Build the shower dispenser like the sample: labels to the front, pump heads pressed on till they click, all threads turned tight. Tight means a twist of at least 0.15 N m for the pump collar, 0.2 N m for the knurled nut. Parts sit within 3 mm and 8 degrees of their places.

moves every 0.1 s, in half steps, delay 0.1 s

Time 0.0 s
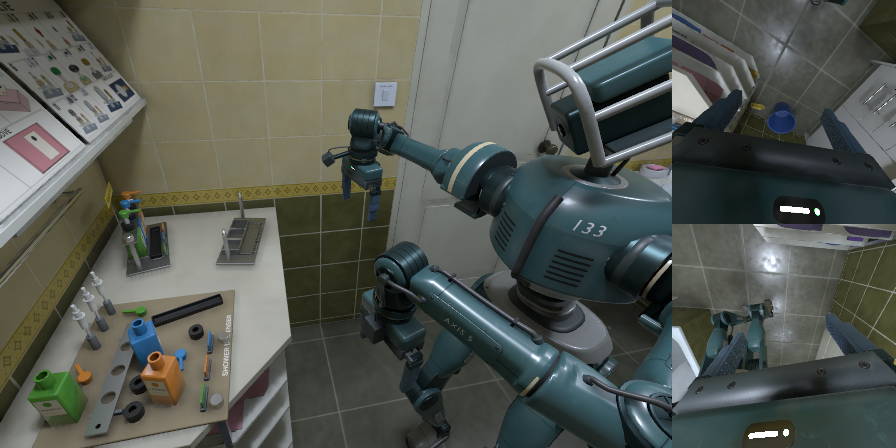C534 R520614434500600501451499587110e544590498 L529637341500600500549500413110e583591289

hold
R504502510500502500500
R512504524500506500500
R524506547500514500500e602402542
R534510569500520500500e636400540
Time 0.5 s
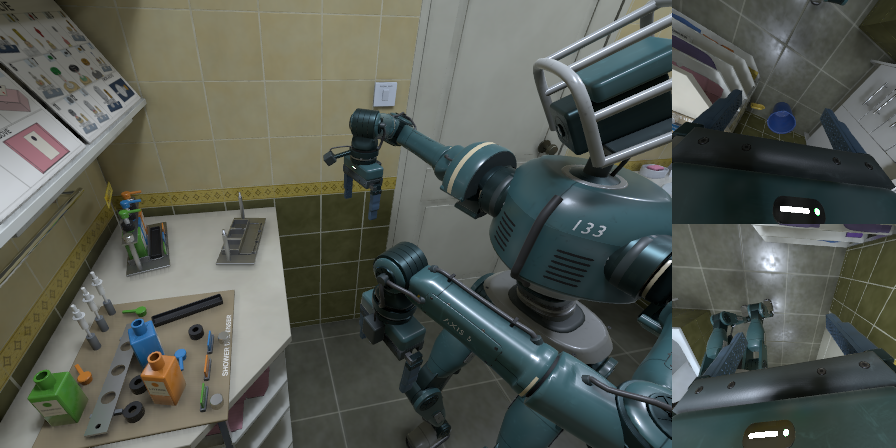C534 R522615438500600501453499588110e550583501 L528638341500600500549500413110e583591289

R540512585500524500500e649426530
R543512590500524500500e641462519
R543512590500526500500
R541514590500526500500
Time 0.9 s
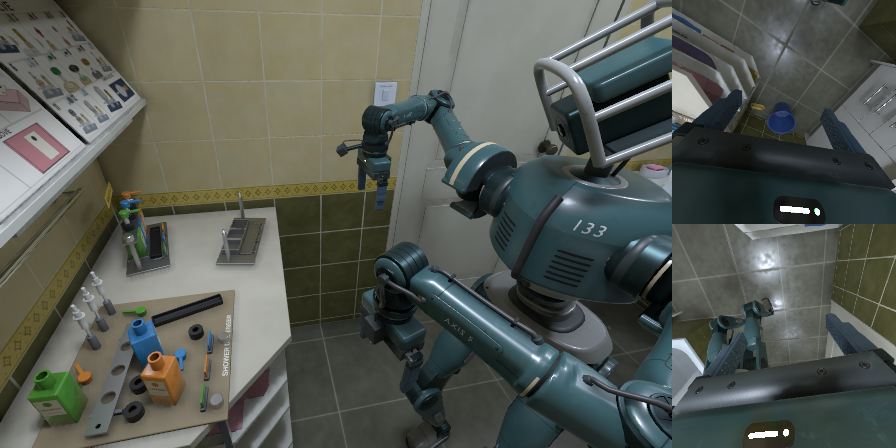C534 R532618458500600500472500596110e587566508 L529637341500600500549500413110e583591289

R543514590502524500500e611514496
R543512590502524500500e595552500
R541512590502526500500e585558496
R541514590502526500500e579546487
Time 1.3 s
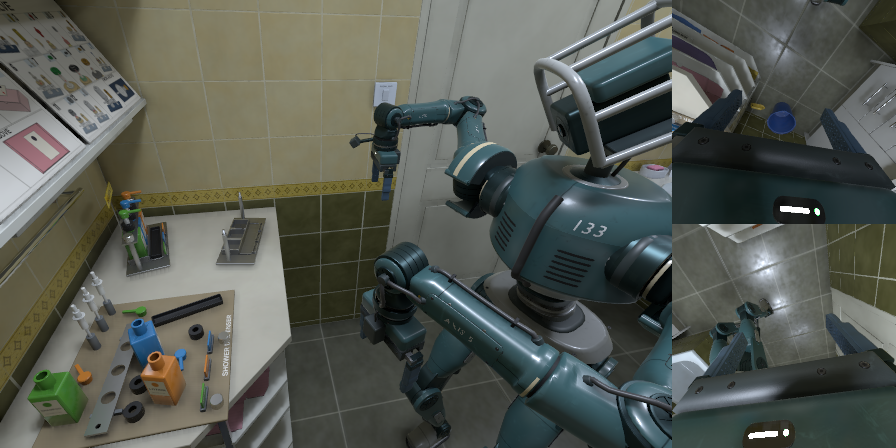C534 R541621477499600500491500600110e609574507 L529637341500600500549500413110e583591289

R541512586504524499500e564548485
R537508577504522499500e540592495
R526506561502516500500e510608500
R517506542502510500500e498588500
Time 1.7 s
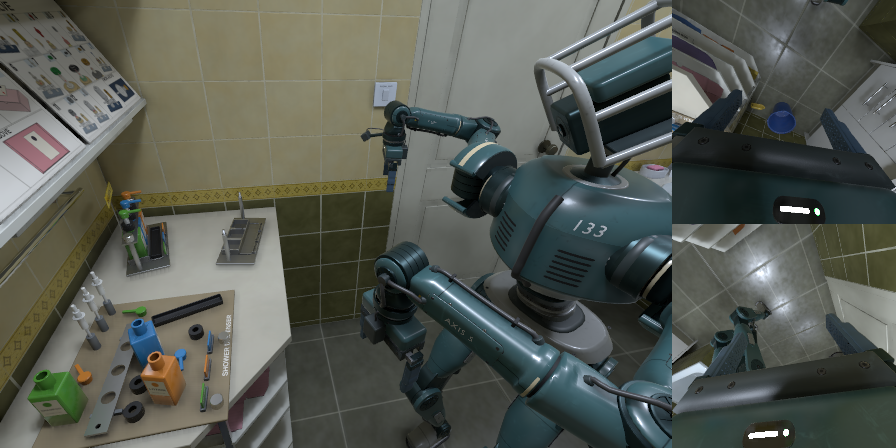C534 R549623493499600500506500600110e619591506 L529637341500600500549500413110e583591289

R510502523502506498500e490546500
Re492516501
hold
hold
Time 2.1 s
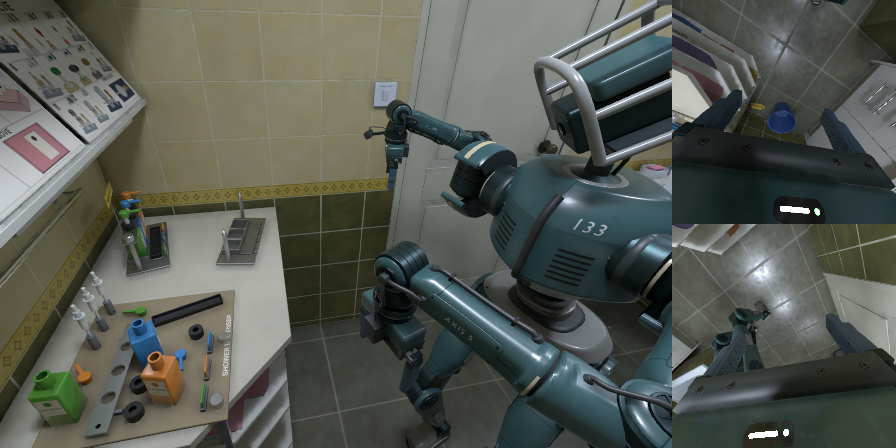C534 R550624496500600500509500600110e618598505 L529638341500600500549500413110e583591289

hold
hold
L500498500
R498488500e500490500 L500488500e498490500
R500472500e500472500 L500472500e500472500
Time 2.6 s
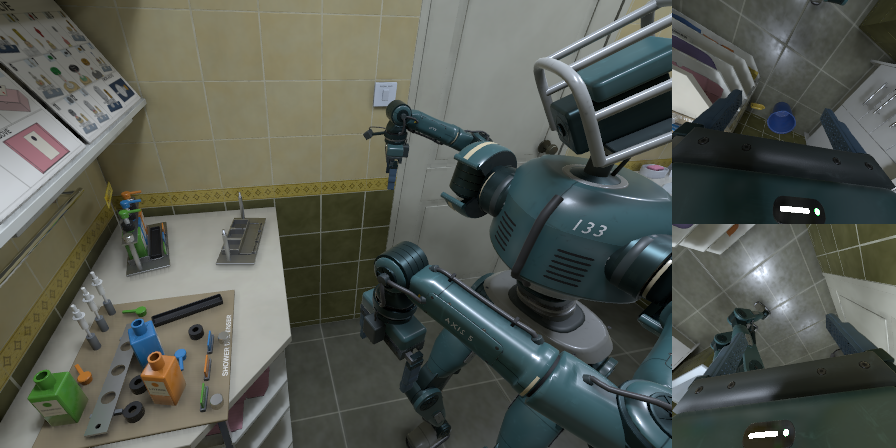C534 R550623496500600501509499600110e618597506 L529636341500600500549500413110e583591289

R500458500e502458500 L500458500e500458500
R500452500e500454500 L500452500e500452500
R500450500e500452500 L500450500e500452500
R500460500e504456499 L500460500e500458500
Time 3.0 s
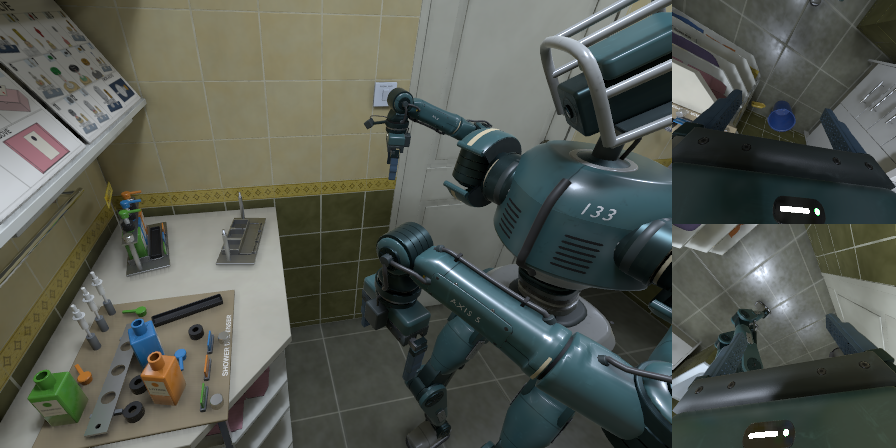C534 R550613496500600501509499600110e618587506 L529626341500600500549500413110e583581289

R500476500e504472499 L500476500e500472500
hold
L500500500
hold
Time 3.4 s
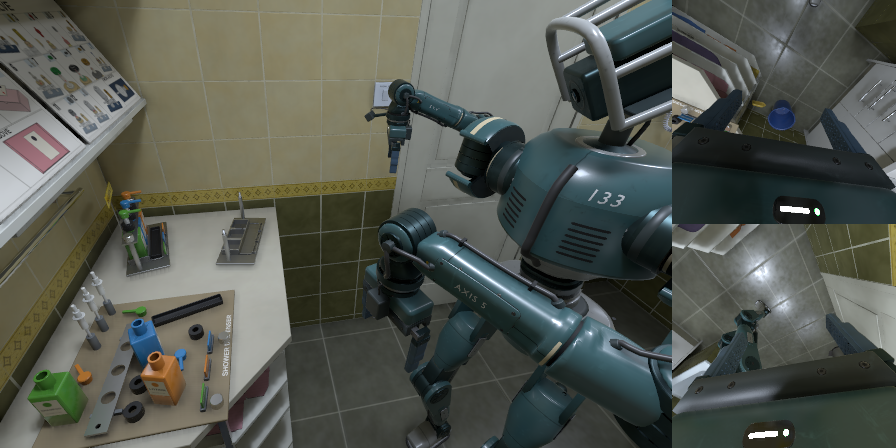C534 R550610496500600501509499600110e618583506 L529623341500600500549500413110e583577289

hold
hold
B502499496
B505497489
B509494481
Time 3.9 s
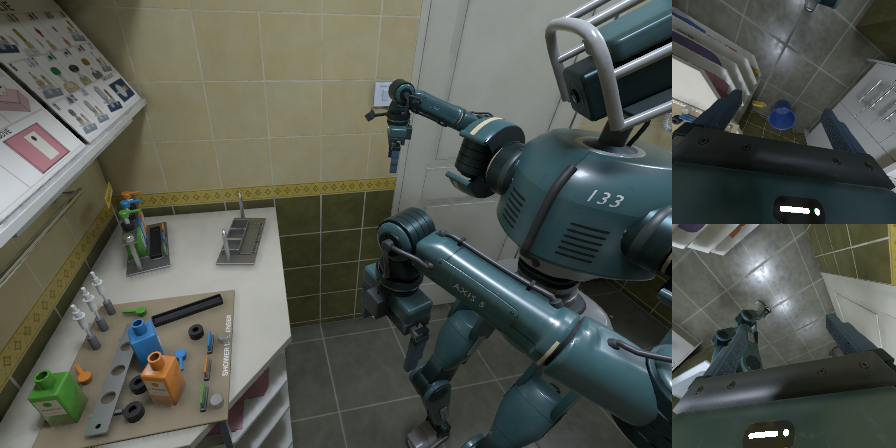C534 R551609497500600501510499599110e619583506 L527623342499600500548500412110e580577289

B512492473
B516489464
B520487457
B523485450
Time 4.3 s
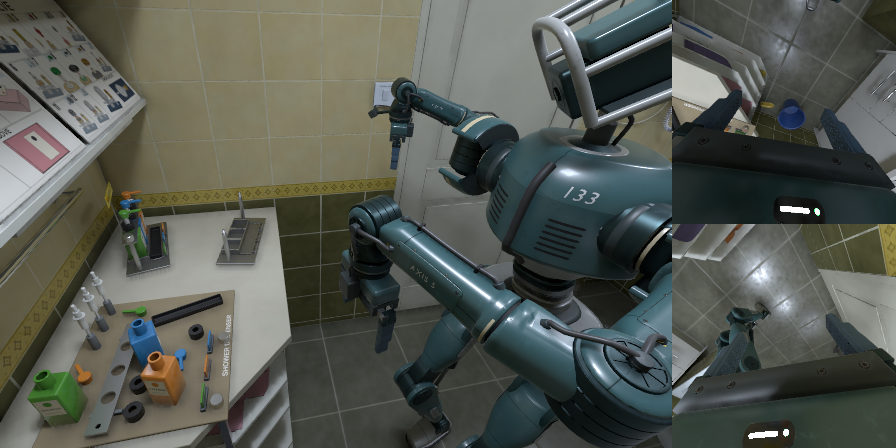C534 R554609504500600501519499598110e621583507 L517623352499600500540500408110e568577293

B525483444
B527480438
B530478432
B532477427
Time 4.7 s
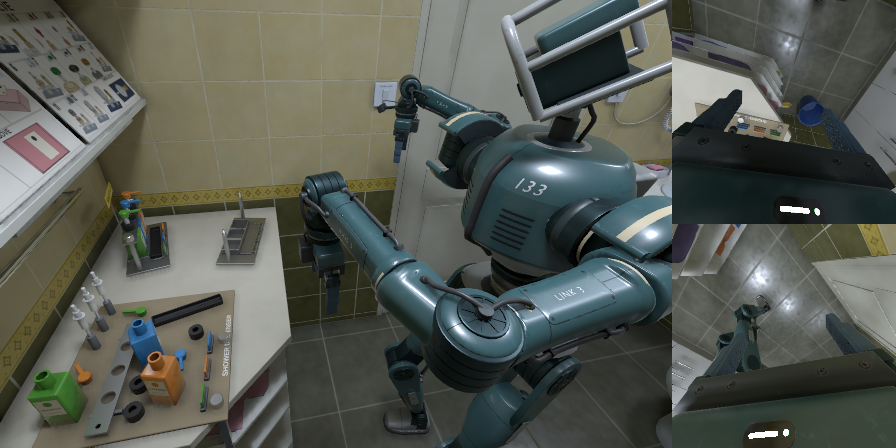C534 R561609517500600501536499593110e628583507 L498623373500600500523500403110e540577306

B534476424
B535475421
B535474419
B536474418
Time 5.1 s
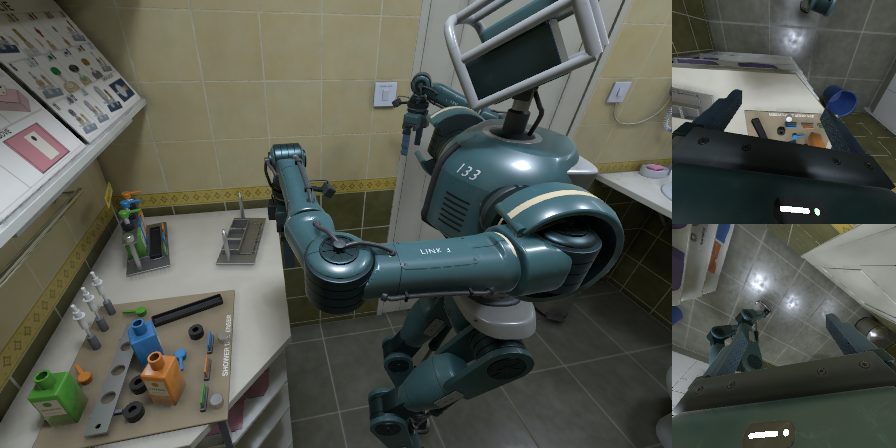C534 R576609533500600500559499581110e639583507 L477623411500600500497500400110e497577339

B536474418
B536473417
B535473418
B535475421
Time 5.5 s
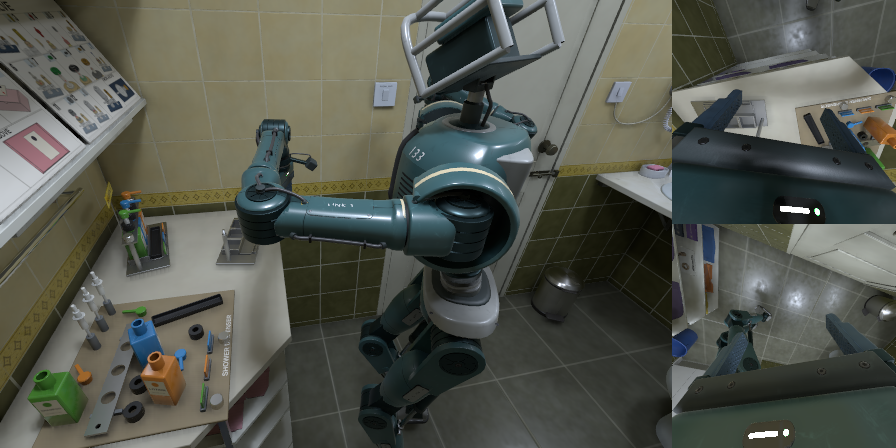C534 R591609544501600500575499566110e646583504 L469623446500600500475500403110e476577366

B533476425
B532477428
B530479432
B528481437
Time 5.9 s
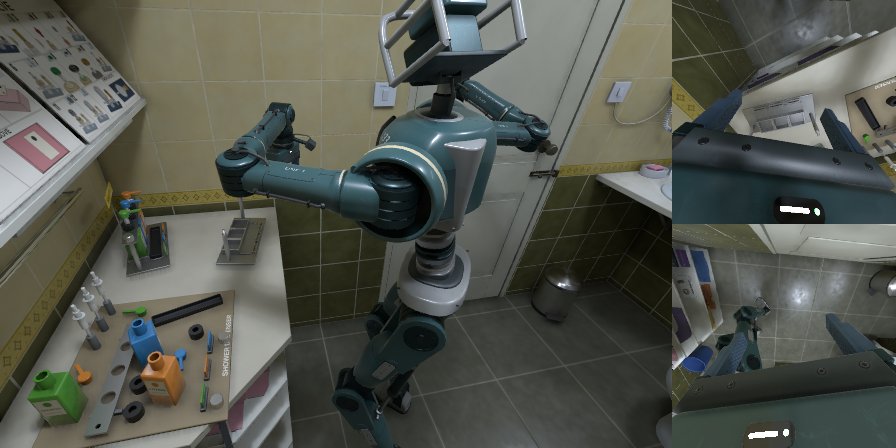C534 R609610551501600500588499548110e654583500 L468623483500600500454500411110e456577405

B525483443
B522485450
B519487458
B516489465
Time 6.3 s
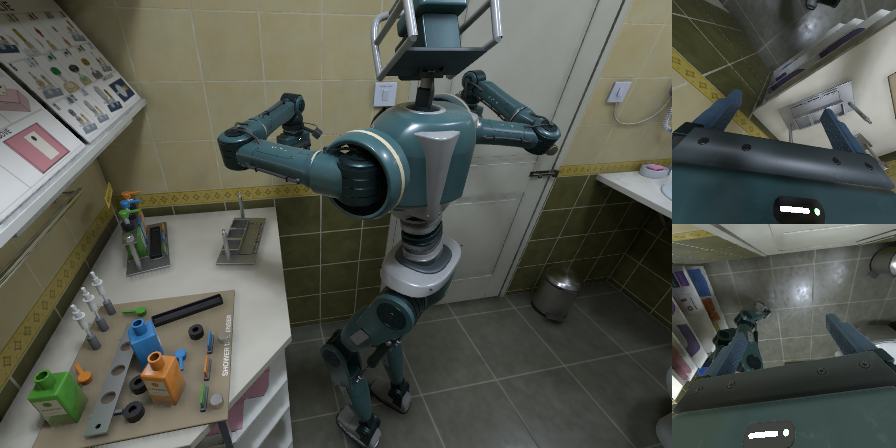C534 R623610553501600500595499532110e659583495 L473623510500600500440500420110e448577436

B512491472
B509494480
B505497489
hold
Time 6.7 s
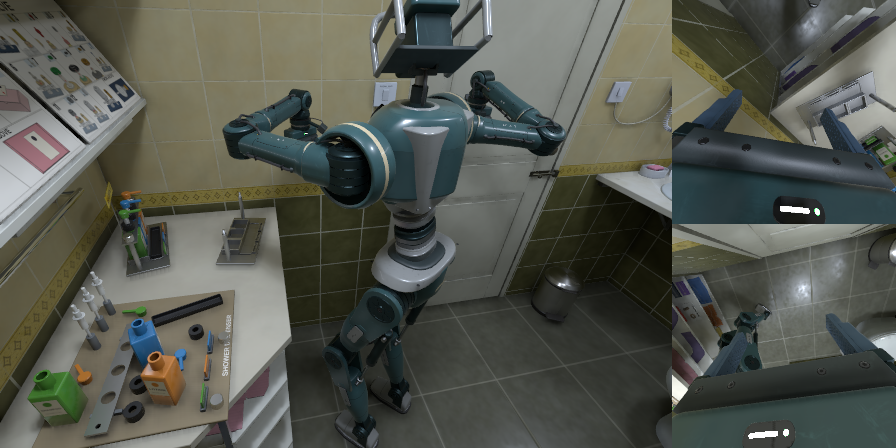C534 R630610554501600500597500525110e661583493 L477623522500600500434500425110e446577452

hold
hold
hold
hold
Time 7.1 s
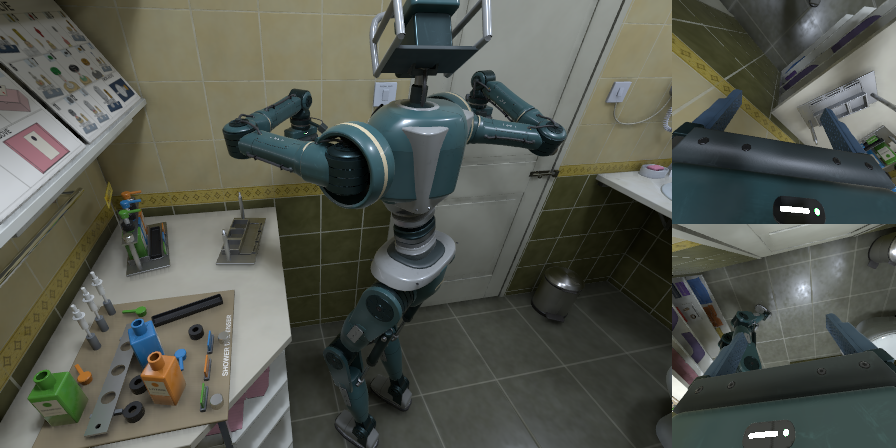C534 R630610553501600500597499525110e662583493 L477623522500600500434500425110e445577453

E504501
E520503
E546506
E577510
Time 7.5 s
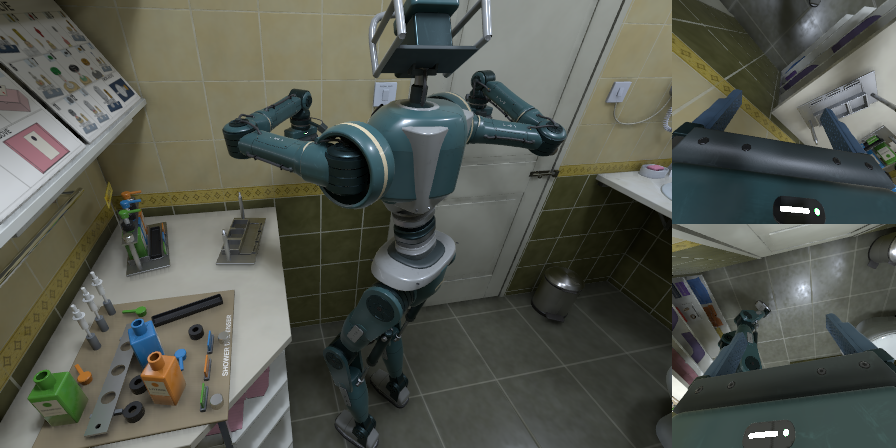C534 R630610553501600500597499525110e662583493 L476623522500600500434500425110e445577453

E607514
E632518
E650520
E660522
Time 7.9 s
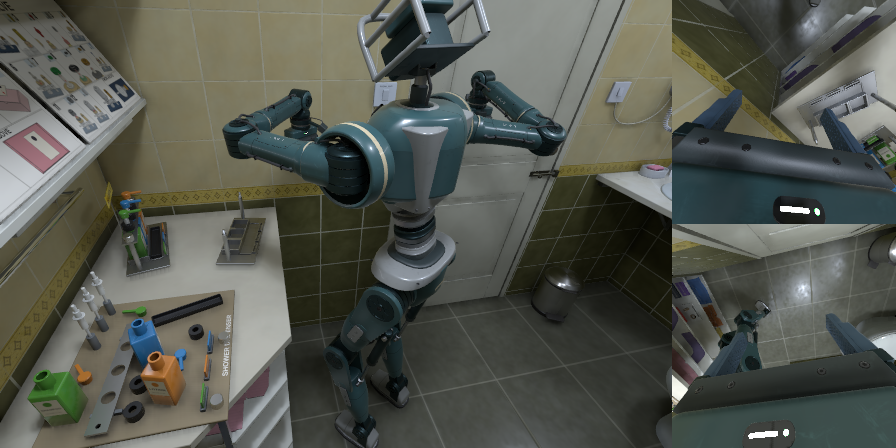C534 R630610553501600500597499525110e662583493 L476623522500600500434500425110e445577453

E661522
E654521
E637518
E614515
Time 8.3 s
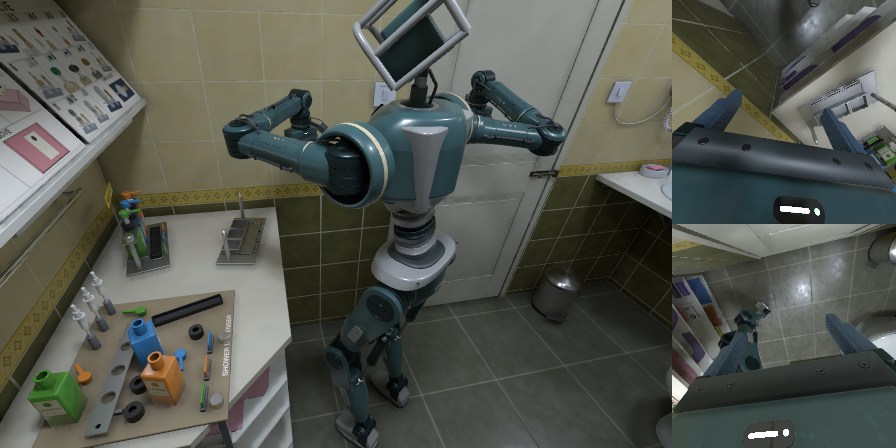C534 R630610553501600500597499525110e662583493 L476623522500600500434500425110e445577453

E584511
E551507
hold
hold
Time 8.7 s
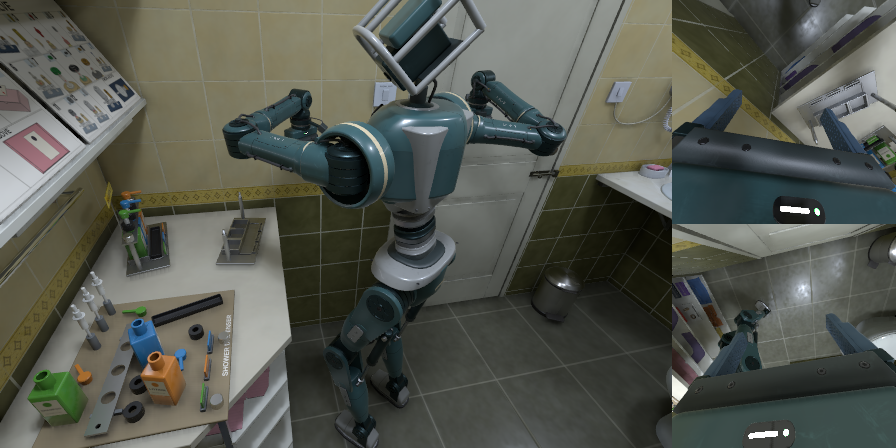C534 R630610553501600500597499525110e662583493 L476623522500600500434500425110e445577453

hold
hold
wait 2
L499488496
L496478485
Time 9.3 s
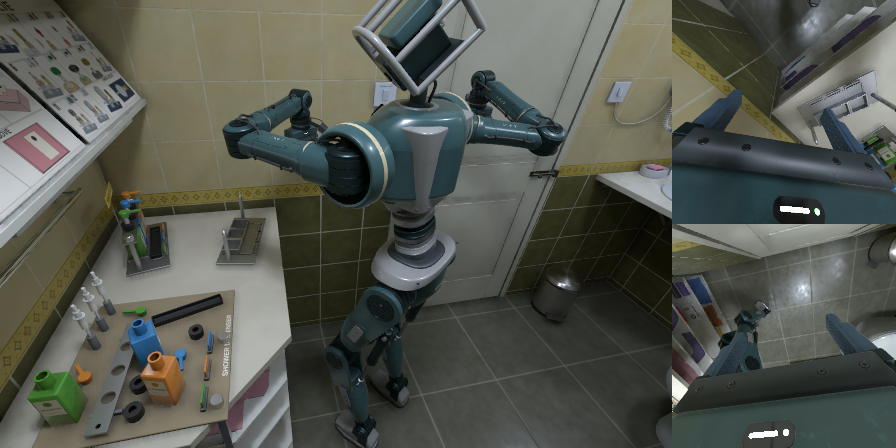C534 R630610553501600500597499525110e662583493 L476623522500600500434500425110e445577453

L487484457500496500500
L476496429498492500500
L469508410498488498500
L470518404499484496500
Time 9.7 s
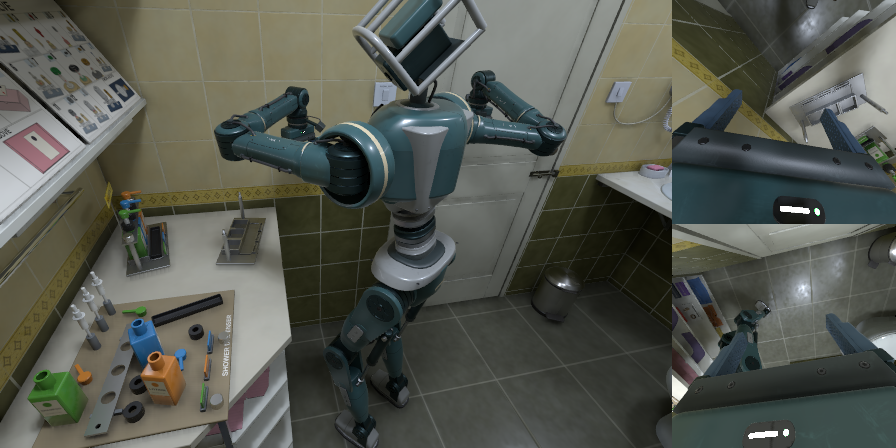C534 R630610554501600500597499525110e662583493 L474620513500600500436500423110e441577446

L470524402497482495500
L470526402497480495500e474510400
L470528404497480495500
L470530404496480497460
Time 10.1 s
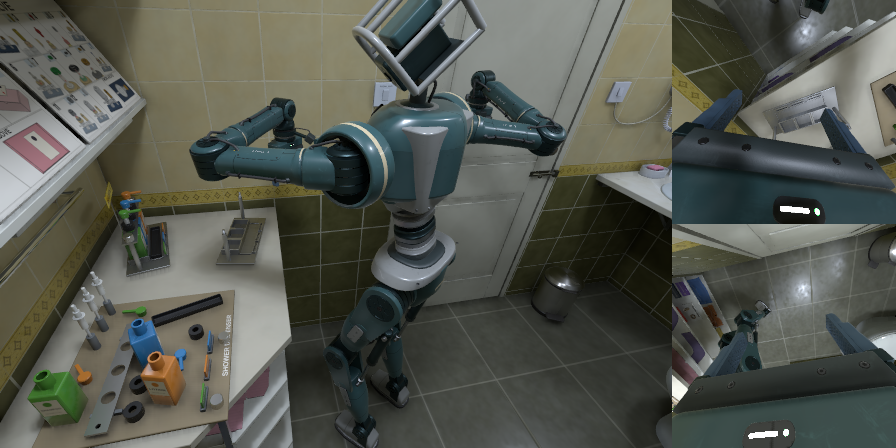C534 R630610553501600500597499525110e662584493 L467625492503600499447501415110e434580425

L470530404497482495460
L470530404497482495460
L470530404497480495460
L470530404496480497466
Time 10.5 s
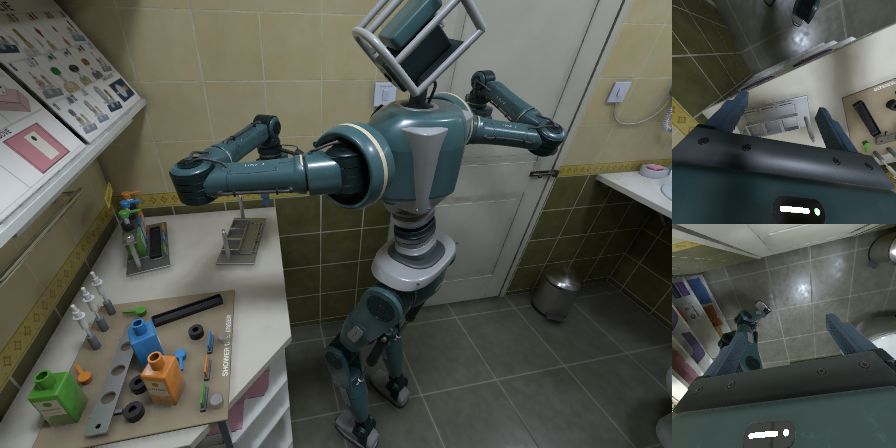C534 R630610553501600500597499525110e662584493 L459632469506600498462501408085e434584395

L470530404498480498500
L470530404499480496500
L470528404499482496500
L469528406499482496500
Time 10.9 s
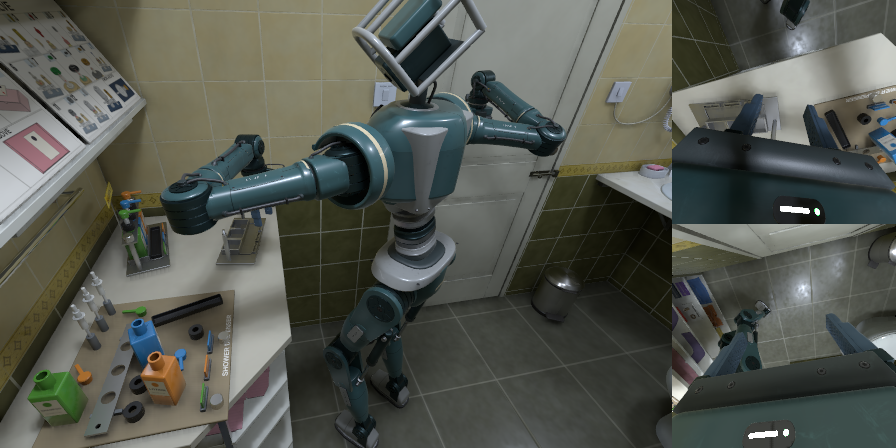C534 R630610553501600500597499525110e662584493 L453638451509600498474501403055e440583376

L469530406499480496500
L470530404499480496500
L470530404499480496500
L470528404499480496500
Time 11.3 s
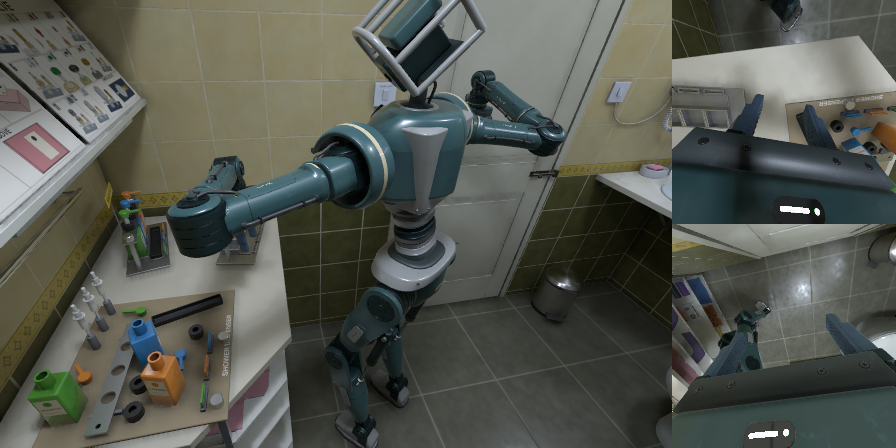C534 R630610553501600500597499525110e662584493 L446645427513599499490501400055e456577353

L469528406499480496500
L469530406499482496500
L469534406500482498500
L471536408500480498500e539486476
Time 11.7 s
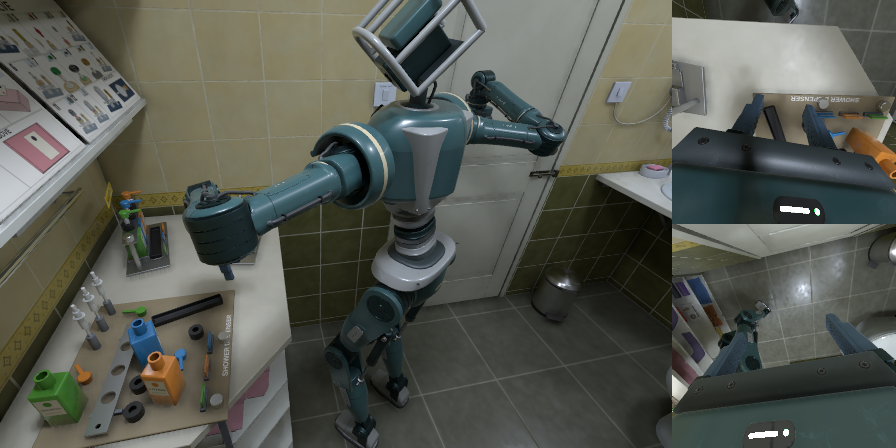C534 R630610553501600500597499525110e662584493 L439652407517599501505500400055e468571344

L471538408501480496500
L470542412501482496500
L475550421498486498500
L478552437498492500500
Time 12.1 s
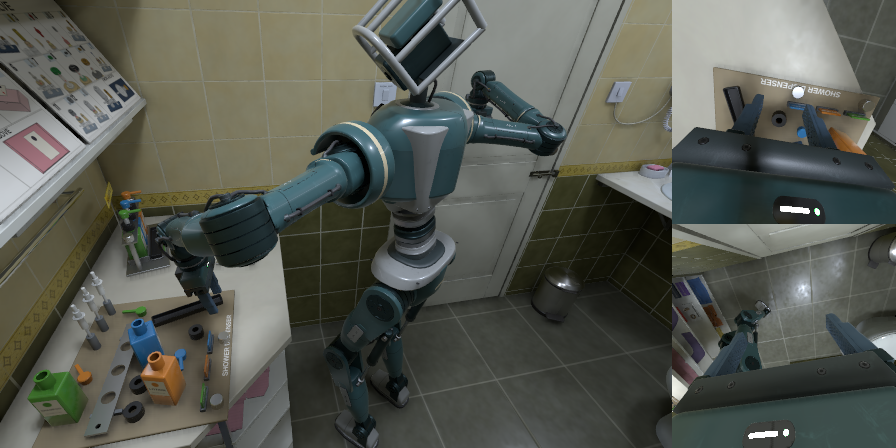C534 R630610553501600500597499525110e661583493 L433661387519598504519501402055e472569342

L488546463500496500500
L494534485
L499518496
hold
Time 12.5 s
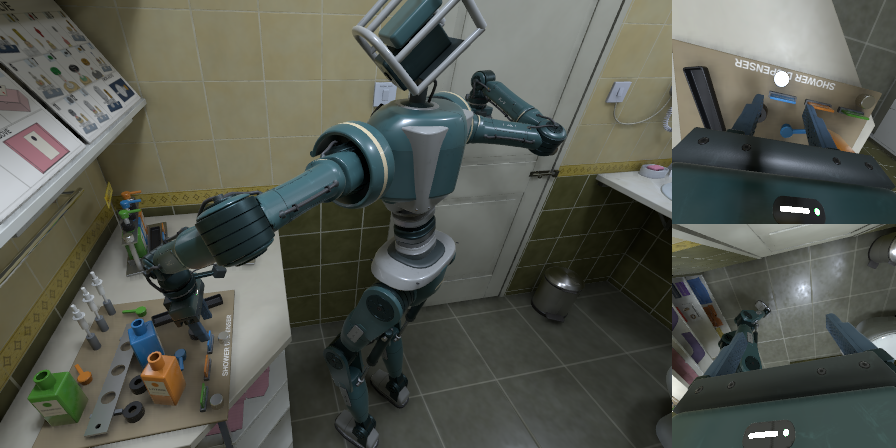C534 R630610553501600500597499525110e661583493 L431670380519598505521501402055e470570343

hold
hold
hold
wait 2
L500514502
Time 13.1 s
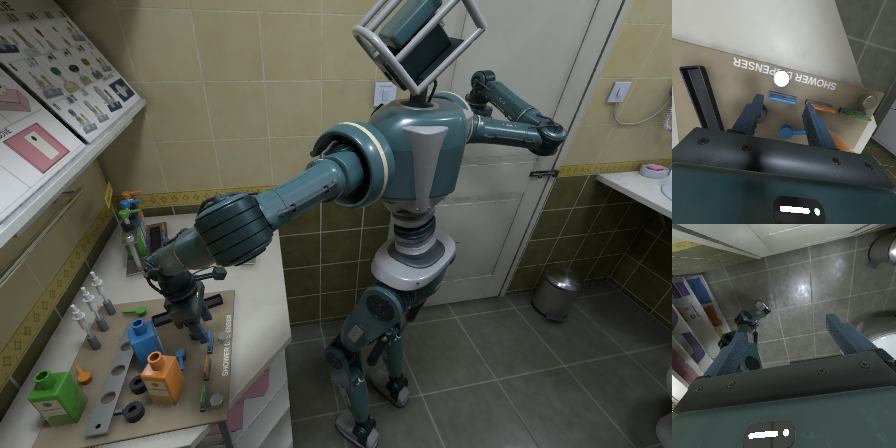C534 R630610553501600500597499525110e661583493 L431670380519598505521500402055e470570343

L500528502498502500500
L500538500
L500538500
L500532500
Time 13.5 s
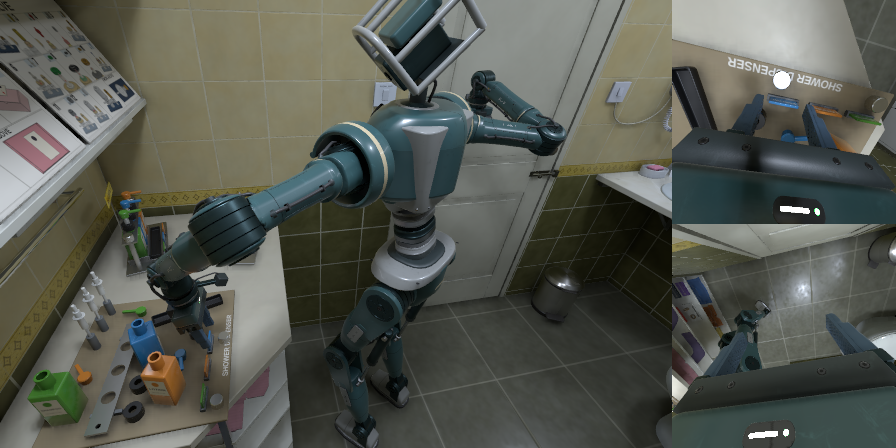C534 R630610553501600500597499525110e661583493 L431676381519598504520500402055e467572345

L500524500
L500512500
hold
hold
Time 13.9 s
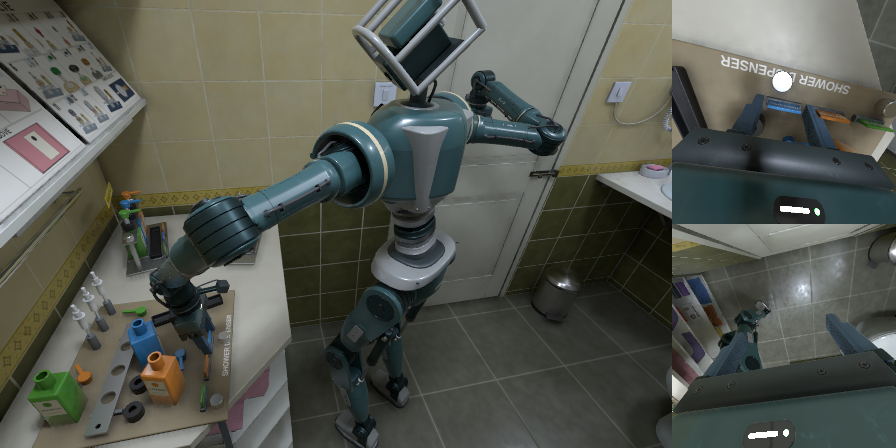C534 R630610553501600500597499525110e661583493 L431680381519598504520500402055e464574347

L500500500500500500460
L500500500500500500460
L500500500500500500460
L500500500500500500460
L500500500500500500490
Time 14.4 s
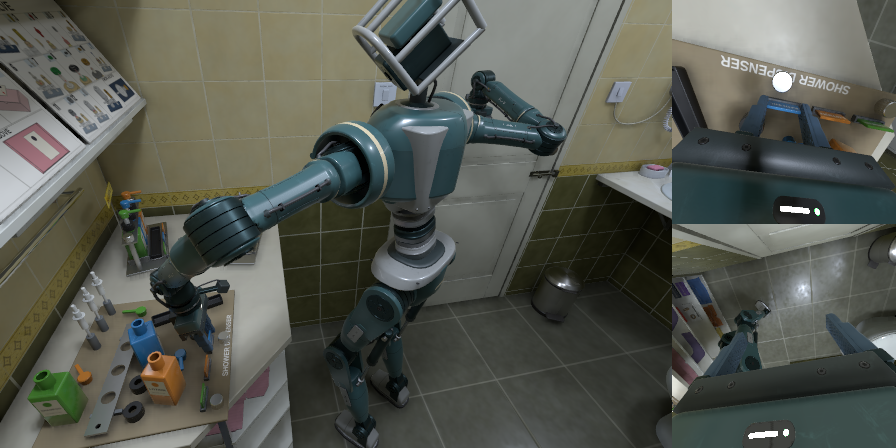C534 R630610553501600500597499525110e661583493 L431680381519598504520500402043e464574347

L500500500500500500490
L500500500500500500490
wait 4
L500480500
L501462506
L503452533
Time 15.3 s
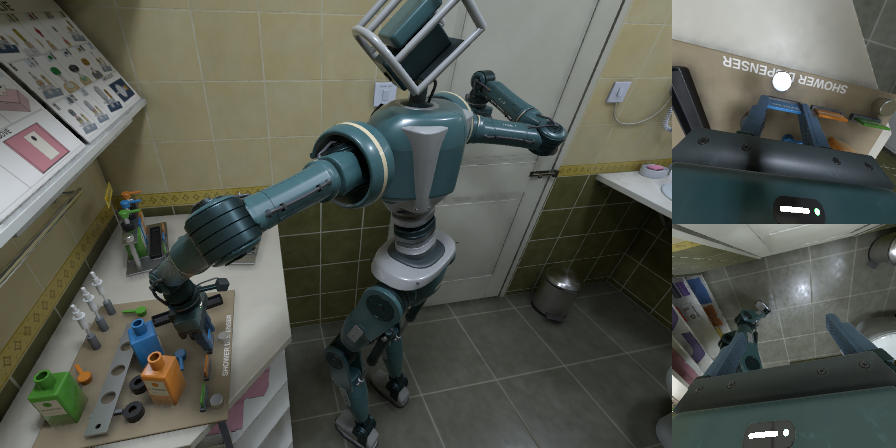C534 R630609553501600500597499525110e661583493 L431678381519598504520500402043e465573346

L506452562500502498500
L510464587500504498500
L511478601500506500500
L512488608500506500500
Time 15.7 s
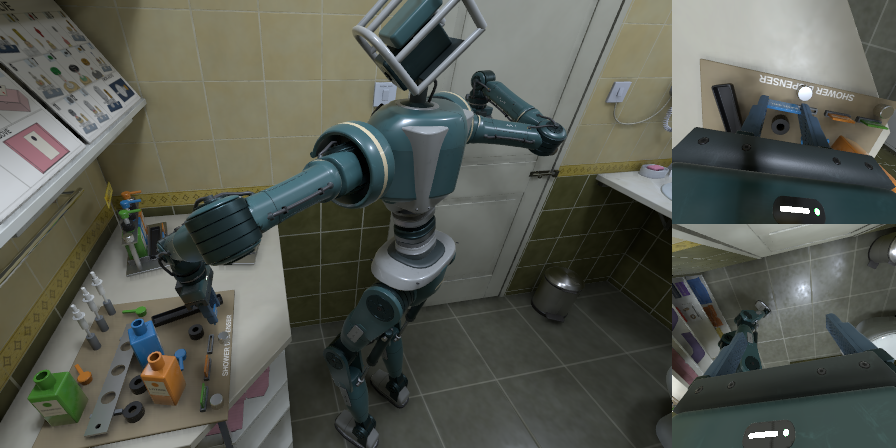C534 R630610553501600500597499525110e661583493 L433668398520598503518499402043e463574348

L512494611
L512498611500504500500
L512500610500506500500
L510500609502506500500
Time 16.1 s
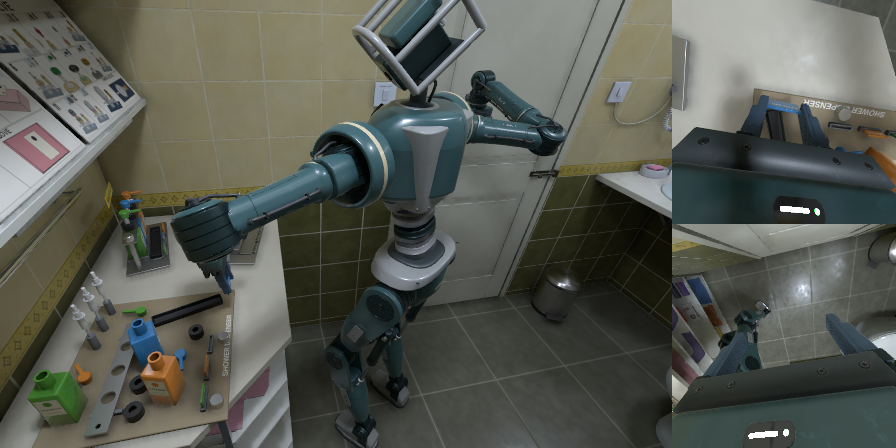C534 R630610553501600500597499525110e661583493 L435667419520598502515499401043e455579355

L508500611502504500500e447528572
L506500610500504500500
L504498610500506500500
L506500610
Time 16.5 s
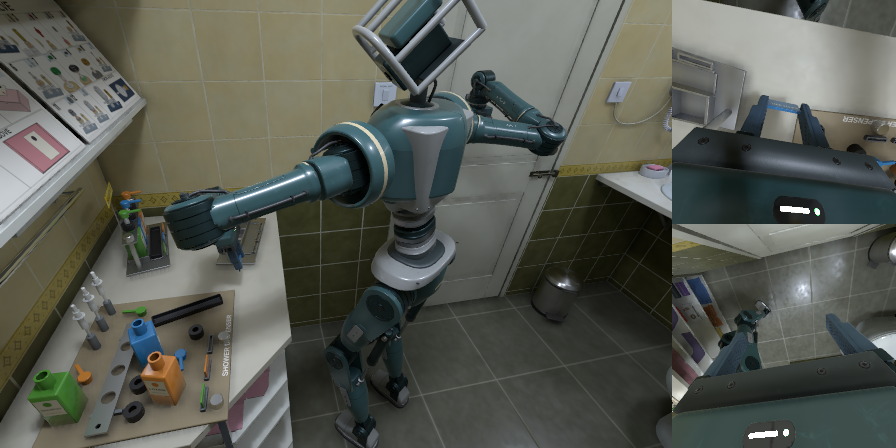C534 R630610553501600500597499525110e661583493 L437667443520598502511499401043e443586370

L504500610502504500500
L502500610500506500500e471518601
L502500610500506500500
L501504612500506500500
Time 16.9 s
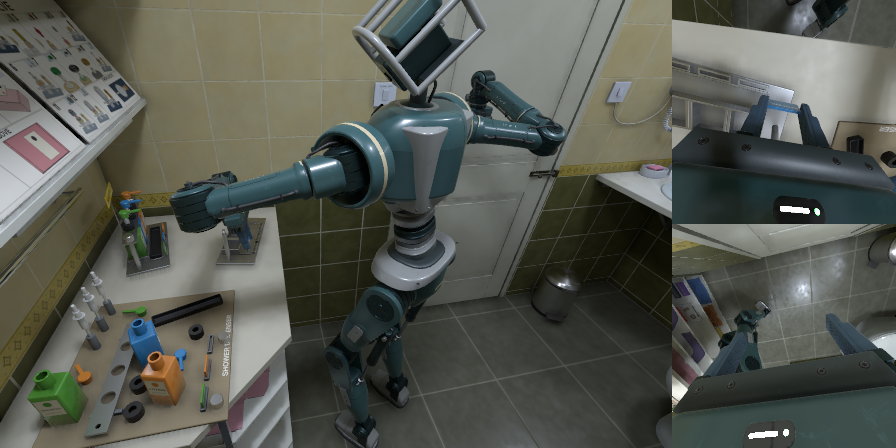C534 R630610553501600500597499525110e661583493 L438667467520598501507499400043e436591391

L502510608502504500500
L502520598502504500500
L501530579
L500534547
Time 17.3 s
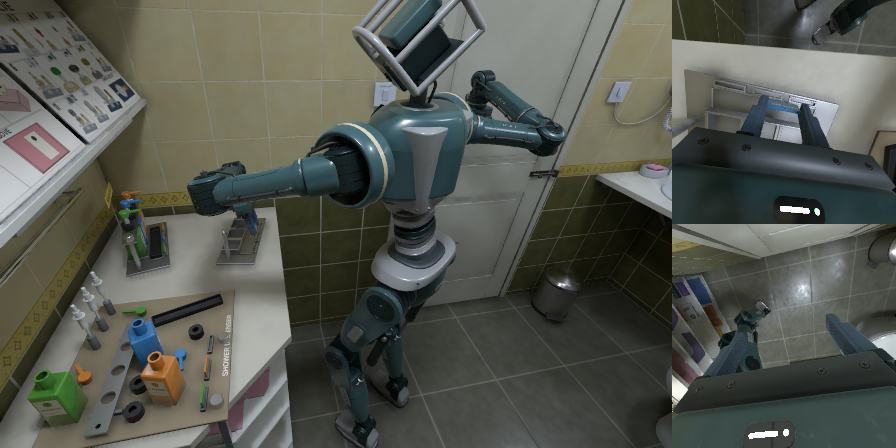C534 R630610553501600500597499525110e662584493 L438670489521598500504499400043e435596414

L499530518
L498518502
L500506500
hold
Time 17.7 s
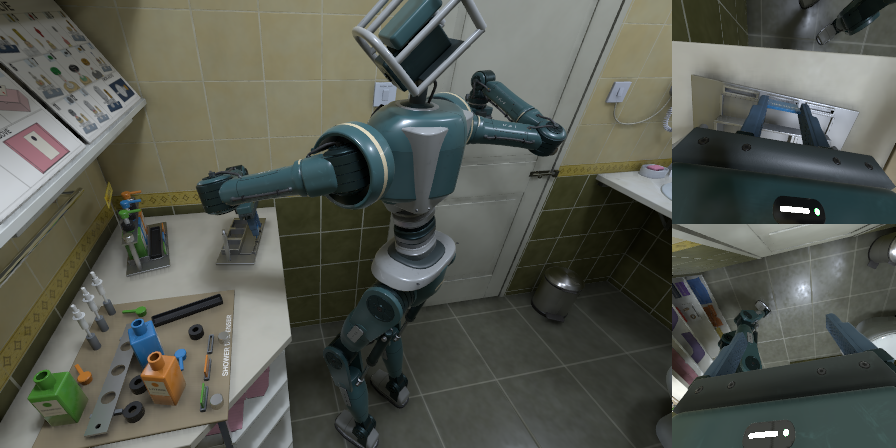C534 R630610553501600500597499525110e662584493 L438675493520598501504500400043e436599421

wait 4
L500502500
L500506500500502500500
L500510500
L500510500
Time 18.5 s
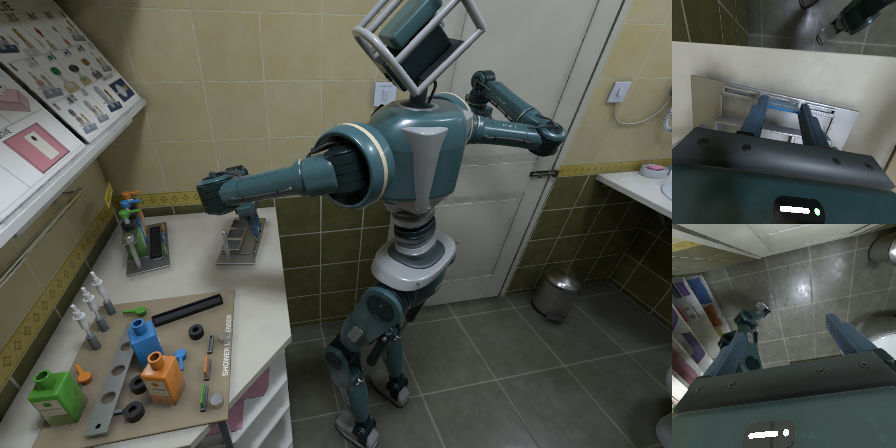C534 R630610553501600500597499525110e662584493 L438676493520598500503500400043e437600421

L500510500
L500510500
L500512500
L500512500e501500504
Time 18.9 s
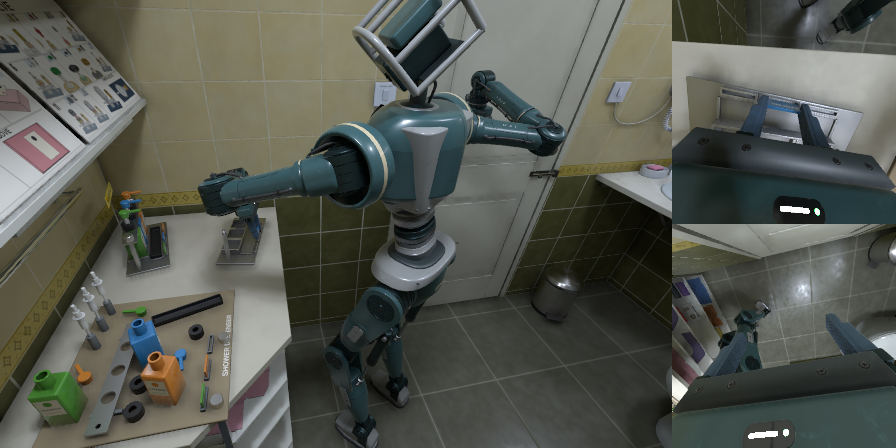C534 R630610553501600500597499525110e662584493 L438678493520598500503500400043e437601422

L500508500e500496502
hold
hold
hold
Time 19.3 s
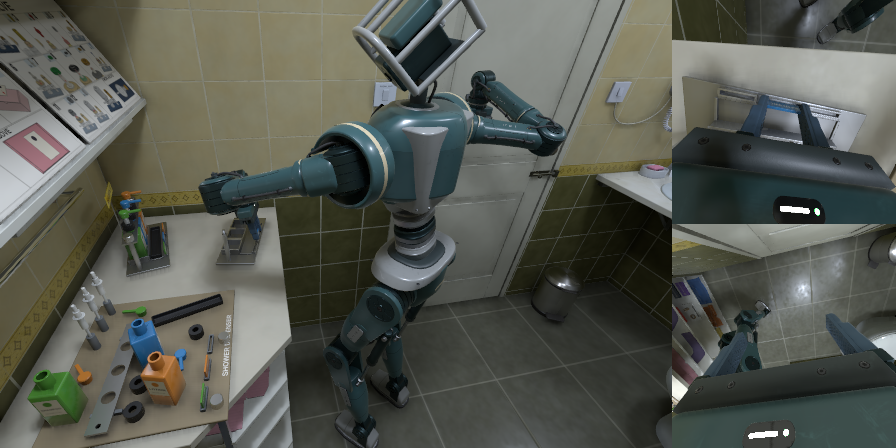C534 R630610553501600500597499525110e662584493 L438680493520598500503500400043e437600422

L500502500500500500510
hold
hold
hold
hold
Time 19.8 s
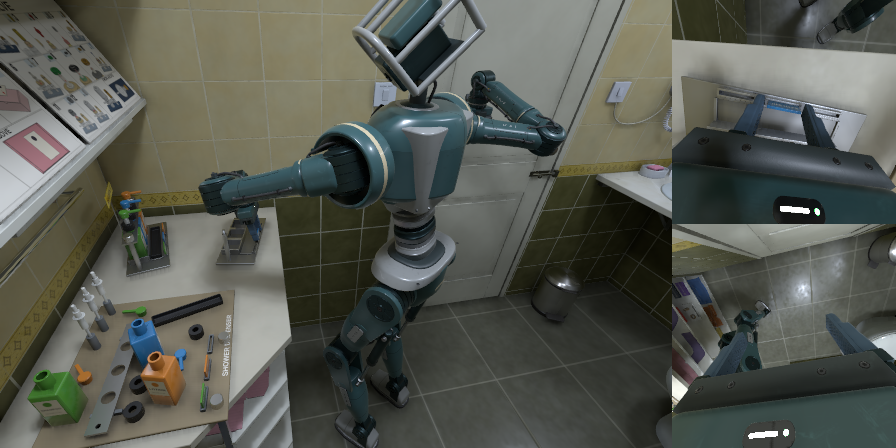C534 R630610553501600500597499525110e662584493 L438680493520598500503500400053e437601422

hold
hold
hold
hold
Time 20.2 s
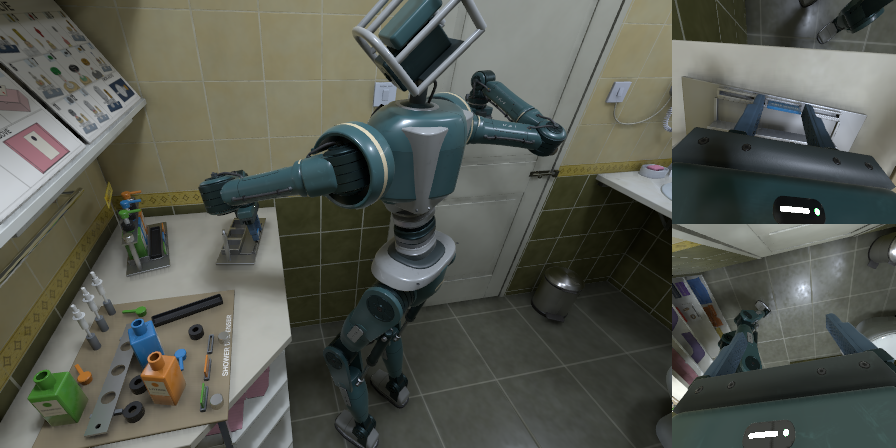C534 R630610553501600500597499525110e662583493 L438680493520598500503500400053e437601422

hold
hold
hold
L501480496
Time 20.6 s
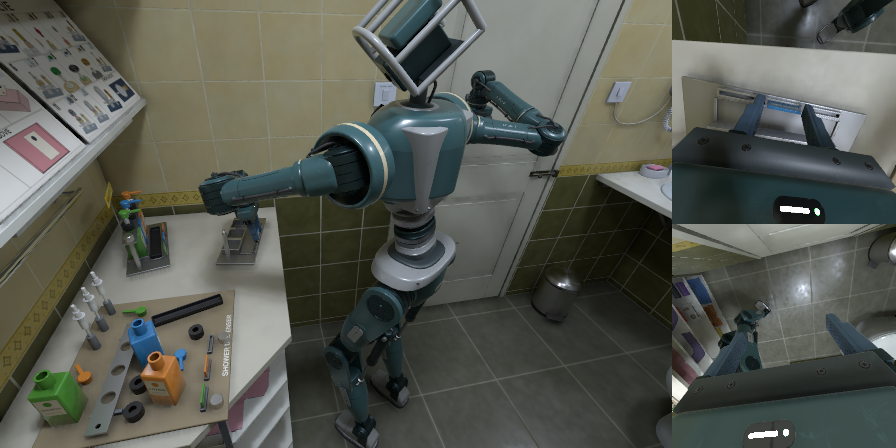C534 R630610553501600500597499525110e662583493 L438680493520598500503500400053e437601422

L500458486500500502500
L499448457501498504500
L498450427501496506500
L496464404499496508500
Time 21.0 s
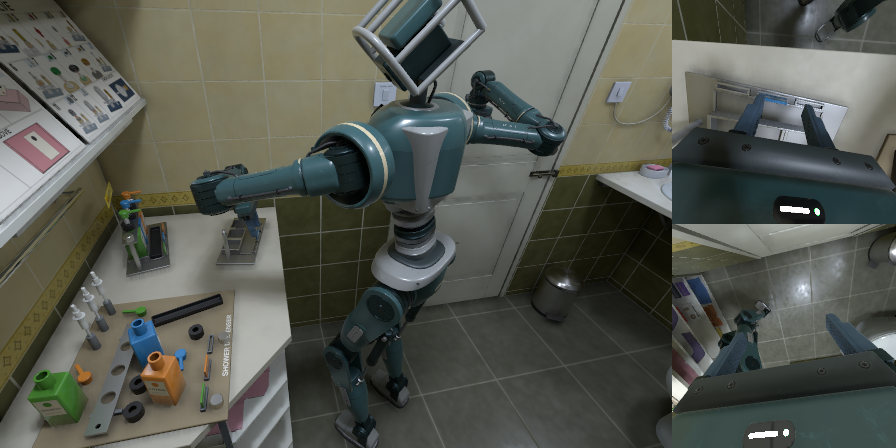C534 R630610554501600500597499525110e662583493 L438671487518598501504500400053e435597416

L496478394498496510500
L497492388498496510500
L497500388499496508503e517472397
L499502388499496508500
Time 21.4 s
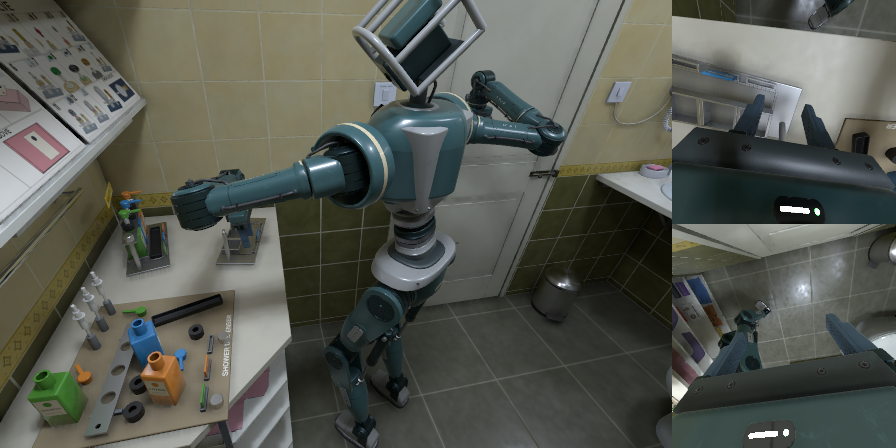C534 R630610553501600500597499525110e662584493 L437667464511599501507500400053e435591393

L497502388498496510500
L497502388498496510500
L497500388498496510500
L497496388498494510500
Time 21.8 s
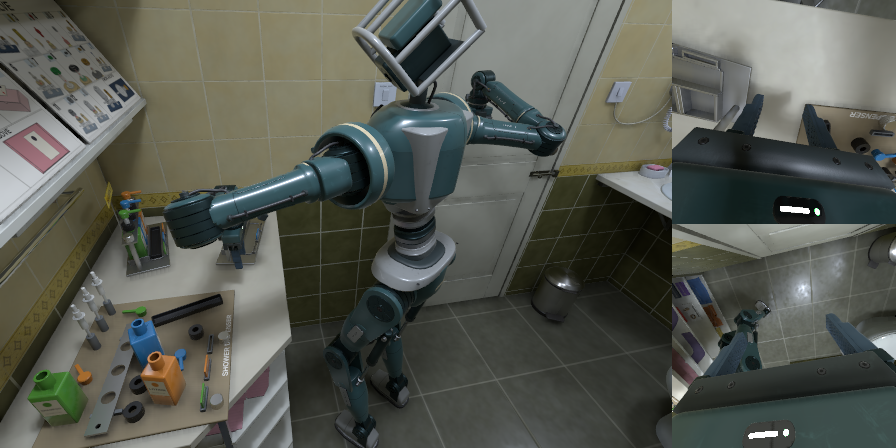C534 R630610553501600500597499525110e662584493 L436667439503600501510501401056e443586371

L497496388496494510500
L497494388496496510500
L497492388498496510500
L497490388498496512500
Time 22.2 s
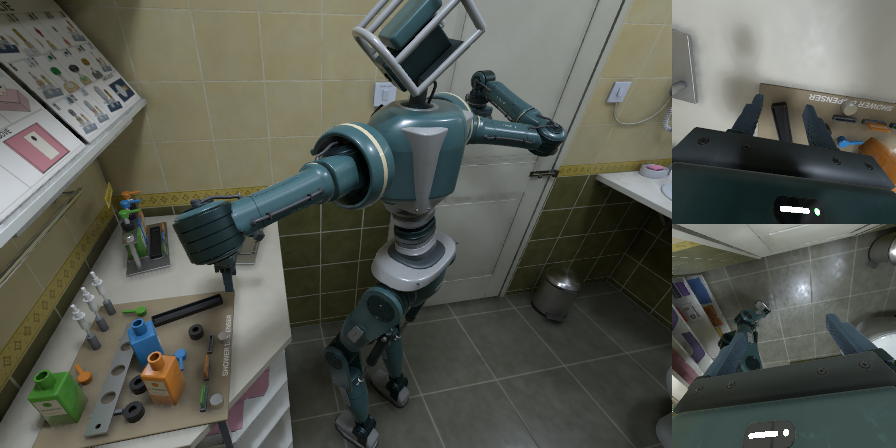C534 R630610553501600500597499525110e662584493 L435666412495600500514500401056e461576349

L497490386498496512500
L497488388498496510500
L497490388496494510500e584464461
L497494388496494510500
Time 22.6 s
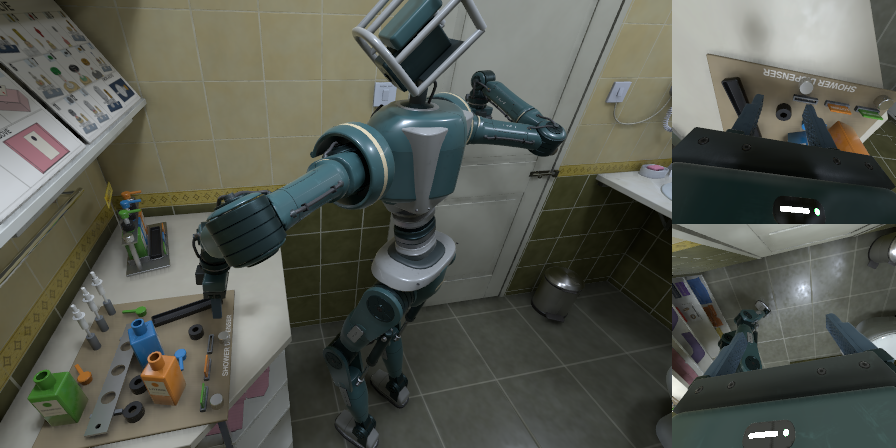C534 R630610553501600500597499525110e662584493 L435664391488599498517500401056e475568341

L496500390498496510500
L497512398499496508500
L499524413497498506500
L499532447
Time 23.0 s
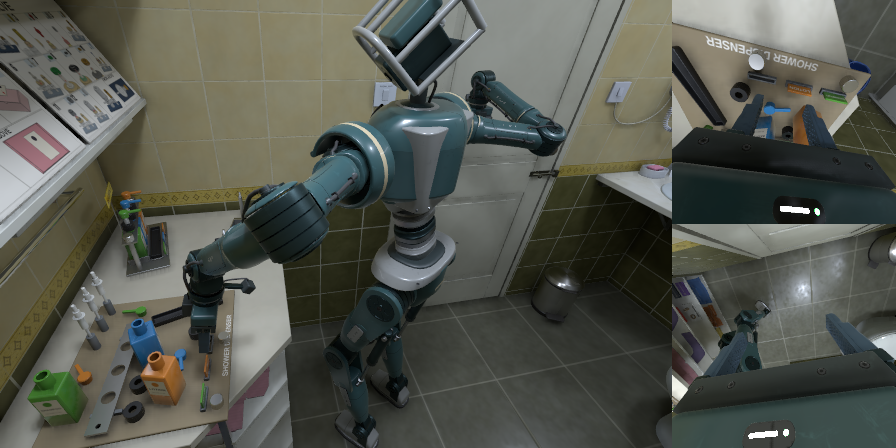C534 R630610553501600500597499525110e662583493 L434666366481598496520500402056e490561336

L500532478
L499520496
hold
hold
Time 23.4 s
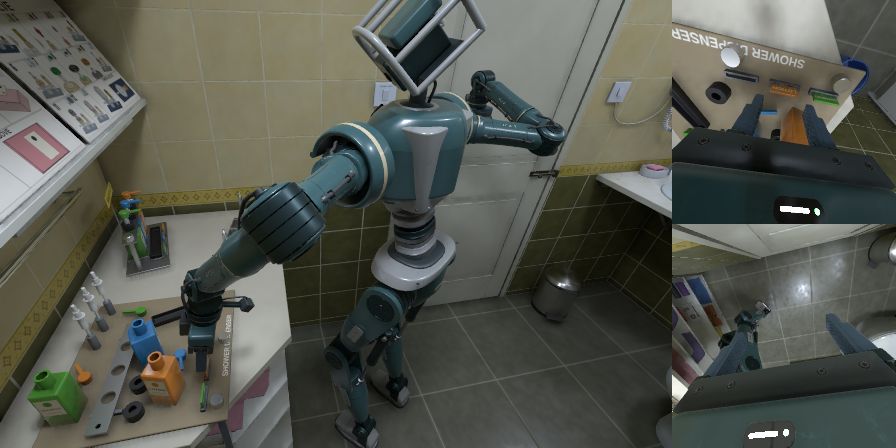C534 R630610553501600500597499525110e662583493 L434671363481598496520500402056e488562336

hold
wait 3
L500512502500496500500
L498526502500492500500
L498536502e486522500
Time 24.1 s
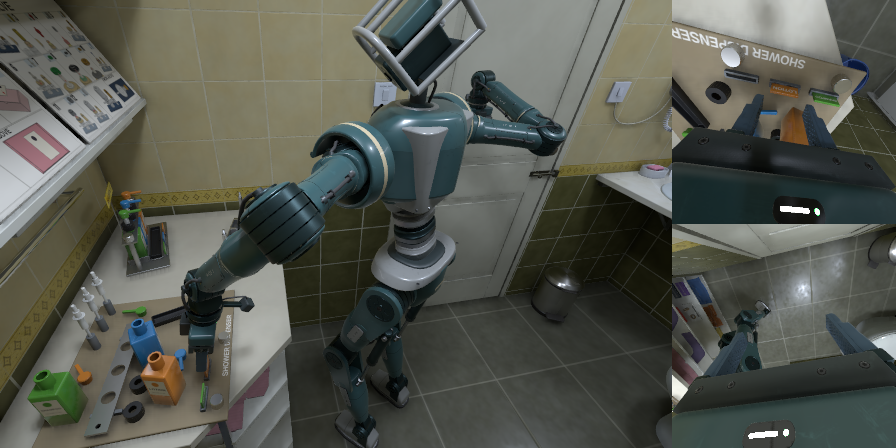C534 R630610553501600500597499525110e662583493 L434671363481598496521500402056e487563337

L498536500e481522503
L500530500
L502522498
L500512500
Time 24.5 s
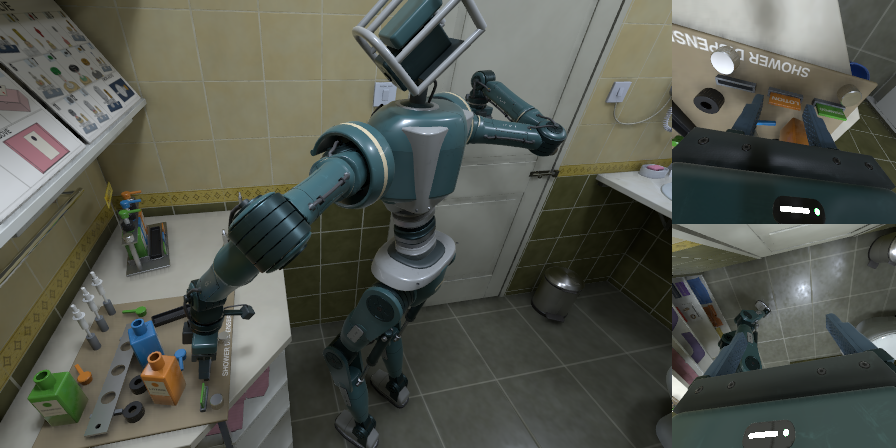C534 R630610553501600500597499525110e662583493 L433679364481598495523500403056e483567337

hold
hold
L500500500500500500460
L500500500500500500460
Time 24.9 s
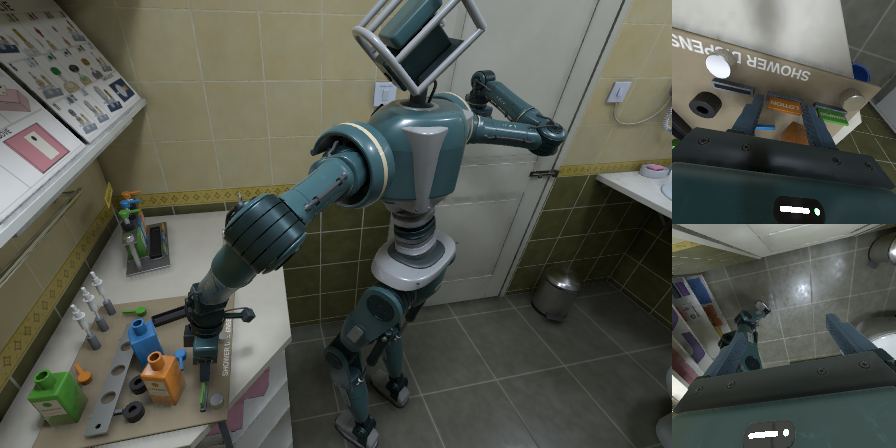C534 R630610553501600500597499525110e662583493 L433680364481598495523500403056e482567338

L500500500500500500460
L500500500500500500460
L500500500500500500490
L500500500500500500490
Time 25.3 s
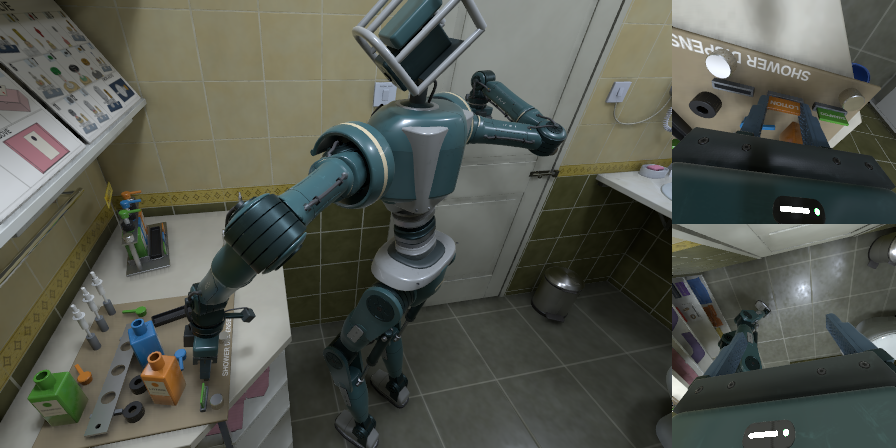C534 R630610553501600500597499525110e662583493 L433680364481598495523500403043e482567338

L500500500500500500490
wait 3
L500484500
L501468506
L501462531
L500464559
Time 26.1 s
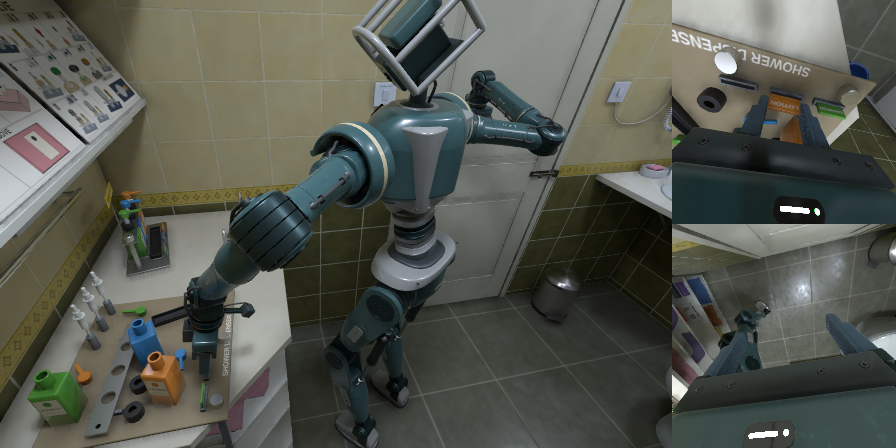C534 R630610553501600500597499525110e662583493 L434676365481598495523500403043e484566337

L500470585500502500500
L501480602502504500500
L502486608502506500500
L502490608500506500500
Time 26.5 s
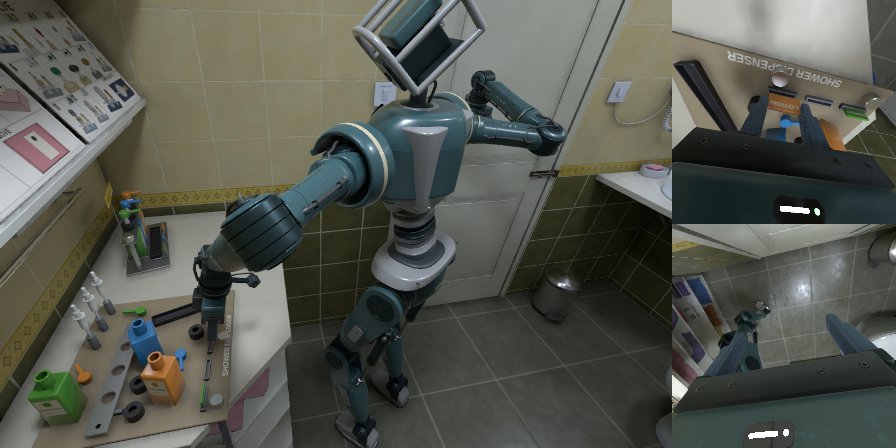C534 R630610553501600500597499525110e662583493 L434670387481598496521500402043e478569339

L502494608500504500500
L502494610500504500500
L500494609500504500500
L502496610500504500500
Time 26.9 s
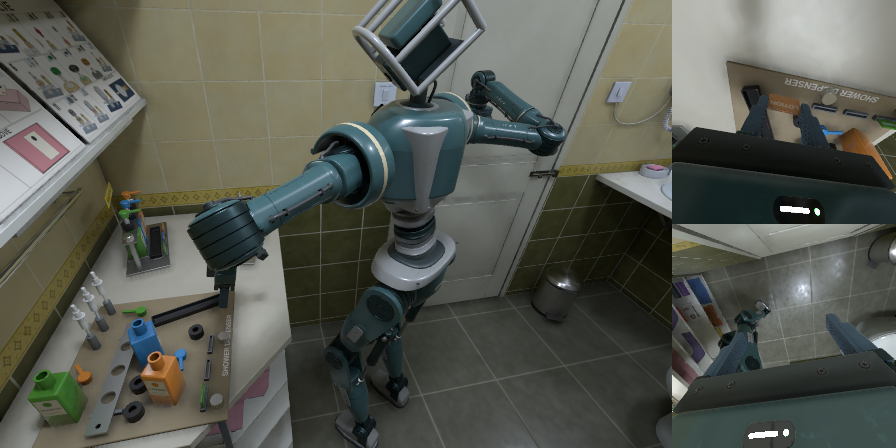C534 R630610553501600500597499525110e662583493 L434668407480598496518500402043e466574346

L502496610502506500500
L502496608
L502494610500504500500e432526588
L502494610500506500500e437518597
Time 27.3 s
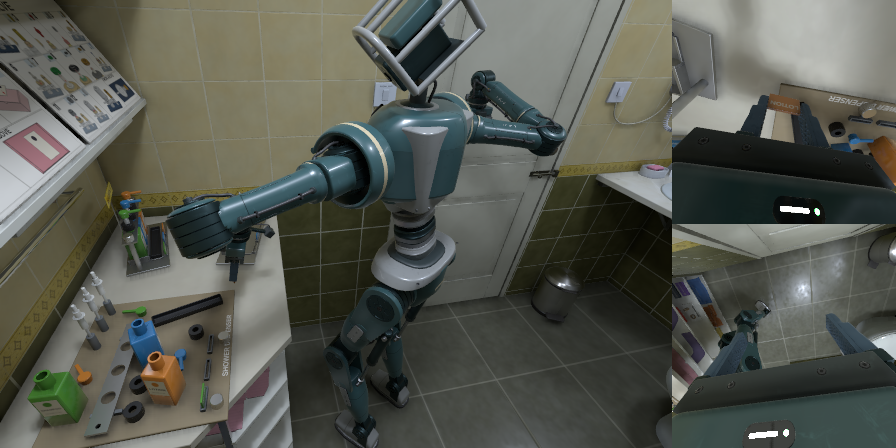C534 R630609553501600500597499525110e662583493 L435667434480598497514500401043e446583366

L500494608500506500500
L502496608500504500500
L502496610502504500500
L502494610502506500500
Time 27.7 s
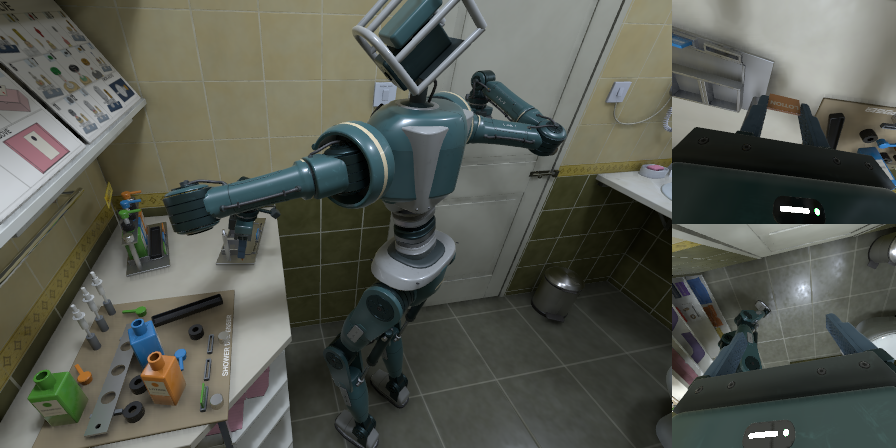C534 R630610553501600500597499525110e661583493 L435666454480598498511500401043e438586382

L502494608e480510604
L502496608500504500500e486504605
L502498608500506500500
L502500610
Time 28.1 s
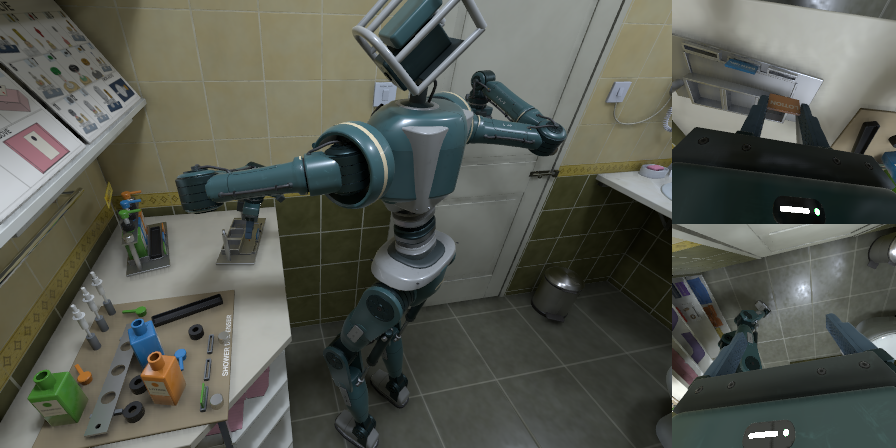C534 R630610553501600500597499525110e661583493 L436665481480598499507500400043e433589410

L502506608500504500500
L502512606502506500500
L502526594
L501538577
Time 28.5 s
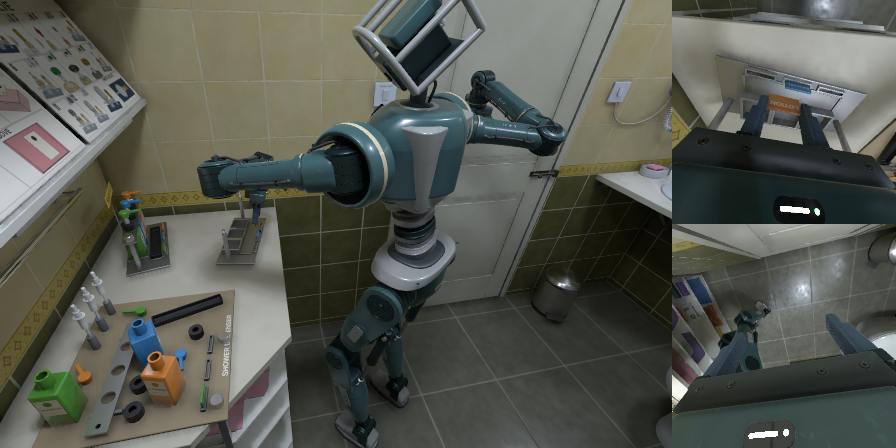C534 R630610553501600500597499525110e662583493 L437668503480598499504500400043e437594431

L499540544
L497534516
L498520500e503504505
hold
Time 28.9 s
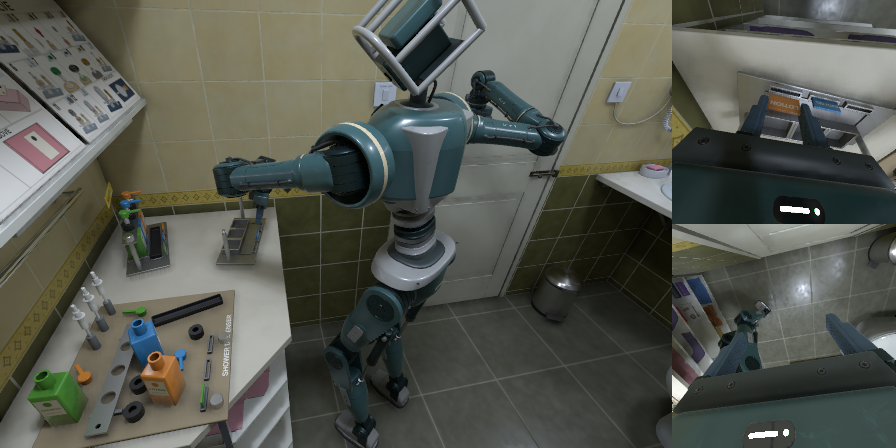C534 R630609553501600500597499525110e662583493 L437675509480598500504501400043e441597438

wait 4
L500500500
hold
hold
hold
L500502500
L502506500
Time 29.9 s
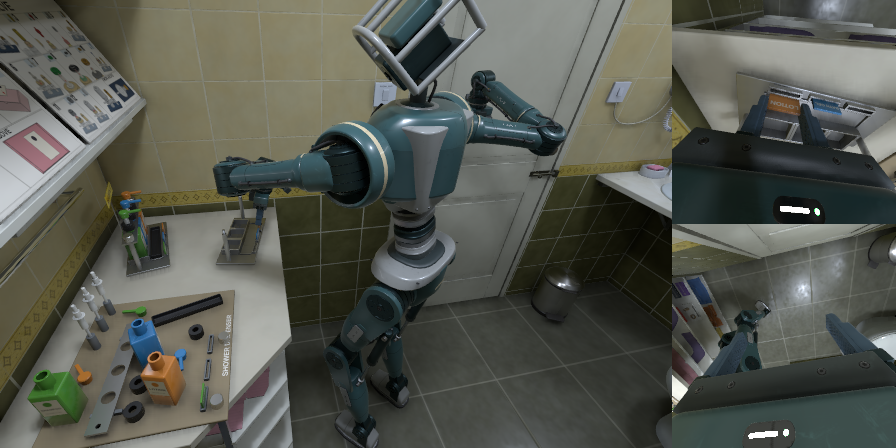C534 R630610553501600500597499525110e661583493 L437675509480598500504501400043e441597438

L502508500
L500510500
L498510500
L500510500
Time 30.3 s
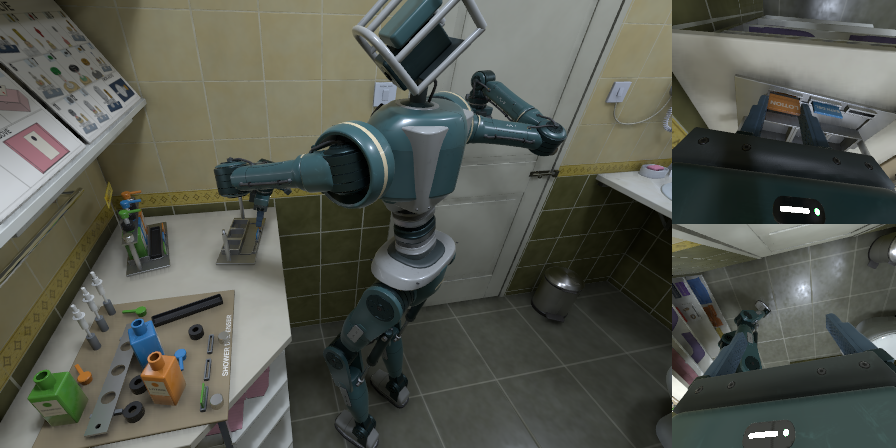C534 R630610553501600500597499525110e661583493 L437677509480598500504501400043e441598438

L500510500
L500510500
L498510500
hold
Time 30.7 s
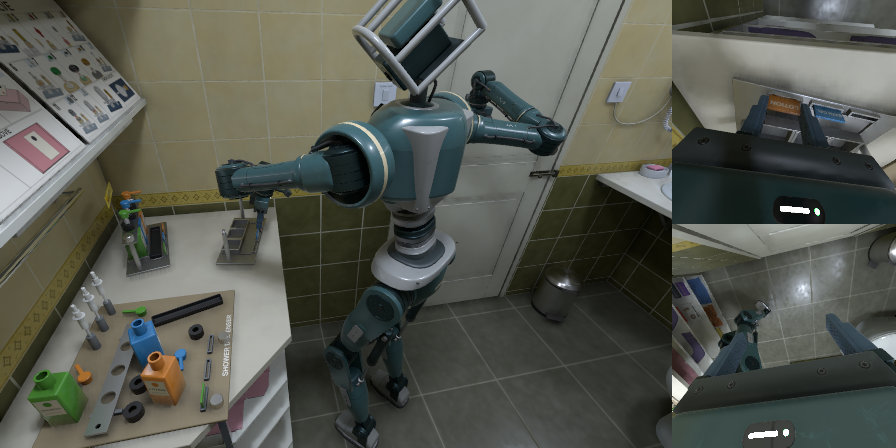C534 R630610553501600500597499525110e661583493 L437679509480598500504501400043e442599438

L500502500
hold
hold
L500502500500502500510
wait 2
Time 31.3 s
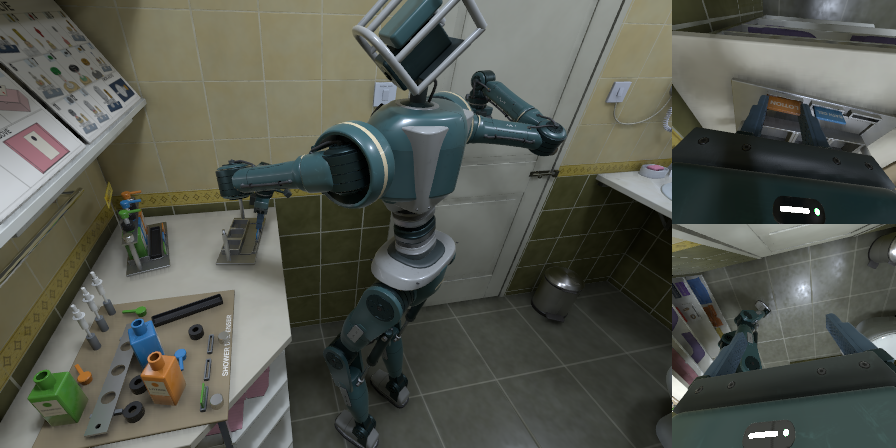C534 R630610553501600500597499525110e661583493 L437680509480598500503501400049e442600438

hold
hold
hold
L500480498
L499460492500502500500
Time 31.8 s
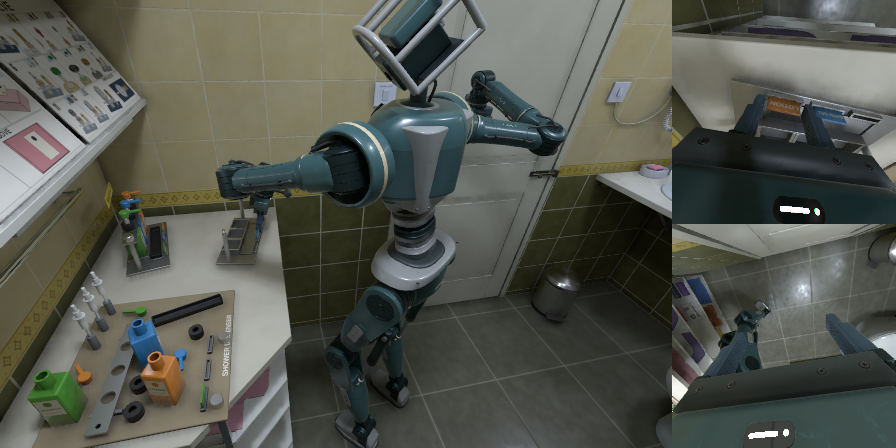C534 R630610553501600500597499525110e661583493 L437680509480598500503501400053e442600438

L496446473500510500500
L494446452498520500500
L490464427498528500500e469466418
L489486409500534498463e474472404
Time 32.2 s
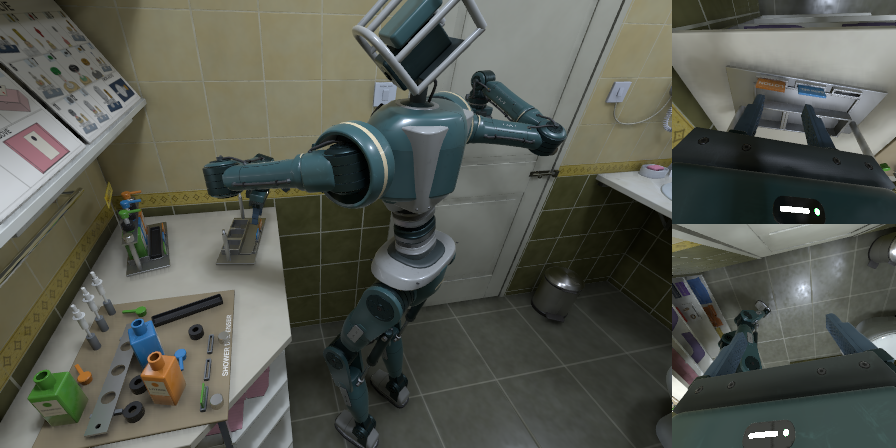C534 R630610553501600500597499525110e661583493 L435668499480598502490500401053e436592426

L489506399500536498500
L489516399500536500500
L491518399498536500500
L489514399498536500500
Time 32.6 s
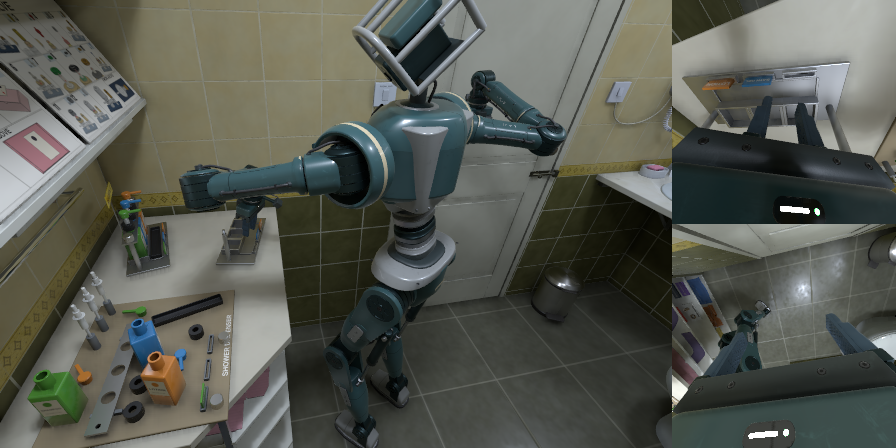C534 R630610553501600500597499525110e662583493 L433670480481598507467501406028e433590409

L489508399500536500500
L489504399500536500500
L489498399498536500500e529470399
L489494399498536500500
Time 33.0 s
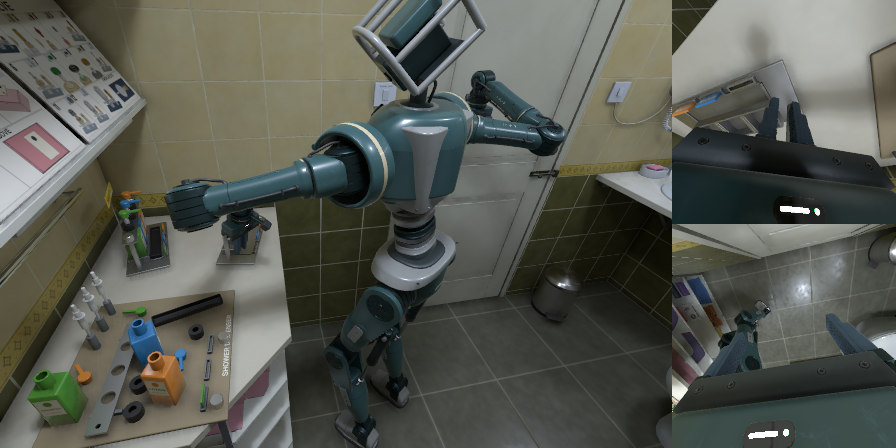C534 R630610553501600500597499525110e661584493 L430671455484598512440500420016e439585380

L491486399500534500500
L491484399500534500500
L489486399500536500500
L488490401498536500500
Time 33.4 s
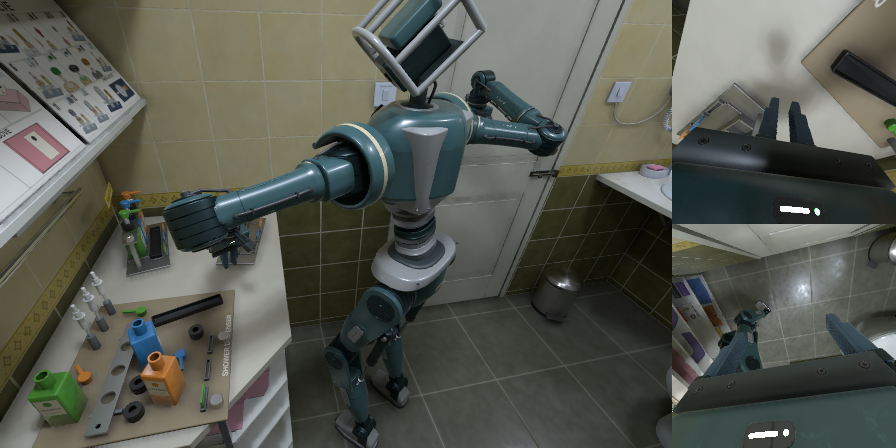C534 R630610553501600500597499525110e662584493 L428668436487598516423500436016e447581364

L490500413498528500500
L494512430500518500500
L495522457500510500500
L497524481
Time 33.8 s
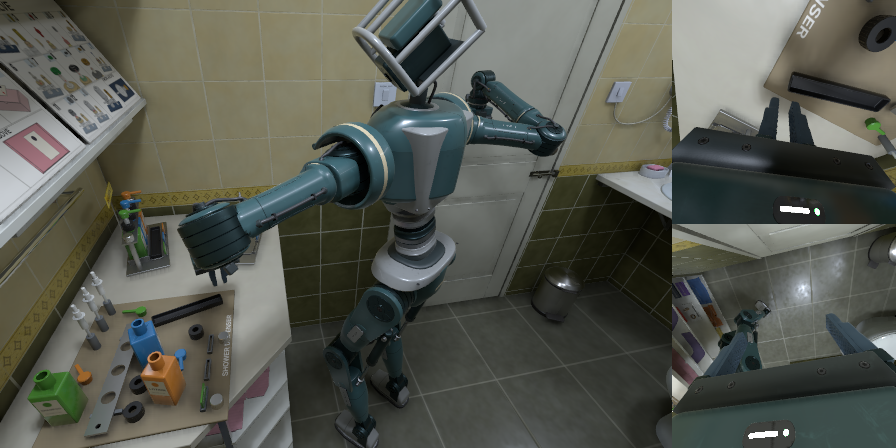C534 R630610553501600500597499525110e662584493 L426670418490598518413500451016e460578350

L501516496
hold
hold
hold
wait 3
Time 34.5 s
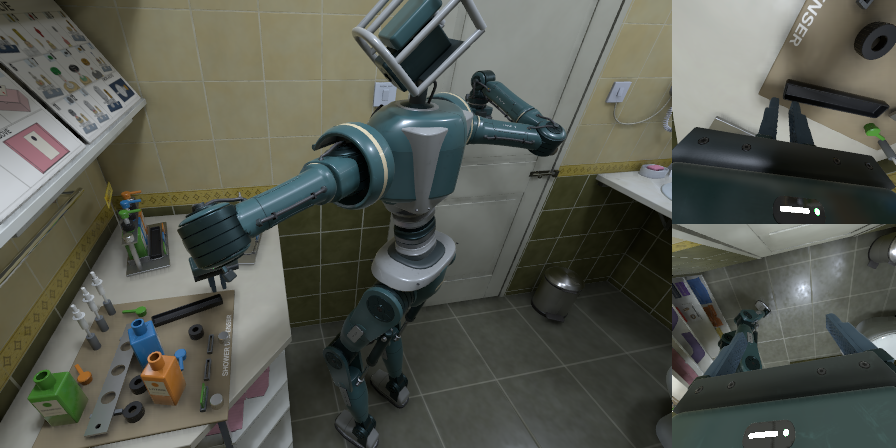C534 R630610553501600500597499525110e662584493 L426672418490598517413500451016e460578350

L498514500
L498528500
L500536500
L500538500
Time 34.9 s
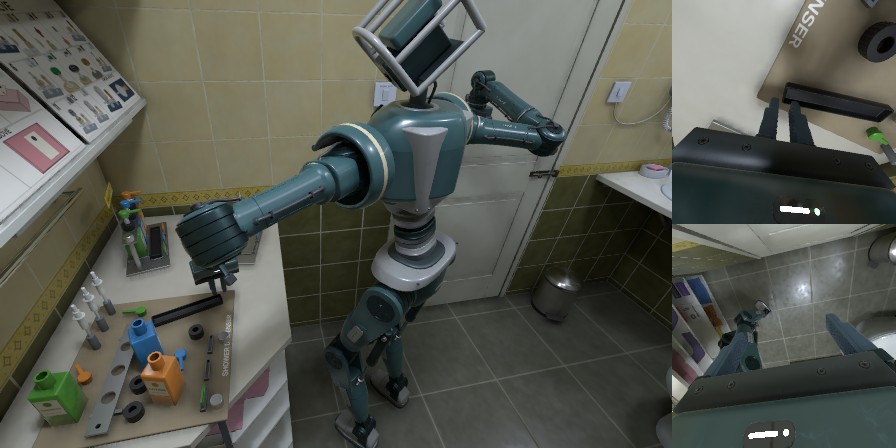C534 R630610553501600500597499525110e662584493 L426676418490598517413500451016e458579352

L500532500
L500522498
L500510500
hold
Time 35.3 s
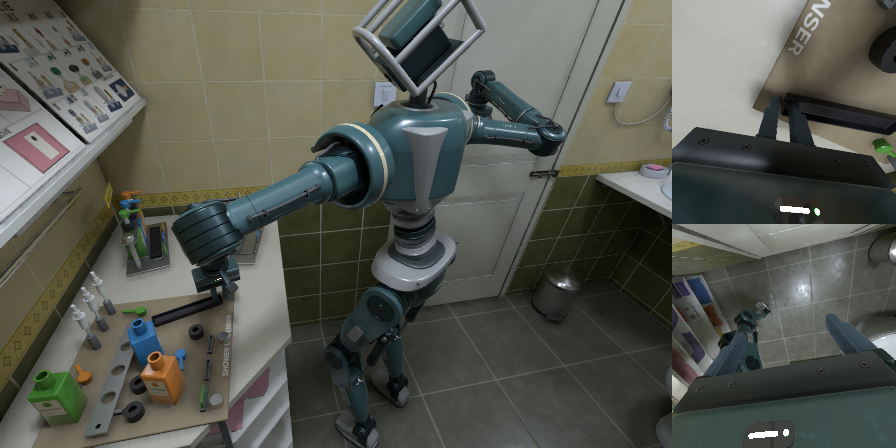C534 R630610553501600500597499525110e662584493 L426682418490598517413500451016e455580355

hold
L500500500500500500484
hold
hold
hold
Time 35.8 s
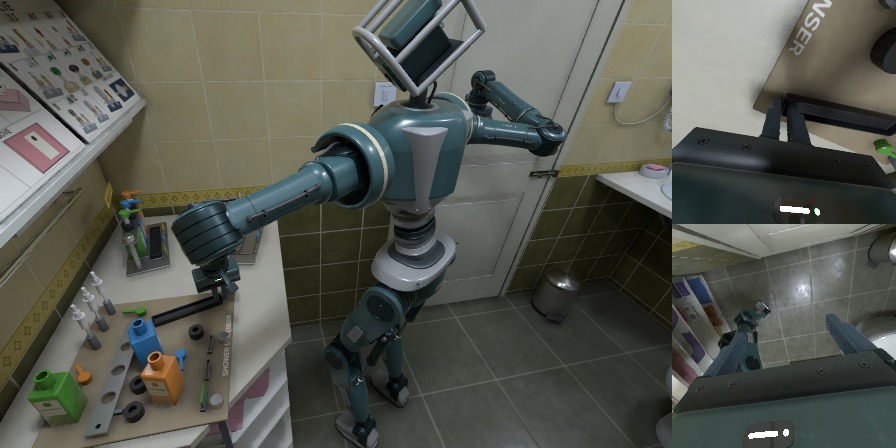C534 R630610553501600500597499525110e662584493 L426682418490598518413500451003e455580355

hold
hold
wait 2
L500482502
L501460508500498500500
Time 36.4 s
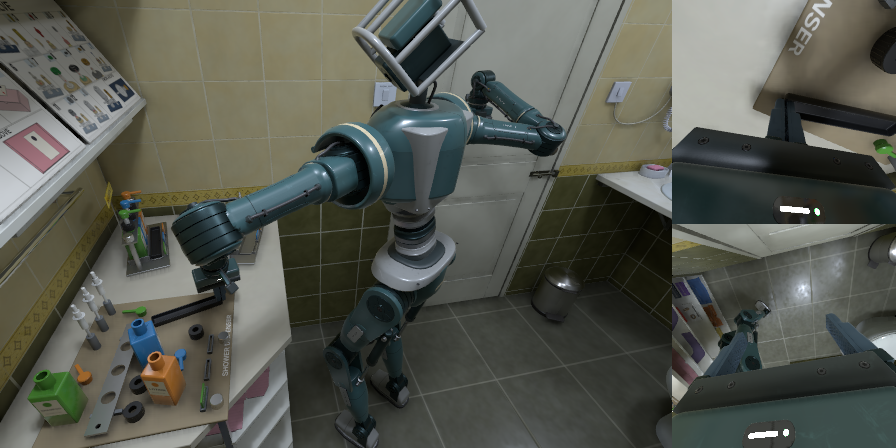C534 R630610553501600500597499525110e662584493 L426682418491598517413500451002e456580354

L504440535500492500500
L506430562500484500500
L509430581500478500500
L509434589500474500500
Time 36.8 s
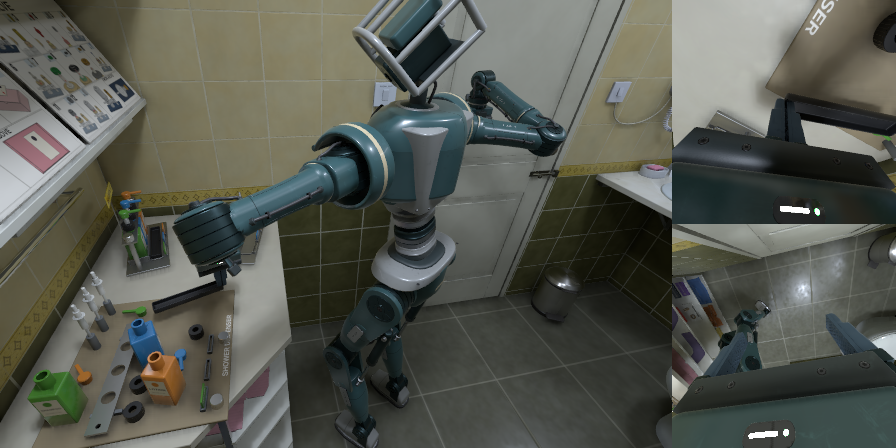C534 R630610553501600500597499525110e662584493 L427670425489598517416500446002e456579354

L509436591500472500500e450498558
L509440593500470500500
L506442594500470500500
L508448597500472500500
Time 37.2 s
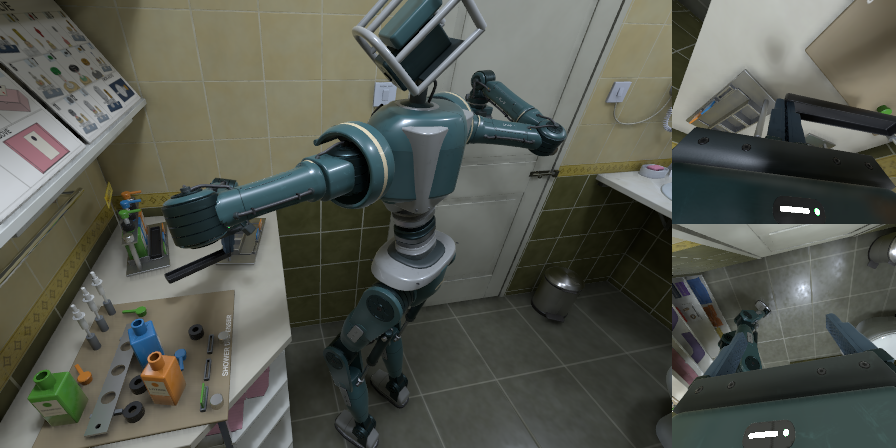C534 R630609553501600500597499525110e662583493 L429656444486598514429500430002e446579365

L505452600500472500500
L505456600500470500500
L503462602500470500500e466488608
L503468604500472500500e473486613
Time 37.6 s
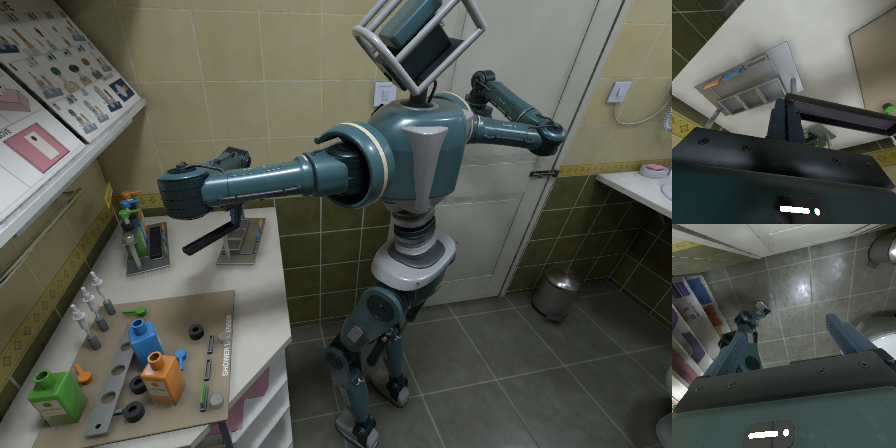C534 R630610553501600500597499525110e661583493 L431645468483598510448499414002e434577392

L500474608502472500500e483490615
L498482609502470500500e492496616
L496498609500472500500e503502616
L496514605500472500500e513512618
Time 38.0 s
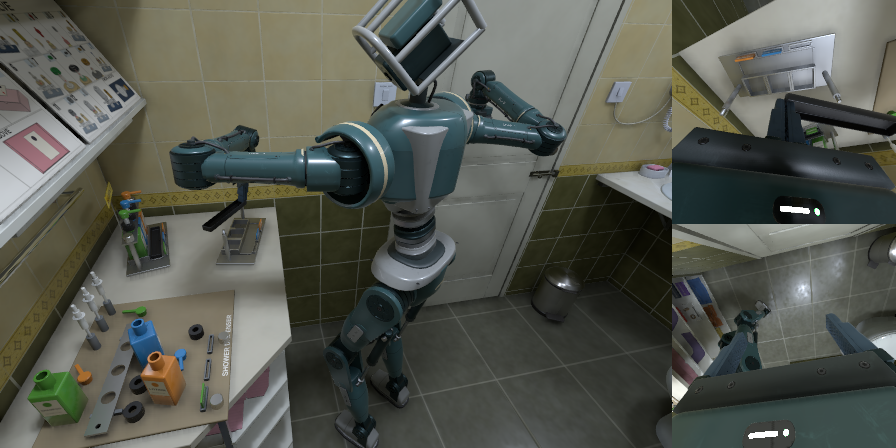C534 R630609553501600500597499525110e661583493 L430640491482598506469500405002e432576417

L496540595502472502500e519524603
L495564580502472502500e525536591
L494588558500472500500e528548576
L498600538500472500500e528556560
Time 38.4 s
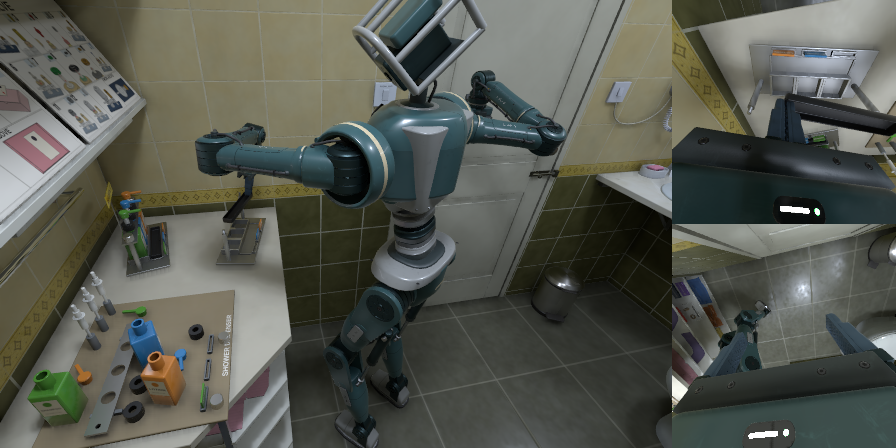C534 R630610553501600500597499525110e661583493 L430648509481598502487499401002e436580434

L497604520502480502500e524556539
L497598508502488502500e520550524
L498574500
L500546498
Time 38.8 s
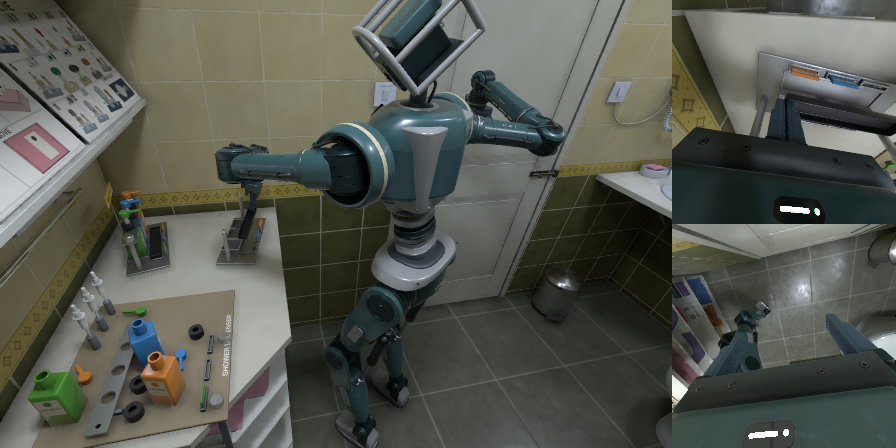C534 R630610553501600500597499525110e662584493 L430669515481598499503500400002e442592444

L498522498
hold
L500500500
hold
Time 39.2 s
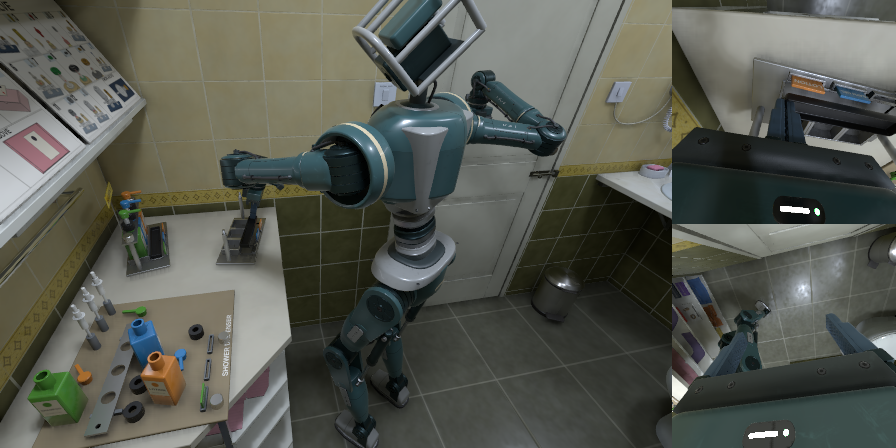C534 R630610553501600500597499525110e662584493 L430675515480598499503500400002e443595444

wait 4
L500502500
L500506500
L502508500
L502510500
L500510500498498500500
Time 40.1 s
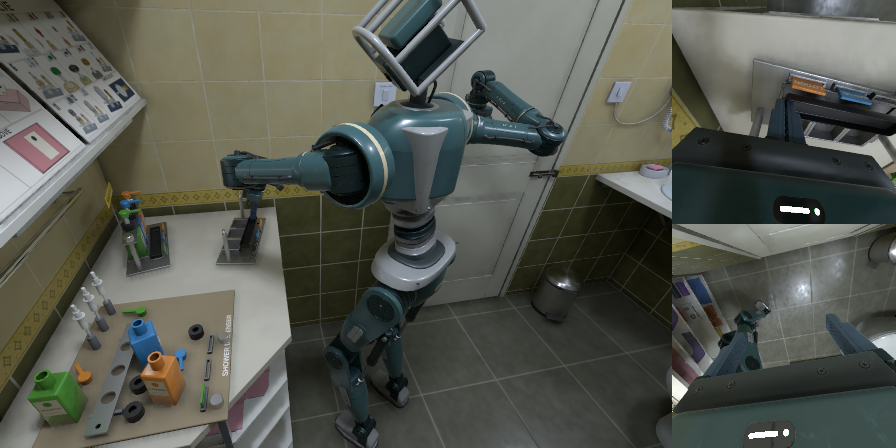C534 R630610553501600500597499525110e662584493 L430676515480598499503500400002e443596445

L500510500
L500508500500500500500
L498508500
L498510498
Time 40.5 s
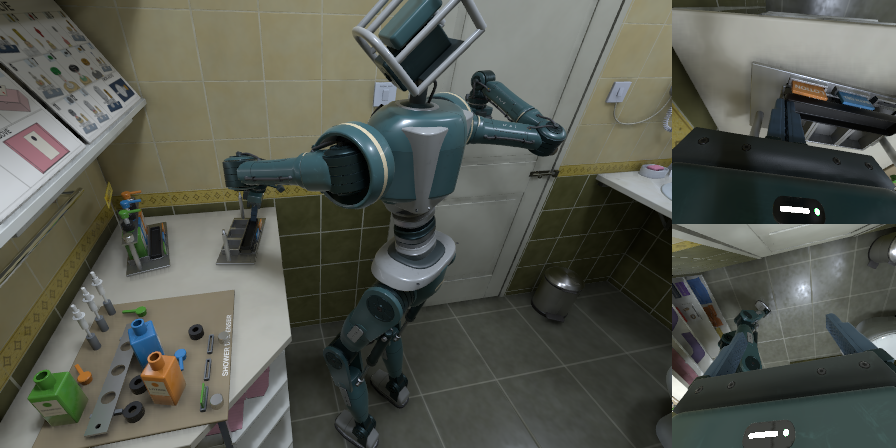C534 R630610553501600500597499525110e662584493 L430678515481598499504499400002e444597445

L500510500
L502510500
L500510500
L500510500
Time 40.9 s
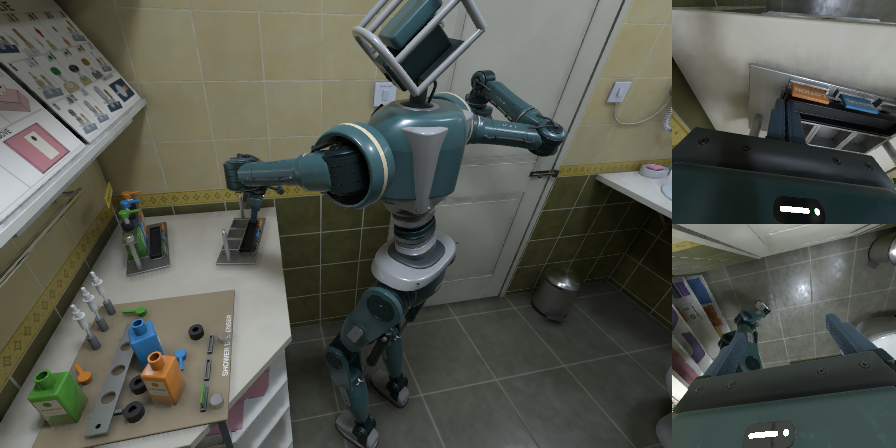C534 R630610553501600500597499525110e662584493 L430681515481598499503499400002e445599446

L500506500
hold
hold
L500502500500500498511
hold
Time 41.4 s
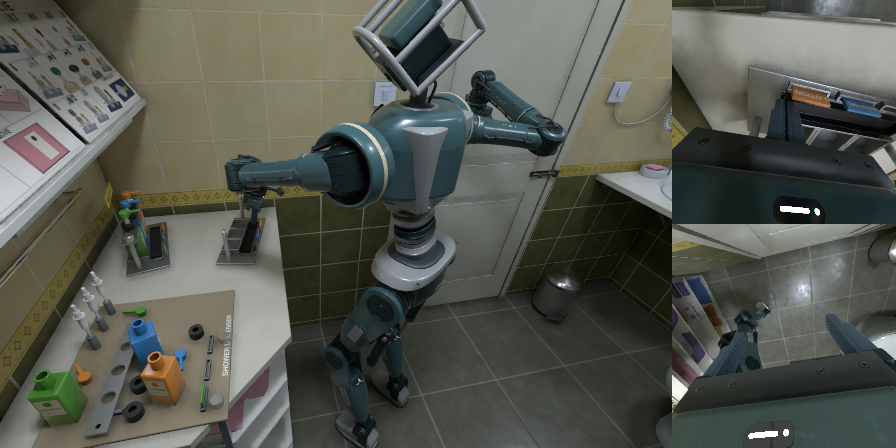C534 R630610553501600500597499525110e662584493 L430682515480598499503500400002e445599446

hold
hold
hold
hold
L501482496
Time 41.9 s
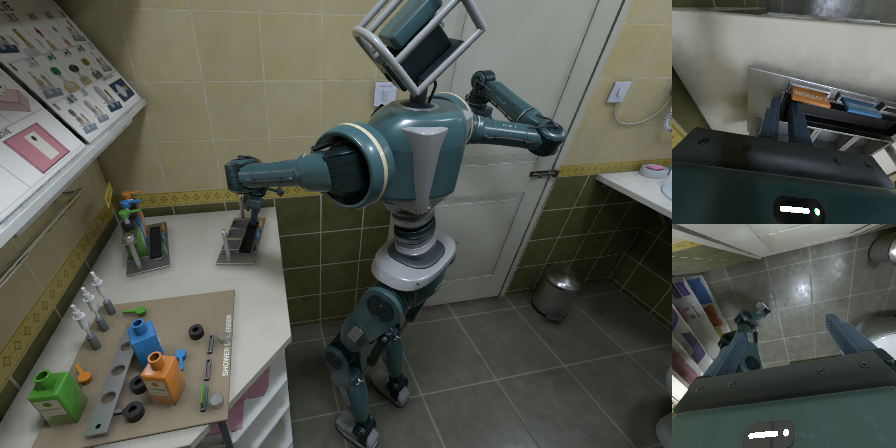C534 R630610553501600500597499525110e662584493 L430682515481598499503500400013e445599446

L500466486
L501456456
L504458426500498500500e458464424
L504466405e460464412
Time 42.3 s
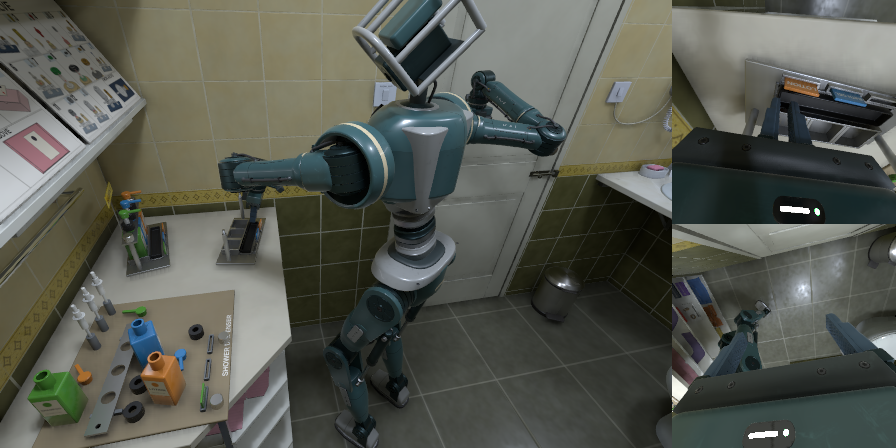C534 R630610554501600500597499525110e662584493 L430675509481598499503500400013e439593436

L505476397498496500500
L506484393498496500500
L504488393500496500500
L504492393
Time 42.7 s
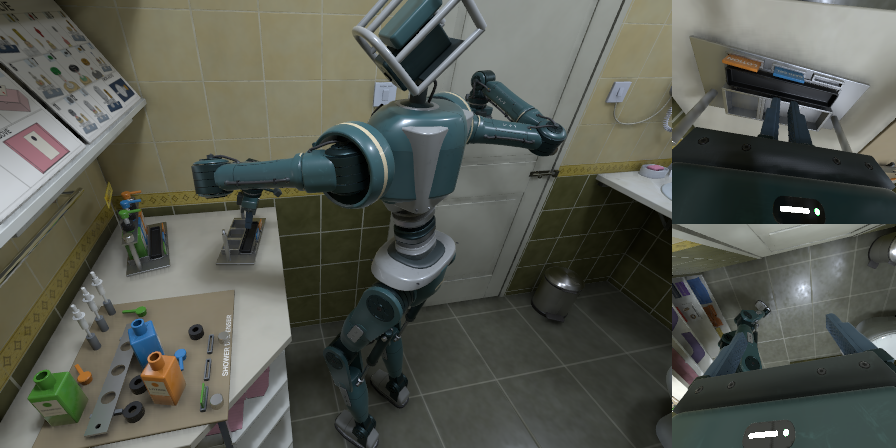C534 R630610553501600500597499525110e662583493 L431670490481598499506500400013e434589420

L506494393498496500540
L506496393498496500540
L506496393498496500538e514482403
L506496393500496500500e522480404
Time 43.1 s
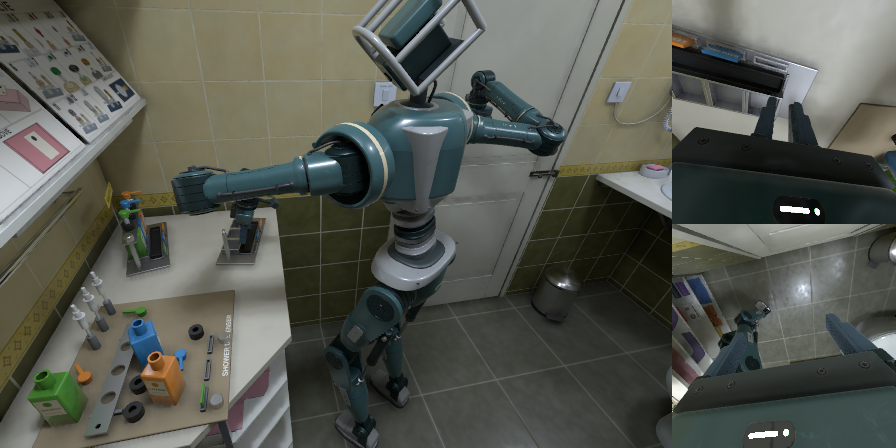C534 R630610553501600500597499525110e661583493 L432668464480598498508500400031e435586392

L506496393500496500500
L506496393
L506496393498496498500
L506496395
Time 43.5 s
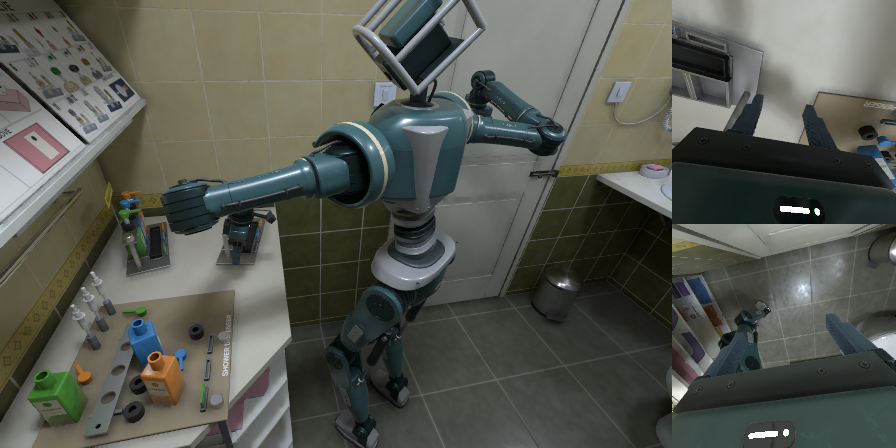C534 R630610553501600500597499525110e661583493 L433667441480598498511500401056e443582370

L504494395500496500500
L506494393
L506496393500496500500
L506496393e586478425
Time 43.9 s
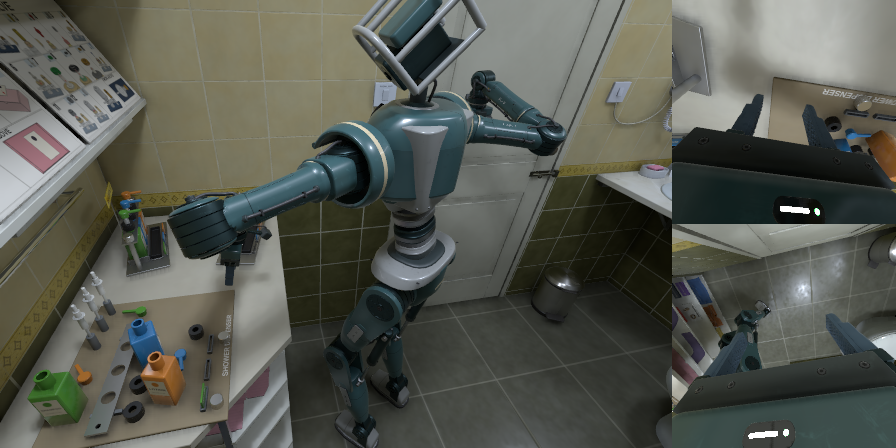C534 R630610553501600500597499525110e661583493 L434666418481598498513500401056e459577350

L506494395498496500500e590482434
L506494395500496500500
L504496395500496500500
L504496393
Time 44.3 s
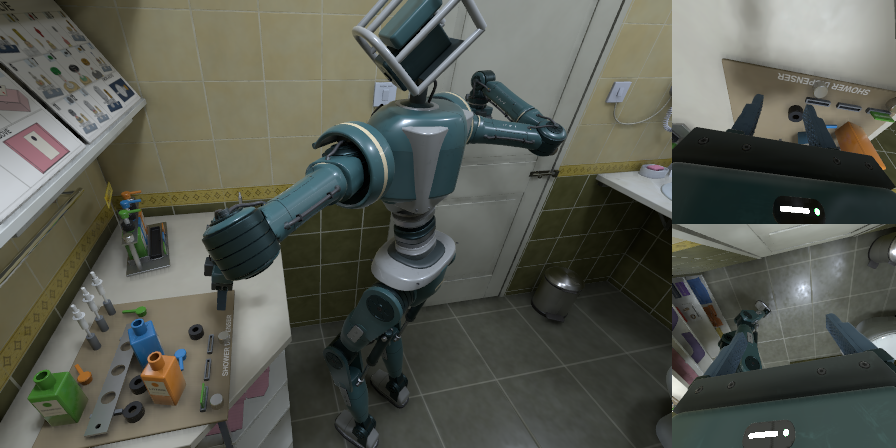C534 R630610553501600500597499525110e662583493 L435665395481598497516500401056e480572338

L506496393500496500500
L506496393500496500500e576474480
L504498393500496502500e565480489
L506502395e552480495
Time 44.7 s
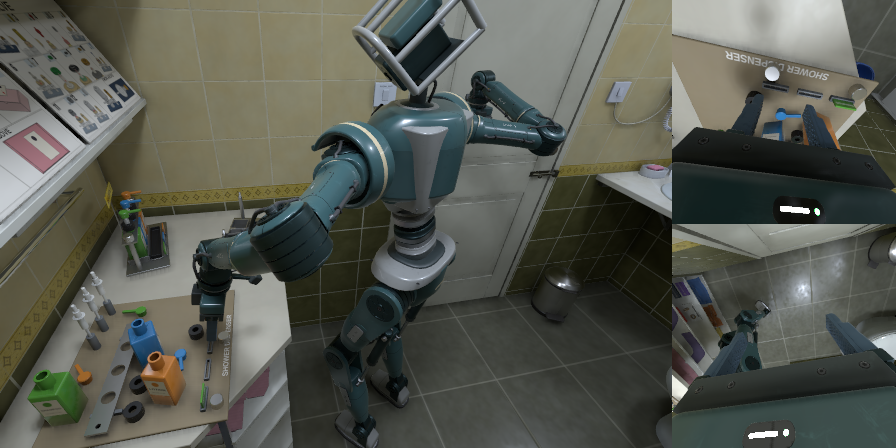C534 R630610553501600500597499525110e661583493 L436664375481598497518500402056e493568334

L506506395498496500500e541484497
L504512405e527490498
L503520419e514498498
L504524450
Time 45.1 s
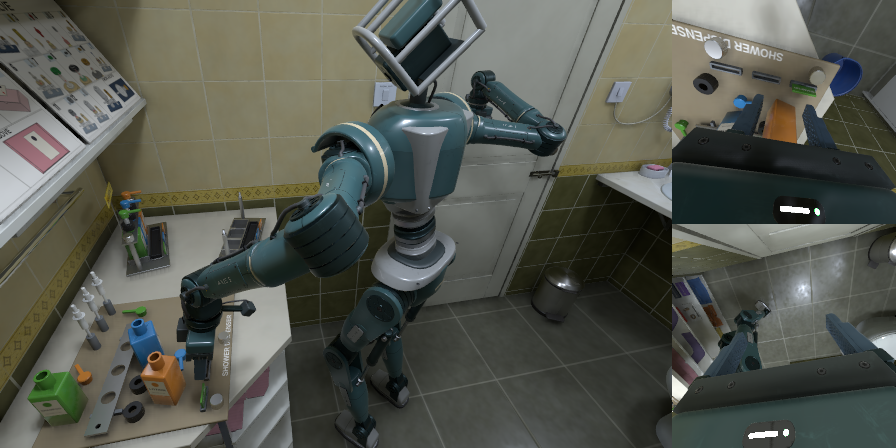C534 R630610553501600500597499525110e662583493 L437666351481598496521500402056e503564333

L501524480
hold
L498504500
hold
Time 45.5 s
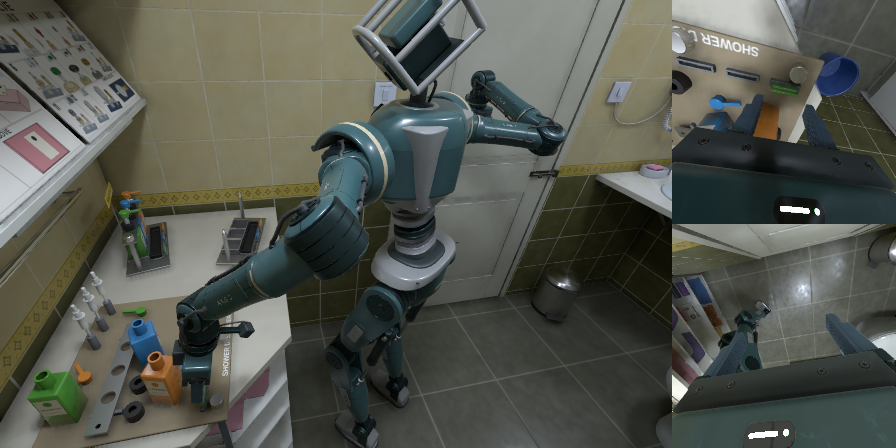C534 R630610553501600500597499525110e661583493 L437670346481598496521500402056e502565333

L500500500
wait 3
L500514502
L498530502
L498538502
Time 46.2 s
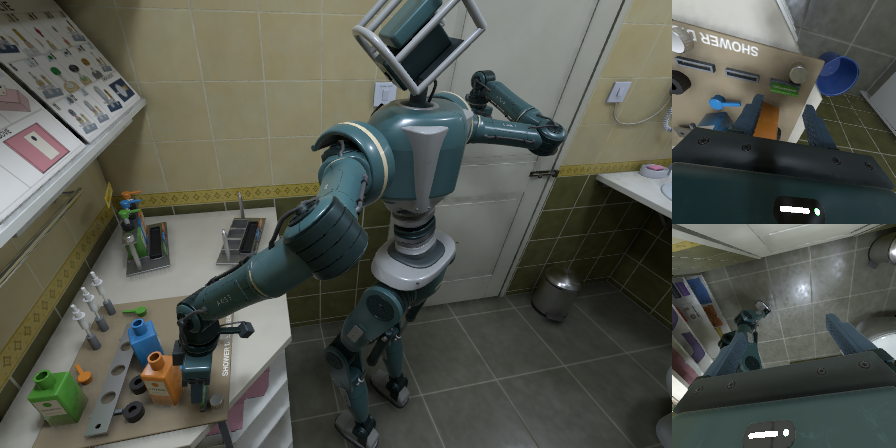C534 R630610553501600500597499525110e661583493 L437671346481598495521500402056e501566333

L500536500
L500530500
L500522500
L500512500
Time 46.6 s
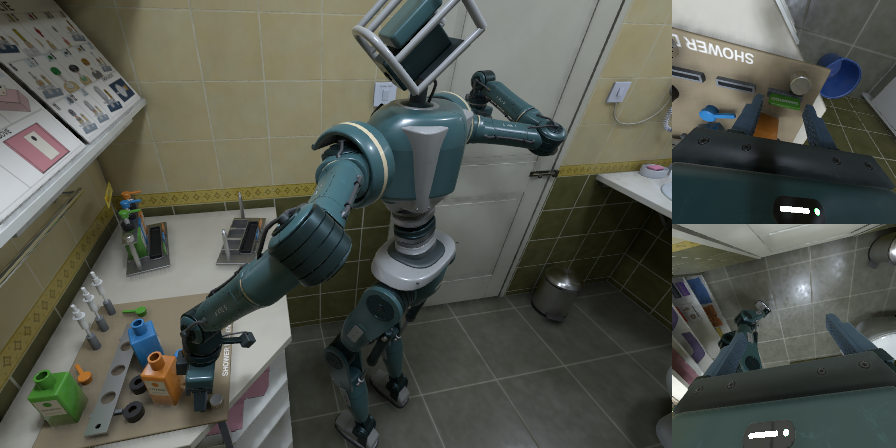C534 R630610553501600500597499525110e661583493 L437678346481598496521500402056e496569334

hold
hold
L500500500502500500460
L500500500502500500460
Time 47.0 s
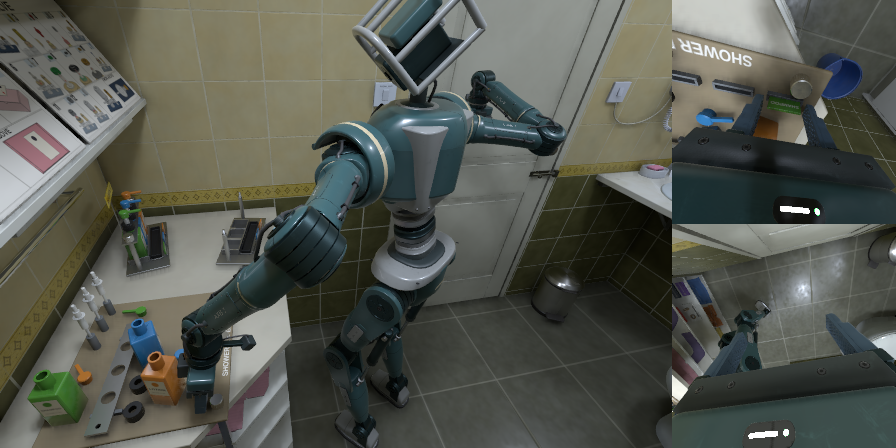C534 R630610553501600500597499525110e661583493 L437680347481598496521500402056e495569334

L500500500500500500460
L500500500500500500460
L500500500500500500490
L500500500500500500490
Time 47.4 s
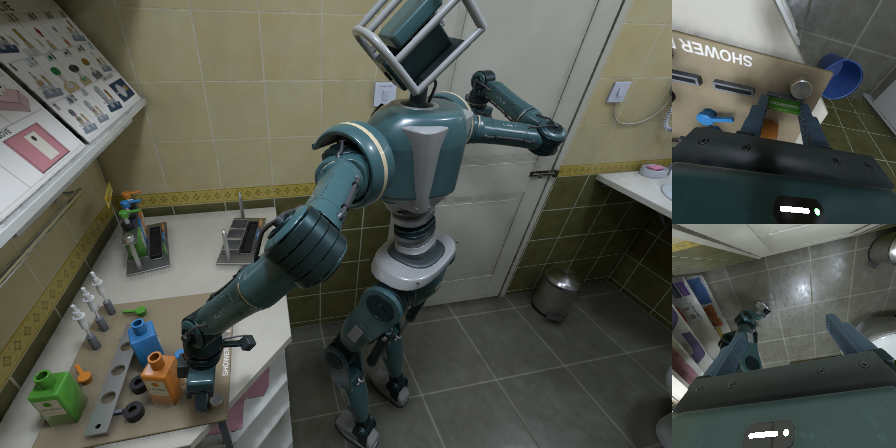C534 R630610553501600500597499525110e661583493 L437680347481598496521501402043e495569334

L500500500500500500490
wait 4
L500482500e519496497
L501464506
L501454529
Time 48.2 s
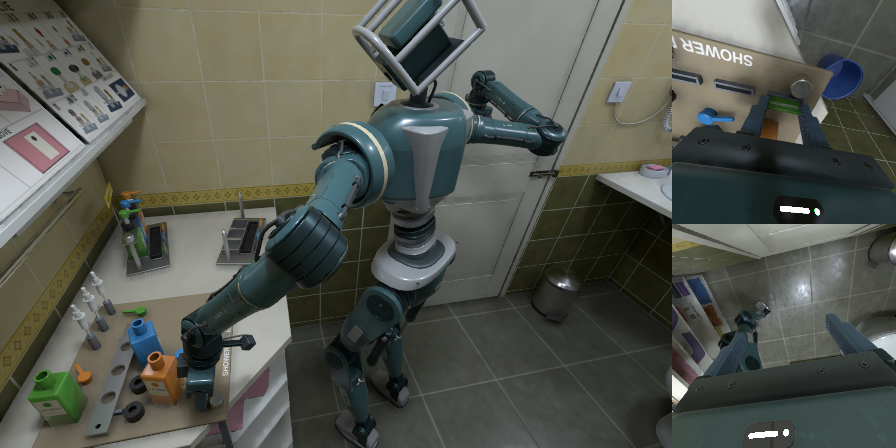C534 R630610553501600500597499525110e662584493 L437678347481598496521500402043e498568333

L501456555
L500468581500502500500
L500482597500504500500e482512501
L498492607500506500500e463522504
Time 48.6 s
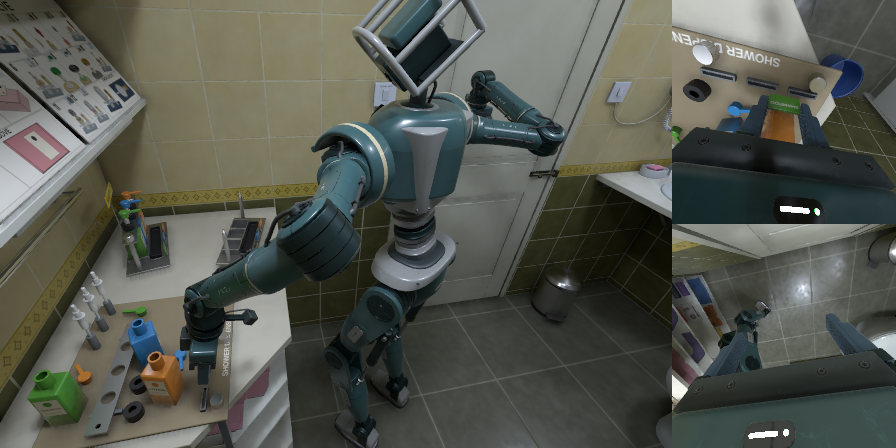C534 R630610553501600500597499525110e662584493 L437670357481598496520500402043e499566334

L500498608500506500500e450524508
L500502608500504498500e437528514
L500502608500504498500
L500502608500504500500
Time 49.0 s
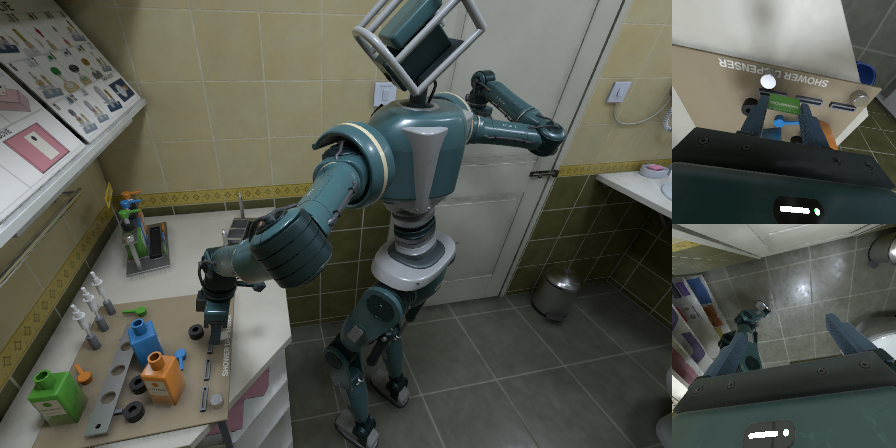C534 R630610553501600500597499525110e661584493 L437669380481598497517500401043e488571335

L500502606502504500500
L500500608502504500500
L500500608500504500500
L500500608500506498500
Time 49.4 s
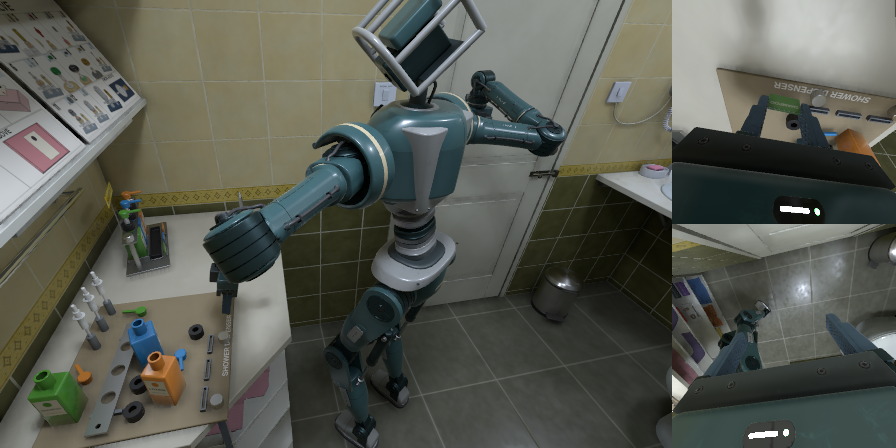C534 R630610553501600500597499525110e662584493 L437669403480598498514500401043e470576343

L500498608
L500498606500504500500e417512585
L500496608500504500500e423510596
L500496606500506500500e432504600
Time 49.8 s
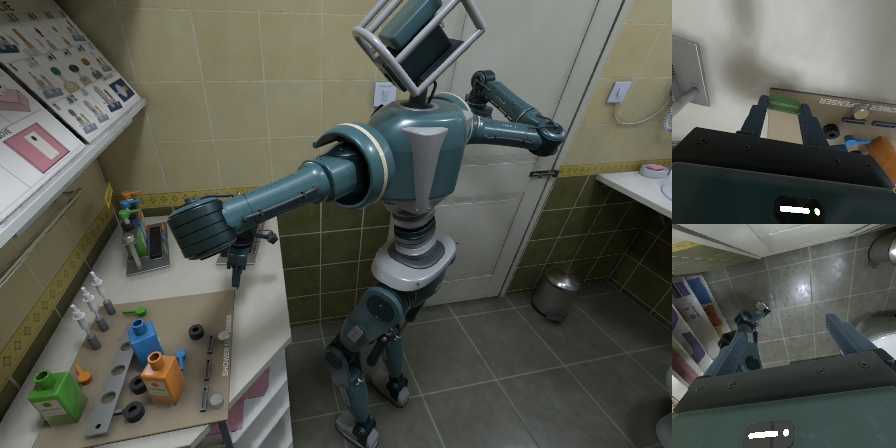C534 R630609553501600500597499525110e662584493 L438669426481598498510500401043e450580360

L500496606
L500498608502504500500
L500498608502504500500
L498502605500504500500
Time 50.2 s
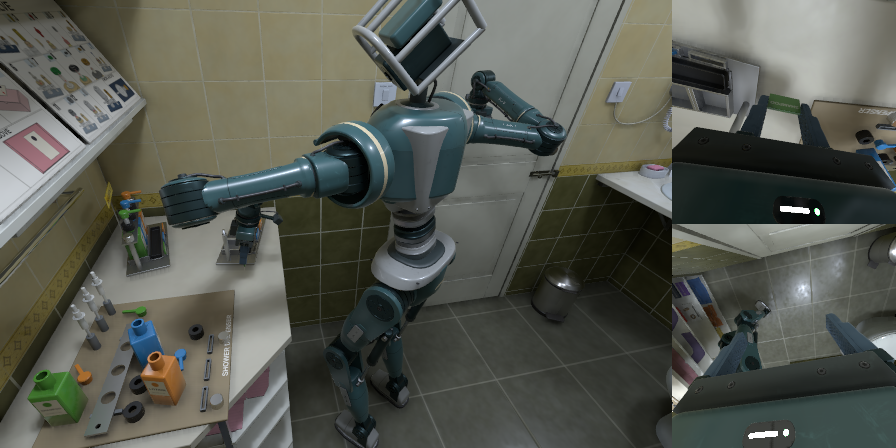C534 R630610553501600500597499525110e661583493 L438668452481598499507500400043e435583388

L499506603500504500500
L500518593500504500500e488512593
L501526575e497516581
L499530544502502500500e501516545
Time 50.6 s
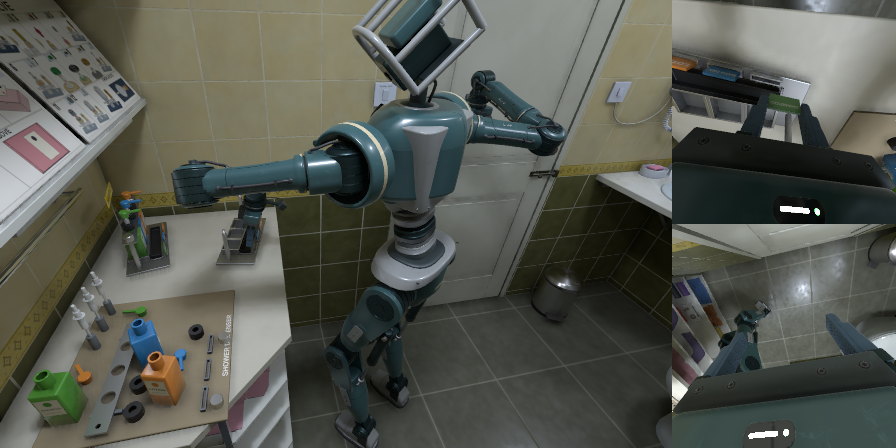C534 R630610553501600500597499525110e661583493 L438670471481598499504499400043e433585405

L499528516
L500518502
hold
hold
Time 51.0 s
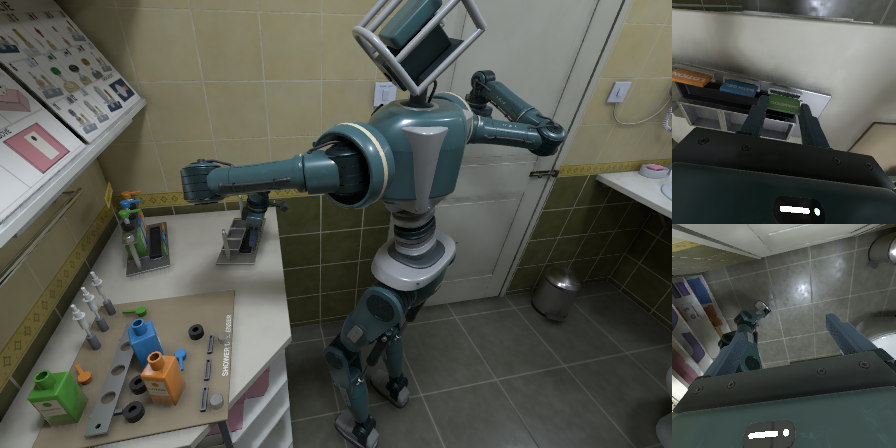C534 R630610553501600500597499525110e662583493 L438675477481598500504500400043e433588411

hold
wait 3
L500502500
L500504500
L500508500
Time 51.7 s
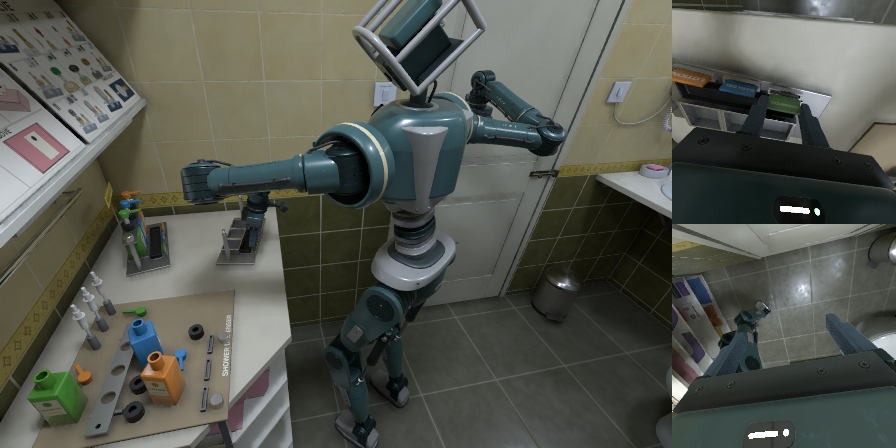C534 R630610553501600500597499525110e662583493 L438676477481598500503500400043e433588411

L500510498
L500512498
L500512500
L500512500
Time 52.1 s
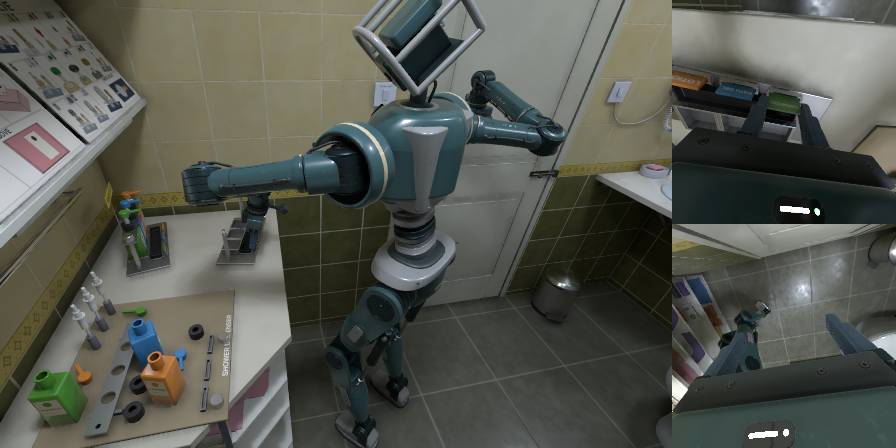C534 R630610553501600500597499525110e662583493 L438678477481598500503500400043e433589411

L500510500
L500508500
hold
hold
L500500500
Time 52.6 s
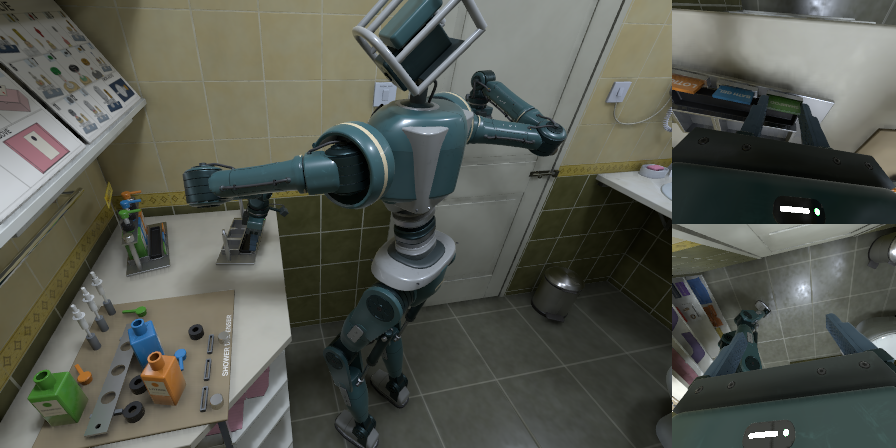C534 R630610553501600500597499525110e662583493 L438679477481598500503500400043e433590412

hold
hold
hold
L500500500500500500510
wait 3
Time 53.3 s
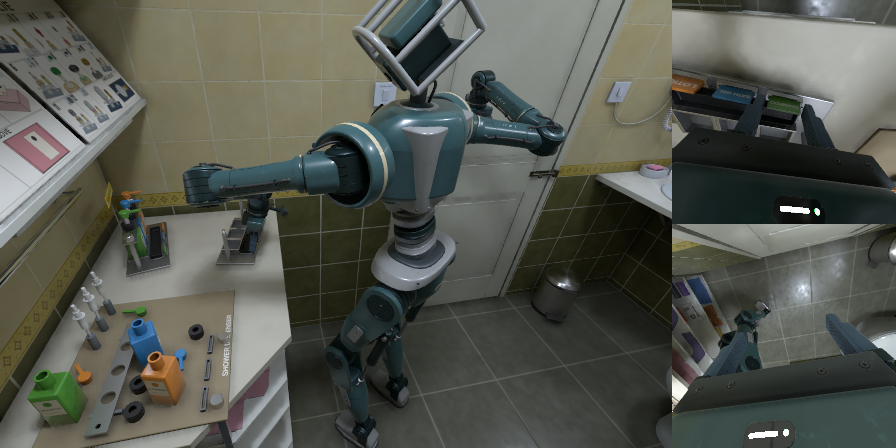C534 R630610553501600500597499525110e662583493 L438679477481598500503500400053e433590412

hold
hold
hold
hold
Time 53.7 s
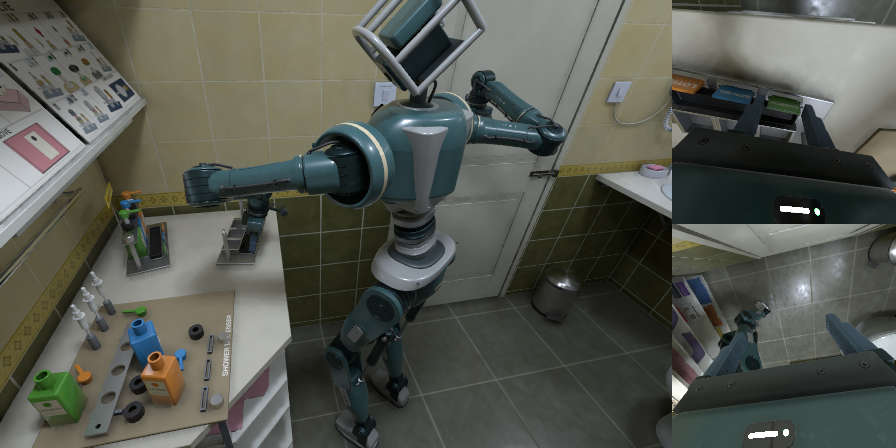C534 R630610553501600500597499525110e662583493 L438679477481598500503500400053e433590412

hold
L500480498
L498460489
L490440466500502500500
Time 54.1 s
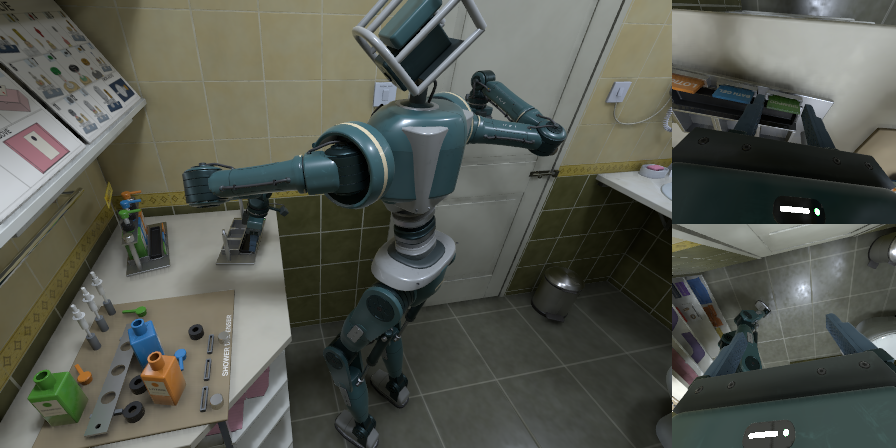C534 R630610553501600500597499525110e662583493 L438677477481598500503500400053e433588410

L482432438500506500500
L476438417500508502500
L473454406499510504500e518466392
L472466400499510504500e529470389
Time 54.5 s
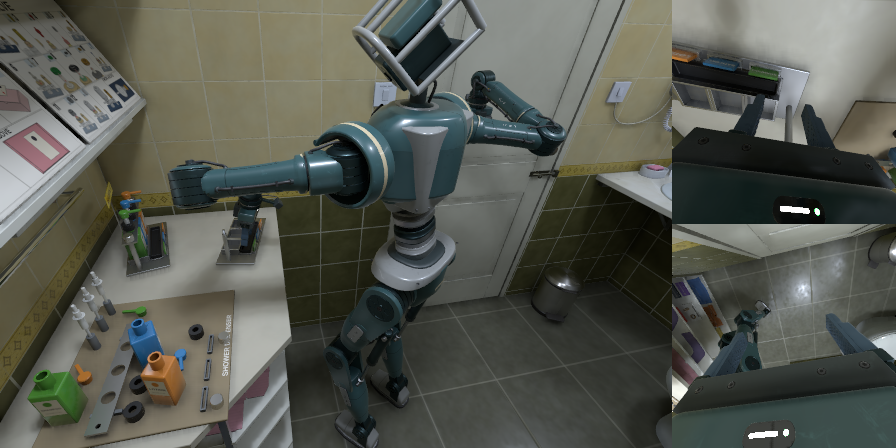C534 R630610553501600500597499525110e662583493 L434665465480598501500501400053e434582395

L473472398499510504515
L471478396499510504500
L471482396499510504500
L471484396500508502500
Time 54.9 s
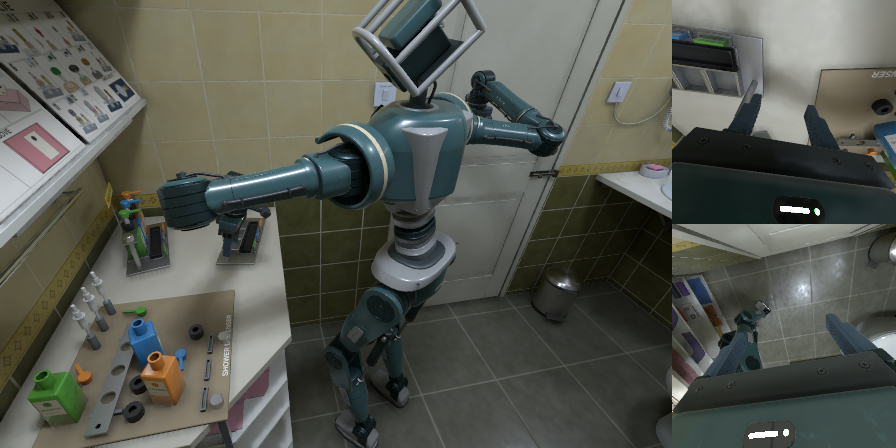C534 R630610553501600500597499525110e662584493 L428658443477597502492501400065e443578371

L469484395499508504500
L469484395499510504500
L471484396499510504500
L469484393499510504500
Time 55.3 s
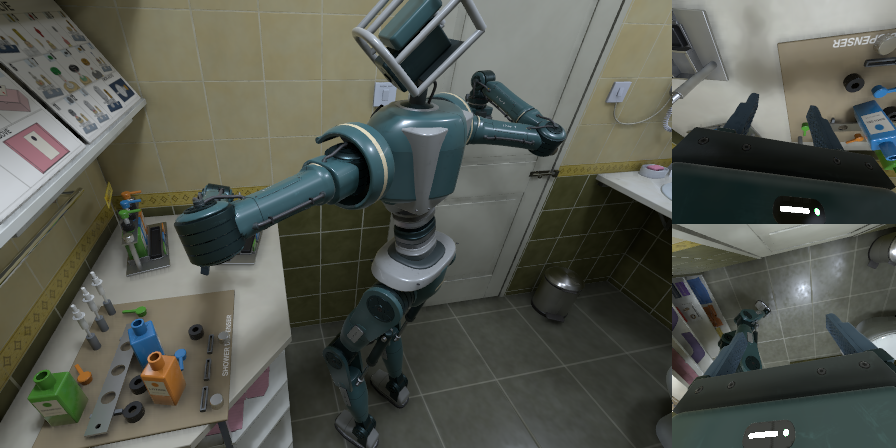C534 R630610553501600500597499525110e662584493 L421654421475597504485500401068e460578350

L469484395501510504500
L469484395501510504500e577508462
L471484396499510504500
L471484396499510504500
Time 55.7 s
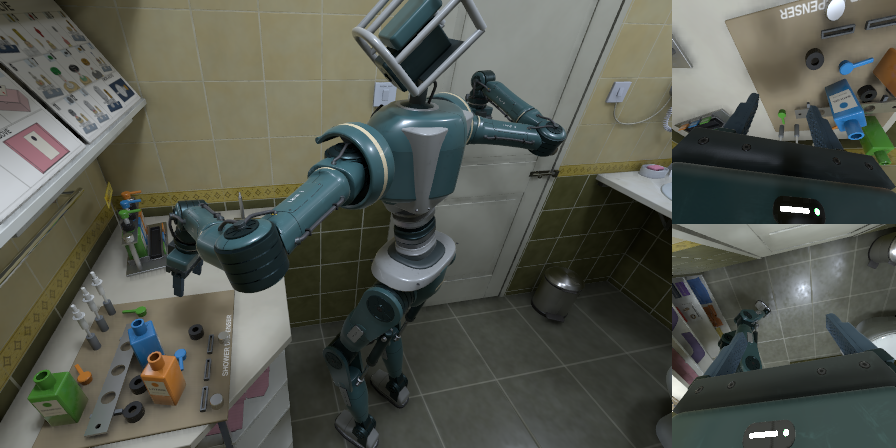C534 R630609553501600500597499525110e662583493 L414651398472596507478500403068e478579339

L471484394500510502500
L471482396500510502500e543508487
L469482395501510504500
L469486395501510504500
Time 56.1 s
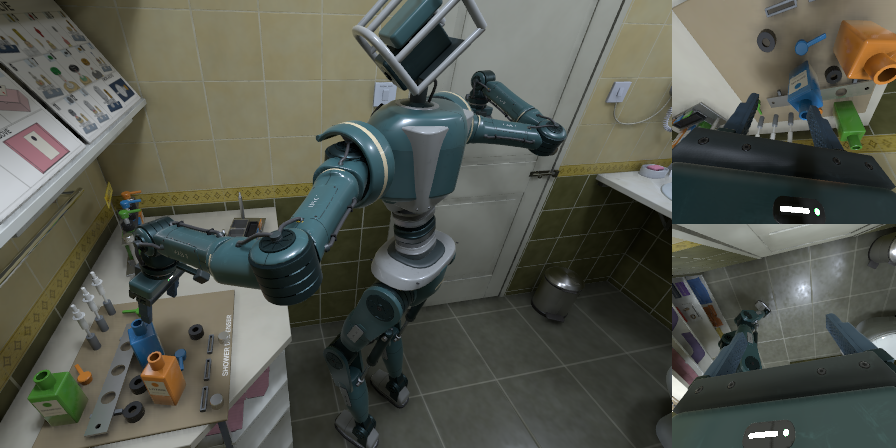C534 R630610553501600500597499525110e662584493 L407647372471595510470500405068e491580334

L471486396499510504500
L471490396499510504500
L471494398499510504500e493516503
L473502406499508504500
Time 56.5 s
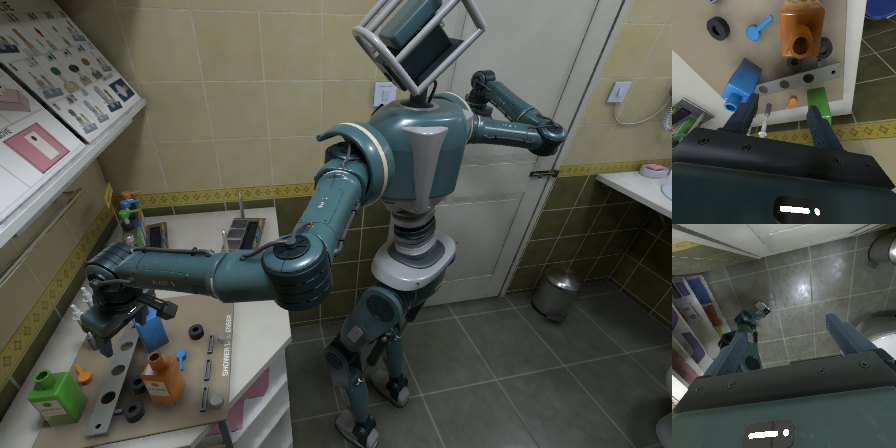C534 R630610553501600500597499525110e662583493 L401644349469594512463500407068e492582334

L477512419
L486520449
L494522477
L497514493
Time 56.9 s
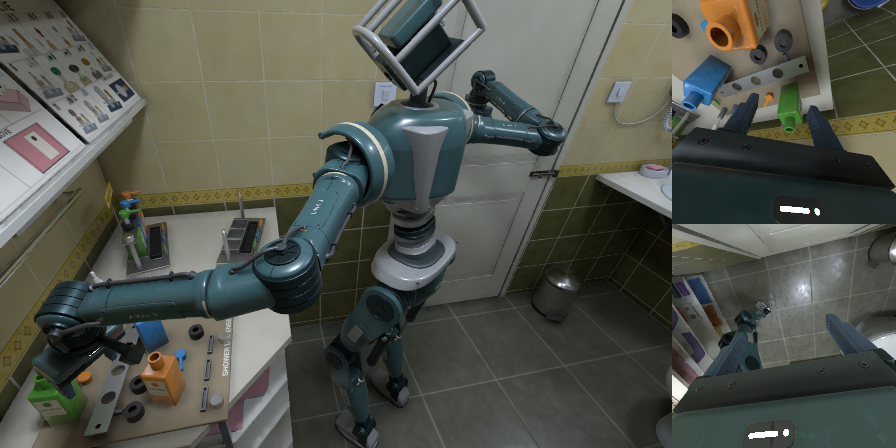C534 R630610553501600500597499525110e661583493 L397646335469594513461500408068e488583335

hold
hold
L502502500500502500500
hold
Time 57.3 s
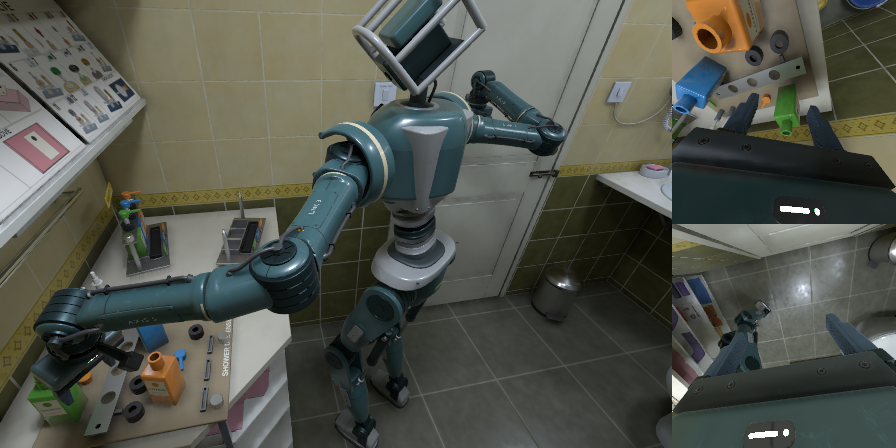C534 R630610553501600500597499525110e661583493 L396648335468594513460499408068e488583336

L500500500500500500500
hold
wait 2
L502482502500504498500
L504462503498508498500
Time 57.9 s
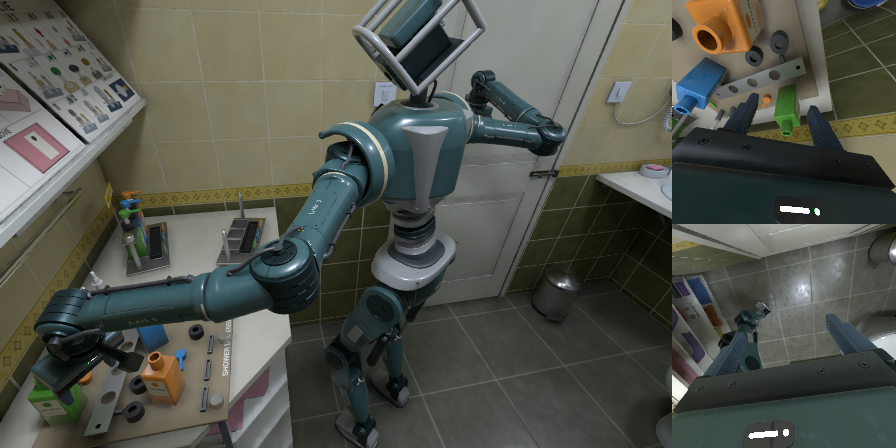C534 R630610553501600500597499525110e661583493 L396648335469594513460500408068e488583336

L509456508497518495500
L514460511495528491500
L519470517494534489500
L523480520493536491500
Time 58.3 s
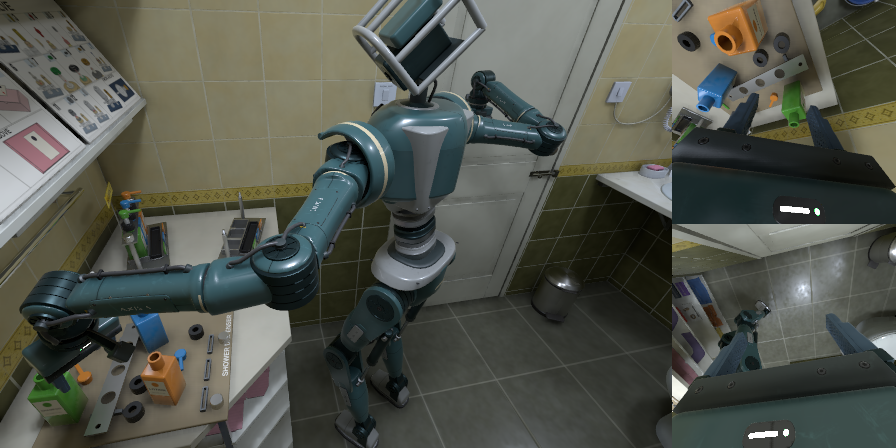C534 R630610553501600500597499525110e661583493 L398640336474595515448499414068e487581335

L527490521493536491500
L529496521493536491500
L531502523491534490500
L531506523491534492500
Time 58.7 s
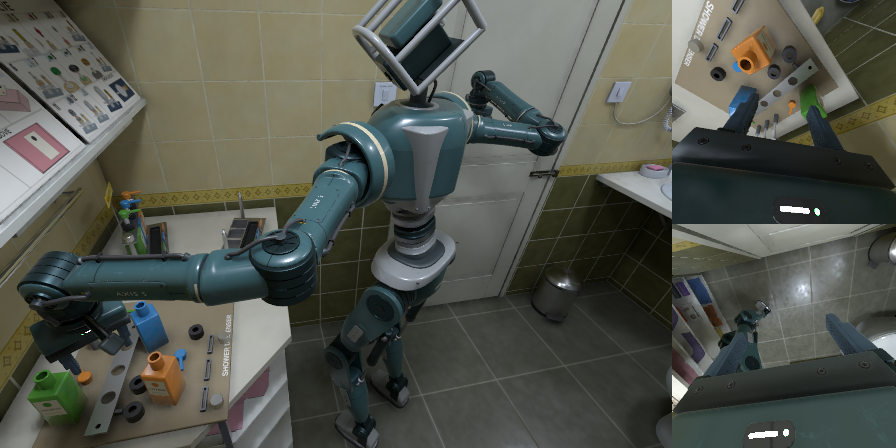C534 R630610553501600500597499525110e661583493 L405637341486598515425500434068e488579335

L529510521491536494500e509500497
L527512519489536494500e504504499
L525514518489534494500
L525514520489534494500
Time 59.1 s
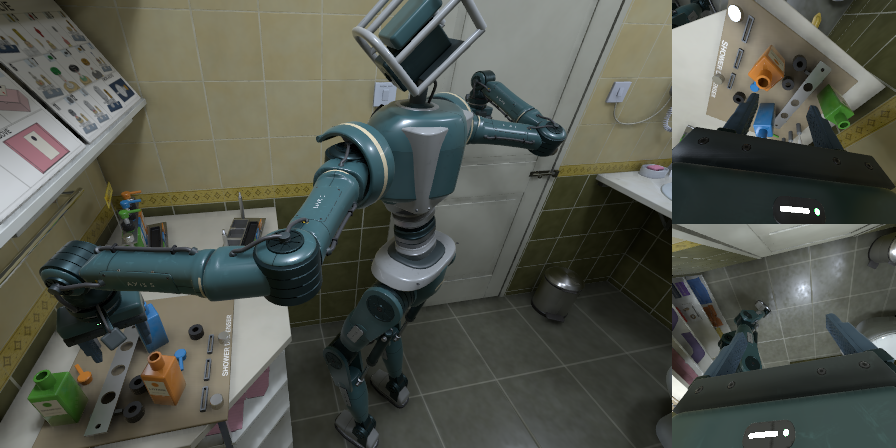C534 R630610553501600500597499525110e662584493 L410639345494599510412499453068e489579335

L525516520489536494500
L523516520490536496500
L521516520490534498500
L517514521488534498500
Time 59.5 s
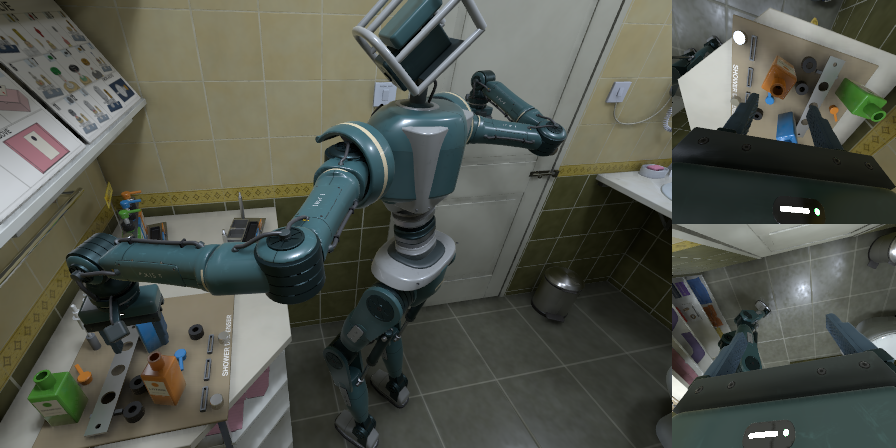C534 R630610553501600500597499525110e662583493 L415642350499600503402500478068e490577335

L499510516488534498500
L481506507488534500500
L470500497490534500500
L467494490490534500500
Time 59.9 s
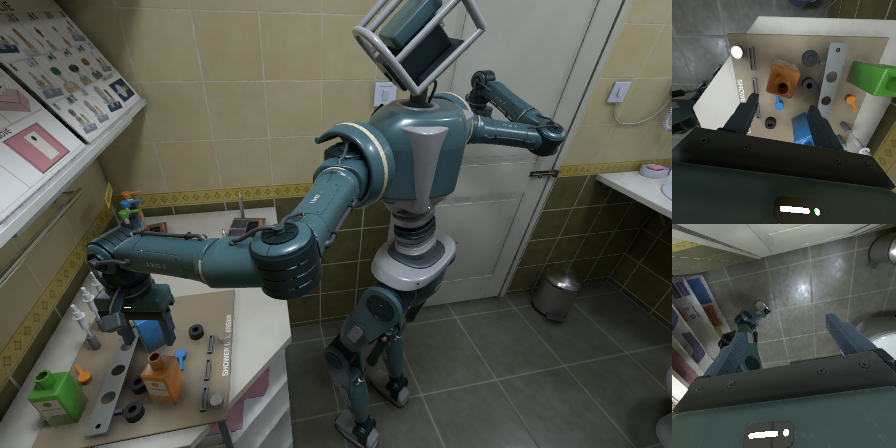C534 R630610553501600500597499525110e662583493 L415644353499600493400500507068e486576336

L466492488488534502500
L466490488487534504500e479504505
L466490486489534504500
L466490484489536504500
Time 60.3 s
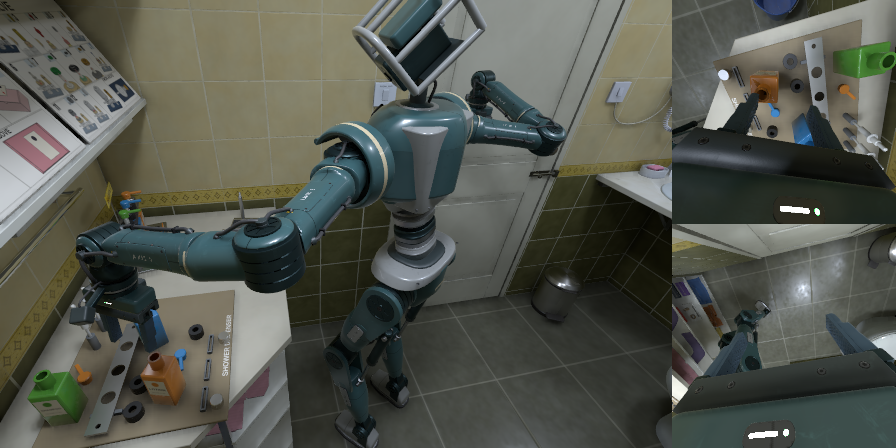C534 R630610553501600500597499525110e662583493 L407643350495599486405500532068e481576337

L464490484489536506500
L464490486489534506500
L466490486491534507500
L466492486491536507500
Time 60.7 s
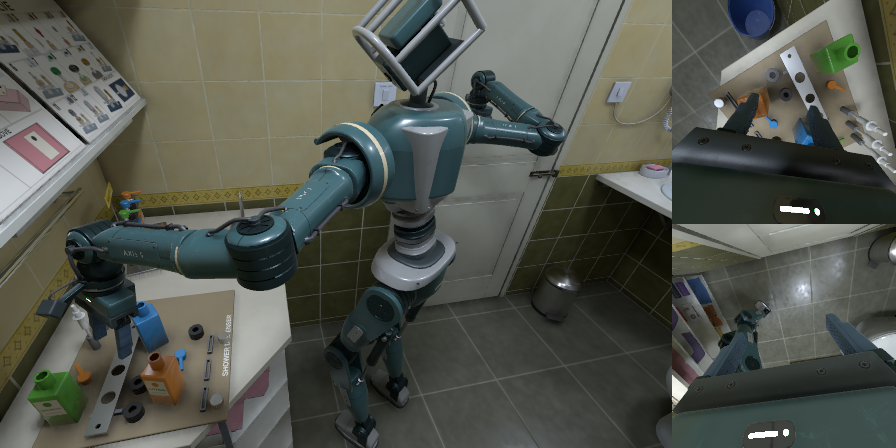C534 R630610553501600500597499525110e662583493 L401641347488597481415500553068e479575338

L464494486490536509500
L464494486490534509500
L464494486492534509500
L464496488494536511500
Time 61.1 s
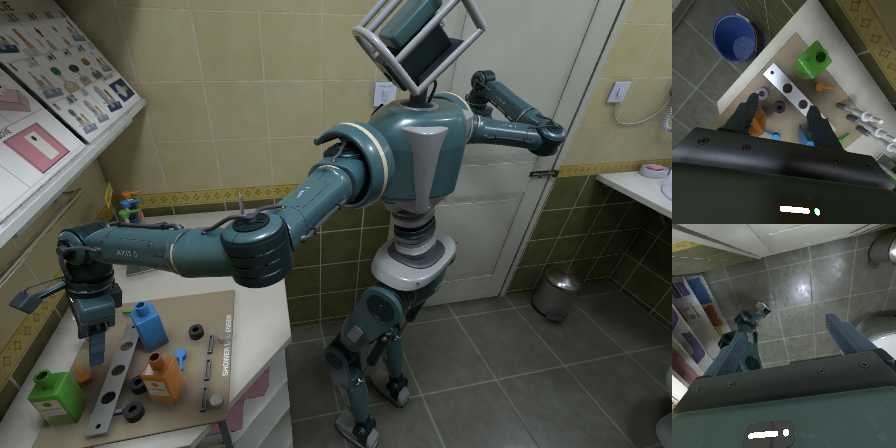C534 R630610553501600500597499525110e662583493 L392639344476595479435501576068e478575339

L464500488494536511500e498508498
L464504488494534511500e498510500
L463508490494534511500
L467514490494534511500
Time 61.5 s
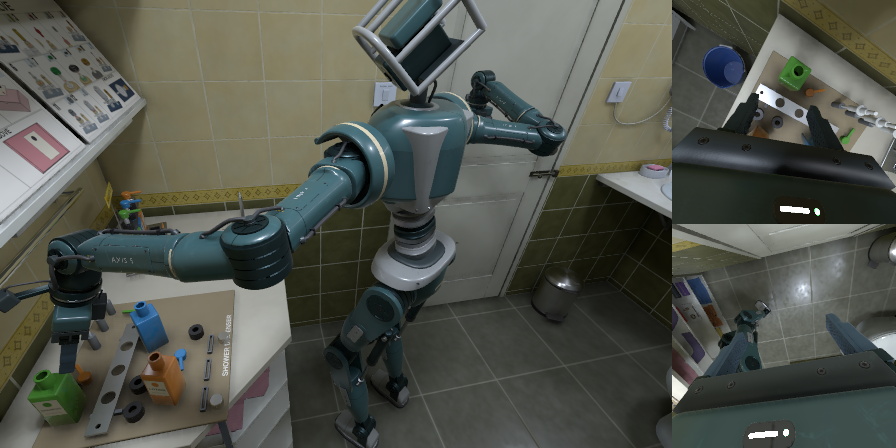C534 R630610553501600500597499525110e662584493 L385639342465592482454500589068e478576339

L471524493496534511500
L475536494498530510500
L483538495499520508500
L492532497
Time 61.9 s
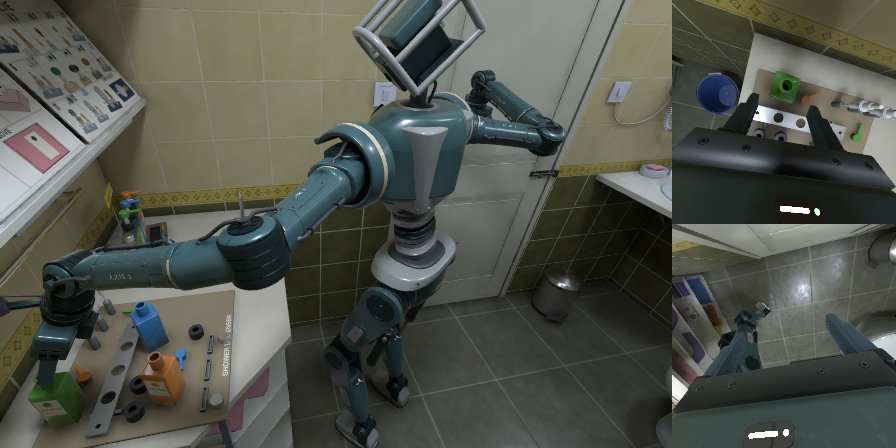C534 R630610553501600500597499525110e662584493 L379644340455588490477500597068e476577340

L500516500
L502504500500500500500
hold
hold
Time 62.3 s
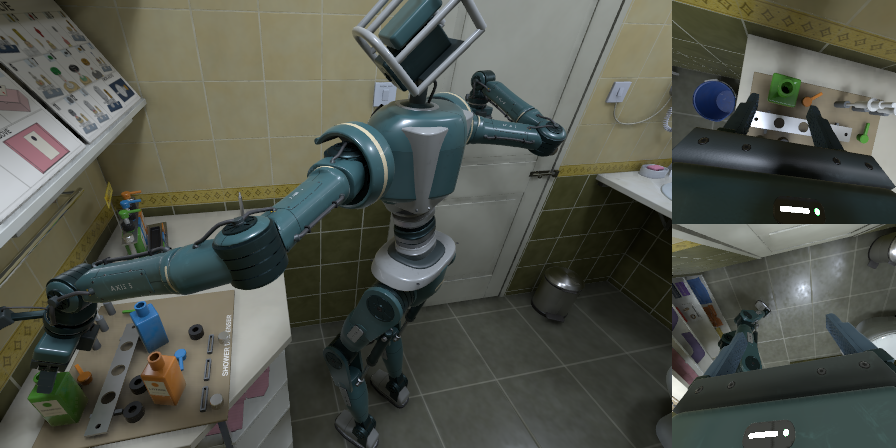C534 R630610553501600500597499525110e662584493 L378649340453588491481500598068e476577340

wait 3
L496512499500504500500
L490526498500506500500
L480540497
L474546496498502500500
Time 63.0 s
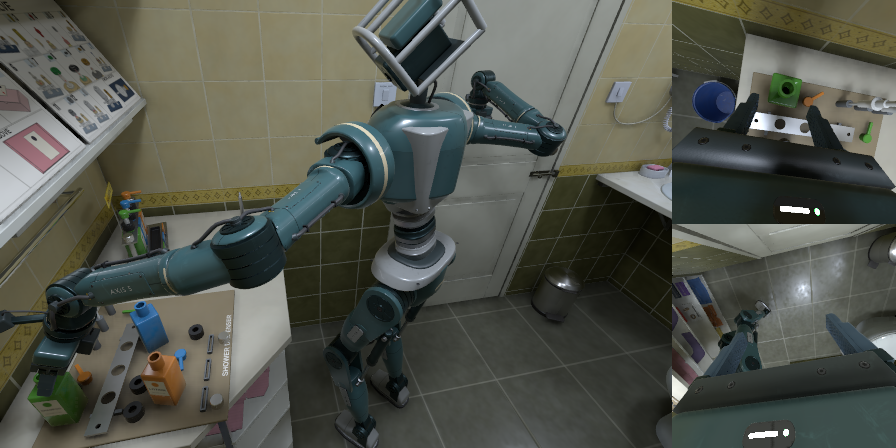C534 R630610553501600500597499525110e662584493 L376652340452588492484500599068e472578342

L476544496
L480538497500500500500
L486528498
L488518498
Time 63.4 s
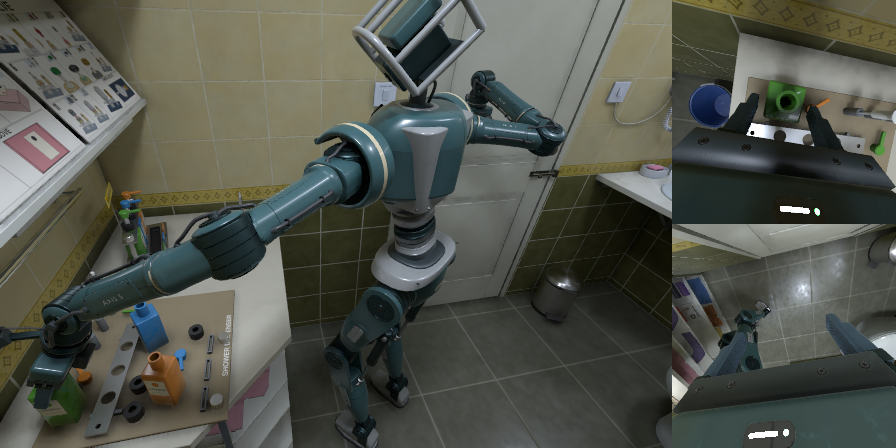C534 R630610553501600500597499525110e662584493 L371662339453588492484500599068e464579347

L494510497
hold
hold
L500500500500500500477
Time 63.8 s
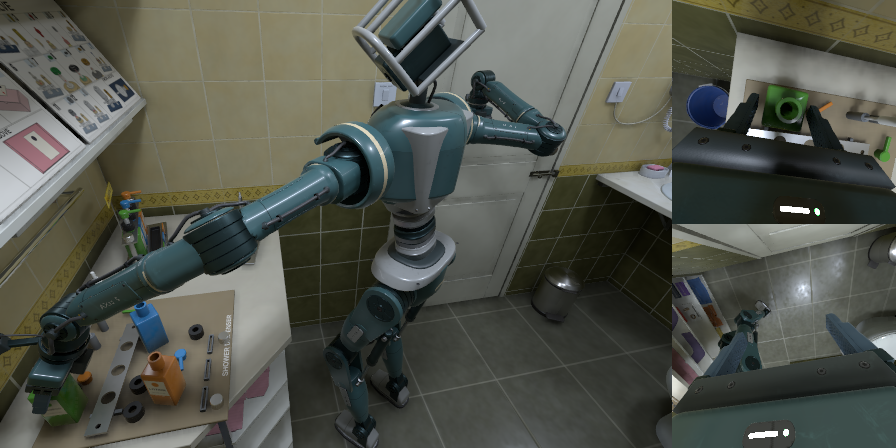C534 R630610553501600500597499525110e662584493 L370663339453588492484500599068e462579348

hold
hold
hold
hold
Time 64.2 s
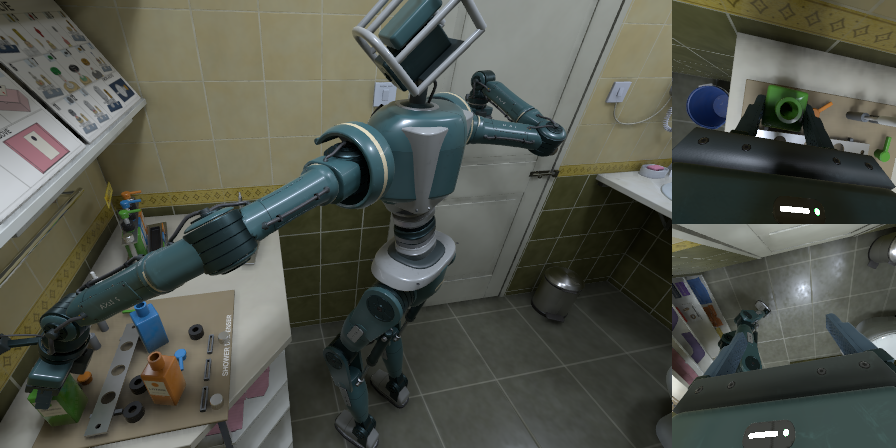C534 R630610553501600500597499525110e662584493 L370664339453588492484500599049e462579348

hold
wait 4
L500478502
L501454506500498500500
L506432525500490500500
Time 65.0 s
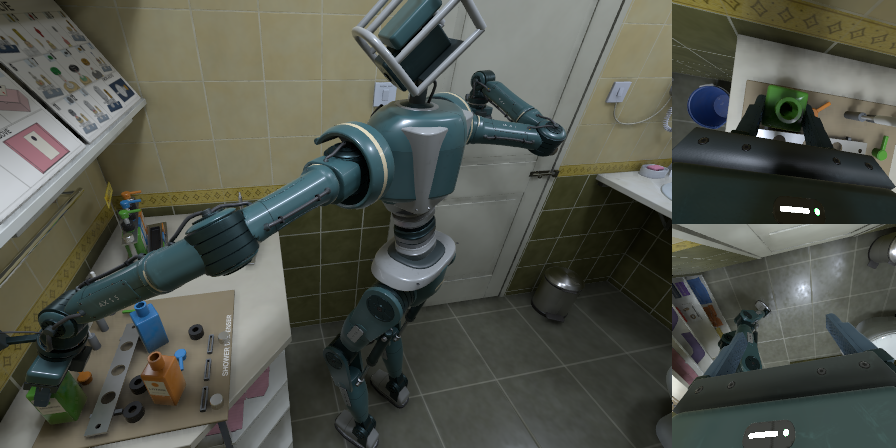C534 R630609553501600500597499525110e662584493 L370660339453588492484500599049e463579348

L508418546500480498500
L511422567500470500500e520500489
L513436581500464500500
L515450594500462500500
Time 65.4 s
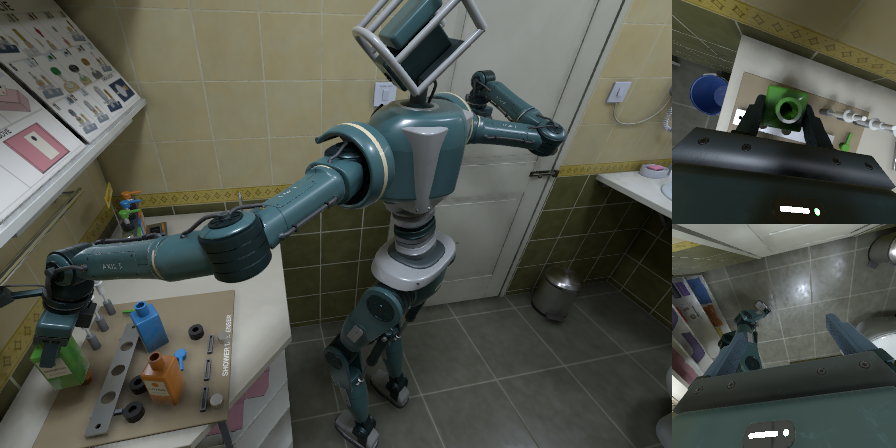C534 R630610553501600500597499525110e662584493 L372644350455588484467500595049e469578344

L516462600500462500500
L517472604500462500500
L519476605500462500500
L519480605500462500500
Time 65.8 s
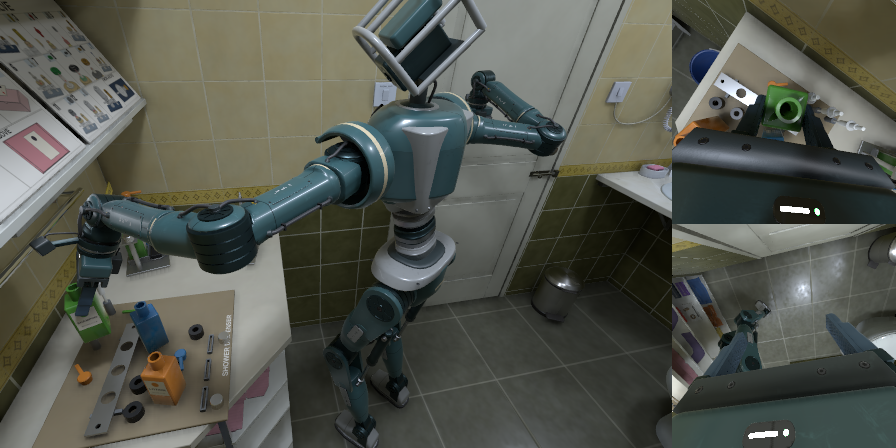C534 R630610553501600500597499525110e661584493 L377635374461587470440500580049e461577349

L521482605500462500500
L523482605500462500500
L527482606502462498500
Re500500502 L529482604502462498500e445488572
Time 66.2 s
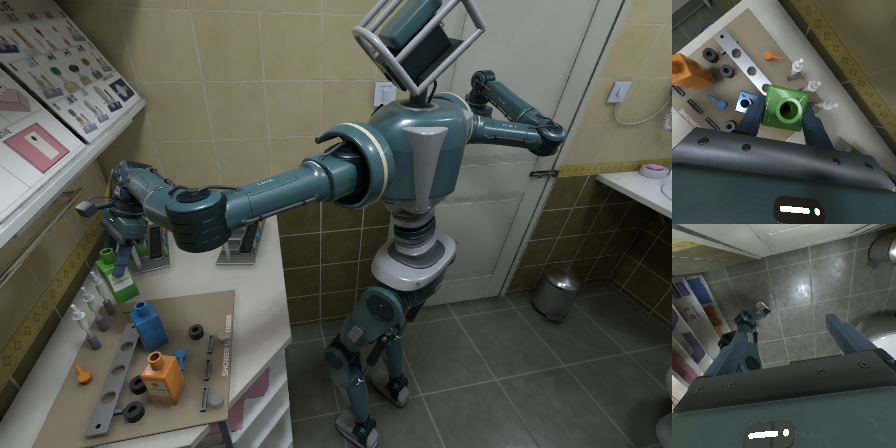C534 R630610553501600500597499525110e661584493 L381632394469587462422500562049e451577358

L531482605500462500500
L533480603500462500500
L540484602500462500500
L541484602500462500500
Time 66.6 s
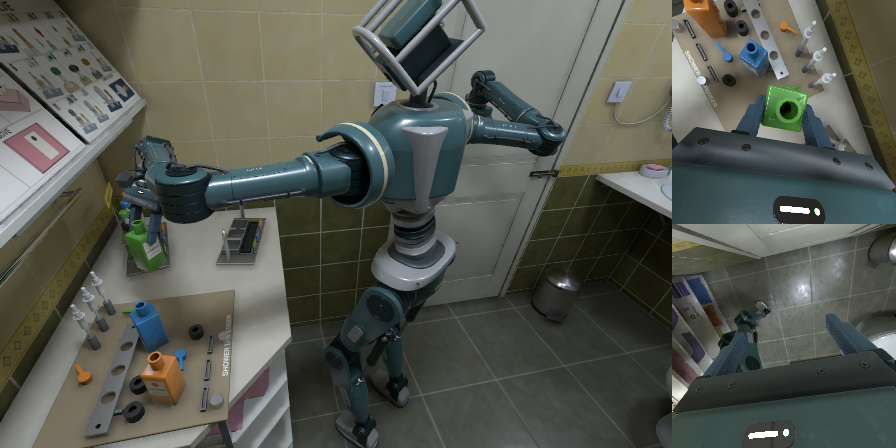C534 R630610554501600500597499525110e662584493 L388628416481587455407500538049e440575375

L543484603500462500500e471490588
L548482601500462500500e477480589
L550482600500462500500e485466587
L552484598500470500500e491458588
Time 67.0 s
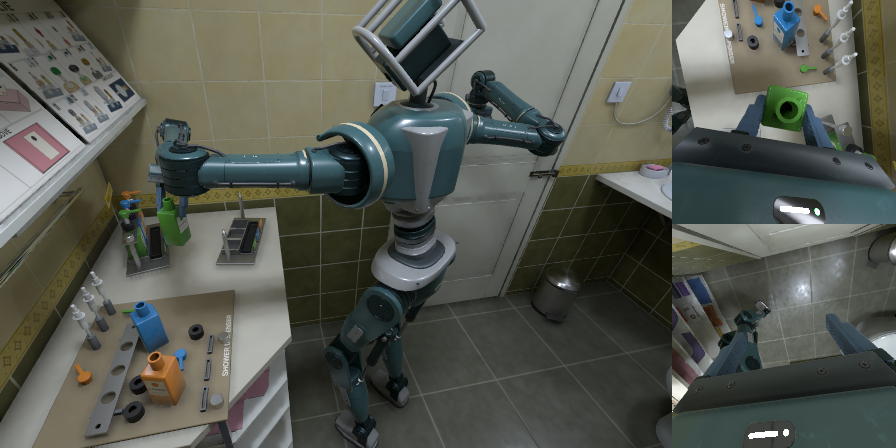C534 R630610553501600500597499525110e661584493 L400624441496587451400500507049e433570399

L553488596502478500500e498454585
L553498596502488500500e504460584
L551510596e510470587
L548532589e510492585
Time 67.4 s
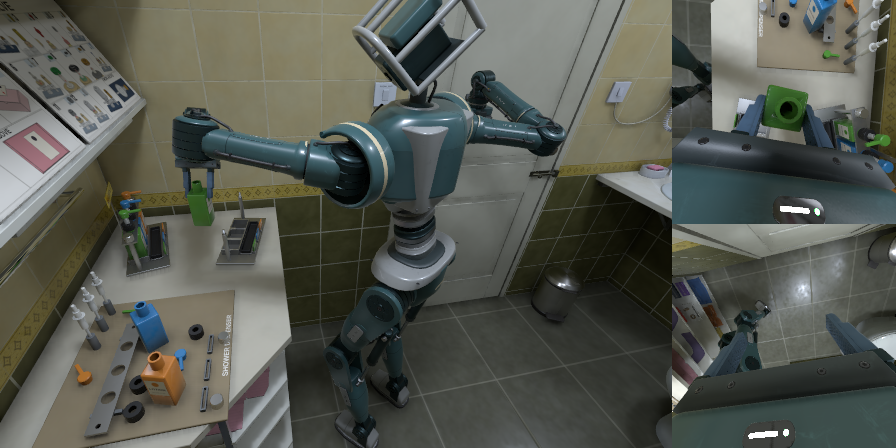C534 R630610553501600500597499525110e661584493 L410623459501587451400499497049e433563413

L543552580e509516577
L531580558e507536564
L520596538
L509602518
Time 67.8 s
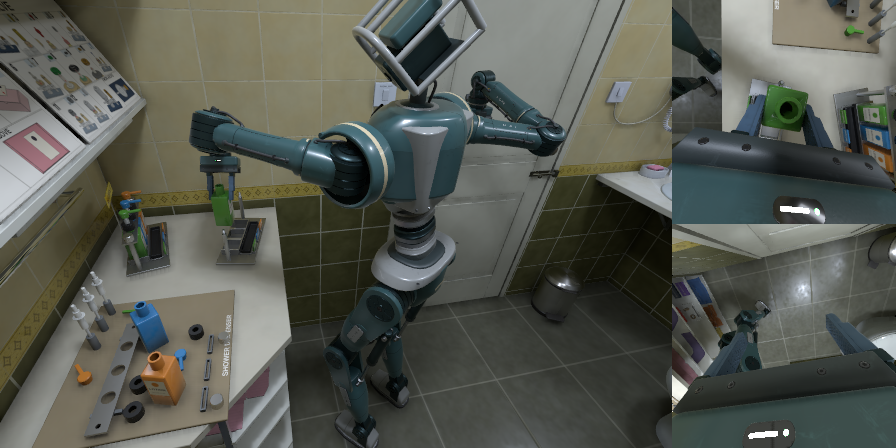C534 R630610553501600500597499525110e661584493 L418637474501587451400500497049e435565429

L503594505
L500570500
L498544500
L498520500500500500500
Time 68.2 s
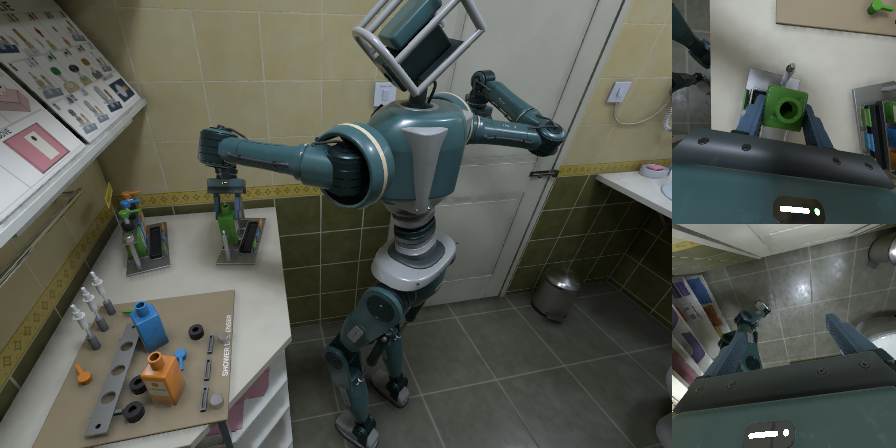C534 R630609553501600500597499525110e662584493 L419654476502587452400500497049e436576434

L500506500
hold
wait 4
L500500498
hold
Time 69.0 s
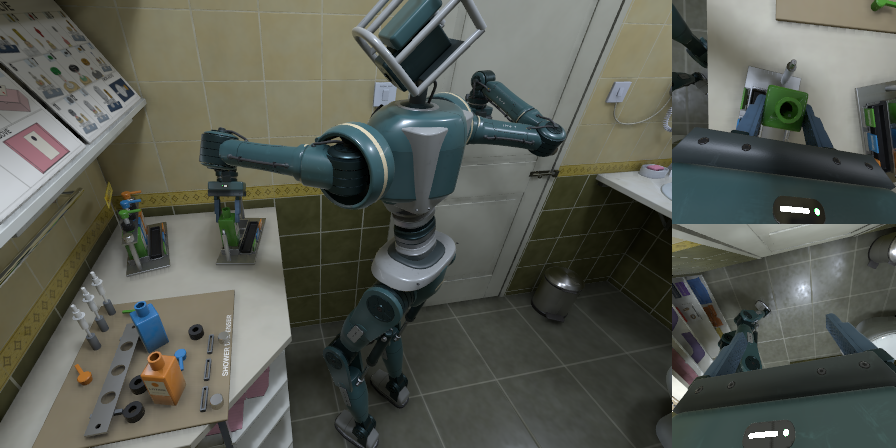C534 R630610553501600500597499525110e662584493 L419656476502587452400500497049e436578435

L500504498
L500508498
L500512500
L500512500
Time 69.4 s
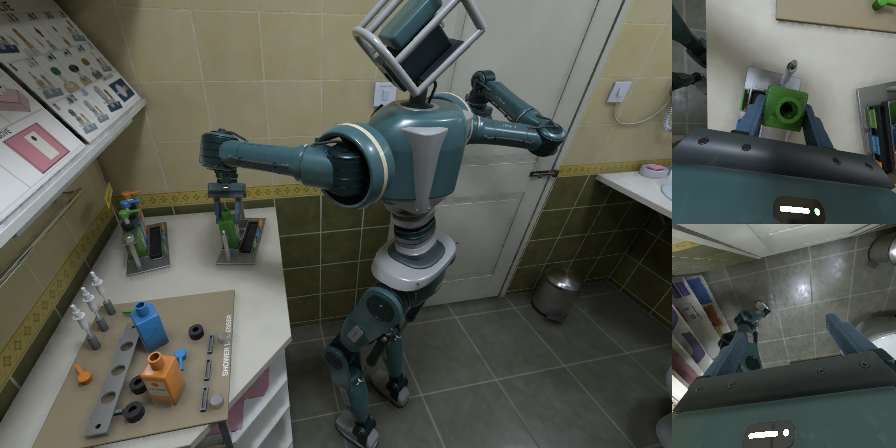C534 R630610553501600500597499525110e662584493 L419658475502587452400500497049e436579435

L500510500
L500510500
L500512500
L500512500
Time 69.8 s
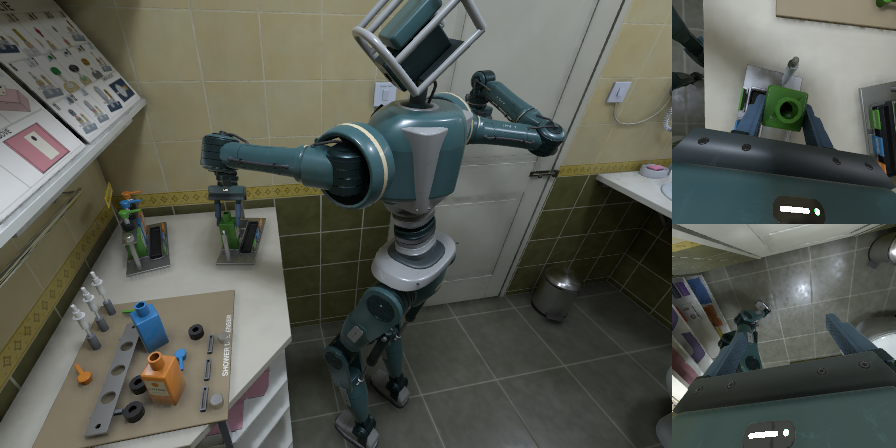C534 R630610553501600500597499525110e662584493 L419660475502587452400500497049e436580435

L500510500
L500510500
L500510500
L500512500
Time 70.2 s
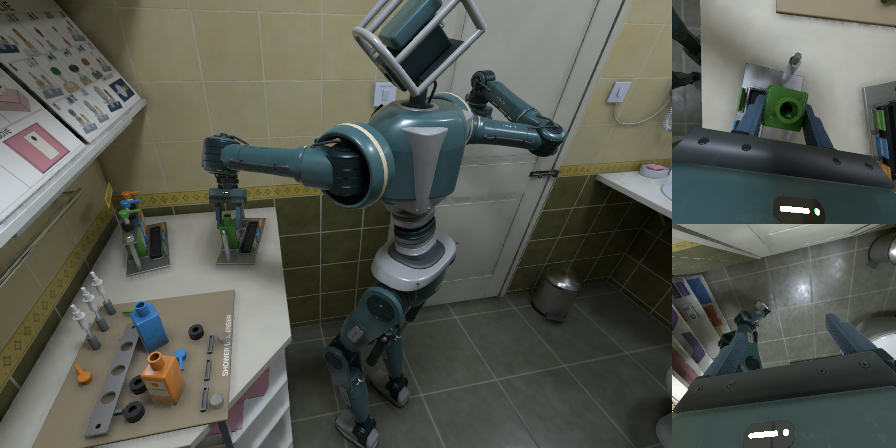C534 R630610553501600500597499525110e662584493 L419662475502587452400500497049e437582436

L500508500
L500504500
L500500500
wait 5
L498500500500500500511
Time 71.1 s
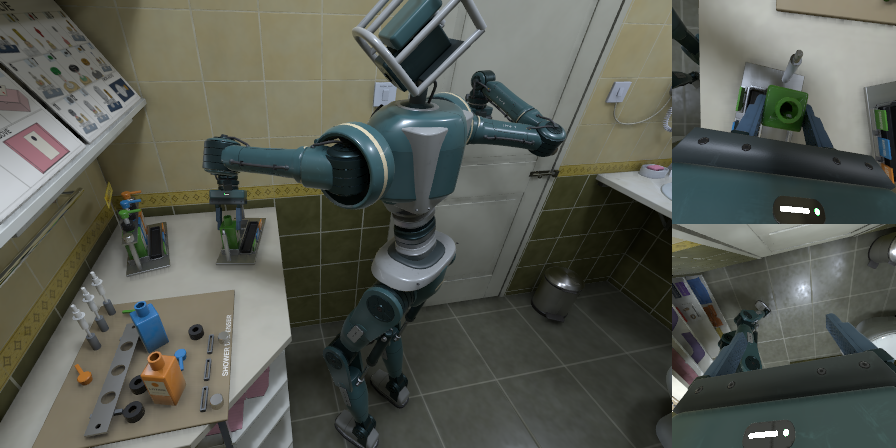C534 R630610553501600500597499525110e662584493 L419663475502587452400500497049e437583436

hold
L500500500
hold
hold
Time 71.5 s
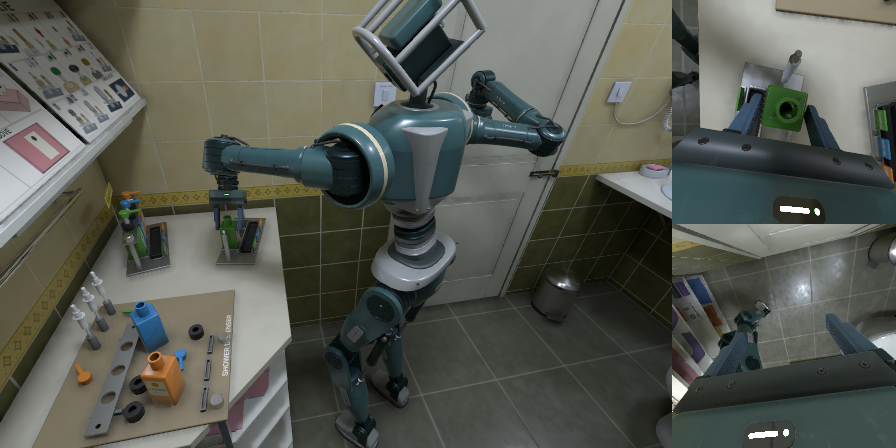C534 R630610553501600500597499525110e662584493 L419663475502587452400500497060e437583436

hold
L500480500
L499460496502498500500
L496442477510490500500
L493436456518482501500
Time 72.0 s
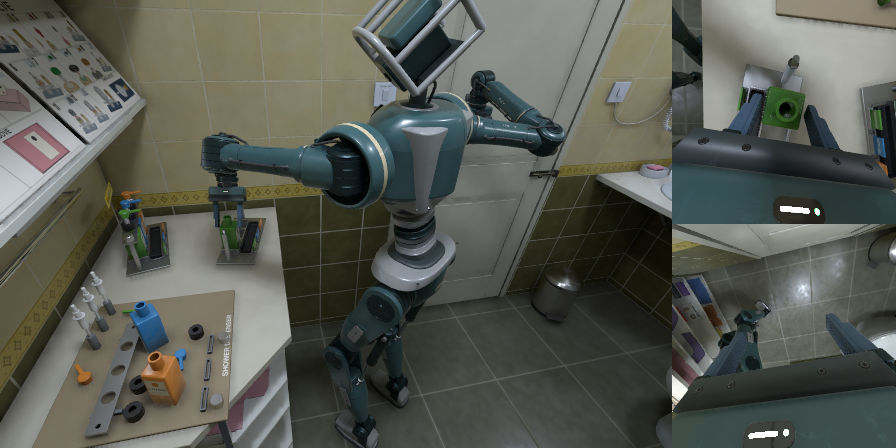C534 R630610554501600500597499525110e661584493 L419659475502588452400500496060e436580434

L487448431522478504500
L484470414524476504508e490470368
L483490406524474504500
L483500406524474504500
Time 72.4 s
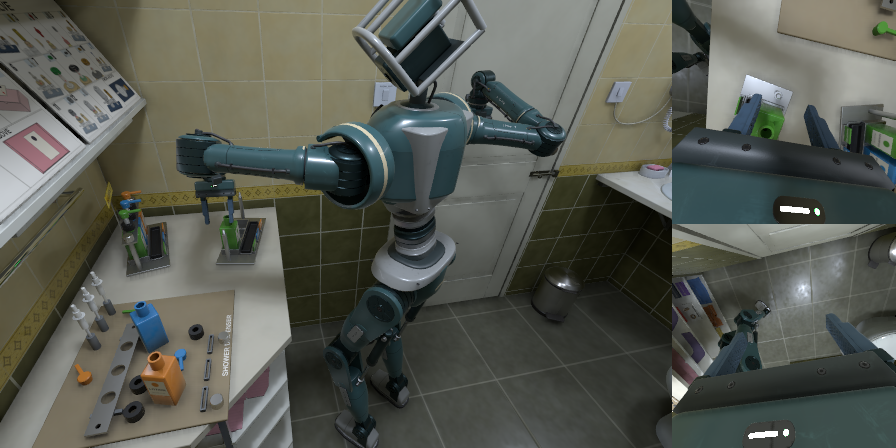C534 R630610553501600500597499525110e661584493 L417648461506594467402499481063e432572410

L482500406523474506500
L480496403525474508500
L480494403523476510500
L480490403522476512500
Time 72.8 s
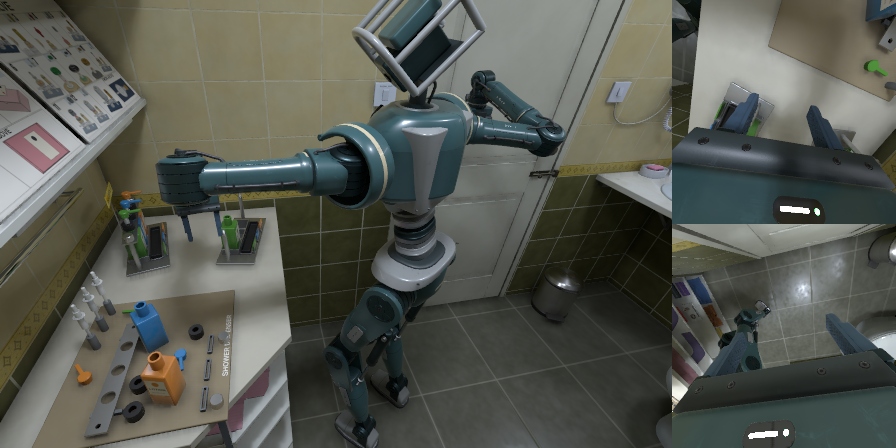C534 R630610553501600500597499525110e662584493 L412648438505599489408500460068e441574375

L478486405522474512500
L478484405520474514500
L478484405520474516500
L477486407520476516500
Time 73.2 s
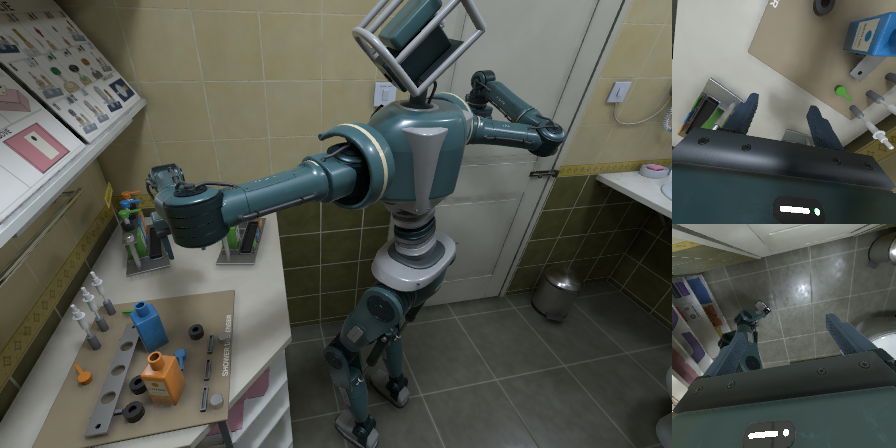C534 R630610553501600500597499525110e662584493 L408645420498600503416500446068e452576358

L480500415514482511500
L485512431509486508500e550518466
L493522458505492505500
L497524483
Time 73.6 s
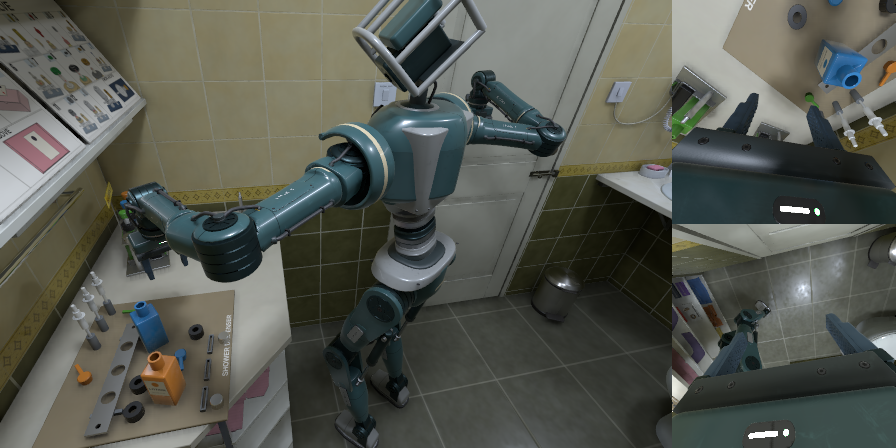C534 R630609553501600500597499525110e662584493 L403645401487598514426500433068e468581344

L499518496
hold
hold
hold
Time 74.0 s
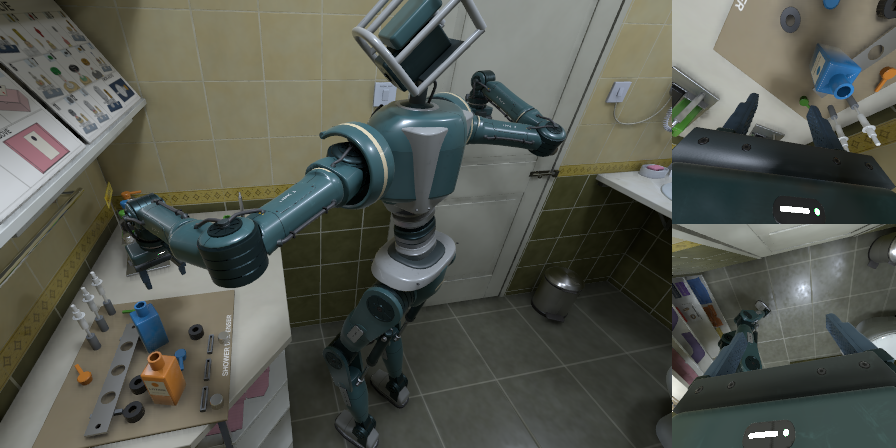C534 R630610553501600500597499525110e661584493 L403648400486598515426500433068e468581345

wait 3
R500496500 L500494500
R500482500e500482500 L500482500e500482500
R500468500e500466500 L500468500e500466500
R500464500e500462498 L500464500e500460500
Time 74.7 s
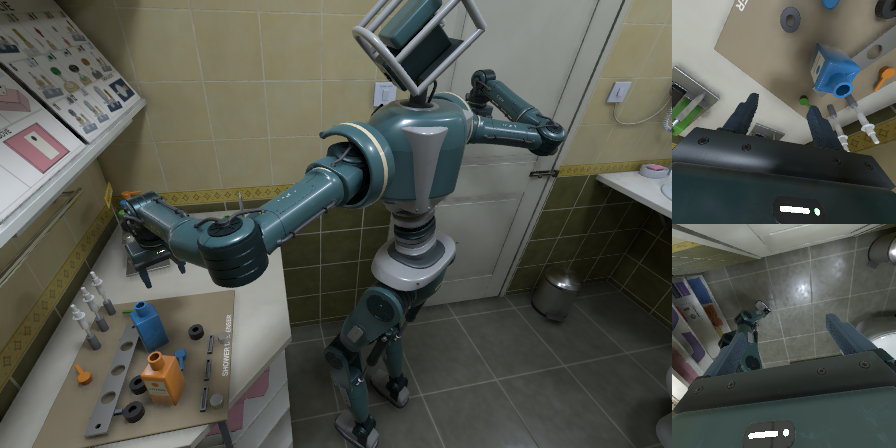C534 R630608553501600500597499525110e662582493 L403646400486598514426500433068e468580344

R500472500e500472498 L500472500e500470500
hold
hold
hold
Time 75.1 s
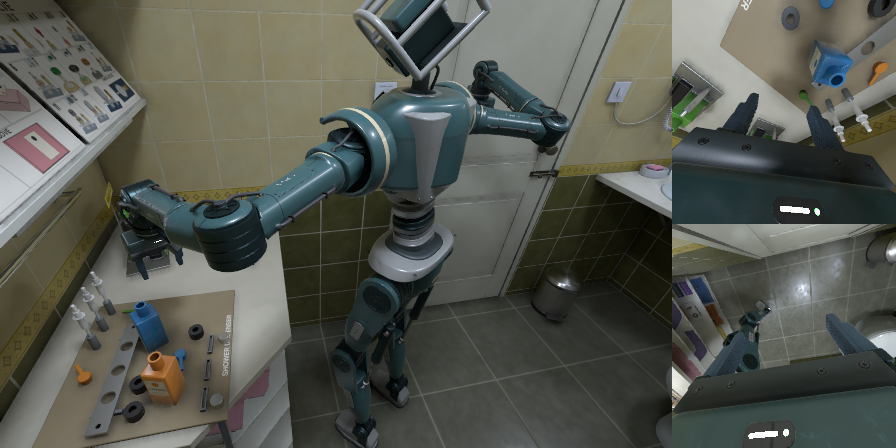C534 R630602553501600500597499525110e661576493 L403640400486598515426500433068e468573345

hold
hold
L500486498
L499476492
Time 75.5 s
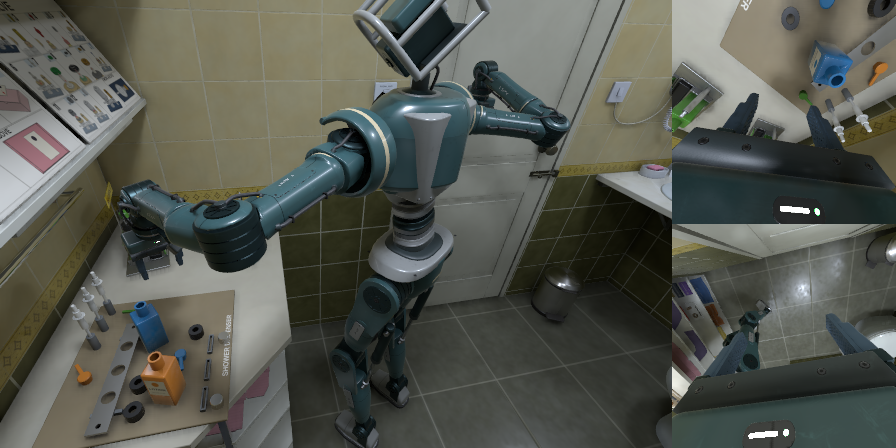C534 R630602553501600500597499525110e662576493 L403639400486598514426500433068e468574344

L496490475
L492510454500498500500
L483520432
L477520419500498500500
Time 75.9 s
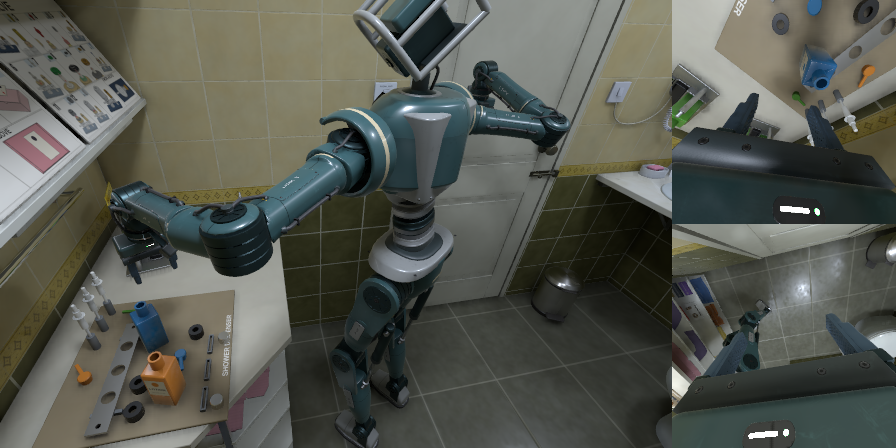C534 R630602554501600500597499525110e662576493 L401639393486598514426500433068e470574343

L479524432
L484528451500498500500
L490530476
L495528491
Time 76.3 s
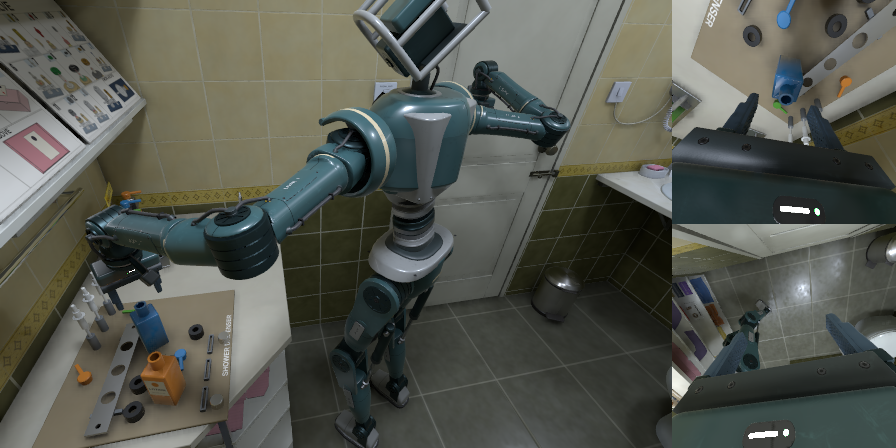C534 R630602553501600500597499525110e662576493 L397645380486598515427500432068e472574342

L500516498
L500504500
hold
hold
hold
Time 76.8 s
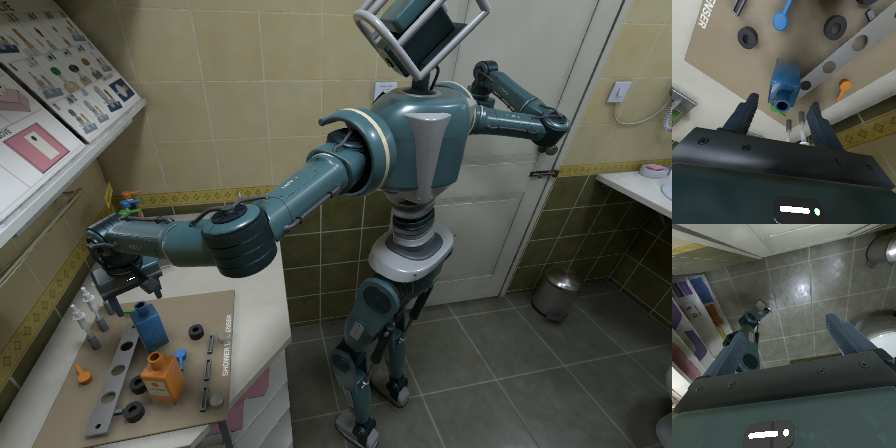C534 R630602553501600500597499525110e662576493 L397648379486598514427500432068e472574342

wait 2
L497514504
L495530507500498500500
L492544509
L492550509
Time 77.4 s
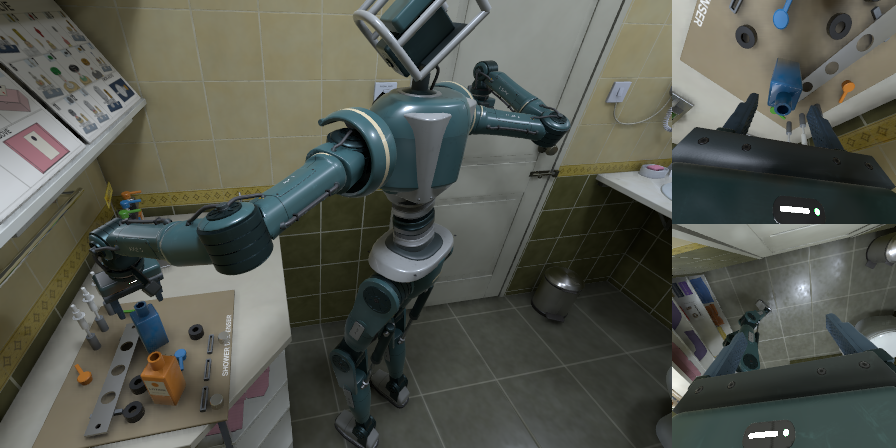C534 R630602553501600500597499525110e662576493 L396652381486598514427500431068e470574343

L493548507
L493542505
L495532503
L497522504498500502500
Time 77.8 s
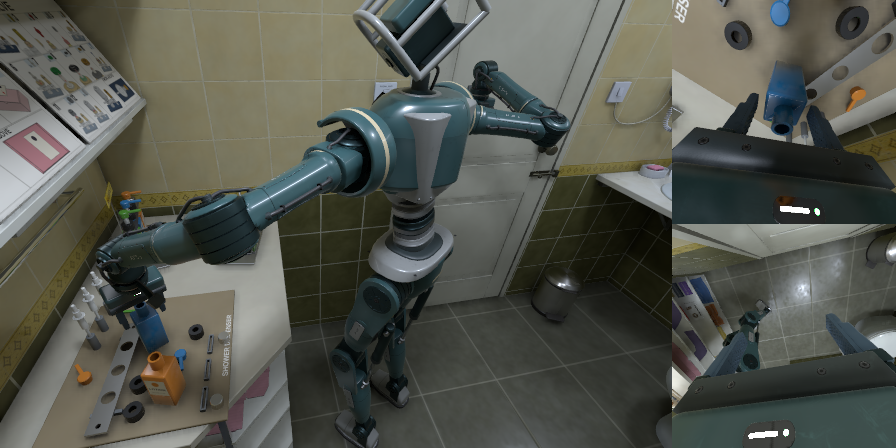C534 R630602553501600500597499525110e662576493 L395662382487598514427500431068e464573347

L498512502
L500504500500500500500
hold
hold
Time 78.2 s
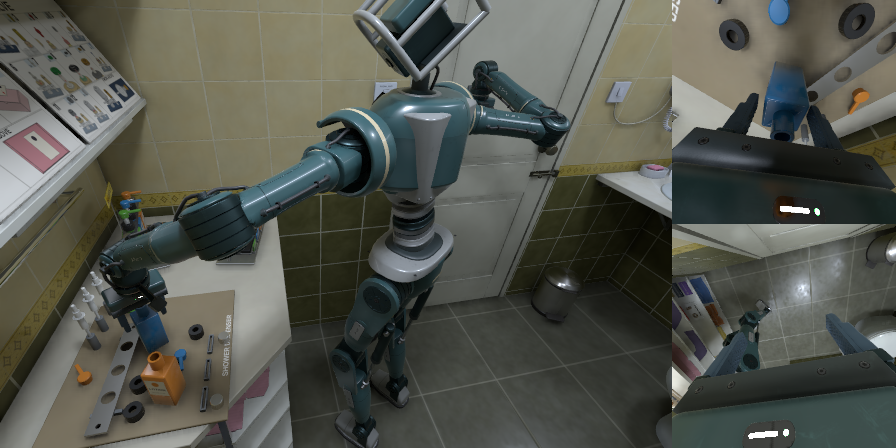C534 R630602553501600500597499525110e662576493 L395664382486598514427499431068e462572348

L500498500500500500477
hold
L500500500
hold
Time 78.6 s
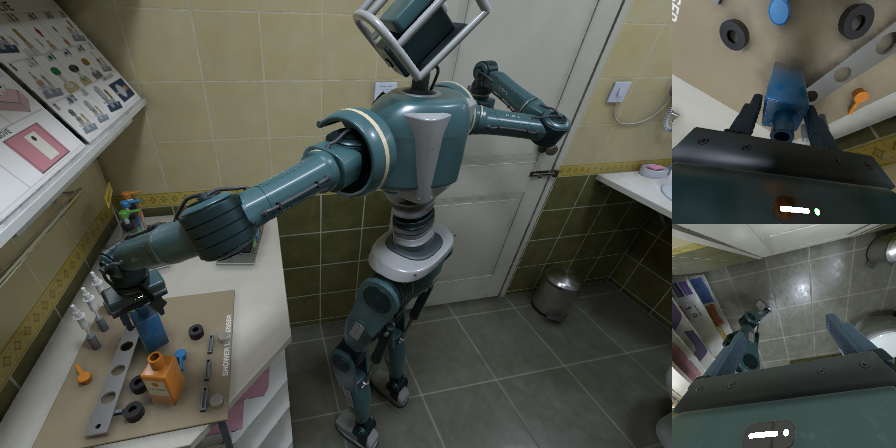C534 R630602553501600500597499525110e662576493 L395664382486598514427499431050e462572348

hold
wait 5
L500480502
L502460511
L506442537500504500500
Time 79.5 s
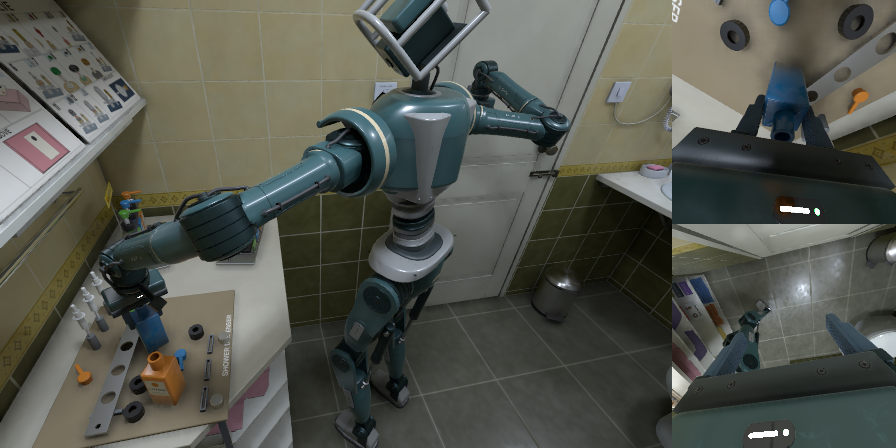C534 R630602553501600500597499525110e661576493 L395661383486598514427499431049e464572347

L511434567500510500500
L516438586500516500500
L518448596500518500500
L517458602500518500500
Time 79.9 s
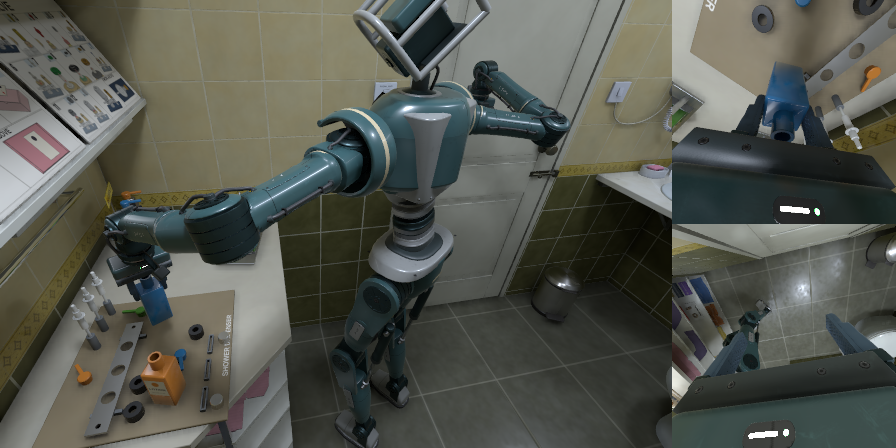C534 R630602553501600500597499525110e662576493 L397650395487598514423499436049e464572347

L519464605500518498500
L519466605502520498500
L521466605502520500500
L521466605500518500500
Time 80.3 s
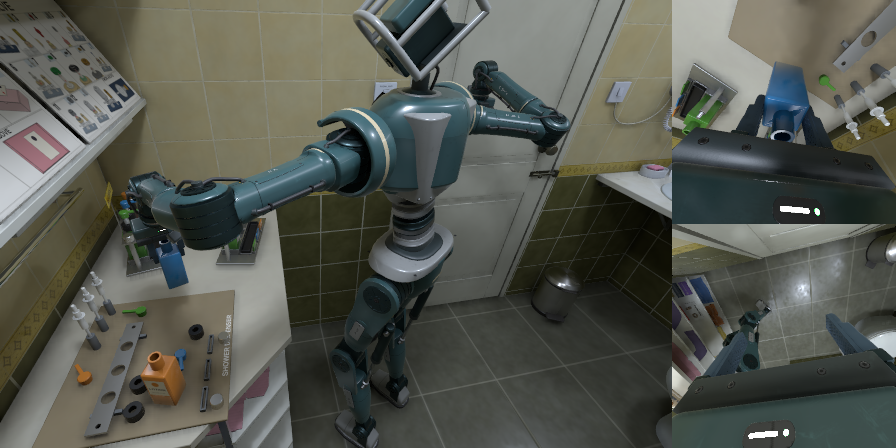C534 R630602553501600500597499525110e662576493 L402640420490598517414499449049e454570355

L521468605500518500500
L521468605500520500500e455482559
L521466605500520500500e454478567
L521464603500518500500e458476570
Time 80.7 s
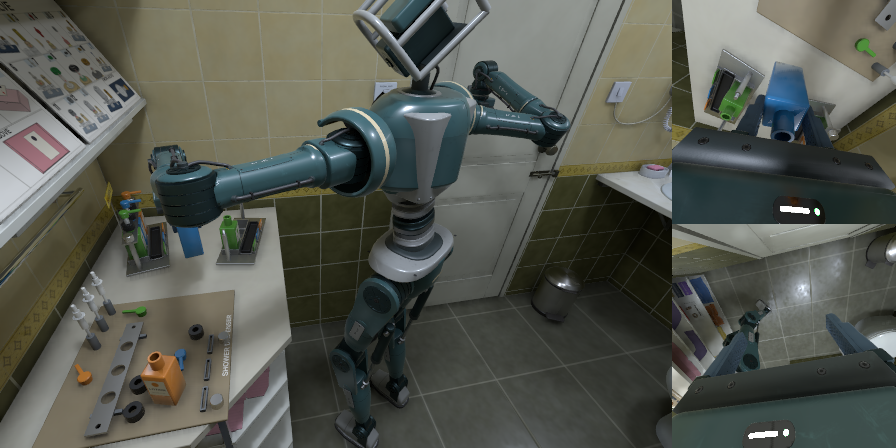C534 R630602553501600500597499525110e662576493 L407633442492598517407499462049e444566368

L523466603502518500500e461480575
L523466603502518500500e467478576
L525470604500518500500
L525476606500518500500
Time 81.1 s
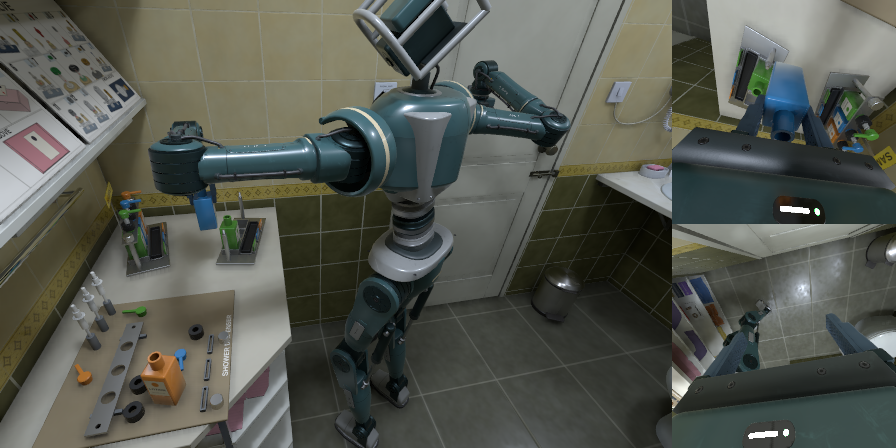C534 R630602553501600500597499525110e662577493 L412626465494598518403499475049e436562385

L525490606502520500500
L522522595502520500500
L519554580500518500500
L513582557500516500500e493528564
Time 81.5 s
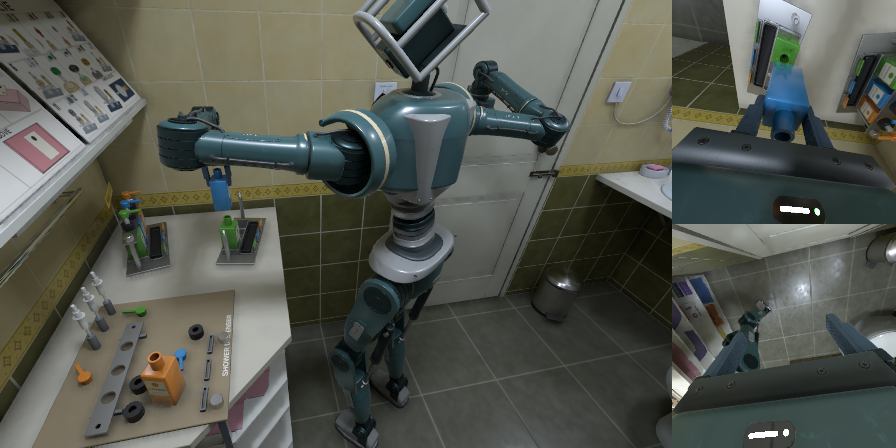C534 R630602554501600500597499525110e662577493 L417626484497598519401499487049e433561400

L508600534502512500500e495538544
L504602513502506500500e498542526
L500596502
L498572498
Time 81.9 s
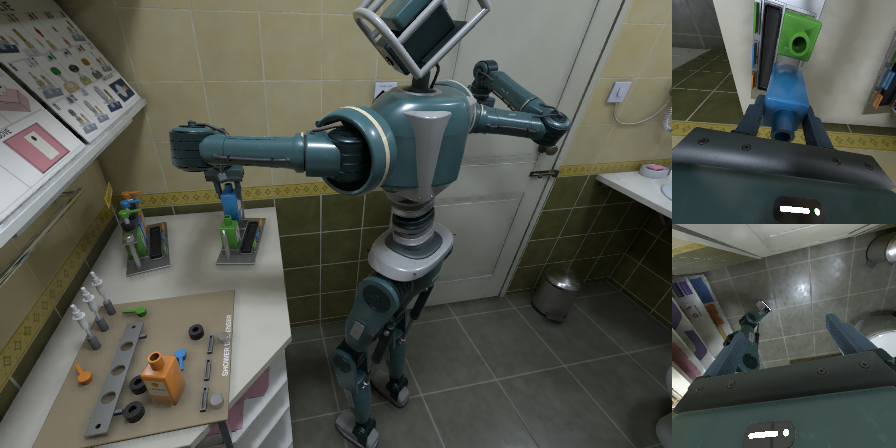C534 R630602554501600500597499525110e661576493 L419645493499598520400500496049e432569411

L500542500
L500520498
hold
hold
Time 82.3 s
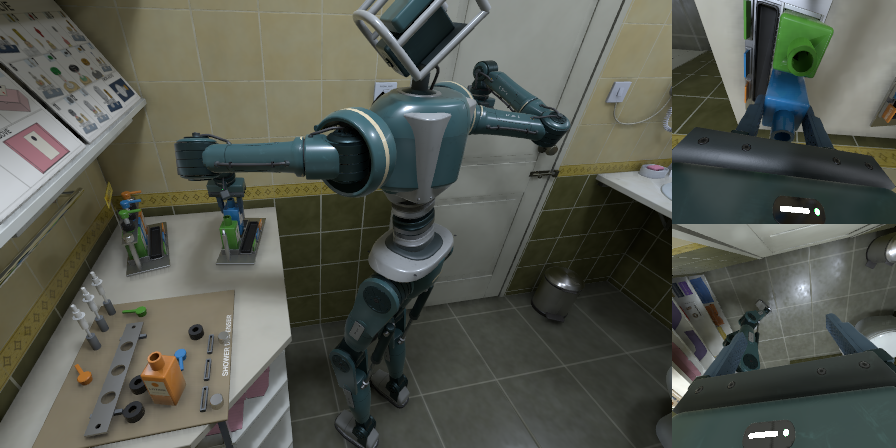C534 R630602553501600500597499525110e662576493 L419656493499598520400500496049e432574413

hold
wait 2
L500500500500502500500
hold
hold
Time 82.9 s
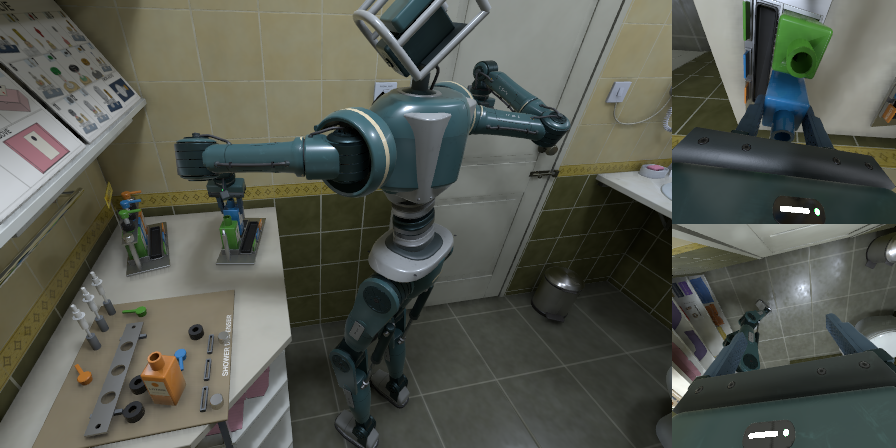C534 R630602553501600500597499525110e662576493 L419656493499598520400500497049e432574413

hold
L500502500
L500504500
L500506500
L500508500
L500510500
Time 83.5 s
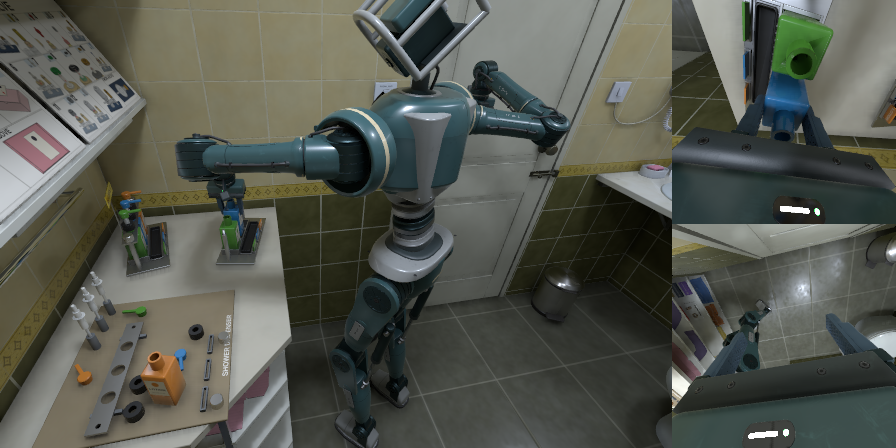C534 R630602553501600500597499525110e662576493 L419657493499598520400500497049e432575413

L500510500
L500510500
L500510500
L500510500
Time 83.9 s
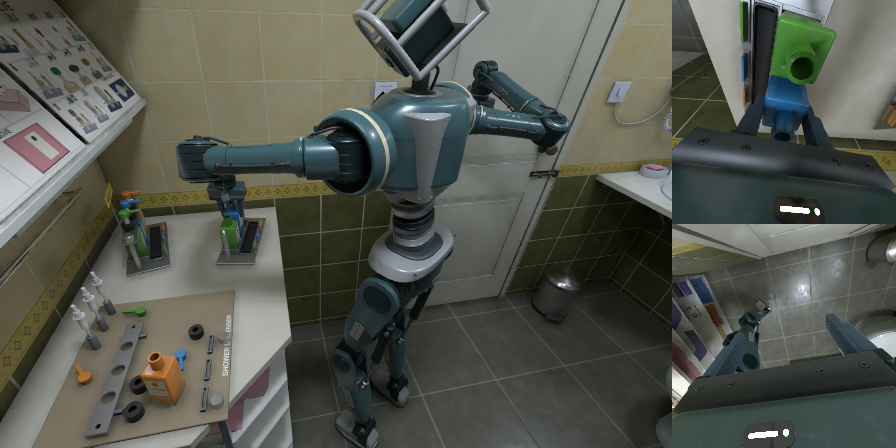C534 R630602553501600500597499525110e662576493 L419660493499598520400500497049e433576413

L500510500
L500510500
L500510500
L500510500
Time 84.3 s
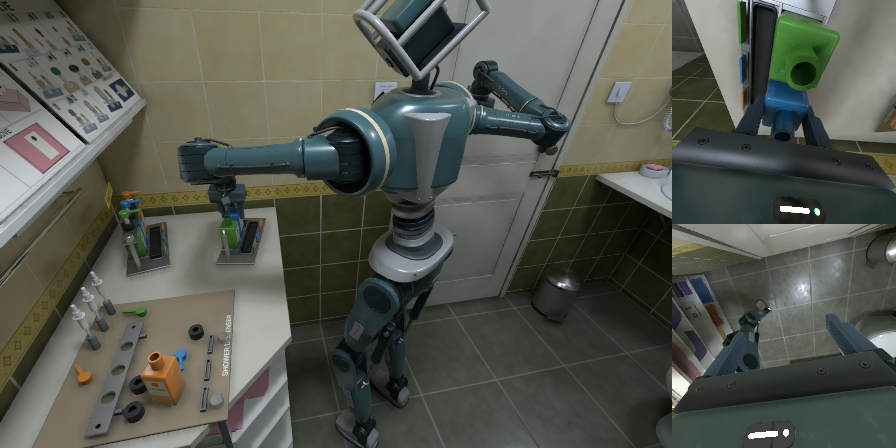C534 R630602553501600500597499525110e662576493 L419662493499598520400500497049e433577414

L500510498
L500508498
hold
hold
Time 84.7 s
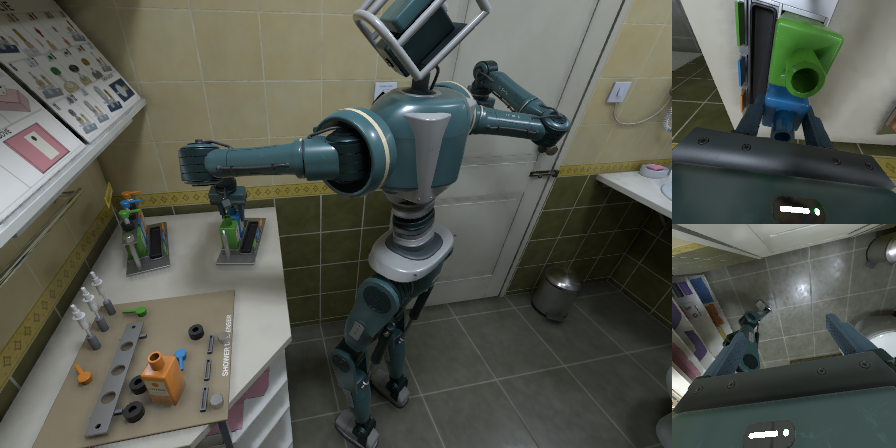C534 R630602553501600500597499525110e662576493 L419664493499598520400500497049e433578414

L500504500500502500511
hold
L500500500500500500500
hold
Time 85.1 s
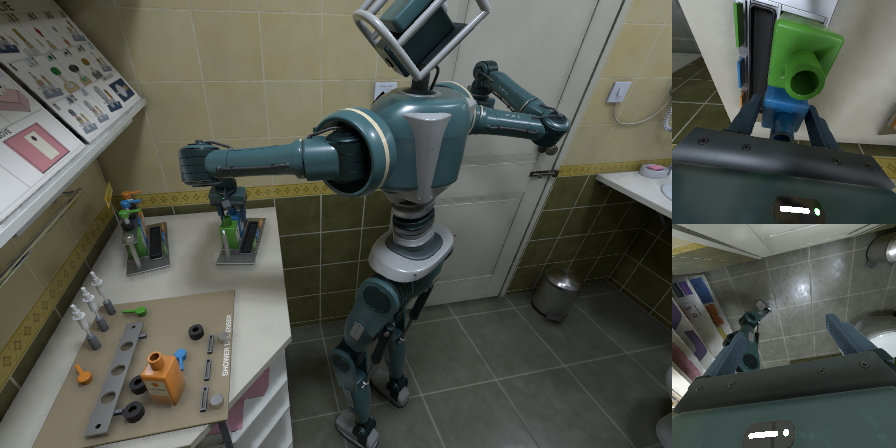C534 R630602553501600500597499525110e662576493 L419664493499598520400500498060e433578414

hold
hold
Le499492506
L500500502e498480510
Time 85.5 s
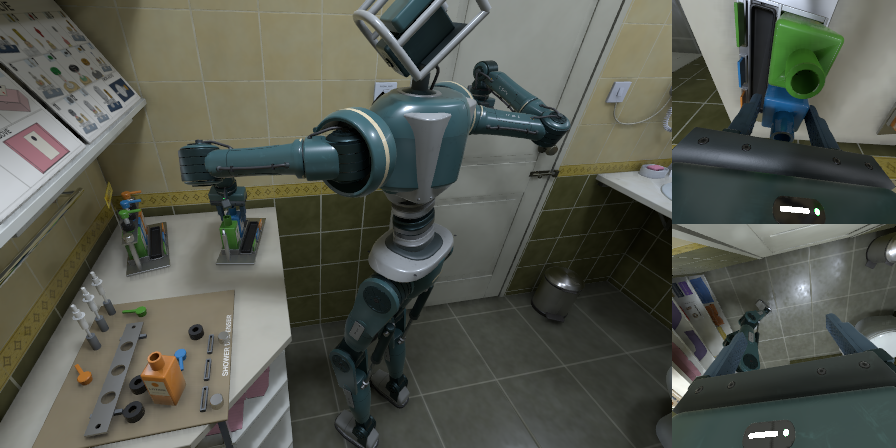C534 R630602553501600500597499525110e662576493 L419664493499598520400500498060e433578414

Le499468520
Le500462524
Le500462522
Re499506504 Le502468523
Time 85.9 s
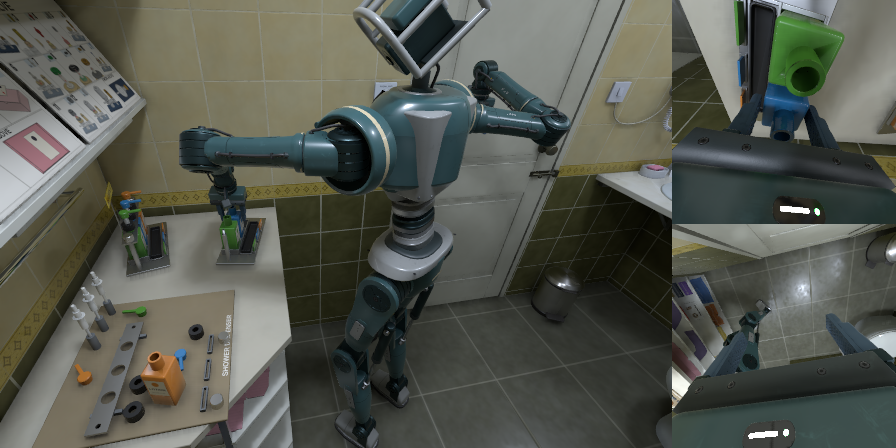C534 R630602554501600500597499525110e661576493 L419664493499598520400500498060e433572418

Re499504504 Le503468521
hold
hold
L500500500
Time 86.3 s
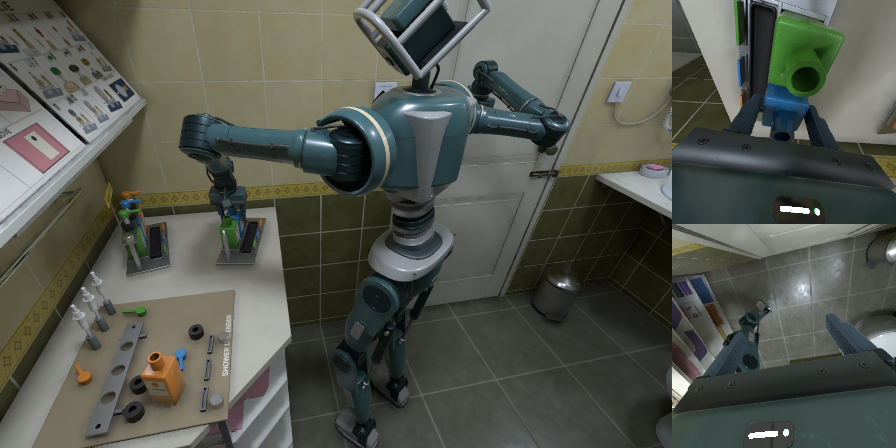C534 R630602554501600500597499525110e661576493 L419664493499598520400500498060e433566422

hold
hold
L500480498
L499456494498498500500e498486477
L497430479496490499500e496482453
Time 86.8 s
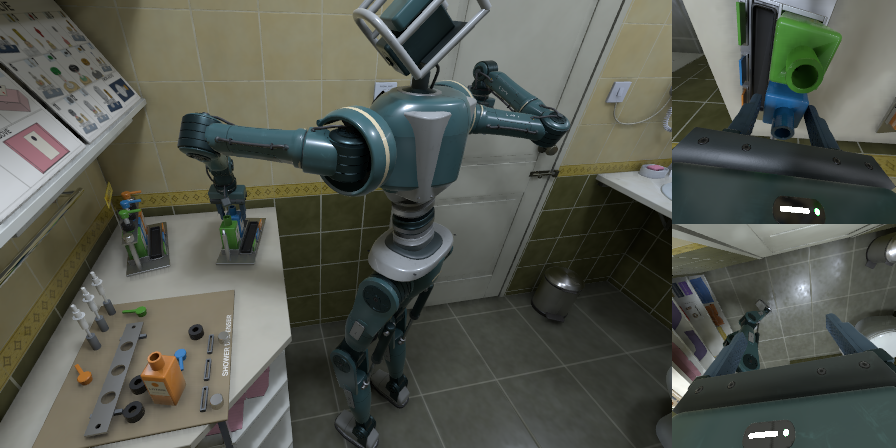C534 R630602554501600500597499525110e661577493 L419659492499598519400500497060e433564419

L497418457492482499500e498472443
L494428430488474498500e500476429
L494452406484470497500e503486421
L492476393485468495500
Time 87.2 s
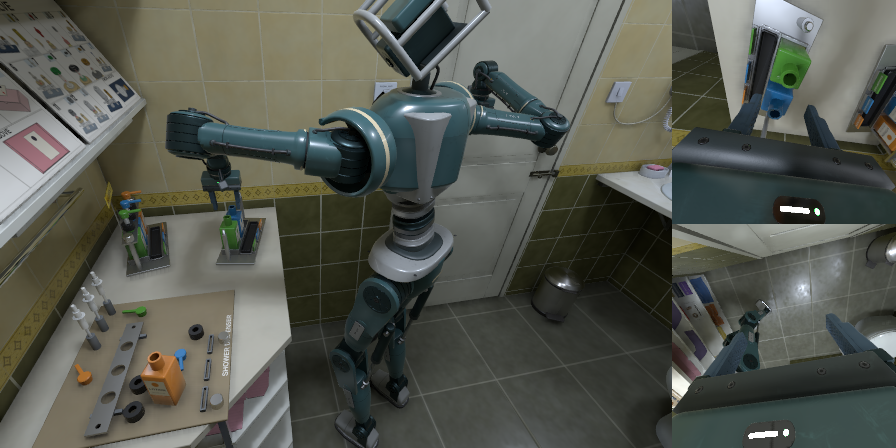C534 R630602554501600500597499525110e661577493 L418645478497599511402499480060e433560404

L492496389485466495508e510510418
L493510387483466493500
L495518388483468493500
L494520390485468491500
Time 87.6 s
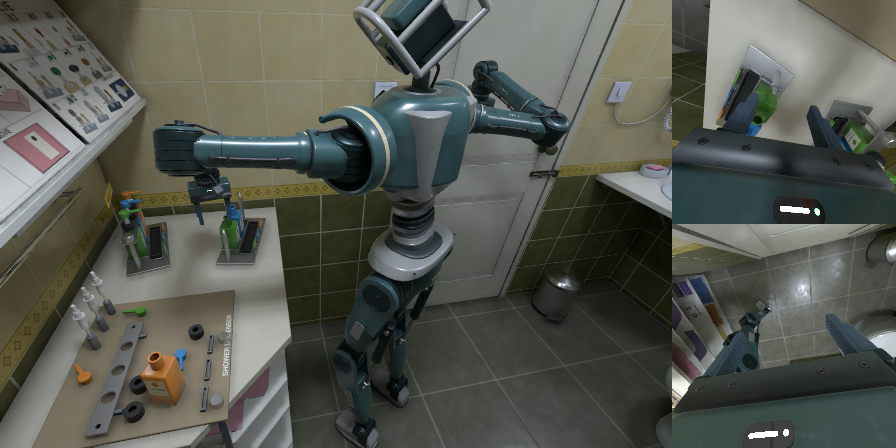C534 R630602553501600500597499525110e661576493 L416645457499600500409500459068e435561391

L494520390487468492500e524524433
L496518390485468491500
L496516390486466489500
L494512390488466490500
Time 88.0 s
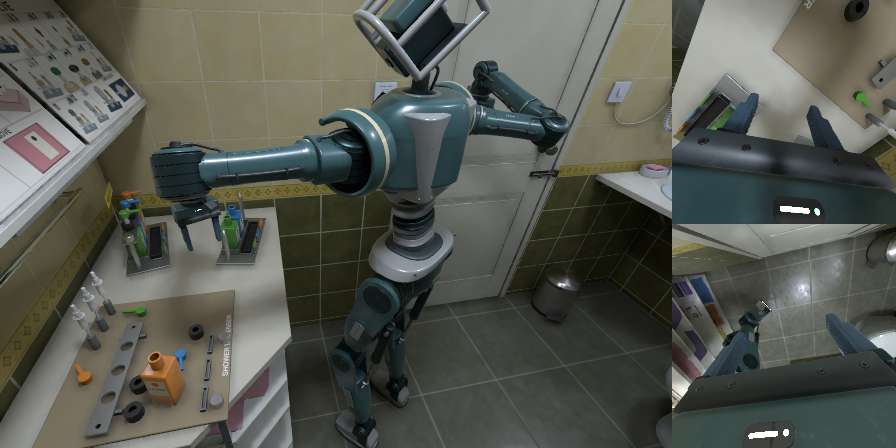C534 R630602553501600500597499525110e661577493 L415649433506599491422499438068e440565376

L496510390490468490500
L496504390490468488500
L496502392490468486500
L496498392490468486500
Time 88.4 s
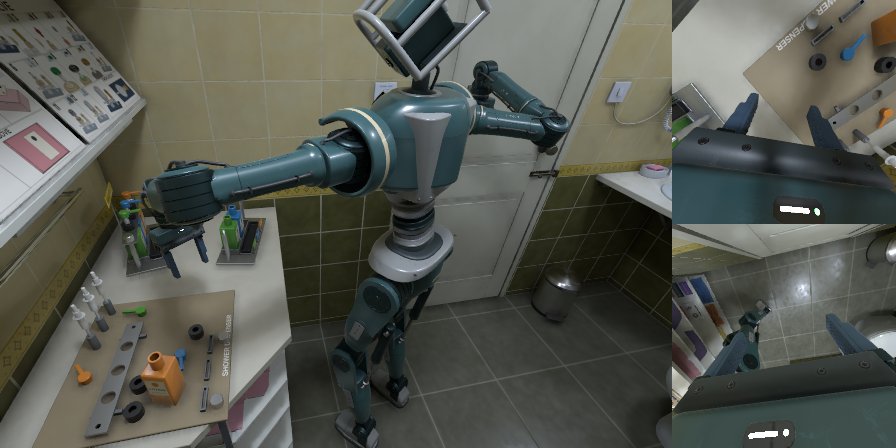C534 R630602553501600500597499525110e661577493 L414650409518597486439500420068e447568364

L496494392490466486500
L496490392492468486500
L496486394494468487500
L498484394494468487500
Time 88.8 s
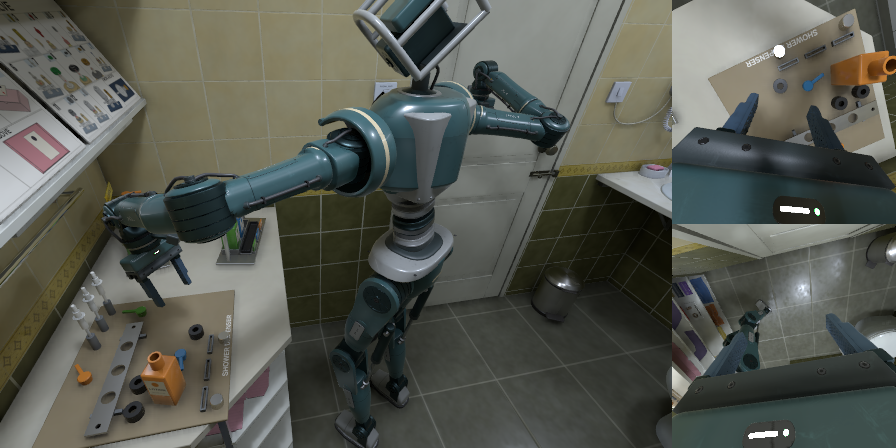C534 R630602553501600500597499525110e661577493 L413649386531594487461500408068e454570356

L498484394494468485500
L498486394494468485500
L497490398496472487500
L495498410497480491500
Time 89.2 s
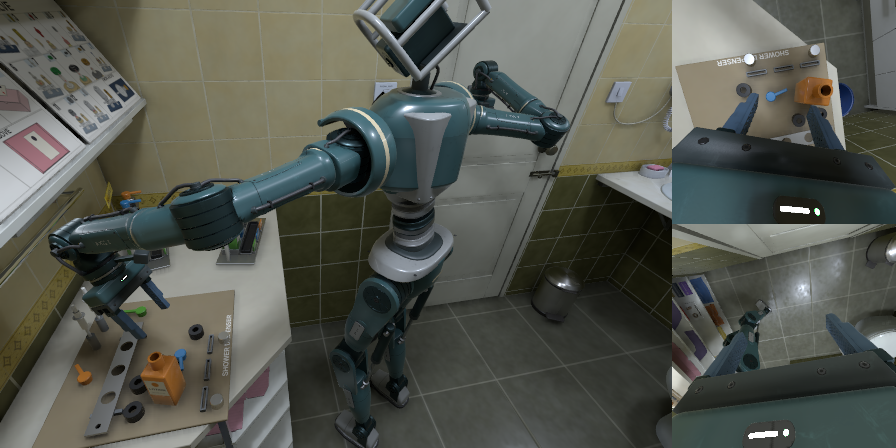C534 R630602553501600500597499525110e661577493 L412645363544590493484500401068e458571352

L496506426499488494500
L496514455498496498500
L497518481
L499514496
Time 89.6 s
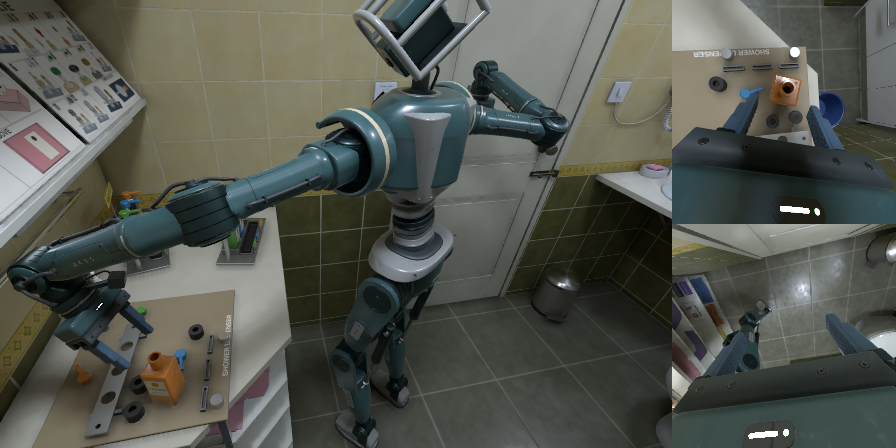C534 R630602553501600500597499525110e661577493 L411648350548588496492500400068e455571355

hold
hold
hold
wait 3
L508514499
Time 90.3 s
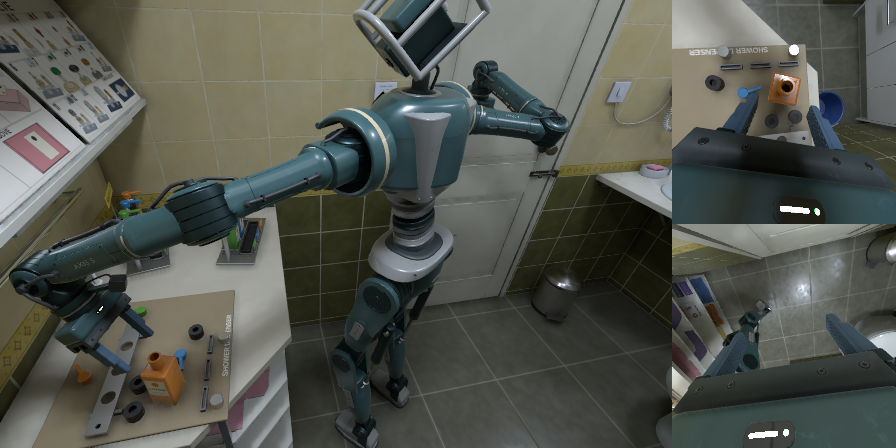C534 R630602553501600500597499525110e661577493 L411648349548588495491499400068e454571355

L514528500
L522540500
L525546498
L525544496
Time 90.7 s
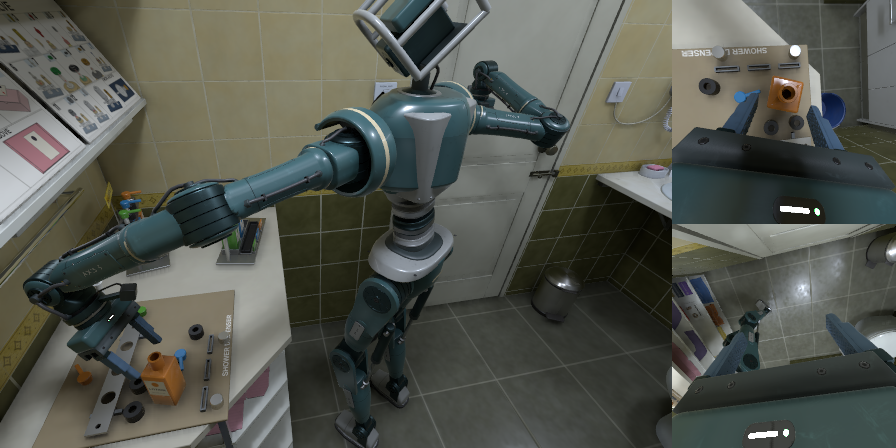C534 R630602553501600500597499525110e661577493 L415656349548588495491499400068e455572354

L521538497
L514528498
L510520500
hold
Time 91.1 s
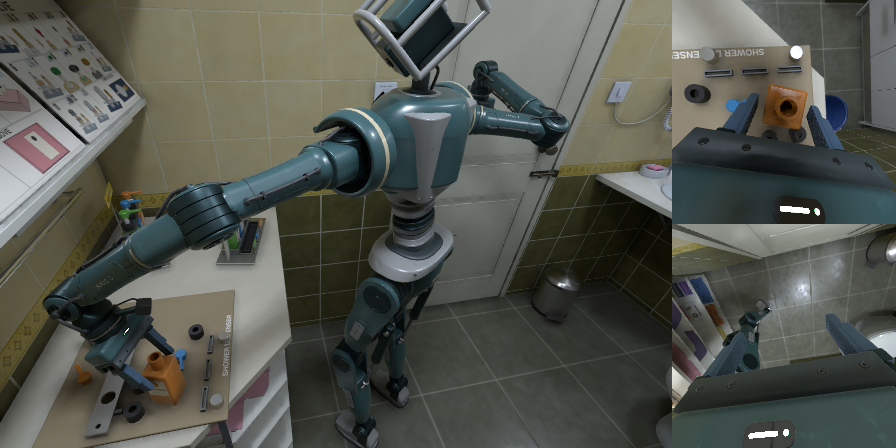C534 R630602553501600500597499525110e661577493 L419663349548588495491499400068e455572354

L502502500
L500500500
L500500500500498500476
hold
hold
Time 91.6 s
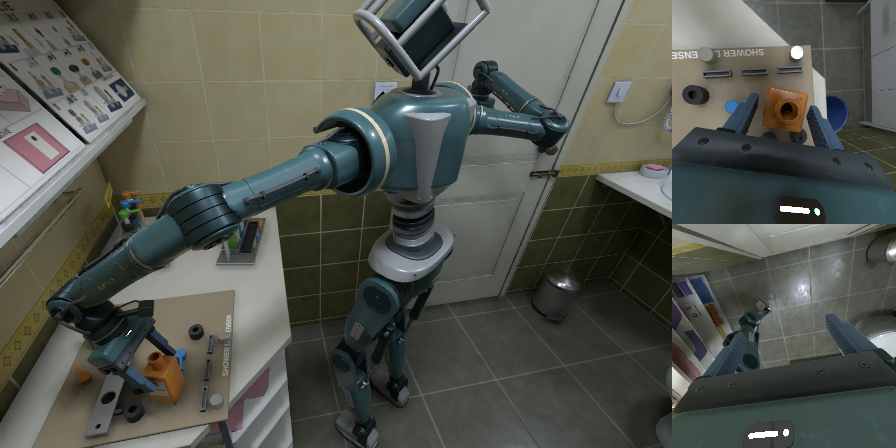C534 R630602553501600500597499525110e661577493 L419663349548588496492499400068e455573355

hold
hold
hold
hold
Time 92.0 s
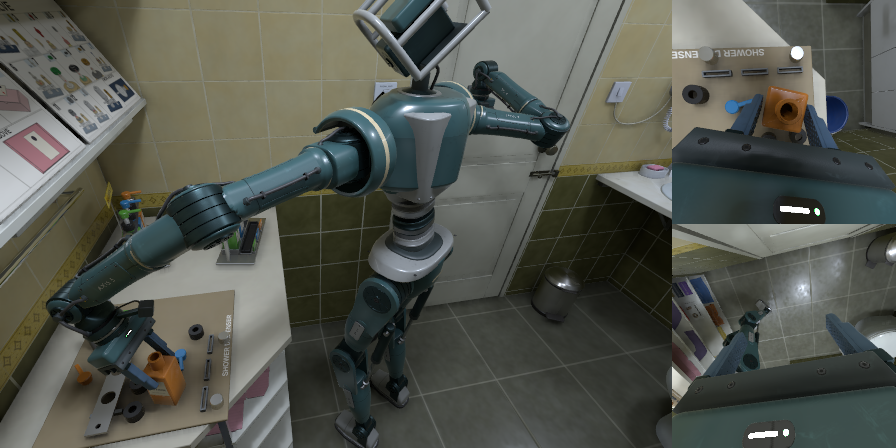C534 R630602553501600500597499525110e661577493 L419663349548588496492499400052e455573355

hold
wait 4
L500482502
L498464510
L500448536500494500500
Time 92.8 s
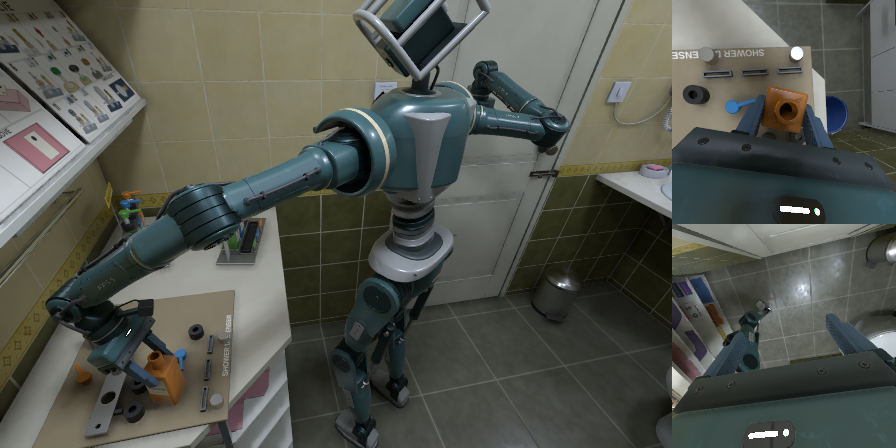C534 R630602553501600500597499525110e661577493 L419661349548588496492499400049e457572352

L502442569500488498500
L503446592500480498500
L501456602500474500500
L500462606500468500500
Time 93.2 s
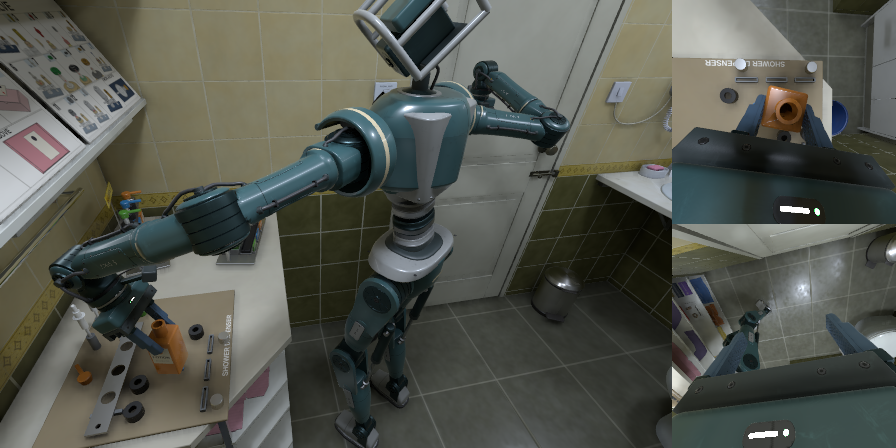C534 R630602553501600500597499525110e661577493 L419649365548588500503499400049e461571349

L500466608500466498500
L500470609502468498500
L500472609502468500500
L500472609502466500500
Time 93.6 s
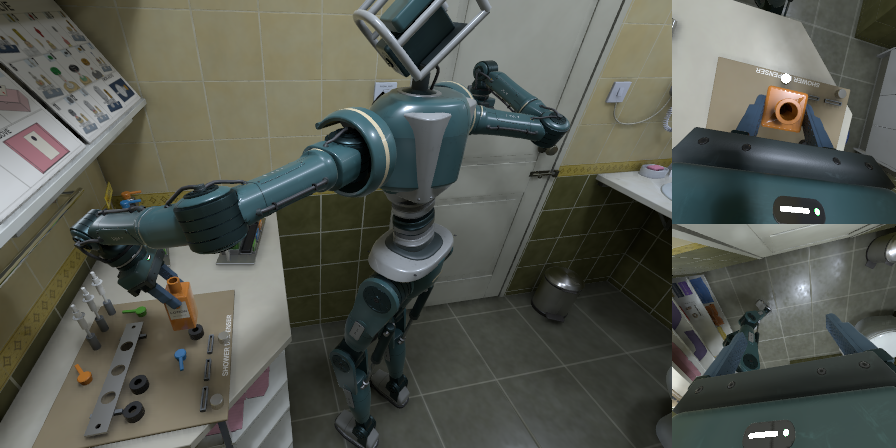C534 R630602553501600500597499525110e661577493 L419643385547588510524499403049e459571350

L500472609500466500500
L500472609500466500500
L500472609500468500500
L500472609502468498500
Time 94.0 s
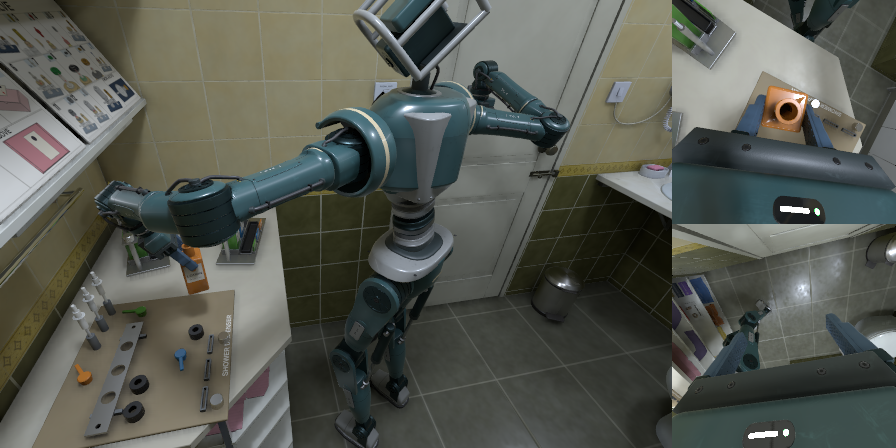C534 R630602553501600500597499525110e661577493 L420637409542588521547499412049e456570354

L498472609502466498500
L498474607500466500500
L498472607500468500500
L498472609500468500500
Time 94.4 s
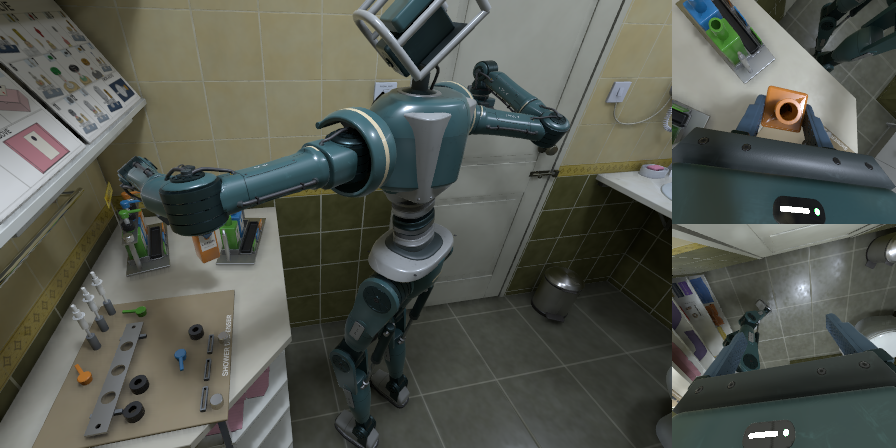C534 R630602553501600500597499525110e661577493 L420631432536588531567499426049e450569360

L498472609500466500500e470488546
L498472607502466500500e472484548
L498474605502468500500
L496474607500468500500
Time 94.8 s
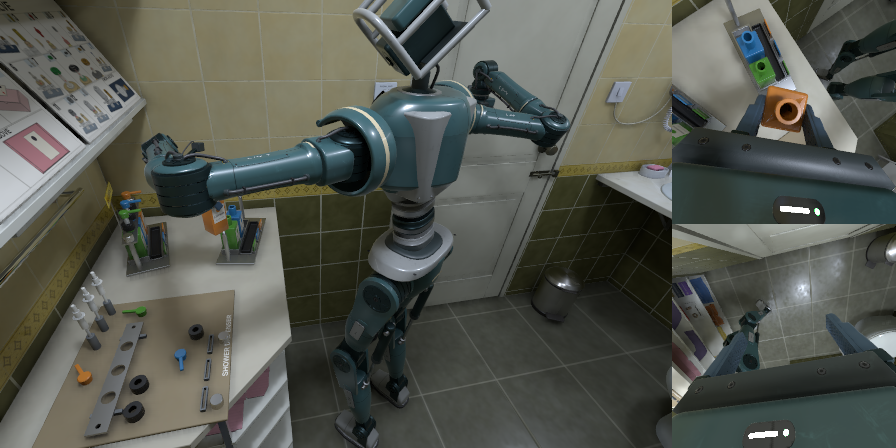C534 R630602553501600500597499525110e661577493 L419625459526588540585500447049e441566373

L496474609500468500500
L498480609500466500500
L498488607502466500500
L496502607502468500500e480482580
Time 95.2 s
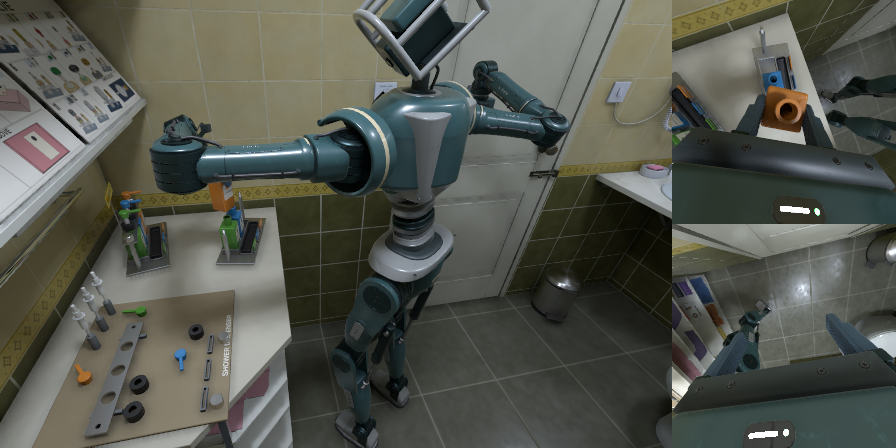C534 R630602553501600500597499525110e661577493 L419620480517588544594499466049e436564385

L497520603500468500500e483486588
L496546593500466502500
L498570575500468502500
L496588548500476500500
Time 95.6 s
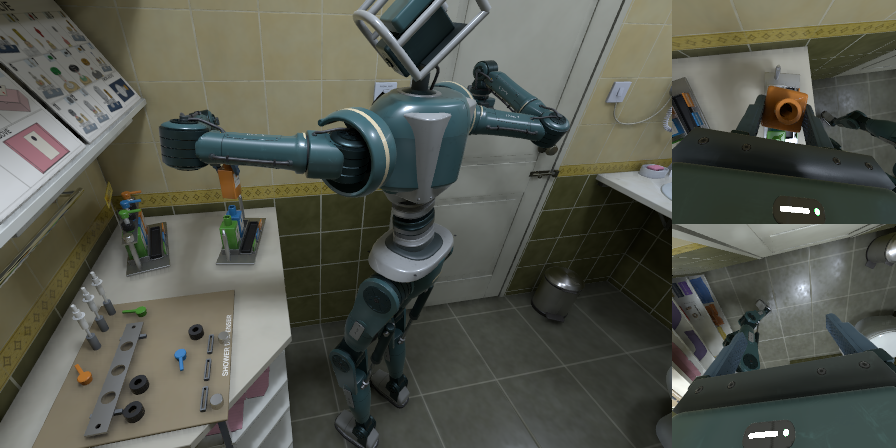C534 R630602554501600500597499525110e661577493 L419627504504588548600500492049e432564407

L497598528500484500500e500520551
Re500496498 L498602512500490500500e502518539
L498594502e502530527
L499572496e502532514
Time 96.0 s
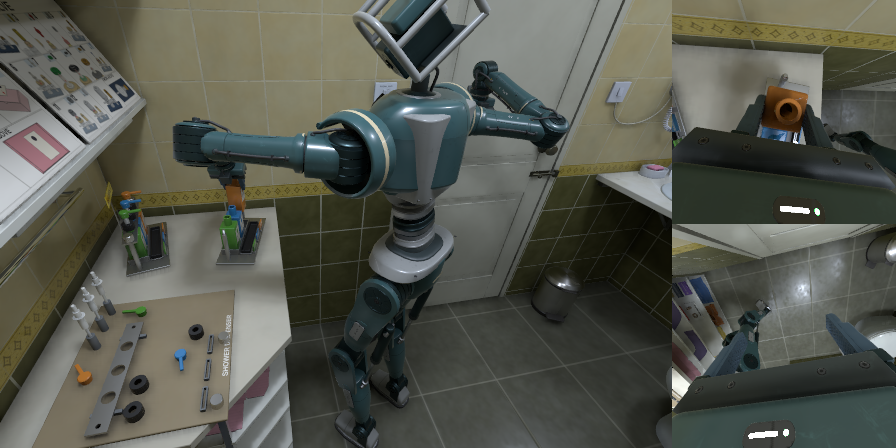C534 R630602554501600500597499525110e662577493 L419644510499588548600500502049e432567415

L499548496
L498522500
L500508500
hold
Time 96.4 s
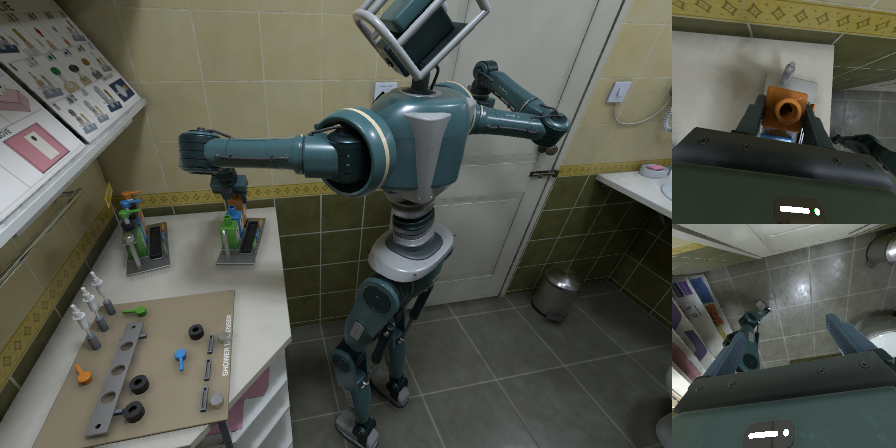C534 R630602553501600500597499525110e662576493 L419656510499588548600499503049e433573417

hold
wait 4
L500502500
L500506500502500500500
L500508500
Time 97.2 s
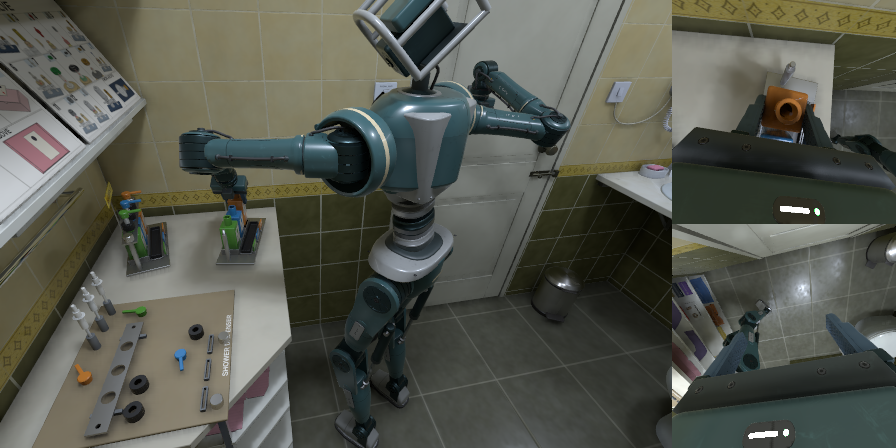C534 R630602553501600500597499525110e662576493 L419656510499588548600500503049e433573417

L500510500
L500510500
L500510500
L500510500
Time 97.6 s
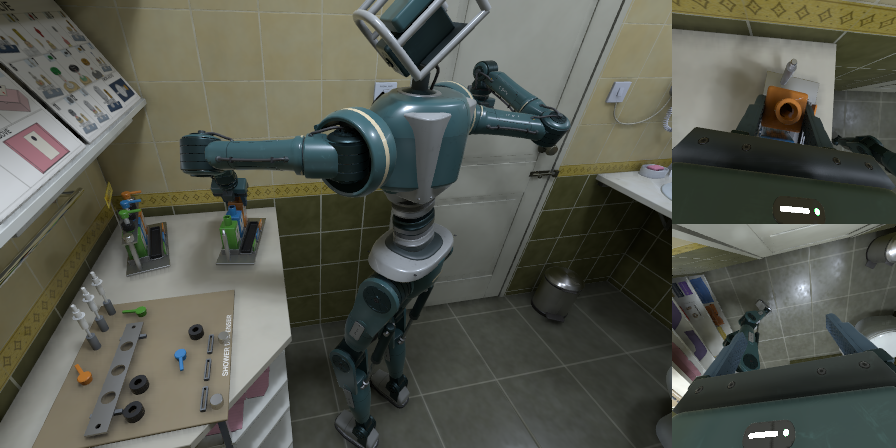C534 R630602553501600500597499525110e662576493 L419658509499587549600500503049e433574417

L500512500
L500512500
L500510500
L500510500
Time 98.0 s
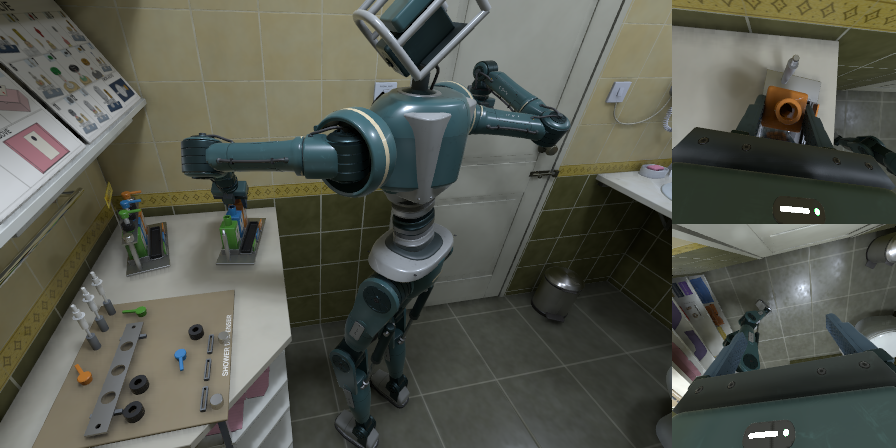C534 R630602553501600500597499525110e662576493 L419661509499587549600500503049e433576418

L500510500
L500512500
L500510500
hold
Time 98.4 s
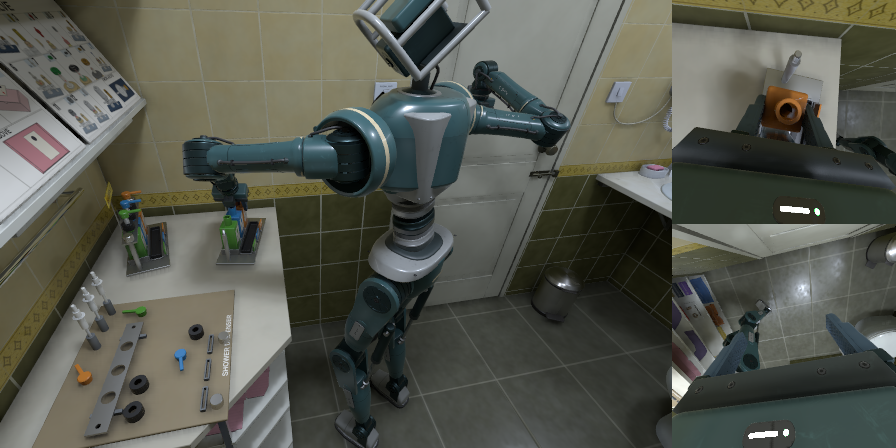C534 R630602553501600500597499525110e662576493 L419663510499587549600500503049e433577418

L500500500
hold
hold
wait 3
L500500500500500500511
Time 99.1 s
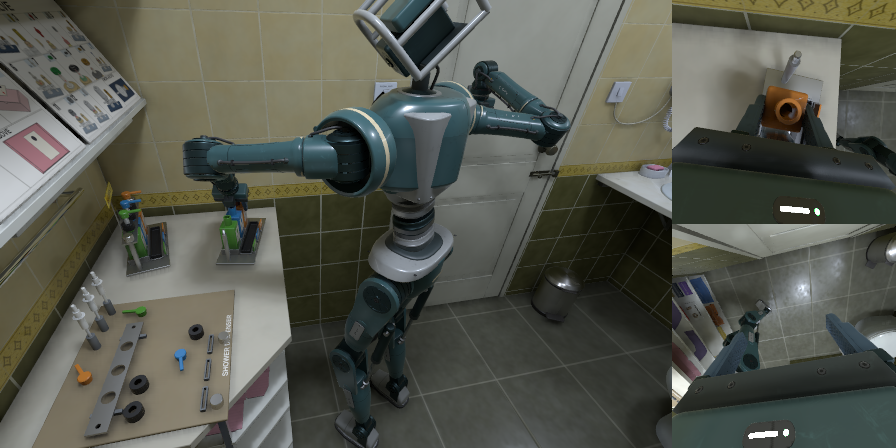C534 R630602553501600500597499525110e662576493 L419663510499587549600500503049e433577418

hold
hold
hold
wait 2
L500480500
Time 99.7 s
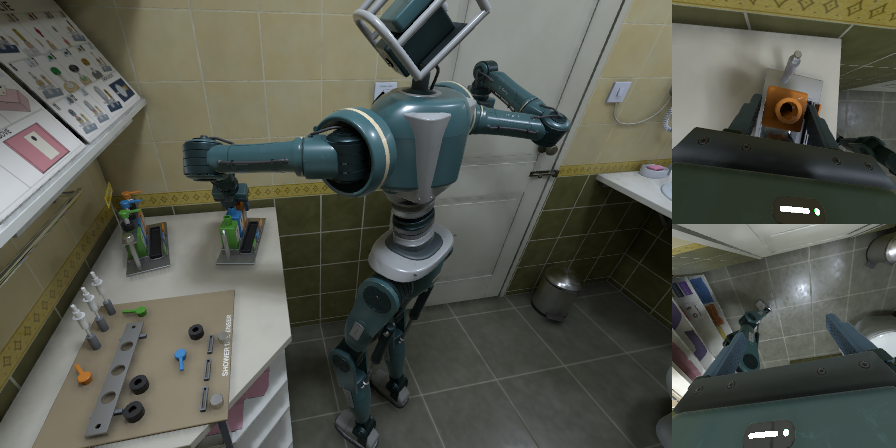C534 R630602553501600500597499525110e662576493 L419663510499587549600500503060e433577418

L498456498498504500500
L498430488498514500500
L498418475496524499500
L498424465494532501500
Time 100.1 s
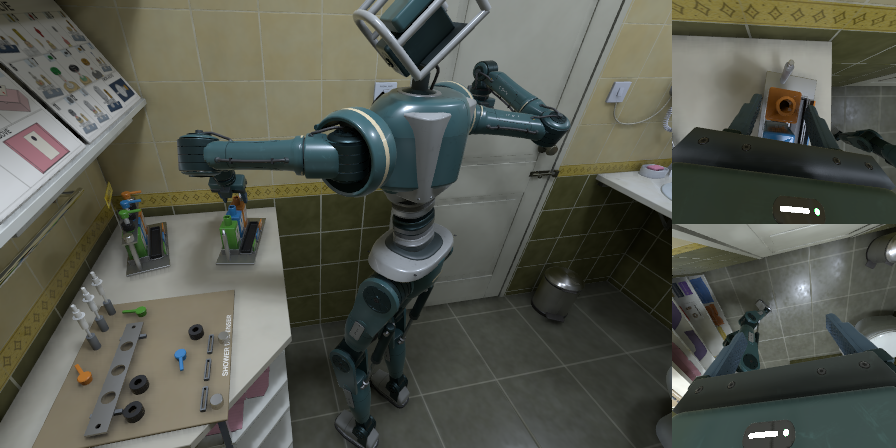C534 R630602554501600500597499525110e662576493 L418652508502588547600500496060e432573415

L497442459494536501500
L492456450494536501500e500484465
L490466441494536501500e502488464
L490476438494536501500e504492466
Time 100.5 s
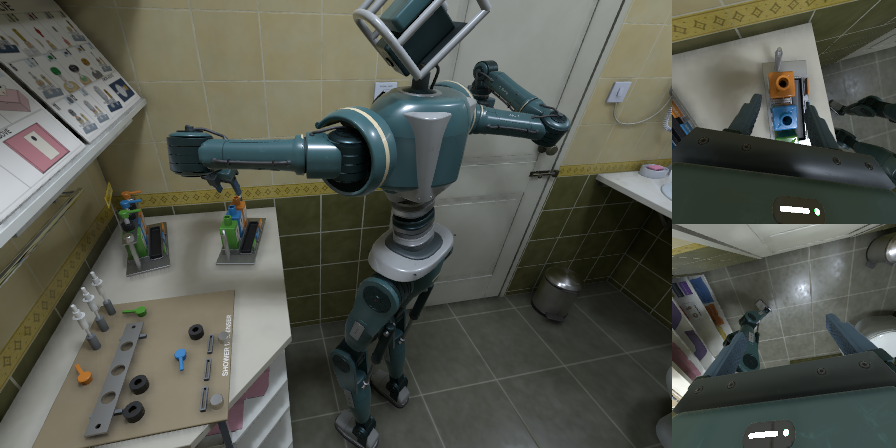C534 R630602554501600500597499525110e661576493 L417639496514590540594500467060e432568405

L489486433494536501500e503498468
L487492433495538503500e503498470
L487498431495538503500
L487502431493536503500
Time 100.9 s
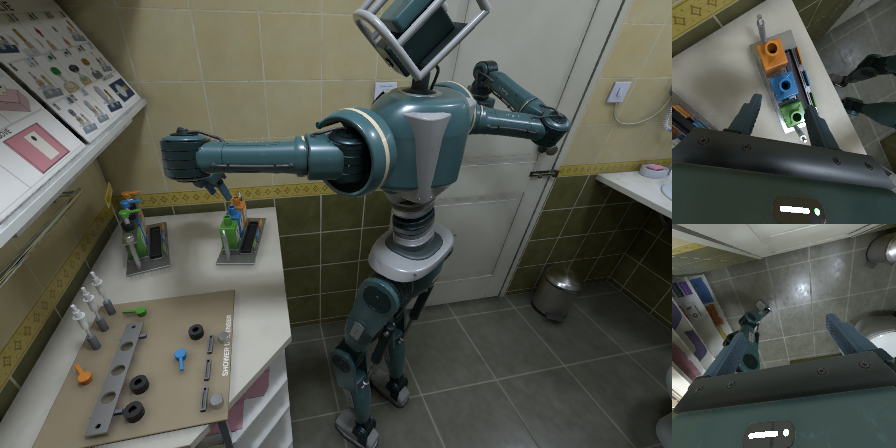C534 R630602553501600500597499525110e662576493 L414637481522592532582500442060e433568397

L487506431493536505494
L487510431495538505500
L487512431495538505500
L487512431495536505500
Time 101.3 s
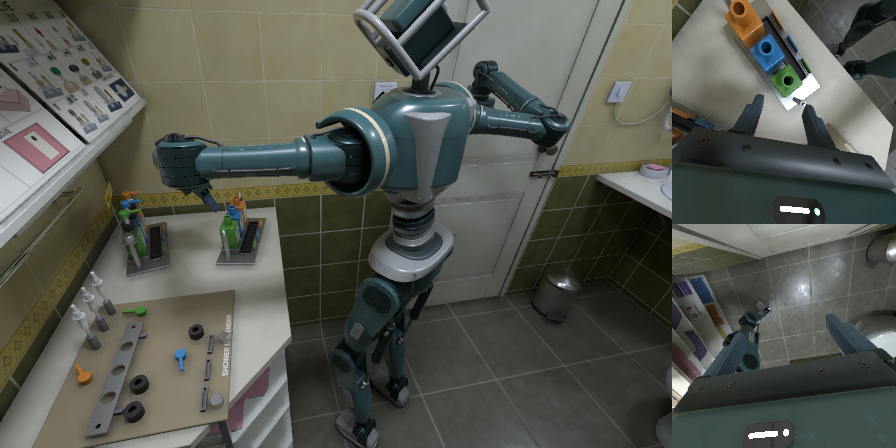C534 R630602553501600500597499525110e662576493 L411638466526594521563500422054e434569392

L487510431495536505500
L485510431497536506500
L485510433497538506500e506498477
L485510433497538506500e506496477
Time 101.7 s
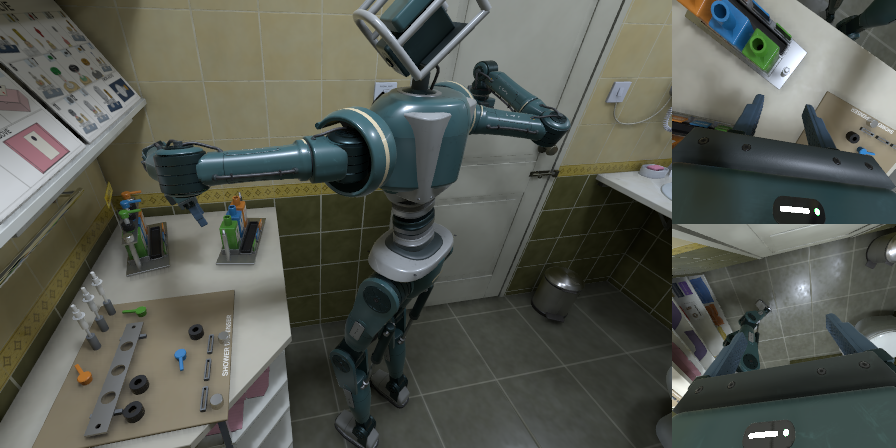C534 R630602553501600500597499525110e662576493 L408640453527595513543500410054e435569387

L483510432497536506500e509498473
L483510432497536506500e511500473
L485510431499536506500e511500471
L485510433499538506500
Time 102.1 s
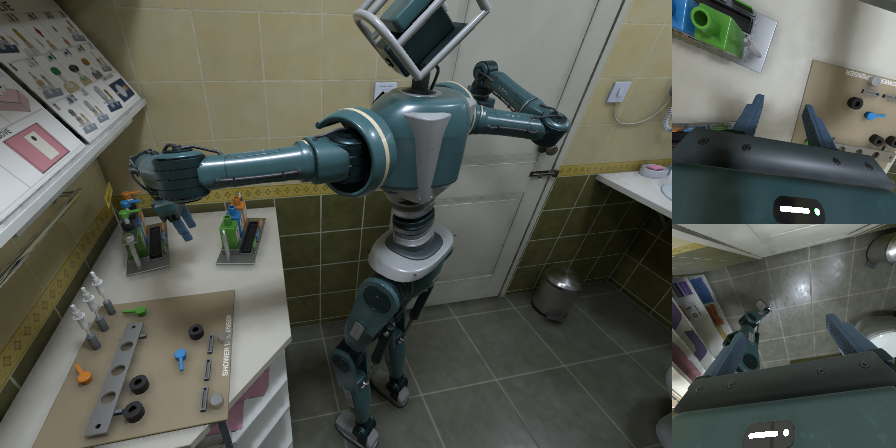C534 R630602553501600500597499525110e662576493 L405642439525597504516500401054e437569381

L483512432499538506500
L483512432499536506500
L485510433501536506500
L485508433501536506500
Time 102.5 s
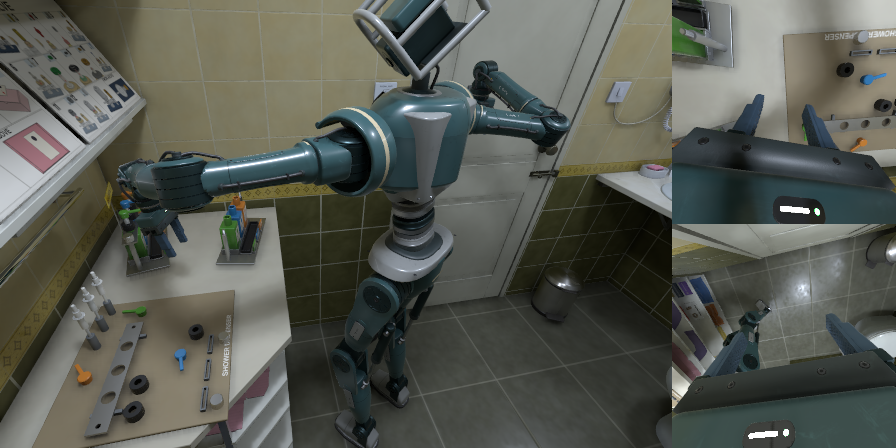C534 R630602553501600500597499525110e662576493 L401645422520598497485500401054e441570373

L483510432501538508500
L483510434501538506500
L485510435501536506500
L483510434503536507500
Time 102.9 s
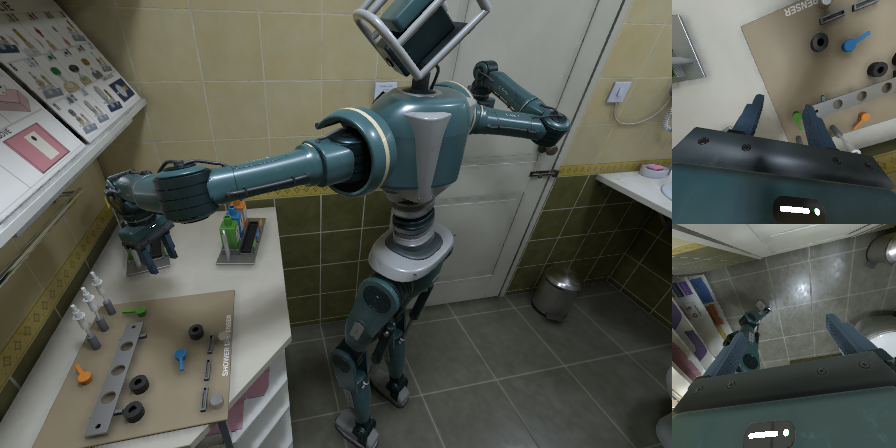C534 R630602554501600500597499525110e662576493 L397647408514599493458500409054e445570366

L483510434503536507500
L483510434503536505500
L483510434503538505500
L485512435503538505500
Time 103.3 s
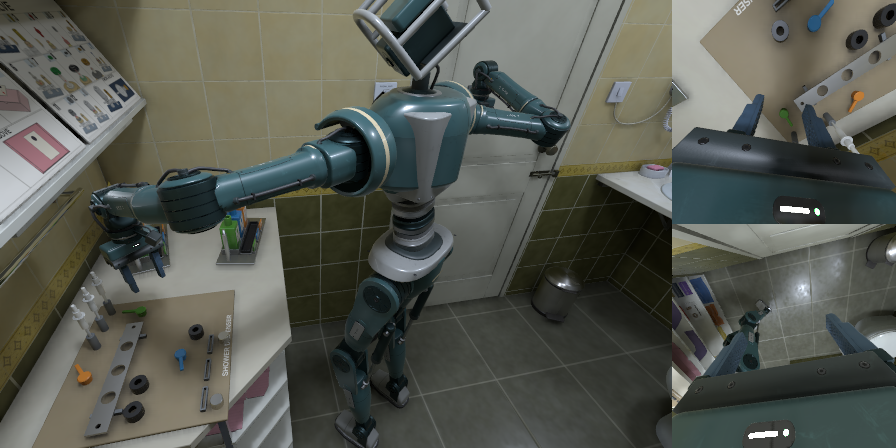C534 R630602553501600500597499525110e662576493 L393649395509599493438500422054e449570362

L484514437503536505500
L484516437503536505500
L484518437505538505500
L484520438505538505500
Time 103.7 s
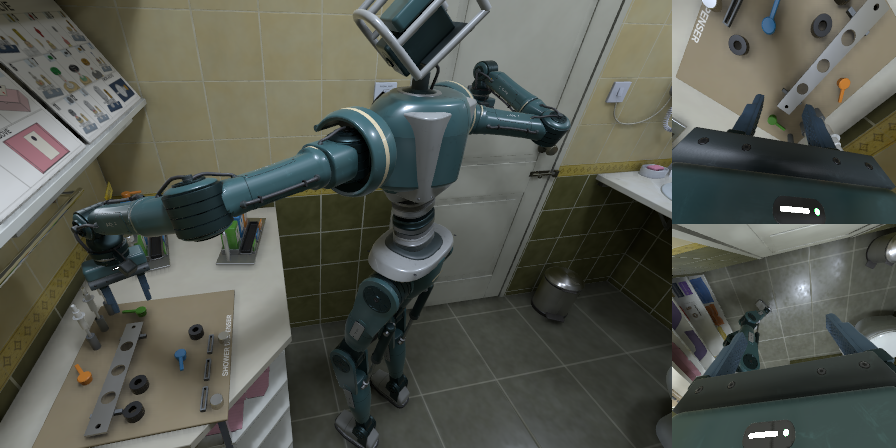C534 R630602553501600500597499525110e662576493 L390652381504600494419500442054e452571357

L484524438506536503500
L486530441506536503500
L486540441506536503500
L487556447504530503500
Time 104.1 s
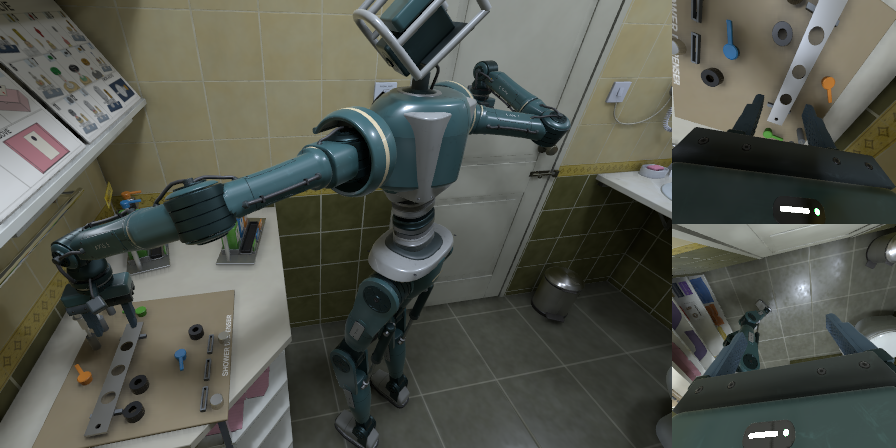C534 R630602553501600500597499525110e662576493 L387660367501600498405500469054e453572357

L489566456502522502500
L494556475502514502500
L497538491
L498518498
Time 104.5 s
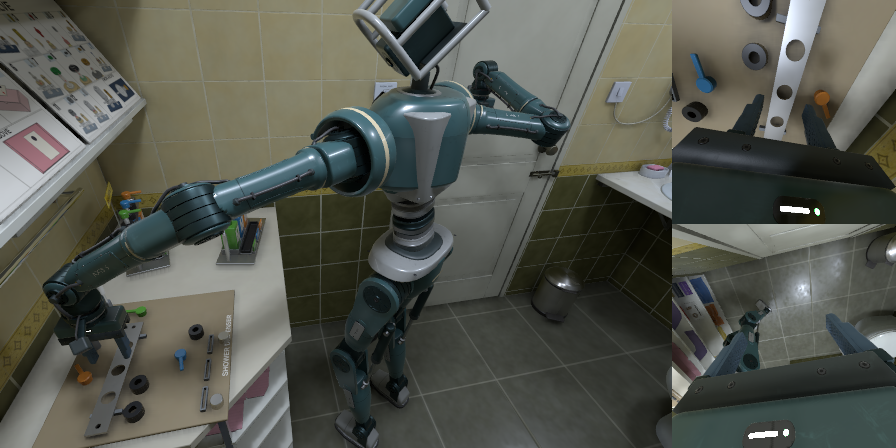C534 R630602553501600500597499525110e662576493 L385671361500600500402500480054e449576362

Le493498507
L500500500
hold
hold
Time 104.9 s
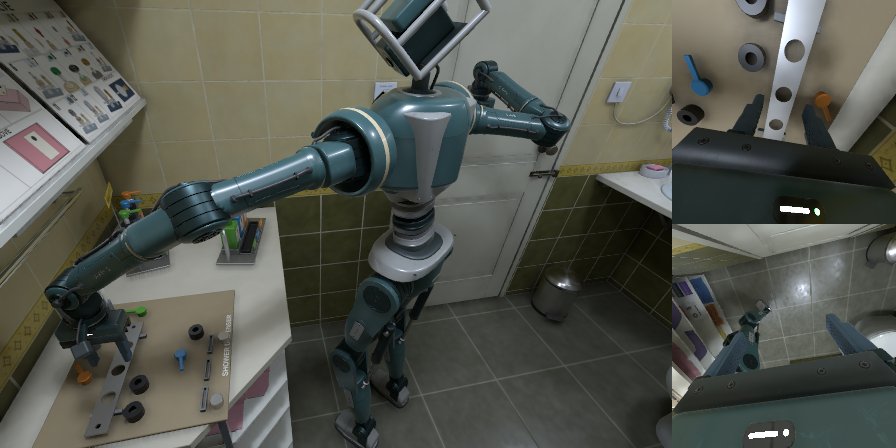C534 R630602553501600500597499525110e662576493 L385672361500600500402500480054e448576363

hold
hold
L502514500
L502528500498500498500
L500538502
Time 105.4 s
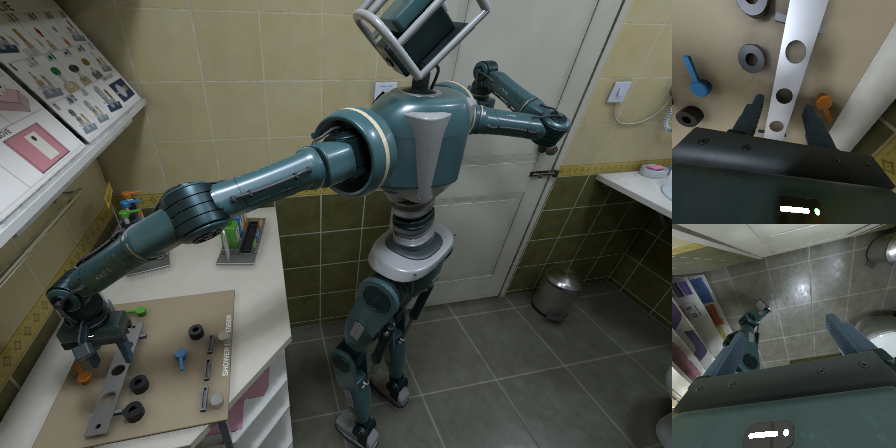C534 R630602553501600500597499525110e661576493 L385674360500600500402500479054e448576363

L500538502500500500500
L500530500
L500522498
L500512500
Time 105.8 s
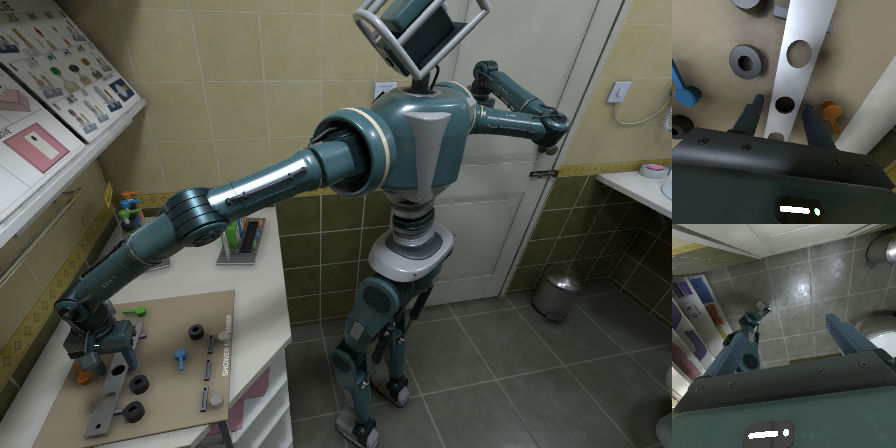C534 R630602553501600500597499525110e661576493 L386681361501600500402501479054e446581368

hold
hold
L500500500500500500460
L500500500500500500460
L500500500500500500460
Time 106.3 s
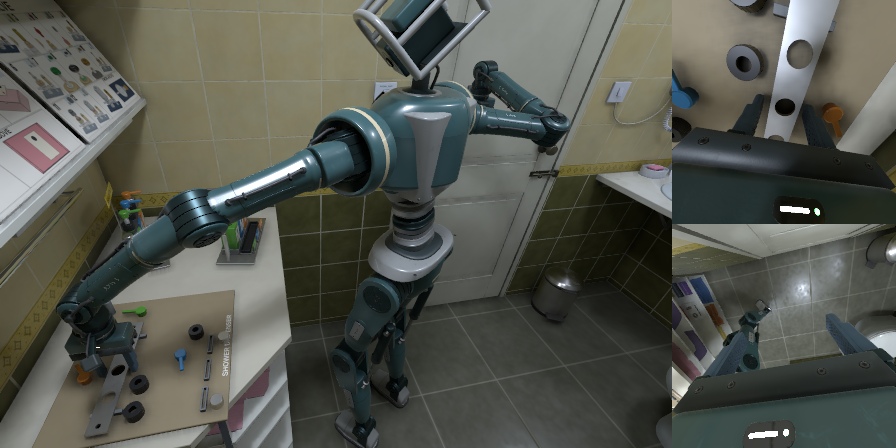C534 R630602553501600500597499525110e661576493 L386682361501600500402501479053e445583368

L500500500500500500460
L500500500500500500490
L500500500500500500490
L500500500500500500490
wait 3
L500478502
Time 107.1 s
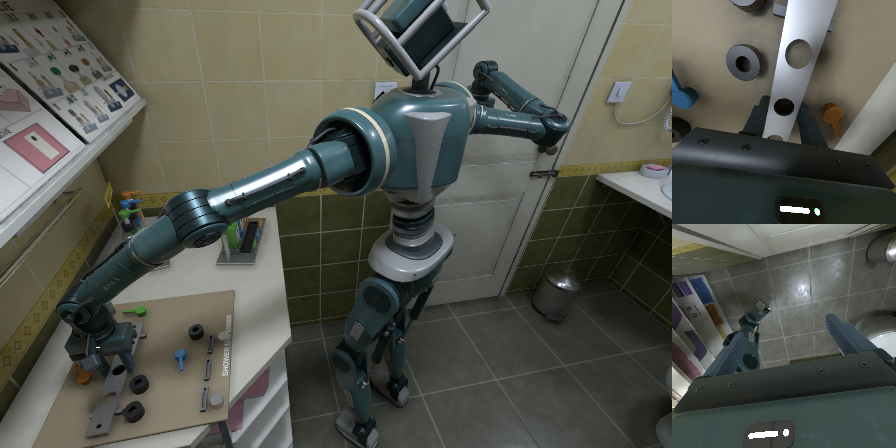C534 R630602553501600500597499525110e662576493 L386682361501600500402501479039e445583368

L501454506
L507432530500500500500
L515420557500502500500
L521428581502504500500
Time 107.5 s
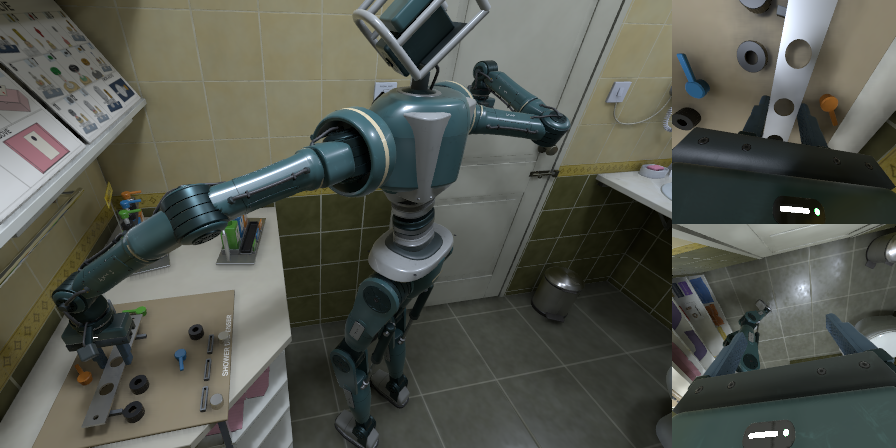C534 R630602553501600500597499525110e661576493 L386674363501600499402500480039e448576363

L523444593502504500500
L525460602500504500500
L525468606500504500500
L526474608502506498500
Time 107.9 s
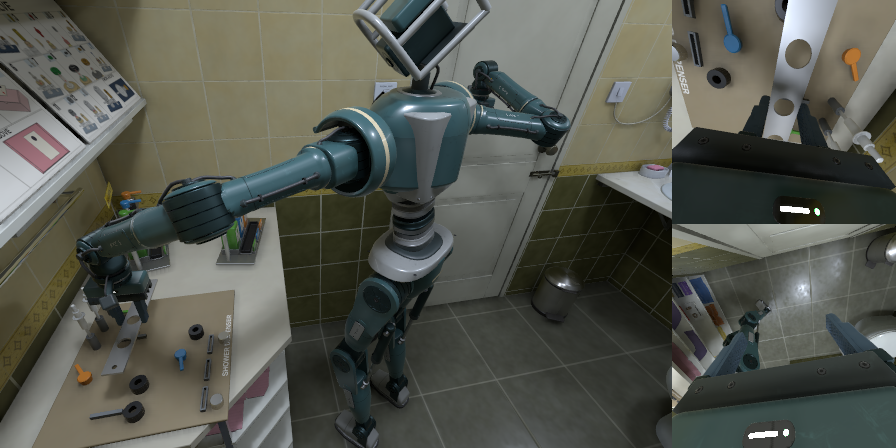C534 R630602553501600500597499525110e661576493 L391660385499600499402499483039e453571357

L526478610502506498500
L528480608500504500500e475494526
L528480608500504500500e470492531
L526480608500504500500e469492539
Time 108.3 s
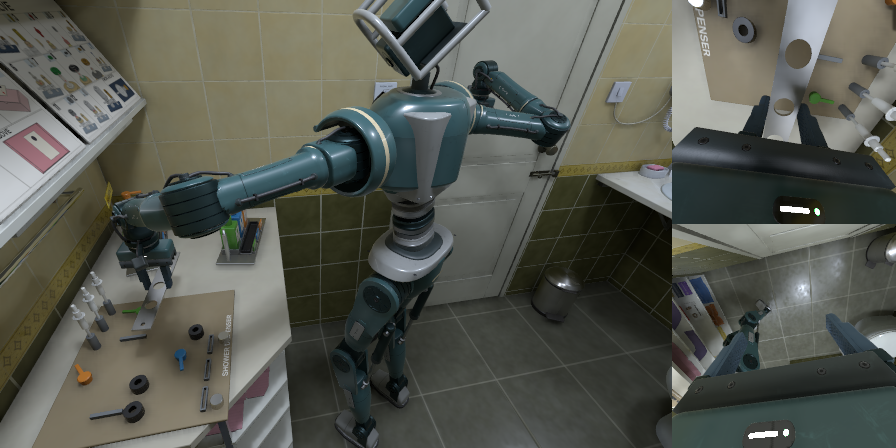C534 R630602553501600500597499525110e662576493 L397656405500600499401500486039e450571361

L527480606500504500500e468494545
L527480606502506500500
L527480606
L526478608500504500500
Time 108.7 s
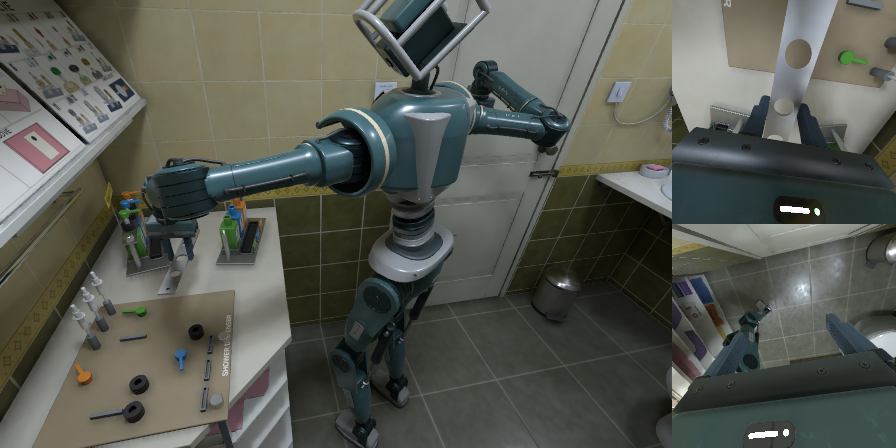C534 R630602553501600500597499525110e662576493 L403652431499600500401499490039e441569374

L526478610500504500500
L526480608500506500500e473490577
L527480606e474490583
L527480606500504500500e480490582
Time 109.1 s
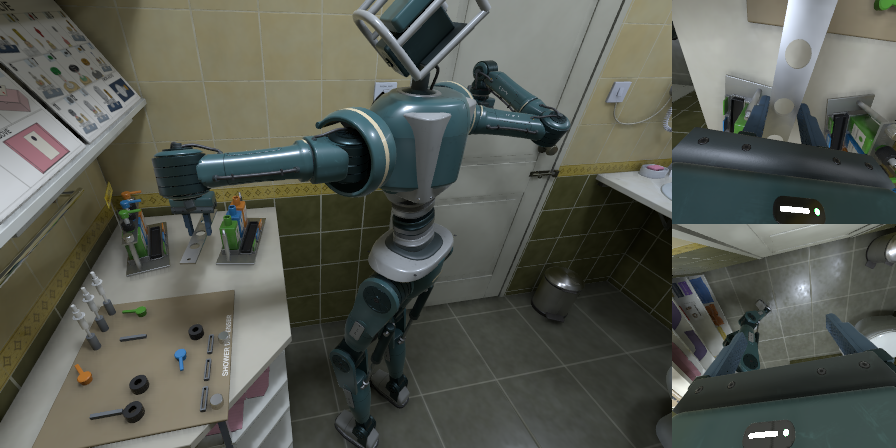C534 R630602553501600500597499525110e662576493 L409648454499600499400499493039e435568390

L528482608502506500500e483496588
L526484608502506500500e489498591
L527490606e495502592
L524500595500502500500e501506587
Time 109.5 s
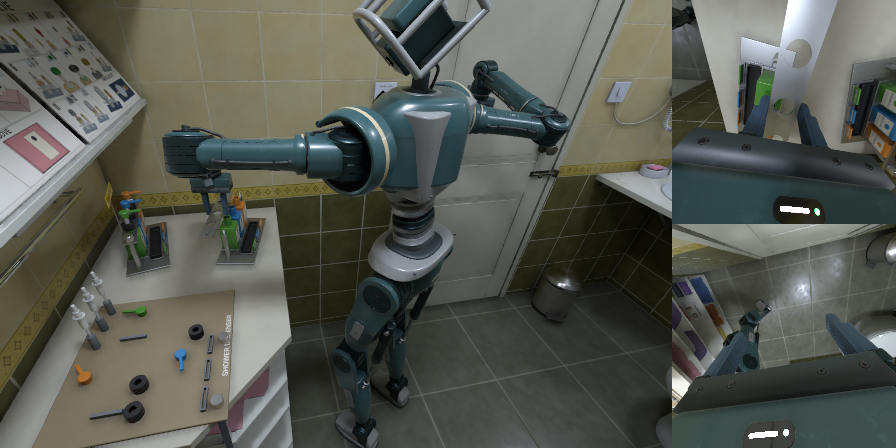C534 R630602554501600500597499525110e661576493 L414645475499600500400499496039e432567405

L521508581e505508578
L512516551
L505522521
L502516502502502500500
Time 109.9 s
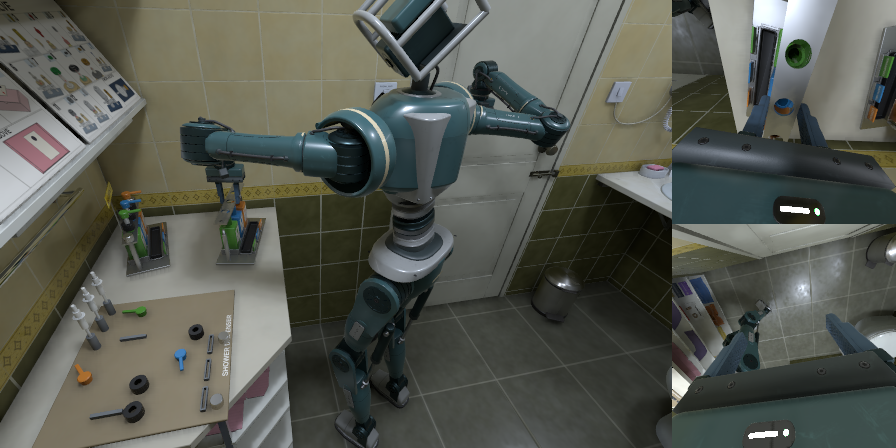C534 R630602554501600500597499525110e662576493 L419647492499600499400499497039e433569421

hold
hold
hold
hold
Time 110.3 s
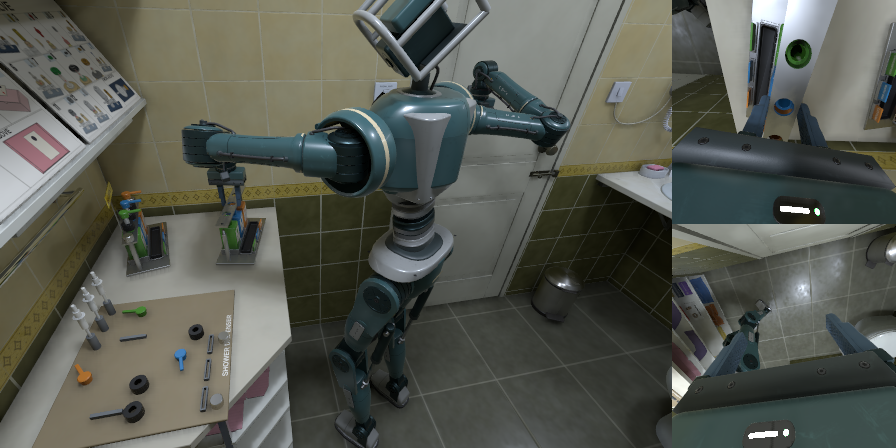C534 R630602553501600500597499525110e662576493 L419649492499600500400499498039e433570422

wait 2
L500498500
L498502500
L498504500
L500508500
L500508500
L500508500
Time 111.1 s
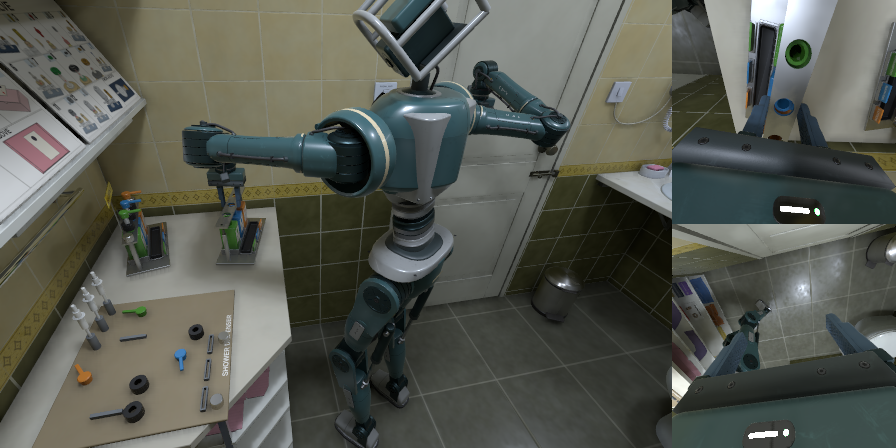C534 R630602553501600500597499525110e662576493 L419650492499600500400499498039e433571422

L500508500
L500510500
L500510500
L502510500500500502500
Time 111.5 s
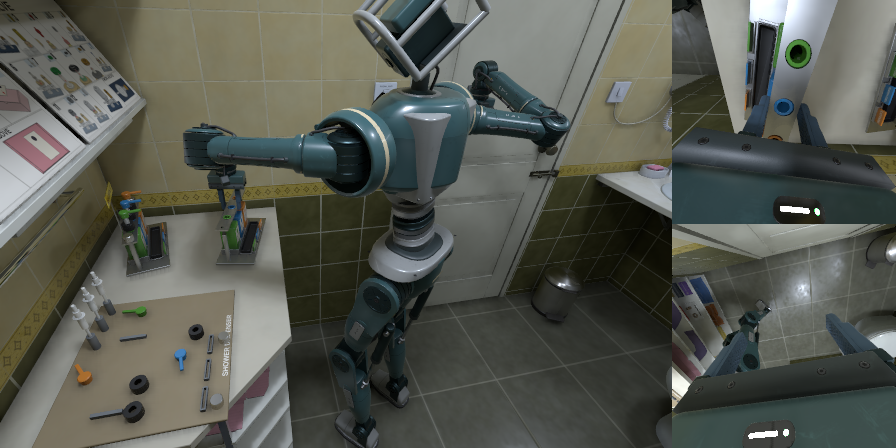C534 R630602553501600500597499525110e662576493 L419653492499600500400499498039e433573422

L502508500
L500508500500500500500
L500508500
L500510500
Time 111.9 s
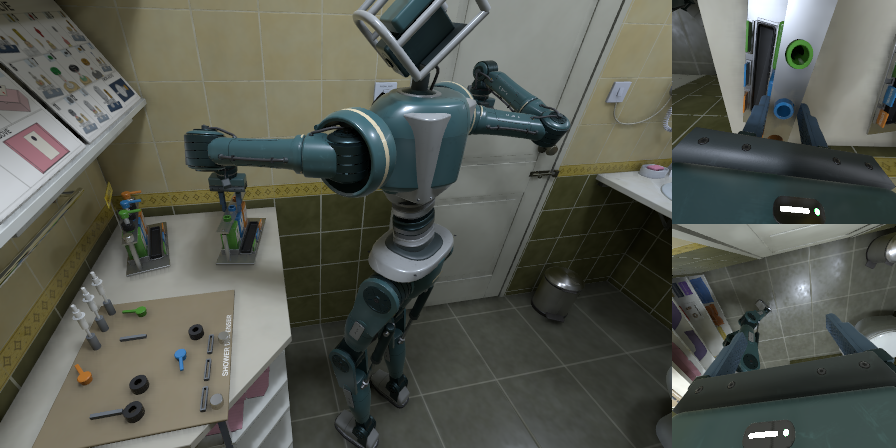C534 R630602553501600500597499525110e662576493 L419655492499600500400499497039e433573423

L500510500
L500508500
L500506500
hold
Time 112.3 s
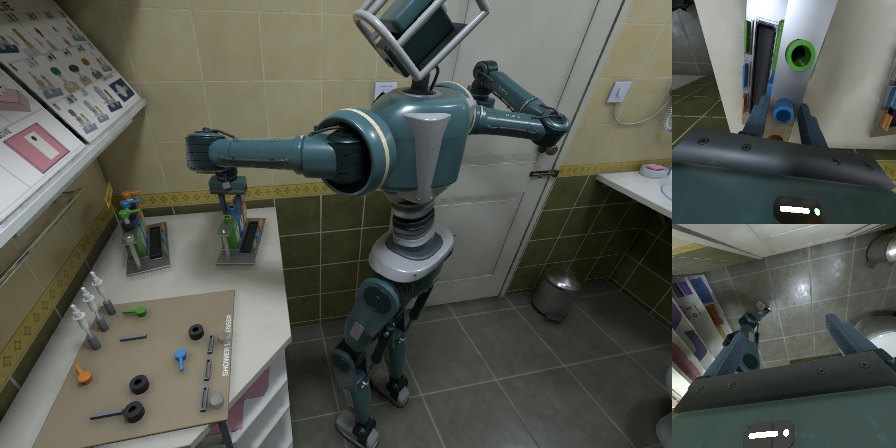C534 R630602553501600500597499525110e662576493 L419657492499600500400499497039e434575423

hold
L500498500
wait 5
L500498500500500500511
L500500500
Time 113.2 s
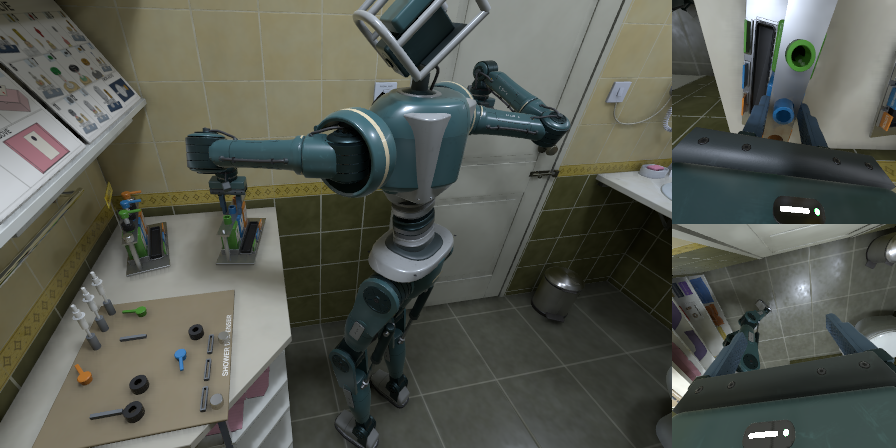C534 R630602553501600500597499525110e662576493 L419657492499600500400499497039e433575423

hold
hold
hold
hold
L502482498
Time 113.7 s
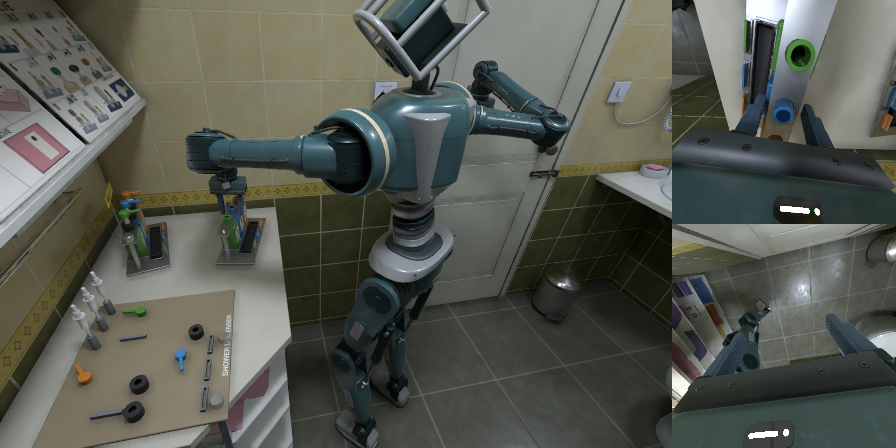C534 R630602553501600500597499525110e662576493 L419657492499600500400499497050e433575423

L503460494500496500500
L504440476500488500500
L508432453500480500500
L512444429500472500500
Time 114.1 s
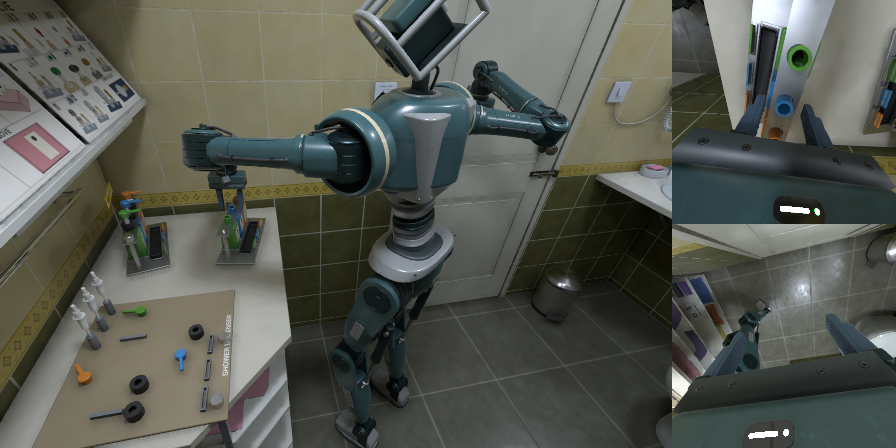C534 R630602554501600500597499525110e662576493 L419650490499600500400499493050e433571419

L515466413500466500500e501472413
L518486406498464498500
L518498404498464498490
L517506401500464498500
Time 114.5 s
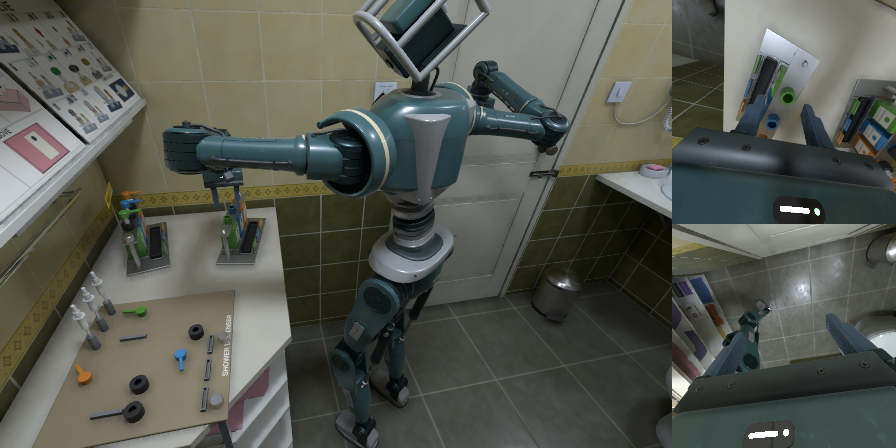C534 R630602553501600500597499525110e662577493 L422641473499600500405499470050e433565401

L517510401500464500500
L518510404500464500500
L518510404498464500500
L518510404498464498500
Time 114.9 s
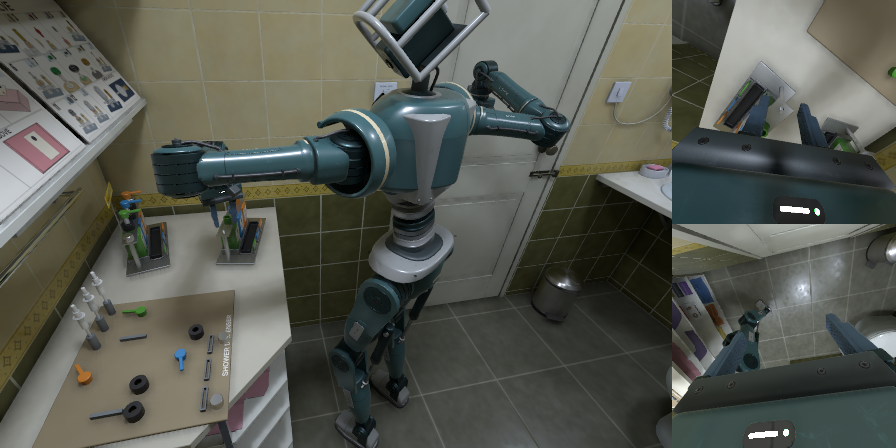C534 R630602553501600500597499525110e662577493 L426643452499600500416499446040e438567380

L518512404500466498500
L516512403500466500500
L516510403500464500500
L518510404498464500500
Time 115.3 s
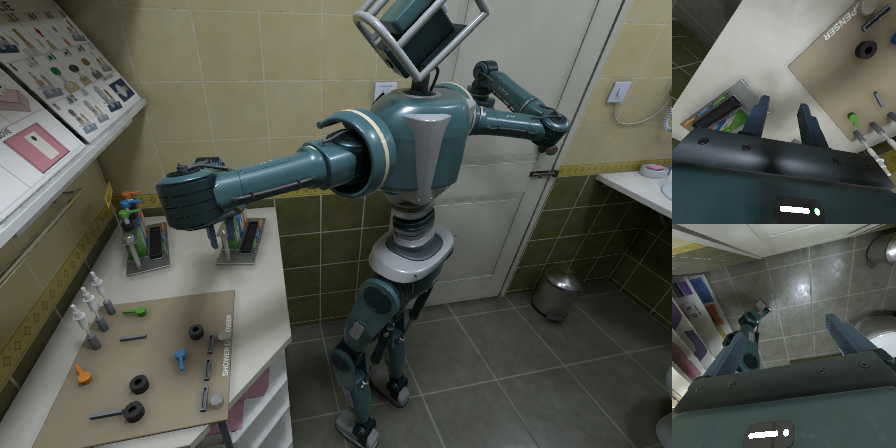C534 R630602553501600500597499525110e662577493 L430645431499600500433499425040e450570360

L518510404498464500500
L516512405500464500500
L516518405500464500500e584510447
L516528407500464500500e581508455
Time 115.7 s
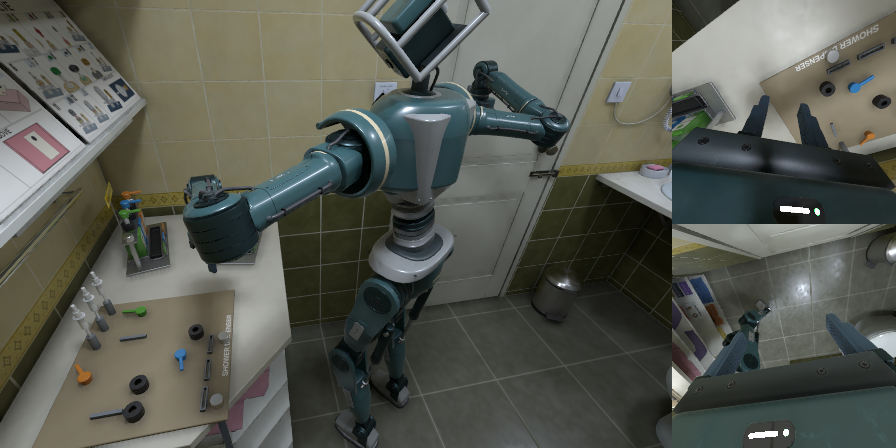C534 R630602553501600500597499525110e662577493 L433647410499600500456499410040e467572345

L517538414500466500500e573508466
L515556421500466500500
L511568437500466500500
L508578455500472500500
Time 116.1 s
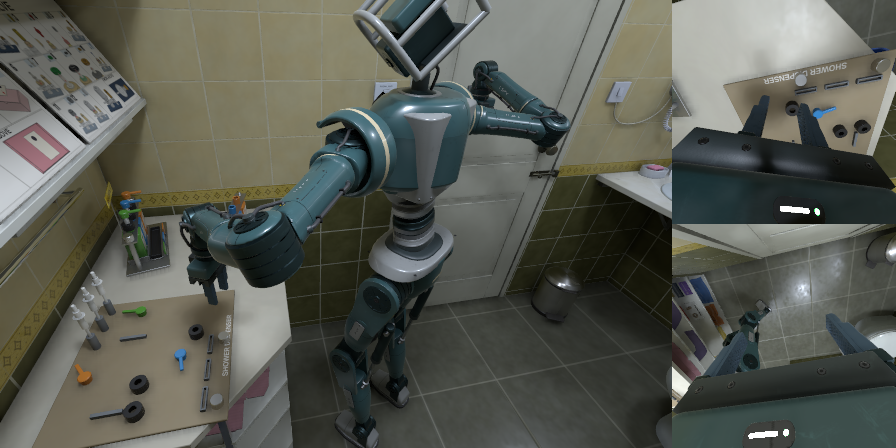C534 R630602553501600500597499525110e662576493 L436656391499600500481500402040e482573337

L502578474500482500500e470488511
L500560488498490500500e457484517
L501536496e463482514
L500516500
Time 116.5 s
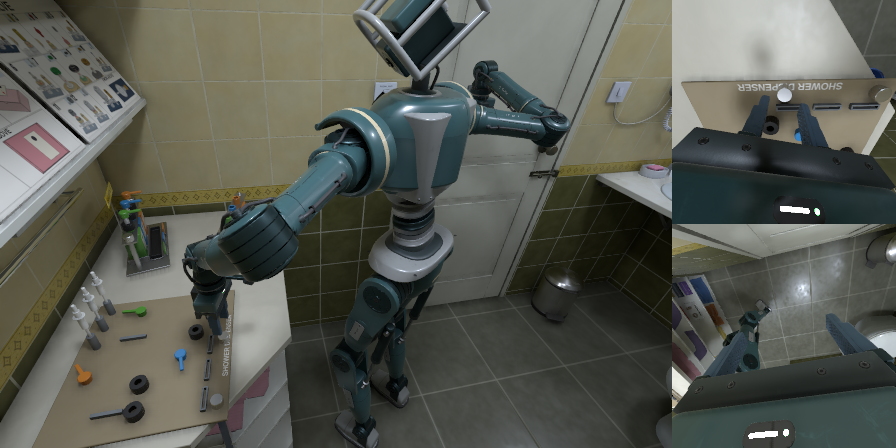C534 R630602553501600500597499525110e662576493 L437672384500600500497499400040e476570340

L500506500
hold
hold
hold
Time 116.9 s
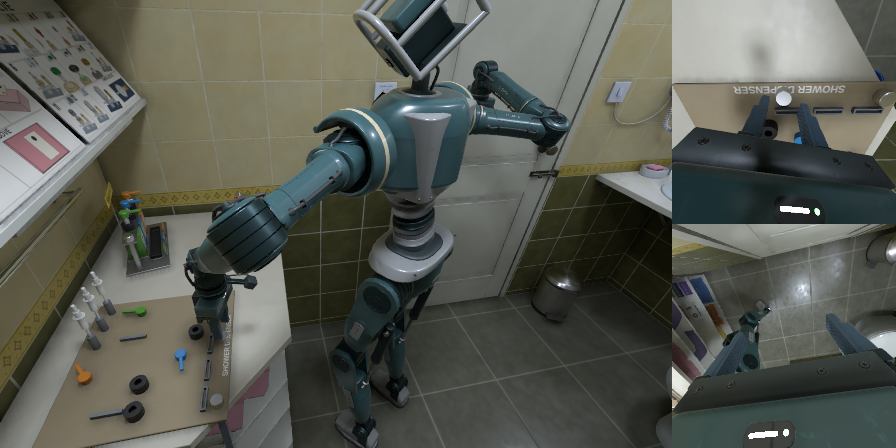C534 R630602553501600500597499525110e662576493 L437674384500600499497499400040e475570340

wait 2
L498512500
L498526500e469492513
L498536500e462494520
L498538498e462498520
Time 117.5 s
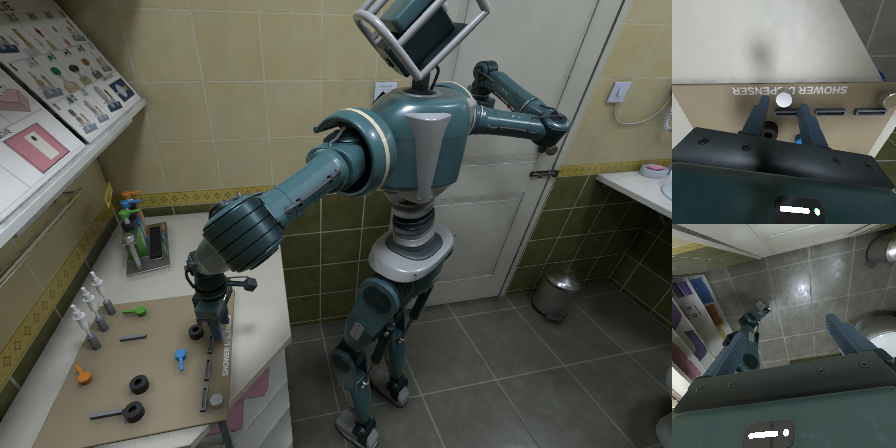C534 R630602553501600500597499525110e662576493 L437676384500600500496500400040e472570342

L500532498e471502517
L500522500e480502513
L500512500e489502506
Le496498501
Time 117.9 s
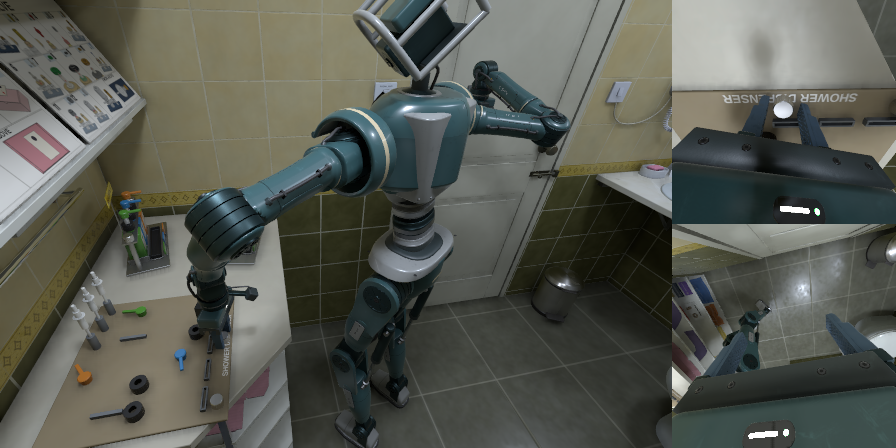C534 R630602553501600500597499525110e662576493 L437683384500600500497500400040e465570346

hold
hold
L500500500502500500481
hold
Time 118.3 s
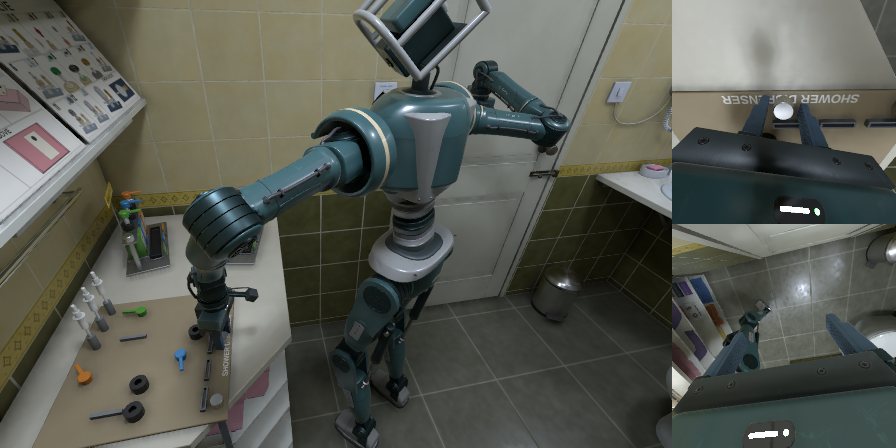C534 R630602553501600500597499525110e662576493 L437684384500600500497500400040e465570346

L500500500500500500500
hold
hold
hold
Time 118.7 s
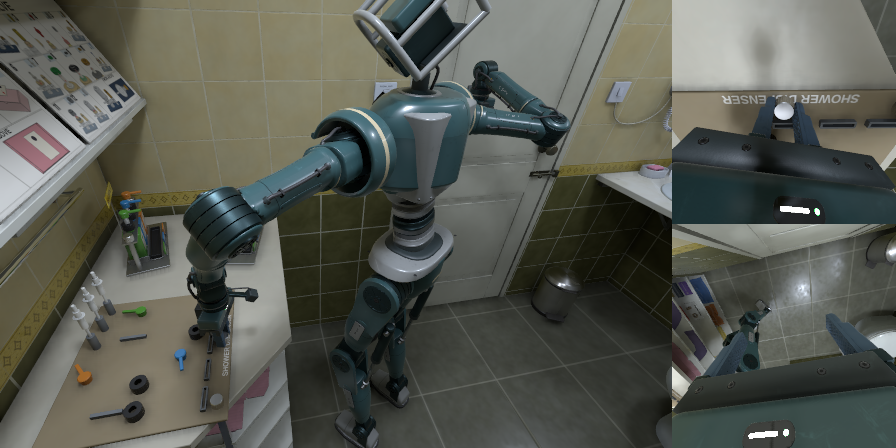C534 R630602553501600500597499525110e662576493 L437684384500600500497500400025e465570346

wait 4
L500482502
L499462508
L496446534500498500500
L492438561500494500500
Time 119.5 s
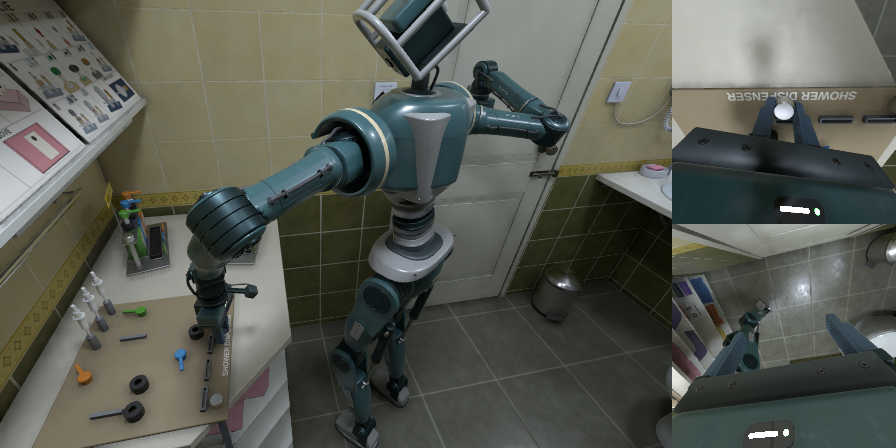C534 R630602553501600500597499525110e662576493 L437678386500600500497500400025e469568344

L488440581500492500500
L487448591500490500500
L486454595500488498500
L488458597500488498500
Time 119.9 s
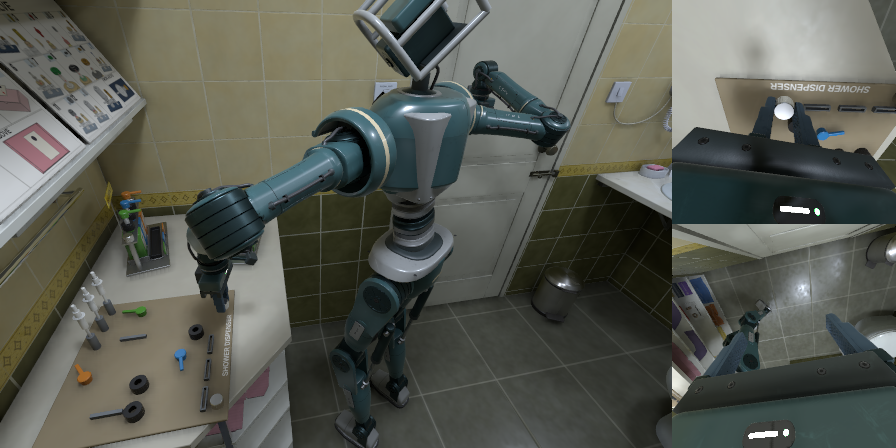C534 R630602553501600500597499525110e662576493 L435667401499600500502500400025e465569346

L487462599500488500500
L487464601500488500500
L487464601500488500500
L485466601500488500500
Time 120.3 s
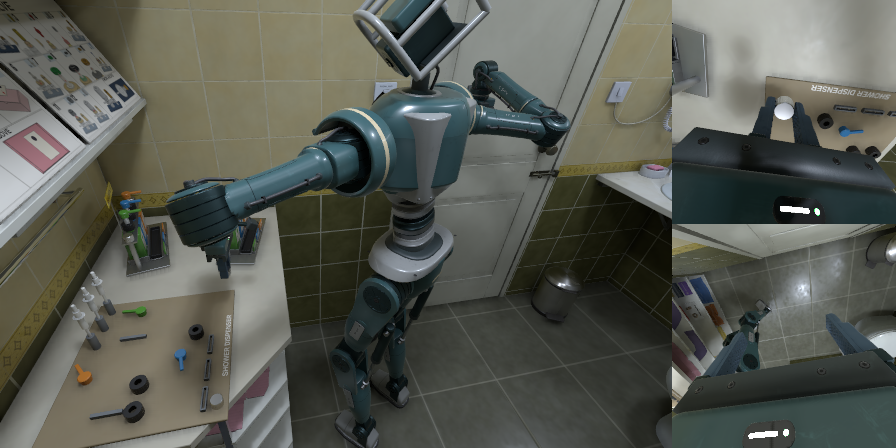C534 R630602553501600500597499525110e662576493 L432658422500600500511500401025e453572357

L485468601502488500500e447502576
L487470601502490500500e449496583
L485472601500490500500
L485474603500488500500
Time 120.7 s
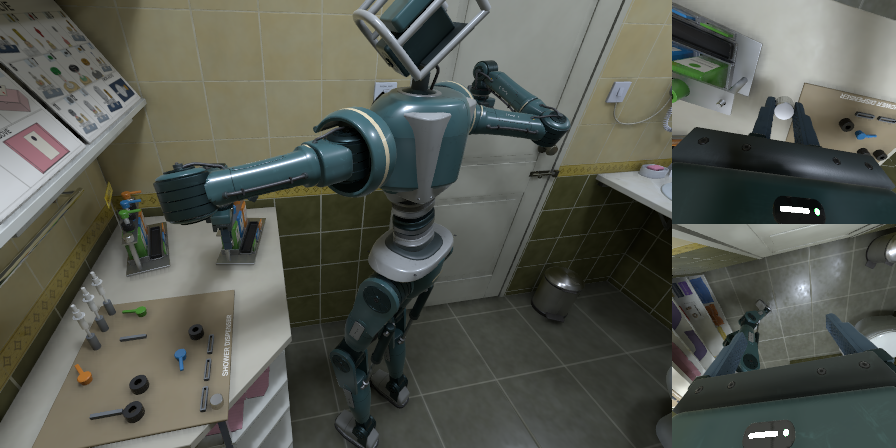C534 R630602553501600500597499525110e662576493 L429651444500600500520500402025e441572373

L485476603502488500500
L484478605502488500500
L484482605500488500500
L484484605500488500500
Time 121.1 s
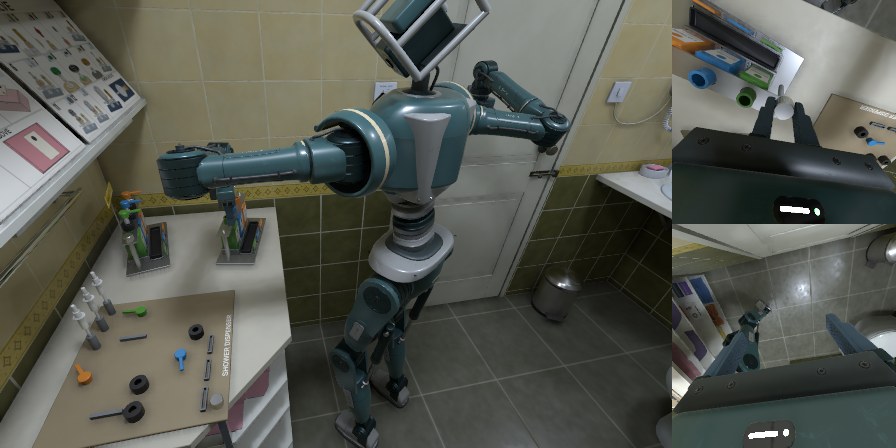C534 R630602553501600500597499525110e662577493 L426646466500600500529500404025e434572393

L485486603502488500500e494496598
L483490603502490502500e501496600
L482492605502490502500e509502603
L484496607500488500500e520506611
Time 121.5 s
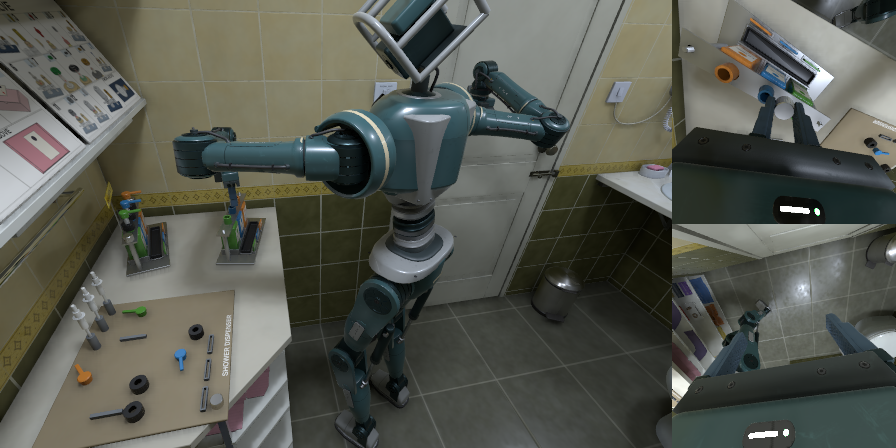C534 R630602553501600500597499525110e662577493 L423643489500600500537500407025e432572415

L482500605500488500500
L483506603502490502500
L485520591502492502500
L485530575
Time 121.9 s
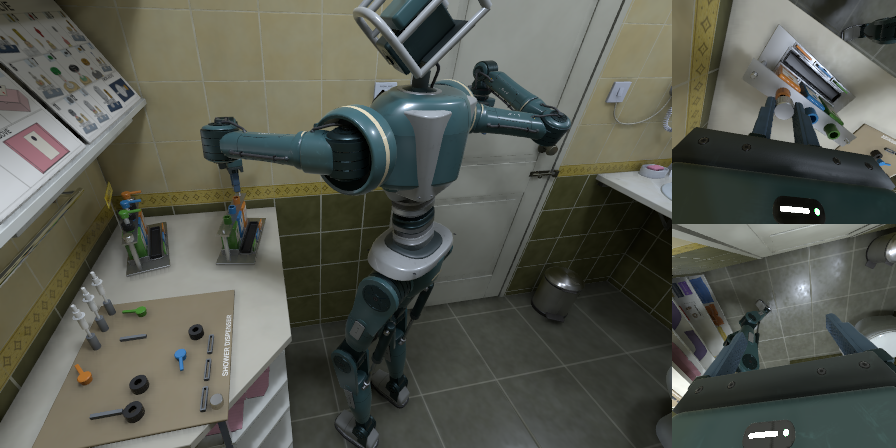C534 R630602553501600500597499525110e661576493 L419644515500600500546500411025e441576446

L491534543500498500500
L495530515
L496520501
hold
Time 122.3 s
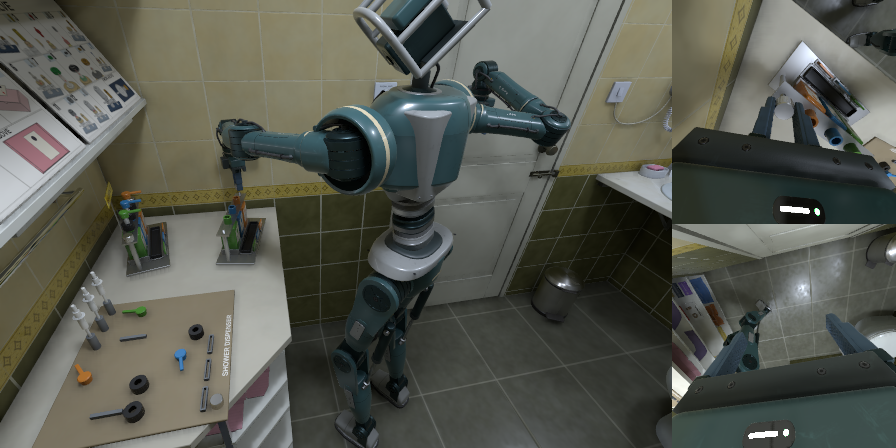C534 R630602554501600500597499525110e661576493 L418649523501600500547500412025e448580455

hold
hold
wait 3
L500500500
L500502502
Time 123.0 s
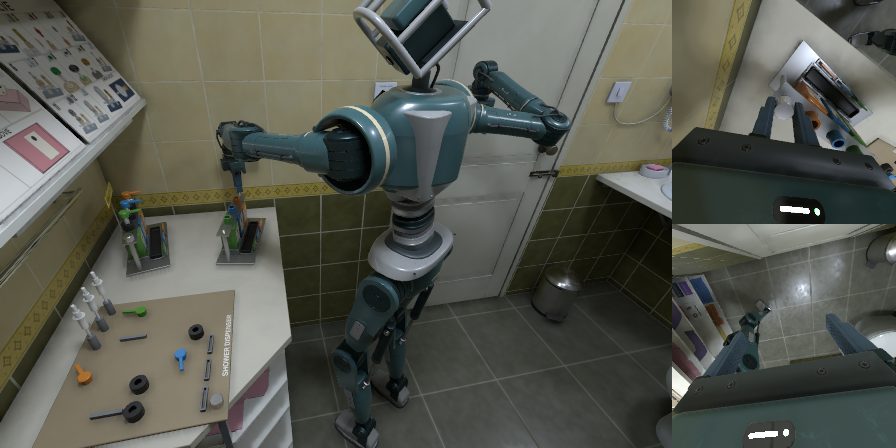C534 R630602553501600500597499525110e661576493 L418650522500600500547500412025e448580455

L500506502500500502500
L502508500
L502508500
L500508500
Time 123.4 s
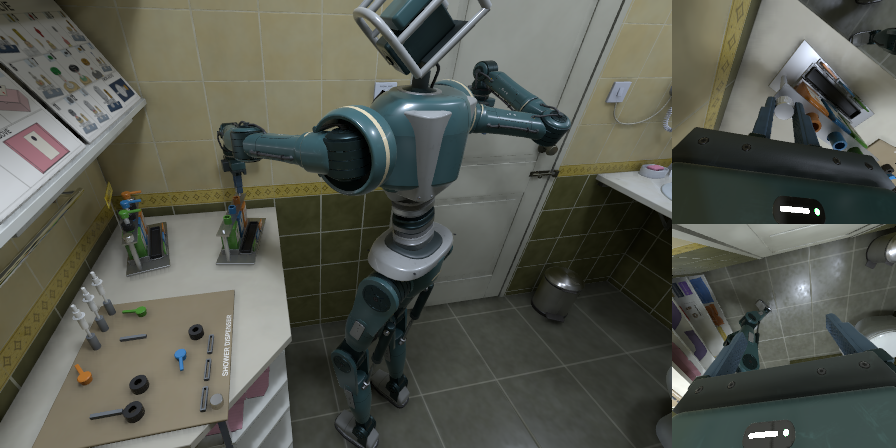C534 R630602554501600500597499525110e661576493 L418652523499600500547500412025e448581455

L500508500
L500508500
L500510500
L500510500
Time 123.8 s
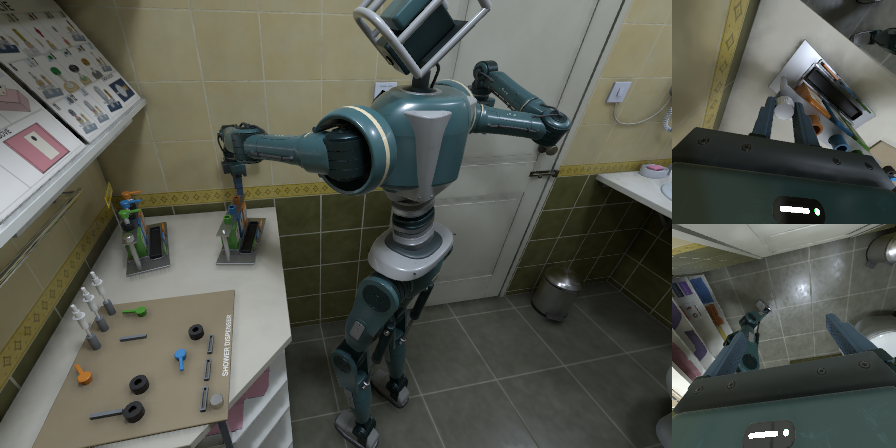C534 R630602553501600500597499525110e661576493 L418653523499600500547500412025e449582456

L500508500
L500500500
hold
hold
hold
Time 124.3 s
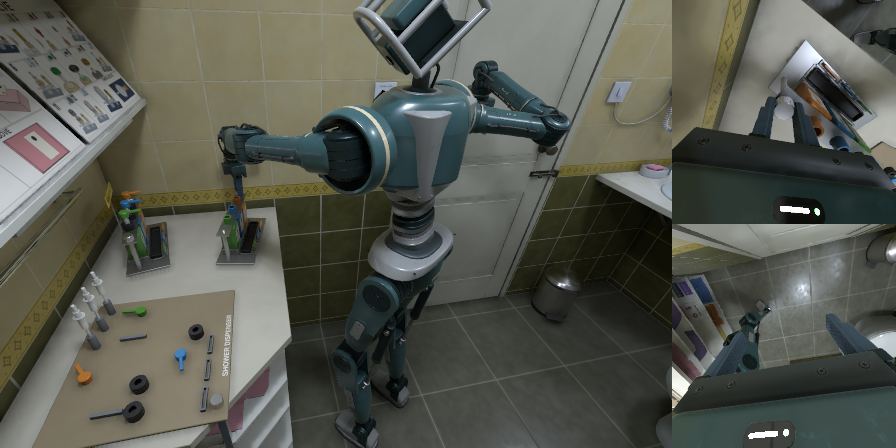C534 R630602553501600500597499525110e661576493 L418654523499600500547500412025e449582456

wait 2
L500500498500542500500
L500500498500586500500
L500500498498604500500
L500500498498606500500
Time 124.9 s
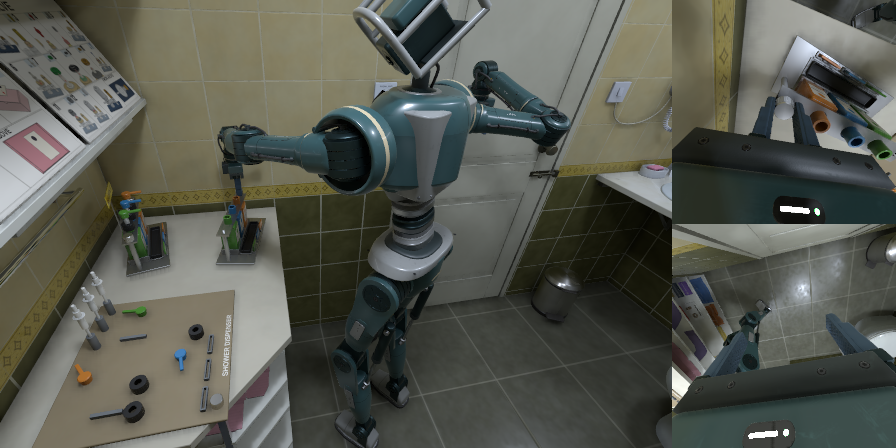C534 R630602554501600500597499525110e661576493 L418654523499600500518500402025e449583456

L500500498498604500500
L498500498498604500500e503496505
L498500498498604500500
L498500498500606500500
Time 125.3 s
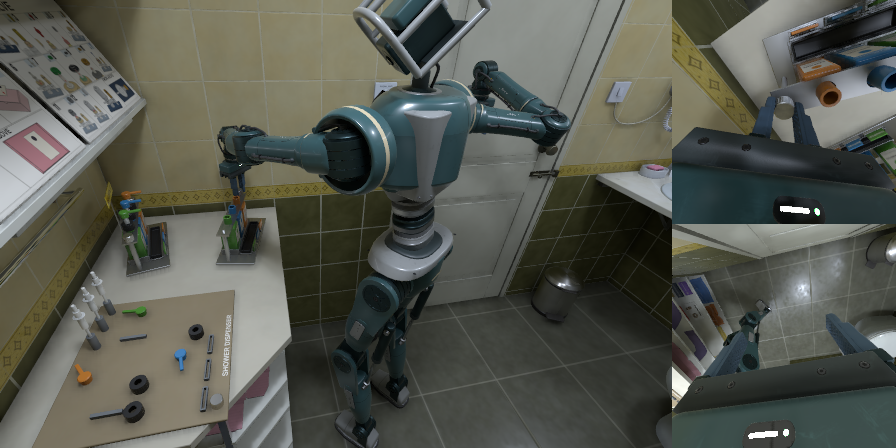C534 R630602554501600500597499525110e661576493 L418654523500600500436500423025e450583457

L498502498500606500500
L498502498500604502500
L498502498500604502500e497496504
L498502498498606500500
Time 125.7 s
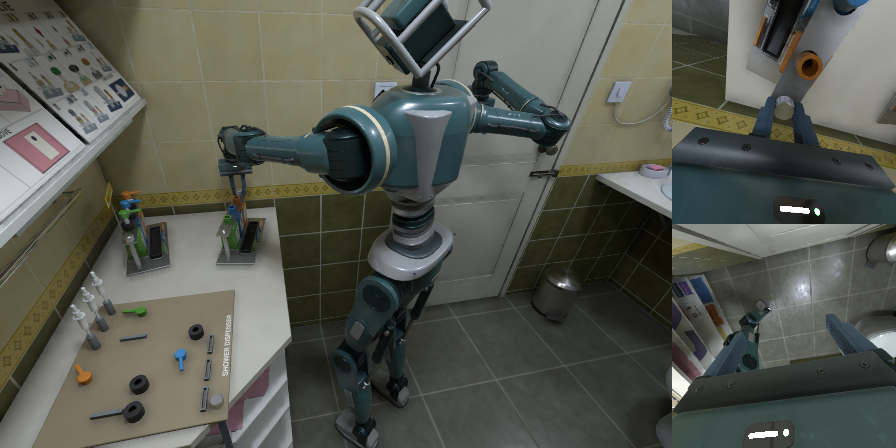C534 R630602554501600500597499525110e661576492 L418654523500600501402500481025e450583456

L498502500498606502500
L498502500500606502500
L498502500500604500500
L498502500500604500500
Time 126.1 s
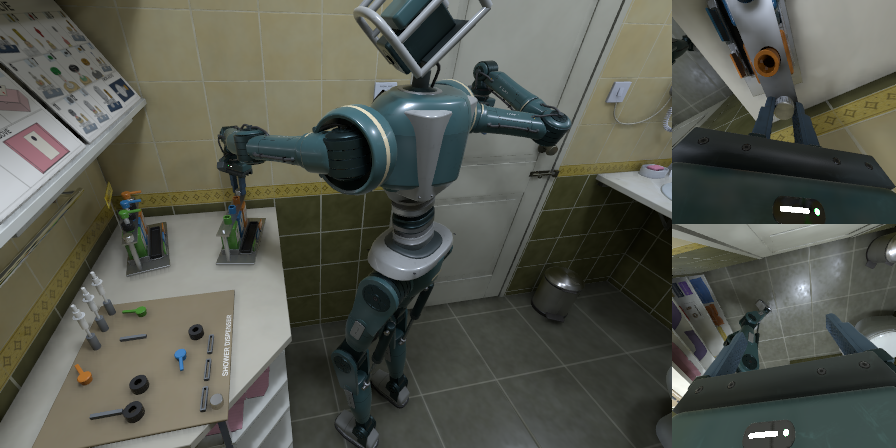C534 R630602553501600500597499525110e661576492 L418654523500600500417500556025e450583457

L498502500500606502500e496496497
L498502500500606502500
L498502500500606500500
L498502500500604500500
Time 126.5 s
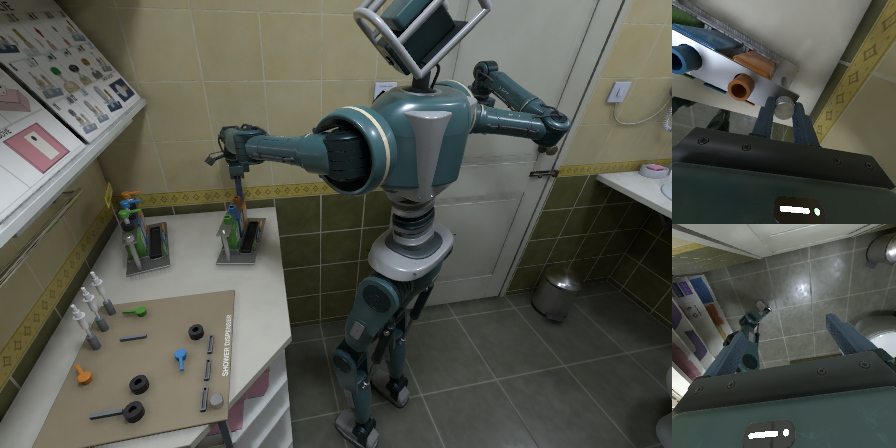C534 R630602553501600500597499525110e661576493 L418654523500600500481500598025e450583457

L498502500500604500500
L498502500500598500500e500496500
L498502500500562500500
L498502500500524500500
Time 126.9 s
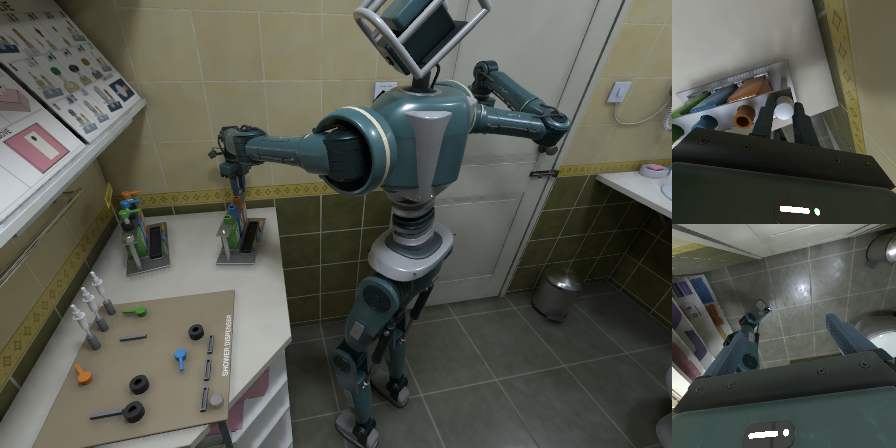C534 R630602553501600500597499525110e661576493 L418654523500600500553500585025e450583457

hold
hold
L498502502500498500510
hold
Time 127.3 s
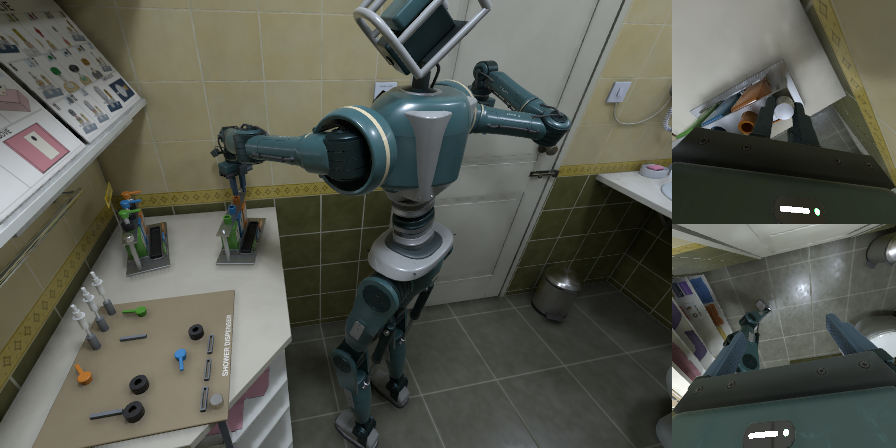C534 R630602553501600500597499525110e661576493 L418654523500600500562500578025e450583457

hold
hold
L502498500500492500500
L502498500500456500500
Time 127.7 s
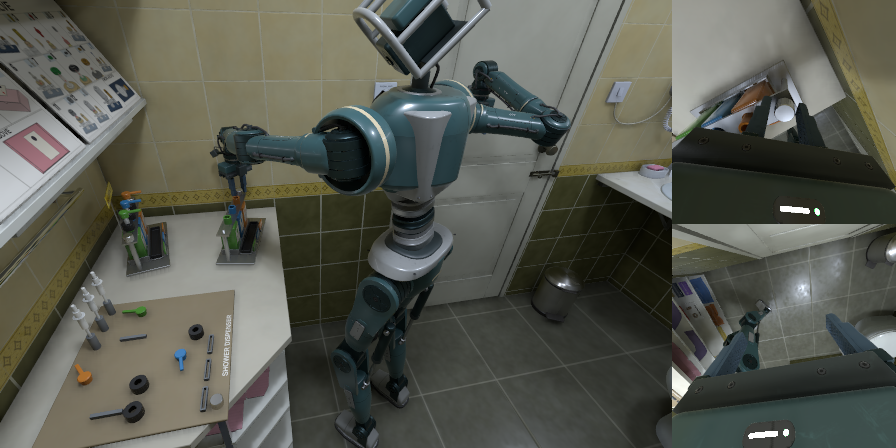C534 R630602553501600500597499525110e661576493 L417655523500600500562500579035e450583457

L500500498500414500500
L500500498500394500500
L500500500500390500500
L500500500500392500500e500494502
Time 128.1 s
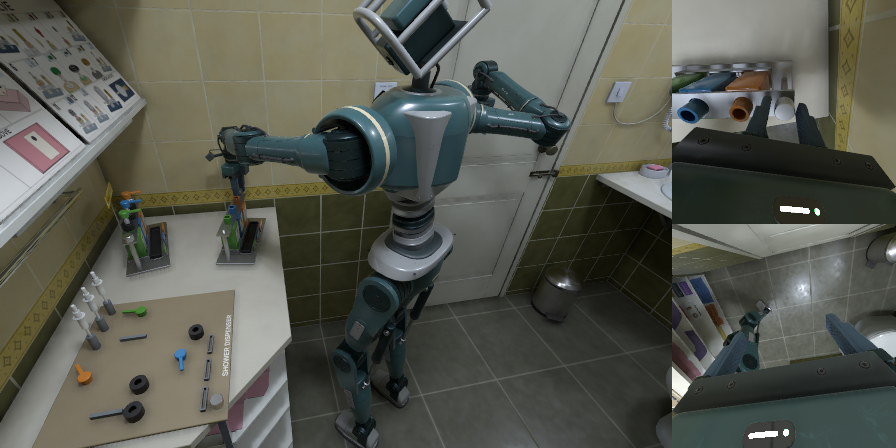C534 R630602553501600500597499525110e661576493 L418655523500600500514500599035e450583456

L500500500500392500500
L498498500500390500500
L500502500500390500500
L500502500500390500500
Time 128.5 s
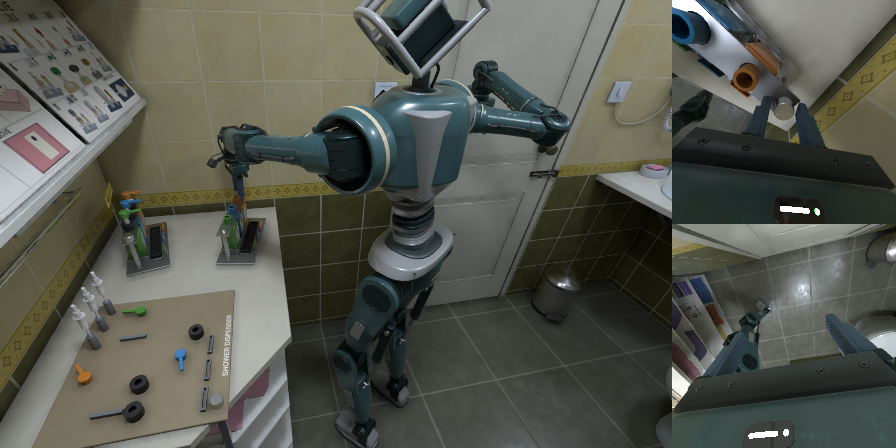C534 R630602553501600500597499525110e661576493 L418655523500600500430500571035e450583456

L500500500500390500500
L500498500500390500500e498494498
L500500500500392500500
L500500500500392500500
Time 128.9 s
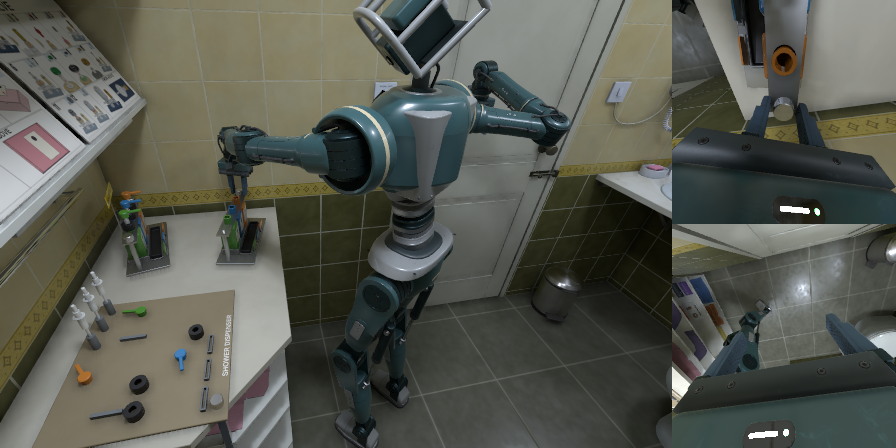C534 R630602553501600500597499525110e661576493 L418655523499600500400499498035e449583456

L502500500500392500500
L500500500500392500500
L500500500500390500500e502496500
L500500500500390500500
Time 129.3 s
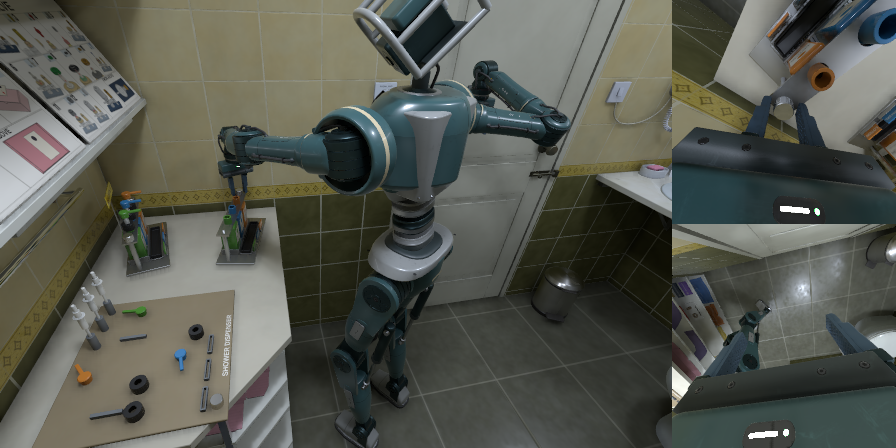C534 R630602553501600500597499525110e661576493 L418655523499600500425499433035e450583456

L500498500502390500500
L500502498502392500500
L498500500500392500500
L500500500500390498500e501496504
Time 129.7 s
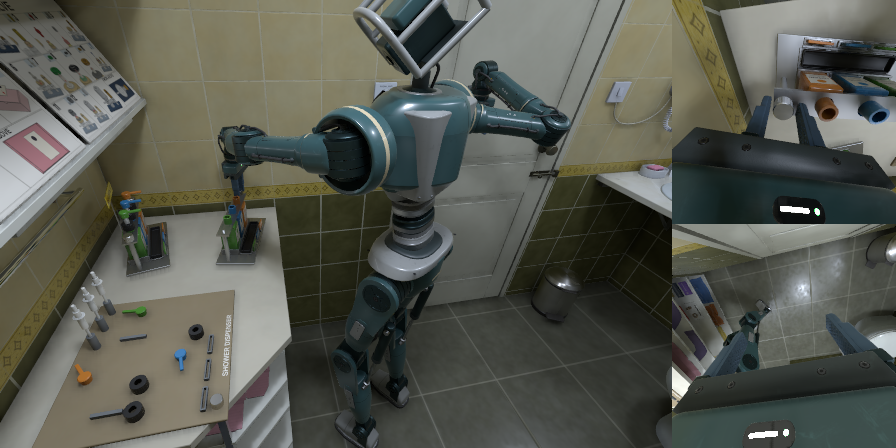C534 R630602553501600500597499525110e661576493 L418655523499600500507500400035e449583456

L502500500500398500500
L500500500500436500500
hold
L500500500500496500500
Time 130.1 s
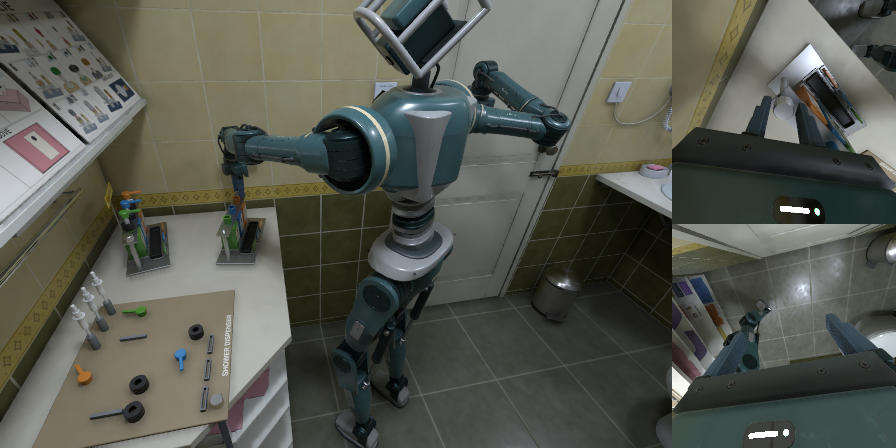C534 R630602553501600500597499525110e661576493 L418655523500600500561500420035e450583456

L500500500500500500486
hold
hold
L500500500
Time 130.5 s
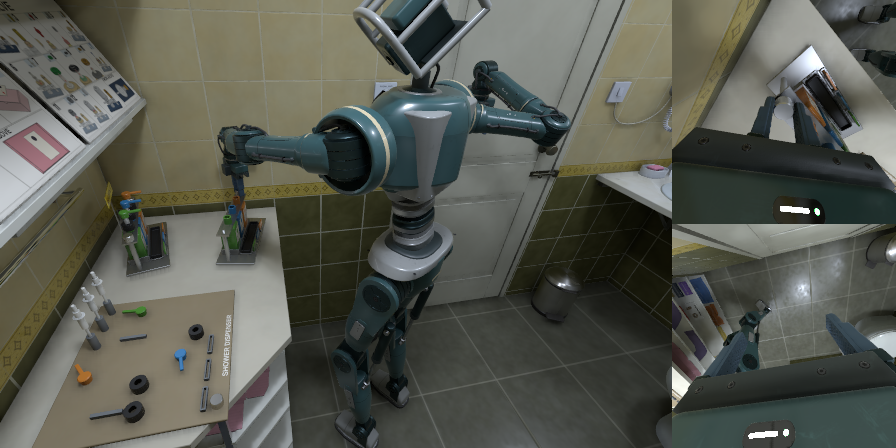C534 R630602553501600500597499525110e661576493 L418655523500600500562500421025e450583456

L500500500500508500500
L500500500500546500500
L500500500500586500500
L500500500500604500500
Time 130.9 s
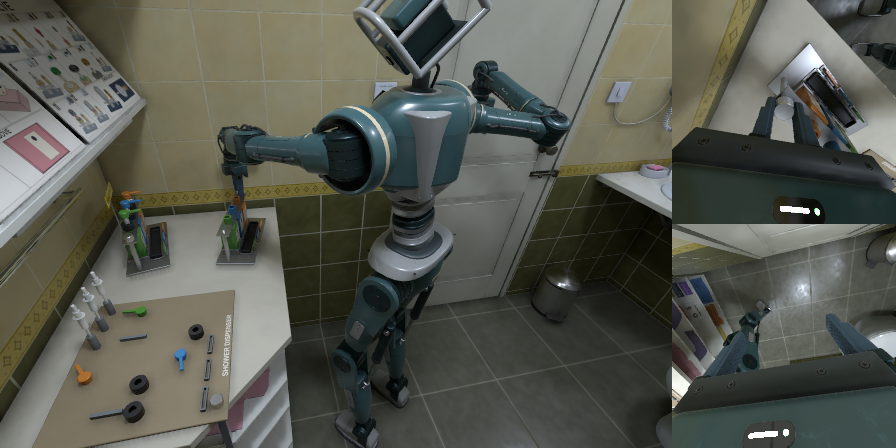C534 R630602553501600500597499525110e661576493 L418655523500600500542500409025e450583456

L500500498500608500500e498498502
L500500498500610500500
L500500498500610500500
L500500498500608500500
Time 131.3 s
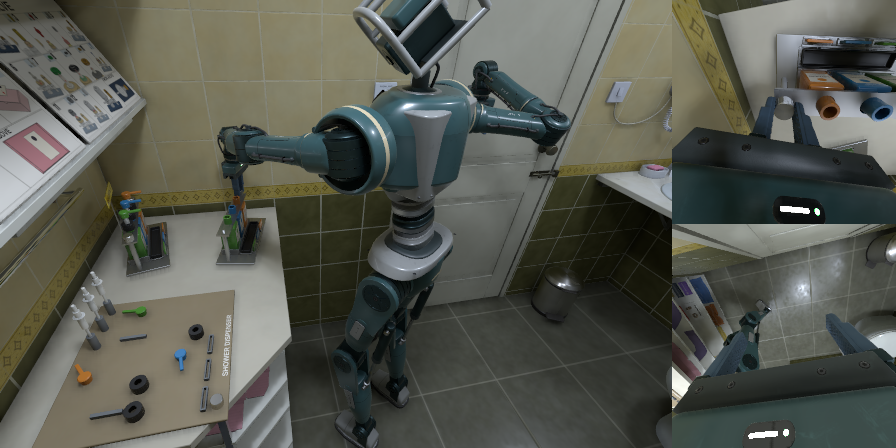C534 R630602554501600500597499525110e661576493 L418655523500600500464500407025e450583456

L500500498500608500500
L500500498500610500500e498494500
L500500498500610500500
L500500498500610502500
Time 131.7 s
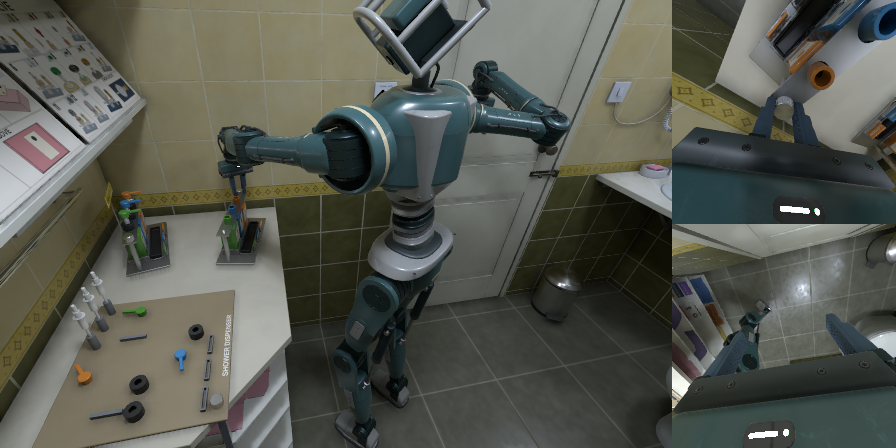C534 R630602554501600500597499525110e661576493 L418655523500600500412500453025e450583456

L500500498500610502500
L498500498500608500500
L498500498498610500500
L498500498498610502500e502494500
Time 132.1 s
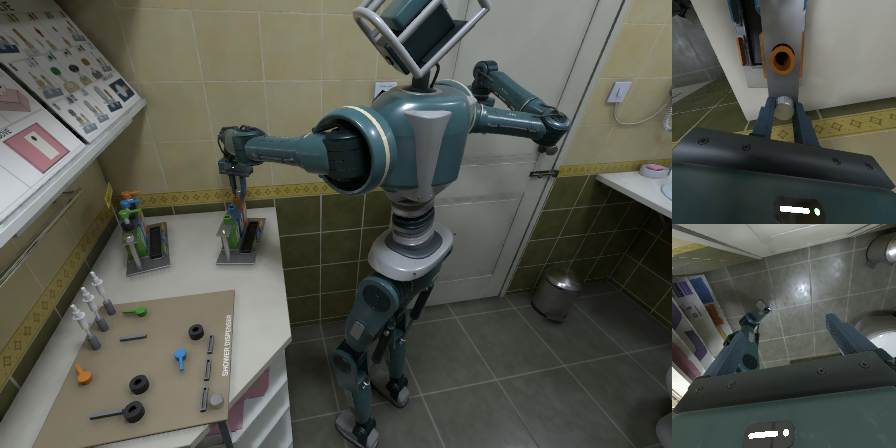C534 R630602554501600500597499525110e661576493 L418655523500600501405500531025e449583456

L498500498500608502500
L498500498500608500500
L498500498500610500500
L498500498500610500500
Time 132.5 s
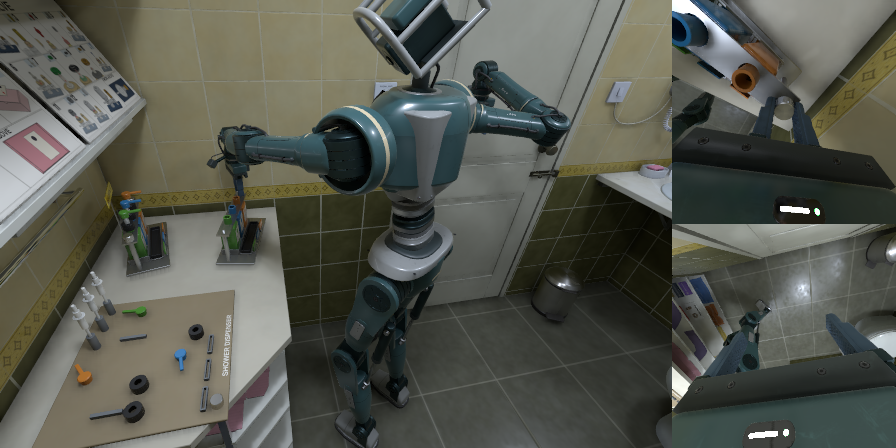C534 R630602554501600500597499525110e661576493 L418655523500600500457500591025e450583456

L498500498500608500500e498496498
L498500498500608500500
L498500500500602500500
L498500500500566500500
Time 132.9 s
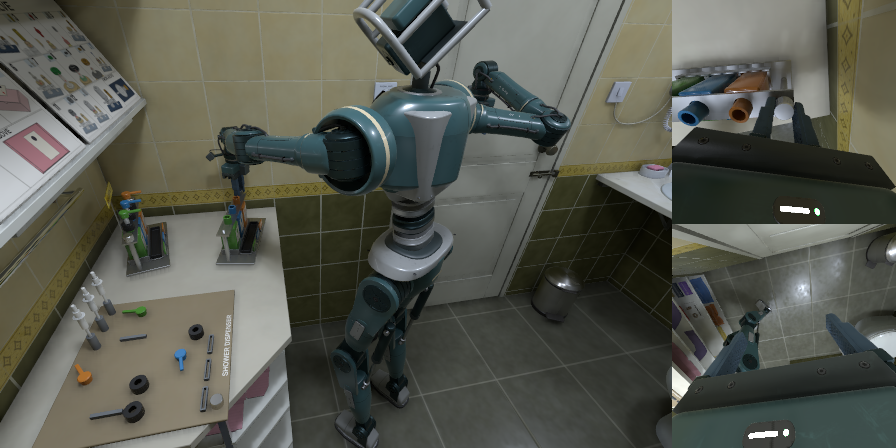C534 R630602554501600500597499525110e661576493 L418655523500600500545500589025e450583456

hold
hold
hold
L498500500500500500510
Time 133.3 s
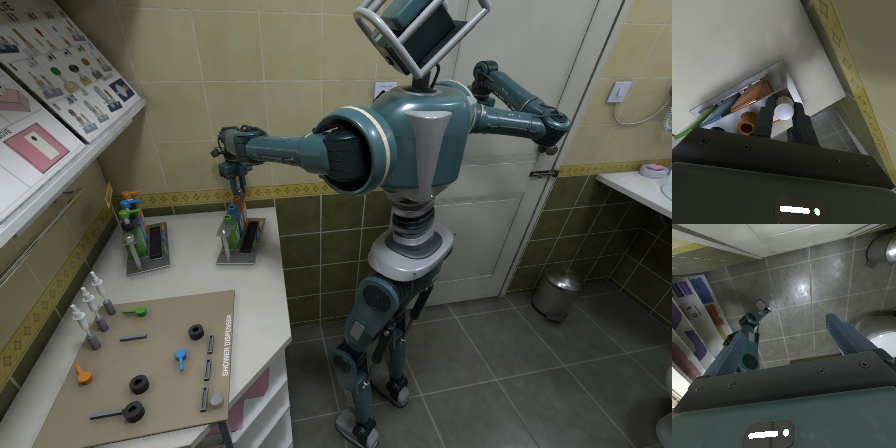C534 R630602553501600500597499525110e661576493 L418655523500600500562500579025e450583457

hold
L500500500
hold
L500500500500474500500
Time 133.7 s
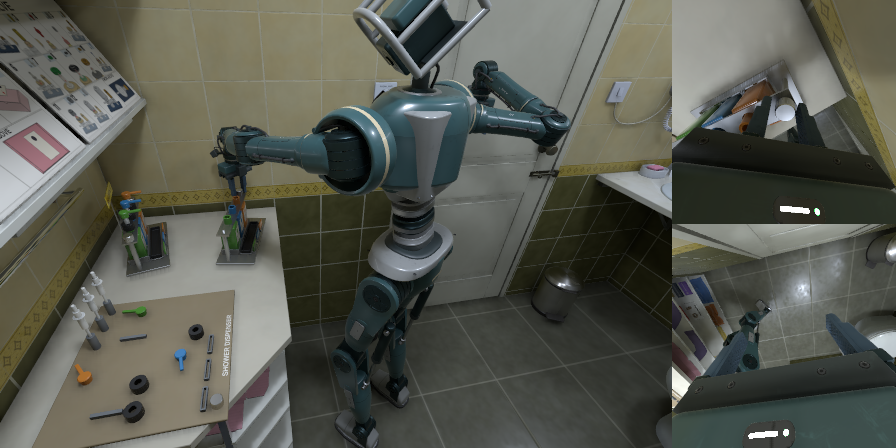C534 R630602553501600500597499525110e661576493 L418655523500600500562500579035e450583457

L500500500500432500500
L500500500500402500500e500494502
L500500500500392500500
L500498500500390500500
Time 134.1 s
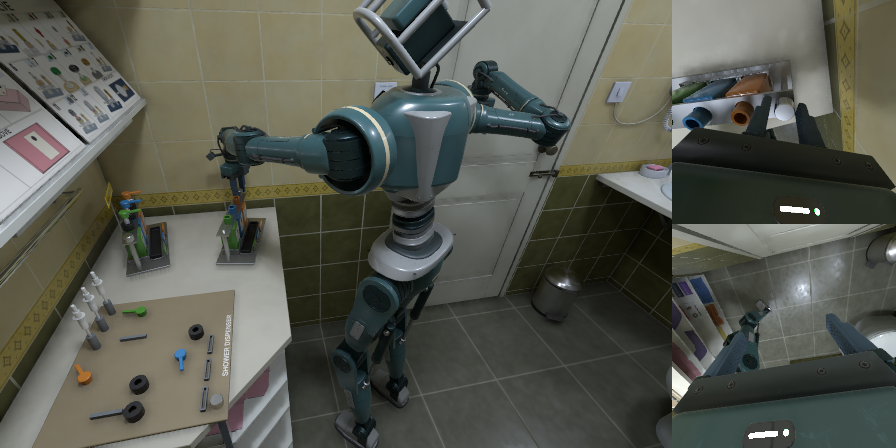C534 R630602553501600500597499525110e661576493 L418655523500600500514500599035e450583457

L502500500500390500500
L500500500500390500500
L500500500500392500500
L500500500500392500500e498496498
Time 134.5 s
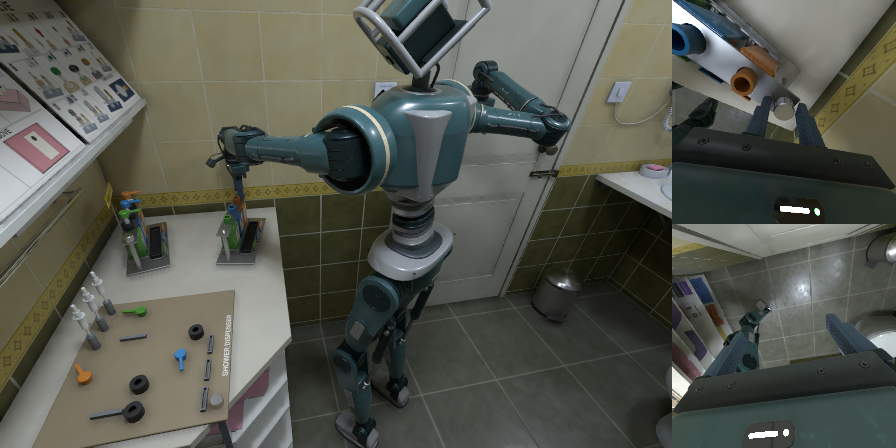C534 R630602553501600500597499525110e661576492 L418655523500600500445500584035e450583456

L500500500500390500500
L500500500500390500500
L500500500500390500500
L500500500500392500500
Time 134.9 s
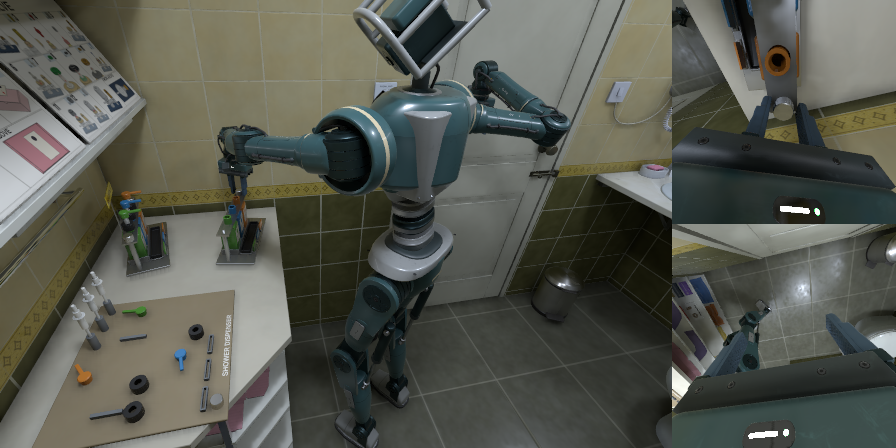C534 R630602553501600500597499525110e661576493 L418655523499600500400499508035e449583456

L500500500500392500500e502494502
L500500500500390500500
L500500500502390500500
L502502500502392498500
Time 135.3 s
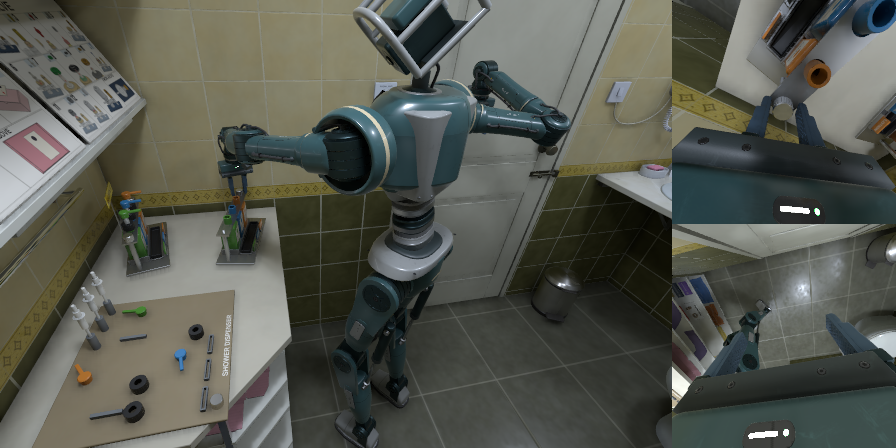C534 R630602554501600500597499525110e661576493 L418655523499600500426499433035e449583456

L500500500500392498500
L500498500500390500500e500496502
L500500500500390500500
L498500500500390500500
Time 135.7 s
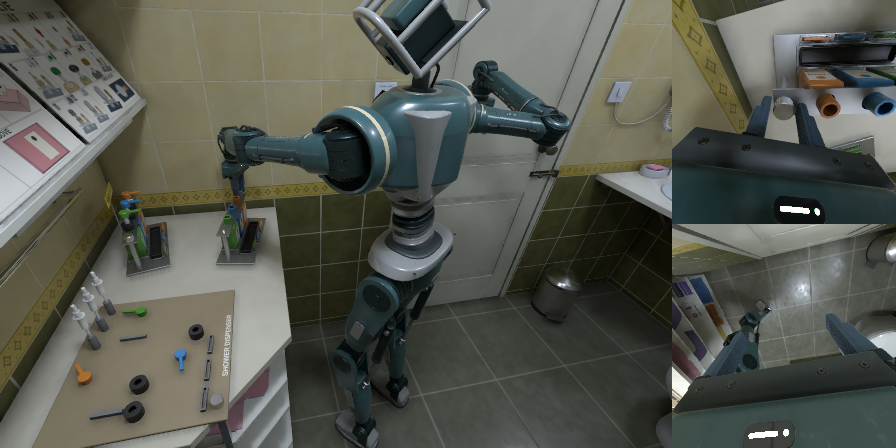C534 R630602553501600500597499525110e661576493 L418655523500600500487500401035e449583456

L500502500500390500500
L500500500500414500500
L500500500500458500500
hold
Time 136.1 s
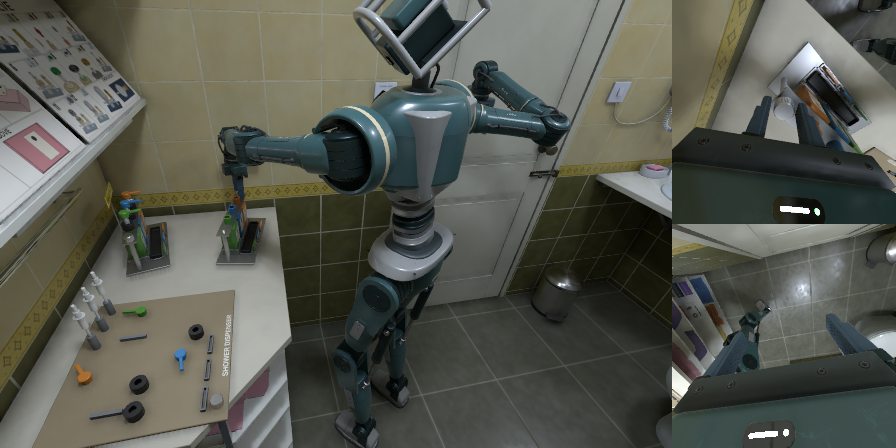C534 R630602553501600500597499525110e661576493 L418655523500600500558500419035e450584456

L500500500
L500500500500502500486
hold
L500500500500500500500
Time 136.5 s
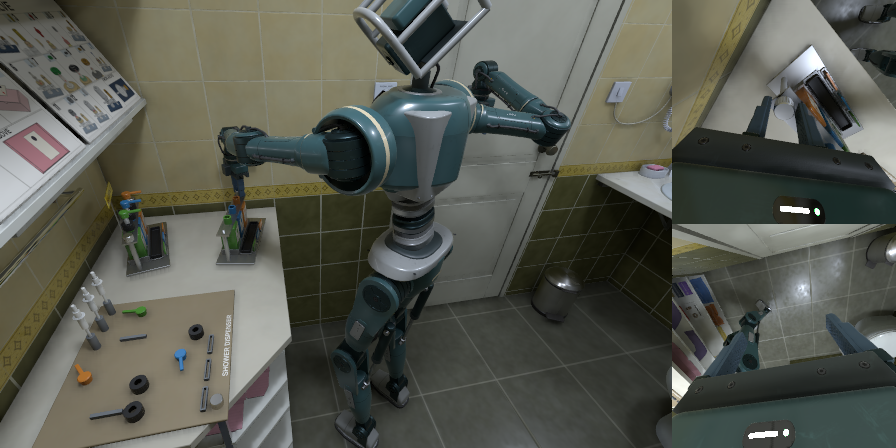C534 R630602553501600500597499525110e661576493 L418655523499600500562500421030e450584456

hold
L500500500500524500500
L500500500500568500500e498492500
L500500500500598500500
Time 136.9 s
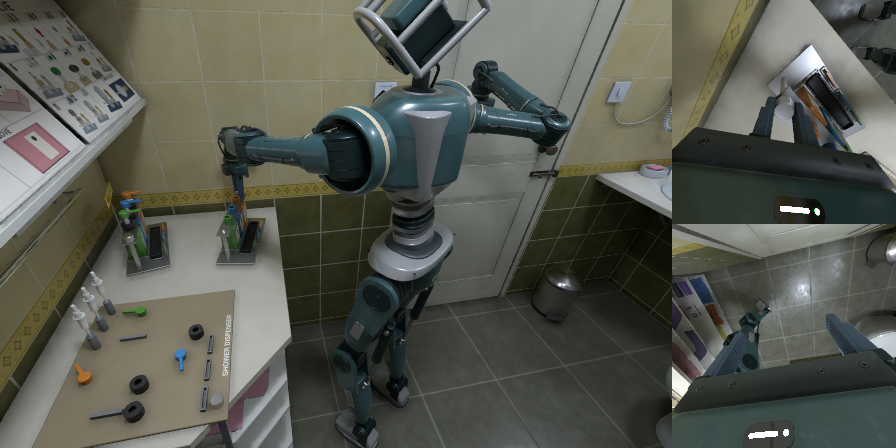C534 R630602553501600500597499525110e661576493 L418655523499600500556500417025e450584456

L500500500500608500500
L500500498500610500500
L500500498500610500500
L500500498498608500500
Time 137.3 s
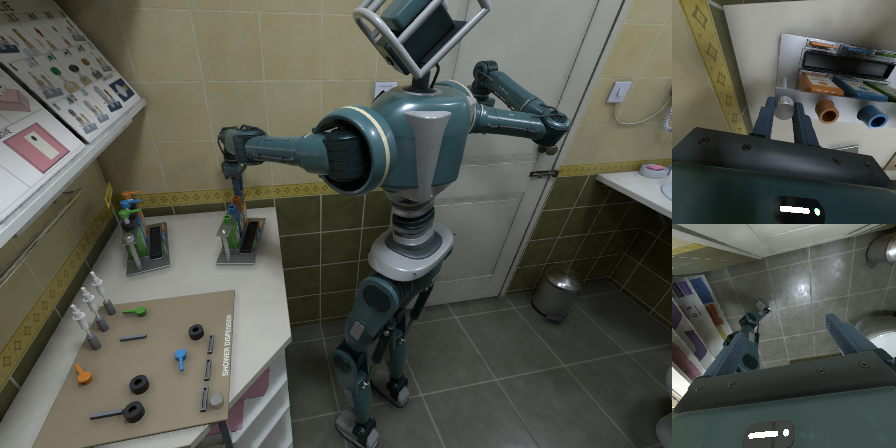C534 R630602554501600500597499525110e661576493 L418655523499600500473500404025e449583456

L500500498498608500500e504496501
L500500498500610500500
L500500498500610500500
L500500498498610500500
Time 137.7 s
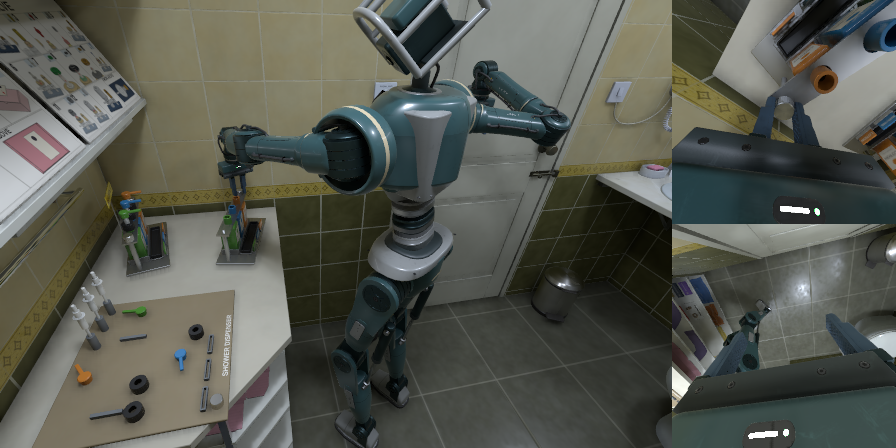C534 R630602554501600500597499525110e661576493 L418655523500600500417500444025e450583456

L501500496498608502500
L499500496500608502500e494494499
L498500498500610500500
L498500498500610500500
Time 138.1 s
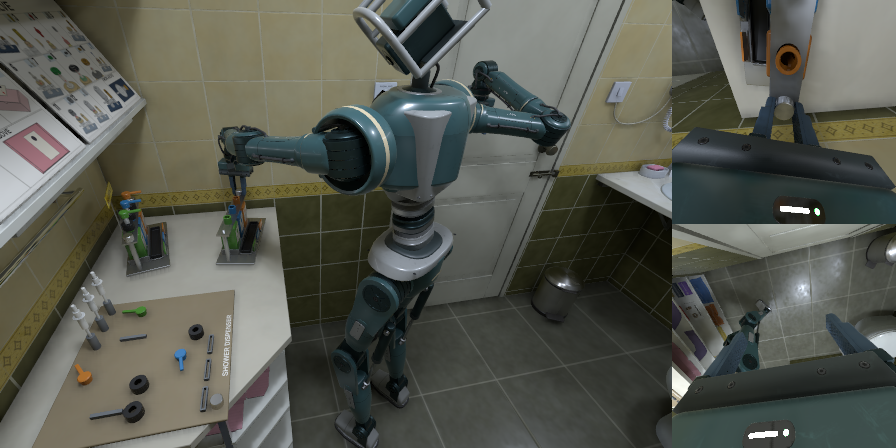C534 R630602554501600500597499525110e661576493 L418655523500600500402500522025e450583456

L498500498500610500500
L498500498500608502500
L498500498500608502500
L498500498500610502500e497494504
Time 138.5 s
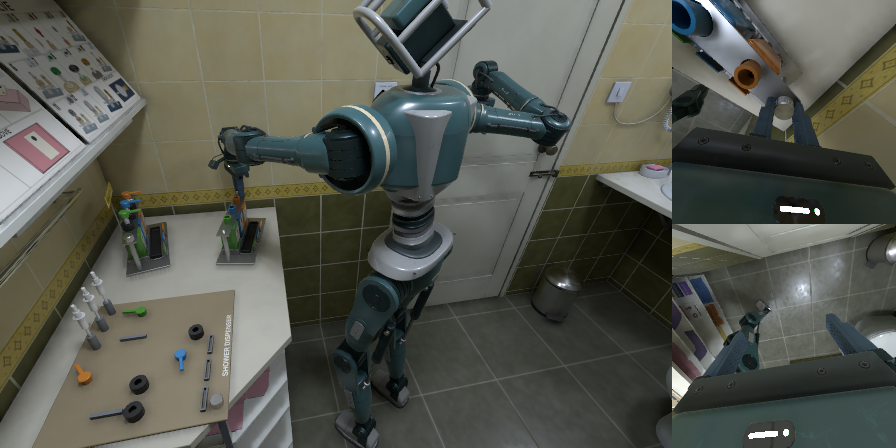C534 R630602554501600500597499525110e661576492 L418655523500600501449499586025e450584456

L496500497500610500500
L496500497500608500500
L496500499500608502500
L498500500500586502500
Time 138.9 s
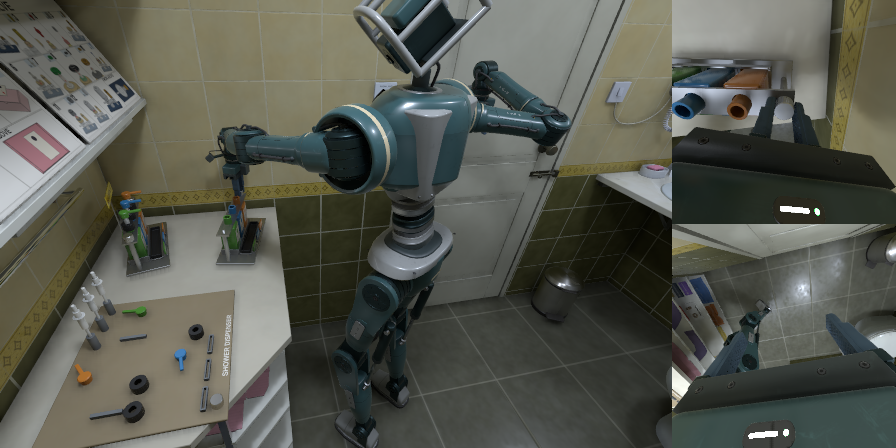C534 R630602554501600500597499525110e661575492 L418655523500600500536500593025e450583456

L498500500500542502500
hold
hold
L498500500500500500510
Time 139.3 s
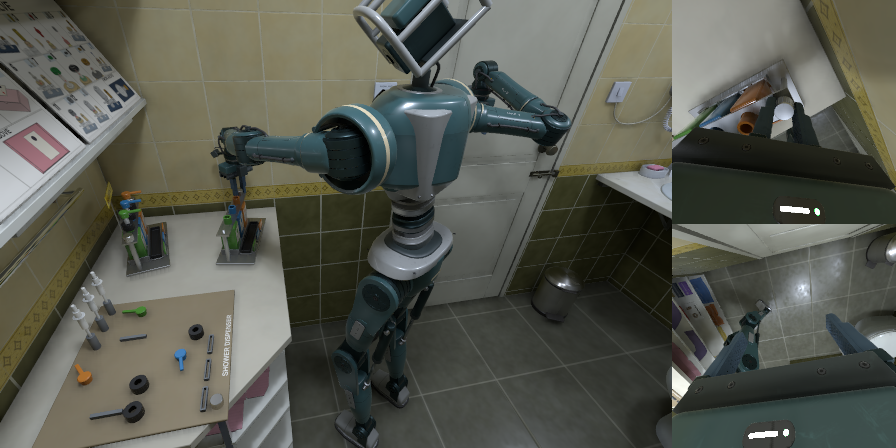C534 R630602553501600500597499525110e661575492 L418655523500600500561500579025e450583456

hold
hold
hold
L500500500500492500500
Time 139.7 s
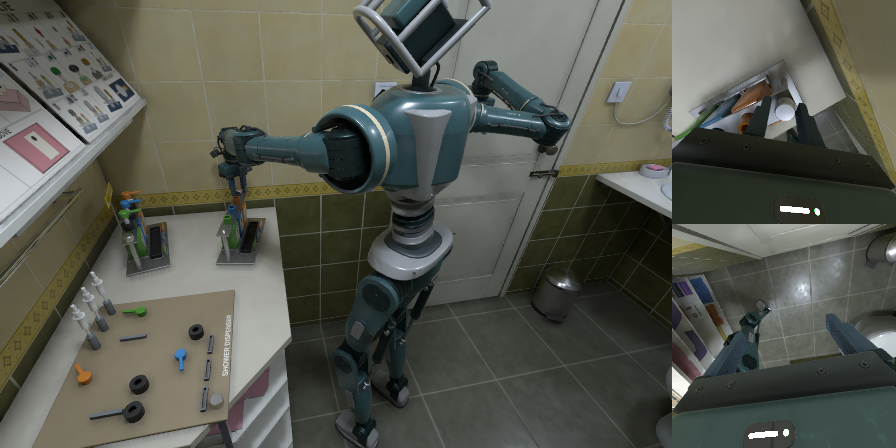C534 R630602553501600500597499525110e661575492 L418655523500600500561500579035e450583456

L500500500500456500500
L500500500500416500500
L500500500500394500500e498494502
L500500500500390500500
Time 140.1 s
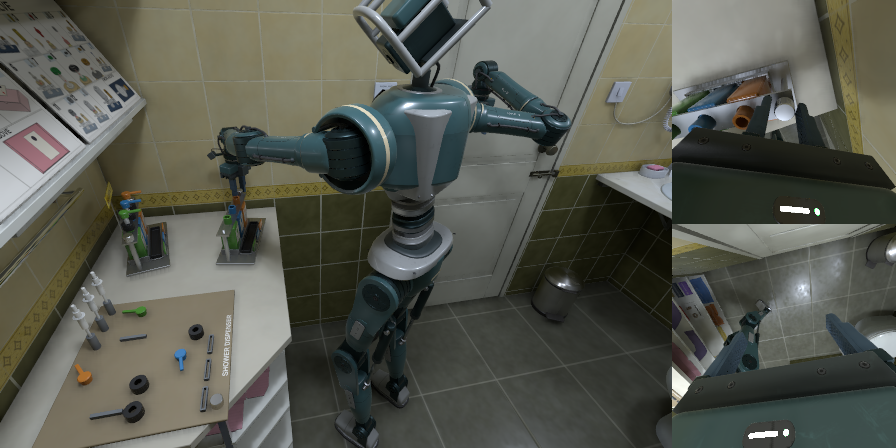C534 R630602553501600500597499525110e661576492 L418655523500600500524500597035e450583456

L500498500500390500500
L500498500500392498500
L500500500500390500500
L500500500500390500500
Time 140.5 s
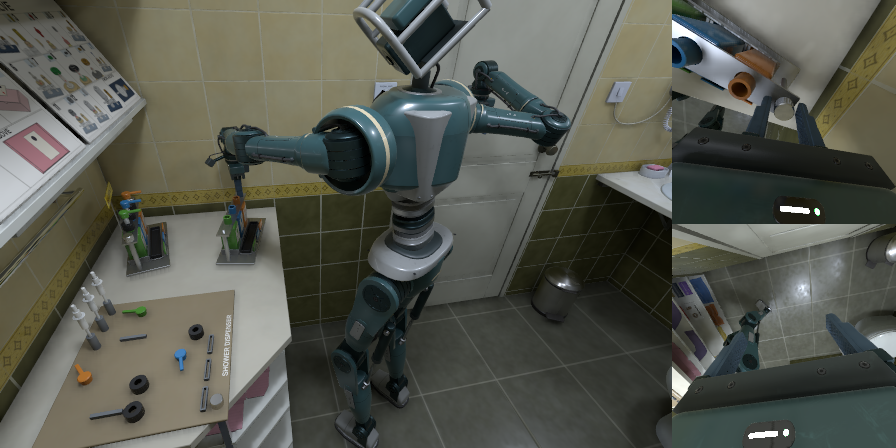C534 R630602553501600500597499525110e661576493 L418655523500600500455500589035e450583456

L500500500500390500500e500496498
L500500500500392500500
L500500500500392500500
L500502500500390500500
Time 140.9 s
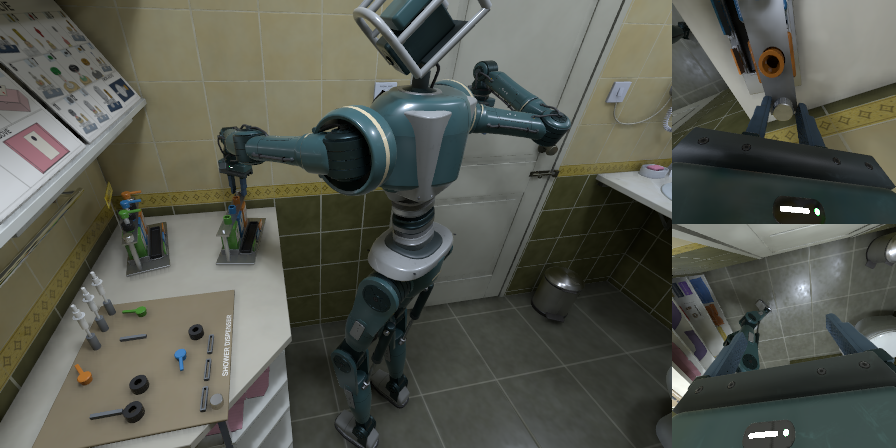C534 R630602553501600500597499525110e661576493 L418655523499600500402499519035e450583456

L500500500500390500500e500496498
L500500500500390500500
L500498500502392500500
L502500500502392498500
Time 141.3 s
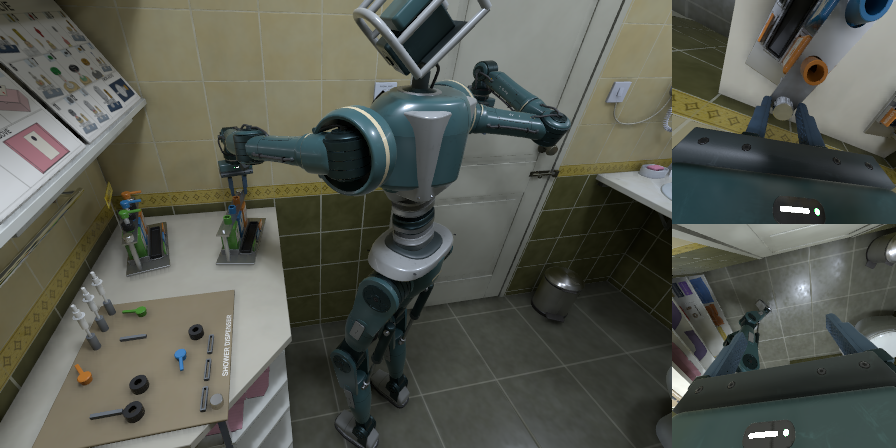C534 R630602553501600500597499525110e661576493 L417655523499600500414499449035e450583457

L500500500500390500500
L500500500500390500500e501496506
L500500500500392500500
L498500500500390500500
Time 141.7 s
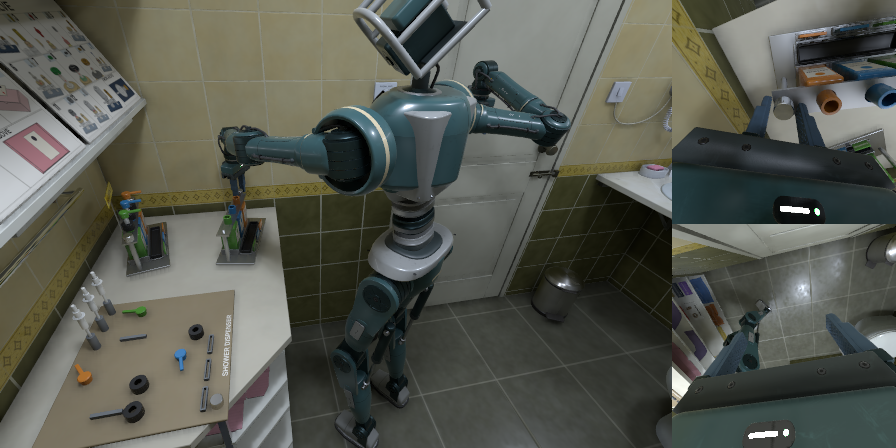C534 R630602554501600500597499525110e661576493 L418655523499600500487500401035e450583457

L500502500500390500500
L500500500500398500500
L502500500502436500500
hold
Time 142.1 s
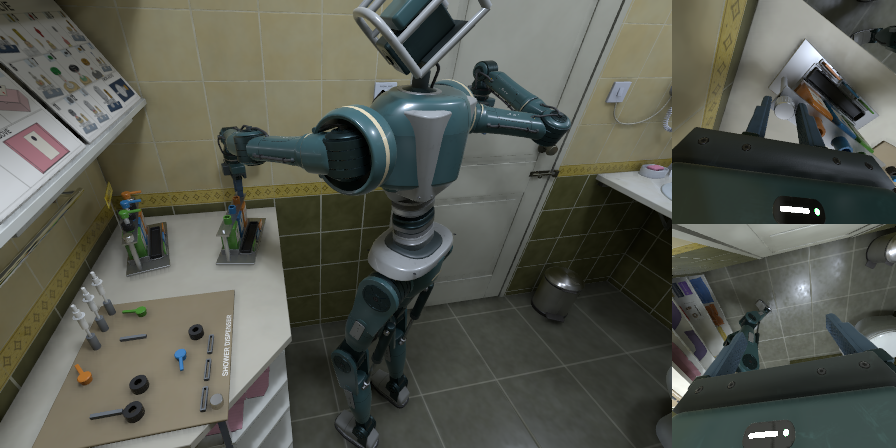C534 R630602554501600500597499525110e661576493 L418655523500600500559500419035e450584456

hold
L500500500500500500487
hold
hold
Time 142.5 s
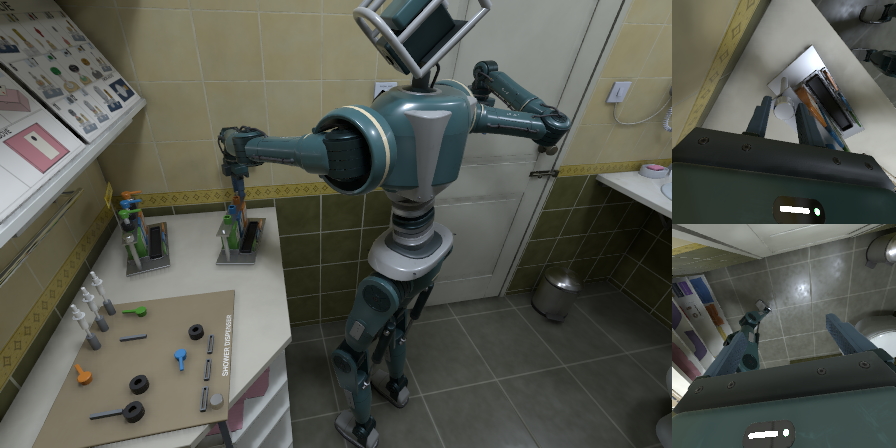C534 R630602553501600500597499525110e661576493 L418655523499600500562501421032e449584456

hold
L500500500500508500500
L500500500500546500500e499494506
L500500500498586500500
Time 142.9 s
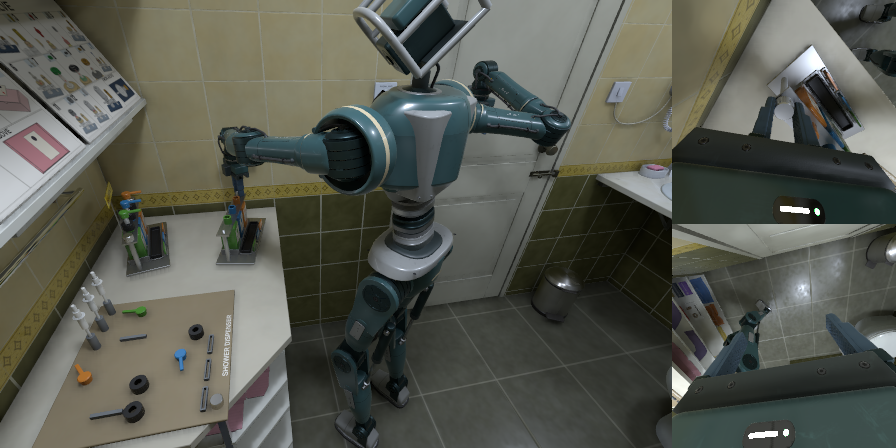C534 R630602553501600500597499525110e661576493 L418655523499600500557501418025e450583456

L500500500498604500500
L500500500500608500500
L500500498500610500500
L500500498498610500500
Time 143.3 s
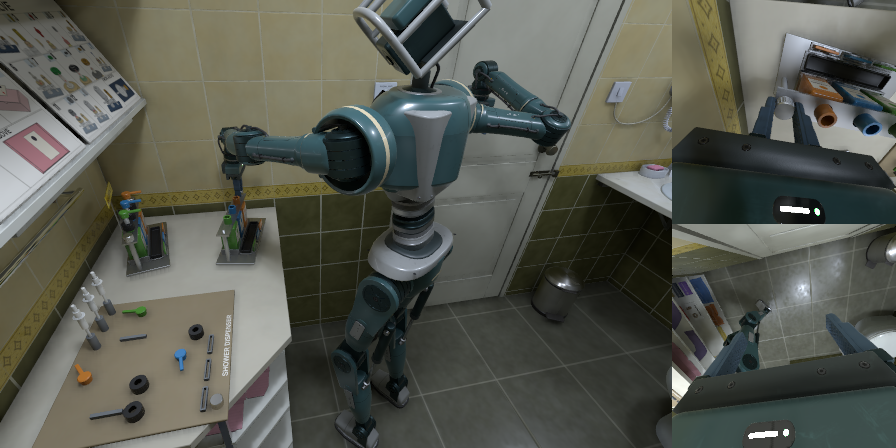C534 R630602553501600500597499525110e661576493 L418655523499600500494500400025e450583456

L500500498498610500500e502494500
L500500498500608500500
L500500498500608500500
L500500498498610500500
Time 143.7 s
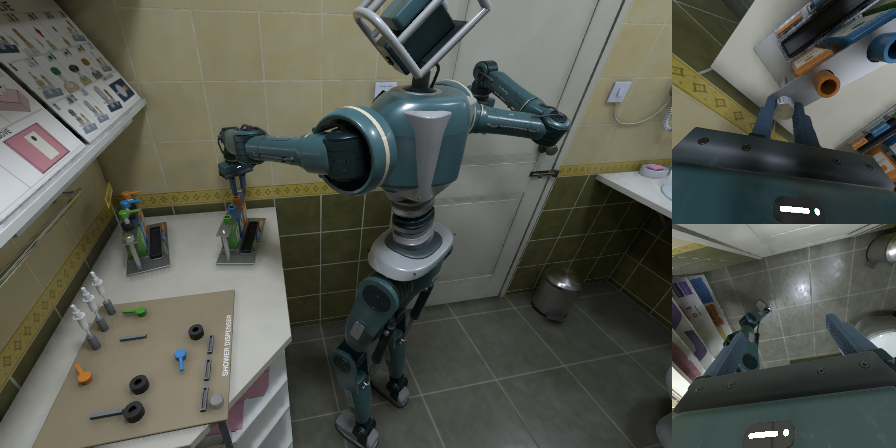C534 R630602554501600500597499525110e661576493 L418655523500600500423500436025e450583456

L498500498498610502500
L498500498500610502500
L498500498500608500500e498494500
L498500498500608500500
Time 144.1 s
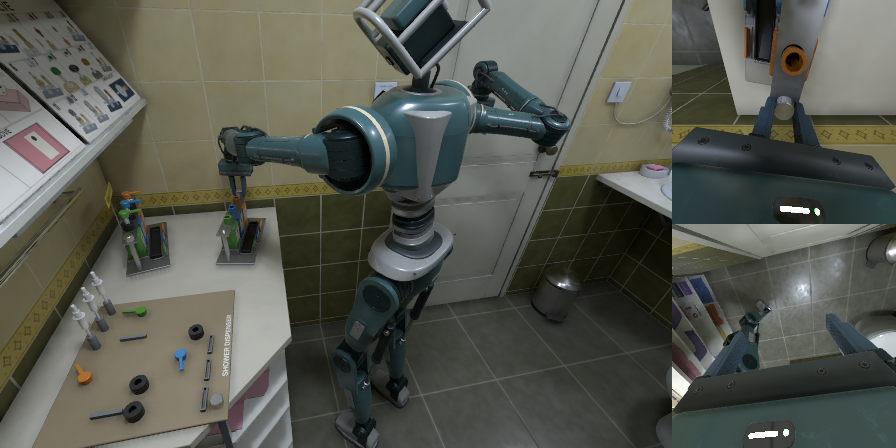C534 R630602554501600500597499525110e661576493 L418655523500600500401500512025e450584456

L498500498500610502500
L498500498500610502500
L498500498500608502500
L496500497500610502500
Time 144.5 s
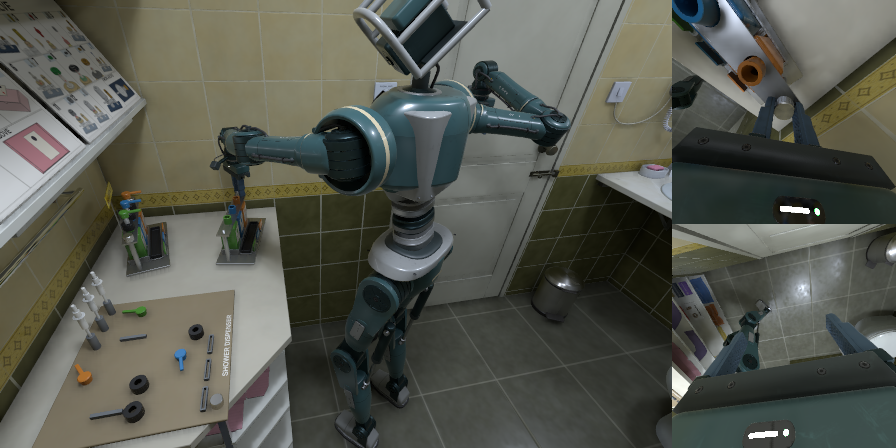C534 R630602554501600500597499525110e661576493 L418655523500600500440500580025e450583456

L496500497500610500500e500494500
L496500497500608500500
L496500499500608502500
L496500499500602502500
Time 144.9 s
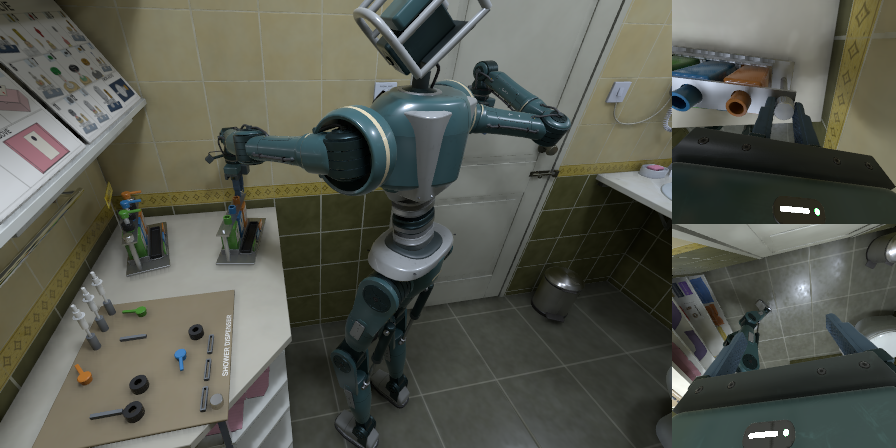C534 R630602554501600500597499525110e661576493 L418655523500600500527500596025e450583456

L496500499500566502500
hold
hold
hold
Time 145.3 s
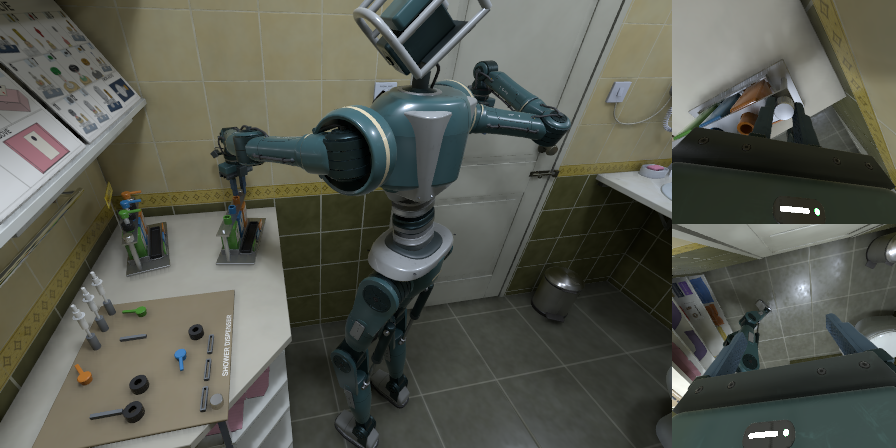C534 R630602553501600500597499525110e661576493 L418655523500600500562500579025e450584456

L498500500500500500510
hold
L498500500
hold
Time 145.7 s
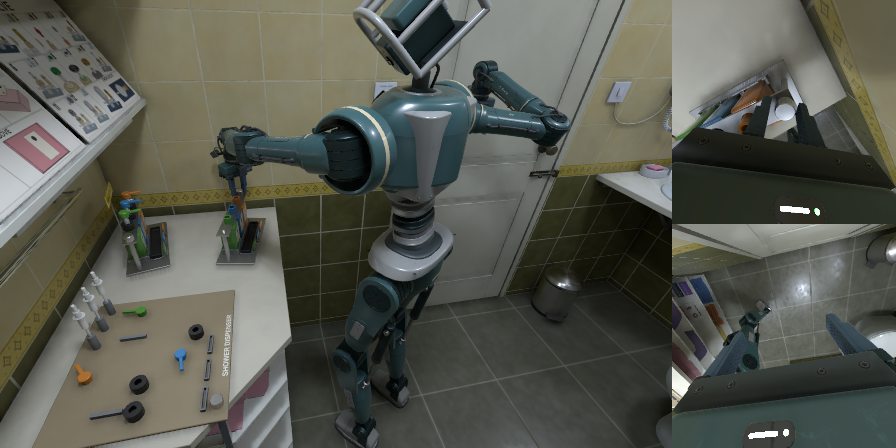C534 R630602553501600500597499525110e661576493 L418655523500600500562500578035e450584456

L500500500500474502500
L500500500500432500500
L500500500500402500500e501494504
L500500500500392500500
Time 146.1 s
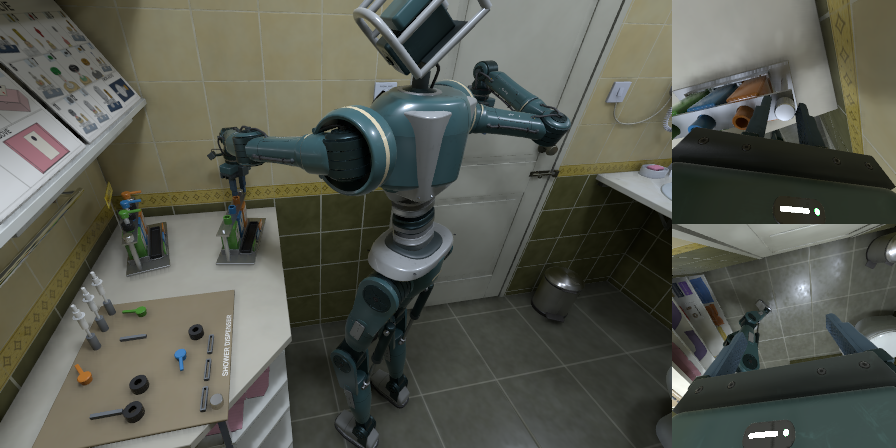C534 R630602553501600500597499525110e661576493 L418655523500600500524500597035e450583456

L500498502500390500500
L500500500500390500500
L500500500500392500500
L500500500500390500500
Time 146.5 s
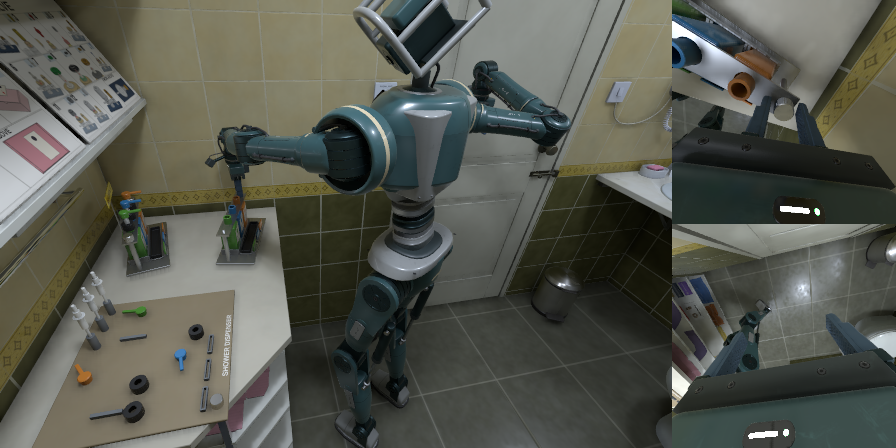C534 R630602553501600500597499525110e661576492 L418655523499600500455500589035e450583457

L500500500500390500500e500496500
L500500500500390500500
L500500500500392500500
L500500500500392500500
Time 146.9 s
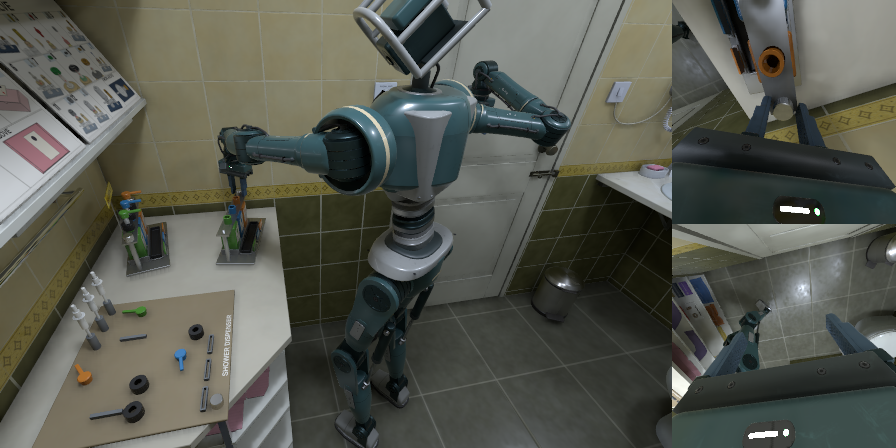C534 R630602553501600500597499525110e661576493 L417655523500600500404500528035e450583457

L500500500502390500500
L500500500502390500500e495494495
L500500500500392500500
L500498500500392500500
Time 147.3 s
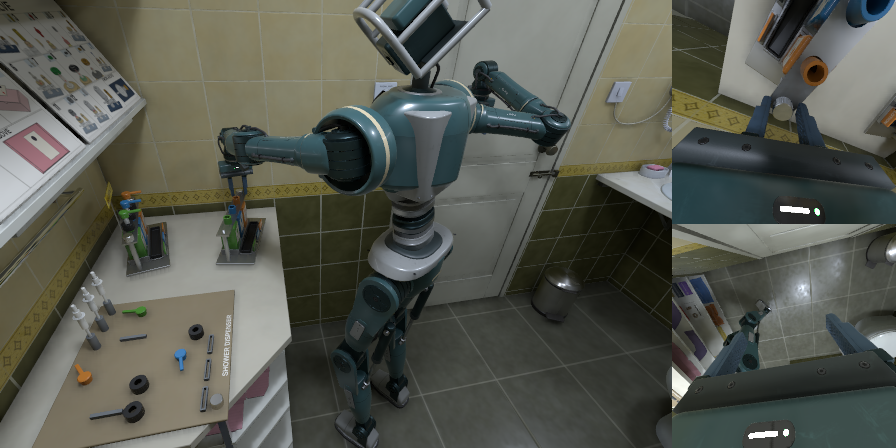C534 R630602553501600500597499525110e661576493 L417655523499600500419499441035e450583457

L502500500500390498500
L500502498500390500500
L500500500500390500500
L500500500502390500500e496494499
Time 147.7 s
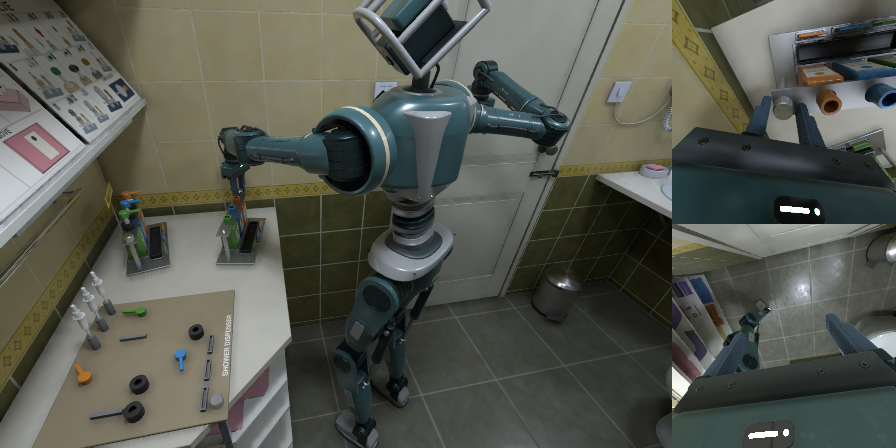C534 R630602553501600500597499525110e661576493 L418655523499600500477499403035e450584457

L498500500502392500500
L498500500500392500500
L500500500500414500500
L502500500500458500500
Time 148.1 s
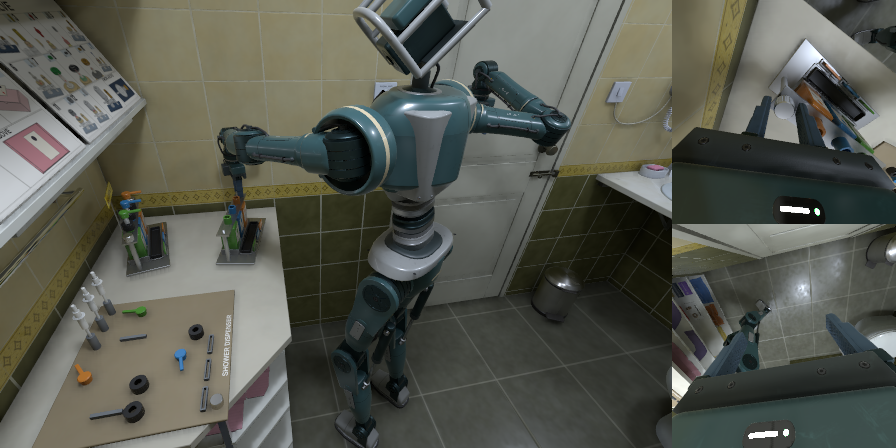C534 R630602553501600500597499525110e661576493 L418655523499600500558500419035e450583457

hold
hold
L500500500500500500486
hold
hold
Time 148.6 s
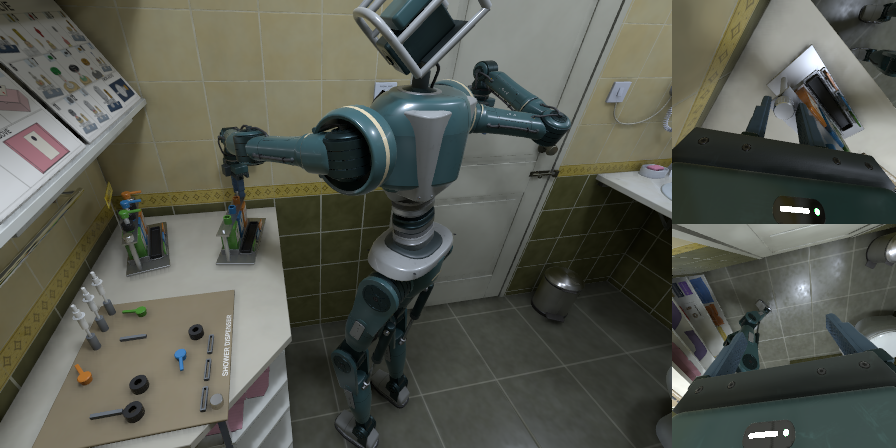C534 R630602553501600500597499525110e661576493 L418655523499600500562500421034e450583457

hold
hold
hold
L500500500500524500500
L500500500500568500500
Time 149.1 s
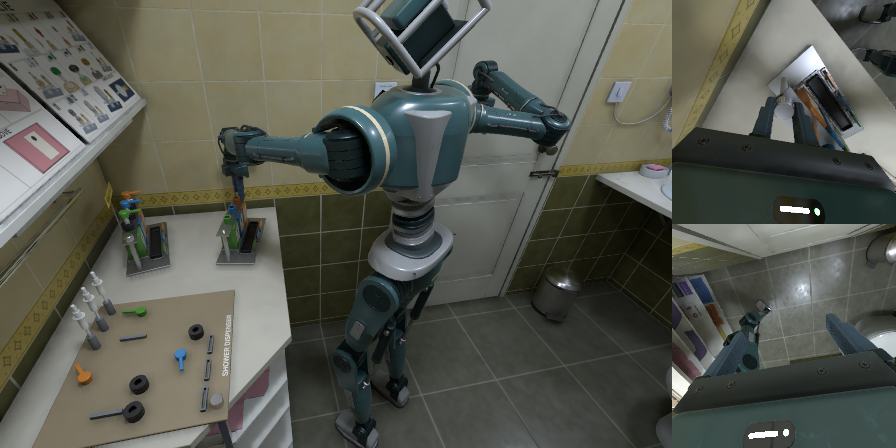C534 R630602553501600500597499525110e661576493 L418655523499600500556500417025e450583457

L500500500500598500500
L500500500500608500500
L500500500500610500500e500494502
L500500498500608500500
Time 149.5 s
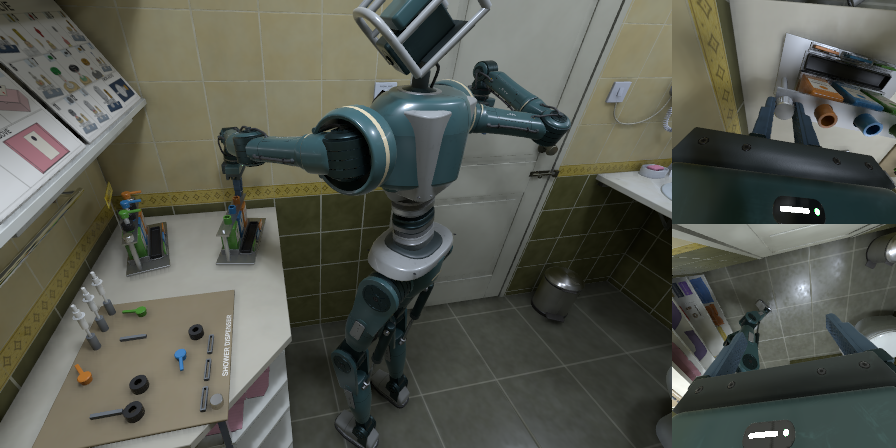C534 R630602554501600500597499525110e661576493 L418655523500600500483500401025e450583457

L500500498500608500500
L500500498498610500500
L500500498498610500500
L498500498500610502500
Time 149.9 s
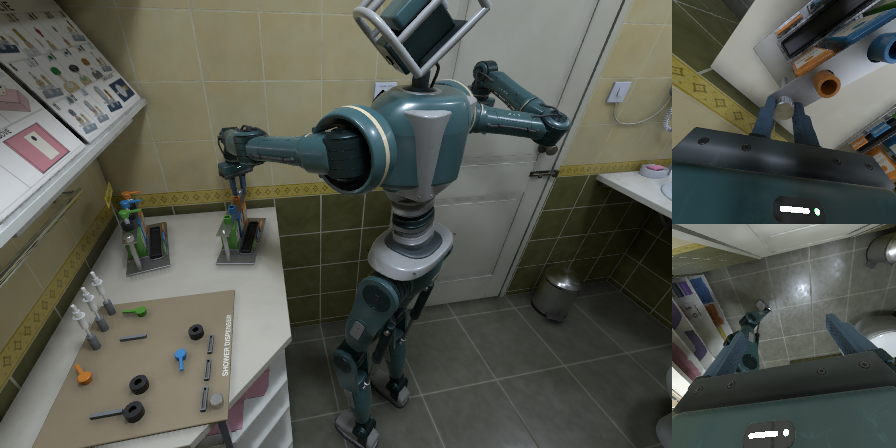C534 R630602554501600500597499525110e661576493 L418655523500600500423500436025e450583457

L498500498500610502500e496494499
L498500498498608502500
L498500498498608502500
L498500498498608502500
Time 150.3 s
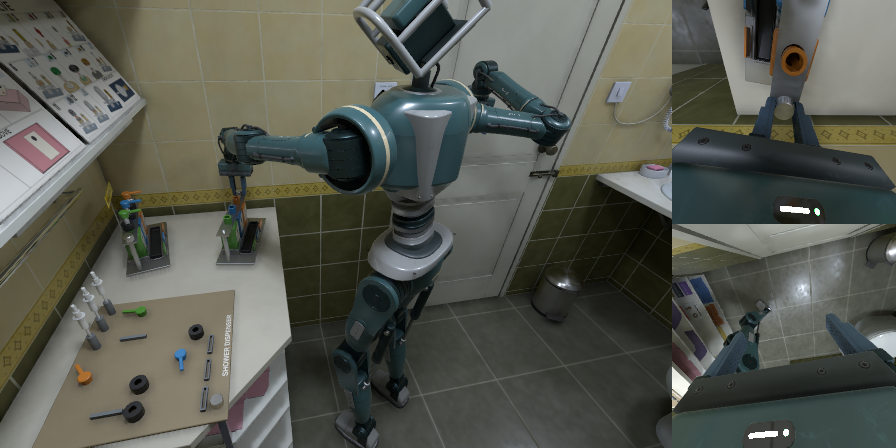C534 R630602554501600500597499525110e661576492 L418655523500600500402500522025e450583457

L498500498500610502500
L496500497500610500500
L496500497500610500500e500496502
L496500497500610502500
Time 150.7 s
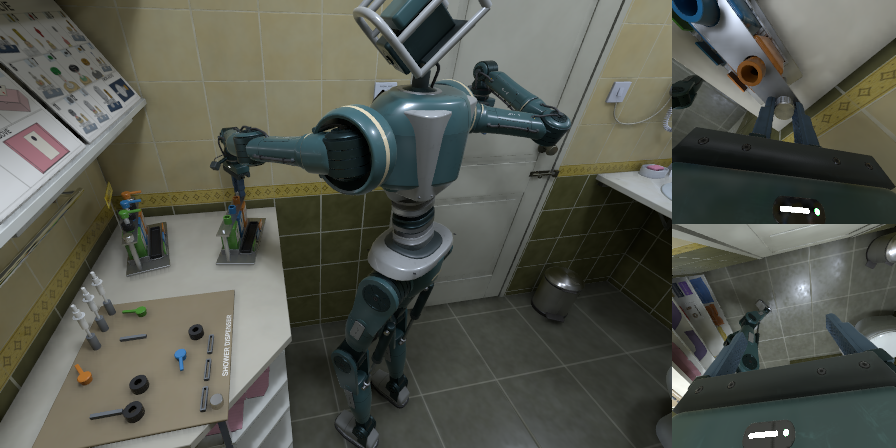C534 R630602553501600500597499525110e661576492 L418655523500600500440500580025e450584457

L496500497500608502500
L496500497500608502500
L496500499500610502500
L496500499500610502500
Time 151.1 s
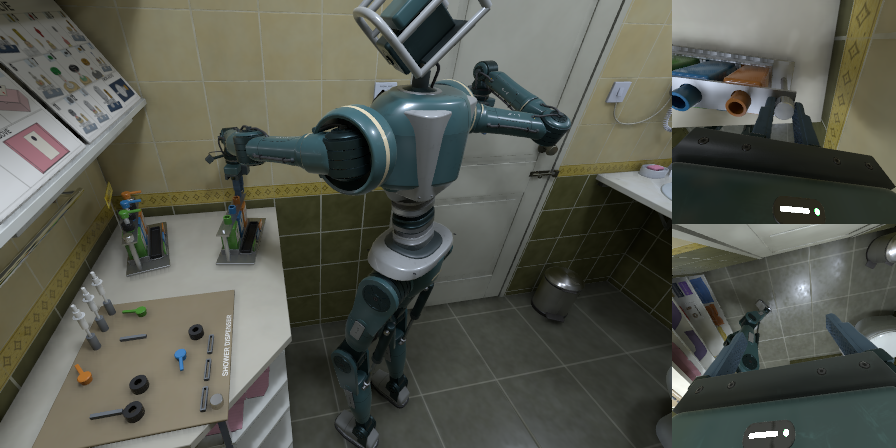C534 R630602554501600500597499525110e661576492 L418655523500600500517500599025e450584456

L496500499500584502500e498494500
L496500499500542500500
hold
hold
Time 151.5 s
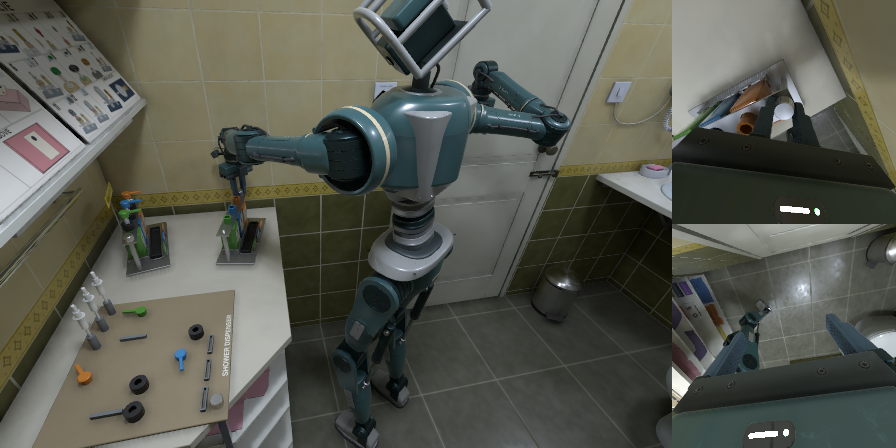C534 R630602553501600500597499525110e661576493 L418655523500600500562500578025e450583457

hold
L496500499500498502510
hold
hold
hold
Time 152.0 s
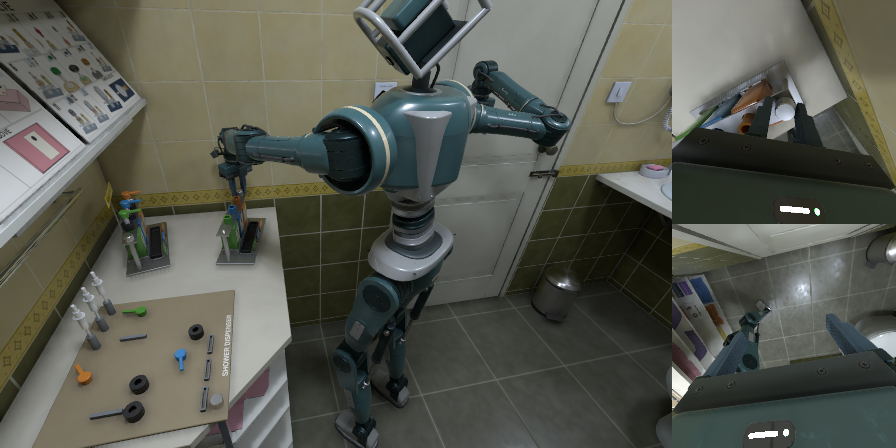C534 R630602553501600500597499525110e661576493 L417656523499600500562501579035e450583457

L502500502500476500500
L502500500500432500500
L502500500500402500500
L500500500500392500500
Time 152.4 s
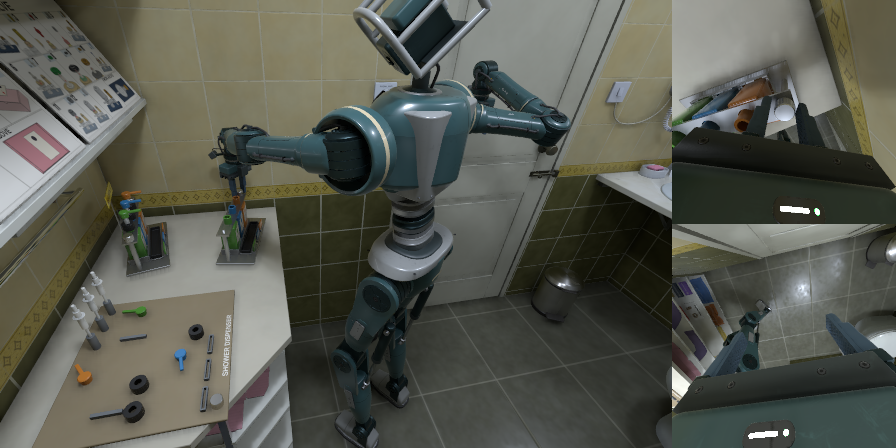C534 R630602554501600500597499525110e661576493 L418655523499600500542500591035e450583457

L500500500500392500500
L500500500502390500500e496496501
L500500500502392500500
L500500500500390500500
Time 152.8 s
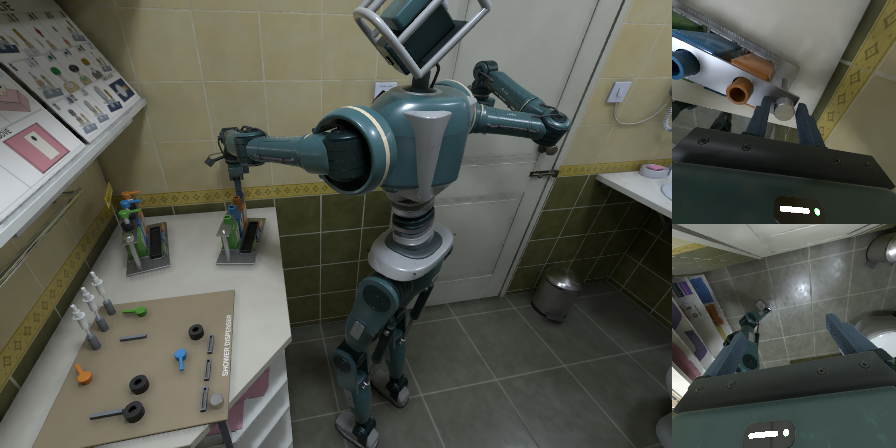C534 R630602554501600500597499525110e661576493 L418656523500600500464500593035e450584457

L500500500500390500500
L500500500500390500500
L500500500500390500500e501496504
L500500500500392500500
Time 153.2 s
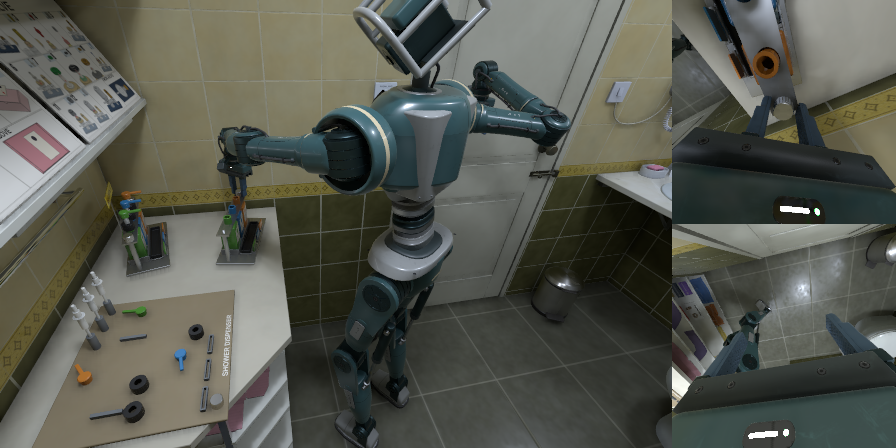C534 R630602554501600500597499525110e661576493 L418655523499600500407499538035e450584457

L500500500500392500500
L500500500500390500500
L500500500502390500500
L500500500502390500500e495496495
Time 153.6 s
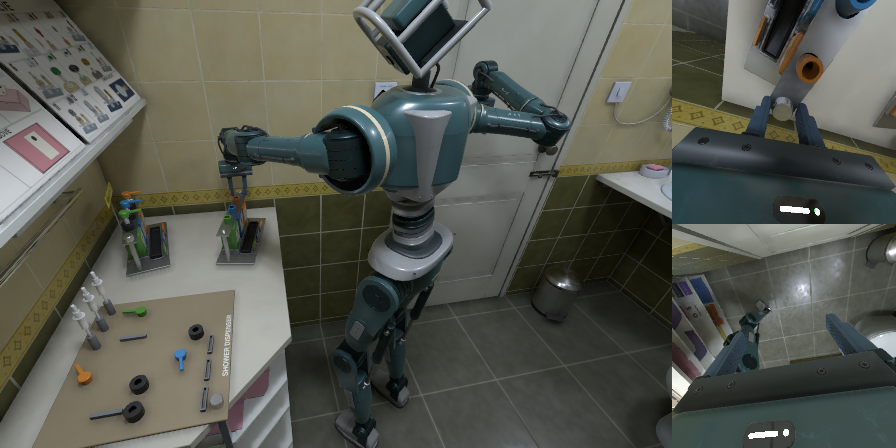C534 R630602553501600500597499525110e661576492 L418655523499600500414499449035e450584457

L500500500500390500500
L500498500500392500500
L500500500500392500500
L500502500502390500500
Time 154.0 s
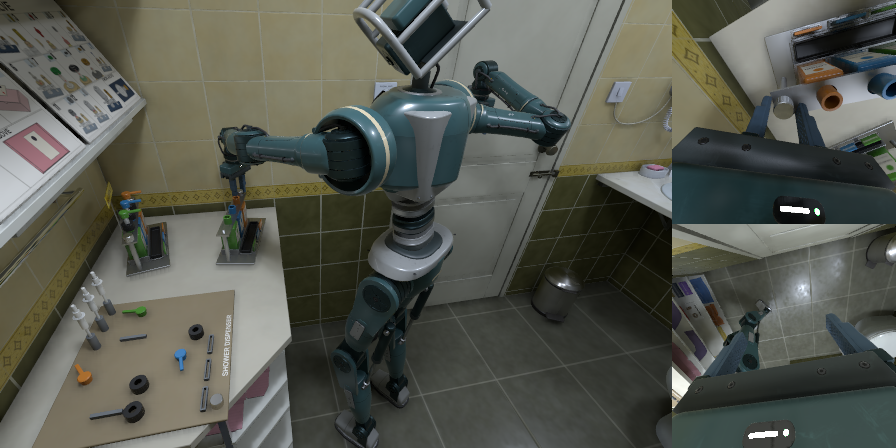C534 R630602553501600500597499525110e661576493 L418655523499600500467499406035e450583457

L500500500502390500500e496496497
L500500500500392500500
L500498500500416500500
L500500500500458500500
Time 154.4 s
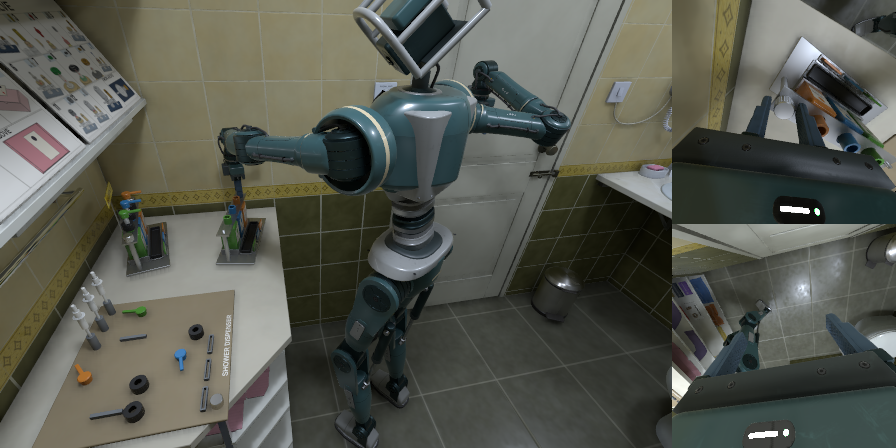C534 R630602553501600500597499525110e661576493 L417655523499600500546500411035e450583457

hold
hold
L502500500500500500481
hold
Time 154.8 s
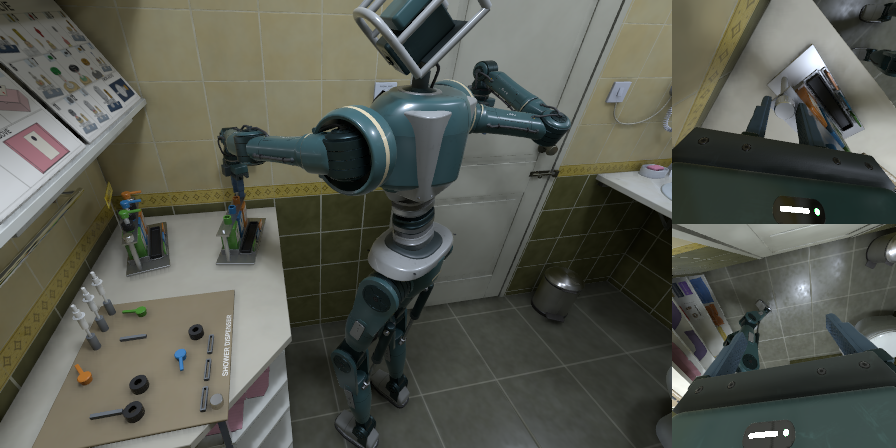C534 R630602553501600500597499525110e661576493 L417655523499600500562500421035e450584457

hold
hold
hold
hold
L498500500500524500500
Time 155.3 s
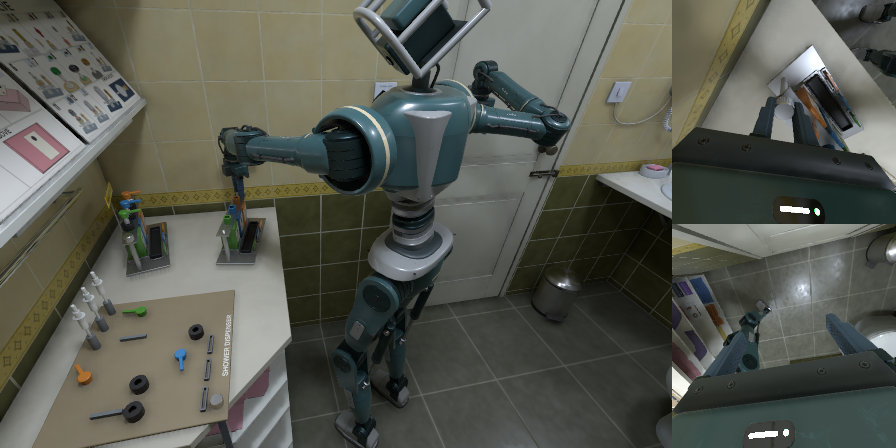C534 R630602553501600500597499525110e661576493 L418655523499600500562500422024e450584457

L498500500500568500500
L498500500500598500500
L500500500500608500500e498496500
L500500500500608500500
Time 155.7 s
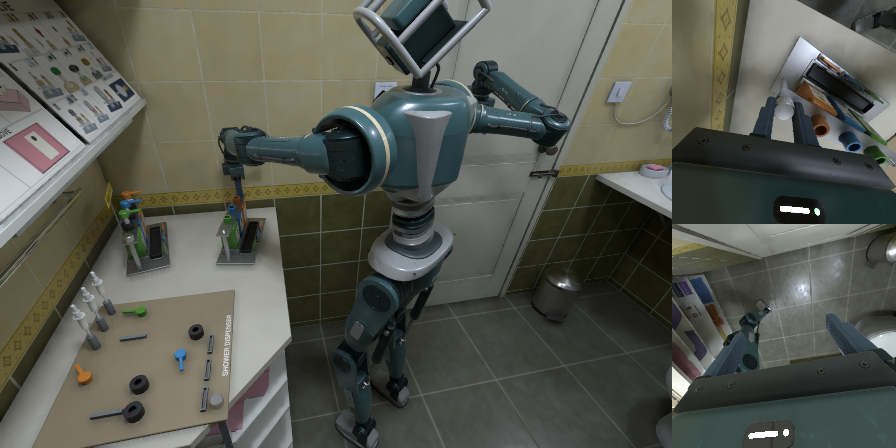C534 R630602553501600500597499525110e661576493 L418655523499600500514500401024e450584457

L500500498500608500500
L498500498498610500500
L498500498498610500500
L498500498500608500500e498496500
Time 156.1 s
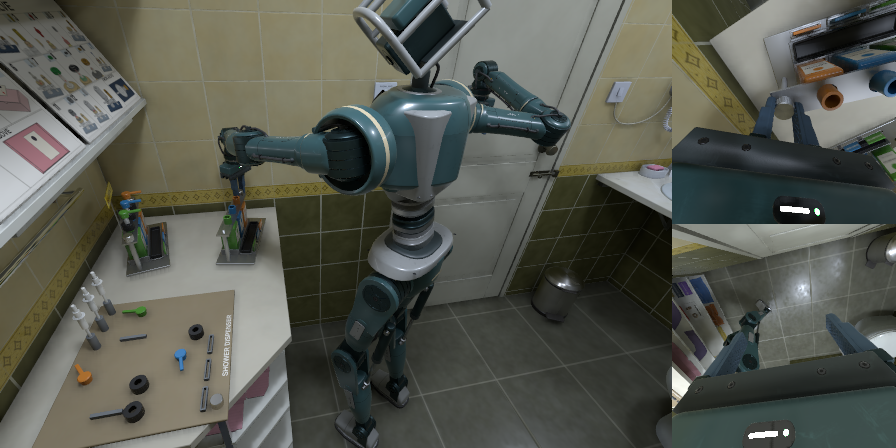C534 R630602554501600500597499525110e661576493 L418655523500600500438500422024e450584457

L498500498500608500500
L498500498498608502500
L498500498498608502500
L498500498500610502500
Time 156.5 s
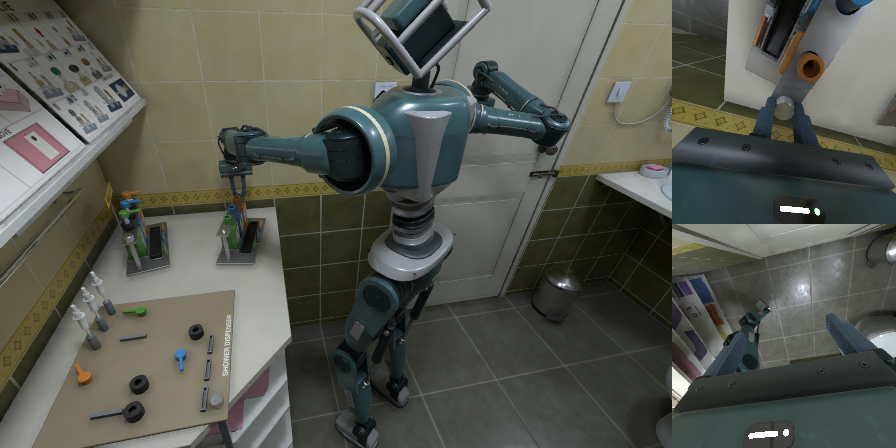C534 R630602554501600500597499525110e661576493 L418656523500600500400500491024e450584457

L498500498500610502500e496496497
L498502498500608502500
L496502497500608502500
L496502497500608502500
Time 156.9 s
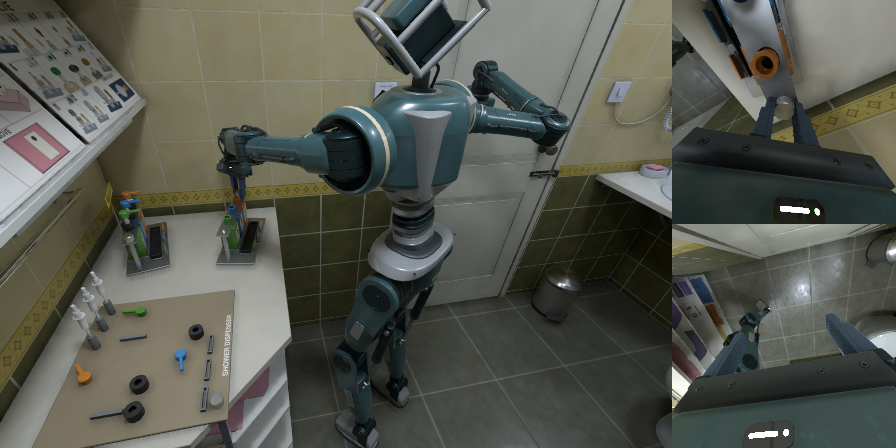C534 R630602554501600500597499525110e661576493 L418656523500600500424500566024e450584457

L496500497500610502500
L500500500498612502500e502494502
L502500500498612500500
L502500498500588500500
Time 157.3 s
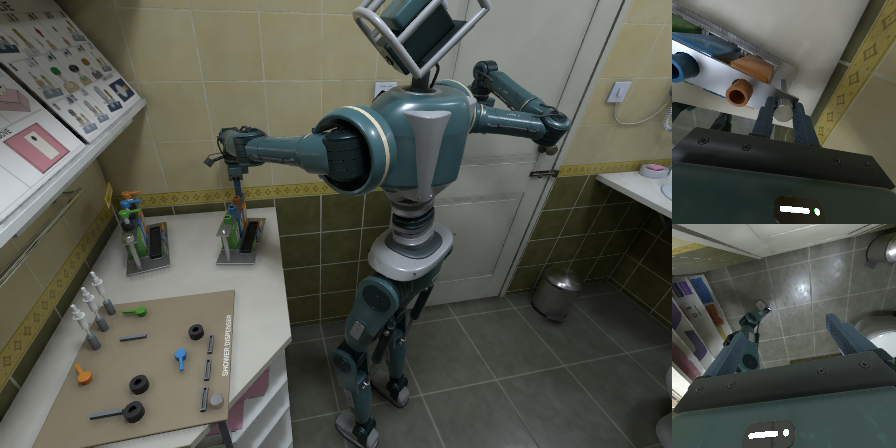C534 R630602554501600500597499525110e661576493 L417656523499600500485500599025e450583457

L502500498500544500500
L500500498500514500500
hold
hold
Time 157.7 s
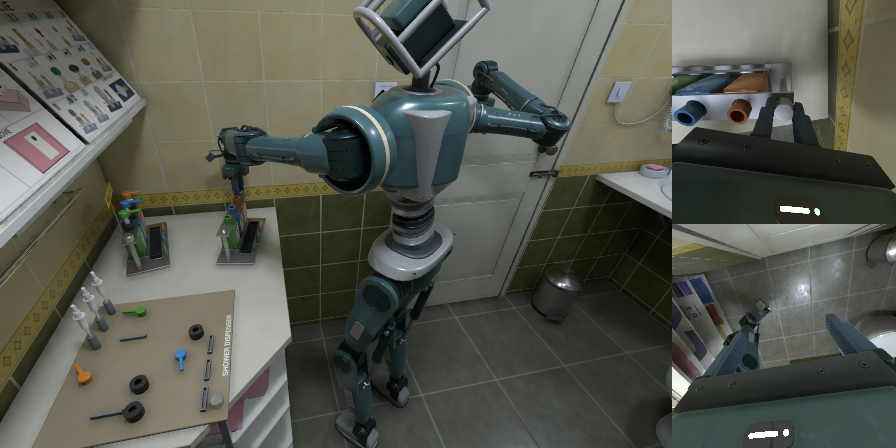C534 R630602554501600500597499525110e661576493 L417656523499600500524500597024e450584457

L500500498498544500500
L500500498498582500500
L502502498500564500500
L501502496500526500500
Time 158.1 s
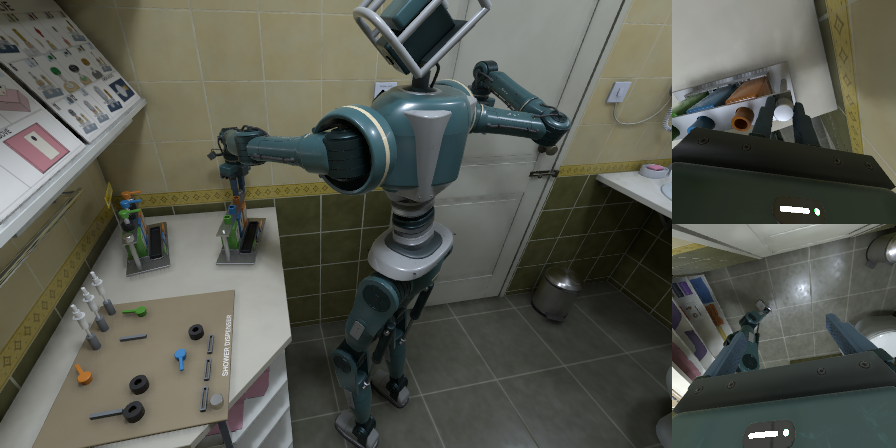C534 R630602554501600500597499525110e661576493 L417656523500600500551500586025e450584457

hold
hold
L500502498498500500510
hold
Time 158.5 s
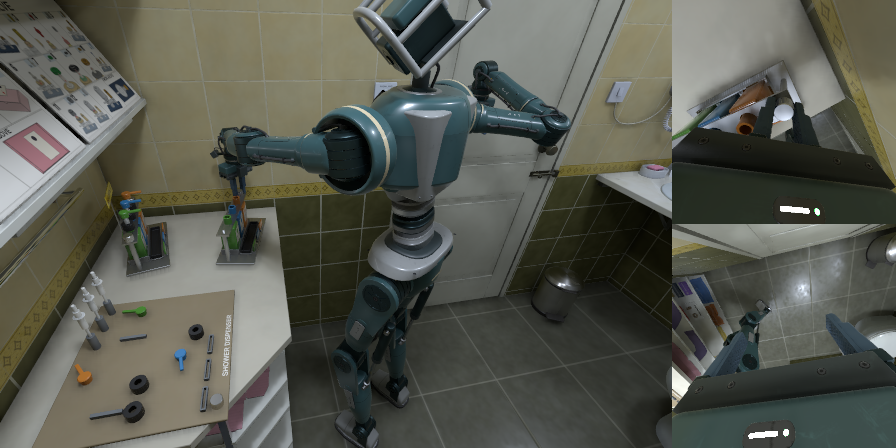C534 R630602554501600500597499525110e661576493 L418656523500600500560500580025e450584457

hold
hold
L500500500500494500500
L500500500502468500500
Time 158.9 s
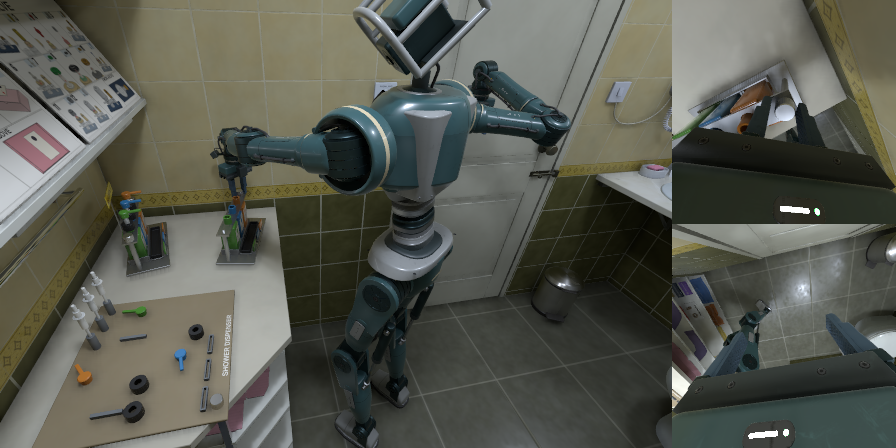C534 R630602553501600500597499525110e661576493 L418656523500600500560501580035e450584457

L500500500502440500500
L500500500500428500500e500494502
L500500500500426500500
L500498500500426500500
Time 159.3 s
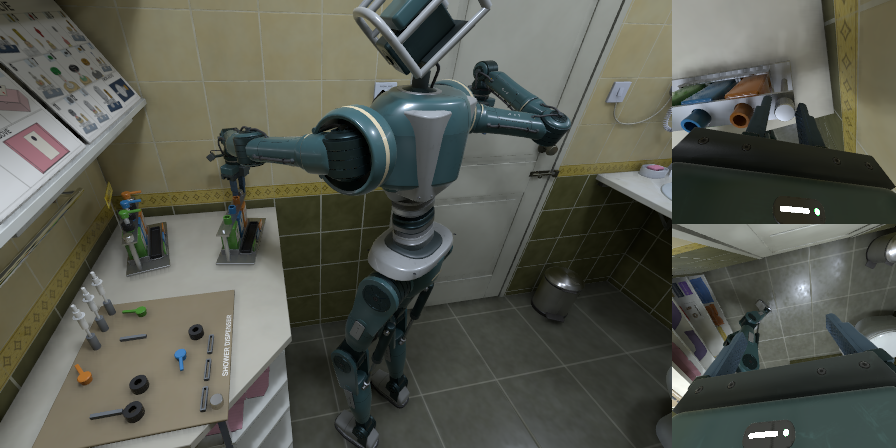C534 R630602553501600500597499525110e661576493 L418656523500600500527500596035e450584457

L500498500500430500500
L498500500500456500500
L500500500500484500500
hold
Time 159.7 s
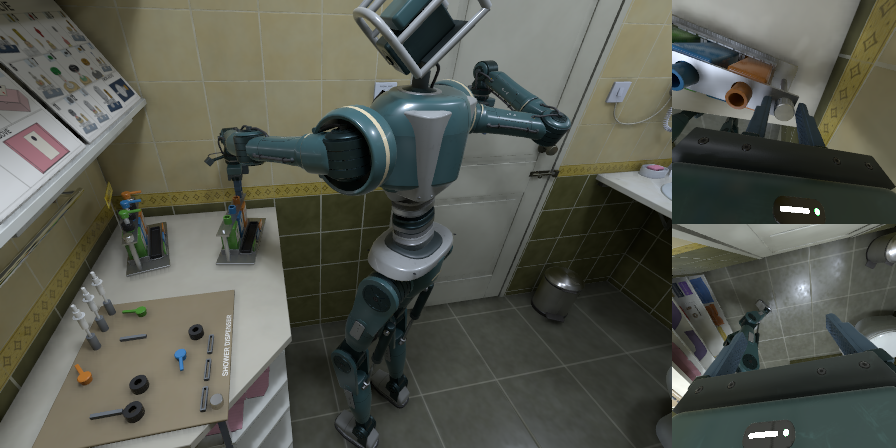C534 R630602553501600500597499525110e661576493 L417656523499600500481500598035e450584457

L500500500500500500482
hold
hold
hold
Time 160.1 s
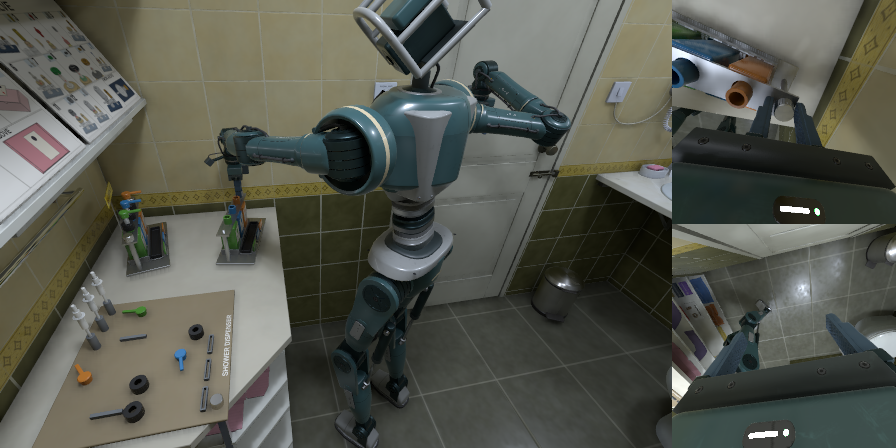C534 R630602553501600500597499525110e661576493 L417656523499600500480500598026e450584457

L500500500500504500500
L500500500500524500491
L502500500500548500500
L502500498500558500500
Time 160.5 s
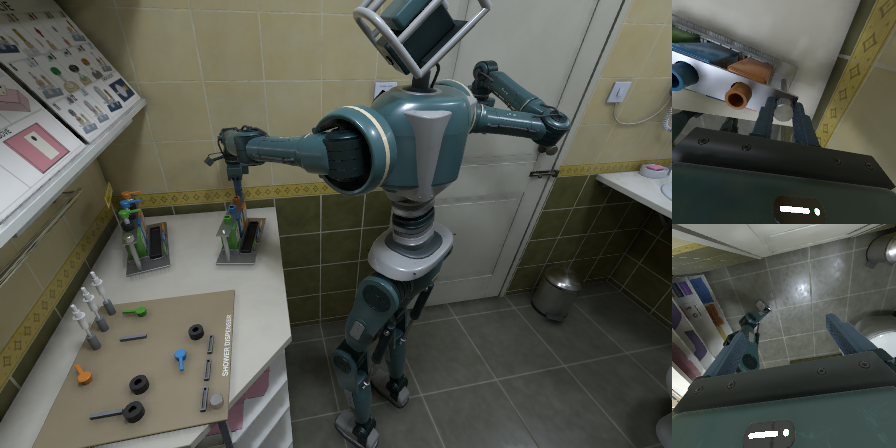C534 R630602554501600500597499525110e661576493 L417656523499600500487500599025e450584457

L500500498500556500500
L500500498498538500500
hold
L500500498500504500500
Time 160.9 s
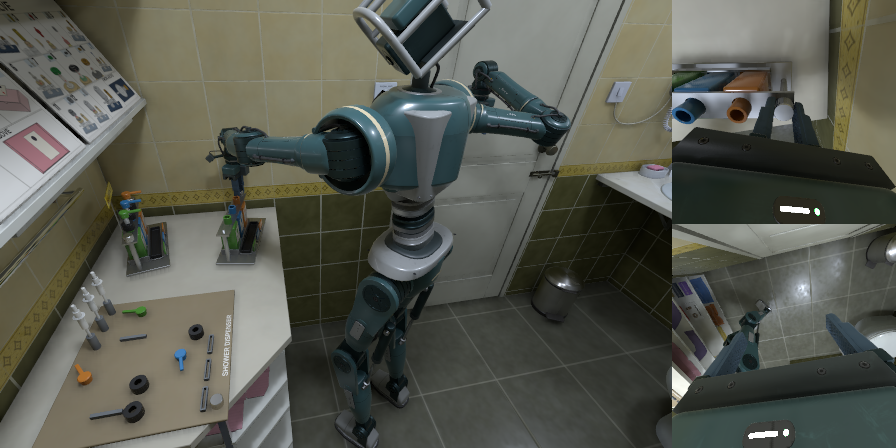C534 R630602554501600500597499525110e661576493 L418656523500600500523500597024e450584457

hold
hold
L500500498500500500511
hold
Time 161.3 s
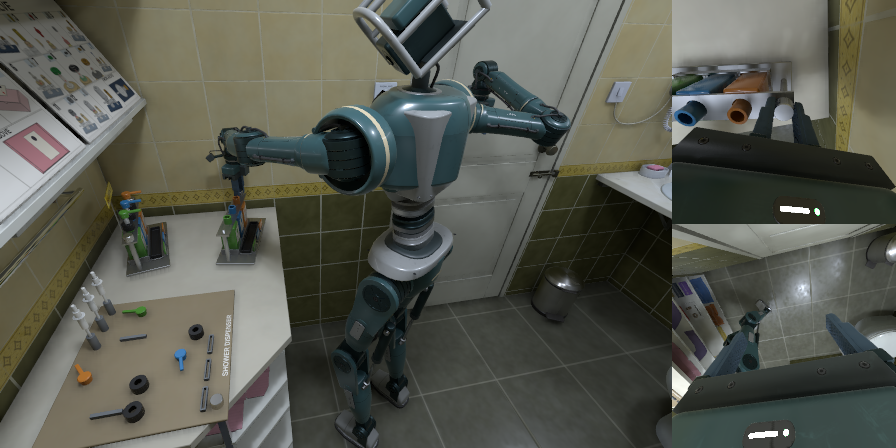C534 R630602554501600500597499525110e661576493 L418656523500600500524500597024e450584457

hold
hold
hold
hold
L498478500
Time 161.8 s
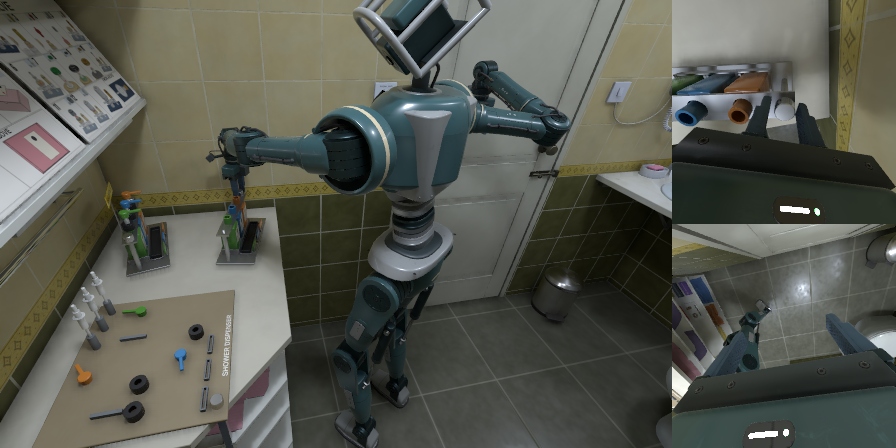C534 R630602553501600500597499525110e661576493 L418656523500600500524500597035e450584456

L499454494500496500500e478468484
L504430476500486500500
L509420457500476500500
L510430443500470498500
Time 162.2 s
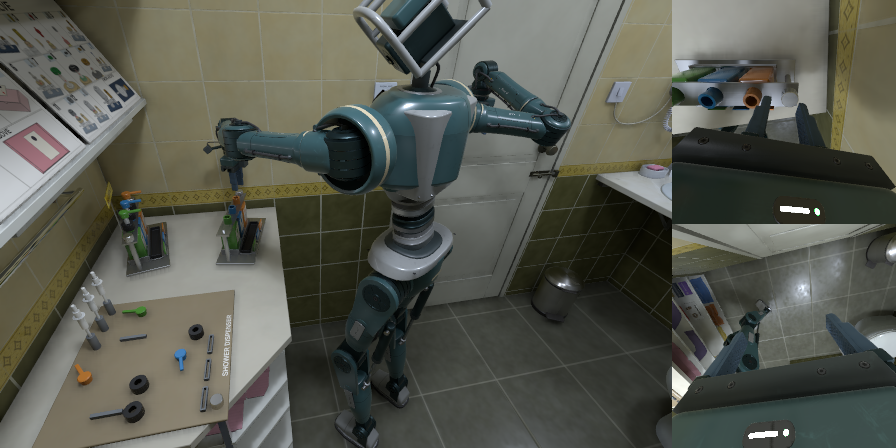C534 R630602554501600500597499525110e661576492 L418645519499600500517500598035e445578451

L511450435500464498500
L512468431500462498500
L512476429500462500500e473478420
L512486427498460500500
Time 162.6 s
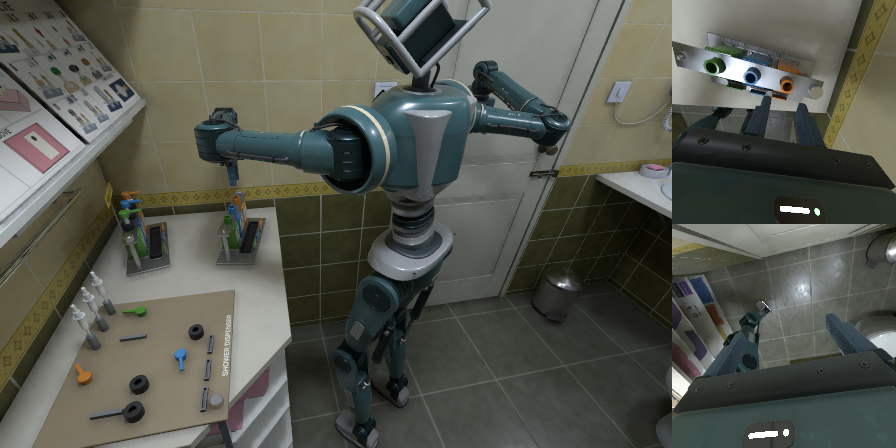C534 R630602553501600500597499525110e661576492 L420635505499600501491499600035e436572433

L512492427498460498500
L510494427500462498500
L510498427500462500500
L512502427500462500500
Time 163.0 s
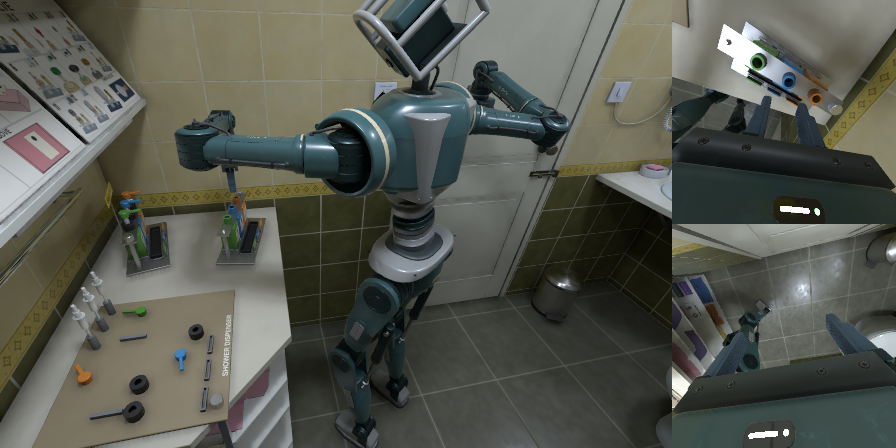C534 R630602553501600500597499525110e662576493 L422633489499600501463499593035e432569416

L512504427498462498505
L513506425498462498500
L512508427500462500500e510498431
L510508427500462500500e512492429
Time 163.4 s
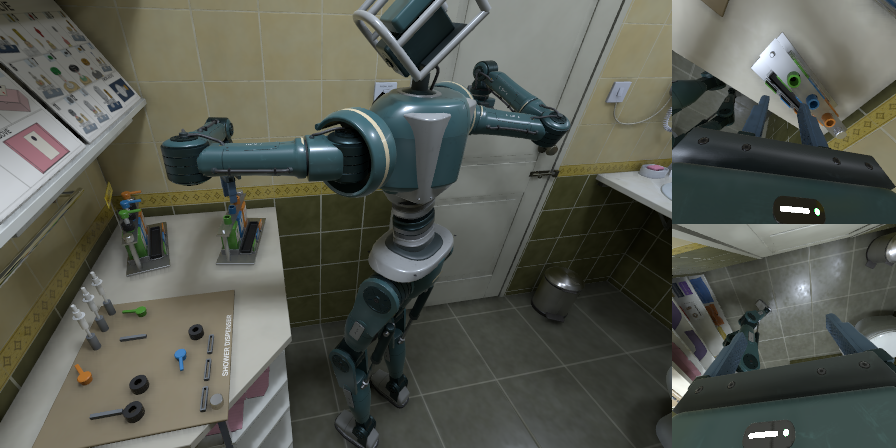C534 R630602554501600500597499525110e662576493 L425634473499600500438499579040e433570400

L510506427500462500500e516494430
L512508427498462498500
L512506427498462498500
L512506427500462500500
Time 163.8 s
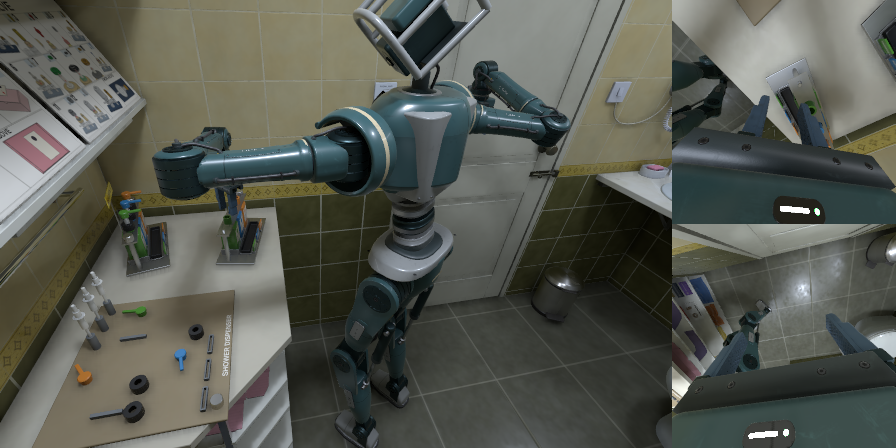C534 R630602553501600500597499525110e661576493 L428635456500600500416500554040e438569381

L512506427500462500500
L510506427500462500500
L510508427498462500500
L512508427498462500500
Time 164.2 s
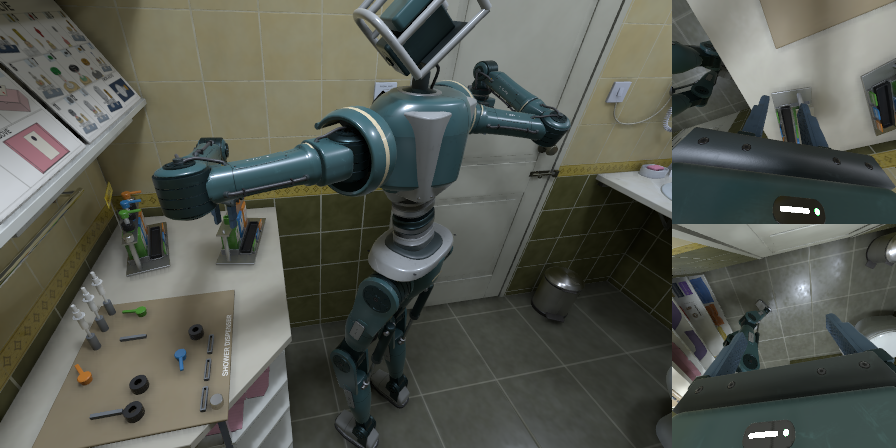C534 R630602553501600500597499525110e661576493 L430636442499600501405499532040e443570370

L512506427500462500500
L510506427500462500500
L510506427500462498500
L512506427500462498500
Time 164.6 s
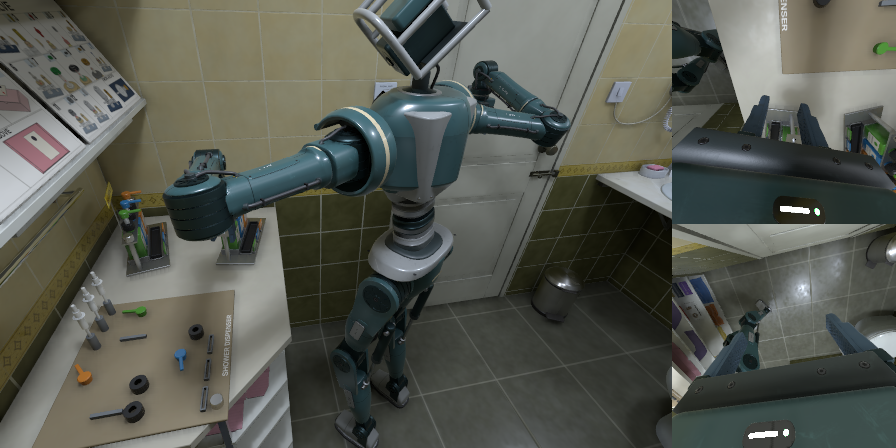C534 R630602553501600500597499525110e661576493 L432638426499600500400499503040e454569356

L512506427500462500500
L512506427498462500500
L512508427498462500500
L513508425500462500500
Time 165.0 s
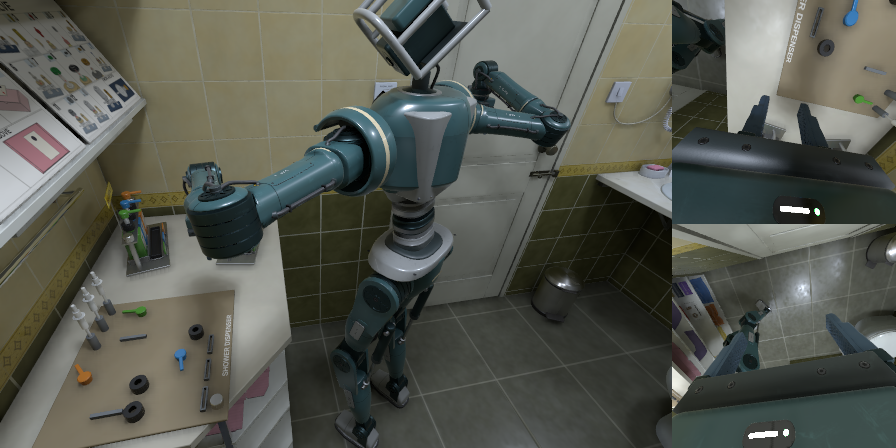C534 R630602553501600500597499525110e661576493 L435639408499600500404499471040e470568343

L510506427500462500500
L512506427500462500500e566496471
L512508427500462500500e567502475
L510508427500462500500
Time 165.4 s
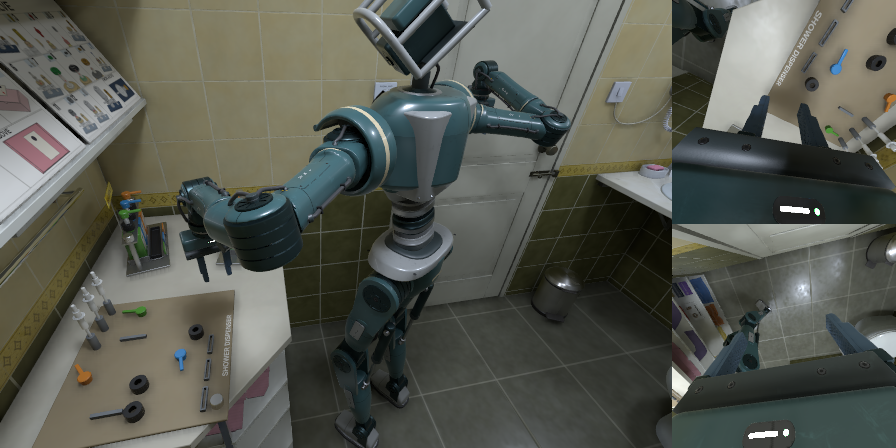C534 R630602554501600500597499525110e661576493 L437641394499600500414499448040e481566337

L511508425500462500500
L512508427500462500500
L512512429498462500500
L512516429498462500500e546500494
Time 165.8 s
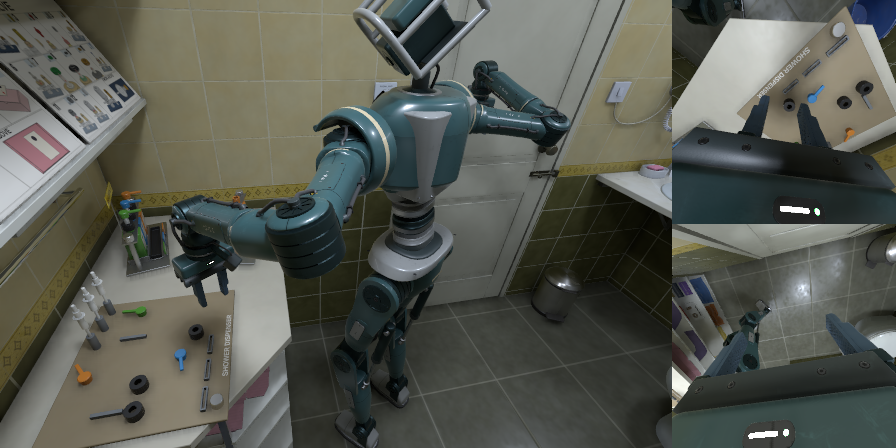C534 R630602553501600500597499525110e661576493 L440643376499600500436499423040e498565333

L512518429500464500500e545506496
L510522431500462500500
L512528431500462500500
L511534435500462500500
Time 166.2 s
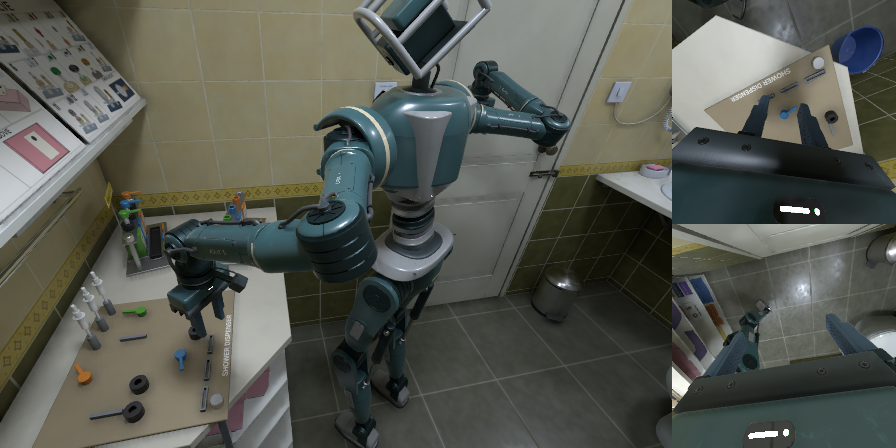C534 R630602553501600500597499525110e661576493 L442647363500600500456500410040e505565332

L511540437500462500500
L508550441500462500500e512516498
Re500502500 L507562446500464500500e502526500
Re500504500 L507576461498472500500e490530500
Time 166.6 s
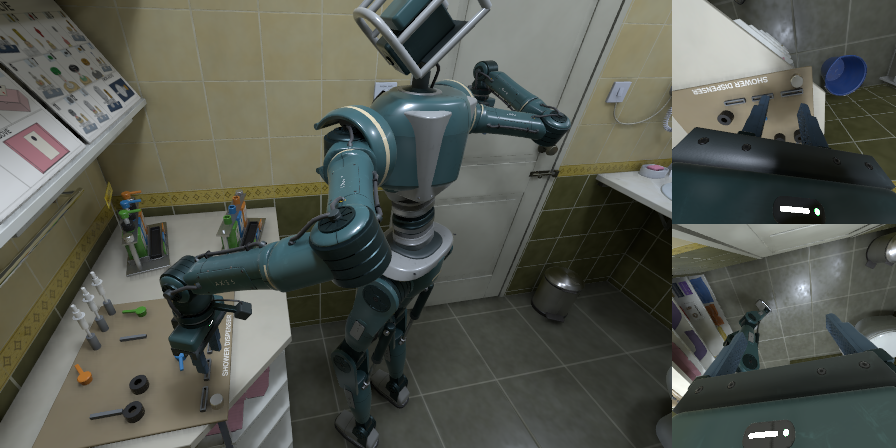C534 R630602554501600500597499525110e661576493 L444657349500600500484500401040e509567332

L505584472498480500500e482530501
L503566484500488500500
L501542494
L500520500
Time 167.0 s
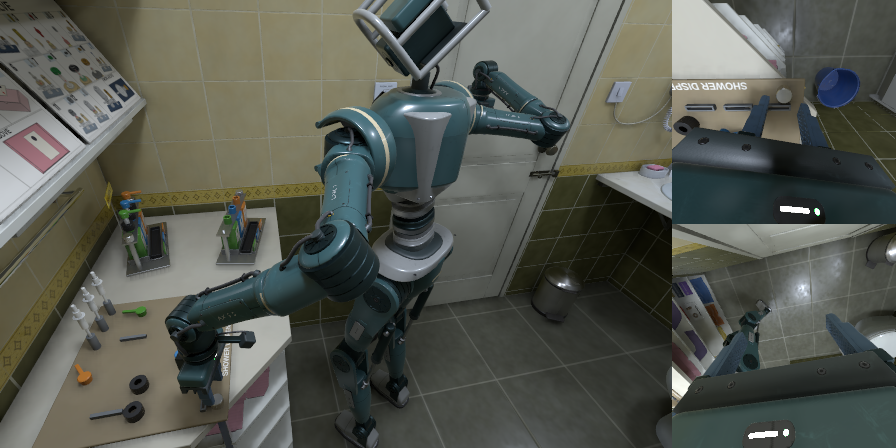C534 R630602553501600500597499525110e661577493 L445673344500600500497500400040e505574332

hold
hold
hold
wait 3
L500514500
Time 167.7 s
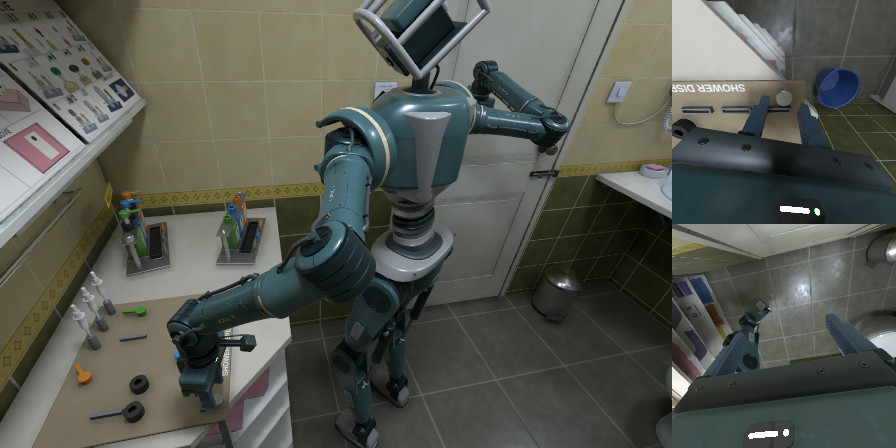C534 R630602553501600500597499525110e661577493 L445674344500600500497500400040e505574332

L498528500
L498534500
L500536500
L500530500e493516503
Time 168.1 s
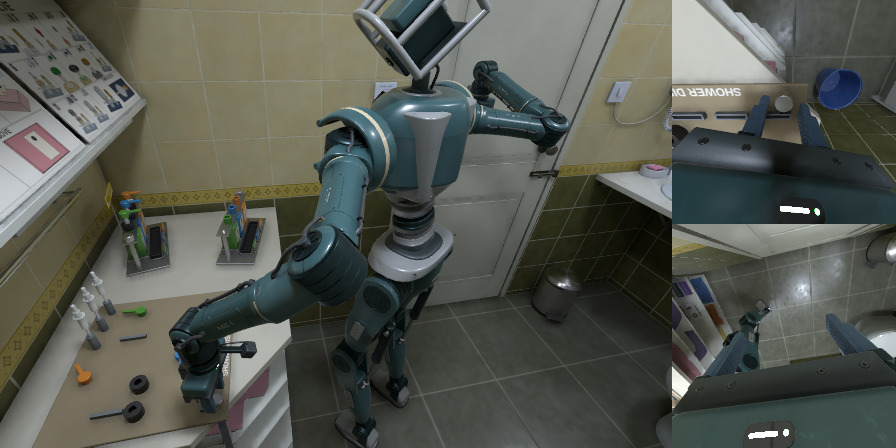C534 R630602553501600500597499525110e661577493 L444680344500600500497500400040e502576333

L500522500
hold
hold
hold
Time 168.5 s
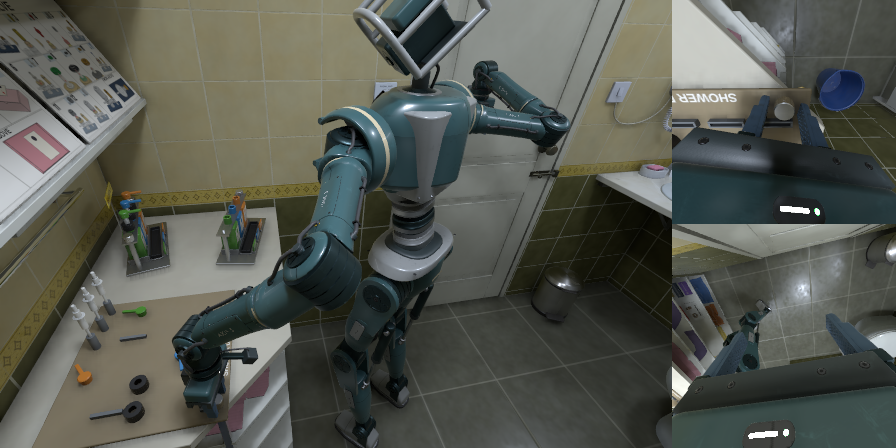C534 R630602553501600500597499525110e661576493 L444683344500600500497500400040e500579333

L500500500500500502481
hold
hold
hold
hold
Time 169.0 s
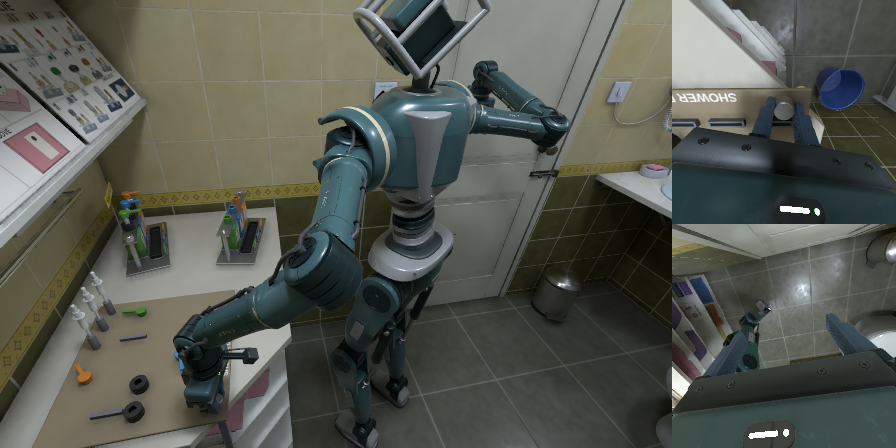C534 R630602553501600500597499525110e661576493 L444683344499600500497500400025e501579333

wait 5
L500482502
L499462508
L494450535500492498500
L485448564500482498500e496488499
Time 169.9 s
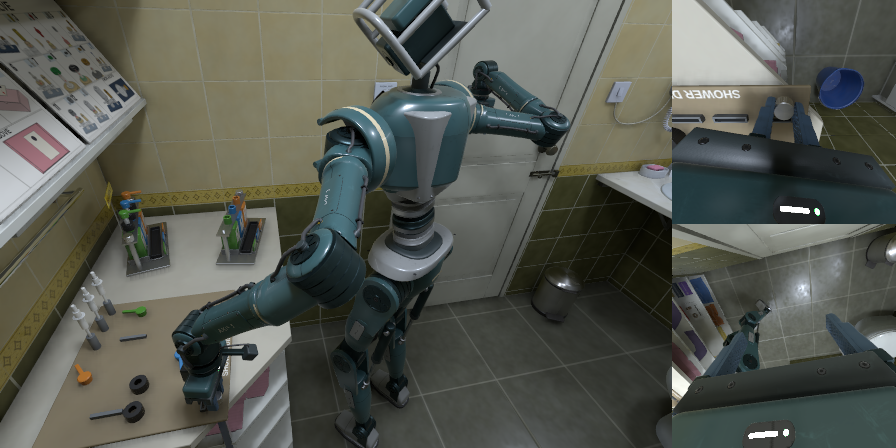C534 R630602553501600500597499525110e661576493 L444678346499600500498500400025e502575333

L479454588500474500500e486498502
L477464598500468500500e469506505
L476474604500466500500e454512508
L476478605500464500500
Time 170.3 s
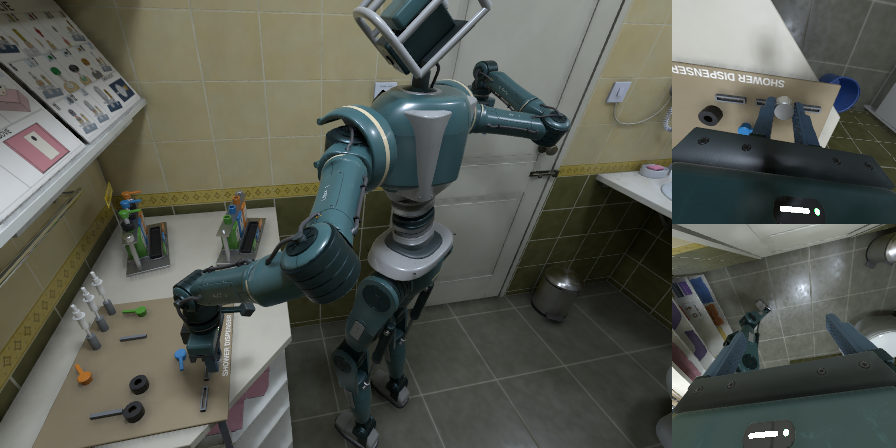C534 R630602553501600500597499525110e661576493 L440669365499600499518499402025e496576334

L476480604500464500500e426498518
L476480604502464500500e411478525
L476478604502464500500e401468536
L476476605502464500500e404472542
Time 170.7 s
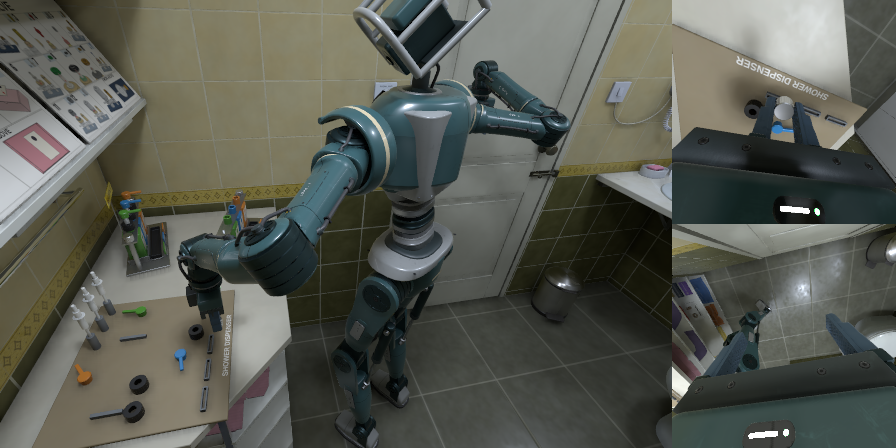C534 R630602553501600500597499525110e661576493 L435665387499600499543500410025e477573339

L478476604500464500500e413488548
L478474604500464500500
L476472604502464500500
L477470602502464500500
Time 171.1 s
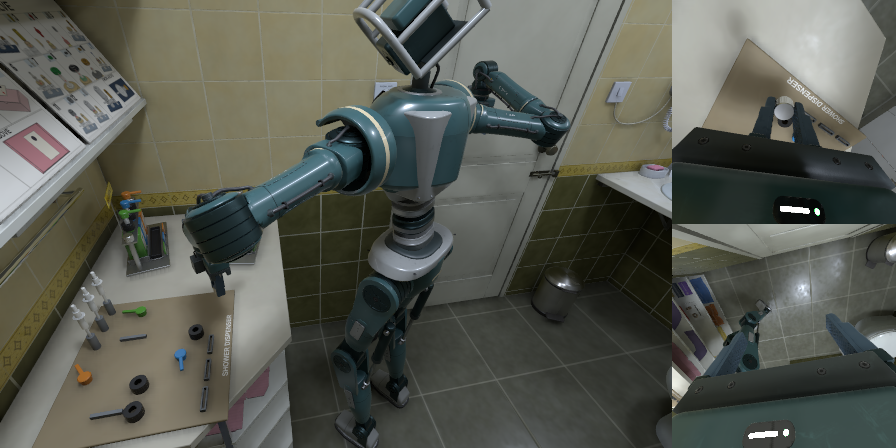C534 R630602553501600500597499525110e661576493 L431660407499600499562500422025e463571348

L477470602500464500500
L479468602500464500500
L479468602502464500500
L477468602502464500500e449482585
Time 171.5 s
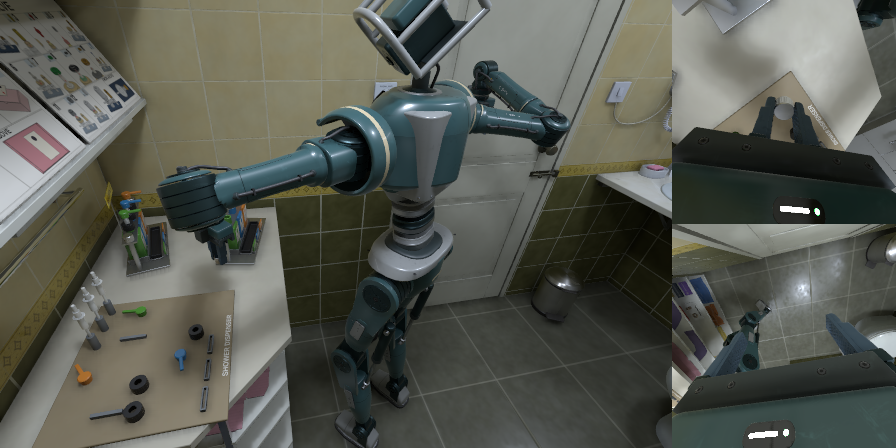C534 R630602553501600500597499525110e661576493 L426653432500600499583500444025e445568367

L477470602502464500500e452478589
L477476600500468500500
L481490588500476500500
L486502573500486500500
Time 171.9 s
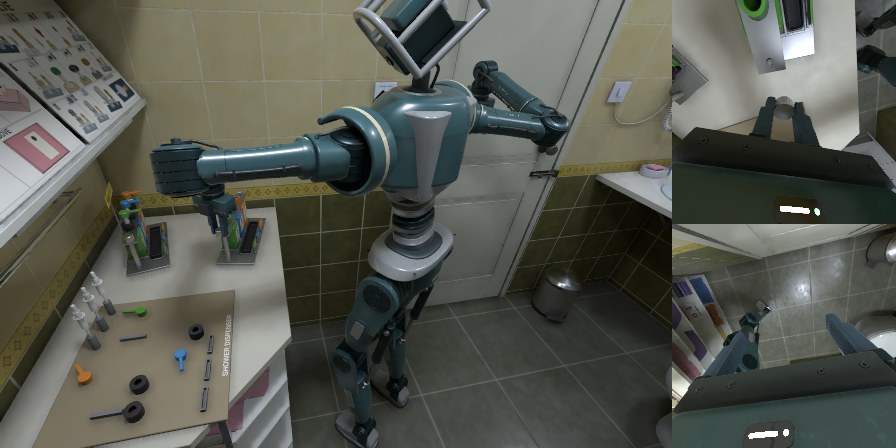C534 R630602554501600500597499525110e661576493 L421647454500600499594500466025e436565387

L491514543502494500500
L495520517
L498516502
hold
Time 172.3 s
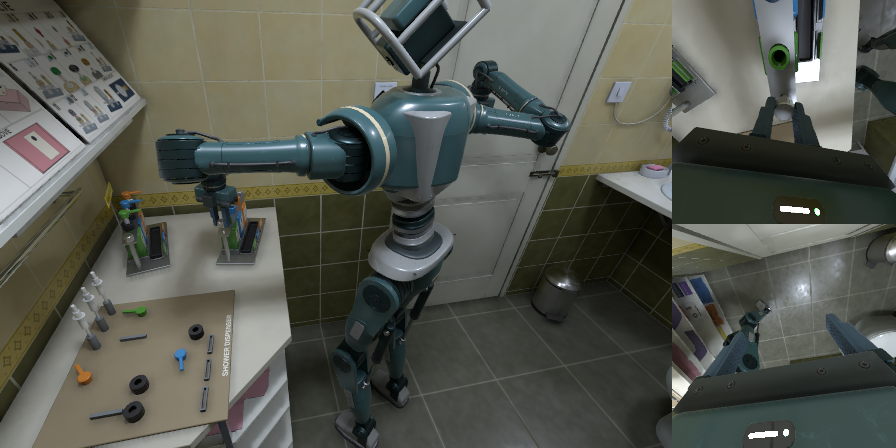C534 R630602553501600500597499525110e661576493 L420650462500600500596500471025e434567393

hold
hold
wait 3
L502500500
L502502500
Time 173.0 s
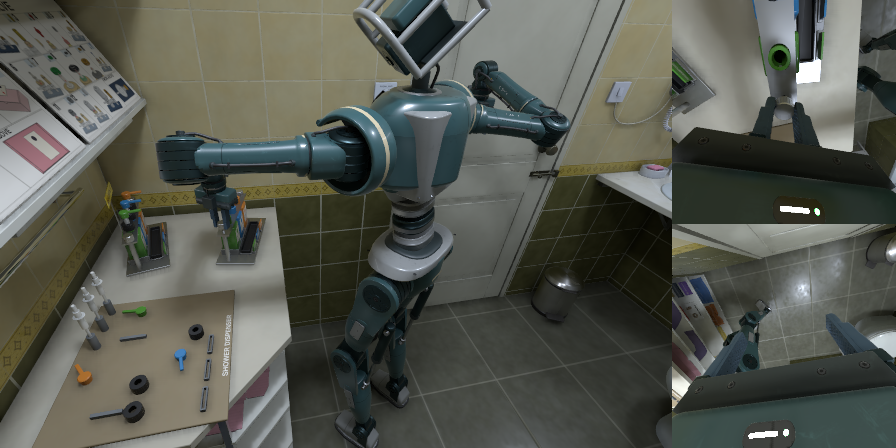C534 R630602553501600500597499525110e661576493 L420650462500600500595500470025e434567393

L500506500
L500508500
L500508500
L500510500
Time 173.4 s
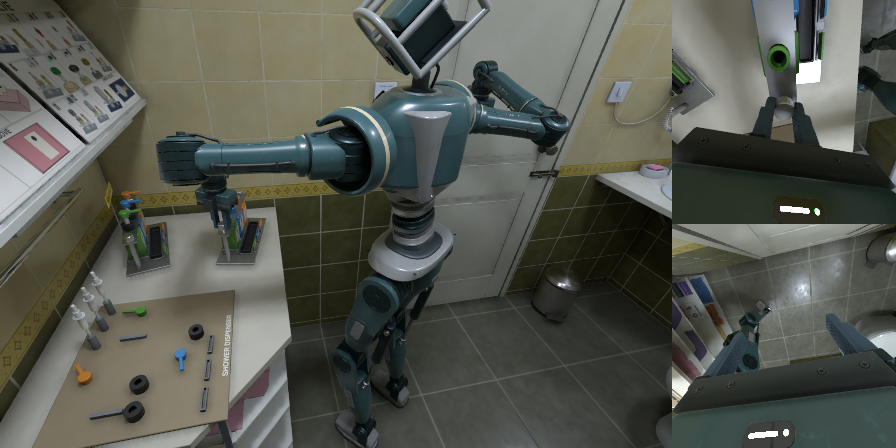C534 R630602553501600500597499525110e661576493 L420652462500600500595500470025e434567393

L500510500
L500510500
L500508502
L500508500
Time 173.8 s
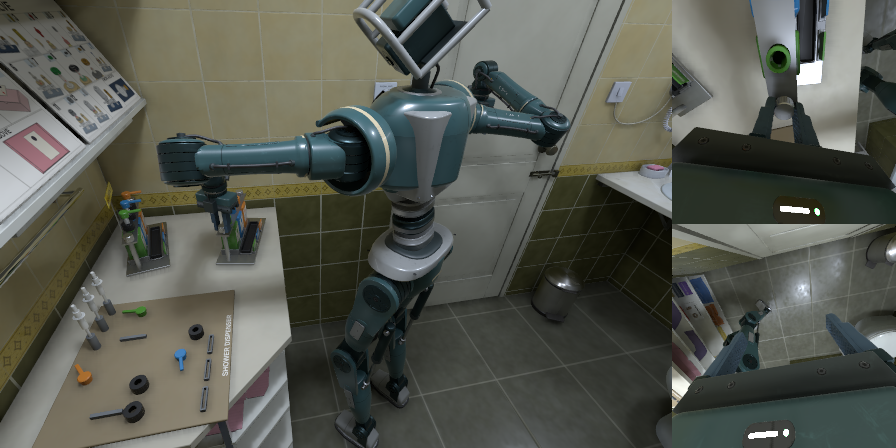C534 R630602553501600500597499525110e661576493 L420654462500600500595500470025e434568394

L500508500
hold
L500500500
hold
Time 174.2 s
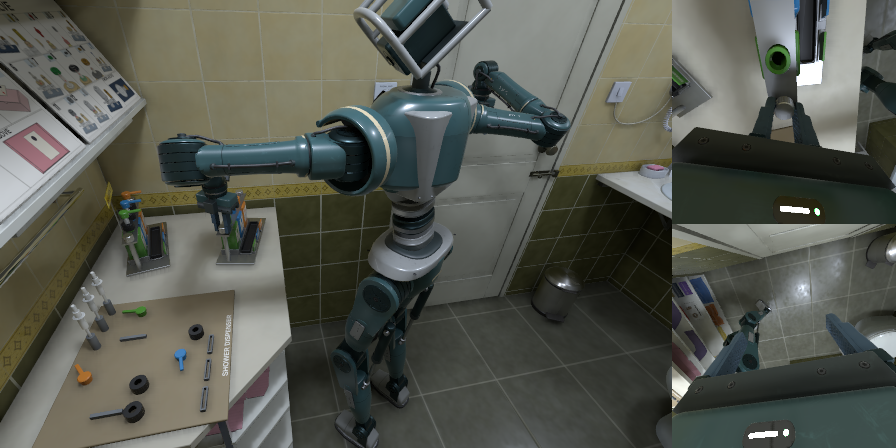C534 R630602553501600500597499525110e661576493 L420654462500600500595500470025e434568394

hold
hold
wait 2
L500500500500544500500
L500502500500590502500
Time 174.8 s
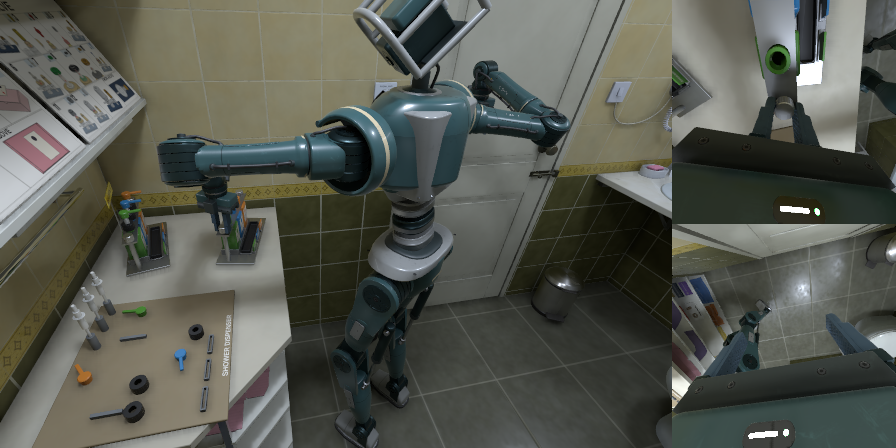C534 R630602553501600500597499525110e661576493 L420654462500600500591500459025e434568394

L498502500500608502500e498498502
L500502500500610500500
L500502502500610500500
L500502502500610500500e498498502
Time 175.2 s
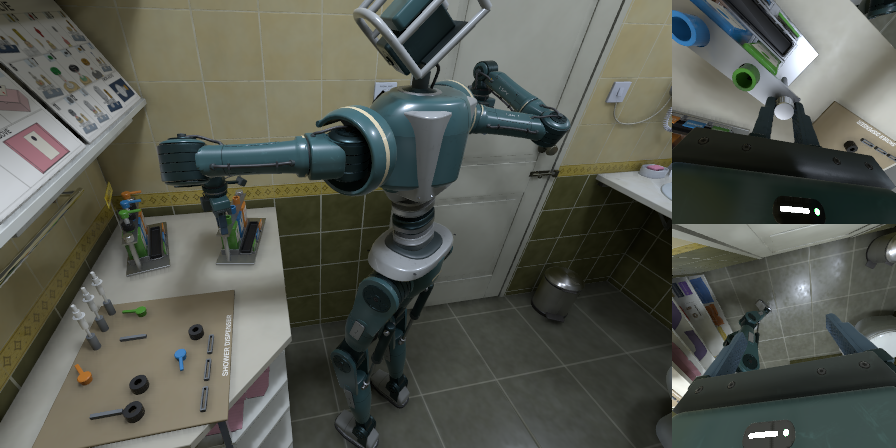C534 R630602553501600500597499525110e661576493 L420654462500600500533500406025e434569394

L500502502500610500500
L500502502500610500500
L500502502500610500500e498498500
L500502502500612500500
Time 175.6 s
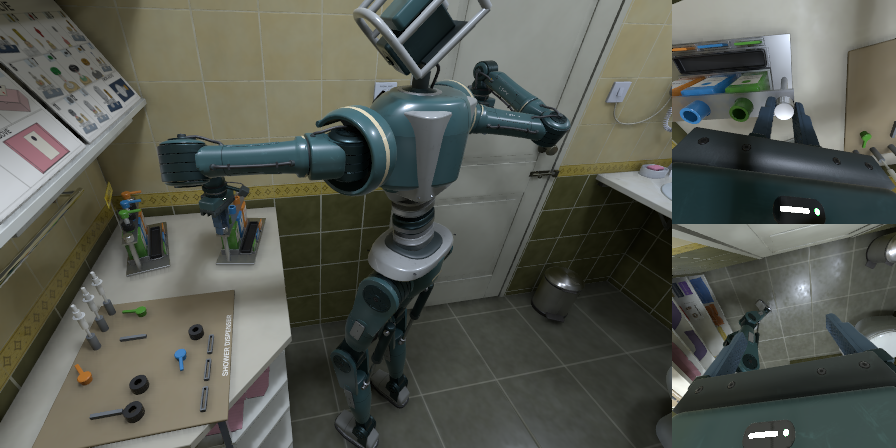C534 R630602553501600500597499525110e661576493 L420654462500600500454500411025e434568394

L500502502500610500500
L500502502500610502500e497498504
L500502502500610502500
L500502502500610500500
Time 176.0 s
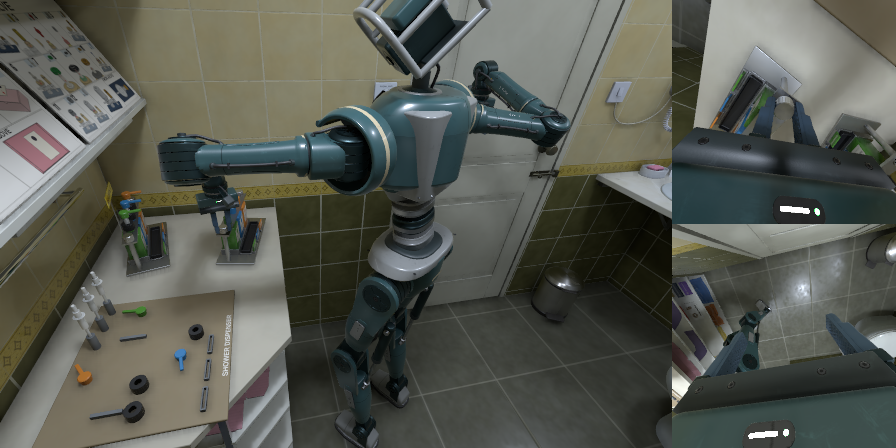C534 R630602553501600500597499525110e661576493 L420654462500600500404500474025e434568395

L500502500500610500500e498500502
L500502500500612500500
L500502500500612500500
L500502500500610500500e498498502
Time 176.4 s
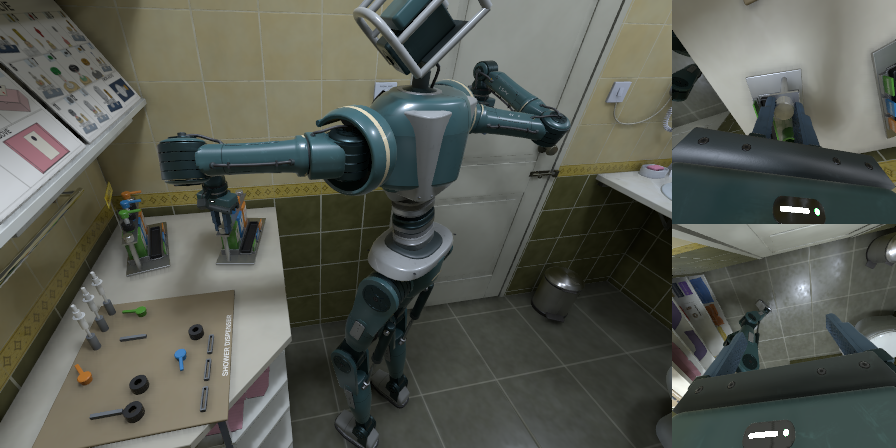C534 R630602553501600500597499525110e661576493 L420654462500600500415500553025e434568394

L500502500500610500500
L500502500500610500500
L500502500500610502500e498498500
L500502500500610500500
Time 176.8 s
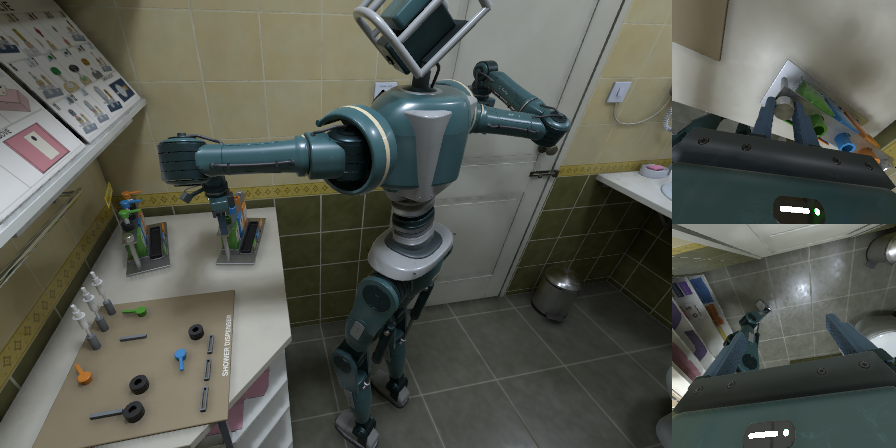C534 R630602553501600500597499525110e661576493 L420654462500600500470500596025e434568394

L500502500500610500500
L500502500500610500500e498498500
L500502500500610500500
L500502500500604500500
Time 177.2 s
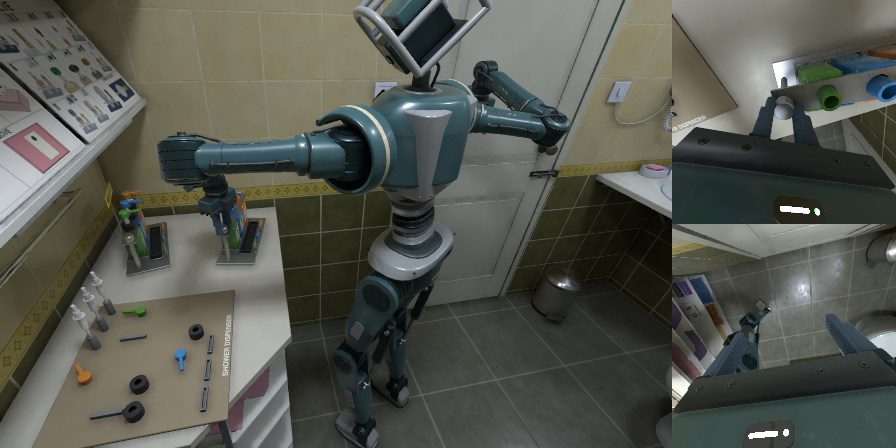C534 R630602553501600500597499525110e661576493 L420655462500600500550500587025e434568394

L500502500500564500500
L500502500500524500500
hold
hold
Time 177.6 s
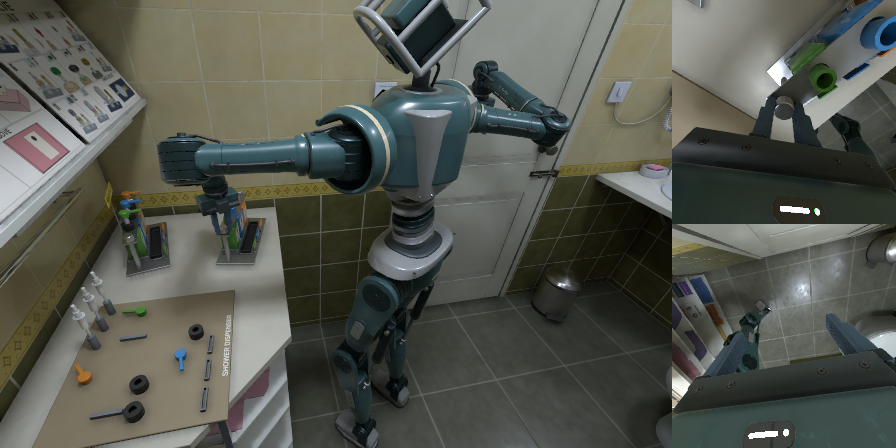C534 R630602553501600500597499525110e661576493 L420655462500600500580500561025e434568394

L500502500500498500510
hold
hold
hold
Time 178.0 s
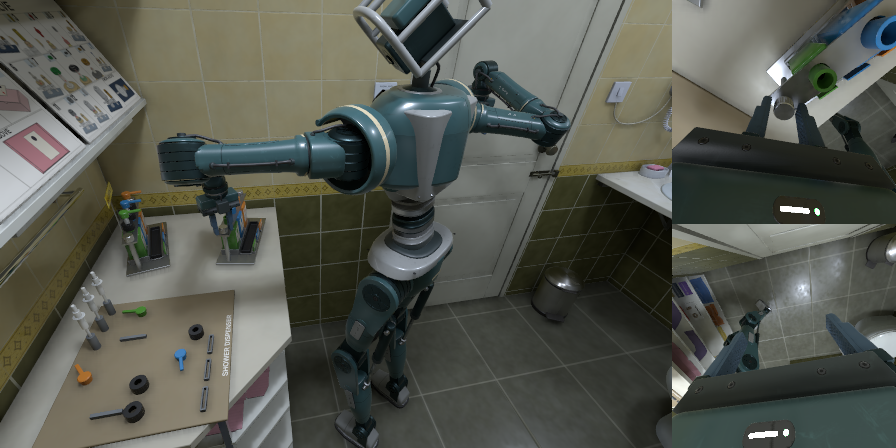C534 R630602553501600500597499525110e661576493 L420655462500600500579500561035e434568394

L500498502500492500500
Re500500502 L500498502500454500500e499494504
L498500502500414500500
L498500502500394500500
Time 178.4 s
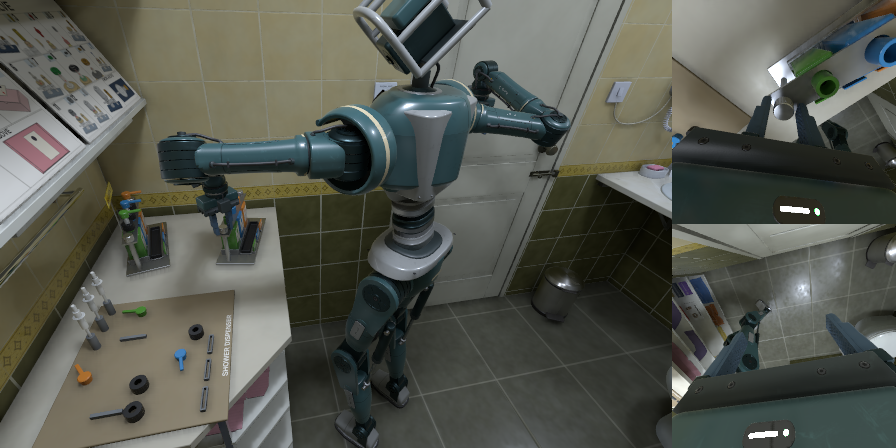C534 R630602553501600500597499525110e661576493 L420655462500600500563500578035e434568395

L500500500500390500500e500498500
L500500498500390500500
L500500500500390500500
L500500500500390500500e498500500
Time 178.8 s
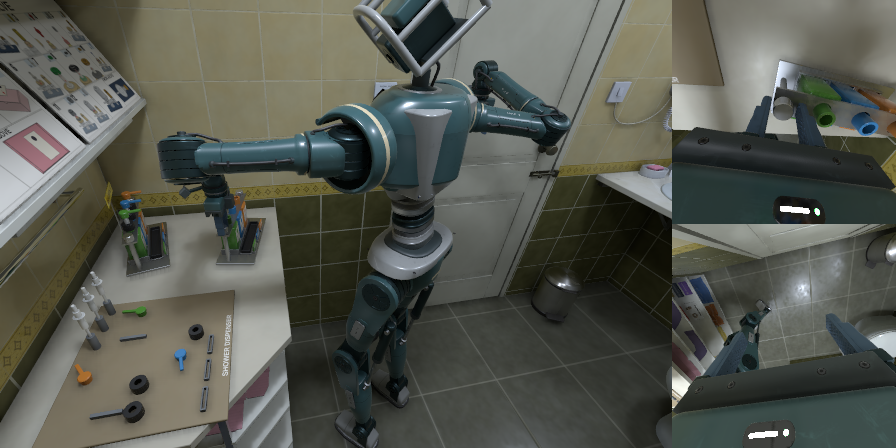C534 R630602553501600500597499525110e661576492 L420655462500600500477500597035e434568395

L500500500500390500500
L500500500500390500500
L500500500500390500500e498500500
L500500500500390500500
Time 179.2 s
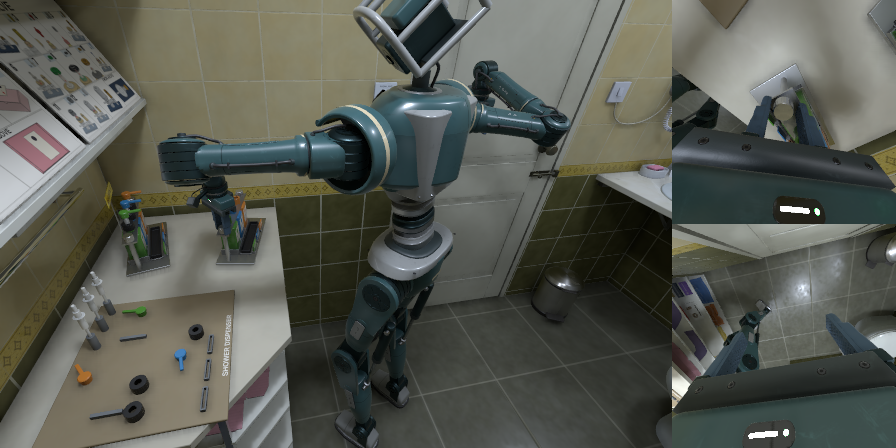C534 R630602553501600500597499525110e661576493 L420655462500600500419500558035e434568394

L500500500500390500500e498498502
L500500498500390500500
L500500500500390500500
L500500500500390500500e498500498
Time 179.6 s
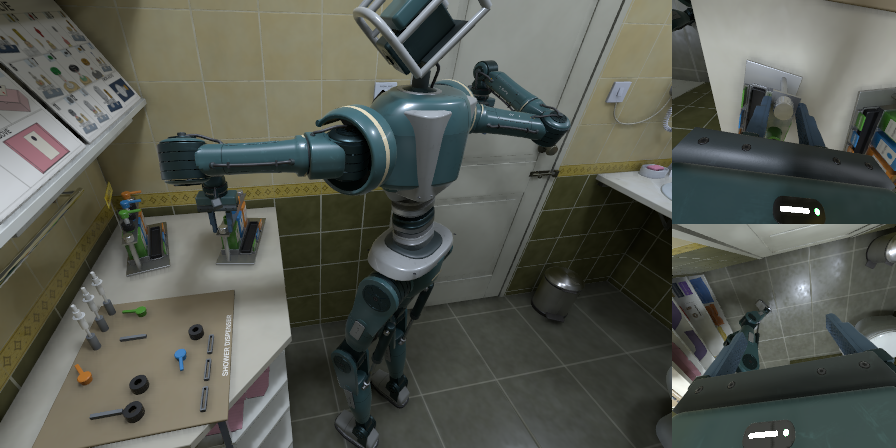C534 R630602553501600500597499525110e661576493 L420655462500600500404500471035e434568394

L500500500500390500500
L500500500500390500500e498498500
L500500500500390500500
L500500500500390500500
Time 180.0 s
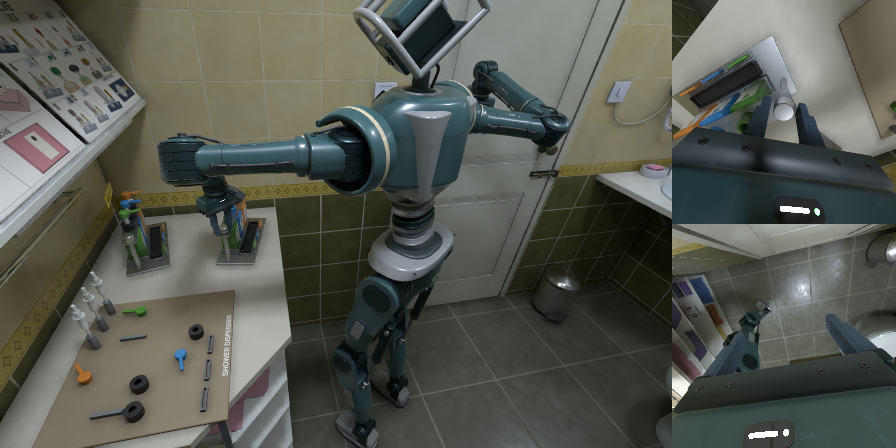C534 R630602553501600500597499525110e661576493 L420655462500600500447500415035e434568394

L500500500500390500500e498498498
L500500500502390500500
L500500500502390500500
L500500500500390500500e498498500
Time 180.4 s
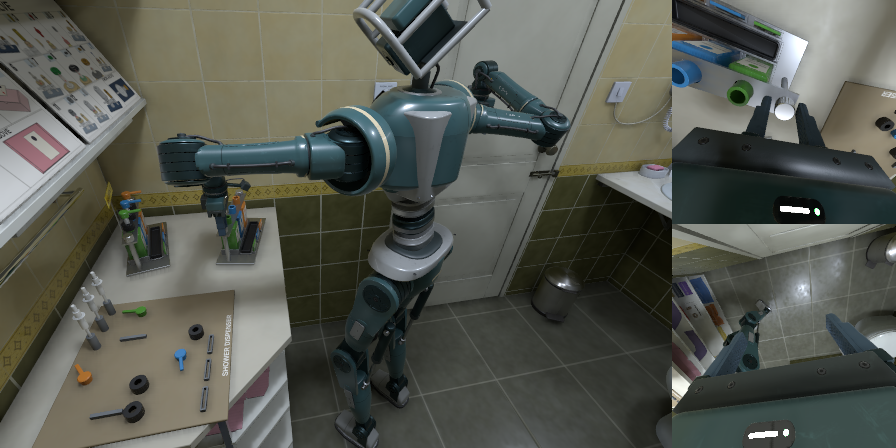C534 R630602554501600500597499525110e661576493 L420655462500600500526500403035e434568394

L500500500500390500500
L500500502500390500500
L500500500500398500500e498498500
L500500500500436500500
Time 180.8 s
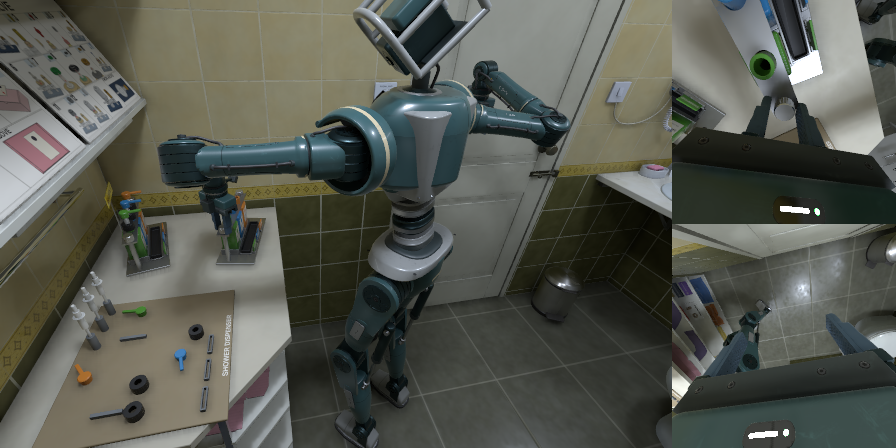C534 R630602553501600500597499525110e661576493 L420655462500600500592500461035e434568394

L502500500500476500500
hold
L500500500500500500486
hold
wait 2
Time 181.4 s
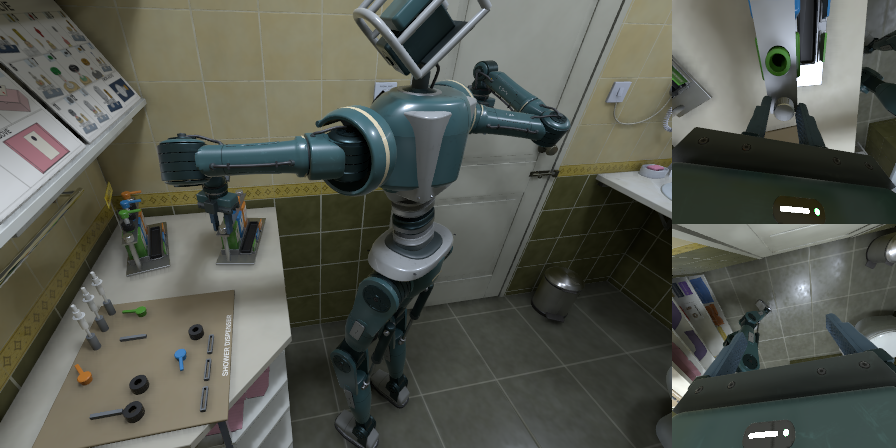C534 R630602553501600500597499525110e661576493 L420655462500600500596500471035e434568394

hold
hold
hold
hold
L500500500500508500500
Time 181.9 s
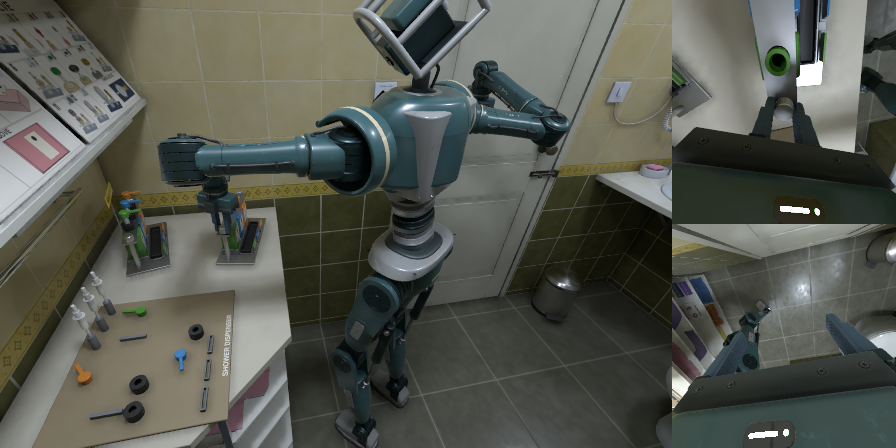C534 R630602553501600500597499525110e661576493 L420655462500600500596500471025e434568394

L500500500500546500500
L498500500500586500500
L498500500500606500500e498496500
L498500500500610500500
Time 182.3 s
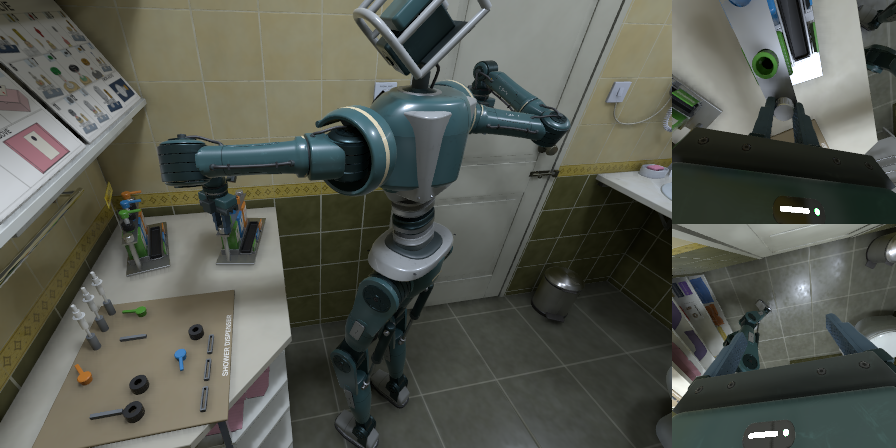C534 R630602553501600500597499525110e661576493 L420655462500600500575500433025e434568394

L498500500500610500500
L498500500500610500500
L498500500500610500500e498496502
L498500502500610500500
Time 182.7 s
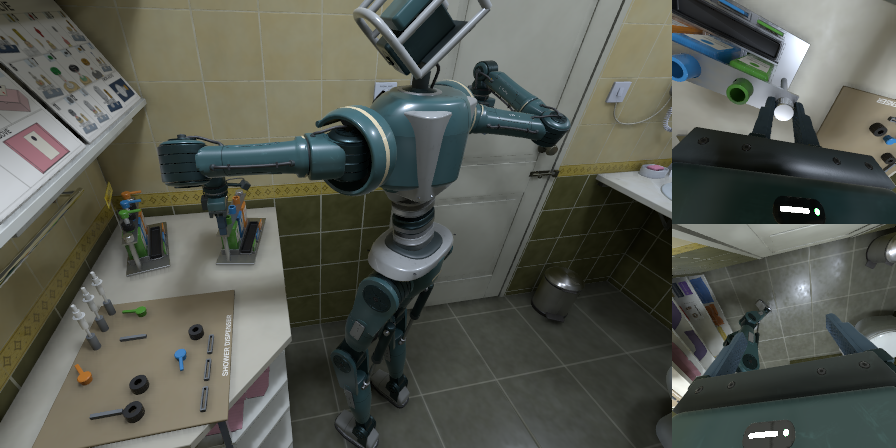C534 R630602553501600500597499525110e661576493 L420655462500600500502500400025e434568394

L498500502500610500500
L498500502500610500500e498498502
L498500502500610502500
L498500502500610500500
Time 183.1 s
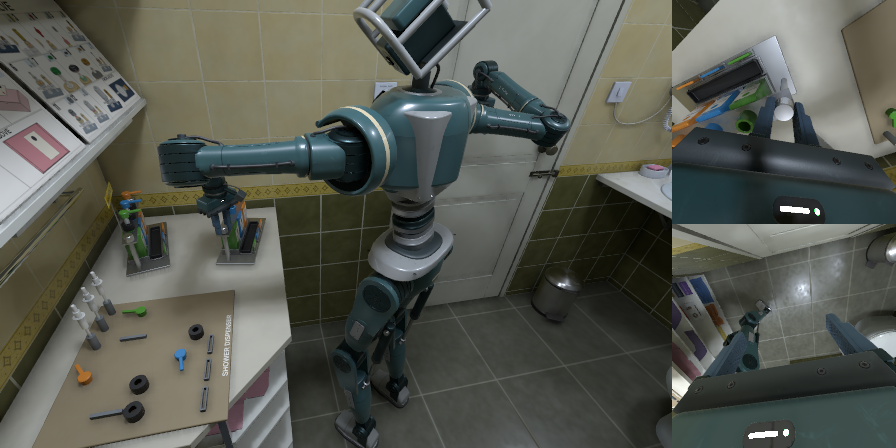C534 R630602553501600500597499525110e661576493 L420655462500600500429500430025e434568394

L498500502500610500500e497498504
L498500502500610500500
L497500504500610500500
L499500504502610500500e498498502
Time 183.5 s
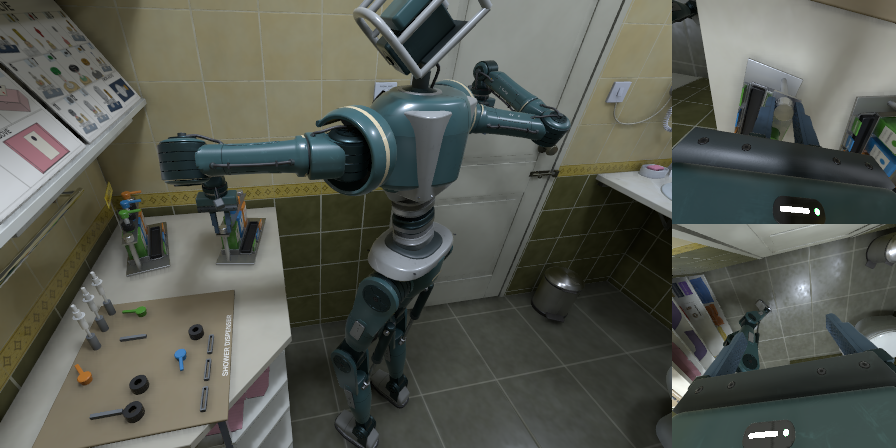C534 R630602553501600500597499525110e661576493 L420655462500600499400500504025e434568394

L499500504502610500500
L499500504500610500500
L500500502502612500500e498498502
L500500502502612500500
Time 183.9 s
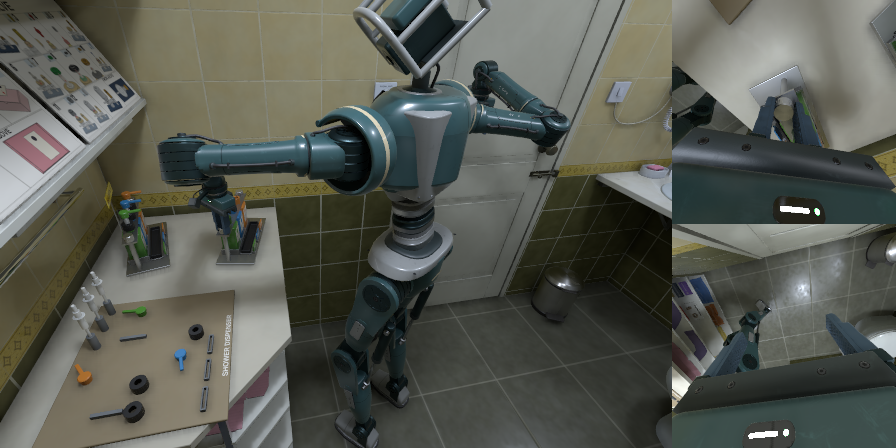C534 R630602553501600500597499525110e661576493 L420655462500600499427500568025e434568395

L500500502500610500500
L502500502500610500500e498498502
L502500502500610500500
L502500502500610500500
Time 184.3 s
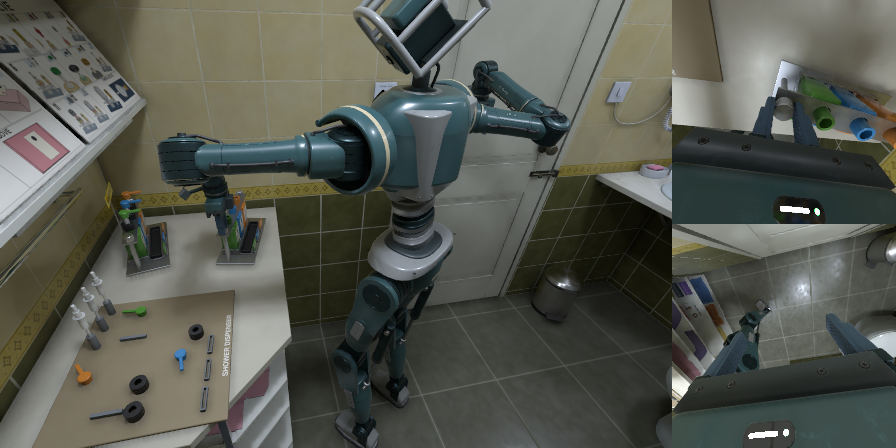C534 R630602553501600500597499525110e661576493 L420655462500600500511500599025e433568395

Re500500502 L502500502500610500500e500496500
L500500500500604500500
L500500500500566500500
L500500500500524500500
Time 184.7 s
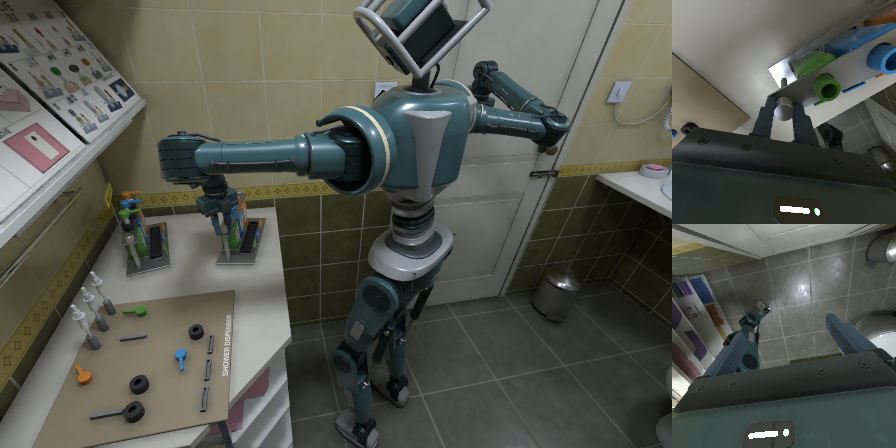C534 R630602553501600500597499525110e661576493 L420655462500600500576500565025e433568395

hold
hold
L500500500500500500510
hold
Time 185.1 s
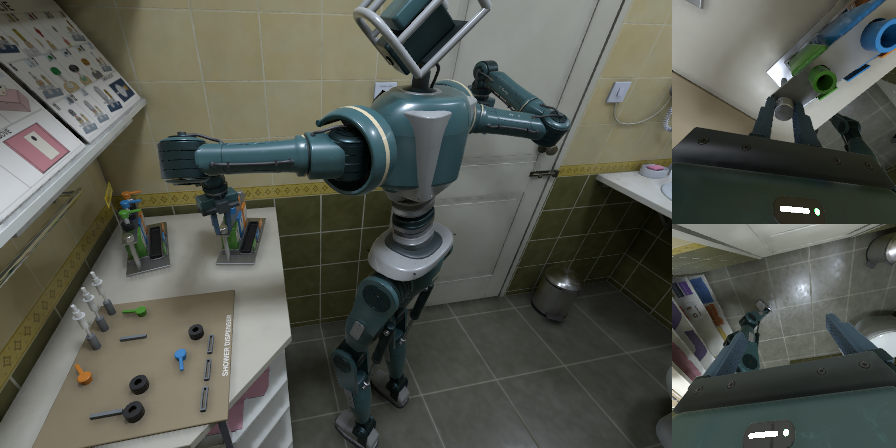C534 R630602553501600500597499525110e661576493 L420655462500600500579500561025e434568395

hold
hold
L500500500500492500500
L500500500500454500500
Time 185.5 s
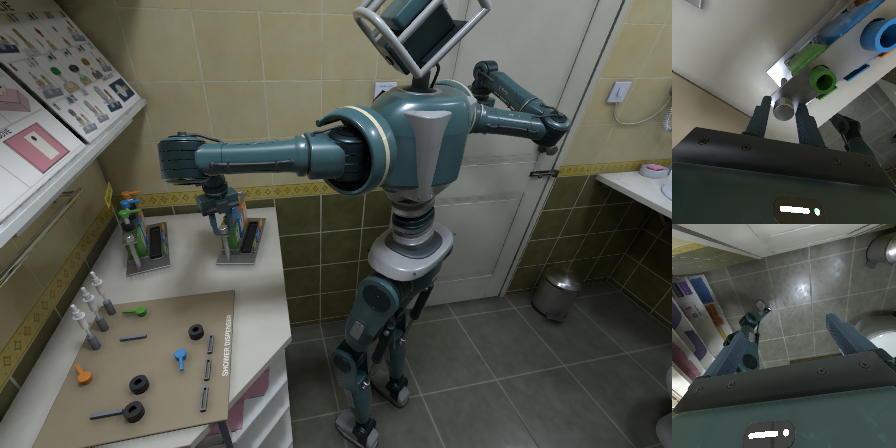C534 R630602553501600500597499525110e661576493 L420655462500600500579500561035e433568395

L500500500500414500500e498498500
L500500500500394500500
L500500500500390500500
Re500500502 L500500500500390500500e500498500
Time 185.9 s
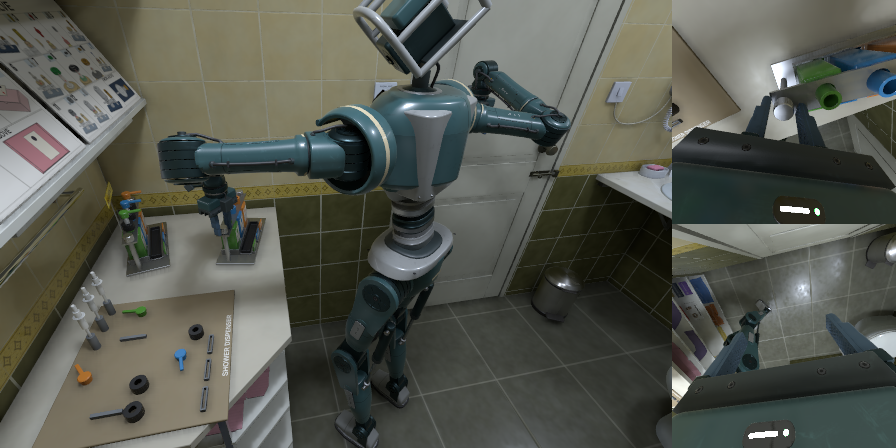C534 R630602553501600500597499525110e661576493 L420655462500600500537500593035e433568395

L500500500500390500500
L500500500500390500500
L500500500500390500500e498500500
L500500500500390500500
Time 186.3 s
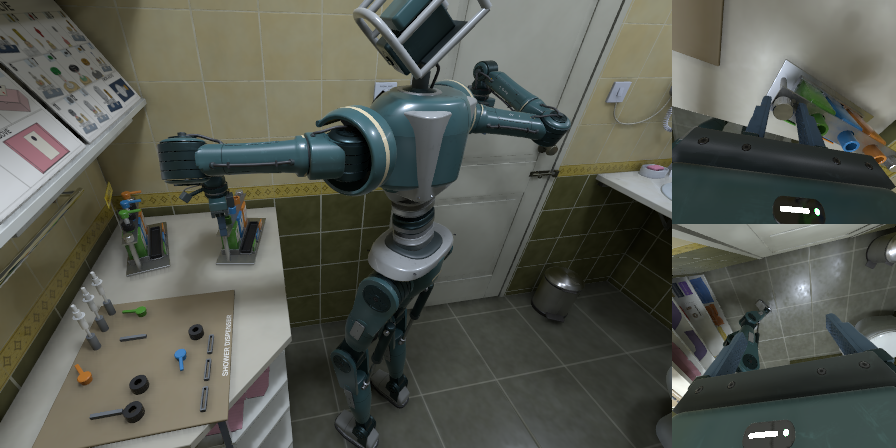C534 R630602553501600500597499525110e661576493 L420655462500600500449500586035e434568395

L500500500500390500500
L500500498500390500500e498500500
L500500500500390500500
L500500502500390500500
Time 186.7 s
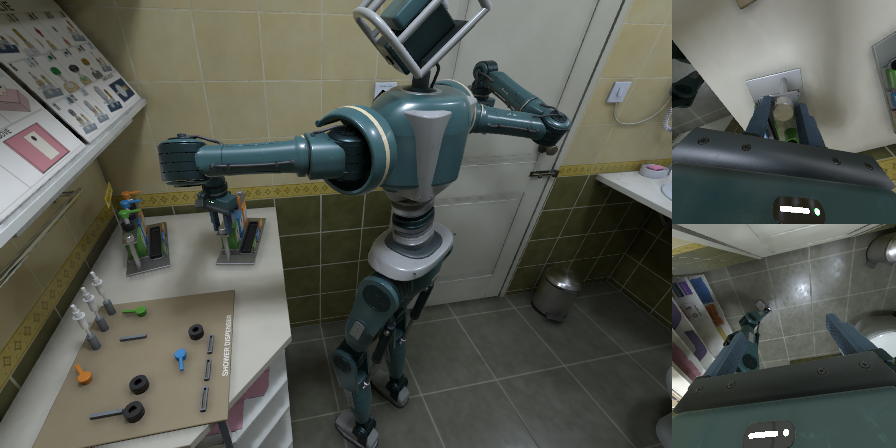C534 R630602553501600500597499525110e661576493 L420655462500600500402500521035e434568394

L500500500500390500500e498500500
L500500500500390500500
L500500500500390500500e498496498
L500500498500388500500
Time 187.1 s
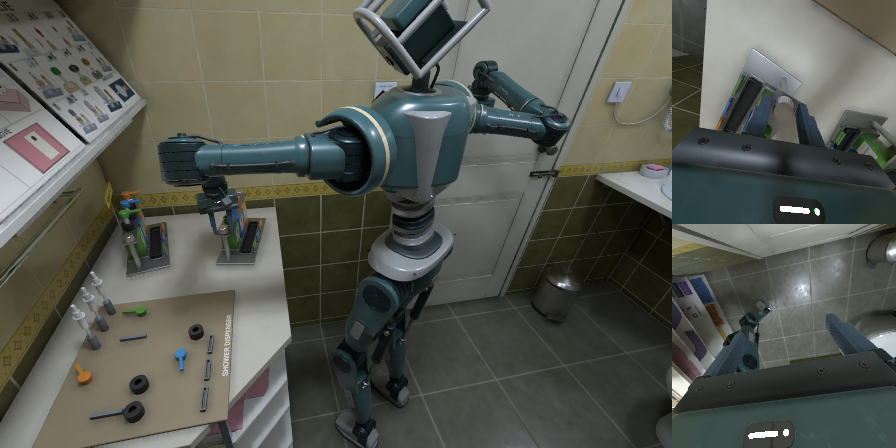C534 R630602553501600500597499525110e661576493 L420655462500600500412500452035e434568394

L500500500500390500500
L500500500500390500500e498500502
L500500500502390500500
L500500500502390500500
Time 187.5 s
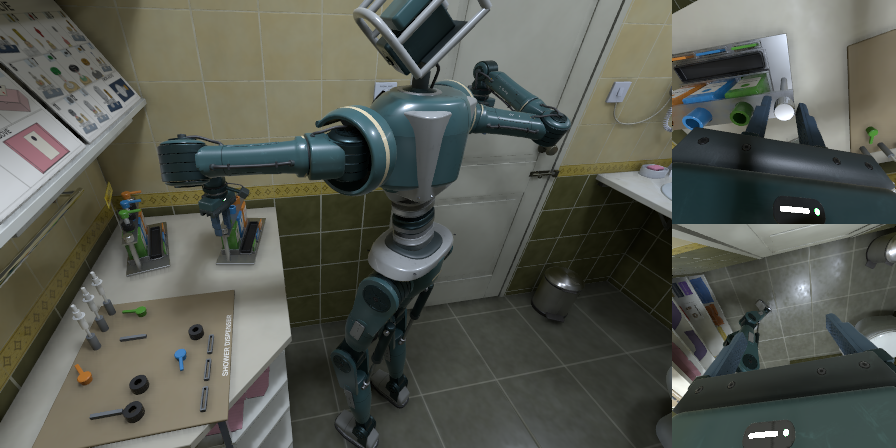C534 R630602553501600500597499525110e661576493 L420655462500600500476500403035e434568395

L500500498500390500500e498498500
L500500500500390500500
L500500502500390500500
L500500500500390500500e500502498
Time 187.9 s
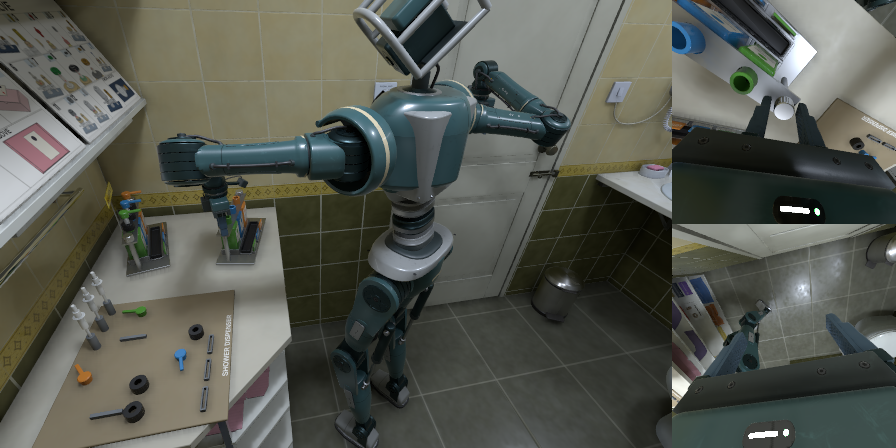C534 R630602553501600500597499525110e661576493 L420655462499600500554500416035e434568394

L500500500502398500500
L500500500502436500500
L500500500500476500500
hold
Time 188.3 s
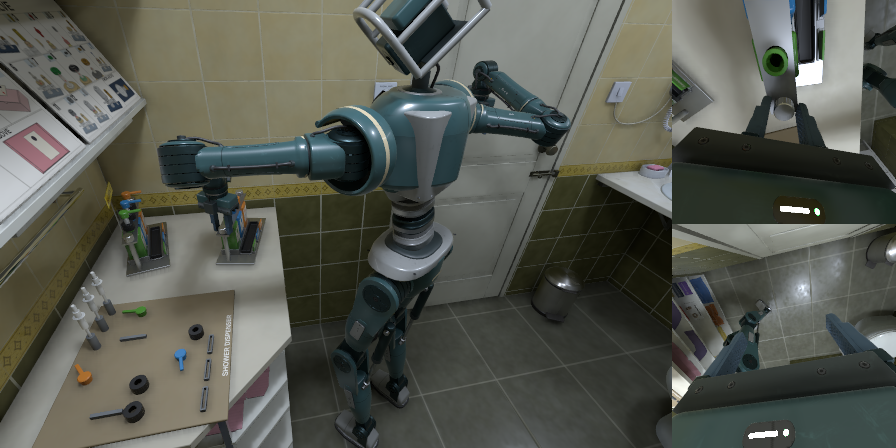C534 R630602553501600500597499525110e661576493 L420655462499600501595501469035e434569394

L500500500500500500486
L500500500
hold
hold
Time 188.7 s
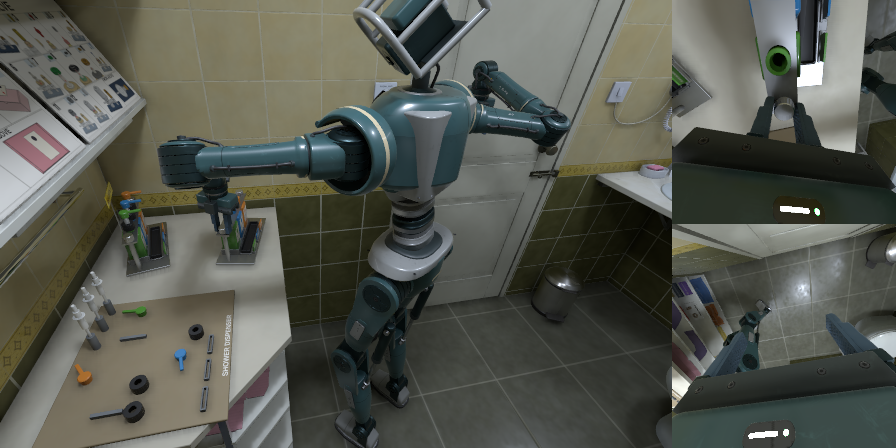C534 R630602553501600500597499525110e661576493 L420655462499600500596501471025e434569394

L500500500500508500500
L500500500500546500500e497492504
L500500500500588500500
L500500500500606500500
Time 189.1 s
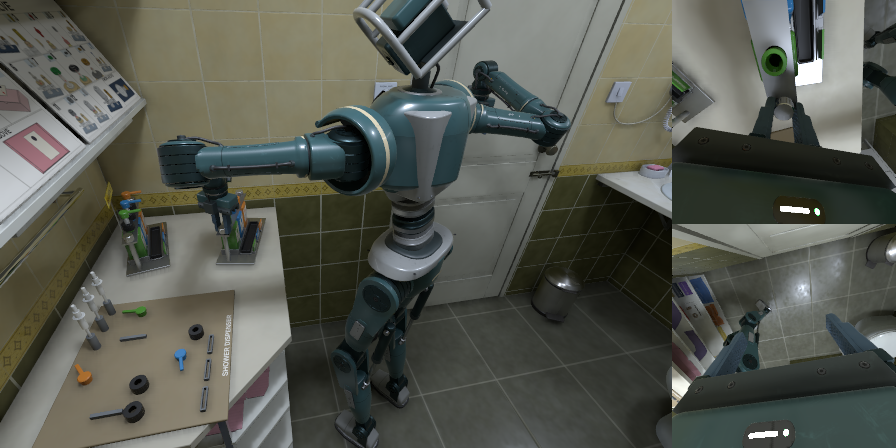C534 R630602553501600500597499525110e661576493 L420655462500600500586501449025e434568394

L500500500500610500500
L500500500500610500500e497496504
L498500500500610502500
L498500502500610502500
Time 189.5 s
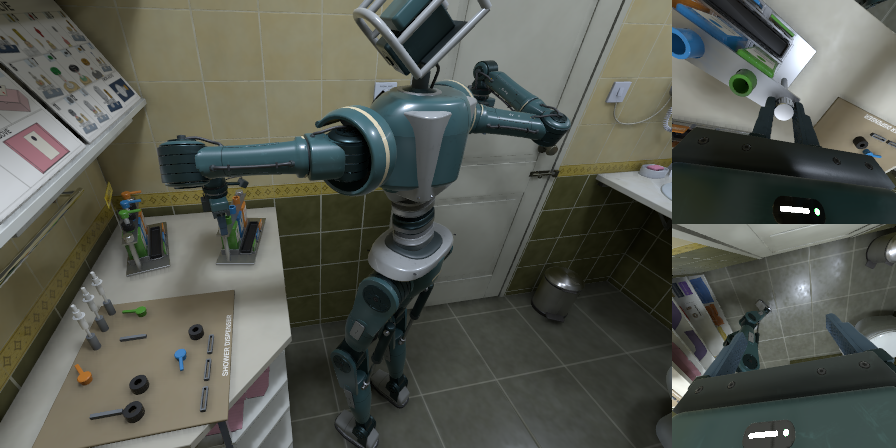C534 R630602553501600500597499525110e661576493 L420655462500600500522500403025e434568394

L498500502500610500500
L498500502500610500500e498496502
L498500502500610502500
L498500502500610502500
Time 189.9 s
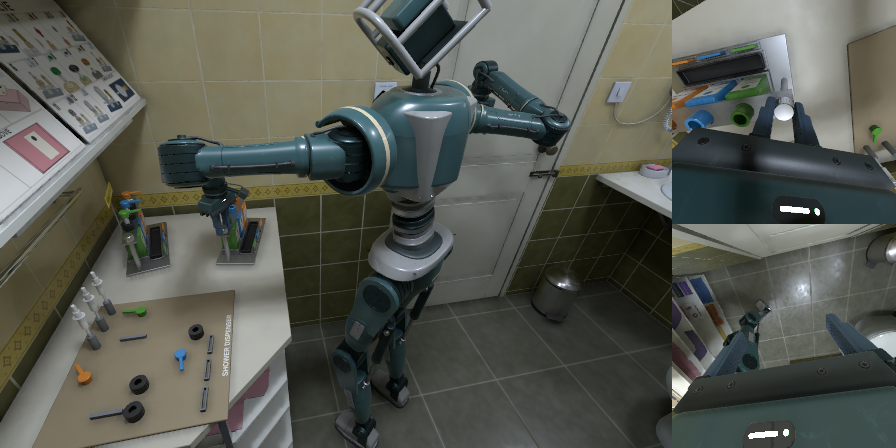C534 R630602553501600500597499525110e661576493 L420655462500600500453500412025e434568394

L498500502500610500500e498498502
L500500502500610500500
L500500502500610502500
L500500502500610502500e498498502
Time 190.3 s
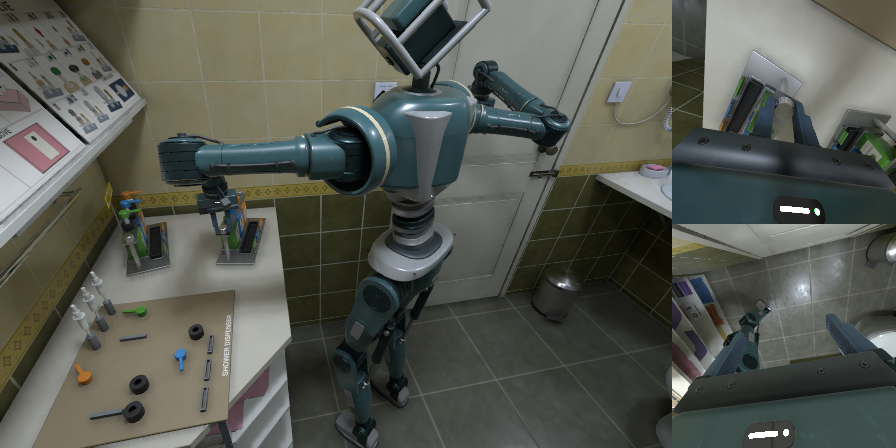C534 R630602553501600500597499525110e661576493 L420655462500600500403500474025e434568394

L500500502500610500500
L500500502500610500500e498498502
L500500502502610500500
L500500502502610500500e498498502
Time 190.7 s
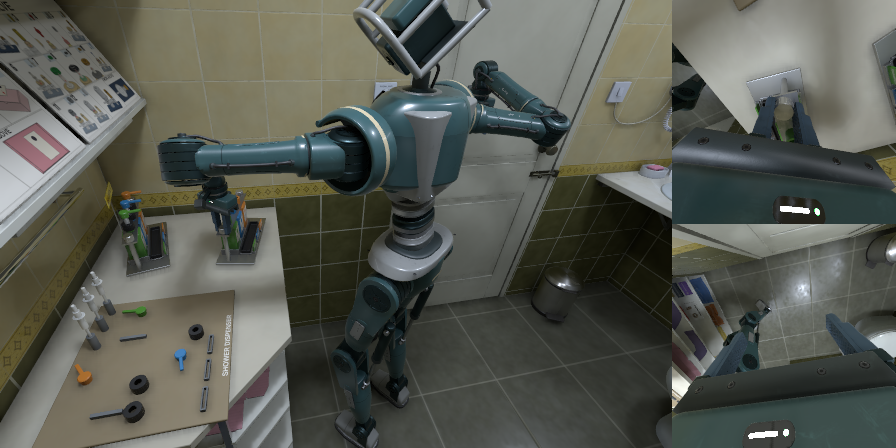C534 R630602553501600500597499525110e661576493 L420655462500600500415500552025e434568395

L500500502500612500500
L500500502500610502500
L500500502500610502500e498498500
L500500502500610500500
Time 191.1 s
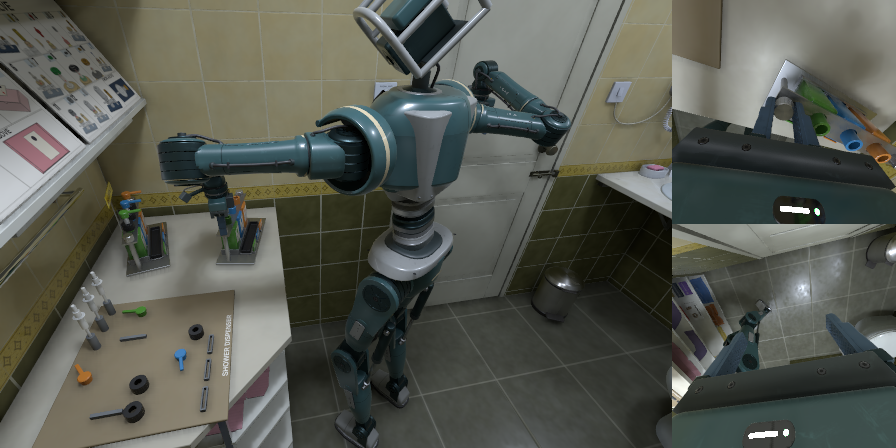C534 R630602553501600500597499525110e661576493 L420655462500600500480500598025e434568395

L500500502500612500500e498498502
L500500502500610500500
L500500502500602500500e498498502
L500500502500566500500
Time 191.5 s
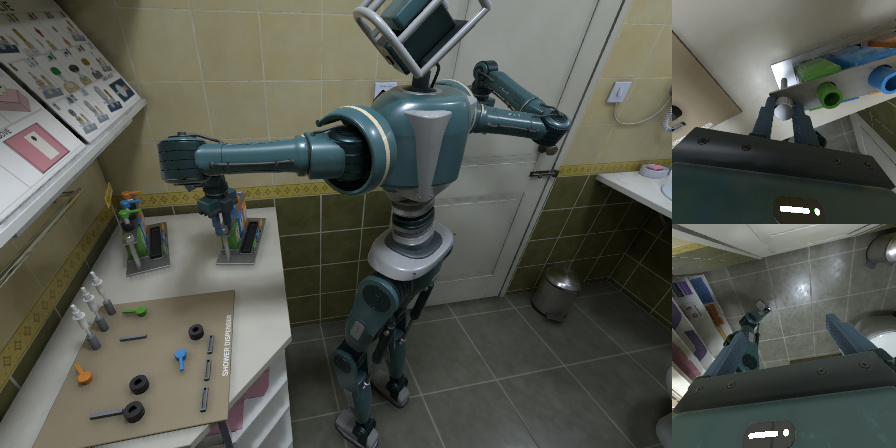C534 R630602553501600500597499525110e661576493 L420655462500600500565500576025e434568395

hold
hold
hold
L500500502500500500510
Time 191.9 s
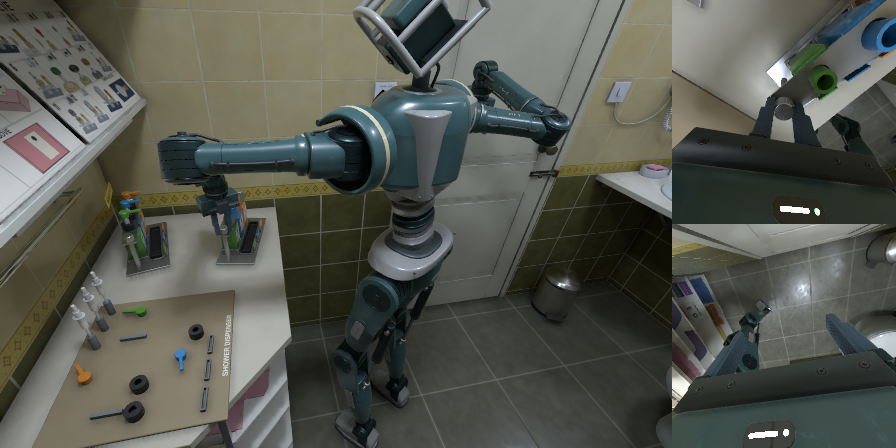C534 R630602553501600500597499525110e661576492 L420655462500600500579500561025e433568395

hold
hold
hold
L500500498500474500500
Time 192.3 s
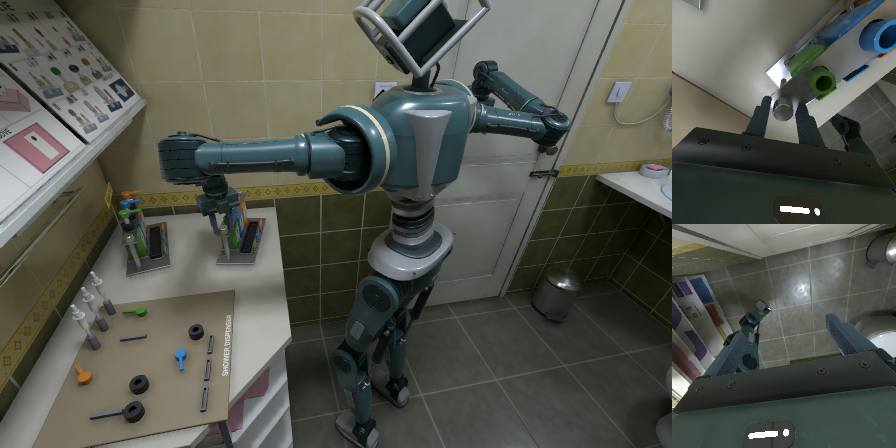C534 R630602554501600500597499525110e661576492 L420655462500600500579500561035e433568395

L500500498500432500500
L500500500500402500500e500498500
Re499504504 L500502500500392500500
L500500500502390500500e498500500
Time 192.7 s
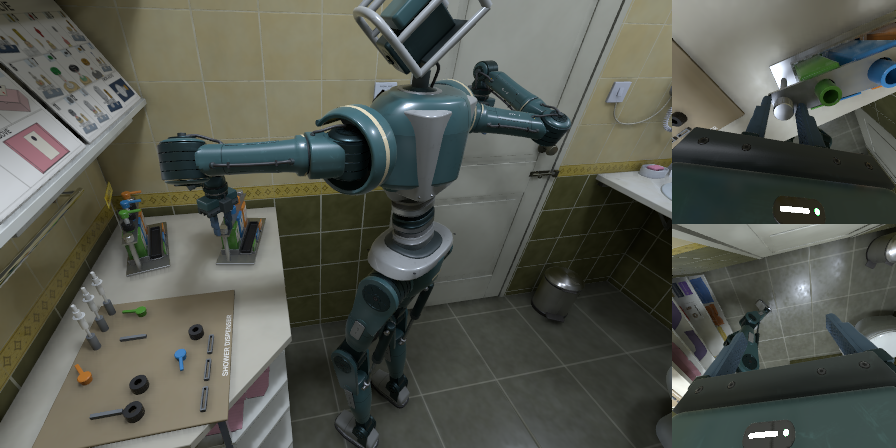C534 R630602553501600500597499525110e661576493 L420655462500600500537500593035e433568395

L500500500500390500500
L500498500500388500500e498498502
L500502500500390500500
L500500500500390500500
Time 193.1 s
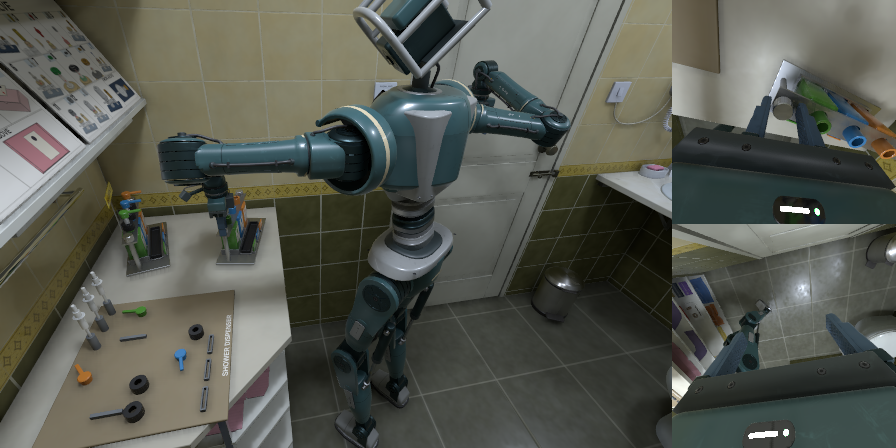C534 R630602553501600500597499525110e661576493 L420655462500600500467500594035e434568395

L500500500500390500500e498498500
L500500500502390500500
L500500500502390500500
L500500498500390498500e498500500
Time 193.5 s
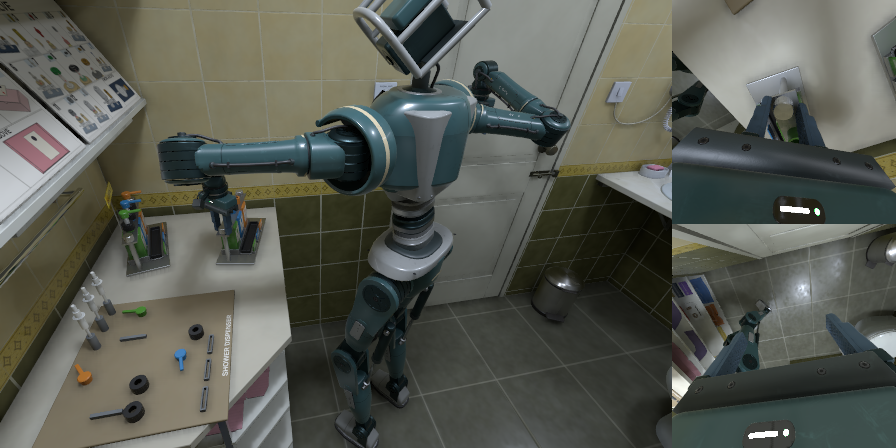C534 R630602554501600500597499525110e661576493 L420655462499600500405499531035e434569394

L500500500500390498500
L500500502500390500500
L500500500500390500500e498498500
L500500500500390500500
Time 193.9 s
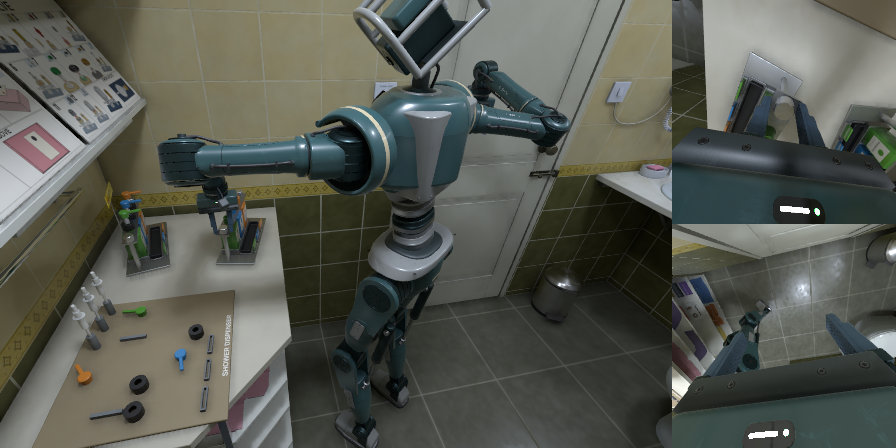C534 R630602554501600500597499525110e661576493 L420655462500600500408500461035e434569394

L500500500500390500500
L500500498500390500500e498498500
L500500500500390500500
L500500502500390500500
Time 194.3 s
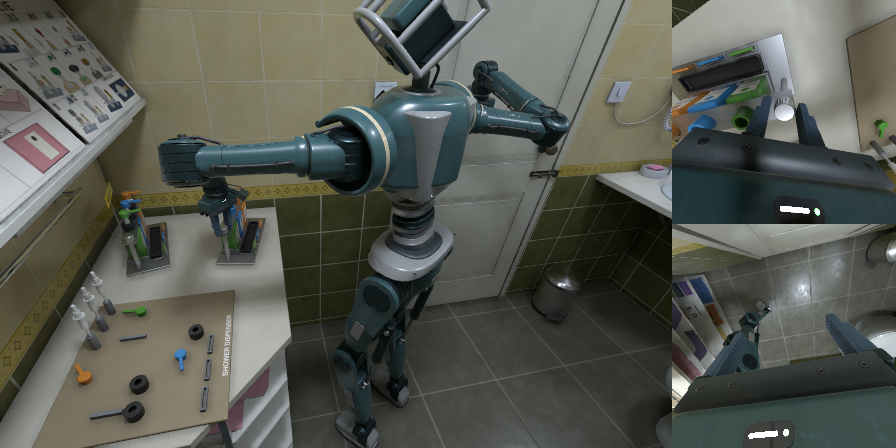C534 R630602553501600500597499525110e661576493 L420655462499600500466500406035e434568394

L500500500500390498500
L500500498502390500500e498496498
L500500498500390500500
L500498502500390500500
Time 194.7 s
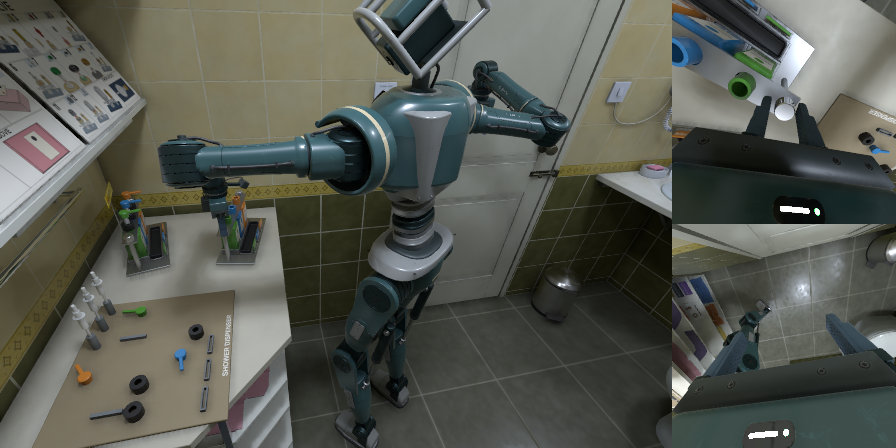C534 R630602553501600500597499525110e661576493 L420655462500600500554500416035e434568394

L500500500500390500500
L500500500500414500500
L500500500500458500500
hold
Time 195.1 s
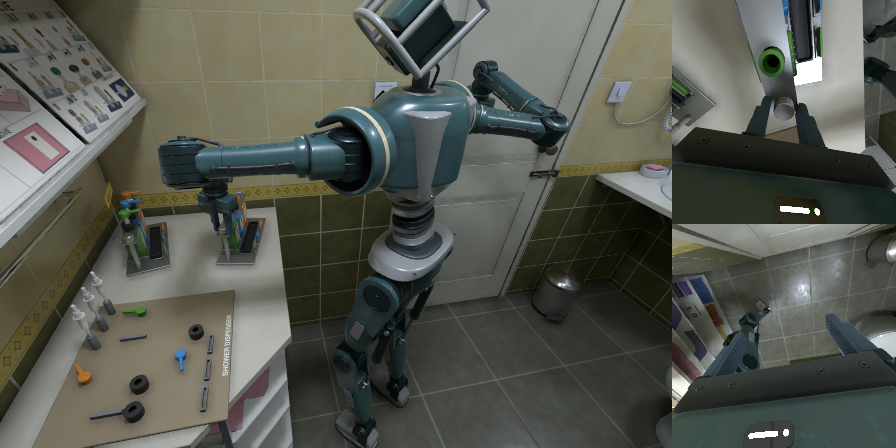C534 R630602553501600500597499525110e661576493 L420655462500600500595500469035e434570394

hold
L500500500502500500486
hold
hold
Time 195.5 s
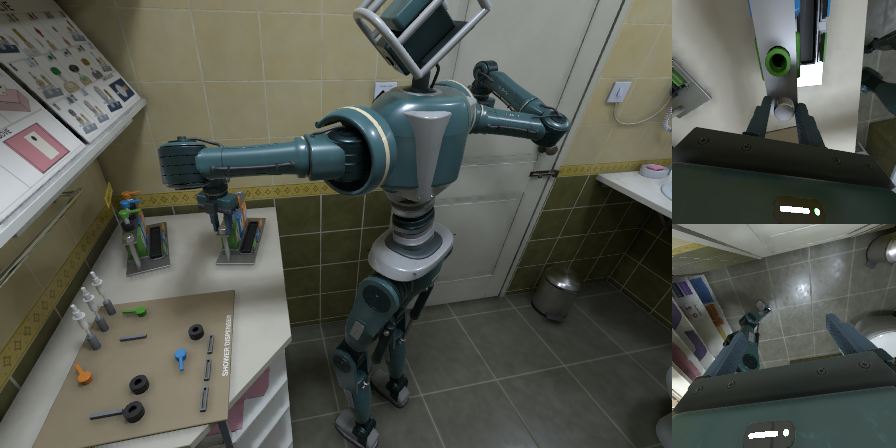C534 R630602553501600500597499525110e661576493 L420655462500600501596500471026e434570394

hold
L500500500500526500500e497490506
L500500500500568502500
L500500500498598502500
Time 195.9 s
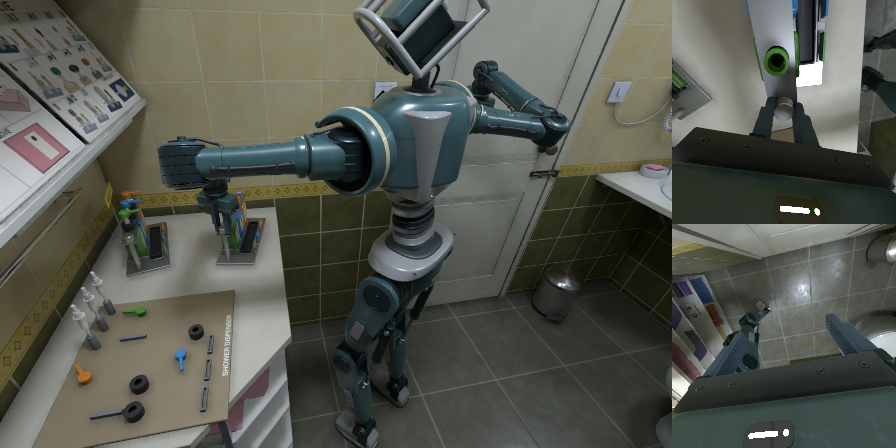C534 R630602553501600500597499525110e661576493 L420655462500600501590500457025e434568394

L500500500500608500500
L500500500500612500500e498496502
L498500500500610500500
L498500500500610500500
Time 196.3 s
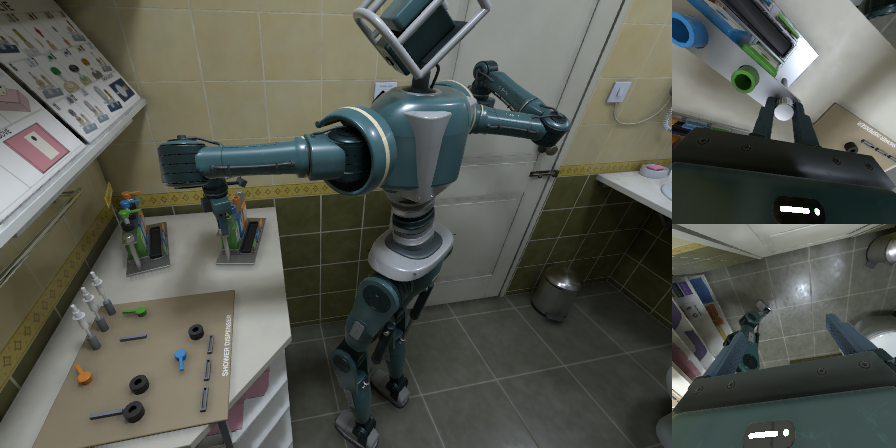C534 R630602553501600500597499525110e661576493 L420655462500600500532501405025e434568394

L498500502500610500500
L498500502500610502500e497496504
L498502502500610502500
L498502502500610502500
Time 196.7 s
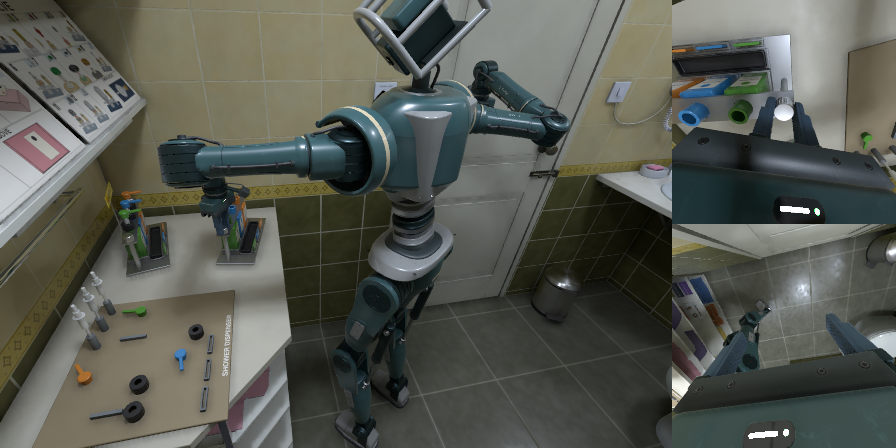C534 R630602553501600500597499525110e661576493 L420655462500600500463500407025e434568394

L498502502500610500500e497498504
L498502502500610500500
L500502502500610502500
L500502502500612502500e497500504
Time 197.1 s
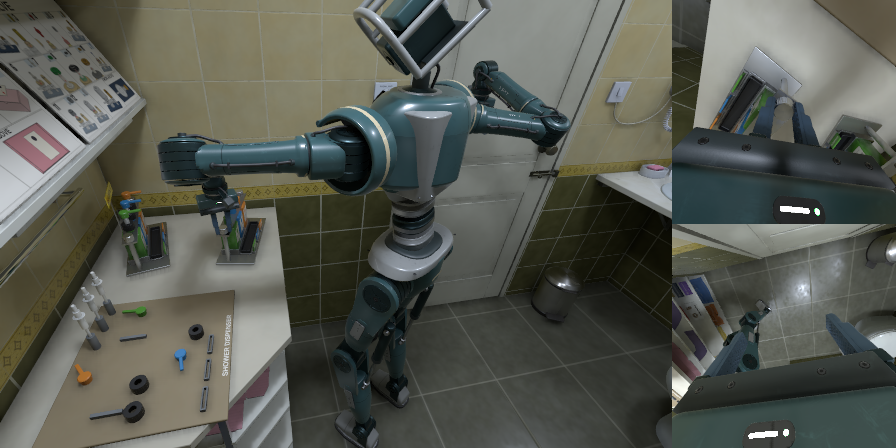C534 R630602553501600500597499525110e661576493 L420655462500600500404500473025e434568394

L500500502500612500500
L500500502500610500500
L500500502500610500500e497498504
L500502502500610500500
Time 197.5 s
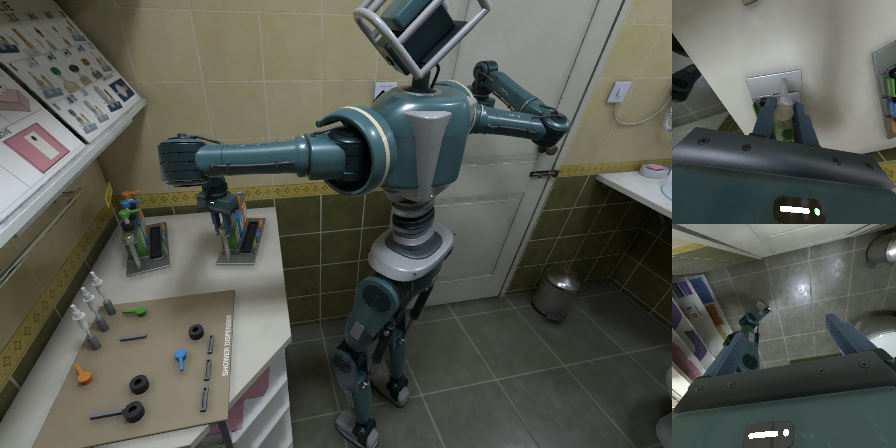C534 R630602553501600500597499525110e661576493 L420655462500600500410500544025e434569394

L500502502500610500500
L500502502500610500500e498498502
L500502502500610500500
L502502502500610500500
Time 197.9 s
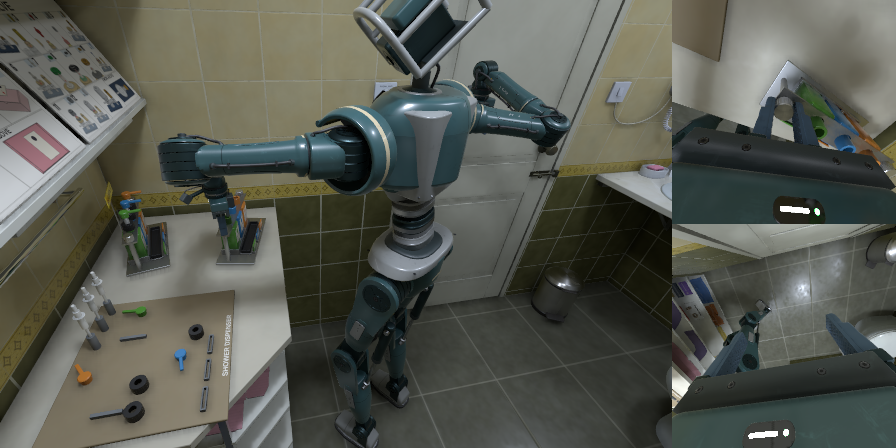C534 R630602553501600500597499525110e661576493 L420655462500600500480500598025e434568395

L502502502500610500500e498498502
L502502502500610500500
L502502502500610500500
L500502502500586500500e498498500
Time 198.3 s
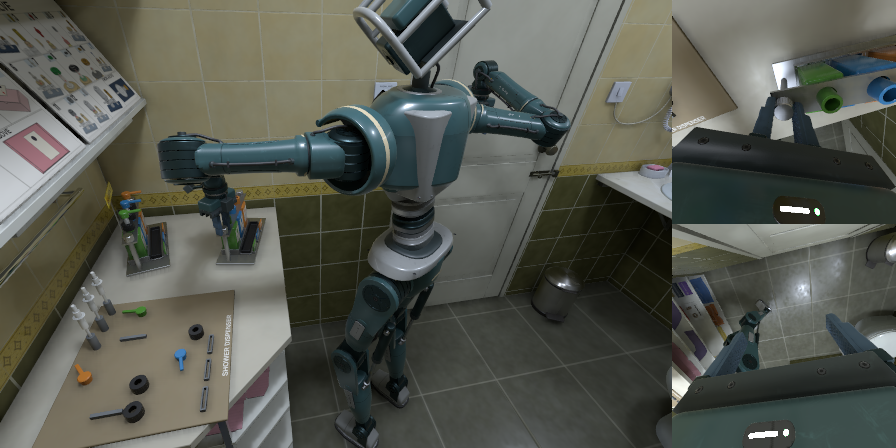C534 R630602553501600500597499525110e661576493 L420655462500600500549500587025e433568395

L500502502500544500500
hold
hold
L500500500500500500500
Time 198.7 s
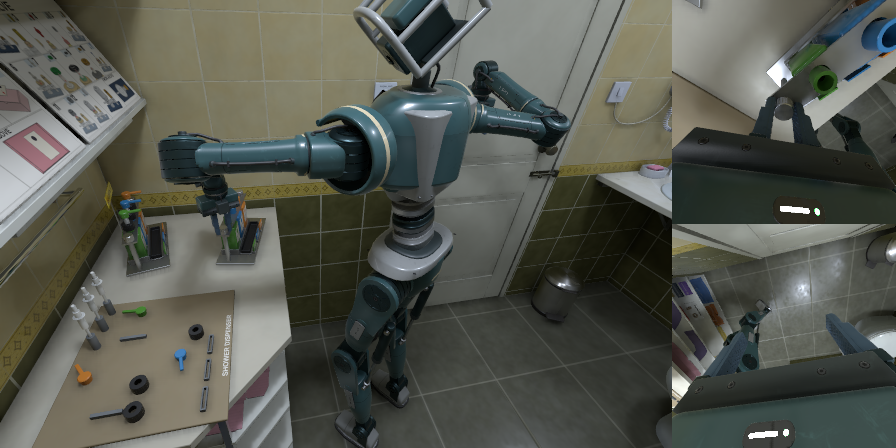C534 R630602553501600500597499525110e661576493 L420655462500600500579500561025e433568395

hold
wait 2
L500500500500500500510
hold
hold
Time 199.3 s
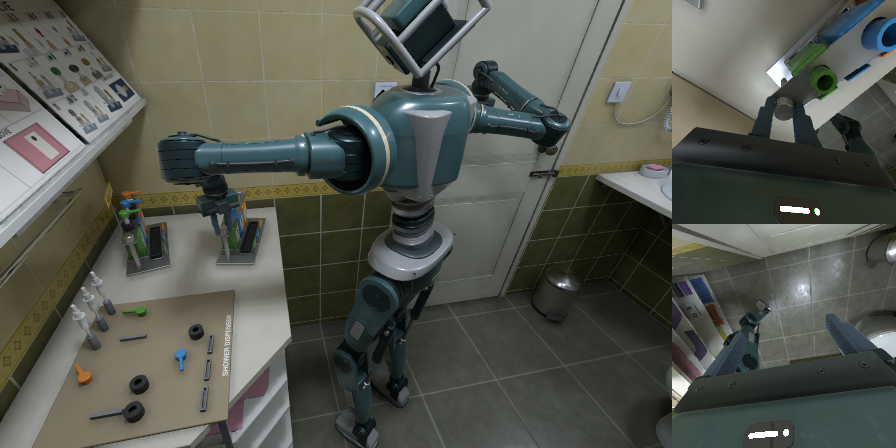C534 R630602553501600500597499525110e661576493 L420655462500600500580500561031e433568395

hold
L500500500500496500500
L500500500500462500500
L500502500500418500500
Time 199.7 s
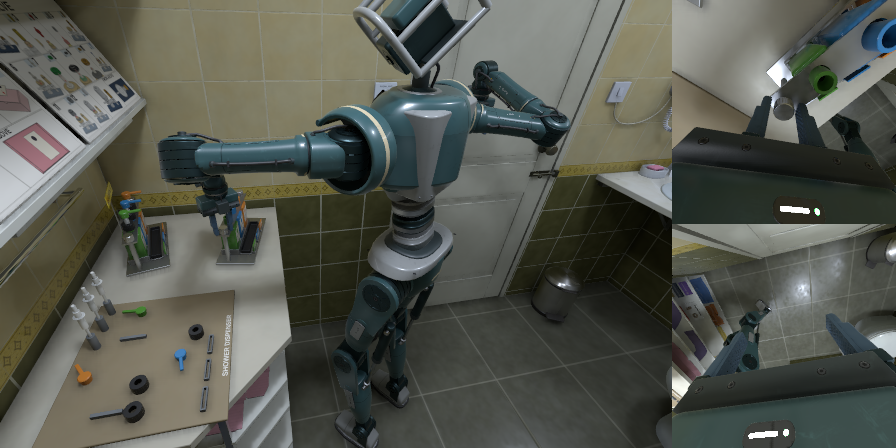C534 R630602553501600500597499525110e661576493 L420655462500600500577500564035e433568395

L500502500500396500500e498498500
L500500500500390500500
L500498502500390500500
L500500500500390500500
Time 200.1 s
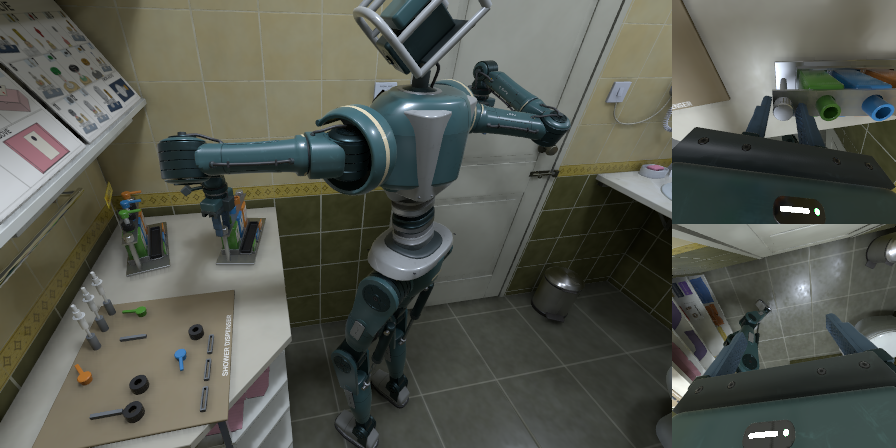C534 R630602554501600500597499525110e661576493 L420655462500600500501500600035e433568395

L500502500500390500500e498496500
L500500500500390500500
L500498500500390500500
L500500498500390500500
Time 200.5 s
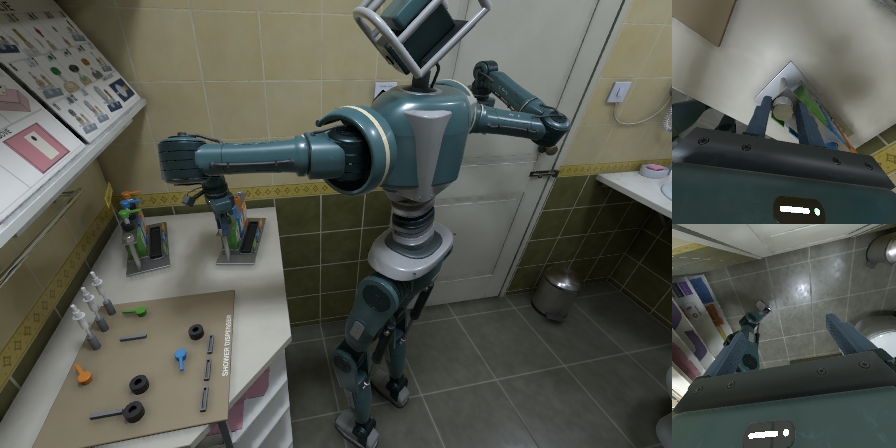C534 R630602554501600500597499525110e661576493 L420655462500600500428500569035e434568395

L500502500500390500500e500502498
L500500500500390500500
L500500500500390500500e498494502
L500500500500390500500
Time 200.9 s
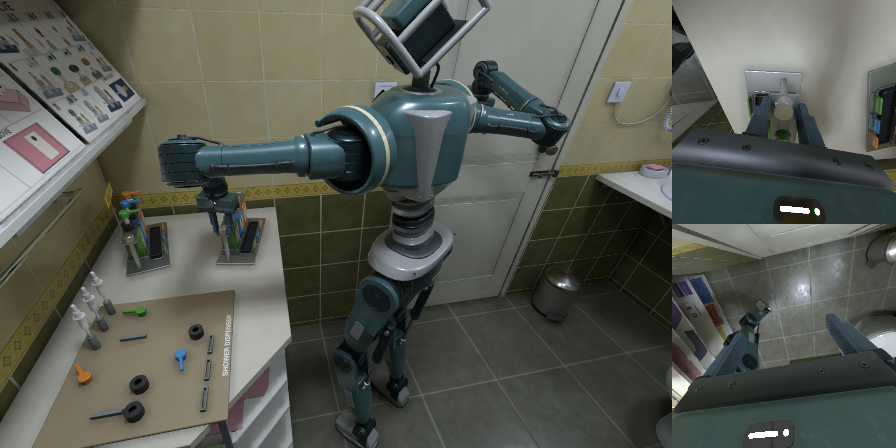C534 R630602554501600500597499525110e661576493 L420655462500600500400500505035e434569394

L500498502500390500500
L500500500500390500500
L500502498500390500500e500500498
L500500498500390500500
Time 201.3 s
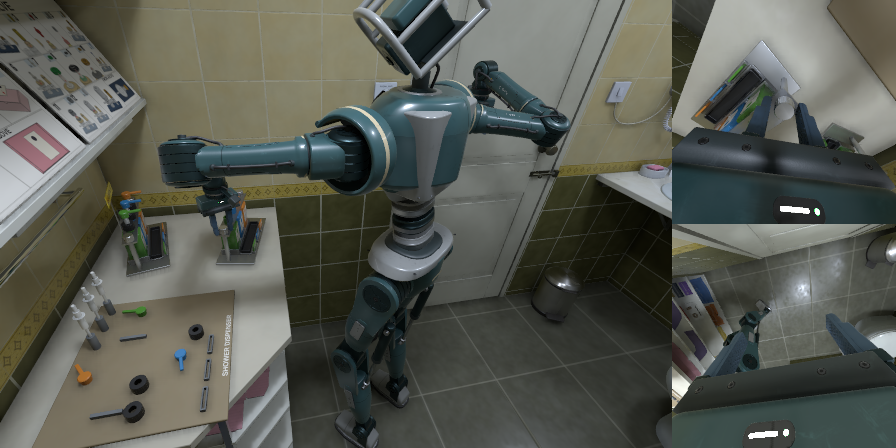C534 R630602553501600500597499525110e661576493 L420655462500600500428500430035e434569395

L500500500502390500500
L500500500502390500500e501502496
L500500500500390500500
L500500502500390500500
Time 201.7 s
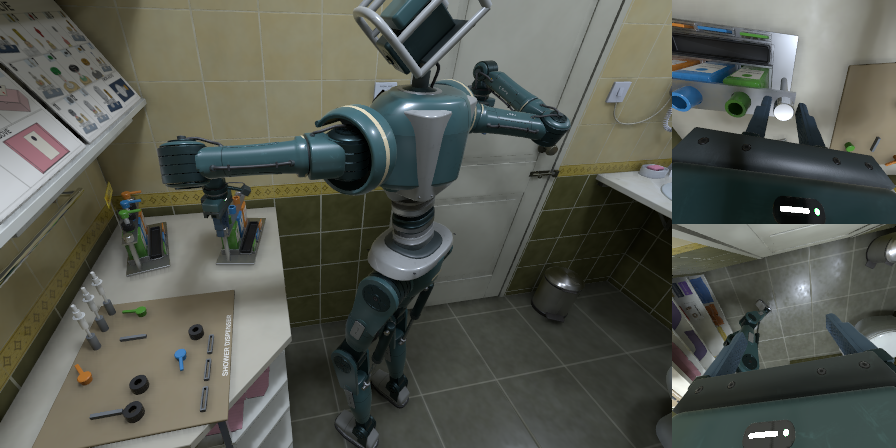C534 R630602553501600500597499525110e661576493 L420655462499600500502500400035e434569394

L500500500500390500500e500500500
L500500500500390498500
L500500500502390500500e500500498
L502502500500392500500
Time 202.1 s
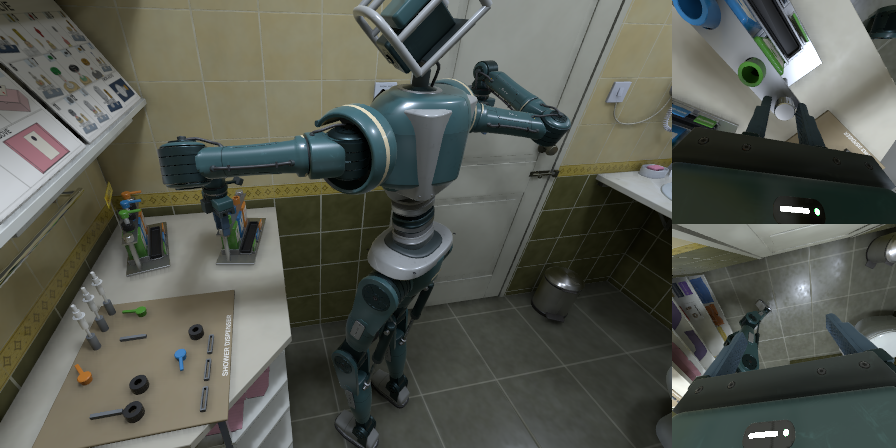C534 R630602553501600500597499525110e661576493 L420656462500600500581500441035e434570394

L500500500500426500500
L500500500500470500500
hold
L502500500500500500481
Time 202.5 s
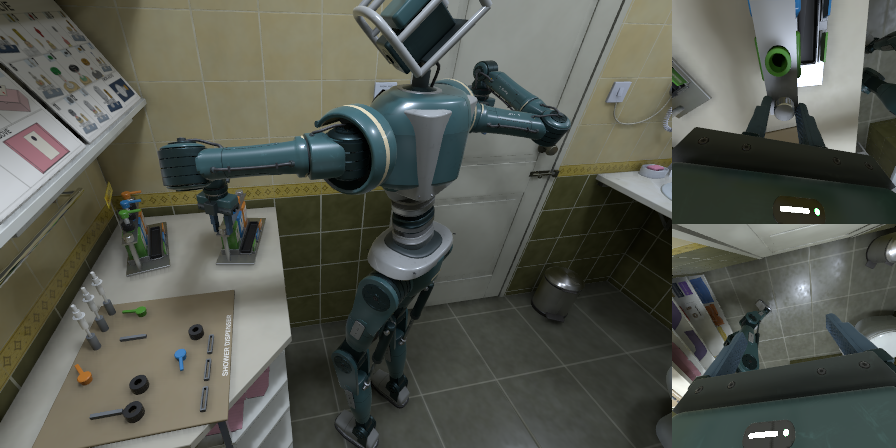C534 R630602553501600500597499525110e661576493 L420656462500600500596500471035e434570394

hold
L500500500
hold
L500500500500504500500
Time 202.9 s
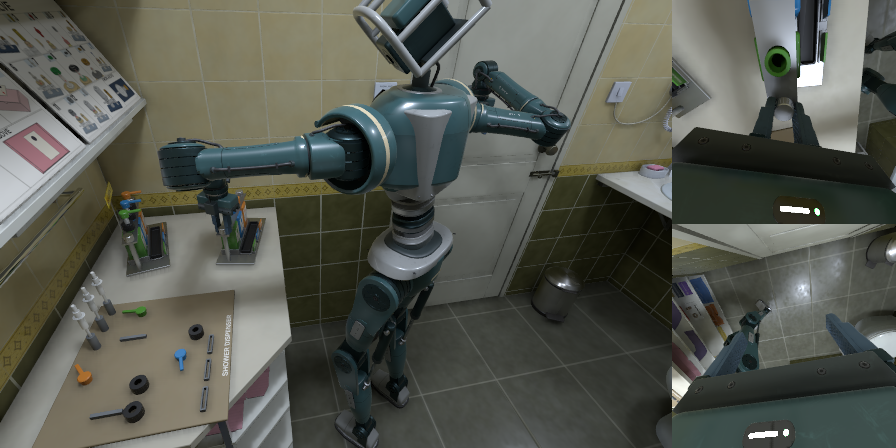C534 R630602553501600500597499525110e661576493 L420656462500600500596500471024e434570394

L500500500500538500500e500496500
L500500500500580500500
Re500500502 L500500500500604500500e500494502
L500500500500610500500
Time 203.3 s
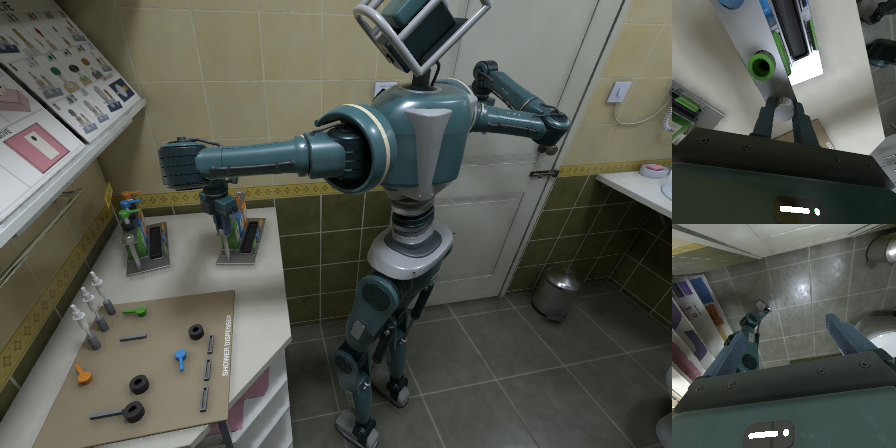C534 R630602553501600500597499525110e661576492 L420656462500600500570500429024e434569394

L498500500500610500500
L498500500500608500500e500498500
L498500500500608500500
L498500502500610502500
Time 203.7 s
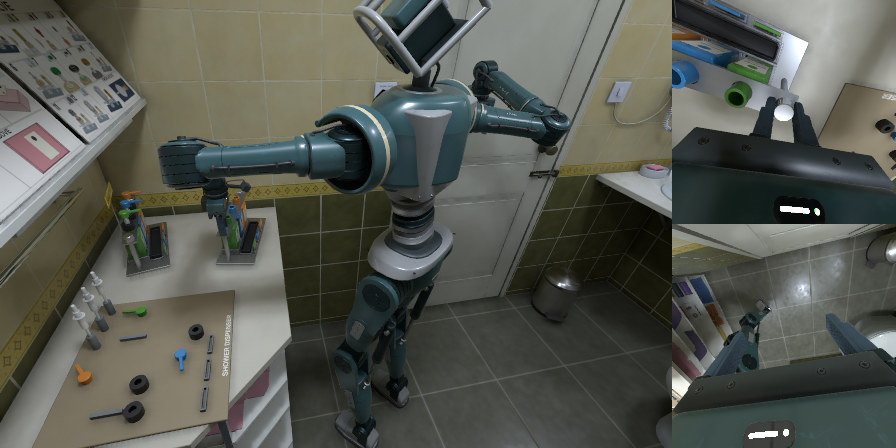C534 R630602553501600500597499525110e661576493 L420656462500600500507500400024e434569394

L498500502500610502500e497494504
L498500502500610500500
L498500502500610500500
L498500502500610502500e499498504
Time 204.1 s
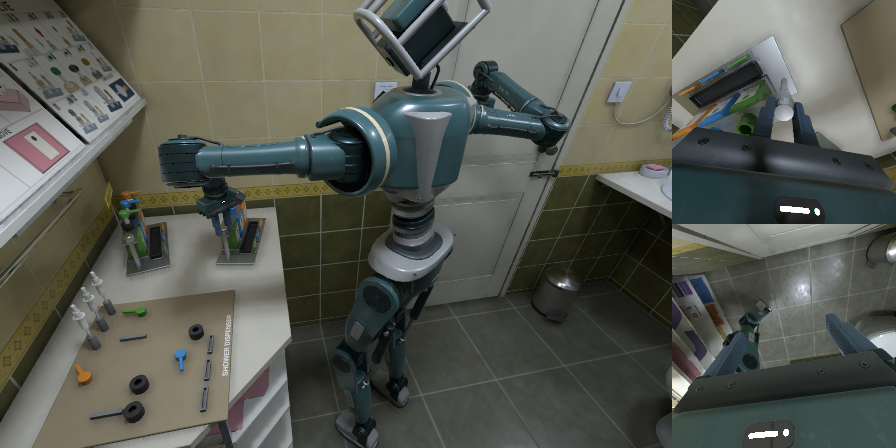C534 R630602553501600500597499525110e661576493 L420656462500600500425500434024e434569394

L498500502500610502500
L500500502500610502500
L500500502500610502500e500500502
L500500502500610502500
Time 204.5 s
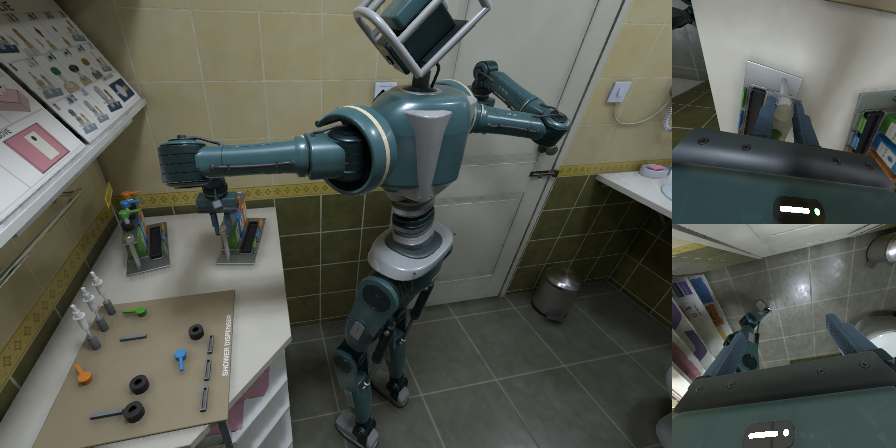C534 R630602553501600500597499525110e661576493 L420656462500600500400500499024e434569394

L499500504500610502500e497492504
L499500504500610502500
L500500502500610500500
L500500502502610500500
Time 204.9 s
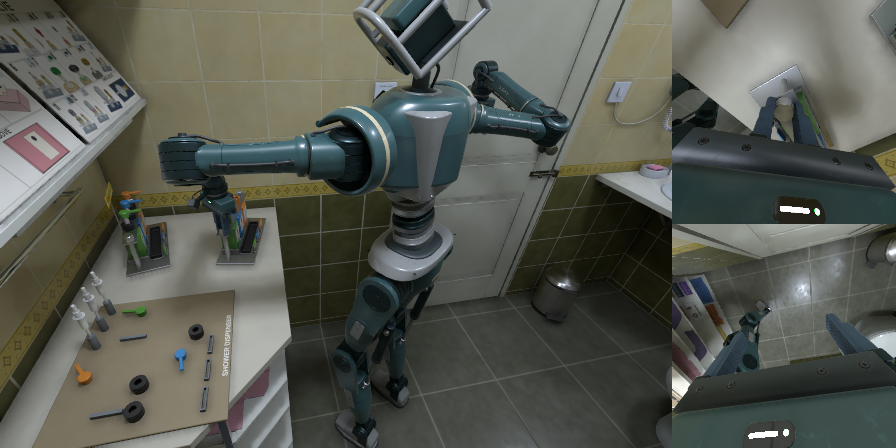C534 R630602553501600500597499525110e661576493 L420656462500600500431500572024e433568395

L502500502502612500500e498494502
L502500502500612500500
L500500502500614502500
L500500502500610502500
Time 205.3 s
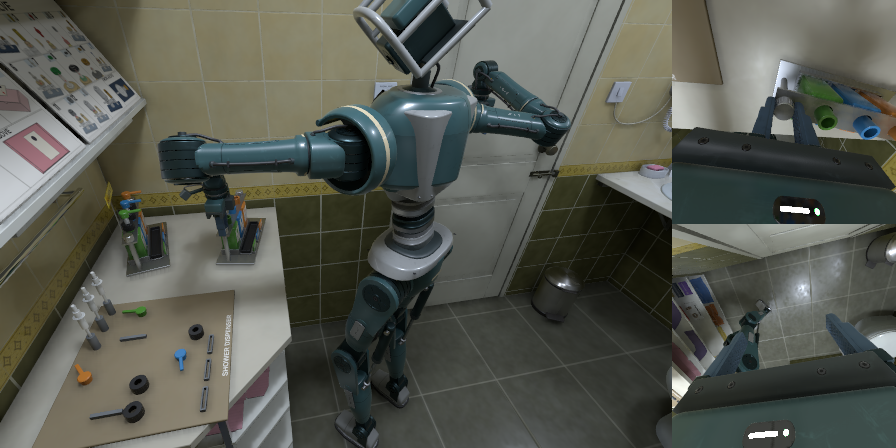C534 R630602553501600500597499525110e661576493 L420656462500600500505500600025e433568395

L500500502500576500500
hold
hold
L502500502500504500500
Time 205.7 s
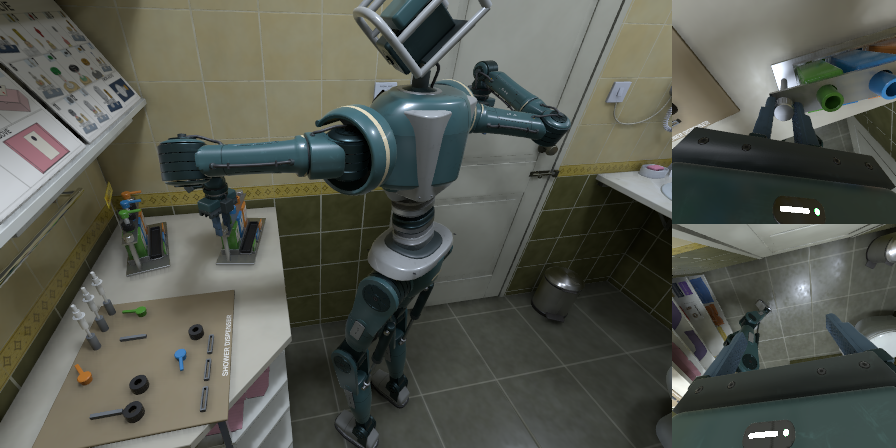C534 R630602553501600500597499525110e661576493 L420656462500600500546500589024e434569395

hold
L502500502500502500510
hold
hold
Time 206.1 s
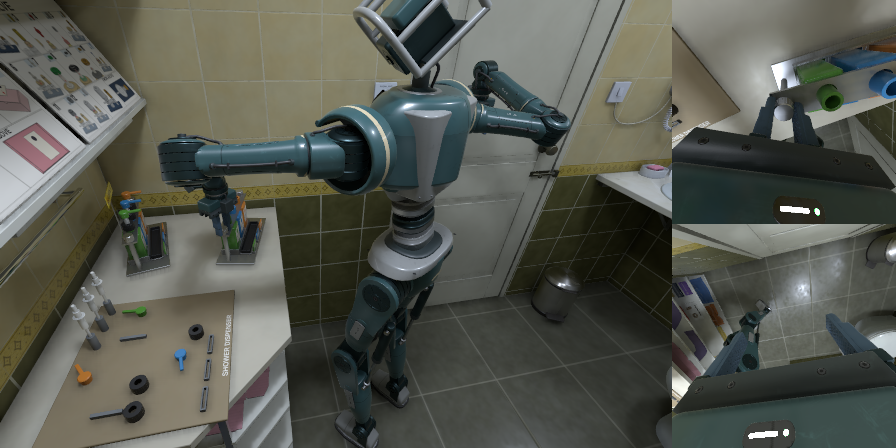C534 R630602553501600500597499525110e661576493 L420656462500600500547500588033e433569395

hold
hold
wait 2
L498480498
L493460491e505478483
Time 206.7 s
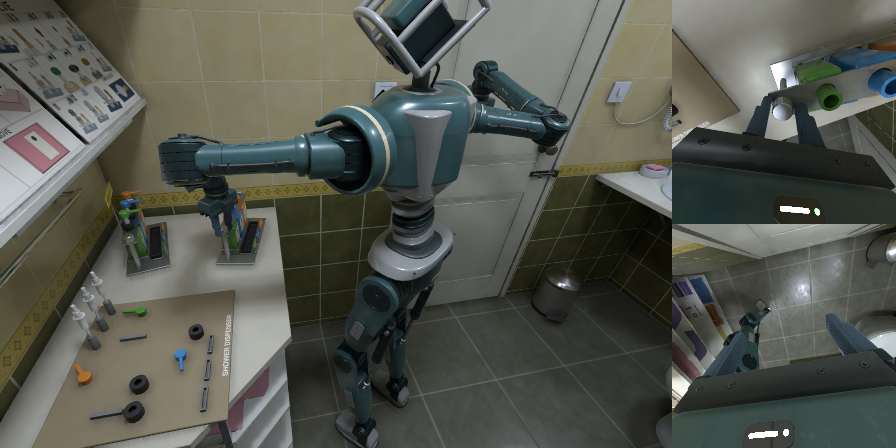C534 R630602553501600500597499525110e661576493 L420655462500600500547500588034e434568394

L477450470502498502500e508478465
L456456448503496507500e516486444
L437472427506490513500e525490425
L429490417509484520493
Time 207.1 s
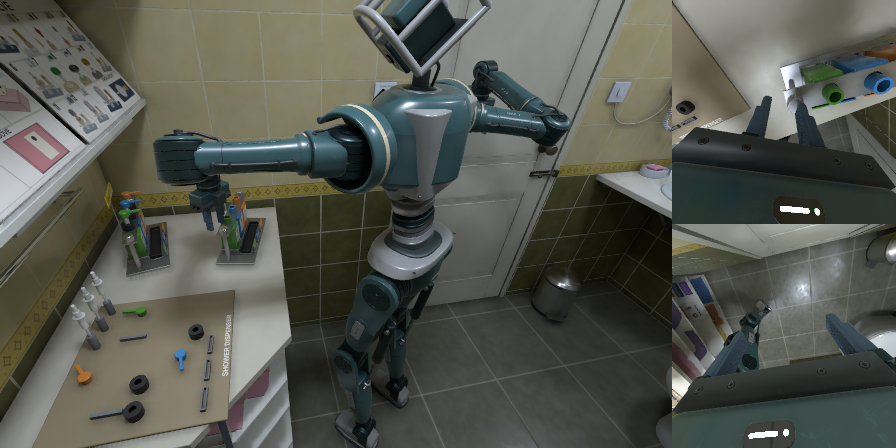C534 R630602553501600500597499525110e661576493 L413646454496600502545501589034e437564383

L425498414510482524500
L425500414510482526500
L426500412508482526500
L424496412508480526500
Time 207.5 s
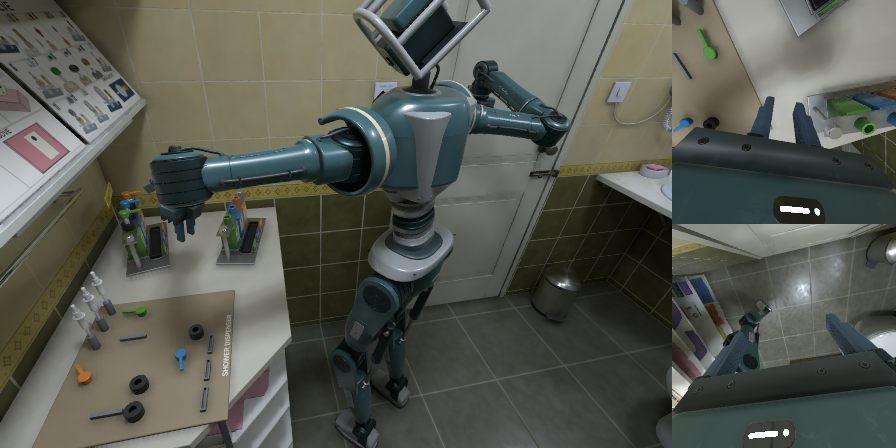C534 R630602553501600500597499525110e661576493 L397645436478597508533500595027e445567367

L424492412506480525500
L424488412506482525500e529502462
L424486412506482527500
L424482412504482527500
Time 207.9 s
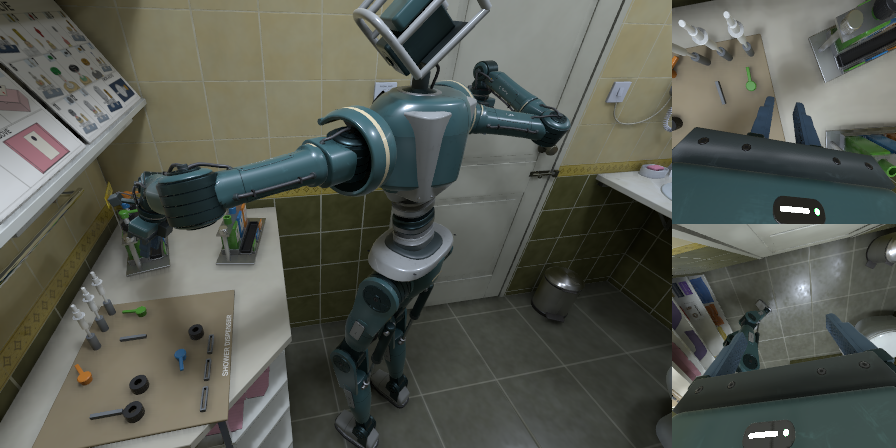C534 R630602553501600500597499525110e661576493 L380643417459591508519500598027e451568359

L426482412502482527500
L425482414502482525500
L434492422501486518500
L448504434500492512500
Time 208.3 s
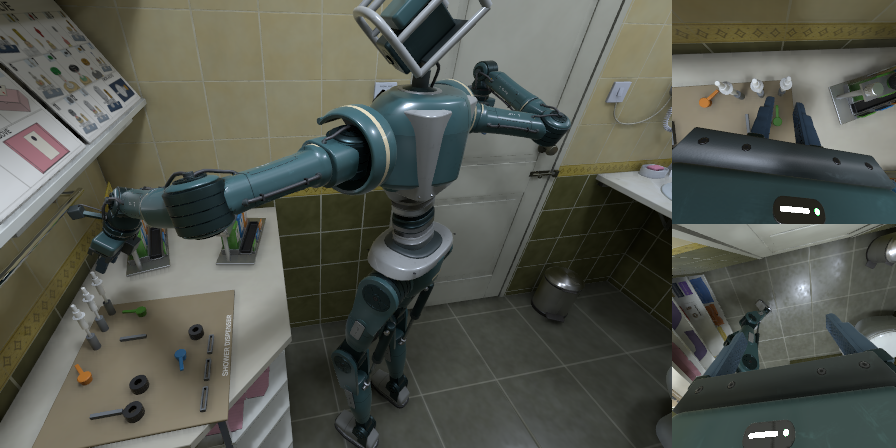C534 R630602553501600500597499525110e661576493 L364639398442582503506500600027e454569356

L468514462
L487520484500498502500
L497514495
hold
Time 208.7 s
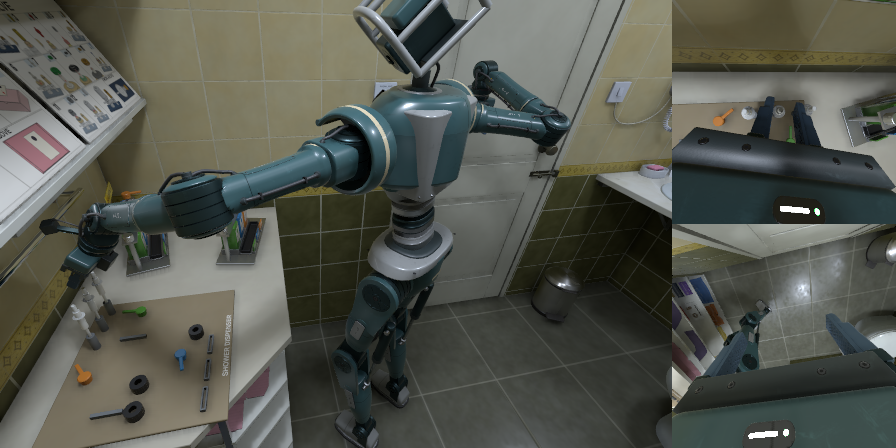C534 R630602553501600500597499525110e661576492 L358642391439579502504500600027e453569357

hold
hold
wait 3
L502516502
L502532502
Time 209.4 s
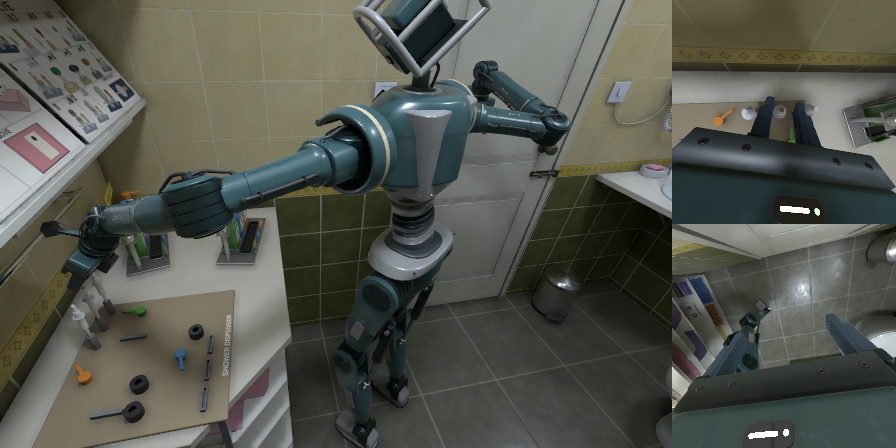C534 R630602553501600500597499525110e661576493 L358643391439579502503500600027e452569357

L502542500
L502542500
L500534500
L500524500
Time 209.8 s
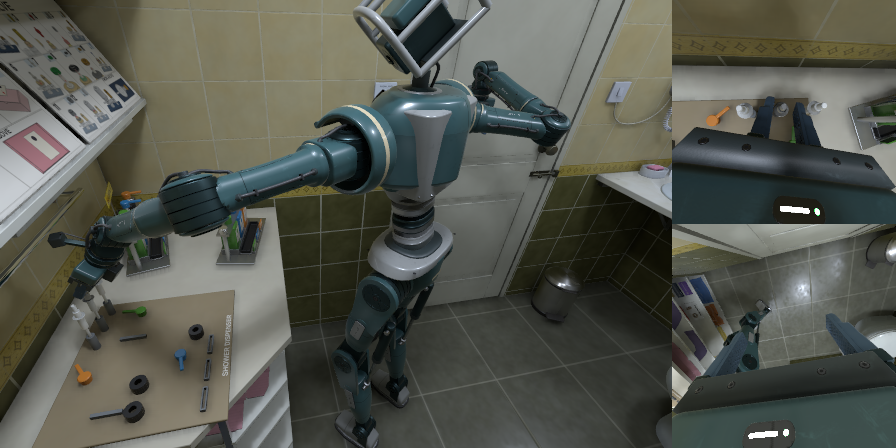C534 R630602553501600500597499525110e661576493 L358651391439579502503500600027e450570360

L500514500
L500504500
hold
L500500500500500500472
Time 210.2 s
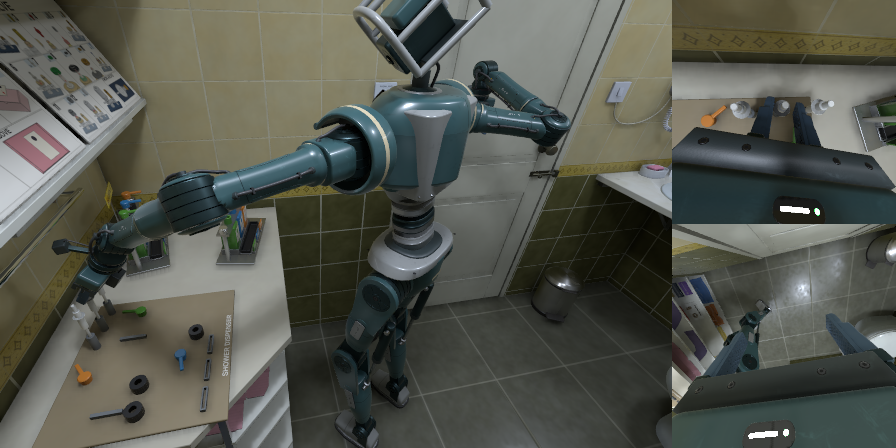C534 R630602553501600500597499525110e661576493 L358654392439579502503500600027e449571361

L500500500
hold
hold
hold
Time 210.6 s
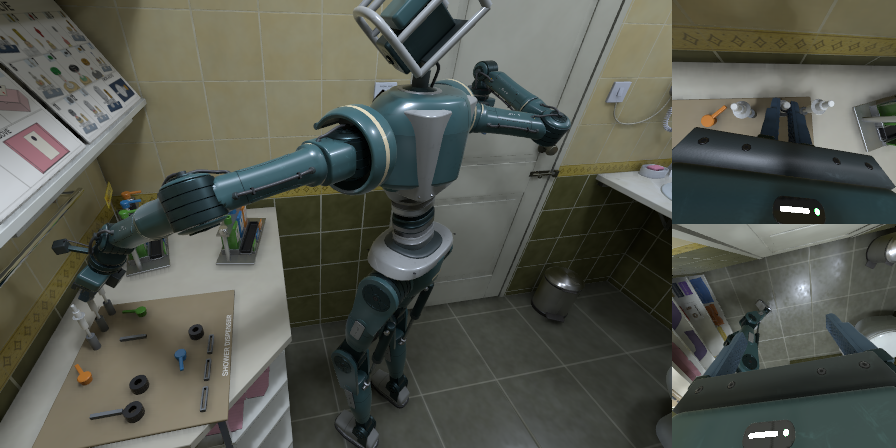C534 R630602553501600500597499525110e661576493 L358654391439579502503500600012e449571361

hold
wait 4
L500478500
L500456500
L500442500
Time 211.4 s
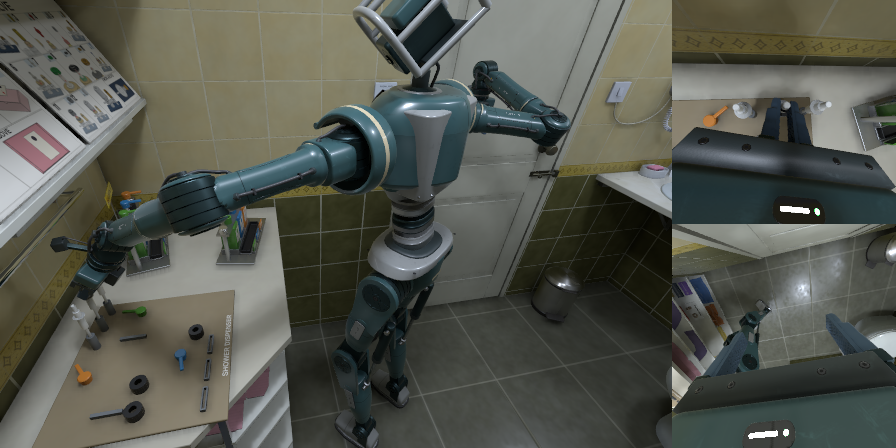C534 R630602553501600500597499525110e661576493 L358651391439579502503500600011e450571360

L502440502
L509450518
L520466536
L534476561
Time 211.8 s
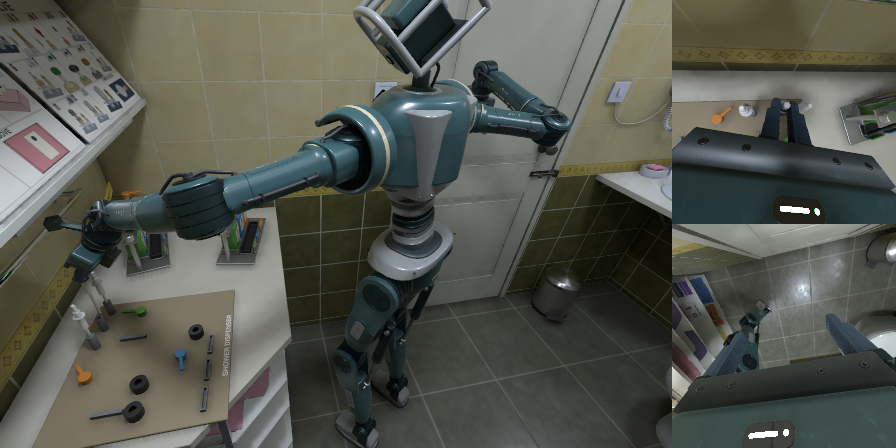C534 R630602553501600500597499525110e661576493 L360640394439579502503500600011e453569356

L546478585
L553480596
L553482596502502500500
L553486594
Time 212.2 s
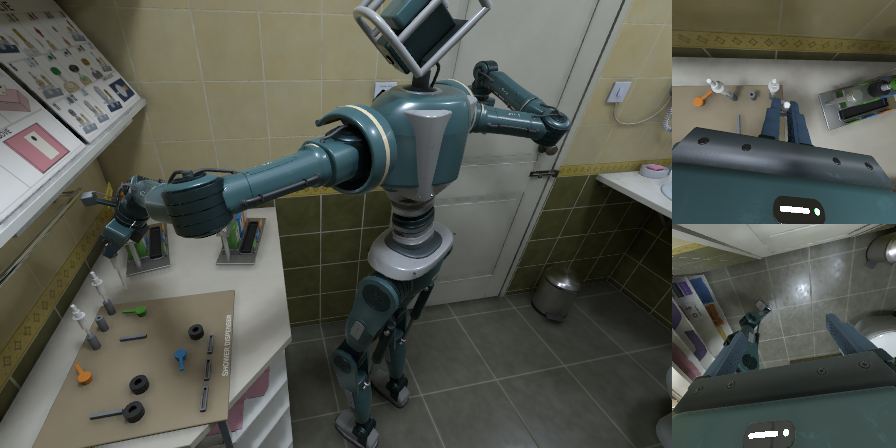C534 R630602554501600500597499525110e661576493 L371634414439579502504500600011e452569358

Re502500500 L555486595e472490532
L553484594
L553478594
L555480593500500498500
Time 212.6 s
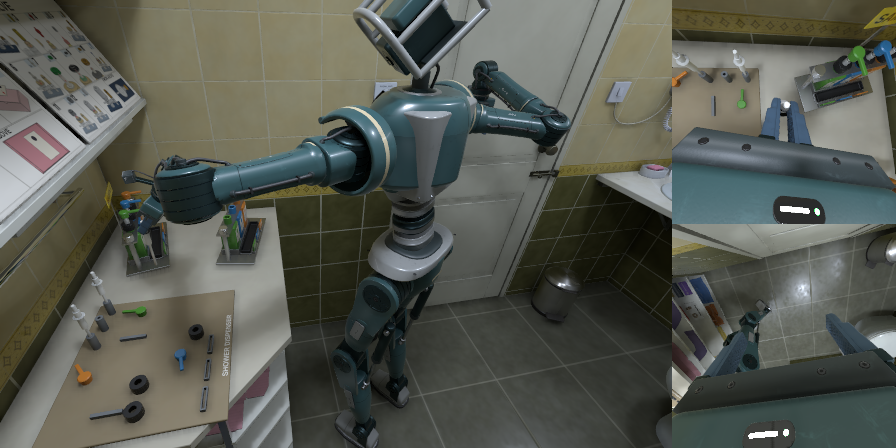C534 R630602553501600500597499525110e661576493 L383631434439579503504499600011e446567366

L553478592
L553476594
L555474595502500500500
L555470593e471478576
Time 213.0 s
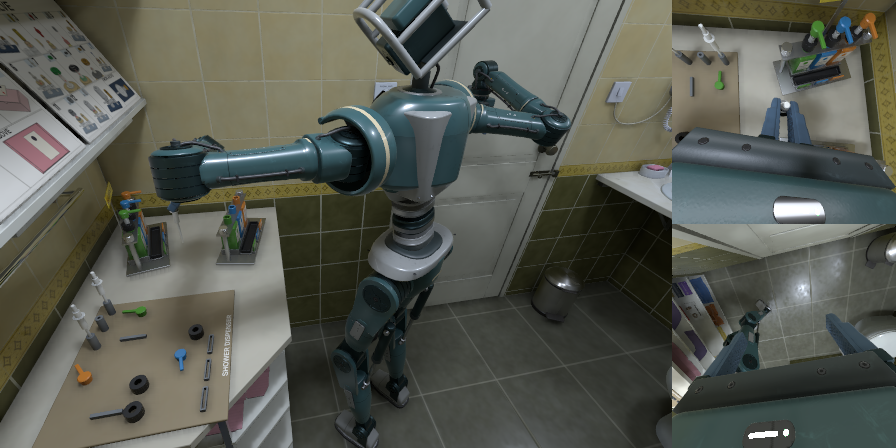C534 R630602553501600500597499525110e661576493 L394626452439579503504499600011e440565376

L554468588
L552464588
L554464590
L554466590
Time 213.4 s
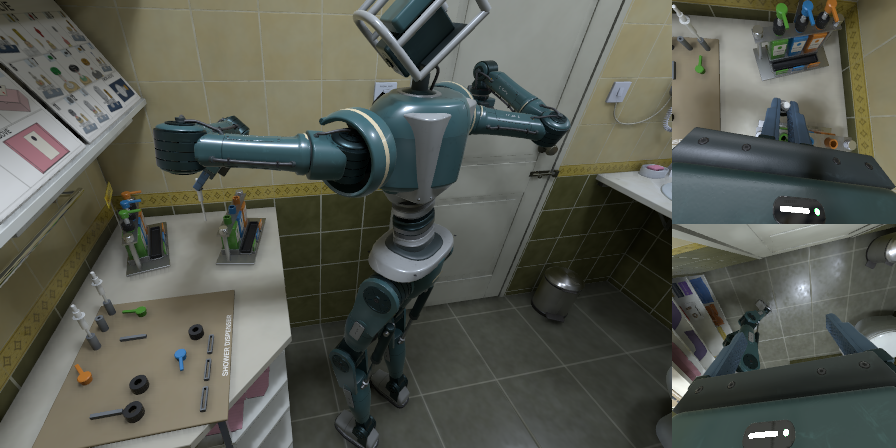C534 R630602553501600500597499525110e662576493 L407618474439579504504498600011e434559398

L552472588
L548486577502502500500
L540504564
L522518536
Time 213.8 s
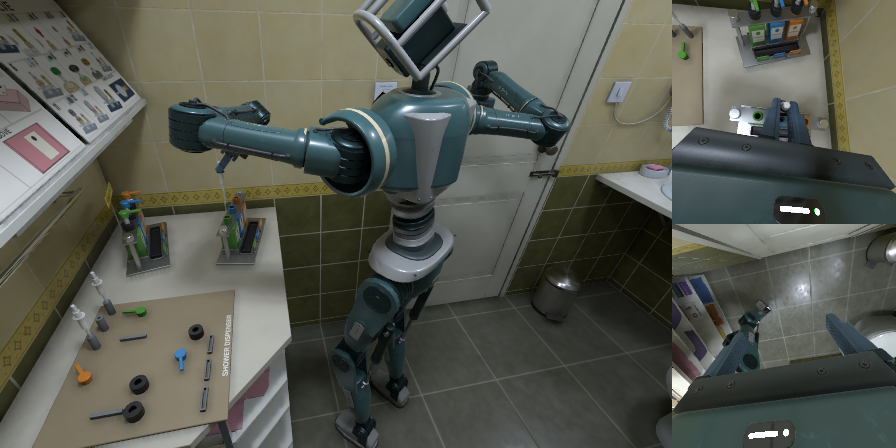C534 R630602554501600500597499525110e662576493 L418615490438579505504498600011e433558415

L508524514
L500518502
hold
hold
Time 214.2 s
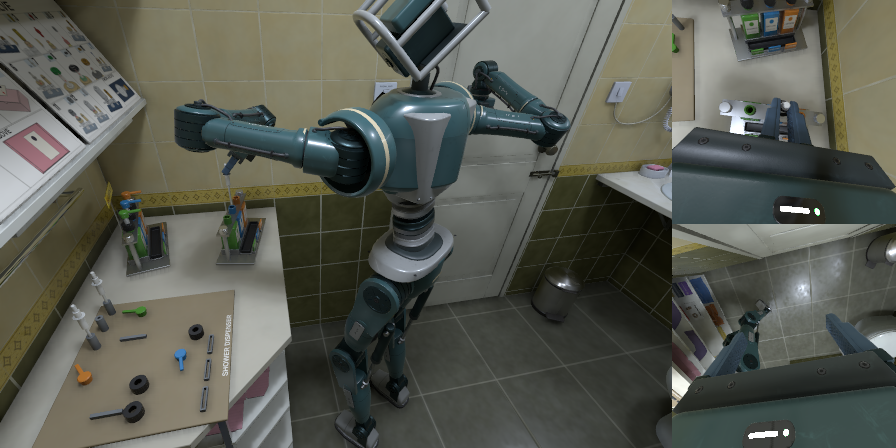C534 R630602553501600500597499525110e662576493 L419618492439579505505497600011e433559418

hold
hold
L500500500
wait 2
L500508500
L498514500498500500500
L498518500
L500522500
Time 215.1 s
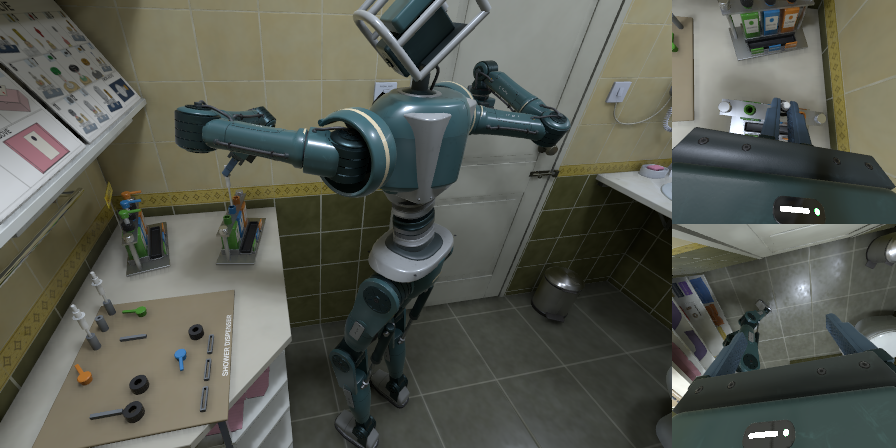C534 R630602553501600500597499525110e662576493 L418620492439579504504498600011e433561418

L500532500
L500542500
L500550500
L500550500
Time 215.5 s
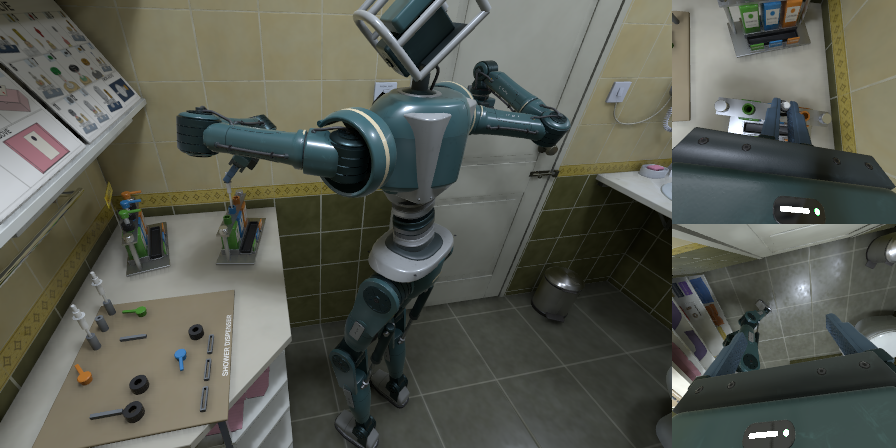C534 R630602553501600500597499525110e662576493 L419628492439579504505498600011e433565420

L500542500
L500530500
L500514500
hold
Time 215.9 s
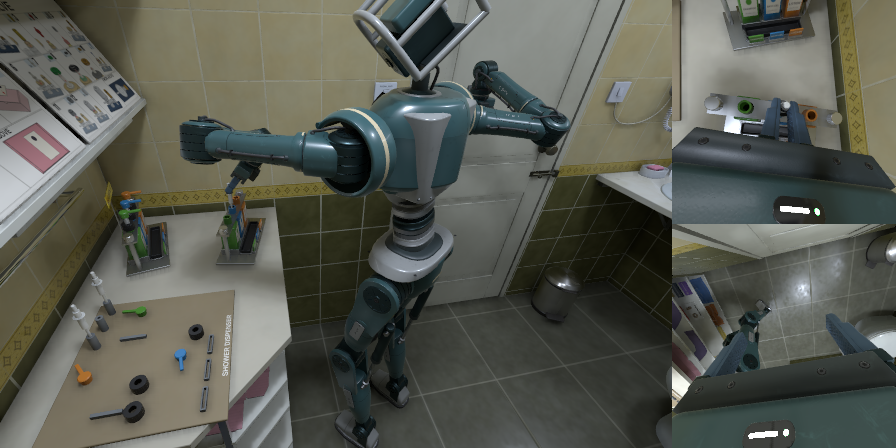C534 R630602553501600500597499525110e662576493 L418636492439579504505498600011e433568420

hold
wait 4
L500502500
L500504500
L500506500
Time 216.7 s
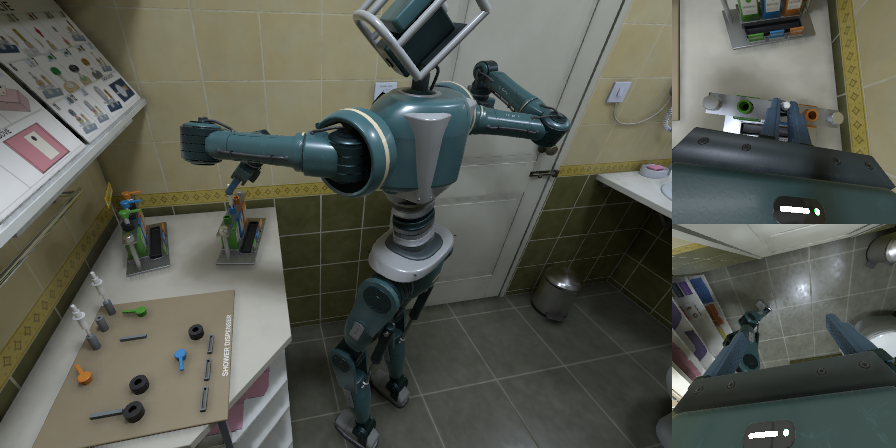C534 R630602553501600500597499525110e662576493 L419636492439579504505498600011e433568420

L500508502
L500510502
L500512500
L500512498
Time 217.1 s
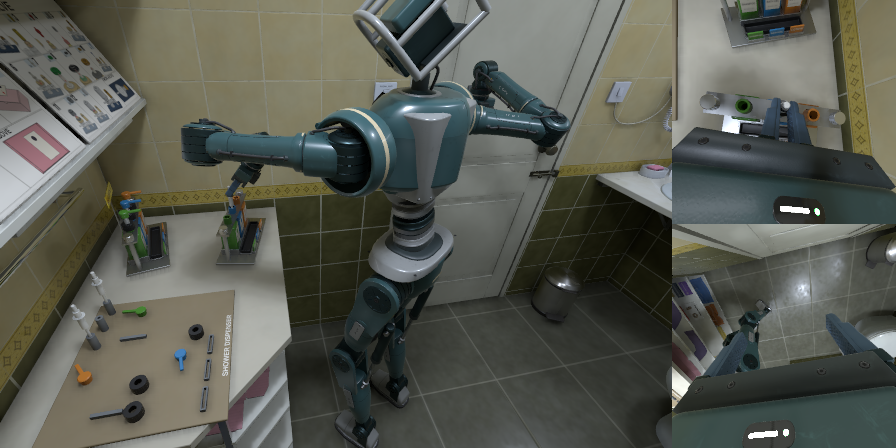C534 R630602553501600500597499525110e662576493 L419638492439579504504498600011e433570421

L500510500
L500510500
L500512500
L500512500
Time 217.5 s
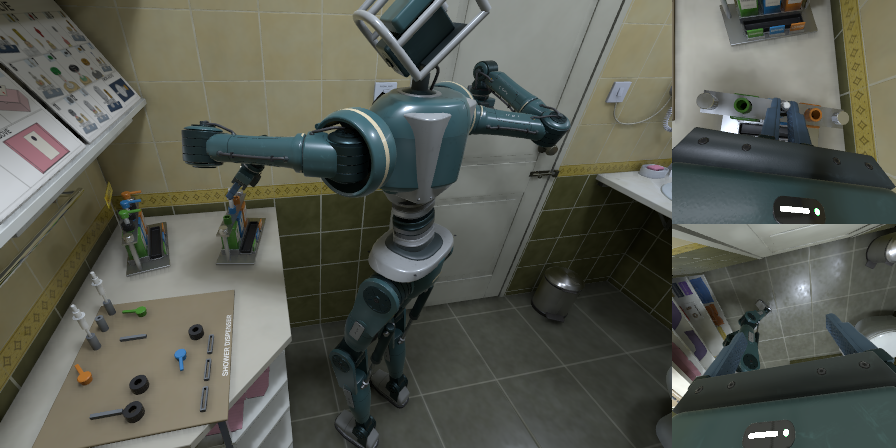C534 R630602553501600500597499525110e662576493 L419640492439579504505498600011e433571421

L500510500
L500510500
L500510500
L500510500
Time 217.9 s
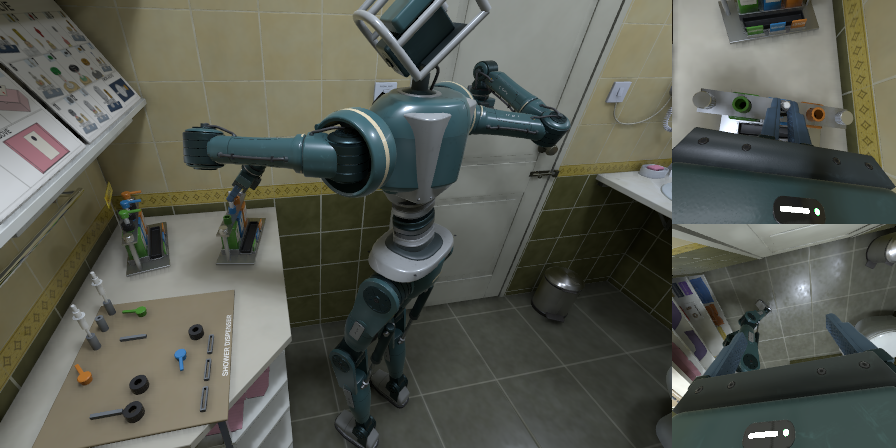C534 R630602553501600500597499525110e662576493 L419643492439579504505498600011e433572422

L500512500
L500512500
L500512500
L500510500
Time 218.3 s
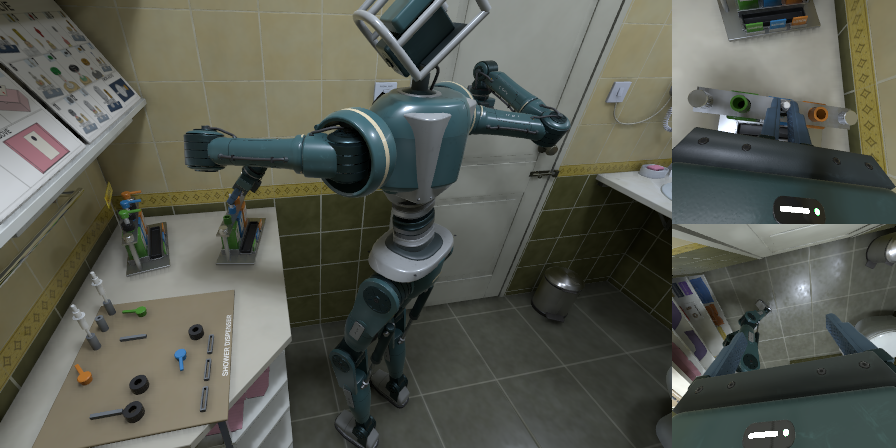C534 R630602553501600500597499525110e662576493 L419645492439579504505498600011e433573422

L500510500
L500510500
L500512500e501498506
L500510500
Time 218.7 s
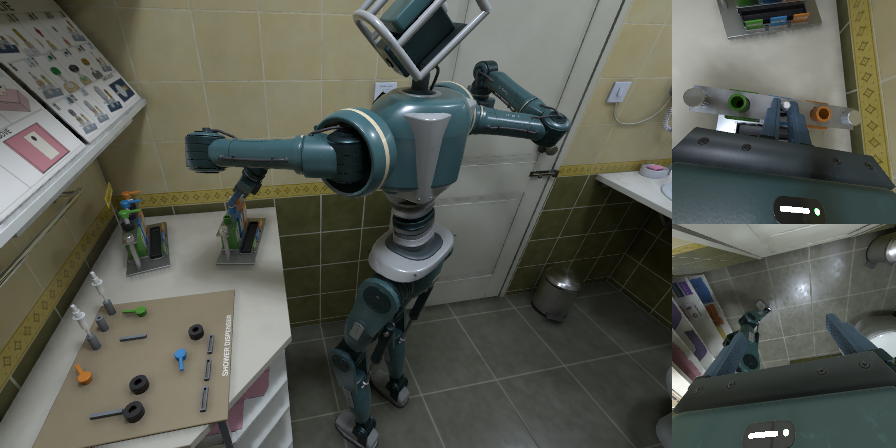C534 R630602553501600500597499525110e662576493 L419648492439579504504498600011e433574423

hold
hold
L500502500500500498513
hold
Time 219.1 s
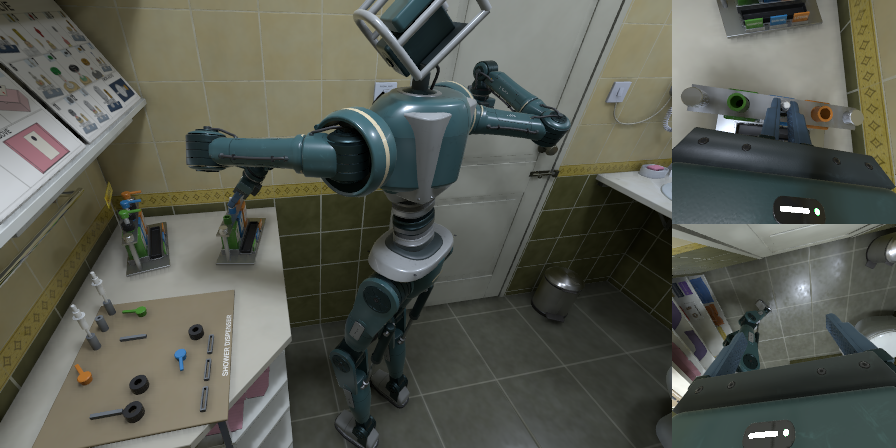C534 R630602553501600500597499525110e662576493 L419648492439579504505498600012e433574423

hold
hold
hold
hold
L500480500
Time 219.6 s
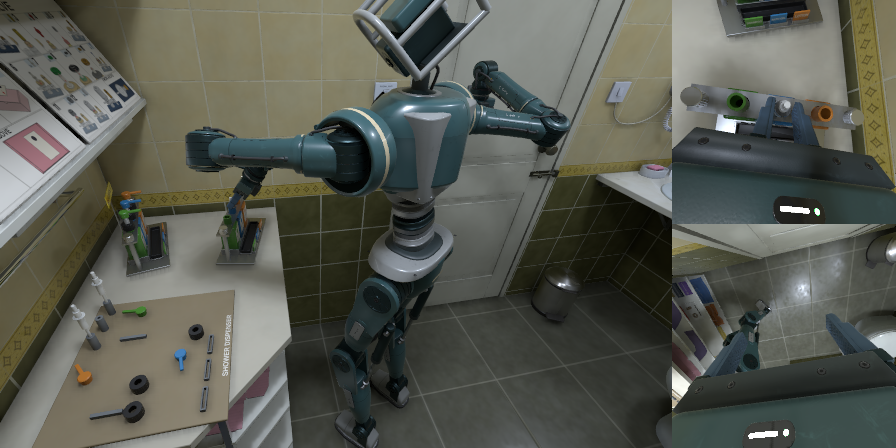C534 R630602553501600500597499525110e662576493 L419649492439579505505498600024e433574423

L498460498
L494446489500498500500
L486446473
L473460445500494500500
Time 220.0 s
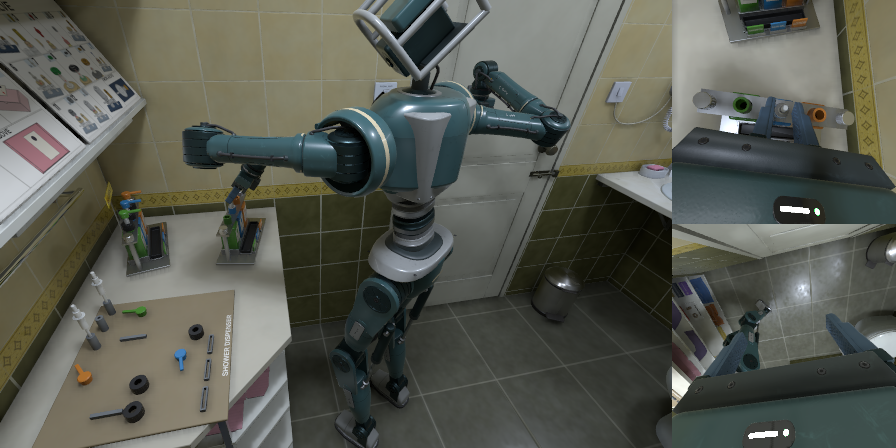C534 R630602554501600500597499525110e662576493 L418641491439579504504498600024e433571421

L459478418500490500500
L453494405500488500500
L452502403500486500504
L454508403498486500500e511498423
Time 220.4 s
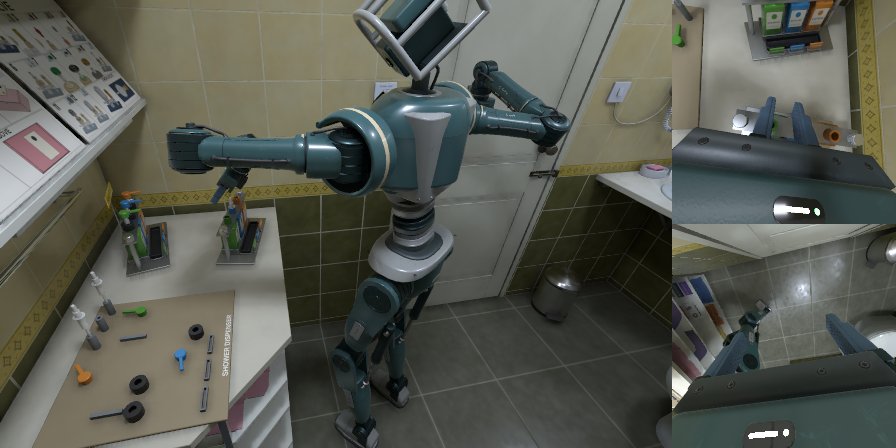C534 R630602553501600500597499525110e662576493 L410636476439579501498498600024e432567405

L454512403498486500500e514498427
L453512405500486500500e519502426
L454510403500486500500e523504427
L454508403498486500500e524506431
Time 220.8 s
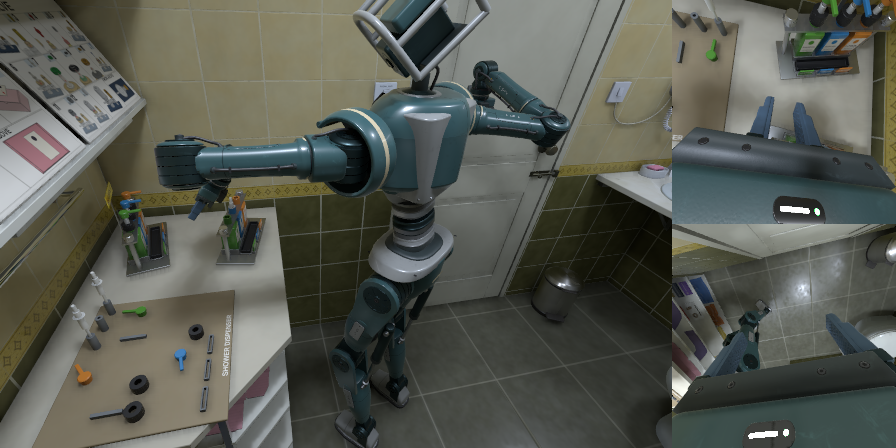C534 R630602554501600500597499525110e662576493 L400638455440579494487498599028e435567387

L453506405498486500500e527506436
L454504403500486502500e530504440
L454502403500486502500
L454498403500486500500
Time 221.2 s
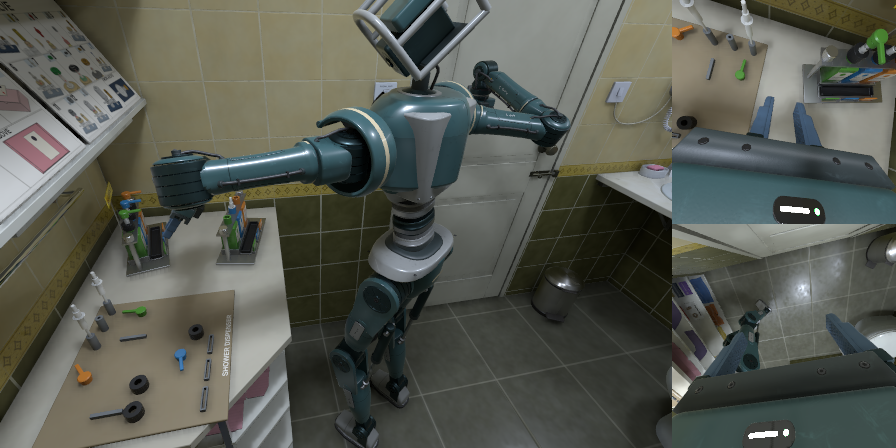C534 R630602554501600500597499525110e662576493 L389639434441579487477499597028e441569373

L454496403500486500500
L453494405498486500500
L454492403498486500500
L453492405500486500500
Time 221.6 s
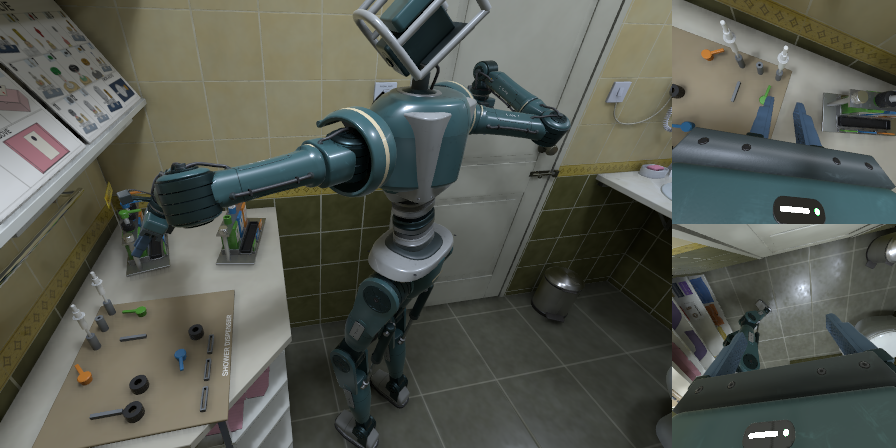C534 R630602553501600500597499525110e662576493 L378638411443579480466500594028e449570361

L454494403500486500500
L454496403500488500500
L455500405500488500500
L460508414498490500500
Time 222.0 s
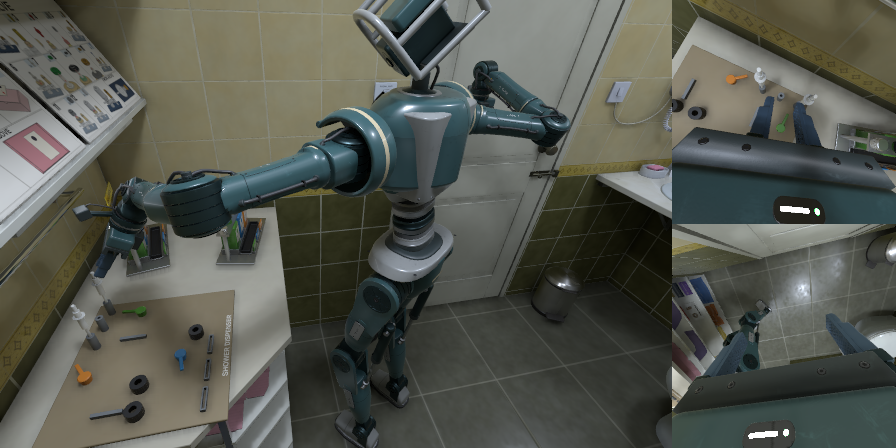C534 R630602553501600500597499525110e662576493 L367637390445580474457500590028e453570357

L465518431498494502500
L479524458500496502500
L493524483
L499516496500500500500
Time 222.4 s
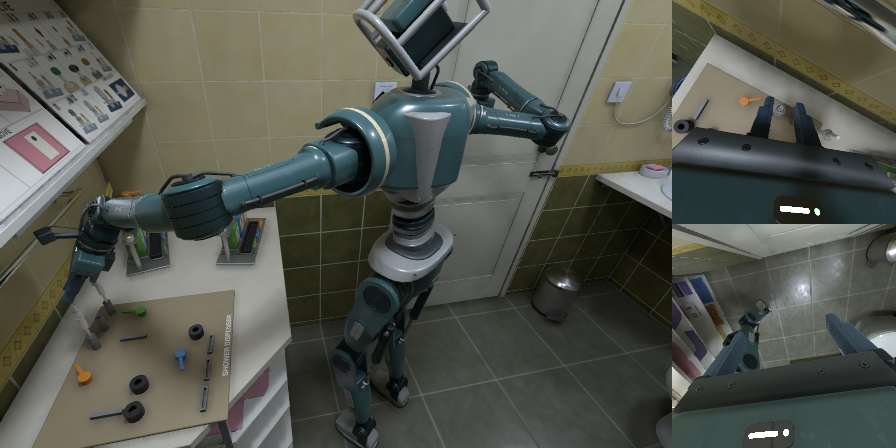C534 R630602553501600500597499525110e662576493 L361641377446579471453500588028e452571358

L500506500
hold
hold
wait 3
L500516500
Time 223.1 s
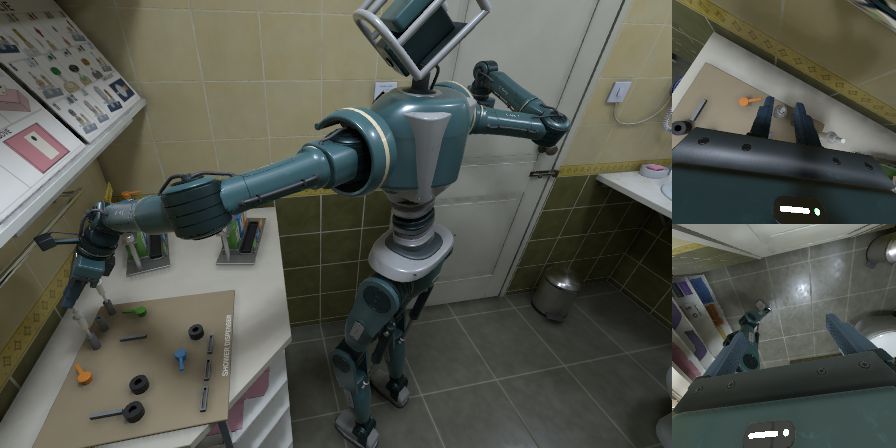C534 R630602553501600500597499525110e662576493 L361643377446579471453500588028e452571358

L500532502
L500542502
L500542502
L500534498
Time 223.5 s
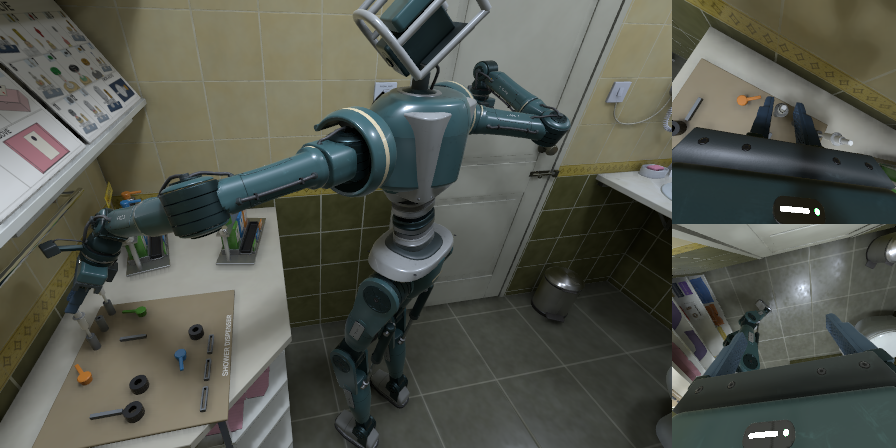C534 R630602553501600500597499525110e662576493 L361648377446579471453500588028e450572360

L500524500e490500510
L500512500e493498507
Le498496502
hold
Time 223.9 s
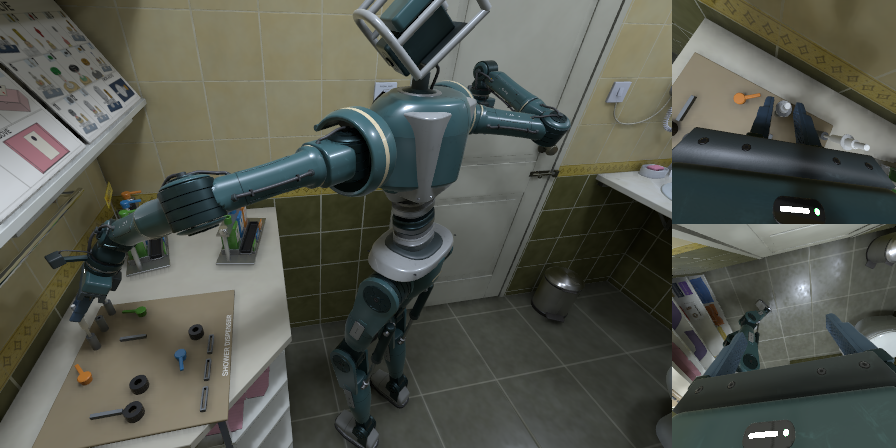C534 R630602553501600500597499525110e662576493 L361654377446579471453500588028e448572362

hold
hold
L500500500500500500472
hold
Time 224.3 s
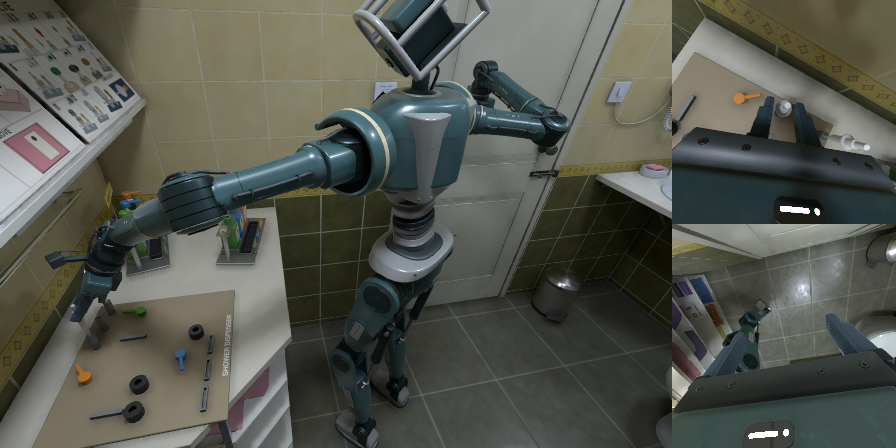C534 R630602553501600500597499525110e662576493 L361654377446579472453500588027e448572362

hold
hold
hold
hold
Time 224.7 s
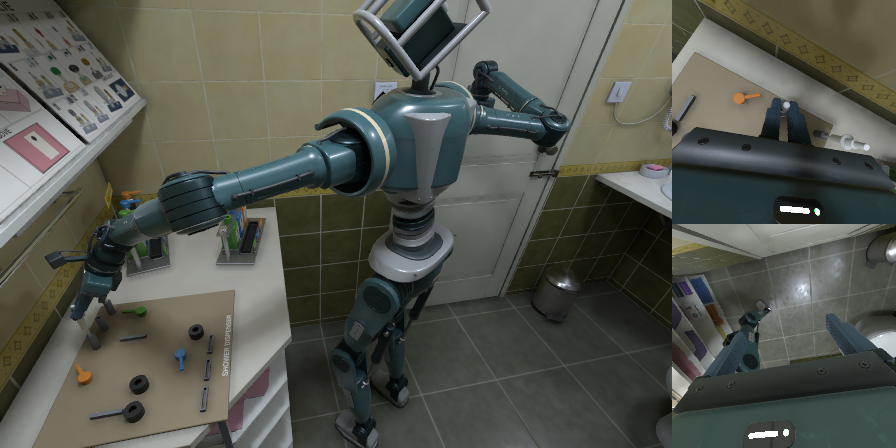C534 R630602553501600500597499525110e662576493 L361654377446579472453500588011e448572362

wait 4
L500480500
L500460500
L500444500
L502438502
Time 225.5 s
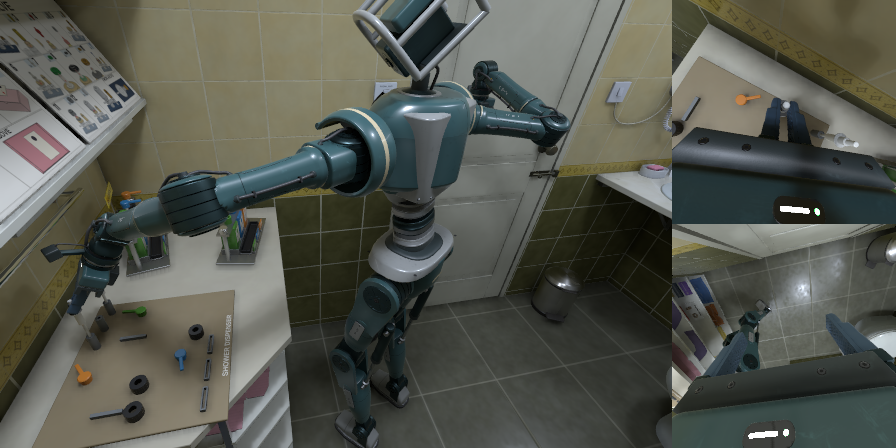C534 R630602553501600500597499525110e662576493 L361648377446579471453500588011e450571361

L507448517
L516462537
L528472564
L536476585
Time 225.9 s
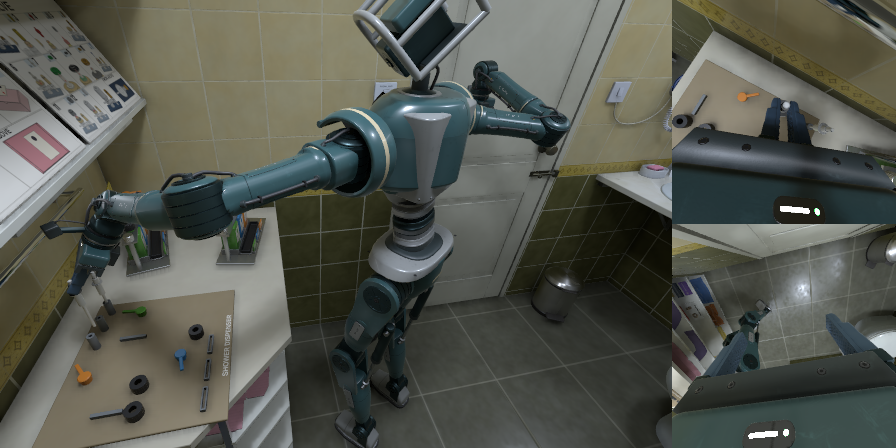C534 R630602553501600500597499525110e662576493 L365637385446579471453500588011e452570357

L542480598
L542482598
L542484596
Re500500502 L545484595e471486540
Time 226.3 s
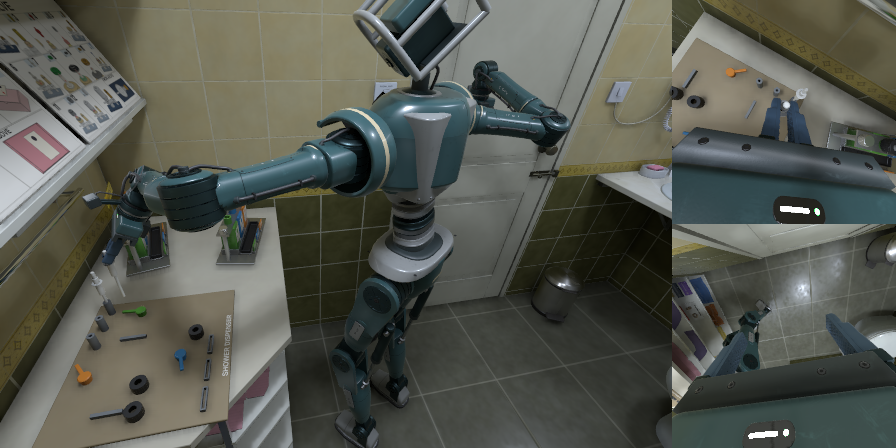C534 R630602553501600500597499525110e662576493 L374633406446579471453500588011e448569363

L547482595
L547478595
L549480592
L549476592
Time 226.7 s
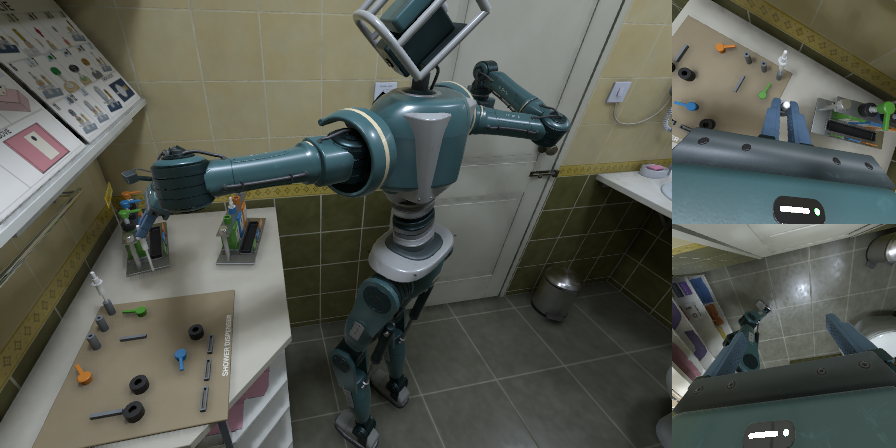C534 R630602554501600500597499525110e662576493 L383629424446579471453500588011e443567370

L552474590
L554472588e475478565
L554470586
L554466586
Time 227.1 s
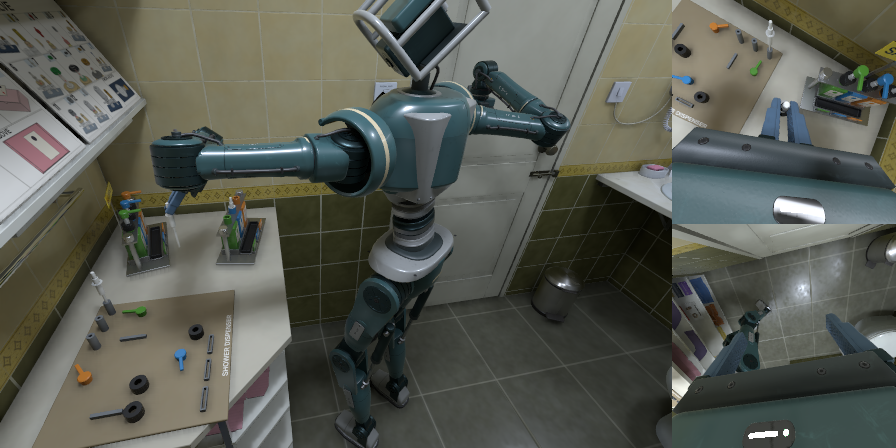C534 R630602553501600500597499525110e662576493 L396622445446579471453500588011e436562387

L557468585
L559468583
L561470585
L559476583e497480587
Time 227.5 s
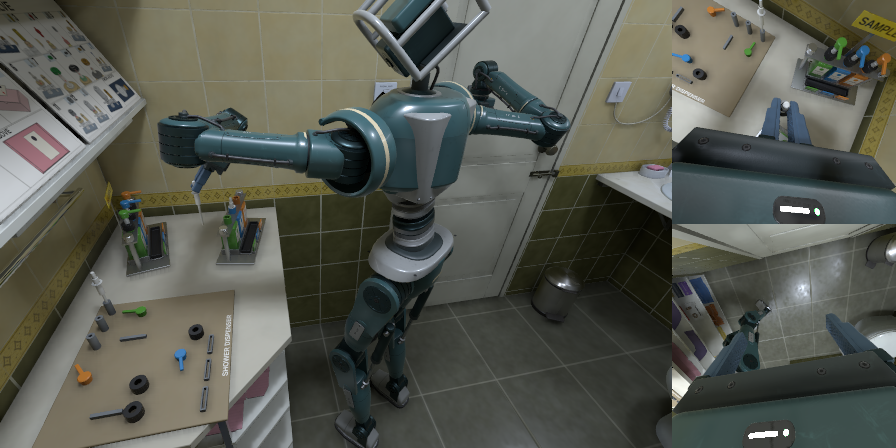C534 R630602553501600500597499525110e662576493 L409615463446579472453499588011e433560404

L550492573e502482582
L541506558e507478568
L525520535
L508522514
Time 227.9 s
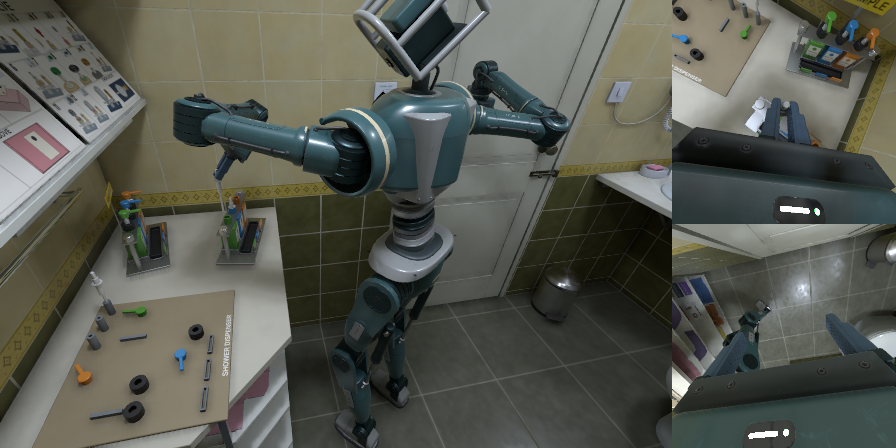C534 R630602554501600500597499525110e662576493 L418616476446579471453500588011e434556419

L502518502
hold
hold
hold
hold
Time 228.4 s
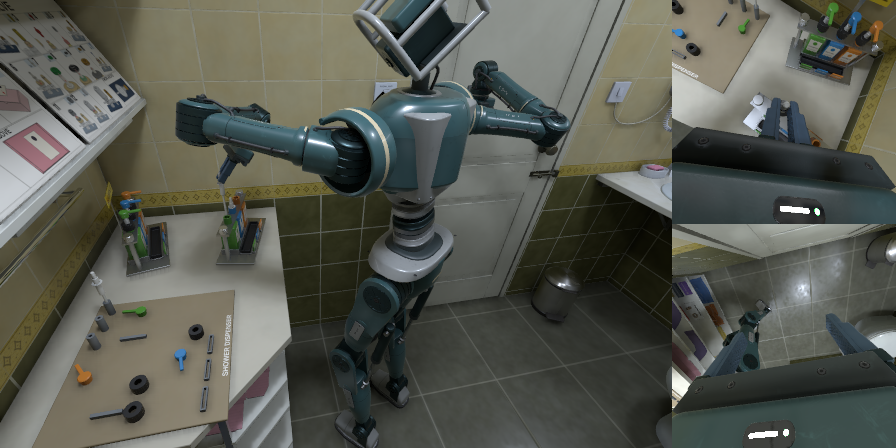C534 R630602554501600500597499525110e662576493 L419618476446579472453500588011e434557419

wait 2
L500506500
L500514500
L500520500
L500522500
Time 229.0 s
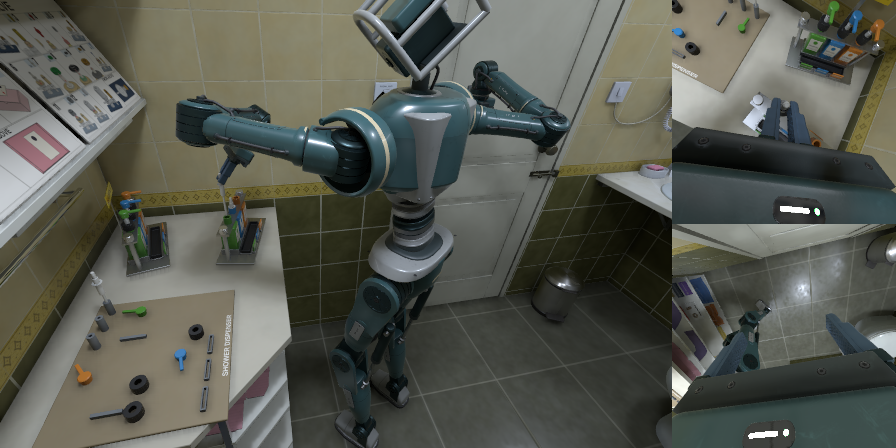C534 R630602553501600500597499525110e662576493 L419619476446579472453500588011e434558419

L500532498
L500542500
L500550500
L500550500
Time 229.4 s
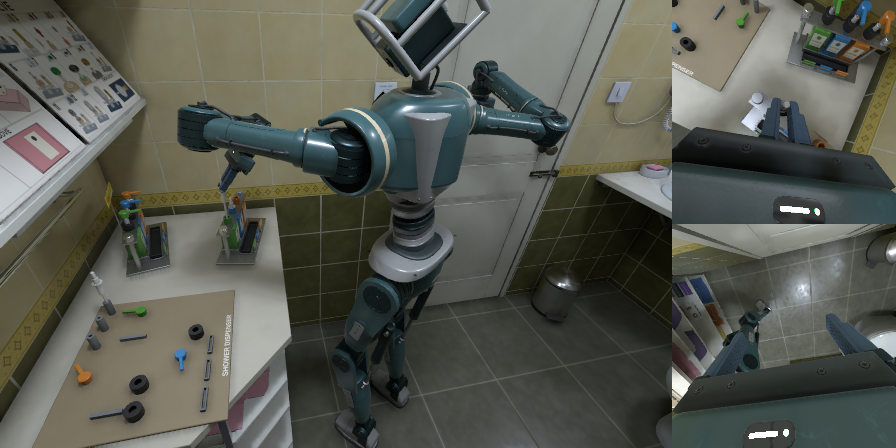C534 R630602553501600500597499525110e662576493 L419628476446579472453500588011e433563421

L500542500
L500530500
L500514500
L500504500
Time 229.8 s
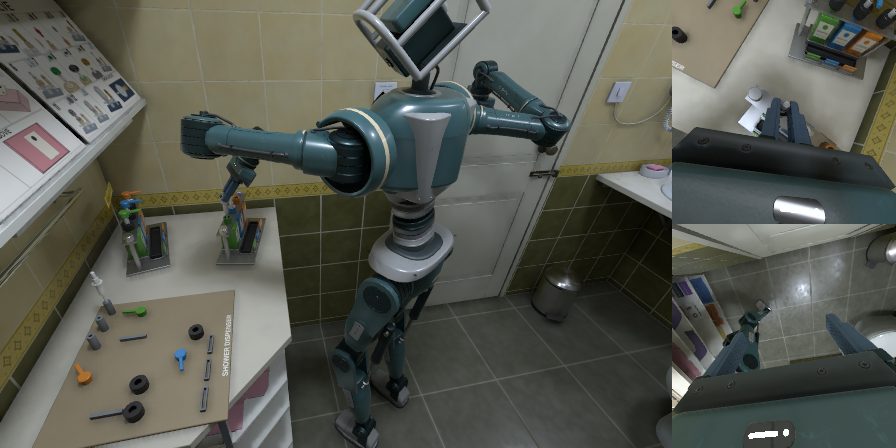C534 R630602553501600500597499525110e662576493 L419635476446579472453500588011e433566422

hold
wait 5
L500504500
L500506500
L500510500
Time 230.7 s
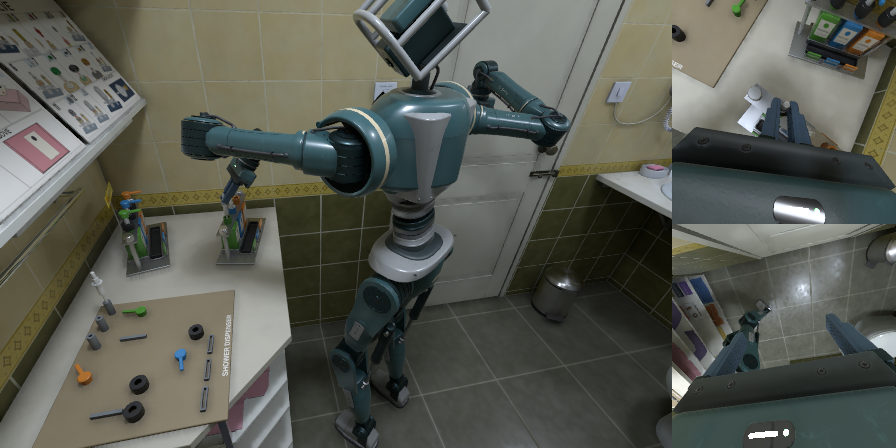C534 R630602553501600500597499525110e662576493 L419636476446579472453500588011e433566422

L500510500
L500512500e501500506
L500510500
L500510500
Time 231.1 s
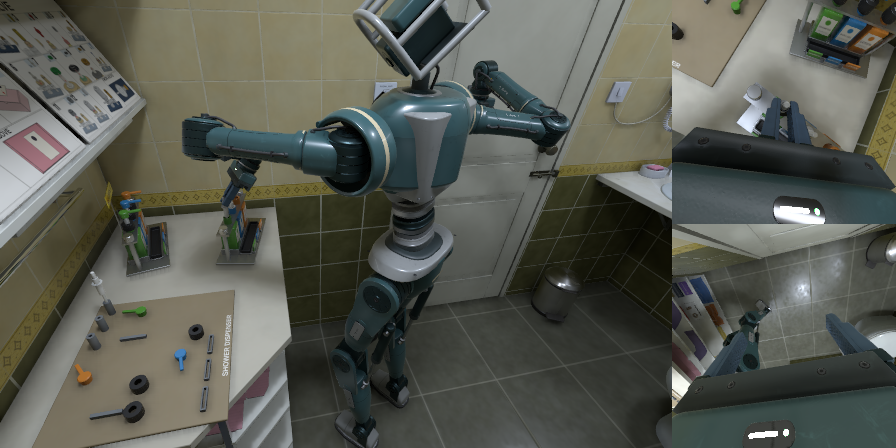C534 R630602553501600500597499525110e662576493 L419639476446579472453500588011e433567423

L500512500
L500512500
L500510500
L500510500
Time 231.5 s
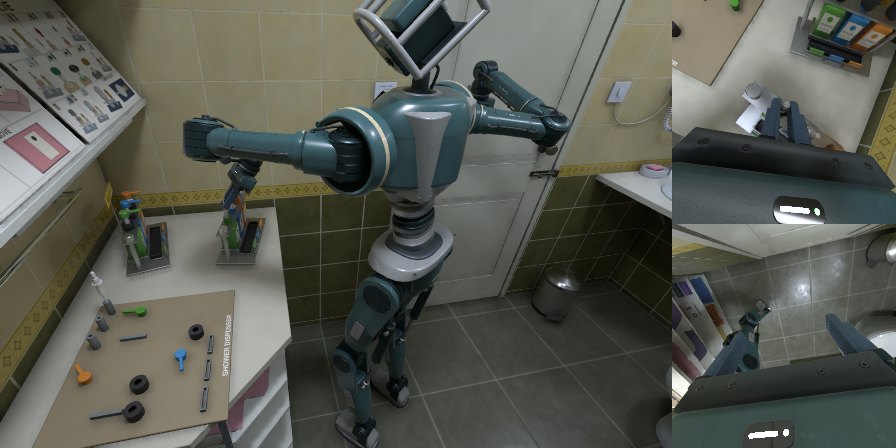C534 R630602553501600500597499525110e661576493 L419641476446579472453500588011e433568423

L500510500
L500512500
L500512500
L500510500
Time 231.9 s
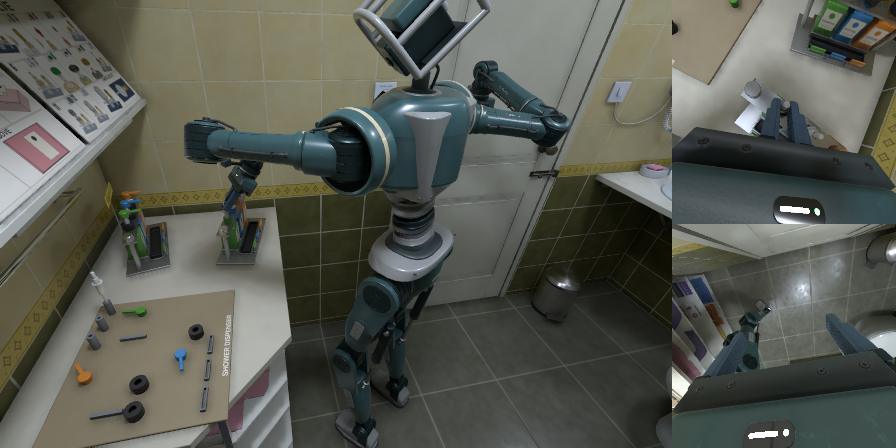C534 R630602553501600500597499525110e661576493 L419644476446579472453500588011e433570424

L500510500
L500512500
L500512500
L500510500
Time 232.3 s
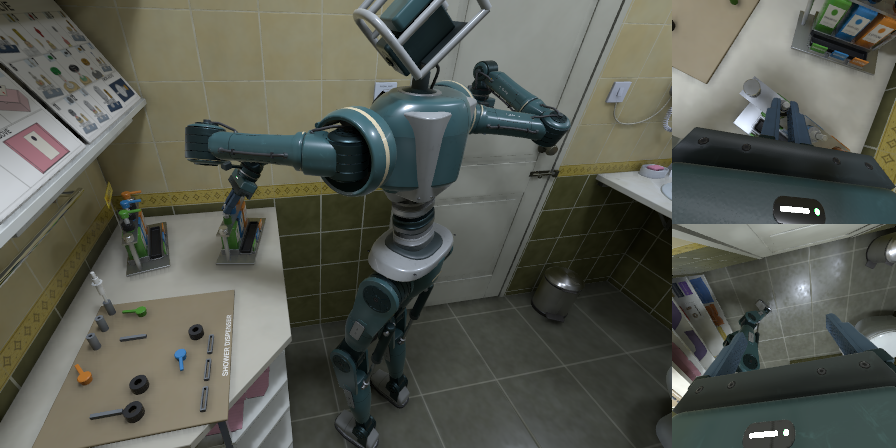C534 R630602553501600500597499525110e661576493 L419646476446579472453500588011e433571424

L500510500
L500510500
L500508500
hold
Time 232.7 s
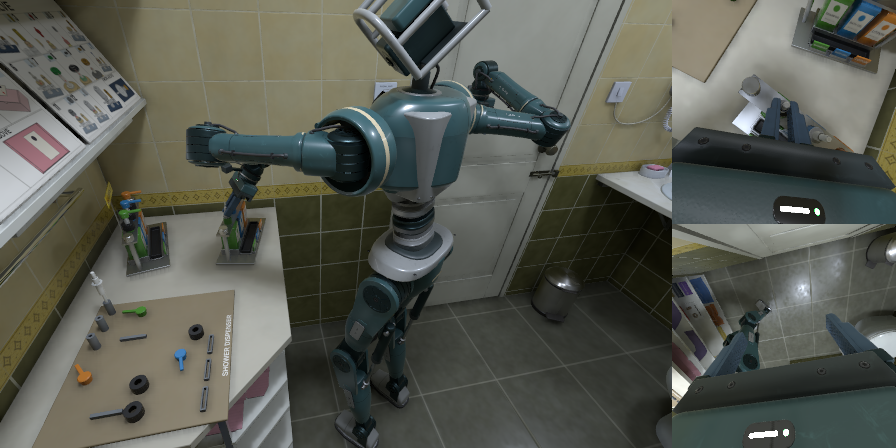C534 R630602553501600500597499525110e661576493 L419648476446579472453499588011e434572425

hold
L500502500498500500513
hold
L500500500500500500500
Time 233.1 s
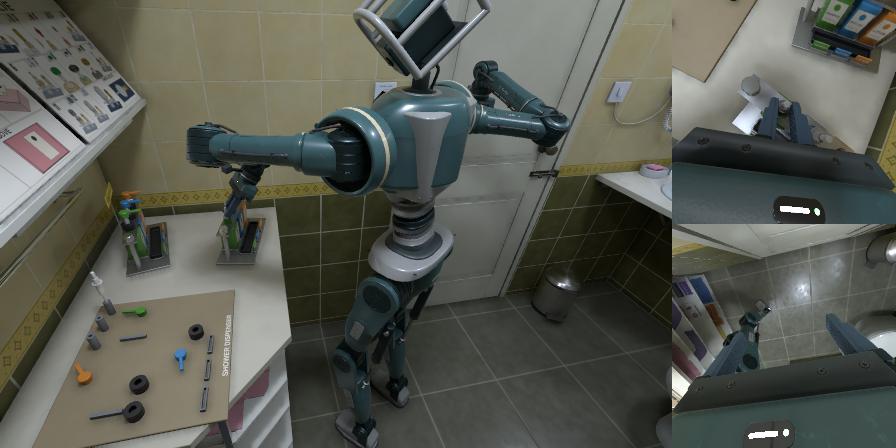C534 R630602553501600500597499525110e661576493 L419648476446579471453500588021e434572425

hold
hold
hold
L498480498
L495460493
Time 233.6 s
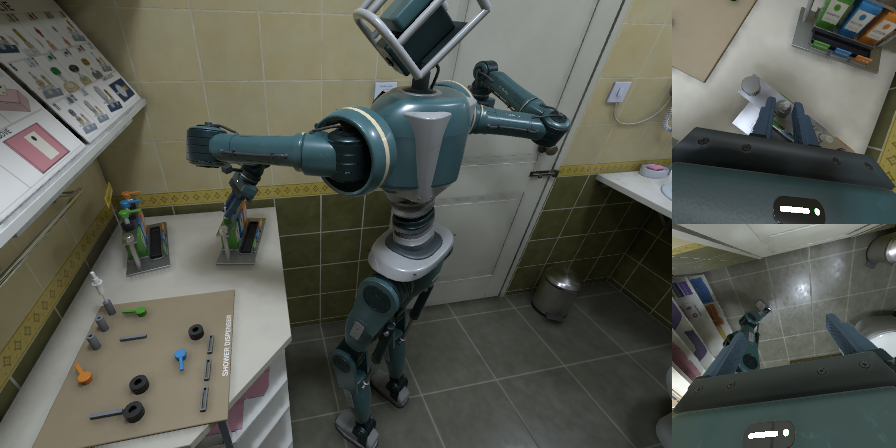C534 R630602554501600500597499525110e661576493 L419648476446579471453500588024e434571424

L481448479
L464446459
L446462438e495468432
L435484426500500500504
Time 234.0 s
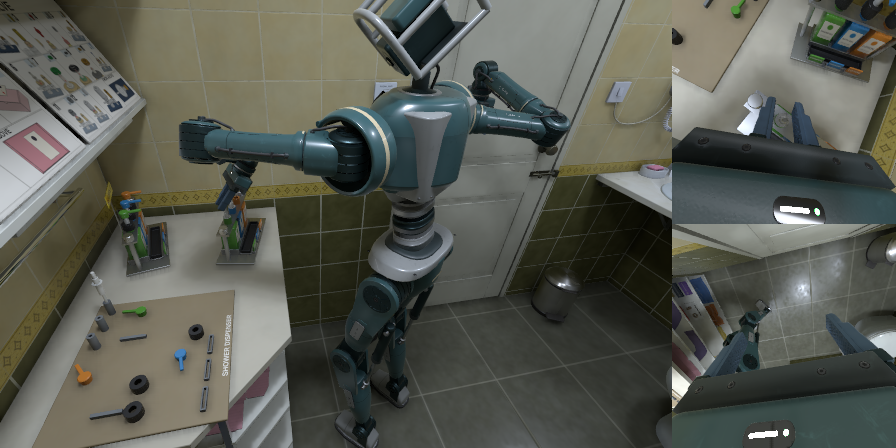C534 R630602554501600500597499525110e661576493 L414638471446579472453500588024e432567417

L432500422
L432508420
L430512419
L430510419
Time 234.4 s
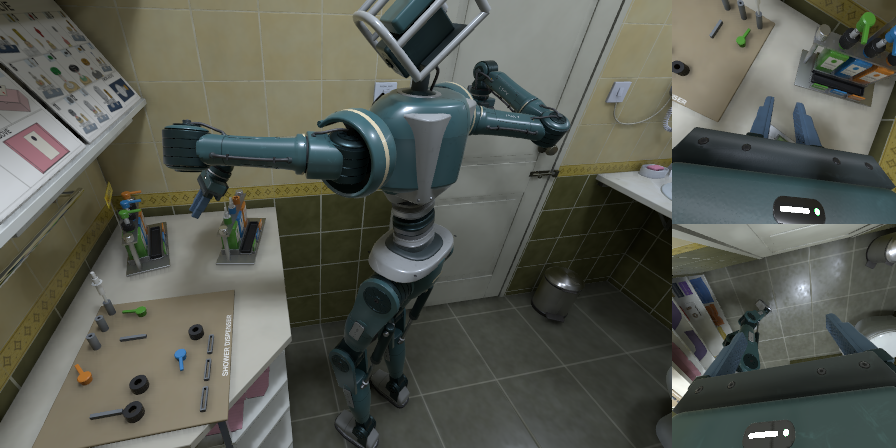C534 R630602553501600500597499525110e662577493 L400637455446579472453500588028e433565400

L432506422
L430502419e516496444
L430498421
L432494422
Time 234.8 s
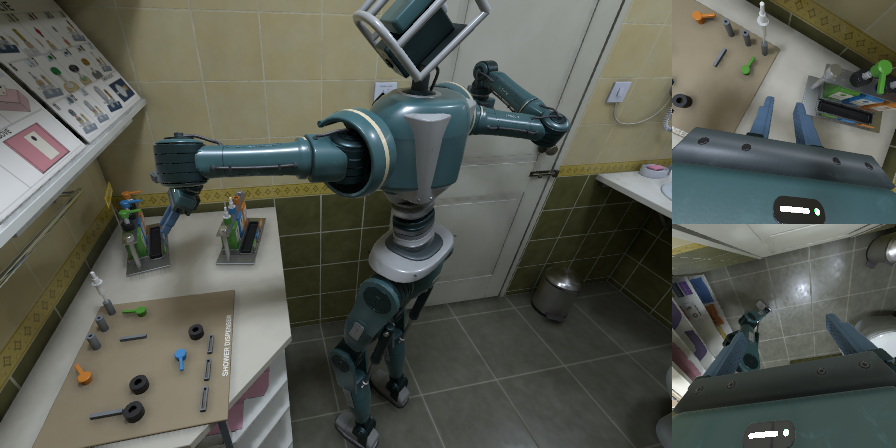C534 R630602553501600500597499525110e662577493 L383638435446579471453500588028e436565384

L432492420
L432492420
L432494422
L432498424
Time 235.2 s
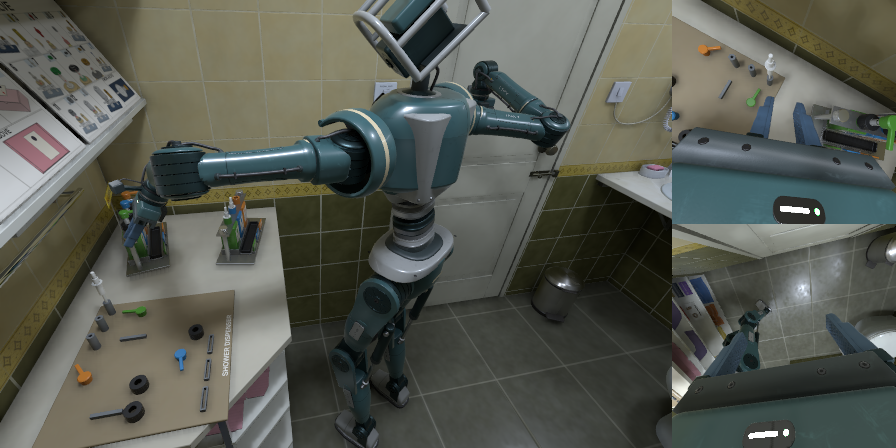C534 R630602553501600500597499525110e662577493 L368637418446579471453500588028e440567376

L439510431e503502494
L451520441e497500506
L471526467e497506506
L488526488
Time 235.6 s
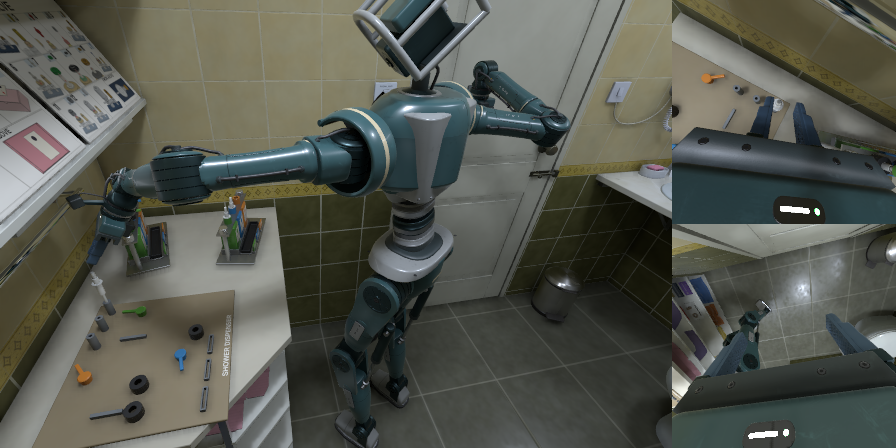C534 R630602553501600500597499525110e662577493 L356640404446579471453500588028e440568377

L498516498
L500504502
hold
hold
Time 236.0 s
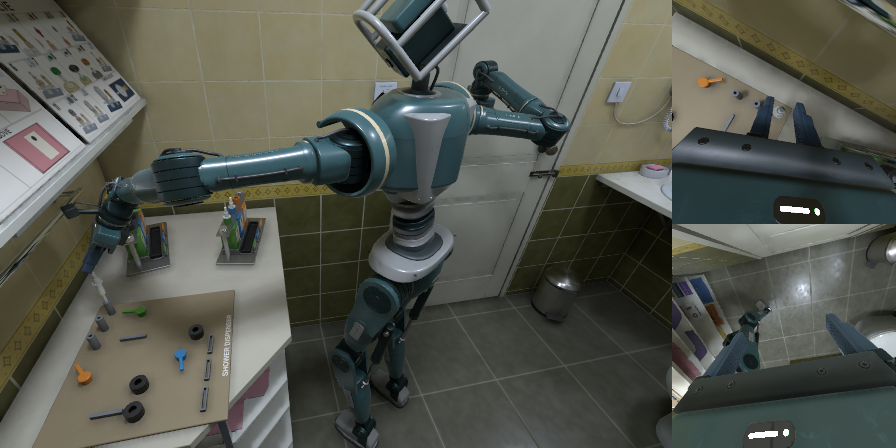C534 R630602553501600500597499525110e662576493 L355643404446579471453500588028e439569377

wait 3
L502516500
L502532498
L500542498
L500542500
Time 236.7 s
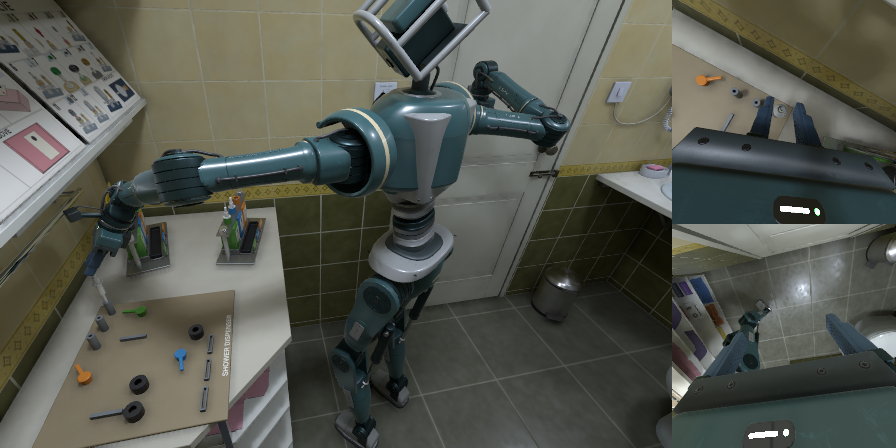C534 R630602553501600500597499525110e662576493 L355647404446579471453500588028e439570379

L500536500
L500524500
L502512500
L500504500
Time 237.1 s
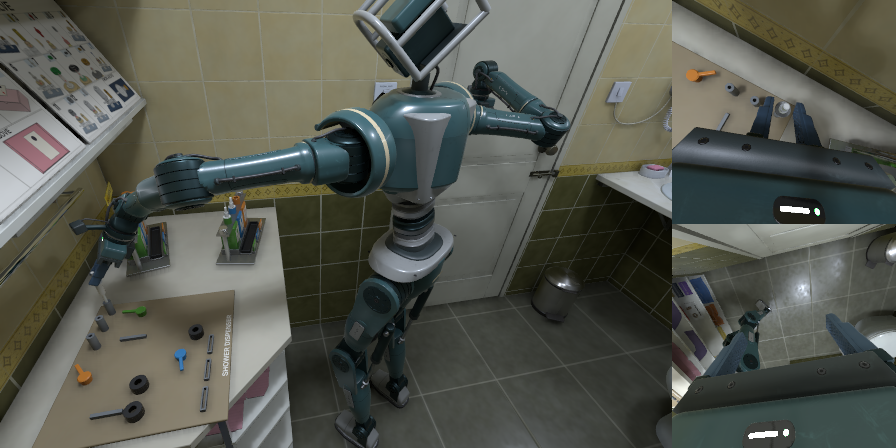C534 R630602553501600500597499525110e662576493 L355654404446579471453500588028e438572381

hold
L500500500
L500500500500500500472
hold
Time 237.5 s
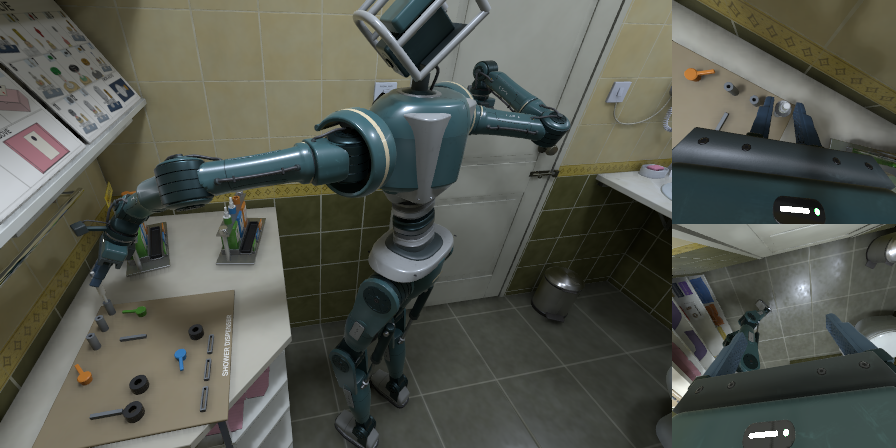C534 R630602553501600500597499525110e662576493 L355654404446579471453500588028e438573381

hold
hold
hold
hold
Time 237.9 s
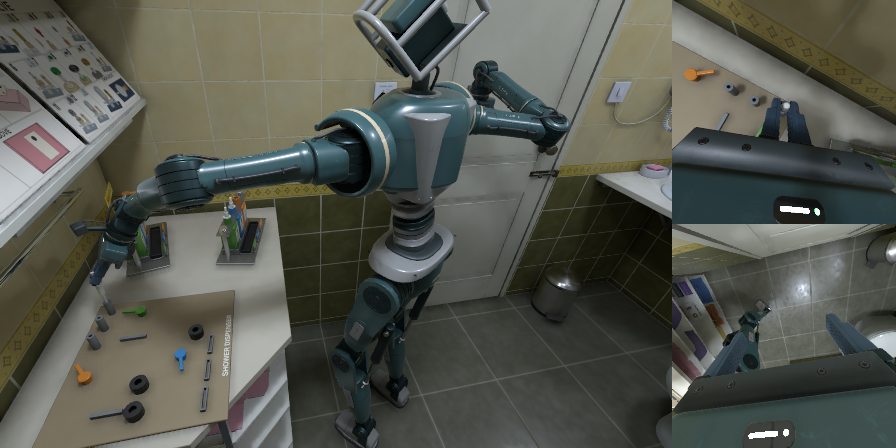C534 R630602553501600500597499525110e662576493 L355654404446579471453500588011e438573381

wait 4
L500478500
L500456500
L500440500
L503438505
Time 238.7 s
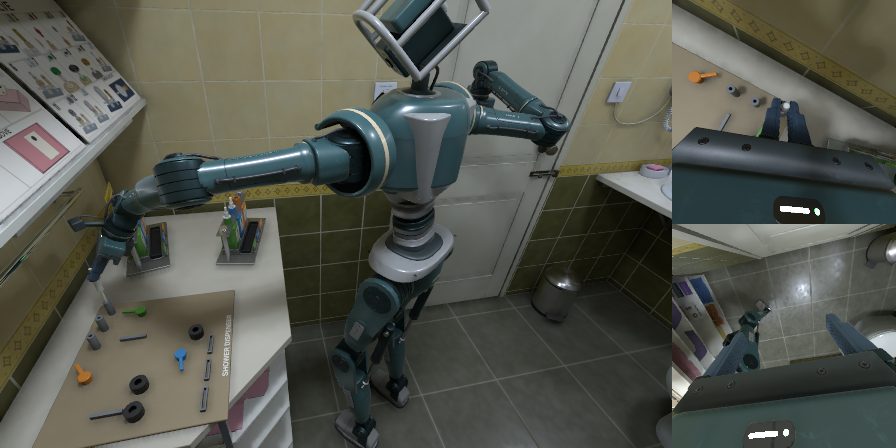C534 R630602553501600500597499525110e662576493 L355648404446579471453500588011e439570378

L513448520
L523462544500498498500e499480506
L537472569500496500500e490484521
L548476589500494500500e486488532
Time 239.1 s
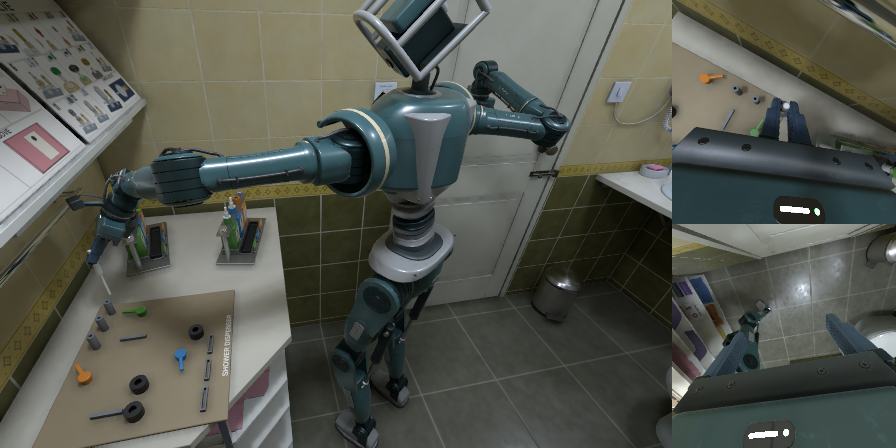C534 R630602553501600500597499525110e662576493 L358638408446579471453500588011e439567377

L553480596500492500500e482486546
L551482596500492500500
L553484596500492500500
L555484596500492498500
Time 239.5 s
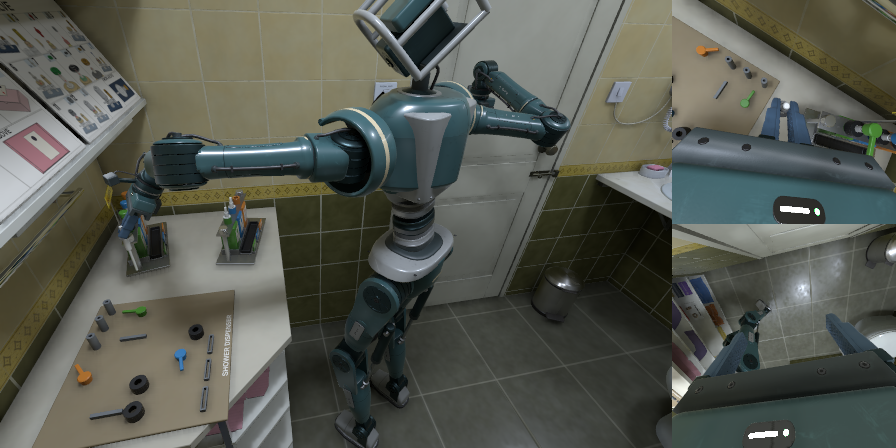C534 R630602553501600500597499525110e662576493 L370633431448579468448500585011e435564389

L553482596500494498500
L553480596500494500500e490484571
L555478595500492500500
L555474595500492500500
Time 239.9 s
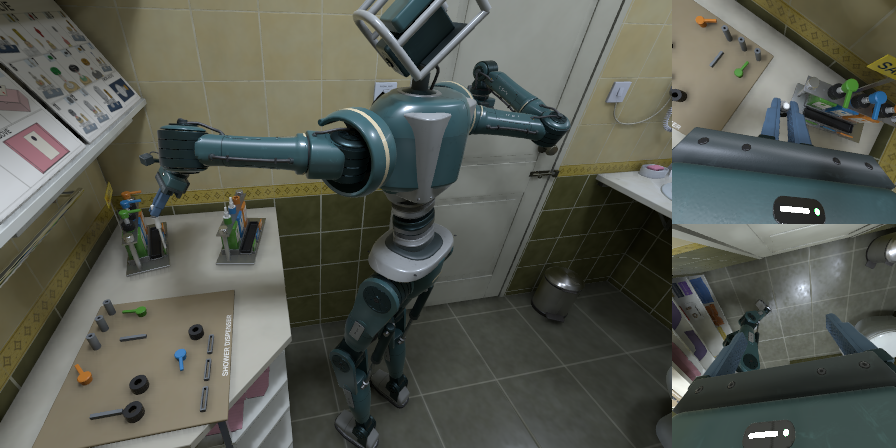C534 R630602553501600500597499525110e662577493 L382629451449579466443500582011e433561404

L555472593500492500500
L555472593500492500500
L556470591500492500500
L556470591500494500500e516486586
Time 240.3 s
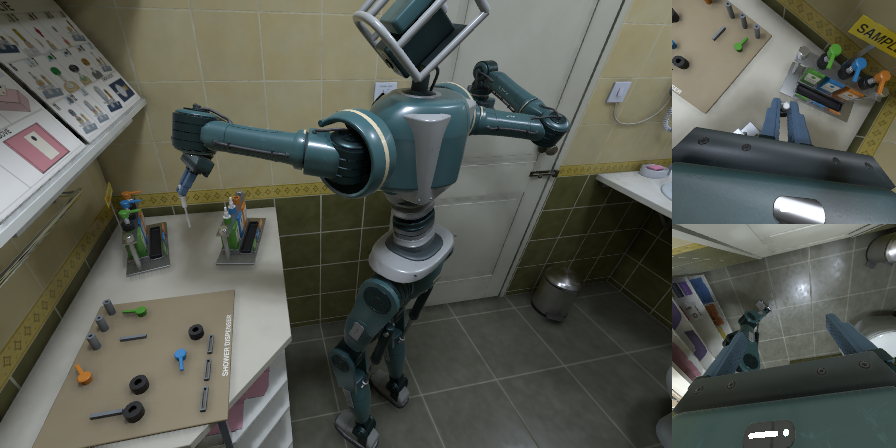C534 R630602553501600500597499525110e662577493 L393624469451579463439500579011e433560417

L556468591500494500500
L556468591500492500500
L558472591500492498500
L558478589500494500500
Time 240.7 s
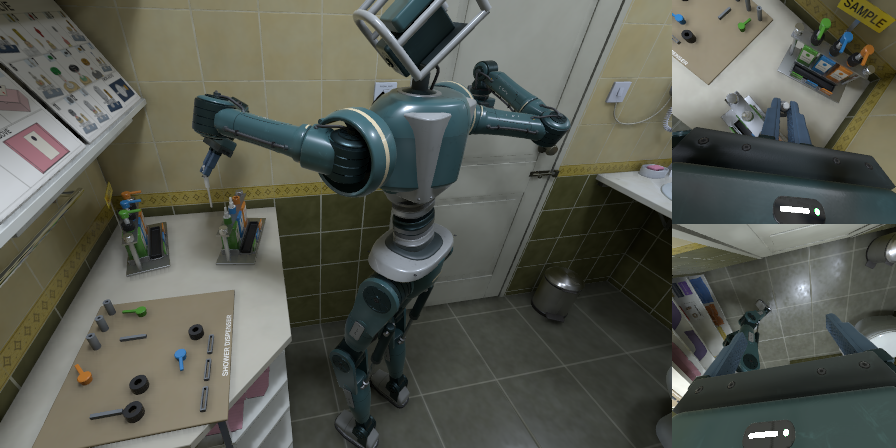C534 R630602553501600500597499525110e662576493 L407616491454579460434500575011e440558441

L551492580500496500500
L541506568500498500500
L526518541e528510547
L509524516
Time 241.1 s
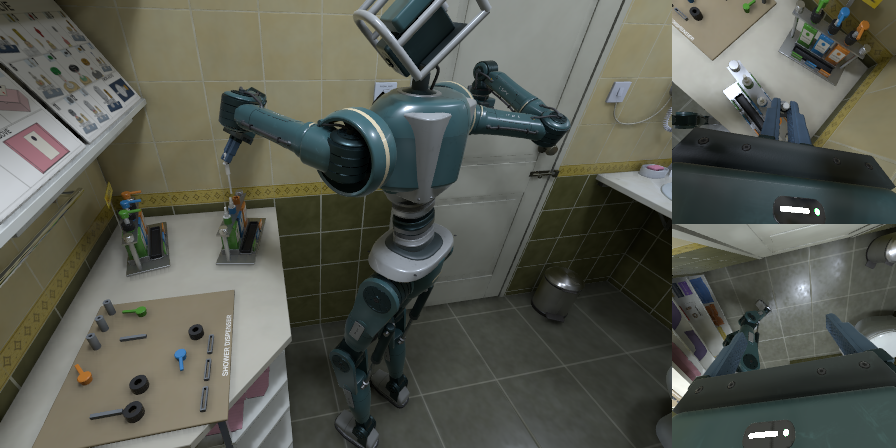C534 R630602554501600500597499525110e662576493 L417615507456579458432500573011e448561456

L500516502
hold
hold
hold
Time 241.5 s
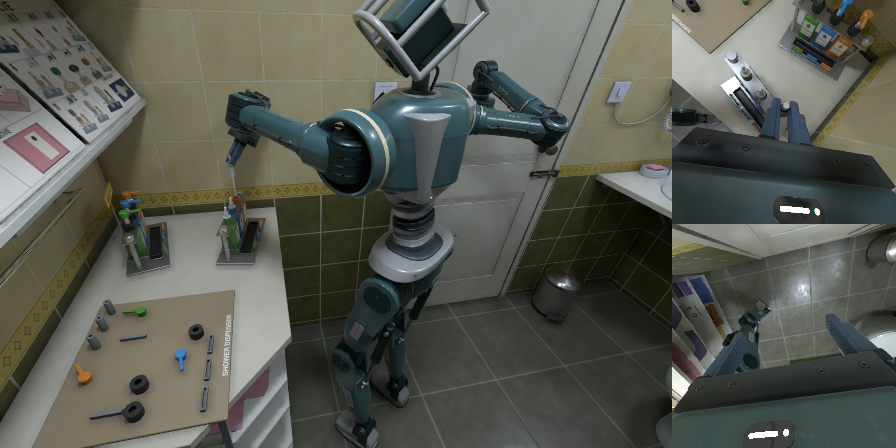C534 R630602553501600500597499525110e662577493 L418618508455579458432500573011e448562456

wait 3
L500506502500498498500
L500514502
L500520502
L500522500
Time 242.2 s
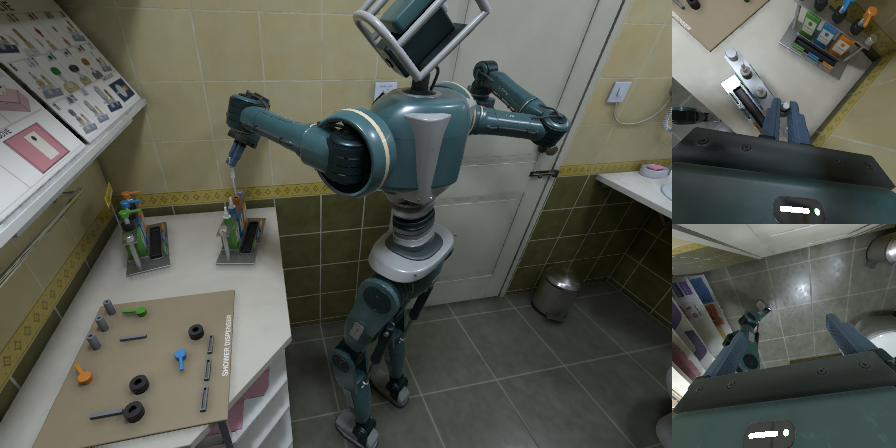C534 R630602553501600500597499525110e662577493 L418621508456580458431501573011e448563457

L500532498
L500542500
L500550500
L500552500
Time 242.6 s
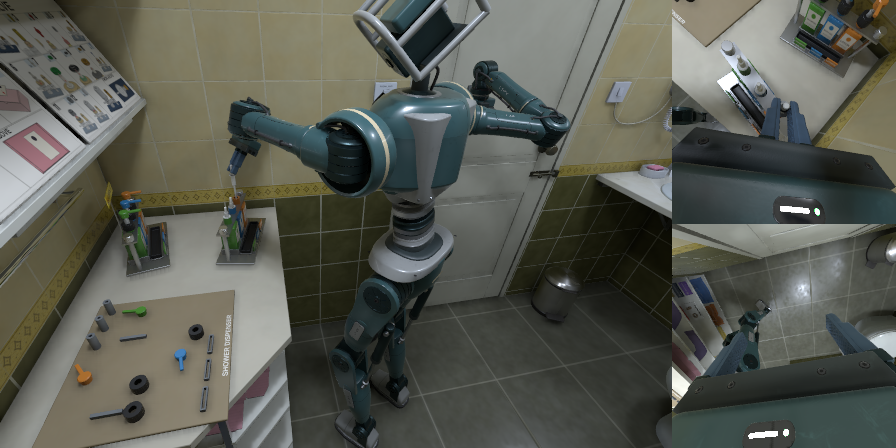C534 R630602553501600500597499525110e662577493 L418628508456580458431501573011e448567457

L500542500
L500528500
L502514500
hold
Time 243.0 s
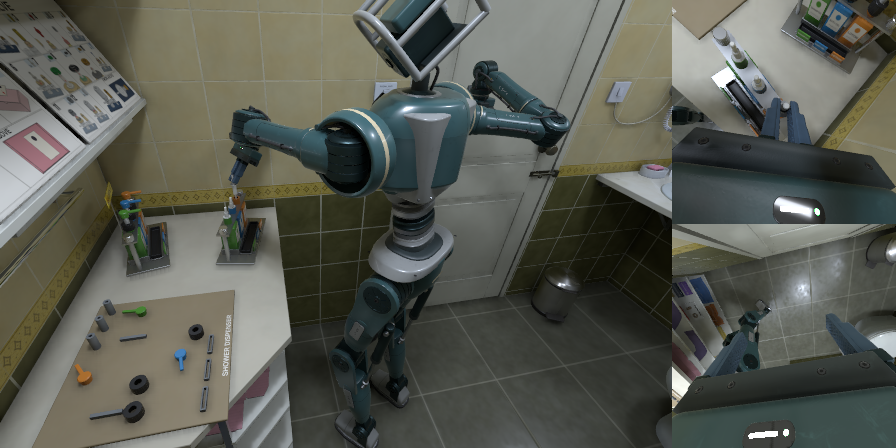C534 R630602553501600500597499525110e662577493 L418636508456580458431501573011e449572458

hold
L500500500
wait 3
L500502500
L500506500
L500510500
L500510500
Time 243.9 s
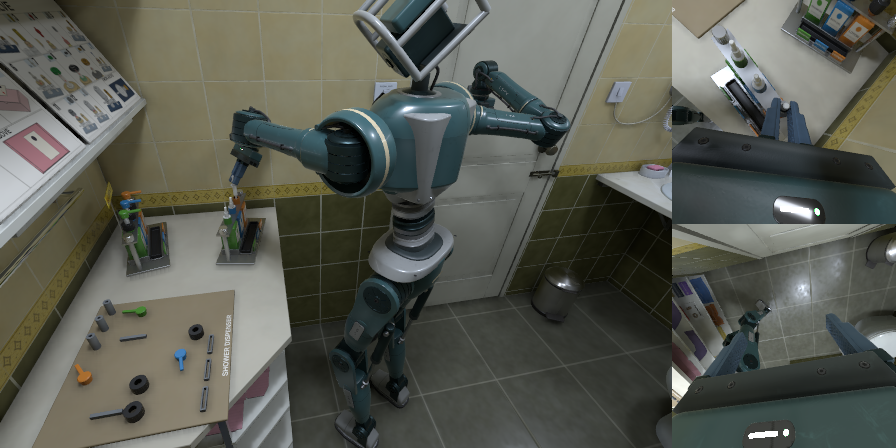C534 R630602553501600500597499525110e662577493 L418637508456580458431501573011e449573458

L500510500
L500510500
L500512500
L500510500
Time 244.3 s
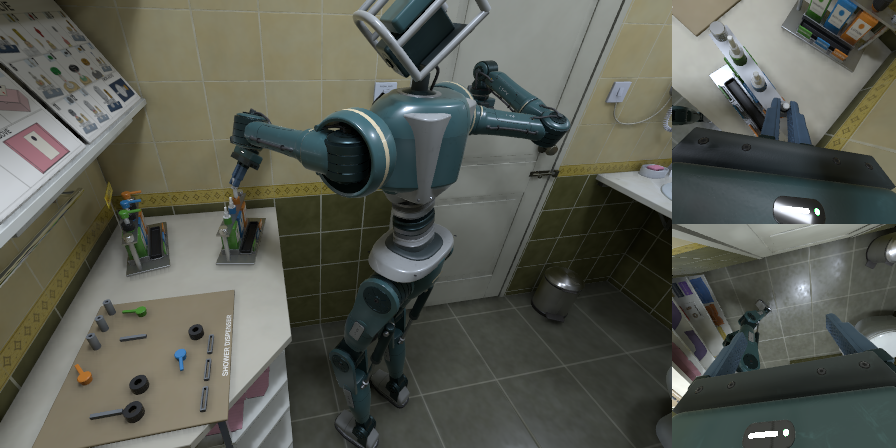C534 R630602553501600500597499525110e662577493 L418639508457580458431501573011e450574459

L498510500
L498510500
L500512500
L502512500
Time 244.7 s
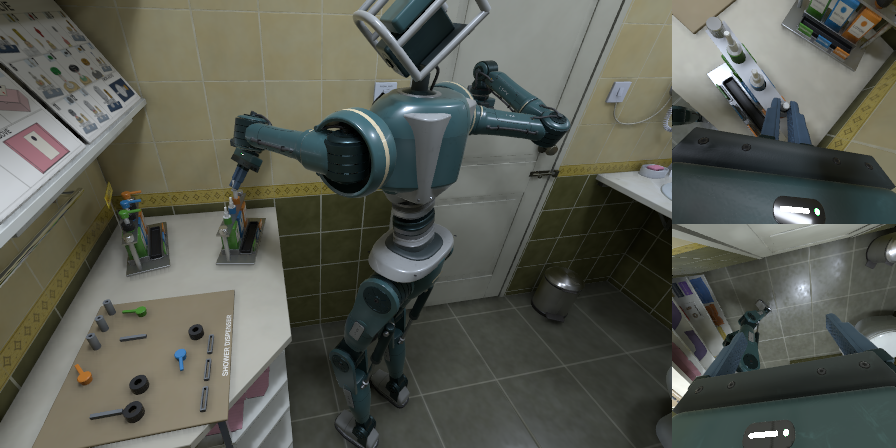C534 R630602553501600500597499525110e662577493 L418641508456580458431501573011e450576459

L500510500
L500510500
L500510500
L500510500
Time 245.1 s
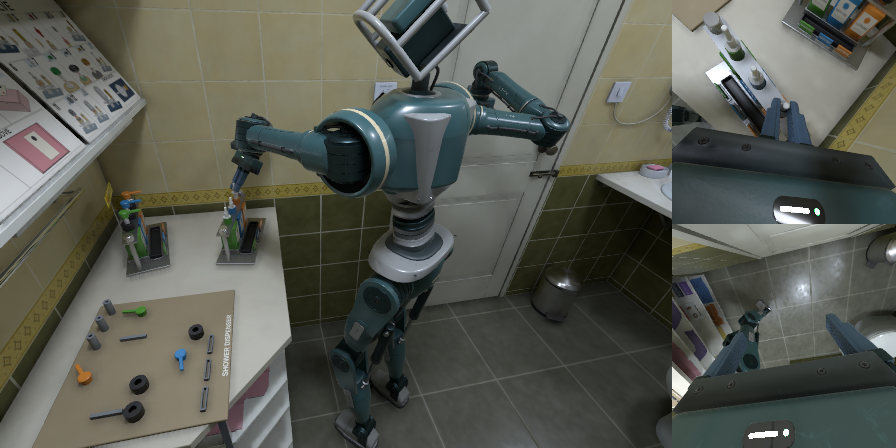C534 R630602553501600500597499525110e662577493 L418644508457580458431501573011e451577459

L500510500
L500512500
L500512500e505498507
L500510500e503502505
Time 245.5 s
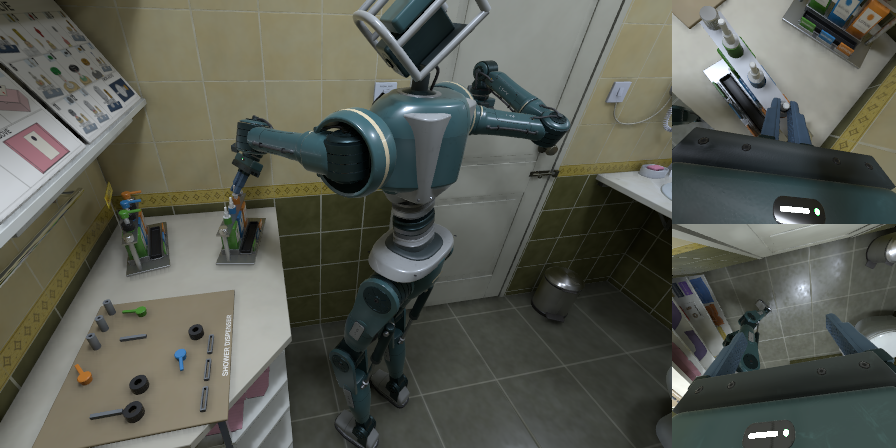C534 R630602553501600500597499525110e662577493 L418646508457580458431501573011e451578460

L500508502e503504505
L500512498
L500508500
hold
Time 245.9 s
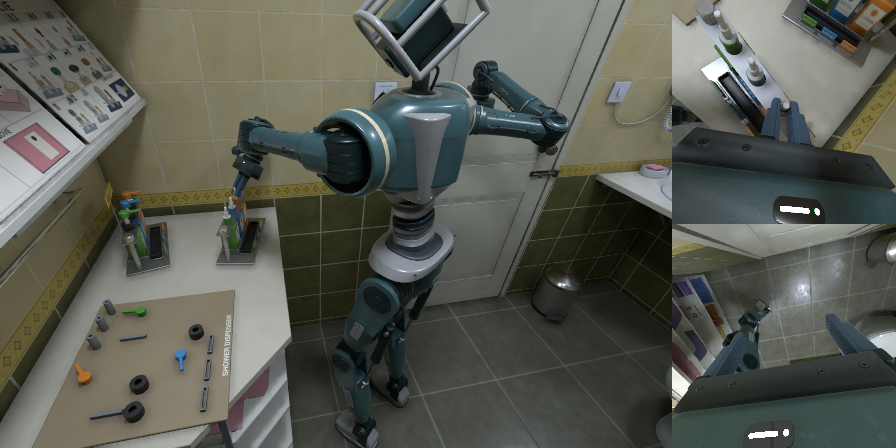C534 R630602553501600500597499525110e662576493 L418648508456580458431501573011e452579460

hold
L500502500500500500513
hold
hold
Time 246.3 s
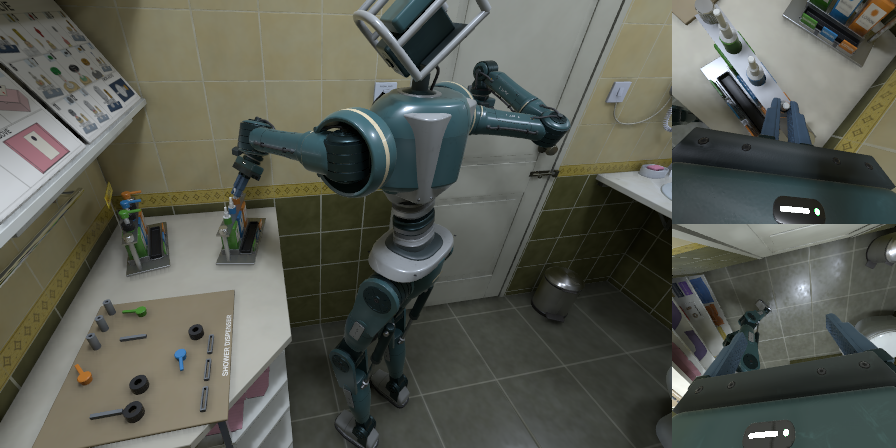C534 R630602553501600500597499525110e662576493 L418649508456580458431500573018e452579461

hold
hold
hold
L500480500
L499458496
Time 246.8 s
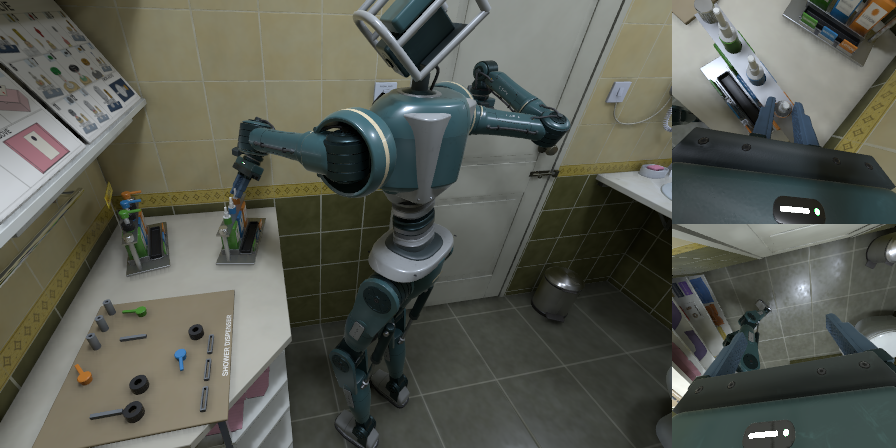C534 R630602553501600500597499525110e662576493 L418648508456580458431501573024e452579460

L497446481500498498500
L499446459500494498500
L498460431503486496500
L498478404505476495500
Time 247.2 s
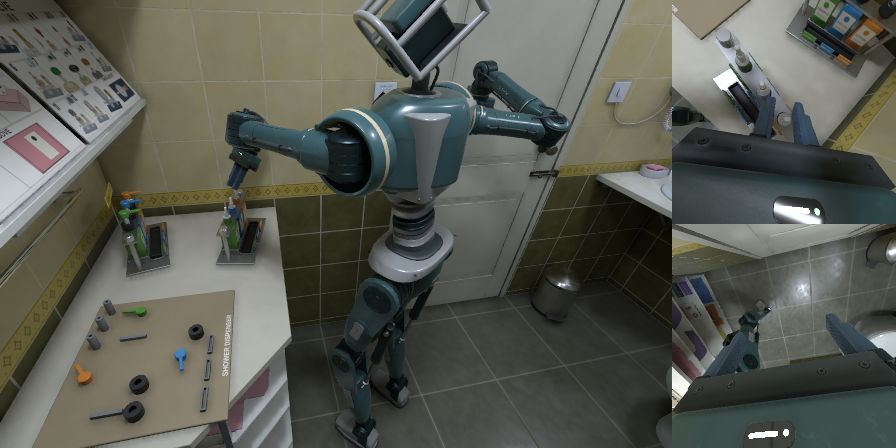C534 R630602554501600500597499525110e662576493 L418637502458580458429500571024e446572455

L498494392507470493500e450484400
L498506390510466491500e457490395
L498512390512464492500e465498395
L500516392511464494500e474504392
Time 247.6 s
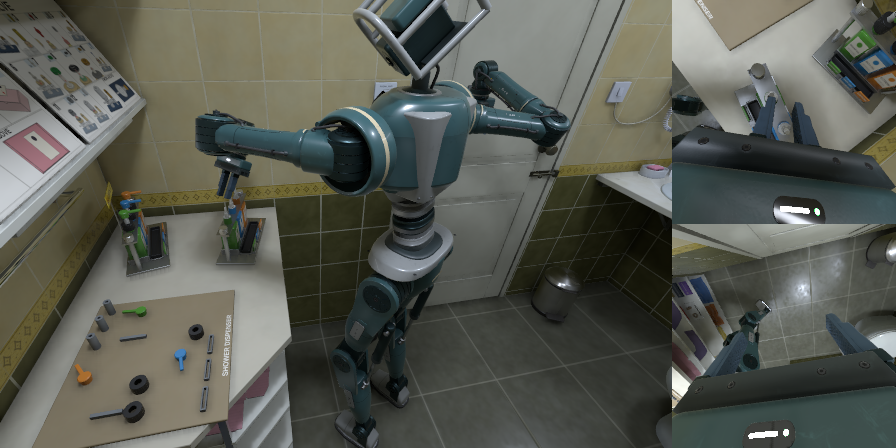C534 R630602553501600500597499525110e661576493 L417637476474586455414500550024e434568428

L500518394509466495500e484504394
L500520394509466495524e492506393
L498520394511464496500e500506391
L498520394511466496500e508504392
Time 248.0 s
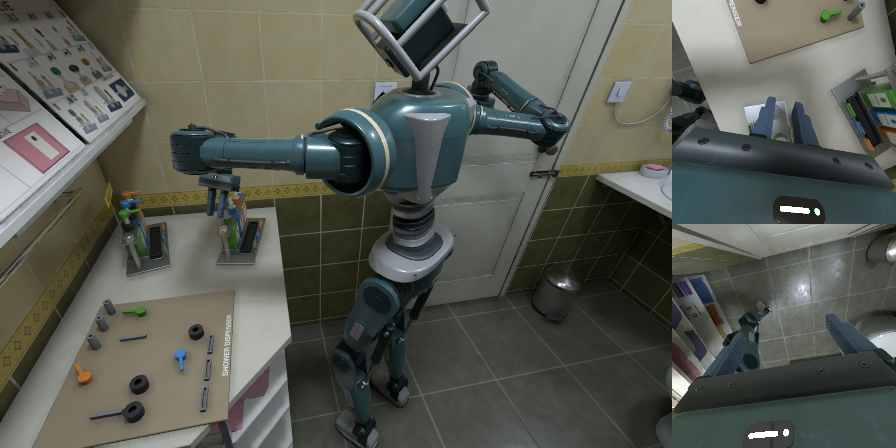C534 R630602554501600500597499525110e662577493 L416641453488590458404500526033e432570404

L495520396511466496500
L495520396512466498500
L495520396512466500500
L495520396510466500500
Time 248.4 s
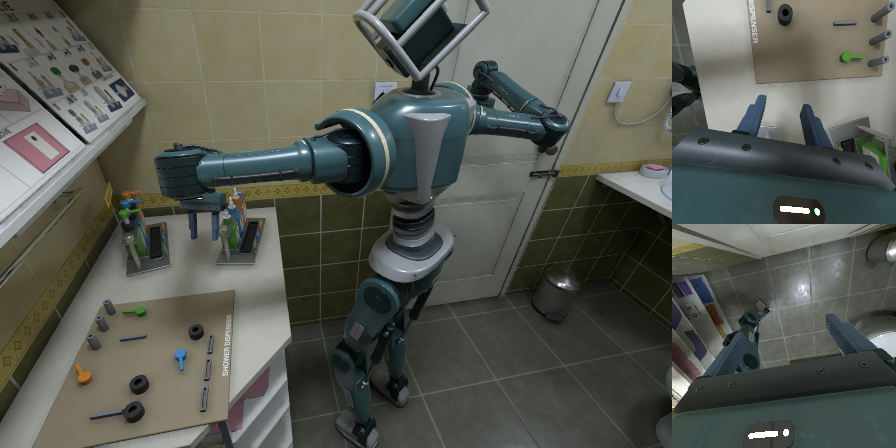C534 R630602554501600500597499525110e662577493 L415644433499593464400500504048e436570387

L493518397510466500500
L493518397512466502500
L493518397511466504500
L491518397511466504500
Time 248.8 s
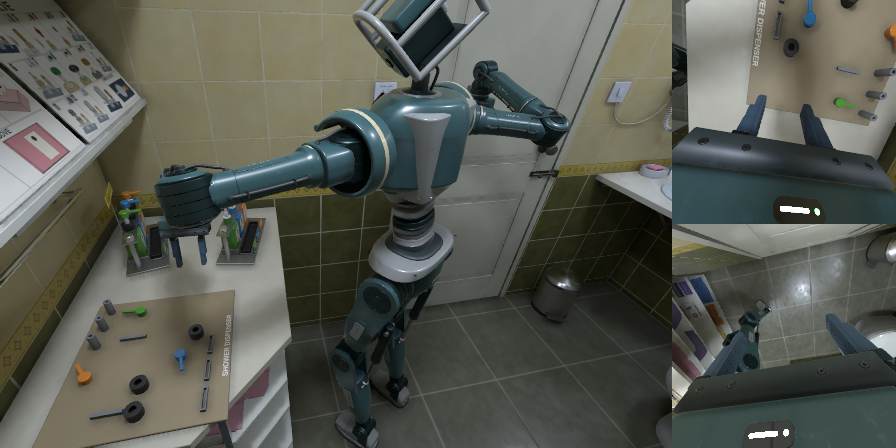C534 R630602554501600500597499525110e662577493 L414648411506596473402500479048e445571366

L489518397511466504500
L489516397511466504500
L489516399509466506500
L489516397509466508500
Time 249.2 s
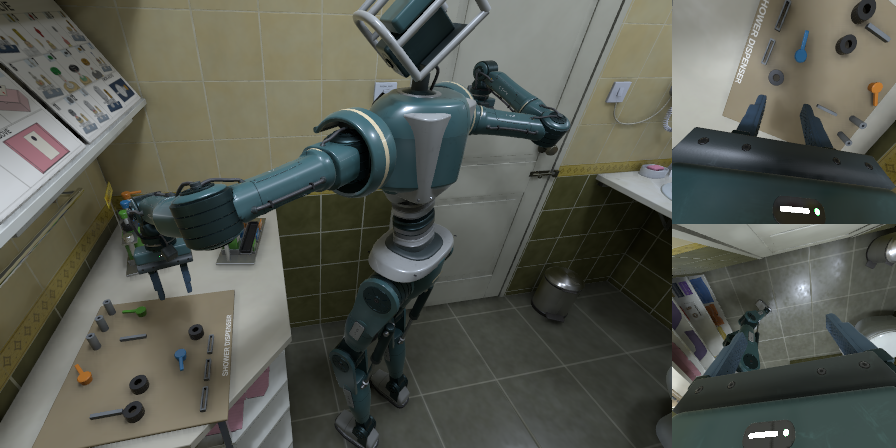C534 R630602553501600500597499525110e662577493 L411652389509598483411501454048e458571352

L487518398509466508500
Re500500498 L487518396509466508500e541502472
L487522396509466508500e534506479
L486526400509466510500
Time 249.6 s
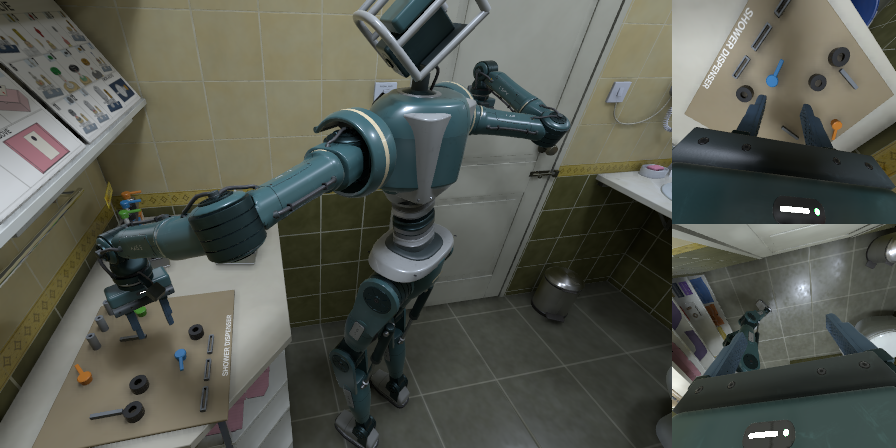C534 R630602553501600500597499525110e662576493 L409656366507599492426500433048e467570345

L486530400507468509500
L488536405505470509500
L488548417505478507500
L491556434503486505500
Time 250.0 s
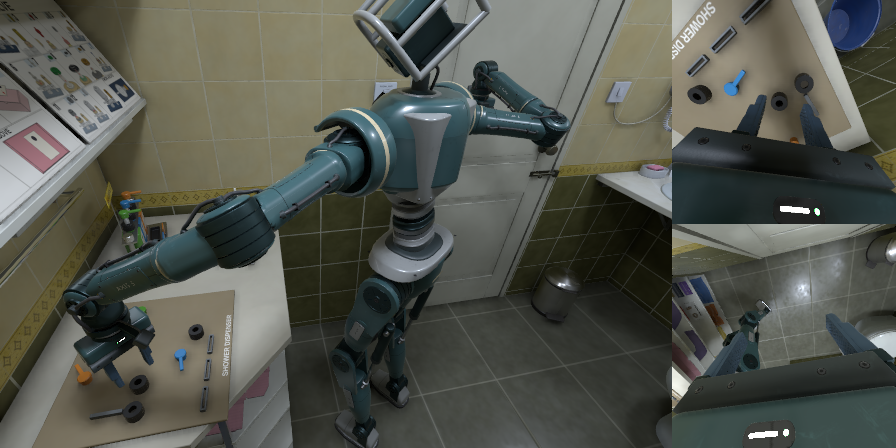C534 R630602553501600500597499525110e662576493 L406664345502600499443500418048e470570343

L493548460499492504500
L495534483
L499518496
hold
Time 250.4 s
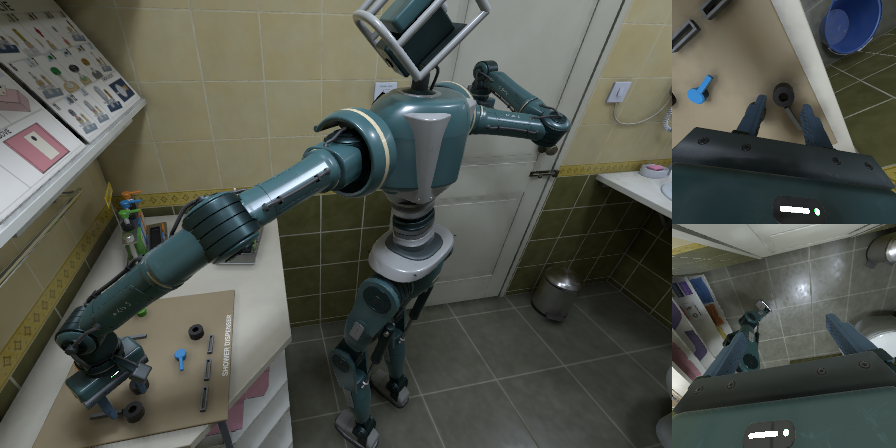C534 R630602554501600500597499525110e662576493 L405673338500600499447500415048e464572347

hold
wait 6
L502500502
hold
hold
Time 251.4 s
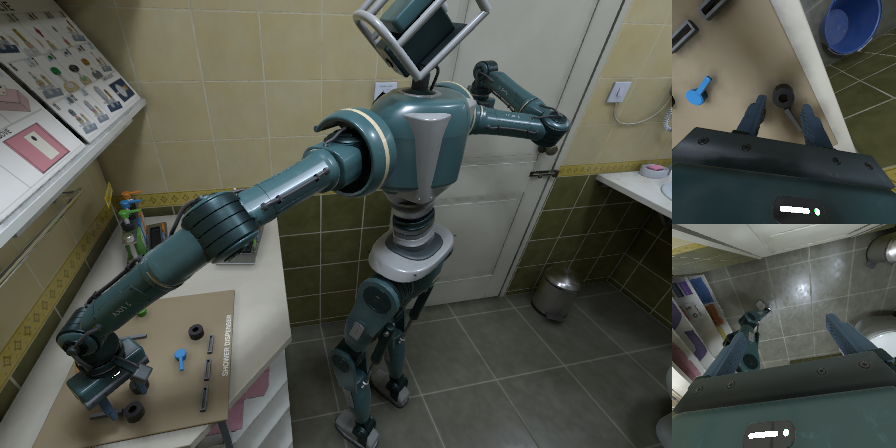C534 R630602553501600500597499525110e662576493 L405673338500600499447500415048e464572347

hold
L500514500e482496511
L500528502
L500538502
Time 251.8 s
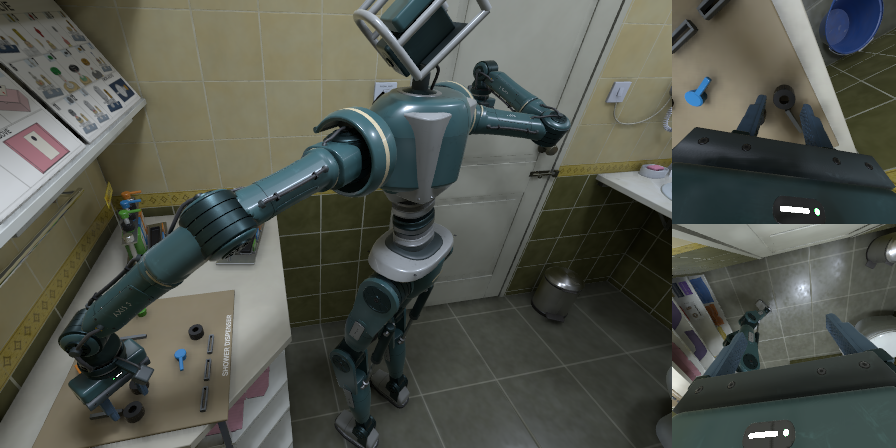C534 R630602553501600500597499525110e662576493 L405675338500600499447500415048e463572348

L500538500
L500530498e478514521
L500522498e487512516
L500512500e494508509
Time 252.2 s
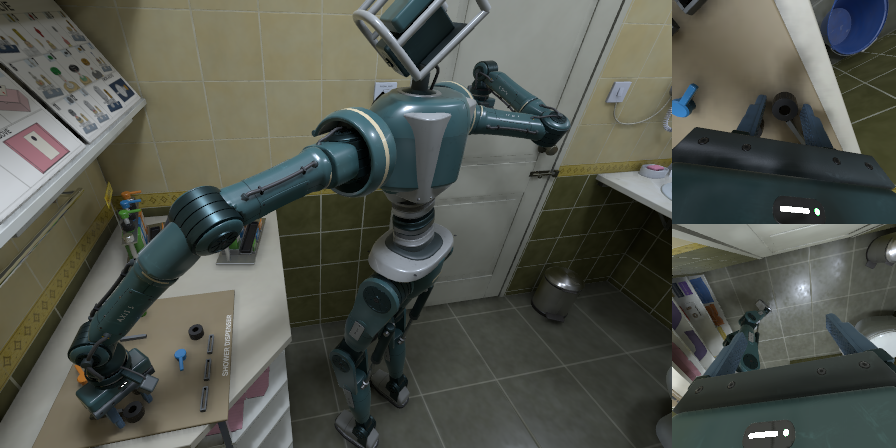C534 R630602553501600500597499525110e662577493 L405683338501600500447500415048e456574354

Le497502504
hold
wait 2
L500500500500500500480
hold
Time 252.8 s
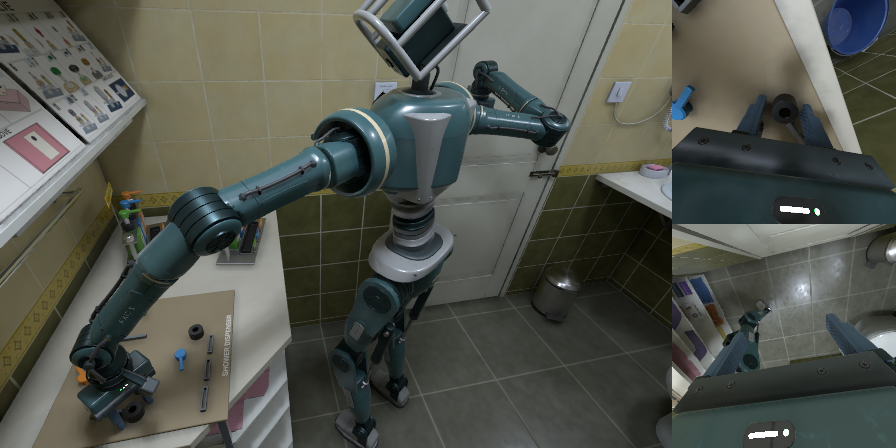C534 R630602553501600500597499525110e662576493 L405684338501600500447500415048e455575355

hold
hold
hold
hold
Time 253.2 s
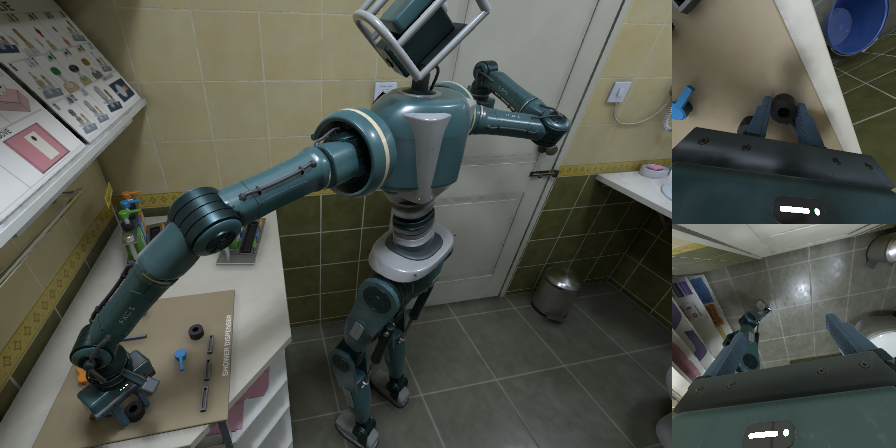C534 R630602553501600500597499525110e662576493 L405684338501600500447500415033e455575355

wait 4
L500482502
L500460510
Re502500500 L506444536502498498500e543470461
L509438564502494498500e545470461
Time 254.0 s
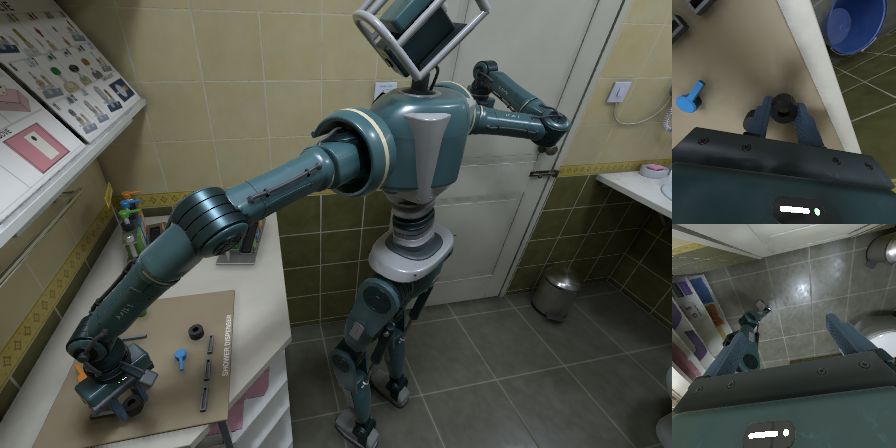C534 R630602553501600500597499525110e662576493 L405678340500600500448500415033e459573351

Re500500502 L510444585500486500500e537472472
L510456599500476502500
L513468604500470500500
L513474606500466500500
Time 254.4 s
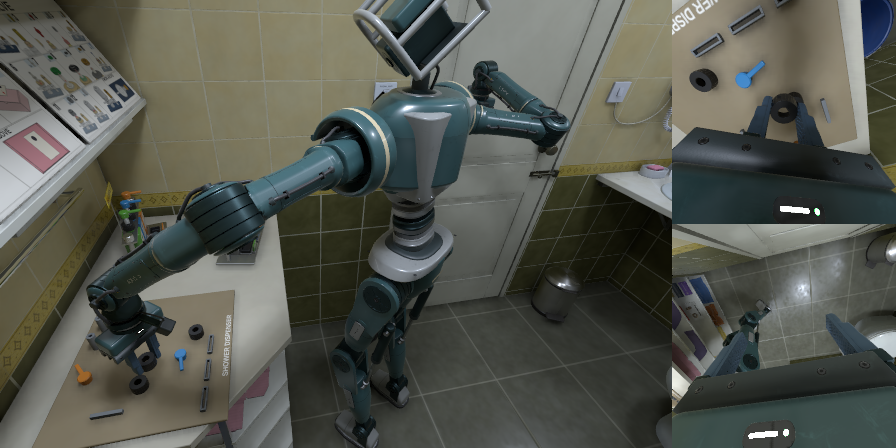C534 R630602553501600500597499525110e661576493 L408667359500600500459500409033e467567345

L514478608500464498500
L514480608502464498500
L512480608502462500500
L512480608500462500500
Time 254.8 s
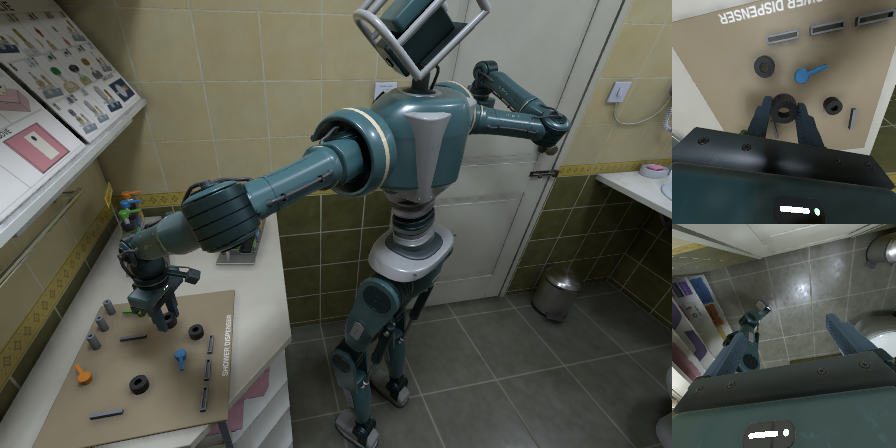C534 R630602553501600500597499525110e661576493 L411661385500600500487500401033e464567347

L512480608500464498500
L510478607500464500500
L510478607500464500500
L510476607502464500500
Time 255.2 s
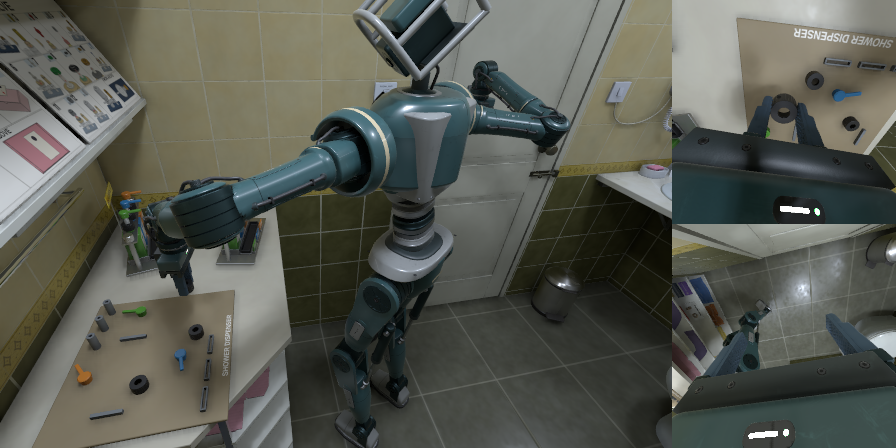C534 R630602553501600500597499525110e661576493 L414656408500600499514499401033e456571354

L509474605502464500500
L509472605502464498500
L507472605500464498500
L506470607500462500500e451508571
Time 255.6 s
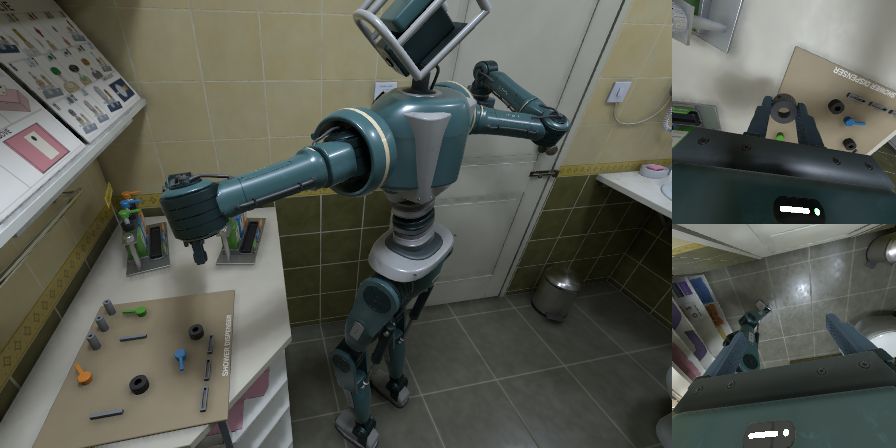C534 R630602553501600500597499525110e661576493 L415651428500600500537500407033e449574361

L506468607500462500500
L505466604502464500500
L505466604502464500500
L503466604500464500500
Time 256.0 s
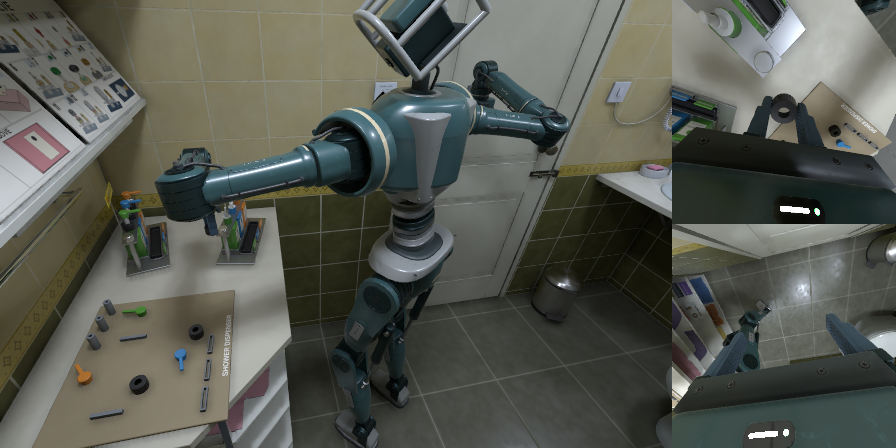C534 R630602553501600500597499525110e662577493 L417643454500600501563501423033e438576382

L503464604500464500500
L503466604500464500500
L503466604500464500500e484490597
L503470604500464500500e491488600
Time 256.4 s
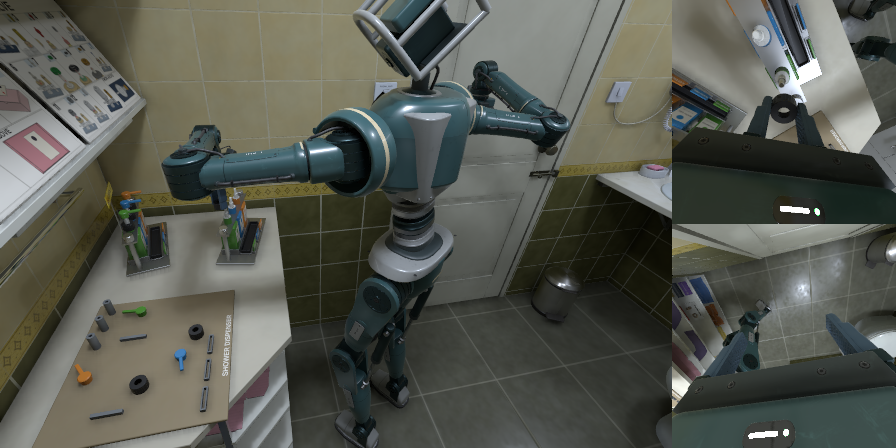C534 R630602553501600500597499525110e662577493 L418636476500600500582500442033e433575402

L500474606502466502500e497488601
L502482606502466500500
L503496604500470500500
L502510596500478500500
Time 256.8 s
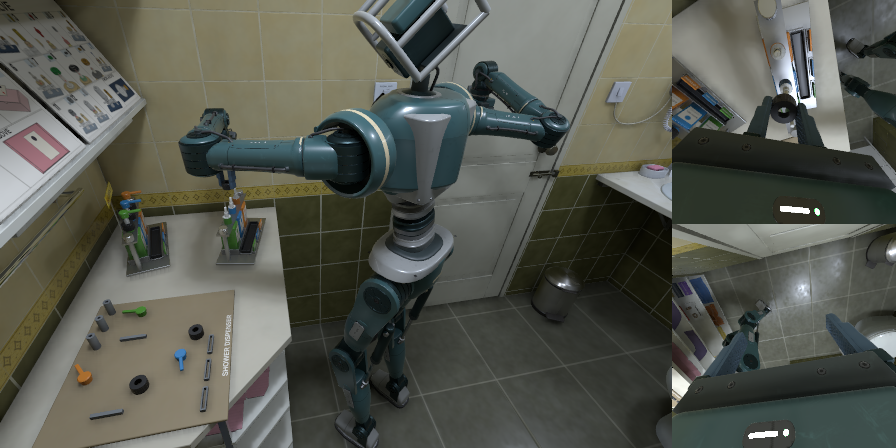C534 R630602553501600500597499525110e662577493 L418632496500600500593500462033e433574419

L501540567500486502500
L498560534502494502500
L498558510
L500540502502500500500
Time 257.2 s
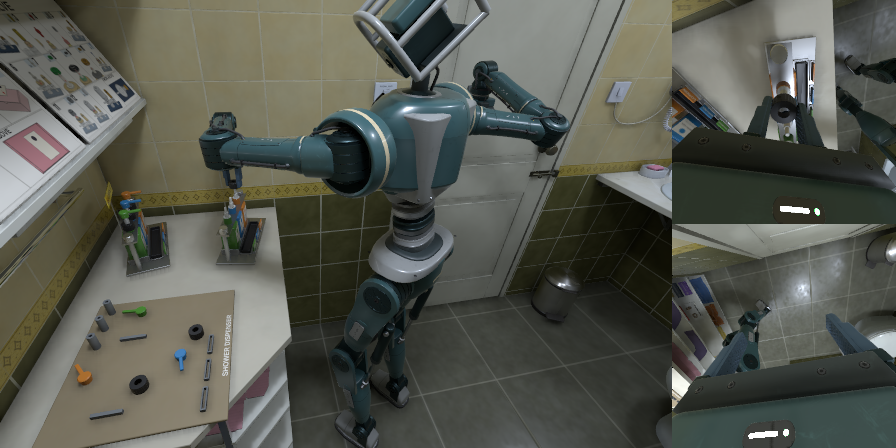C534 R630602553501600500597499525110e662577493 L418642509500600500596500471033e437579436

L500520500
hold
hold
hold
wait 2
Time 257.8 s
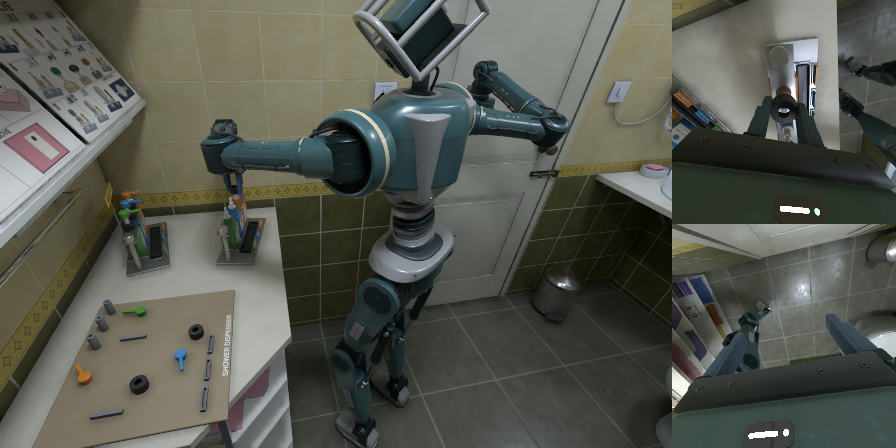C534 R630602553501600500597499525110e662577493 L418644509500600501596500471033e437580436

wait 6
L498504500498500500500
L498506500
L500510500
L502510500
L500510500
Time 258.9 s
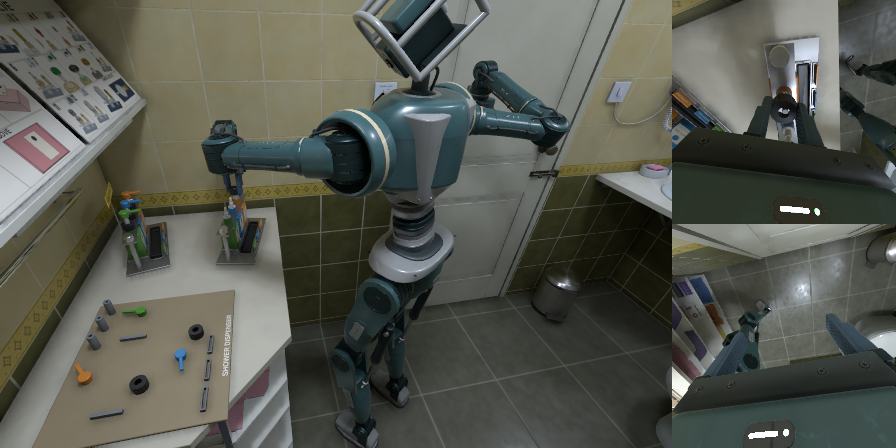C534 R630602554501600500597499525110e662577493 L418646509500600500596500471033e438581436

L500510502
L500510502
L500510500
L500510500
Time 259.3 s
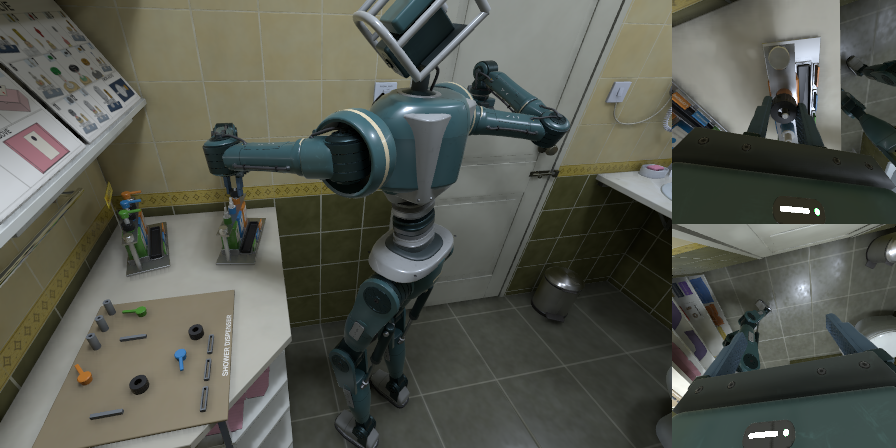C534 R630602553501600500597499525110e662577493 L418648509500600500596500471033e438582437

L500510500
L500510500
L500512498
L500500500
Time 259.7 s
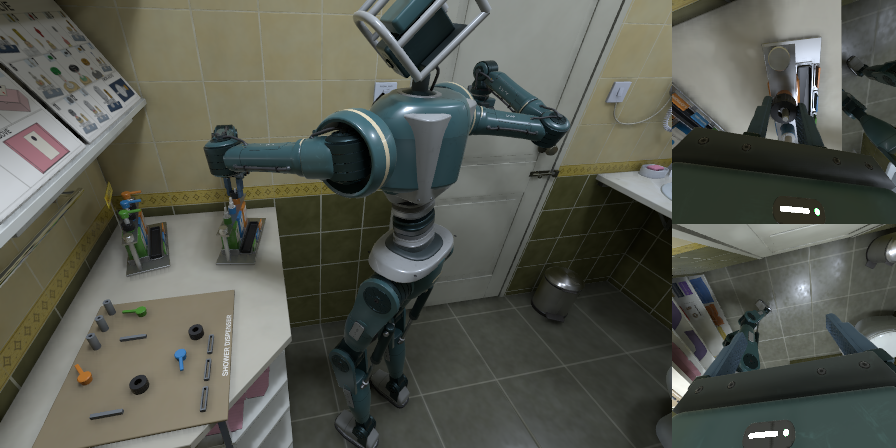C534 R630602553501600500597499525110e662577493 L418649509500600500596500471033e438583437

hold
hold
hold
hold
hold
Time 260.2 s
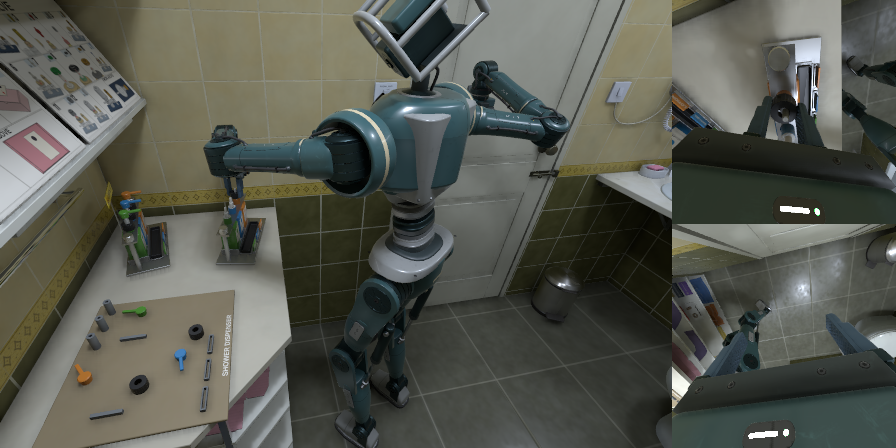C534 R630602553501600500597499525110e662577493 L418649509500600500596500471033e438583437

hold
L500496500
L500492500
hold
L502500500
L500506500
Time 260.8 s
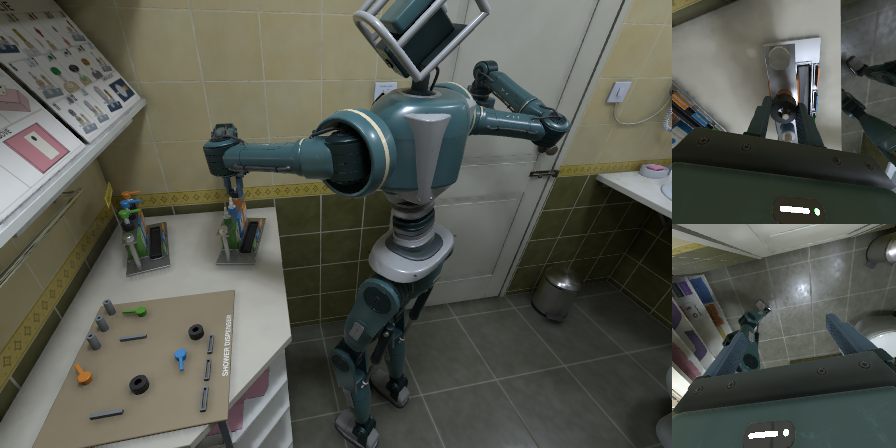C534 R630602553501600500597499525110e662577493 L418648509500600500596500471033e438582437

L500510500
L500512500
L500512498
L500500500
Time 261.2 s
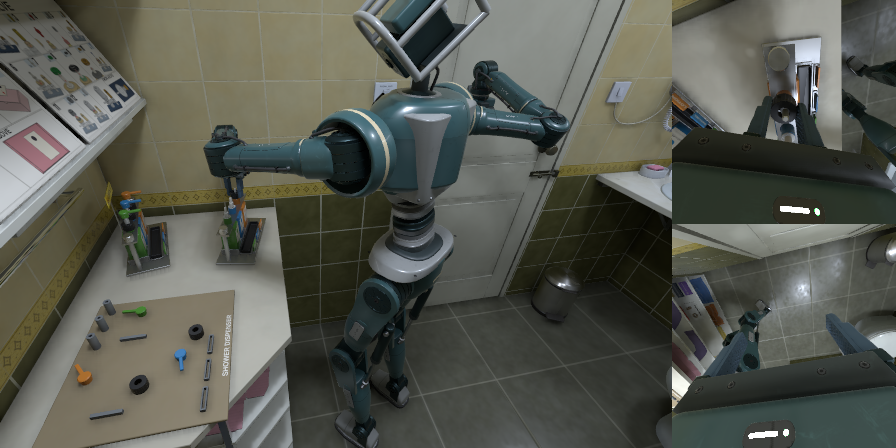C534 R630602553501600500597499525110e662577493 L418649509500600500596500471033e438583437

hold
hold
hold
hold
hold
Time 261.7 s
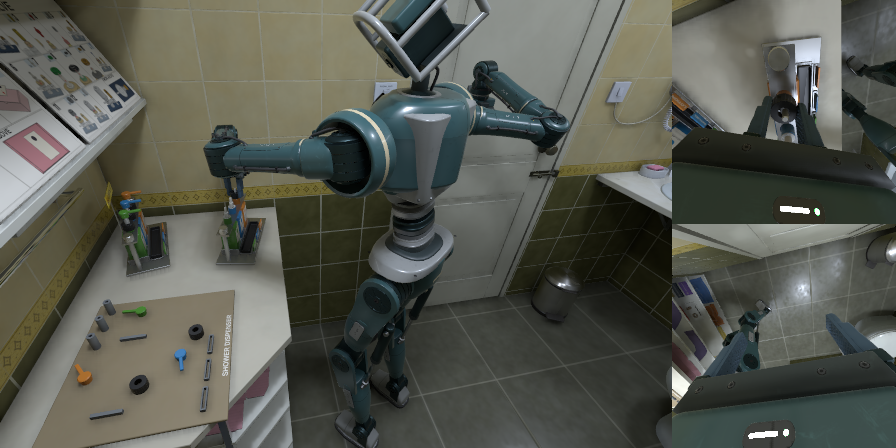C534 R630602553501600500597499525110e662577493 L418649509500600500596500471033e438583437

hold
L500500500500508500500
L500502498500536500500
L500502498500564500500
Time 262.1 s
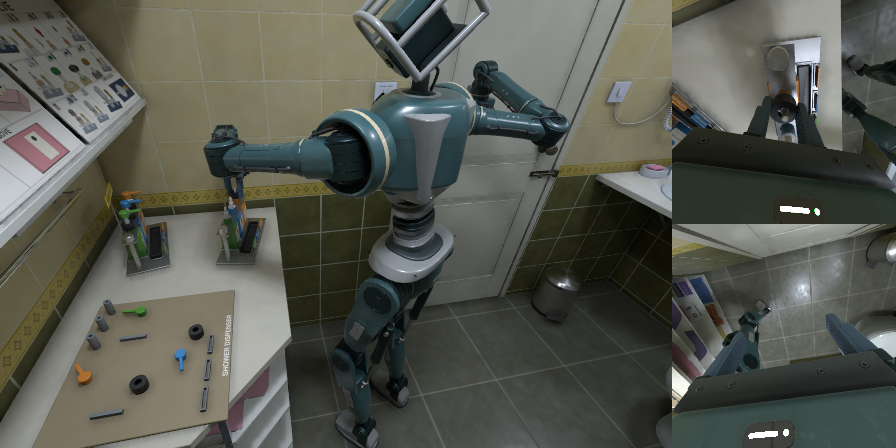C534 R630602553501600500597499525110e662577493 L418649509500600500595500469033e438583437

L500502498500578500500
L502500500500580500500
L502500500500580500500e498490502
L502500502500566500500
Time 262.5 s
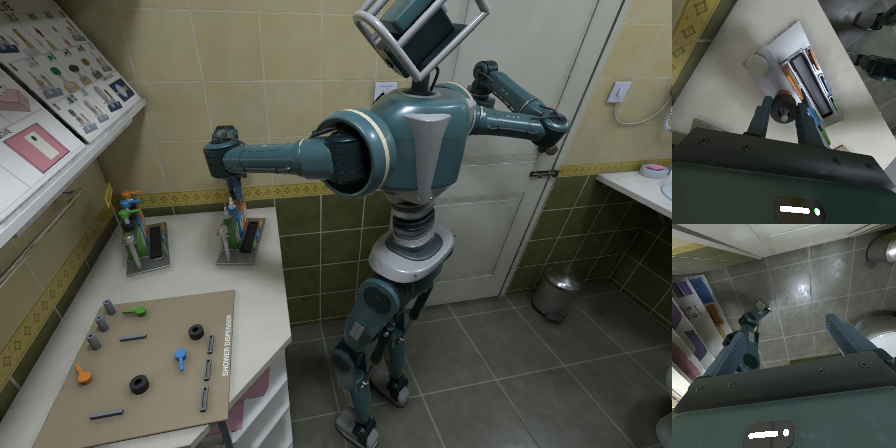C534 R630602553501600500597499525110e662577493 L419649509500600500560500420033e438583436

L500500502500508500500
L498500502500450500500
L496500501500424500500
L498500500500420500500
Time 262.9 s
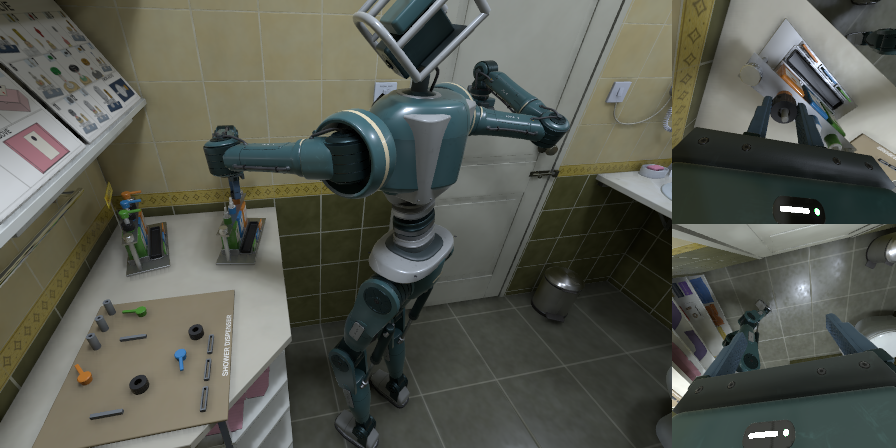C534 R630602553501600500597499525110e662577493 L418649509500600500559500419033e438583437

L498500498500420500500
L498500498500434500500
L500500498500492500500e498492498
L502500498500550500500
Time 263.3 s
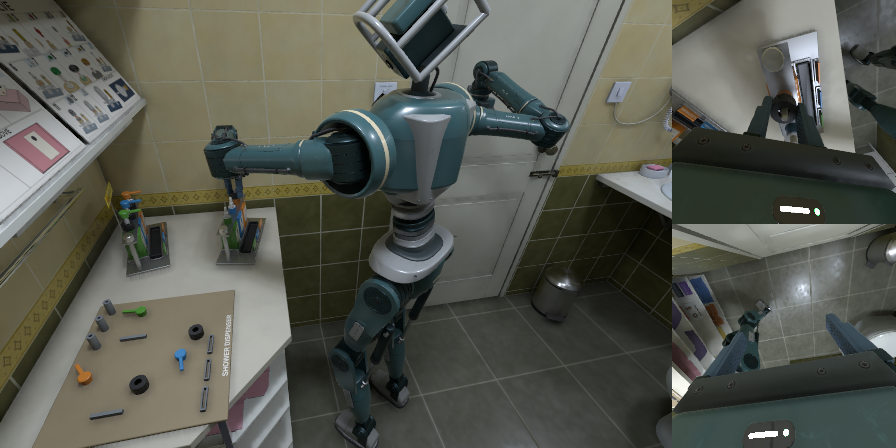C534 R630602553501600500597499525110e662577493 L418649509500600500593500464033e438583437

L504500499500576500500
L504502499500580500500
L502500502500582500500
L501500504500566500500
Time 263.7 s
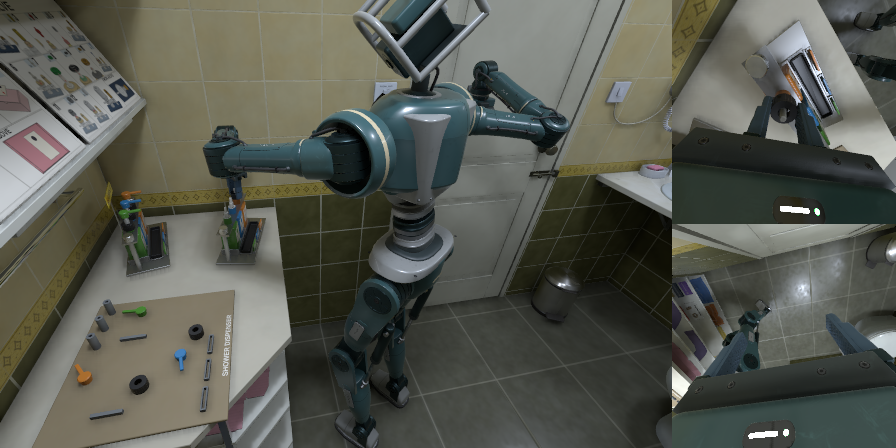C534 R630602553501600500597499525110e662577493 L419649508500600500566500425033e438583436

L499500504500508500500
L497500504500450500500e501494504
L496500501500422500500
L494500499500420500500
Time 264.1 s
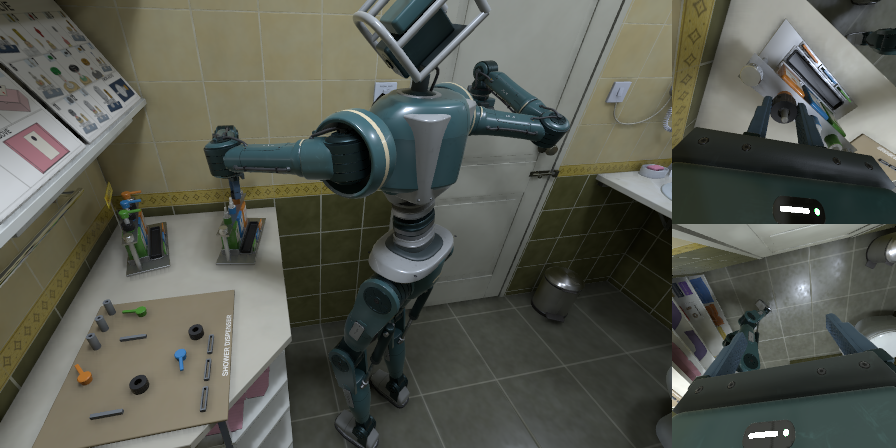C534 R630602553501600500597499525110e662577493 L419649509500600500559500419033e438583437

L495502495500420500500
L499500496500428500500
L502502498500456500500
L504504501
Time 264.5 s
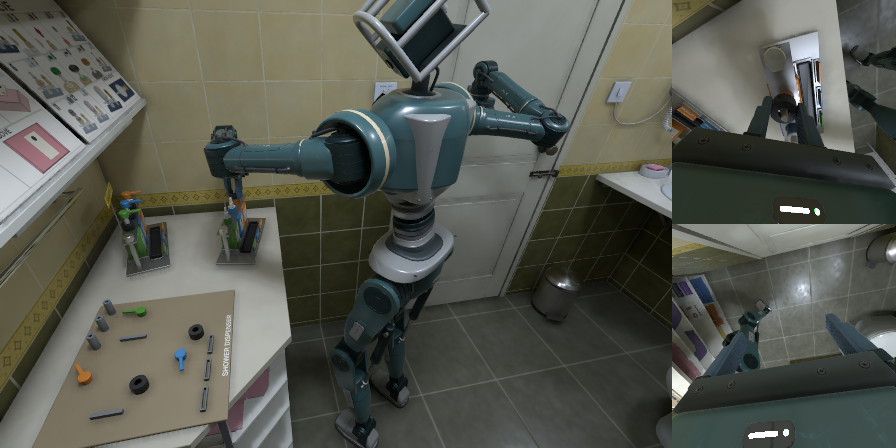C534 R630602553501600500597499525110e662577493 L418649509500600500595500468033e438584437

L502508500
L500512500
L500514500
L500500500
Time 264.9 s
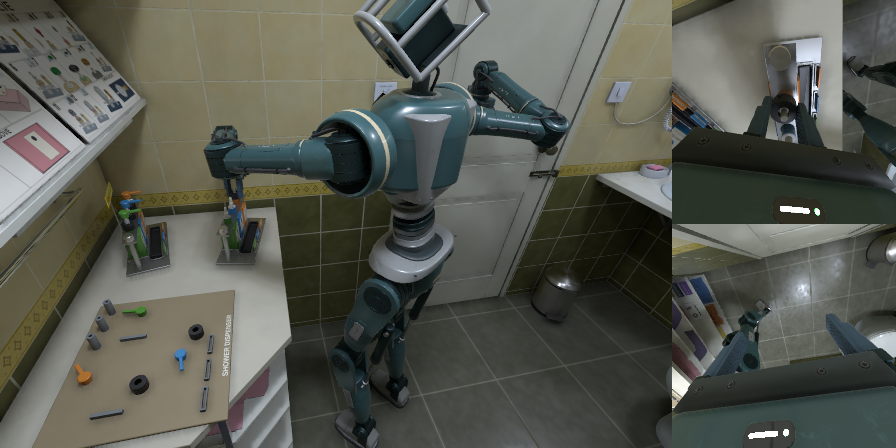C534 R630602553501600500597499525110e662577493 L418649509500600500596500471033e438584437

hold
hold
hold
hold
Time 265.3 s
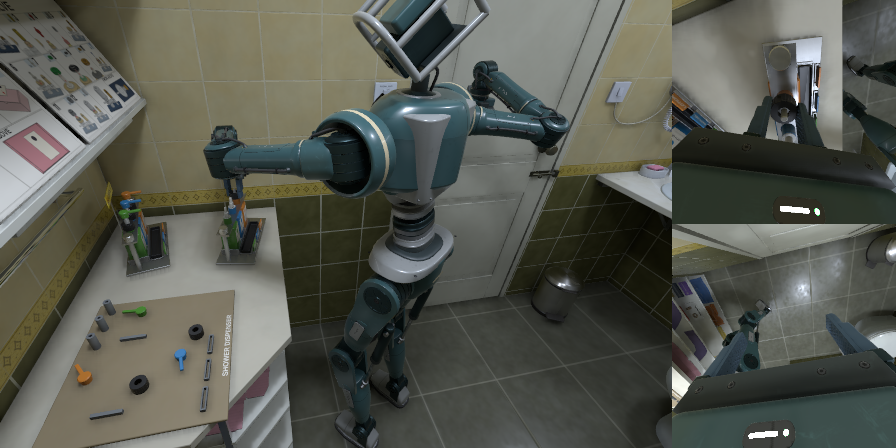C534 R630602553501600500597499525110e662577493 L418649509500600500596500471033e438584437

hold
L502502500500514500500
L502502500500546500500
L502504498500570500500
L502504498500580500500
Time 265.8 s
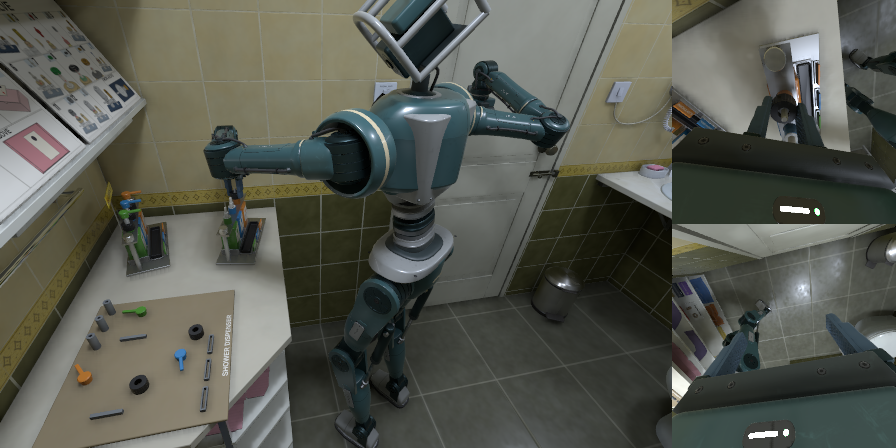C534 R630602553501600500597499525110e662577493 L418649509500600500587500450033e438584436

L502504498500580500500
L502504500498580500500e501496504
L502504500498552500500
L500504502500488500500
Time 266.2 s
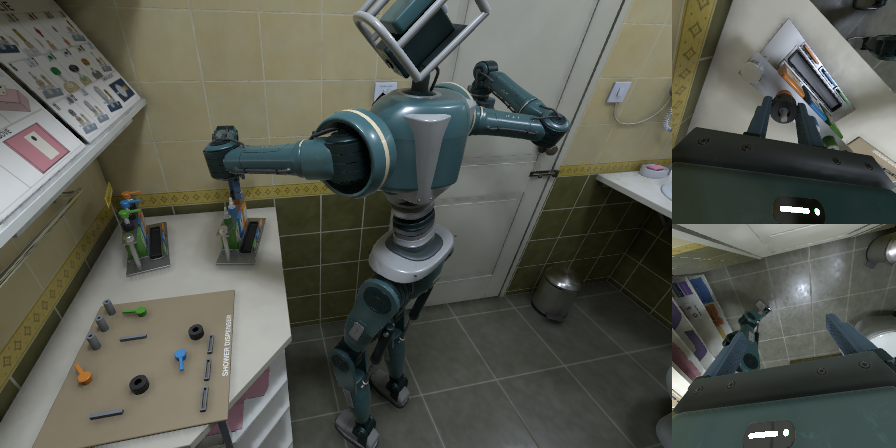C534 R630602553501600500597499525110e662577493 L419649509500600500546500411033e438584437

L498502502500440500500
L498500500500422500500e500498502
L498498500500420500500
L496498497500420500500
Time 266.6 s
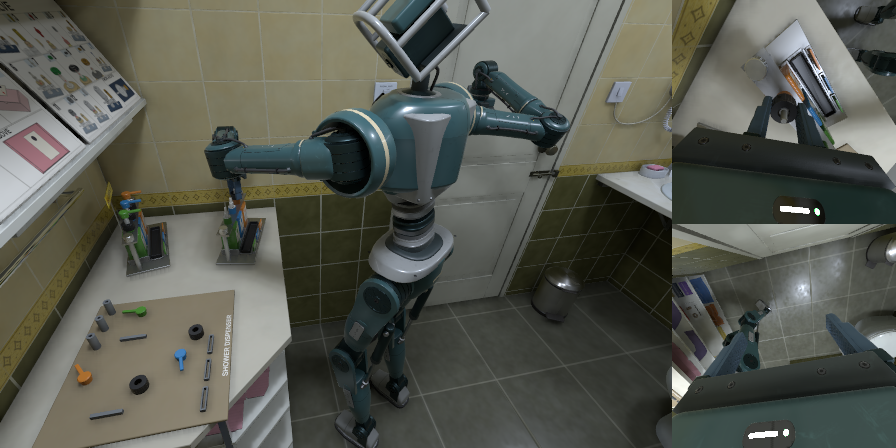C534 R630602553501600500597499525110e662577493 L418650509500600500578500438033e438584437

L498500498500450500500
L500500498500512500500
L502500498500560500500
L504500499500578500500e498496498
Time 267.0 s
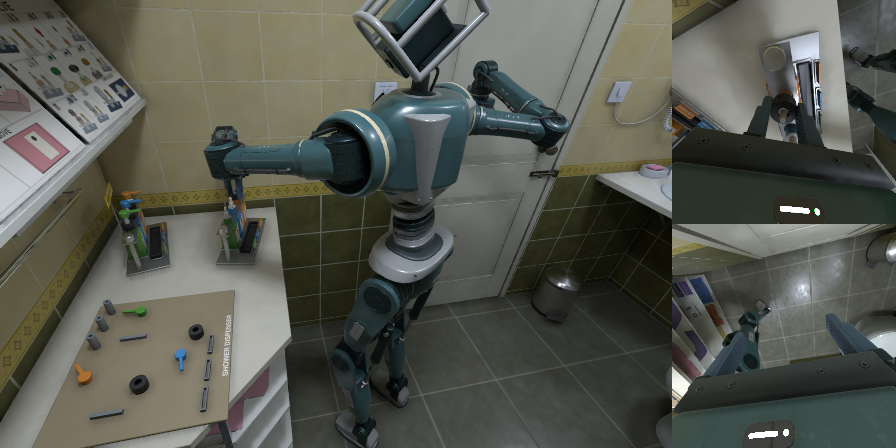C534 R630602553501600500597499525110e662577493 L418650508500600500587500450033e438584436

L504502501500580500500
L504500503500580500500
L501500504500550500500
L499500504500488500500
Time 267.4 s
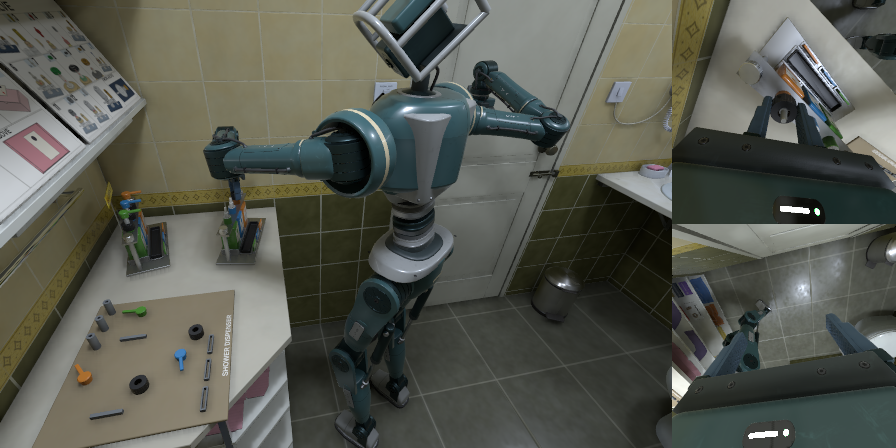C534 R630602553501600500597499525110e662577493 L419650508499600500550500414033e438584436

L495500503500440500500e501496504
L494500501500422500500
L494500499500418500500
L497500495502420500500
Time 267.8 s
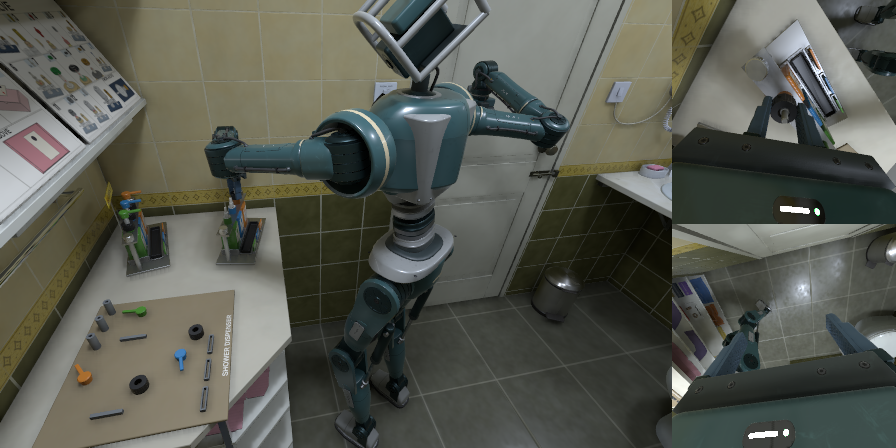C534 R630602553501600500597499525110e662577493 L418650509500600499573500432033e439584437

L499502496502436500500
L502502498500466500500
L504506501
L504508503
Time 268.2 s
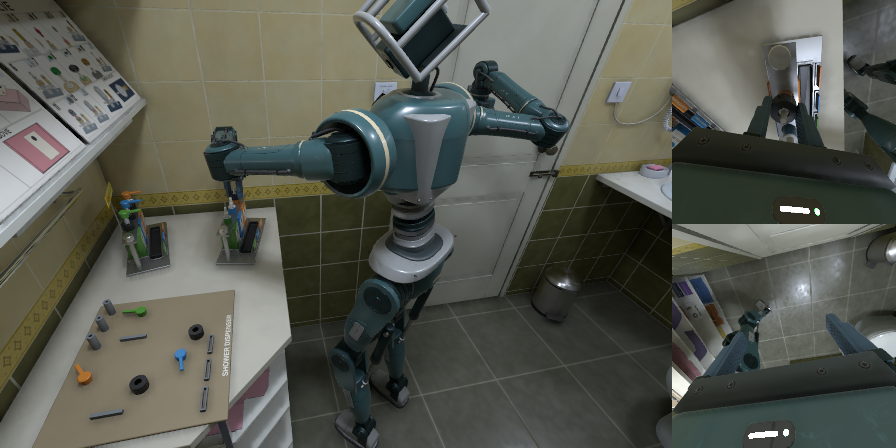C534 R630602553501600500597499525110e662577493 L418650508500600500596500470033e438585436

L500510500
L498510500
L500510500
hold
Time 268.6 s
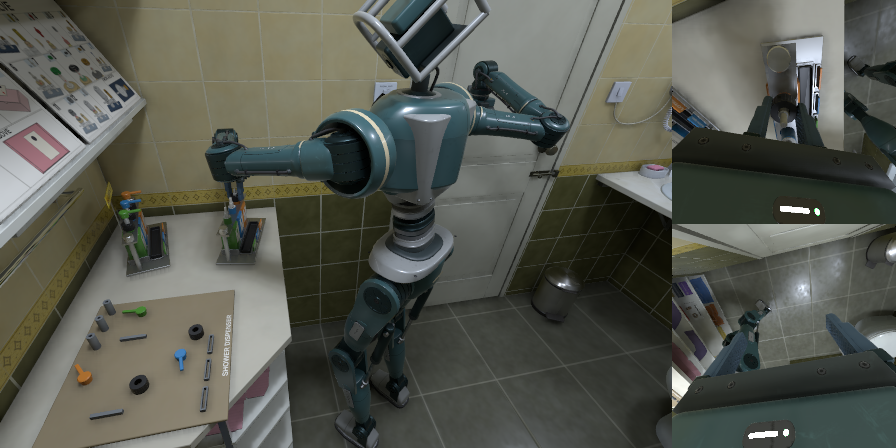C534 R630602553501600500597499525110e662577493 L418652509500600500596500471033e439586437

L500506500
L500506500500500500500
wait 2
L500504500500544500500e498492500
L500504500500590500500
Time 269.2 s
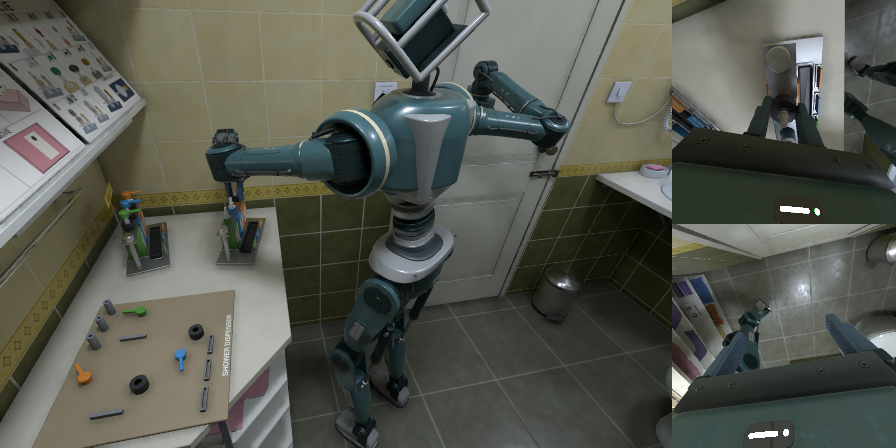C534 R630602553501600500597499525110e662577493 L418652509500600500595500467033e439586437

L502504498500608500500
L502502498500608500500
L502504498498610500500e500494500
L502504498498610500500
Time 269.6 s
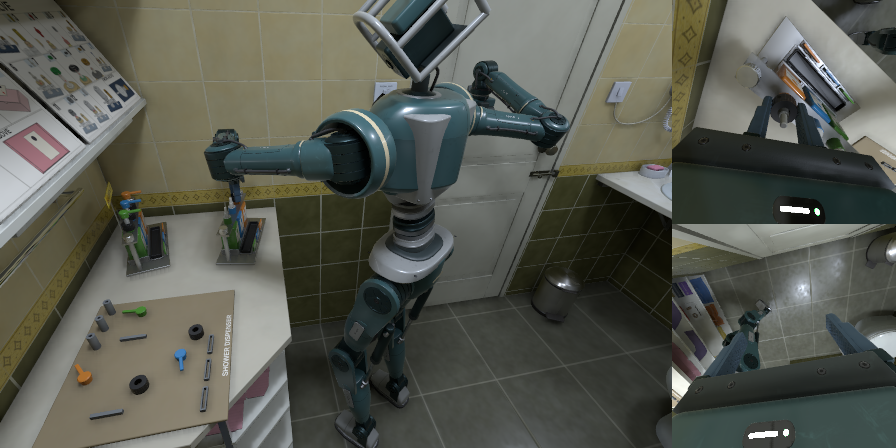C534 R630602553501600500597499525110e662577493 L419652509499600500535500406033e438585436

L501504496498610500500
L501504496500608498500
L501504496498608498500e500496498
L501504496498608500500
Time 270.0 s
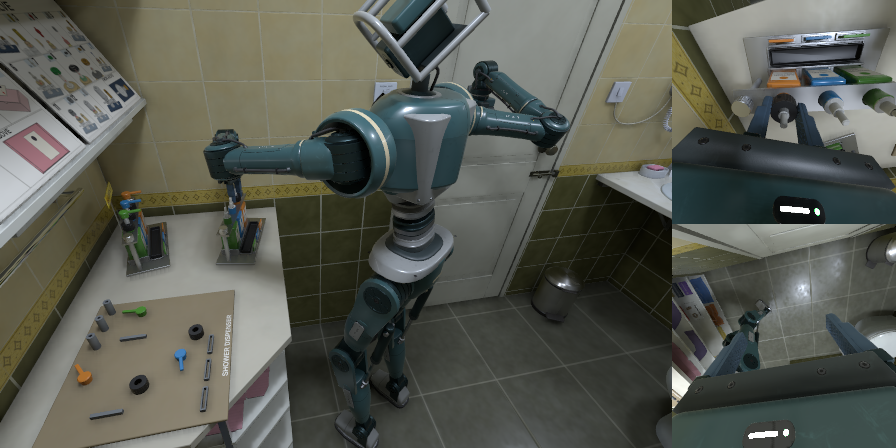C534 R630602553501600500597499525110e662577493 L419652508500600501465501406033e438585436

L501504496498610500500
L499504496498608500500e500498500
L499504496498608500500
L499504496498608500500
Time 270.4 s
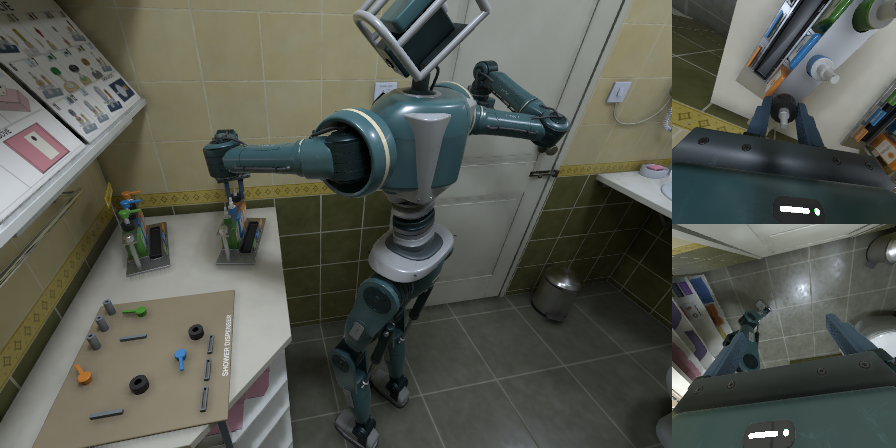C534 R630602553501600500597499525110e662577493 L418652508500600501405500470033e438583436

L496504497498608500500e500494502
L496504497498608500500
L496504497498608502500
L498504498500610502500
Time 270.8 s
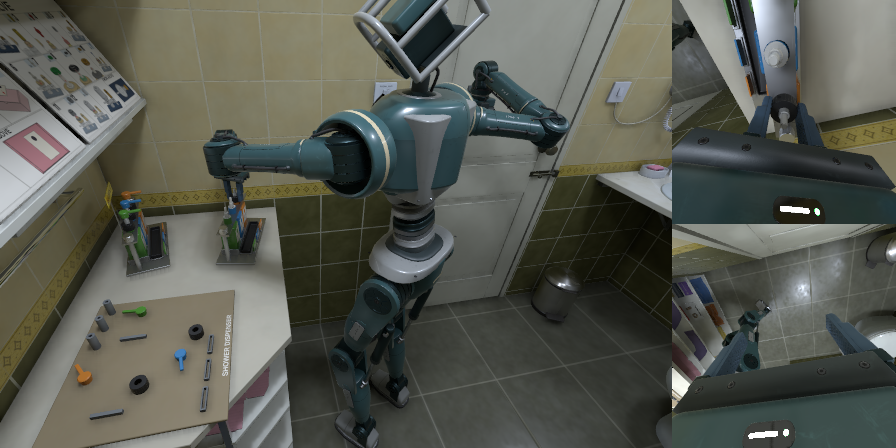C534 R630602554501600500597499525110e662577493 L418652508500600500412500548033e438583436

L498504500500610500500e502498502
L496504499498608500500
L498504500498608502500
L498504500500608500500
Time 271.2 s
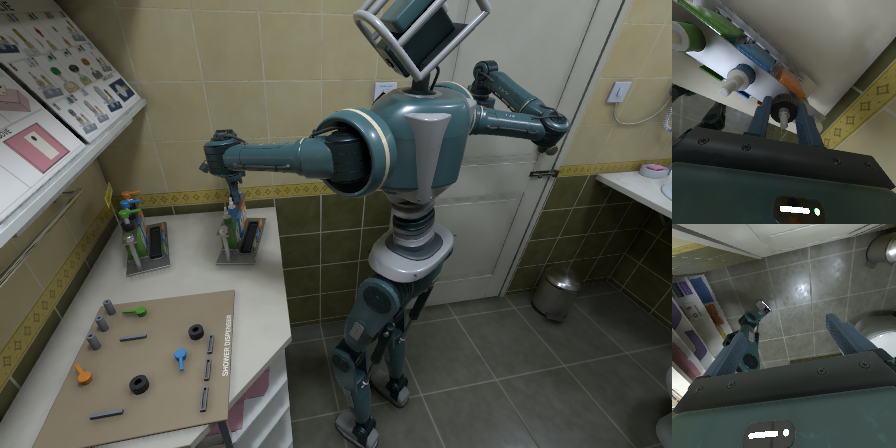C534 R630602553501600500597499525110e662577493 L418652508500600500474500597033e438583437

L498504500500608500500e499498504
L498504502500608500500
L498502502500608500500
L498502502500602500500
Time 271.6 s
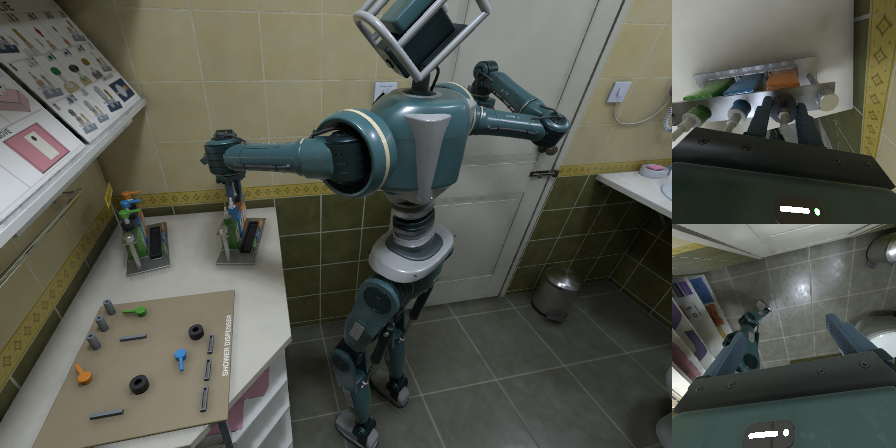C534 R630602553501600500597499525110e662577493 L418653508500600500551500586033e438583437

L498502500500564500500e500496502
L498502500500524502500
hold
hold
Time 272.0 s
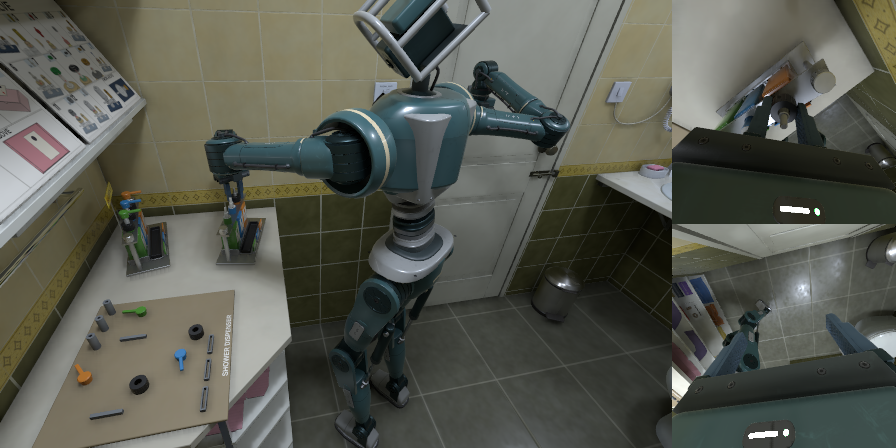C534 R630602553501600500597499525110e662577493 L418653509500600500574500567033e438582437

L498502500500498500510
hold
hold
hold
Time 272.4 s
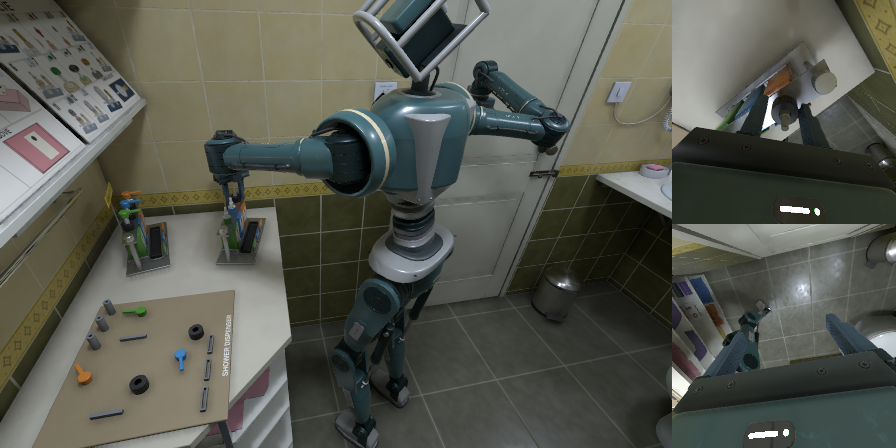C534 R630602553501600500597499525110e662577493 L418653508500600500573500568043e438582437

L500500500500494500500
L502500500500456500500
L504500499500416500500
L502500498500398500500e498498498
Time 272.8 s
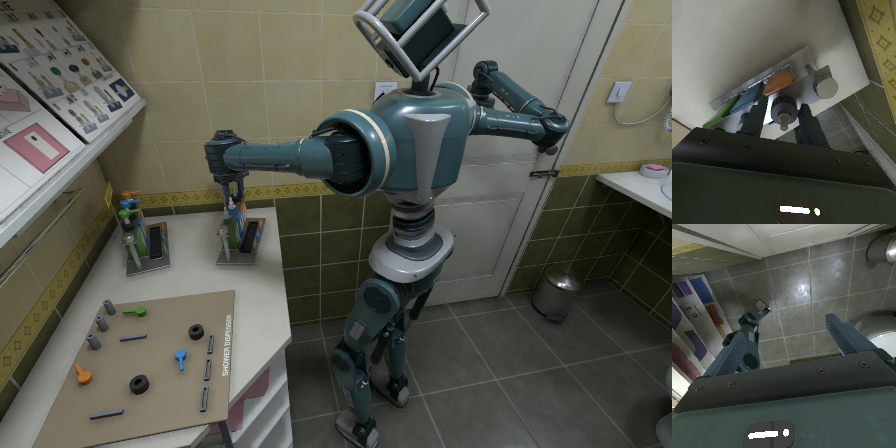C534 R630602554501600500597499525110e662577493 L418653508500600500549500587043e438583437

L500500498500394500500
L500500500500394500500
L500500500500394500500
L500502500498392500500e502500502
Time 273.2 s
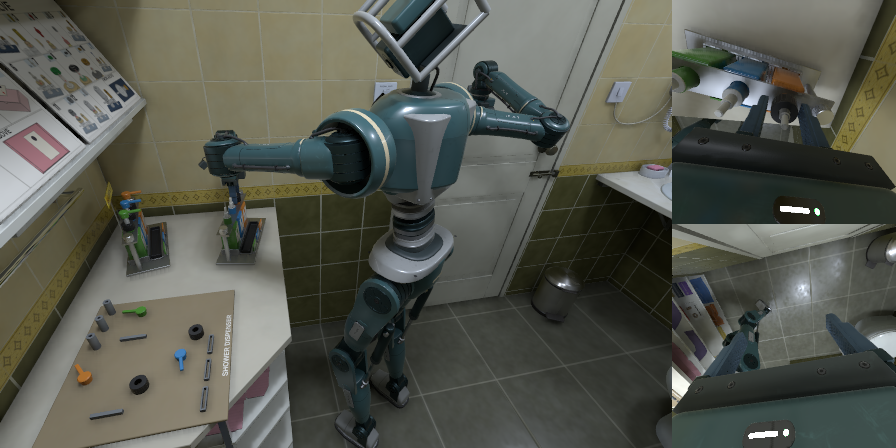C534 R630602553501600500597499525110e662577493 L418653508500600500482500598043e438583437

L500500500500392500500
L500500502500394500500
L500500500500394500500
L502500500500394500500e500498500
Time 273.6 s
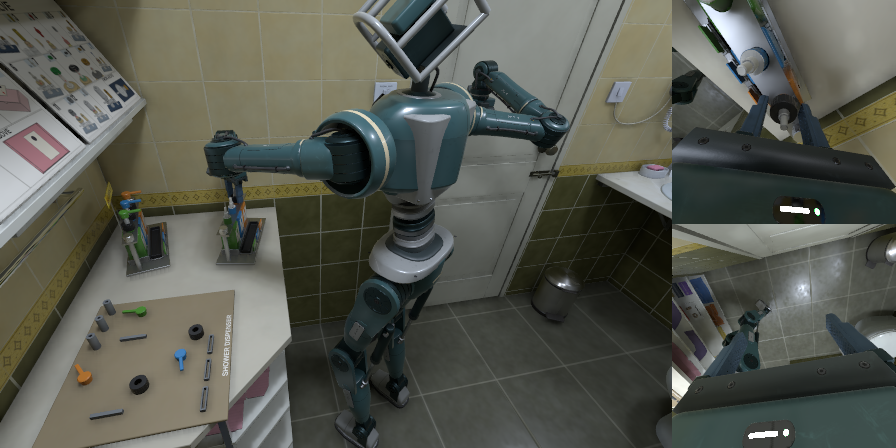C534 R630602553501600500597499525110e662577493 L418653508500600500412500548043e438584437

L500500500500392500500
L500500500500394500500
L502502500500394500500
L500500500500392500500e500498500
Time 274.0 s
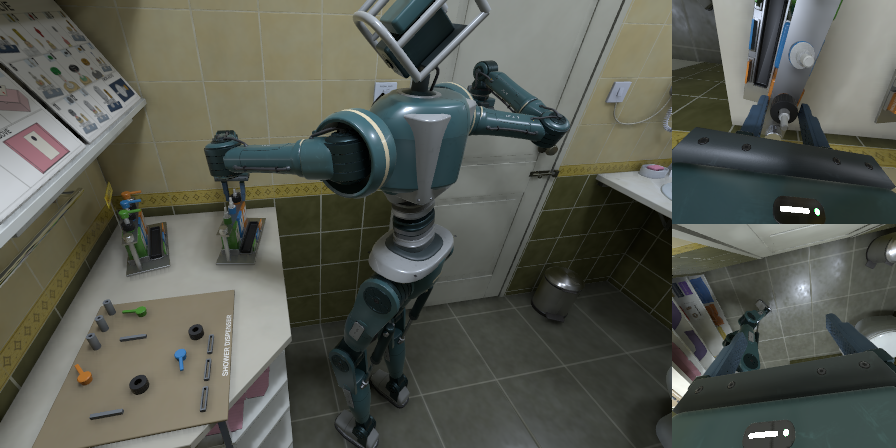C534 R630602553501600500597499525110e662577493 L418653508500600500402500481043e438584437

L500498500500394500500
L500498500500394500500
L500502500500394500500
L500500500500394500500e500500500
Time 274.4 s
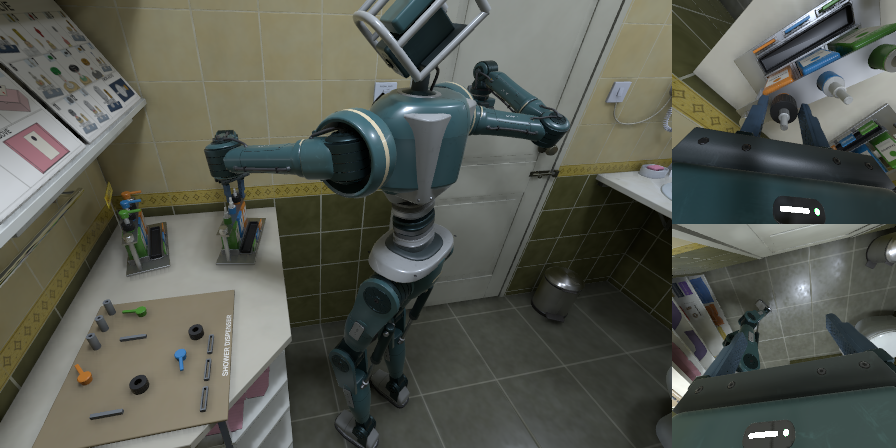C534 R630602553501600500597499525110e662577493 L418653508500600500454500411043e439585437

L500500500500394500500
L500500500500392500500
L500502500500400500485
L500500500500438500500
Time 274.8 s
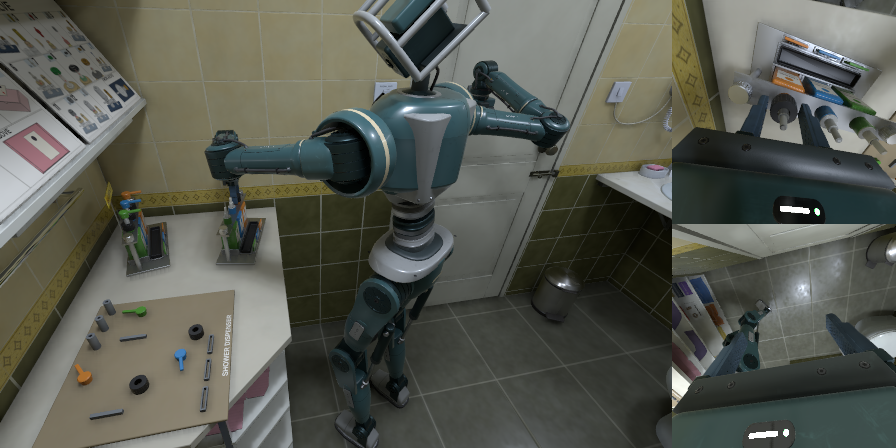C534 R630602553501600500597499525110e662577493 L418653508500600500521500402043e439585437

L500500500500478500500
hold
L500500500500508500500
L500500500500544500500e498492500
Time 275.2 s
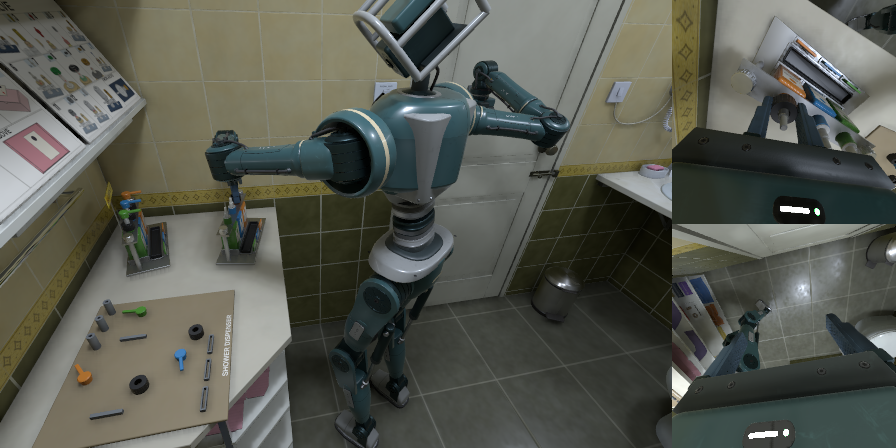C534 R630602553501600500597499525110e662577493 L418653508500600500536500407033e439586437

L500500500500584500500
L500500500500602500500
L500500500500606500500
L500500500500606500500e498490500
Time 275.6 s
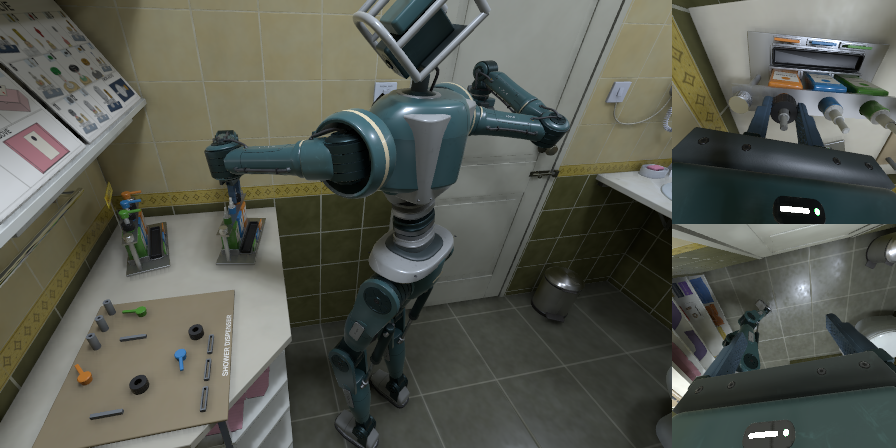C534 R630602553501600500597499525110e662577493 L418653508500600500479500402033e439585437

L500500500500606500500
L500500500500608500500
L500500500500608500500
L500500500500606500500
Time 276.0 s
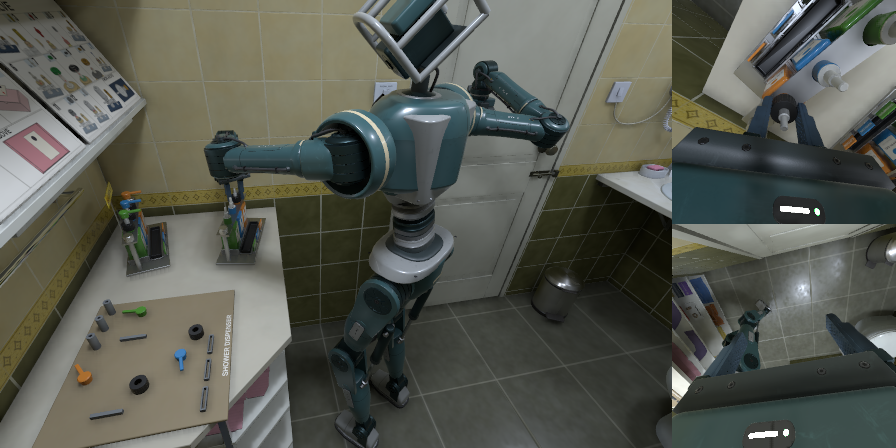C534 R630602553501600500597499525110e662577493 L418653508500600500410500456033e438584437

L500500500500606500500e500494502
L500500500500608500500
L500500500500606500500
L500500500498606500500
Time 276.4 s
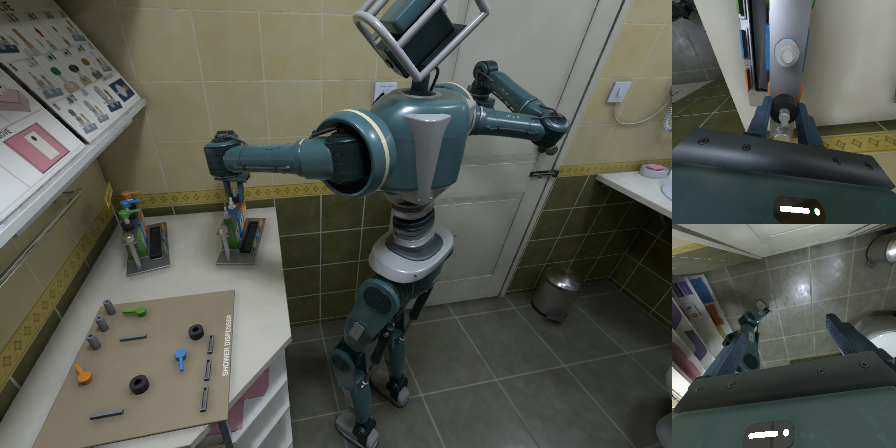C534 R630602553501600500597499525110e662577493 L418653508500600500403500523033e438583437

L500500500498606500500e501496504
L500500500500606500500
L500500500500606500500
L500500500500608500500e500494502
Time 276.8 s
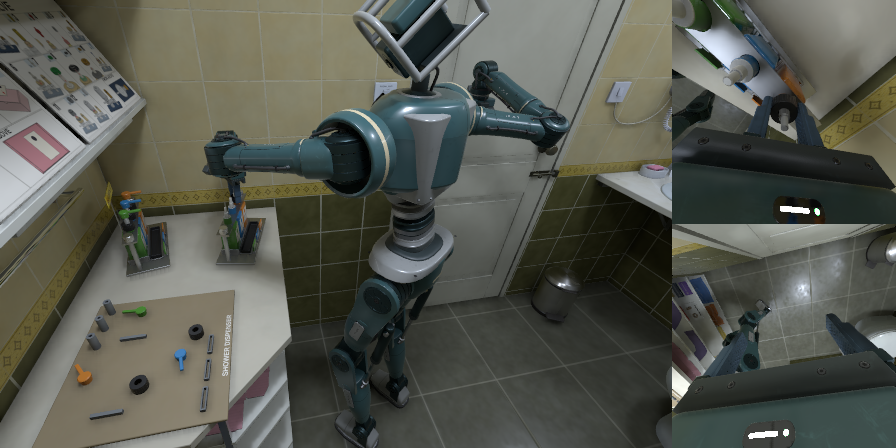C534 R630602553501600500597499525110e662577493 L418653508500600500456500590033e438583437

L500500500500608500500
L500500500500606500500
L500500500500606500500
L500500500500608500500e500496502
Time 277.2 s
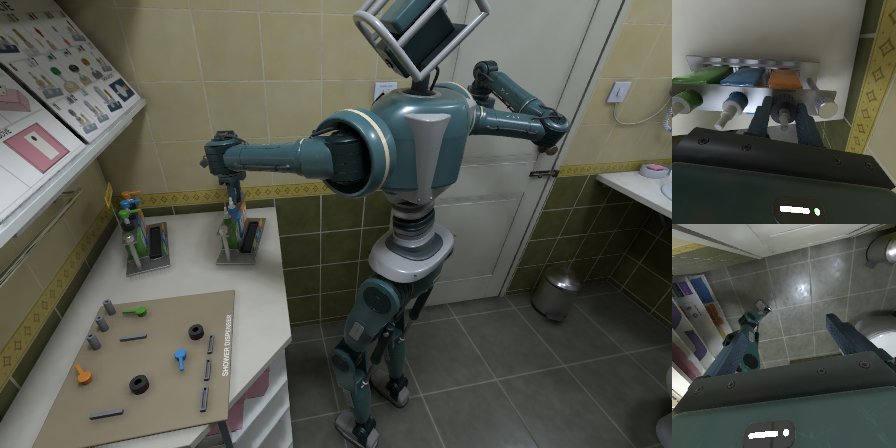C534 R630602553501600500597499525110e662577493 L418653509500600500534500594033e438583437

L500500500500600500500
L500500500500562500500
L500500500500522500500
hold
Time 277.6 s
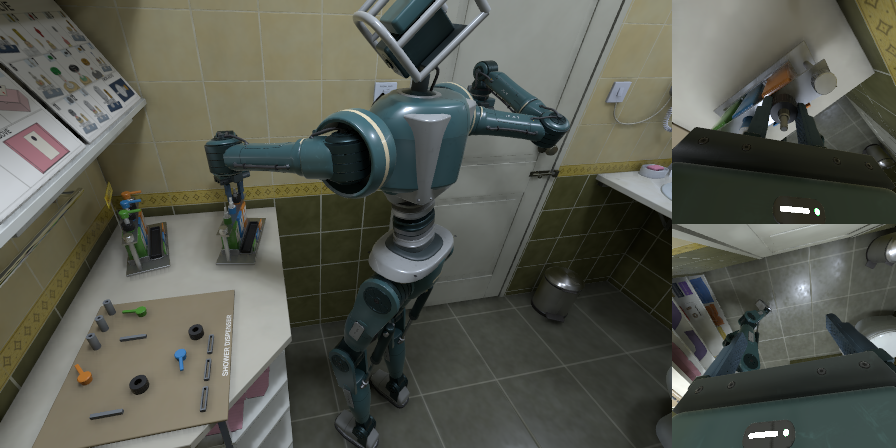C534 R630602553501600500597499525110e662577493 L418654509500600500573500568033e438583437

hold
L500500500500500502511
hold
L498500500500500500500
hold
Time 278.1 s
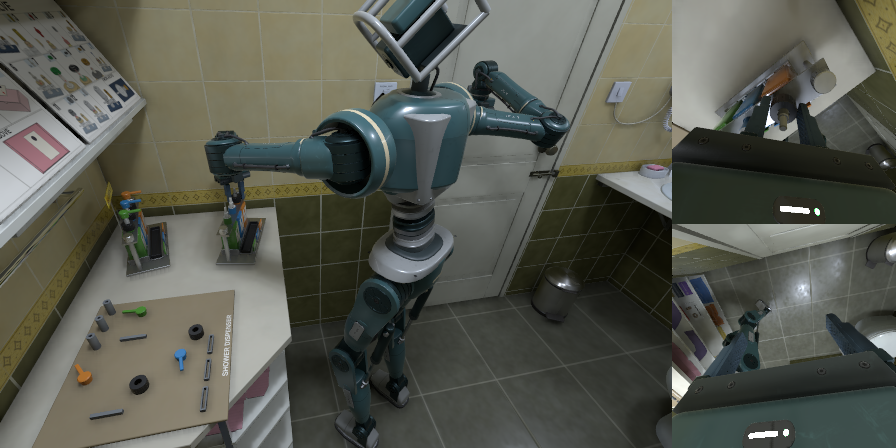C534 R630602553501600500597499525110e662577493 L418654509500600500574500568041e438583437

L500500500500492500500
L502500500500456500500
L502498498500418500500
L500498498500398500500e498496498
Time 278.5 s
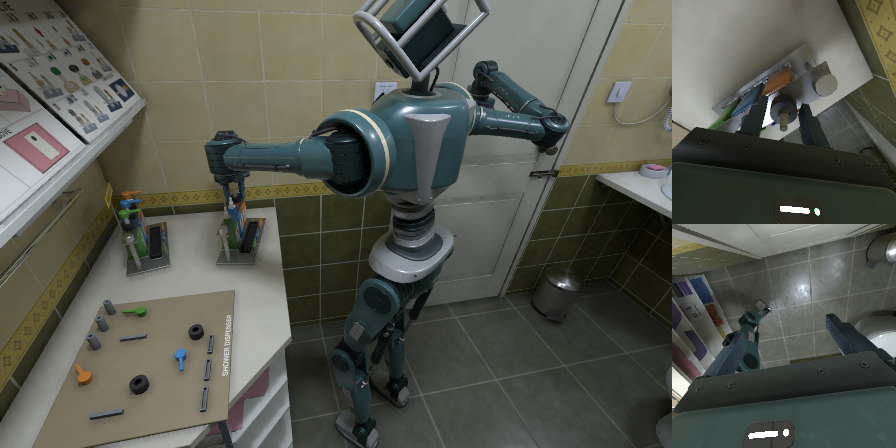C534 R630602553501600500597499525110e662577493 L418653509500600500557500582044e438583437

L498500500500394500500
L500500500500392500500
L502500500500394500500
L500500500500394500500e500500500
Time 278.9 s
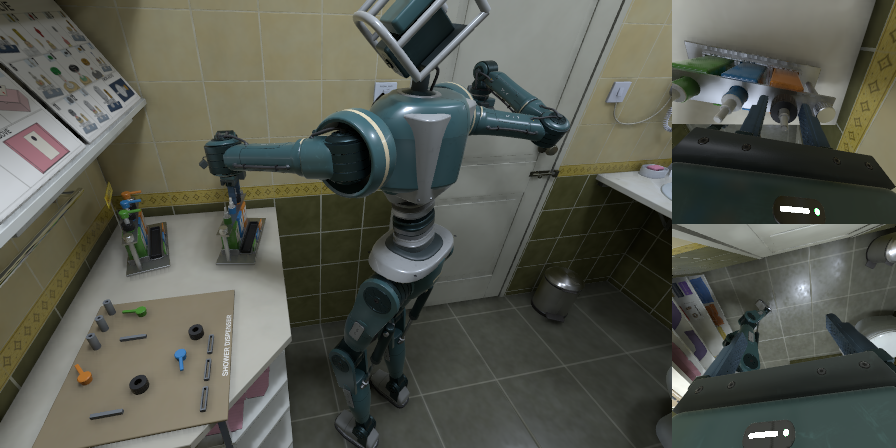C534 R630602553501600500597499525110e662577493 L418653508500600500492500600044e438583437

L500500500500394500500
L500500500500394500500
L500502500500394500500e500500500
L500500500500394500500
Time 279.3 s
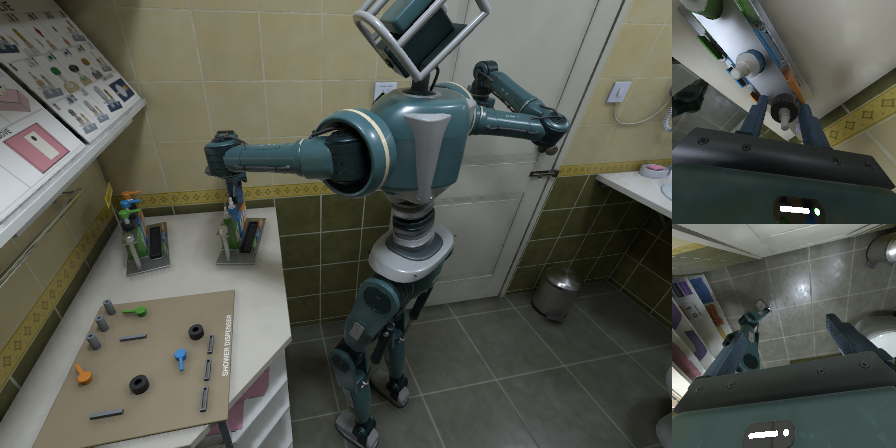C534 R630602553501600500597499525110e662577493 L418653508500600500423500564044e438584437

L500498500500392500500
L500500500500394500500
L500500500500394500500e500498500
L500500500500394500500
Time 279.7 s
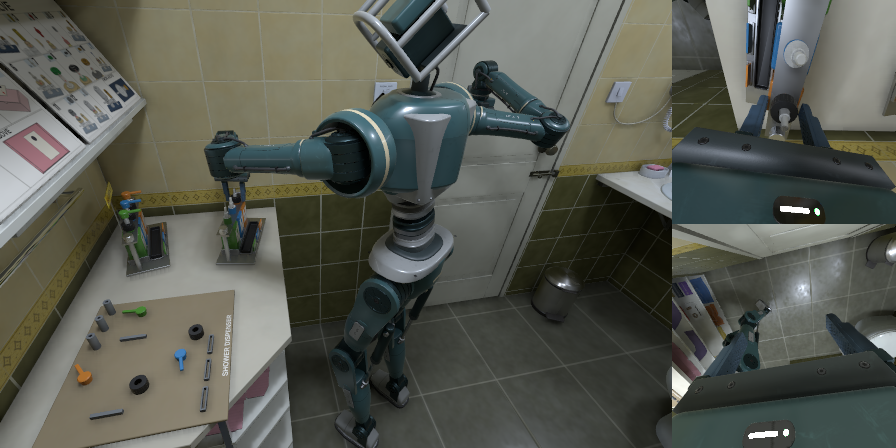C534 R630602553501600500597499525110e662577493 L418653508500600500400500490044e438584437

L500500500500394500500
L500502500500394500500
L500500502500392500500e502502500
L502500500500392500500
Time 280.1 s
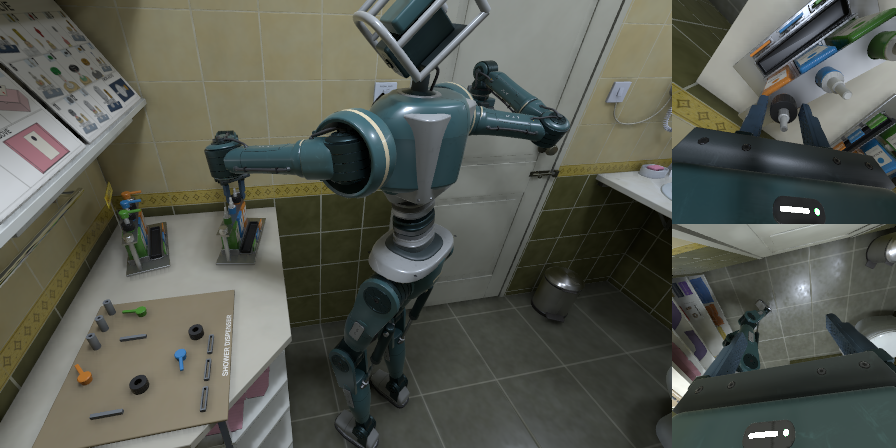C534 R630602553501600500597499525110e662577493 L418653508500600500437500422044e439585437

L500500500500394500500
L500500500500394500500e500502498
L500500500500400500500
L500500500500438500500
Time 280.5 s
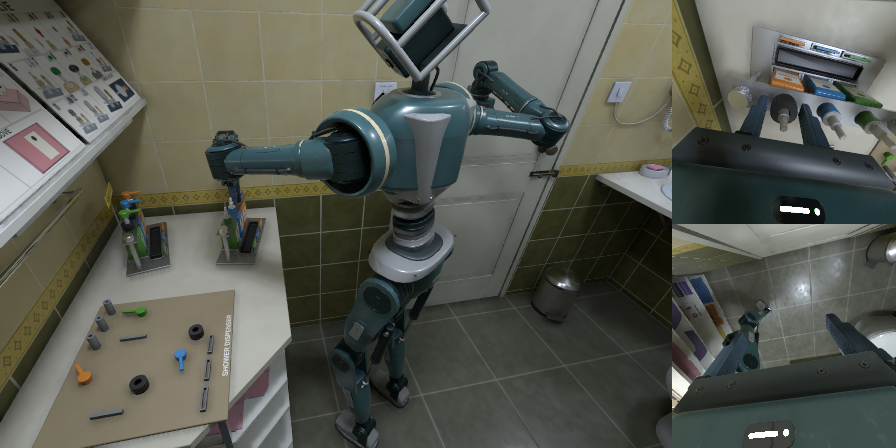C534 R630602553501600500597499525110e662577493 L418653508500600500511500401044e439585437

L500500500500478500500
hold
L500500500500500500485
hold
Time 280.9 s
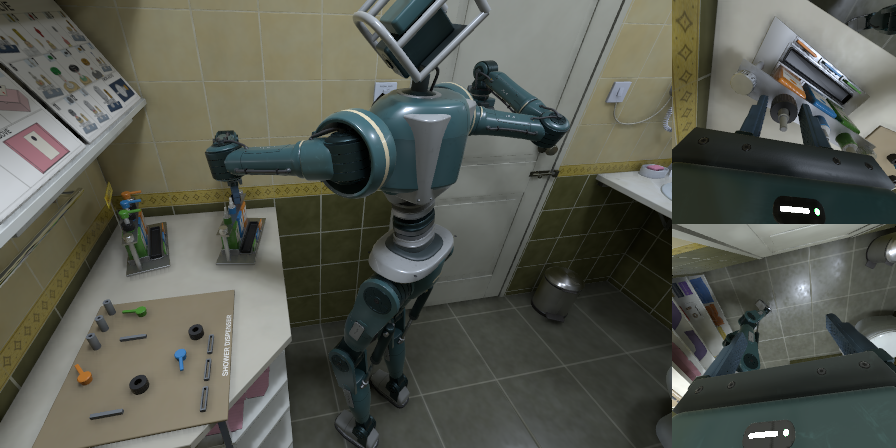C534 R630602553501600500597499525110e662577493 L418653509500600500538500408044e439586437

hold
hold
L500500500500508500500
L500500500500544500495e498490500
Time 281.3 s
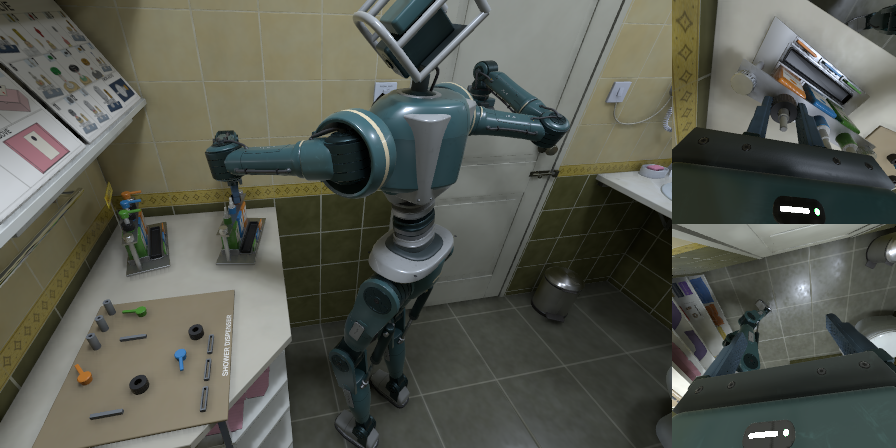C534 R630602553501600500597499525110e662577493 L418653508500600500538500408033e439586437

L500500500500584500500
L500500500500602500500
L500500500500606500500
L500500500500606500500
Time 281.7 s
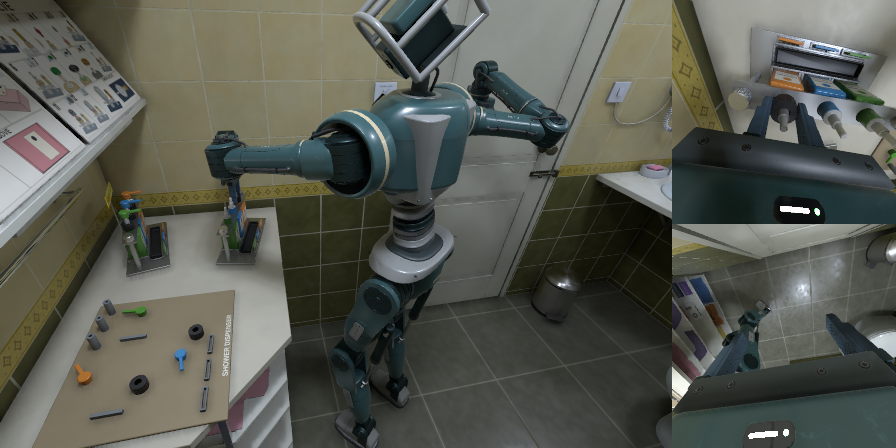C534 R630602553501600500597499525110e662577493 L418653508500600500478500402033e439585437

L500500500500606500500e500496500
L500500500500606500500
L500500500500606500500
L500500500500604500500e498492502
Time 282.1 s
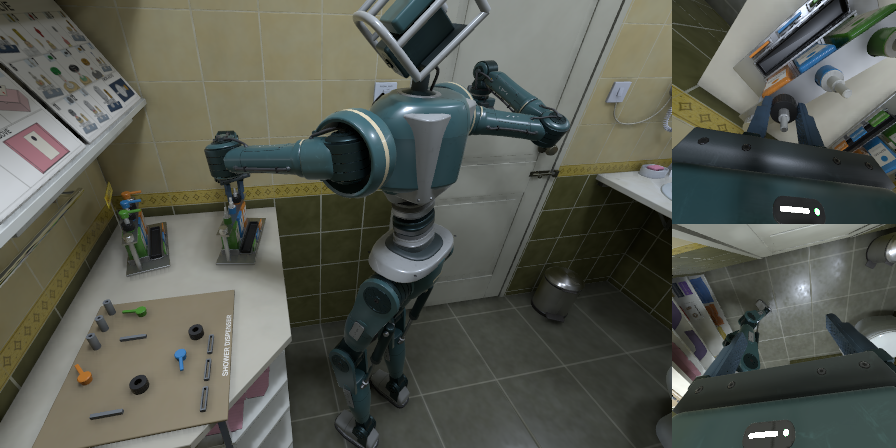C534 R630602553501600500597499525110e662577493 L418653508499600500421499439033e438584437

L500500500500606500500
L500500500500606500500
L500500500500606500500
L500500500500606500500
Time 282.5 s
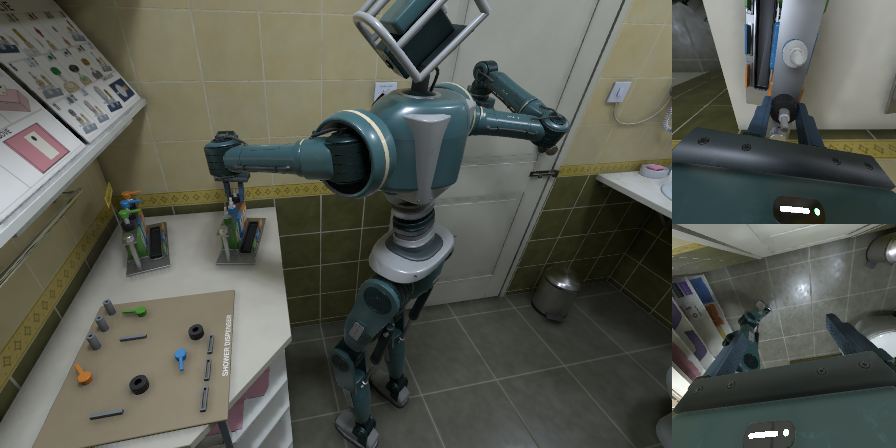C534 R630602553501600500597499525110e662577493 L418654508499600500401499512033e438583437

L500500500500606500500e499494504
L500500500500606500500
L500500500498606500500
L500500500498606500500
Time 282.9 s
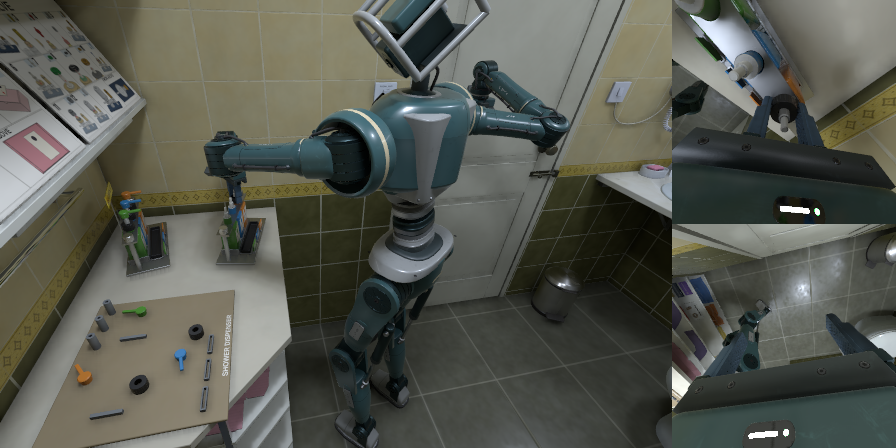C534 R630602553501600500597499525110e662577493 L418654508500600500446500584033e438583437

L500500500500608500500e500498502
L500500500500608500500
L500500500500602500500
L500500500500564500500
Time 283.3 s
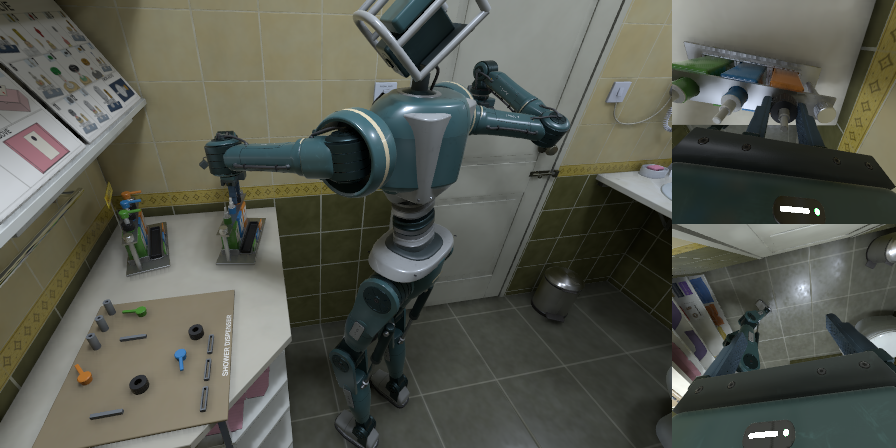C534 R630602553501600500597499525110e662577493 L418654508500600500521500598033e438583437

L500500500500524500500
L500500500500506500500
hold
L500500500500502500510
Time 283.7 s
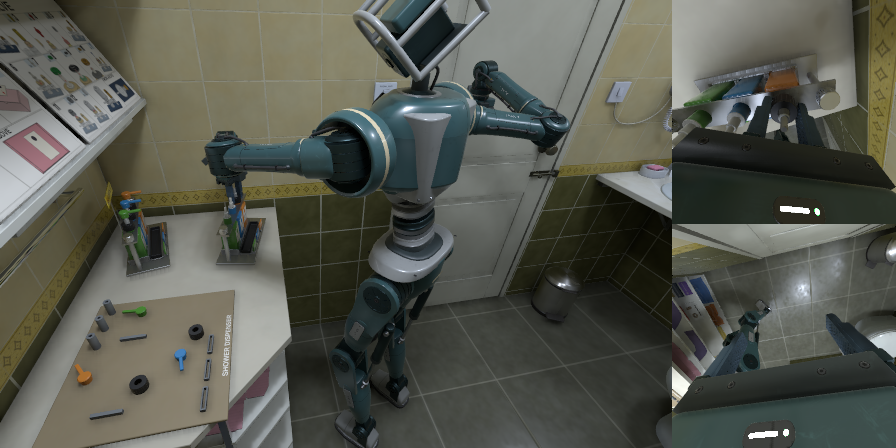C534 R630602553501600500597499525110e662577493 L418654508500600500539500592033e438583437

hold
hold
hold
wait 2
L500480500
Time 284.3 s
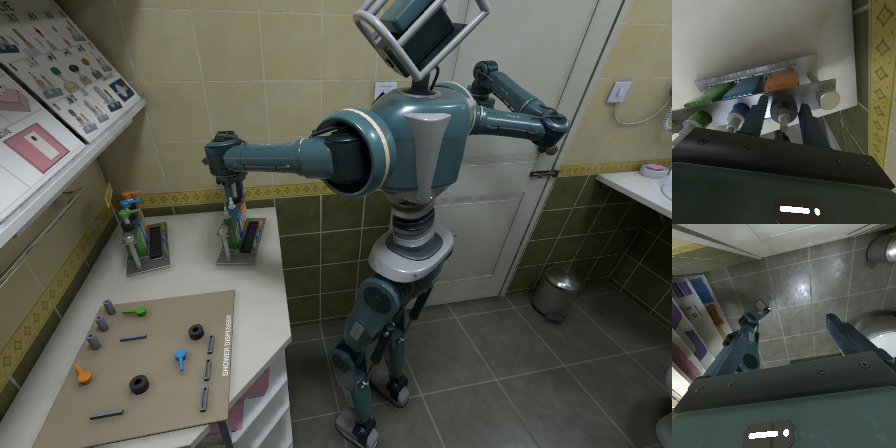C534 R630602553501600500597499525110e662577493 L418654508500600500540500592043e438583437

L501456496500498500500e491474492
L498428486500490500500e486460475
L497412469500482500500e481450456
L493416444500474500500
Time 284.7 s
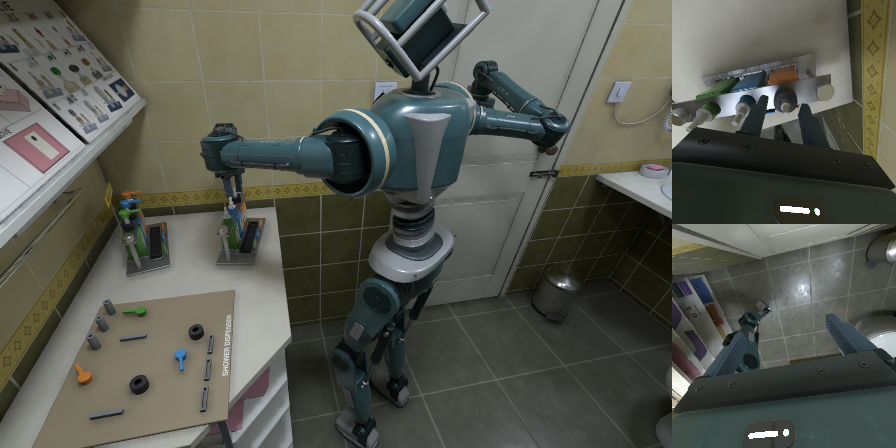C534 R630602554501600500597499525110e662577493 L418645507500600500537500593043e437578435

L491434421500466500500
L490460405500462498500
L489482395500462498500
L488500392498464500500
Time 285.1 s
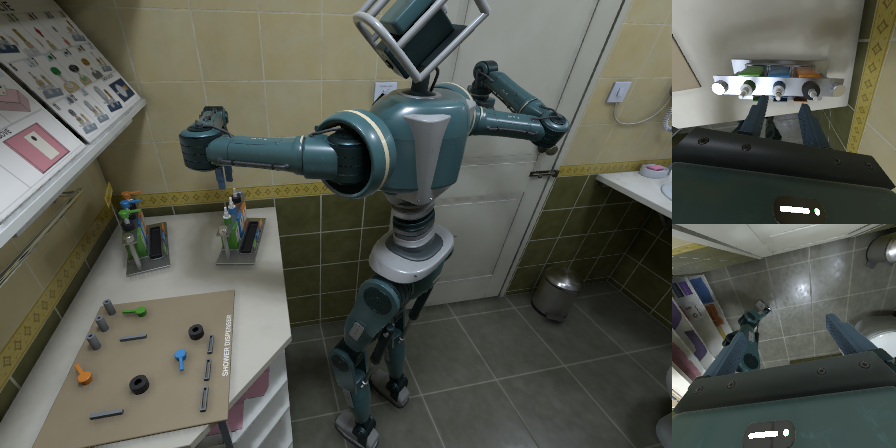C534 R630602553501600500597499525110e662577493 L416631492499600501514500599043e432571417

L487512394498464500505
L489522395498464498500
L489526395500462498500e518500408
L489526395500462500500
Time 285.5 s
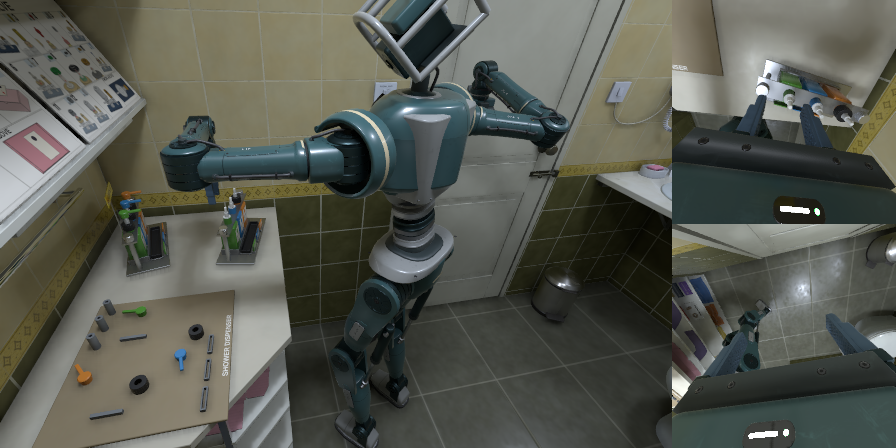C534 R630602554501600500597499525110e662577493 L413633466500600500483500599048e435572390

L489524395500464500500
L489526395498464500500
L487526396498462500500
L487526394500462500500
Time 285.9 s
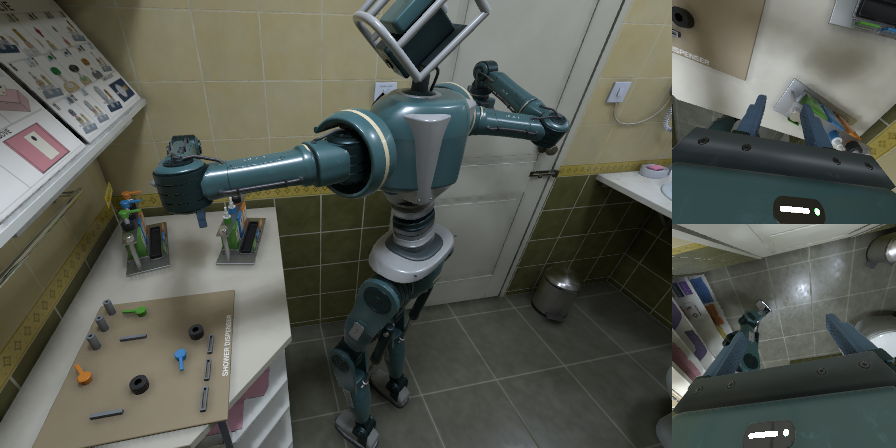C534 R630602553501600500597499525110e662577493 L411638446499600500460500591048e440572376

L489526395500464500500
L489526395500464500500
L489526397500462500500
L489526397500462500500
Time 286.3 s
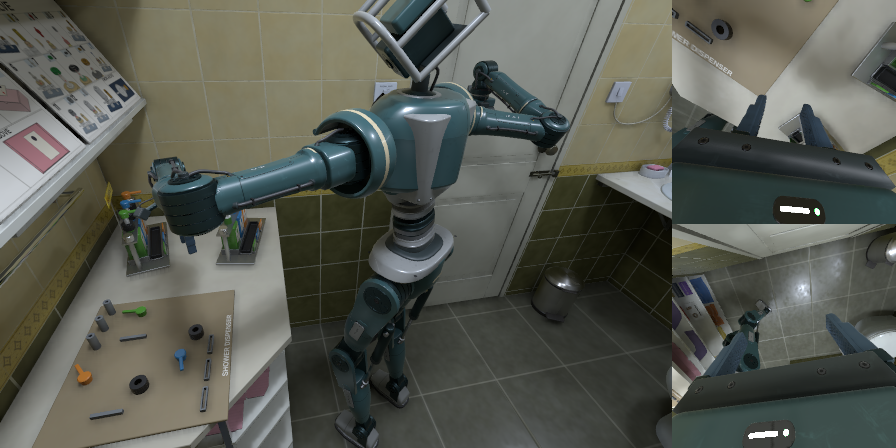C534 R630602553501600500597499525110e662577493 L408643423499600500436499577048e449572361

L489526395500464500500
L487526394498464500500
L487524394498464500500
L489526397500462500500
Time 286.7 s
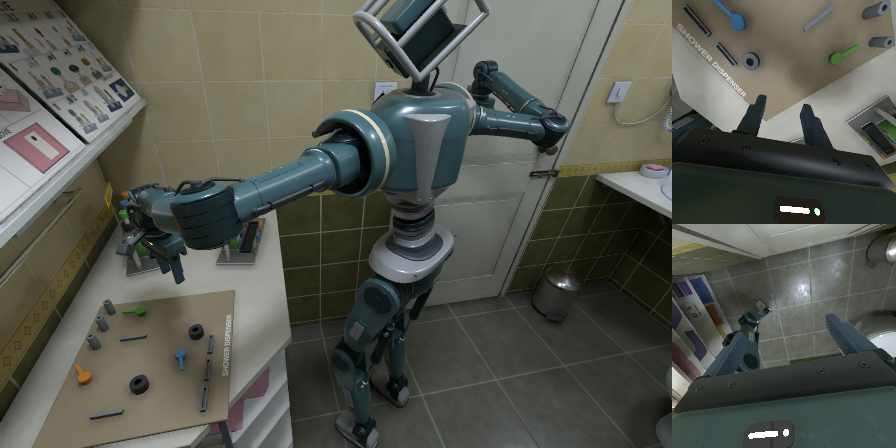C534 R630602553501600500597499525110e662577493 L406649400500600500417500556048e459570351

L489528397500462500500
L489530397500464500500e521500481
L489534399500464500500
L488538401500464500500
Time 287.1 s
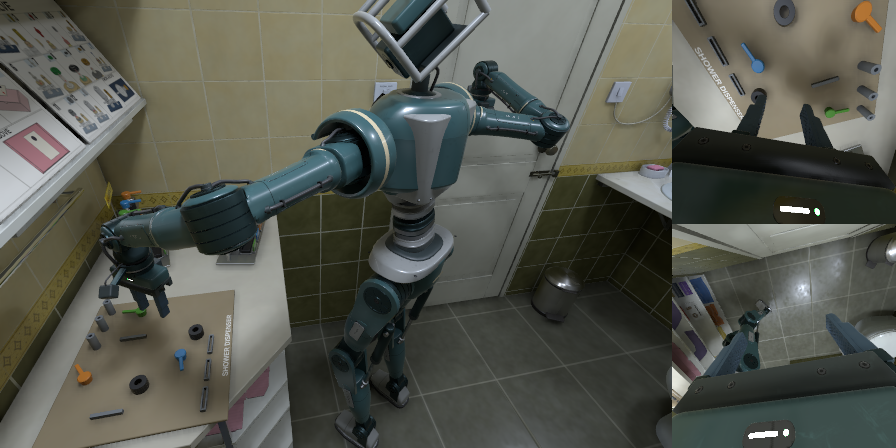C534 R630602553501600500597499525110e662577493 L403655378500600500405500531048e464569347

L490544405500466500500
L492554417500476500500
L493560434498484502500
L494550463498492502500
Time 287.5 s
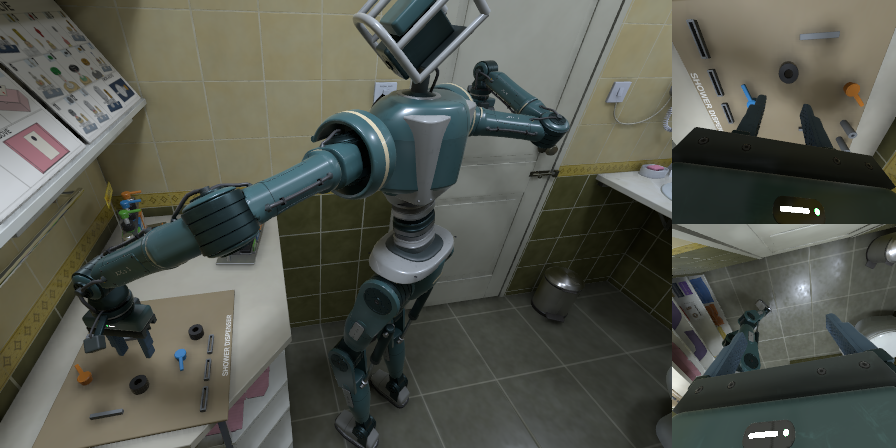C534 R630602553501600500597499525110e662577493 L401665358501600501400501507048e464570347

L496534485
L498518498
hold
hold
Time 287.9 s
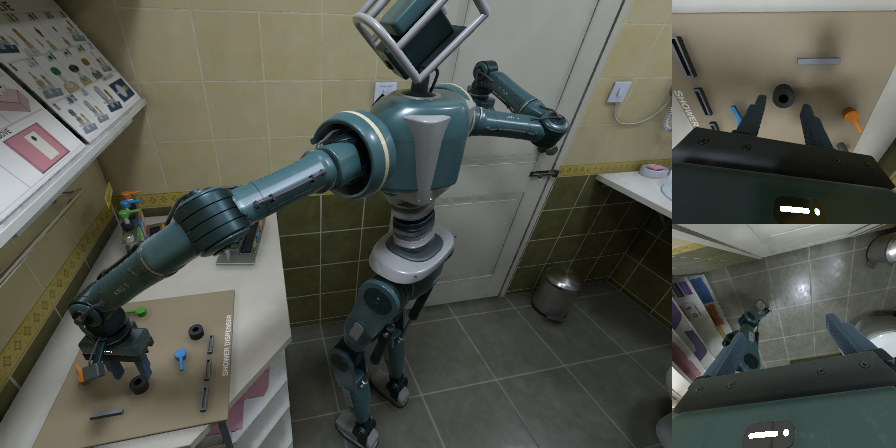C534 R630602554501600500597499525110e662577493 L400674353500600500400500503048e460572350

hold
hold
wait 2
L502514502
L502528502
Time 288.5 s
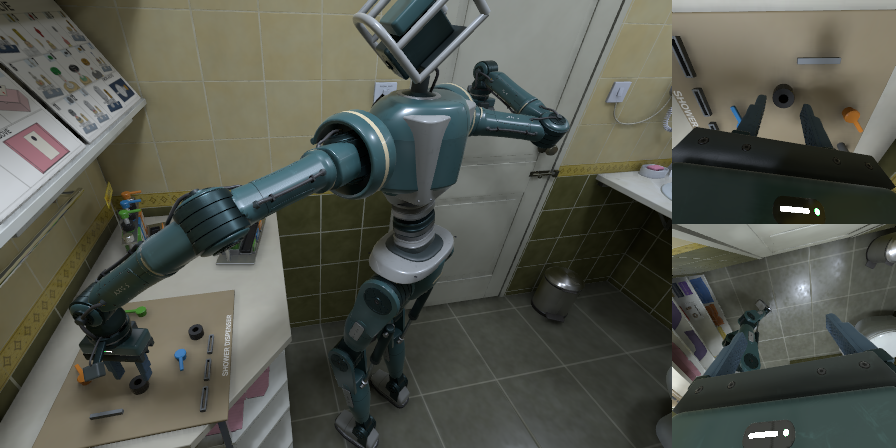C534 R630602553501600500597499525110e662577493 L400675353500600500400500503048e459572351

L500536500
L500538500
L500532500
L500522500
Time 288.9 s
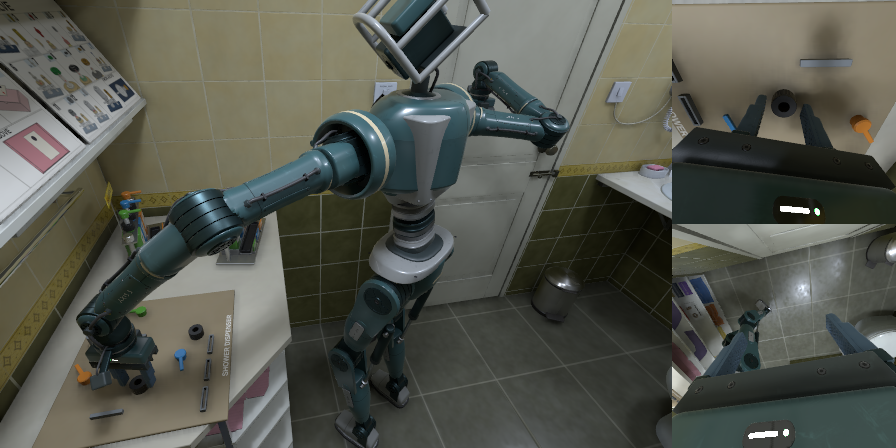C534 R630602553501600500597499525110e662577493 L401682353500600500400500503048e455575355

L498510500
L500504500
hold
hold
L500500500500500500480
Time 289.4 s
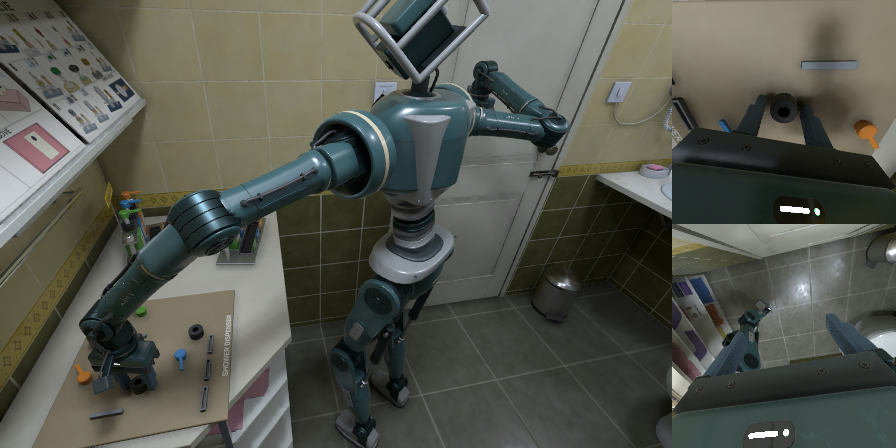C534 R630602553501600500597499525110e662577493 L401684353500600500400500503048e455576355

hold
hold
hold
hold
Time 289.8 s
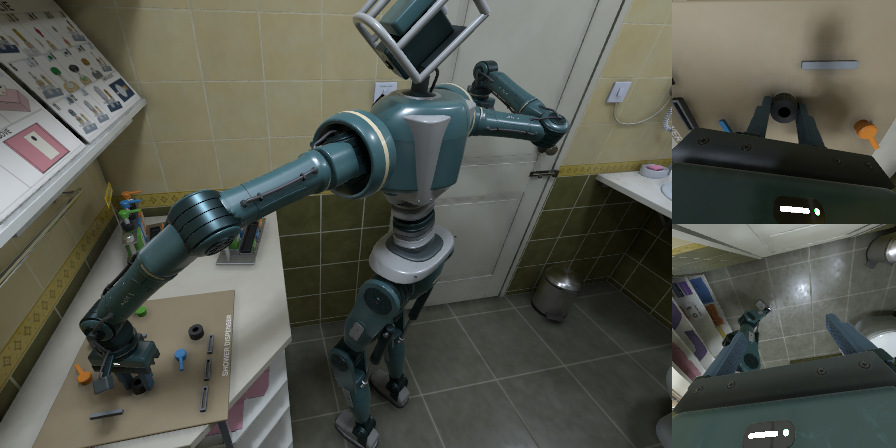C534 R630602553501600500597499525110e662577493 L401684353500600500400500503033e455576355

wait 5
L500482502
L501464506500498500500
L505450531500494500500
L508446560500488500500
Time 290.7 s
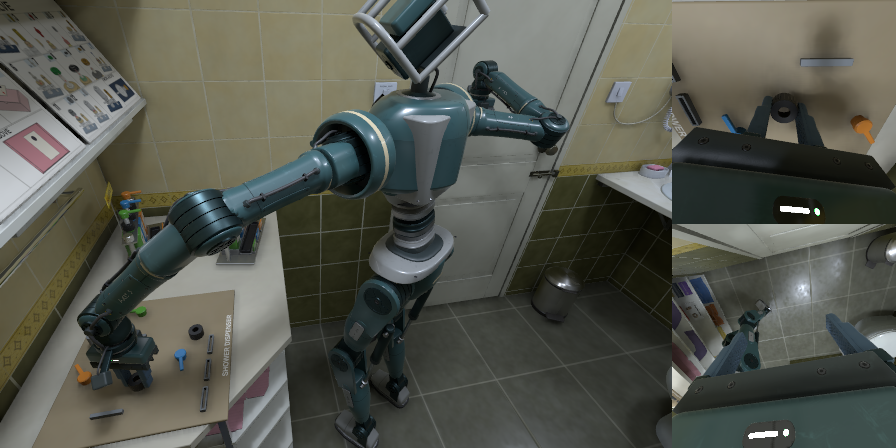C534 R630602553501600500597499525110e662577493 L401680354500600500400500503033e457574353

L508450585500478500500
L510460595500470498500
L509468601500466498500
L511472601502466500500
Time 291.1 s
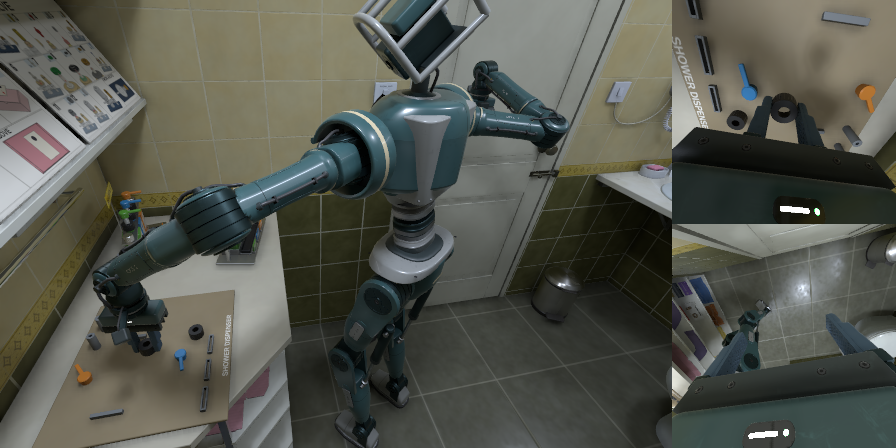C534 R630602553501600500597499525110e662577493 L403668372500600499401500485033e460571350

L511474603502466500500
L511474605500464498500
L511474605500464498500
L511472601500464500500
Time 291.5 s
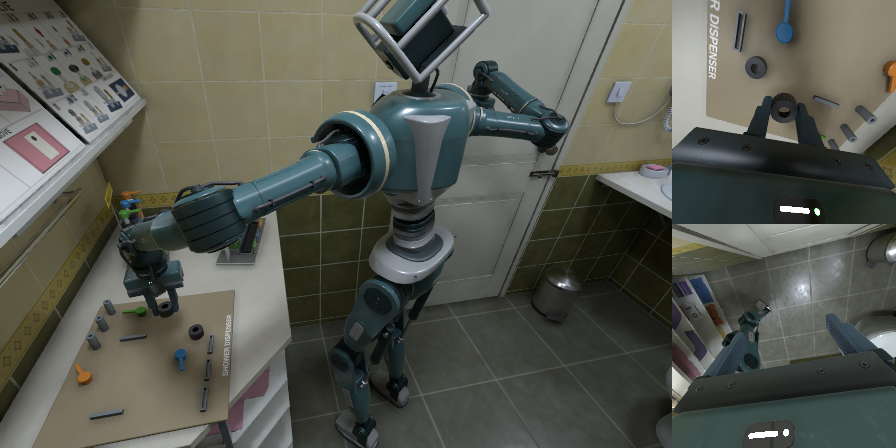C534 R630602553501600500597499525110e662577493 L405663392500600500407500463033e458572352

L513470602500464500500e468502531
Re502494498 L513470602502464500500e465498541
L511468601502464500500
L512466599500466500500
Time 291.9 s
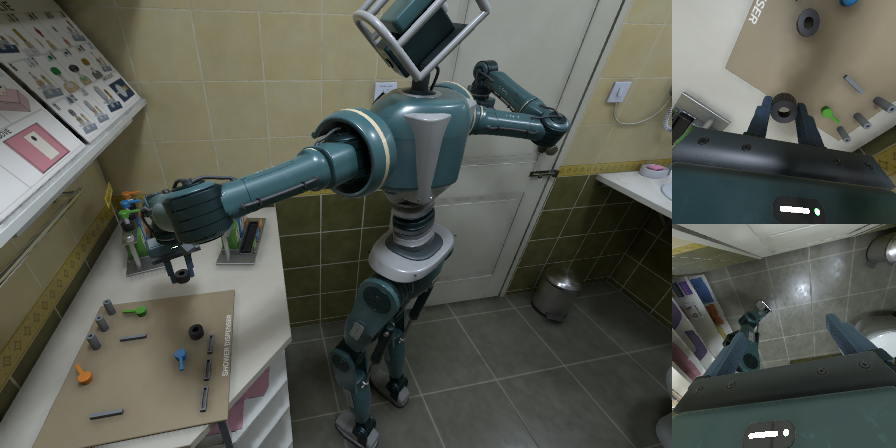C534 R630602553501600500597499525110e662577493 L407657414500600500420500440033e451572359

L514466600500466498500
L514464600500464498500
L514462600500464500500
L514460600502466500500
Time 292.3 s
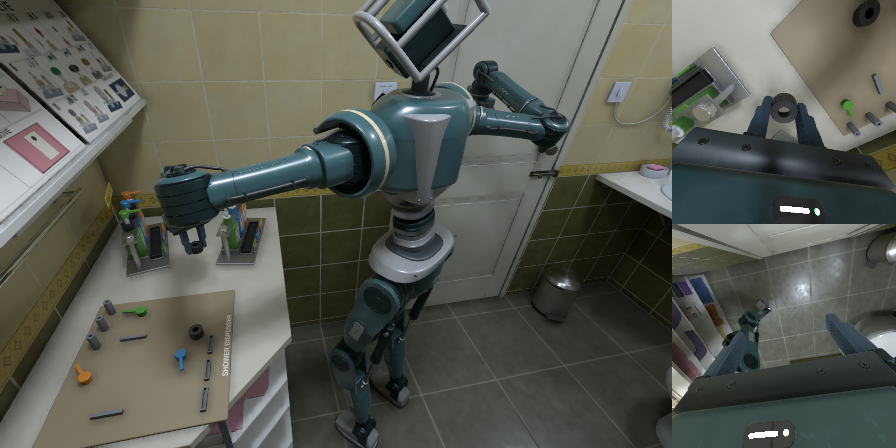C534 R630602553501600500597499525110e662577493 L411648438500600500441500420033e441573374

L514460598502466500500e468490572
L514460598500464500500
L514462598500464500500
L514464600502466500500
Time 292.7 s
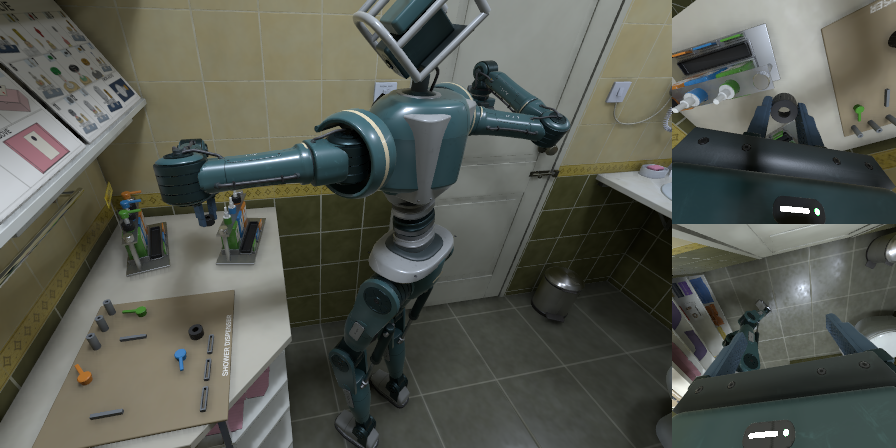C534 R630602553501600500597499525110e662577493 L414639459499600500463500407033e435571390

L514468600502466500500
L514474600500466500500
L514490598500470500500e493492592
L514508587500478500500
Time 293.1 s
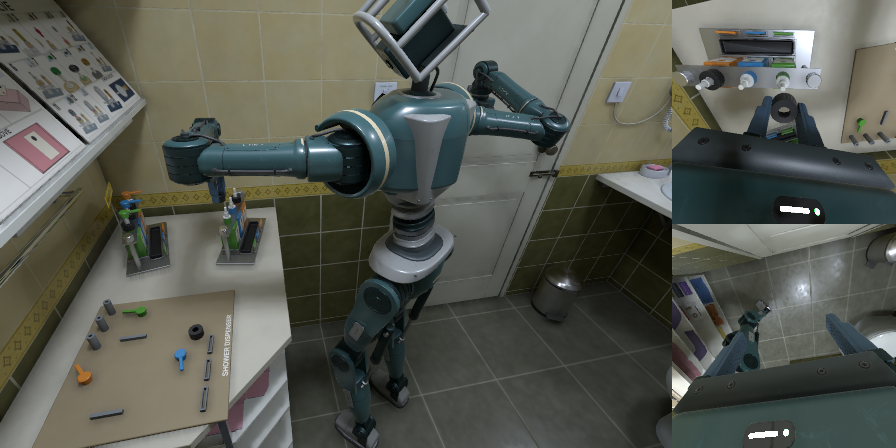C534 R630602553501600500597499525110e662577493 L417633481500600500488500401033e432570410

L508534558502488500500
L505554531502494500500
L500552510
L500538502
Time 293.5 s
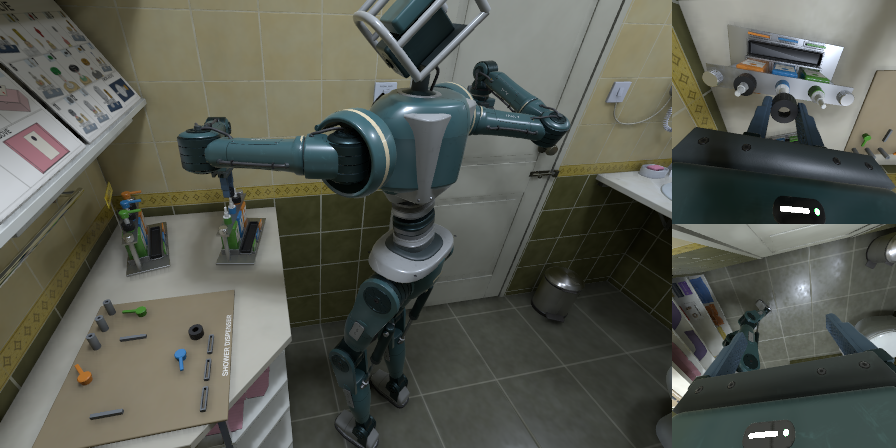C534 R630602554501600500597499525110e662577493 L419640492500600500497500400033e433573418

L500520500
L500506500
hold
hold
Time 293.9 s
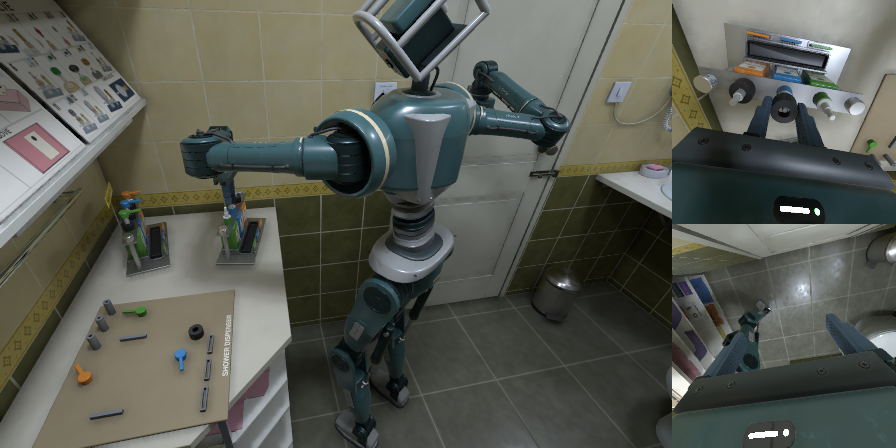C534 R630602553501600500597499525110e662577493 L419645492500600501497501400033e433575419

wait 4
L500502498
L500504498
L500508500
L500510500
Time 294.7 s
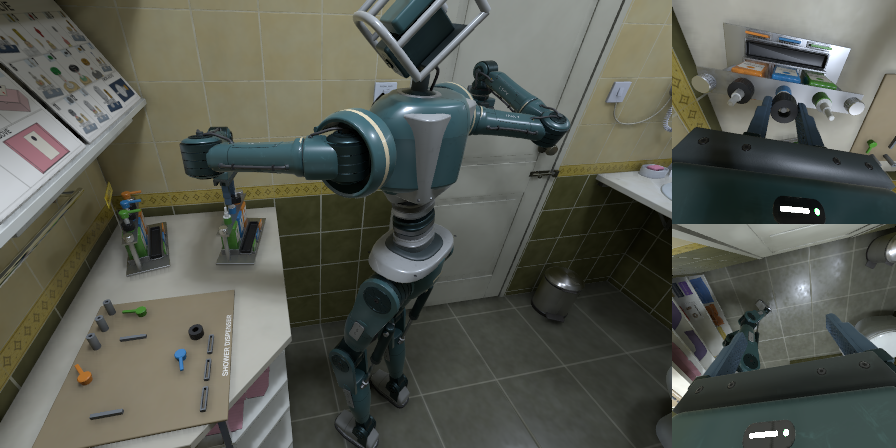C534 R630602553501600500597499525110e662577493 L419645492500600501497501400033e433575419

L500512500
L500510500
L500510500
L500510500
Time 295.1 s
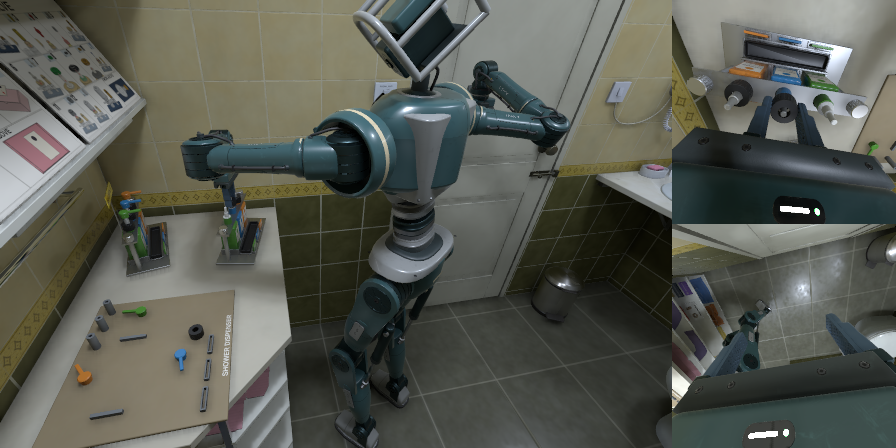C534 R630602553501600500597499525110e662577493 L419648492500600500497500400033e433576419

L500510500
L500508500
L500510500
L500510500
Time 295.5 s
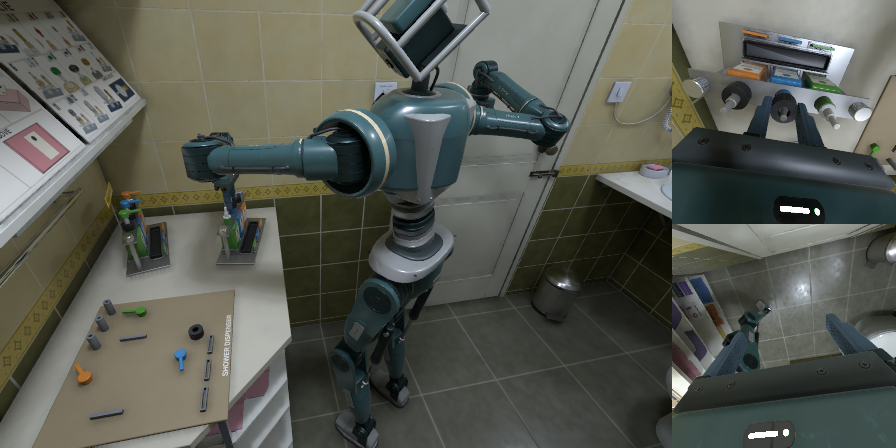C534 R630602553501600500597499525110e662577493 L419650492500600501497501400033e433577419

L500510500
L500510500
L500510500
L500506500
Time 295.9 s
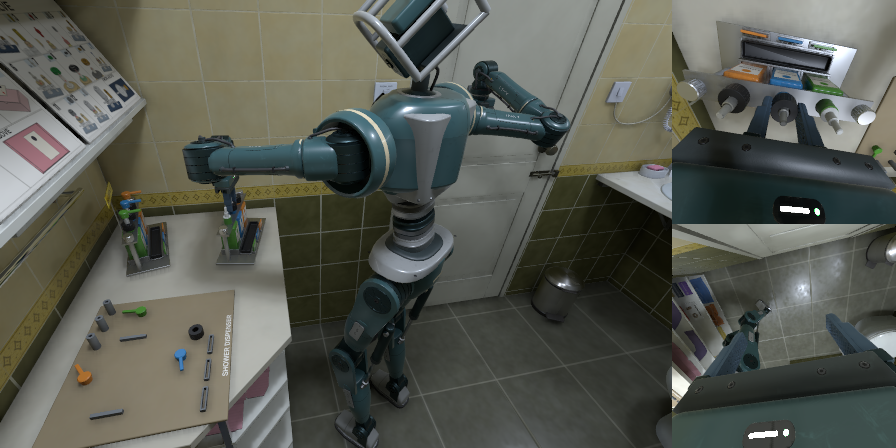C534 R630602553501600500597499525110e662577493 L419652492500600501497500400033e433579420

L500504500
hold
hold
L500502500500544500500e500496502
L500500500500588500500
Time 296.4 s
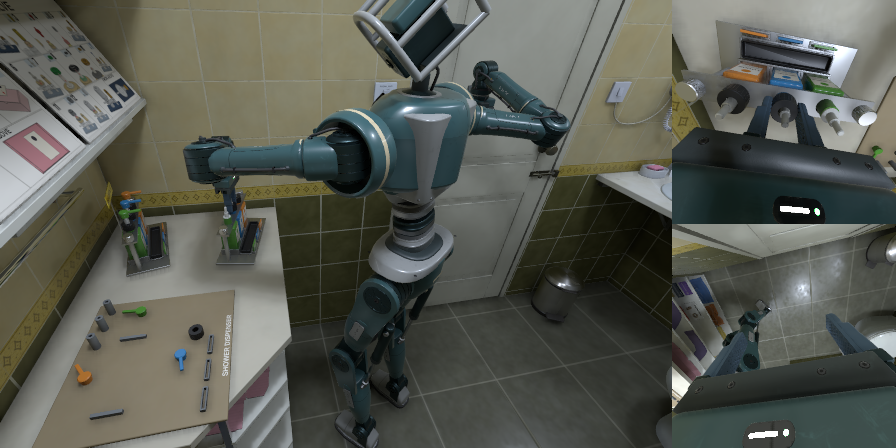C534 R630602553501600500597499525110e662577493 L419652492500600500493500400033e433579420

L500500500500608502500
L500500500500608502500e499496504
L498500500498608500500
L498500500498608500500
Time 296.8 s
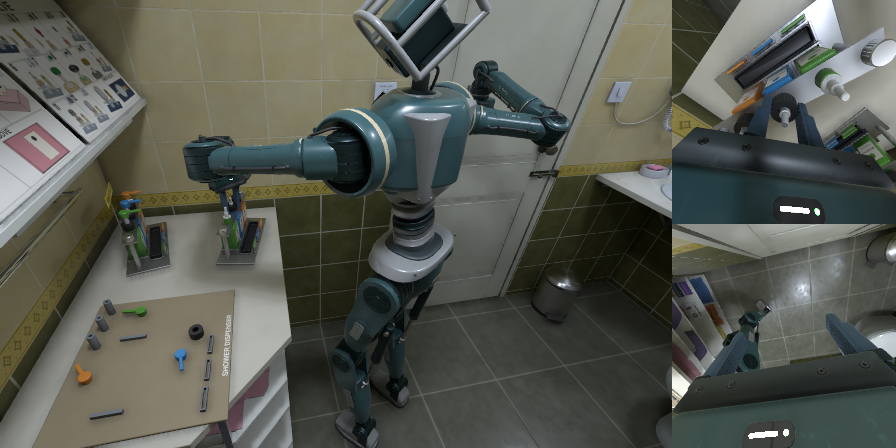C534 R630602553501600500597499525110e662576493 L419652492500600500419500442033e433578420

L500500498498608500500e500498500
L500500498500608500500
L500500498500608500500e498494500
L500500498498608502500
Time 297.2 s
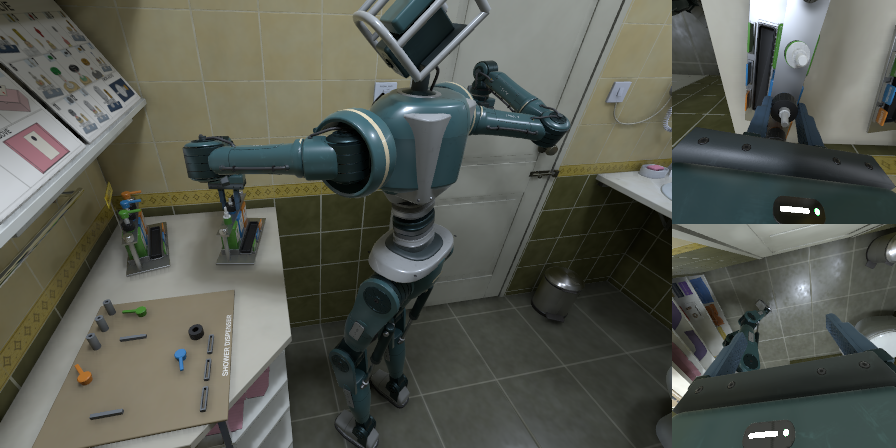C534 R630602554501600500597499525110e662577493 L419652492500600501402500518033e433578420

L498500498498610502500
L498500500498608500500e502498502
L498500500500608500500
L500500500500608500500
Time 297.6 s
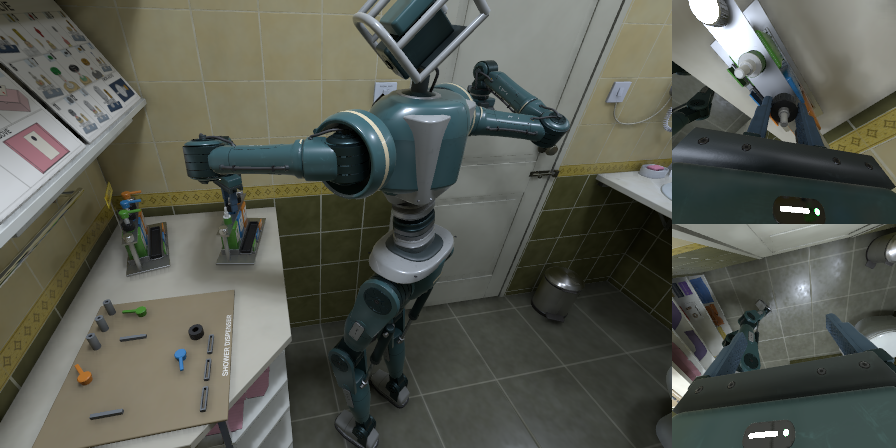C534 R630602554501600500597499525110e662577493 L419652492500600500437500578033e433578420

L500500500498608500500e502498502
Re500502502 L500500500498608500500
L500502500498608500500e500496500
L500500498498610500500
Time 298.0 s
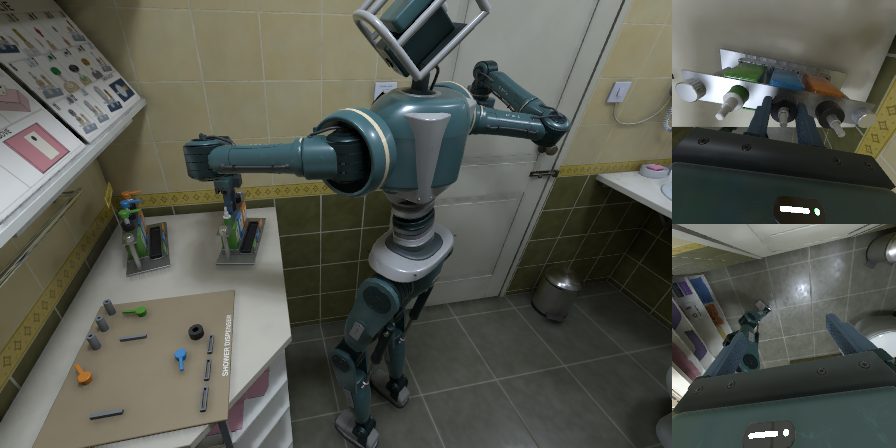C534 R630602553501600500597499525110e662577493 L419653492500600500522500598033e433578421

L500500498498608500500
L500500500500600500500e500496500
L500500500500564500500
L500500500
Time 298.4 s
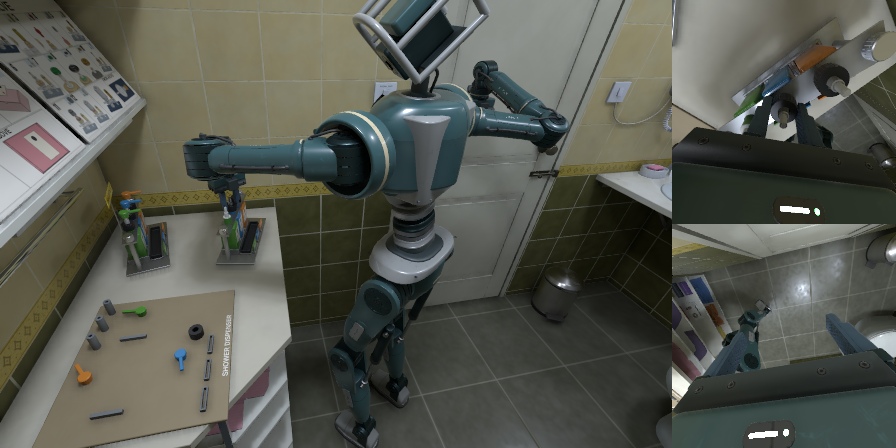C534 R630602553501600500597499525110e662577493 L419653492500600500578500563033e433577420

hold
hold
L500500500500502500510
hold
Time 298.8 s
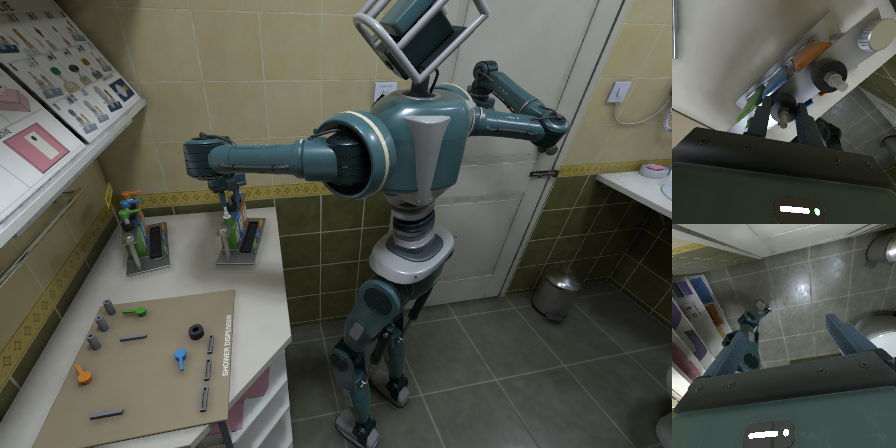C534 R630602553501600500597499525110e662577493 L419653492500600500579500561039e433577421

hold
hold
L502500500500476500500
L502500500500436500500
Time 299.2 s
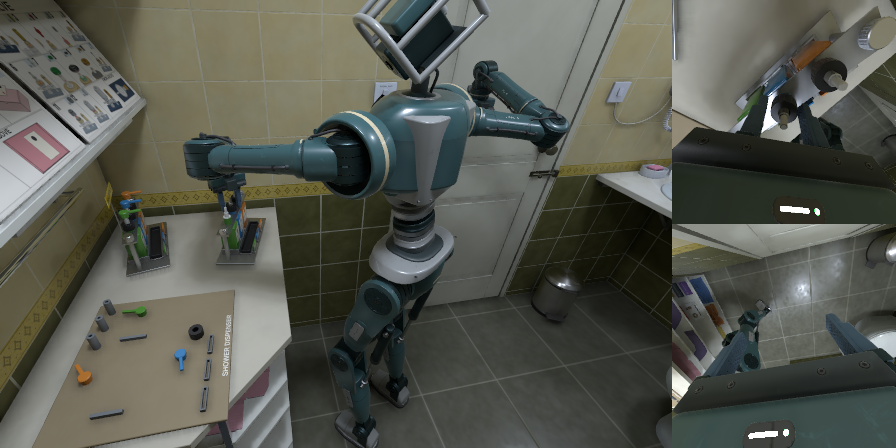C534 R630602553501600500597499525110e662577493 L419653492500600500575500566043e433577421

L502500498500408500500
L500500498500398500500e500496500
L500500500500398500500
L500498502500398500500
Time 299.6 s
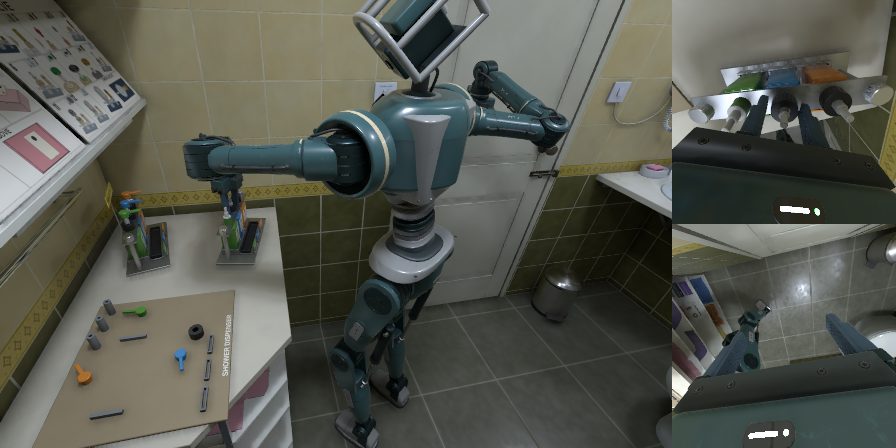C534 R630602553501600500597499525110e662577493 L419652492500600500513500599043e433577420

L502500500500396500500
L500500500500396500500e500498500
L500500500500398500500
L500500500500398500500
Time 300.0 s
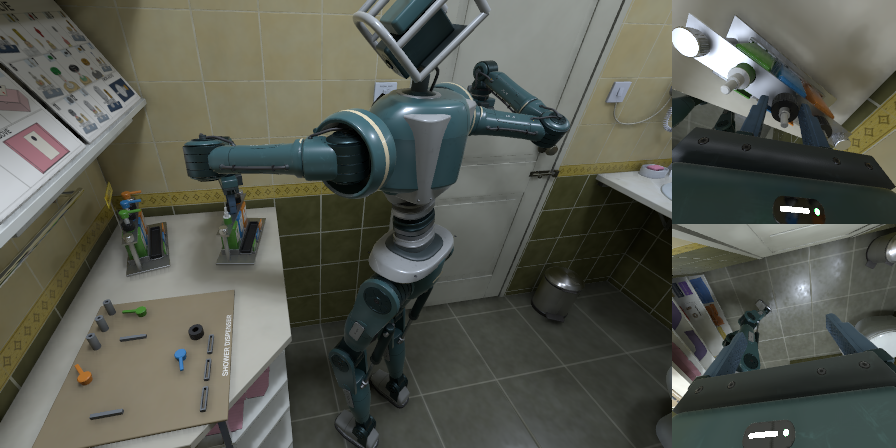C534 R630602553501600500597499525110e662577493 L419653492499600500449500586043e433578420

L500500500500398500500e500502500
L500500500500396500500
L500500500500396500500e500496498
L500500500500398500500
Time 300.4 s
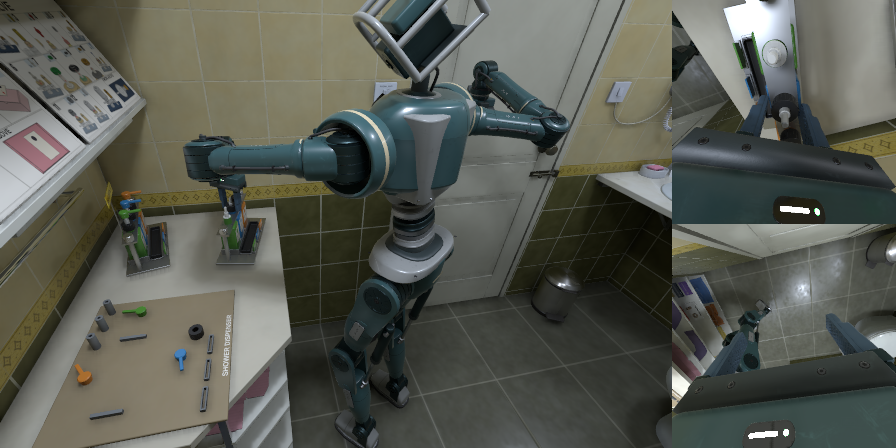C534 R630602553501600500597499525110e662577493 L419653492500600500403500526043e433578420

L500500500500398500500
L500500500500398500500
L500500500500396500500e500496498
L500500500500396500500
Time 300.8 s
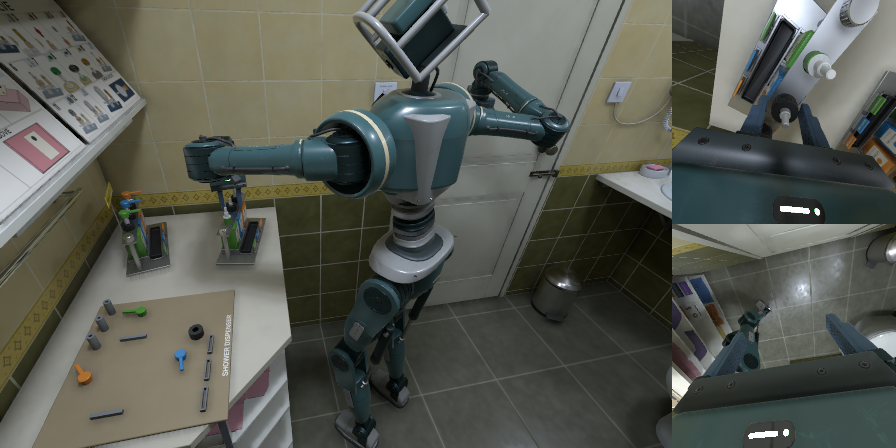C534 R630602553501600500597499525110e662577493 L419652492500600500412499452043e433578420

L500500500502398500500
L500500500502398500500
L500500500500398500500e500498498
L500500500500398500500
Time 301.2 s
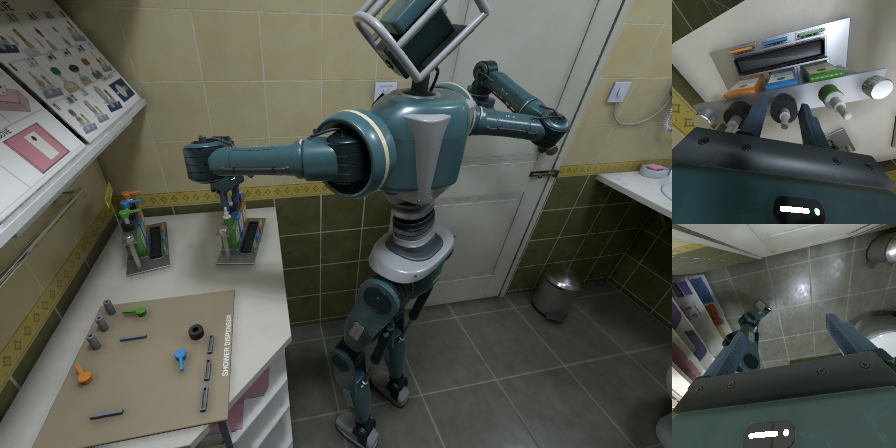C534 R630602553501600500597499525110e662577493 L419652492500600500470500405043e433579420

L500500500500398500500
L500502500500396500500
L500500500500396500500e500496502
L500498500500398500500
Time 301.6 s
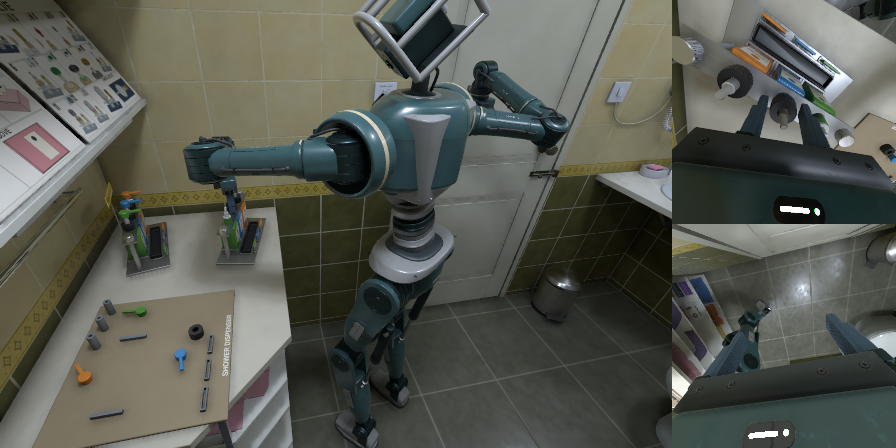C534 R630602553501600500597499525110e662577493 L419653492500600500553500415043e433579420

L500498500500420500500
L500502500500460500500
hold
hold
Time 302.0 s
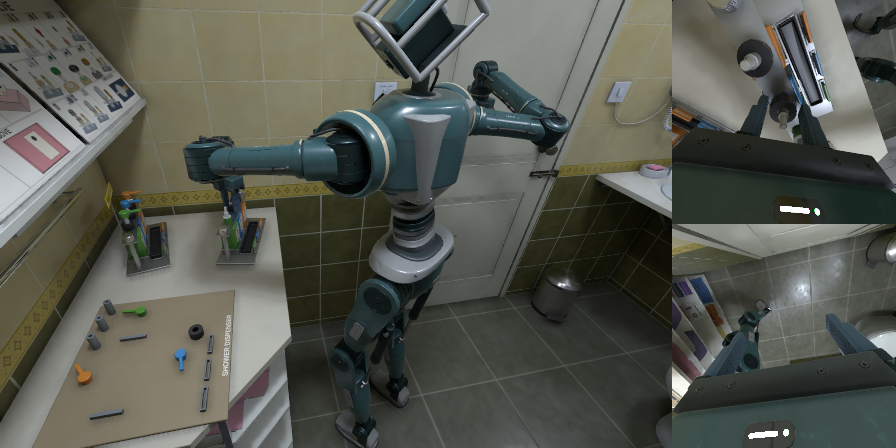C534 R630602553501600500597499525110e662577493 L419653492500600500580500440043e433579420

L500500500500502500485
hold
hold
hold
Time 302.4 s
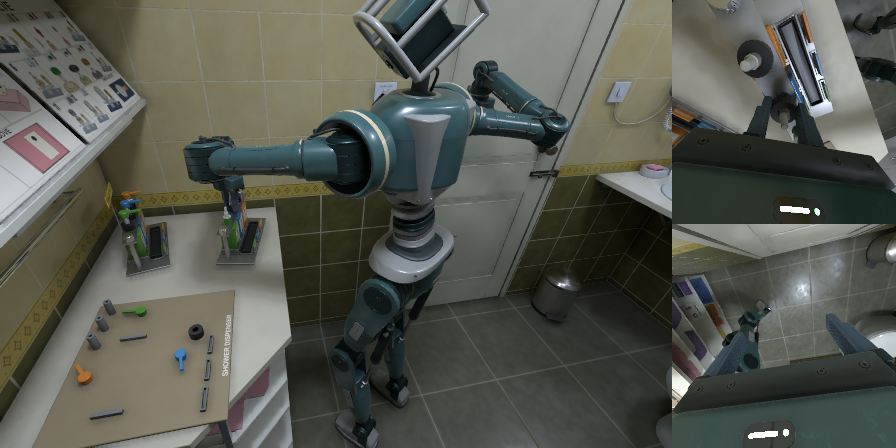C534 R630602553501600500597499525110e662577493 L419653492500600500579500439033e433579420

L500500500500522500500
L500500500500562500500
L500500500500592500500
L500500498500602500500e500496500
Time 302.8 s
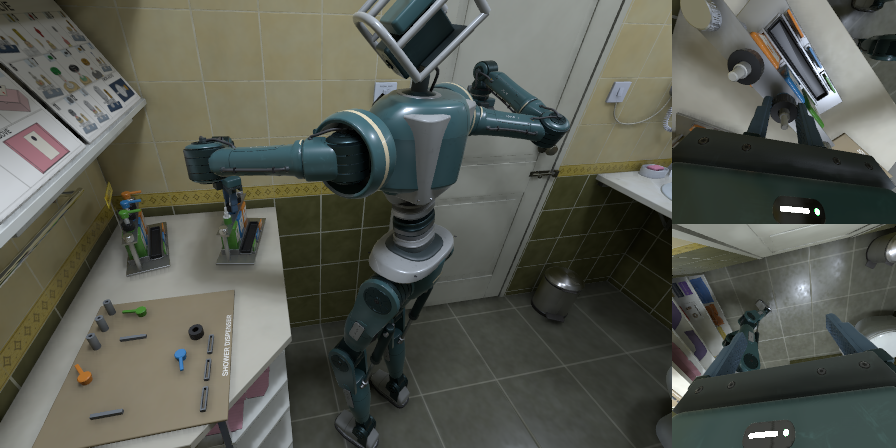C534 R630602554501600500597499525110e662577493 L419653492500600500558500418033e433579420

L500500500500604500500
L500500500500602500500
L500500500498602500500e500494500
L500500500500602500500
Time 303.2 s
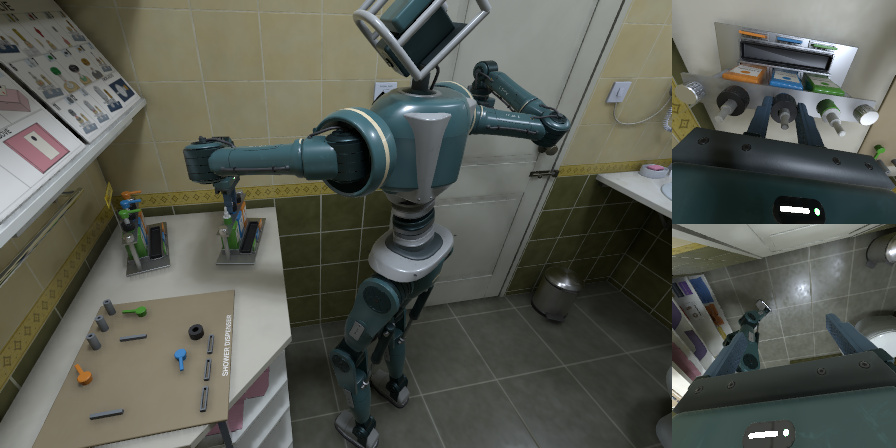C534 R630602553501600500597499525110e662577493 L419653492500600500476500403033e433578420

L500500500500604500500
L500500500500604500500
L500500500498602500500e501496504
L500500500498602500500
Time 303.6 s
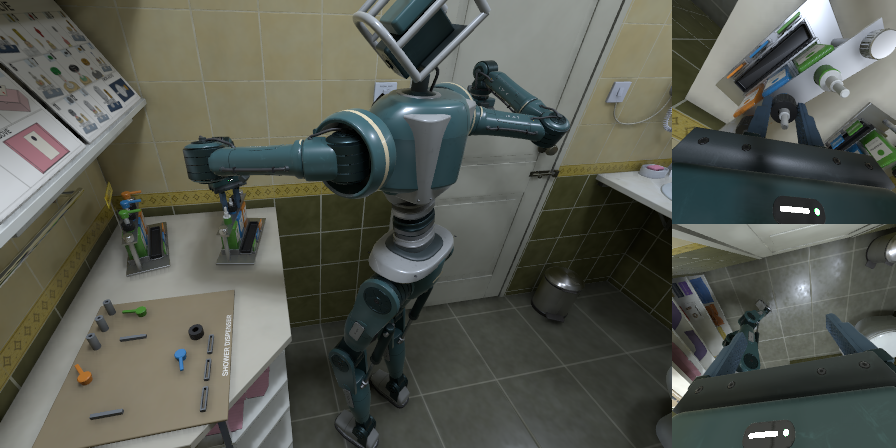C534 R630602553501600500597499525110e662577493 L419653492500600500421500439033e433579420

L502500500500604500500
L502502498500604500500e498494500
L500500498500602500500
L500500500498602500500
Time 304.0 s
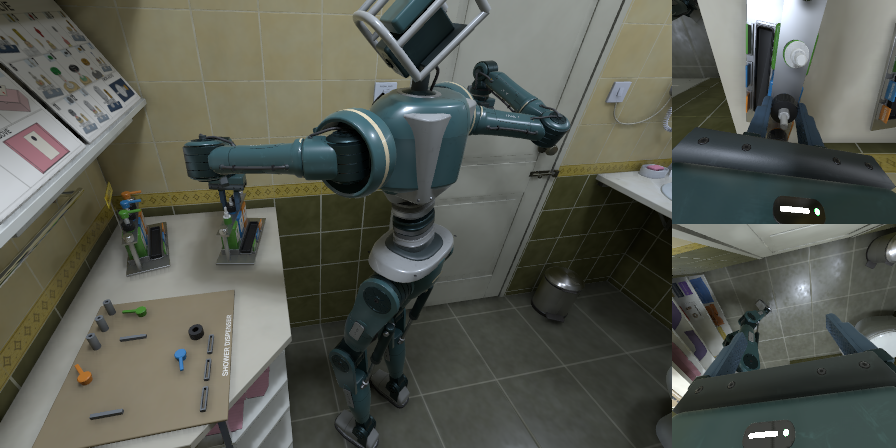C534 R630602553501600500597499525110e662577493 L419653492499600501402499521033e433578420

L500500500498602500500
L500500500498602500500e502500502
L500500498500604500500
L500500498500604500500e499496504
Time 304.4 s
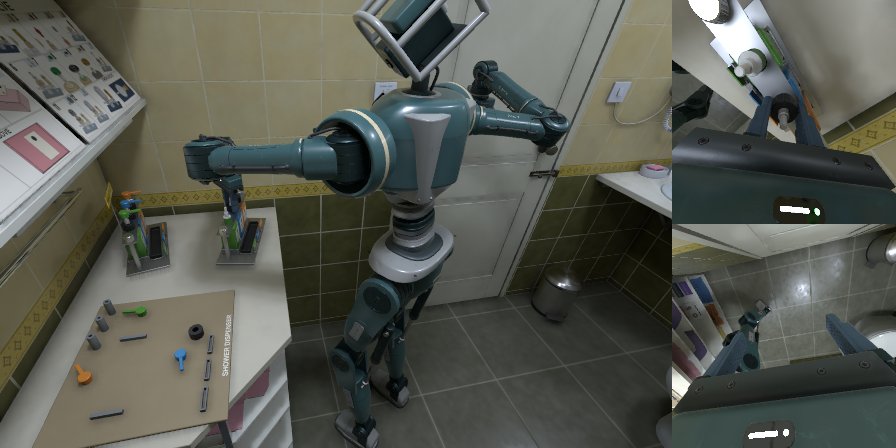C534 R630602554501600500597499525110e662576493 L419653492500600500444499583033e433578420

L500502498498602500500
L500500500498602500500
L500500500500604500500
L500500500500604500500e499496504
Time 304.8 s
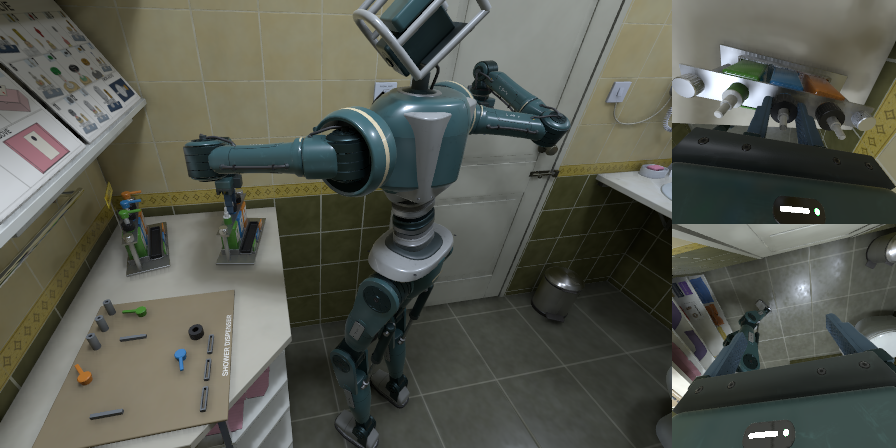C534 R630602554501600500597499525110e661576493 L419653492500600500517500599033e433578420

L500500498500602502500
L500500500498602502500
L500500500498580500500
L500500500500540500500
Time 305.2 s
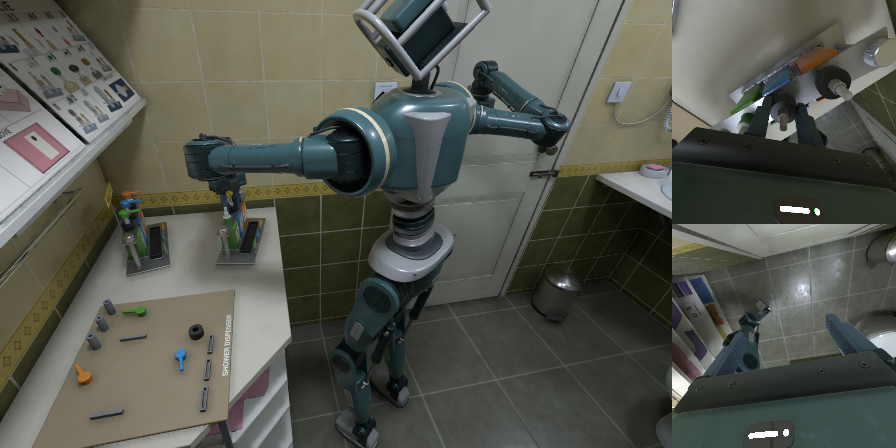C534 R630602553501600500597499525110e661576493 L419653492500600500576500565033e433578421

L500500498500510500500
hold
hold
L500500500498500500511
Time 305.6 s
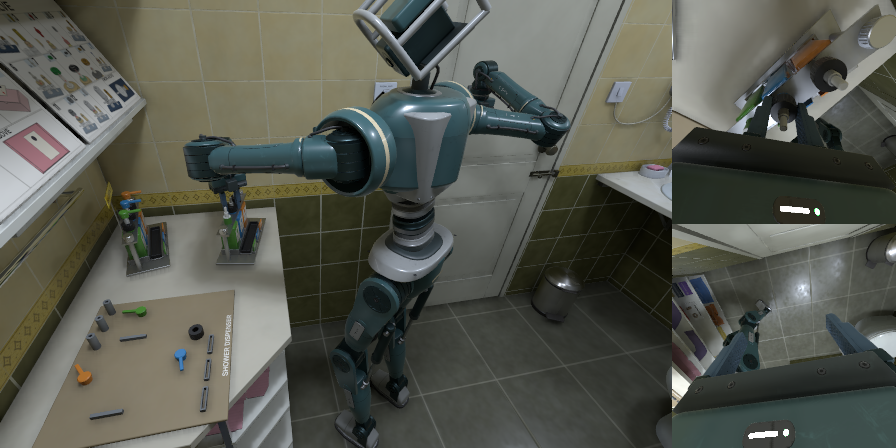C534 R630602553501600500597499525110e661576493 L419653492500600500579500561033e433578420

hold
hold
hold
L500500500500478500500e500496500
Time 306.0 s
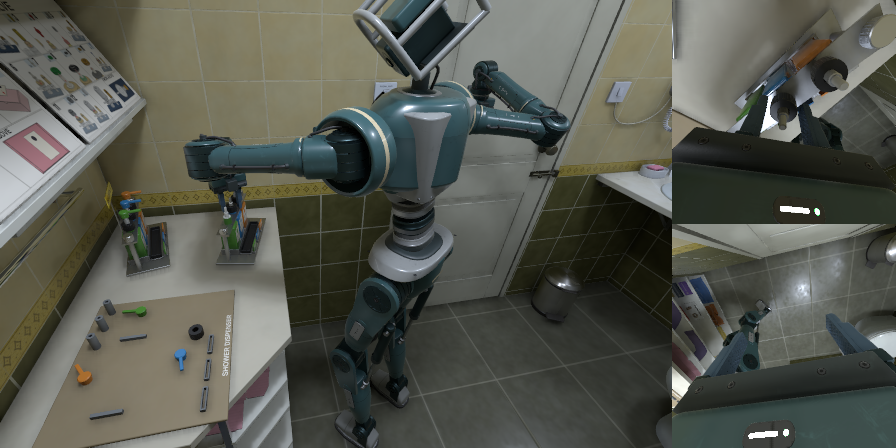C534 R630602553501600500597499525110e662576493 L419653492500600500579501561044e433578421

L500500500502436500500
L500500500502406500500
L500500498500398500500e498498500
L500500500500398500500
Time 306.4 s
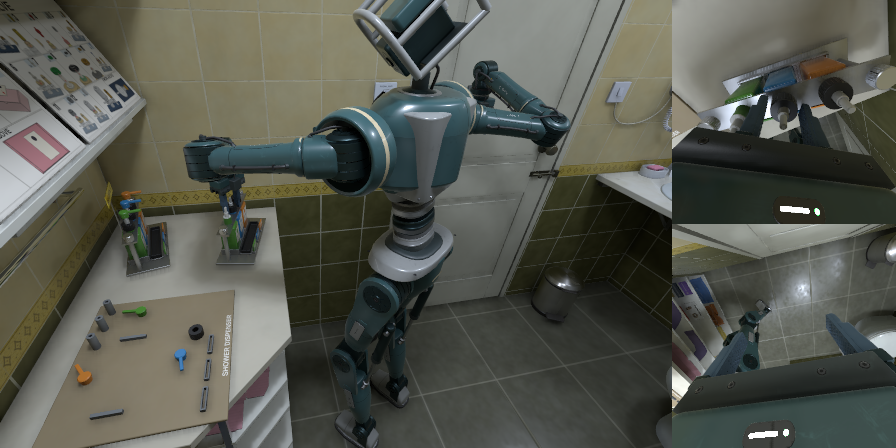C534 R630602553501600500597499525110e662577493 L419653492500600500531500595044e433578420

L500500502500398500500
L500498500500398500500e501500504
L500500498500398500500
L500502500500398500500e500498502
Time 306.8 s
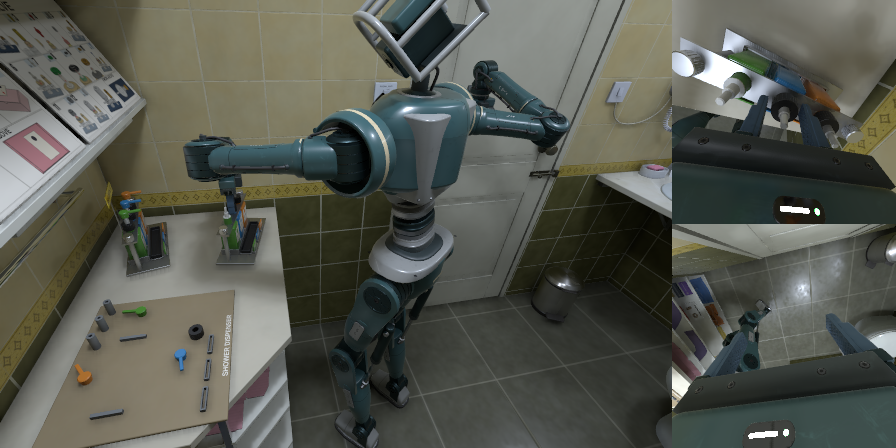C534 R630602553501600500597499525110e661576493 L419653492499600500457500590044e433578420

L500504500500396500500
L500498502500396500500
L500498500500398500500e500496498
L500500498500398500500
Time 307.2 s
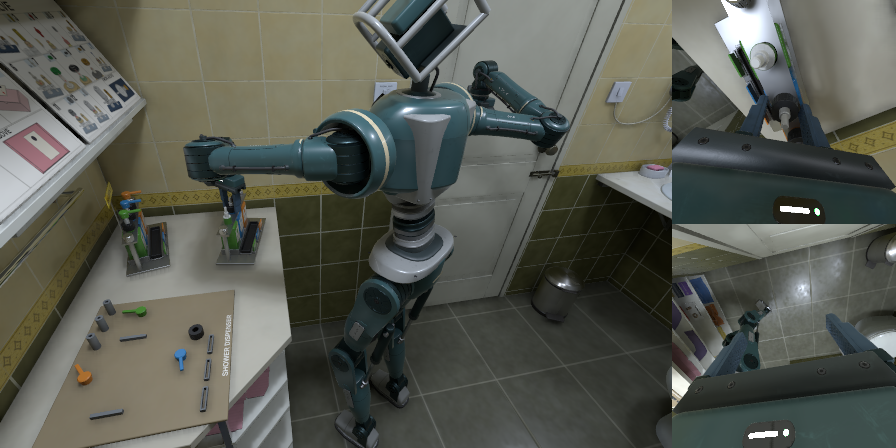C534 R630602554501600500597499525110e662577493 L419653492500600500410500544044e433578421

L500500500500398500500
L500500500500396500500
L500500500500398500500e500496498
L500500500500398500500
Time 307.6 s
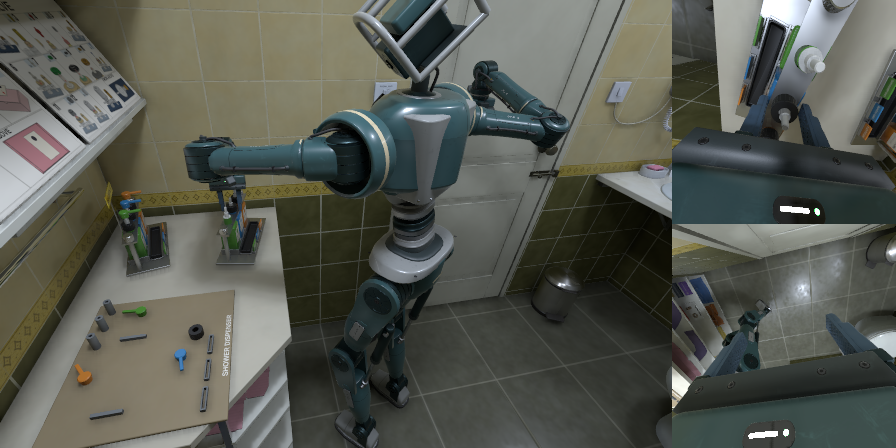C534 R630602553501600500597499525110e662577493 L419653492500600500405499469044e433579420

L500500500500398500500
L500502500500396500500
L500500500502396500500e501502496
L500500500500398500500
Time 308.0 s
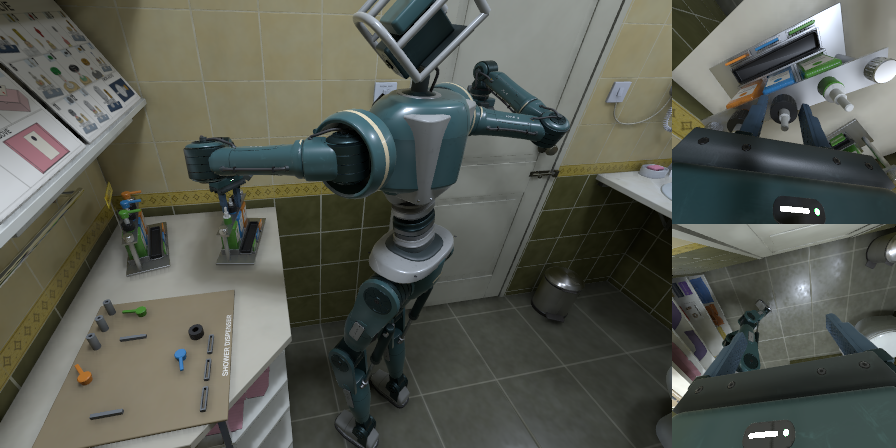C534 R630602553501600500597499525110e662577493 L419653492500600500452500412044e433579420

L500500500500398500500
L502502500500398500500e500500502
L500500500500398500500
L500498500500398500500
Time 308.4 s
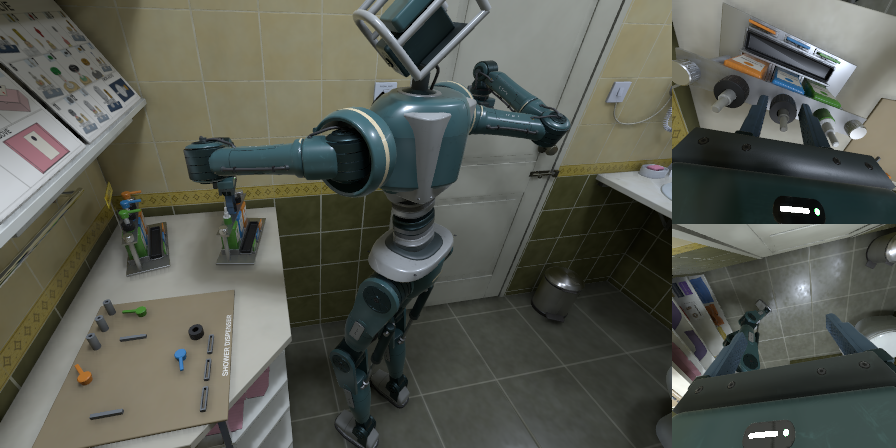C534 R630602553501600500597499525110e662576493 L419653492500600500535500406044e433579420

L500500500500396500500e500502500
L500500500500420502500
L500500500500462502500
L500500500500490500500
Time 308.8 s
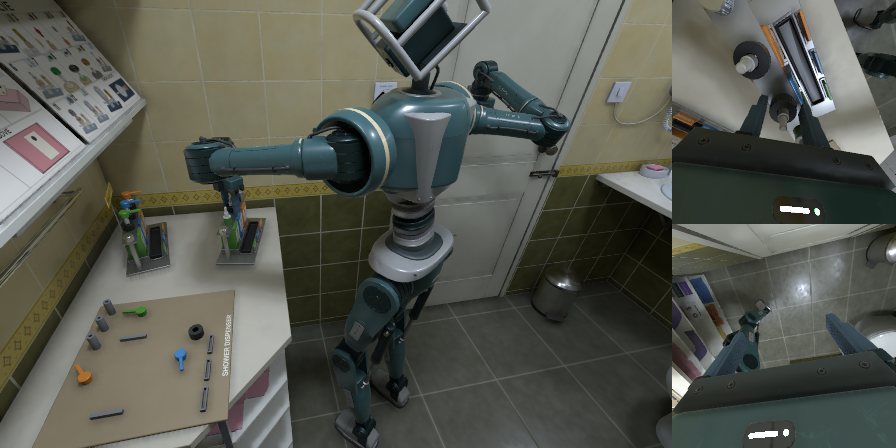C534 R630602553501600500597499525110e662576493 L419653492499600500579500439044e434579420

L500500500
L500500500500500500484
hold
hold
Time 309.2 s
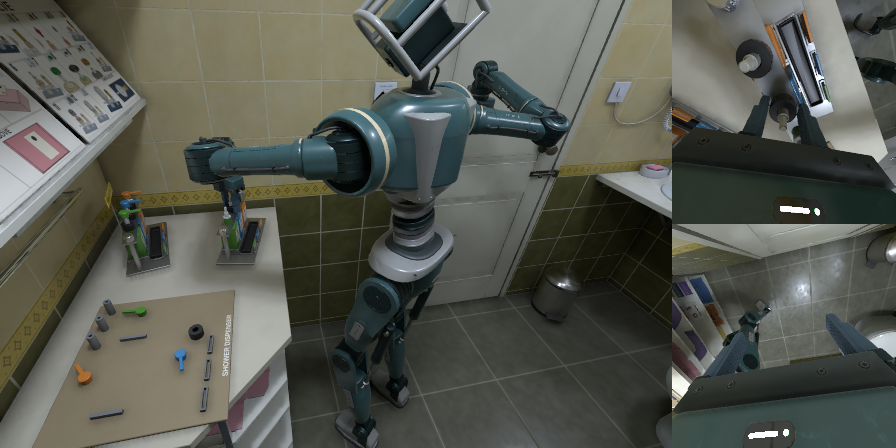C534 R630602553501600500597499525110e662576493 L419653492500600500580500440035e434579420

hold
L500500500500524500500
L500500500500564500500
L500500500500590500500e498492498
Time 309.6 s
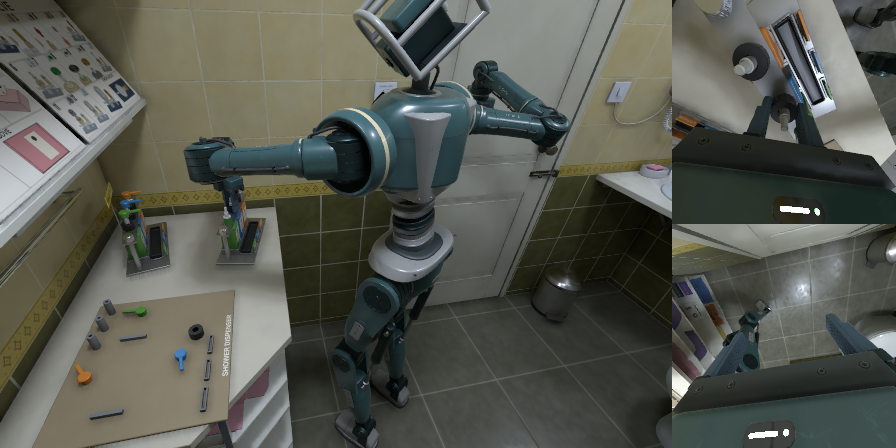C534 R630602554501600500597499525110e661576493 L419653492500600500565500424033e434580420

L500500500500600500500
L500500500500602500500
L500500500500602500500
L500500500500602500500e500494502
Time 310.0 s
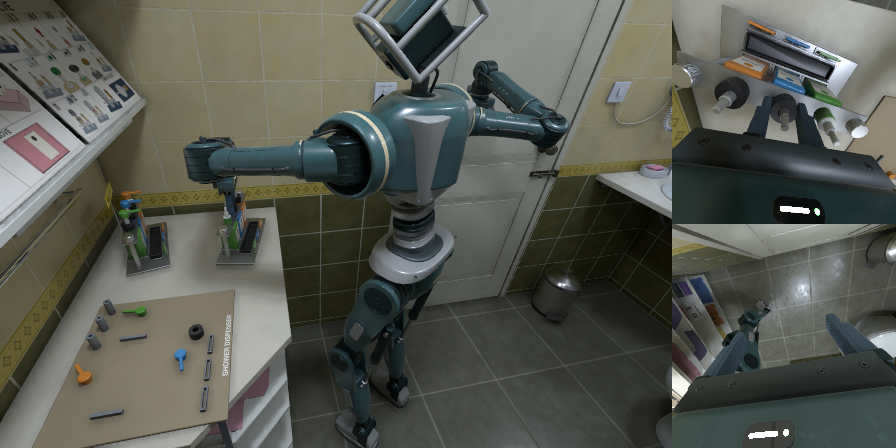C534 R630602554501600500597499525110e662577493 L419653492499600500505500400033e433579420

L500500500498602500500
L500500500498602500500
L500502500500602498500
L500500498500602498500e500500498
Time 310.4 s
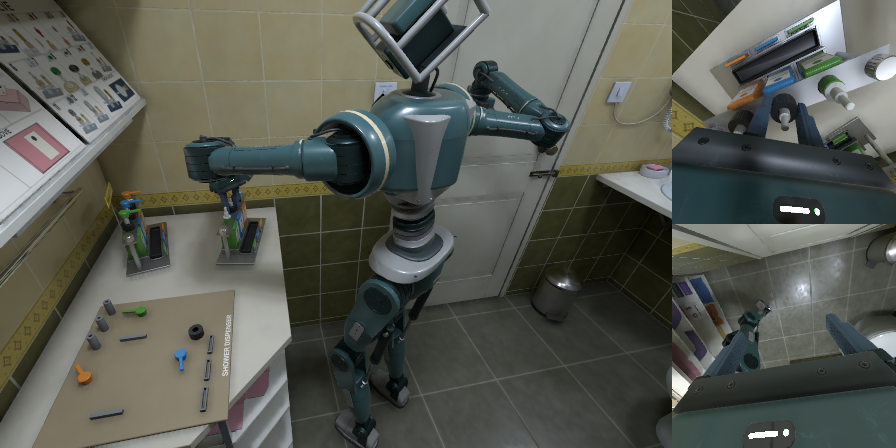C534 R630602554501600500597499525110e662577493 L419653492499600500428500431033e433579420

L502500500500602500500
L502500500498602500500e501496504
L502500500498602500500
L500500500500602498500
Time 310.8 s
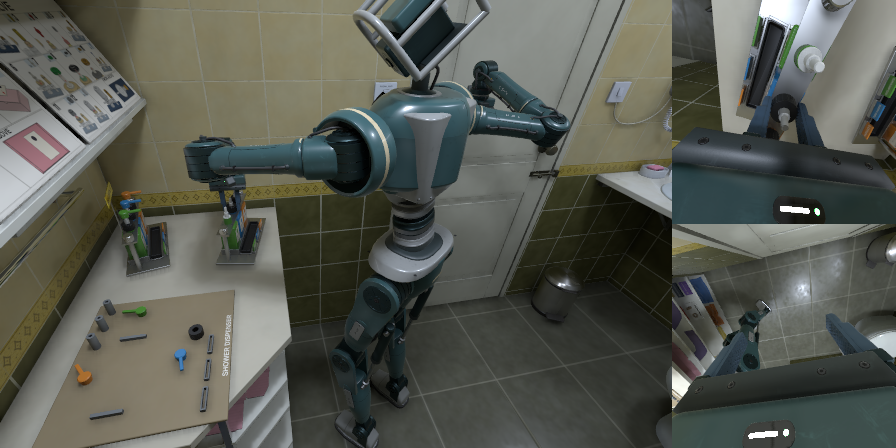C534 R630602553501600500597499525110e662576493 L419653492499600500401499490033e433578420

L500502500500602498500e498496498
L500500500500602500500
L500500500500602500500
L500500500500602500500
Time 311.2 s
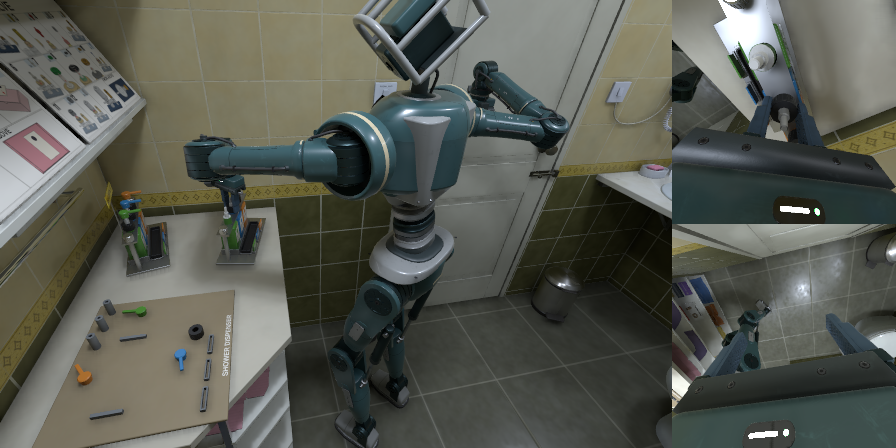C534 R630602554501600500597499525110e662578494 L419654492499600500427499568033e433578420

L500500498498602500500e501492504
L500500498498602500500
L500500500498602500500
L502502498498604500500
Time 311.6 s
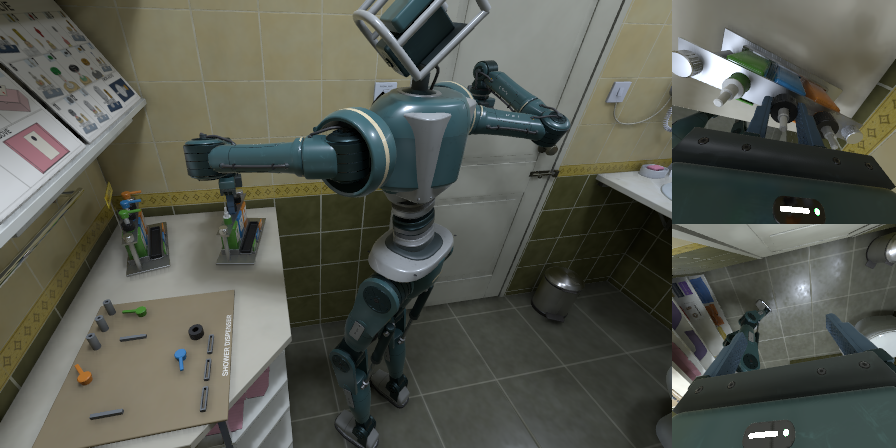C534 R630602554501600500597499525110e662577493 L419654492499600500493500600034e433578421

L502502498498604500500
L500500498500582500500e498496498
L498500498500542500500
L498500500
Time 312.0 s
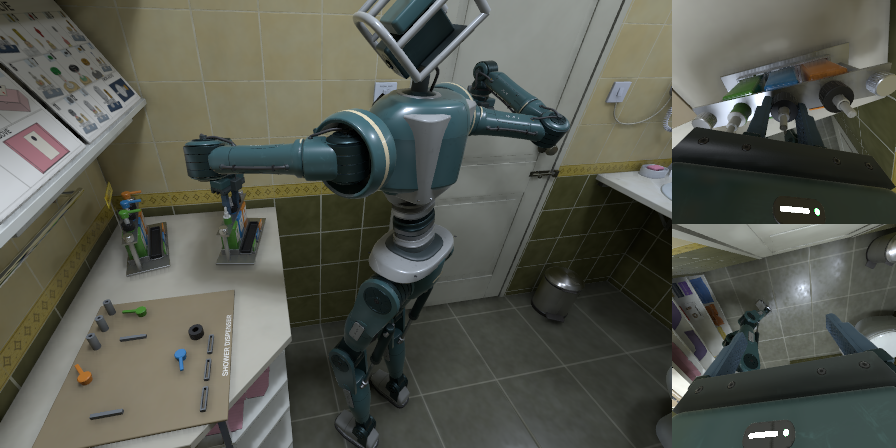C534 R630602554501600500597499525110e662577493 L419654492500600500546500589033e433578420

hold
hold
L500500500498502500511
hold
hold
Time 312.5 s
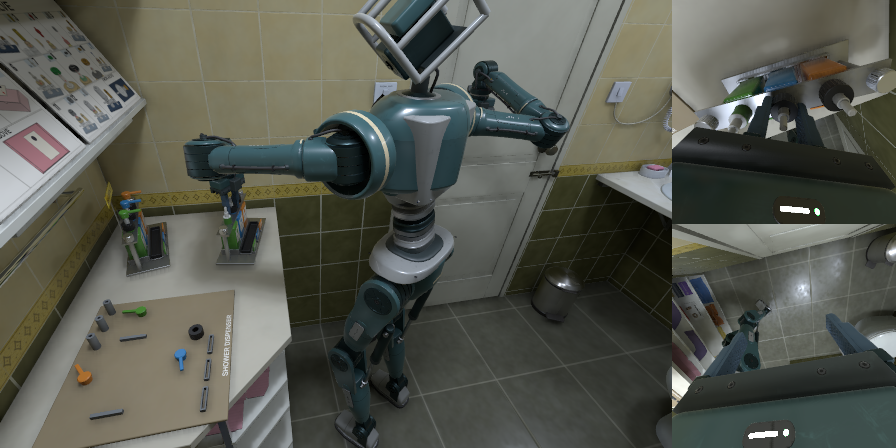C534 R630602554501600500597499525110e662577493 L419654492500600500546500589033e433578421

L500500500500502500500
hold
hold
Re498490498 L500478500
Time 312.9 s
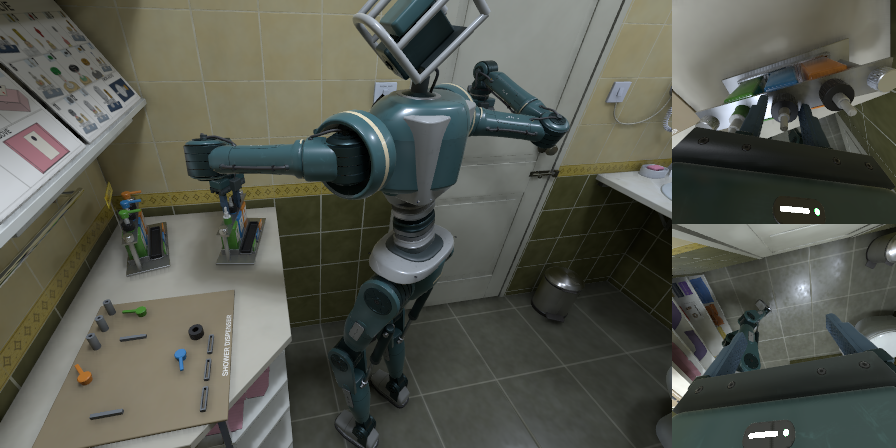C534 R630602553501600500597499525110e662577493 L419654492500600500547500588044e433578421

L501454496
L501430482
L500424462500496500500
L499436433500486500500
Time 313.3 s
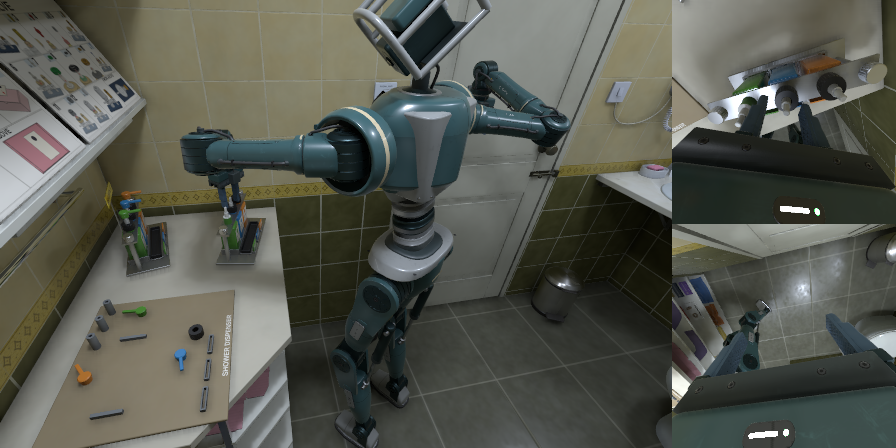C534 R630602554501600500597499525110e661576493 L419643489500600500547500588044e432571415

L504466407500478500504
L504496393500472500500
L502516391500468500500e515500399
L502528391498466498500e520502404
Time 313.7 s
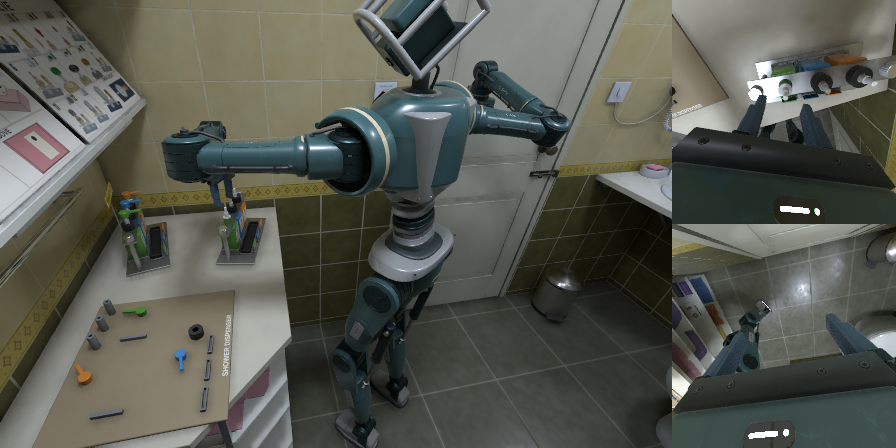C534 R630602553501600500597499525110e661576493 L419636473499600500534500594048e433569399

L502532395498468498500e528506407
L502534395500468500500e533508410
L500532394500468500500
L502534395500468500500
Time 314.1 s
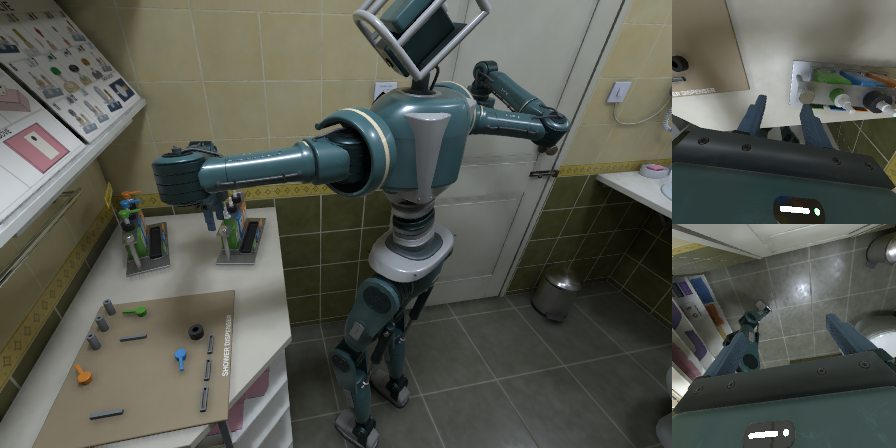C534 R630602554501600500597499525110e662577493 L419643449499600500510500600048e439570378

L502536395498468500500
L500536394498466500500
L499538396500466500500
L499540396500468500500
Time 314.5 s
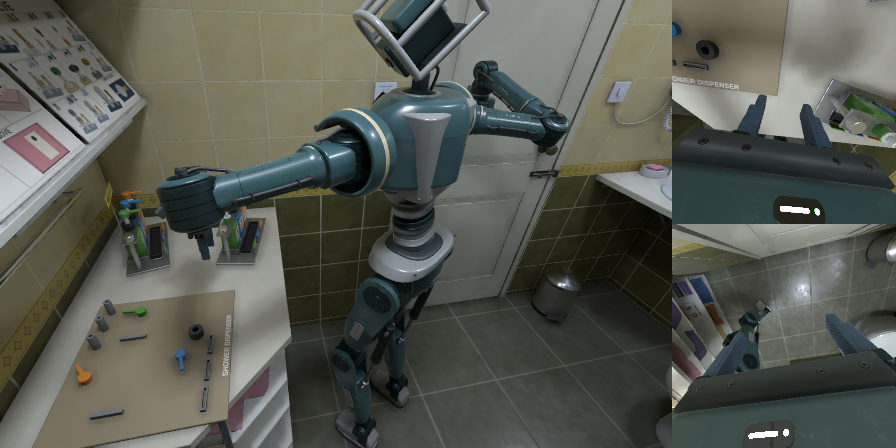C534 R630602553501600500597499525110e662577493 L419650426499600500485500599048e449571361

L499540396500468500500
L499542398500468500500
L499546400500472500500
L499554411500482500500
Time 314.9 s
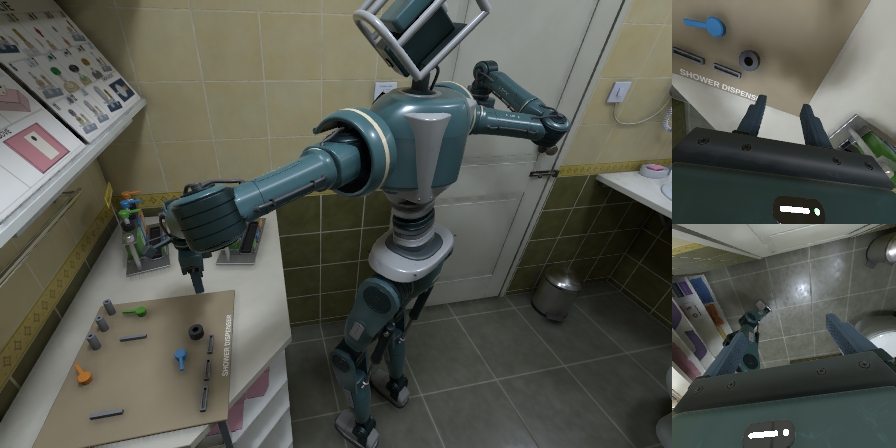C534 R630602553501600500597499525110e662577493 L419659404500600500461500592048e460570350

L499556425500492500500
L500548453
L499536482
L498520498
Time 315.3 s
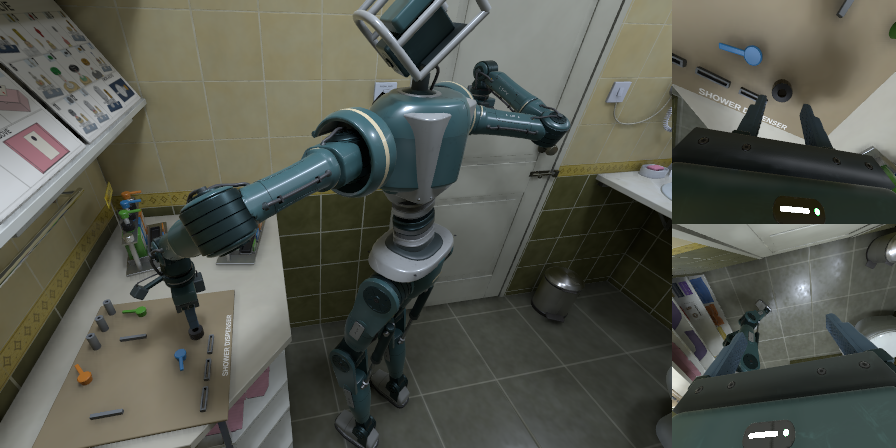C534 R630602553501600500597499525110e662577493 L419671388500600501453500588048e463570347

hold
hold
hold
hold
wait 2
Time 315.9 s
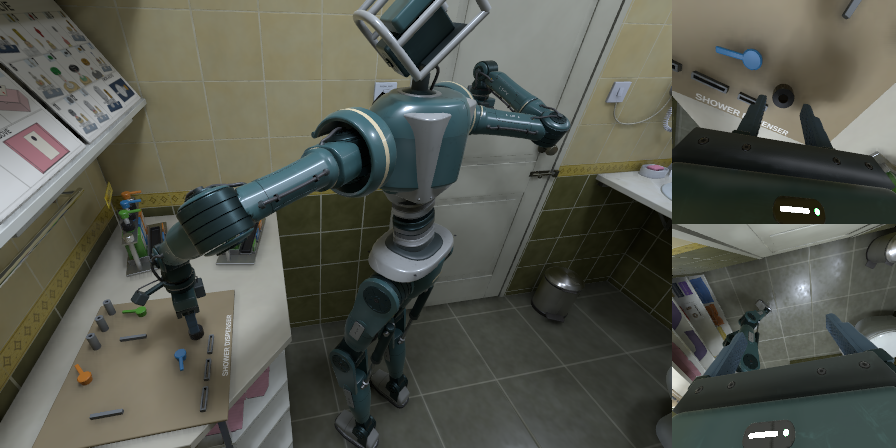C534 R630602553501600500597499525110e662577493 L419673388500600500454500589048e462570348

L502514500
L502528500500498500500
L502538498
L500538498
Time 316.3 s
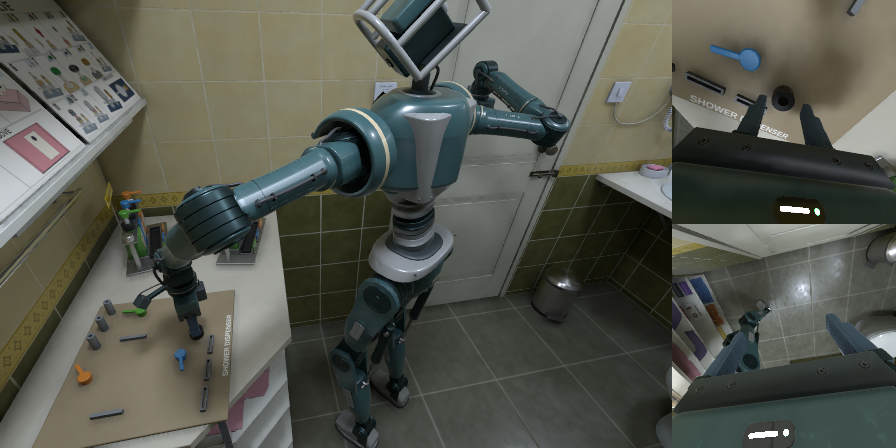C534 R630602553501600500597499525110e662577493 L419678388500600500453500588048e459571351

L500530500
L500522500
L500512500
hold
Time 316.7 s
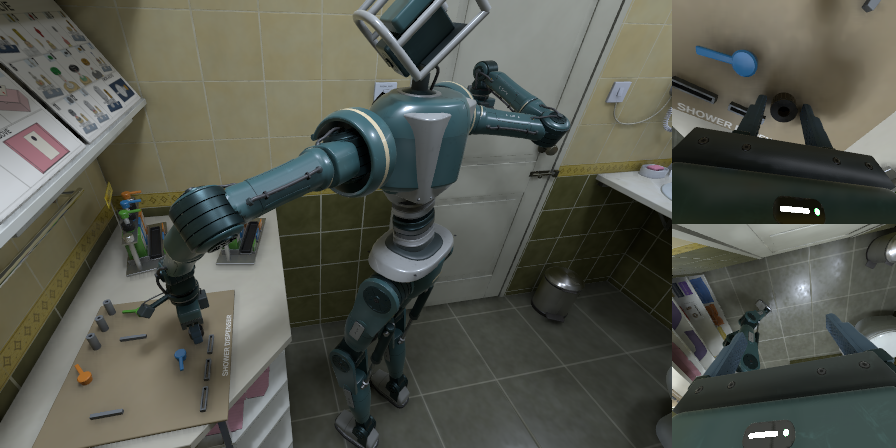C534 R630602553501600500597499525110e662577493 L419683388500600500453500588048e457572353

hold
L500500500498500500480
hold
hold
hold
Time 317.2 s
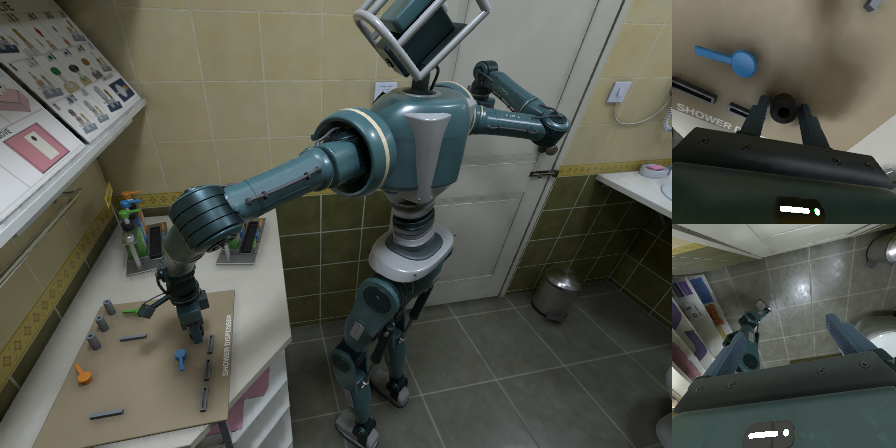C534 R630602553501600500597499525110e662577493 L419683388500600500453501588038e456573353

hold
hold
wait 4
L500480500
L502456502500498500500
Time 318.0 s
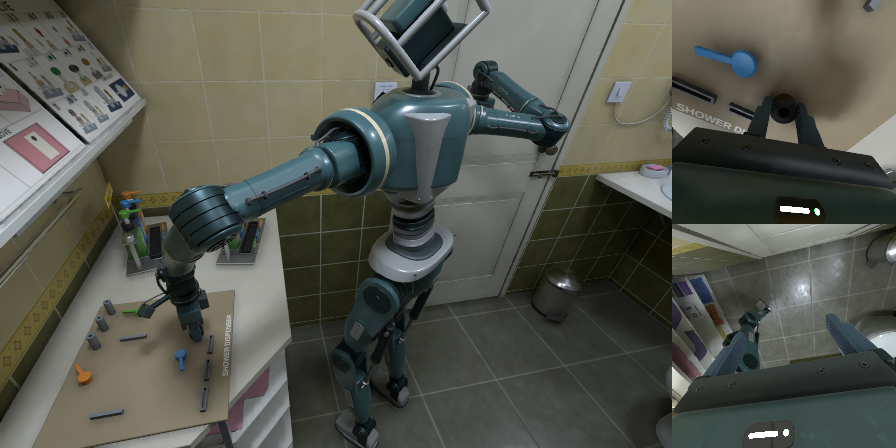C534 R630602553501600500597499525110e662577493 L419683388500600500453501588033e456573353

L501432506500486500500
L500416514502476500500
Re500500498 L500418522500468500500e535494473
L501428531500464500500
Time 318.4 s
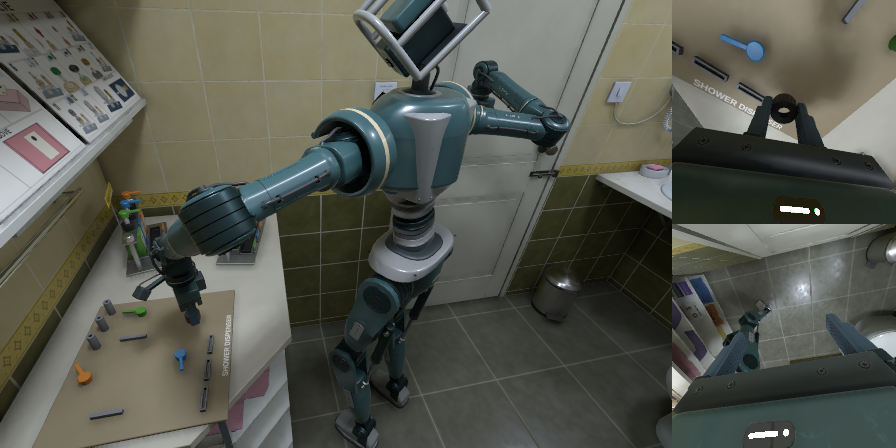C534 R630602553501600500597499525110e662577493 L419667390500600500442500582033e463569348

L500436538500462500500
L500442547500464500500
L501448555500464500500
L500454561500462498500
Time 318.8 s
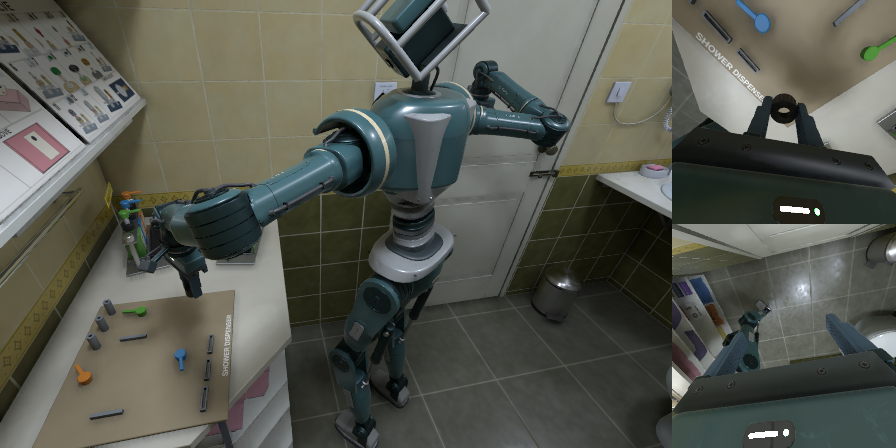C534 R630602553501600500597499525110e662576493 L419652400499600499420500560033e465570346

L499462567500462498500
L500468571500462500500
L500472571500464500500
L500472571502464500500
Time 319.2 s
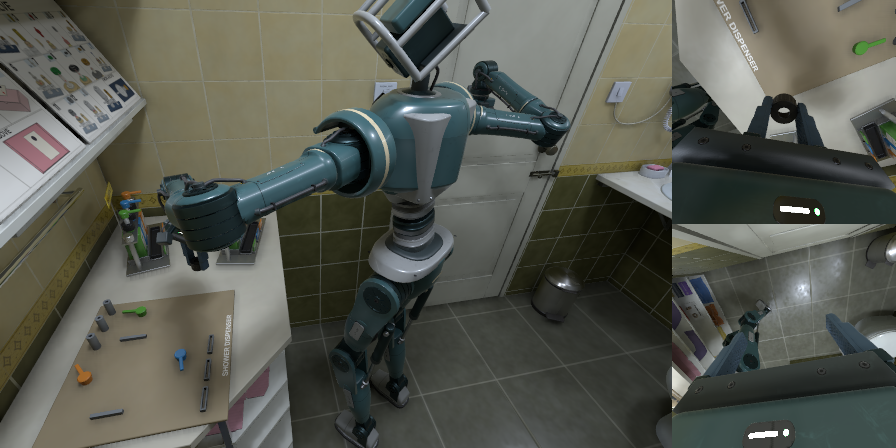C534 R630602553501600500597499525110e662576493 L419646413499600499408500538033e459570351

L498474573502462500500
L500474573500462500500e456496545
L500472571500462500500e460494546
L500472571500462500500e459492550
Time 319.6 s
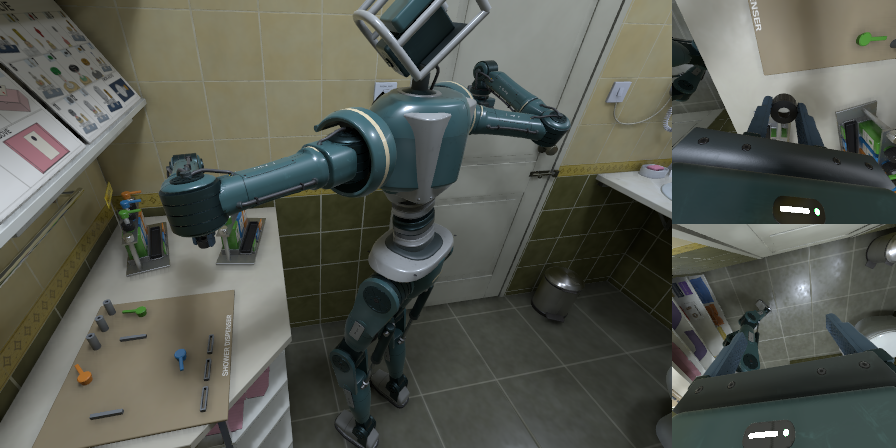C534 R630602553501600500597499525110e662576493 L419640429499600500401499511033e450570360

L500474571500464500500e463492553
L498472571502464500500
L500472571502462500500
L500472571500462500500
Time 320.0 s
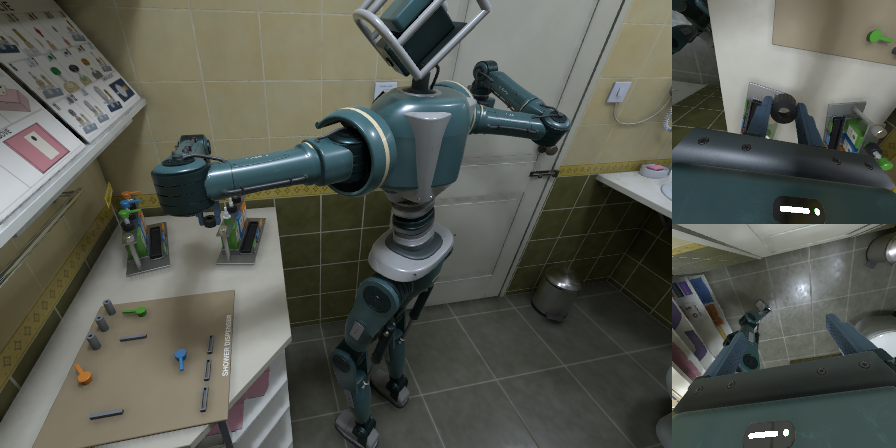C534 R630602553501600500597499525110e662576493 L419633446499600500402499480033e441568374

L500474573500462500500
L500476573500462500500
L500482573502464500500
L500490573502464500500
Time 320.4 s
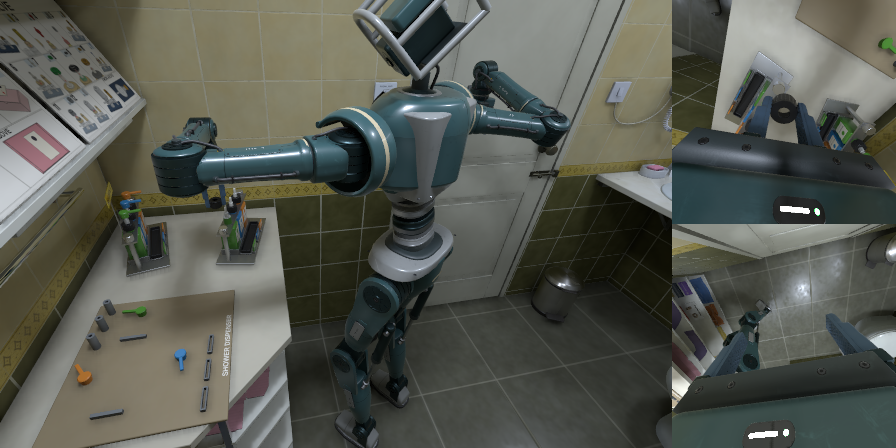C534 R630602553501600500597499525110e662576493 L419628462499600500411499454033e435567388

L498510571500464500500e484498570
L499534565500466500500e487506565
L499560544502474500500e492518545
L500576522500484500500
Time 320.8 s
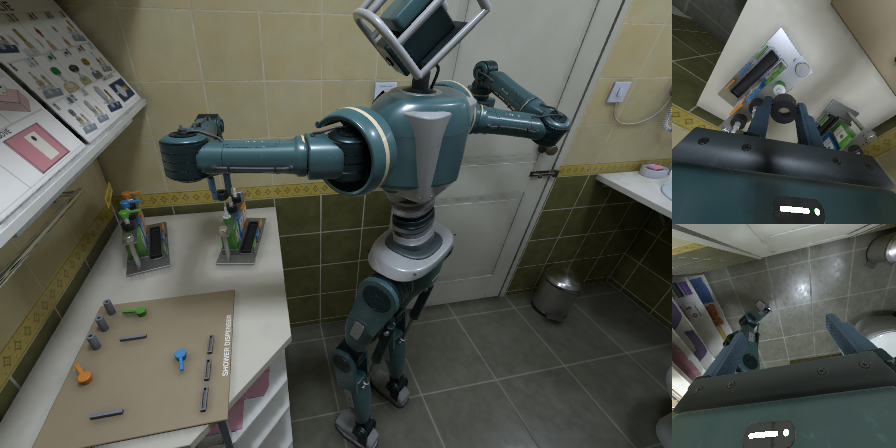C534 R630602554501600500597499525110e662576493 L419632474500600500424499435033e433567399

L499564506
L500542500
L500520500502500500500
hold
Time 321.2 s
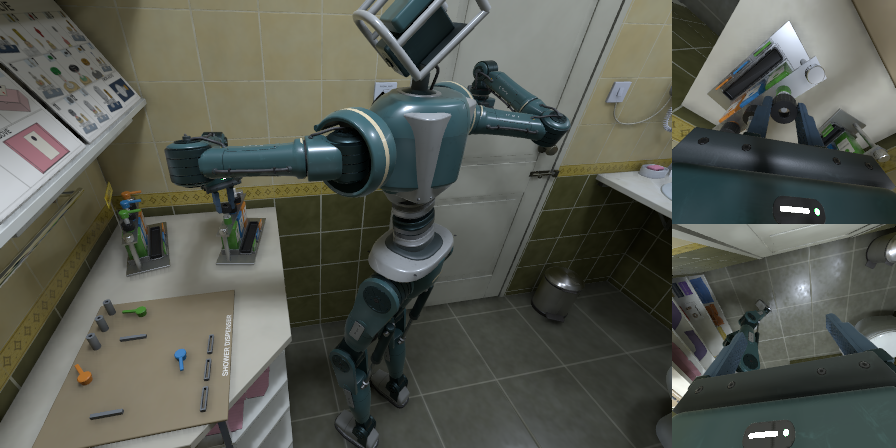C534 R630602553501600500597499525110e662576493 L419644476500600500427500432033e432573403

hold
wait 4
L500502500
L500504500
L500508500
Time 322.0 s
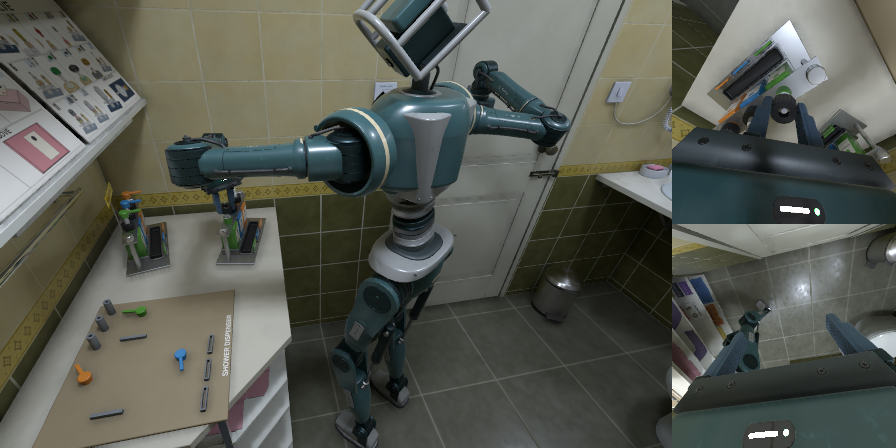C534 R630602553501600500597499525110e662576493 L419645476500600500427500432033e432573403

L500510500
L500510500
L500510500
L500512500
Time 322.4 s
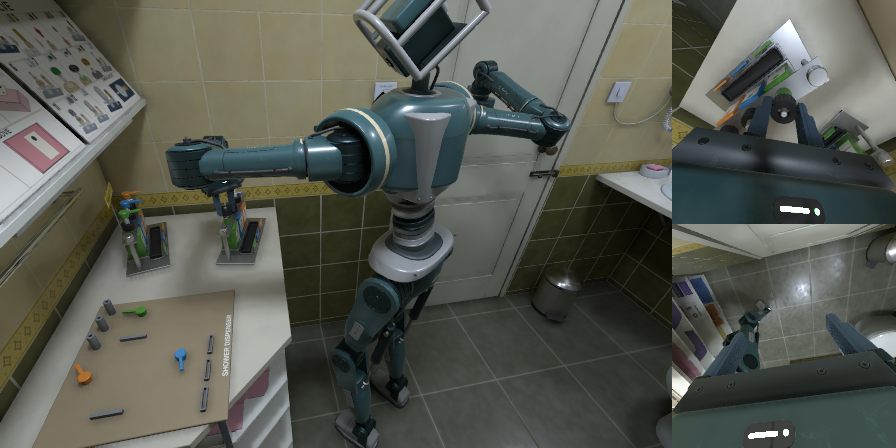C534 R630602553501600500597499525110e662576493 L419647476500600500427500432033e432574404

L500512500
L500512500
L500510500
L500510500
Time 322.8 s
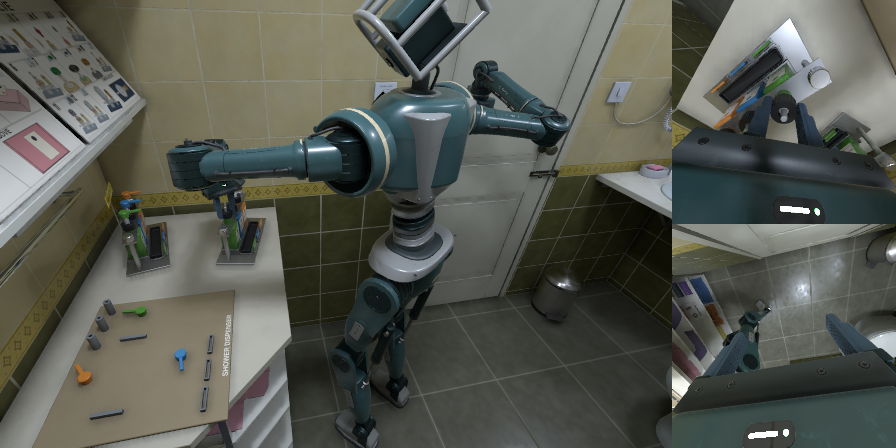C534 R630602553501600500597499525110e662576493 L419650476500600500427500432033e433575404

L498510500
L498512500
L500512500
L500510500
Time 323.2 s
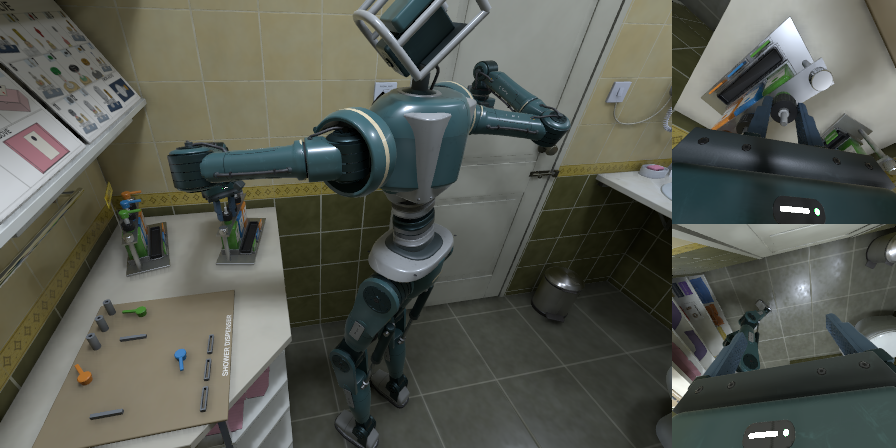C534 R630602553501600500597499525110e662576493 L419652476500600500427500432033e433576404

hold
hold
hold
L500502498500546502500
L500500498500590502500e500494500
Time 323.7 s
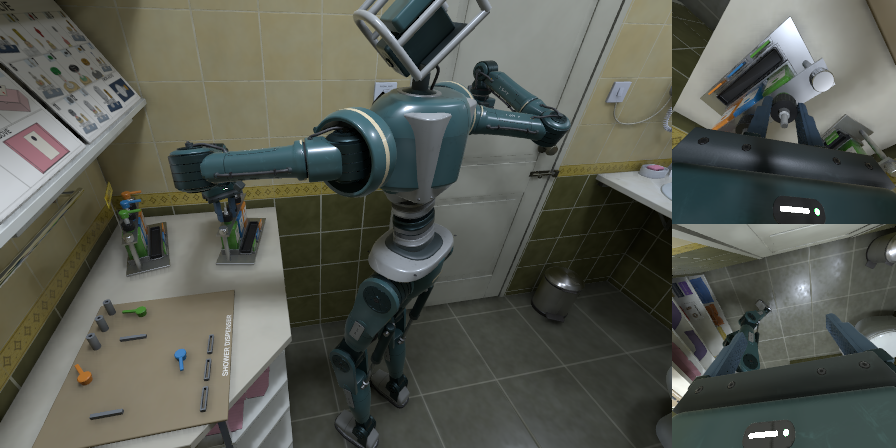C534 R630602553501600500597499525110e662576493 L419652476500600500427500432033e433576404

L500500498500608500500
L498500500500608500500
L498500500500610502500e500498500
Re499506506 L498500500500610502500
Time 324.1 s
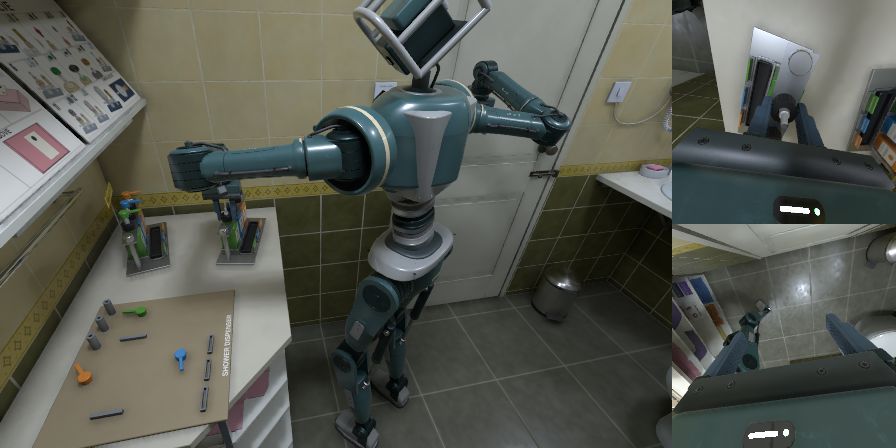C534 R630602553501600500597499525110e661576493 L419652476500600500400500497033e433576404

L498500500500608502500e498492502
Re499502504 L498500500498608502500
L498500500498610502500
L498502500500610502500
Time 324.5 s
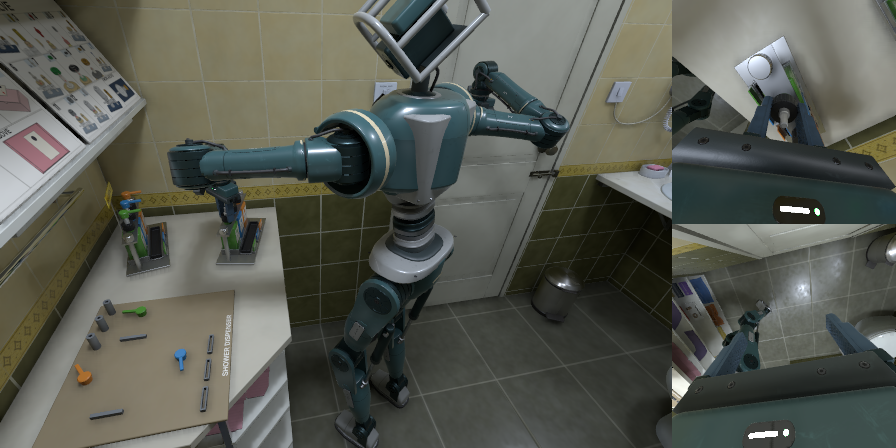C534 R630602554501600500597499525110e662577493 L419652476500600500429500571033e432574405

L498502500500610502500
L498500500500610502500
L498500500500608500500
L498500500500608500500e500496502
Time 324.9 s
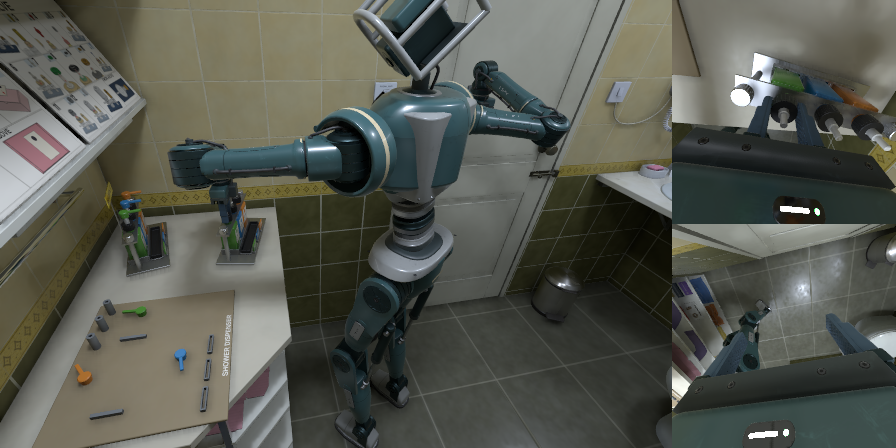C534 R630602554501600500597499525110e662576493 L419652476499600500513500599033e432575405

L500500500500610502500
L500500500500602502500
L500500500500564500500
L498500500500524500500
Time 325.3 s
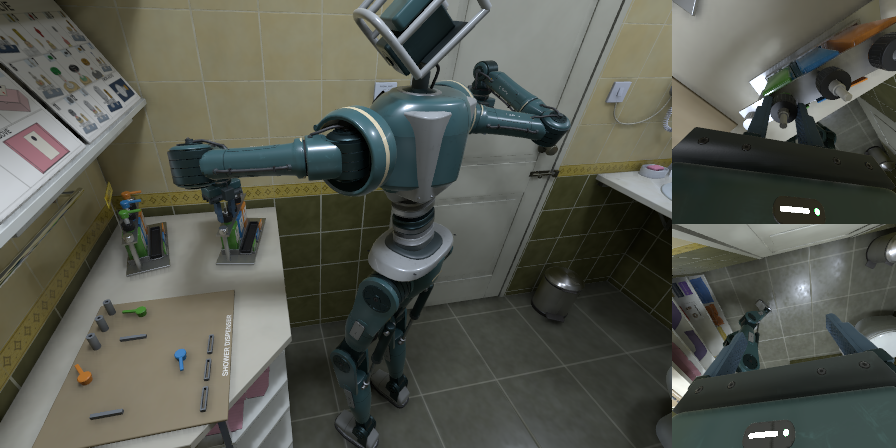C534 R630602554501600500597499525110e661576493 L419653476499600500573500568033e432575405

hold
hold
L500500500500500500511
hold
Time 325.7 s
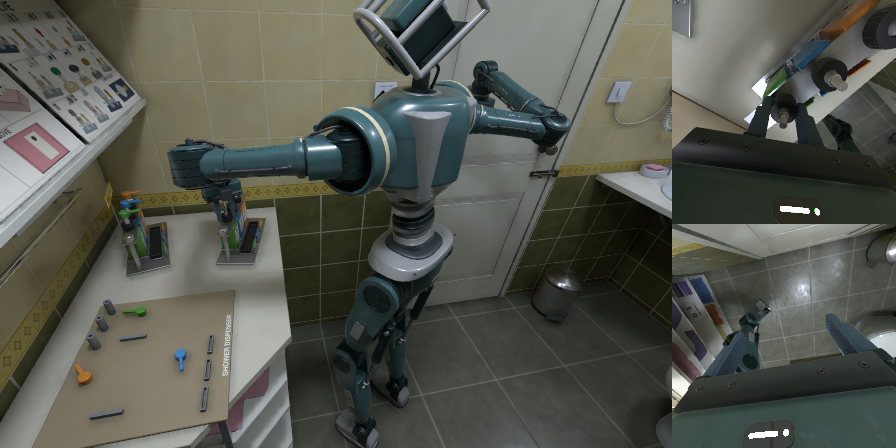C534 R630602553501600500597499525110e661576493 L419653476500600500580500560033e433575405

hold
hold
L500500500500492500500
L502500500500456500500e499496504
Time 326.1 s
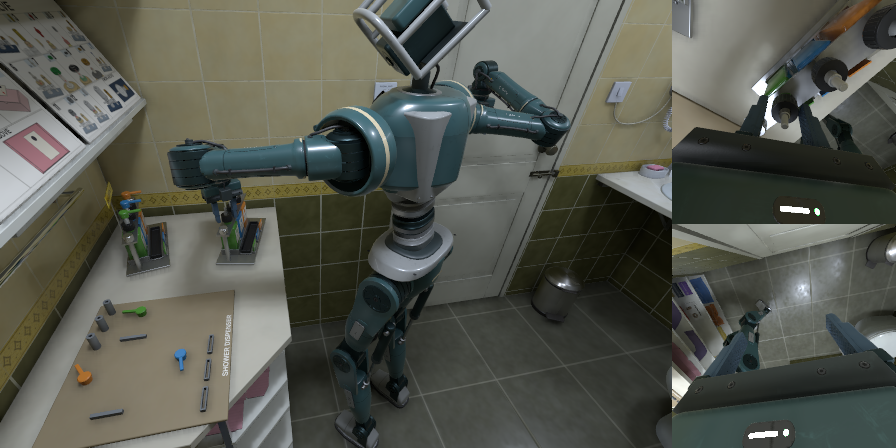C534 R630602553501600500597499525110e661576493 L419653476500600500580500560044e432575405

L502500500500416500500
L502498502500396500500
L502500500500392500500e500502502
L500500500500394500500
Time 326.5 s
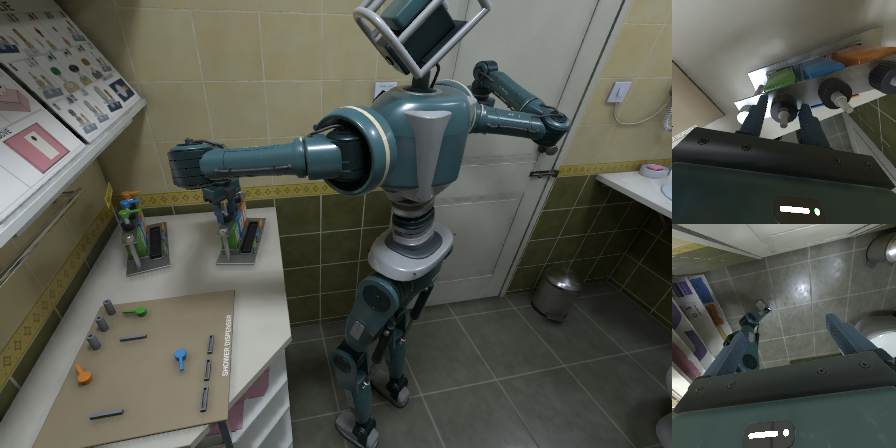C534 R630602553501600500597499525110e661576493 L419652476500600500530500595044e433575405

L500500500500394500500
L500500500500392500500e500500500
L500500500500392500500
L500500500500394500500
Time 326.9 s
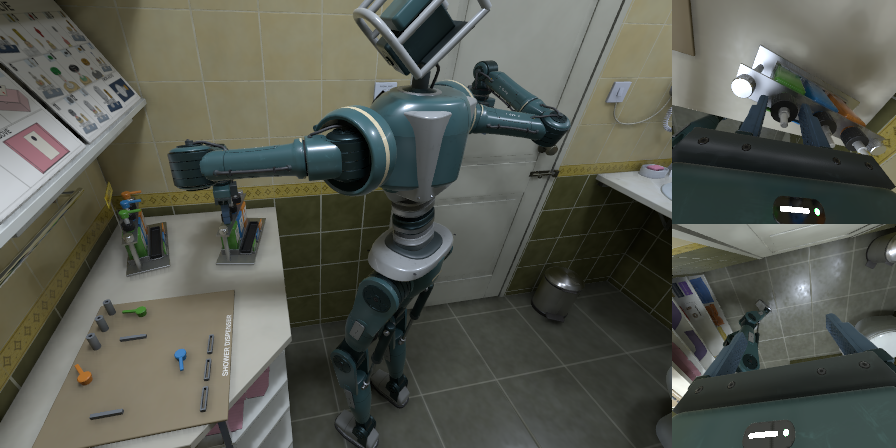C534 R630602553501600500597499525110e661576493 L419652476500600500462500593044e433575405

L500500500500394500500e500502498
L500500500500392500500
L500500502500392500500e500498502
L500500500500394500500
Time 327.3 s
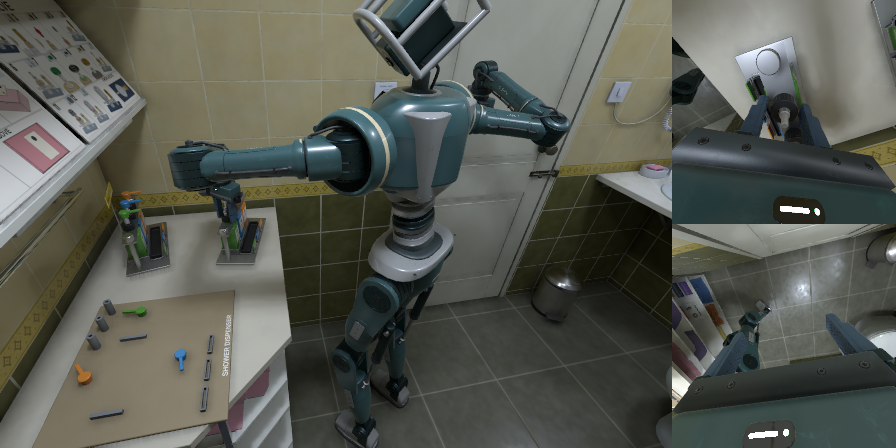C534 R630602553501600500597499525110e661576493 L419652476500600500407500538044e433576405

L500500500500394500500
L500500500500392500500
L500500500502392500500e500500500
L500500500502392500500
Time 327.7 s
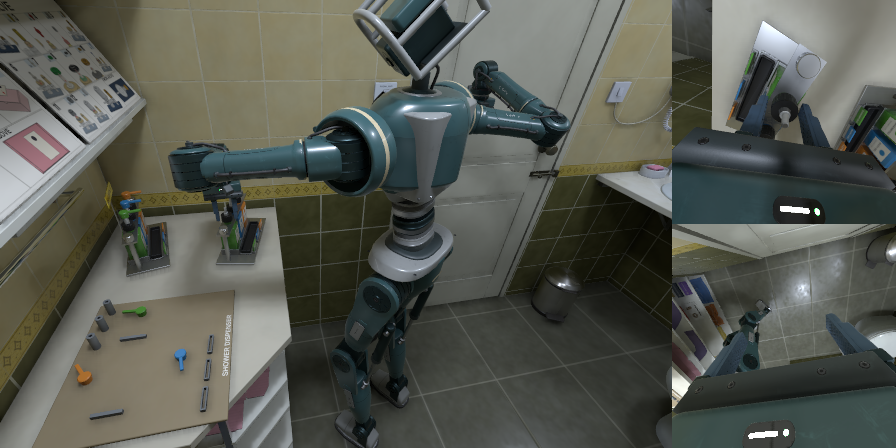C534 R630602553501600500597499525110e661576493 L419652476500600500408500460044e433576405

L500500500500402500500
L500502500500438500500
L500500502500476500500
hold
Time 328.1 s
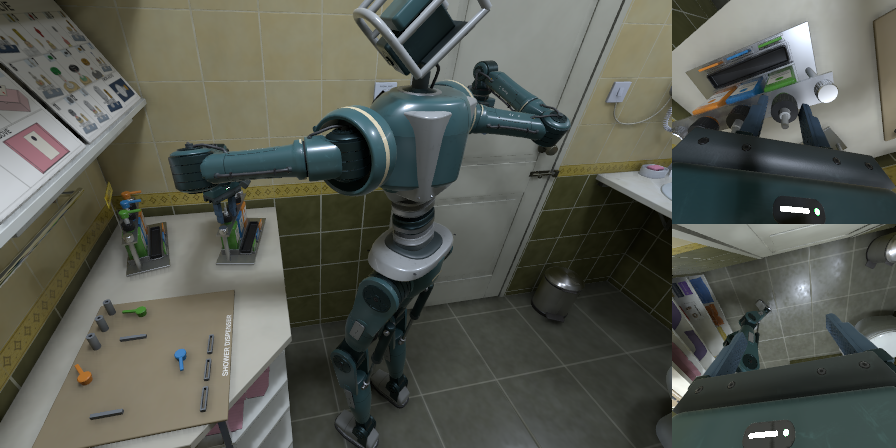C534 R630602553501600500597499525110e661576493 L419652476499600500452500412044e433577405

L500500500500502500484
L500500498500502500500
hold
L500500500
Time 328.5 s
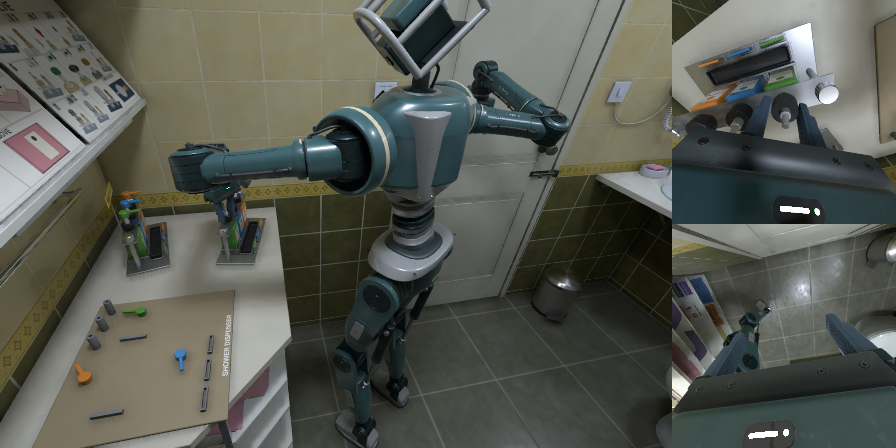C534 R630602553501600500597499525110e661576493 L419652476499600500454500411033e433577405

L500500500500508500500
L500500500500544500500e498492502
L500500500500584500500
L500500500498602500500
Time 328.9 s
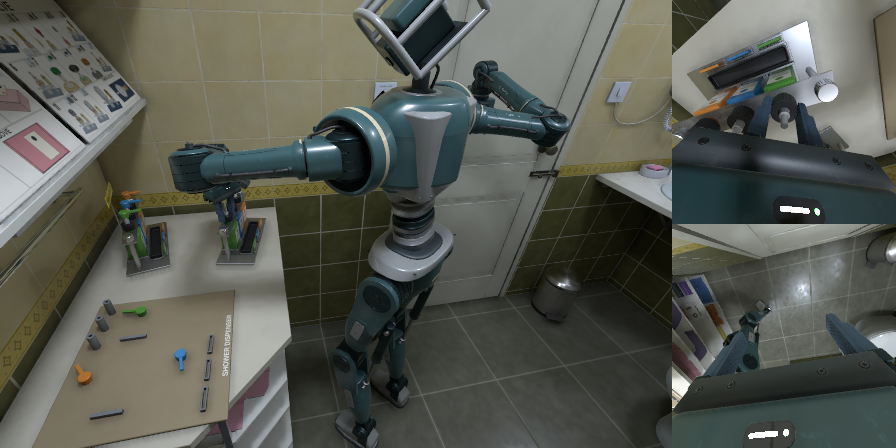C534 R630602553501600500597499525110e661577493 L419653476499600500442500418033e433576405

L500500500498606500500
L500500500500608500500e500494502
L500500500500608500500
L500500500500606502500
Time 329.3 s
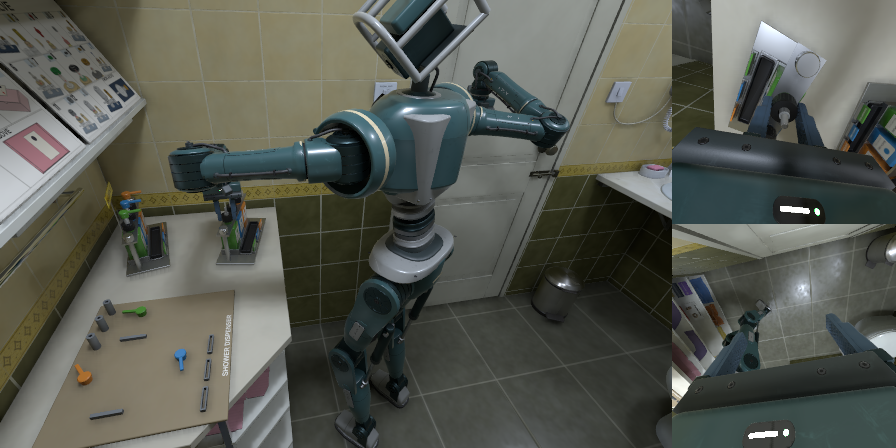C534 R630602553501600500597499525110e662577493 L419652476500600501400500493033e432576405

L500500498500606502500e500496502
L498500498500608502500
L498500500500608502500
L498500500500606502500
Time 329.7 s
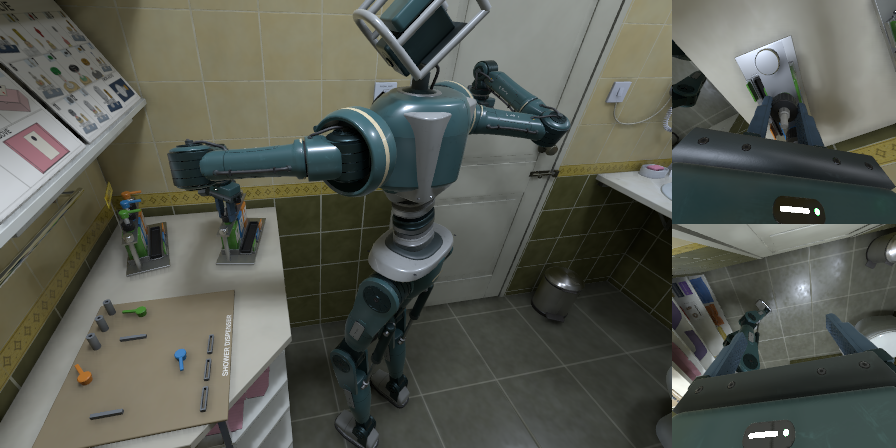C534 R630602553501600500597499525110e661576493 L419653476500600500425500566033e433575405

L500500500500606502500e499496504
L500500500500608502500
L500500500500608502500
L498500500500608500500e500498502
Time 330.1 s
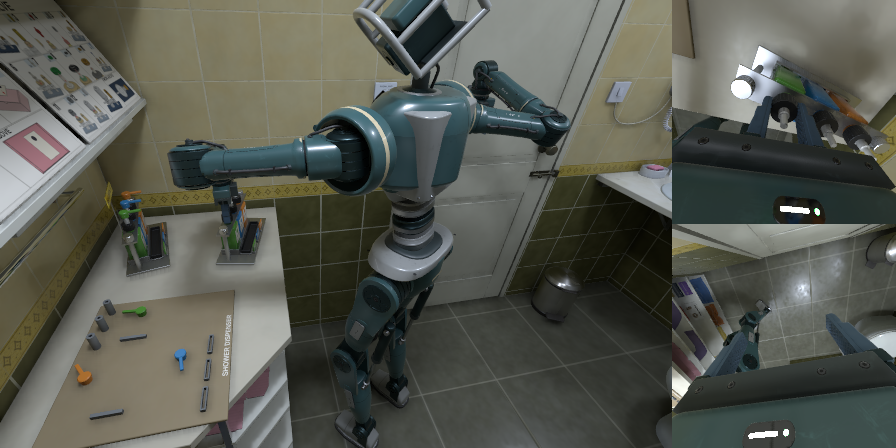C534 R630602553501600500597499525110e661576493 L420653476500600500495500600033e433575405

L498500500500608500500
L498500500500608502500
L500500500500600502500e500496502
L500500500500562500500
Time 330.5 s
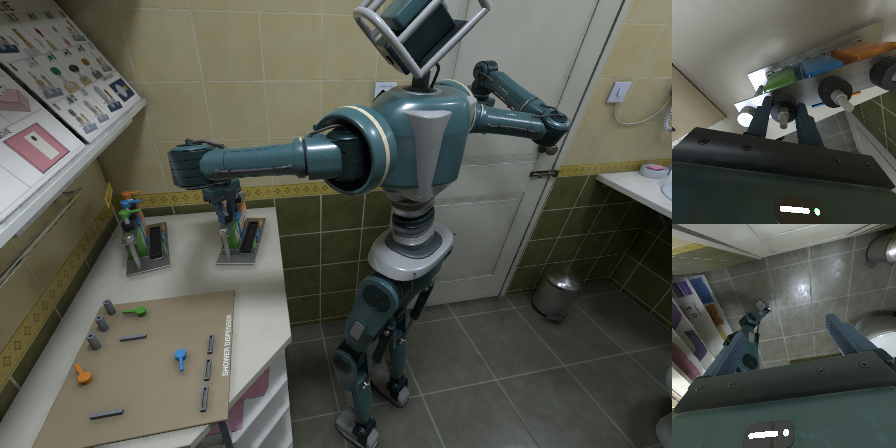C534 R630602553501600500597499525110e661576493 L419653476500600500568500574033e433575405

L500500500500522500500
hold
hold
L500500500500500500511
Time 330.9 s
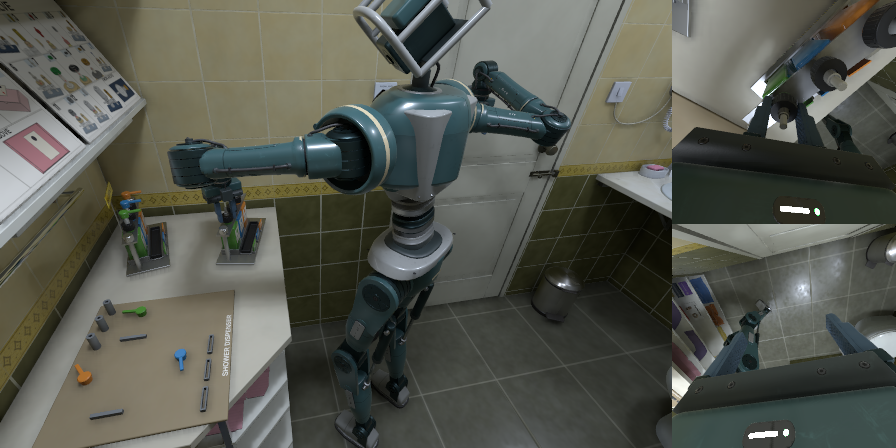C534 R630602553501600500597499525110e661576492 L419653476500600500580500560033e433574405

hold
hold
hold
L500500500500476500500
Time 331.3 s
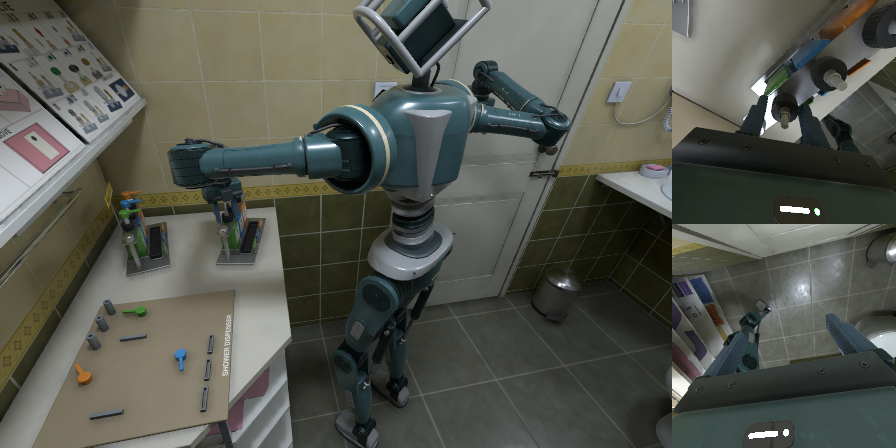C534 R630602553501600500597499525110e661576492 L419653476500600500580500560044e433574405

L500500500500434500500
L500500500500404500500
L500500500500394500500e500500502
L500500500500394500500
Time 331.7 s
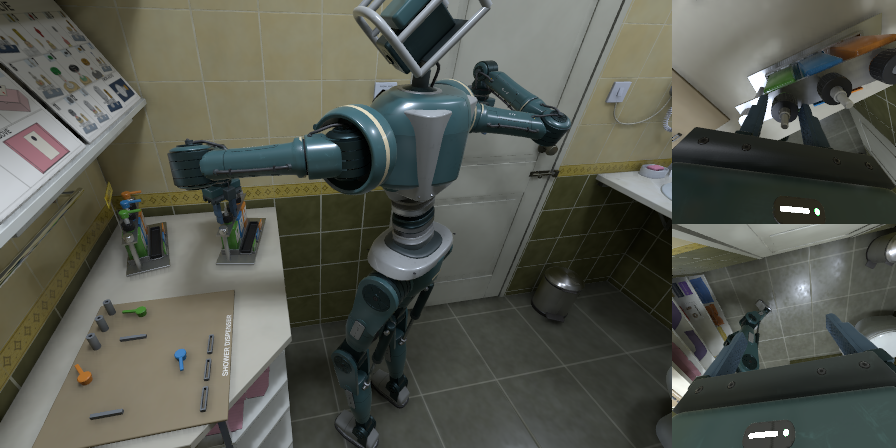C534 R630602553501600500597499525110e661576492 L419653476500600500540500592044e433575405

L500500500500394500500
L500502500500392500500
L500500500500392500500e500500502
L500500500500392500500
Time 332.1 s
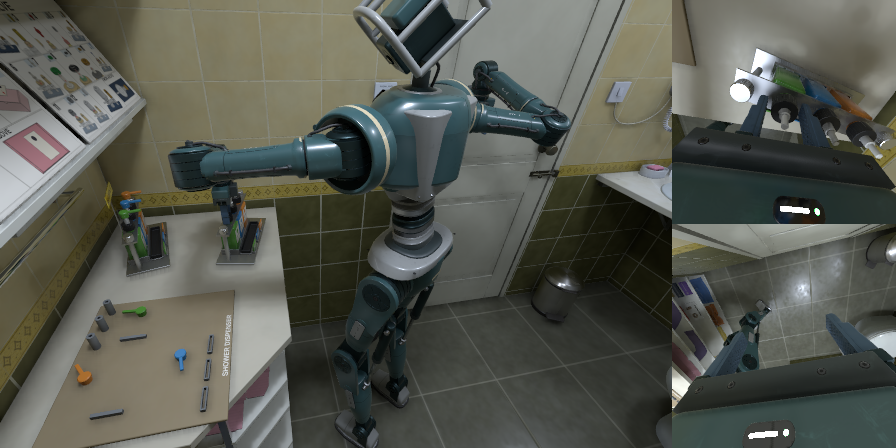C534 R630602553501600500597499525110e661576492 L419653476499600500462500593044e433576405

L500498502500394500500
L500500500500394500500
L500500500500394500500e500498500
L500500500500392500500
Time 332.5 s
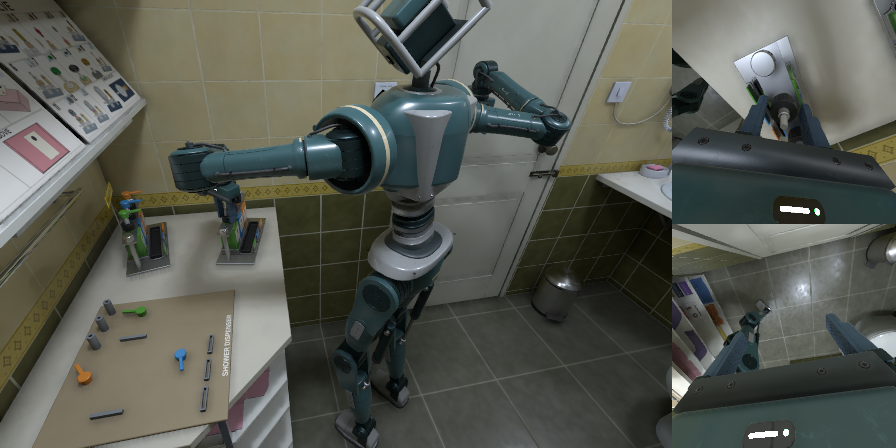C534 R630602553501600500597499525110e661576493 L419653476499600500408499538044e433576405

L500500502502392500500
L500500500502392500500
L500500498500394500500e500500500
L500500500500394500500
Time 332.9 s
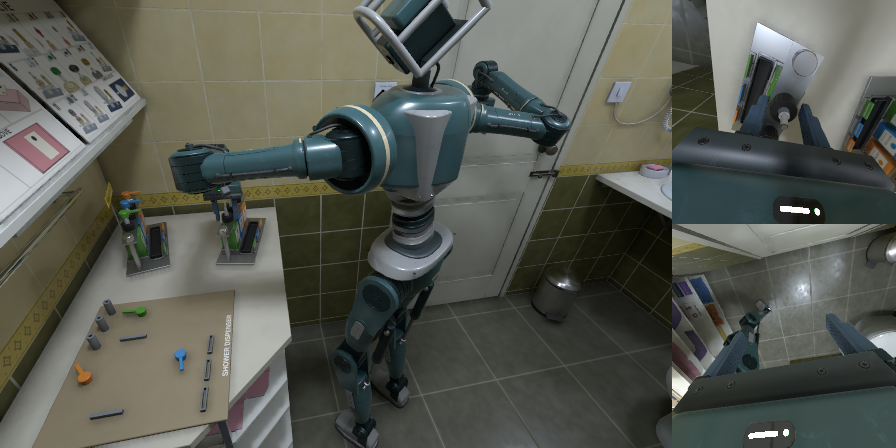C534 R630602553501600500597499525110e661576493 L419653476499600500408499460044e433577405

L500500502500392500500
L500502500500416500500
L500500500500460500500
L500500500500490500500
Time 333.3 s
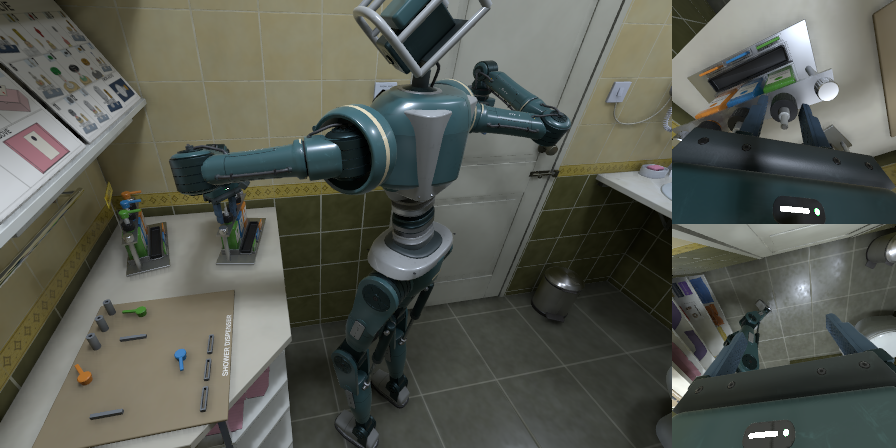C534 R630602554501600500597499525110e661576492 L419653476499600500450499414044e433578405

L500500500
L500500500500500500484
hold
hold
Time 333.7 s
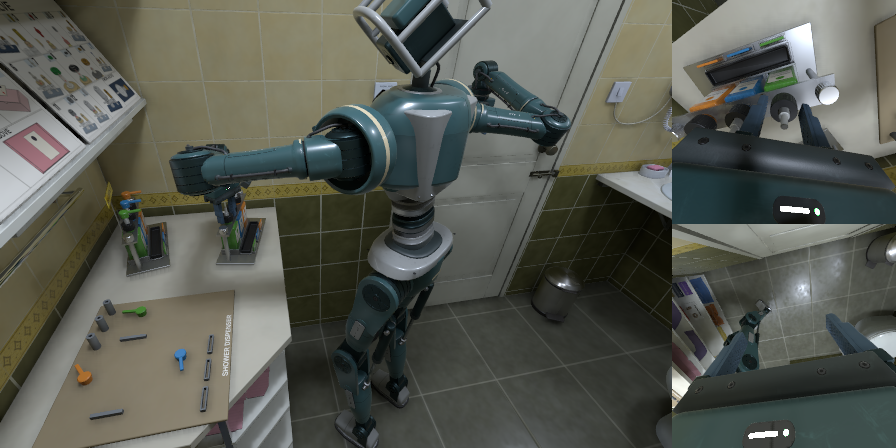C534 R630602553501600500597499525110e661576492 L419653476499600500454499411041e433578405

hold
hold
hold
L500500500500524500500
L500500500500566500500e500494500
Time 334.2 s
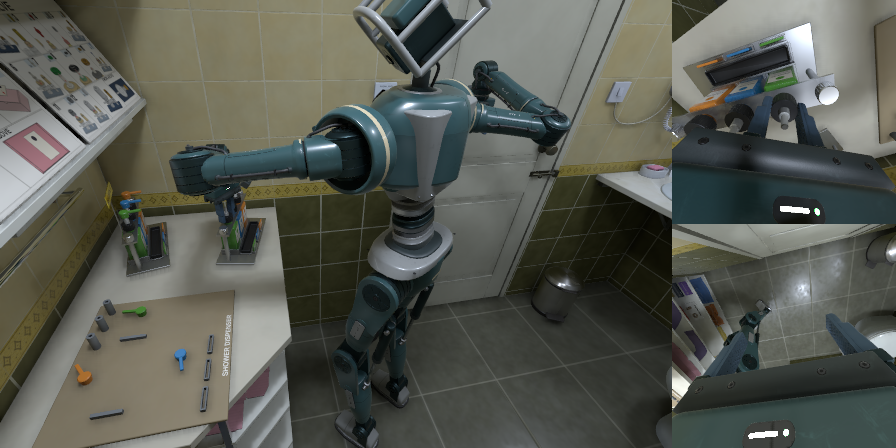C534 R630602553501600500597499525110e661576492 L419653476499600500448499415033e433578405

L500500500500596500500
L500500500500606500500
L500502500500608500500e498492502
L500500498498608500500
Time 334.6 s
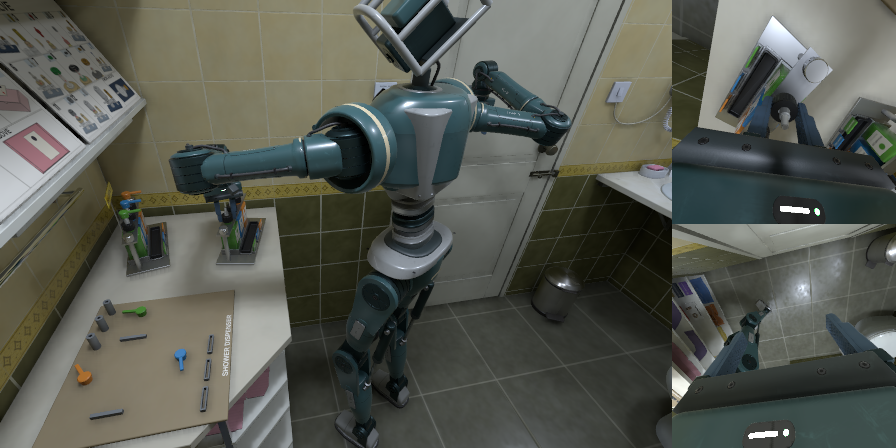C534 R630602553501600500597499525110e661576492 L419653477499600501404499473033e433577405

L500500498498606500500
L500500500500606500500
L500500500500608500500e500496502
L500500500498608500500
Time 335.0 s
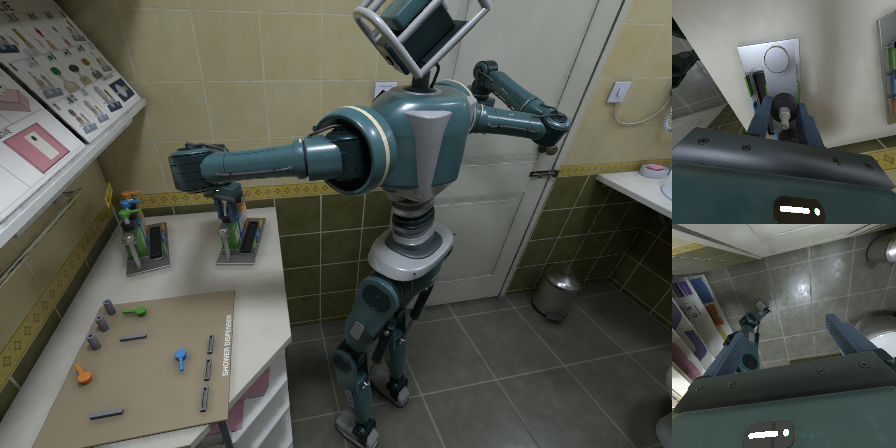C534 R630602553501600500597499525110e661576493 L419653476500600501409499541033e433577405

L500500500498608500500
L500502498500606500500e500496502
L500500498500606500500
L500500498500608502500
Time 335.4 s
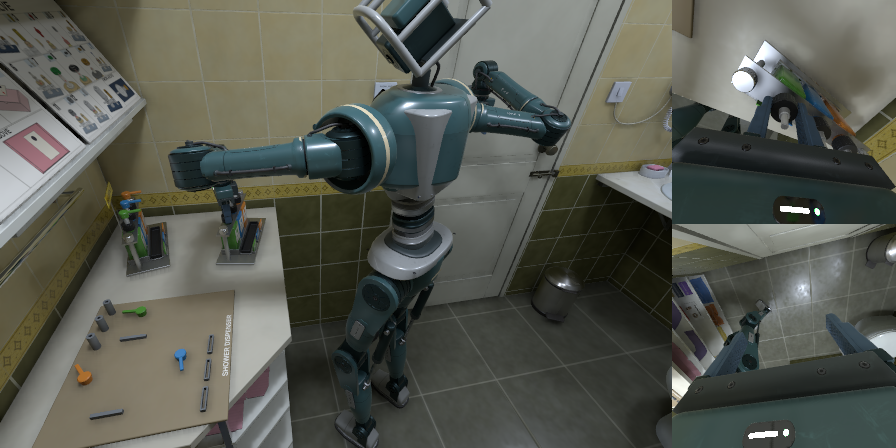C534 R630602554501600500597499525110e661575492 L419653476500600501465499594033e433576405

L500502498498608502500
L498500500498606500500e499496504
L498500500498606500500
L498500500498608500500
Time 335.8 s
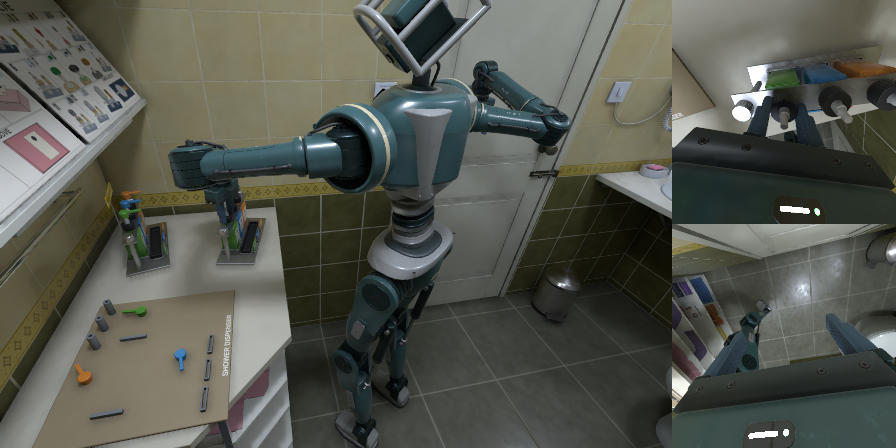C534 R630602553501600500597499525110e661575492 L419653476500600500551500586033e433575405

L500500500500584502500e500496502
L500500498500542502500
hold
L498500500
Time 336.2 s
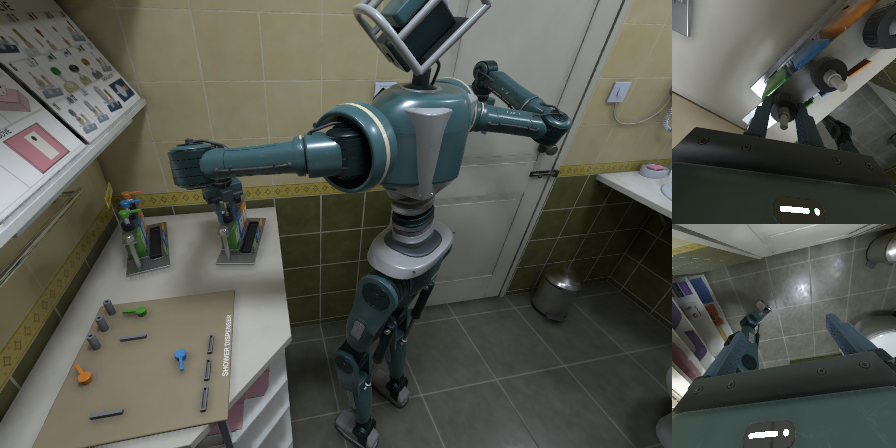C534 R630602554501600500597499525110e661575492 L419653476499600500580500560033e433575405

hold
L500500500500500500511
hold
L500500500
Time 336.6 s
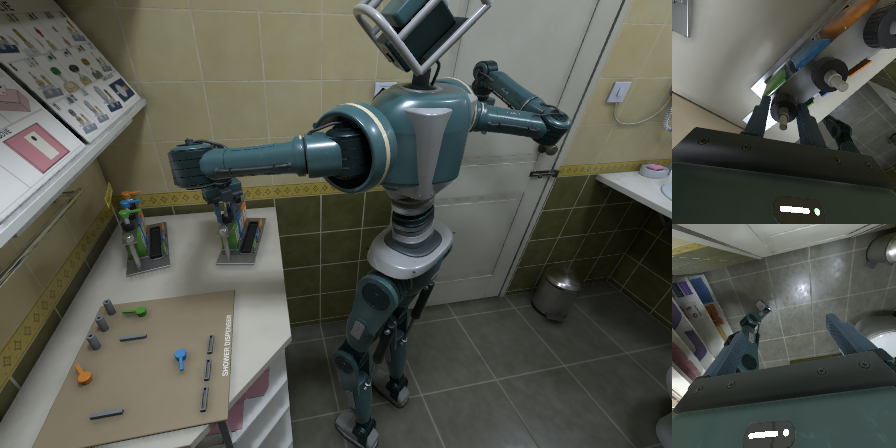C534 R630602553501600500597499525110e661575492 L419653476500600500580500560044e433575405

hold
L500500500500476500500
L500500502500434500500
L500500500500404500500e500502502
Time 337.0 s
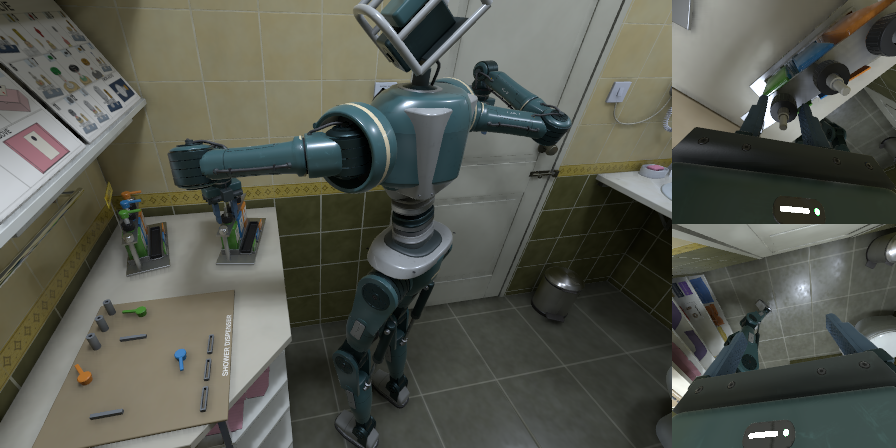C534 R630602553501600500597499525110e661575492 L419653476500600500571500570044e433575405

L500500500500394500500
L500500500500392500500
L500500500500392500500e500500502
L500502500500394500500
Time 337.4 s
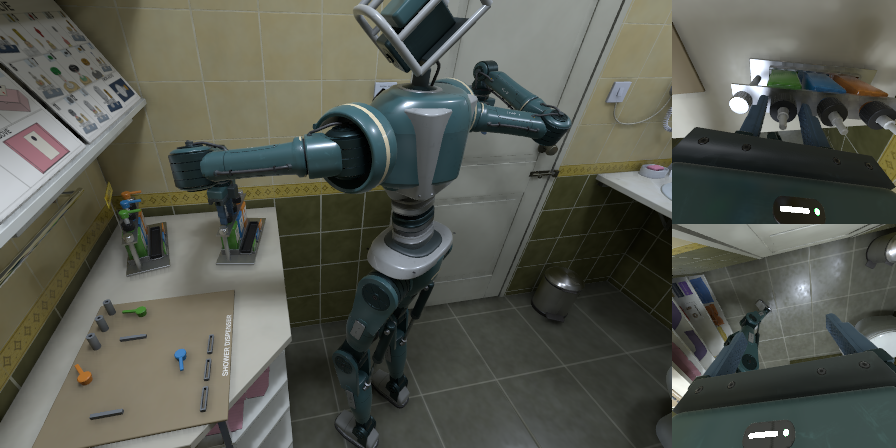C534 R630602553501600500597499525110e661575492 L419653476499600500501500600044e433576405

L500500500500394500500
L500500500500392500500e500502500
L500500500500392500500
L500500500500394500500
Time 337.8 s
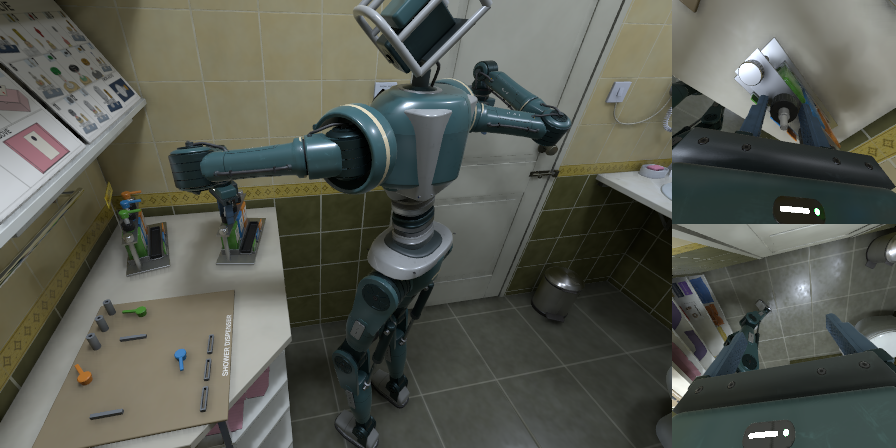C534 R630602553501600500597499525110e661575492 L419653476499600500429500571044e433576405

L500500500500392500500e500500500
L500500500500392500500
L500500502502394500500
L500500500502394500500
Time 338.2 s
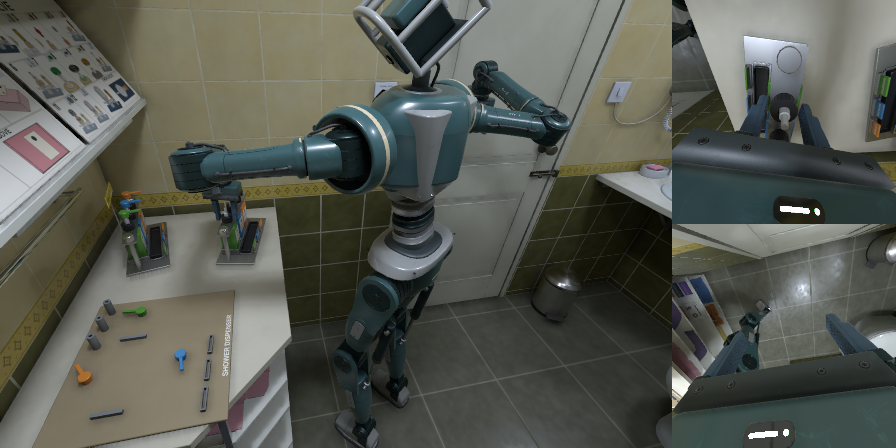C534 R630602553501600500597499525110e661576492 L419653476499600500401499489044e433577405

L500500500500392500500e500500500
L500500500500392500500
L500500500500394500500
L500500500500418500500
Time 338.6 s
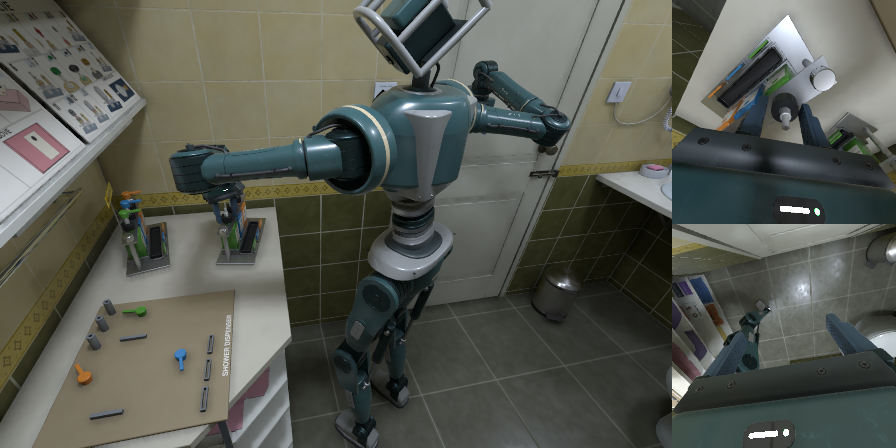C534 R630602554501600500597499525110e661576492 L419653476499600500431499428044e433577405

L500500500500458500500
hold
L500500500
L500500500500502500484
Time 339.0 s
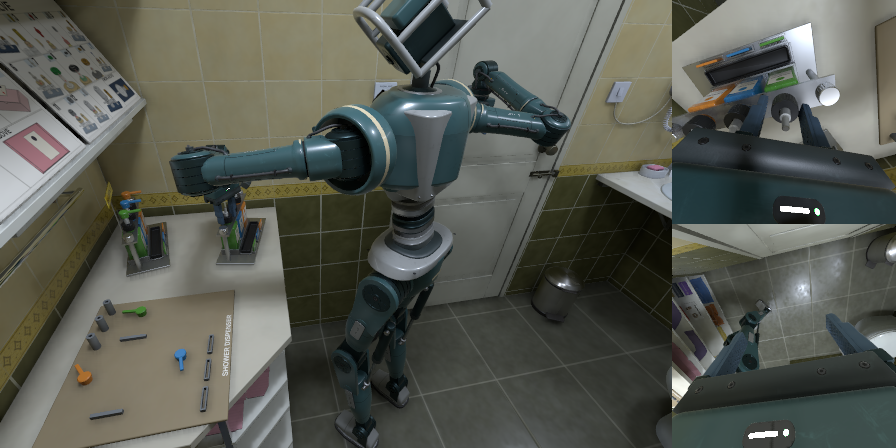C534 R630602553501600500597499525110e661576493 L419653476499600500454499411044e433578405

hold
hold
hold
hold
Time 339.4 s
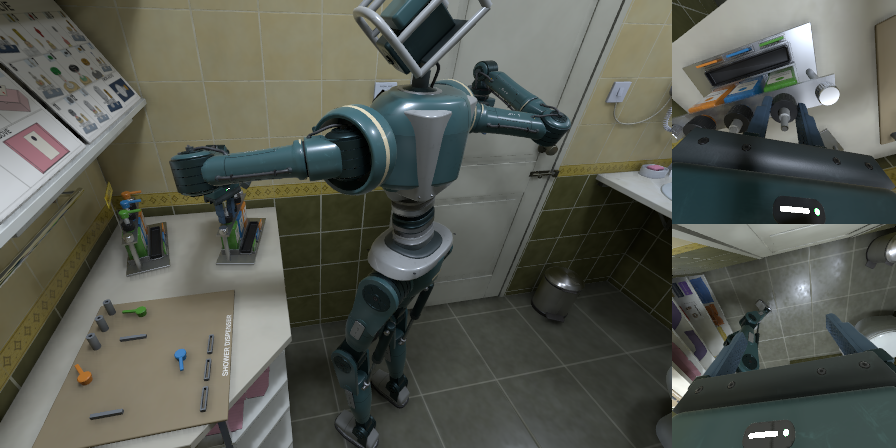C534 R630602553501600500597499525110e661576493 L419653476499600500453499411033e433578405

hold
L500500500500522500500e500494502
L500500500500564500500
L500500500500596500500
L500500500500606500500e498492502
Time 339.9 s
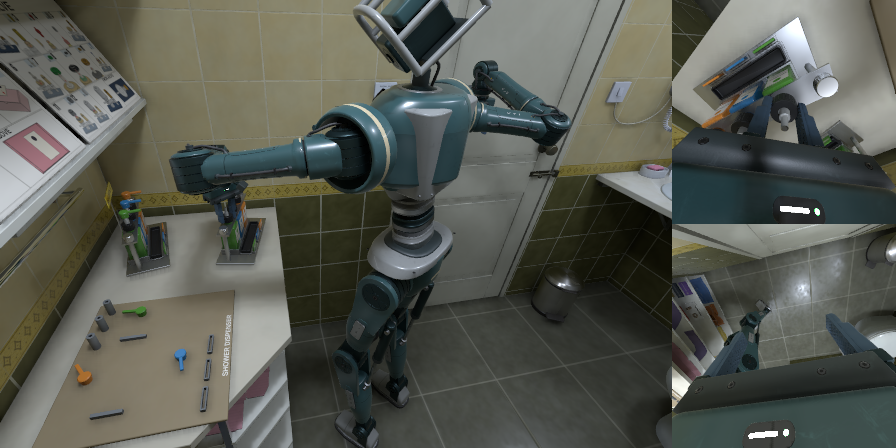C534 R630602554501600500597499525110e661575492 L419653477500600500429500430033e433578405

L498500500500606500500
L498500500500606500500
L498500500500606502500
L500500498500606502500e500494502
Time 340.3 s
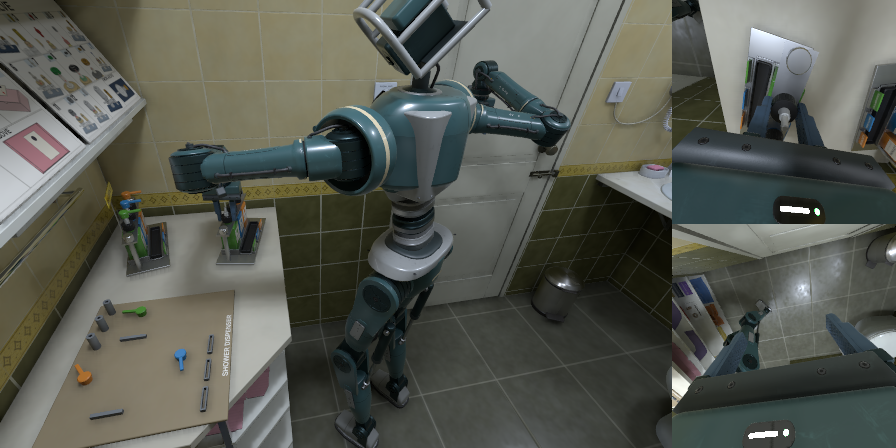C534 R630602553501600500597499525110e661576493 L419654477500600500401500512033e433577405

L500500498500606502500
L500500500500606502500
L500500500500606502500
L498500500500606500500e500496502
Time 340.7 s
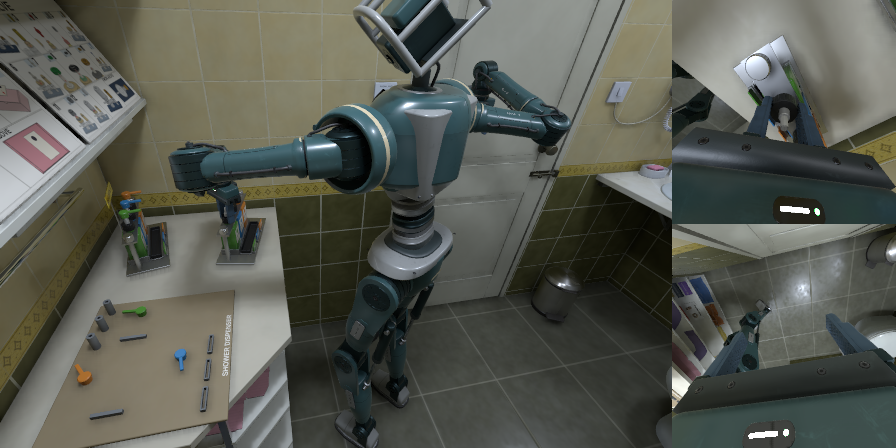C534 R630602554501600500597499525110e661575492 L419654476500600500438500578033e433577405

L498500500500608500500
L500500500500608502500
L502500500500608502500e499496504
L500500500498608500500
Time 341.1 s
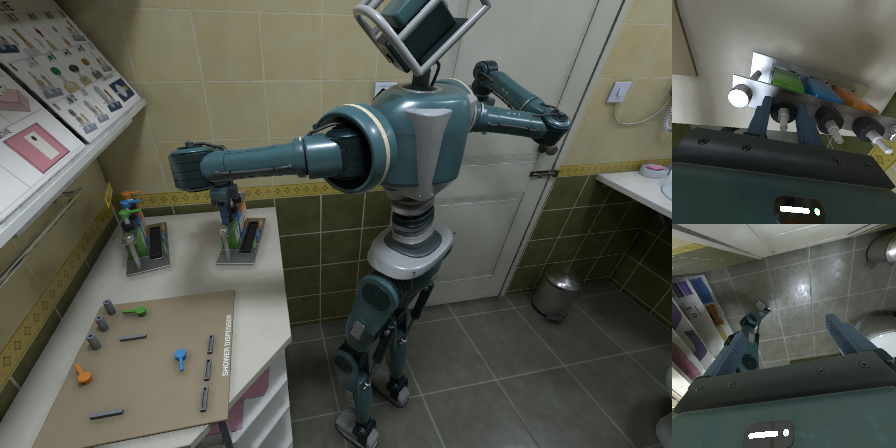C534 R630602554501600500597499525110e661575492 L419654476499600500512500599034e433576405

L500500500498584500500
L500500498500542500500
L500500498500514500500
hold
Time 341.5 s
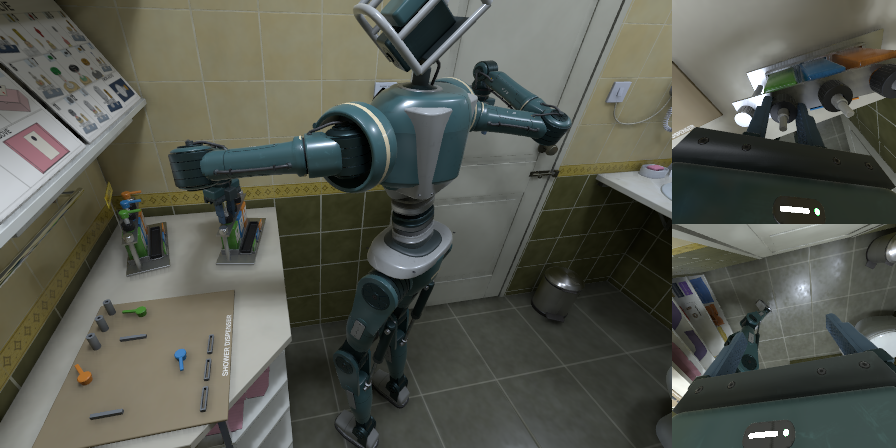C534 R630602554501600500597499525110e661575492 L419654476499600501547500588033e433576405

hold
L500500498498502500510
hold
L500500500
hold
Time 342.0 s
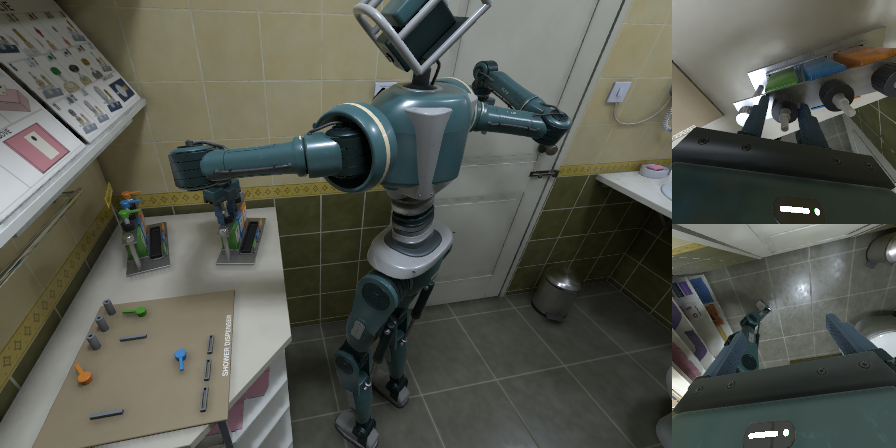C534 R630602553501600500597499525110e661575492 L419654476500600500548500588043e433576405

hold
hold
Re501510506 L500480500e499500492
L500456498500496500500
L500428488500484500500
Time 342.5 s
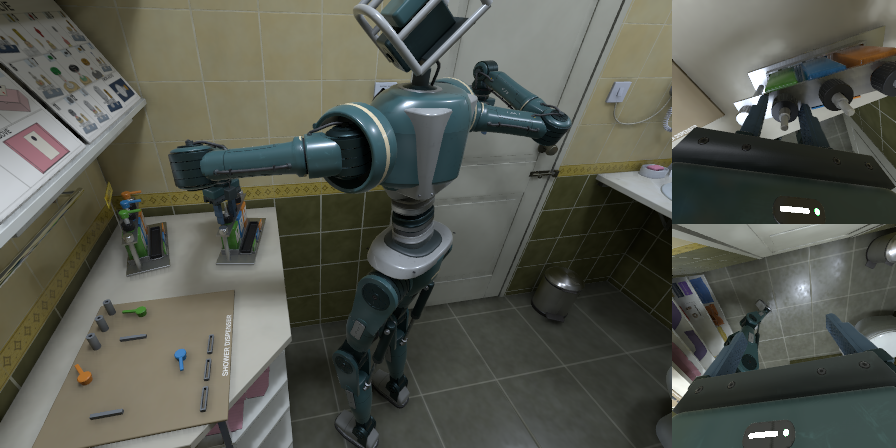C534 R630602553501600500597499525110e661576492 L419652476500600500548500587043e433576405

L500414478502474500500
L500424462500468500500
L499440445500464500500
L498462431500462500500
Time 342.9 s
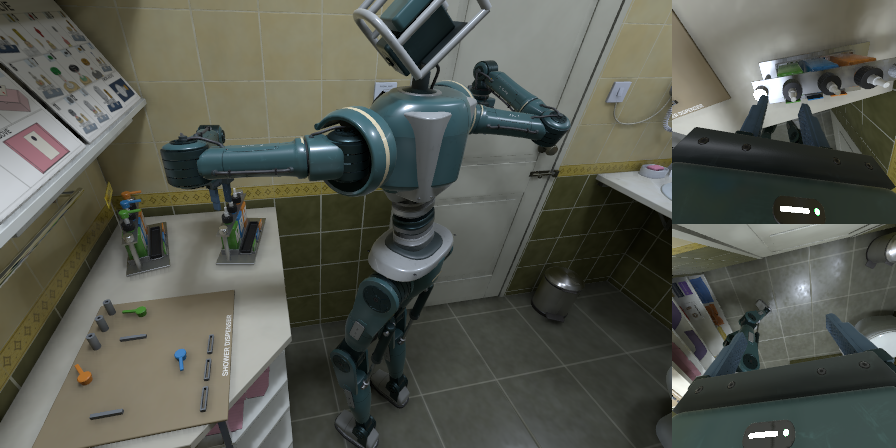C534 R630602553501600500597499525110e661576493 L419634470499600500530500595043e434569394

L497480422500462498496
L498498418500462498500
L500510419500462500500
L500518419498464500500
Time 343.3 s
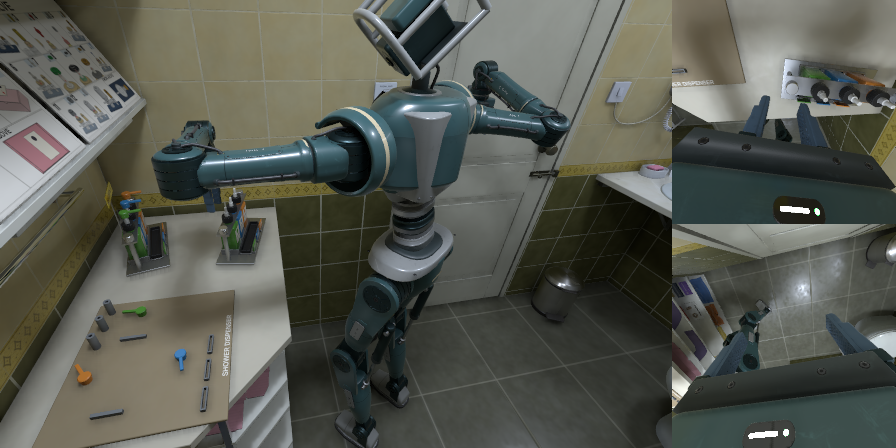C534 R630602553501600500597499525110e661576493 L418631455499600501505499600039e437569382

L498522418498464500500
L498522418500462500500
L498522418500462500500
L498520418500462500500
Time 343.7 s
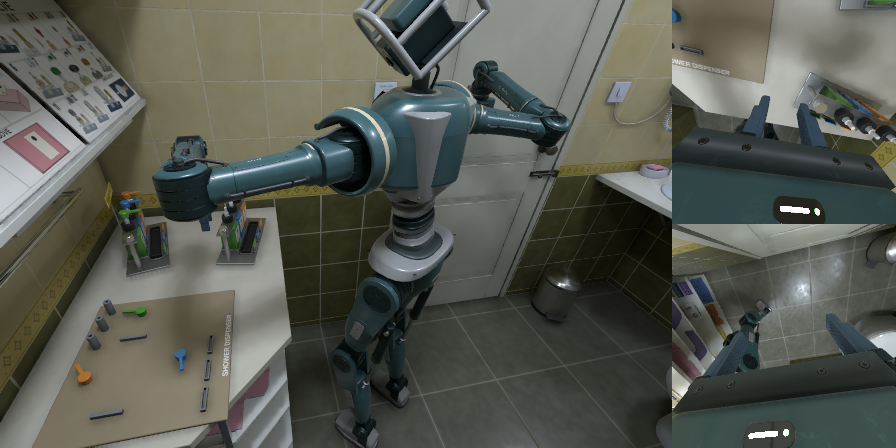C534 R630602554501600500597499525110e661576493 L418635437499600500477500597039e445570367

L497522420500462500500
L497522420500464500500
L498520418498464500500
L498520418498462500500
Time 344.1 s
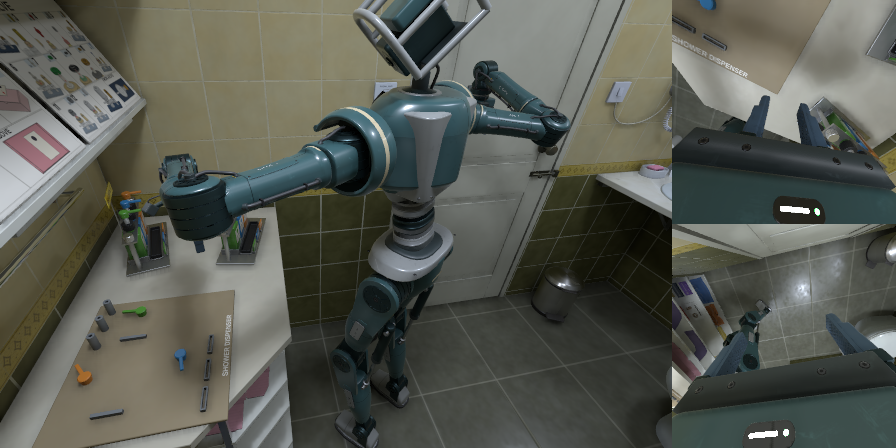C534 R630602553501600500597499525110e661576493 L417640418499600500448499585039e457569353

L497522420500462500500
Re500500498 L498522418500462500500e546500465
L500522419500462500500
L499524421500464500500
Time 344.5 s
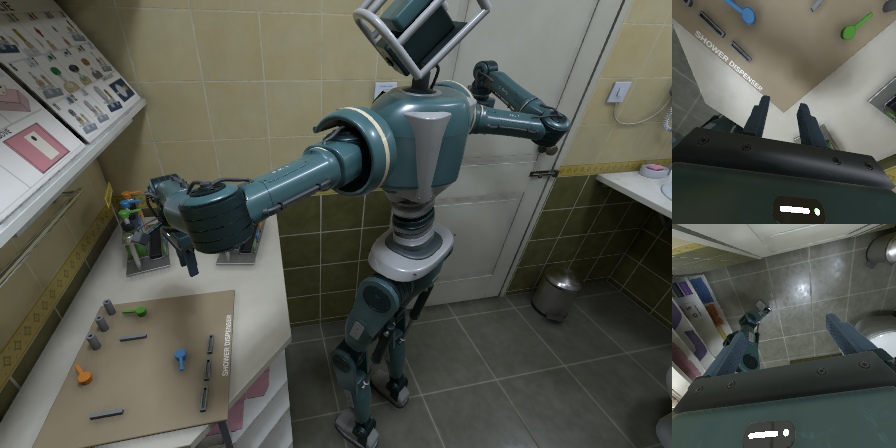C534 R630602553501600500597499525110e661576493 L417644402499600500428500569039e464569347

L497528422500464500500
L497534424500462500500
L498542429500462500500
L499550437500462500500
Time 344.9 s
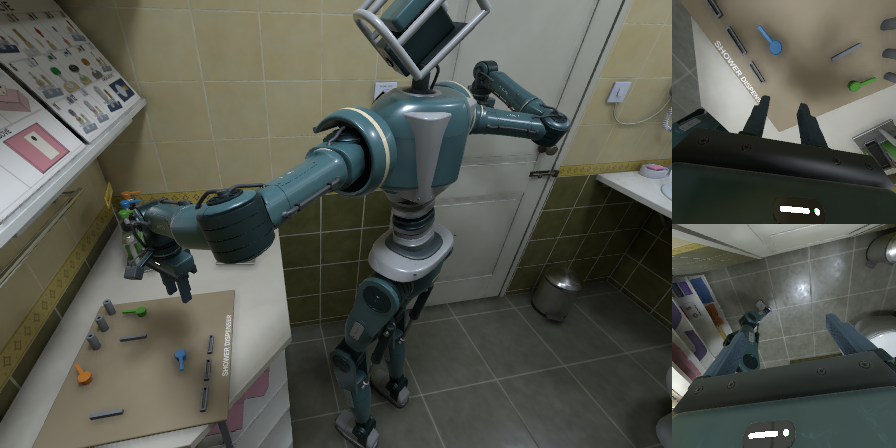C534 R630602553501600500597499525110e662576493 L416652383500600500410500543039e473568341

L499560445500464500500e500504498
L499572457500470500500e485508508
Re500500498 L497578471500476500500e473510516
L498564486
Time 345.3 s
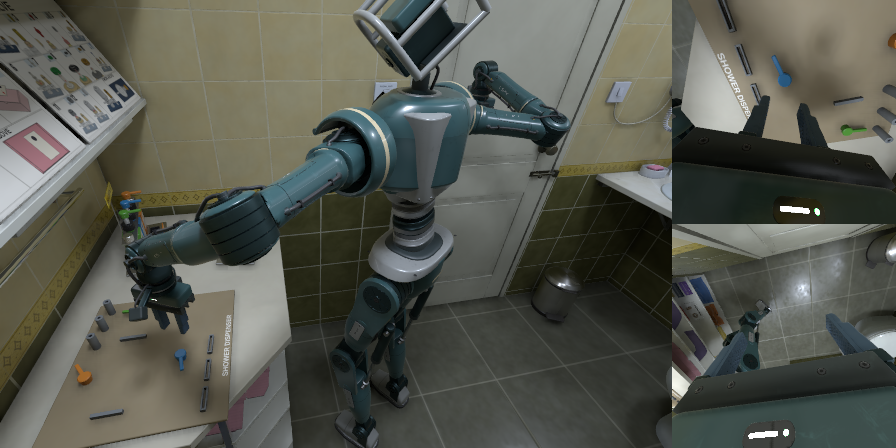C534 R630602553501600500597499525110e662576493 L416666373500600500402500520039e470569343

L499540496500496502500
L502520498
hold
L500500500
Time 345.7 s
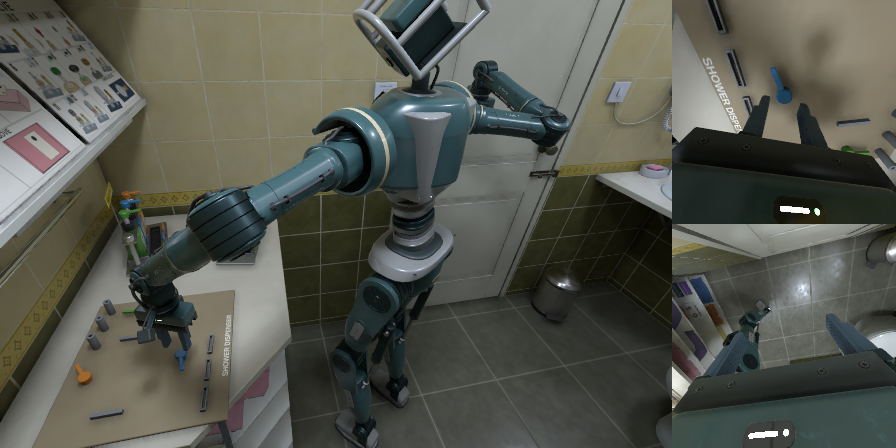C534 R630602554501600500597499525110e662576493 L416674372500600500401499516039e467569345

hold
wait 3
L500514500500498500500
L498528500
L498536498
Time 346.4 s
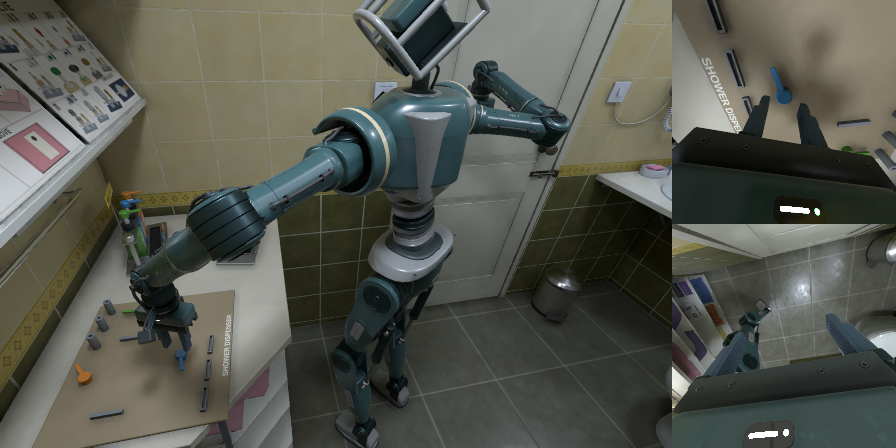C534 R630602553501600500597499525110e662576493 L416676372500600500401499515039e465570346

L500536500
L500530500
L500522500
hold
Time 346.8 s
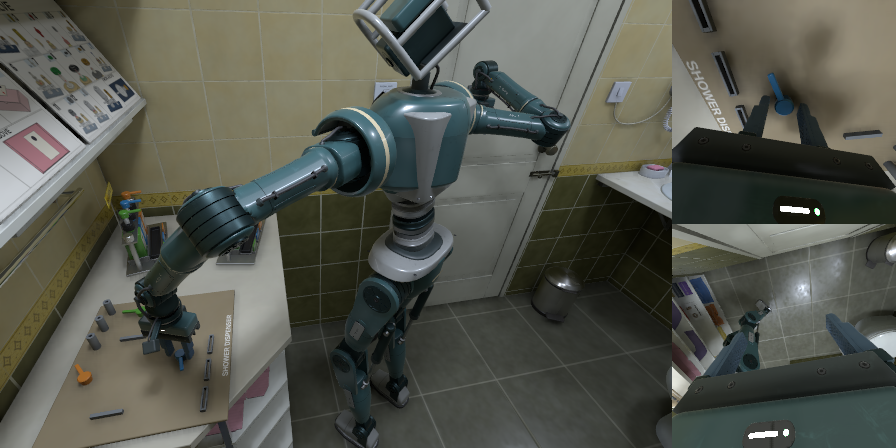C534 R630602553501600500597499525110e662576493 L416682372500600500401500515039e461571349

L500504500
hold
L500500500498500500461
hold
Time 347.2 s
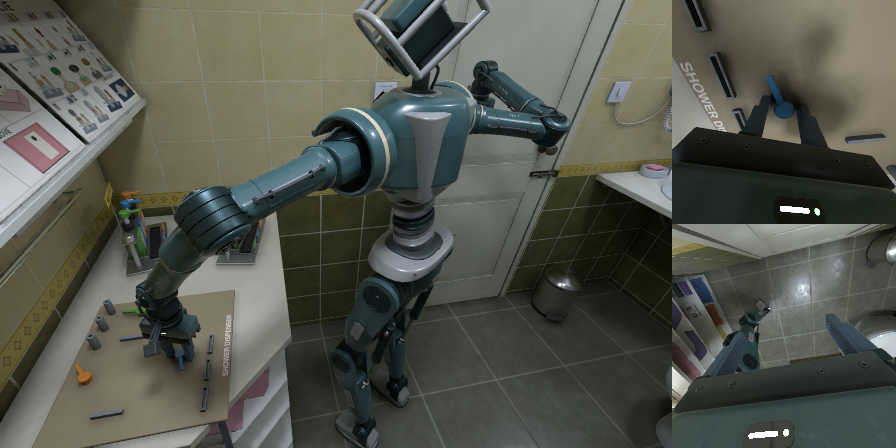C534 R630602553501600500597499525110e662576493 L416684371500600500401500515039e460571350

hold
hold
hold
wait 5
L500480500
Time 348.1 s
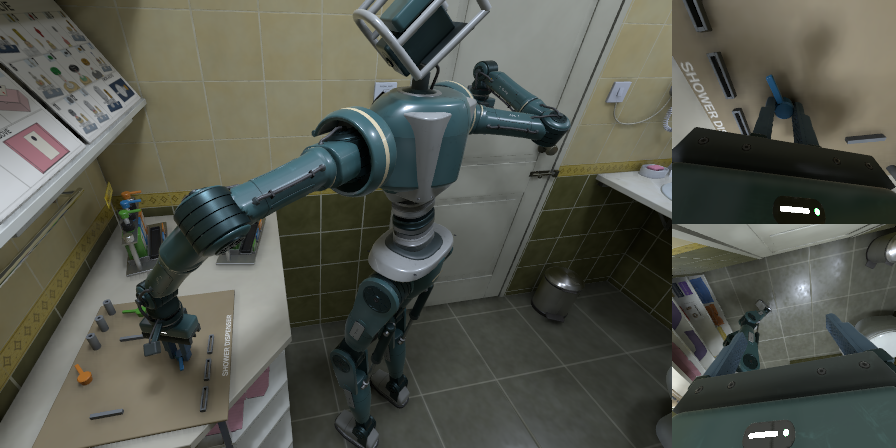C534 R630602553501600500597499525110e662576493 L416683372500600500401500515024e460571350

L501458504502498500500
L500436524502492500500
L501424545500486500500
L501426565500480498500
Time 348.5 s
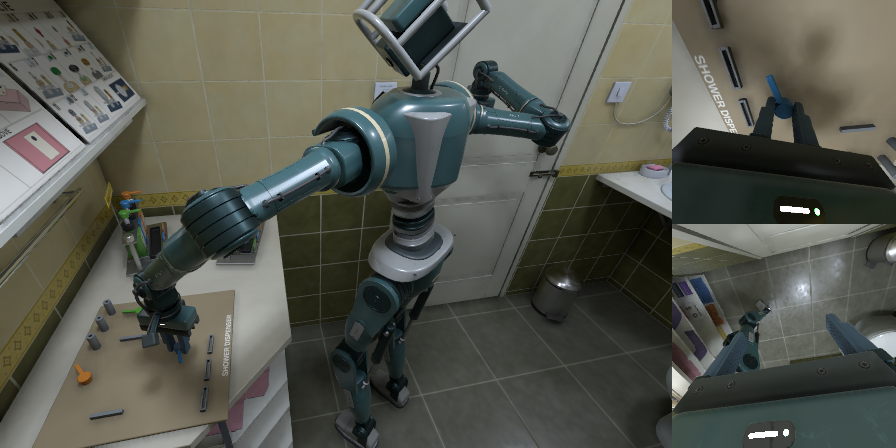C534 R630602553501600500597499525110e662576493 L416675374499600500401499512024e465570346

L502438582500474498500
L503450592500472500500
L502458598500472500500
L501466600500472498500
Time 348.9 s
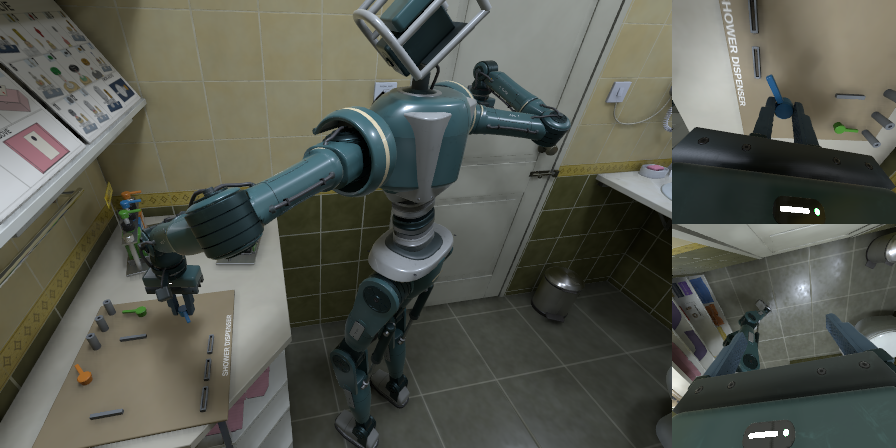C534 R630602553501600500597499525110e662576493 L416661390499600500400499495024e465569346

L501470602500472498500
L501472602500472500500
L501472600500472500500
L501470600502472500500
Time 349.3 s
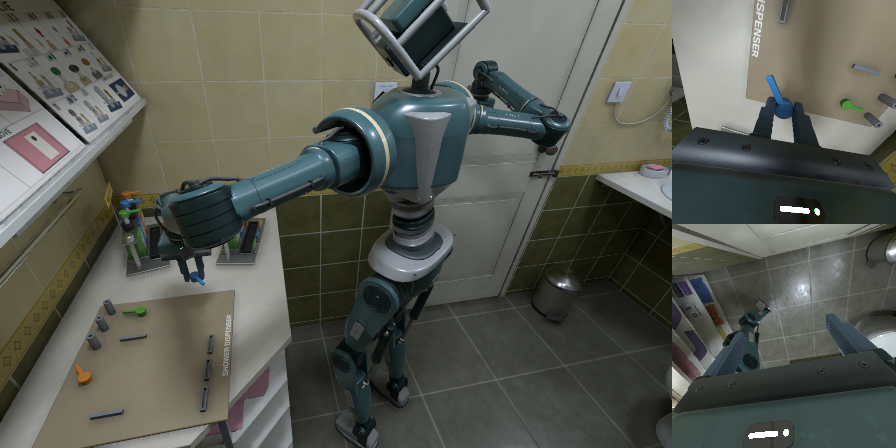C534 R630602553501600500597499525110e662576493 L417653414500600499404500472024e453571356

L503470602502472500500
L503472602500472500500e448494566
L501472600500470500500e451492575
L499470599500472500500e457494576
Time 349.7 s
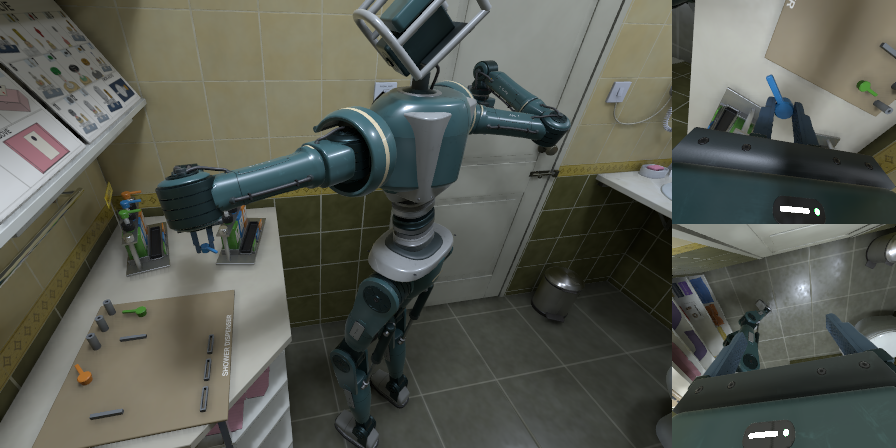C534 R630602553501600500597499525110e662576493 L417648433500600500411500455024e445571366

L503470600502472498500e463500575
L503470600502472500500
L501472600500472500500
L501472602500472500500
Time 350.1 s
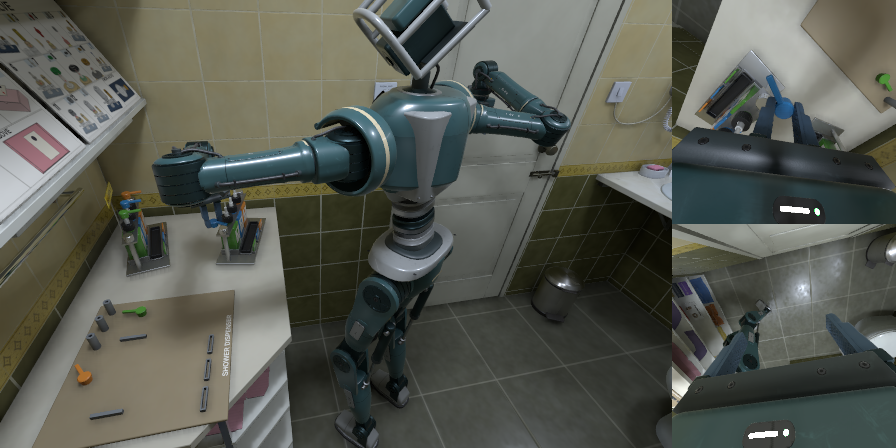C534 R630602553501600500597499525110e661576493 L418641458500600500424500435024e435570388

L501474602500472500500
L503476602502472500500
L501482600502476500500e492490594
L501494587500482500500
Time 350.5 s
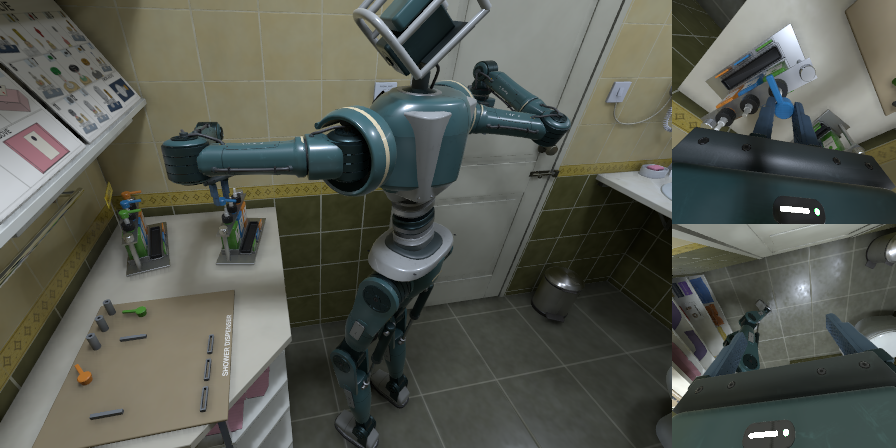C534 R630602553501600500597499525110e661576493 L418635480500600500440500420024e432569408

L500506569500490500500
L501518541
L499520516
L500514502
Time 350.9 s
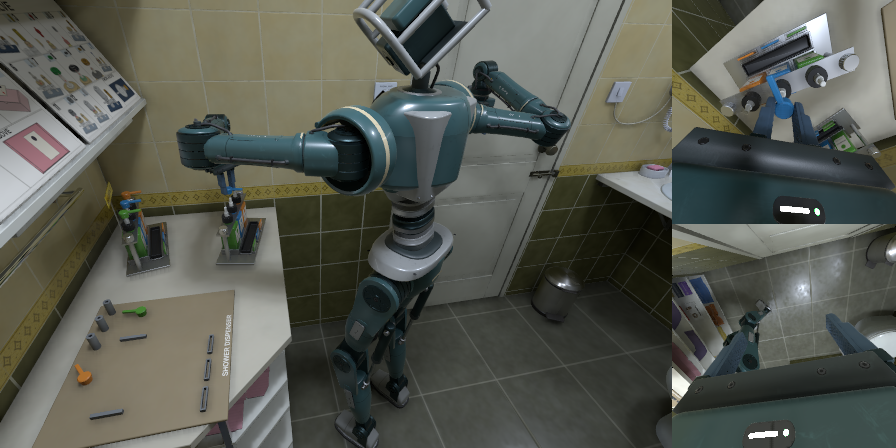C534 R630602554501600500597499525110e661576493 L419637492500600500445500417024e433570418

hold
hold
L500500500500498500500
hold
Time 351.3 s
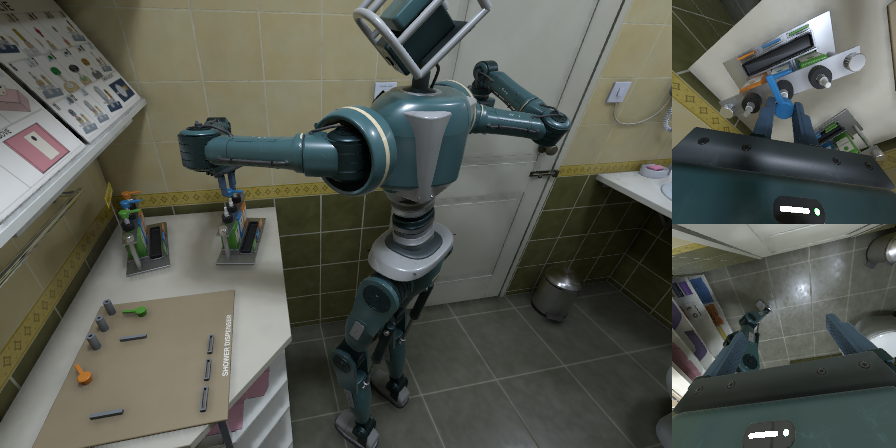C534 R630602553501600500597499525110e661576493 L419638492500600500445500417024e433571419

hold
hold
L500502500
L500504500500498500500
L500504500
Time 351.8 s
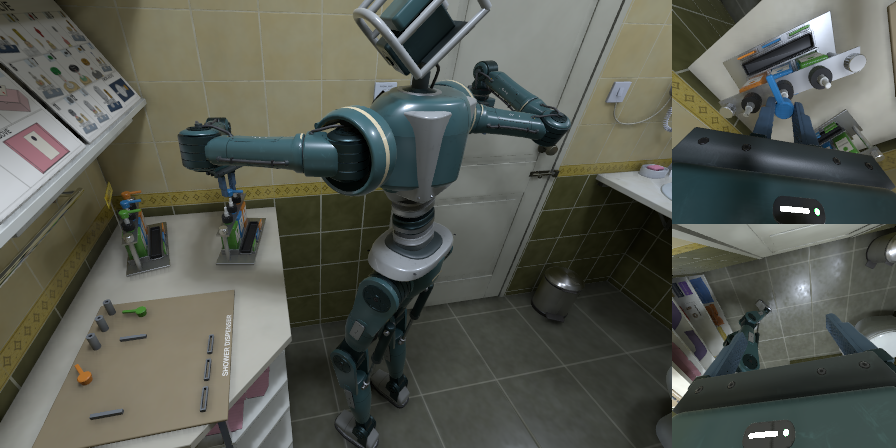C534 R630602553501600500597499525110e661576493 L419639492500600500446500416024e433571419

L500506500
L500508500
L500508500
L500508500
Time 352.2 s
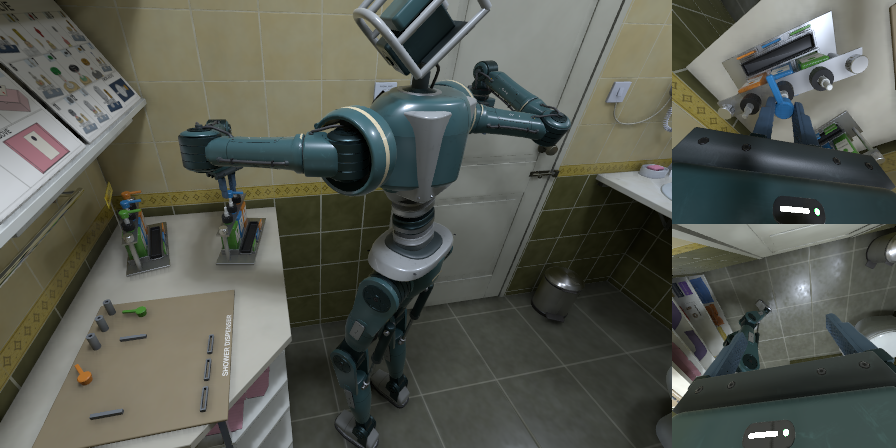C534 R630602553501600500597499525110e661576493 L419640492500600500446500416024e433572419

L500508500
L500506500
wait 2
L500506500
L500512500
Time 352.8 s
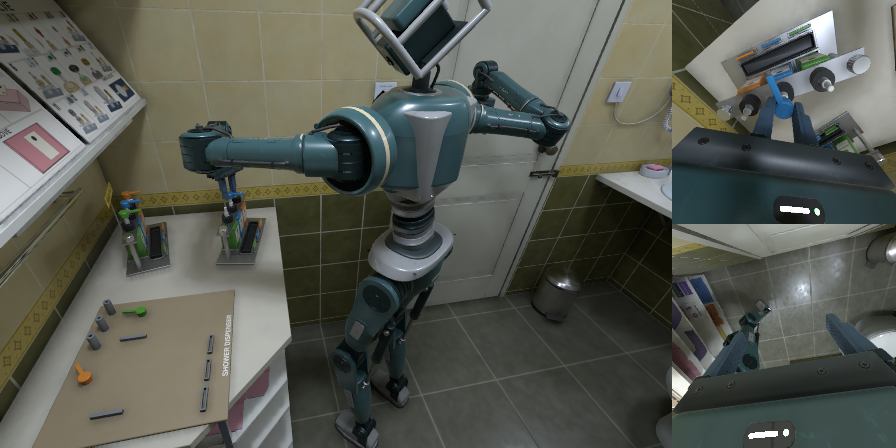C534 R630602553501600500597499525110e661576493 L419641492500600500446500416024e433572419

L500516500
L500522500
L500526500
L500530498
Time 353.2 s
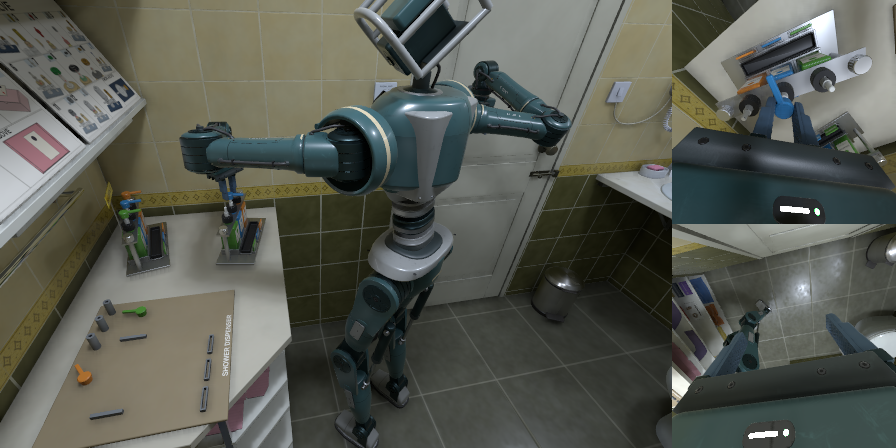C534 R630602553500600500597500525110e661576493 L419642492500600500446500416024e433573419

L500536498
L500540498
L500538498
hold
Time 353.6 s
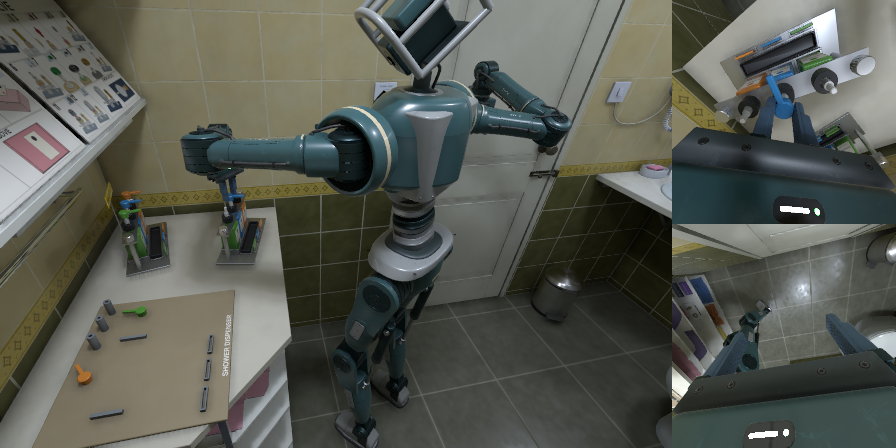C534 R630602553500600500597500525110e661576493 L419643492500600501446500416024e433574420

hold
L496504501500500500500
hold
hold
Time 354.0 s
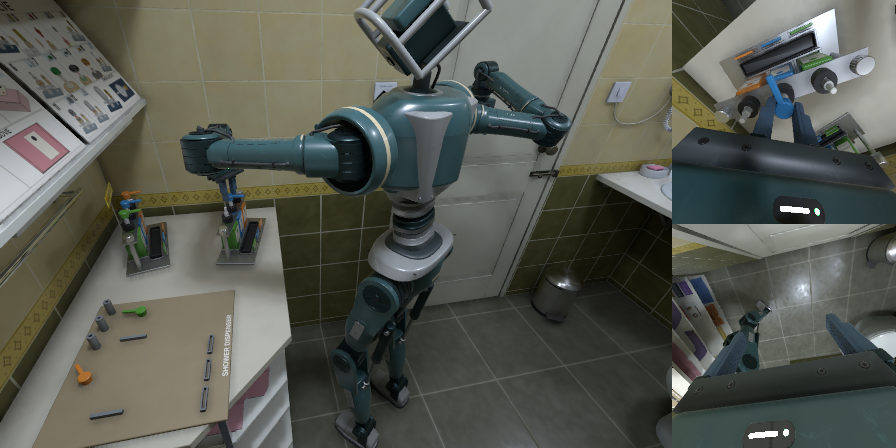C534 R630602554501600500597499525110e661576493 L418643493500600500446500416024e433574419

hold
hold
hold
L498502500
hold
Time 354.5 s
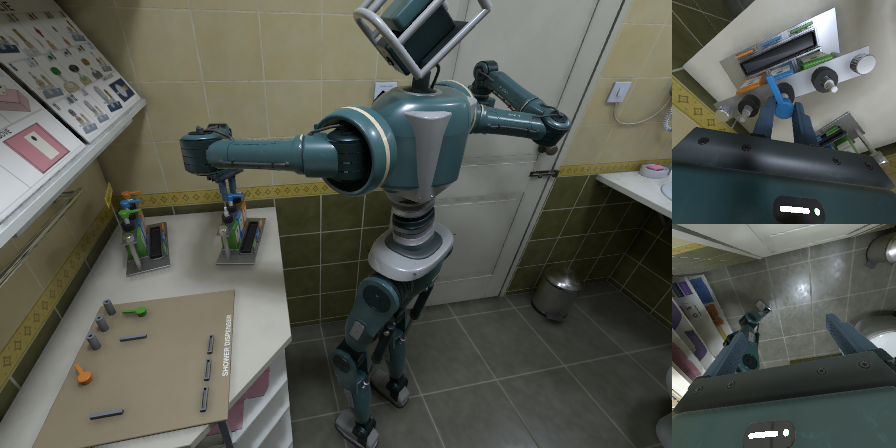C534 R630602553501600500597499525110e661576493 L418643493500600501446500416024e433574419

hold
L500502500
L500500500
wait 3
L500500500500500500513
hold
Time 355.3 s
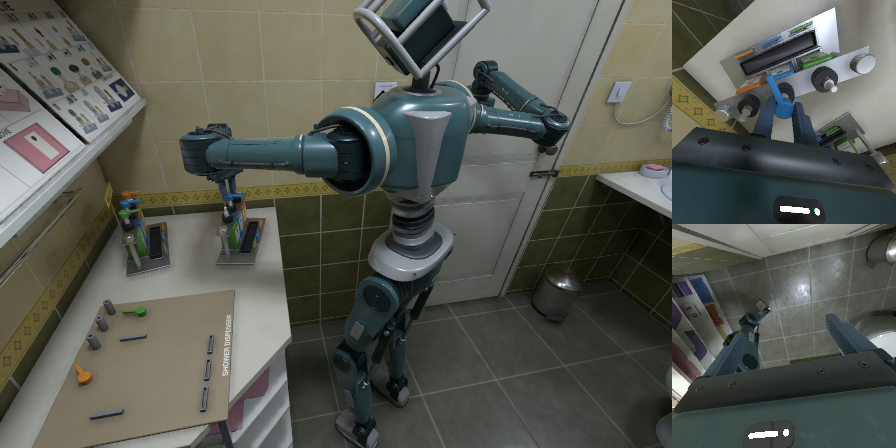C534 R630602553501600500597499525110e661576493 L418643493500600501446500416025e433574419

hold
hold
hold
hold
L499482496
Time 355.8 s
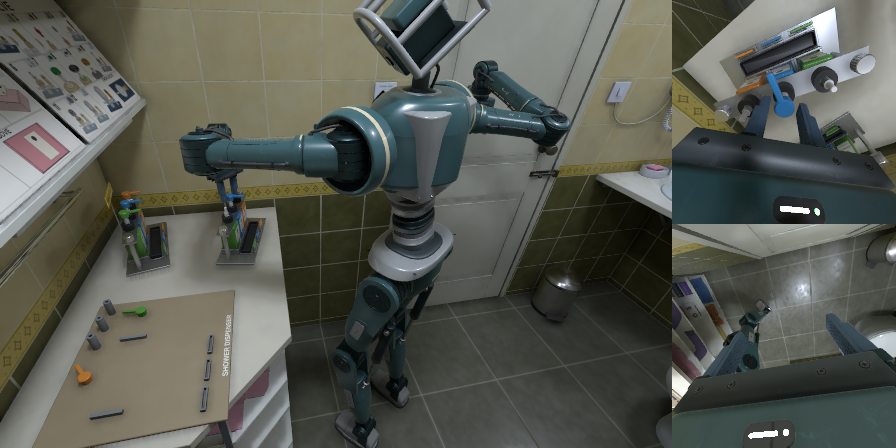C534 R630602553501600500597499525110e661576493 L418643493500600501446500416037e433574419

L496464489
L486456465502498502500
L476466437502494502500
L468484413503492505500
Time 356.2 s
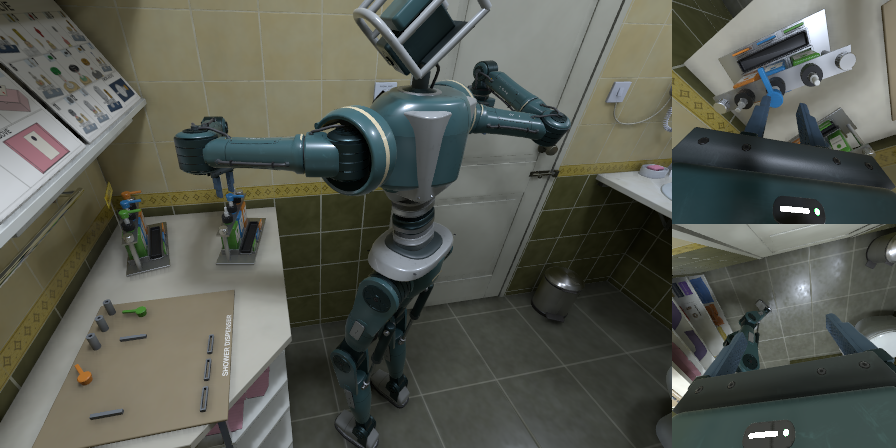C534 R630602554501600500597499525110e661576493 L416636487498600501447500415037e432571415

L464504403503490507500
L462518398503490507500e512498407
L462526400503490507503
L464530403503488507500
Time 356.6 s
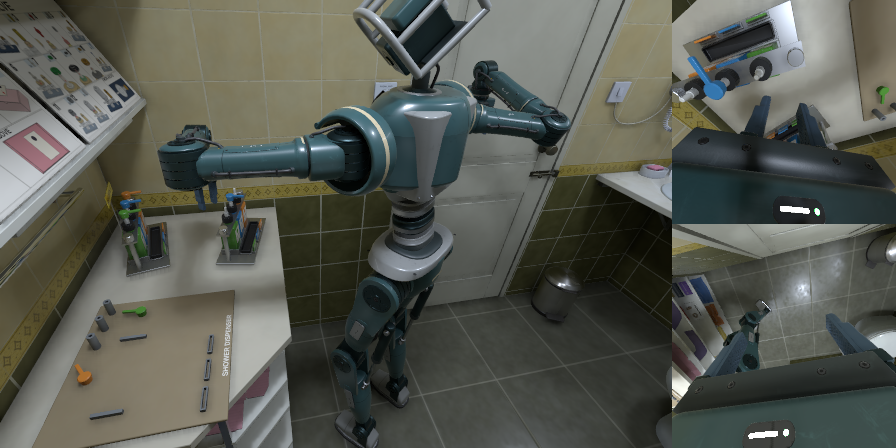C534 R630602553501600500597499525110e661576493 L408637466494600504454500411037e433570395

L464532403503488507500
L462530400503488507500
L462530400503490507500
L464530401501490506500
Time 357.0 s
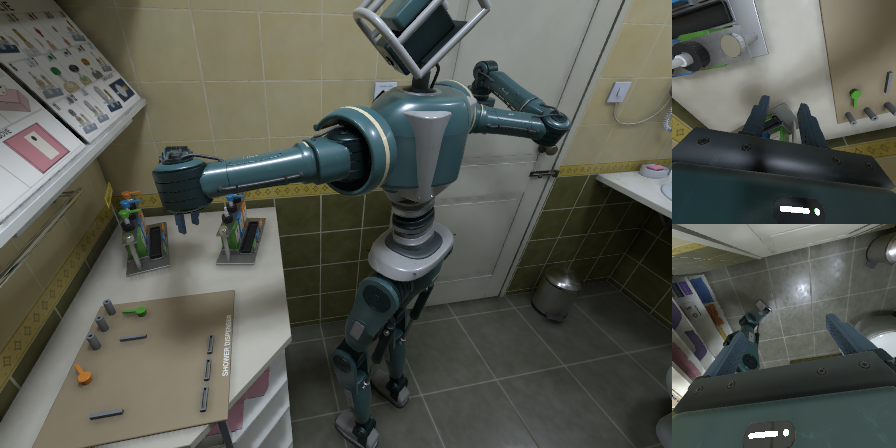C534 R630602553501600500597499525110e661576493 L400644445489599506462501408040e439572378

L464528401501488508500
L464526399503488509500
L464524399503490507500
L464524399501490506500
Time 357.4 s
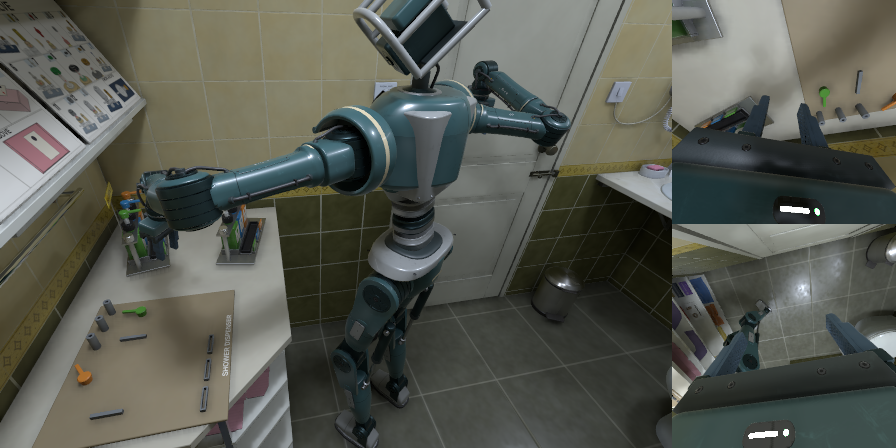C534 R630602553501600500597499525110e661576493 L392650424483598506469501405040e446572366

L464522399501488508500
L464520399501488508500
L465518397501488508500
L465518395501488508500
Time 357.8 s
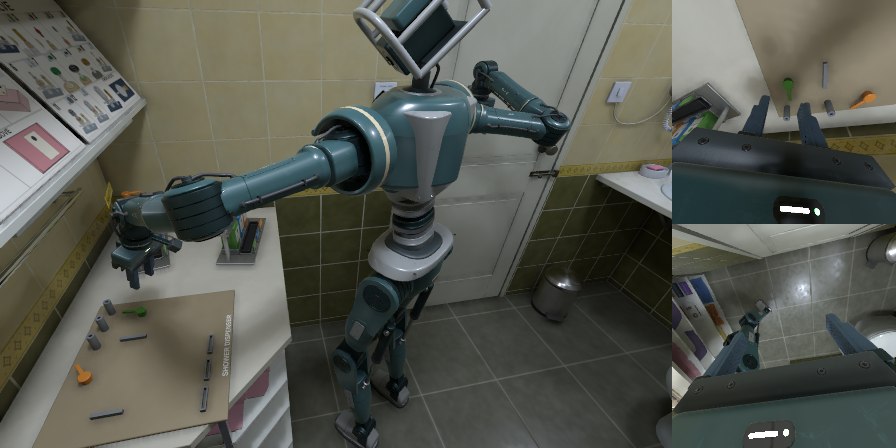C534 R630602553501600500597499525110e661576493 L384654402477597505477500403040e452571358

L465516397503490509500
L465518397503490509500
L465520397501488508500
L466526399499488508500
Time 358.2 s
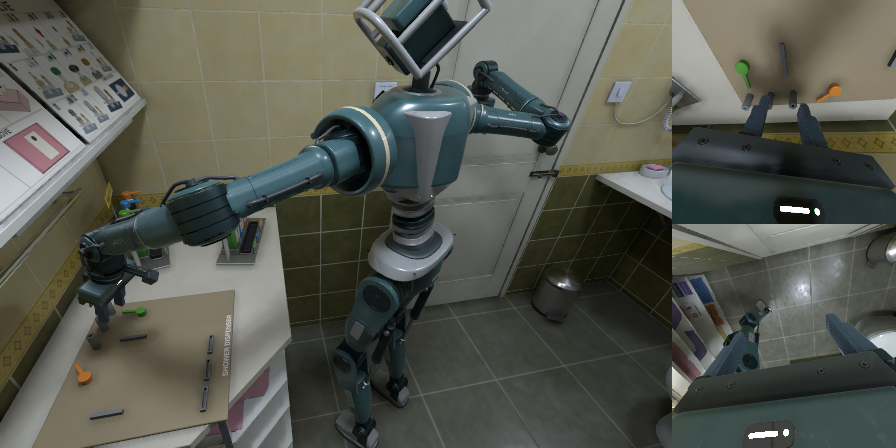C534 R630602553501600500597499525110e661576493 L376658379471596505485501401040e456571354

L468534403499490508500
L472546414501492506500
L475552431501494504500
L485548459e474528536
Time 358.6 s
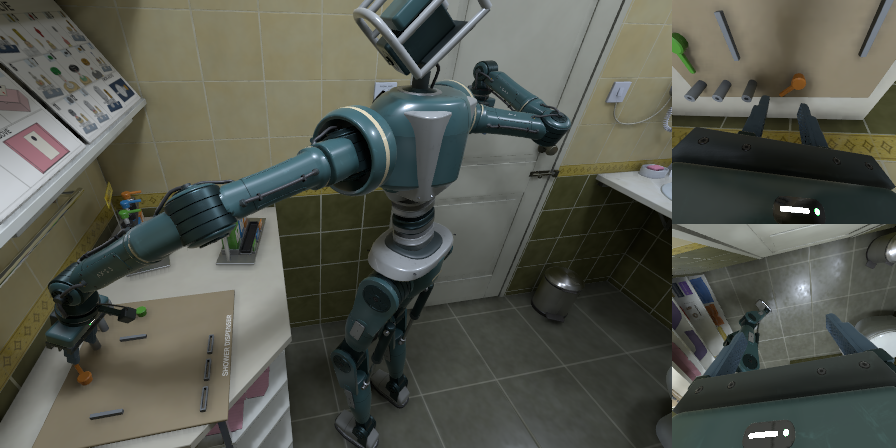C534 R630602553501600500597499525110e661576493 L370667360467594503492501400040e453574357

L494536485
L496516497
hold
hold
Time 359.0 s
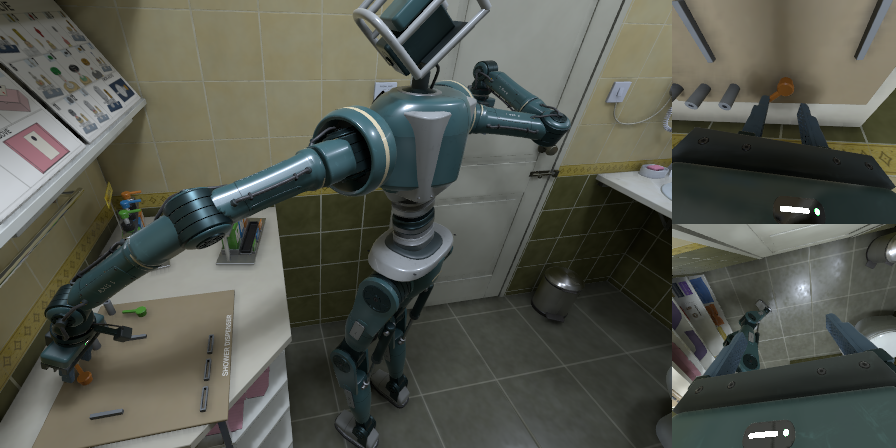C534 R630602553501600500597499525110e661576493 L369673356466594503493501400040e449579363

hold
hold
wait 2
L502514500500498500500
L502528502
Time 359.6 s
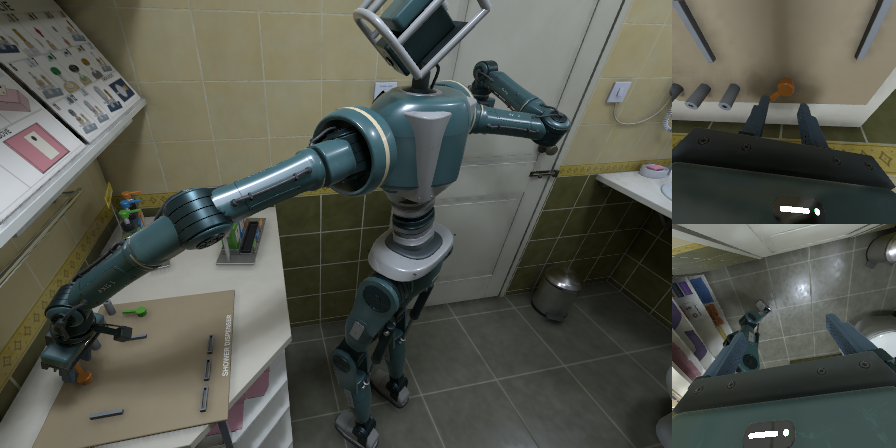C534 R630602553501600500597499525110e661576493 L369674356466594503494501400040e449579363

L500536502
L498536500
L500532500
L500522500
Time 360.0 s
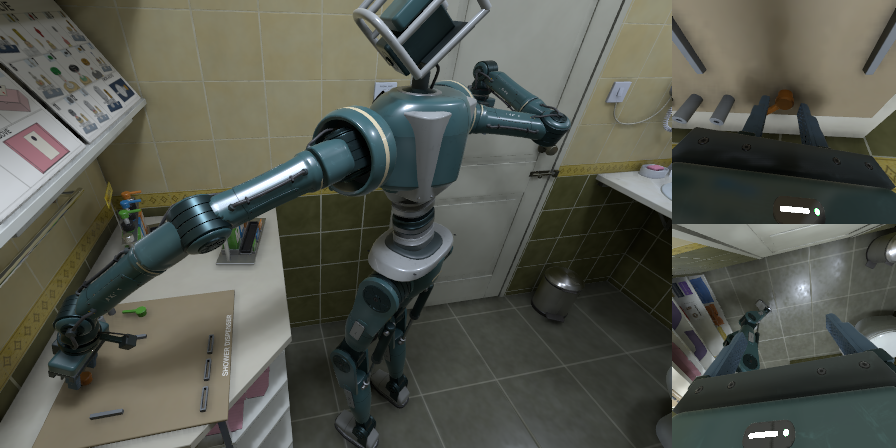C534 R630602553501600500597499525110e661576493 L369681356466594503494501400040e447584367

L500512500
hold
hold
L500500500498500500460
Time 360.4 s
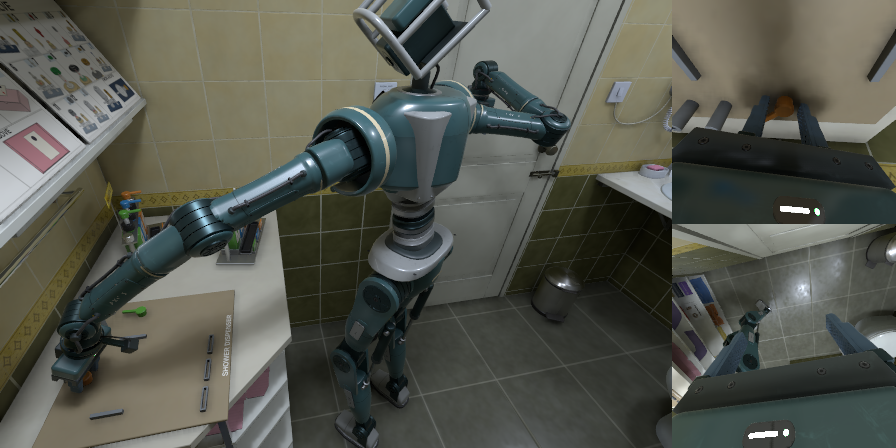C534 R630602553501600500597499525110e661576493 L369684356466594503494501400040e447587368

hold
hold
hold
hold
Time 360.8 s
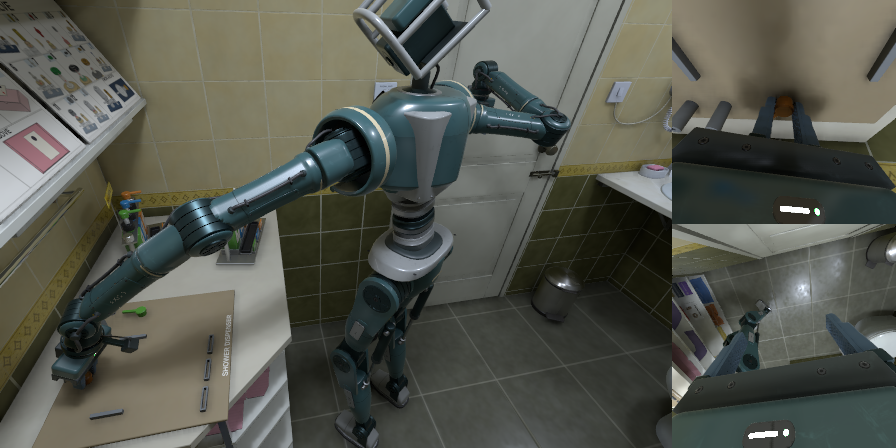C534 R630602553501600500597499525110e661576493 L369684356466594502494500400024e447587368

hold
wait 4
L500478502
L501452504500502500500
L506424513500510500500
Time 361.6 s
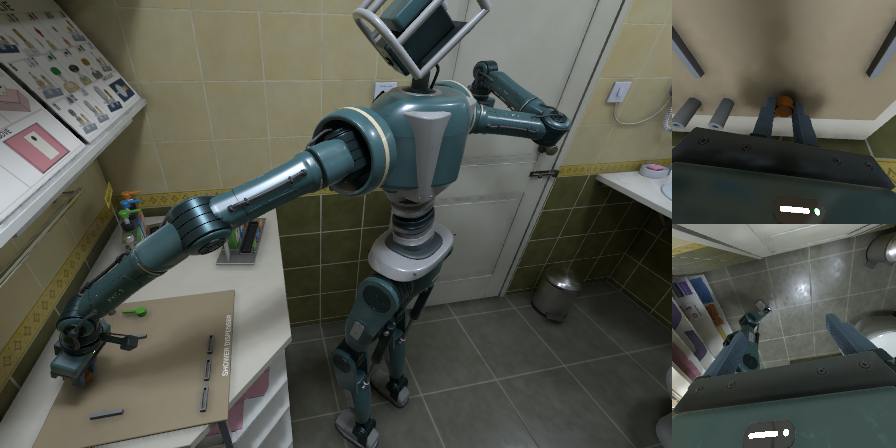C534 R630602553501600500597499525110e661576493 L369679357466594502493500400024e448582365

L509410530502520500500
L514412547502528500500
L516426560500534498500
L519440568500538498500
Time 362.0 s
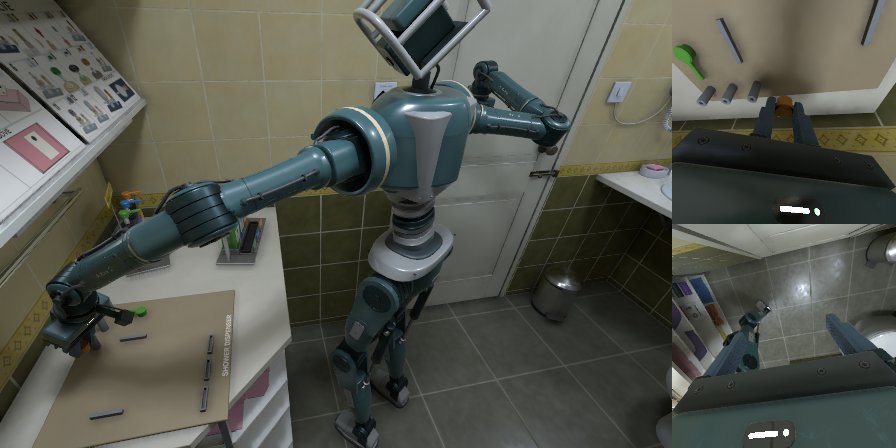C534 R630602553501600500597499525110e661576493 L371660366467594509474500403024e455572355

L522450575500540500500
L523458579500538500500
L523462581500538500500
L524468583500538500500
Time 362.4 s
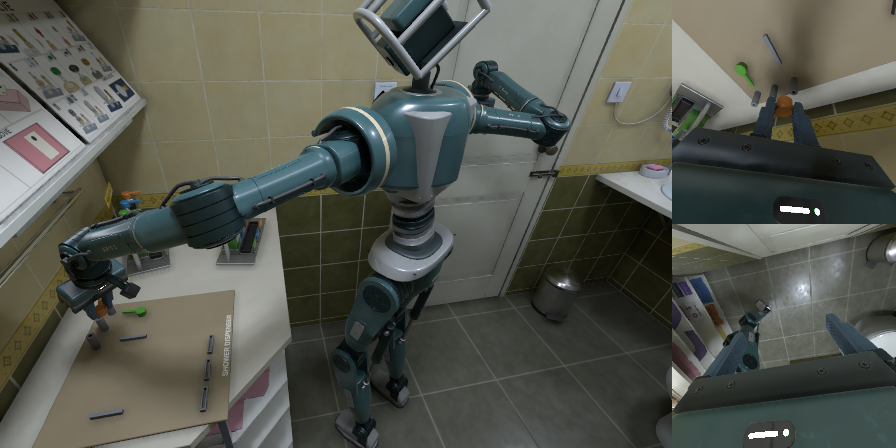C534 R630602553501600500597499525110e661576493 L376650382471594518448500415024e459569351

L526474584500538500500
L526478586500538498500
L526480588502538498500
L526480588502538500500
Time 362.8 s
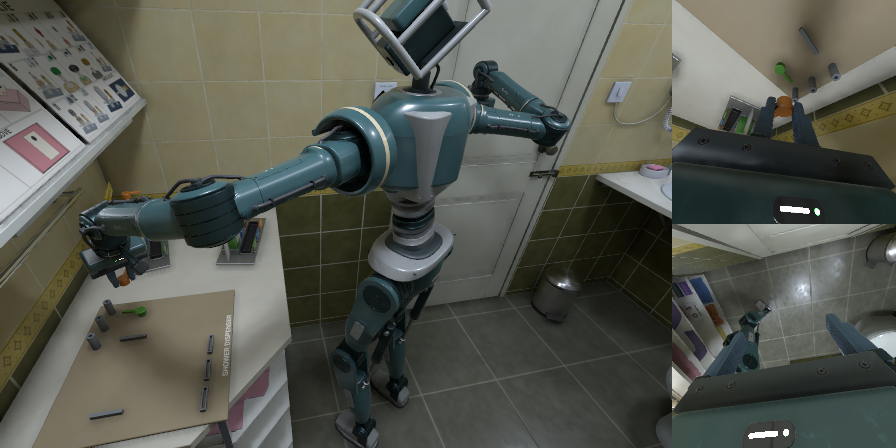C534 R630602553501600500597499525110e661576493 L381645398476594524428500431024e458569352

L528480588500538500500
L528480588500538500500
L526482586500540500500
L526480584500538500500
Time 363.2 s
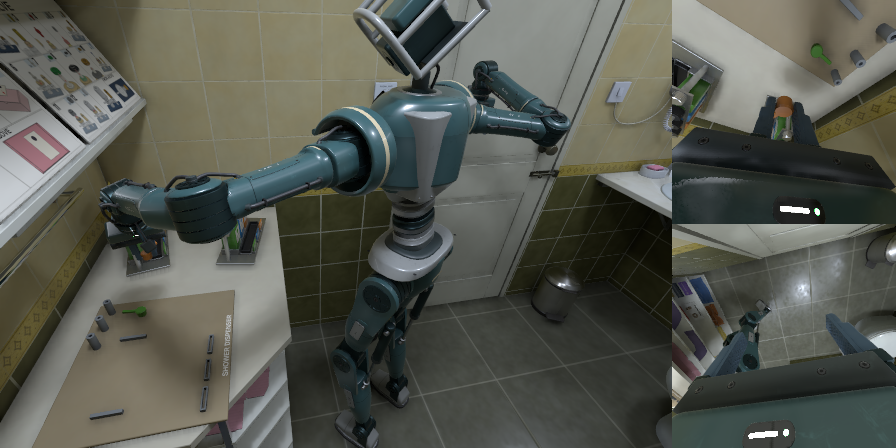C534 R630602553501600500597499525110e661576493 L387641417484594530411499454024e455570355

L528480586500538498500e470500531
L528480586500538498500e468496535
L526480586500538500500e469496537
L528480584500538500500
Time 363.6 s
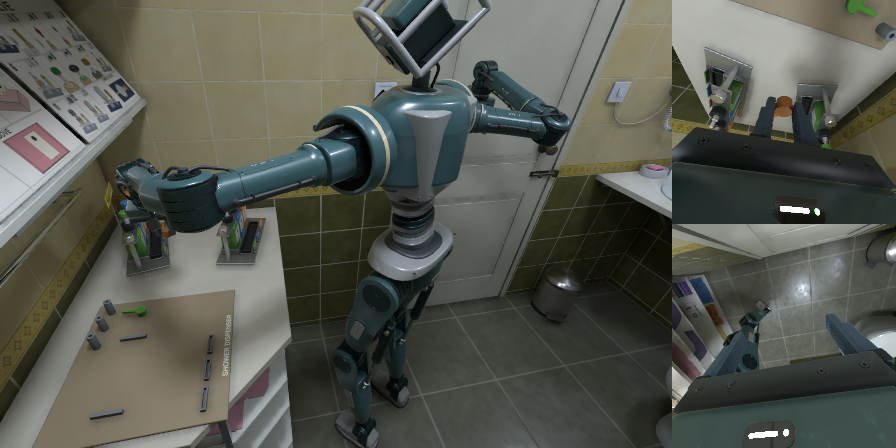C534 R630602553501600500597499525110e661575492 L393637435494594533402500481024e449570362

L528480584500538500500
L526480584502538500500
L526480584502538500500
L528480584500538500500
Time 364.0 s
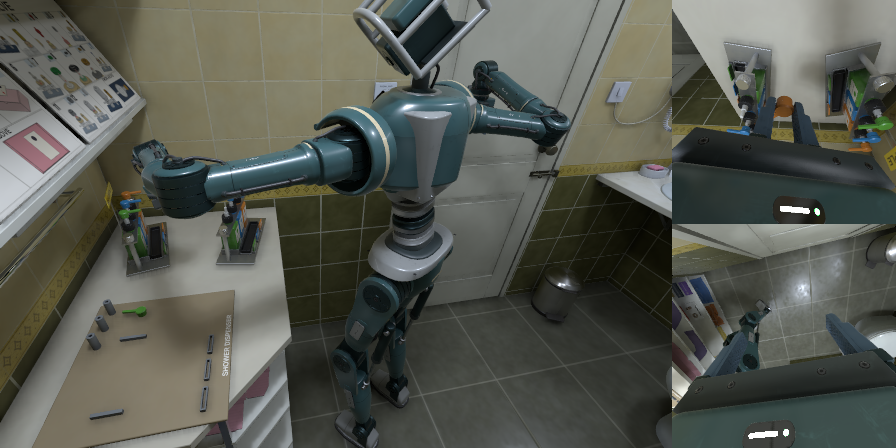C534 R630602553501600500597499525110e661576493 L400632456504594534401500514024e440570375

L528480584500538500500
L527482582500538500500e472492572
L527482582500538500500
L526482584500536500500
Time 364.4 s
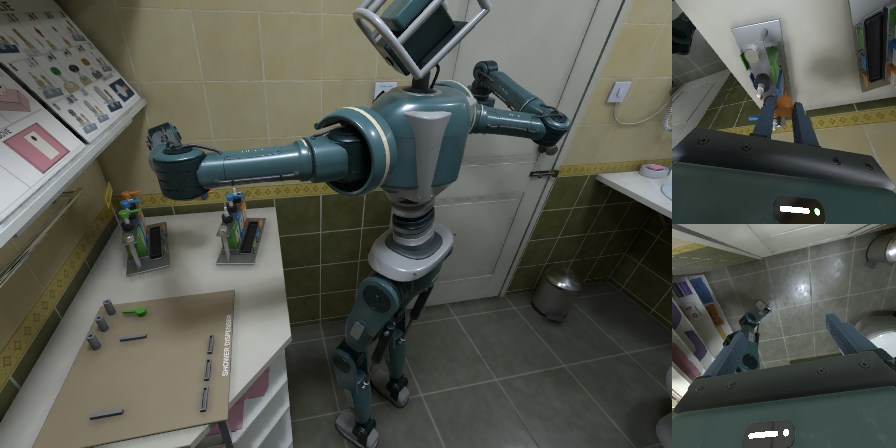C534 R630602553501600500597499525110e661576493 L406628473514594531409500541024e435569390

L528484584500538500500
L528488584500538500500
L528494584502538500500
L528504584500536500500e500504595
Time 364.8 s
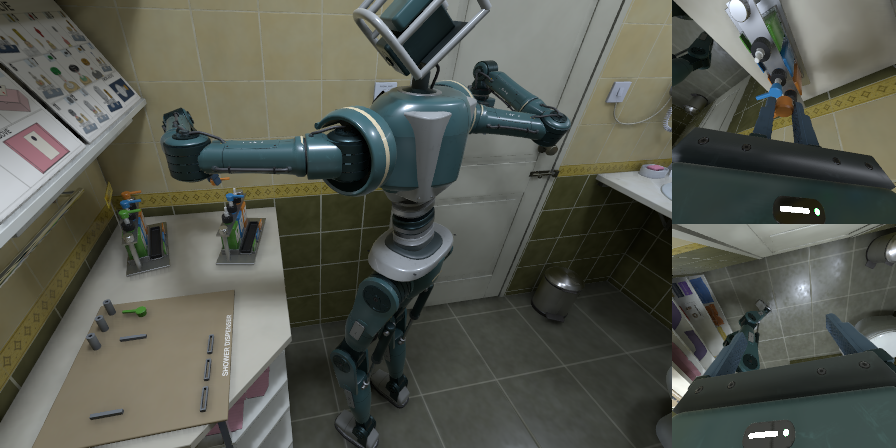C534 R630602553501600500597499525110e661576493 L412625489521594526422500563024e432570404

L526518584500534500500e505504602
L522540573500528500500
L517556556502518502500
L509552530502508502500
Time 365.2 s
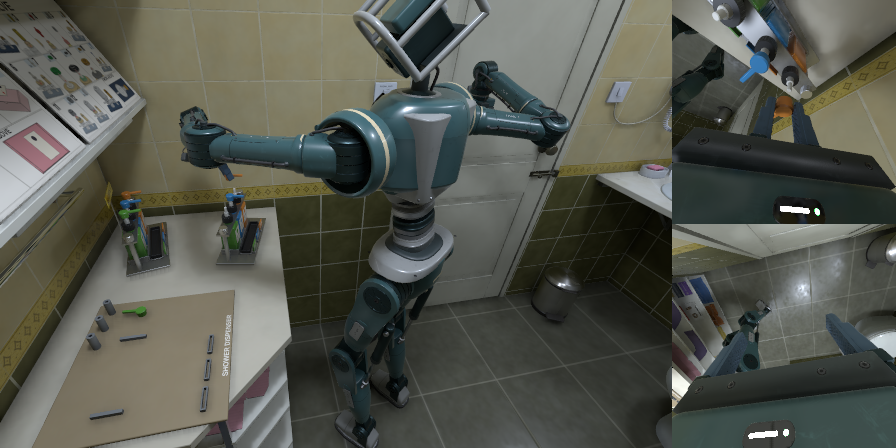C534 R630602554501600500597499525110e662577493 L417631506527594520439501579024e434572425

L503538509500502500500
L500520500
hold
hold
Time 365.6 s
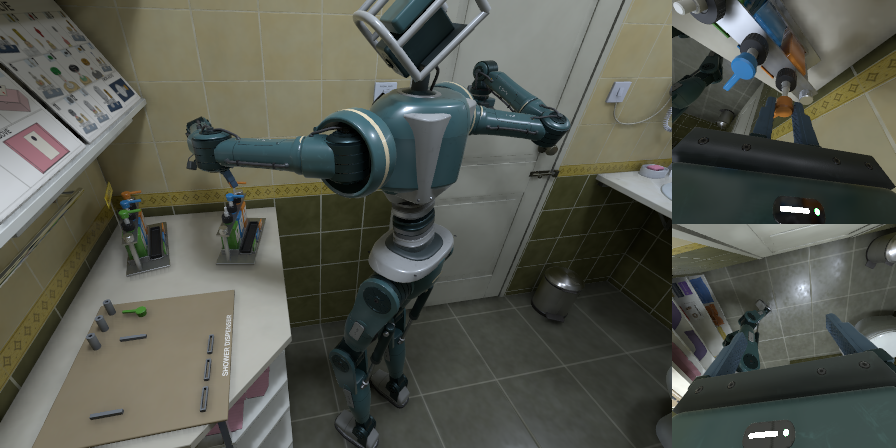C534 R630602554501600500597499525110e662576493 L418638509528594520440500580024e435576430

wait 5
L500502500500502500500
L500506500
L502510502
L500512502
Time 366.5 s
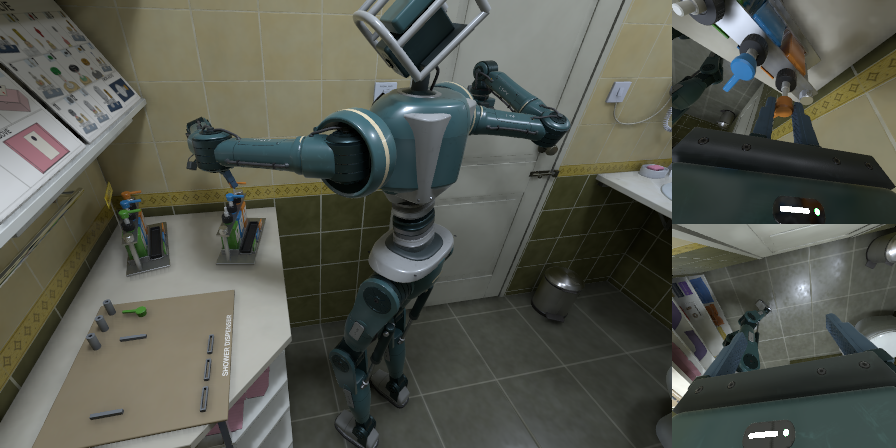C534 R630602553501600500597499525110e662576493 L418639508528594520441500581024e435577430

L500512500
L500508500
hold
hold
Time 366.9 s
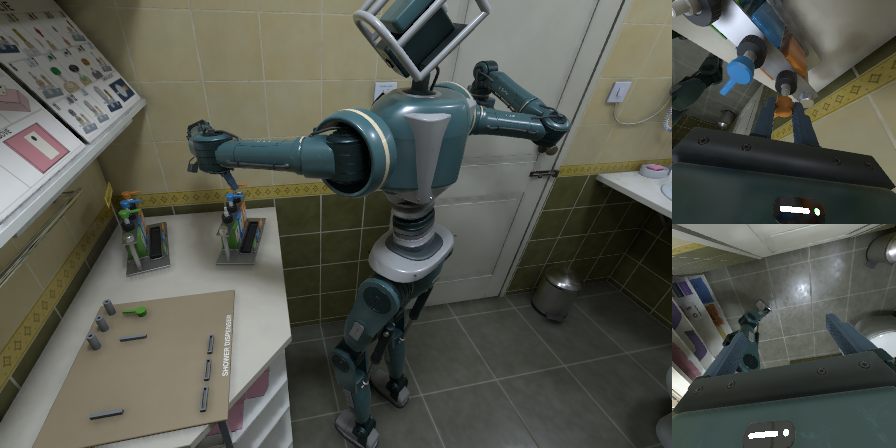C534 R630602553501600500597499525110e662576493 L418640509528594520441500581024e435578430

hold
L500506498
L500512498
L500518498
L500522498
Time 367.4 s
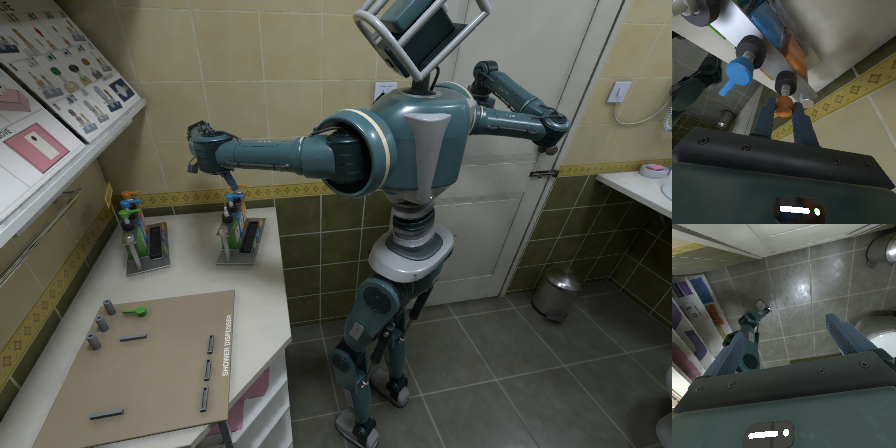C534 R630602553501600500597499525110e662576493 L418641509528594520441500581024e435578430

L500526498
L500530498
L498536498
L498540498
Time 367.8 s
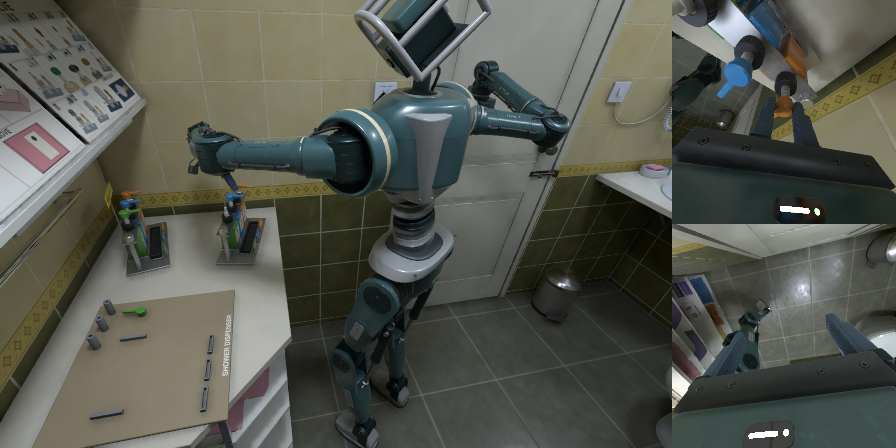C534 R630602553500600500597500525110e662576493 L418642509528594521441499581024e436579431

L499536496
hold
hold
L495504503500500500500
hold
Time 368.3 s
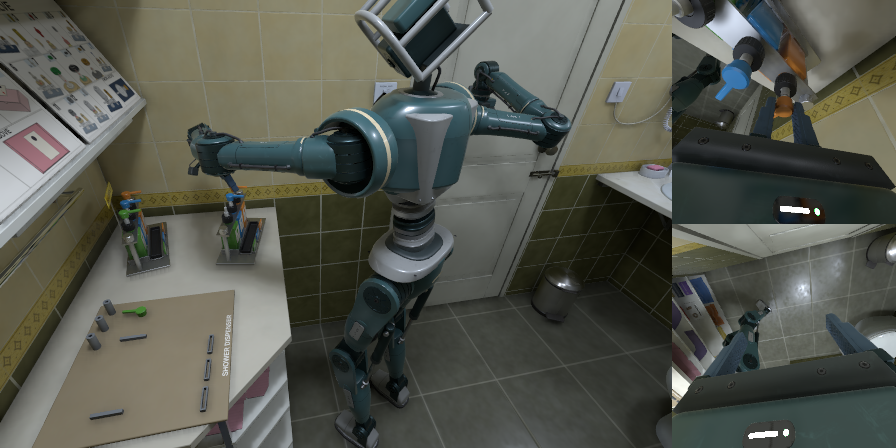C534 R630602553500600500597500525110e662577493 L418642509528594521441499581024e436579431

hold
hold
L500500500500500500500
hold
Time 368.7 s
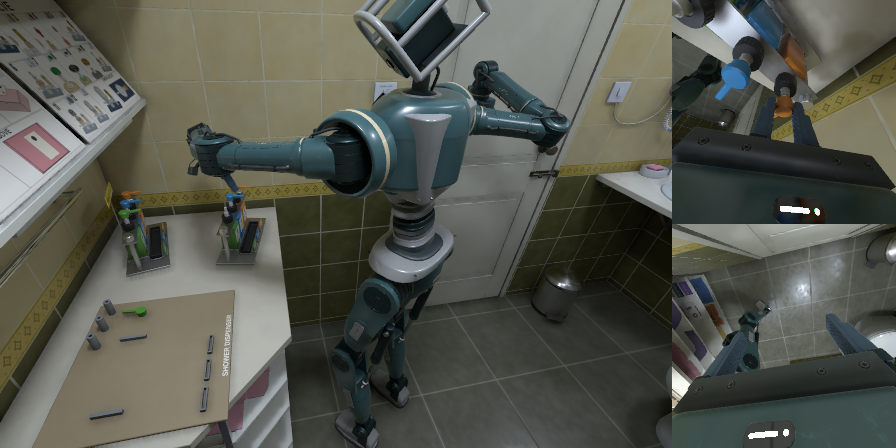C534 R630602553501600500597499525110e662577493 L418642509529594521441500581024e436579431

hold
hold
hold
L500500502500500500513
hold
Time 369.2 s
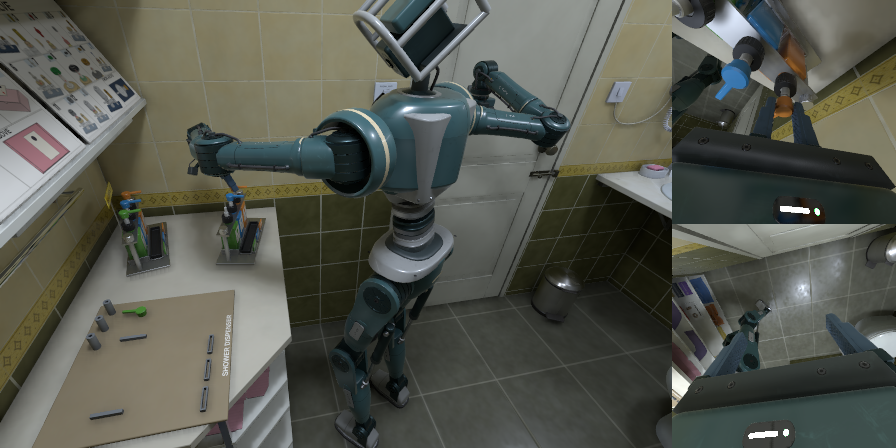C534 R630602553501600500597499525110e662576493 L418642509529593521441500581024e436579431

hold
hold
hold
hold
L498484498500500502500
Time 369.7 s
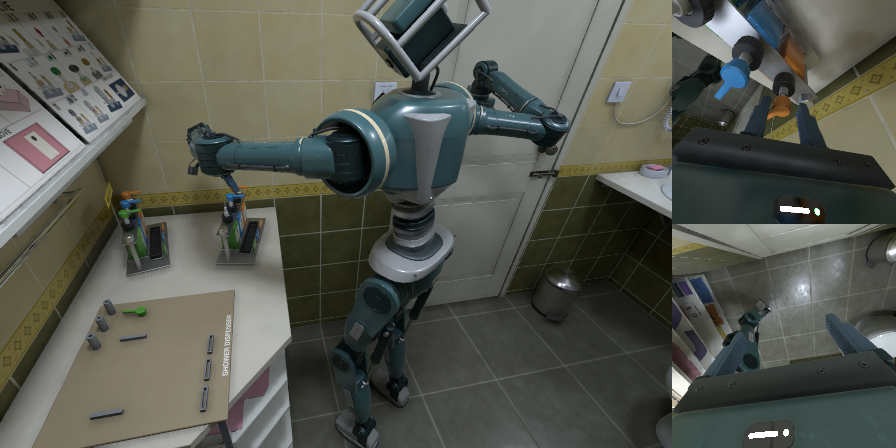C534 R630602553501600500597499525110e662576493 L418642509529593521441500581037e436579431

L495466493
L488458474498504502500
L480466448495506503500
L470486424495508507500
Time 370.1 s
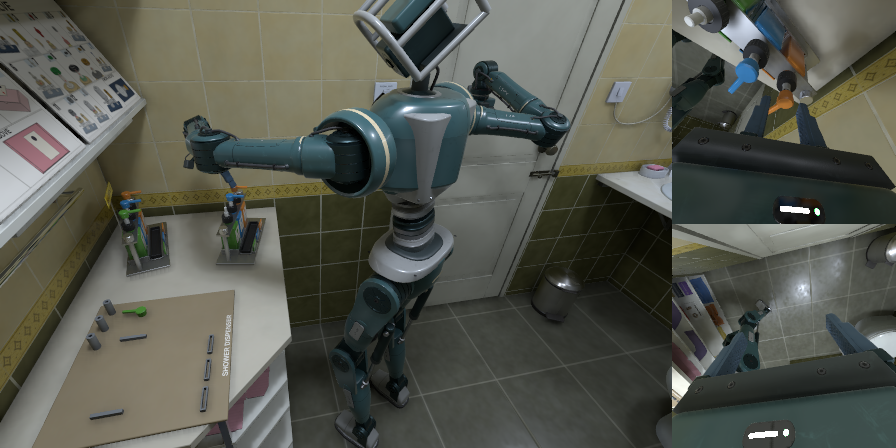C534 R630602554501600500597499525110e662576493 L416635504527594519443500582037e434575426

L463508408494512511500e489492431
L461528404492514513500e493494436
L461536406492514513503
L463538408492514513500
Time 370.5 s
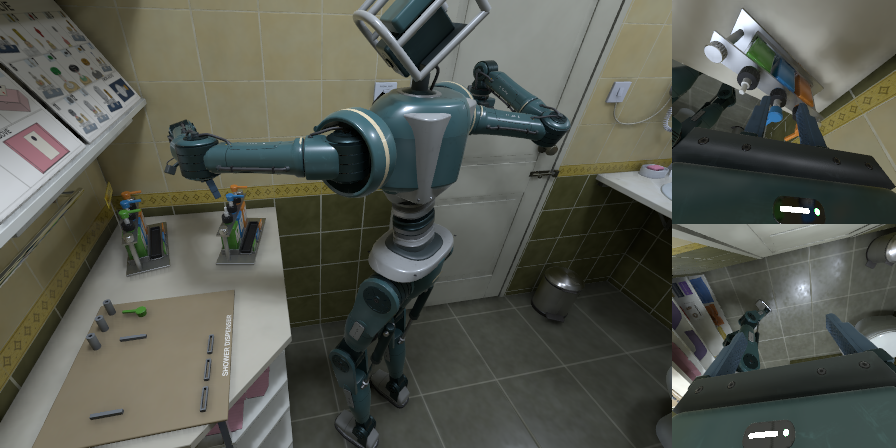C534 R630602553501600500597499525110e662576493 L407639484520597512451499587039e432574411

L463540407492512513500
L463538407492512513500
L463536407494512513500
L461534404493514515500e508498442
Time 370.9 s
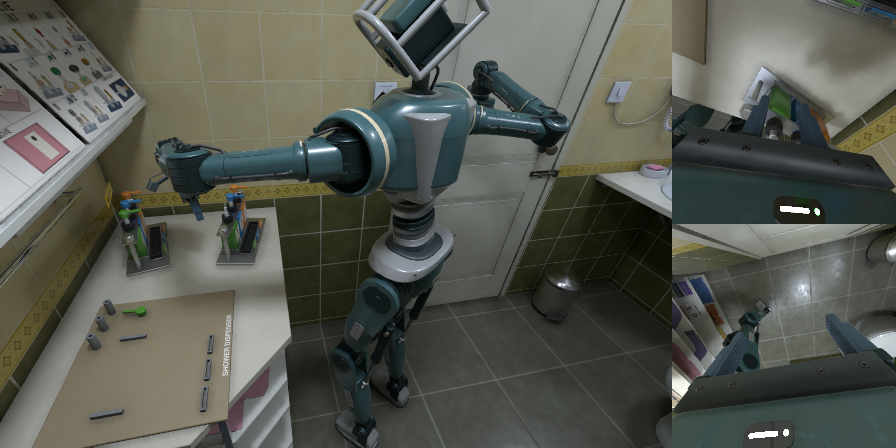C534 R630602553501600500597499525110e662576493 L400646466512599506459500591040e433576402

L461532404493514515500e512496441
L463528407494512513500e513498445
L463526405494512513500
L462524402495514515500
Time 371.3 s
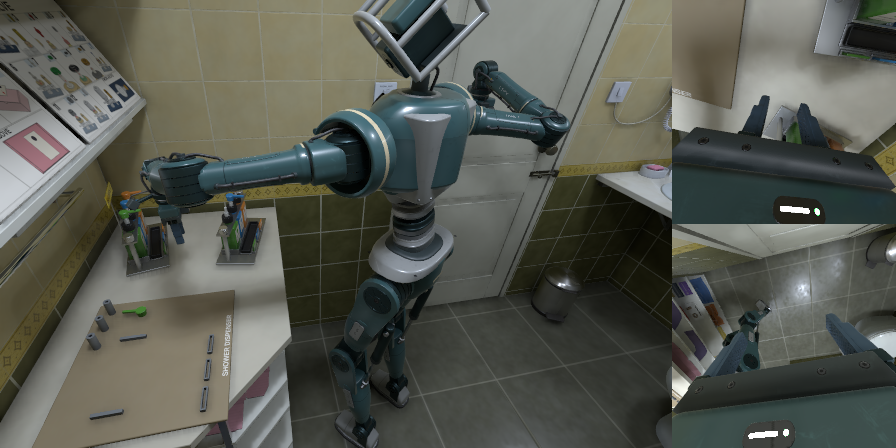C534 R630602553501600500597499525110e662577493 L392653445502600501468500595040e435576390

L464522403495514515500
L464522403496512513500
L463524405496512513500
L465530407497512516500
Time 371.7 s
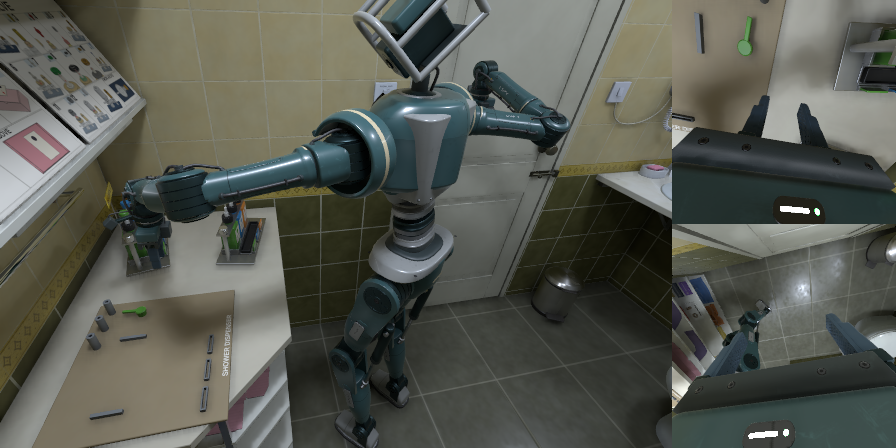C534 R630602553501600500597499525110e662577493 L384658424491600498478500597040e439576378

L466538411497512516500
L472548424498510512500
L479556444499506508500e502512498
L487550467499504504500e496510510
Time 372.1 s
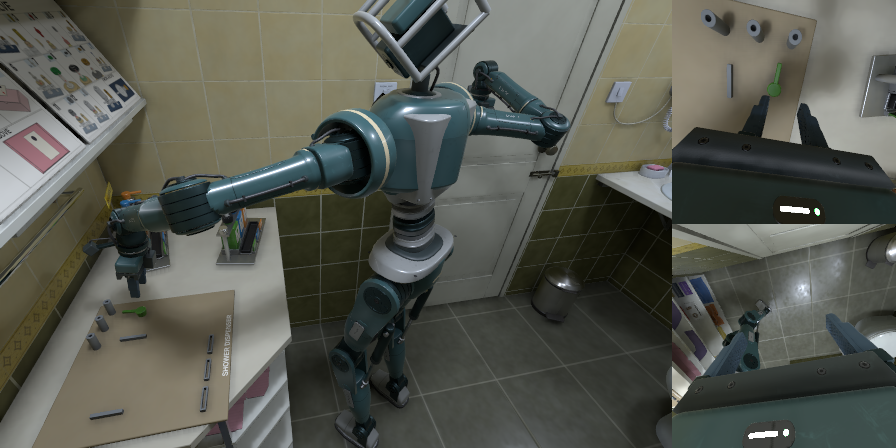C534 R630602553501600500597499525110e662577493 L377667407482598498486500599040e443578371

L494534489
L500518498
hold
L500500500
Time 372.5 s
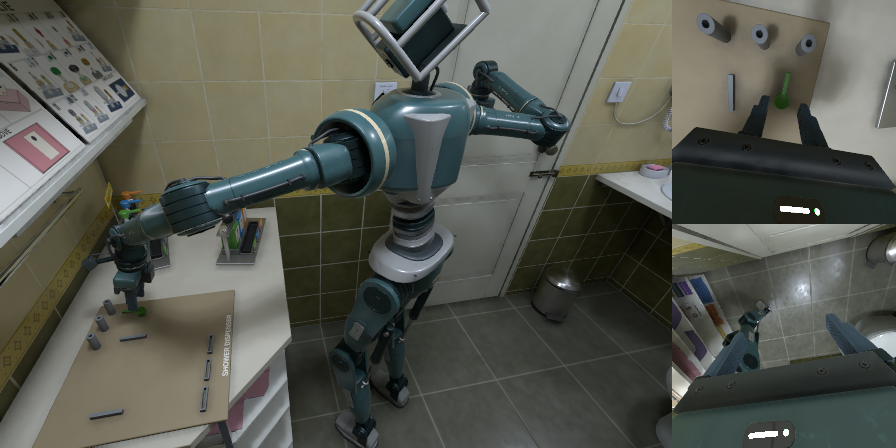C534 R630602553501600500597499525110e662577493 L376674404481598498487500599040e442580373

hold
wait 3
L500512500500502502500
L500526500500504502500
L500536498
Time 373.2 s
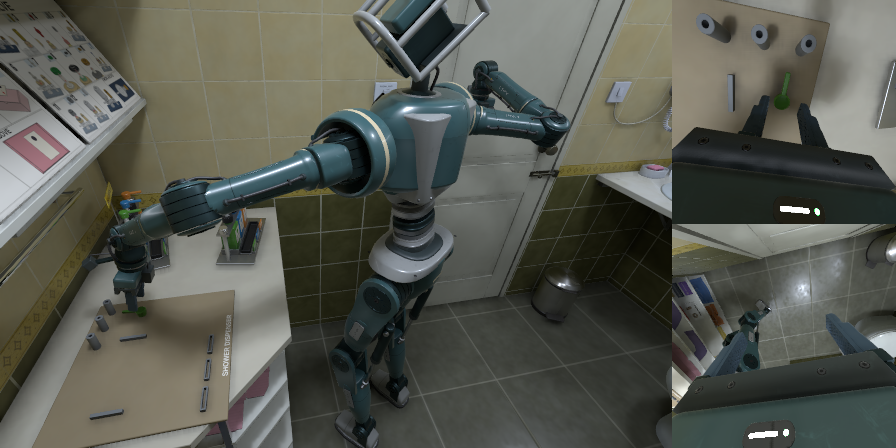C534 R630602553501600500597499525110e662577493 L376674404480598498487500599040e442580373

L500536500500502500500
L500530500
L500520500
L500510500
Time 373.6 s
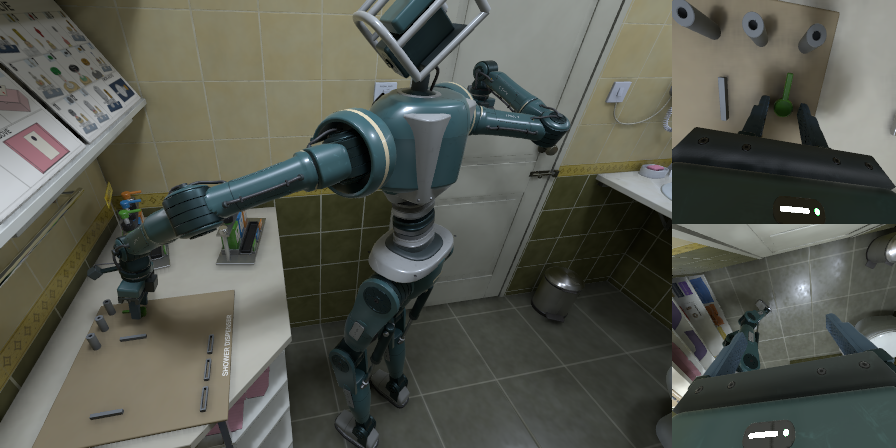C534 R630602553501600500597499525110e662577493 L376682404480598498489500599040e441585376

hold
hold
L500500500500500500460
hold
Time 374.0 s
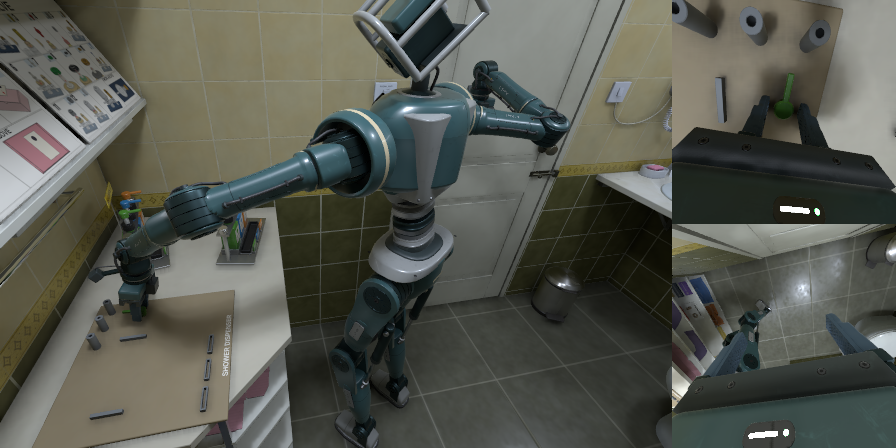C534 R630602553501600500597499525110e662577493 L376683404480598498489500599040e441585377

hold
hold
hold
hold
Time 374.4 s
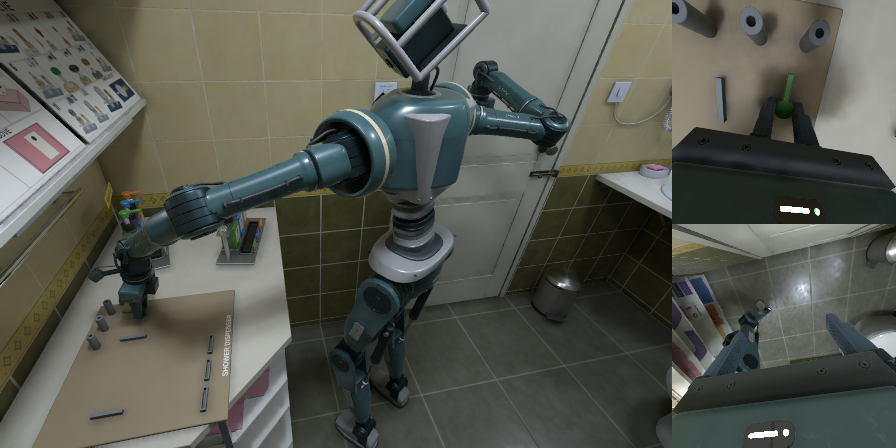C534 R630602553501600500597499525110e662577493 L376683404480598498489500599024e441585377

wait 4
L500480500
L500458500500496500500
L502440502500484500500
L504432503500472500500
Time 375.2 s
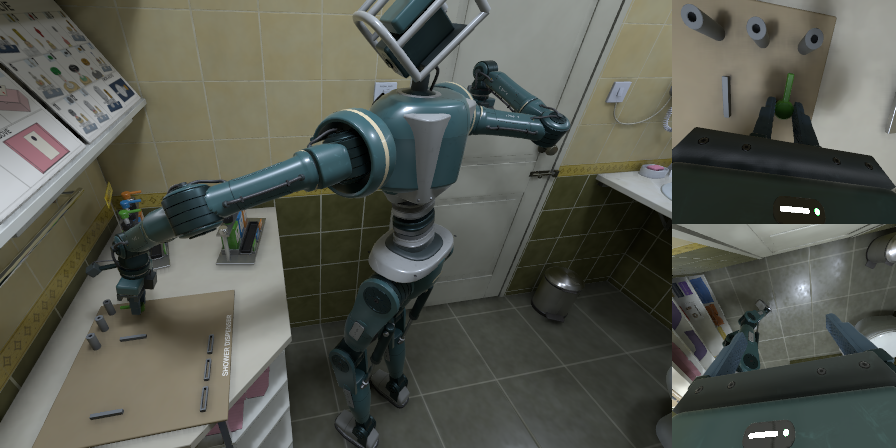C534 R630602553501600500597499525110e662577493 L376677404480598498487500599024e442583374

L503438505500466500500
L503448505500464498500
L505454507500462498500
L507456509500462500500
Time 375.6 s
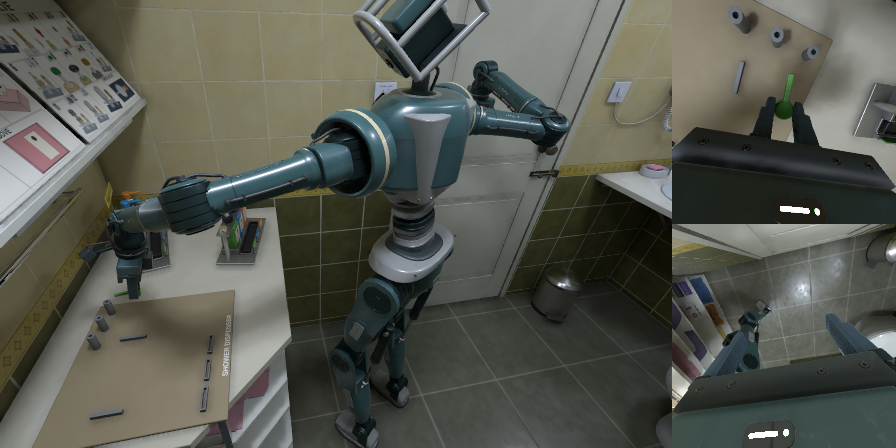C534 R630602553501600500597499525110e662577493 L377664405481598493462500592024e443578371

L508458512498464500500
L508458514500464500500e498484502
L509460516500462500500e497484504
L513460518500462500500
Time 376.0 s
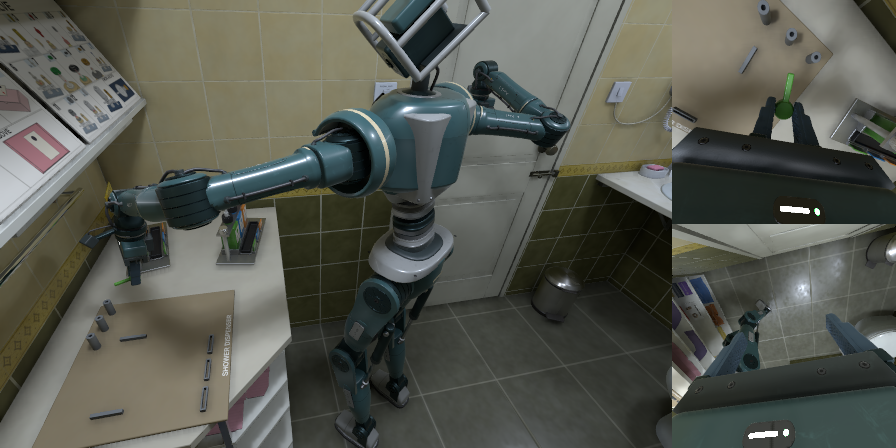C534 R630602553501600500597499525110e662577493 L378655408484598487438500578024e443575370

L514462523500462500500
L514466525500462500500
L518468527500464498500
L519470530500464498500
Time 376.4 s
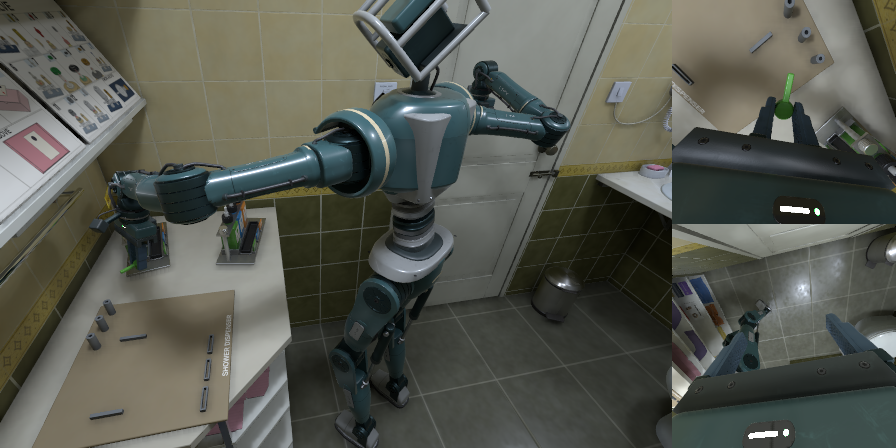C534 R630602553501600500597499525110e662576493 L381647412488598483418499558024e442573372

L519474532500462500500
L521478534500462500500
L522482536500462500500
L522484536500462500500
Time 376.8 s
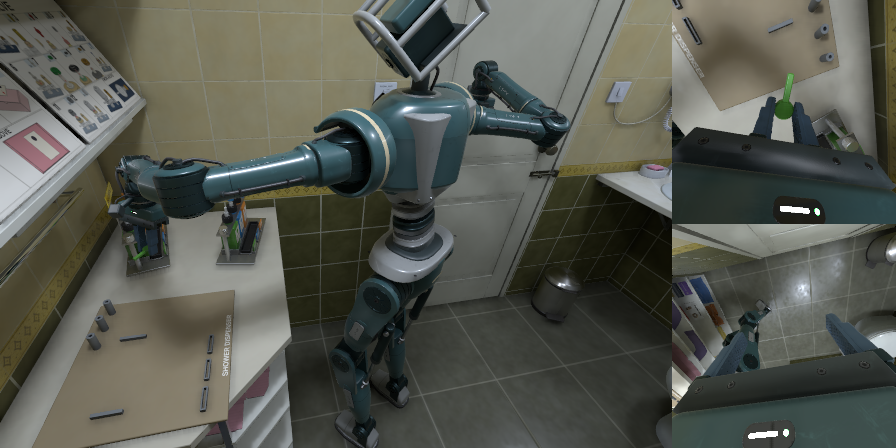C534 R630602553501600500597499525110e662577493 L387641420493598480404499529024e440572376

L522486538500464500500
L524484539500464498500e488490524
L524484539500462498500
L522486536500462500500
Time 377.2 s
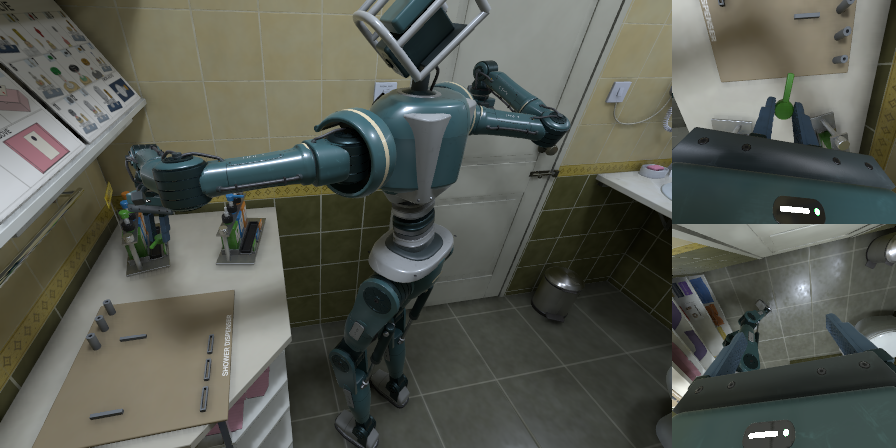C534 R630602553501600500597499525110e662576493 L392637428499598479400500501024e438571381

L522488538500462500500
L524486539500462500500
L524484539500462500500
L524484539500464500500
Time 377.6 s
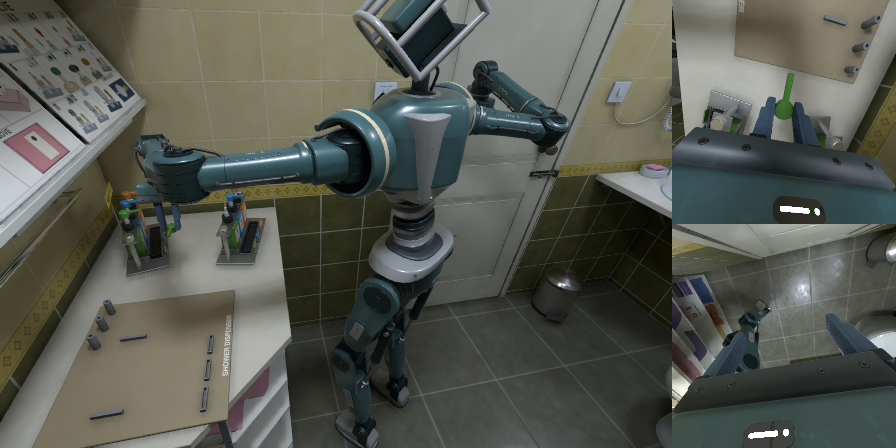C534 R630602553501600500597499525110e662577493 L396635435504598480403499477024e436571384

L522486540500464500500
L522486538500462498500
L524486539500462498500
L524484539500462500500
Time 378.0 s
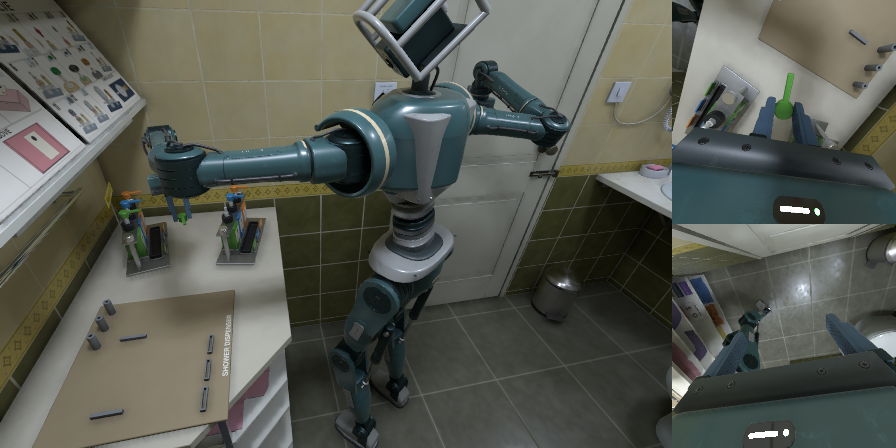C534 R630602554501600500597499525110e662577493 L401632444510598482413500451024e435570389

L524484541500464500500
L522486540500464500500
L522486540500462500500e495492517
L522484538500462500500e497490518
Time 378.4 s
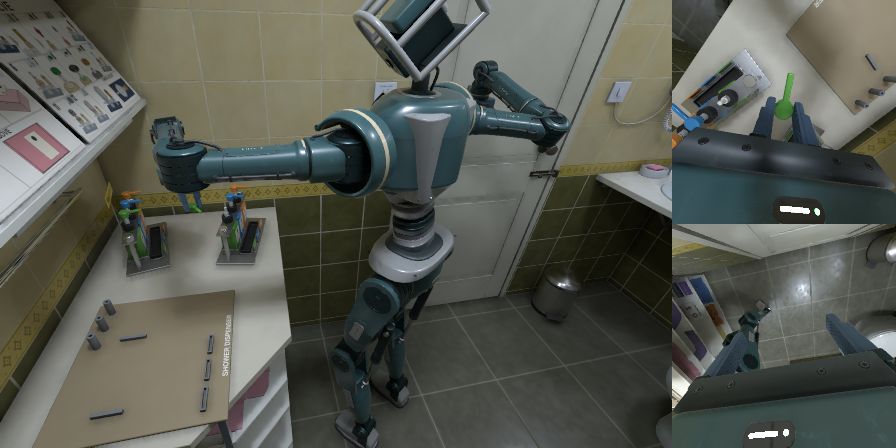C534 R630602553501600500597499525110e662577493 L406628452514598485430499429024e434570393

L522484540500462500500e499492518
L522488540500462500500
L524490541502462500500
L524492541502464500500
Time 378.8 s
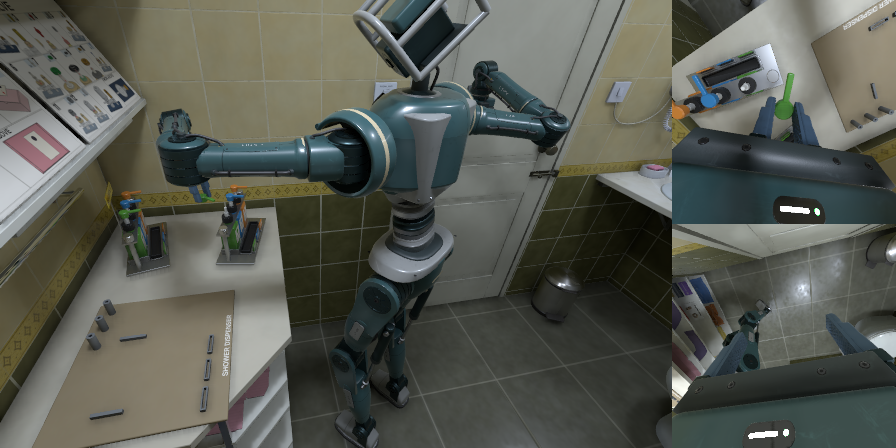C534 R630602553501600500597499525110e662576493 L411625461518598490453499412024e433569397

L524496541500464498500
L523502542500462498500
L520512540500462500500
L520524538500464500500
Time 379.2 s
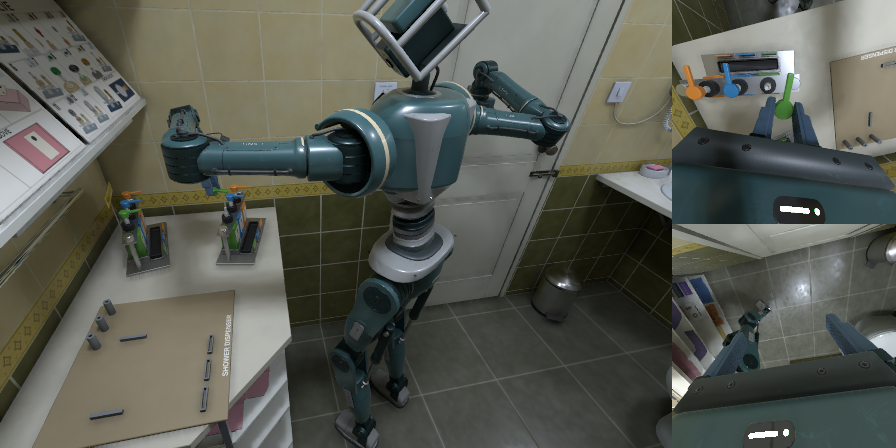C534 R630602554501600500597499525110e662576493 L416625470520598496479500402024e433569401

L517542531500466500500
L512556522500472500500
L506552511502482500500e499514506
L501538504
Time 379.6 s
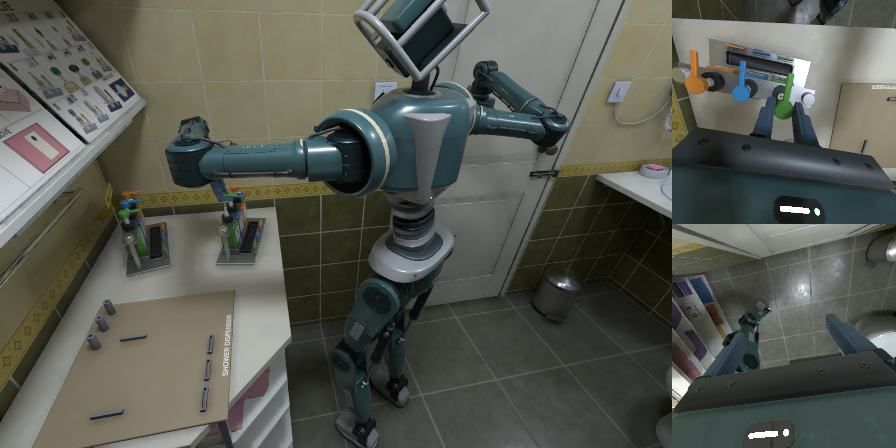C534 R630602553501600500597499525110e662576493 L420635476521598500502500400024e432573404

L500518500
hold
hold
hold
L500500500498500500500
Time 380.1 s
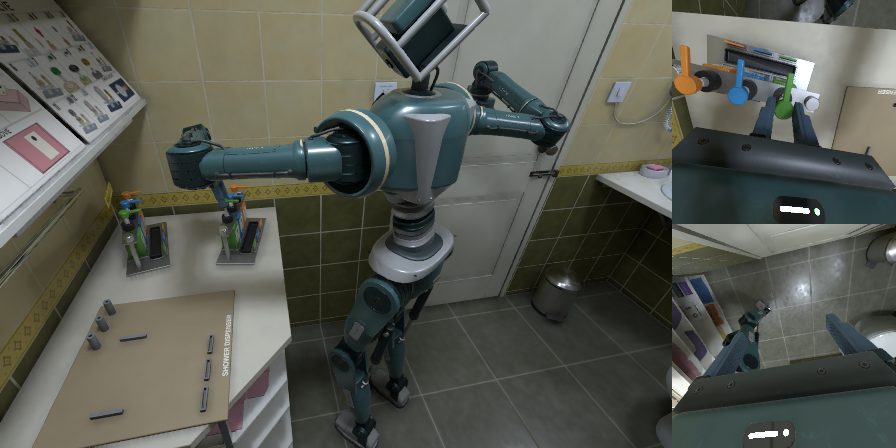C534 R630602553501600500597499525110e662577493 L420638476520598501504501400024e432574404

hold
hold
hold
L500502500500502500500
L500504500500504500500
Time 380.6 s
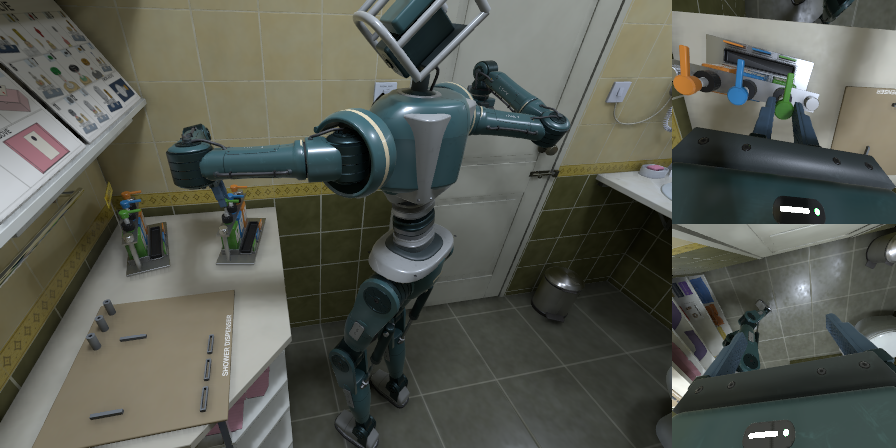C534 R630602553501600500597499525110e662577493 L420638476521598501503500400024e432574405

L500508500500504500500
L500510500
L500512500500502500500
L500512500
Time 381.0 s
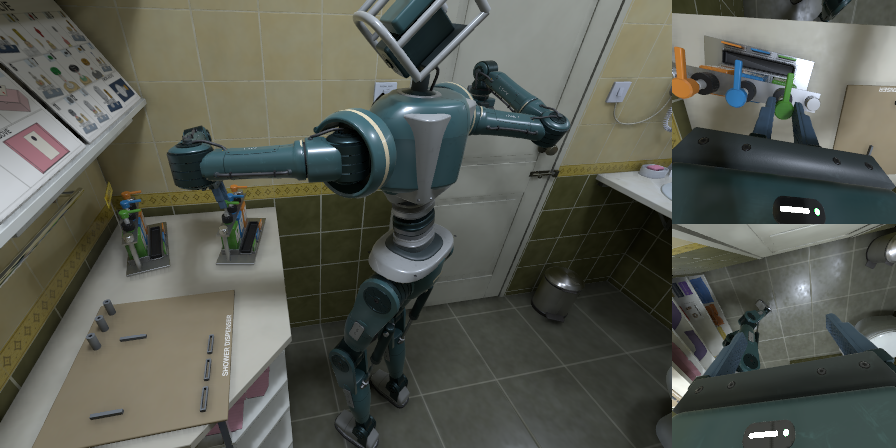C534 R630602553501600500597499525110e662577493 L420640476521598500501500400024e432575405

L500508500
L500500500
hold
hold
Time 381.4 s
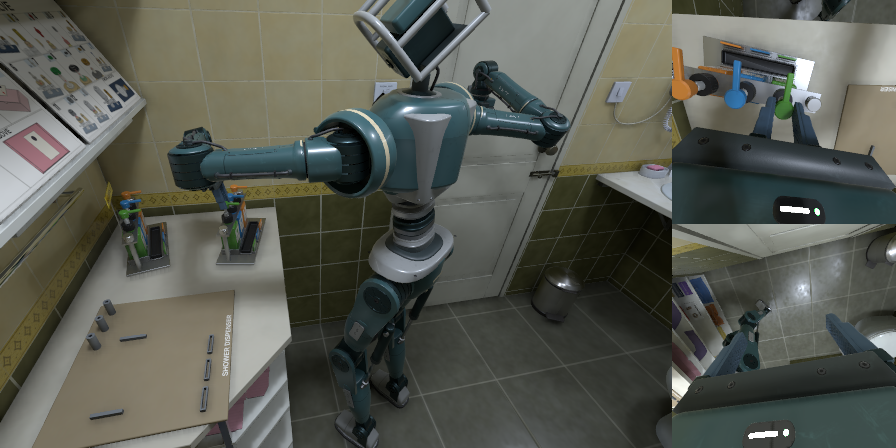C534 R630602553501600500597499525110e662577493 L420641476521598500501500400024e432575405

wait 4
L500504500
L500510500
L500516498
L498520498
L498526498
L500530498
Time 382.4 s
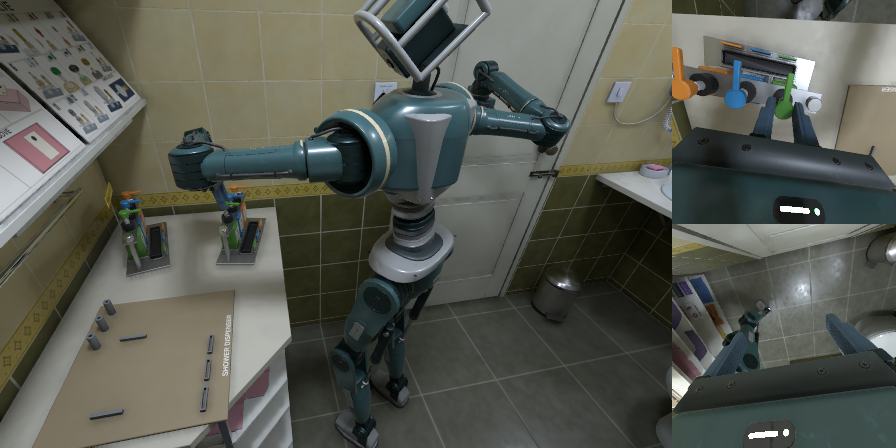C534 R630602553501600500597500525110e662577493 L420641476520598501501501400024e432575405

L500536498
L500540498
L498540498
hold
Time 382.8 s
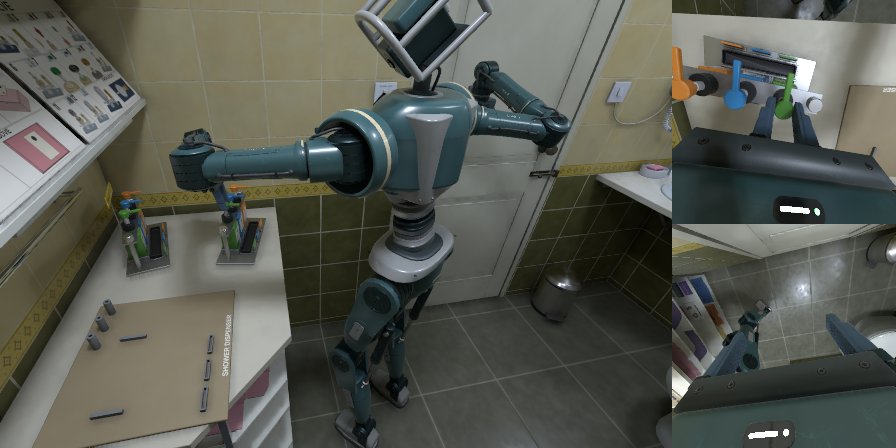C534 R630602553500600500597500525110e662577493 L420643476520598501501501400024e432576406

hold
L496504501500500500500
hold
hold
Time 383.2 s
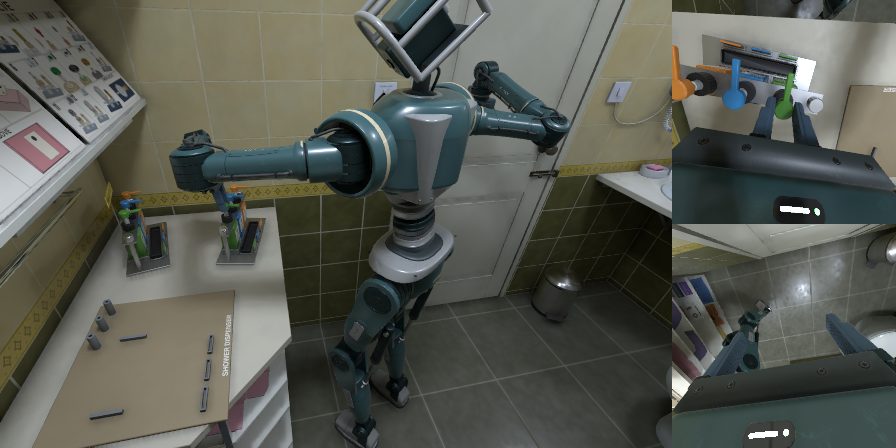C534 R630602554501600500597499525110e662577493 L419642477521598501501500400024e432576406

hold
L500500500500500500500
hold
hold
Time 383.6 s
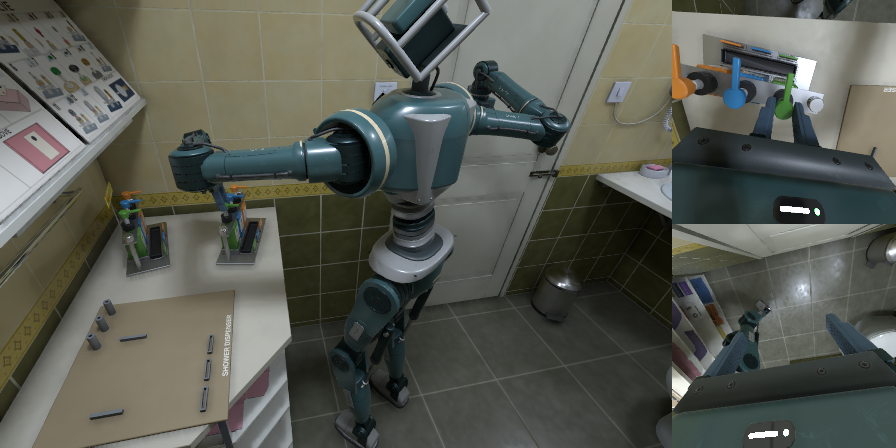C534 R630602553501600500597499525110e662577493 L419642477521598501501501400024e432576406

hold
L500500500500500500513
hold
hold
hold
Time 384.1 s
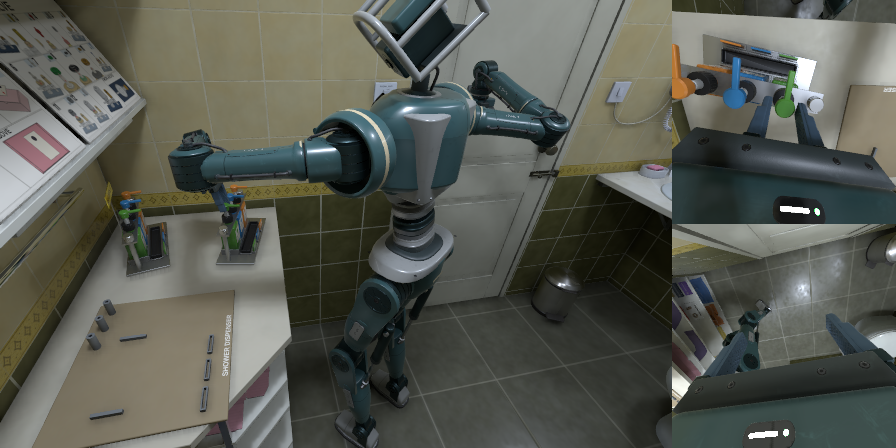C534 R630602553501600500597499525110e662577493 L419642477521598501501501400037e432576406

hold
hold
L500486500
L500468500
L507452495500500502500
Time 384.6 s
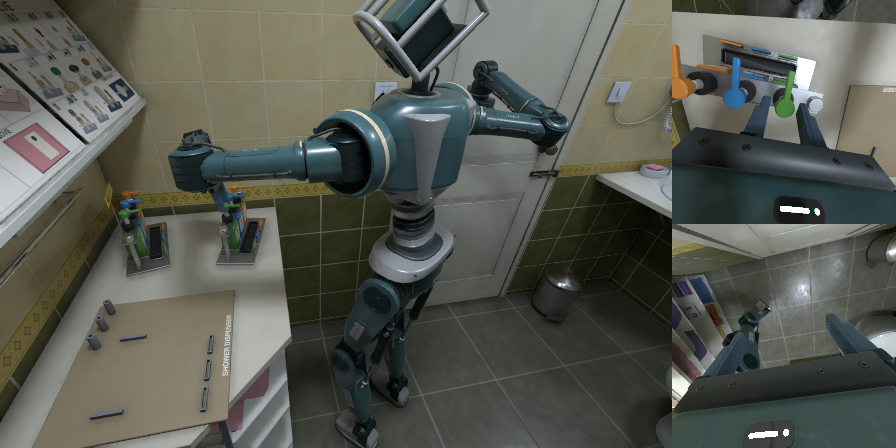C534 R630602553501600500597499525110e662577493 L419640476521598501501500400037e432575405

L516446487499500504540
L535454471499500506540
L553466460499500508540
L560464455501500508532
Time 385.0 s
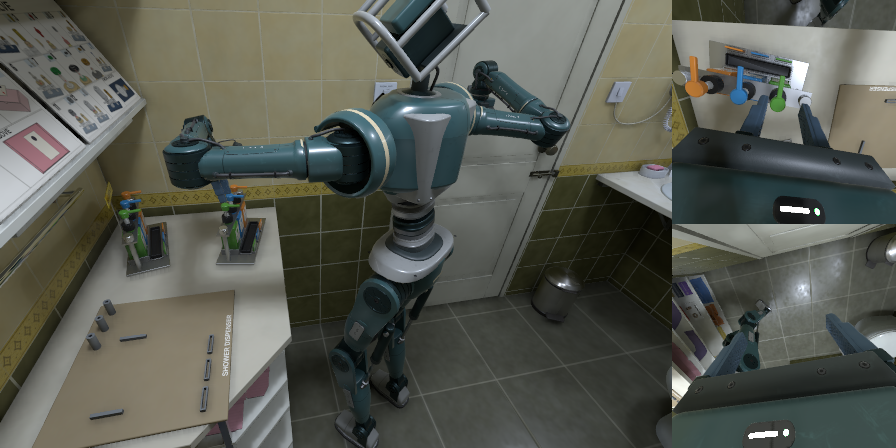C534 R630602554501600500597499525110e662577493 L425630472517598500501500400052e433571397

L558454457501500508500
L549458464499500508500e511480457
L537470472499500506500e509480471
L523490484e505494481
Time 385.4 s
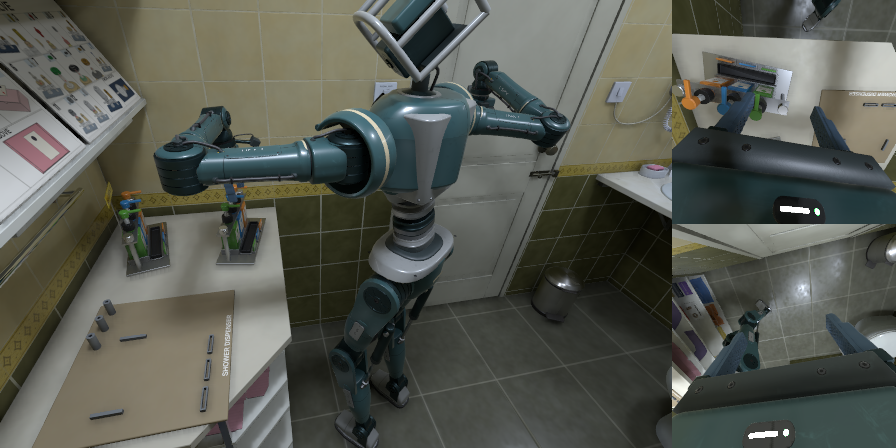C534 R630602553501600500597499525110e662577493 L436622464510599501501500400080e436567387

L514504492e502504490
Re500496498 Le500502500
hold
hold
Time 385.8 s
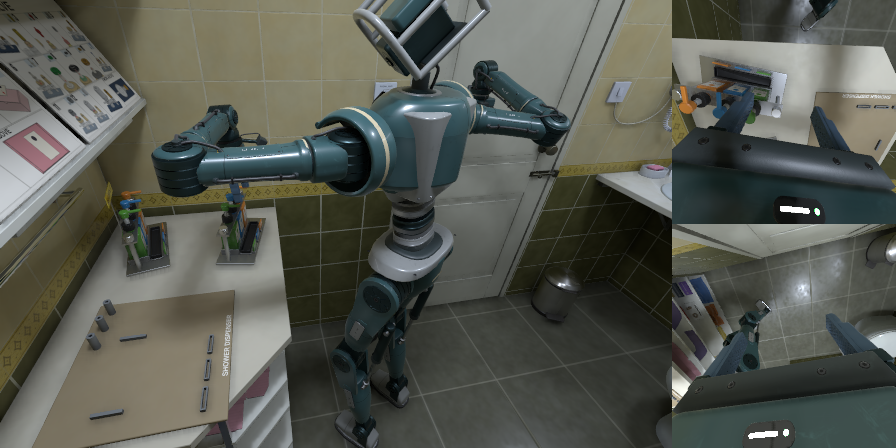C534 R630602553501600500597499525110e662576493 L438622462510599501501500400080e436568386

L500500500
hold
hold
hold
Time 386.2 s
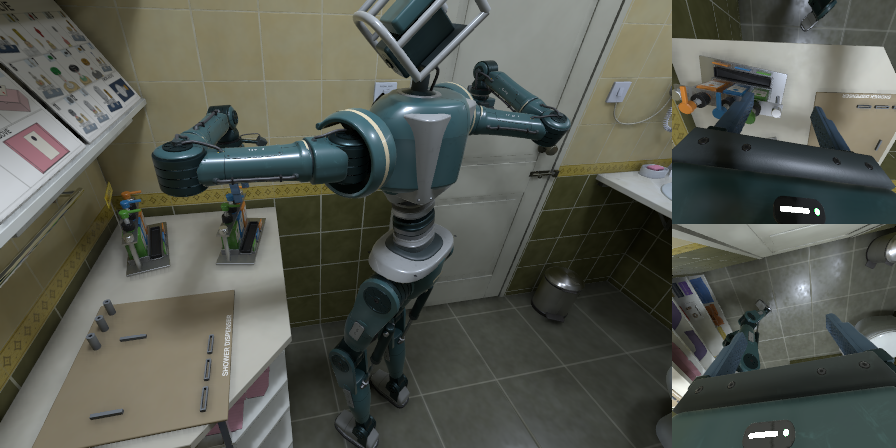C534 R630602553501600500597499525110e662576493 L438622462510599501501500400080e436568386

hold
hold
hold
hold
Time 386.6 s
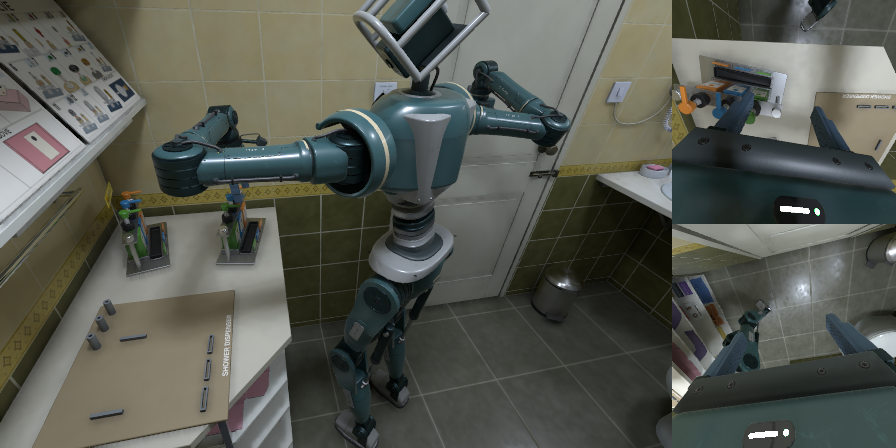C534 R630602553501600500597499525110e662576493 L438622462510599501501500400080e436568386

hold
hold
hold
hold
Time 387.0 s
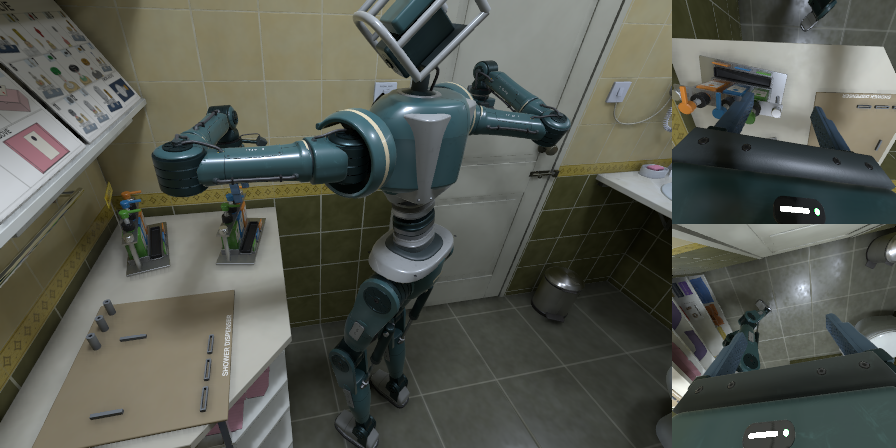C534 R630602553501600500597499525110e662576493 L438622462510599501501500400080e436568386

done
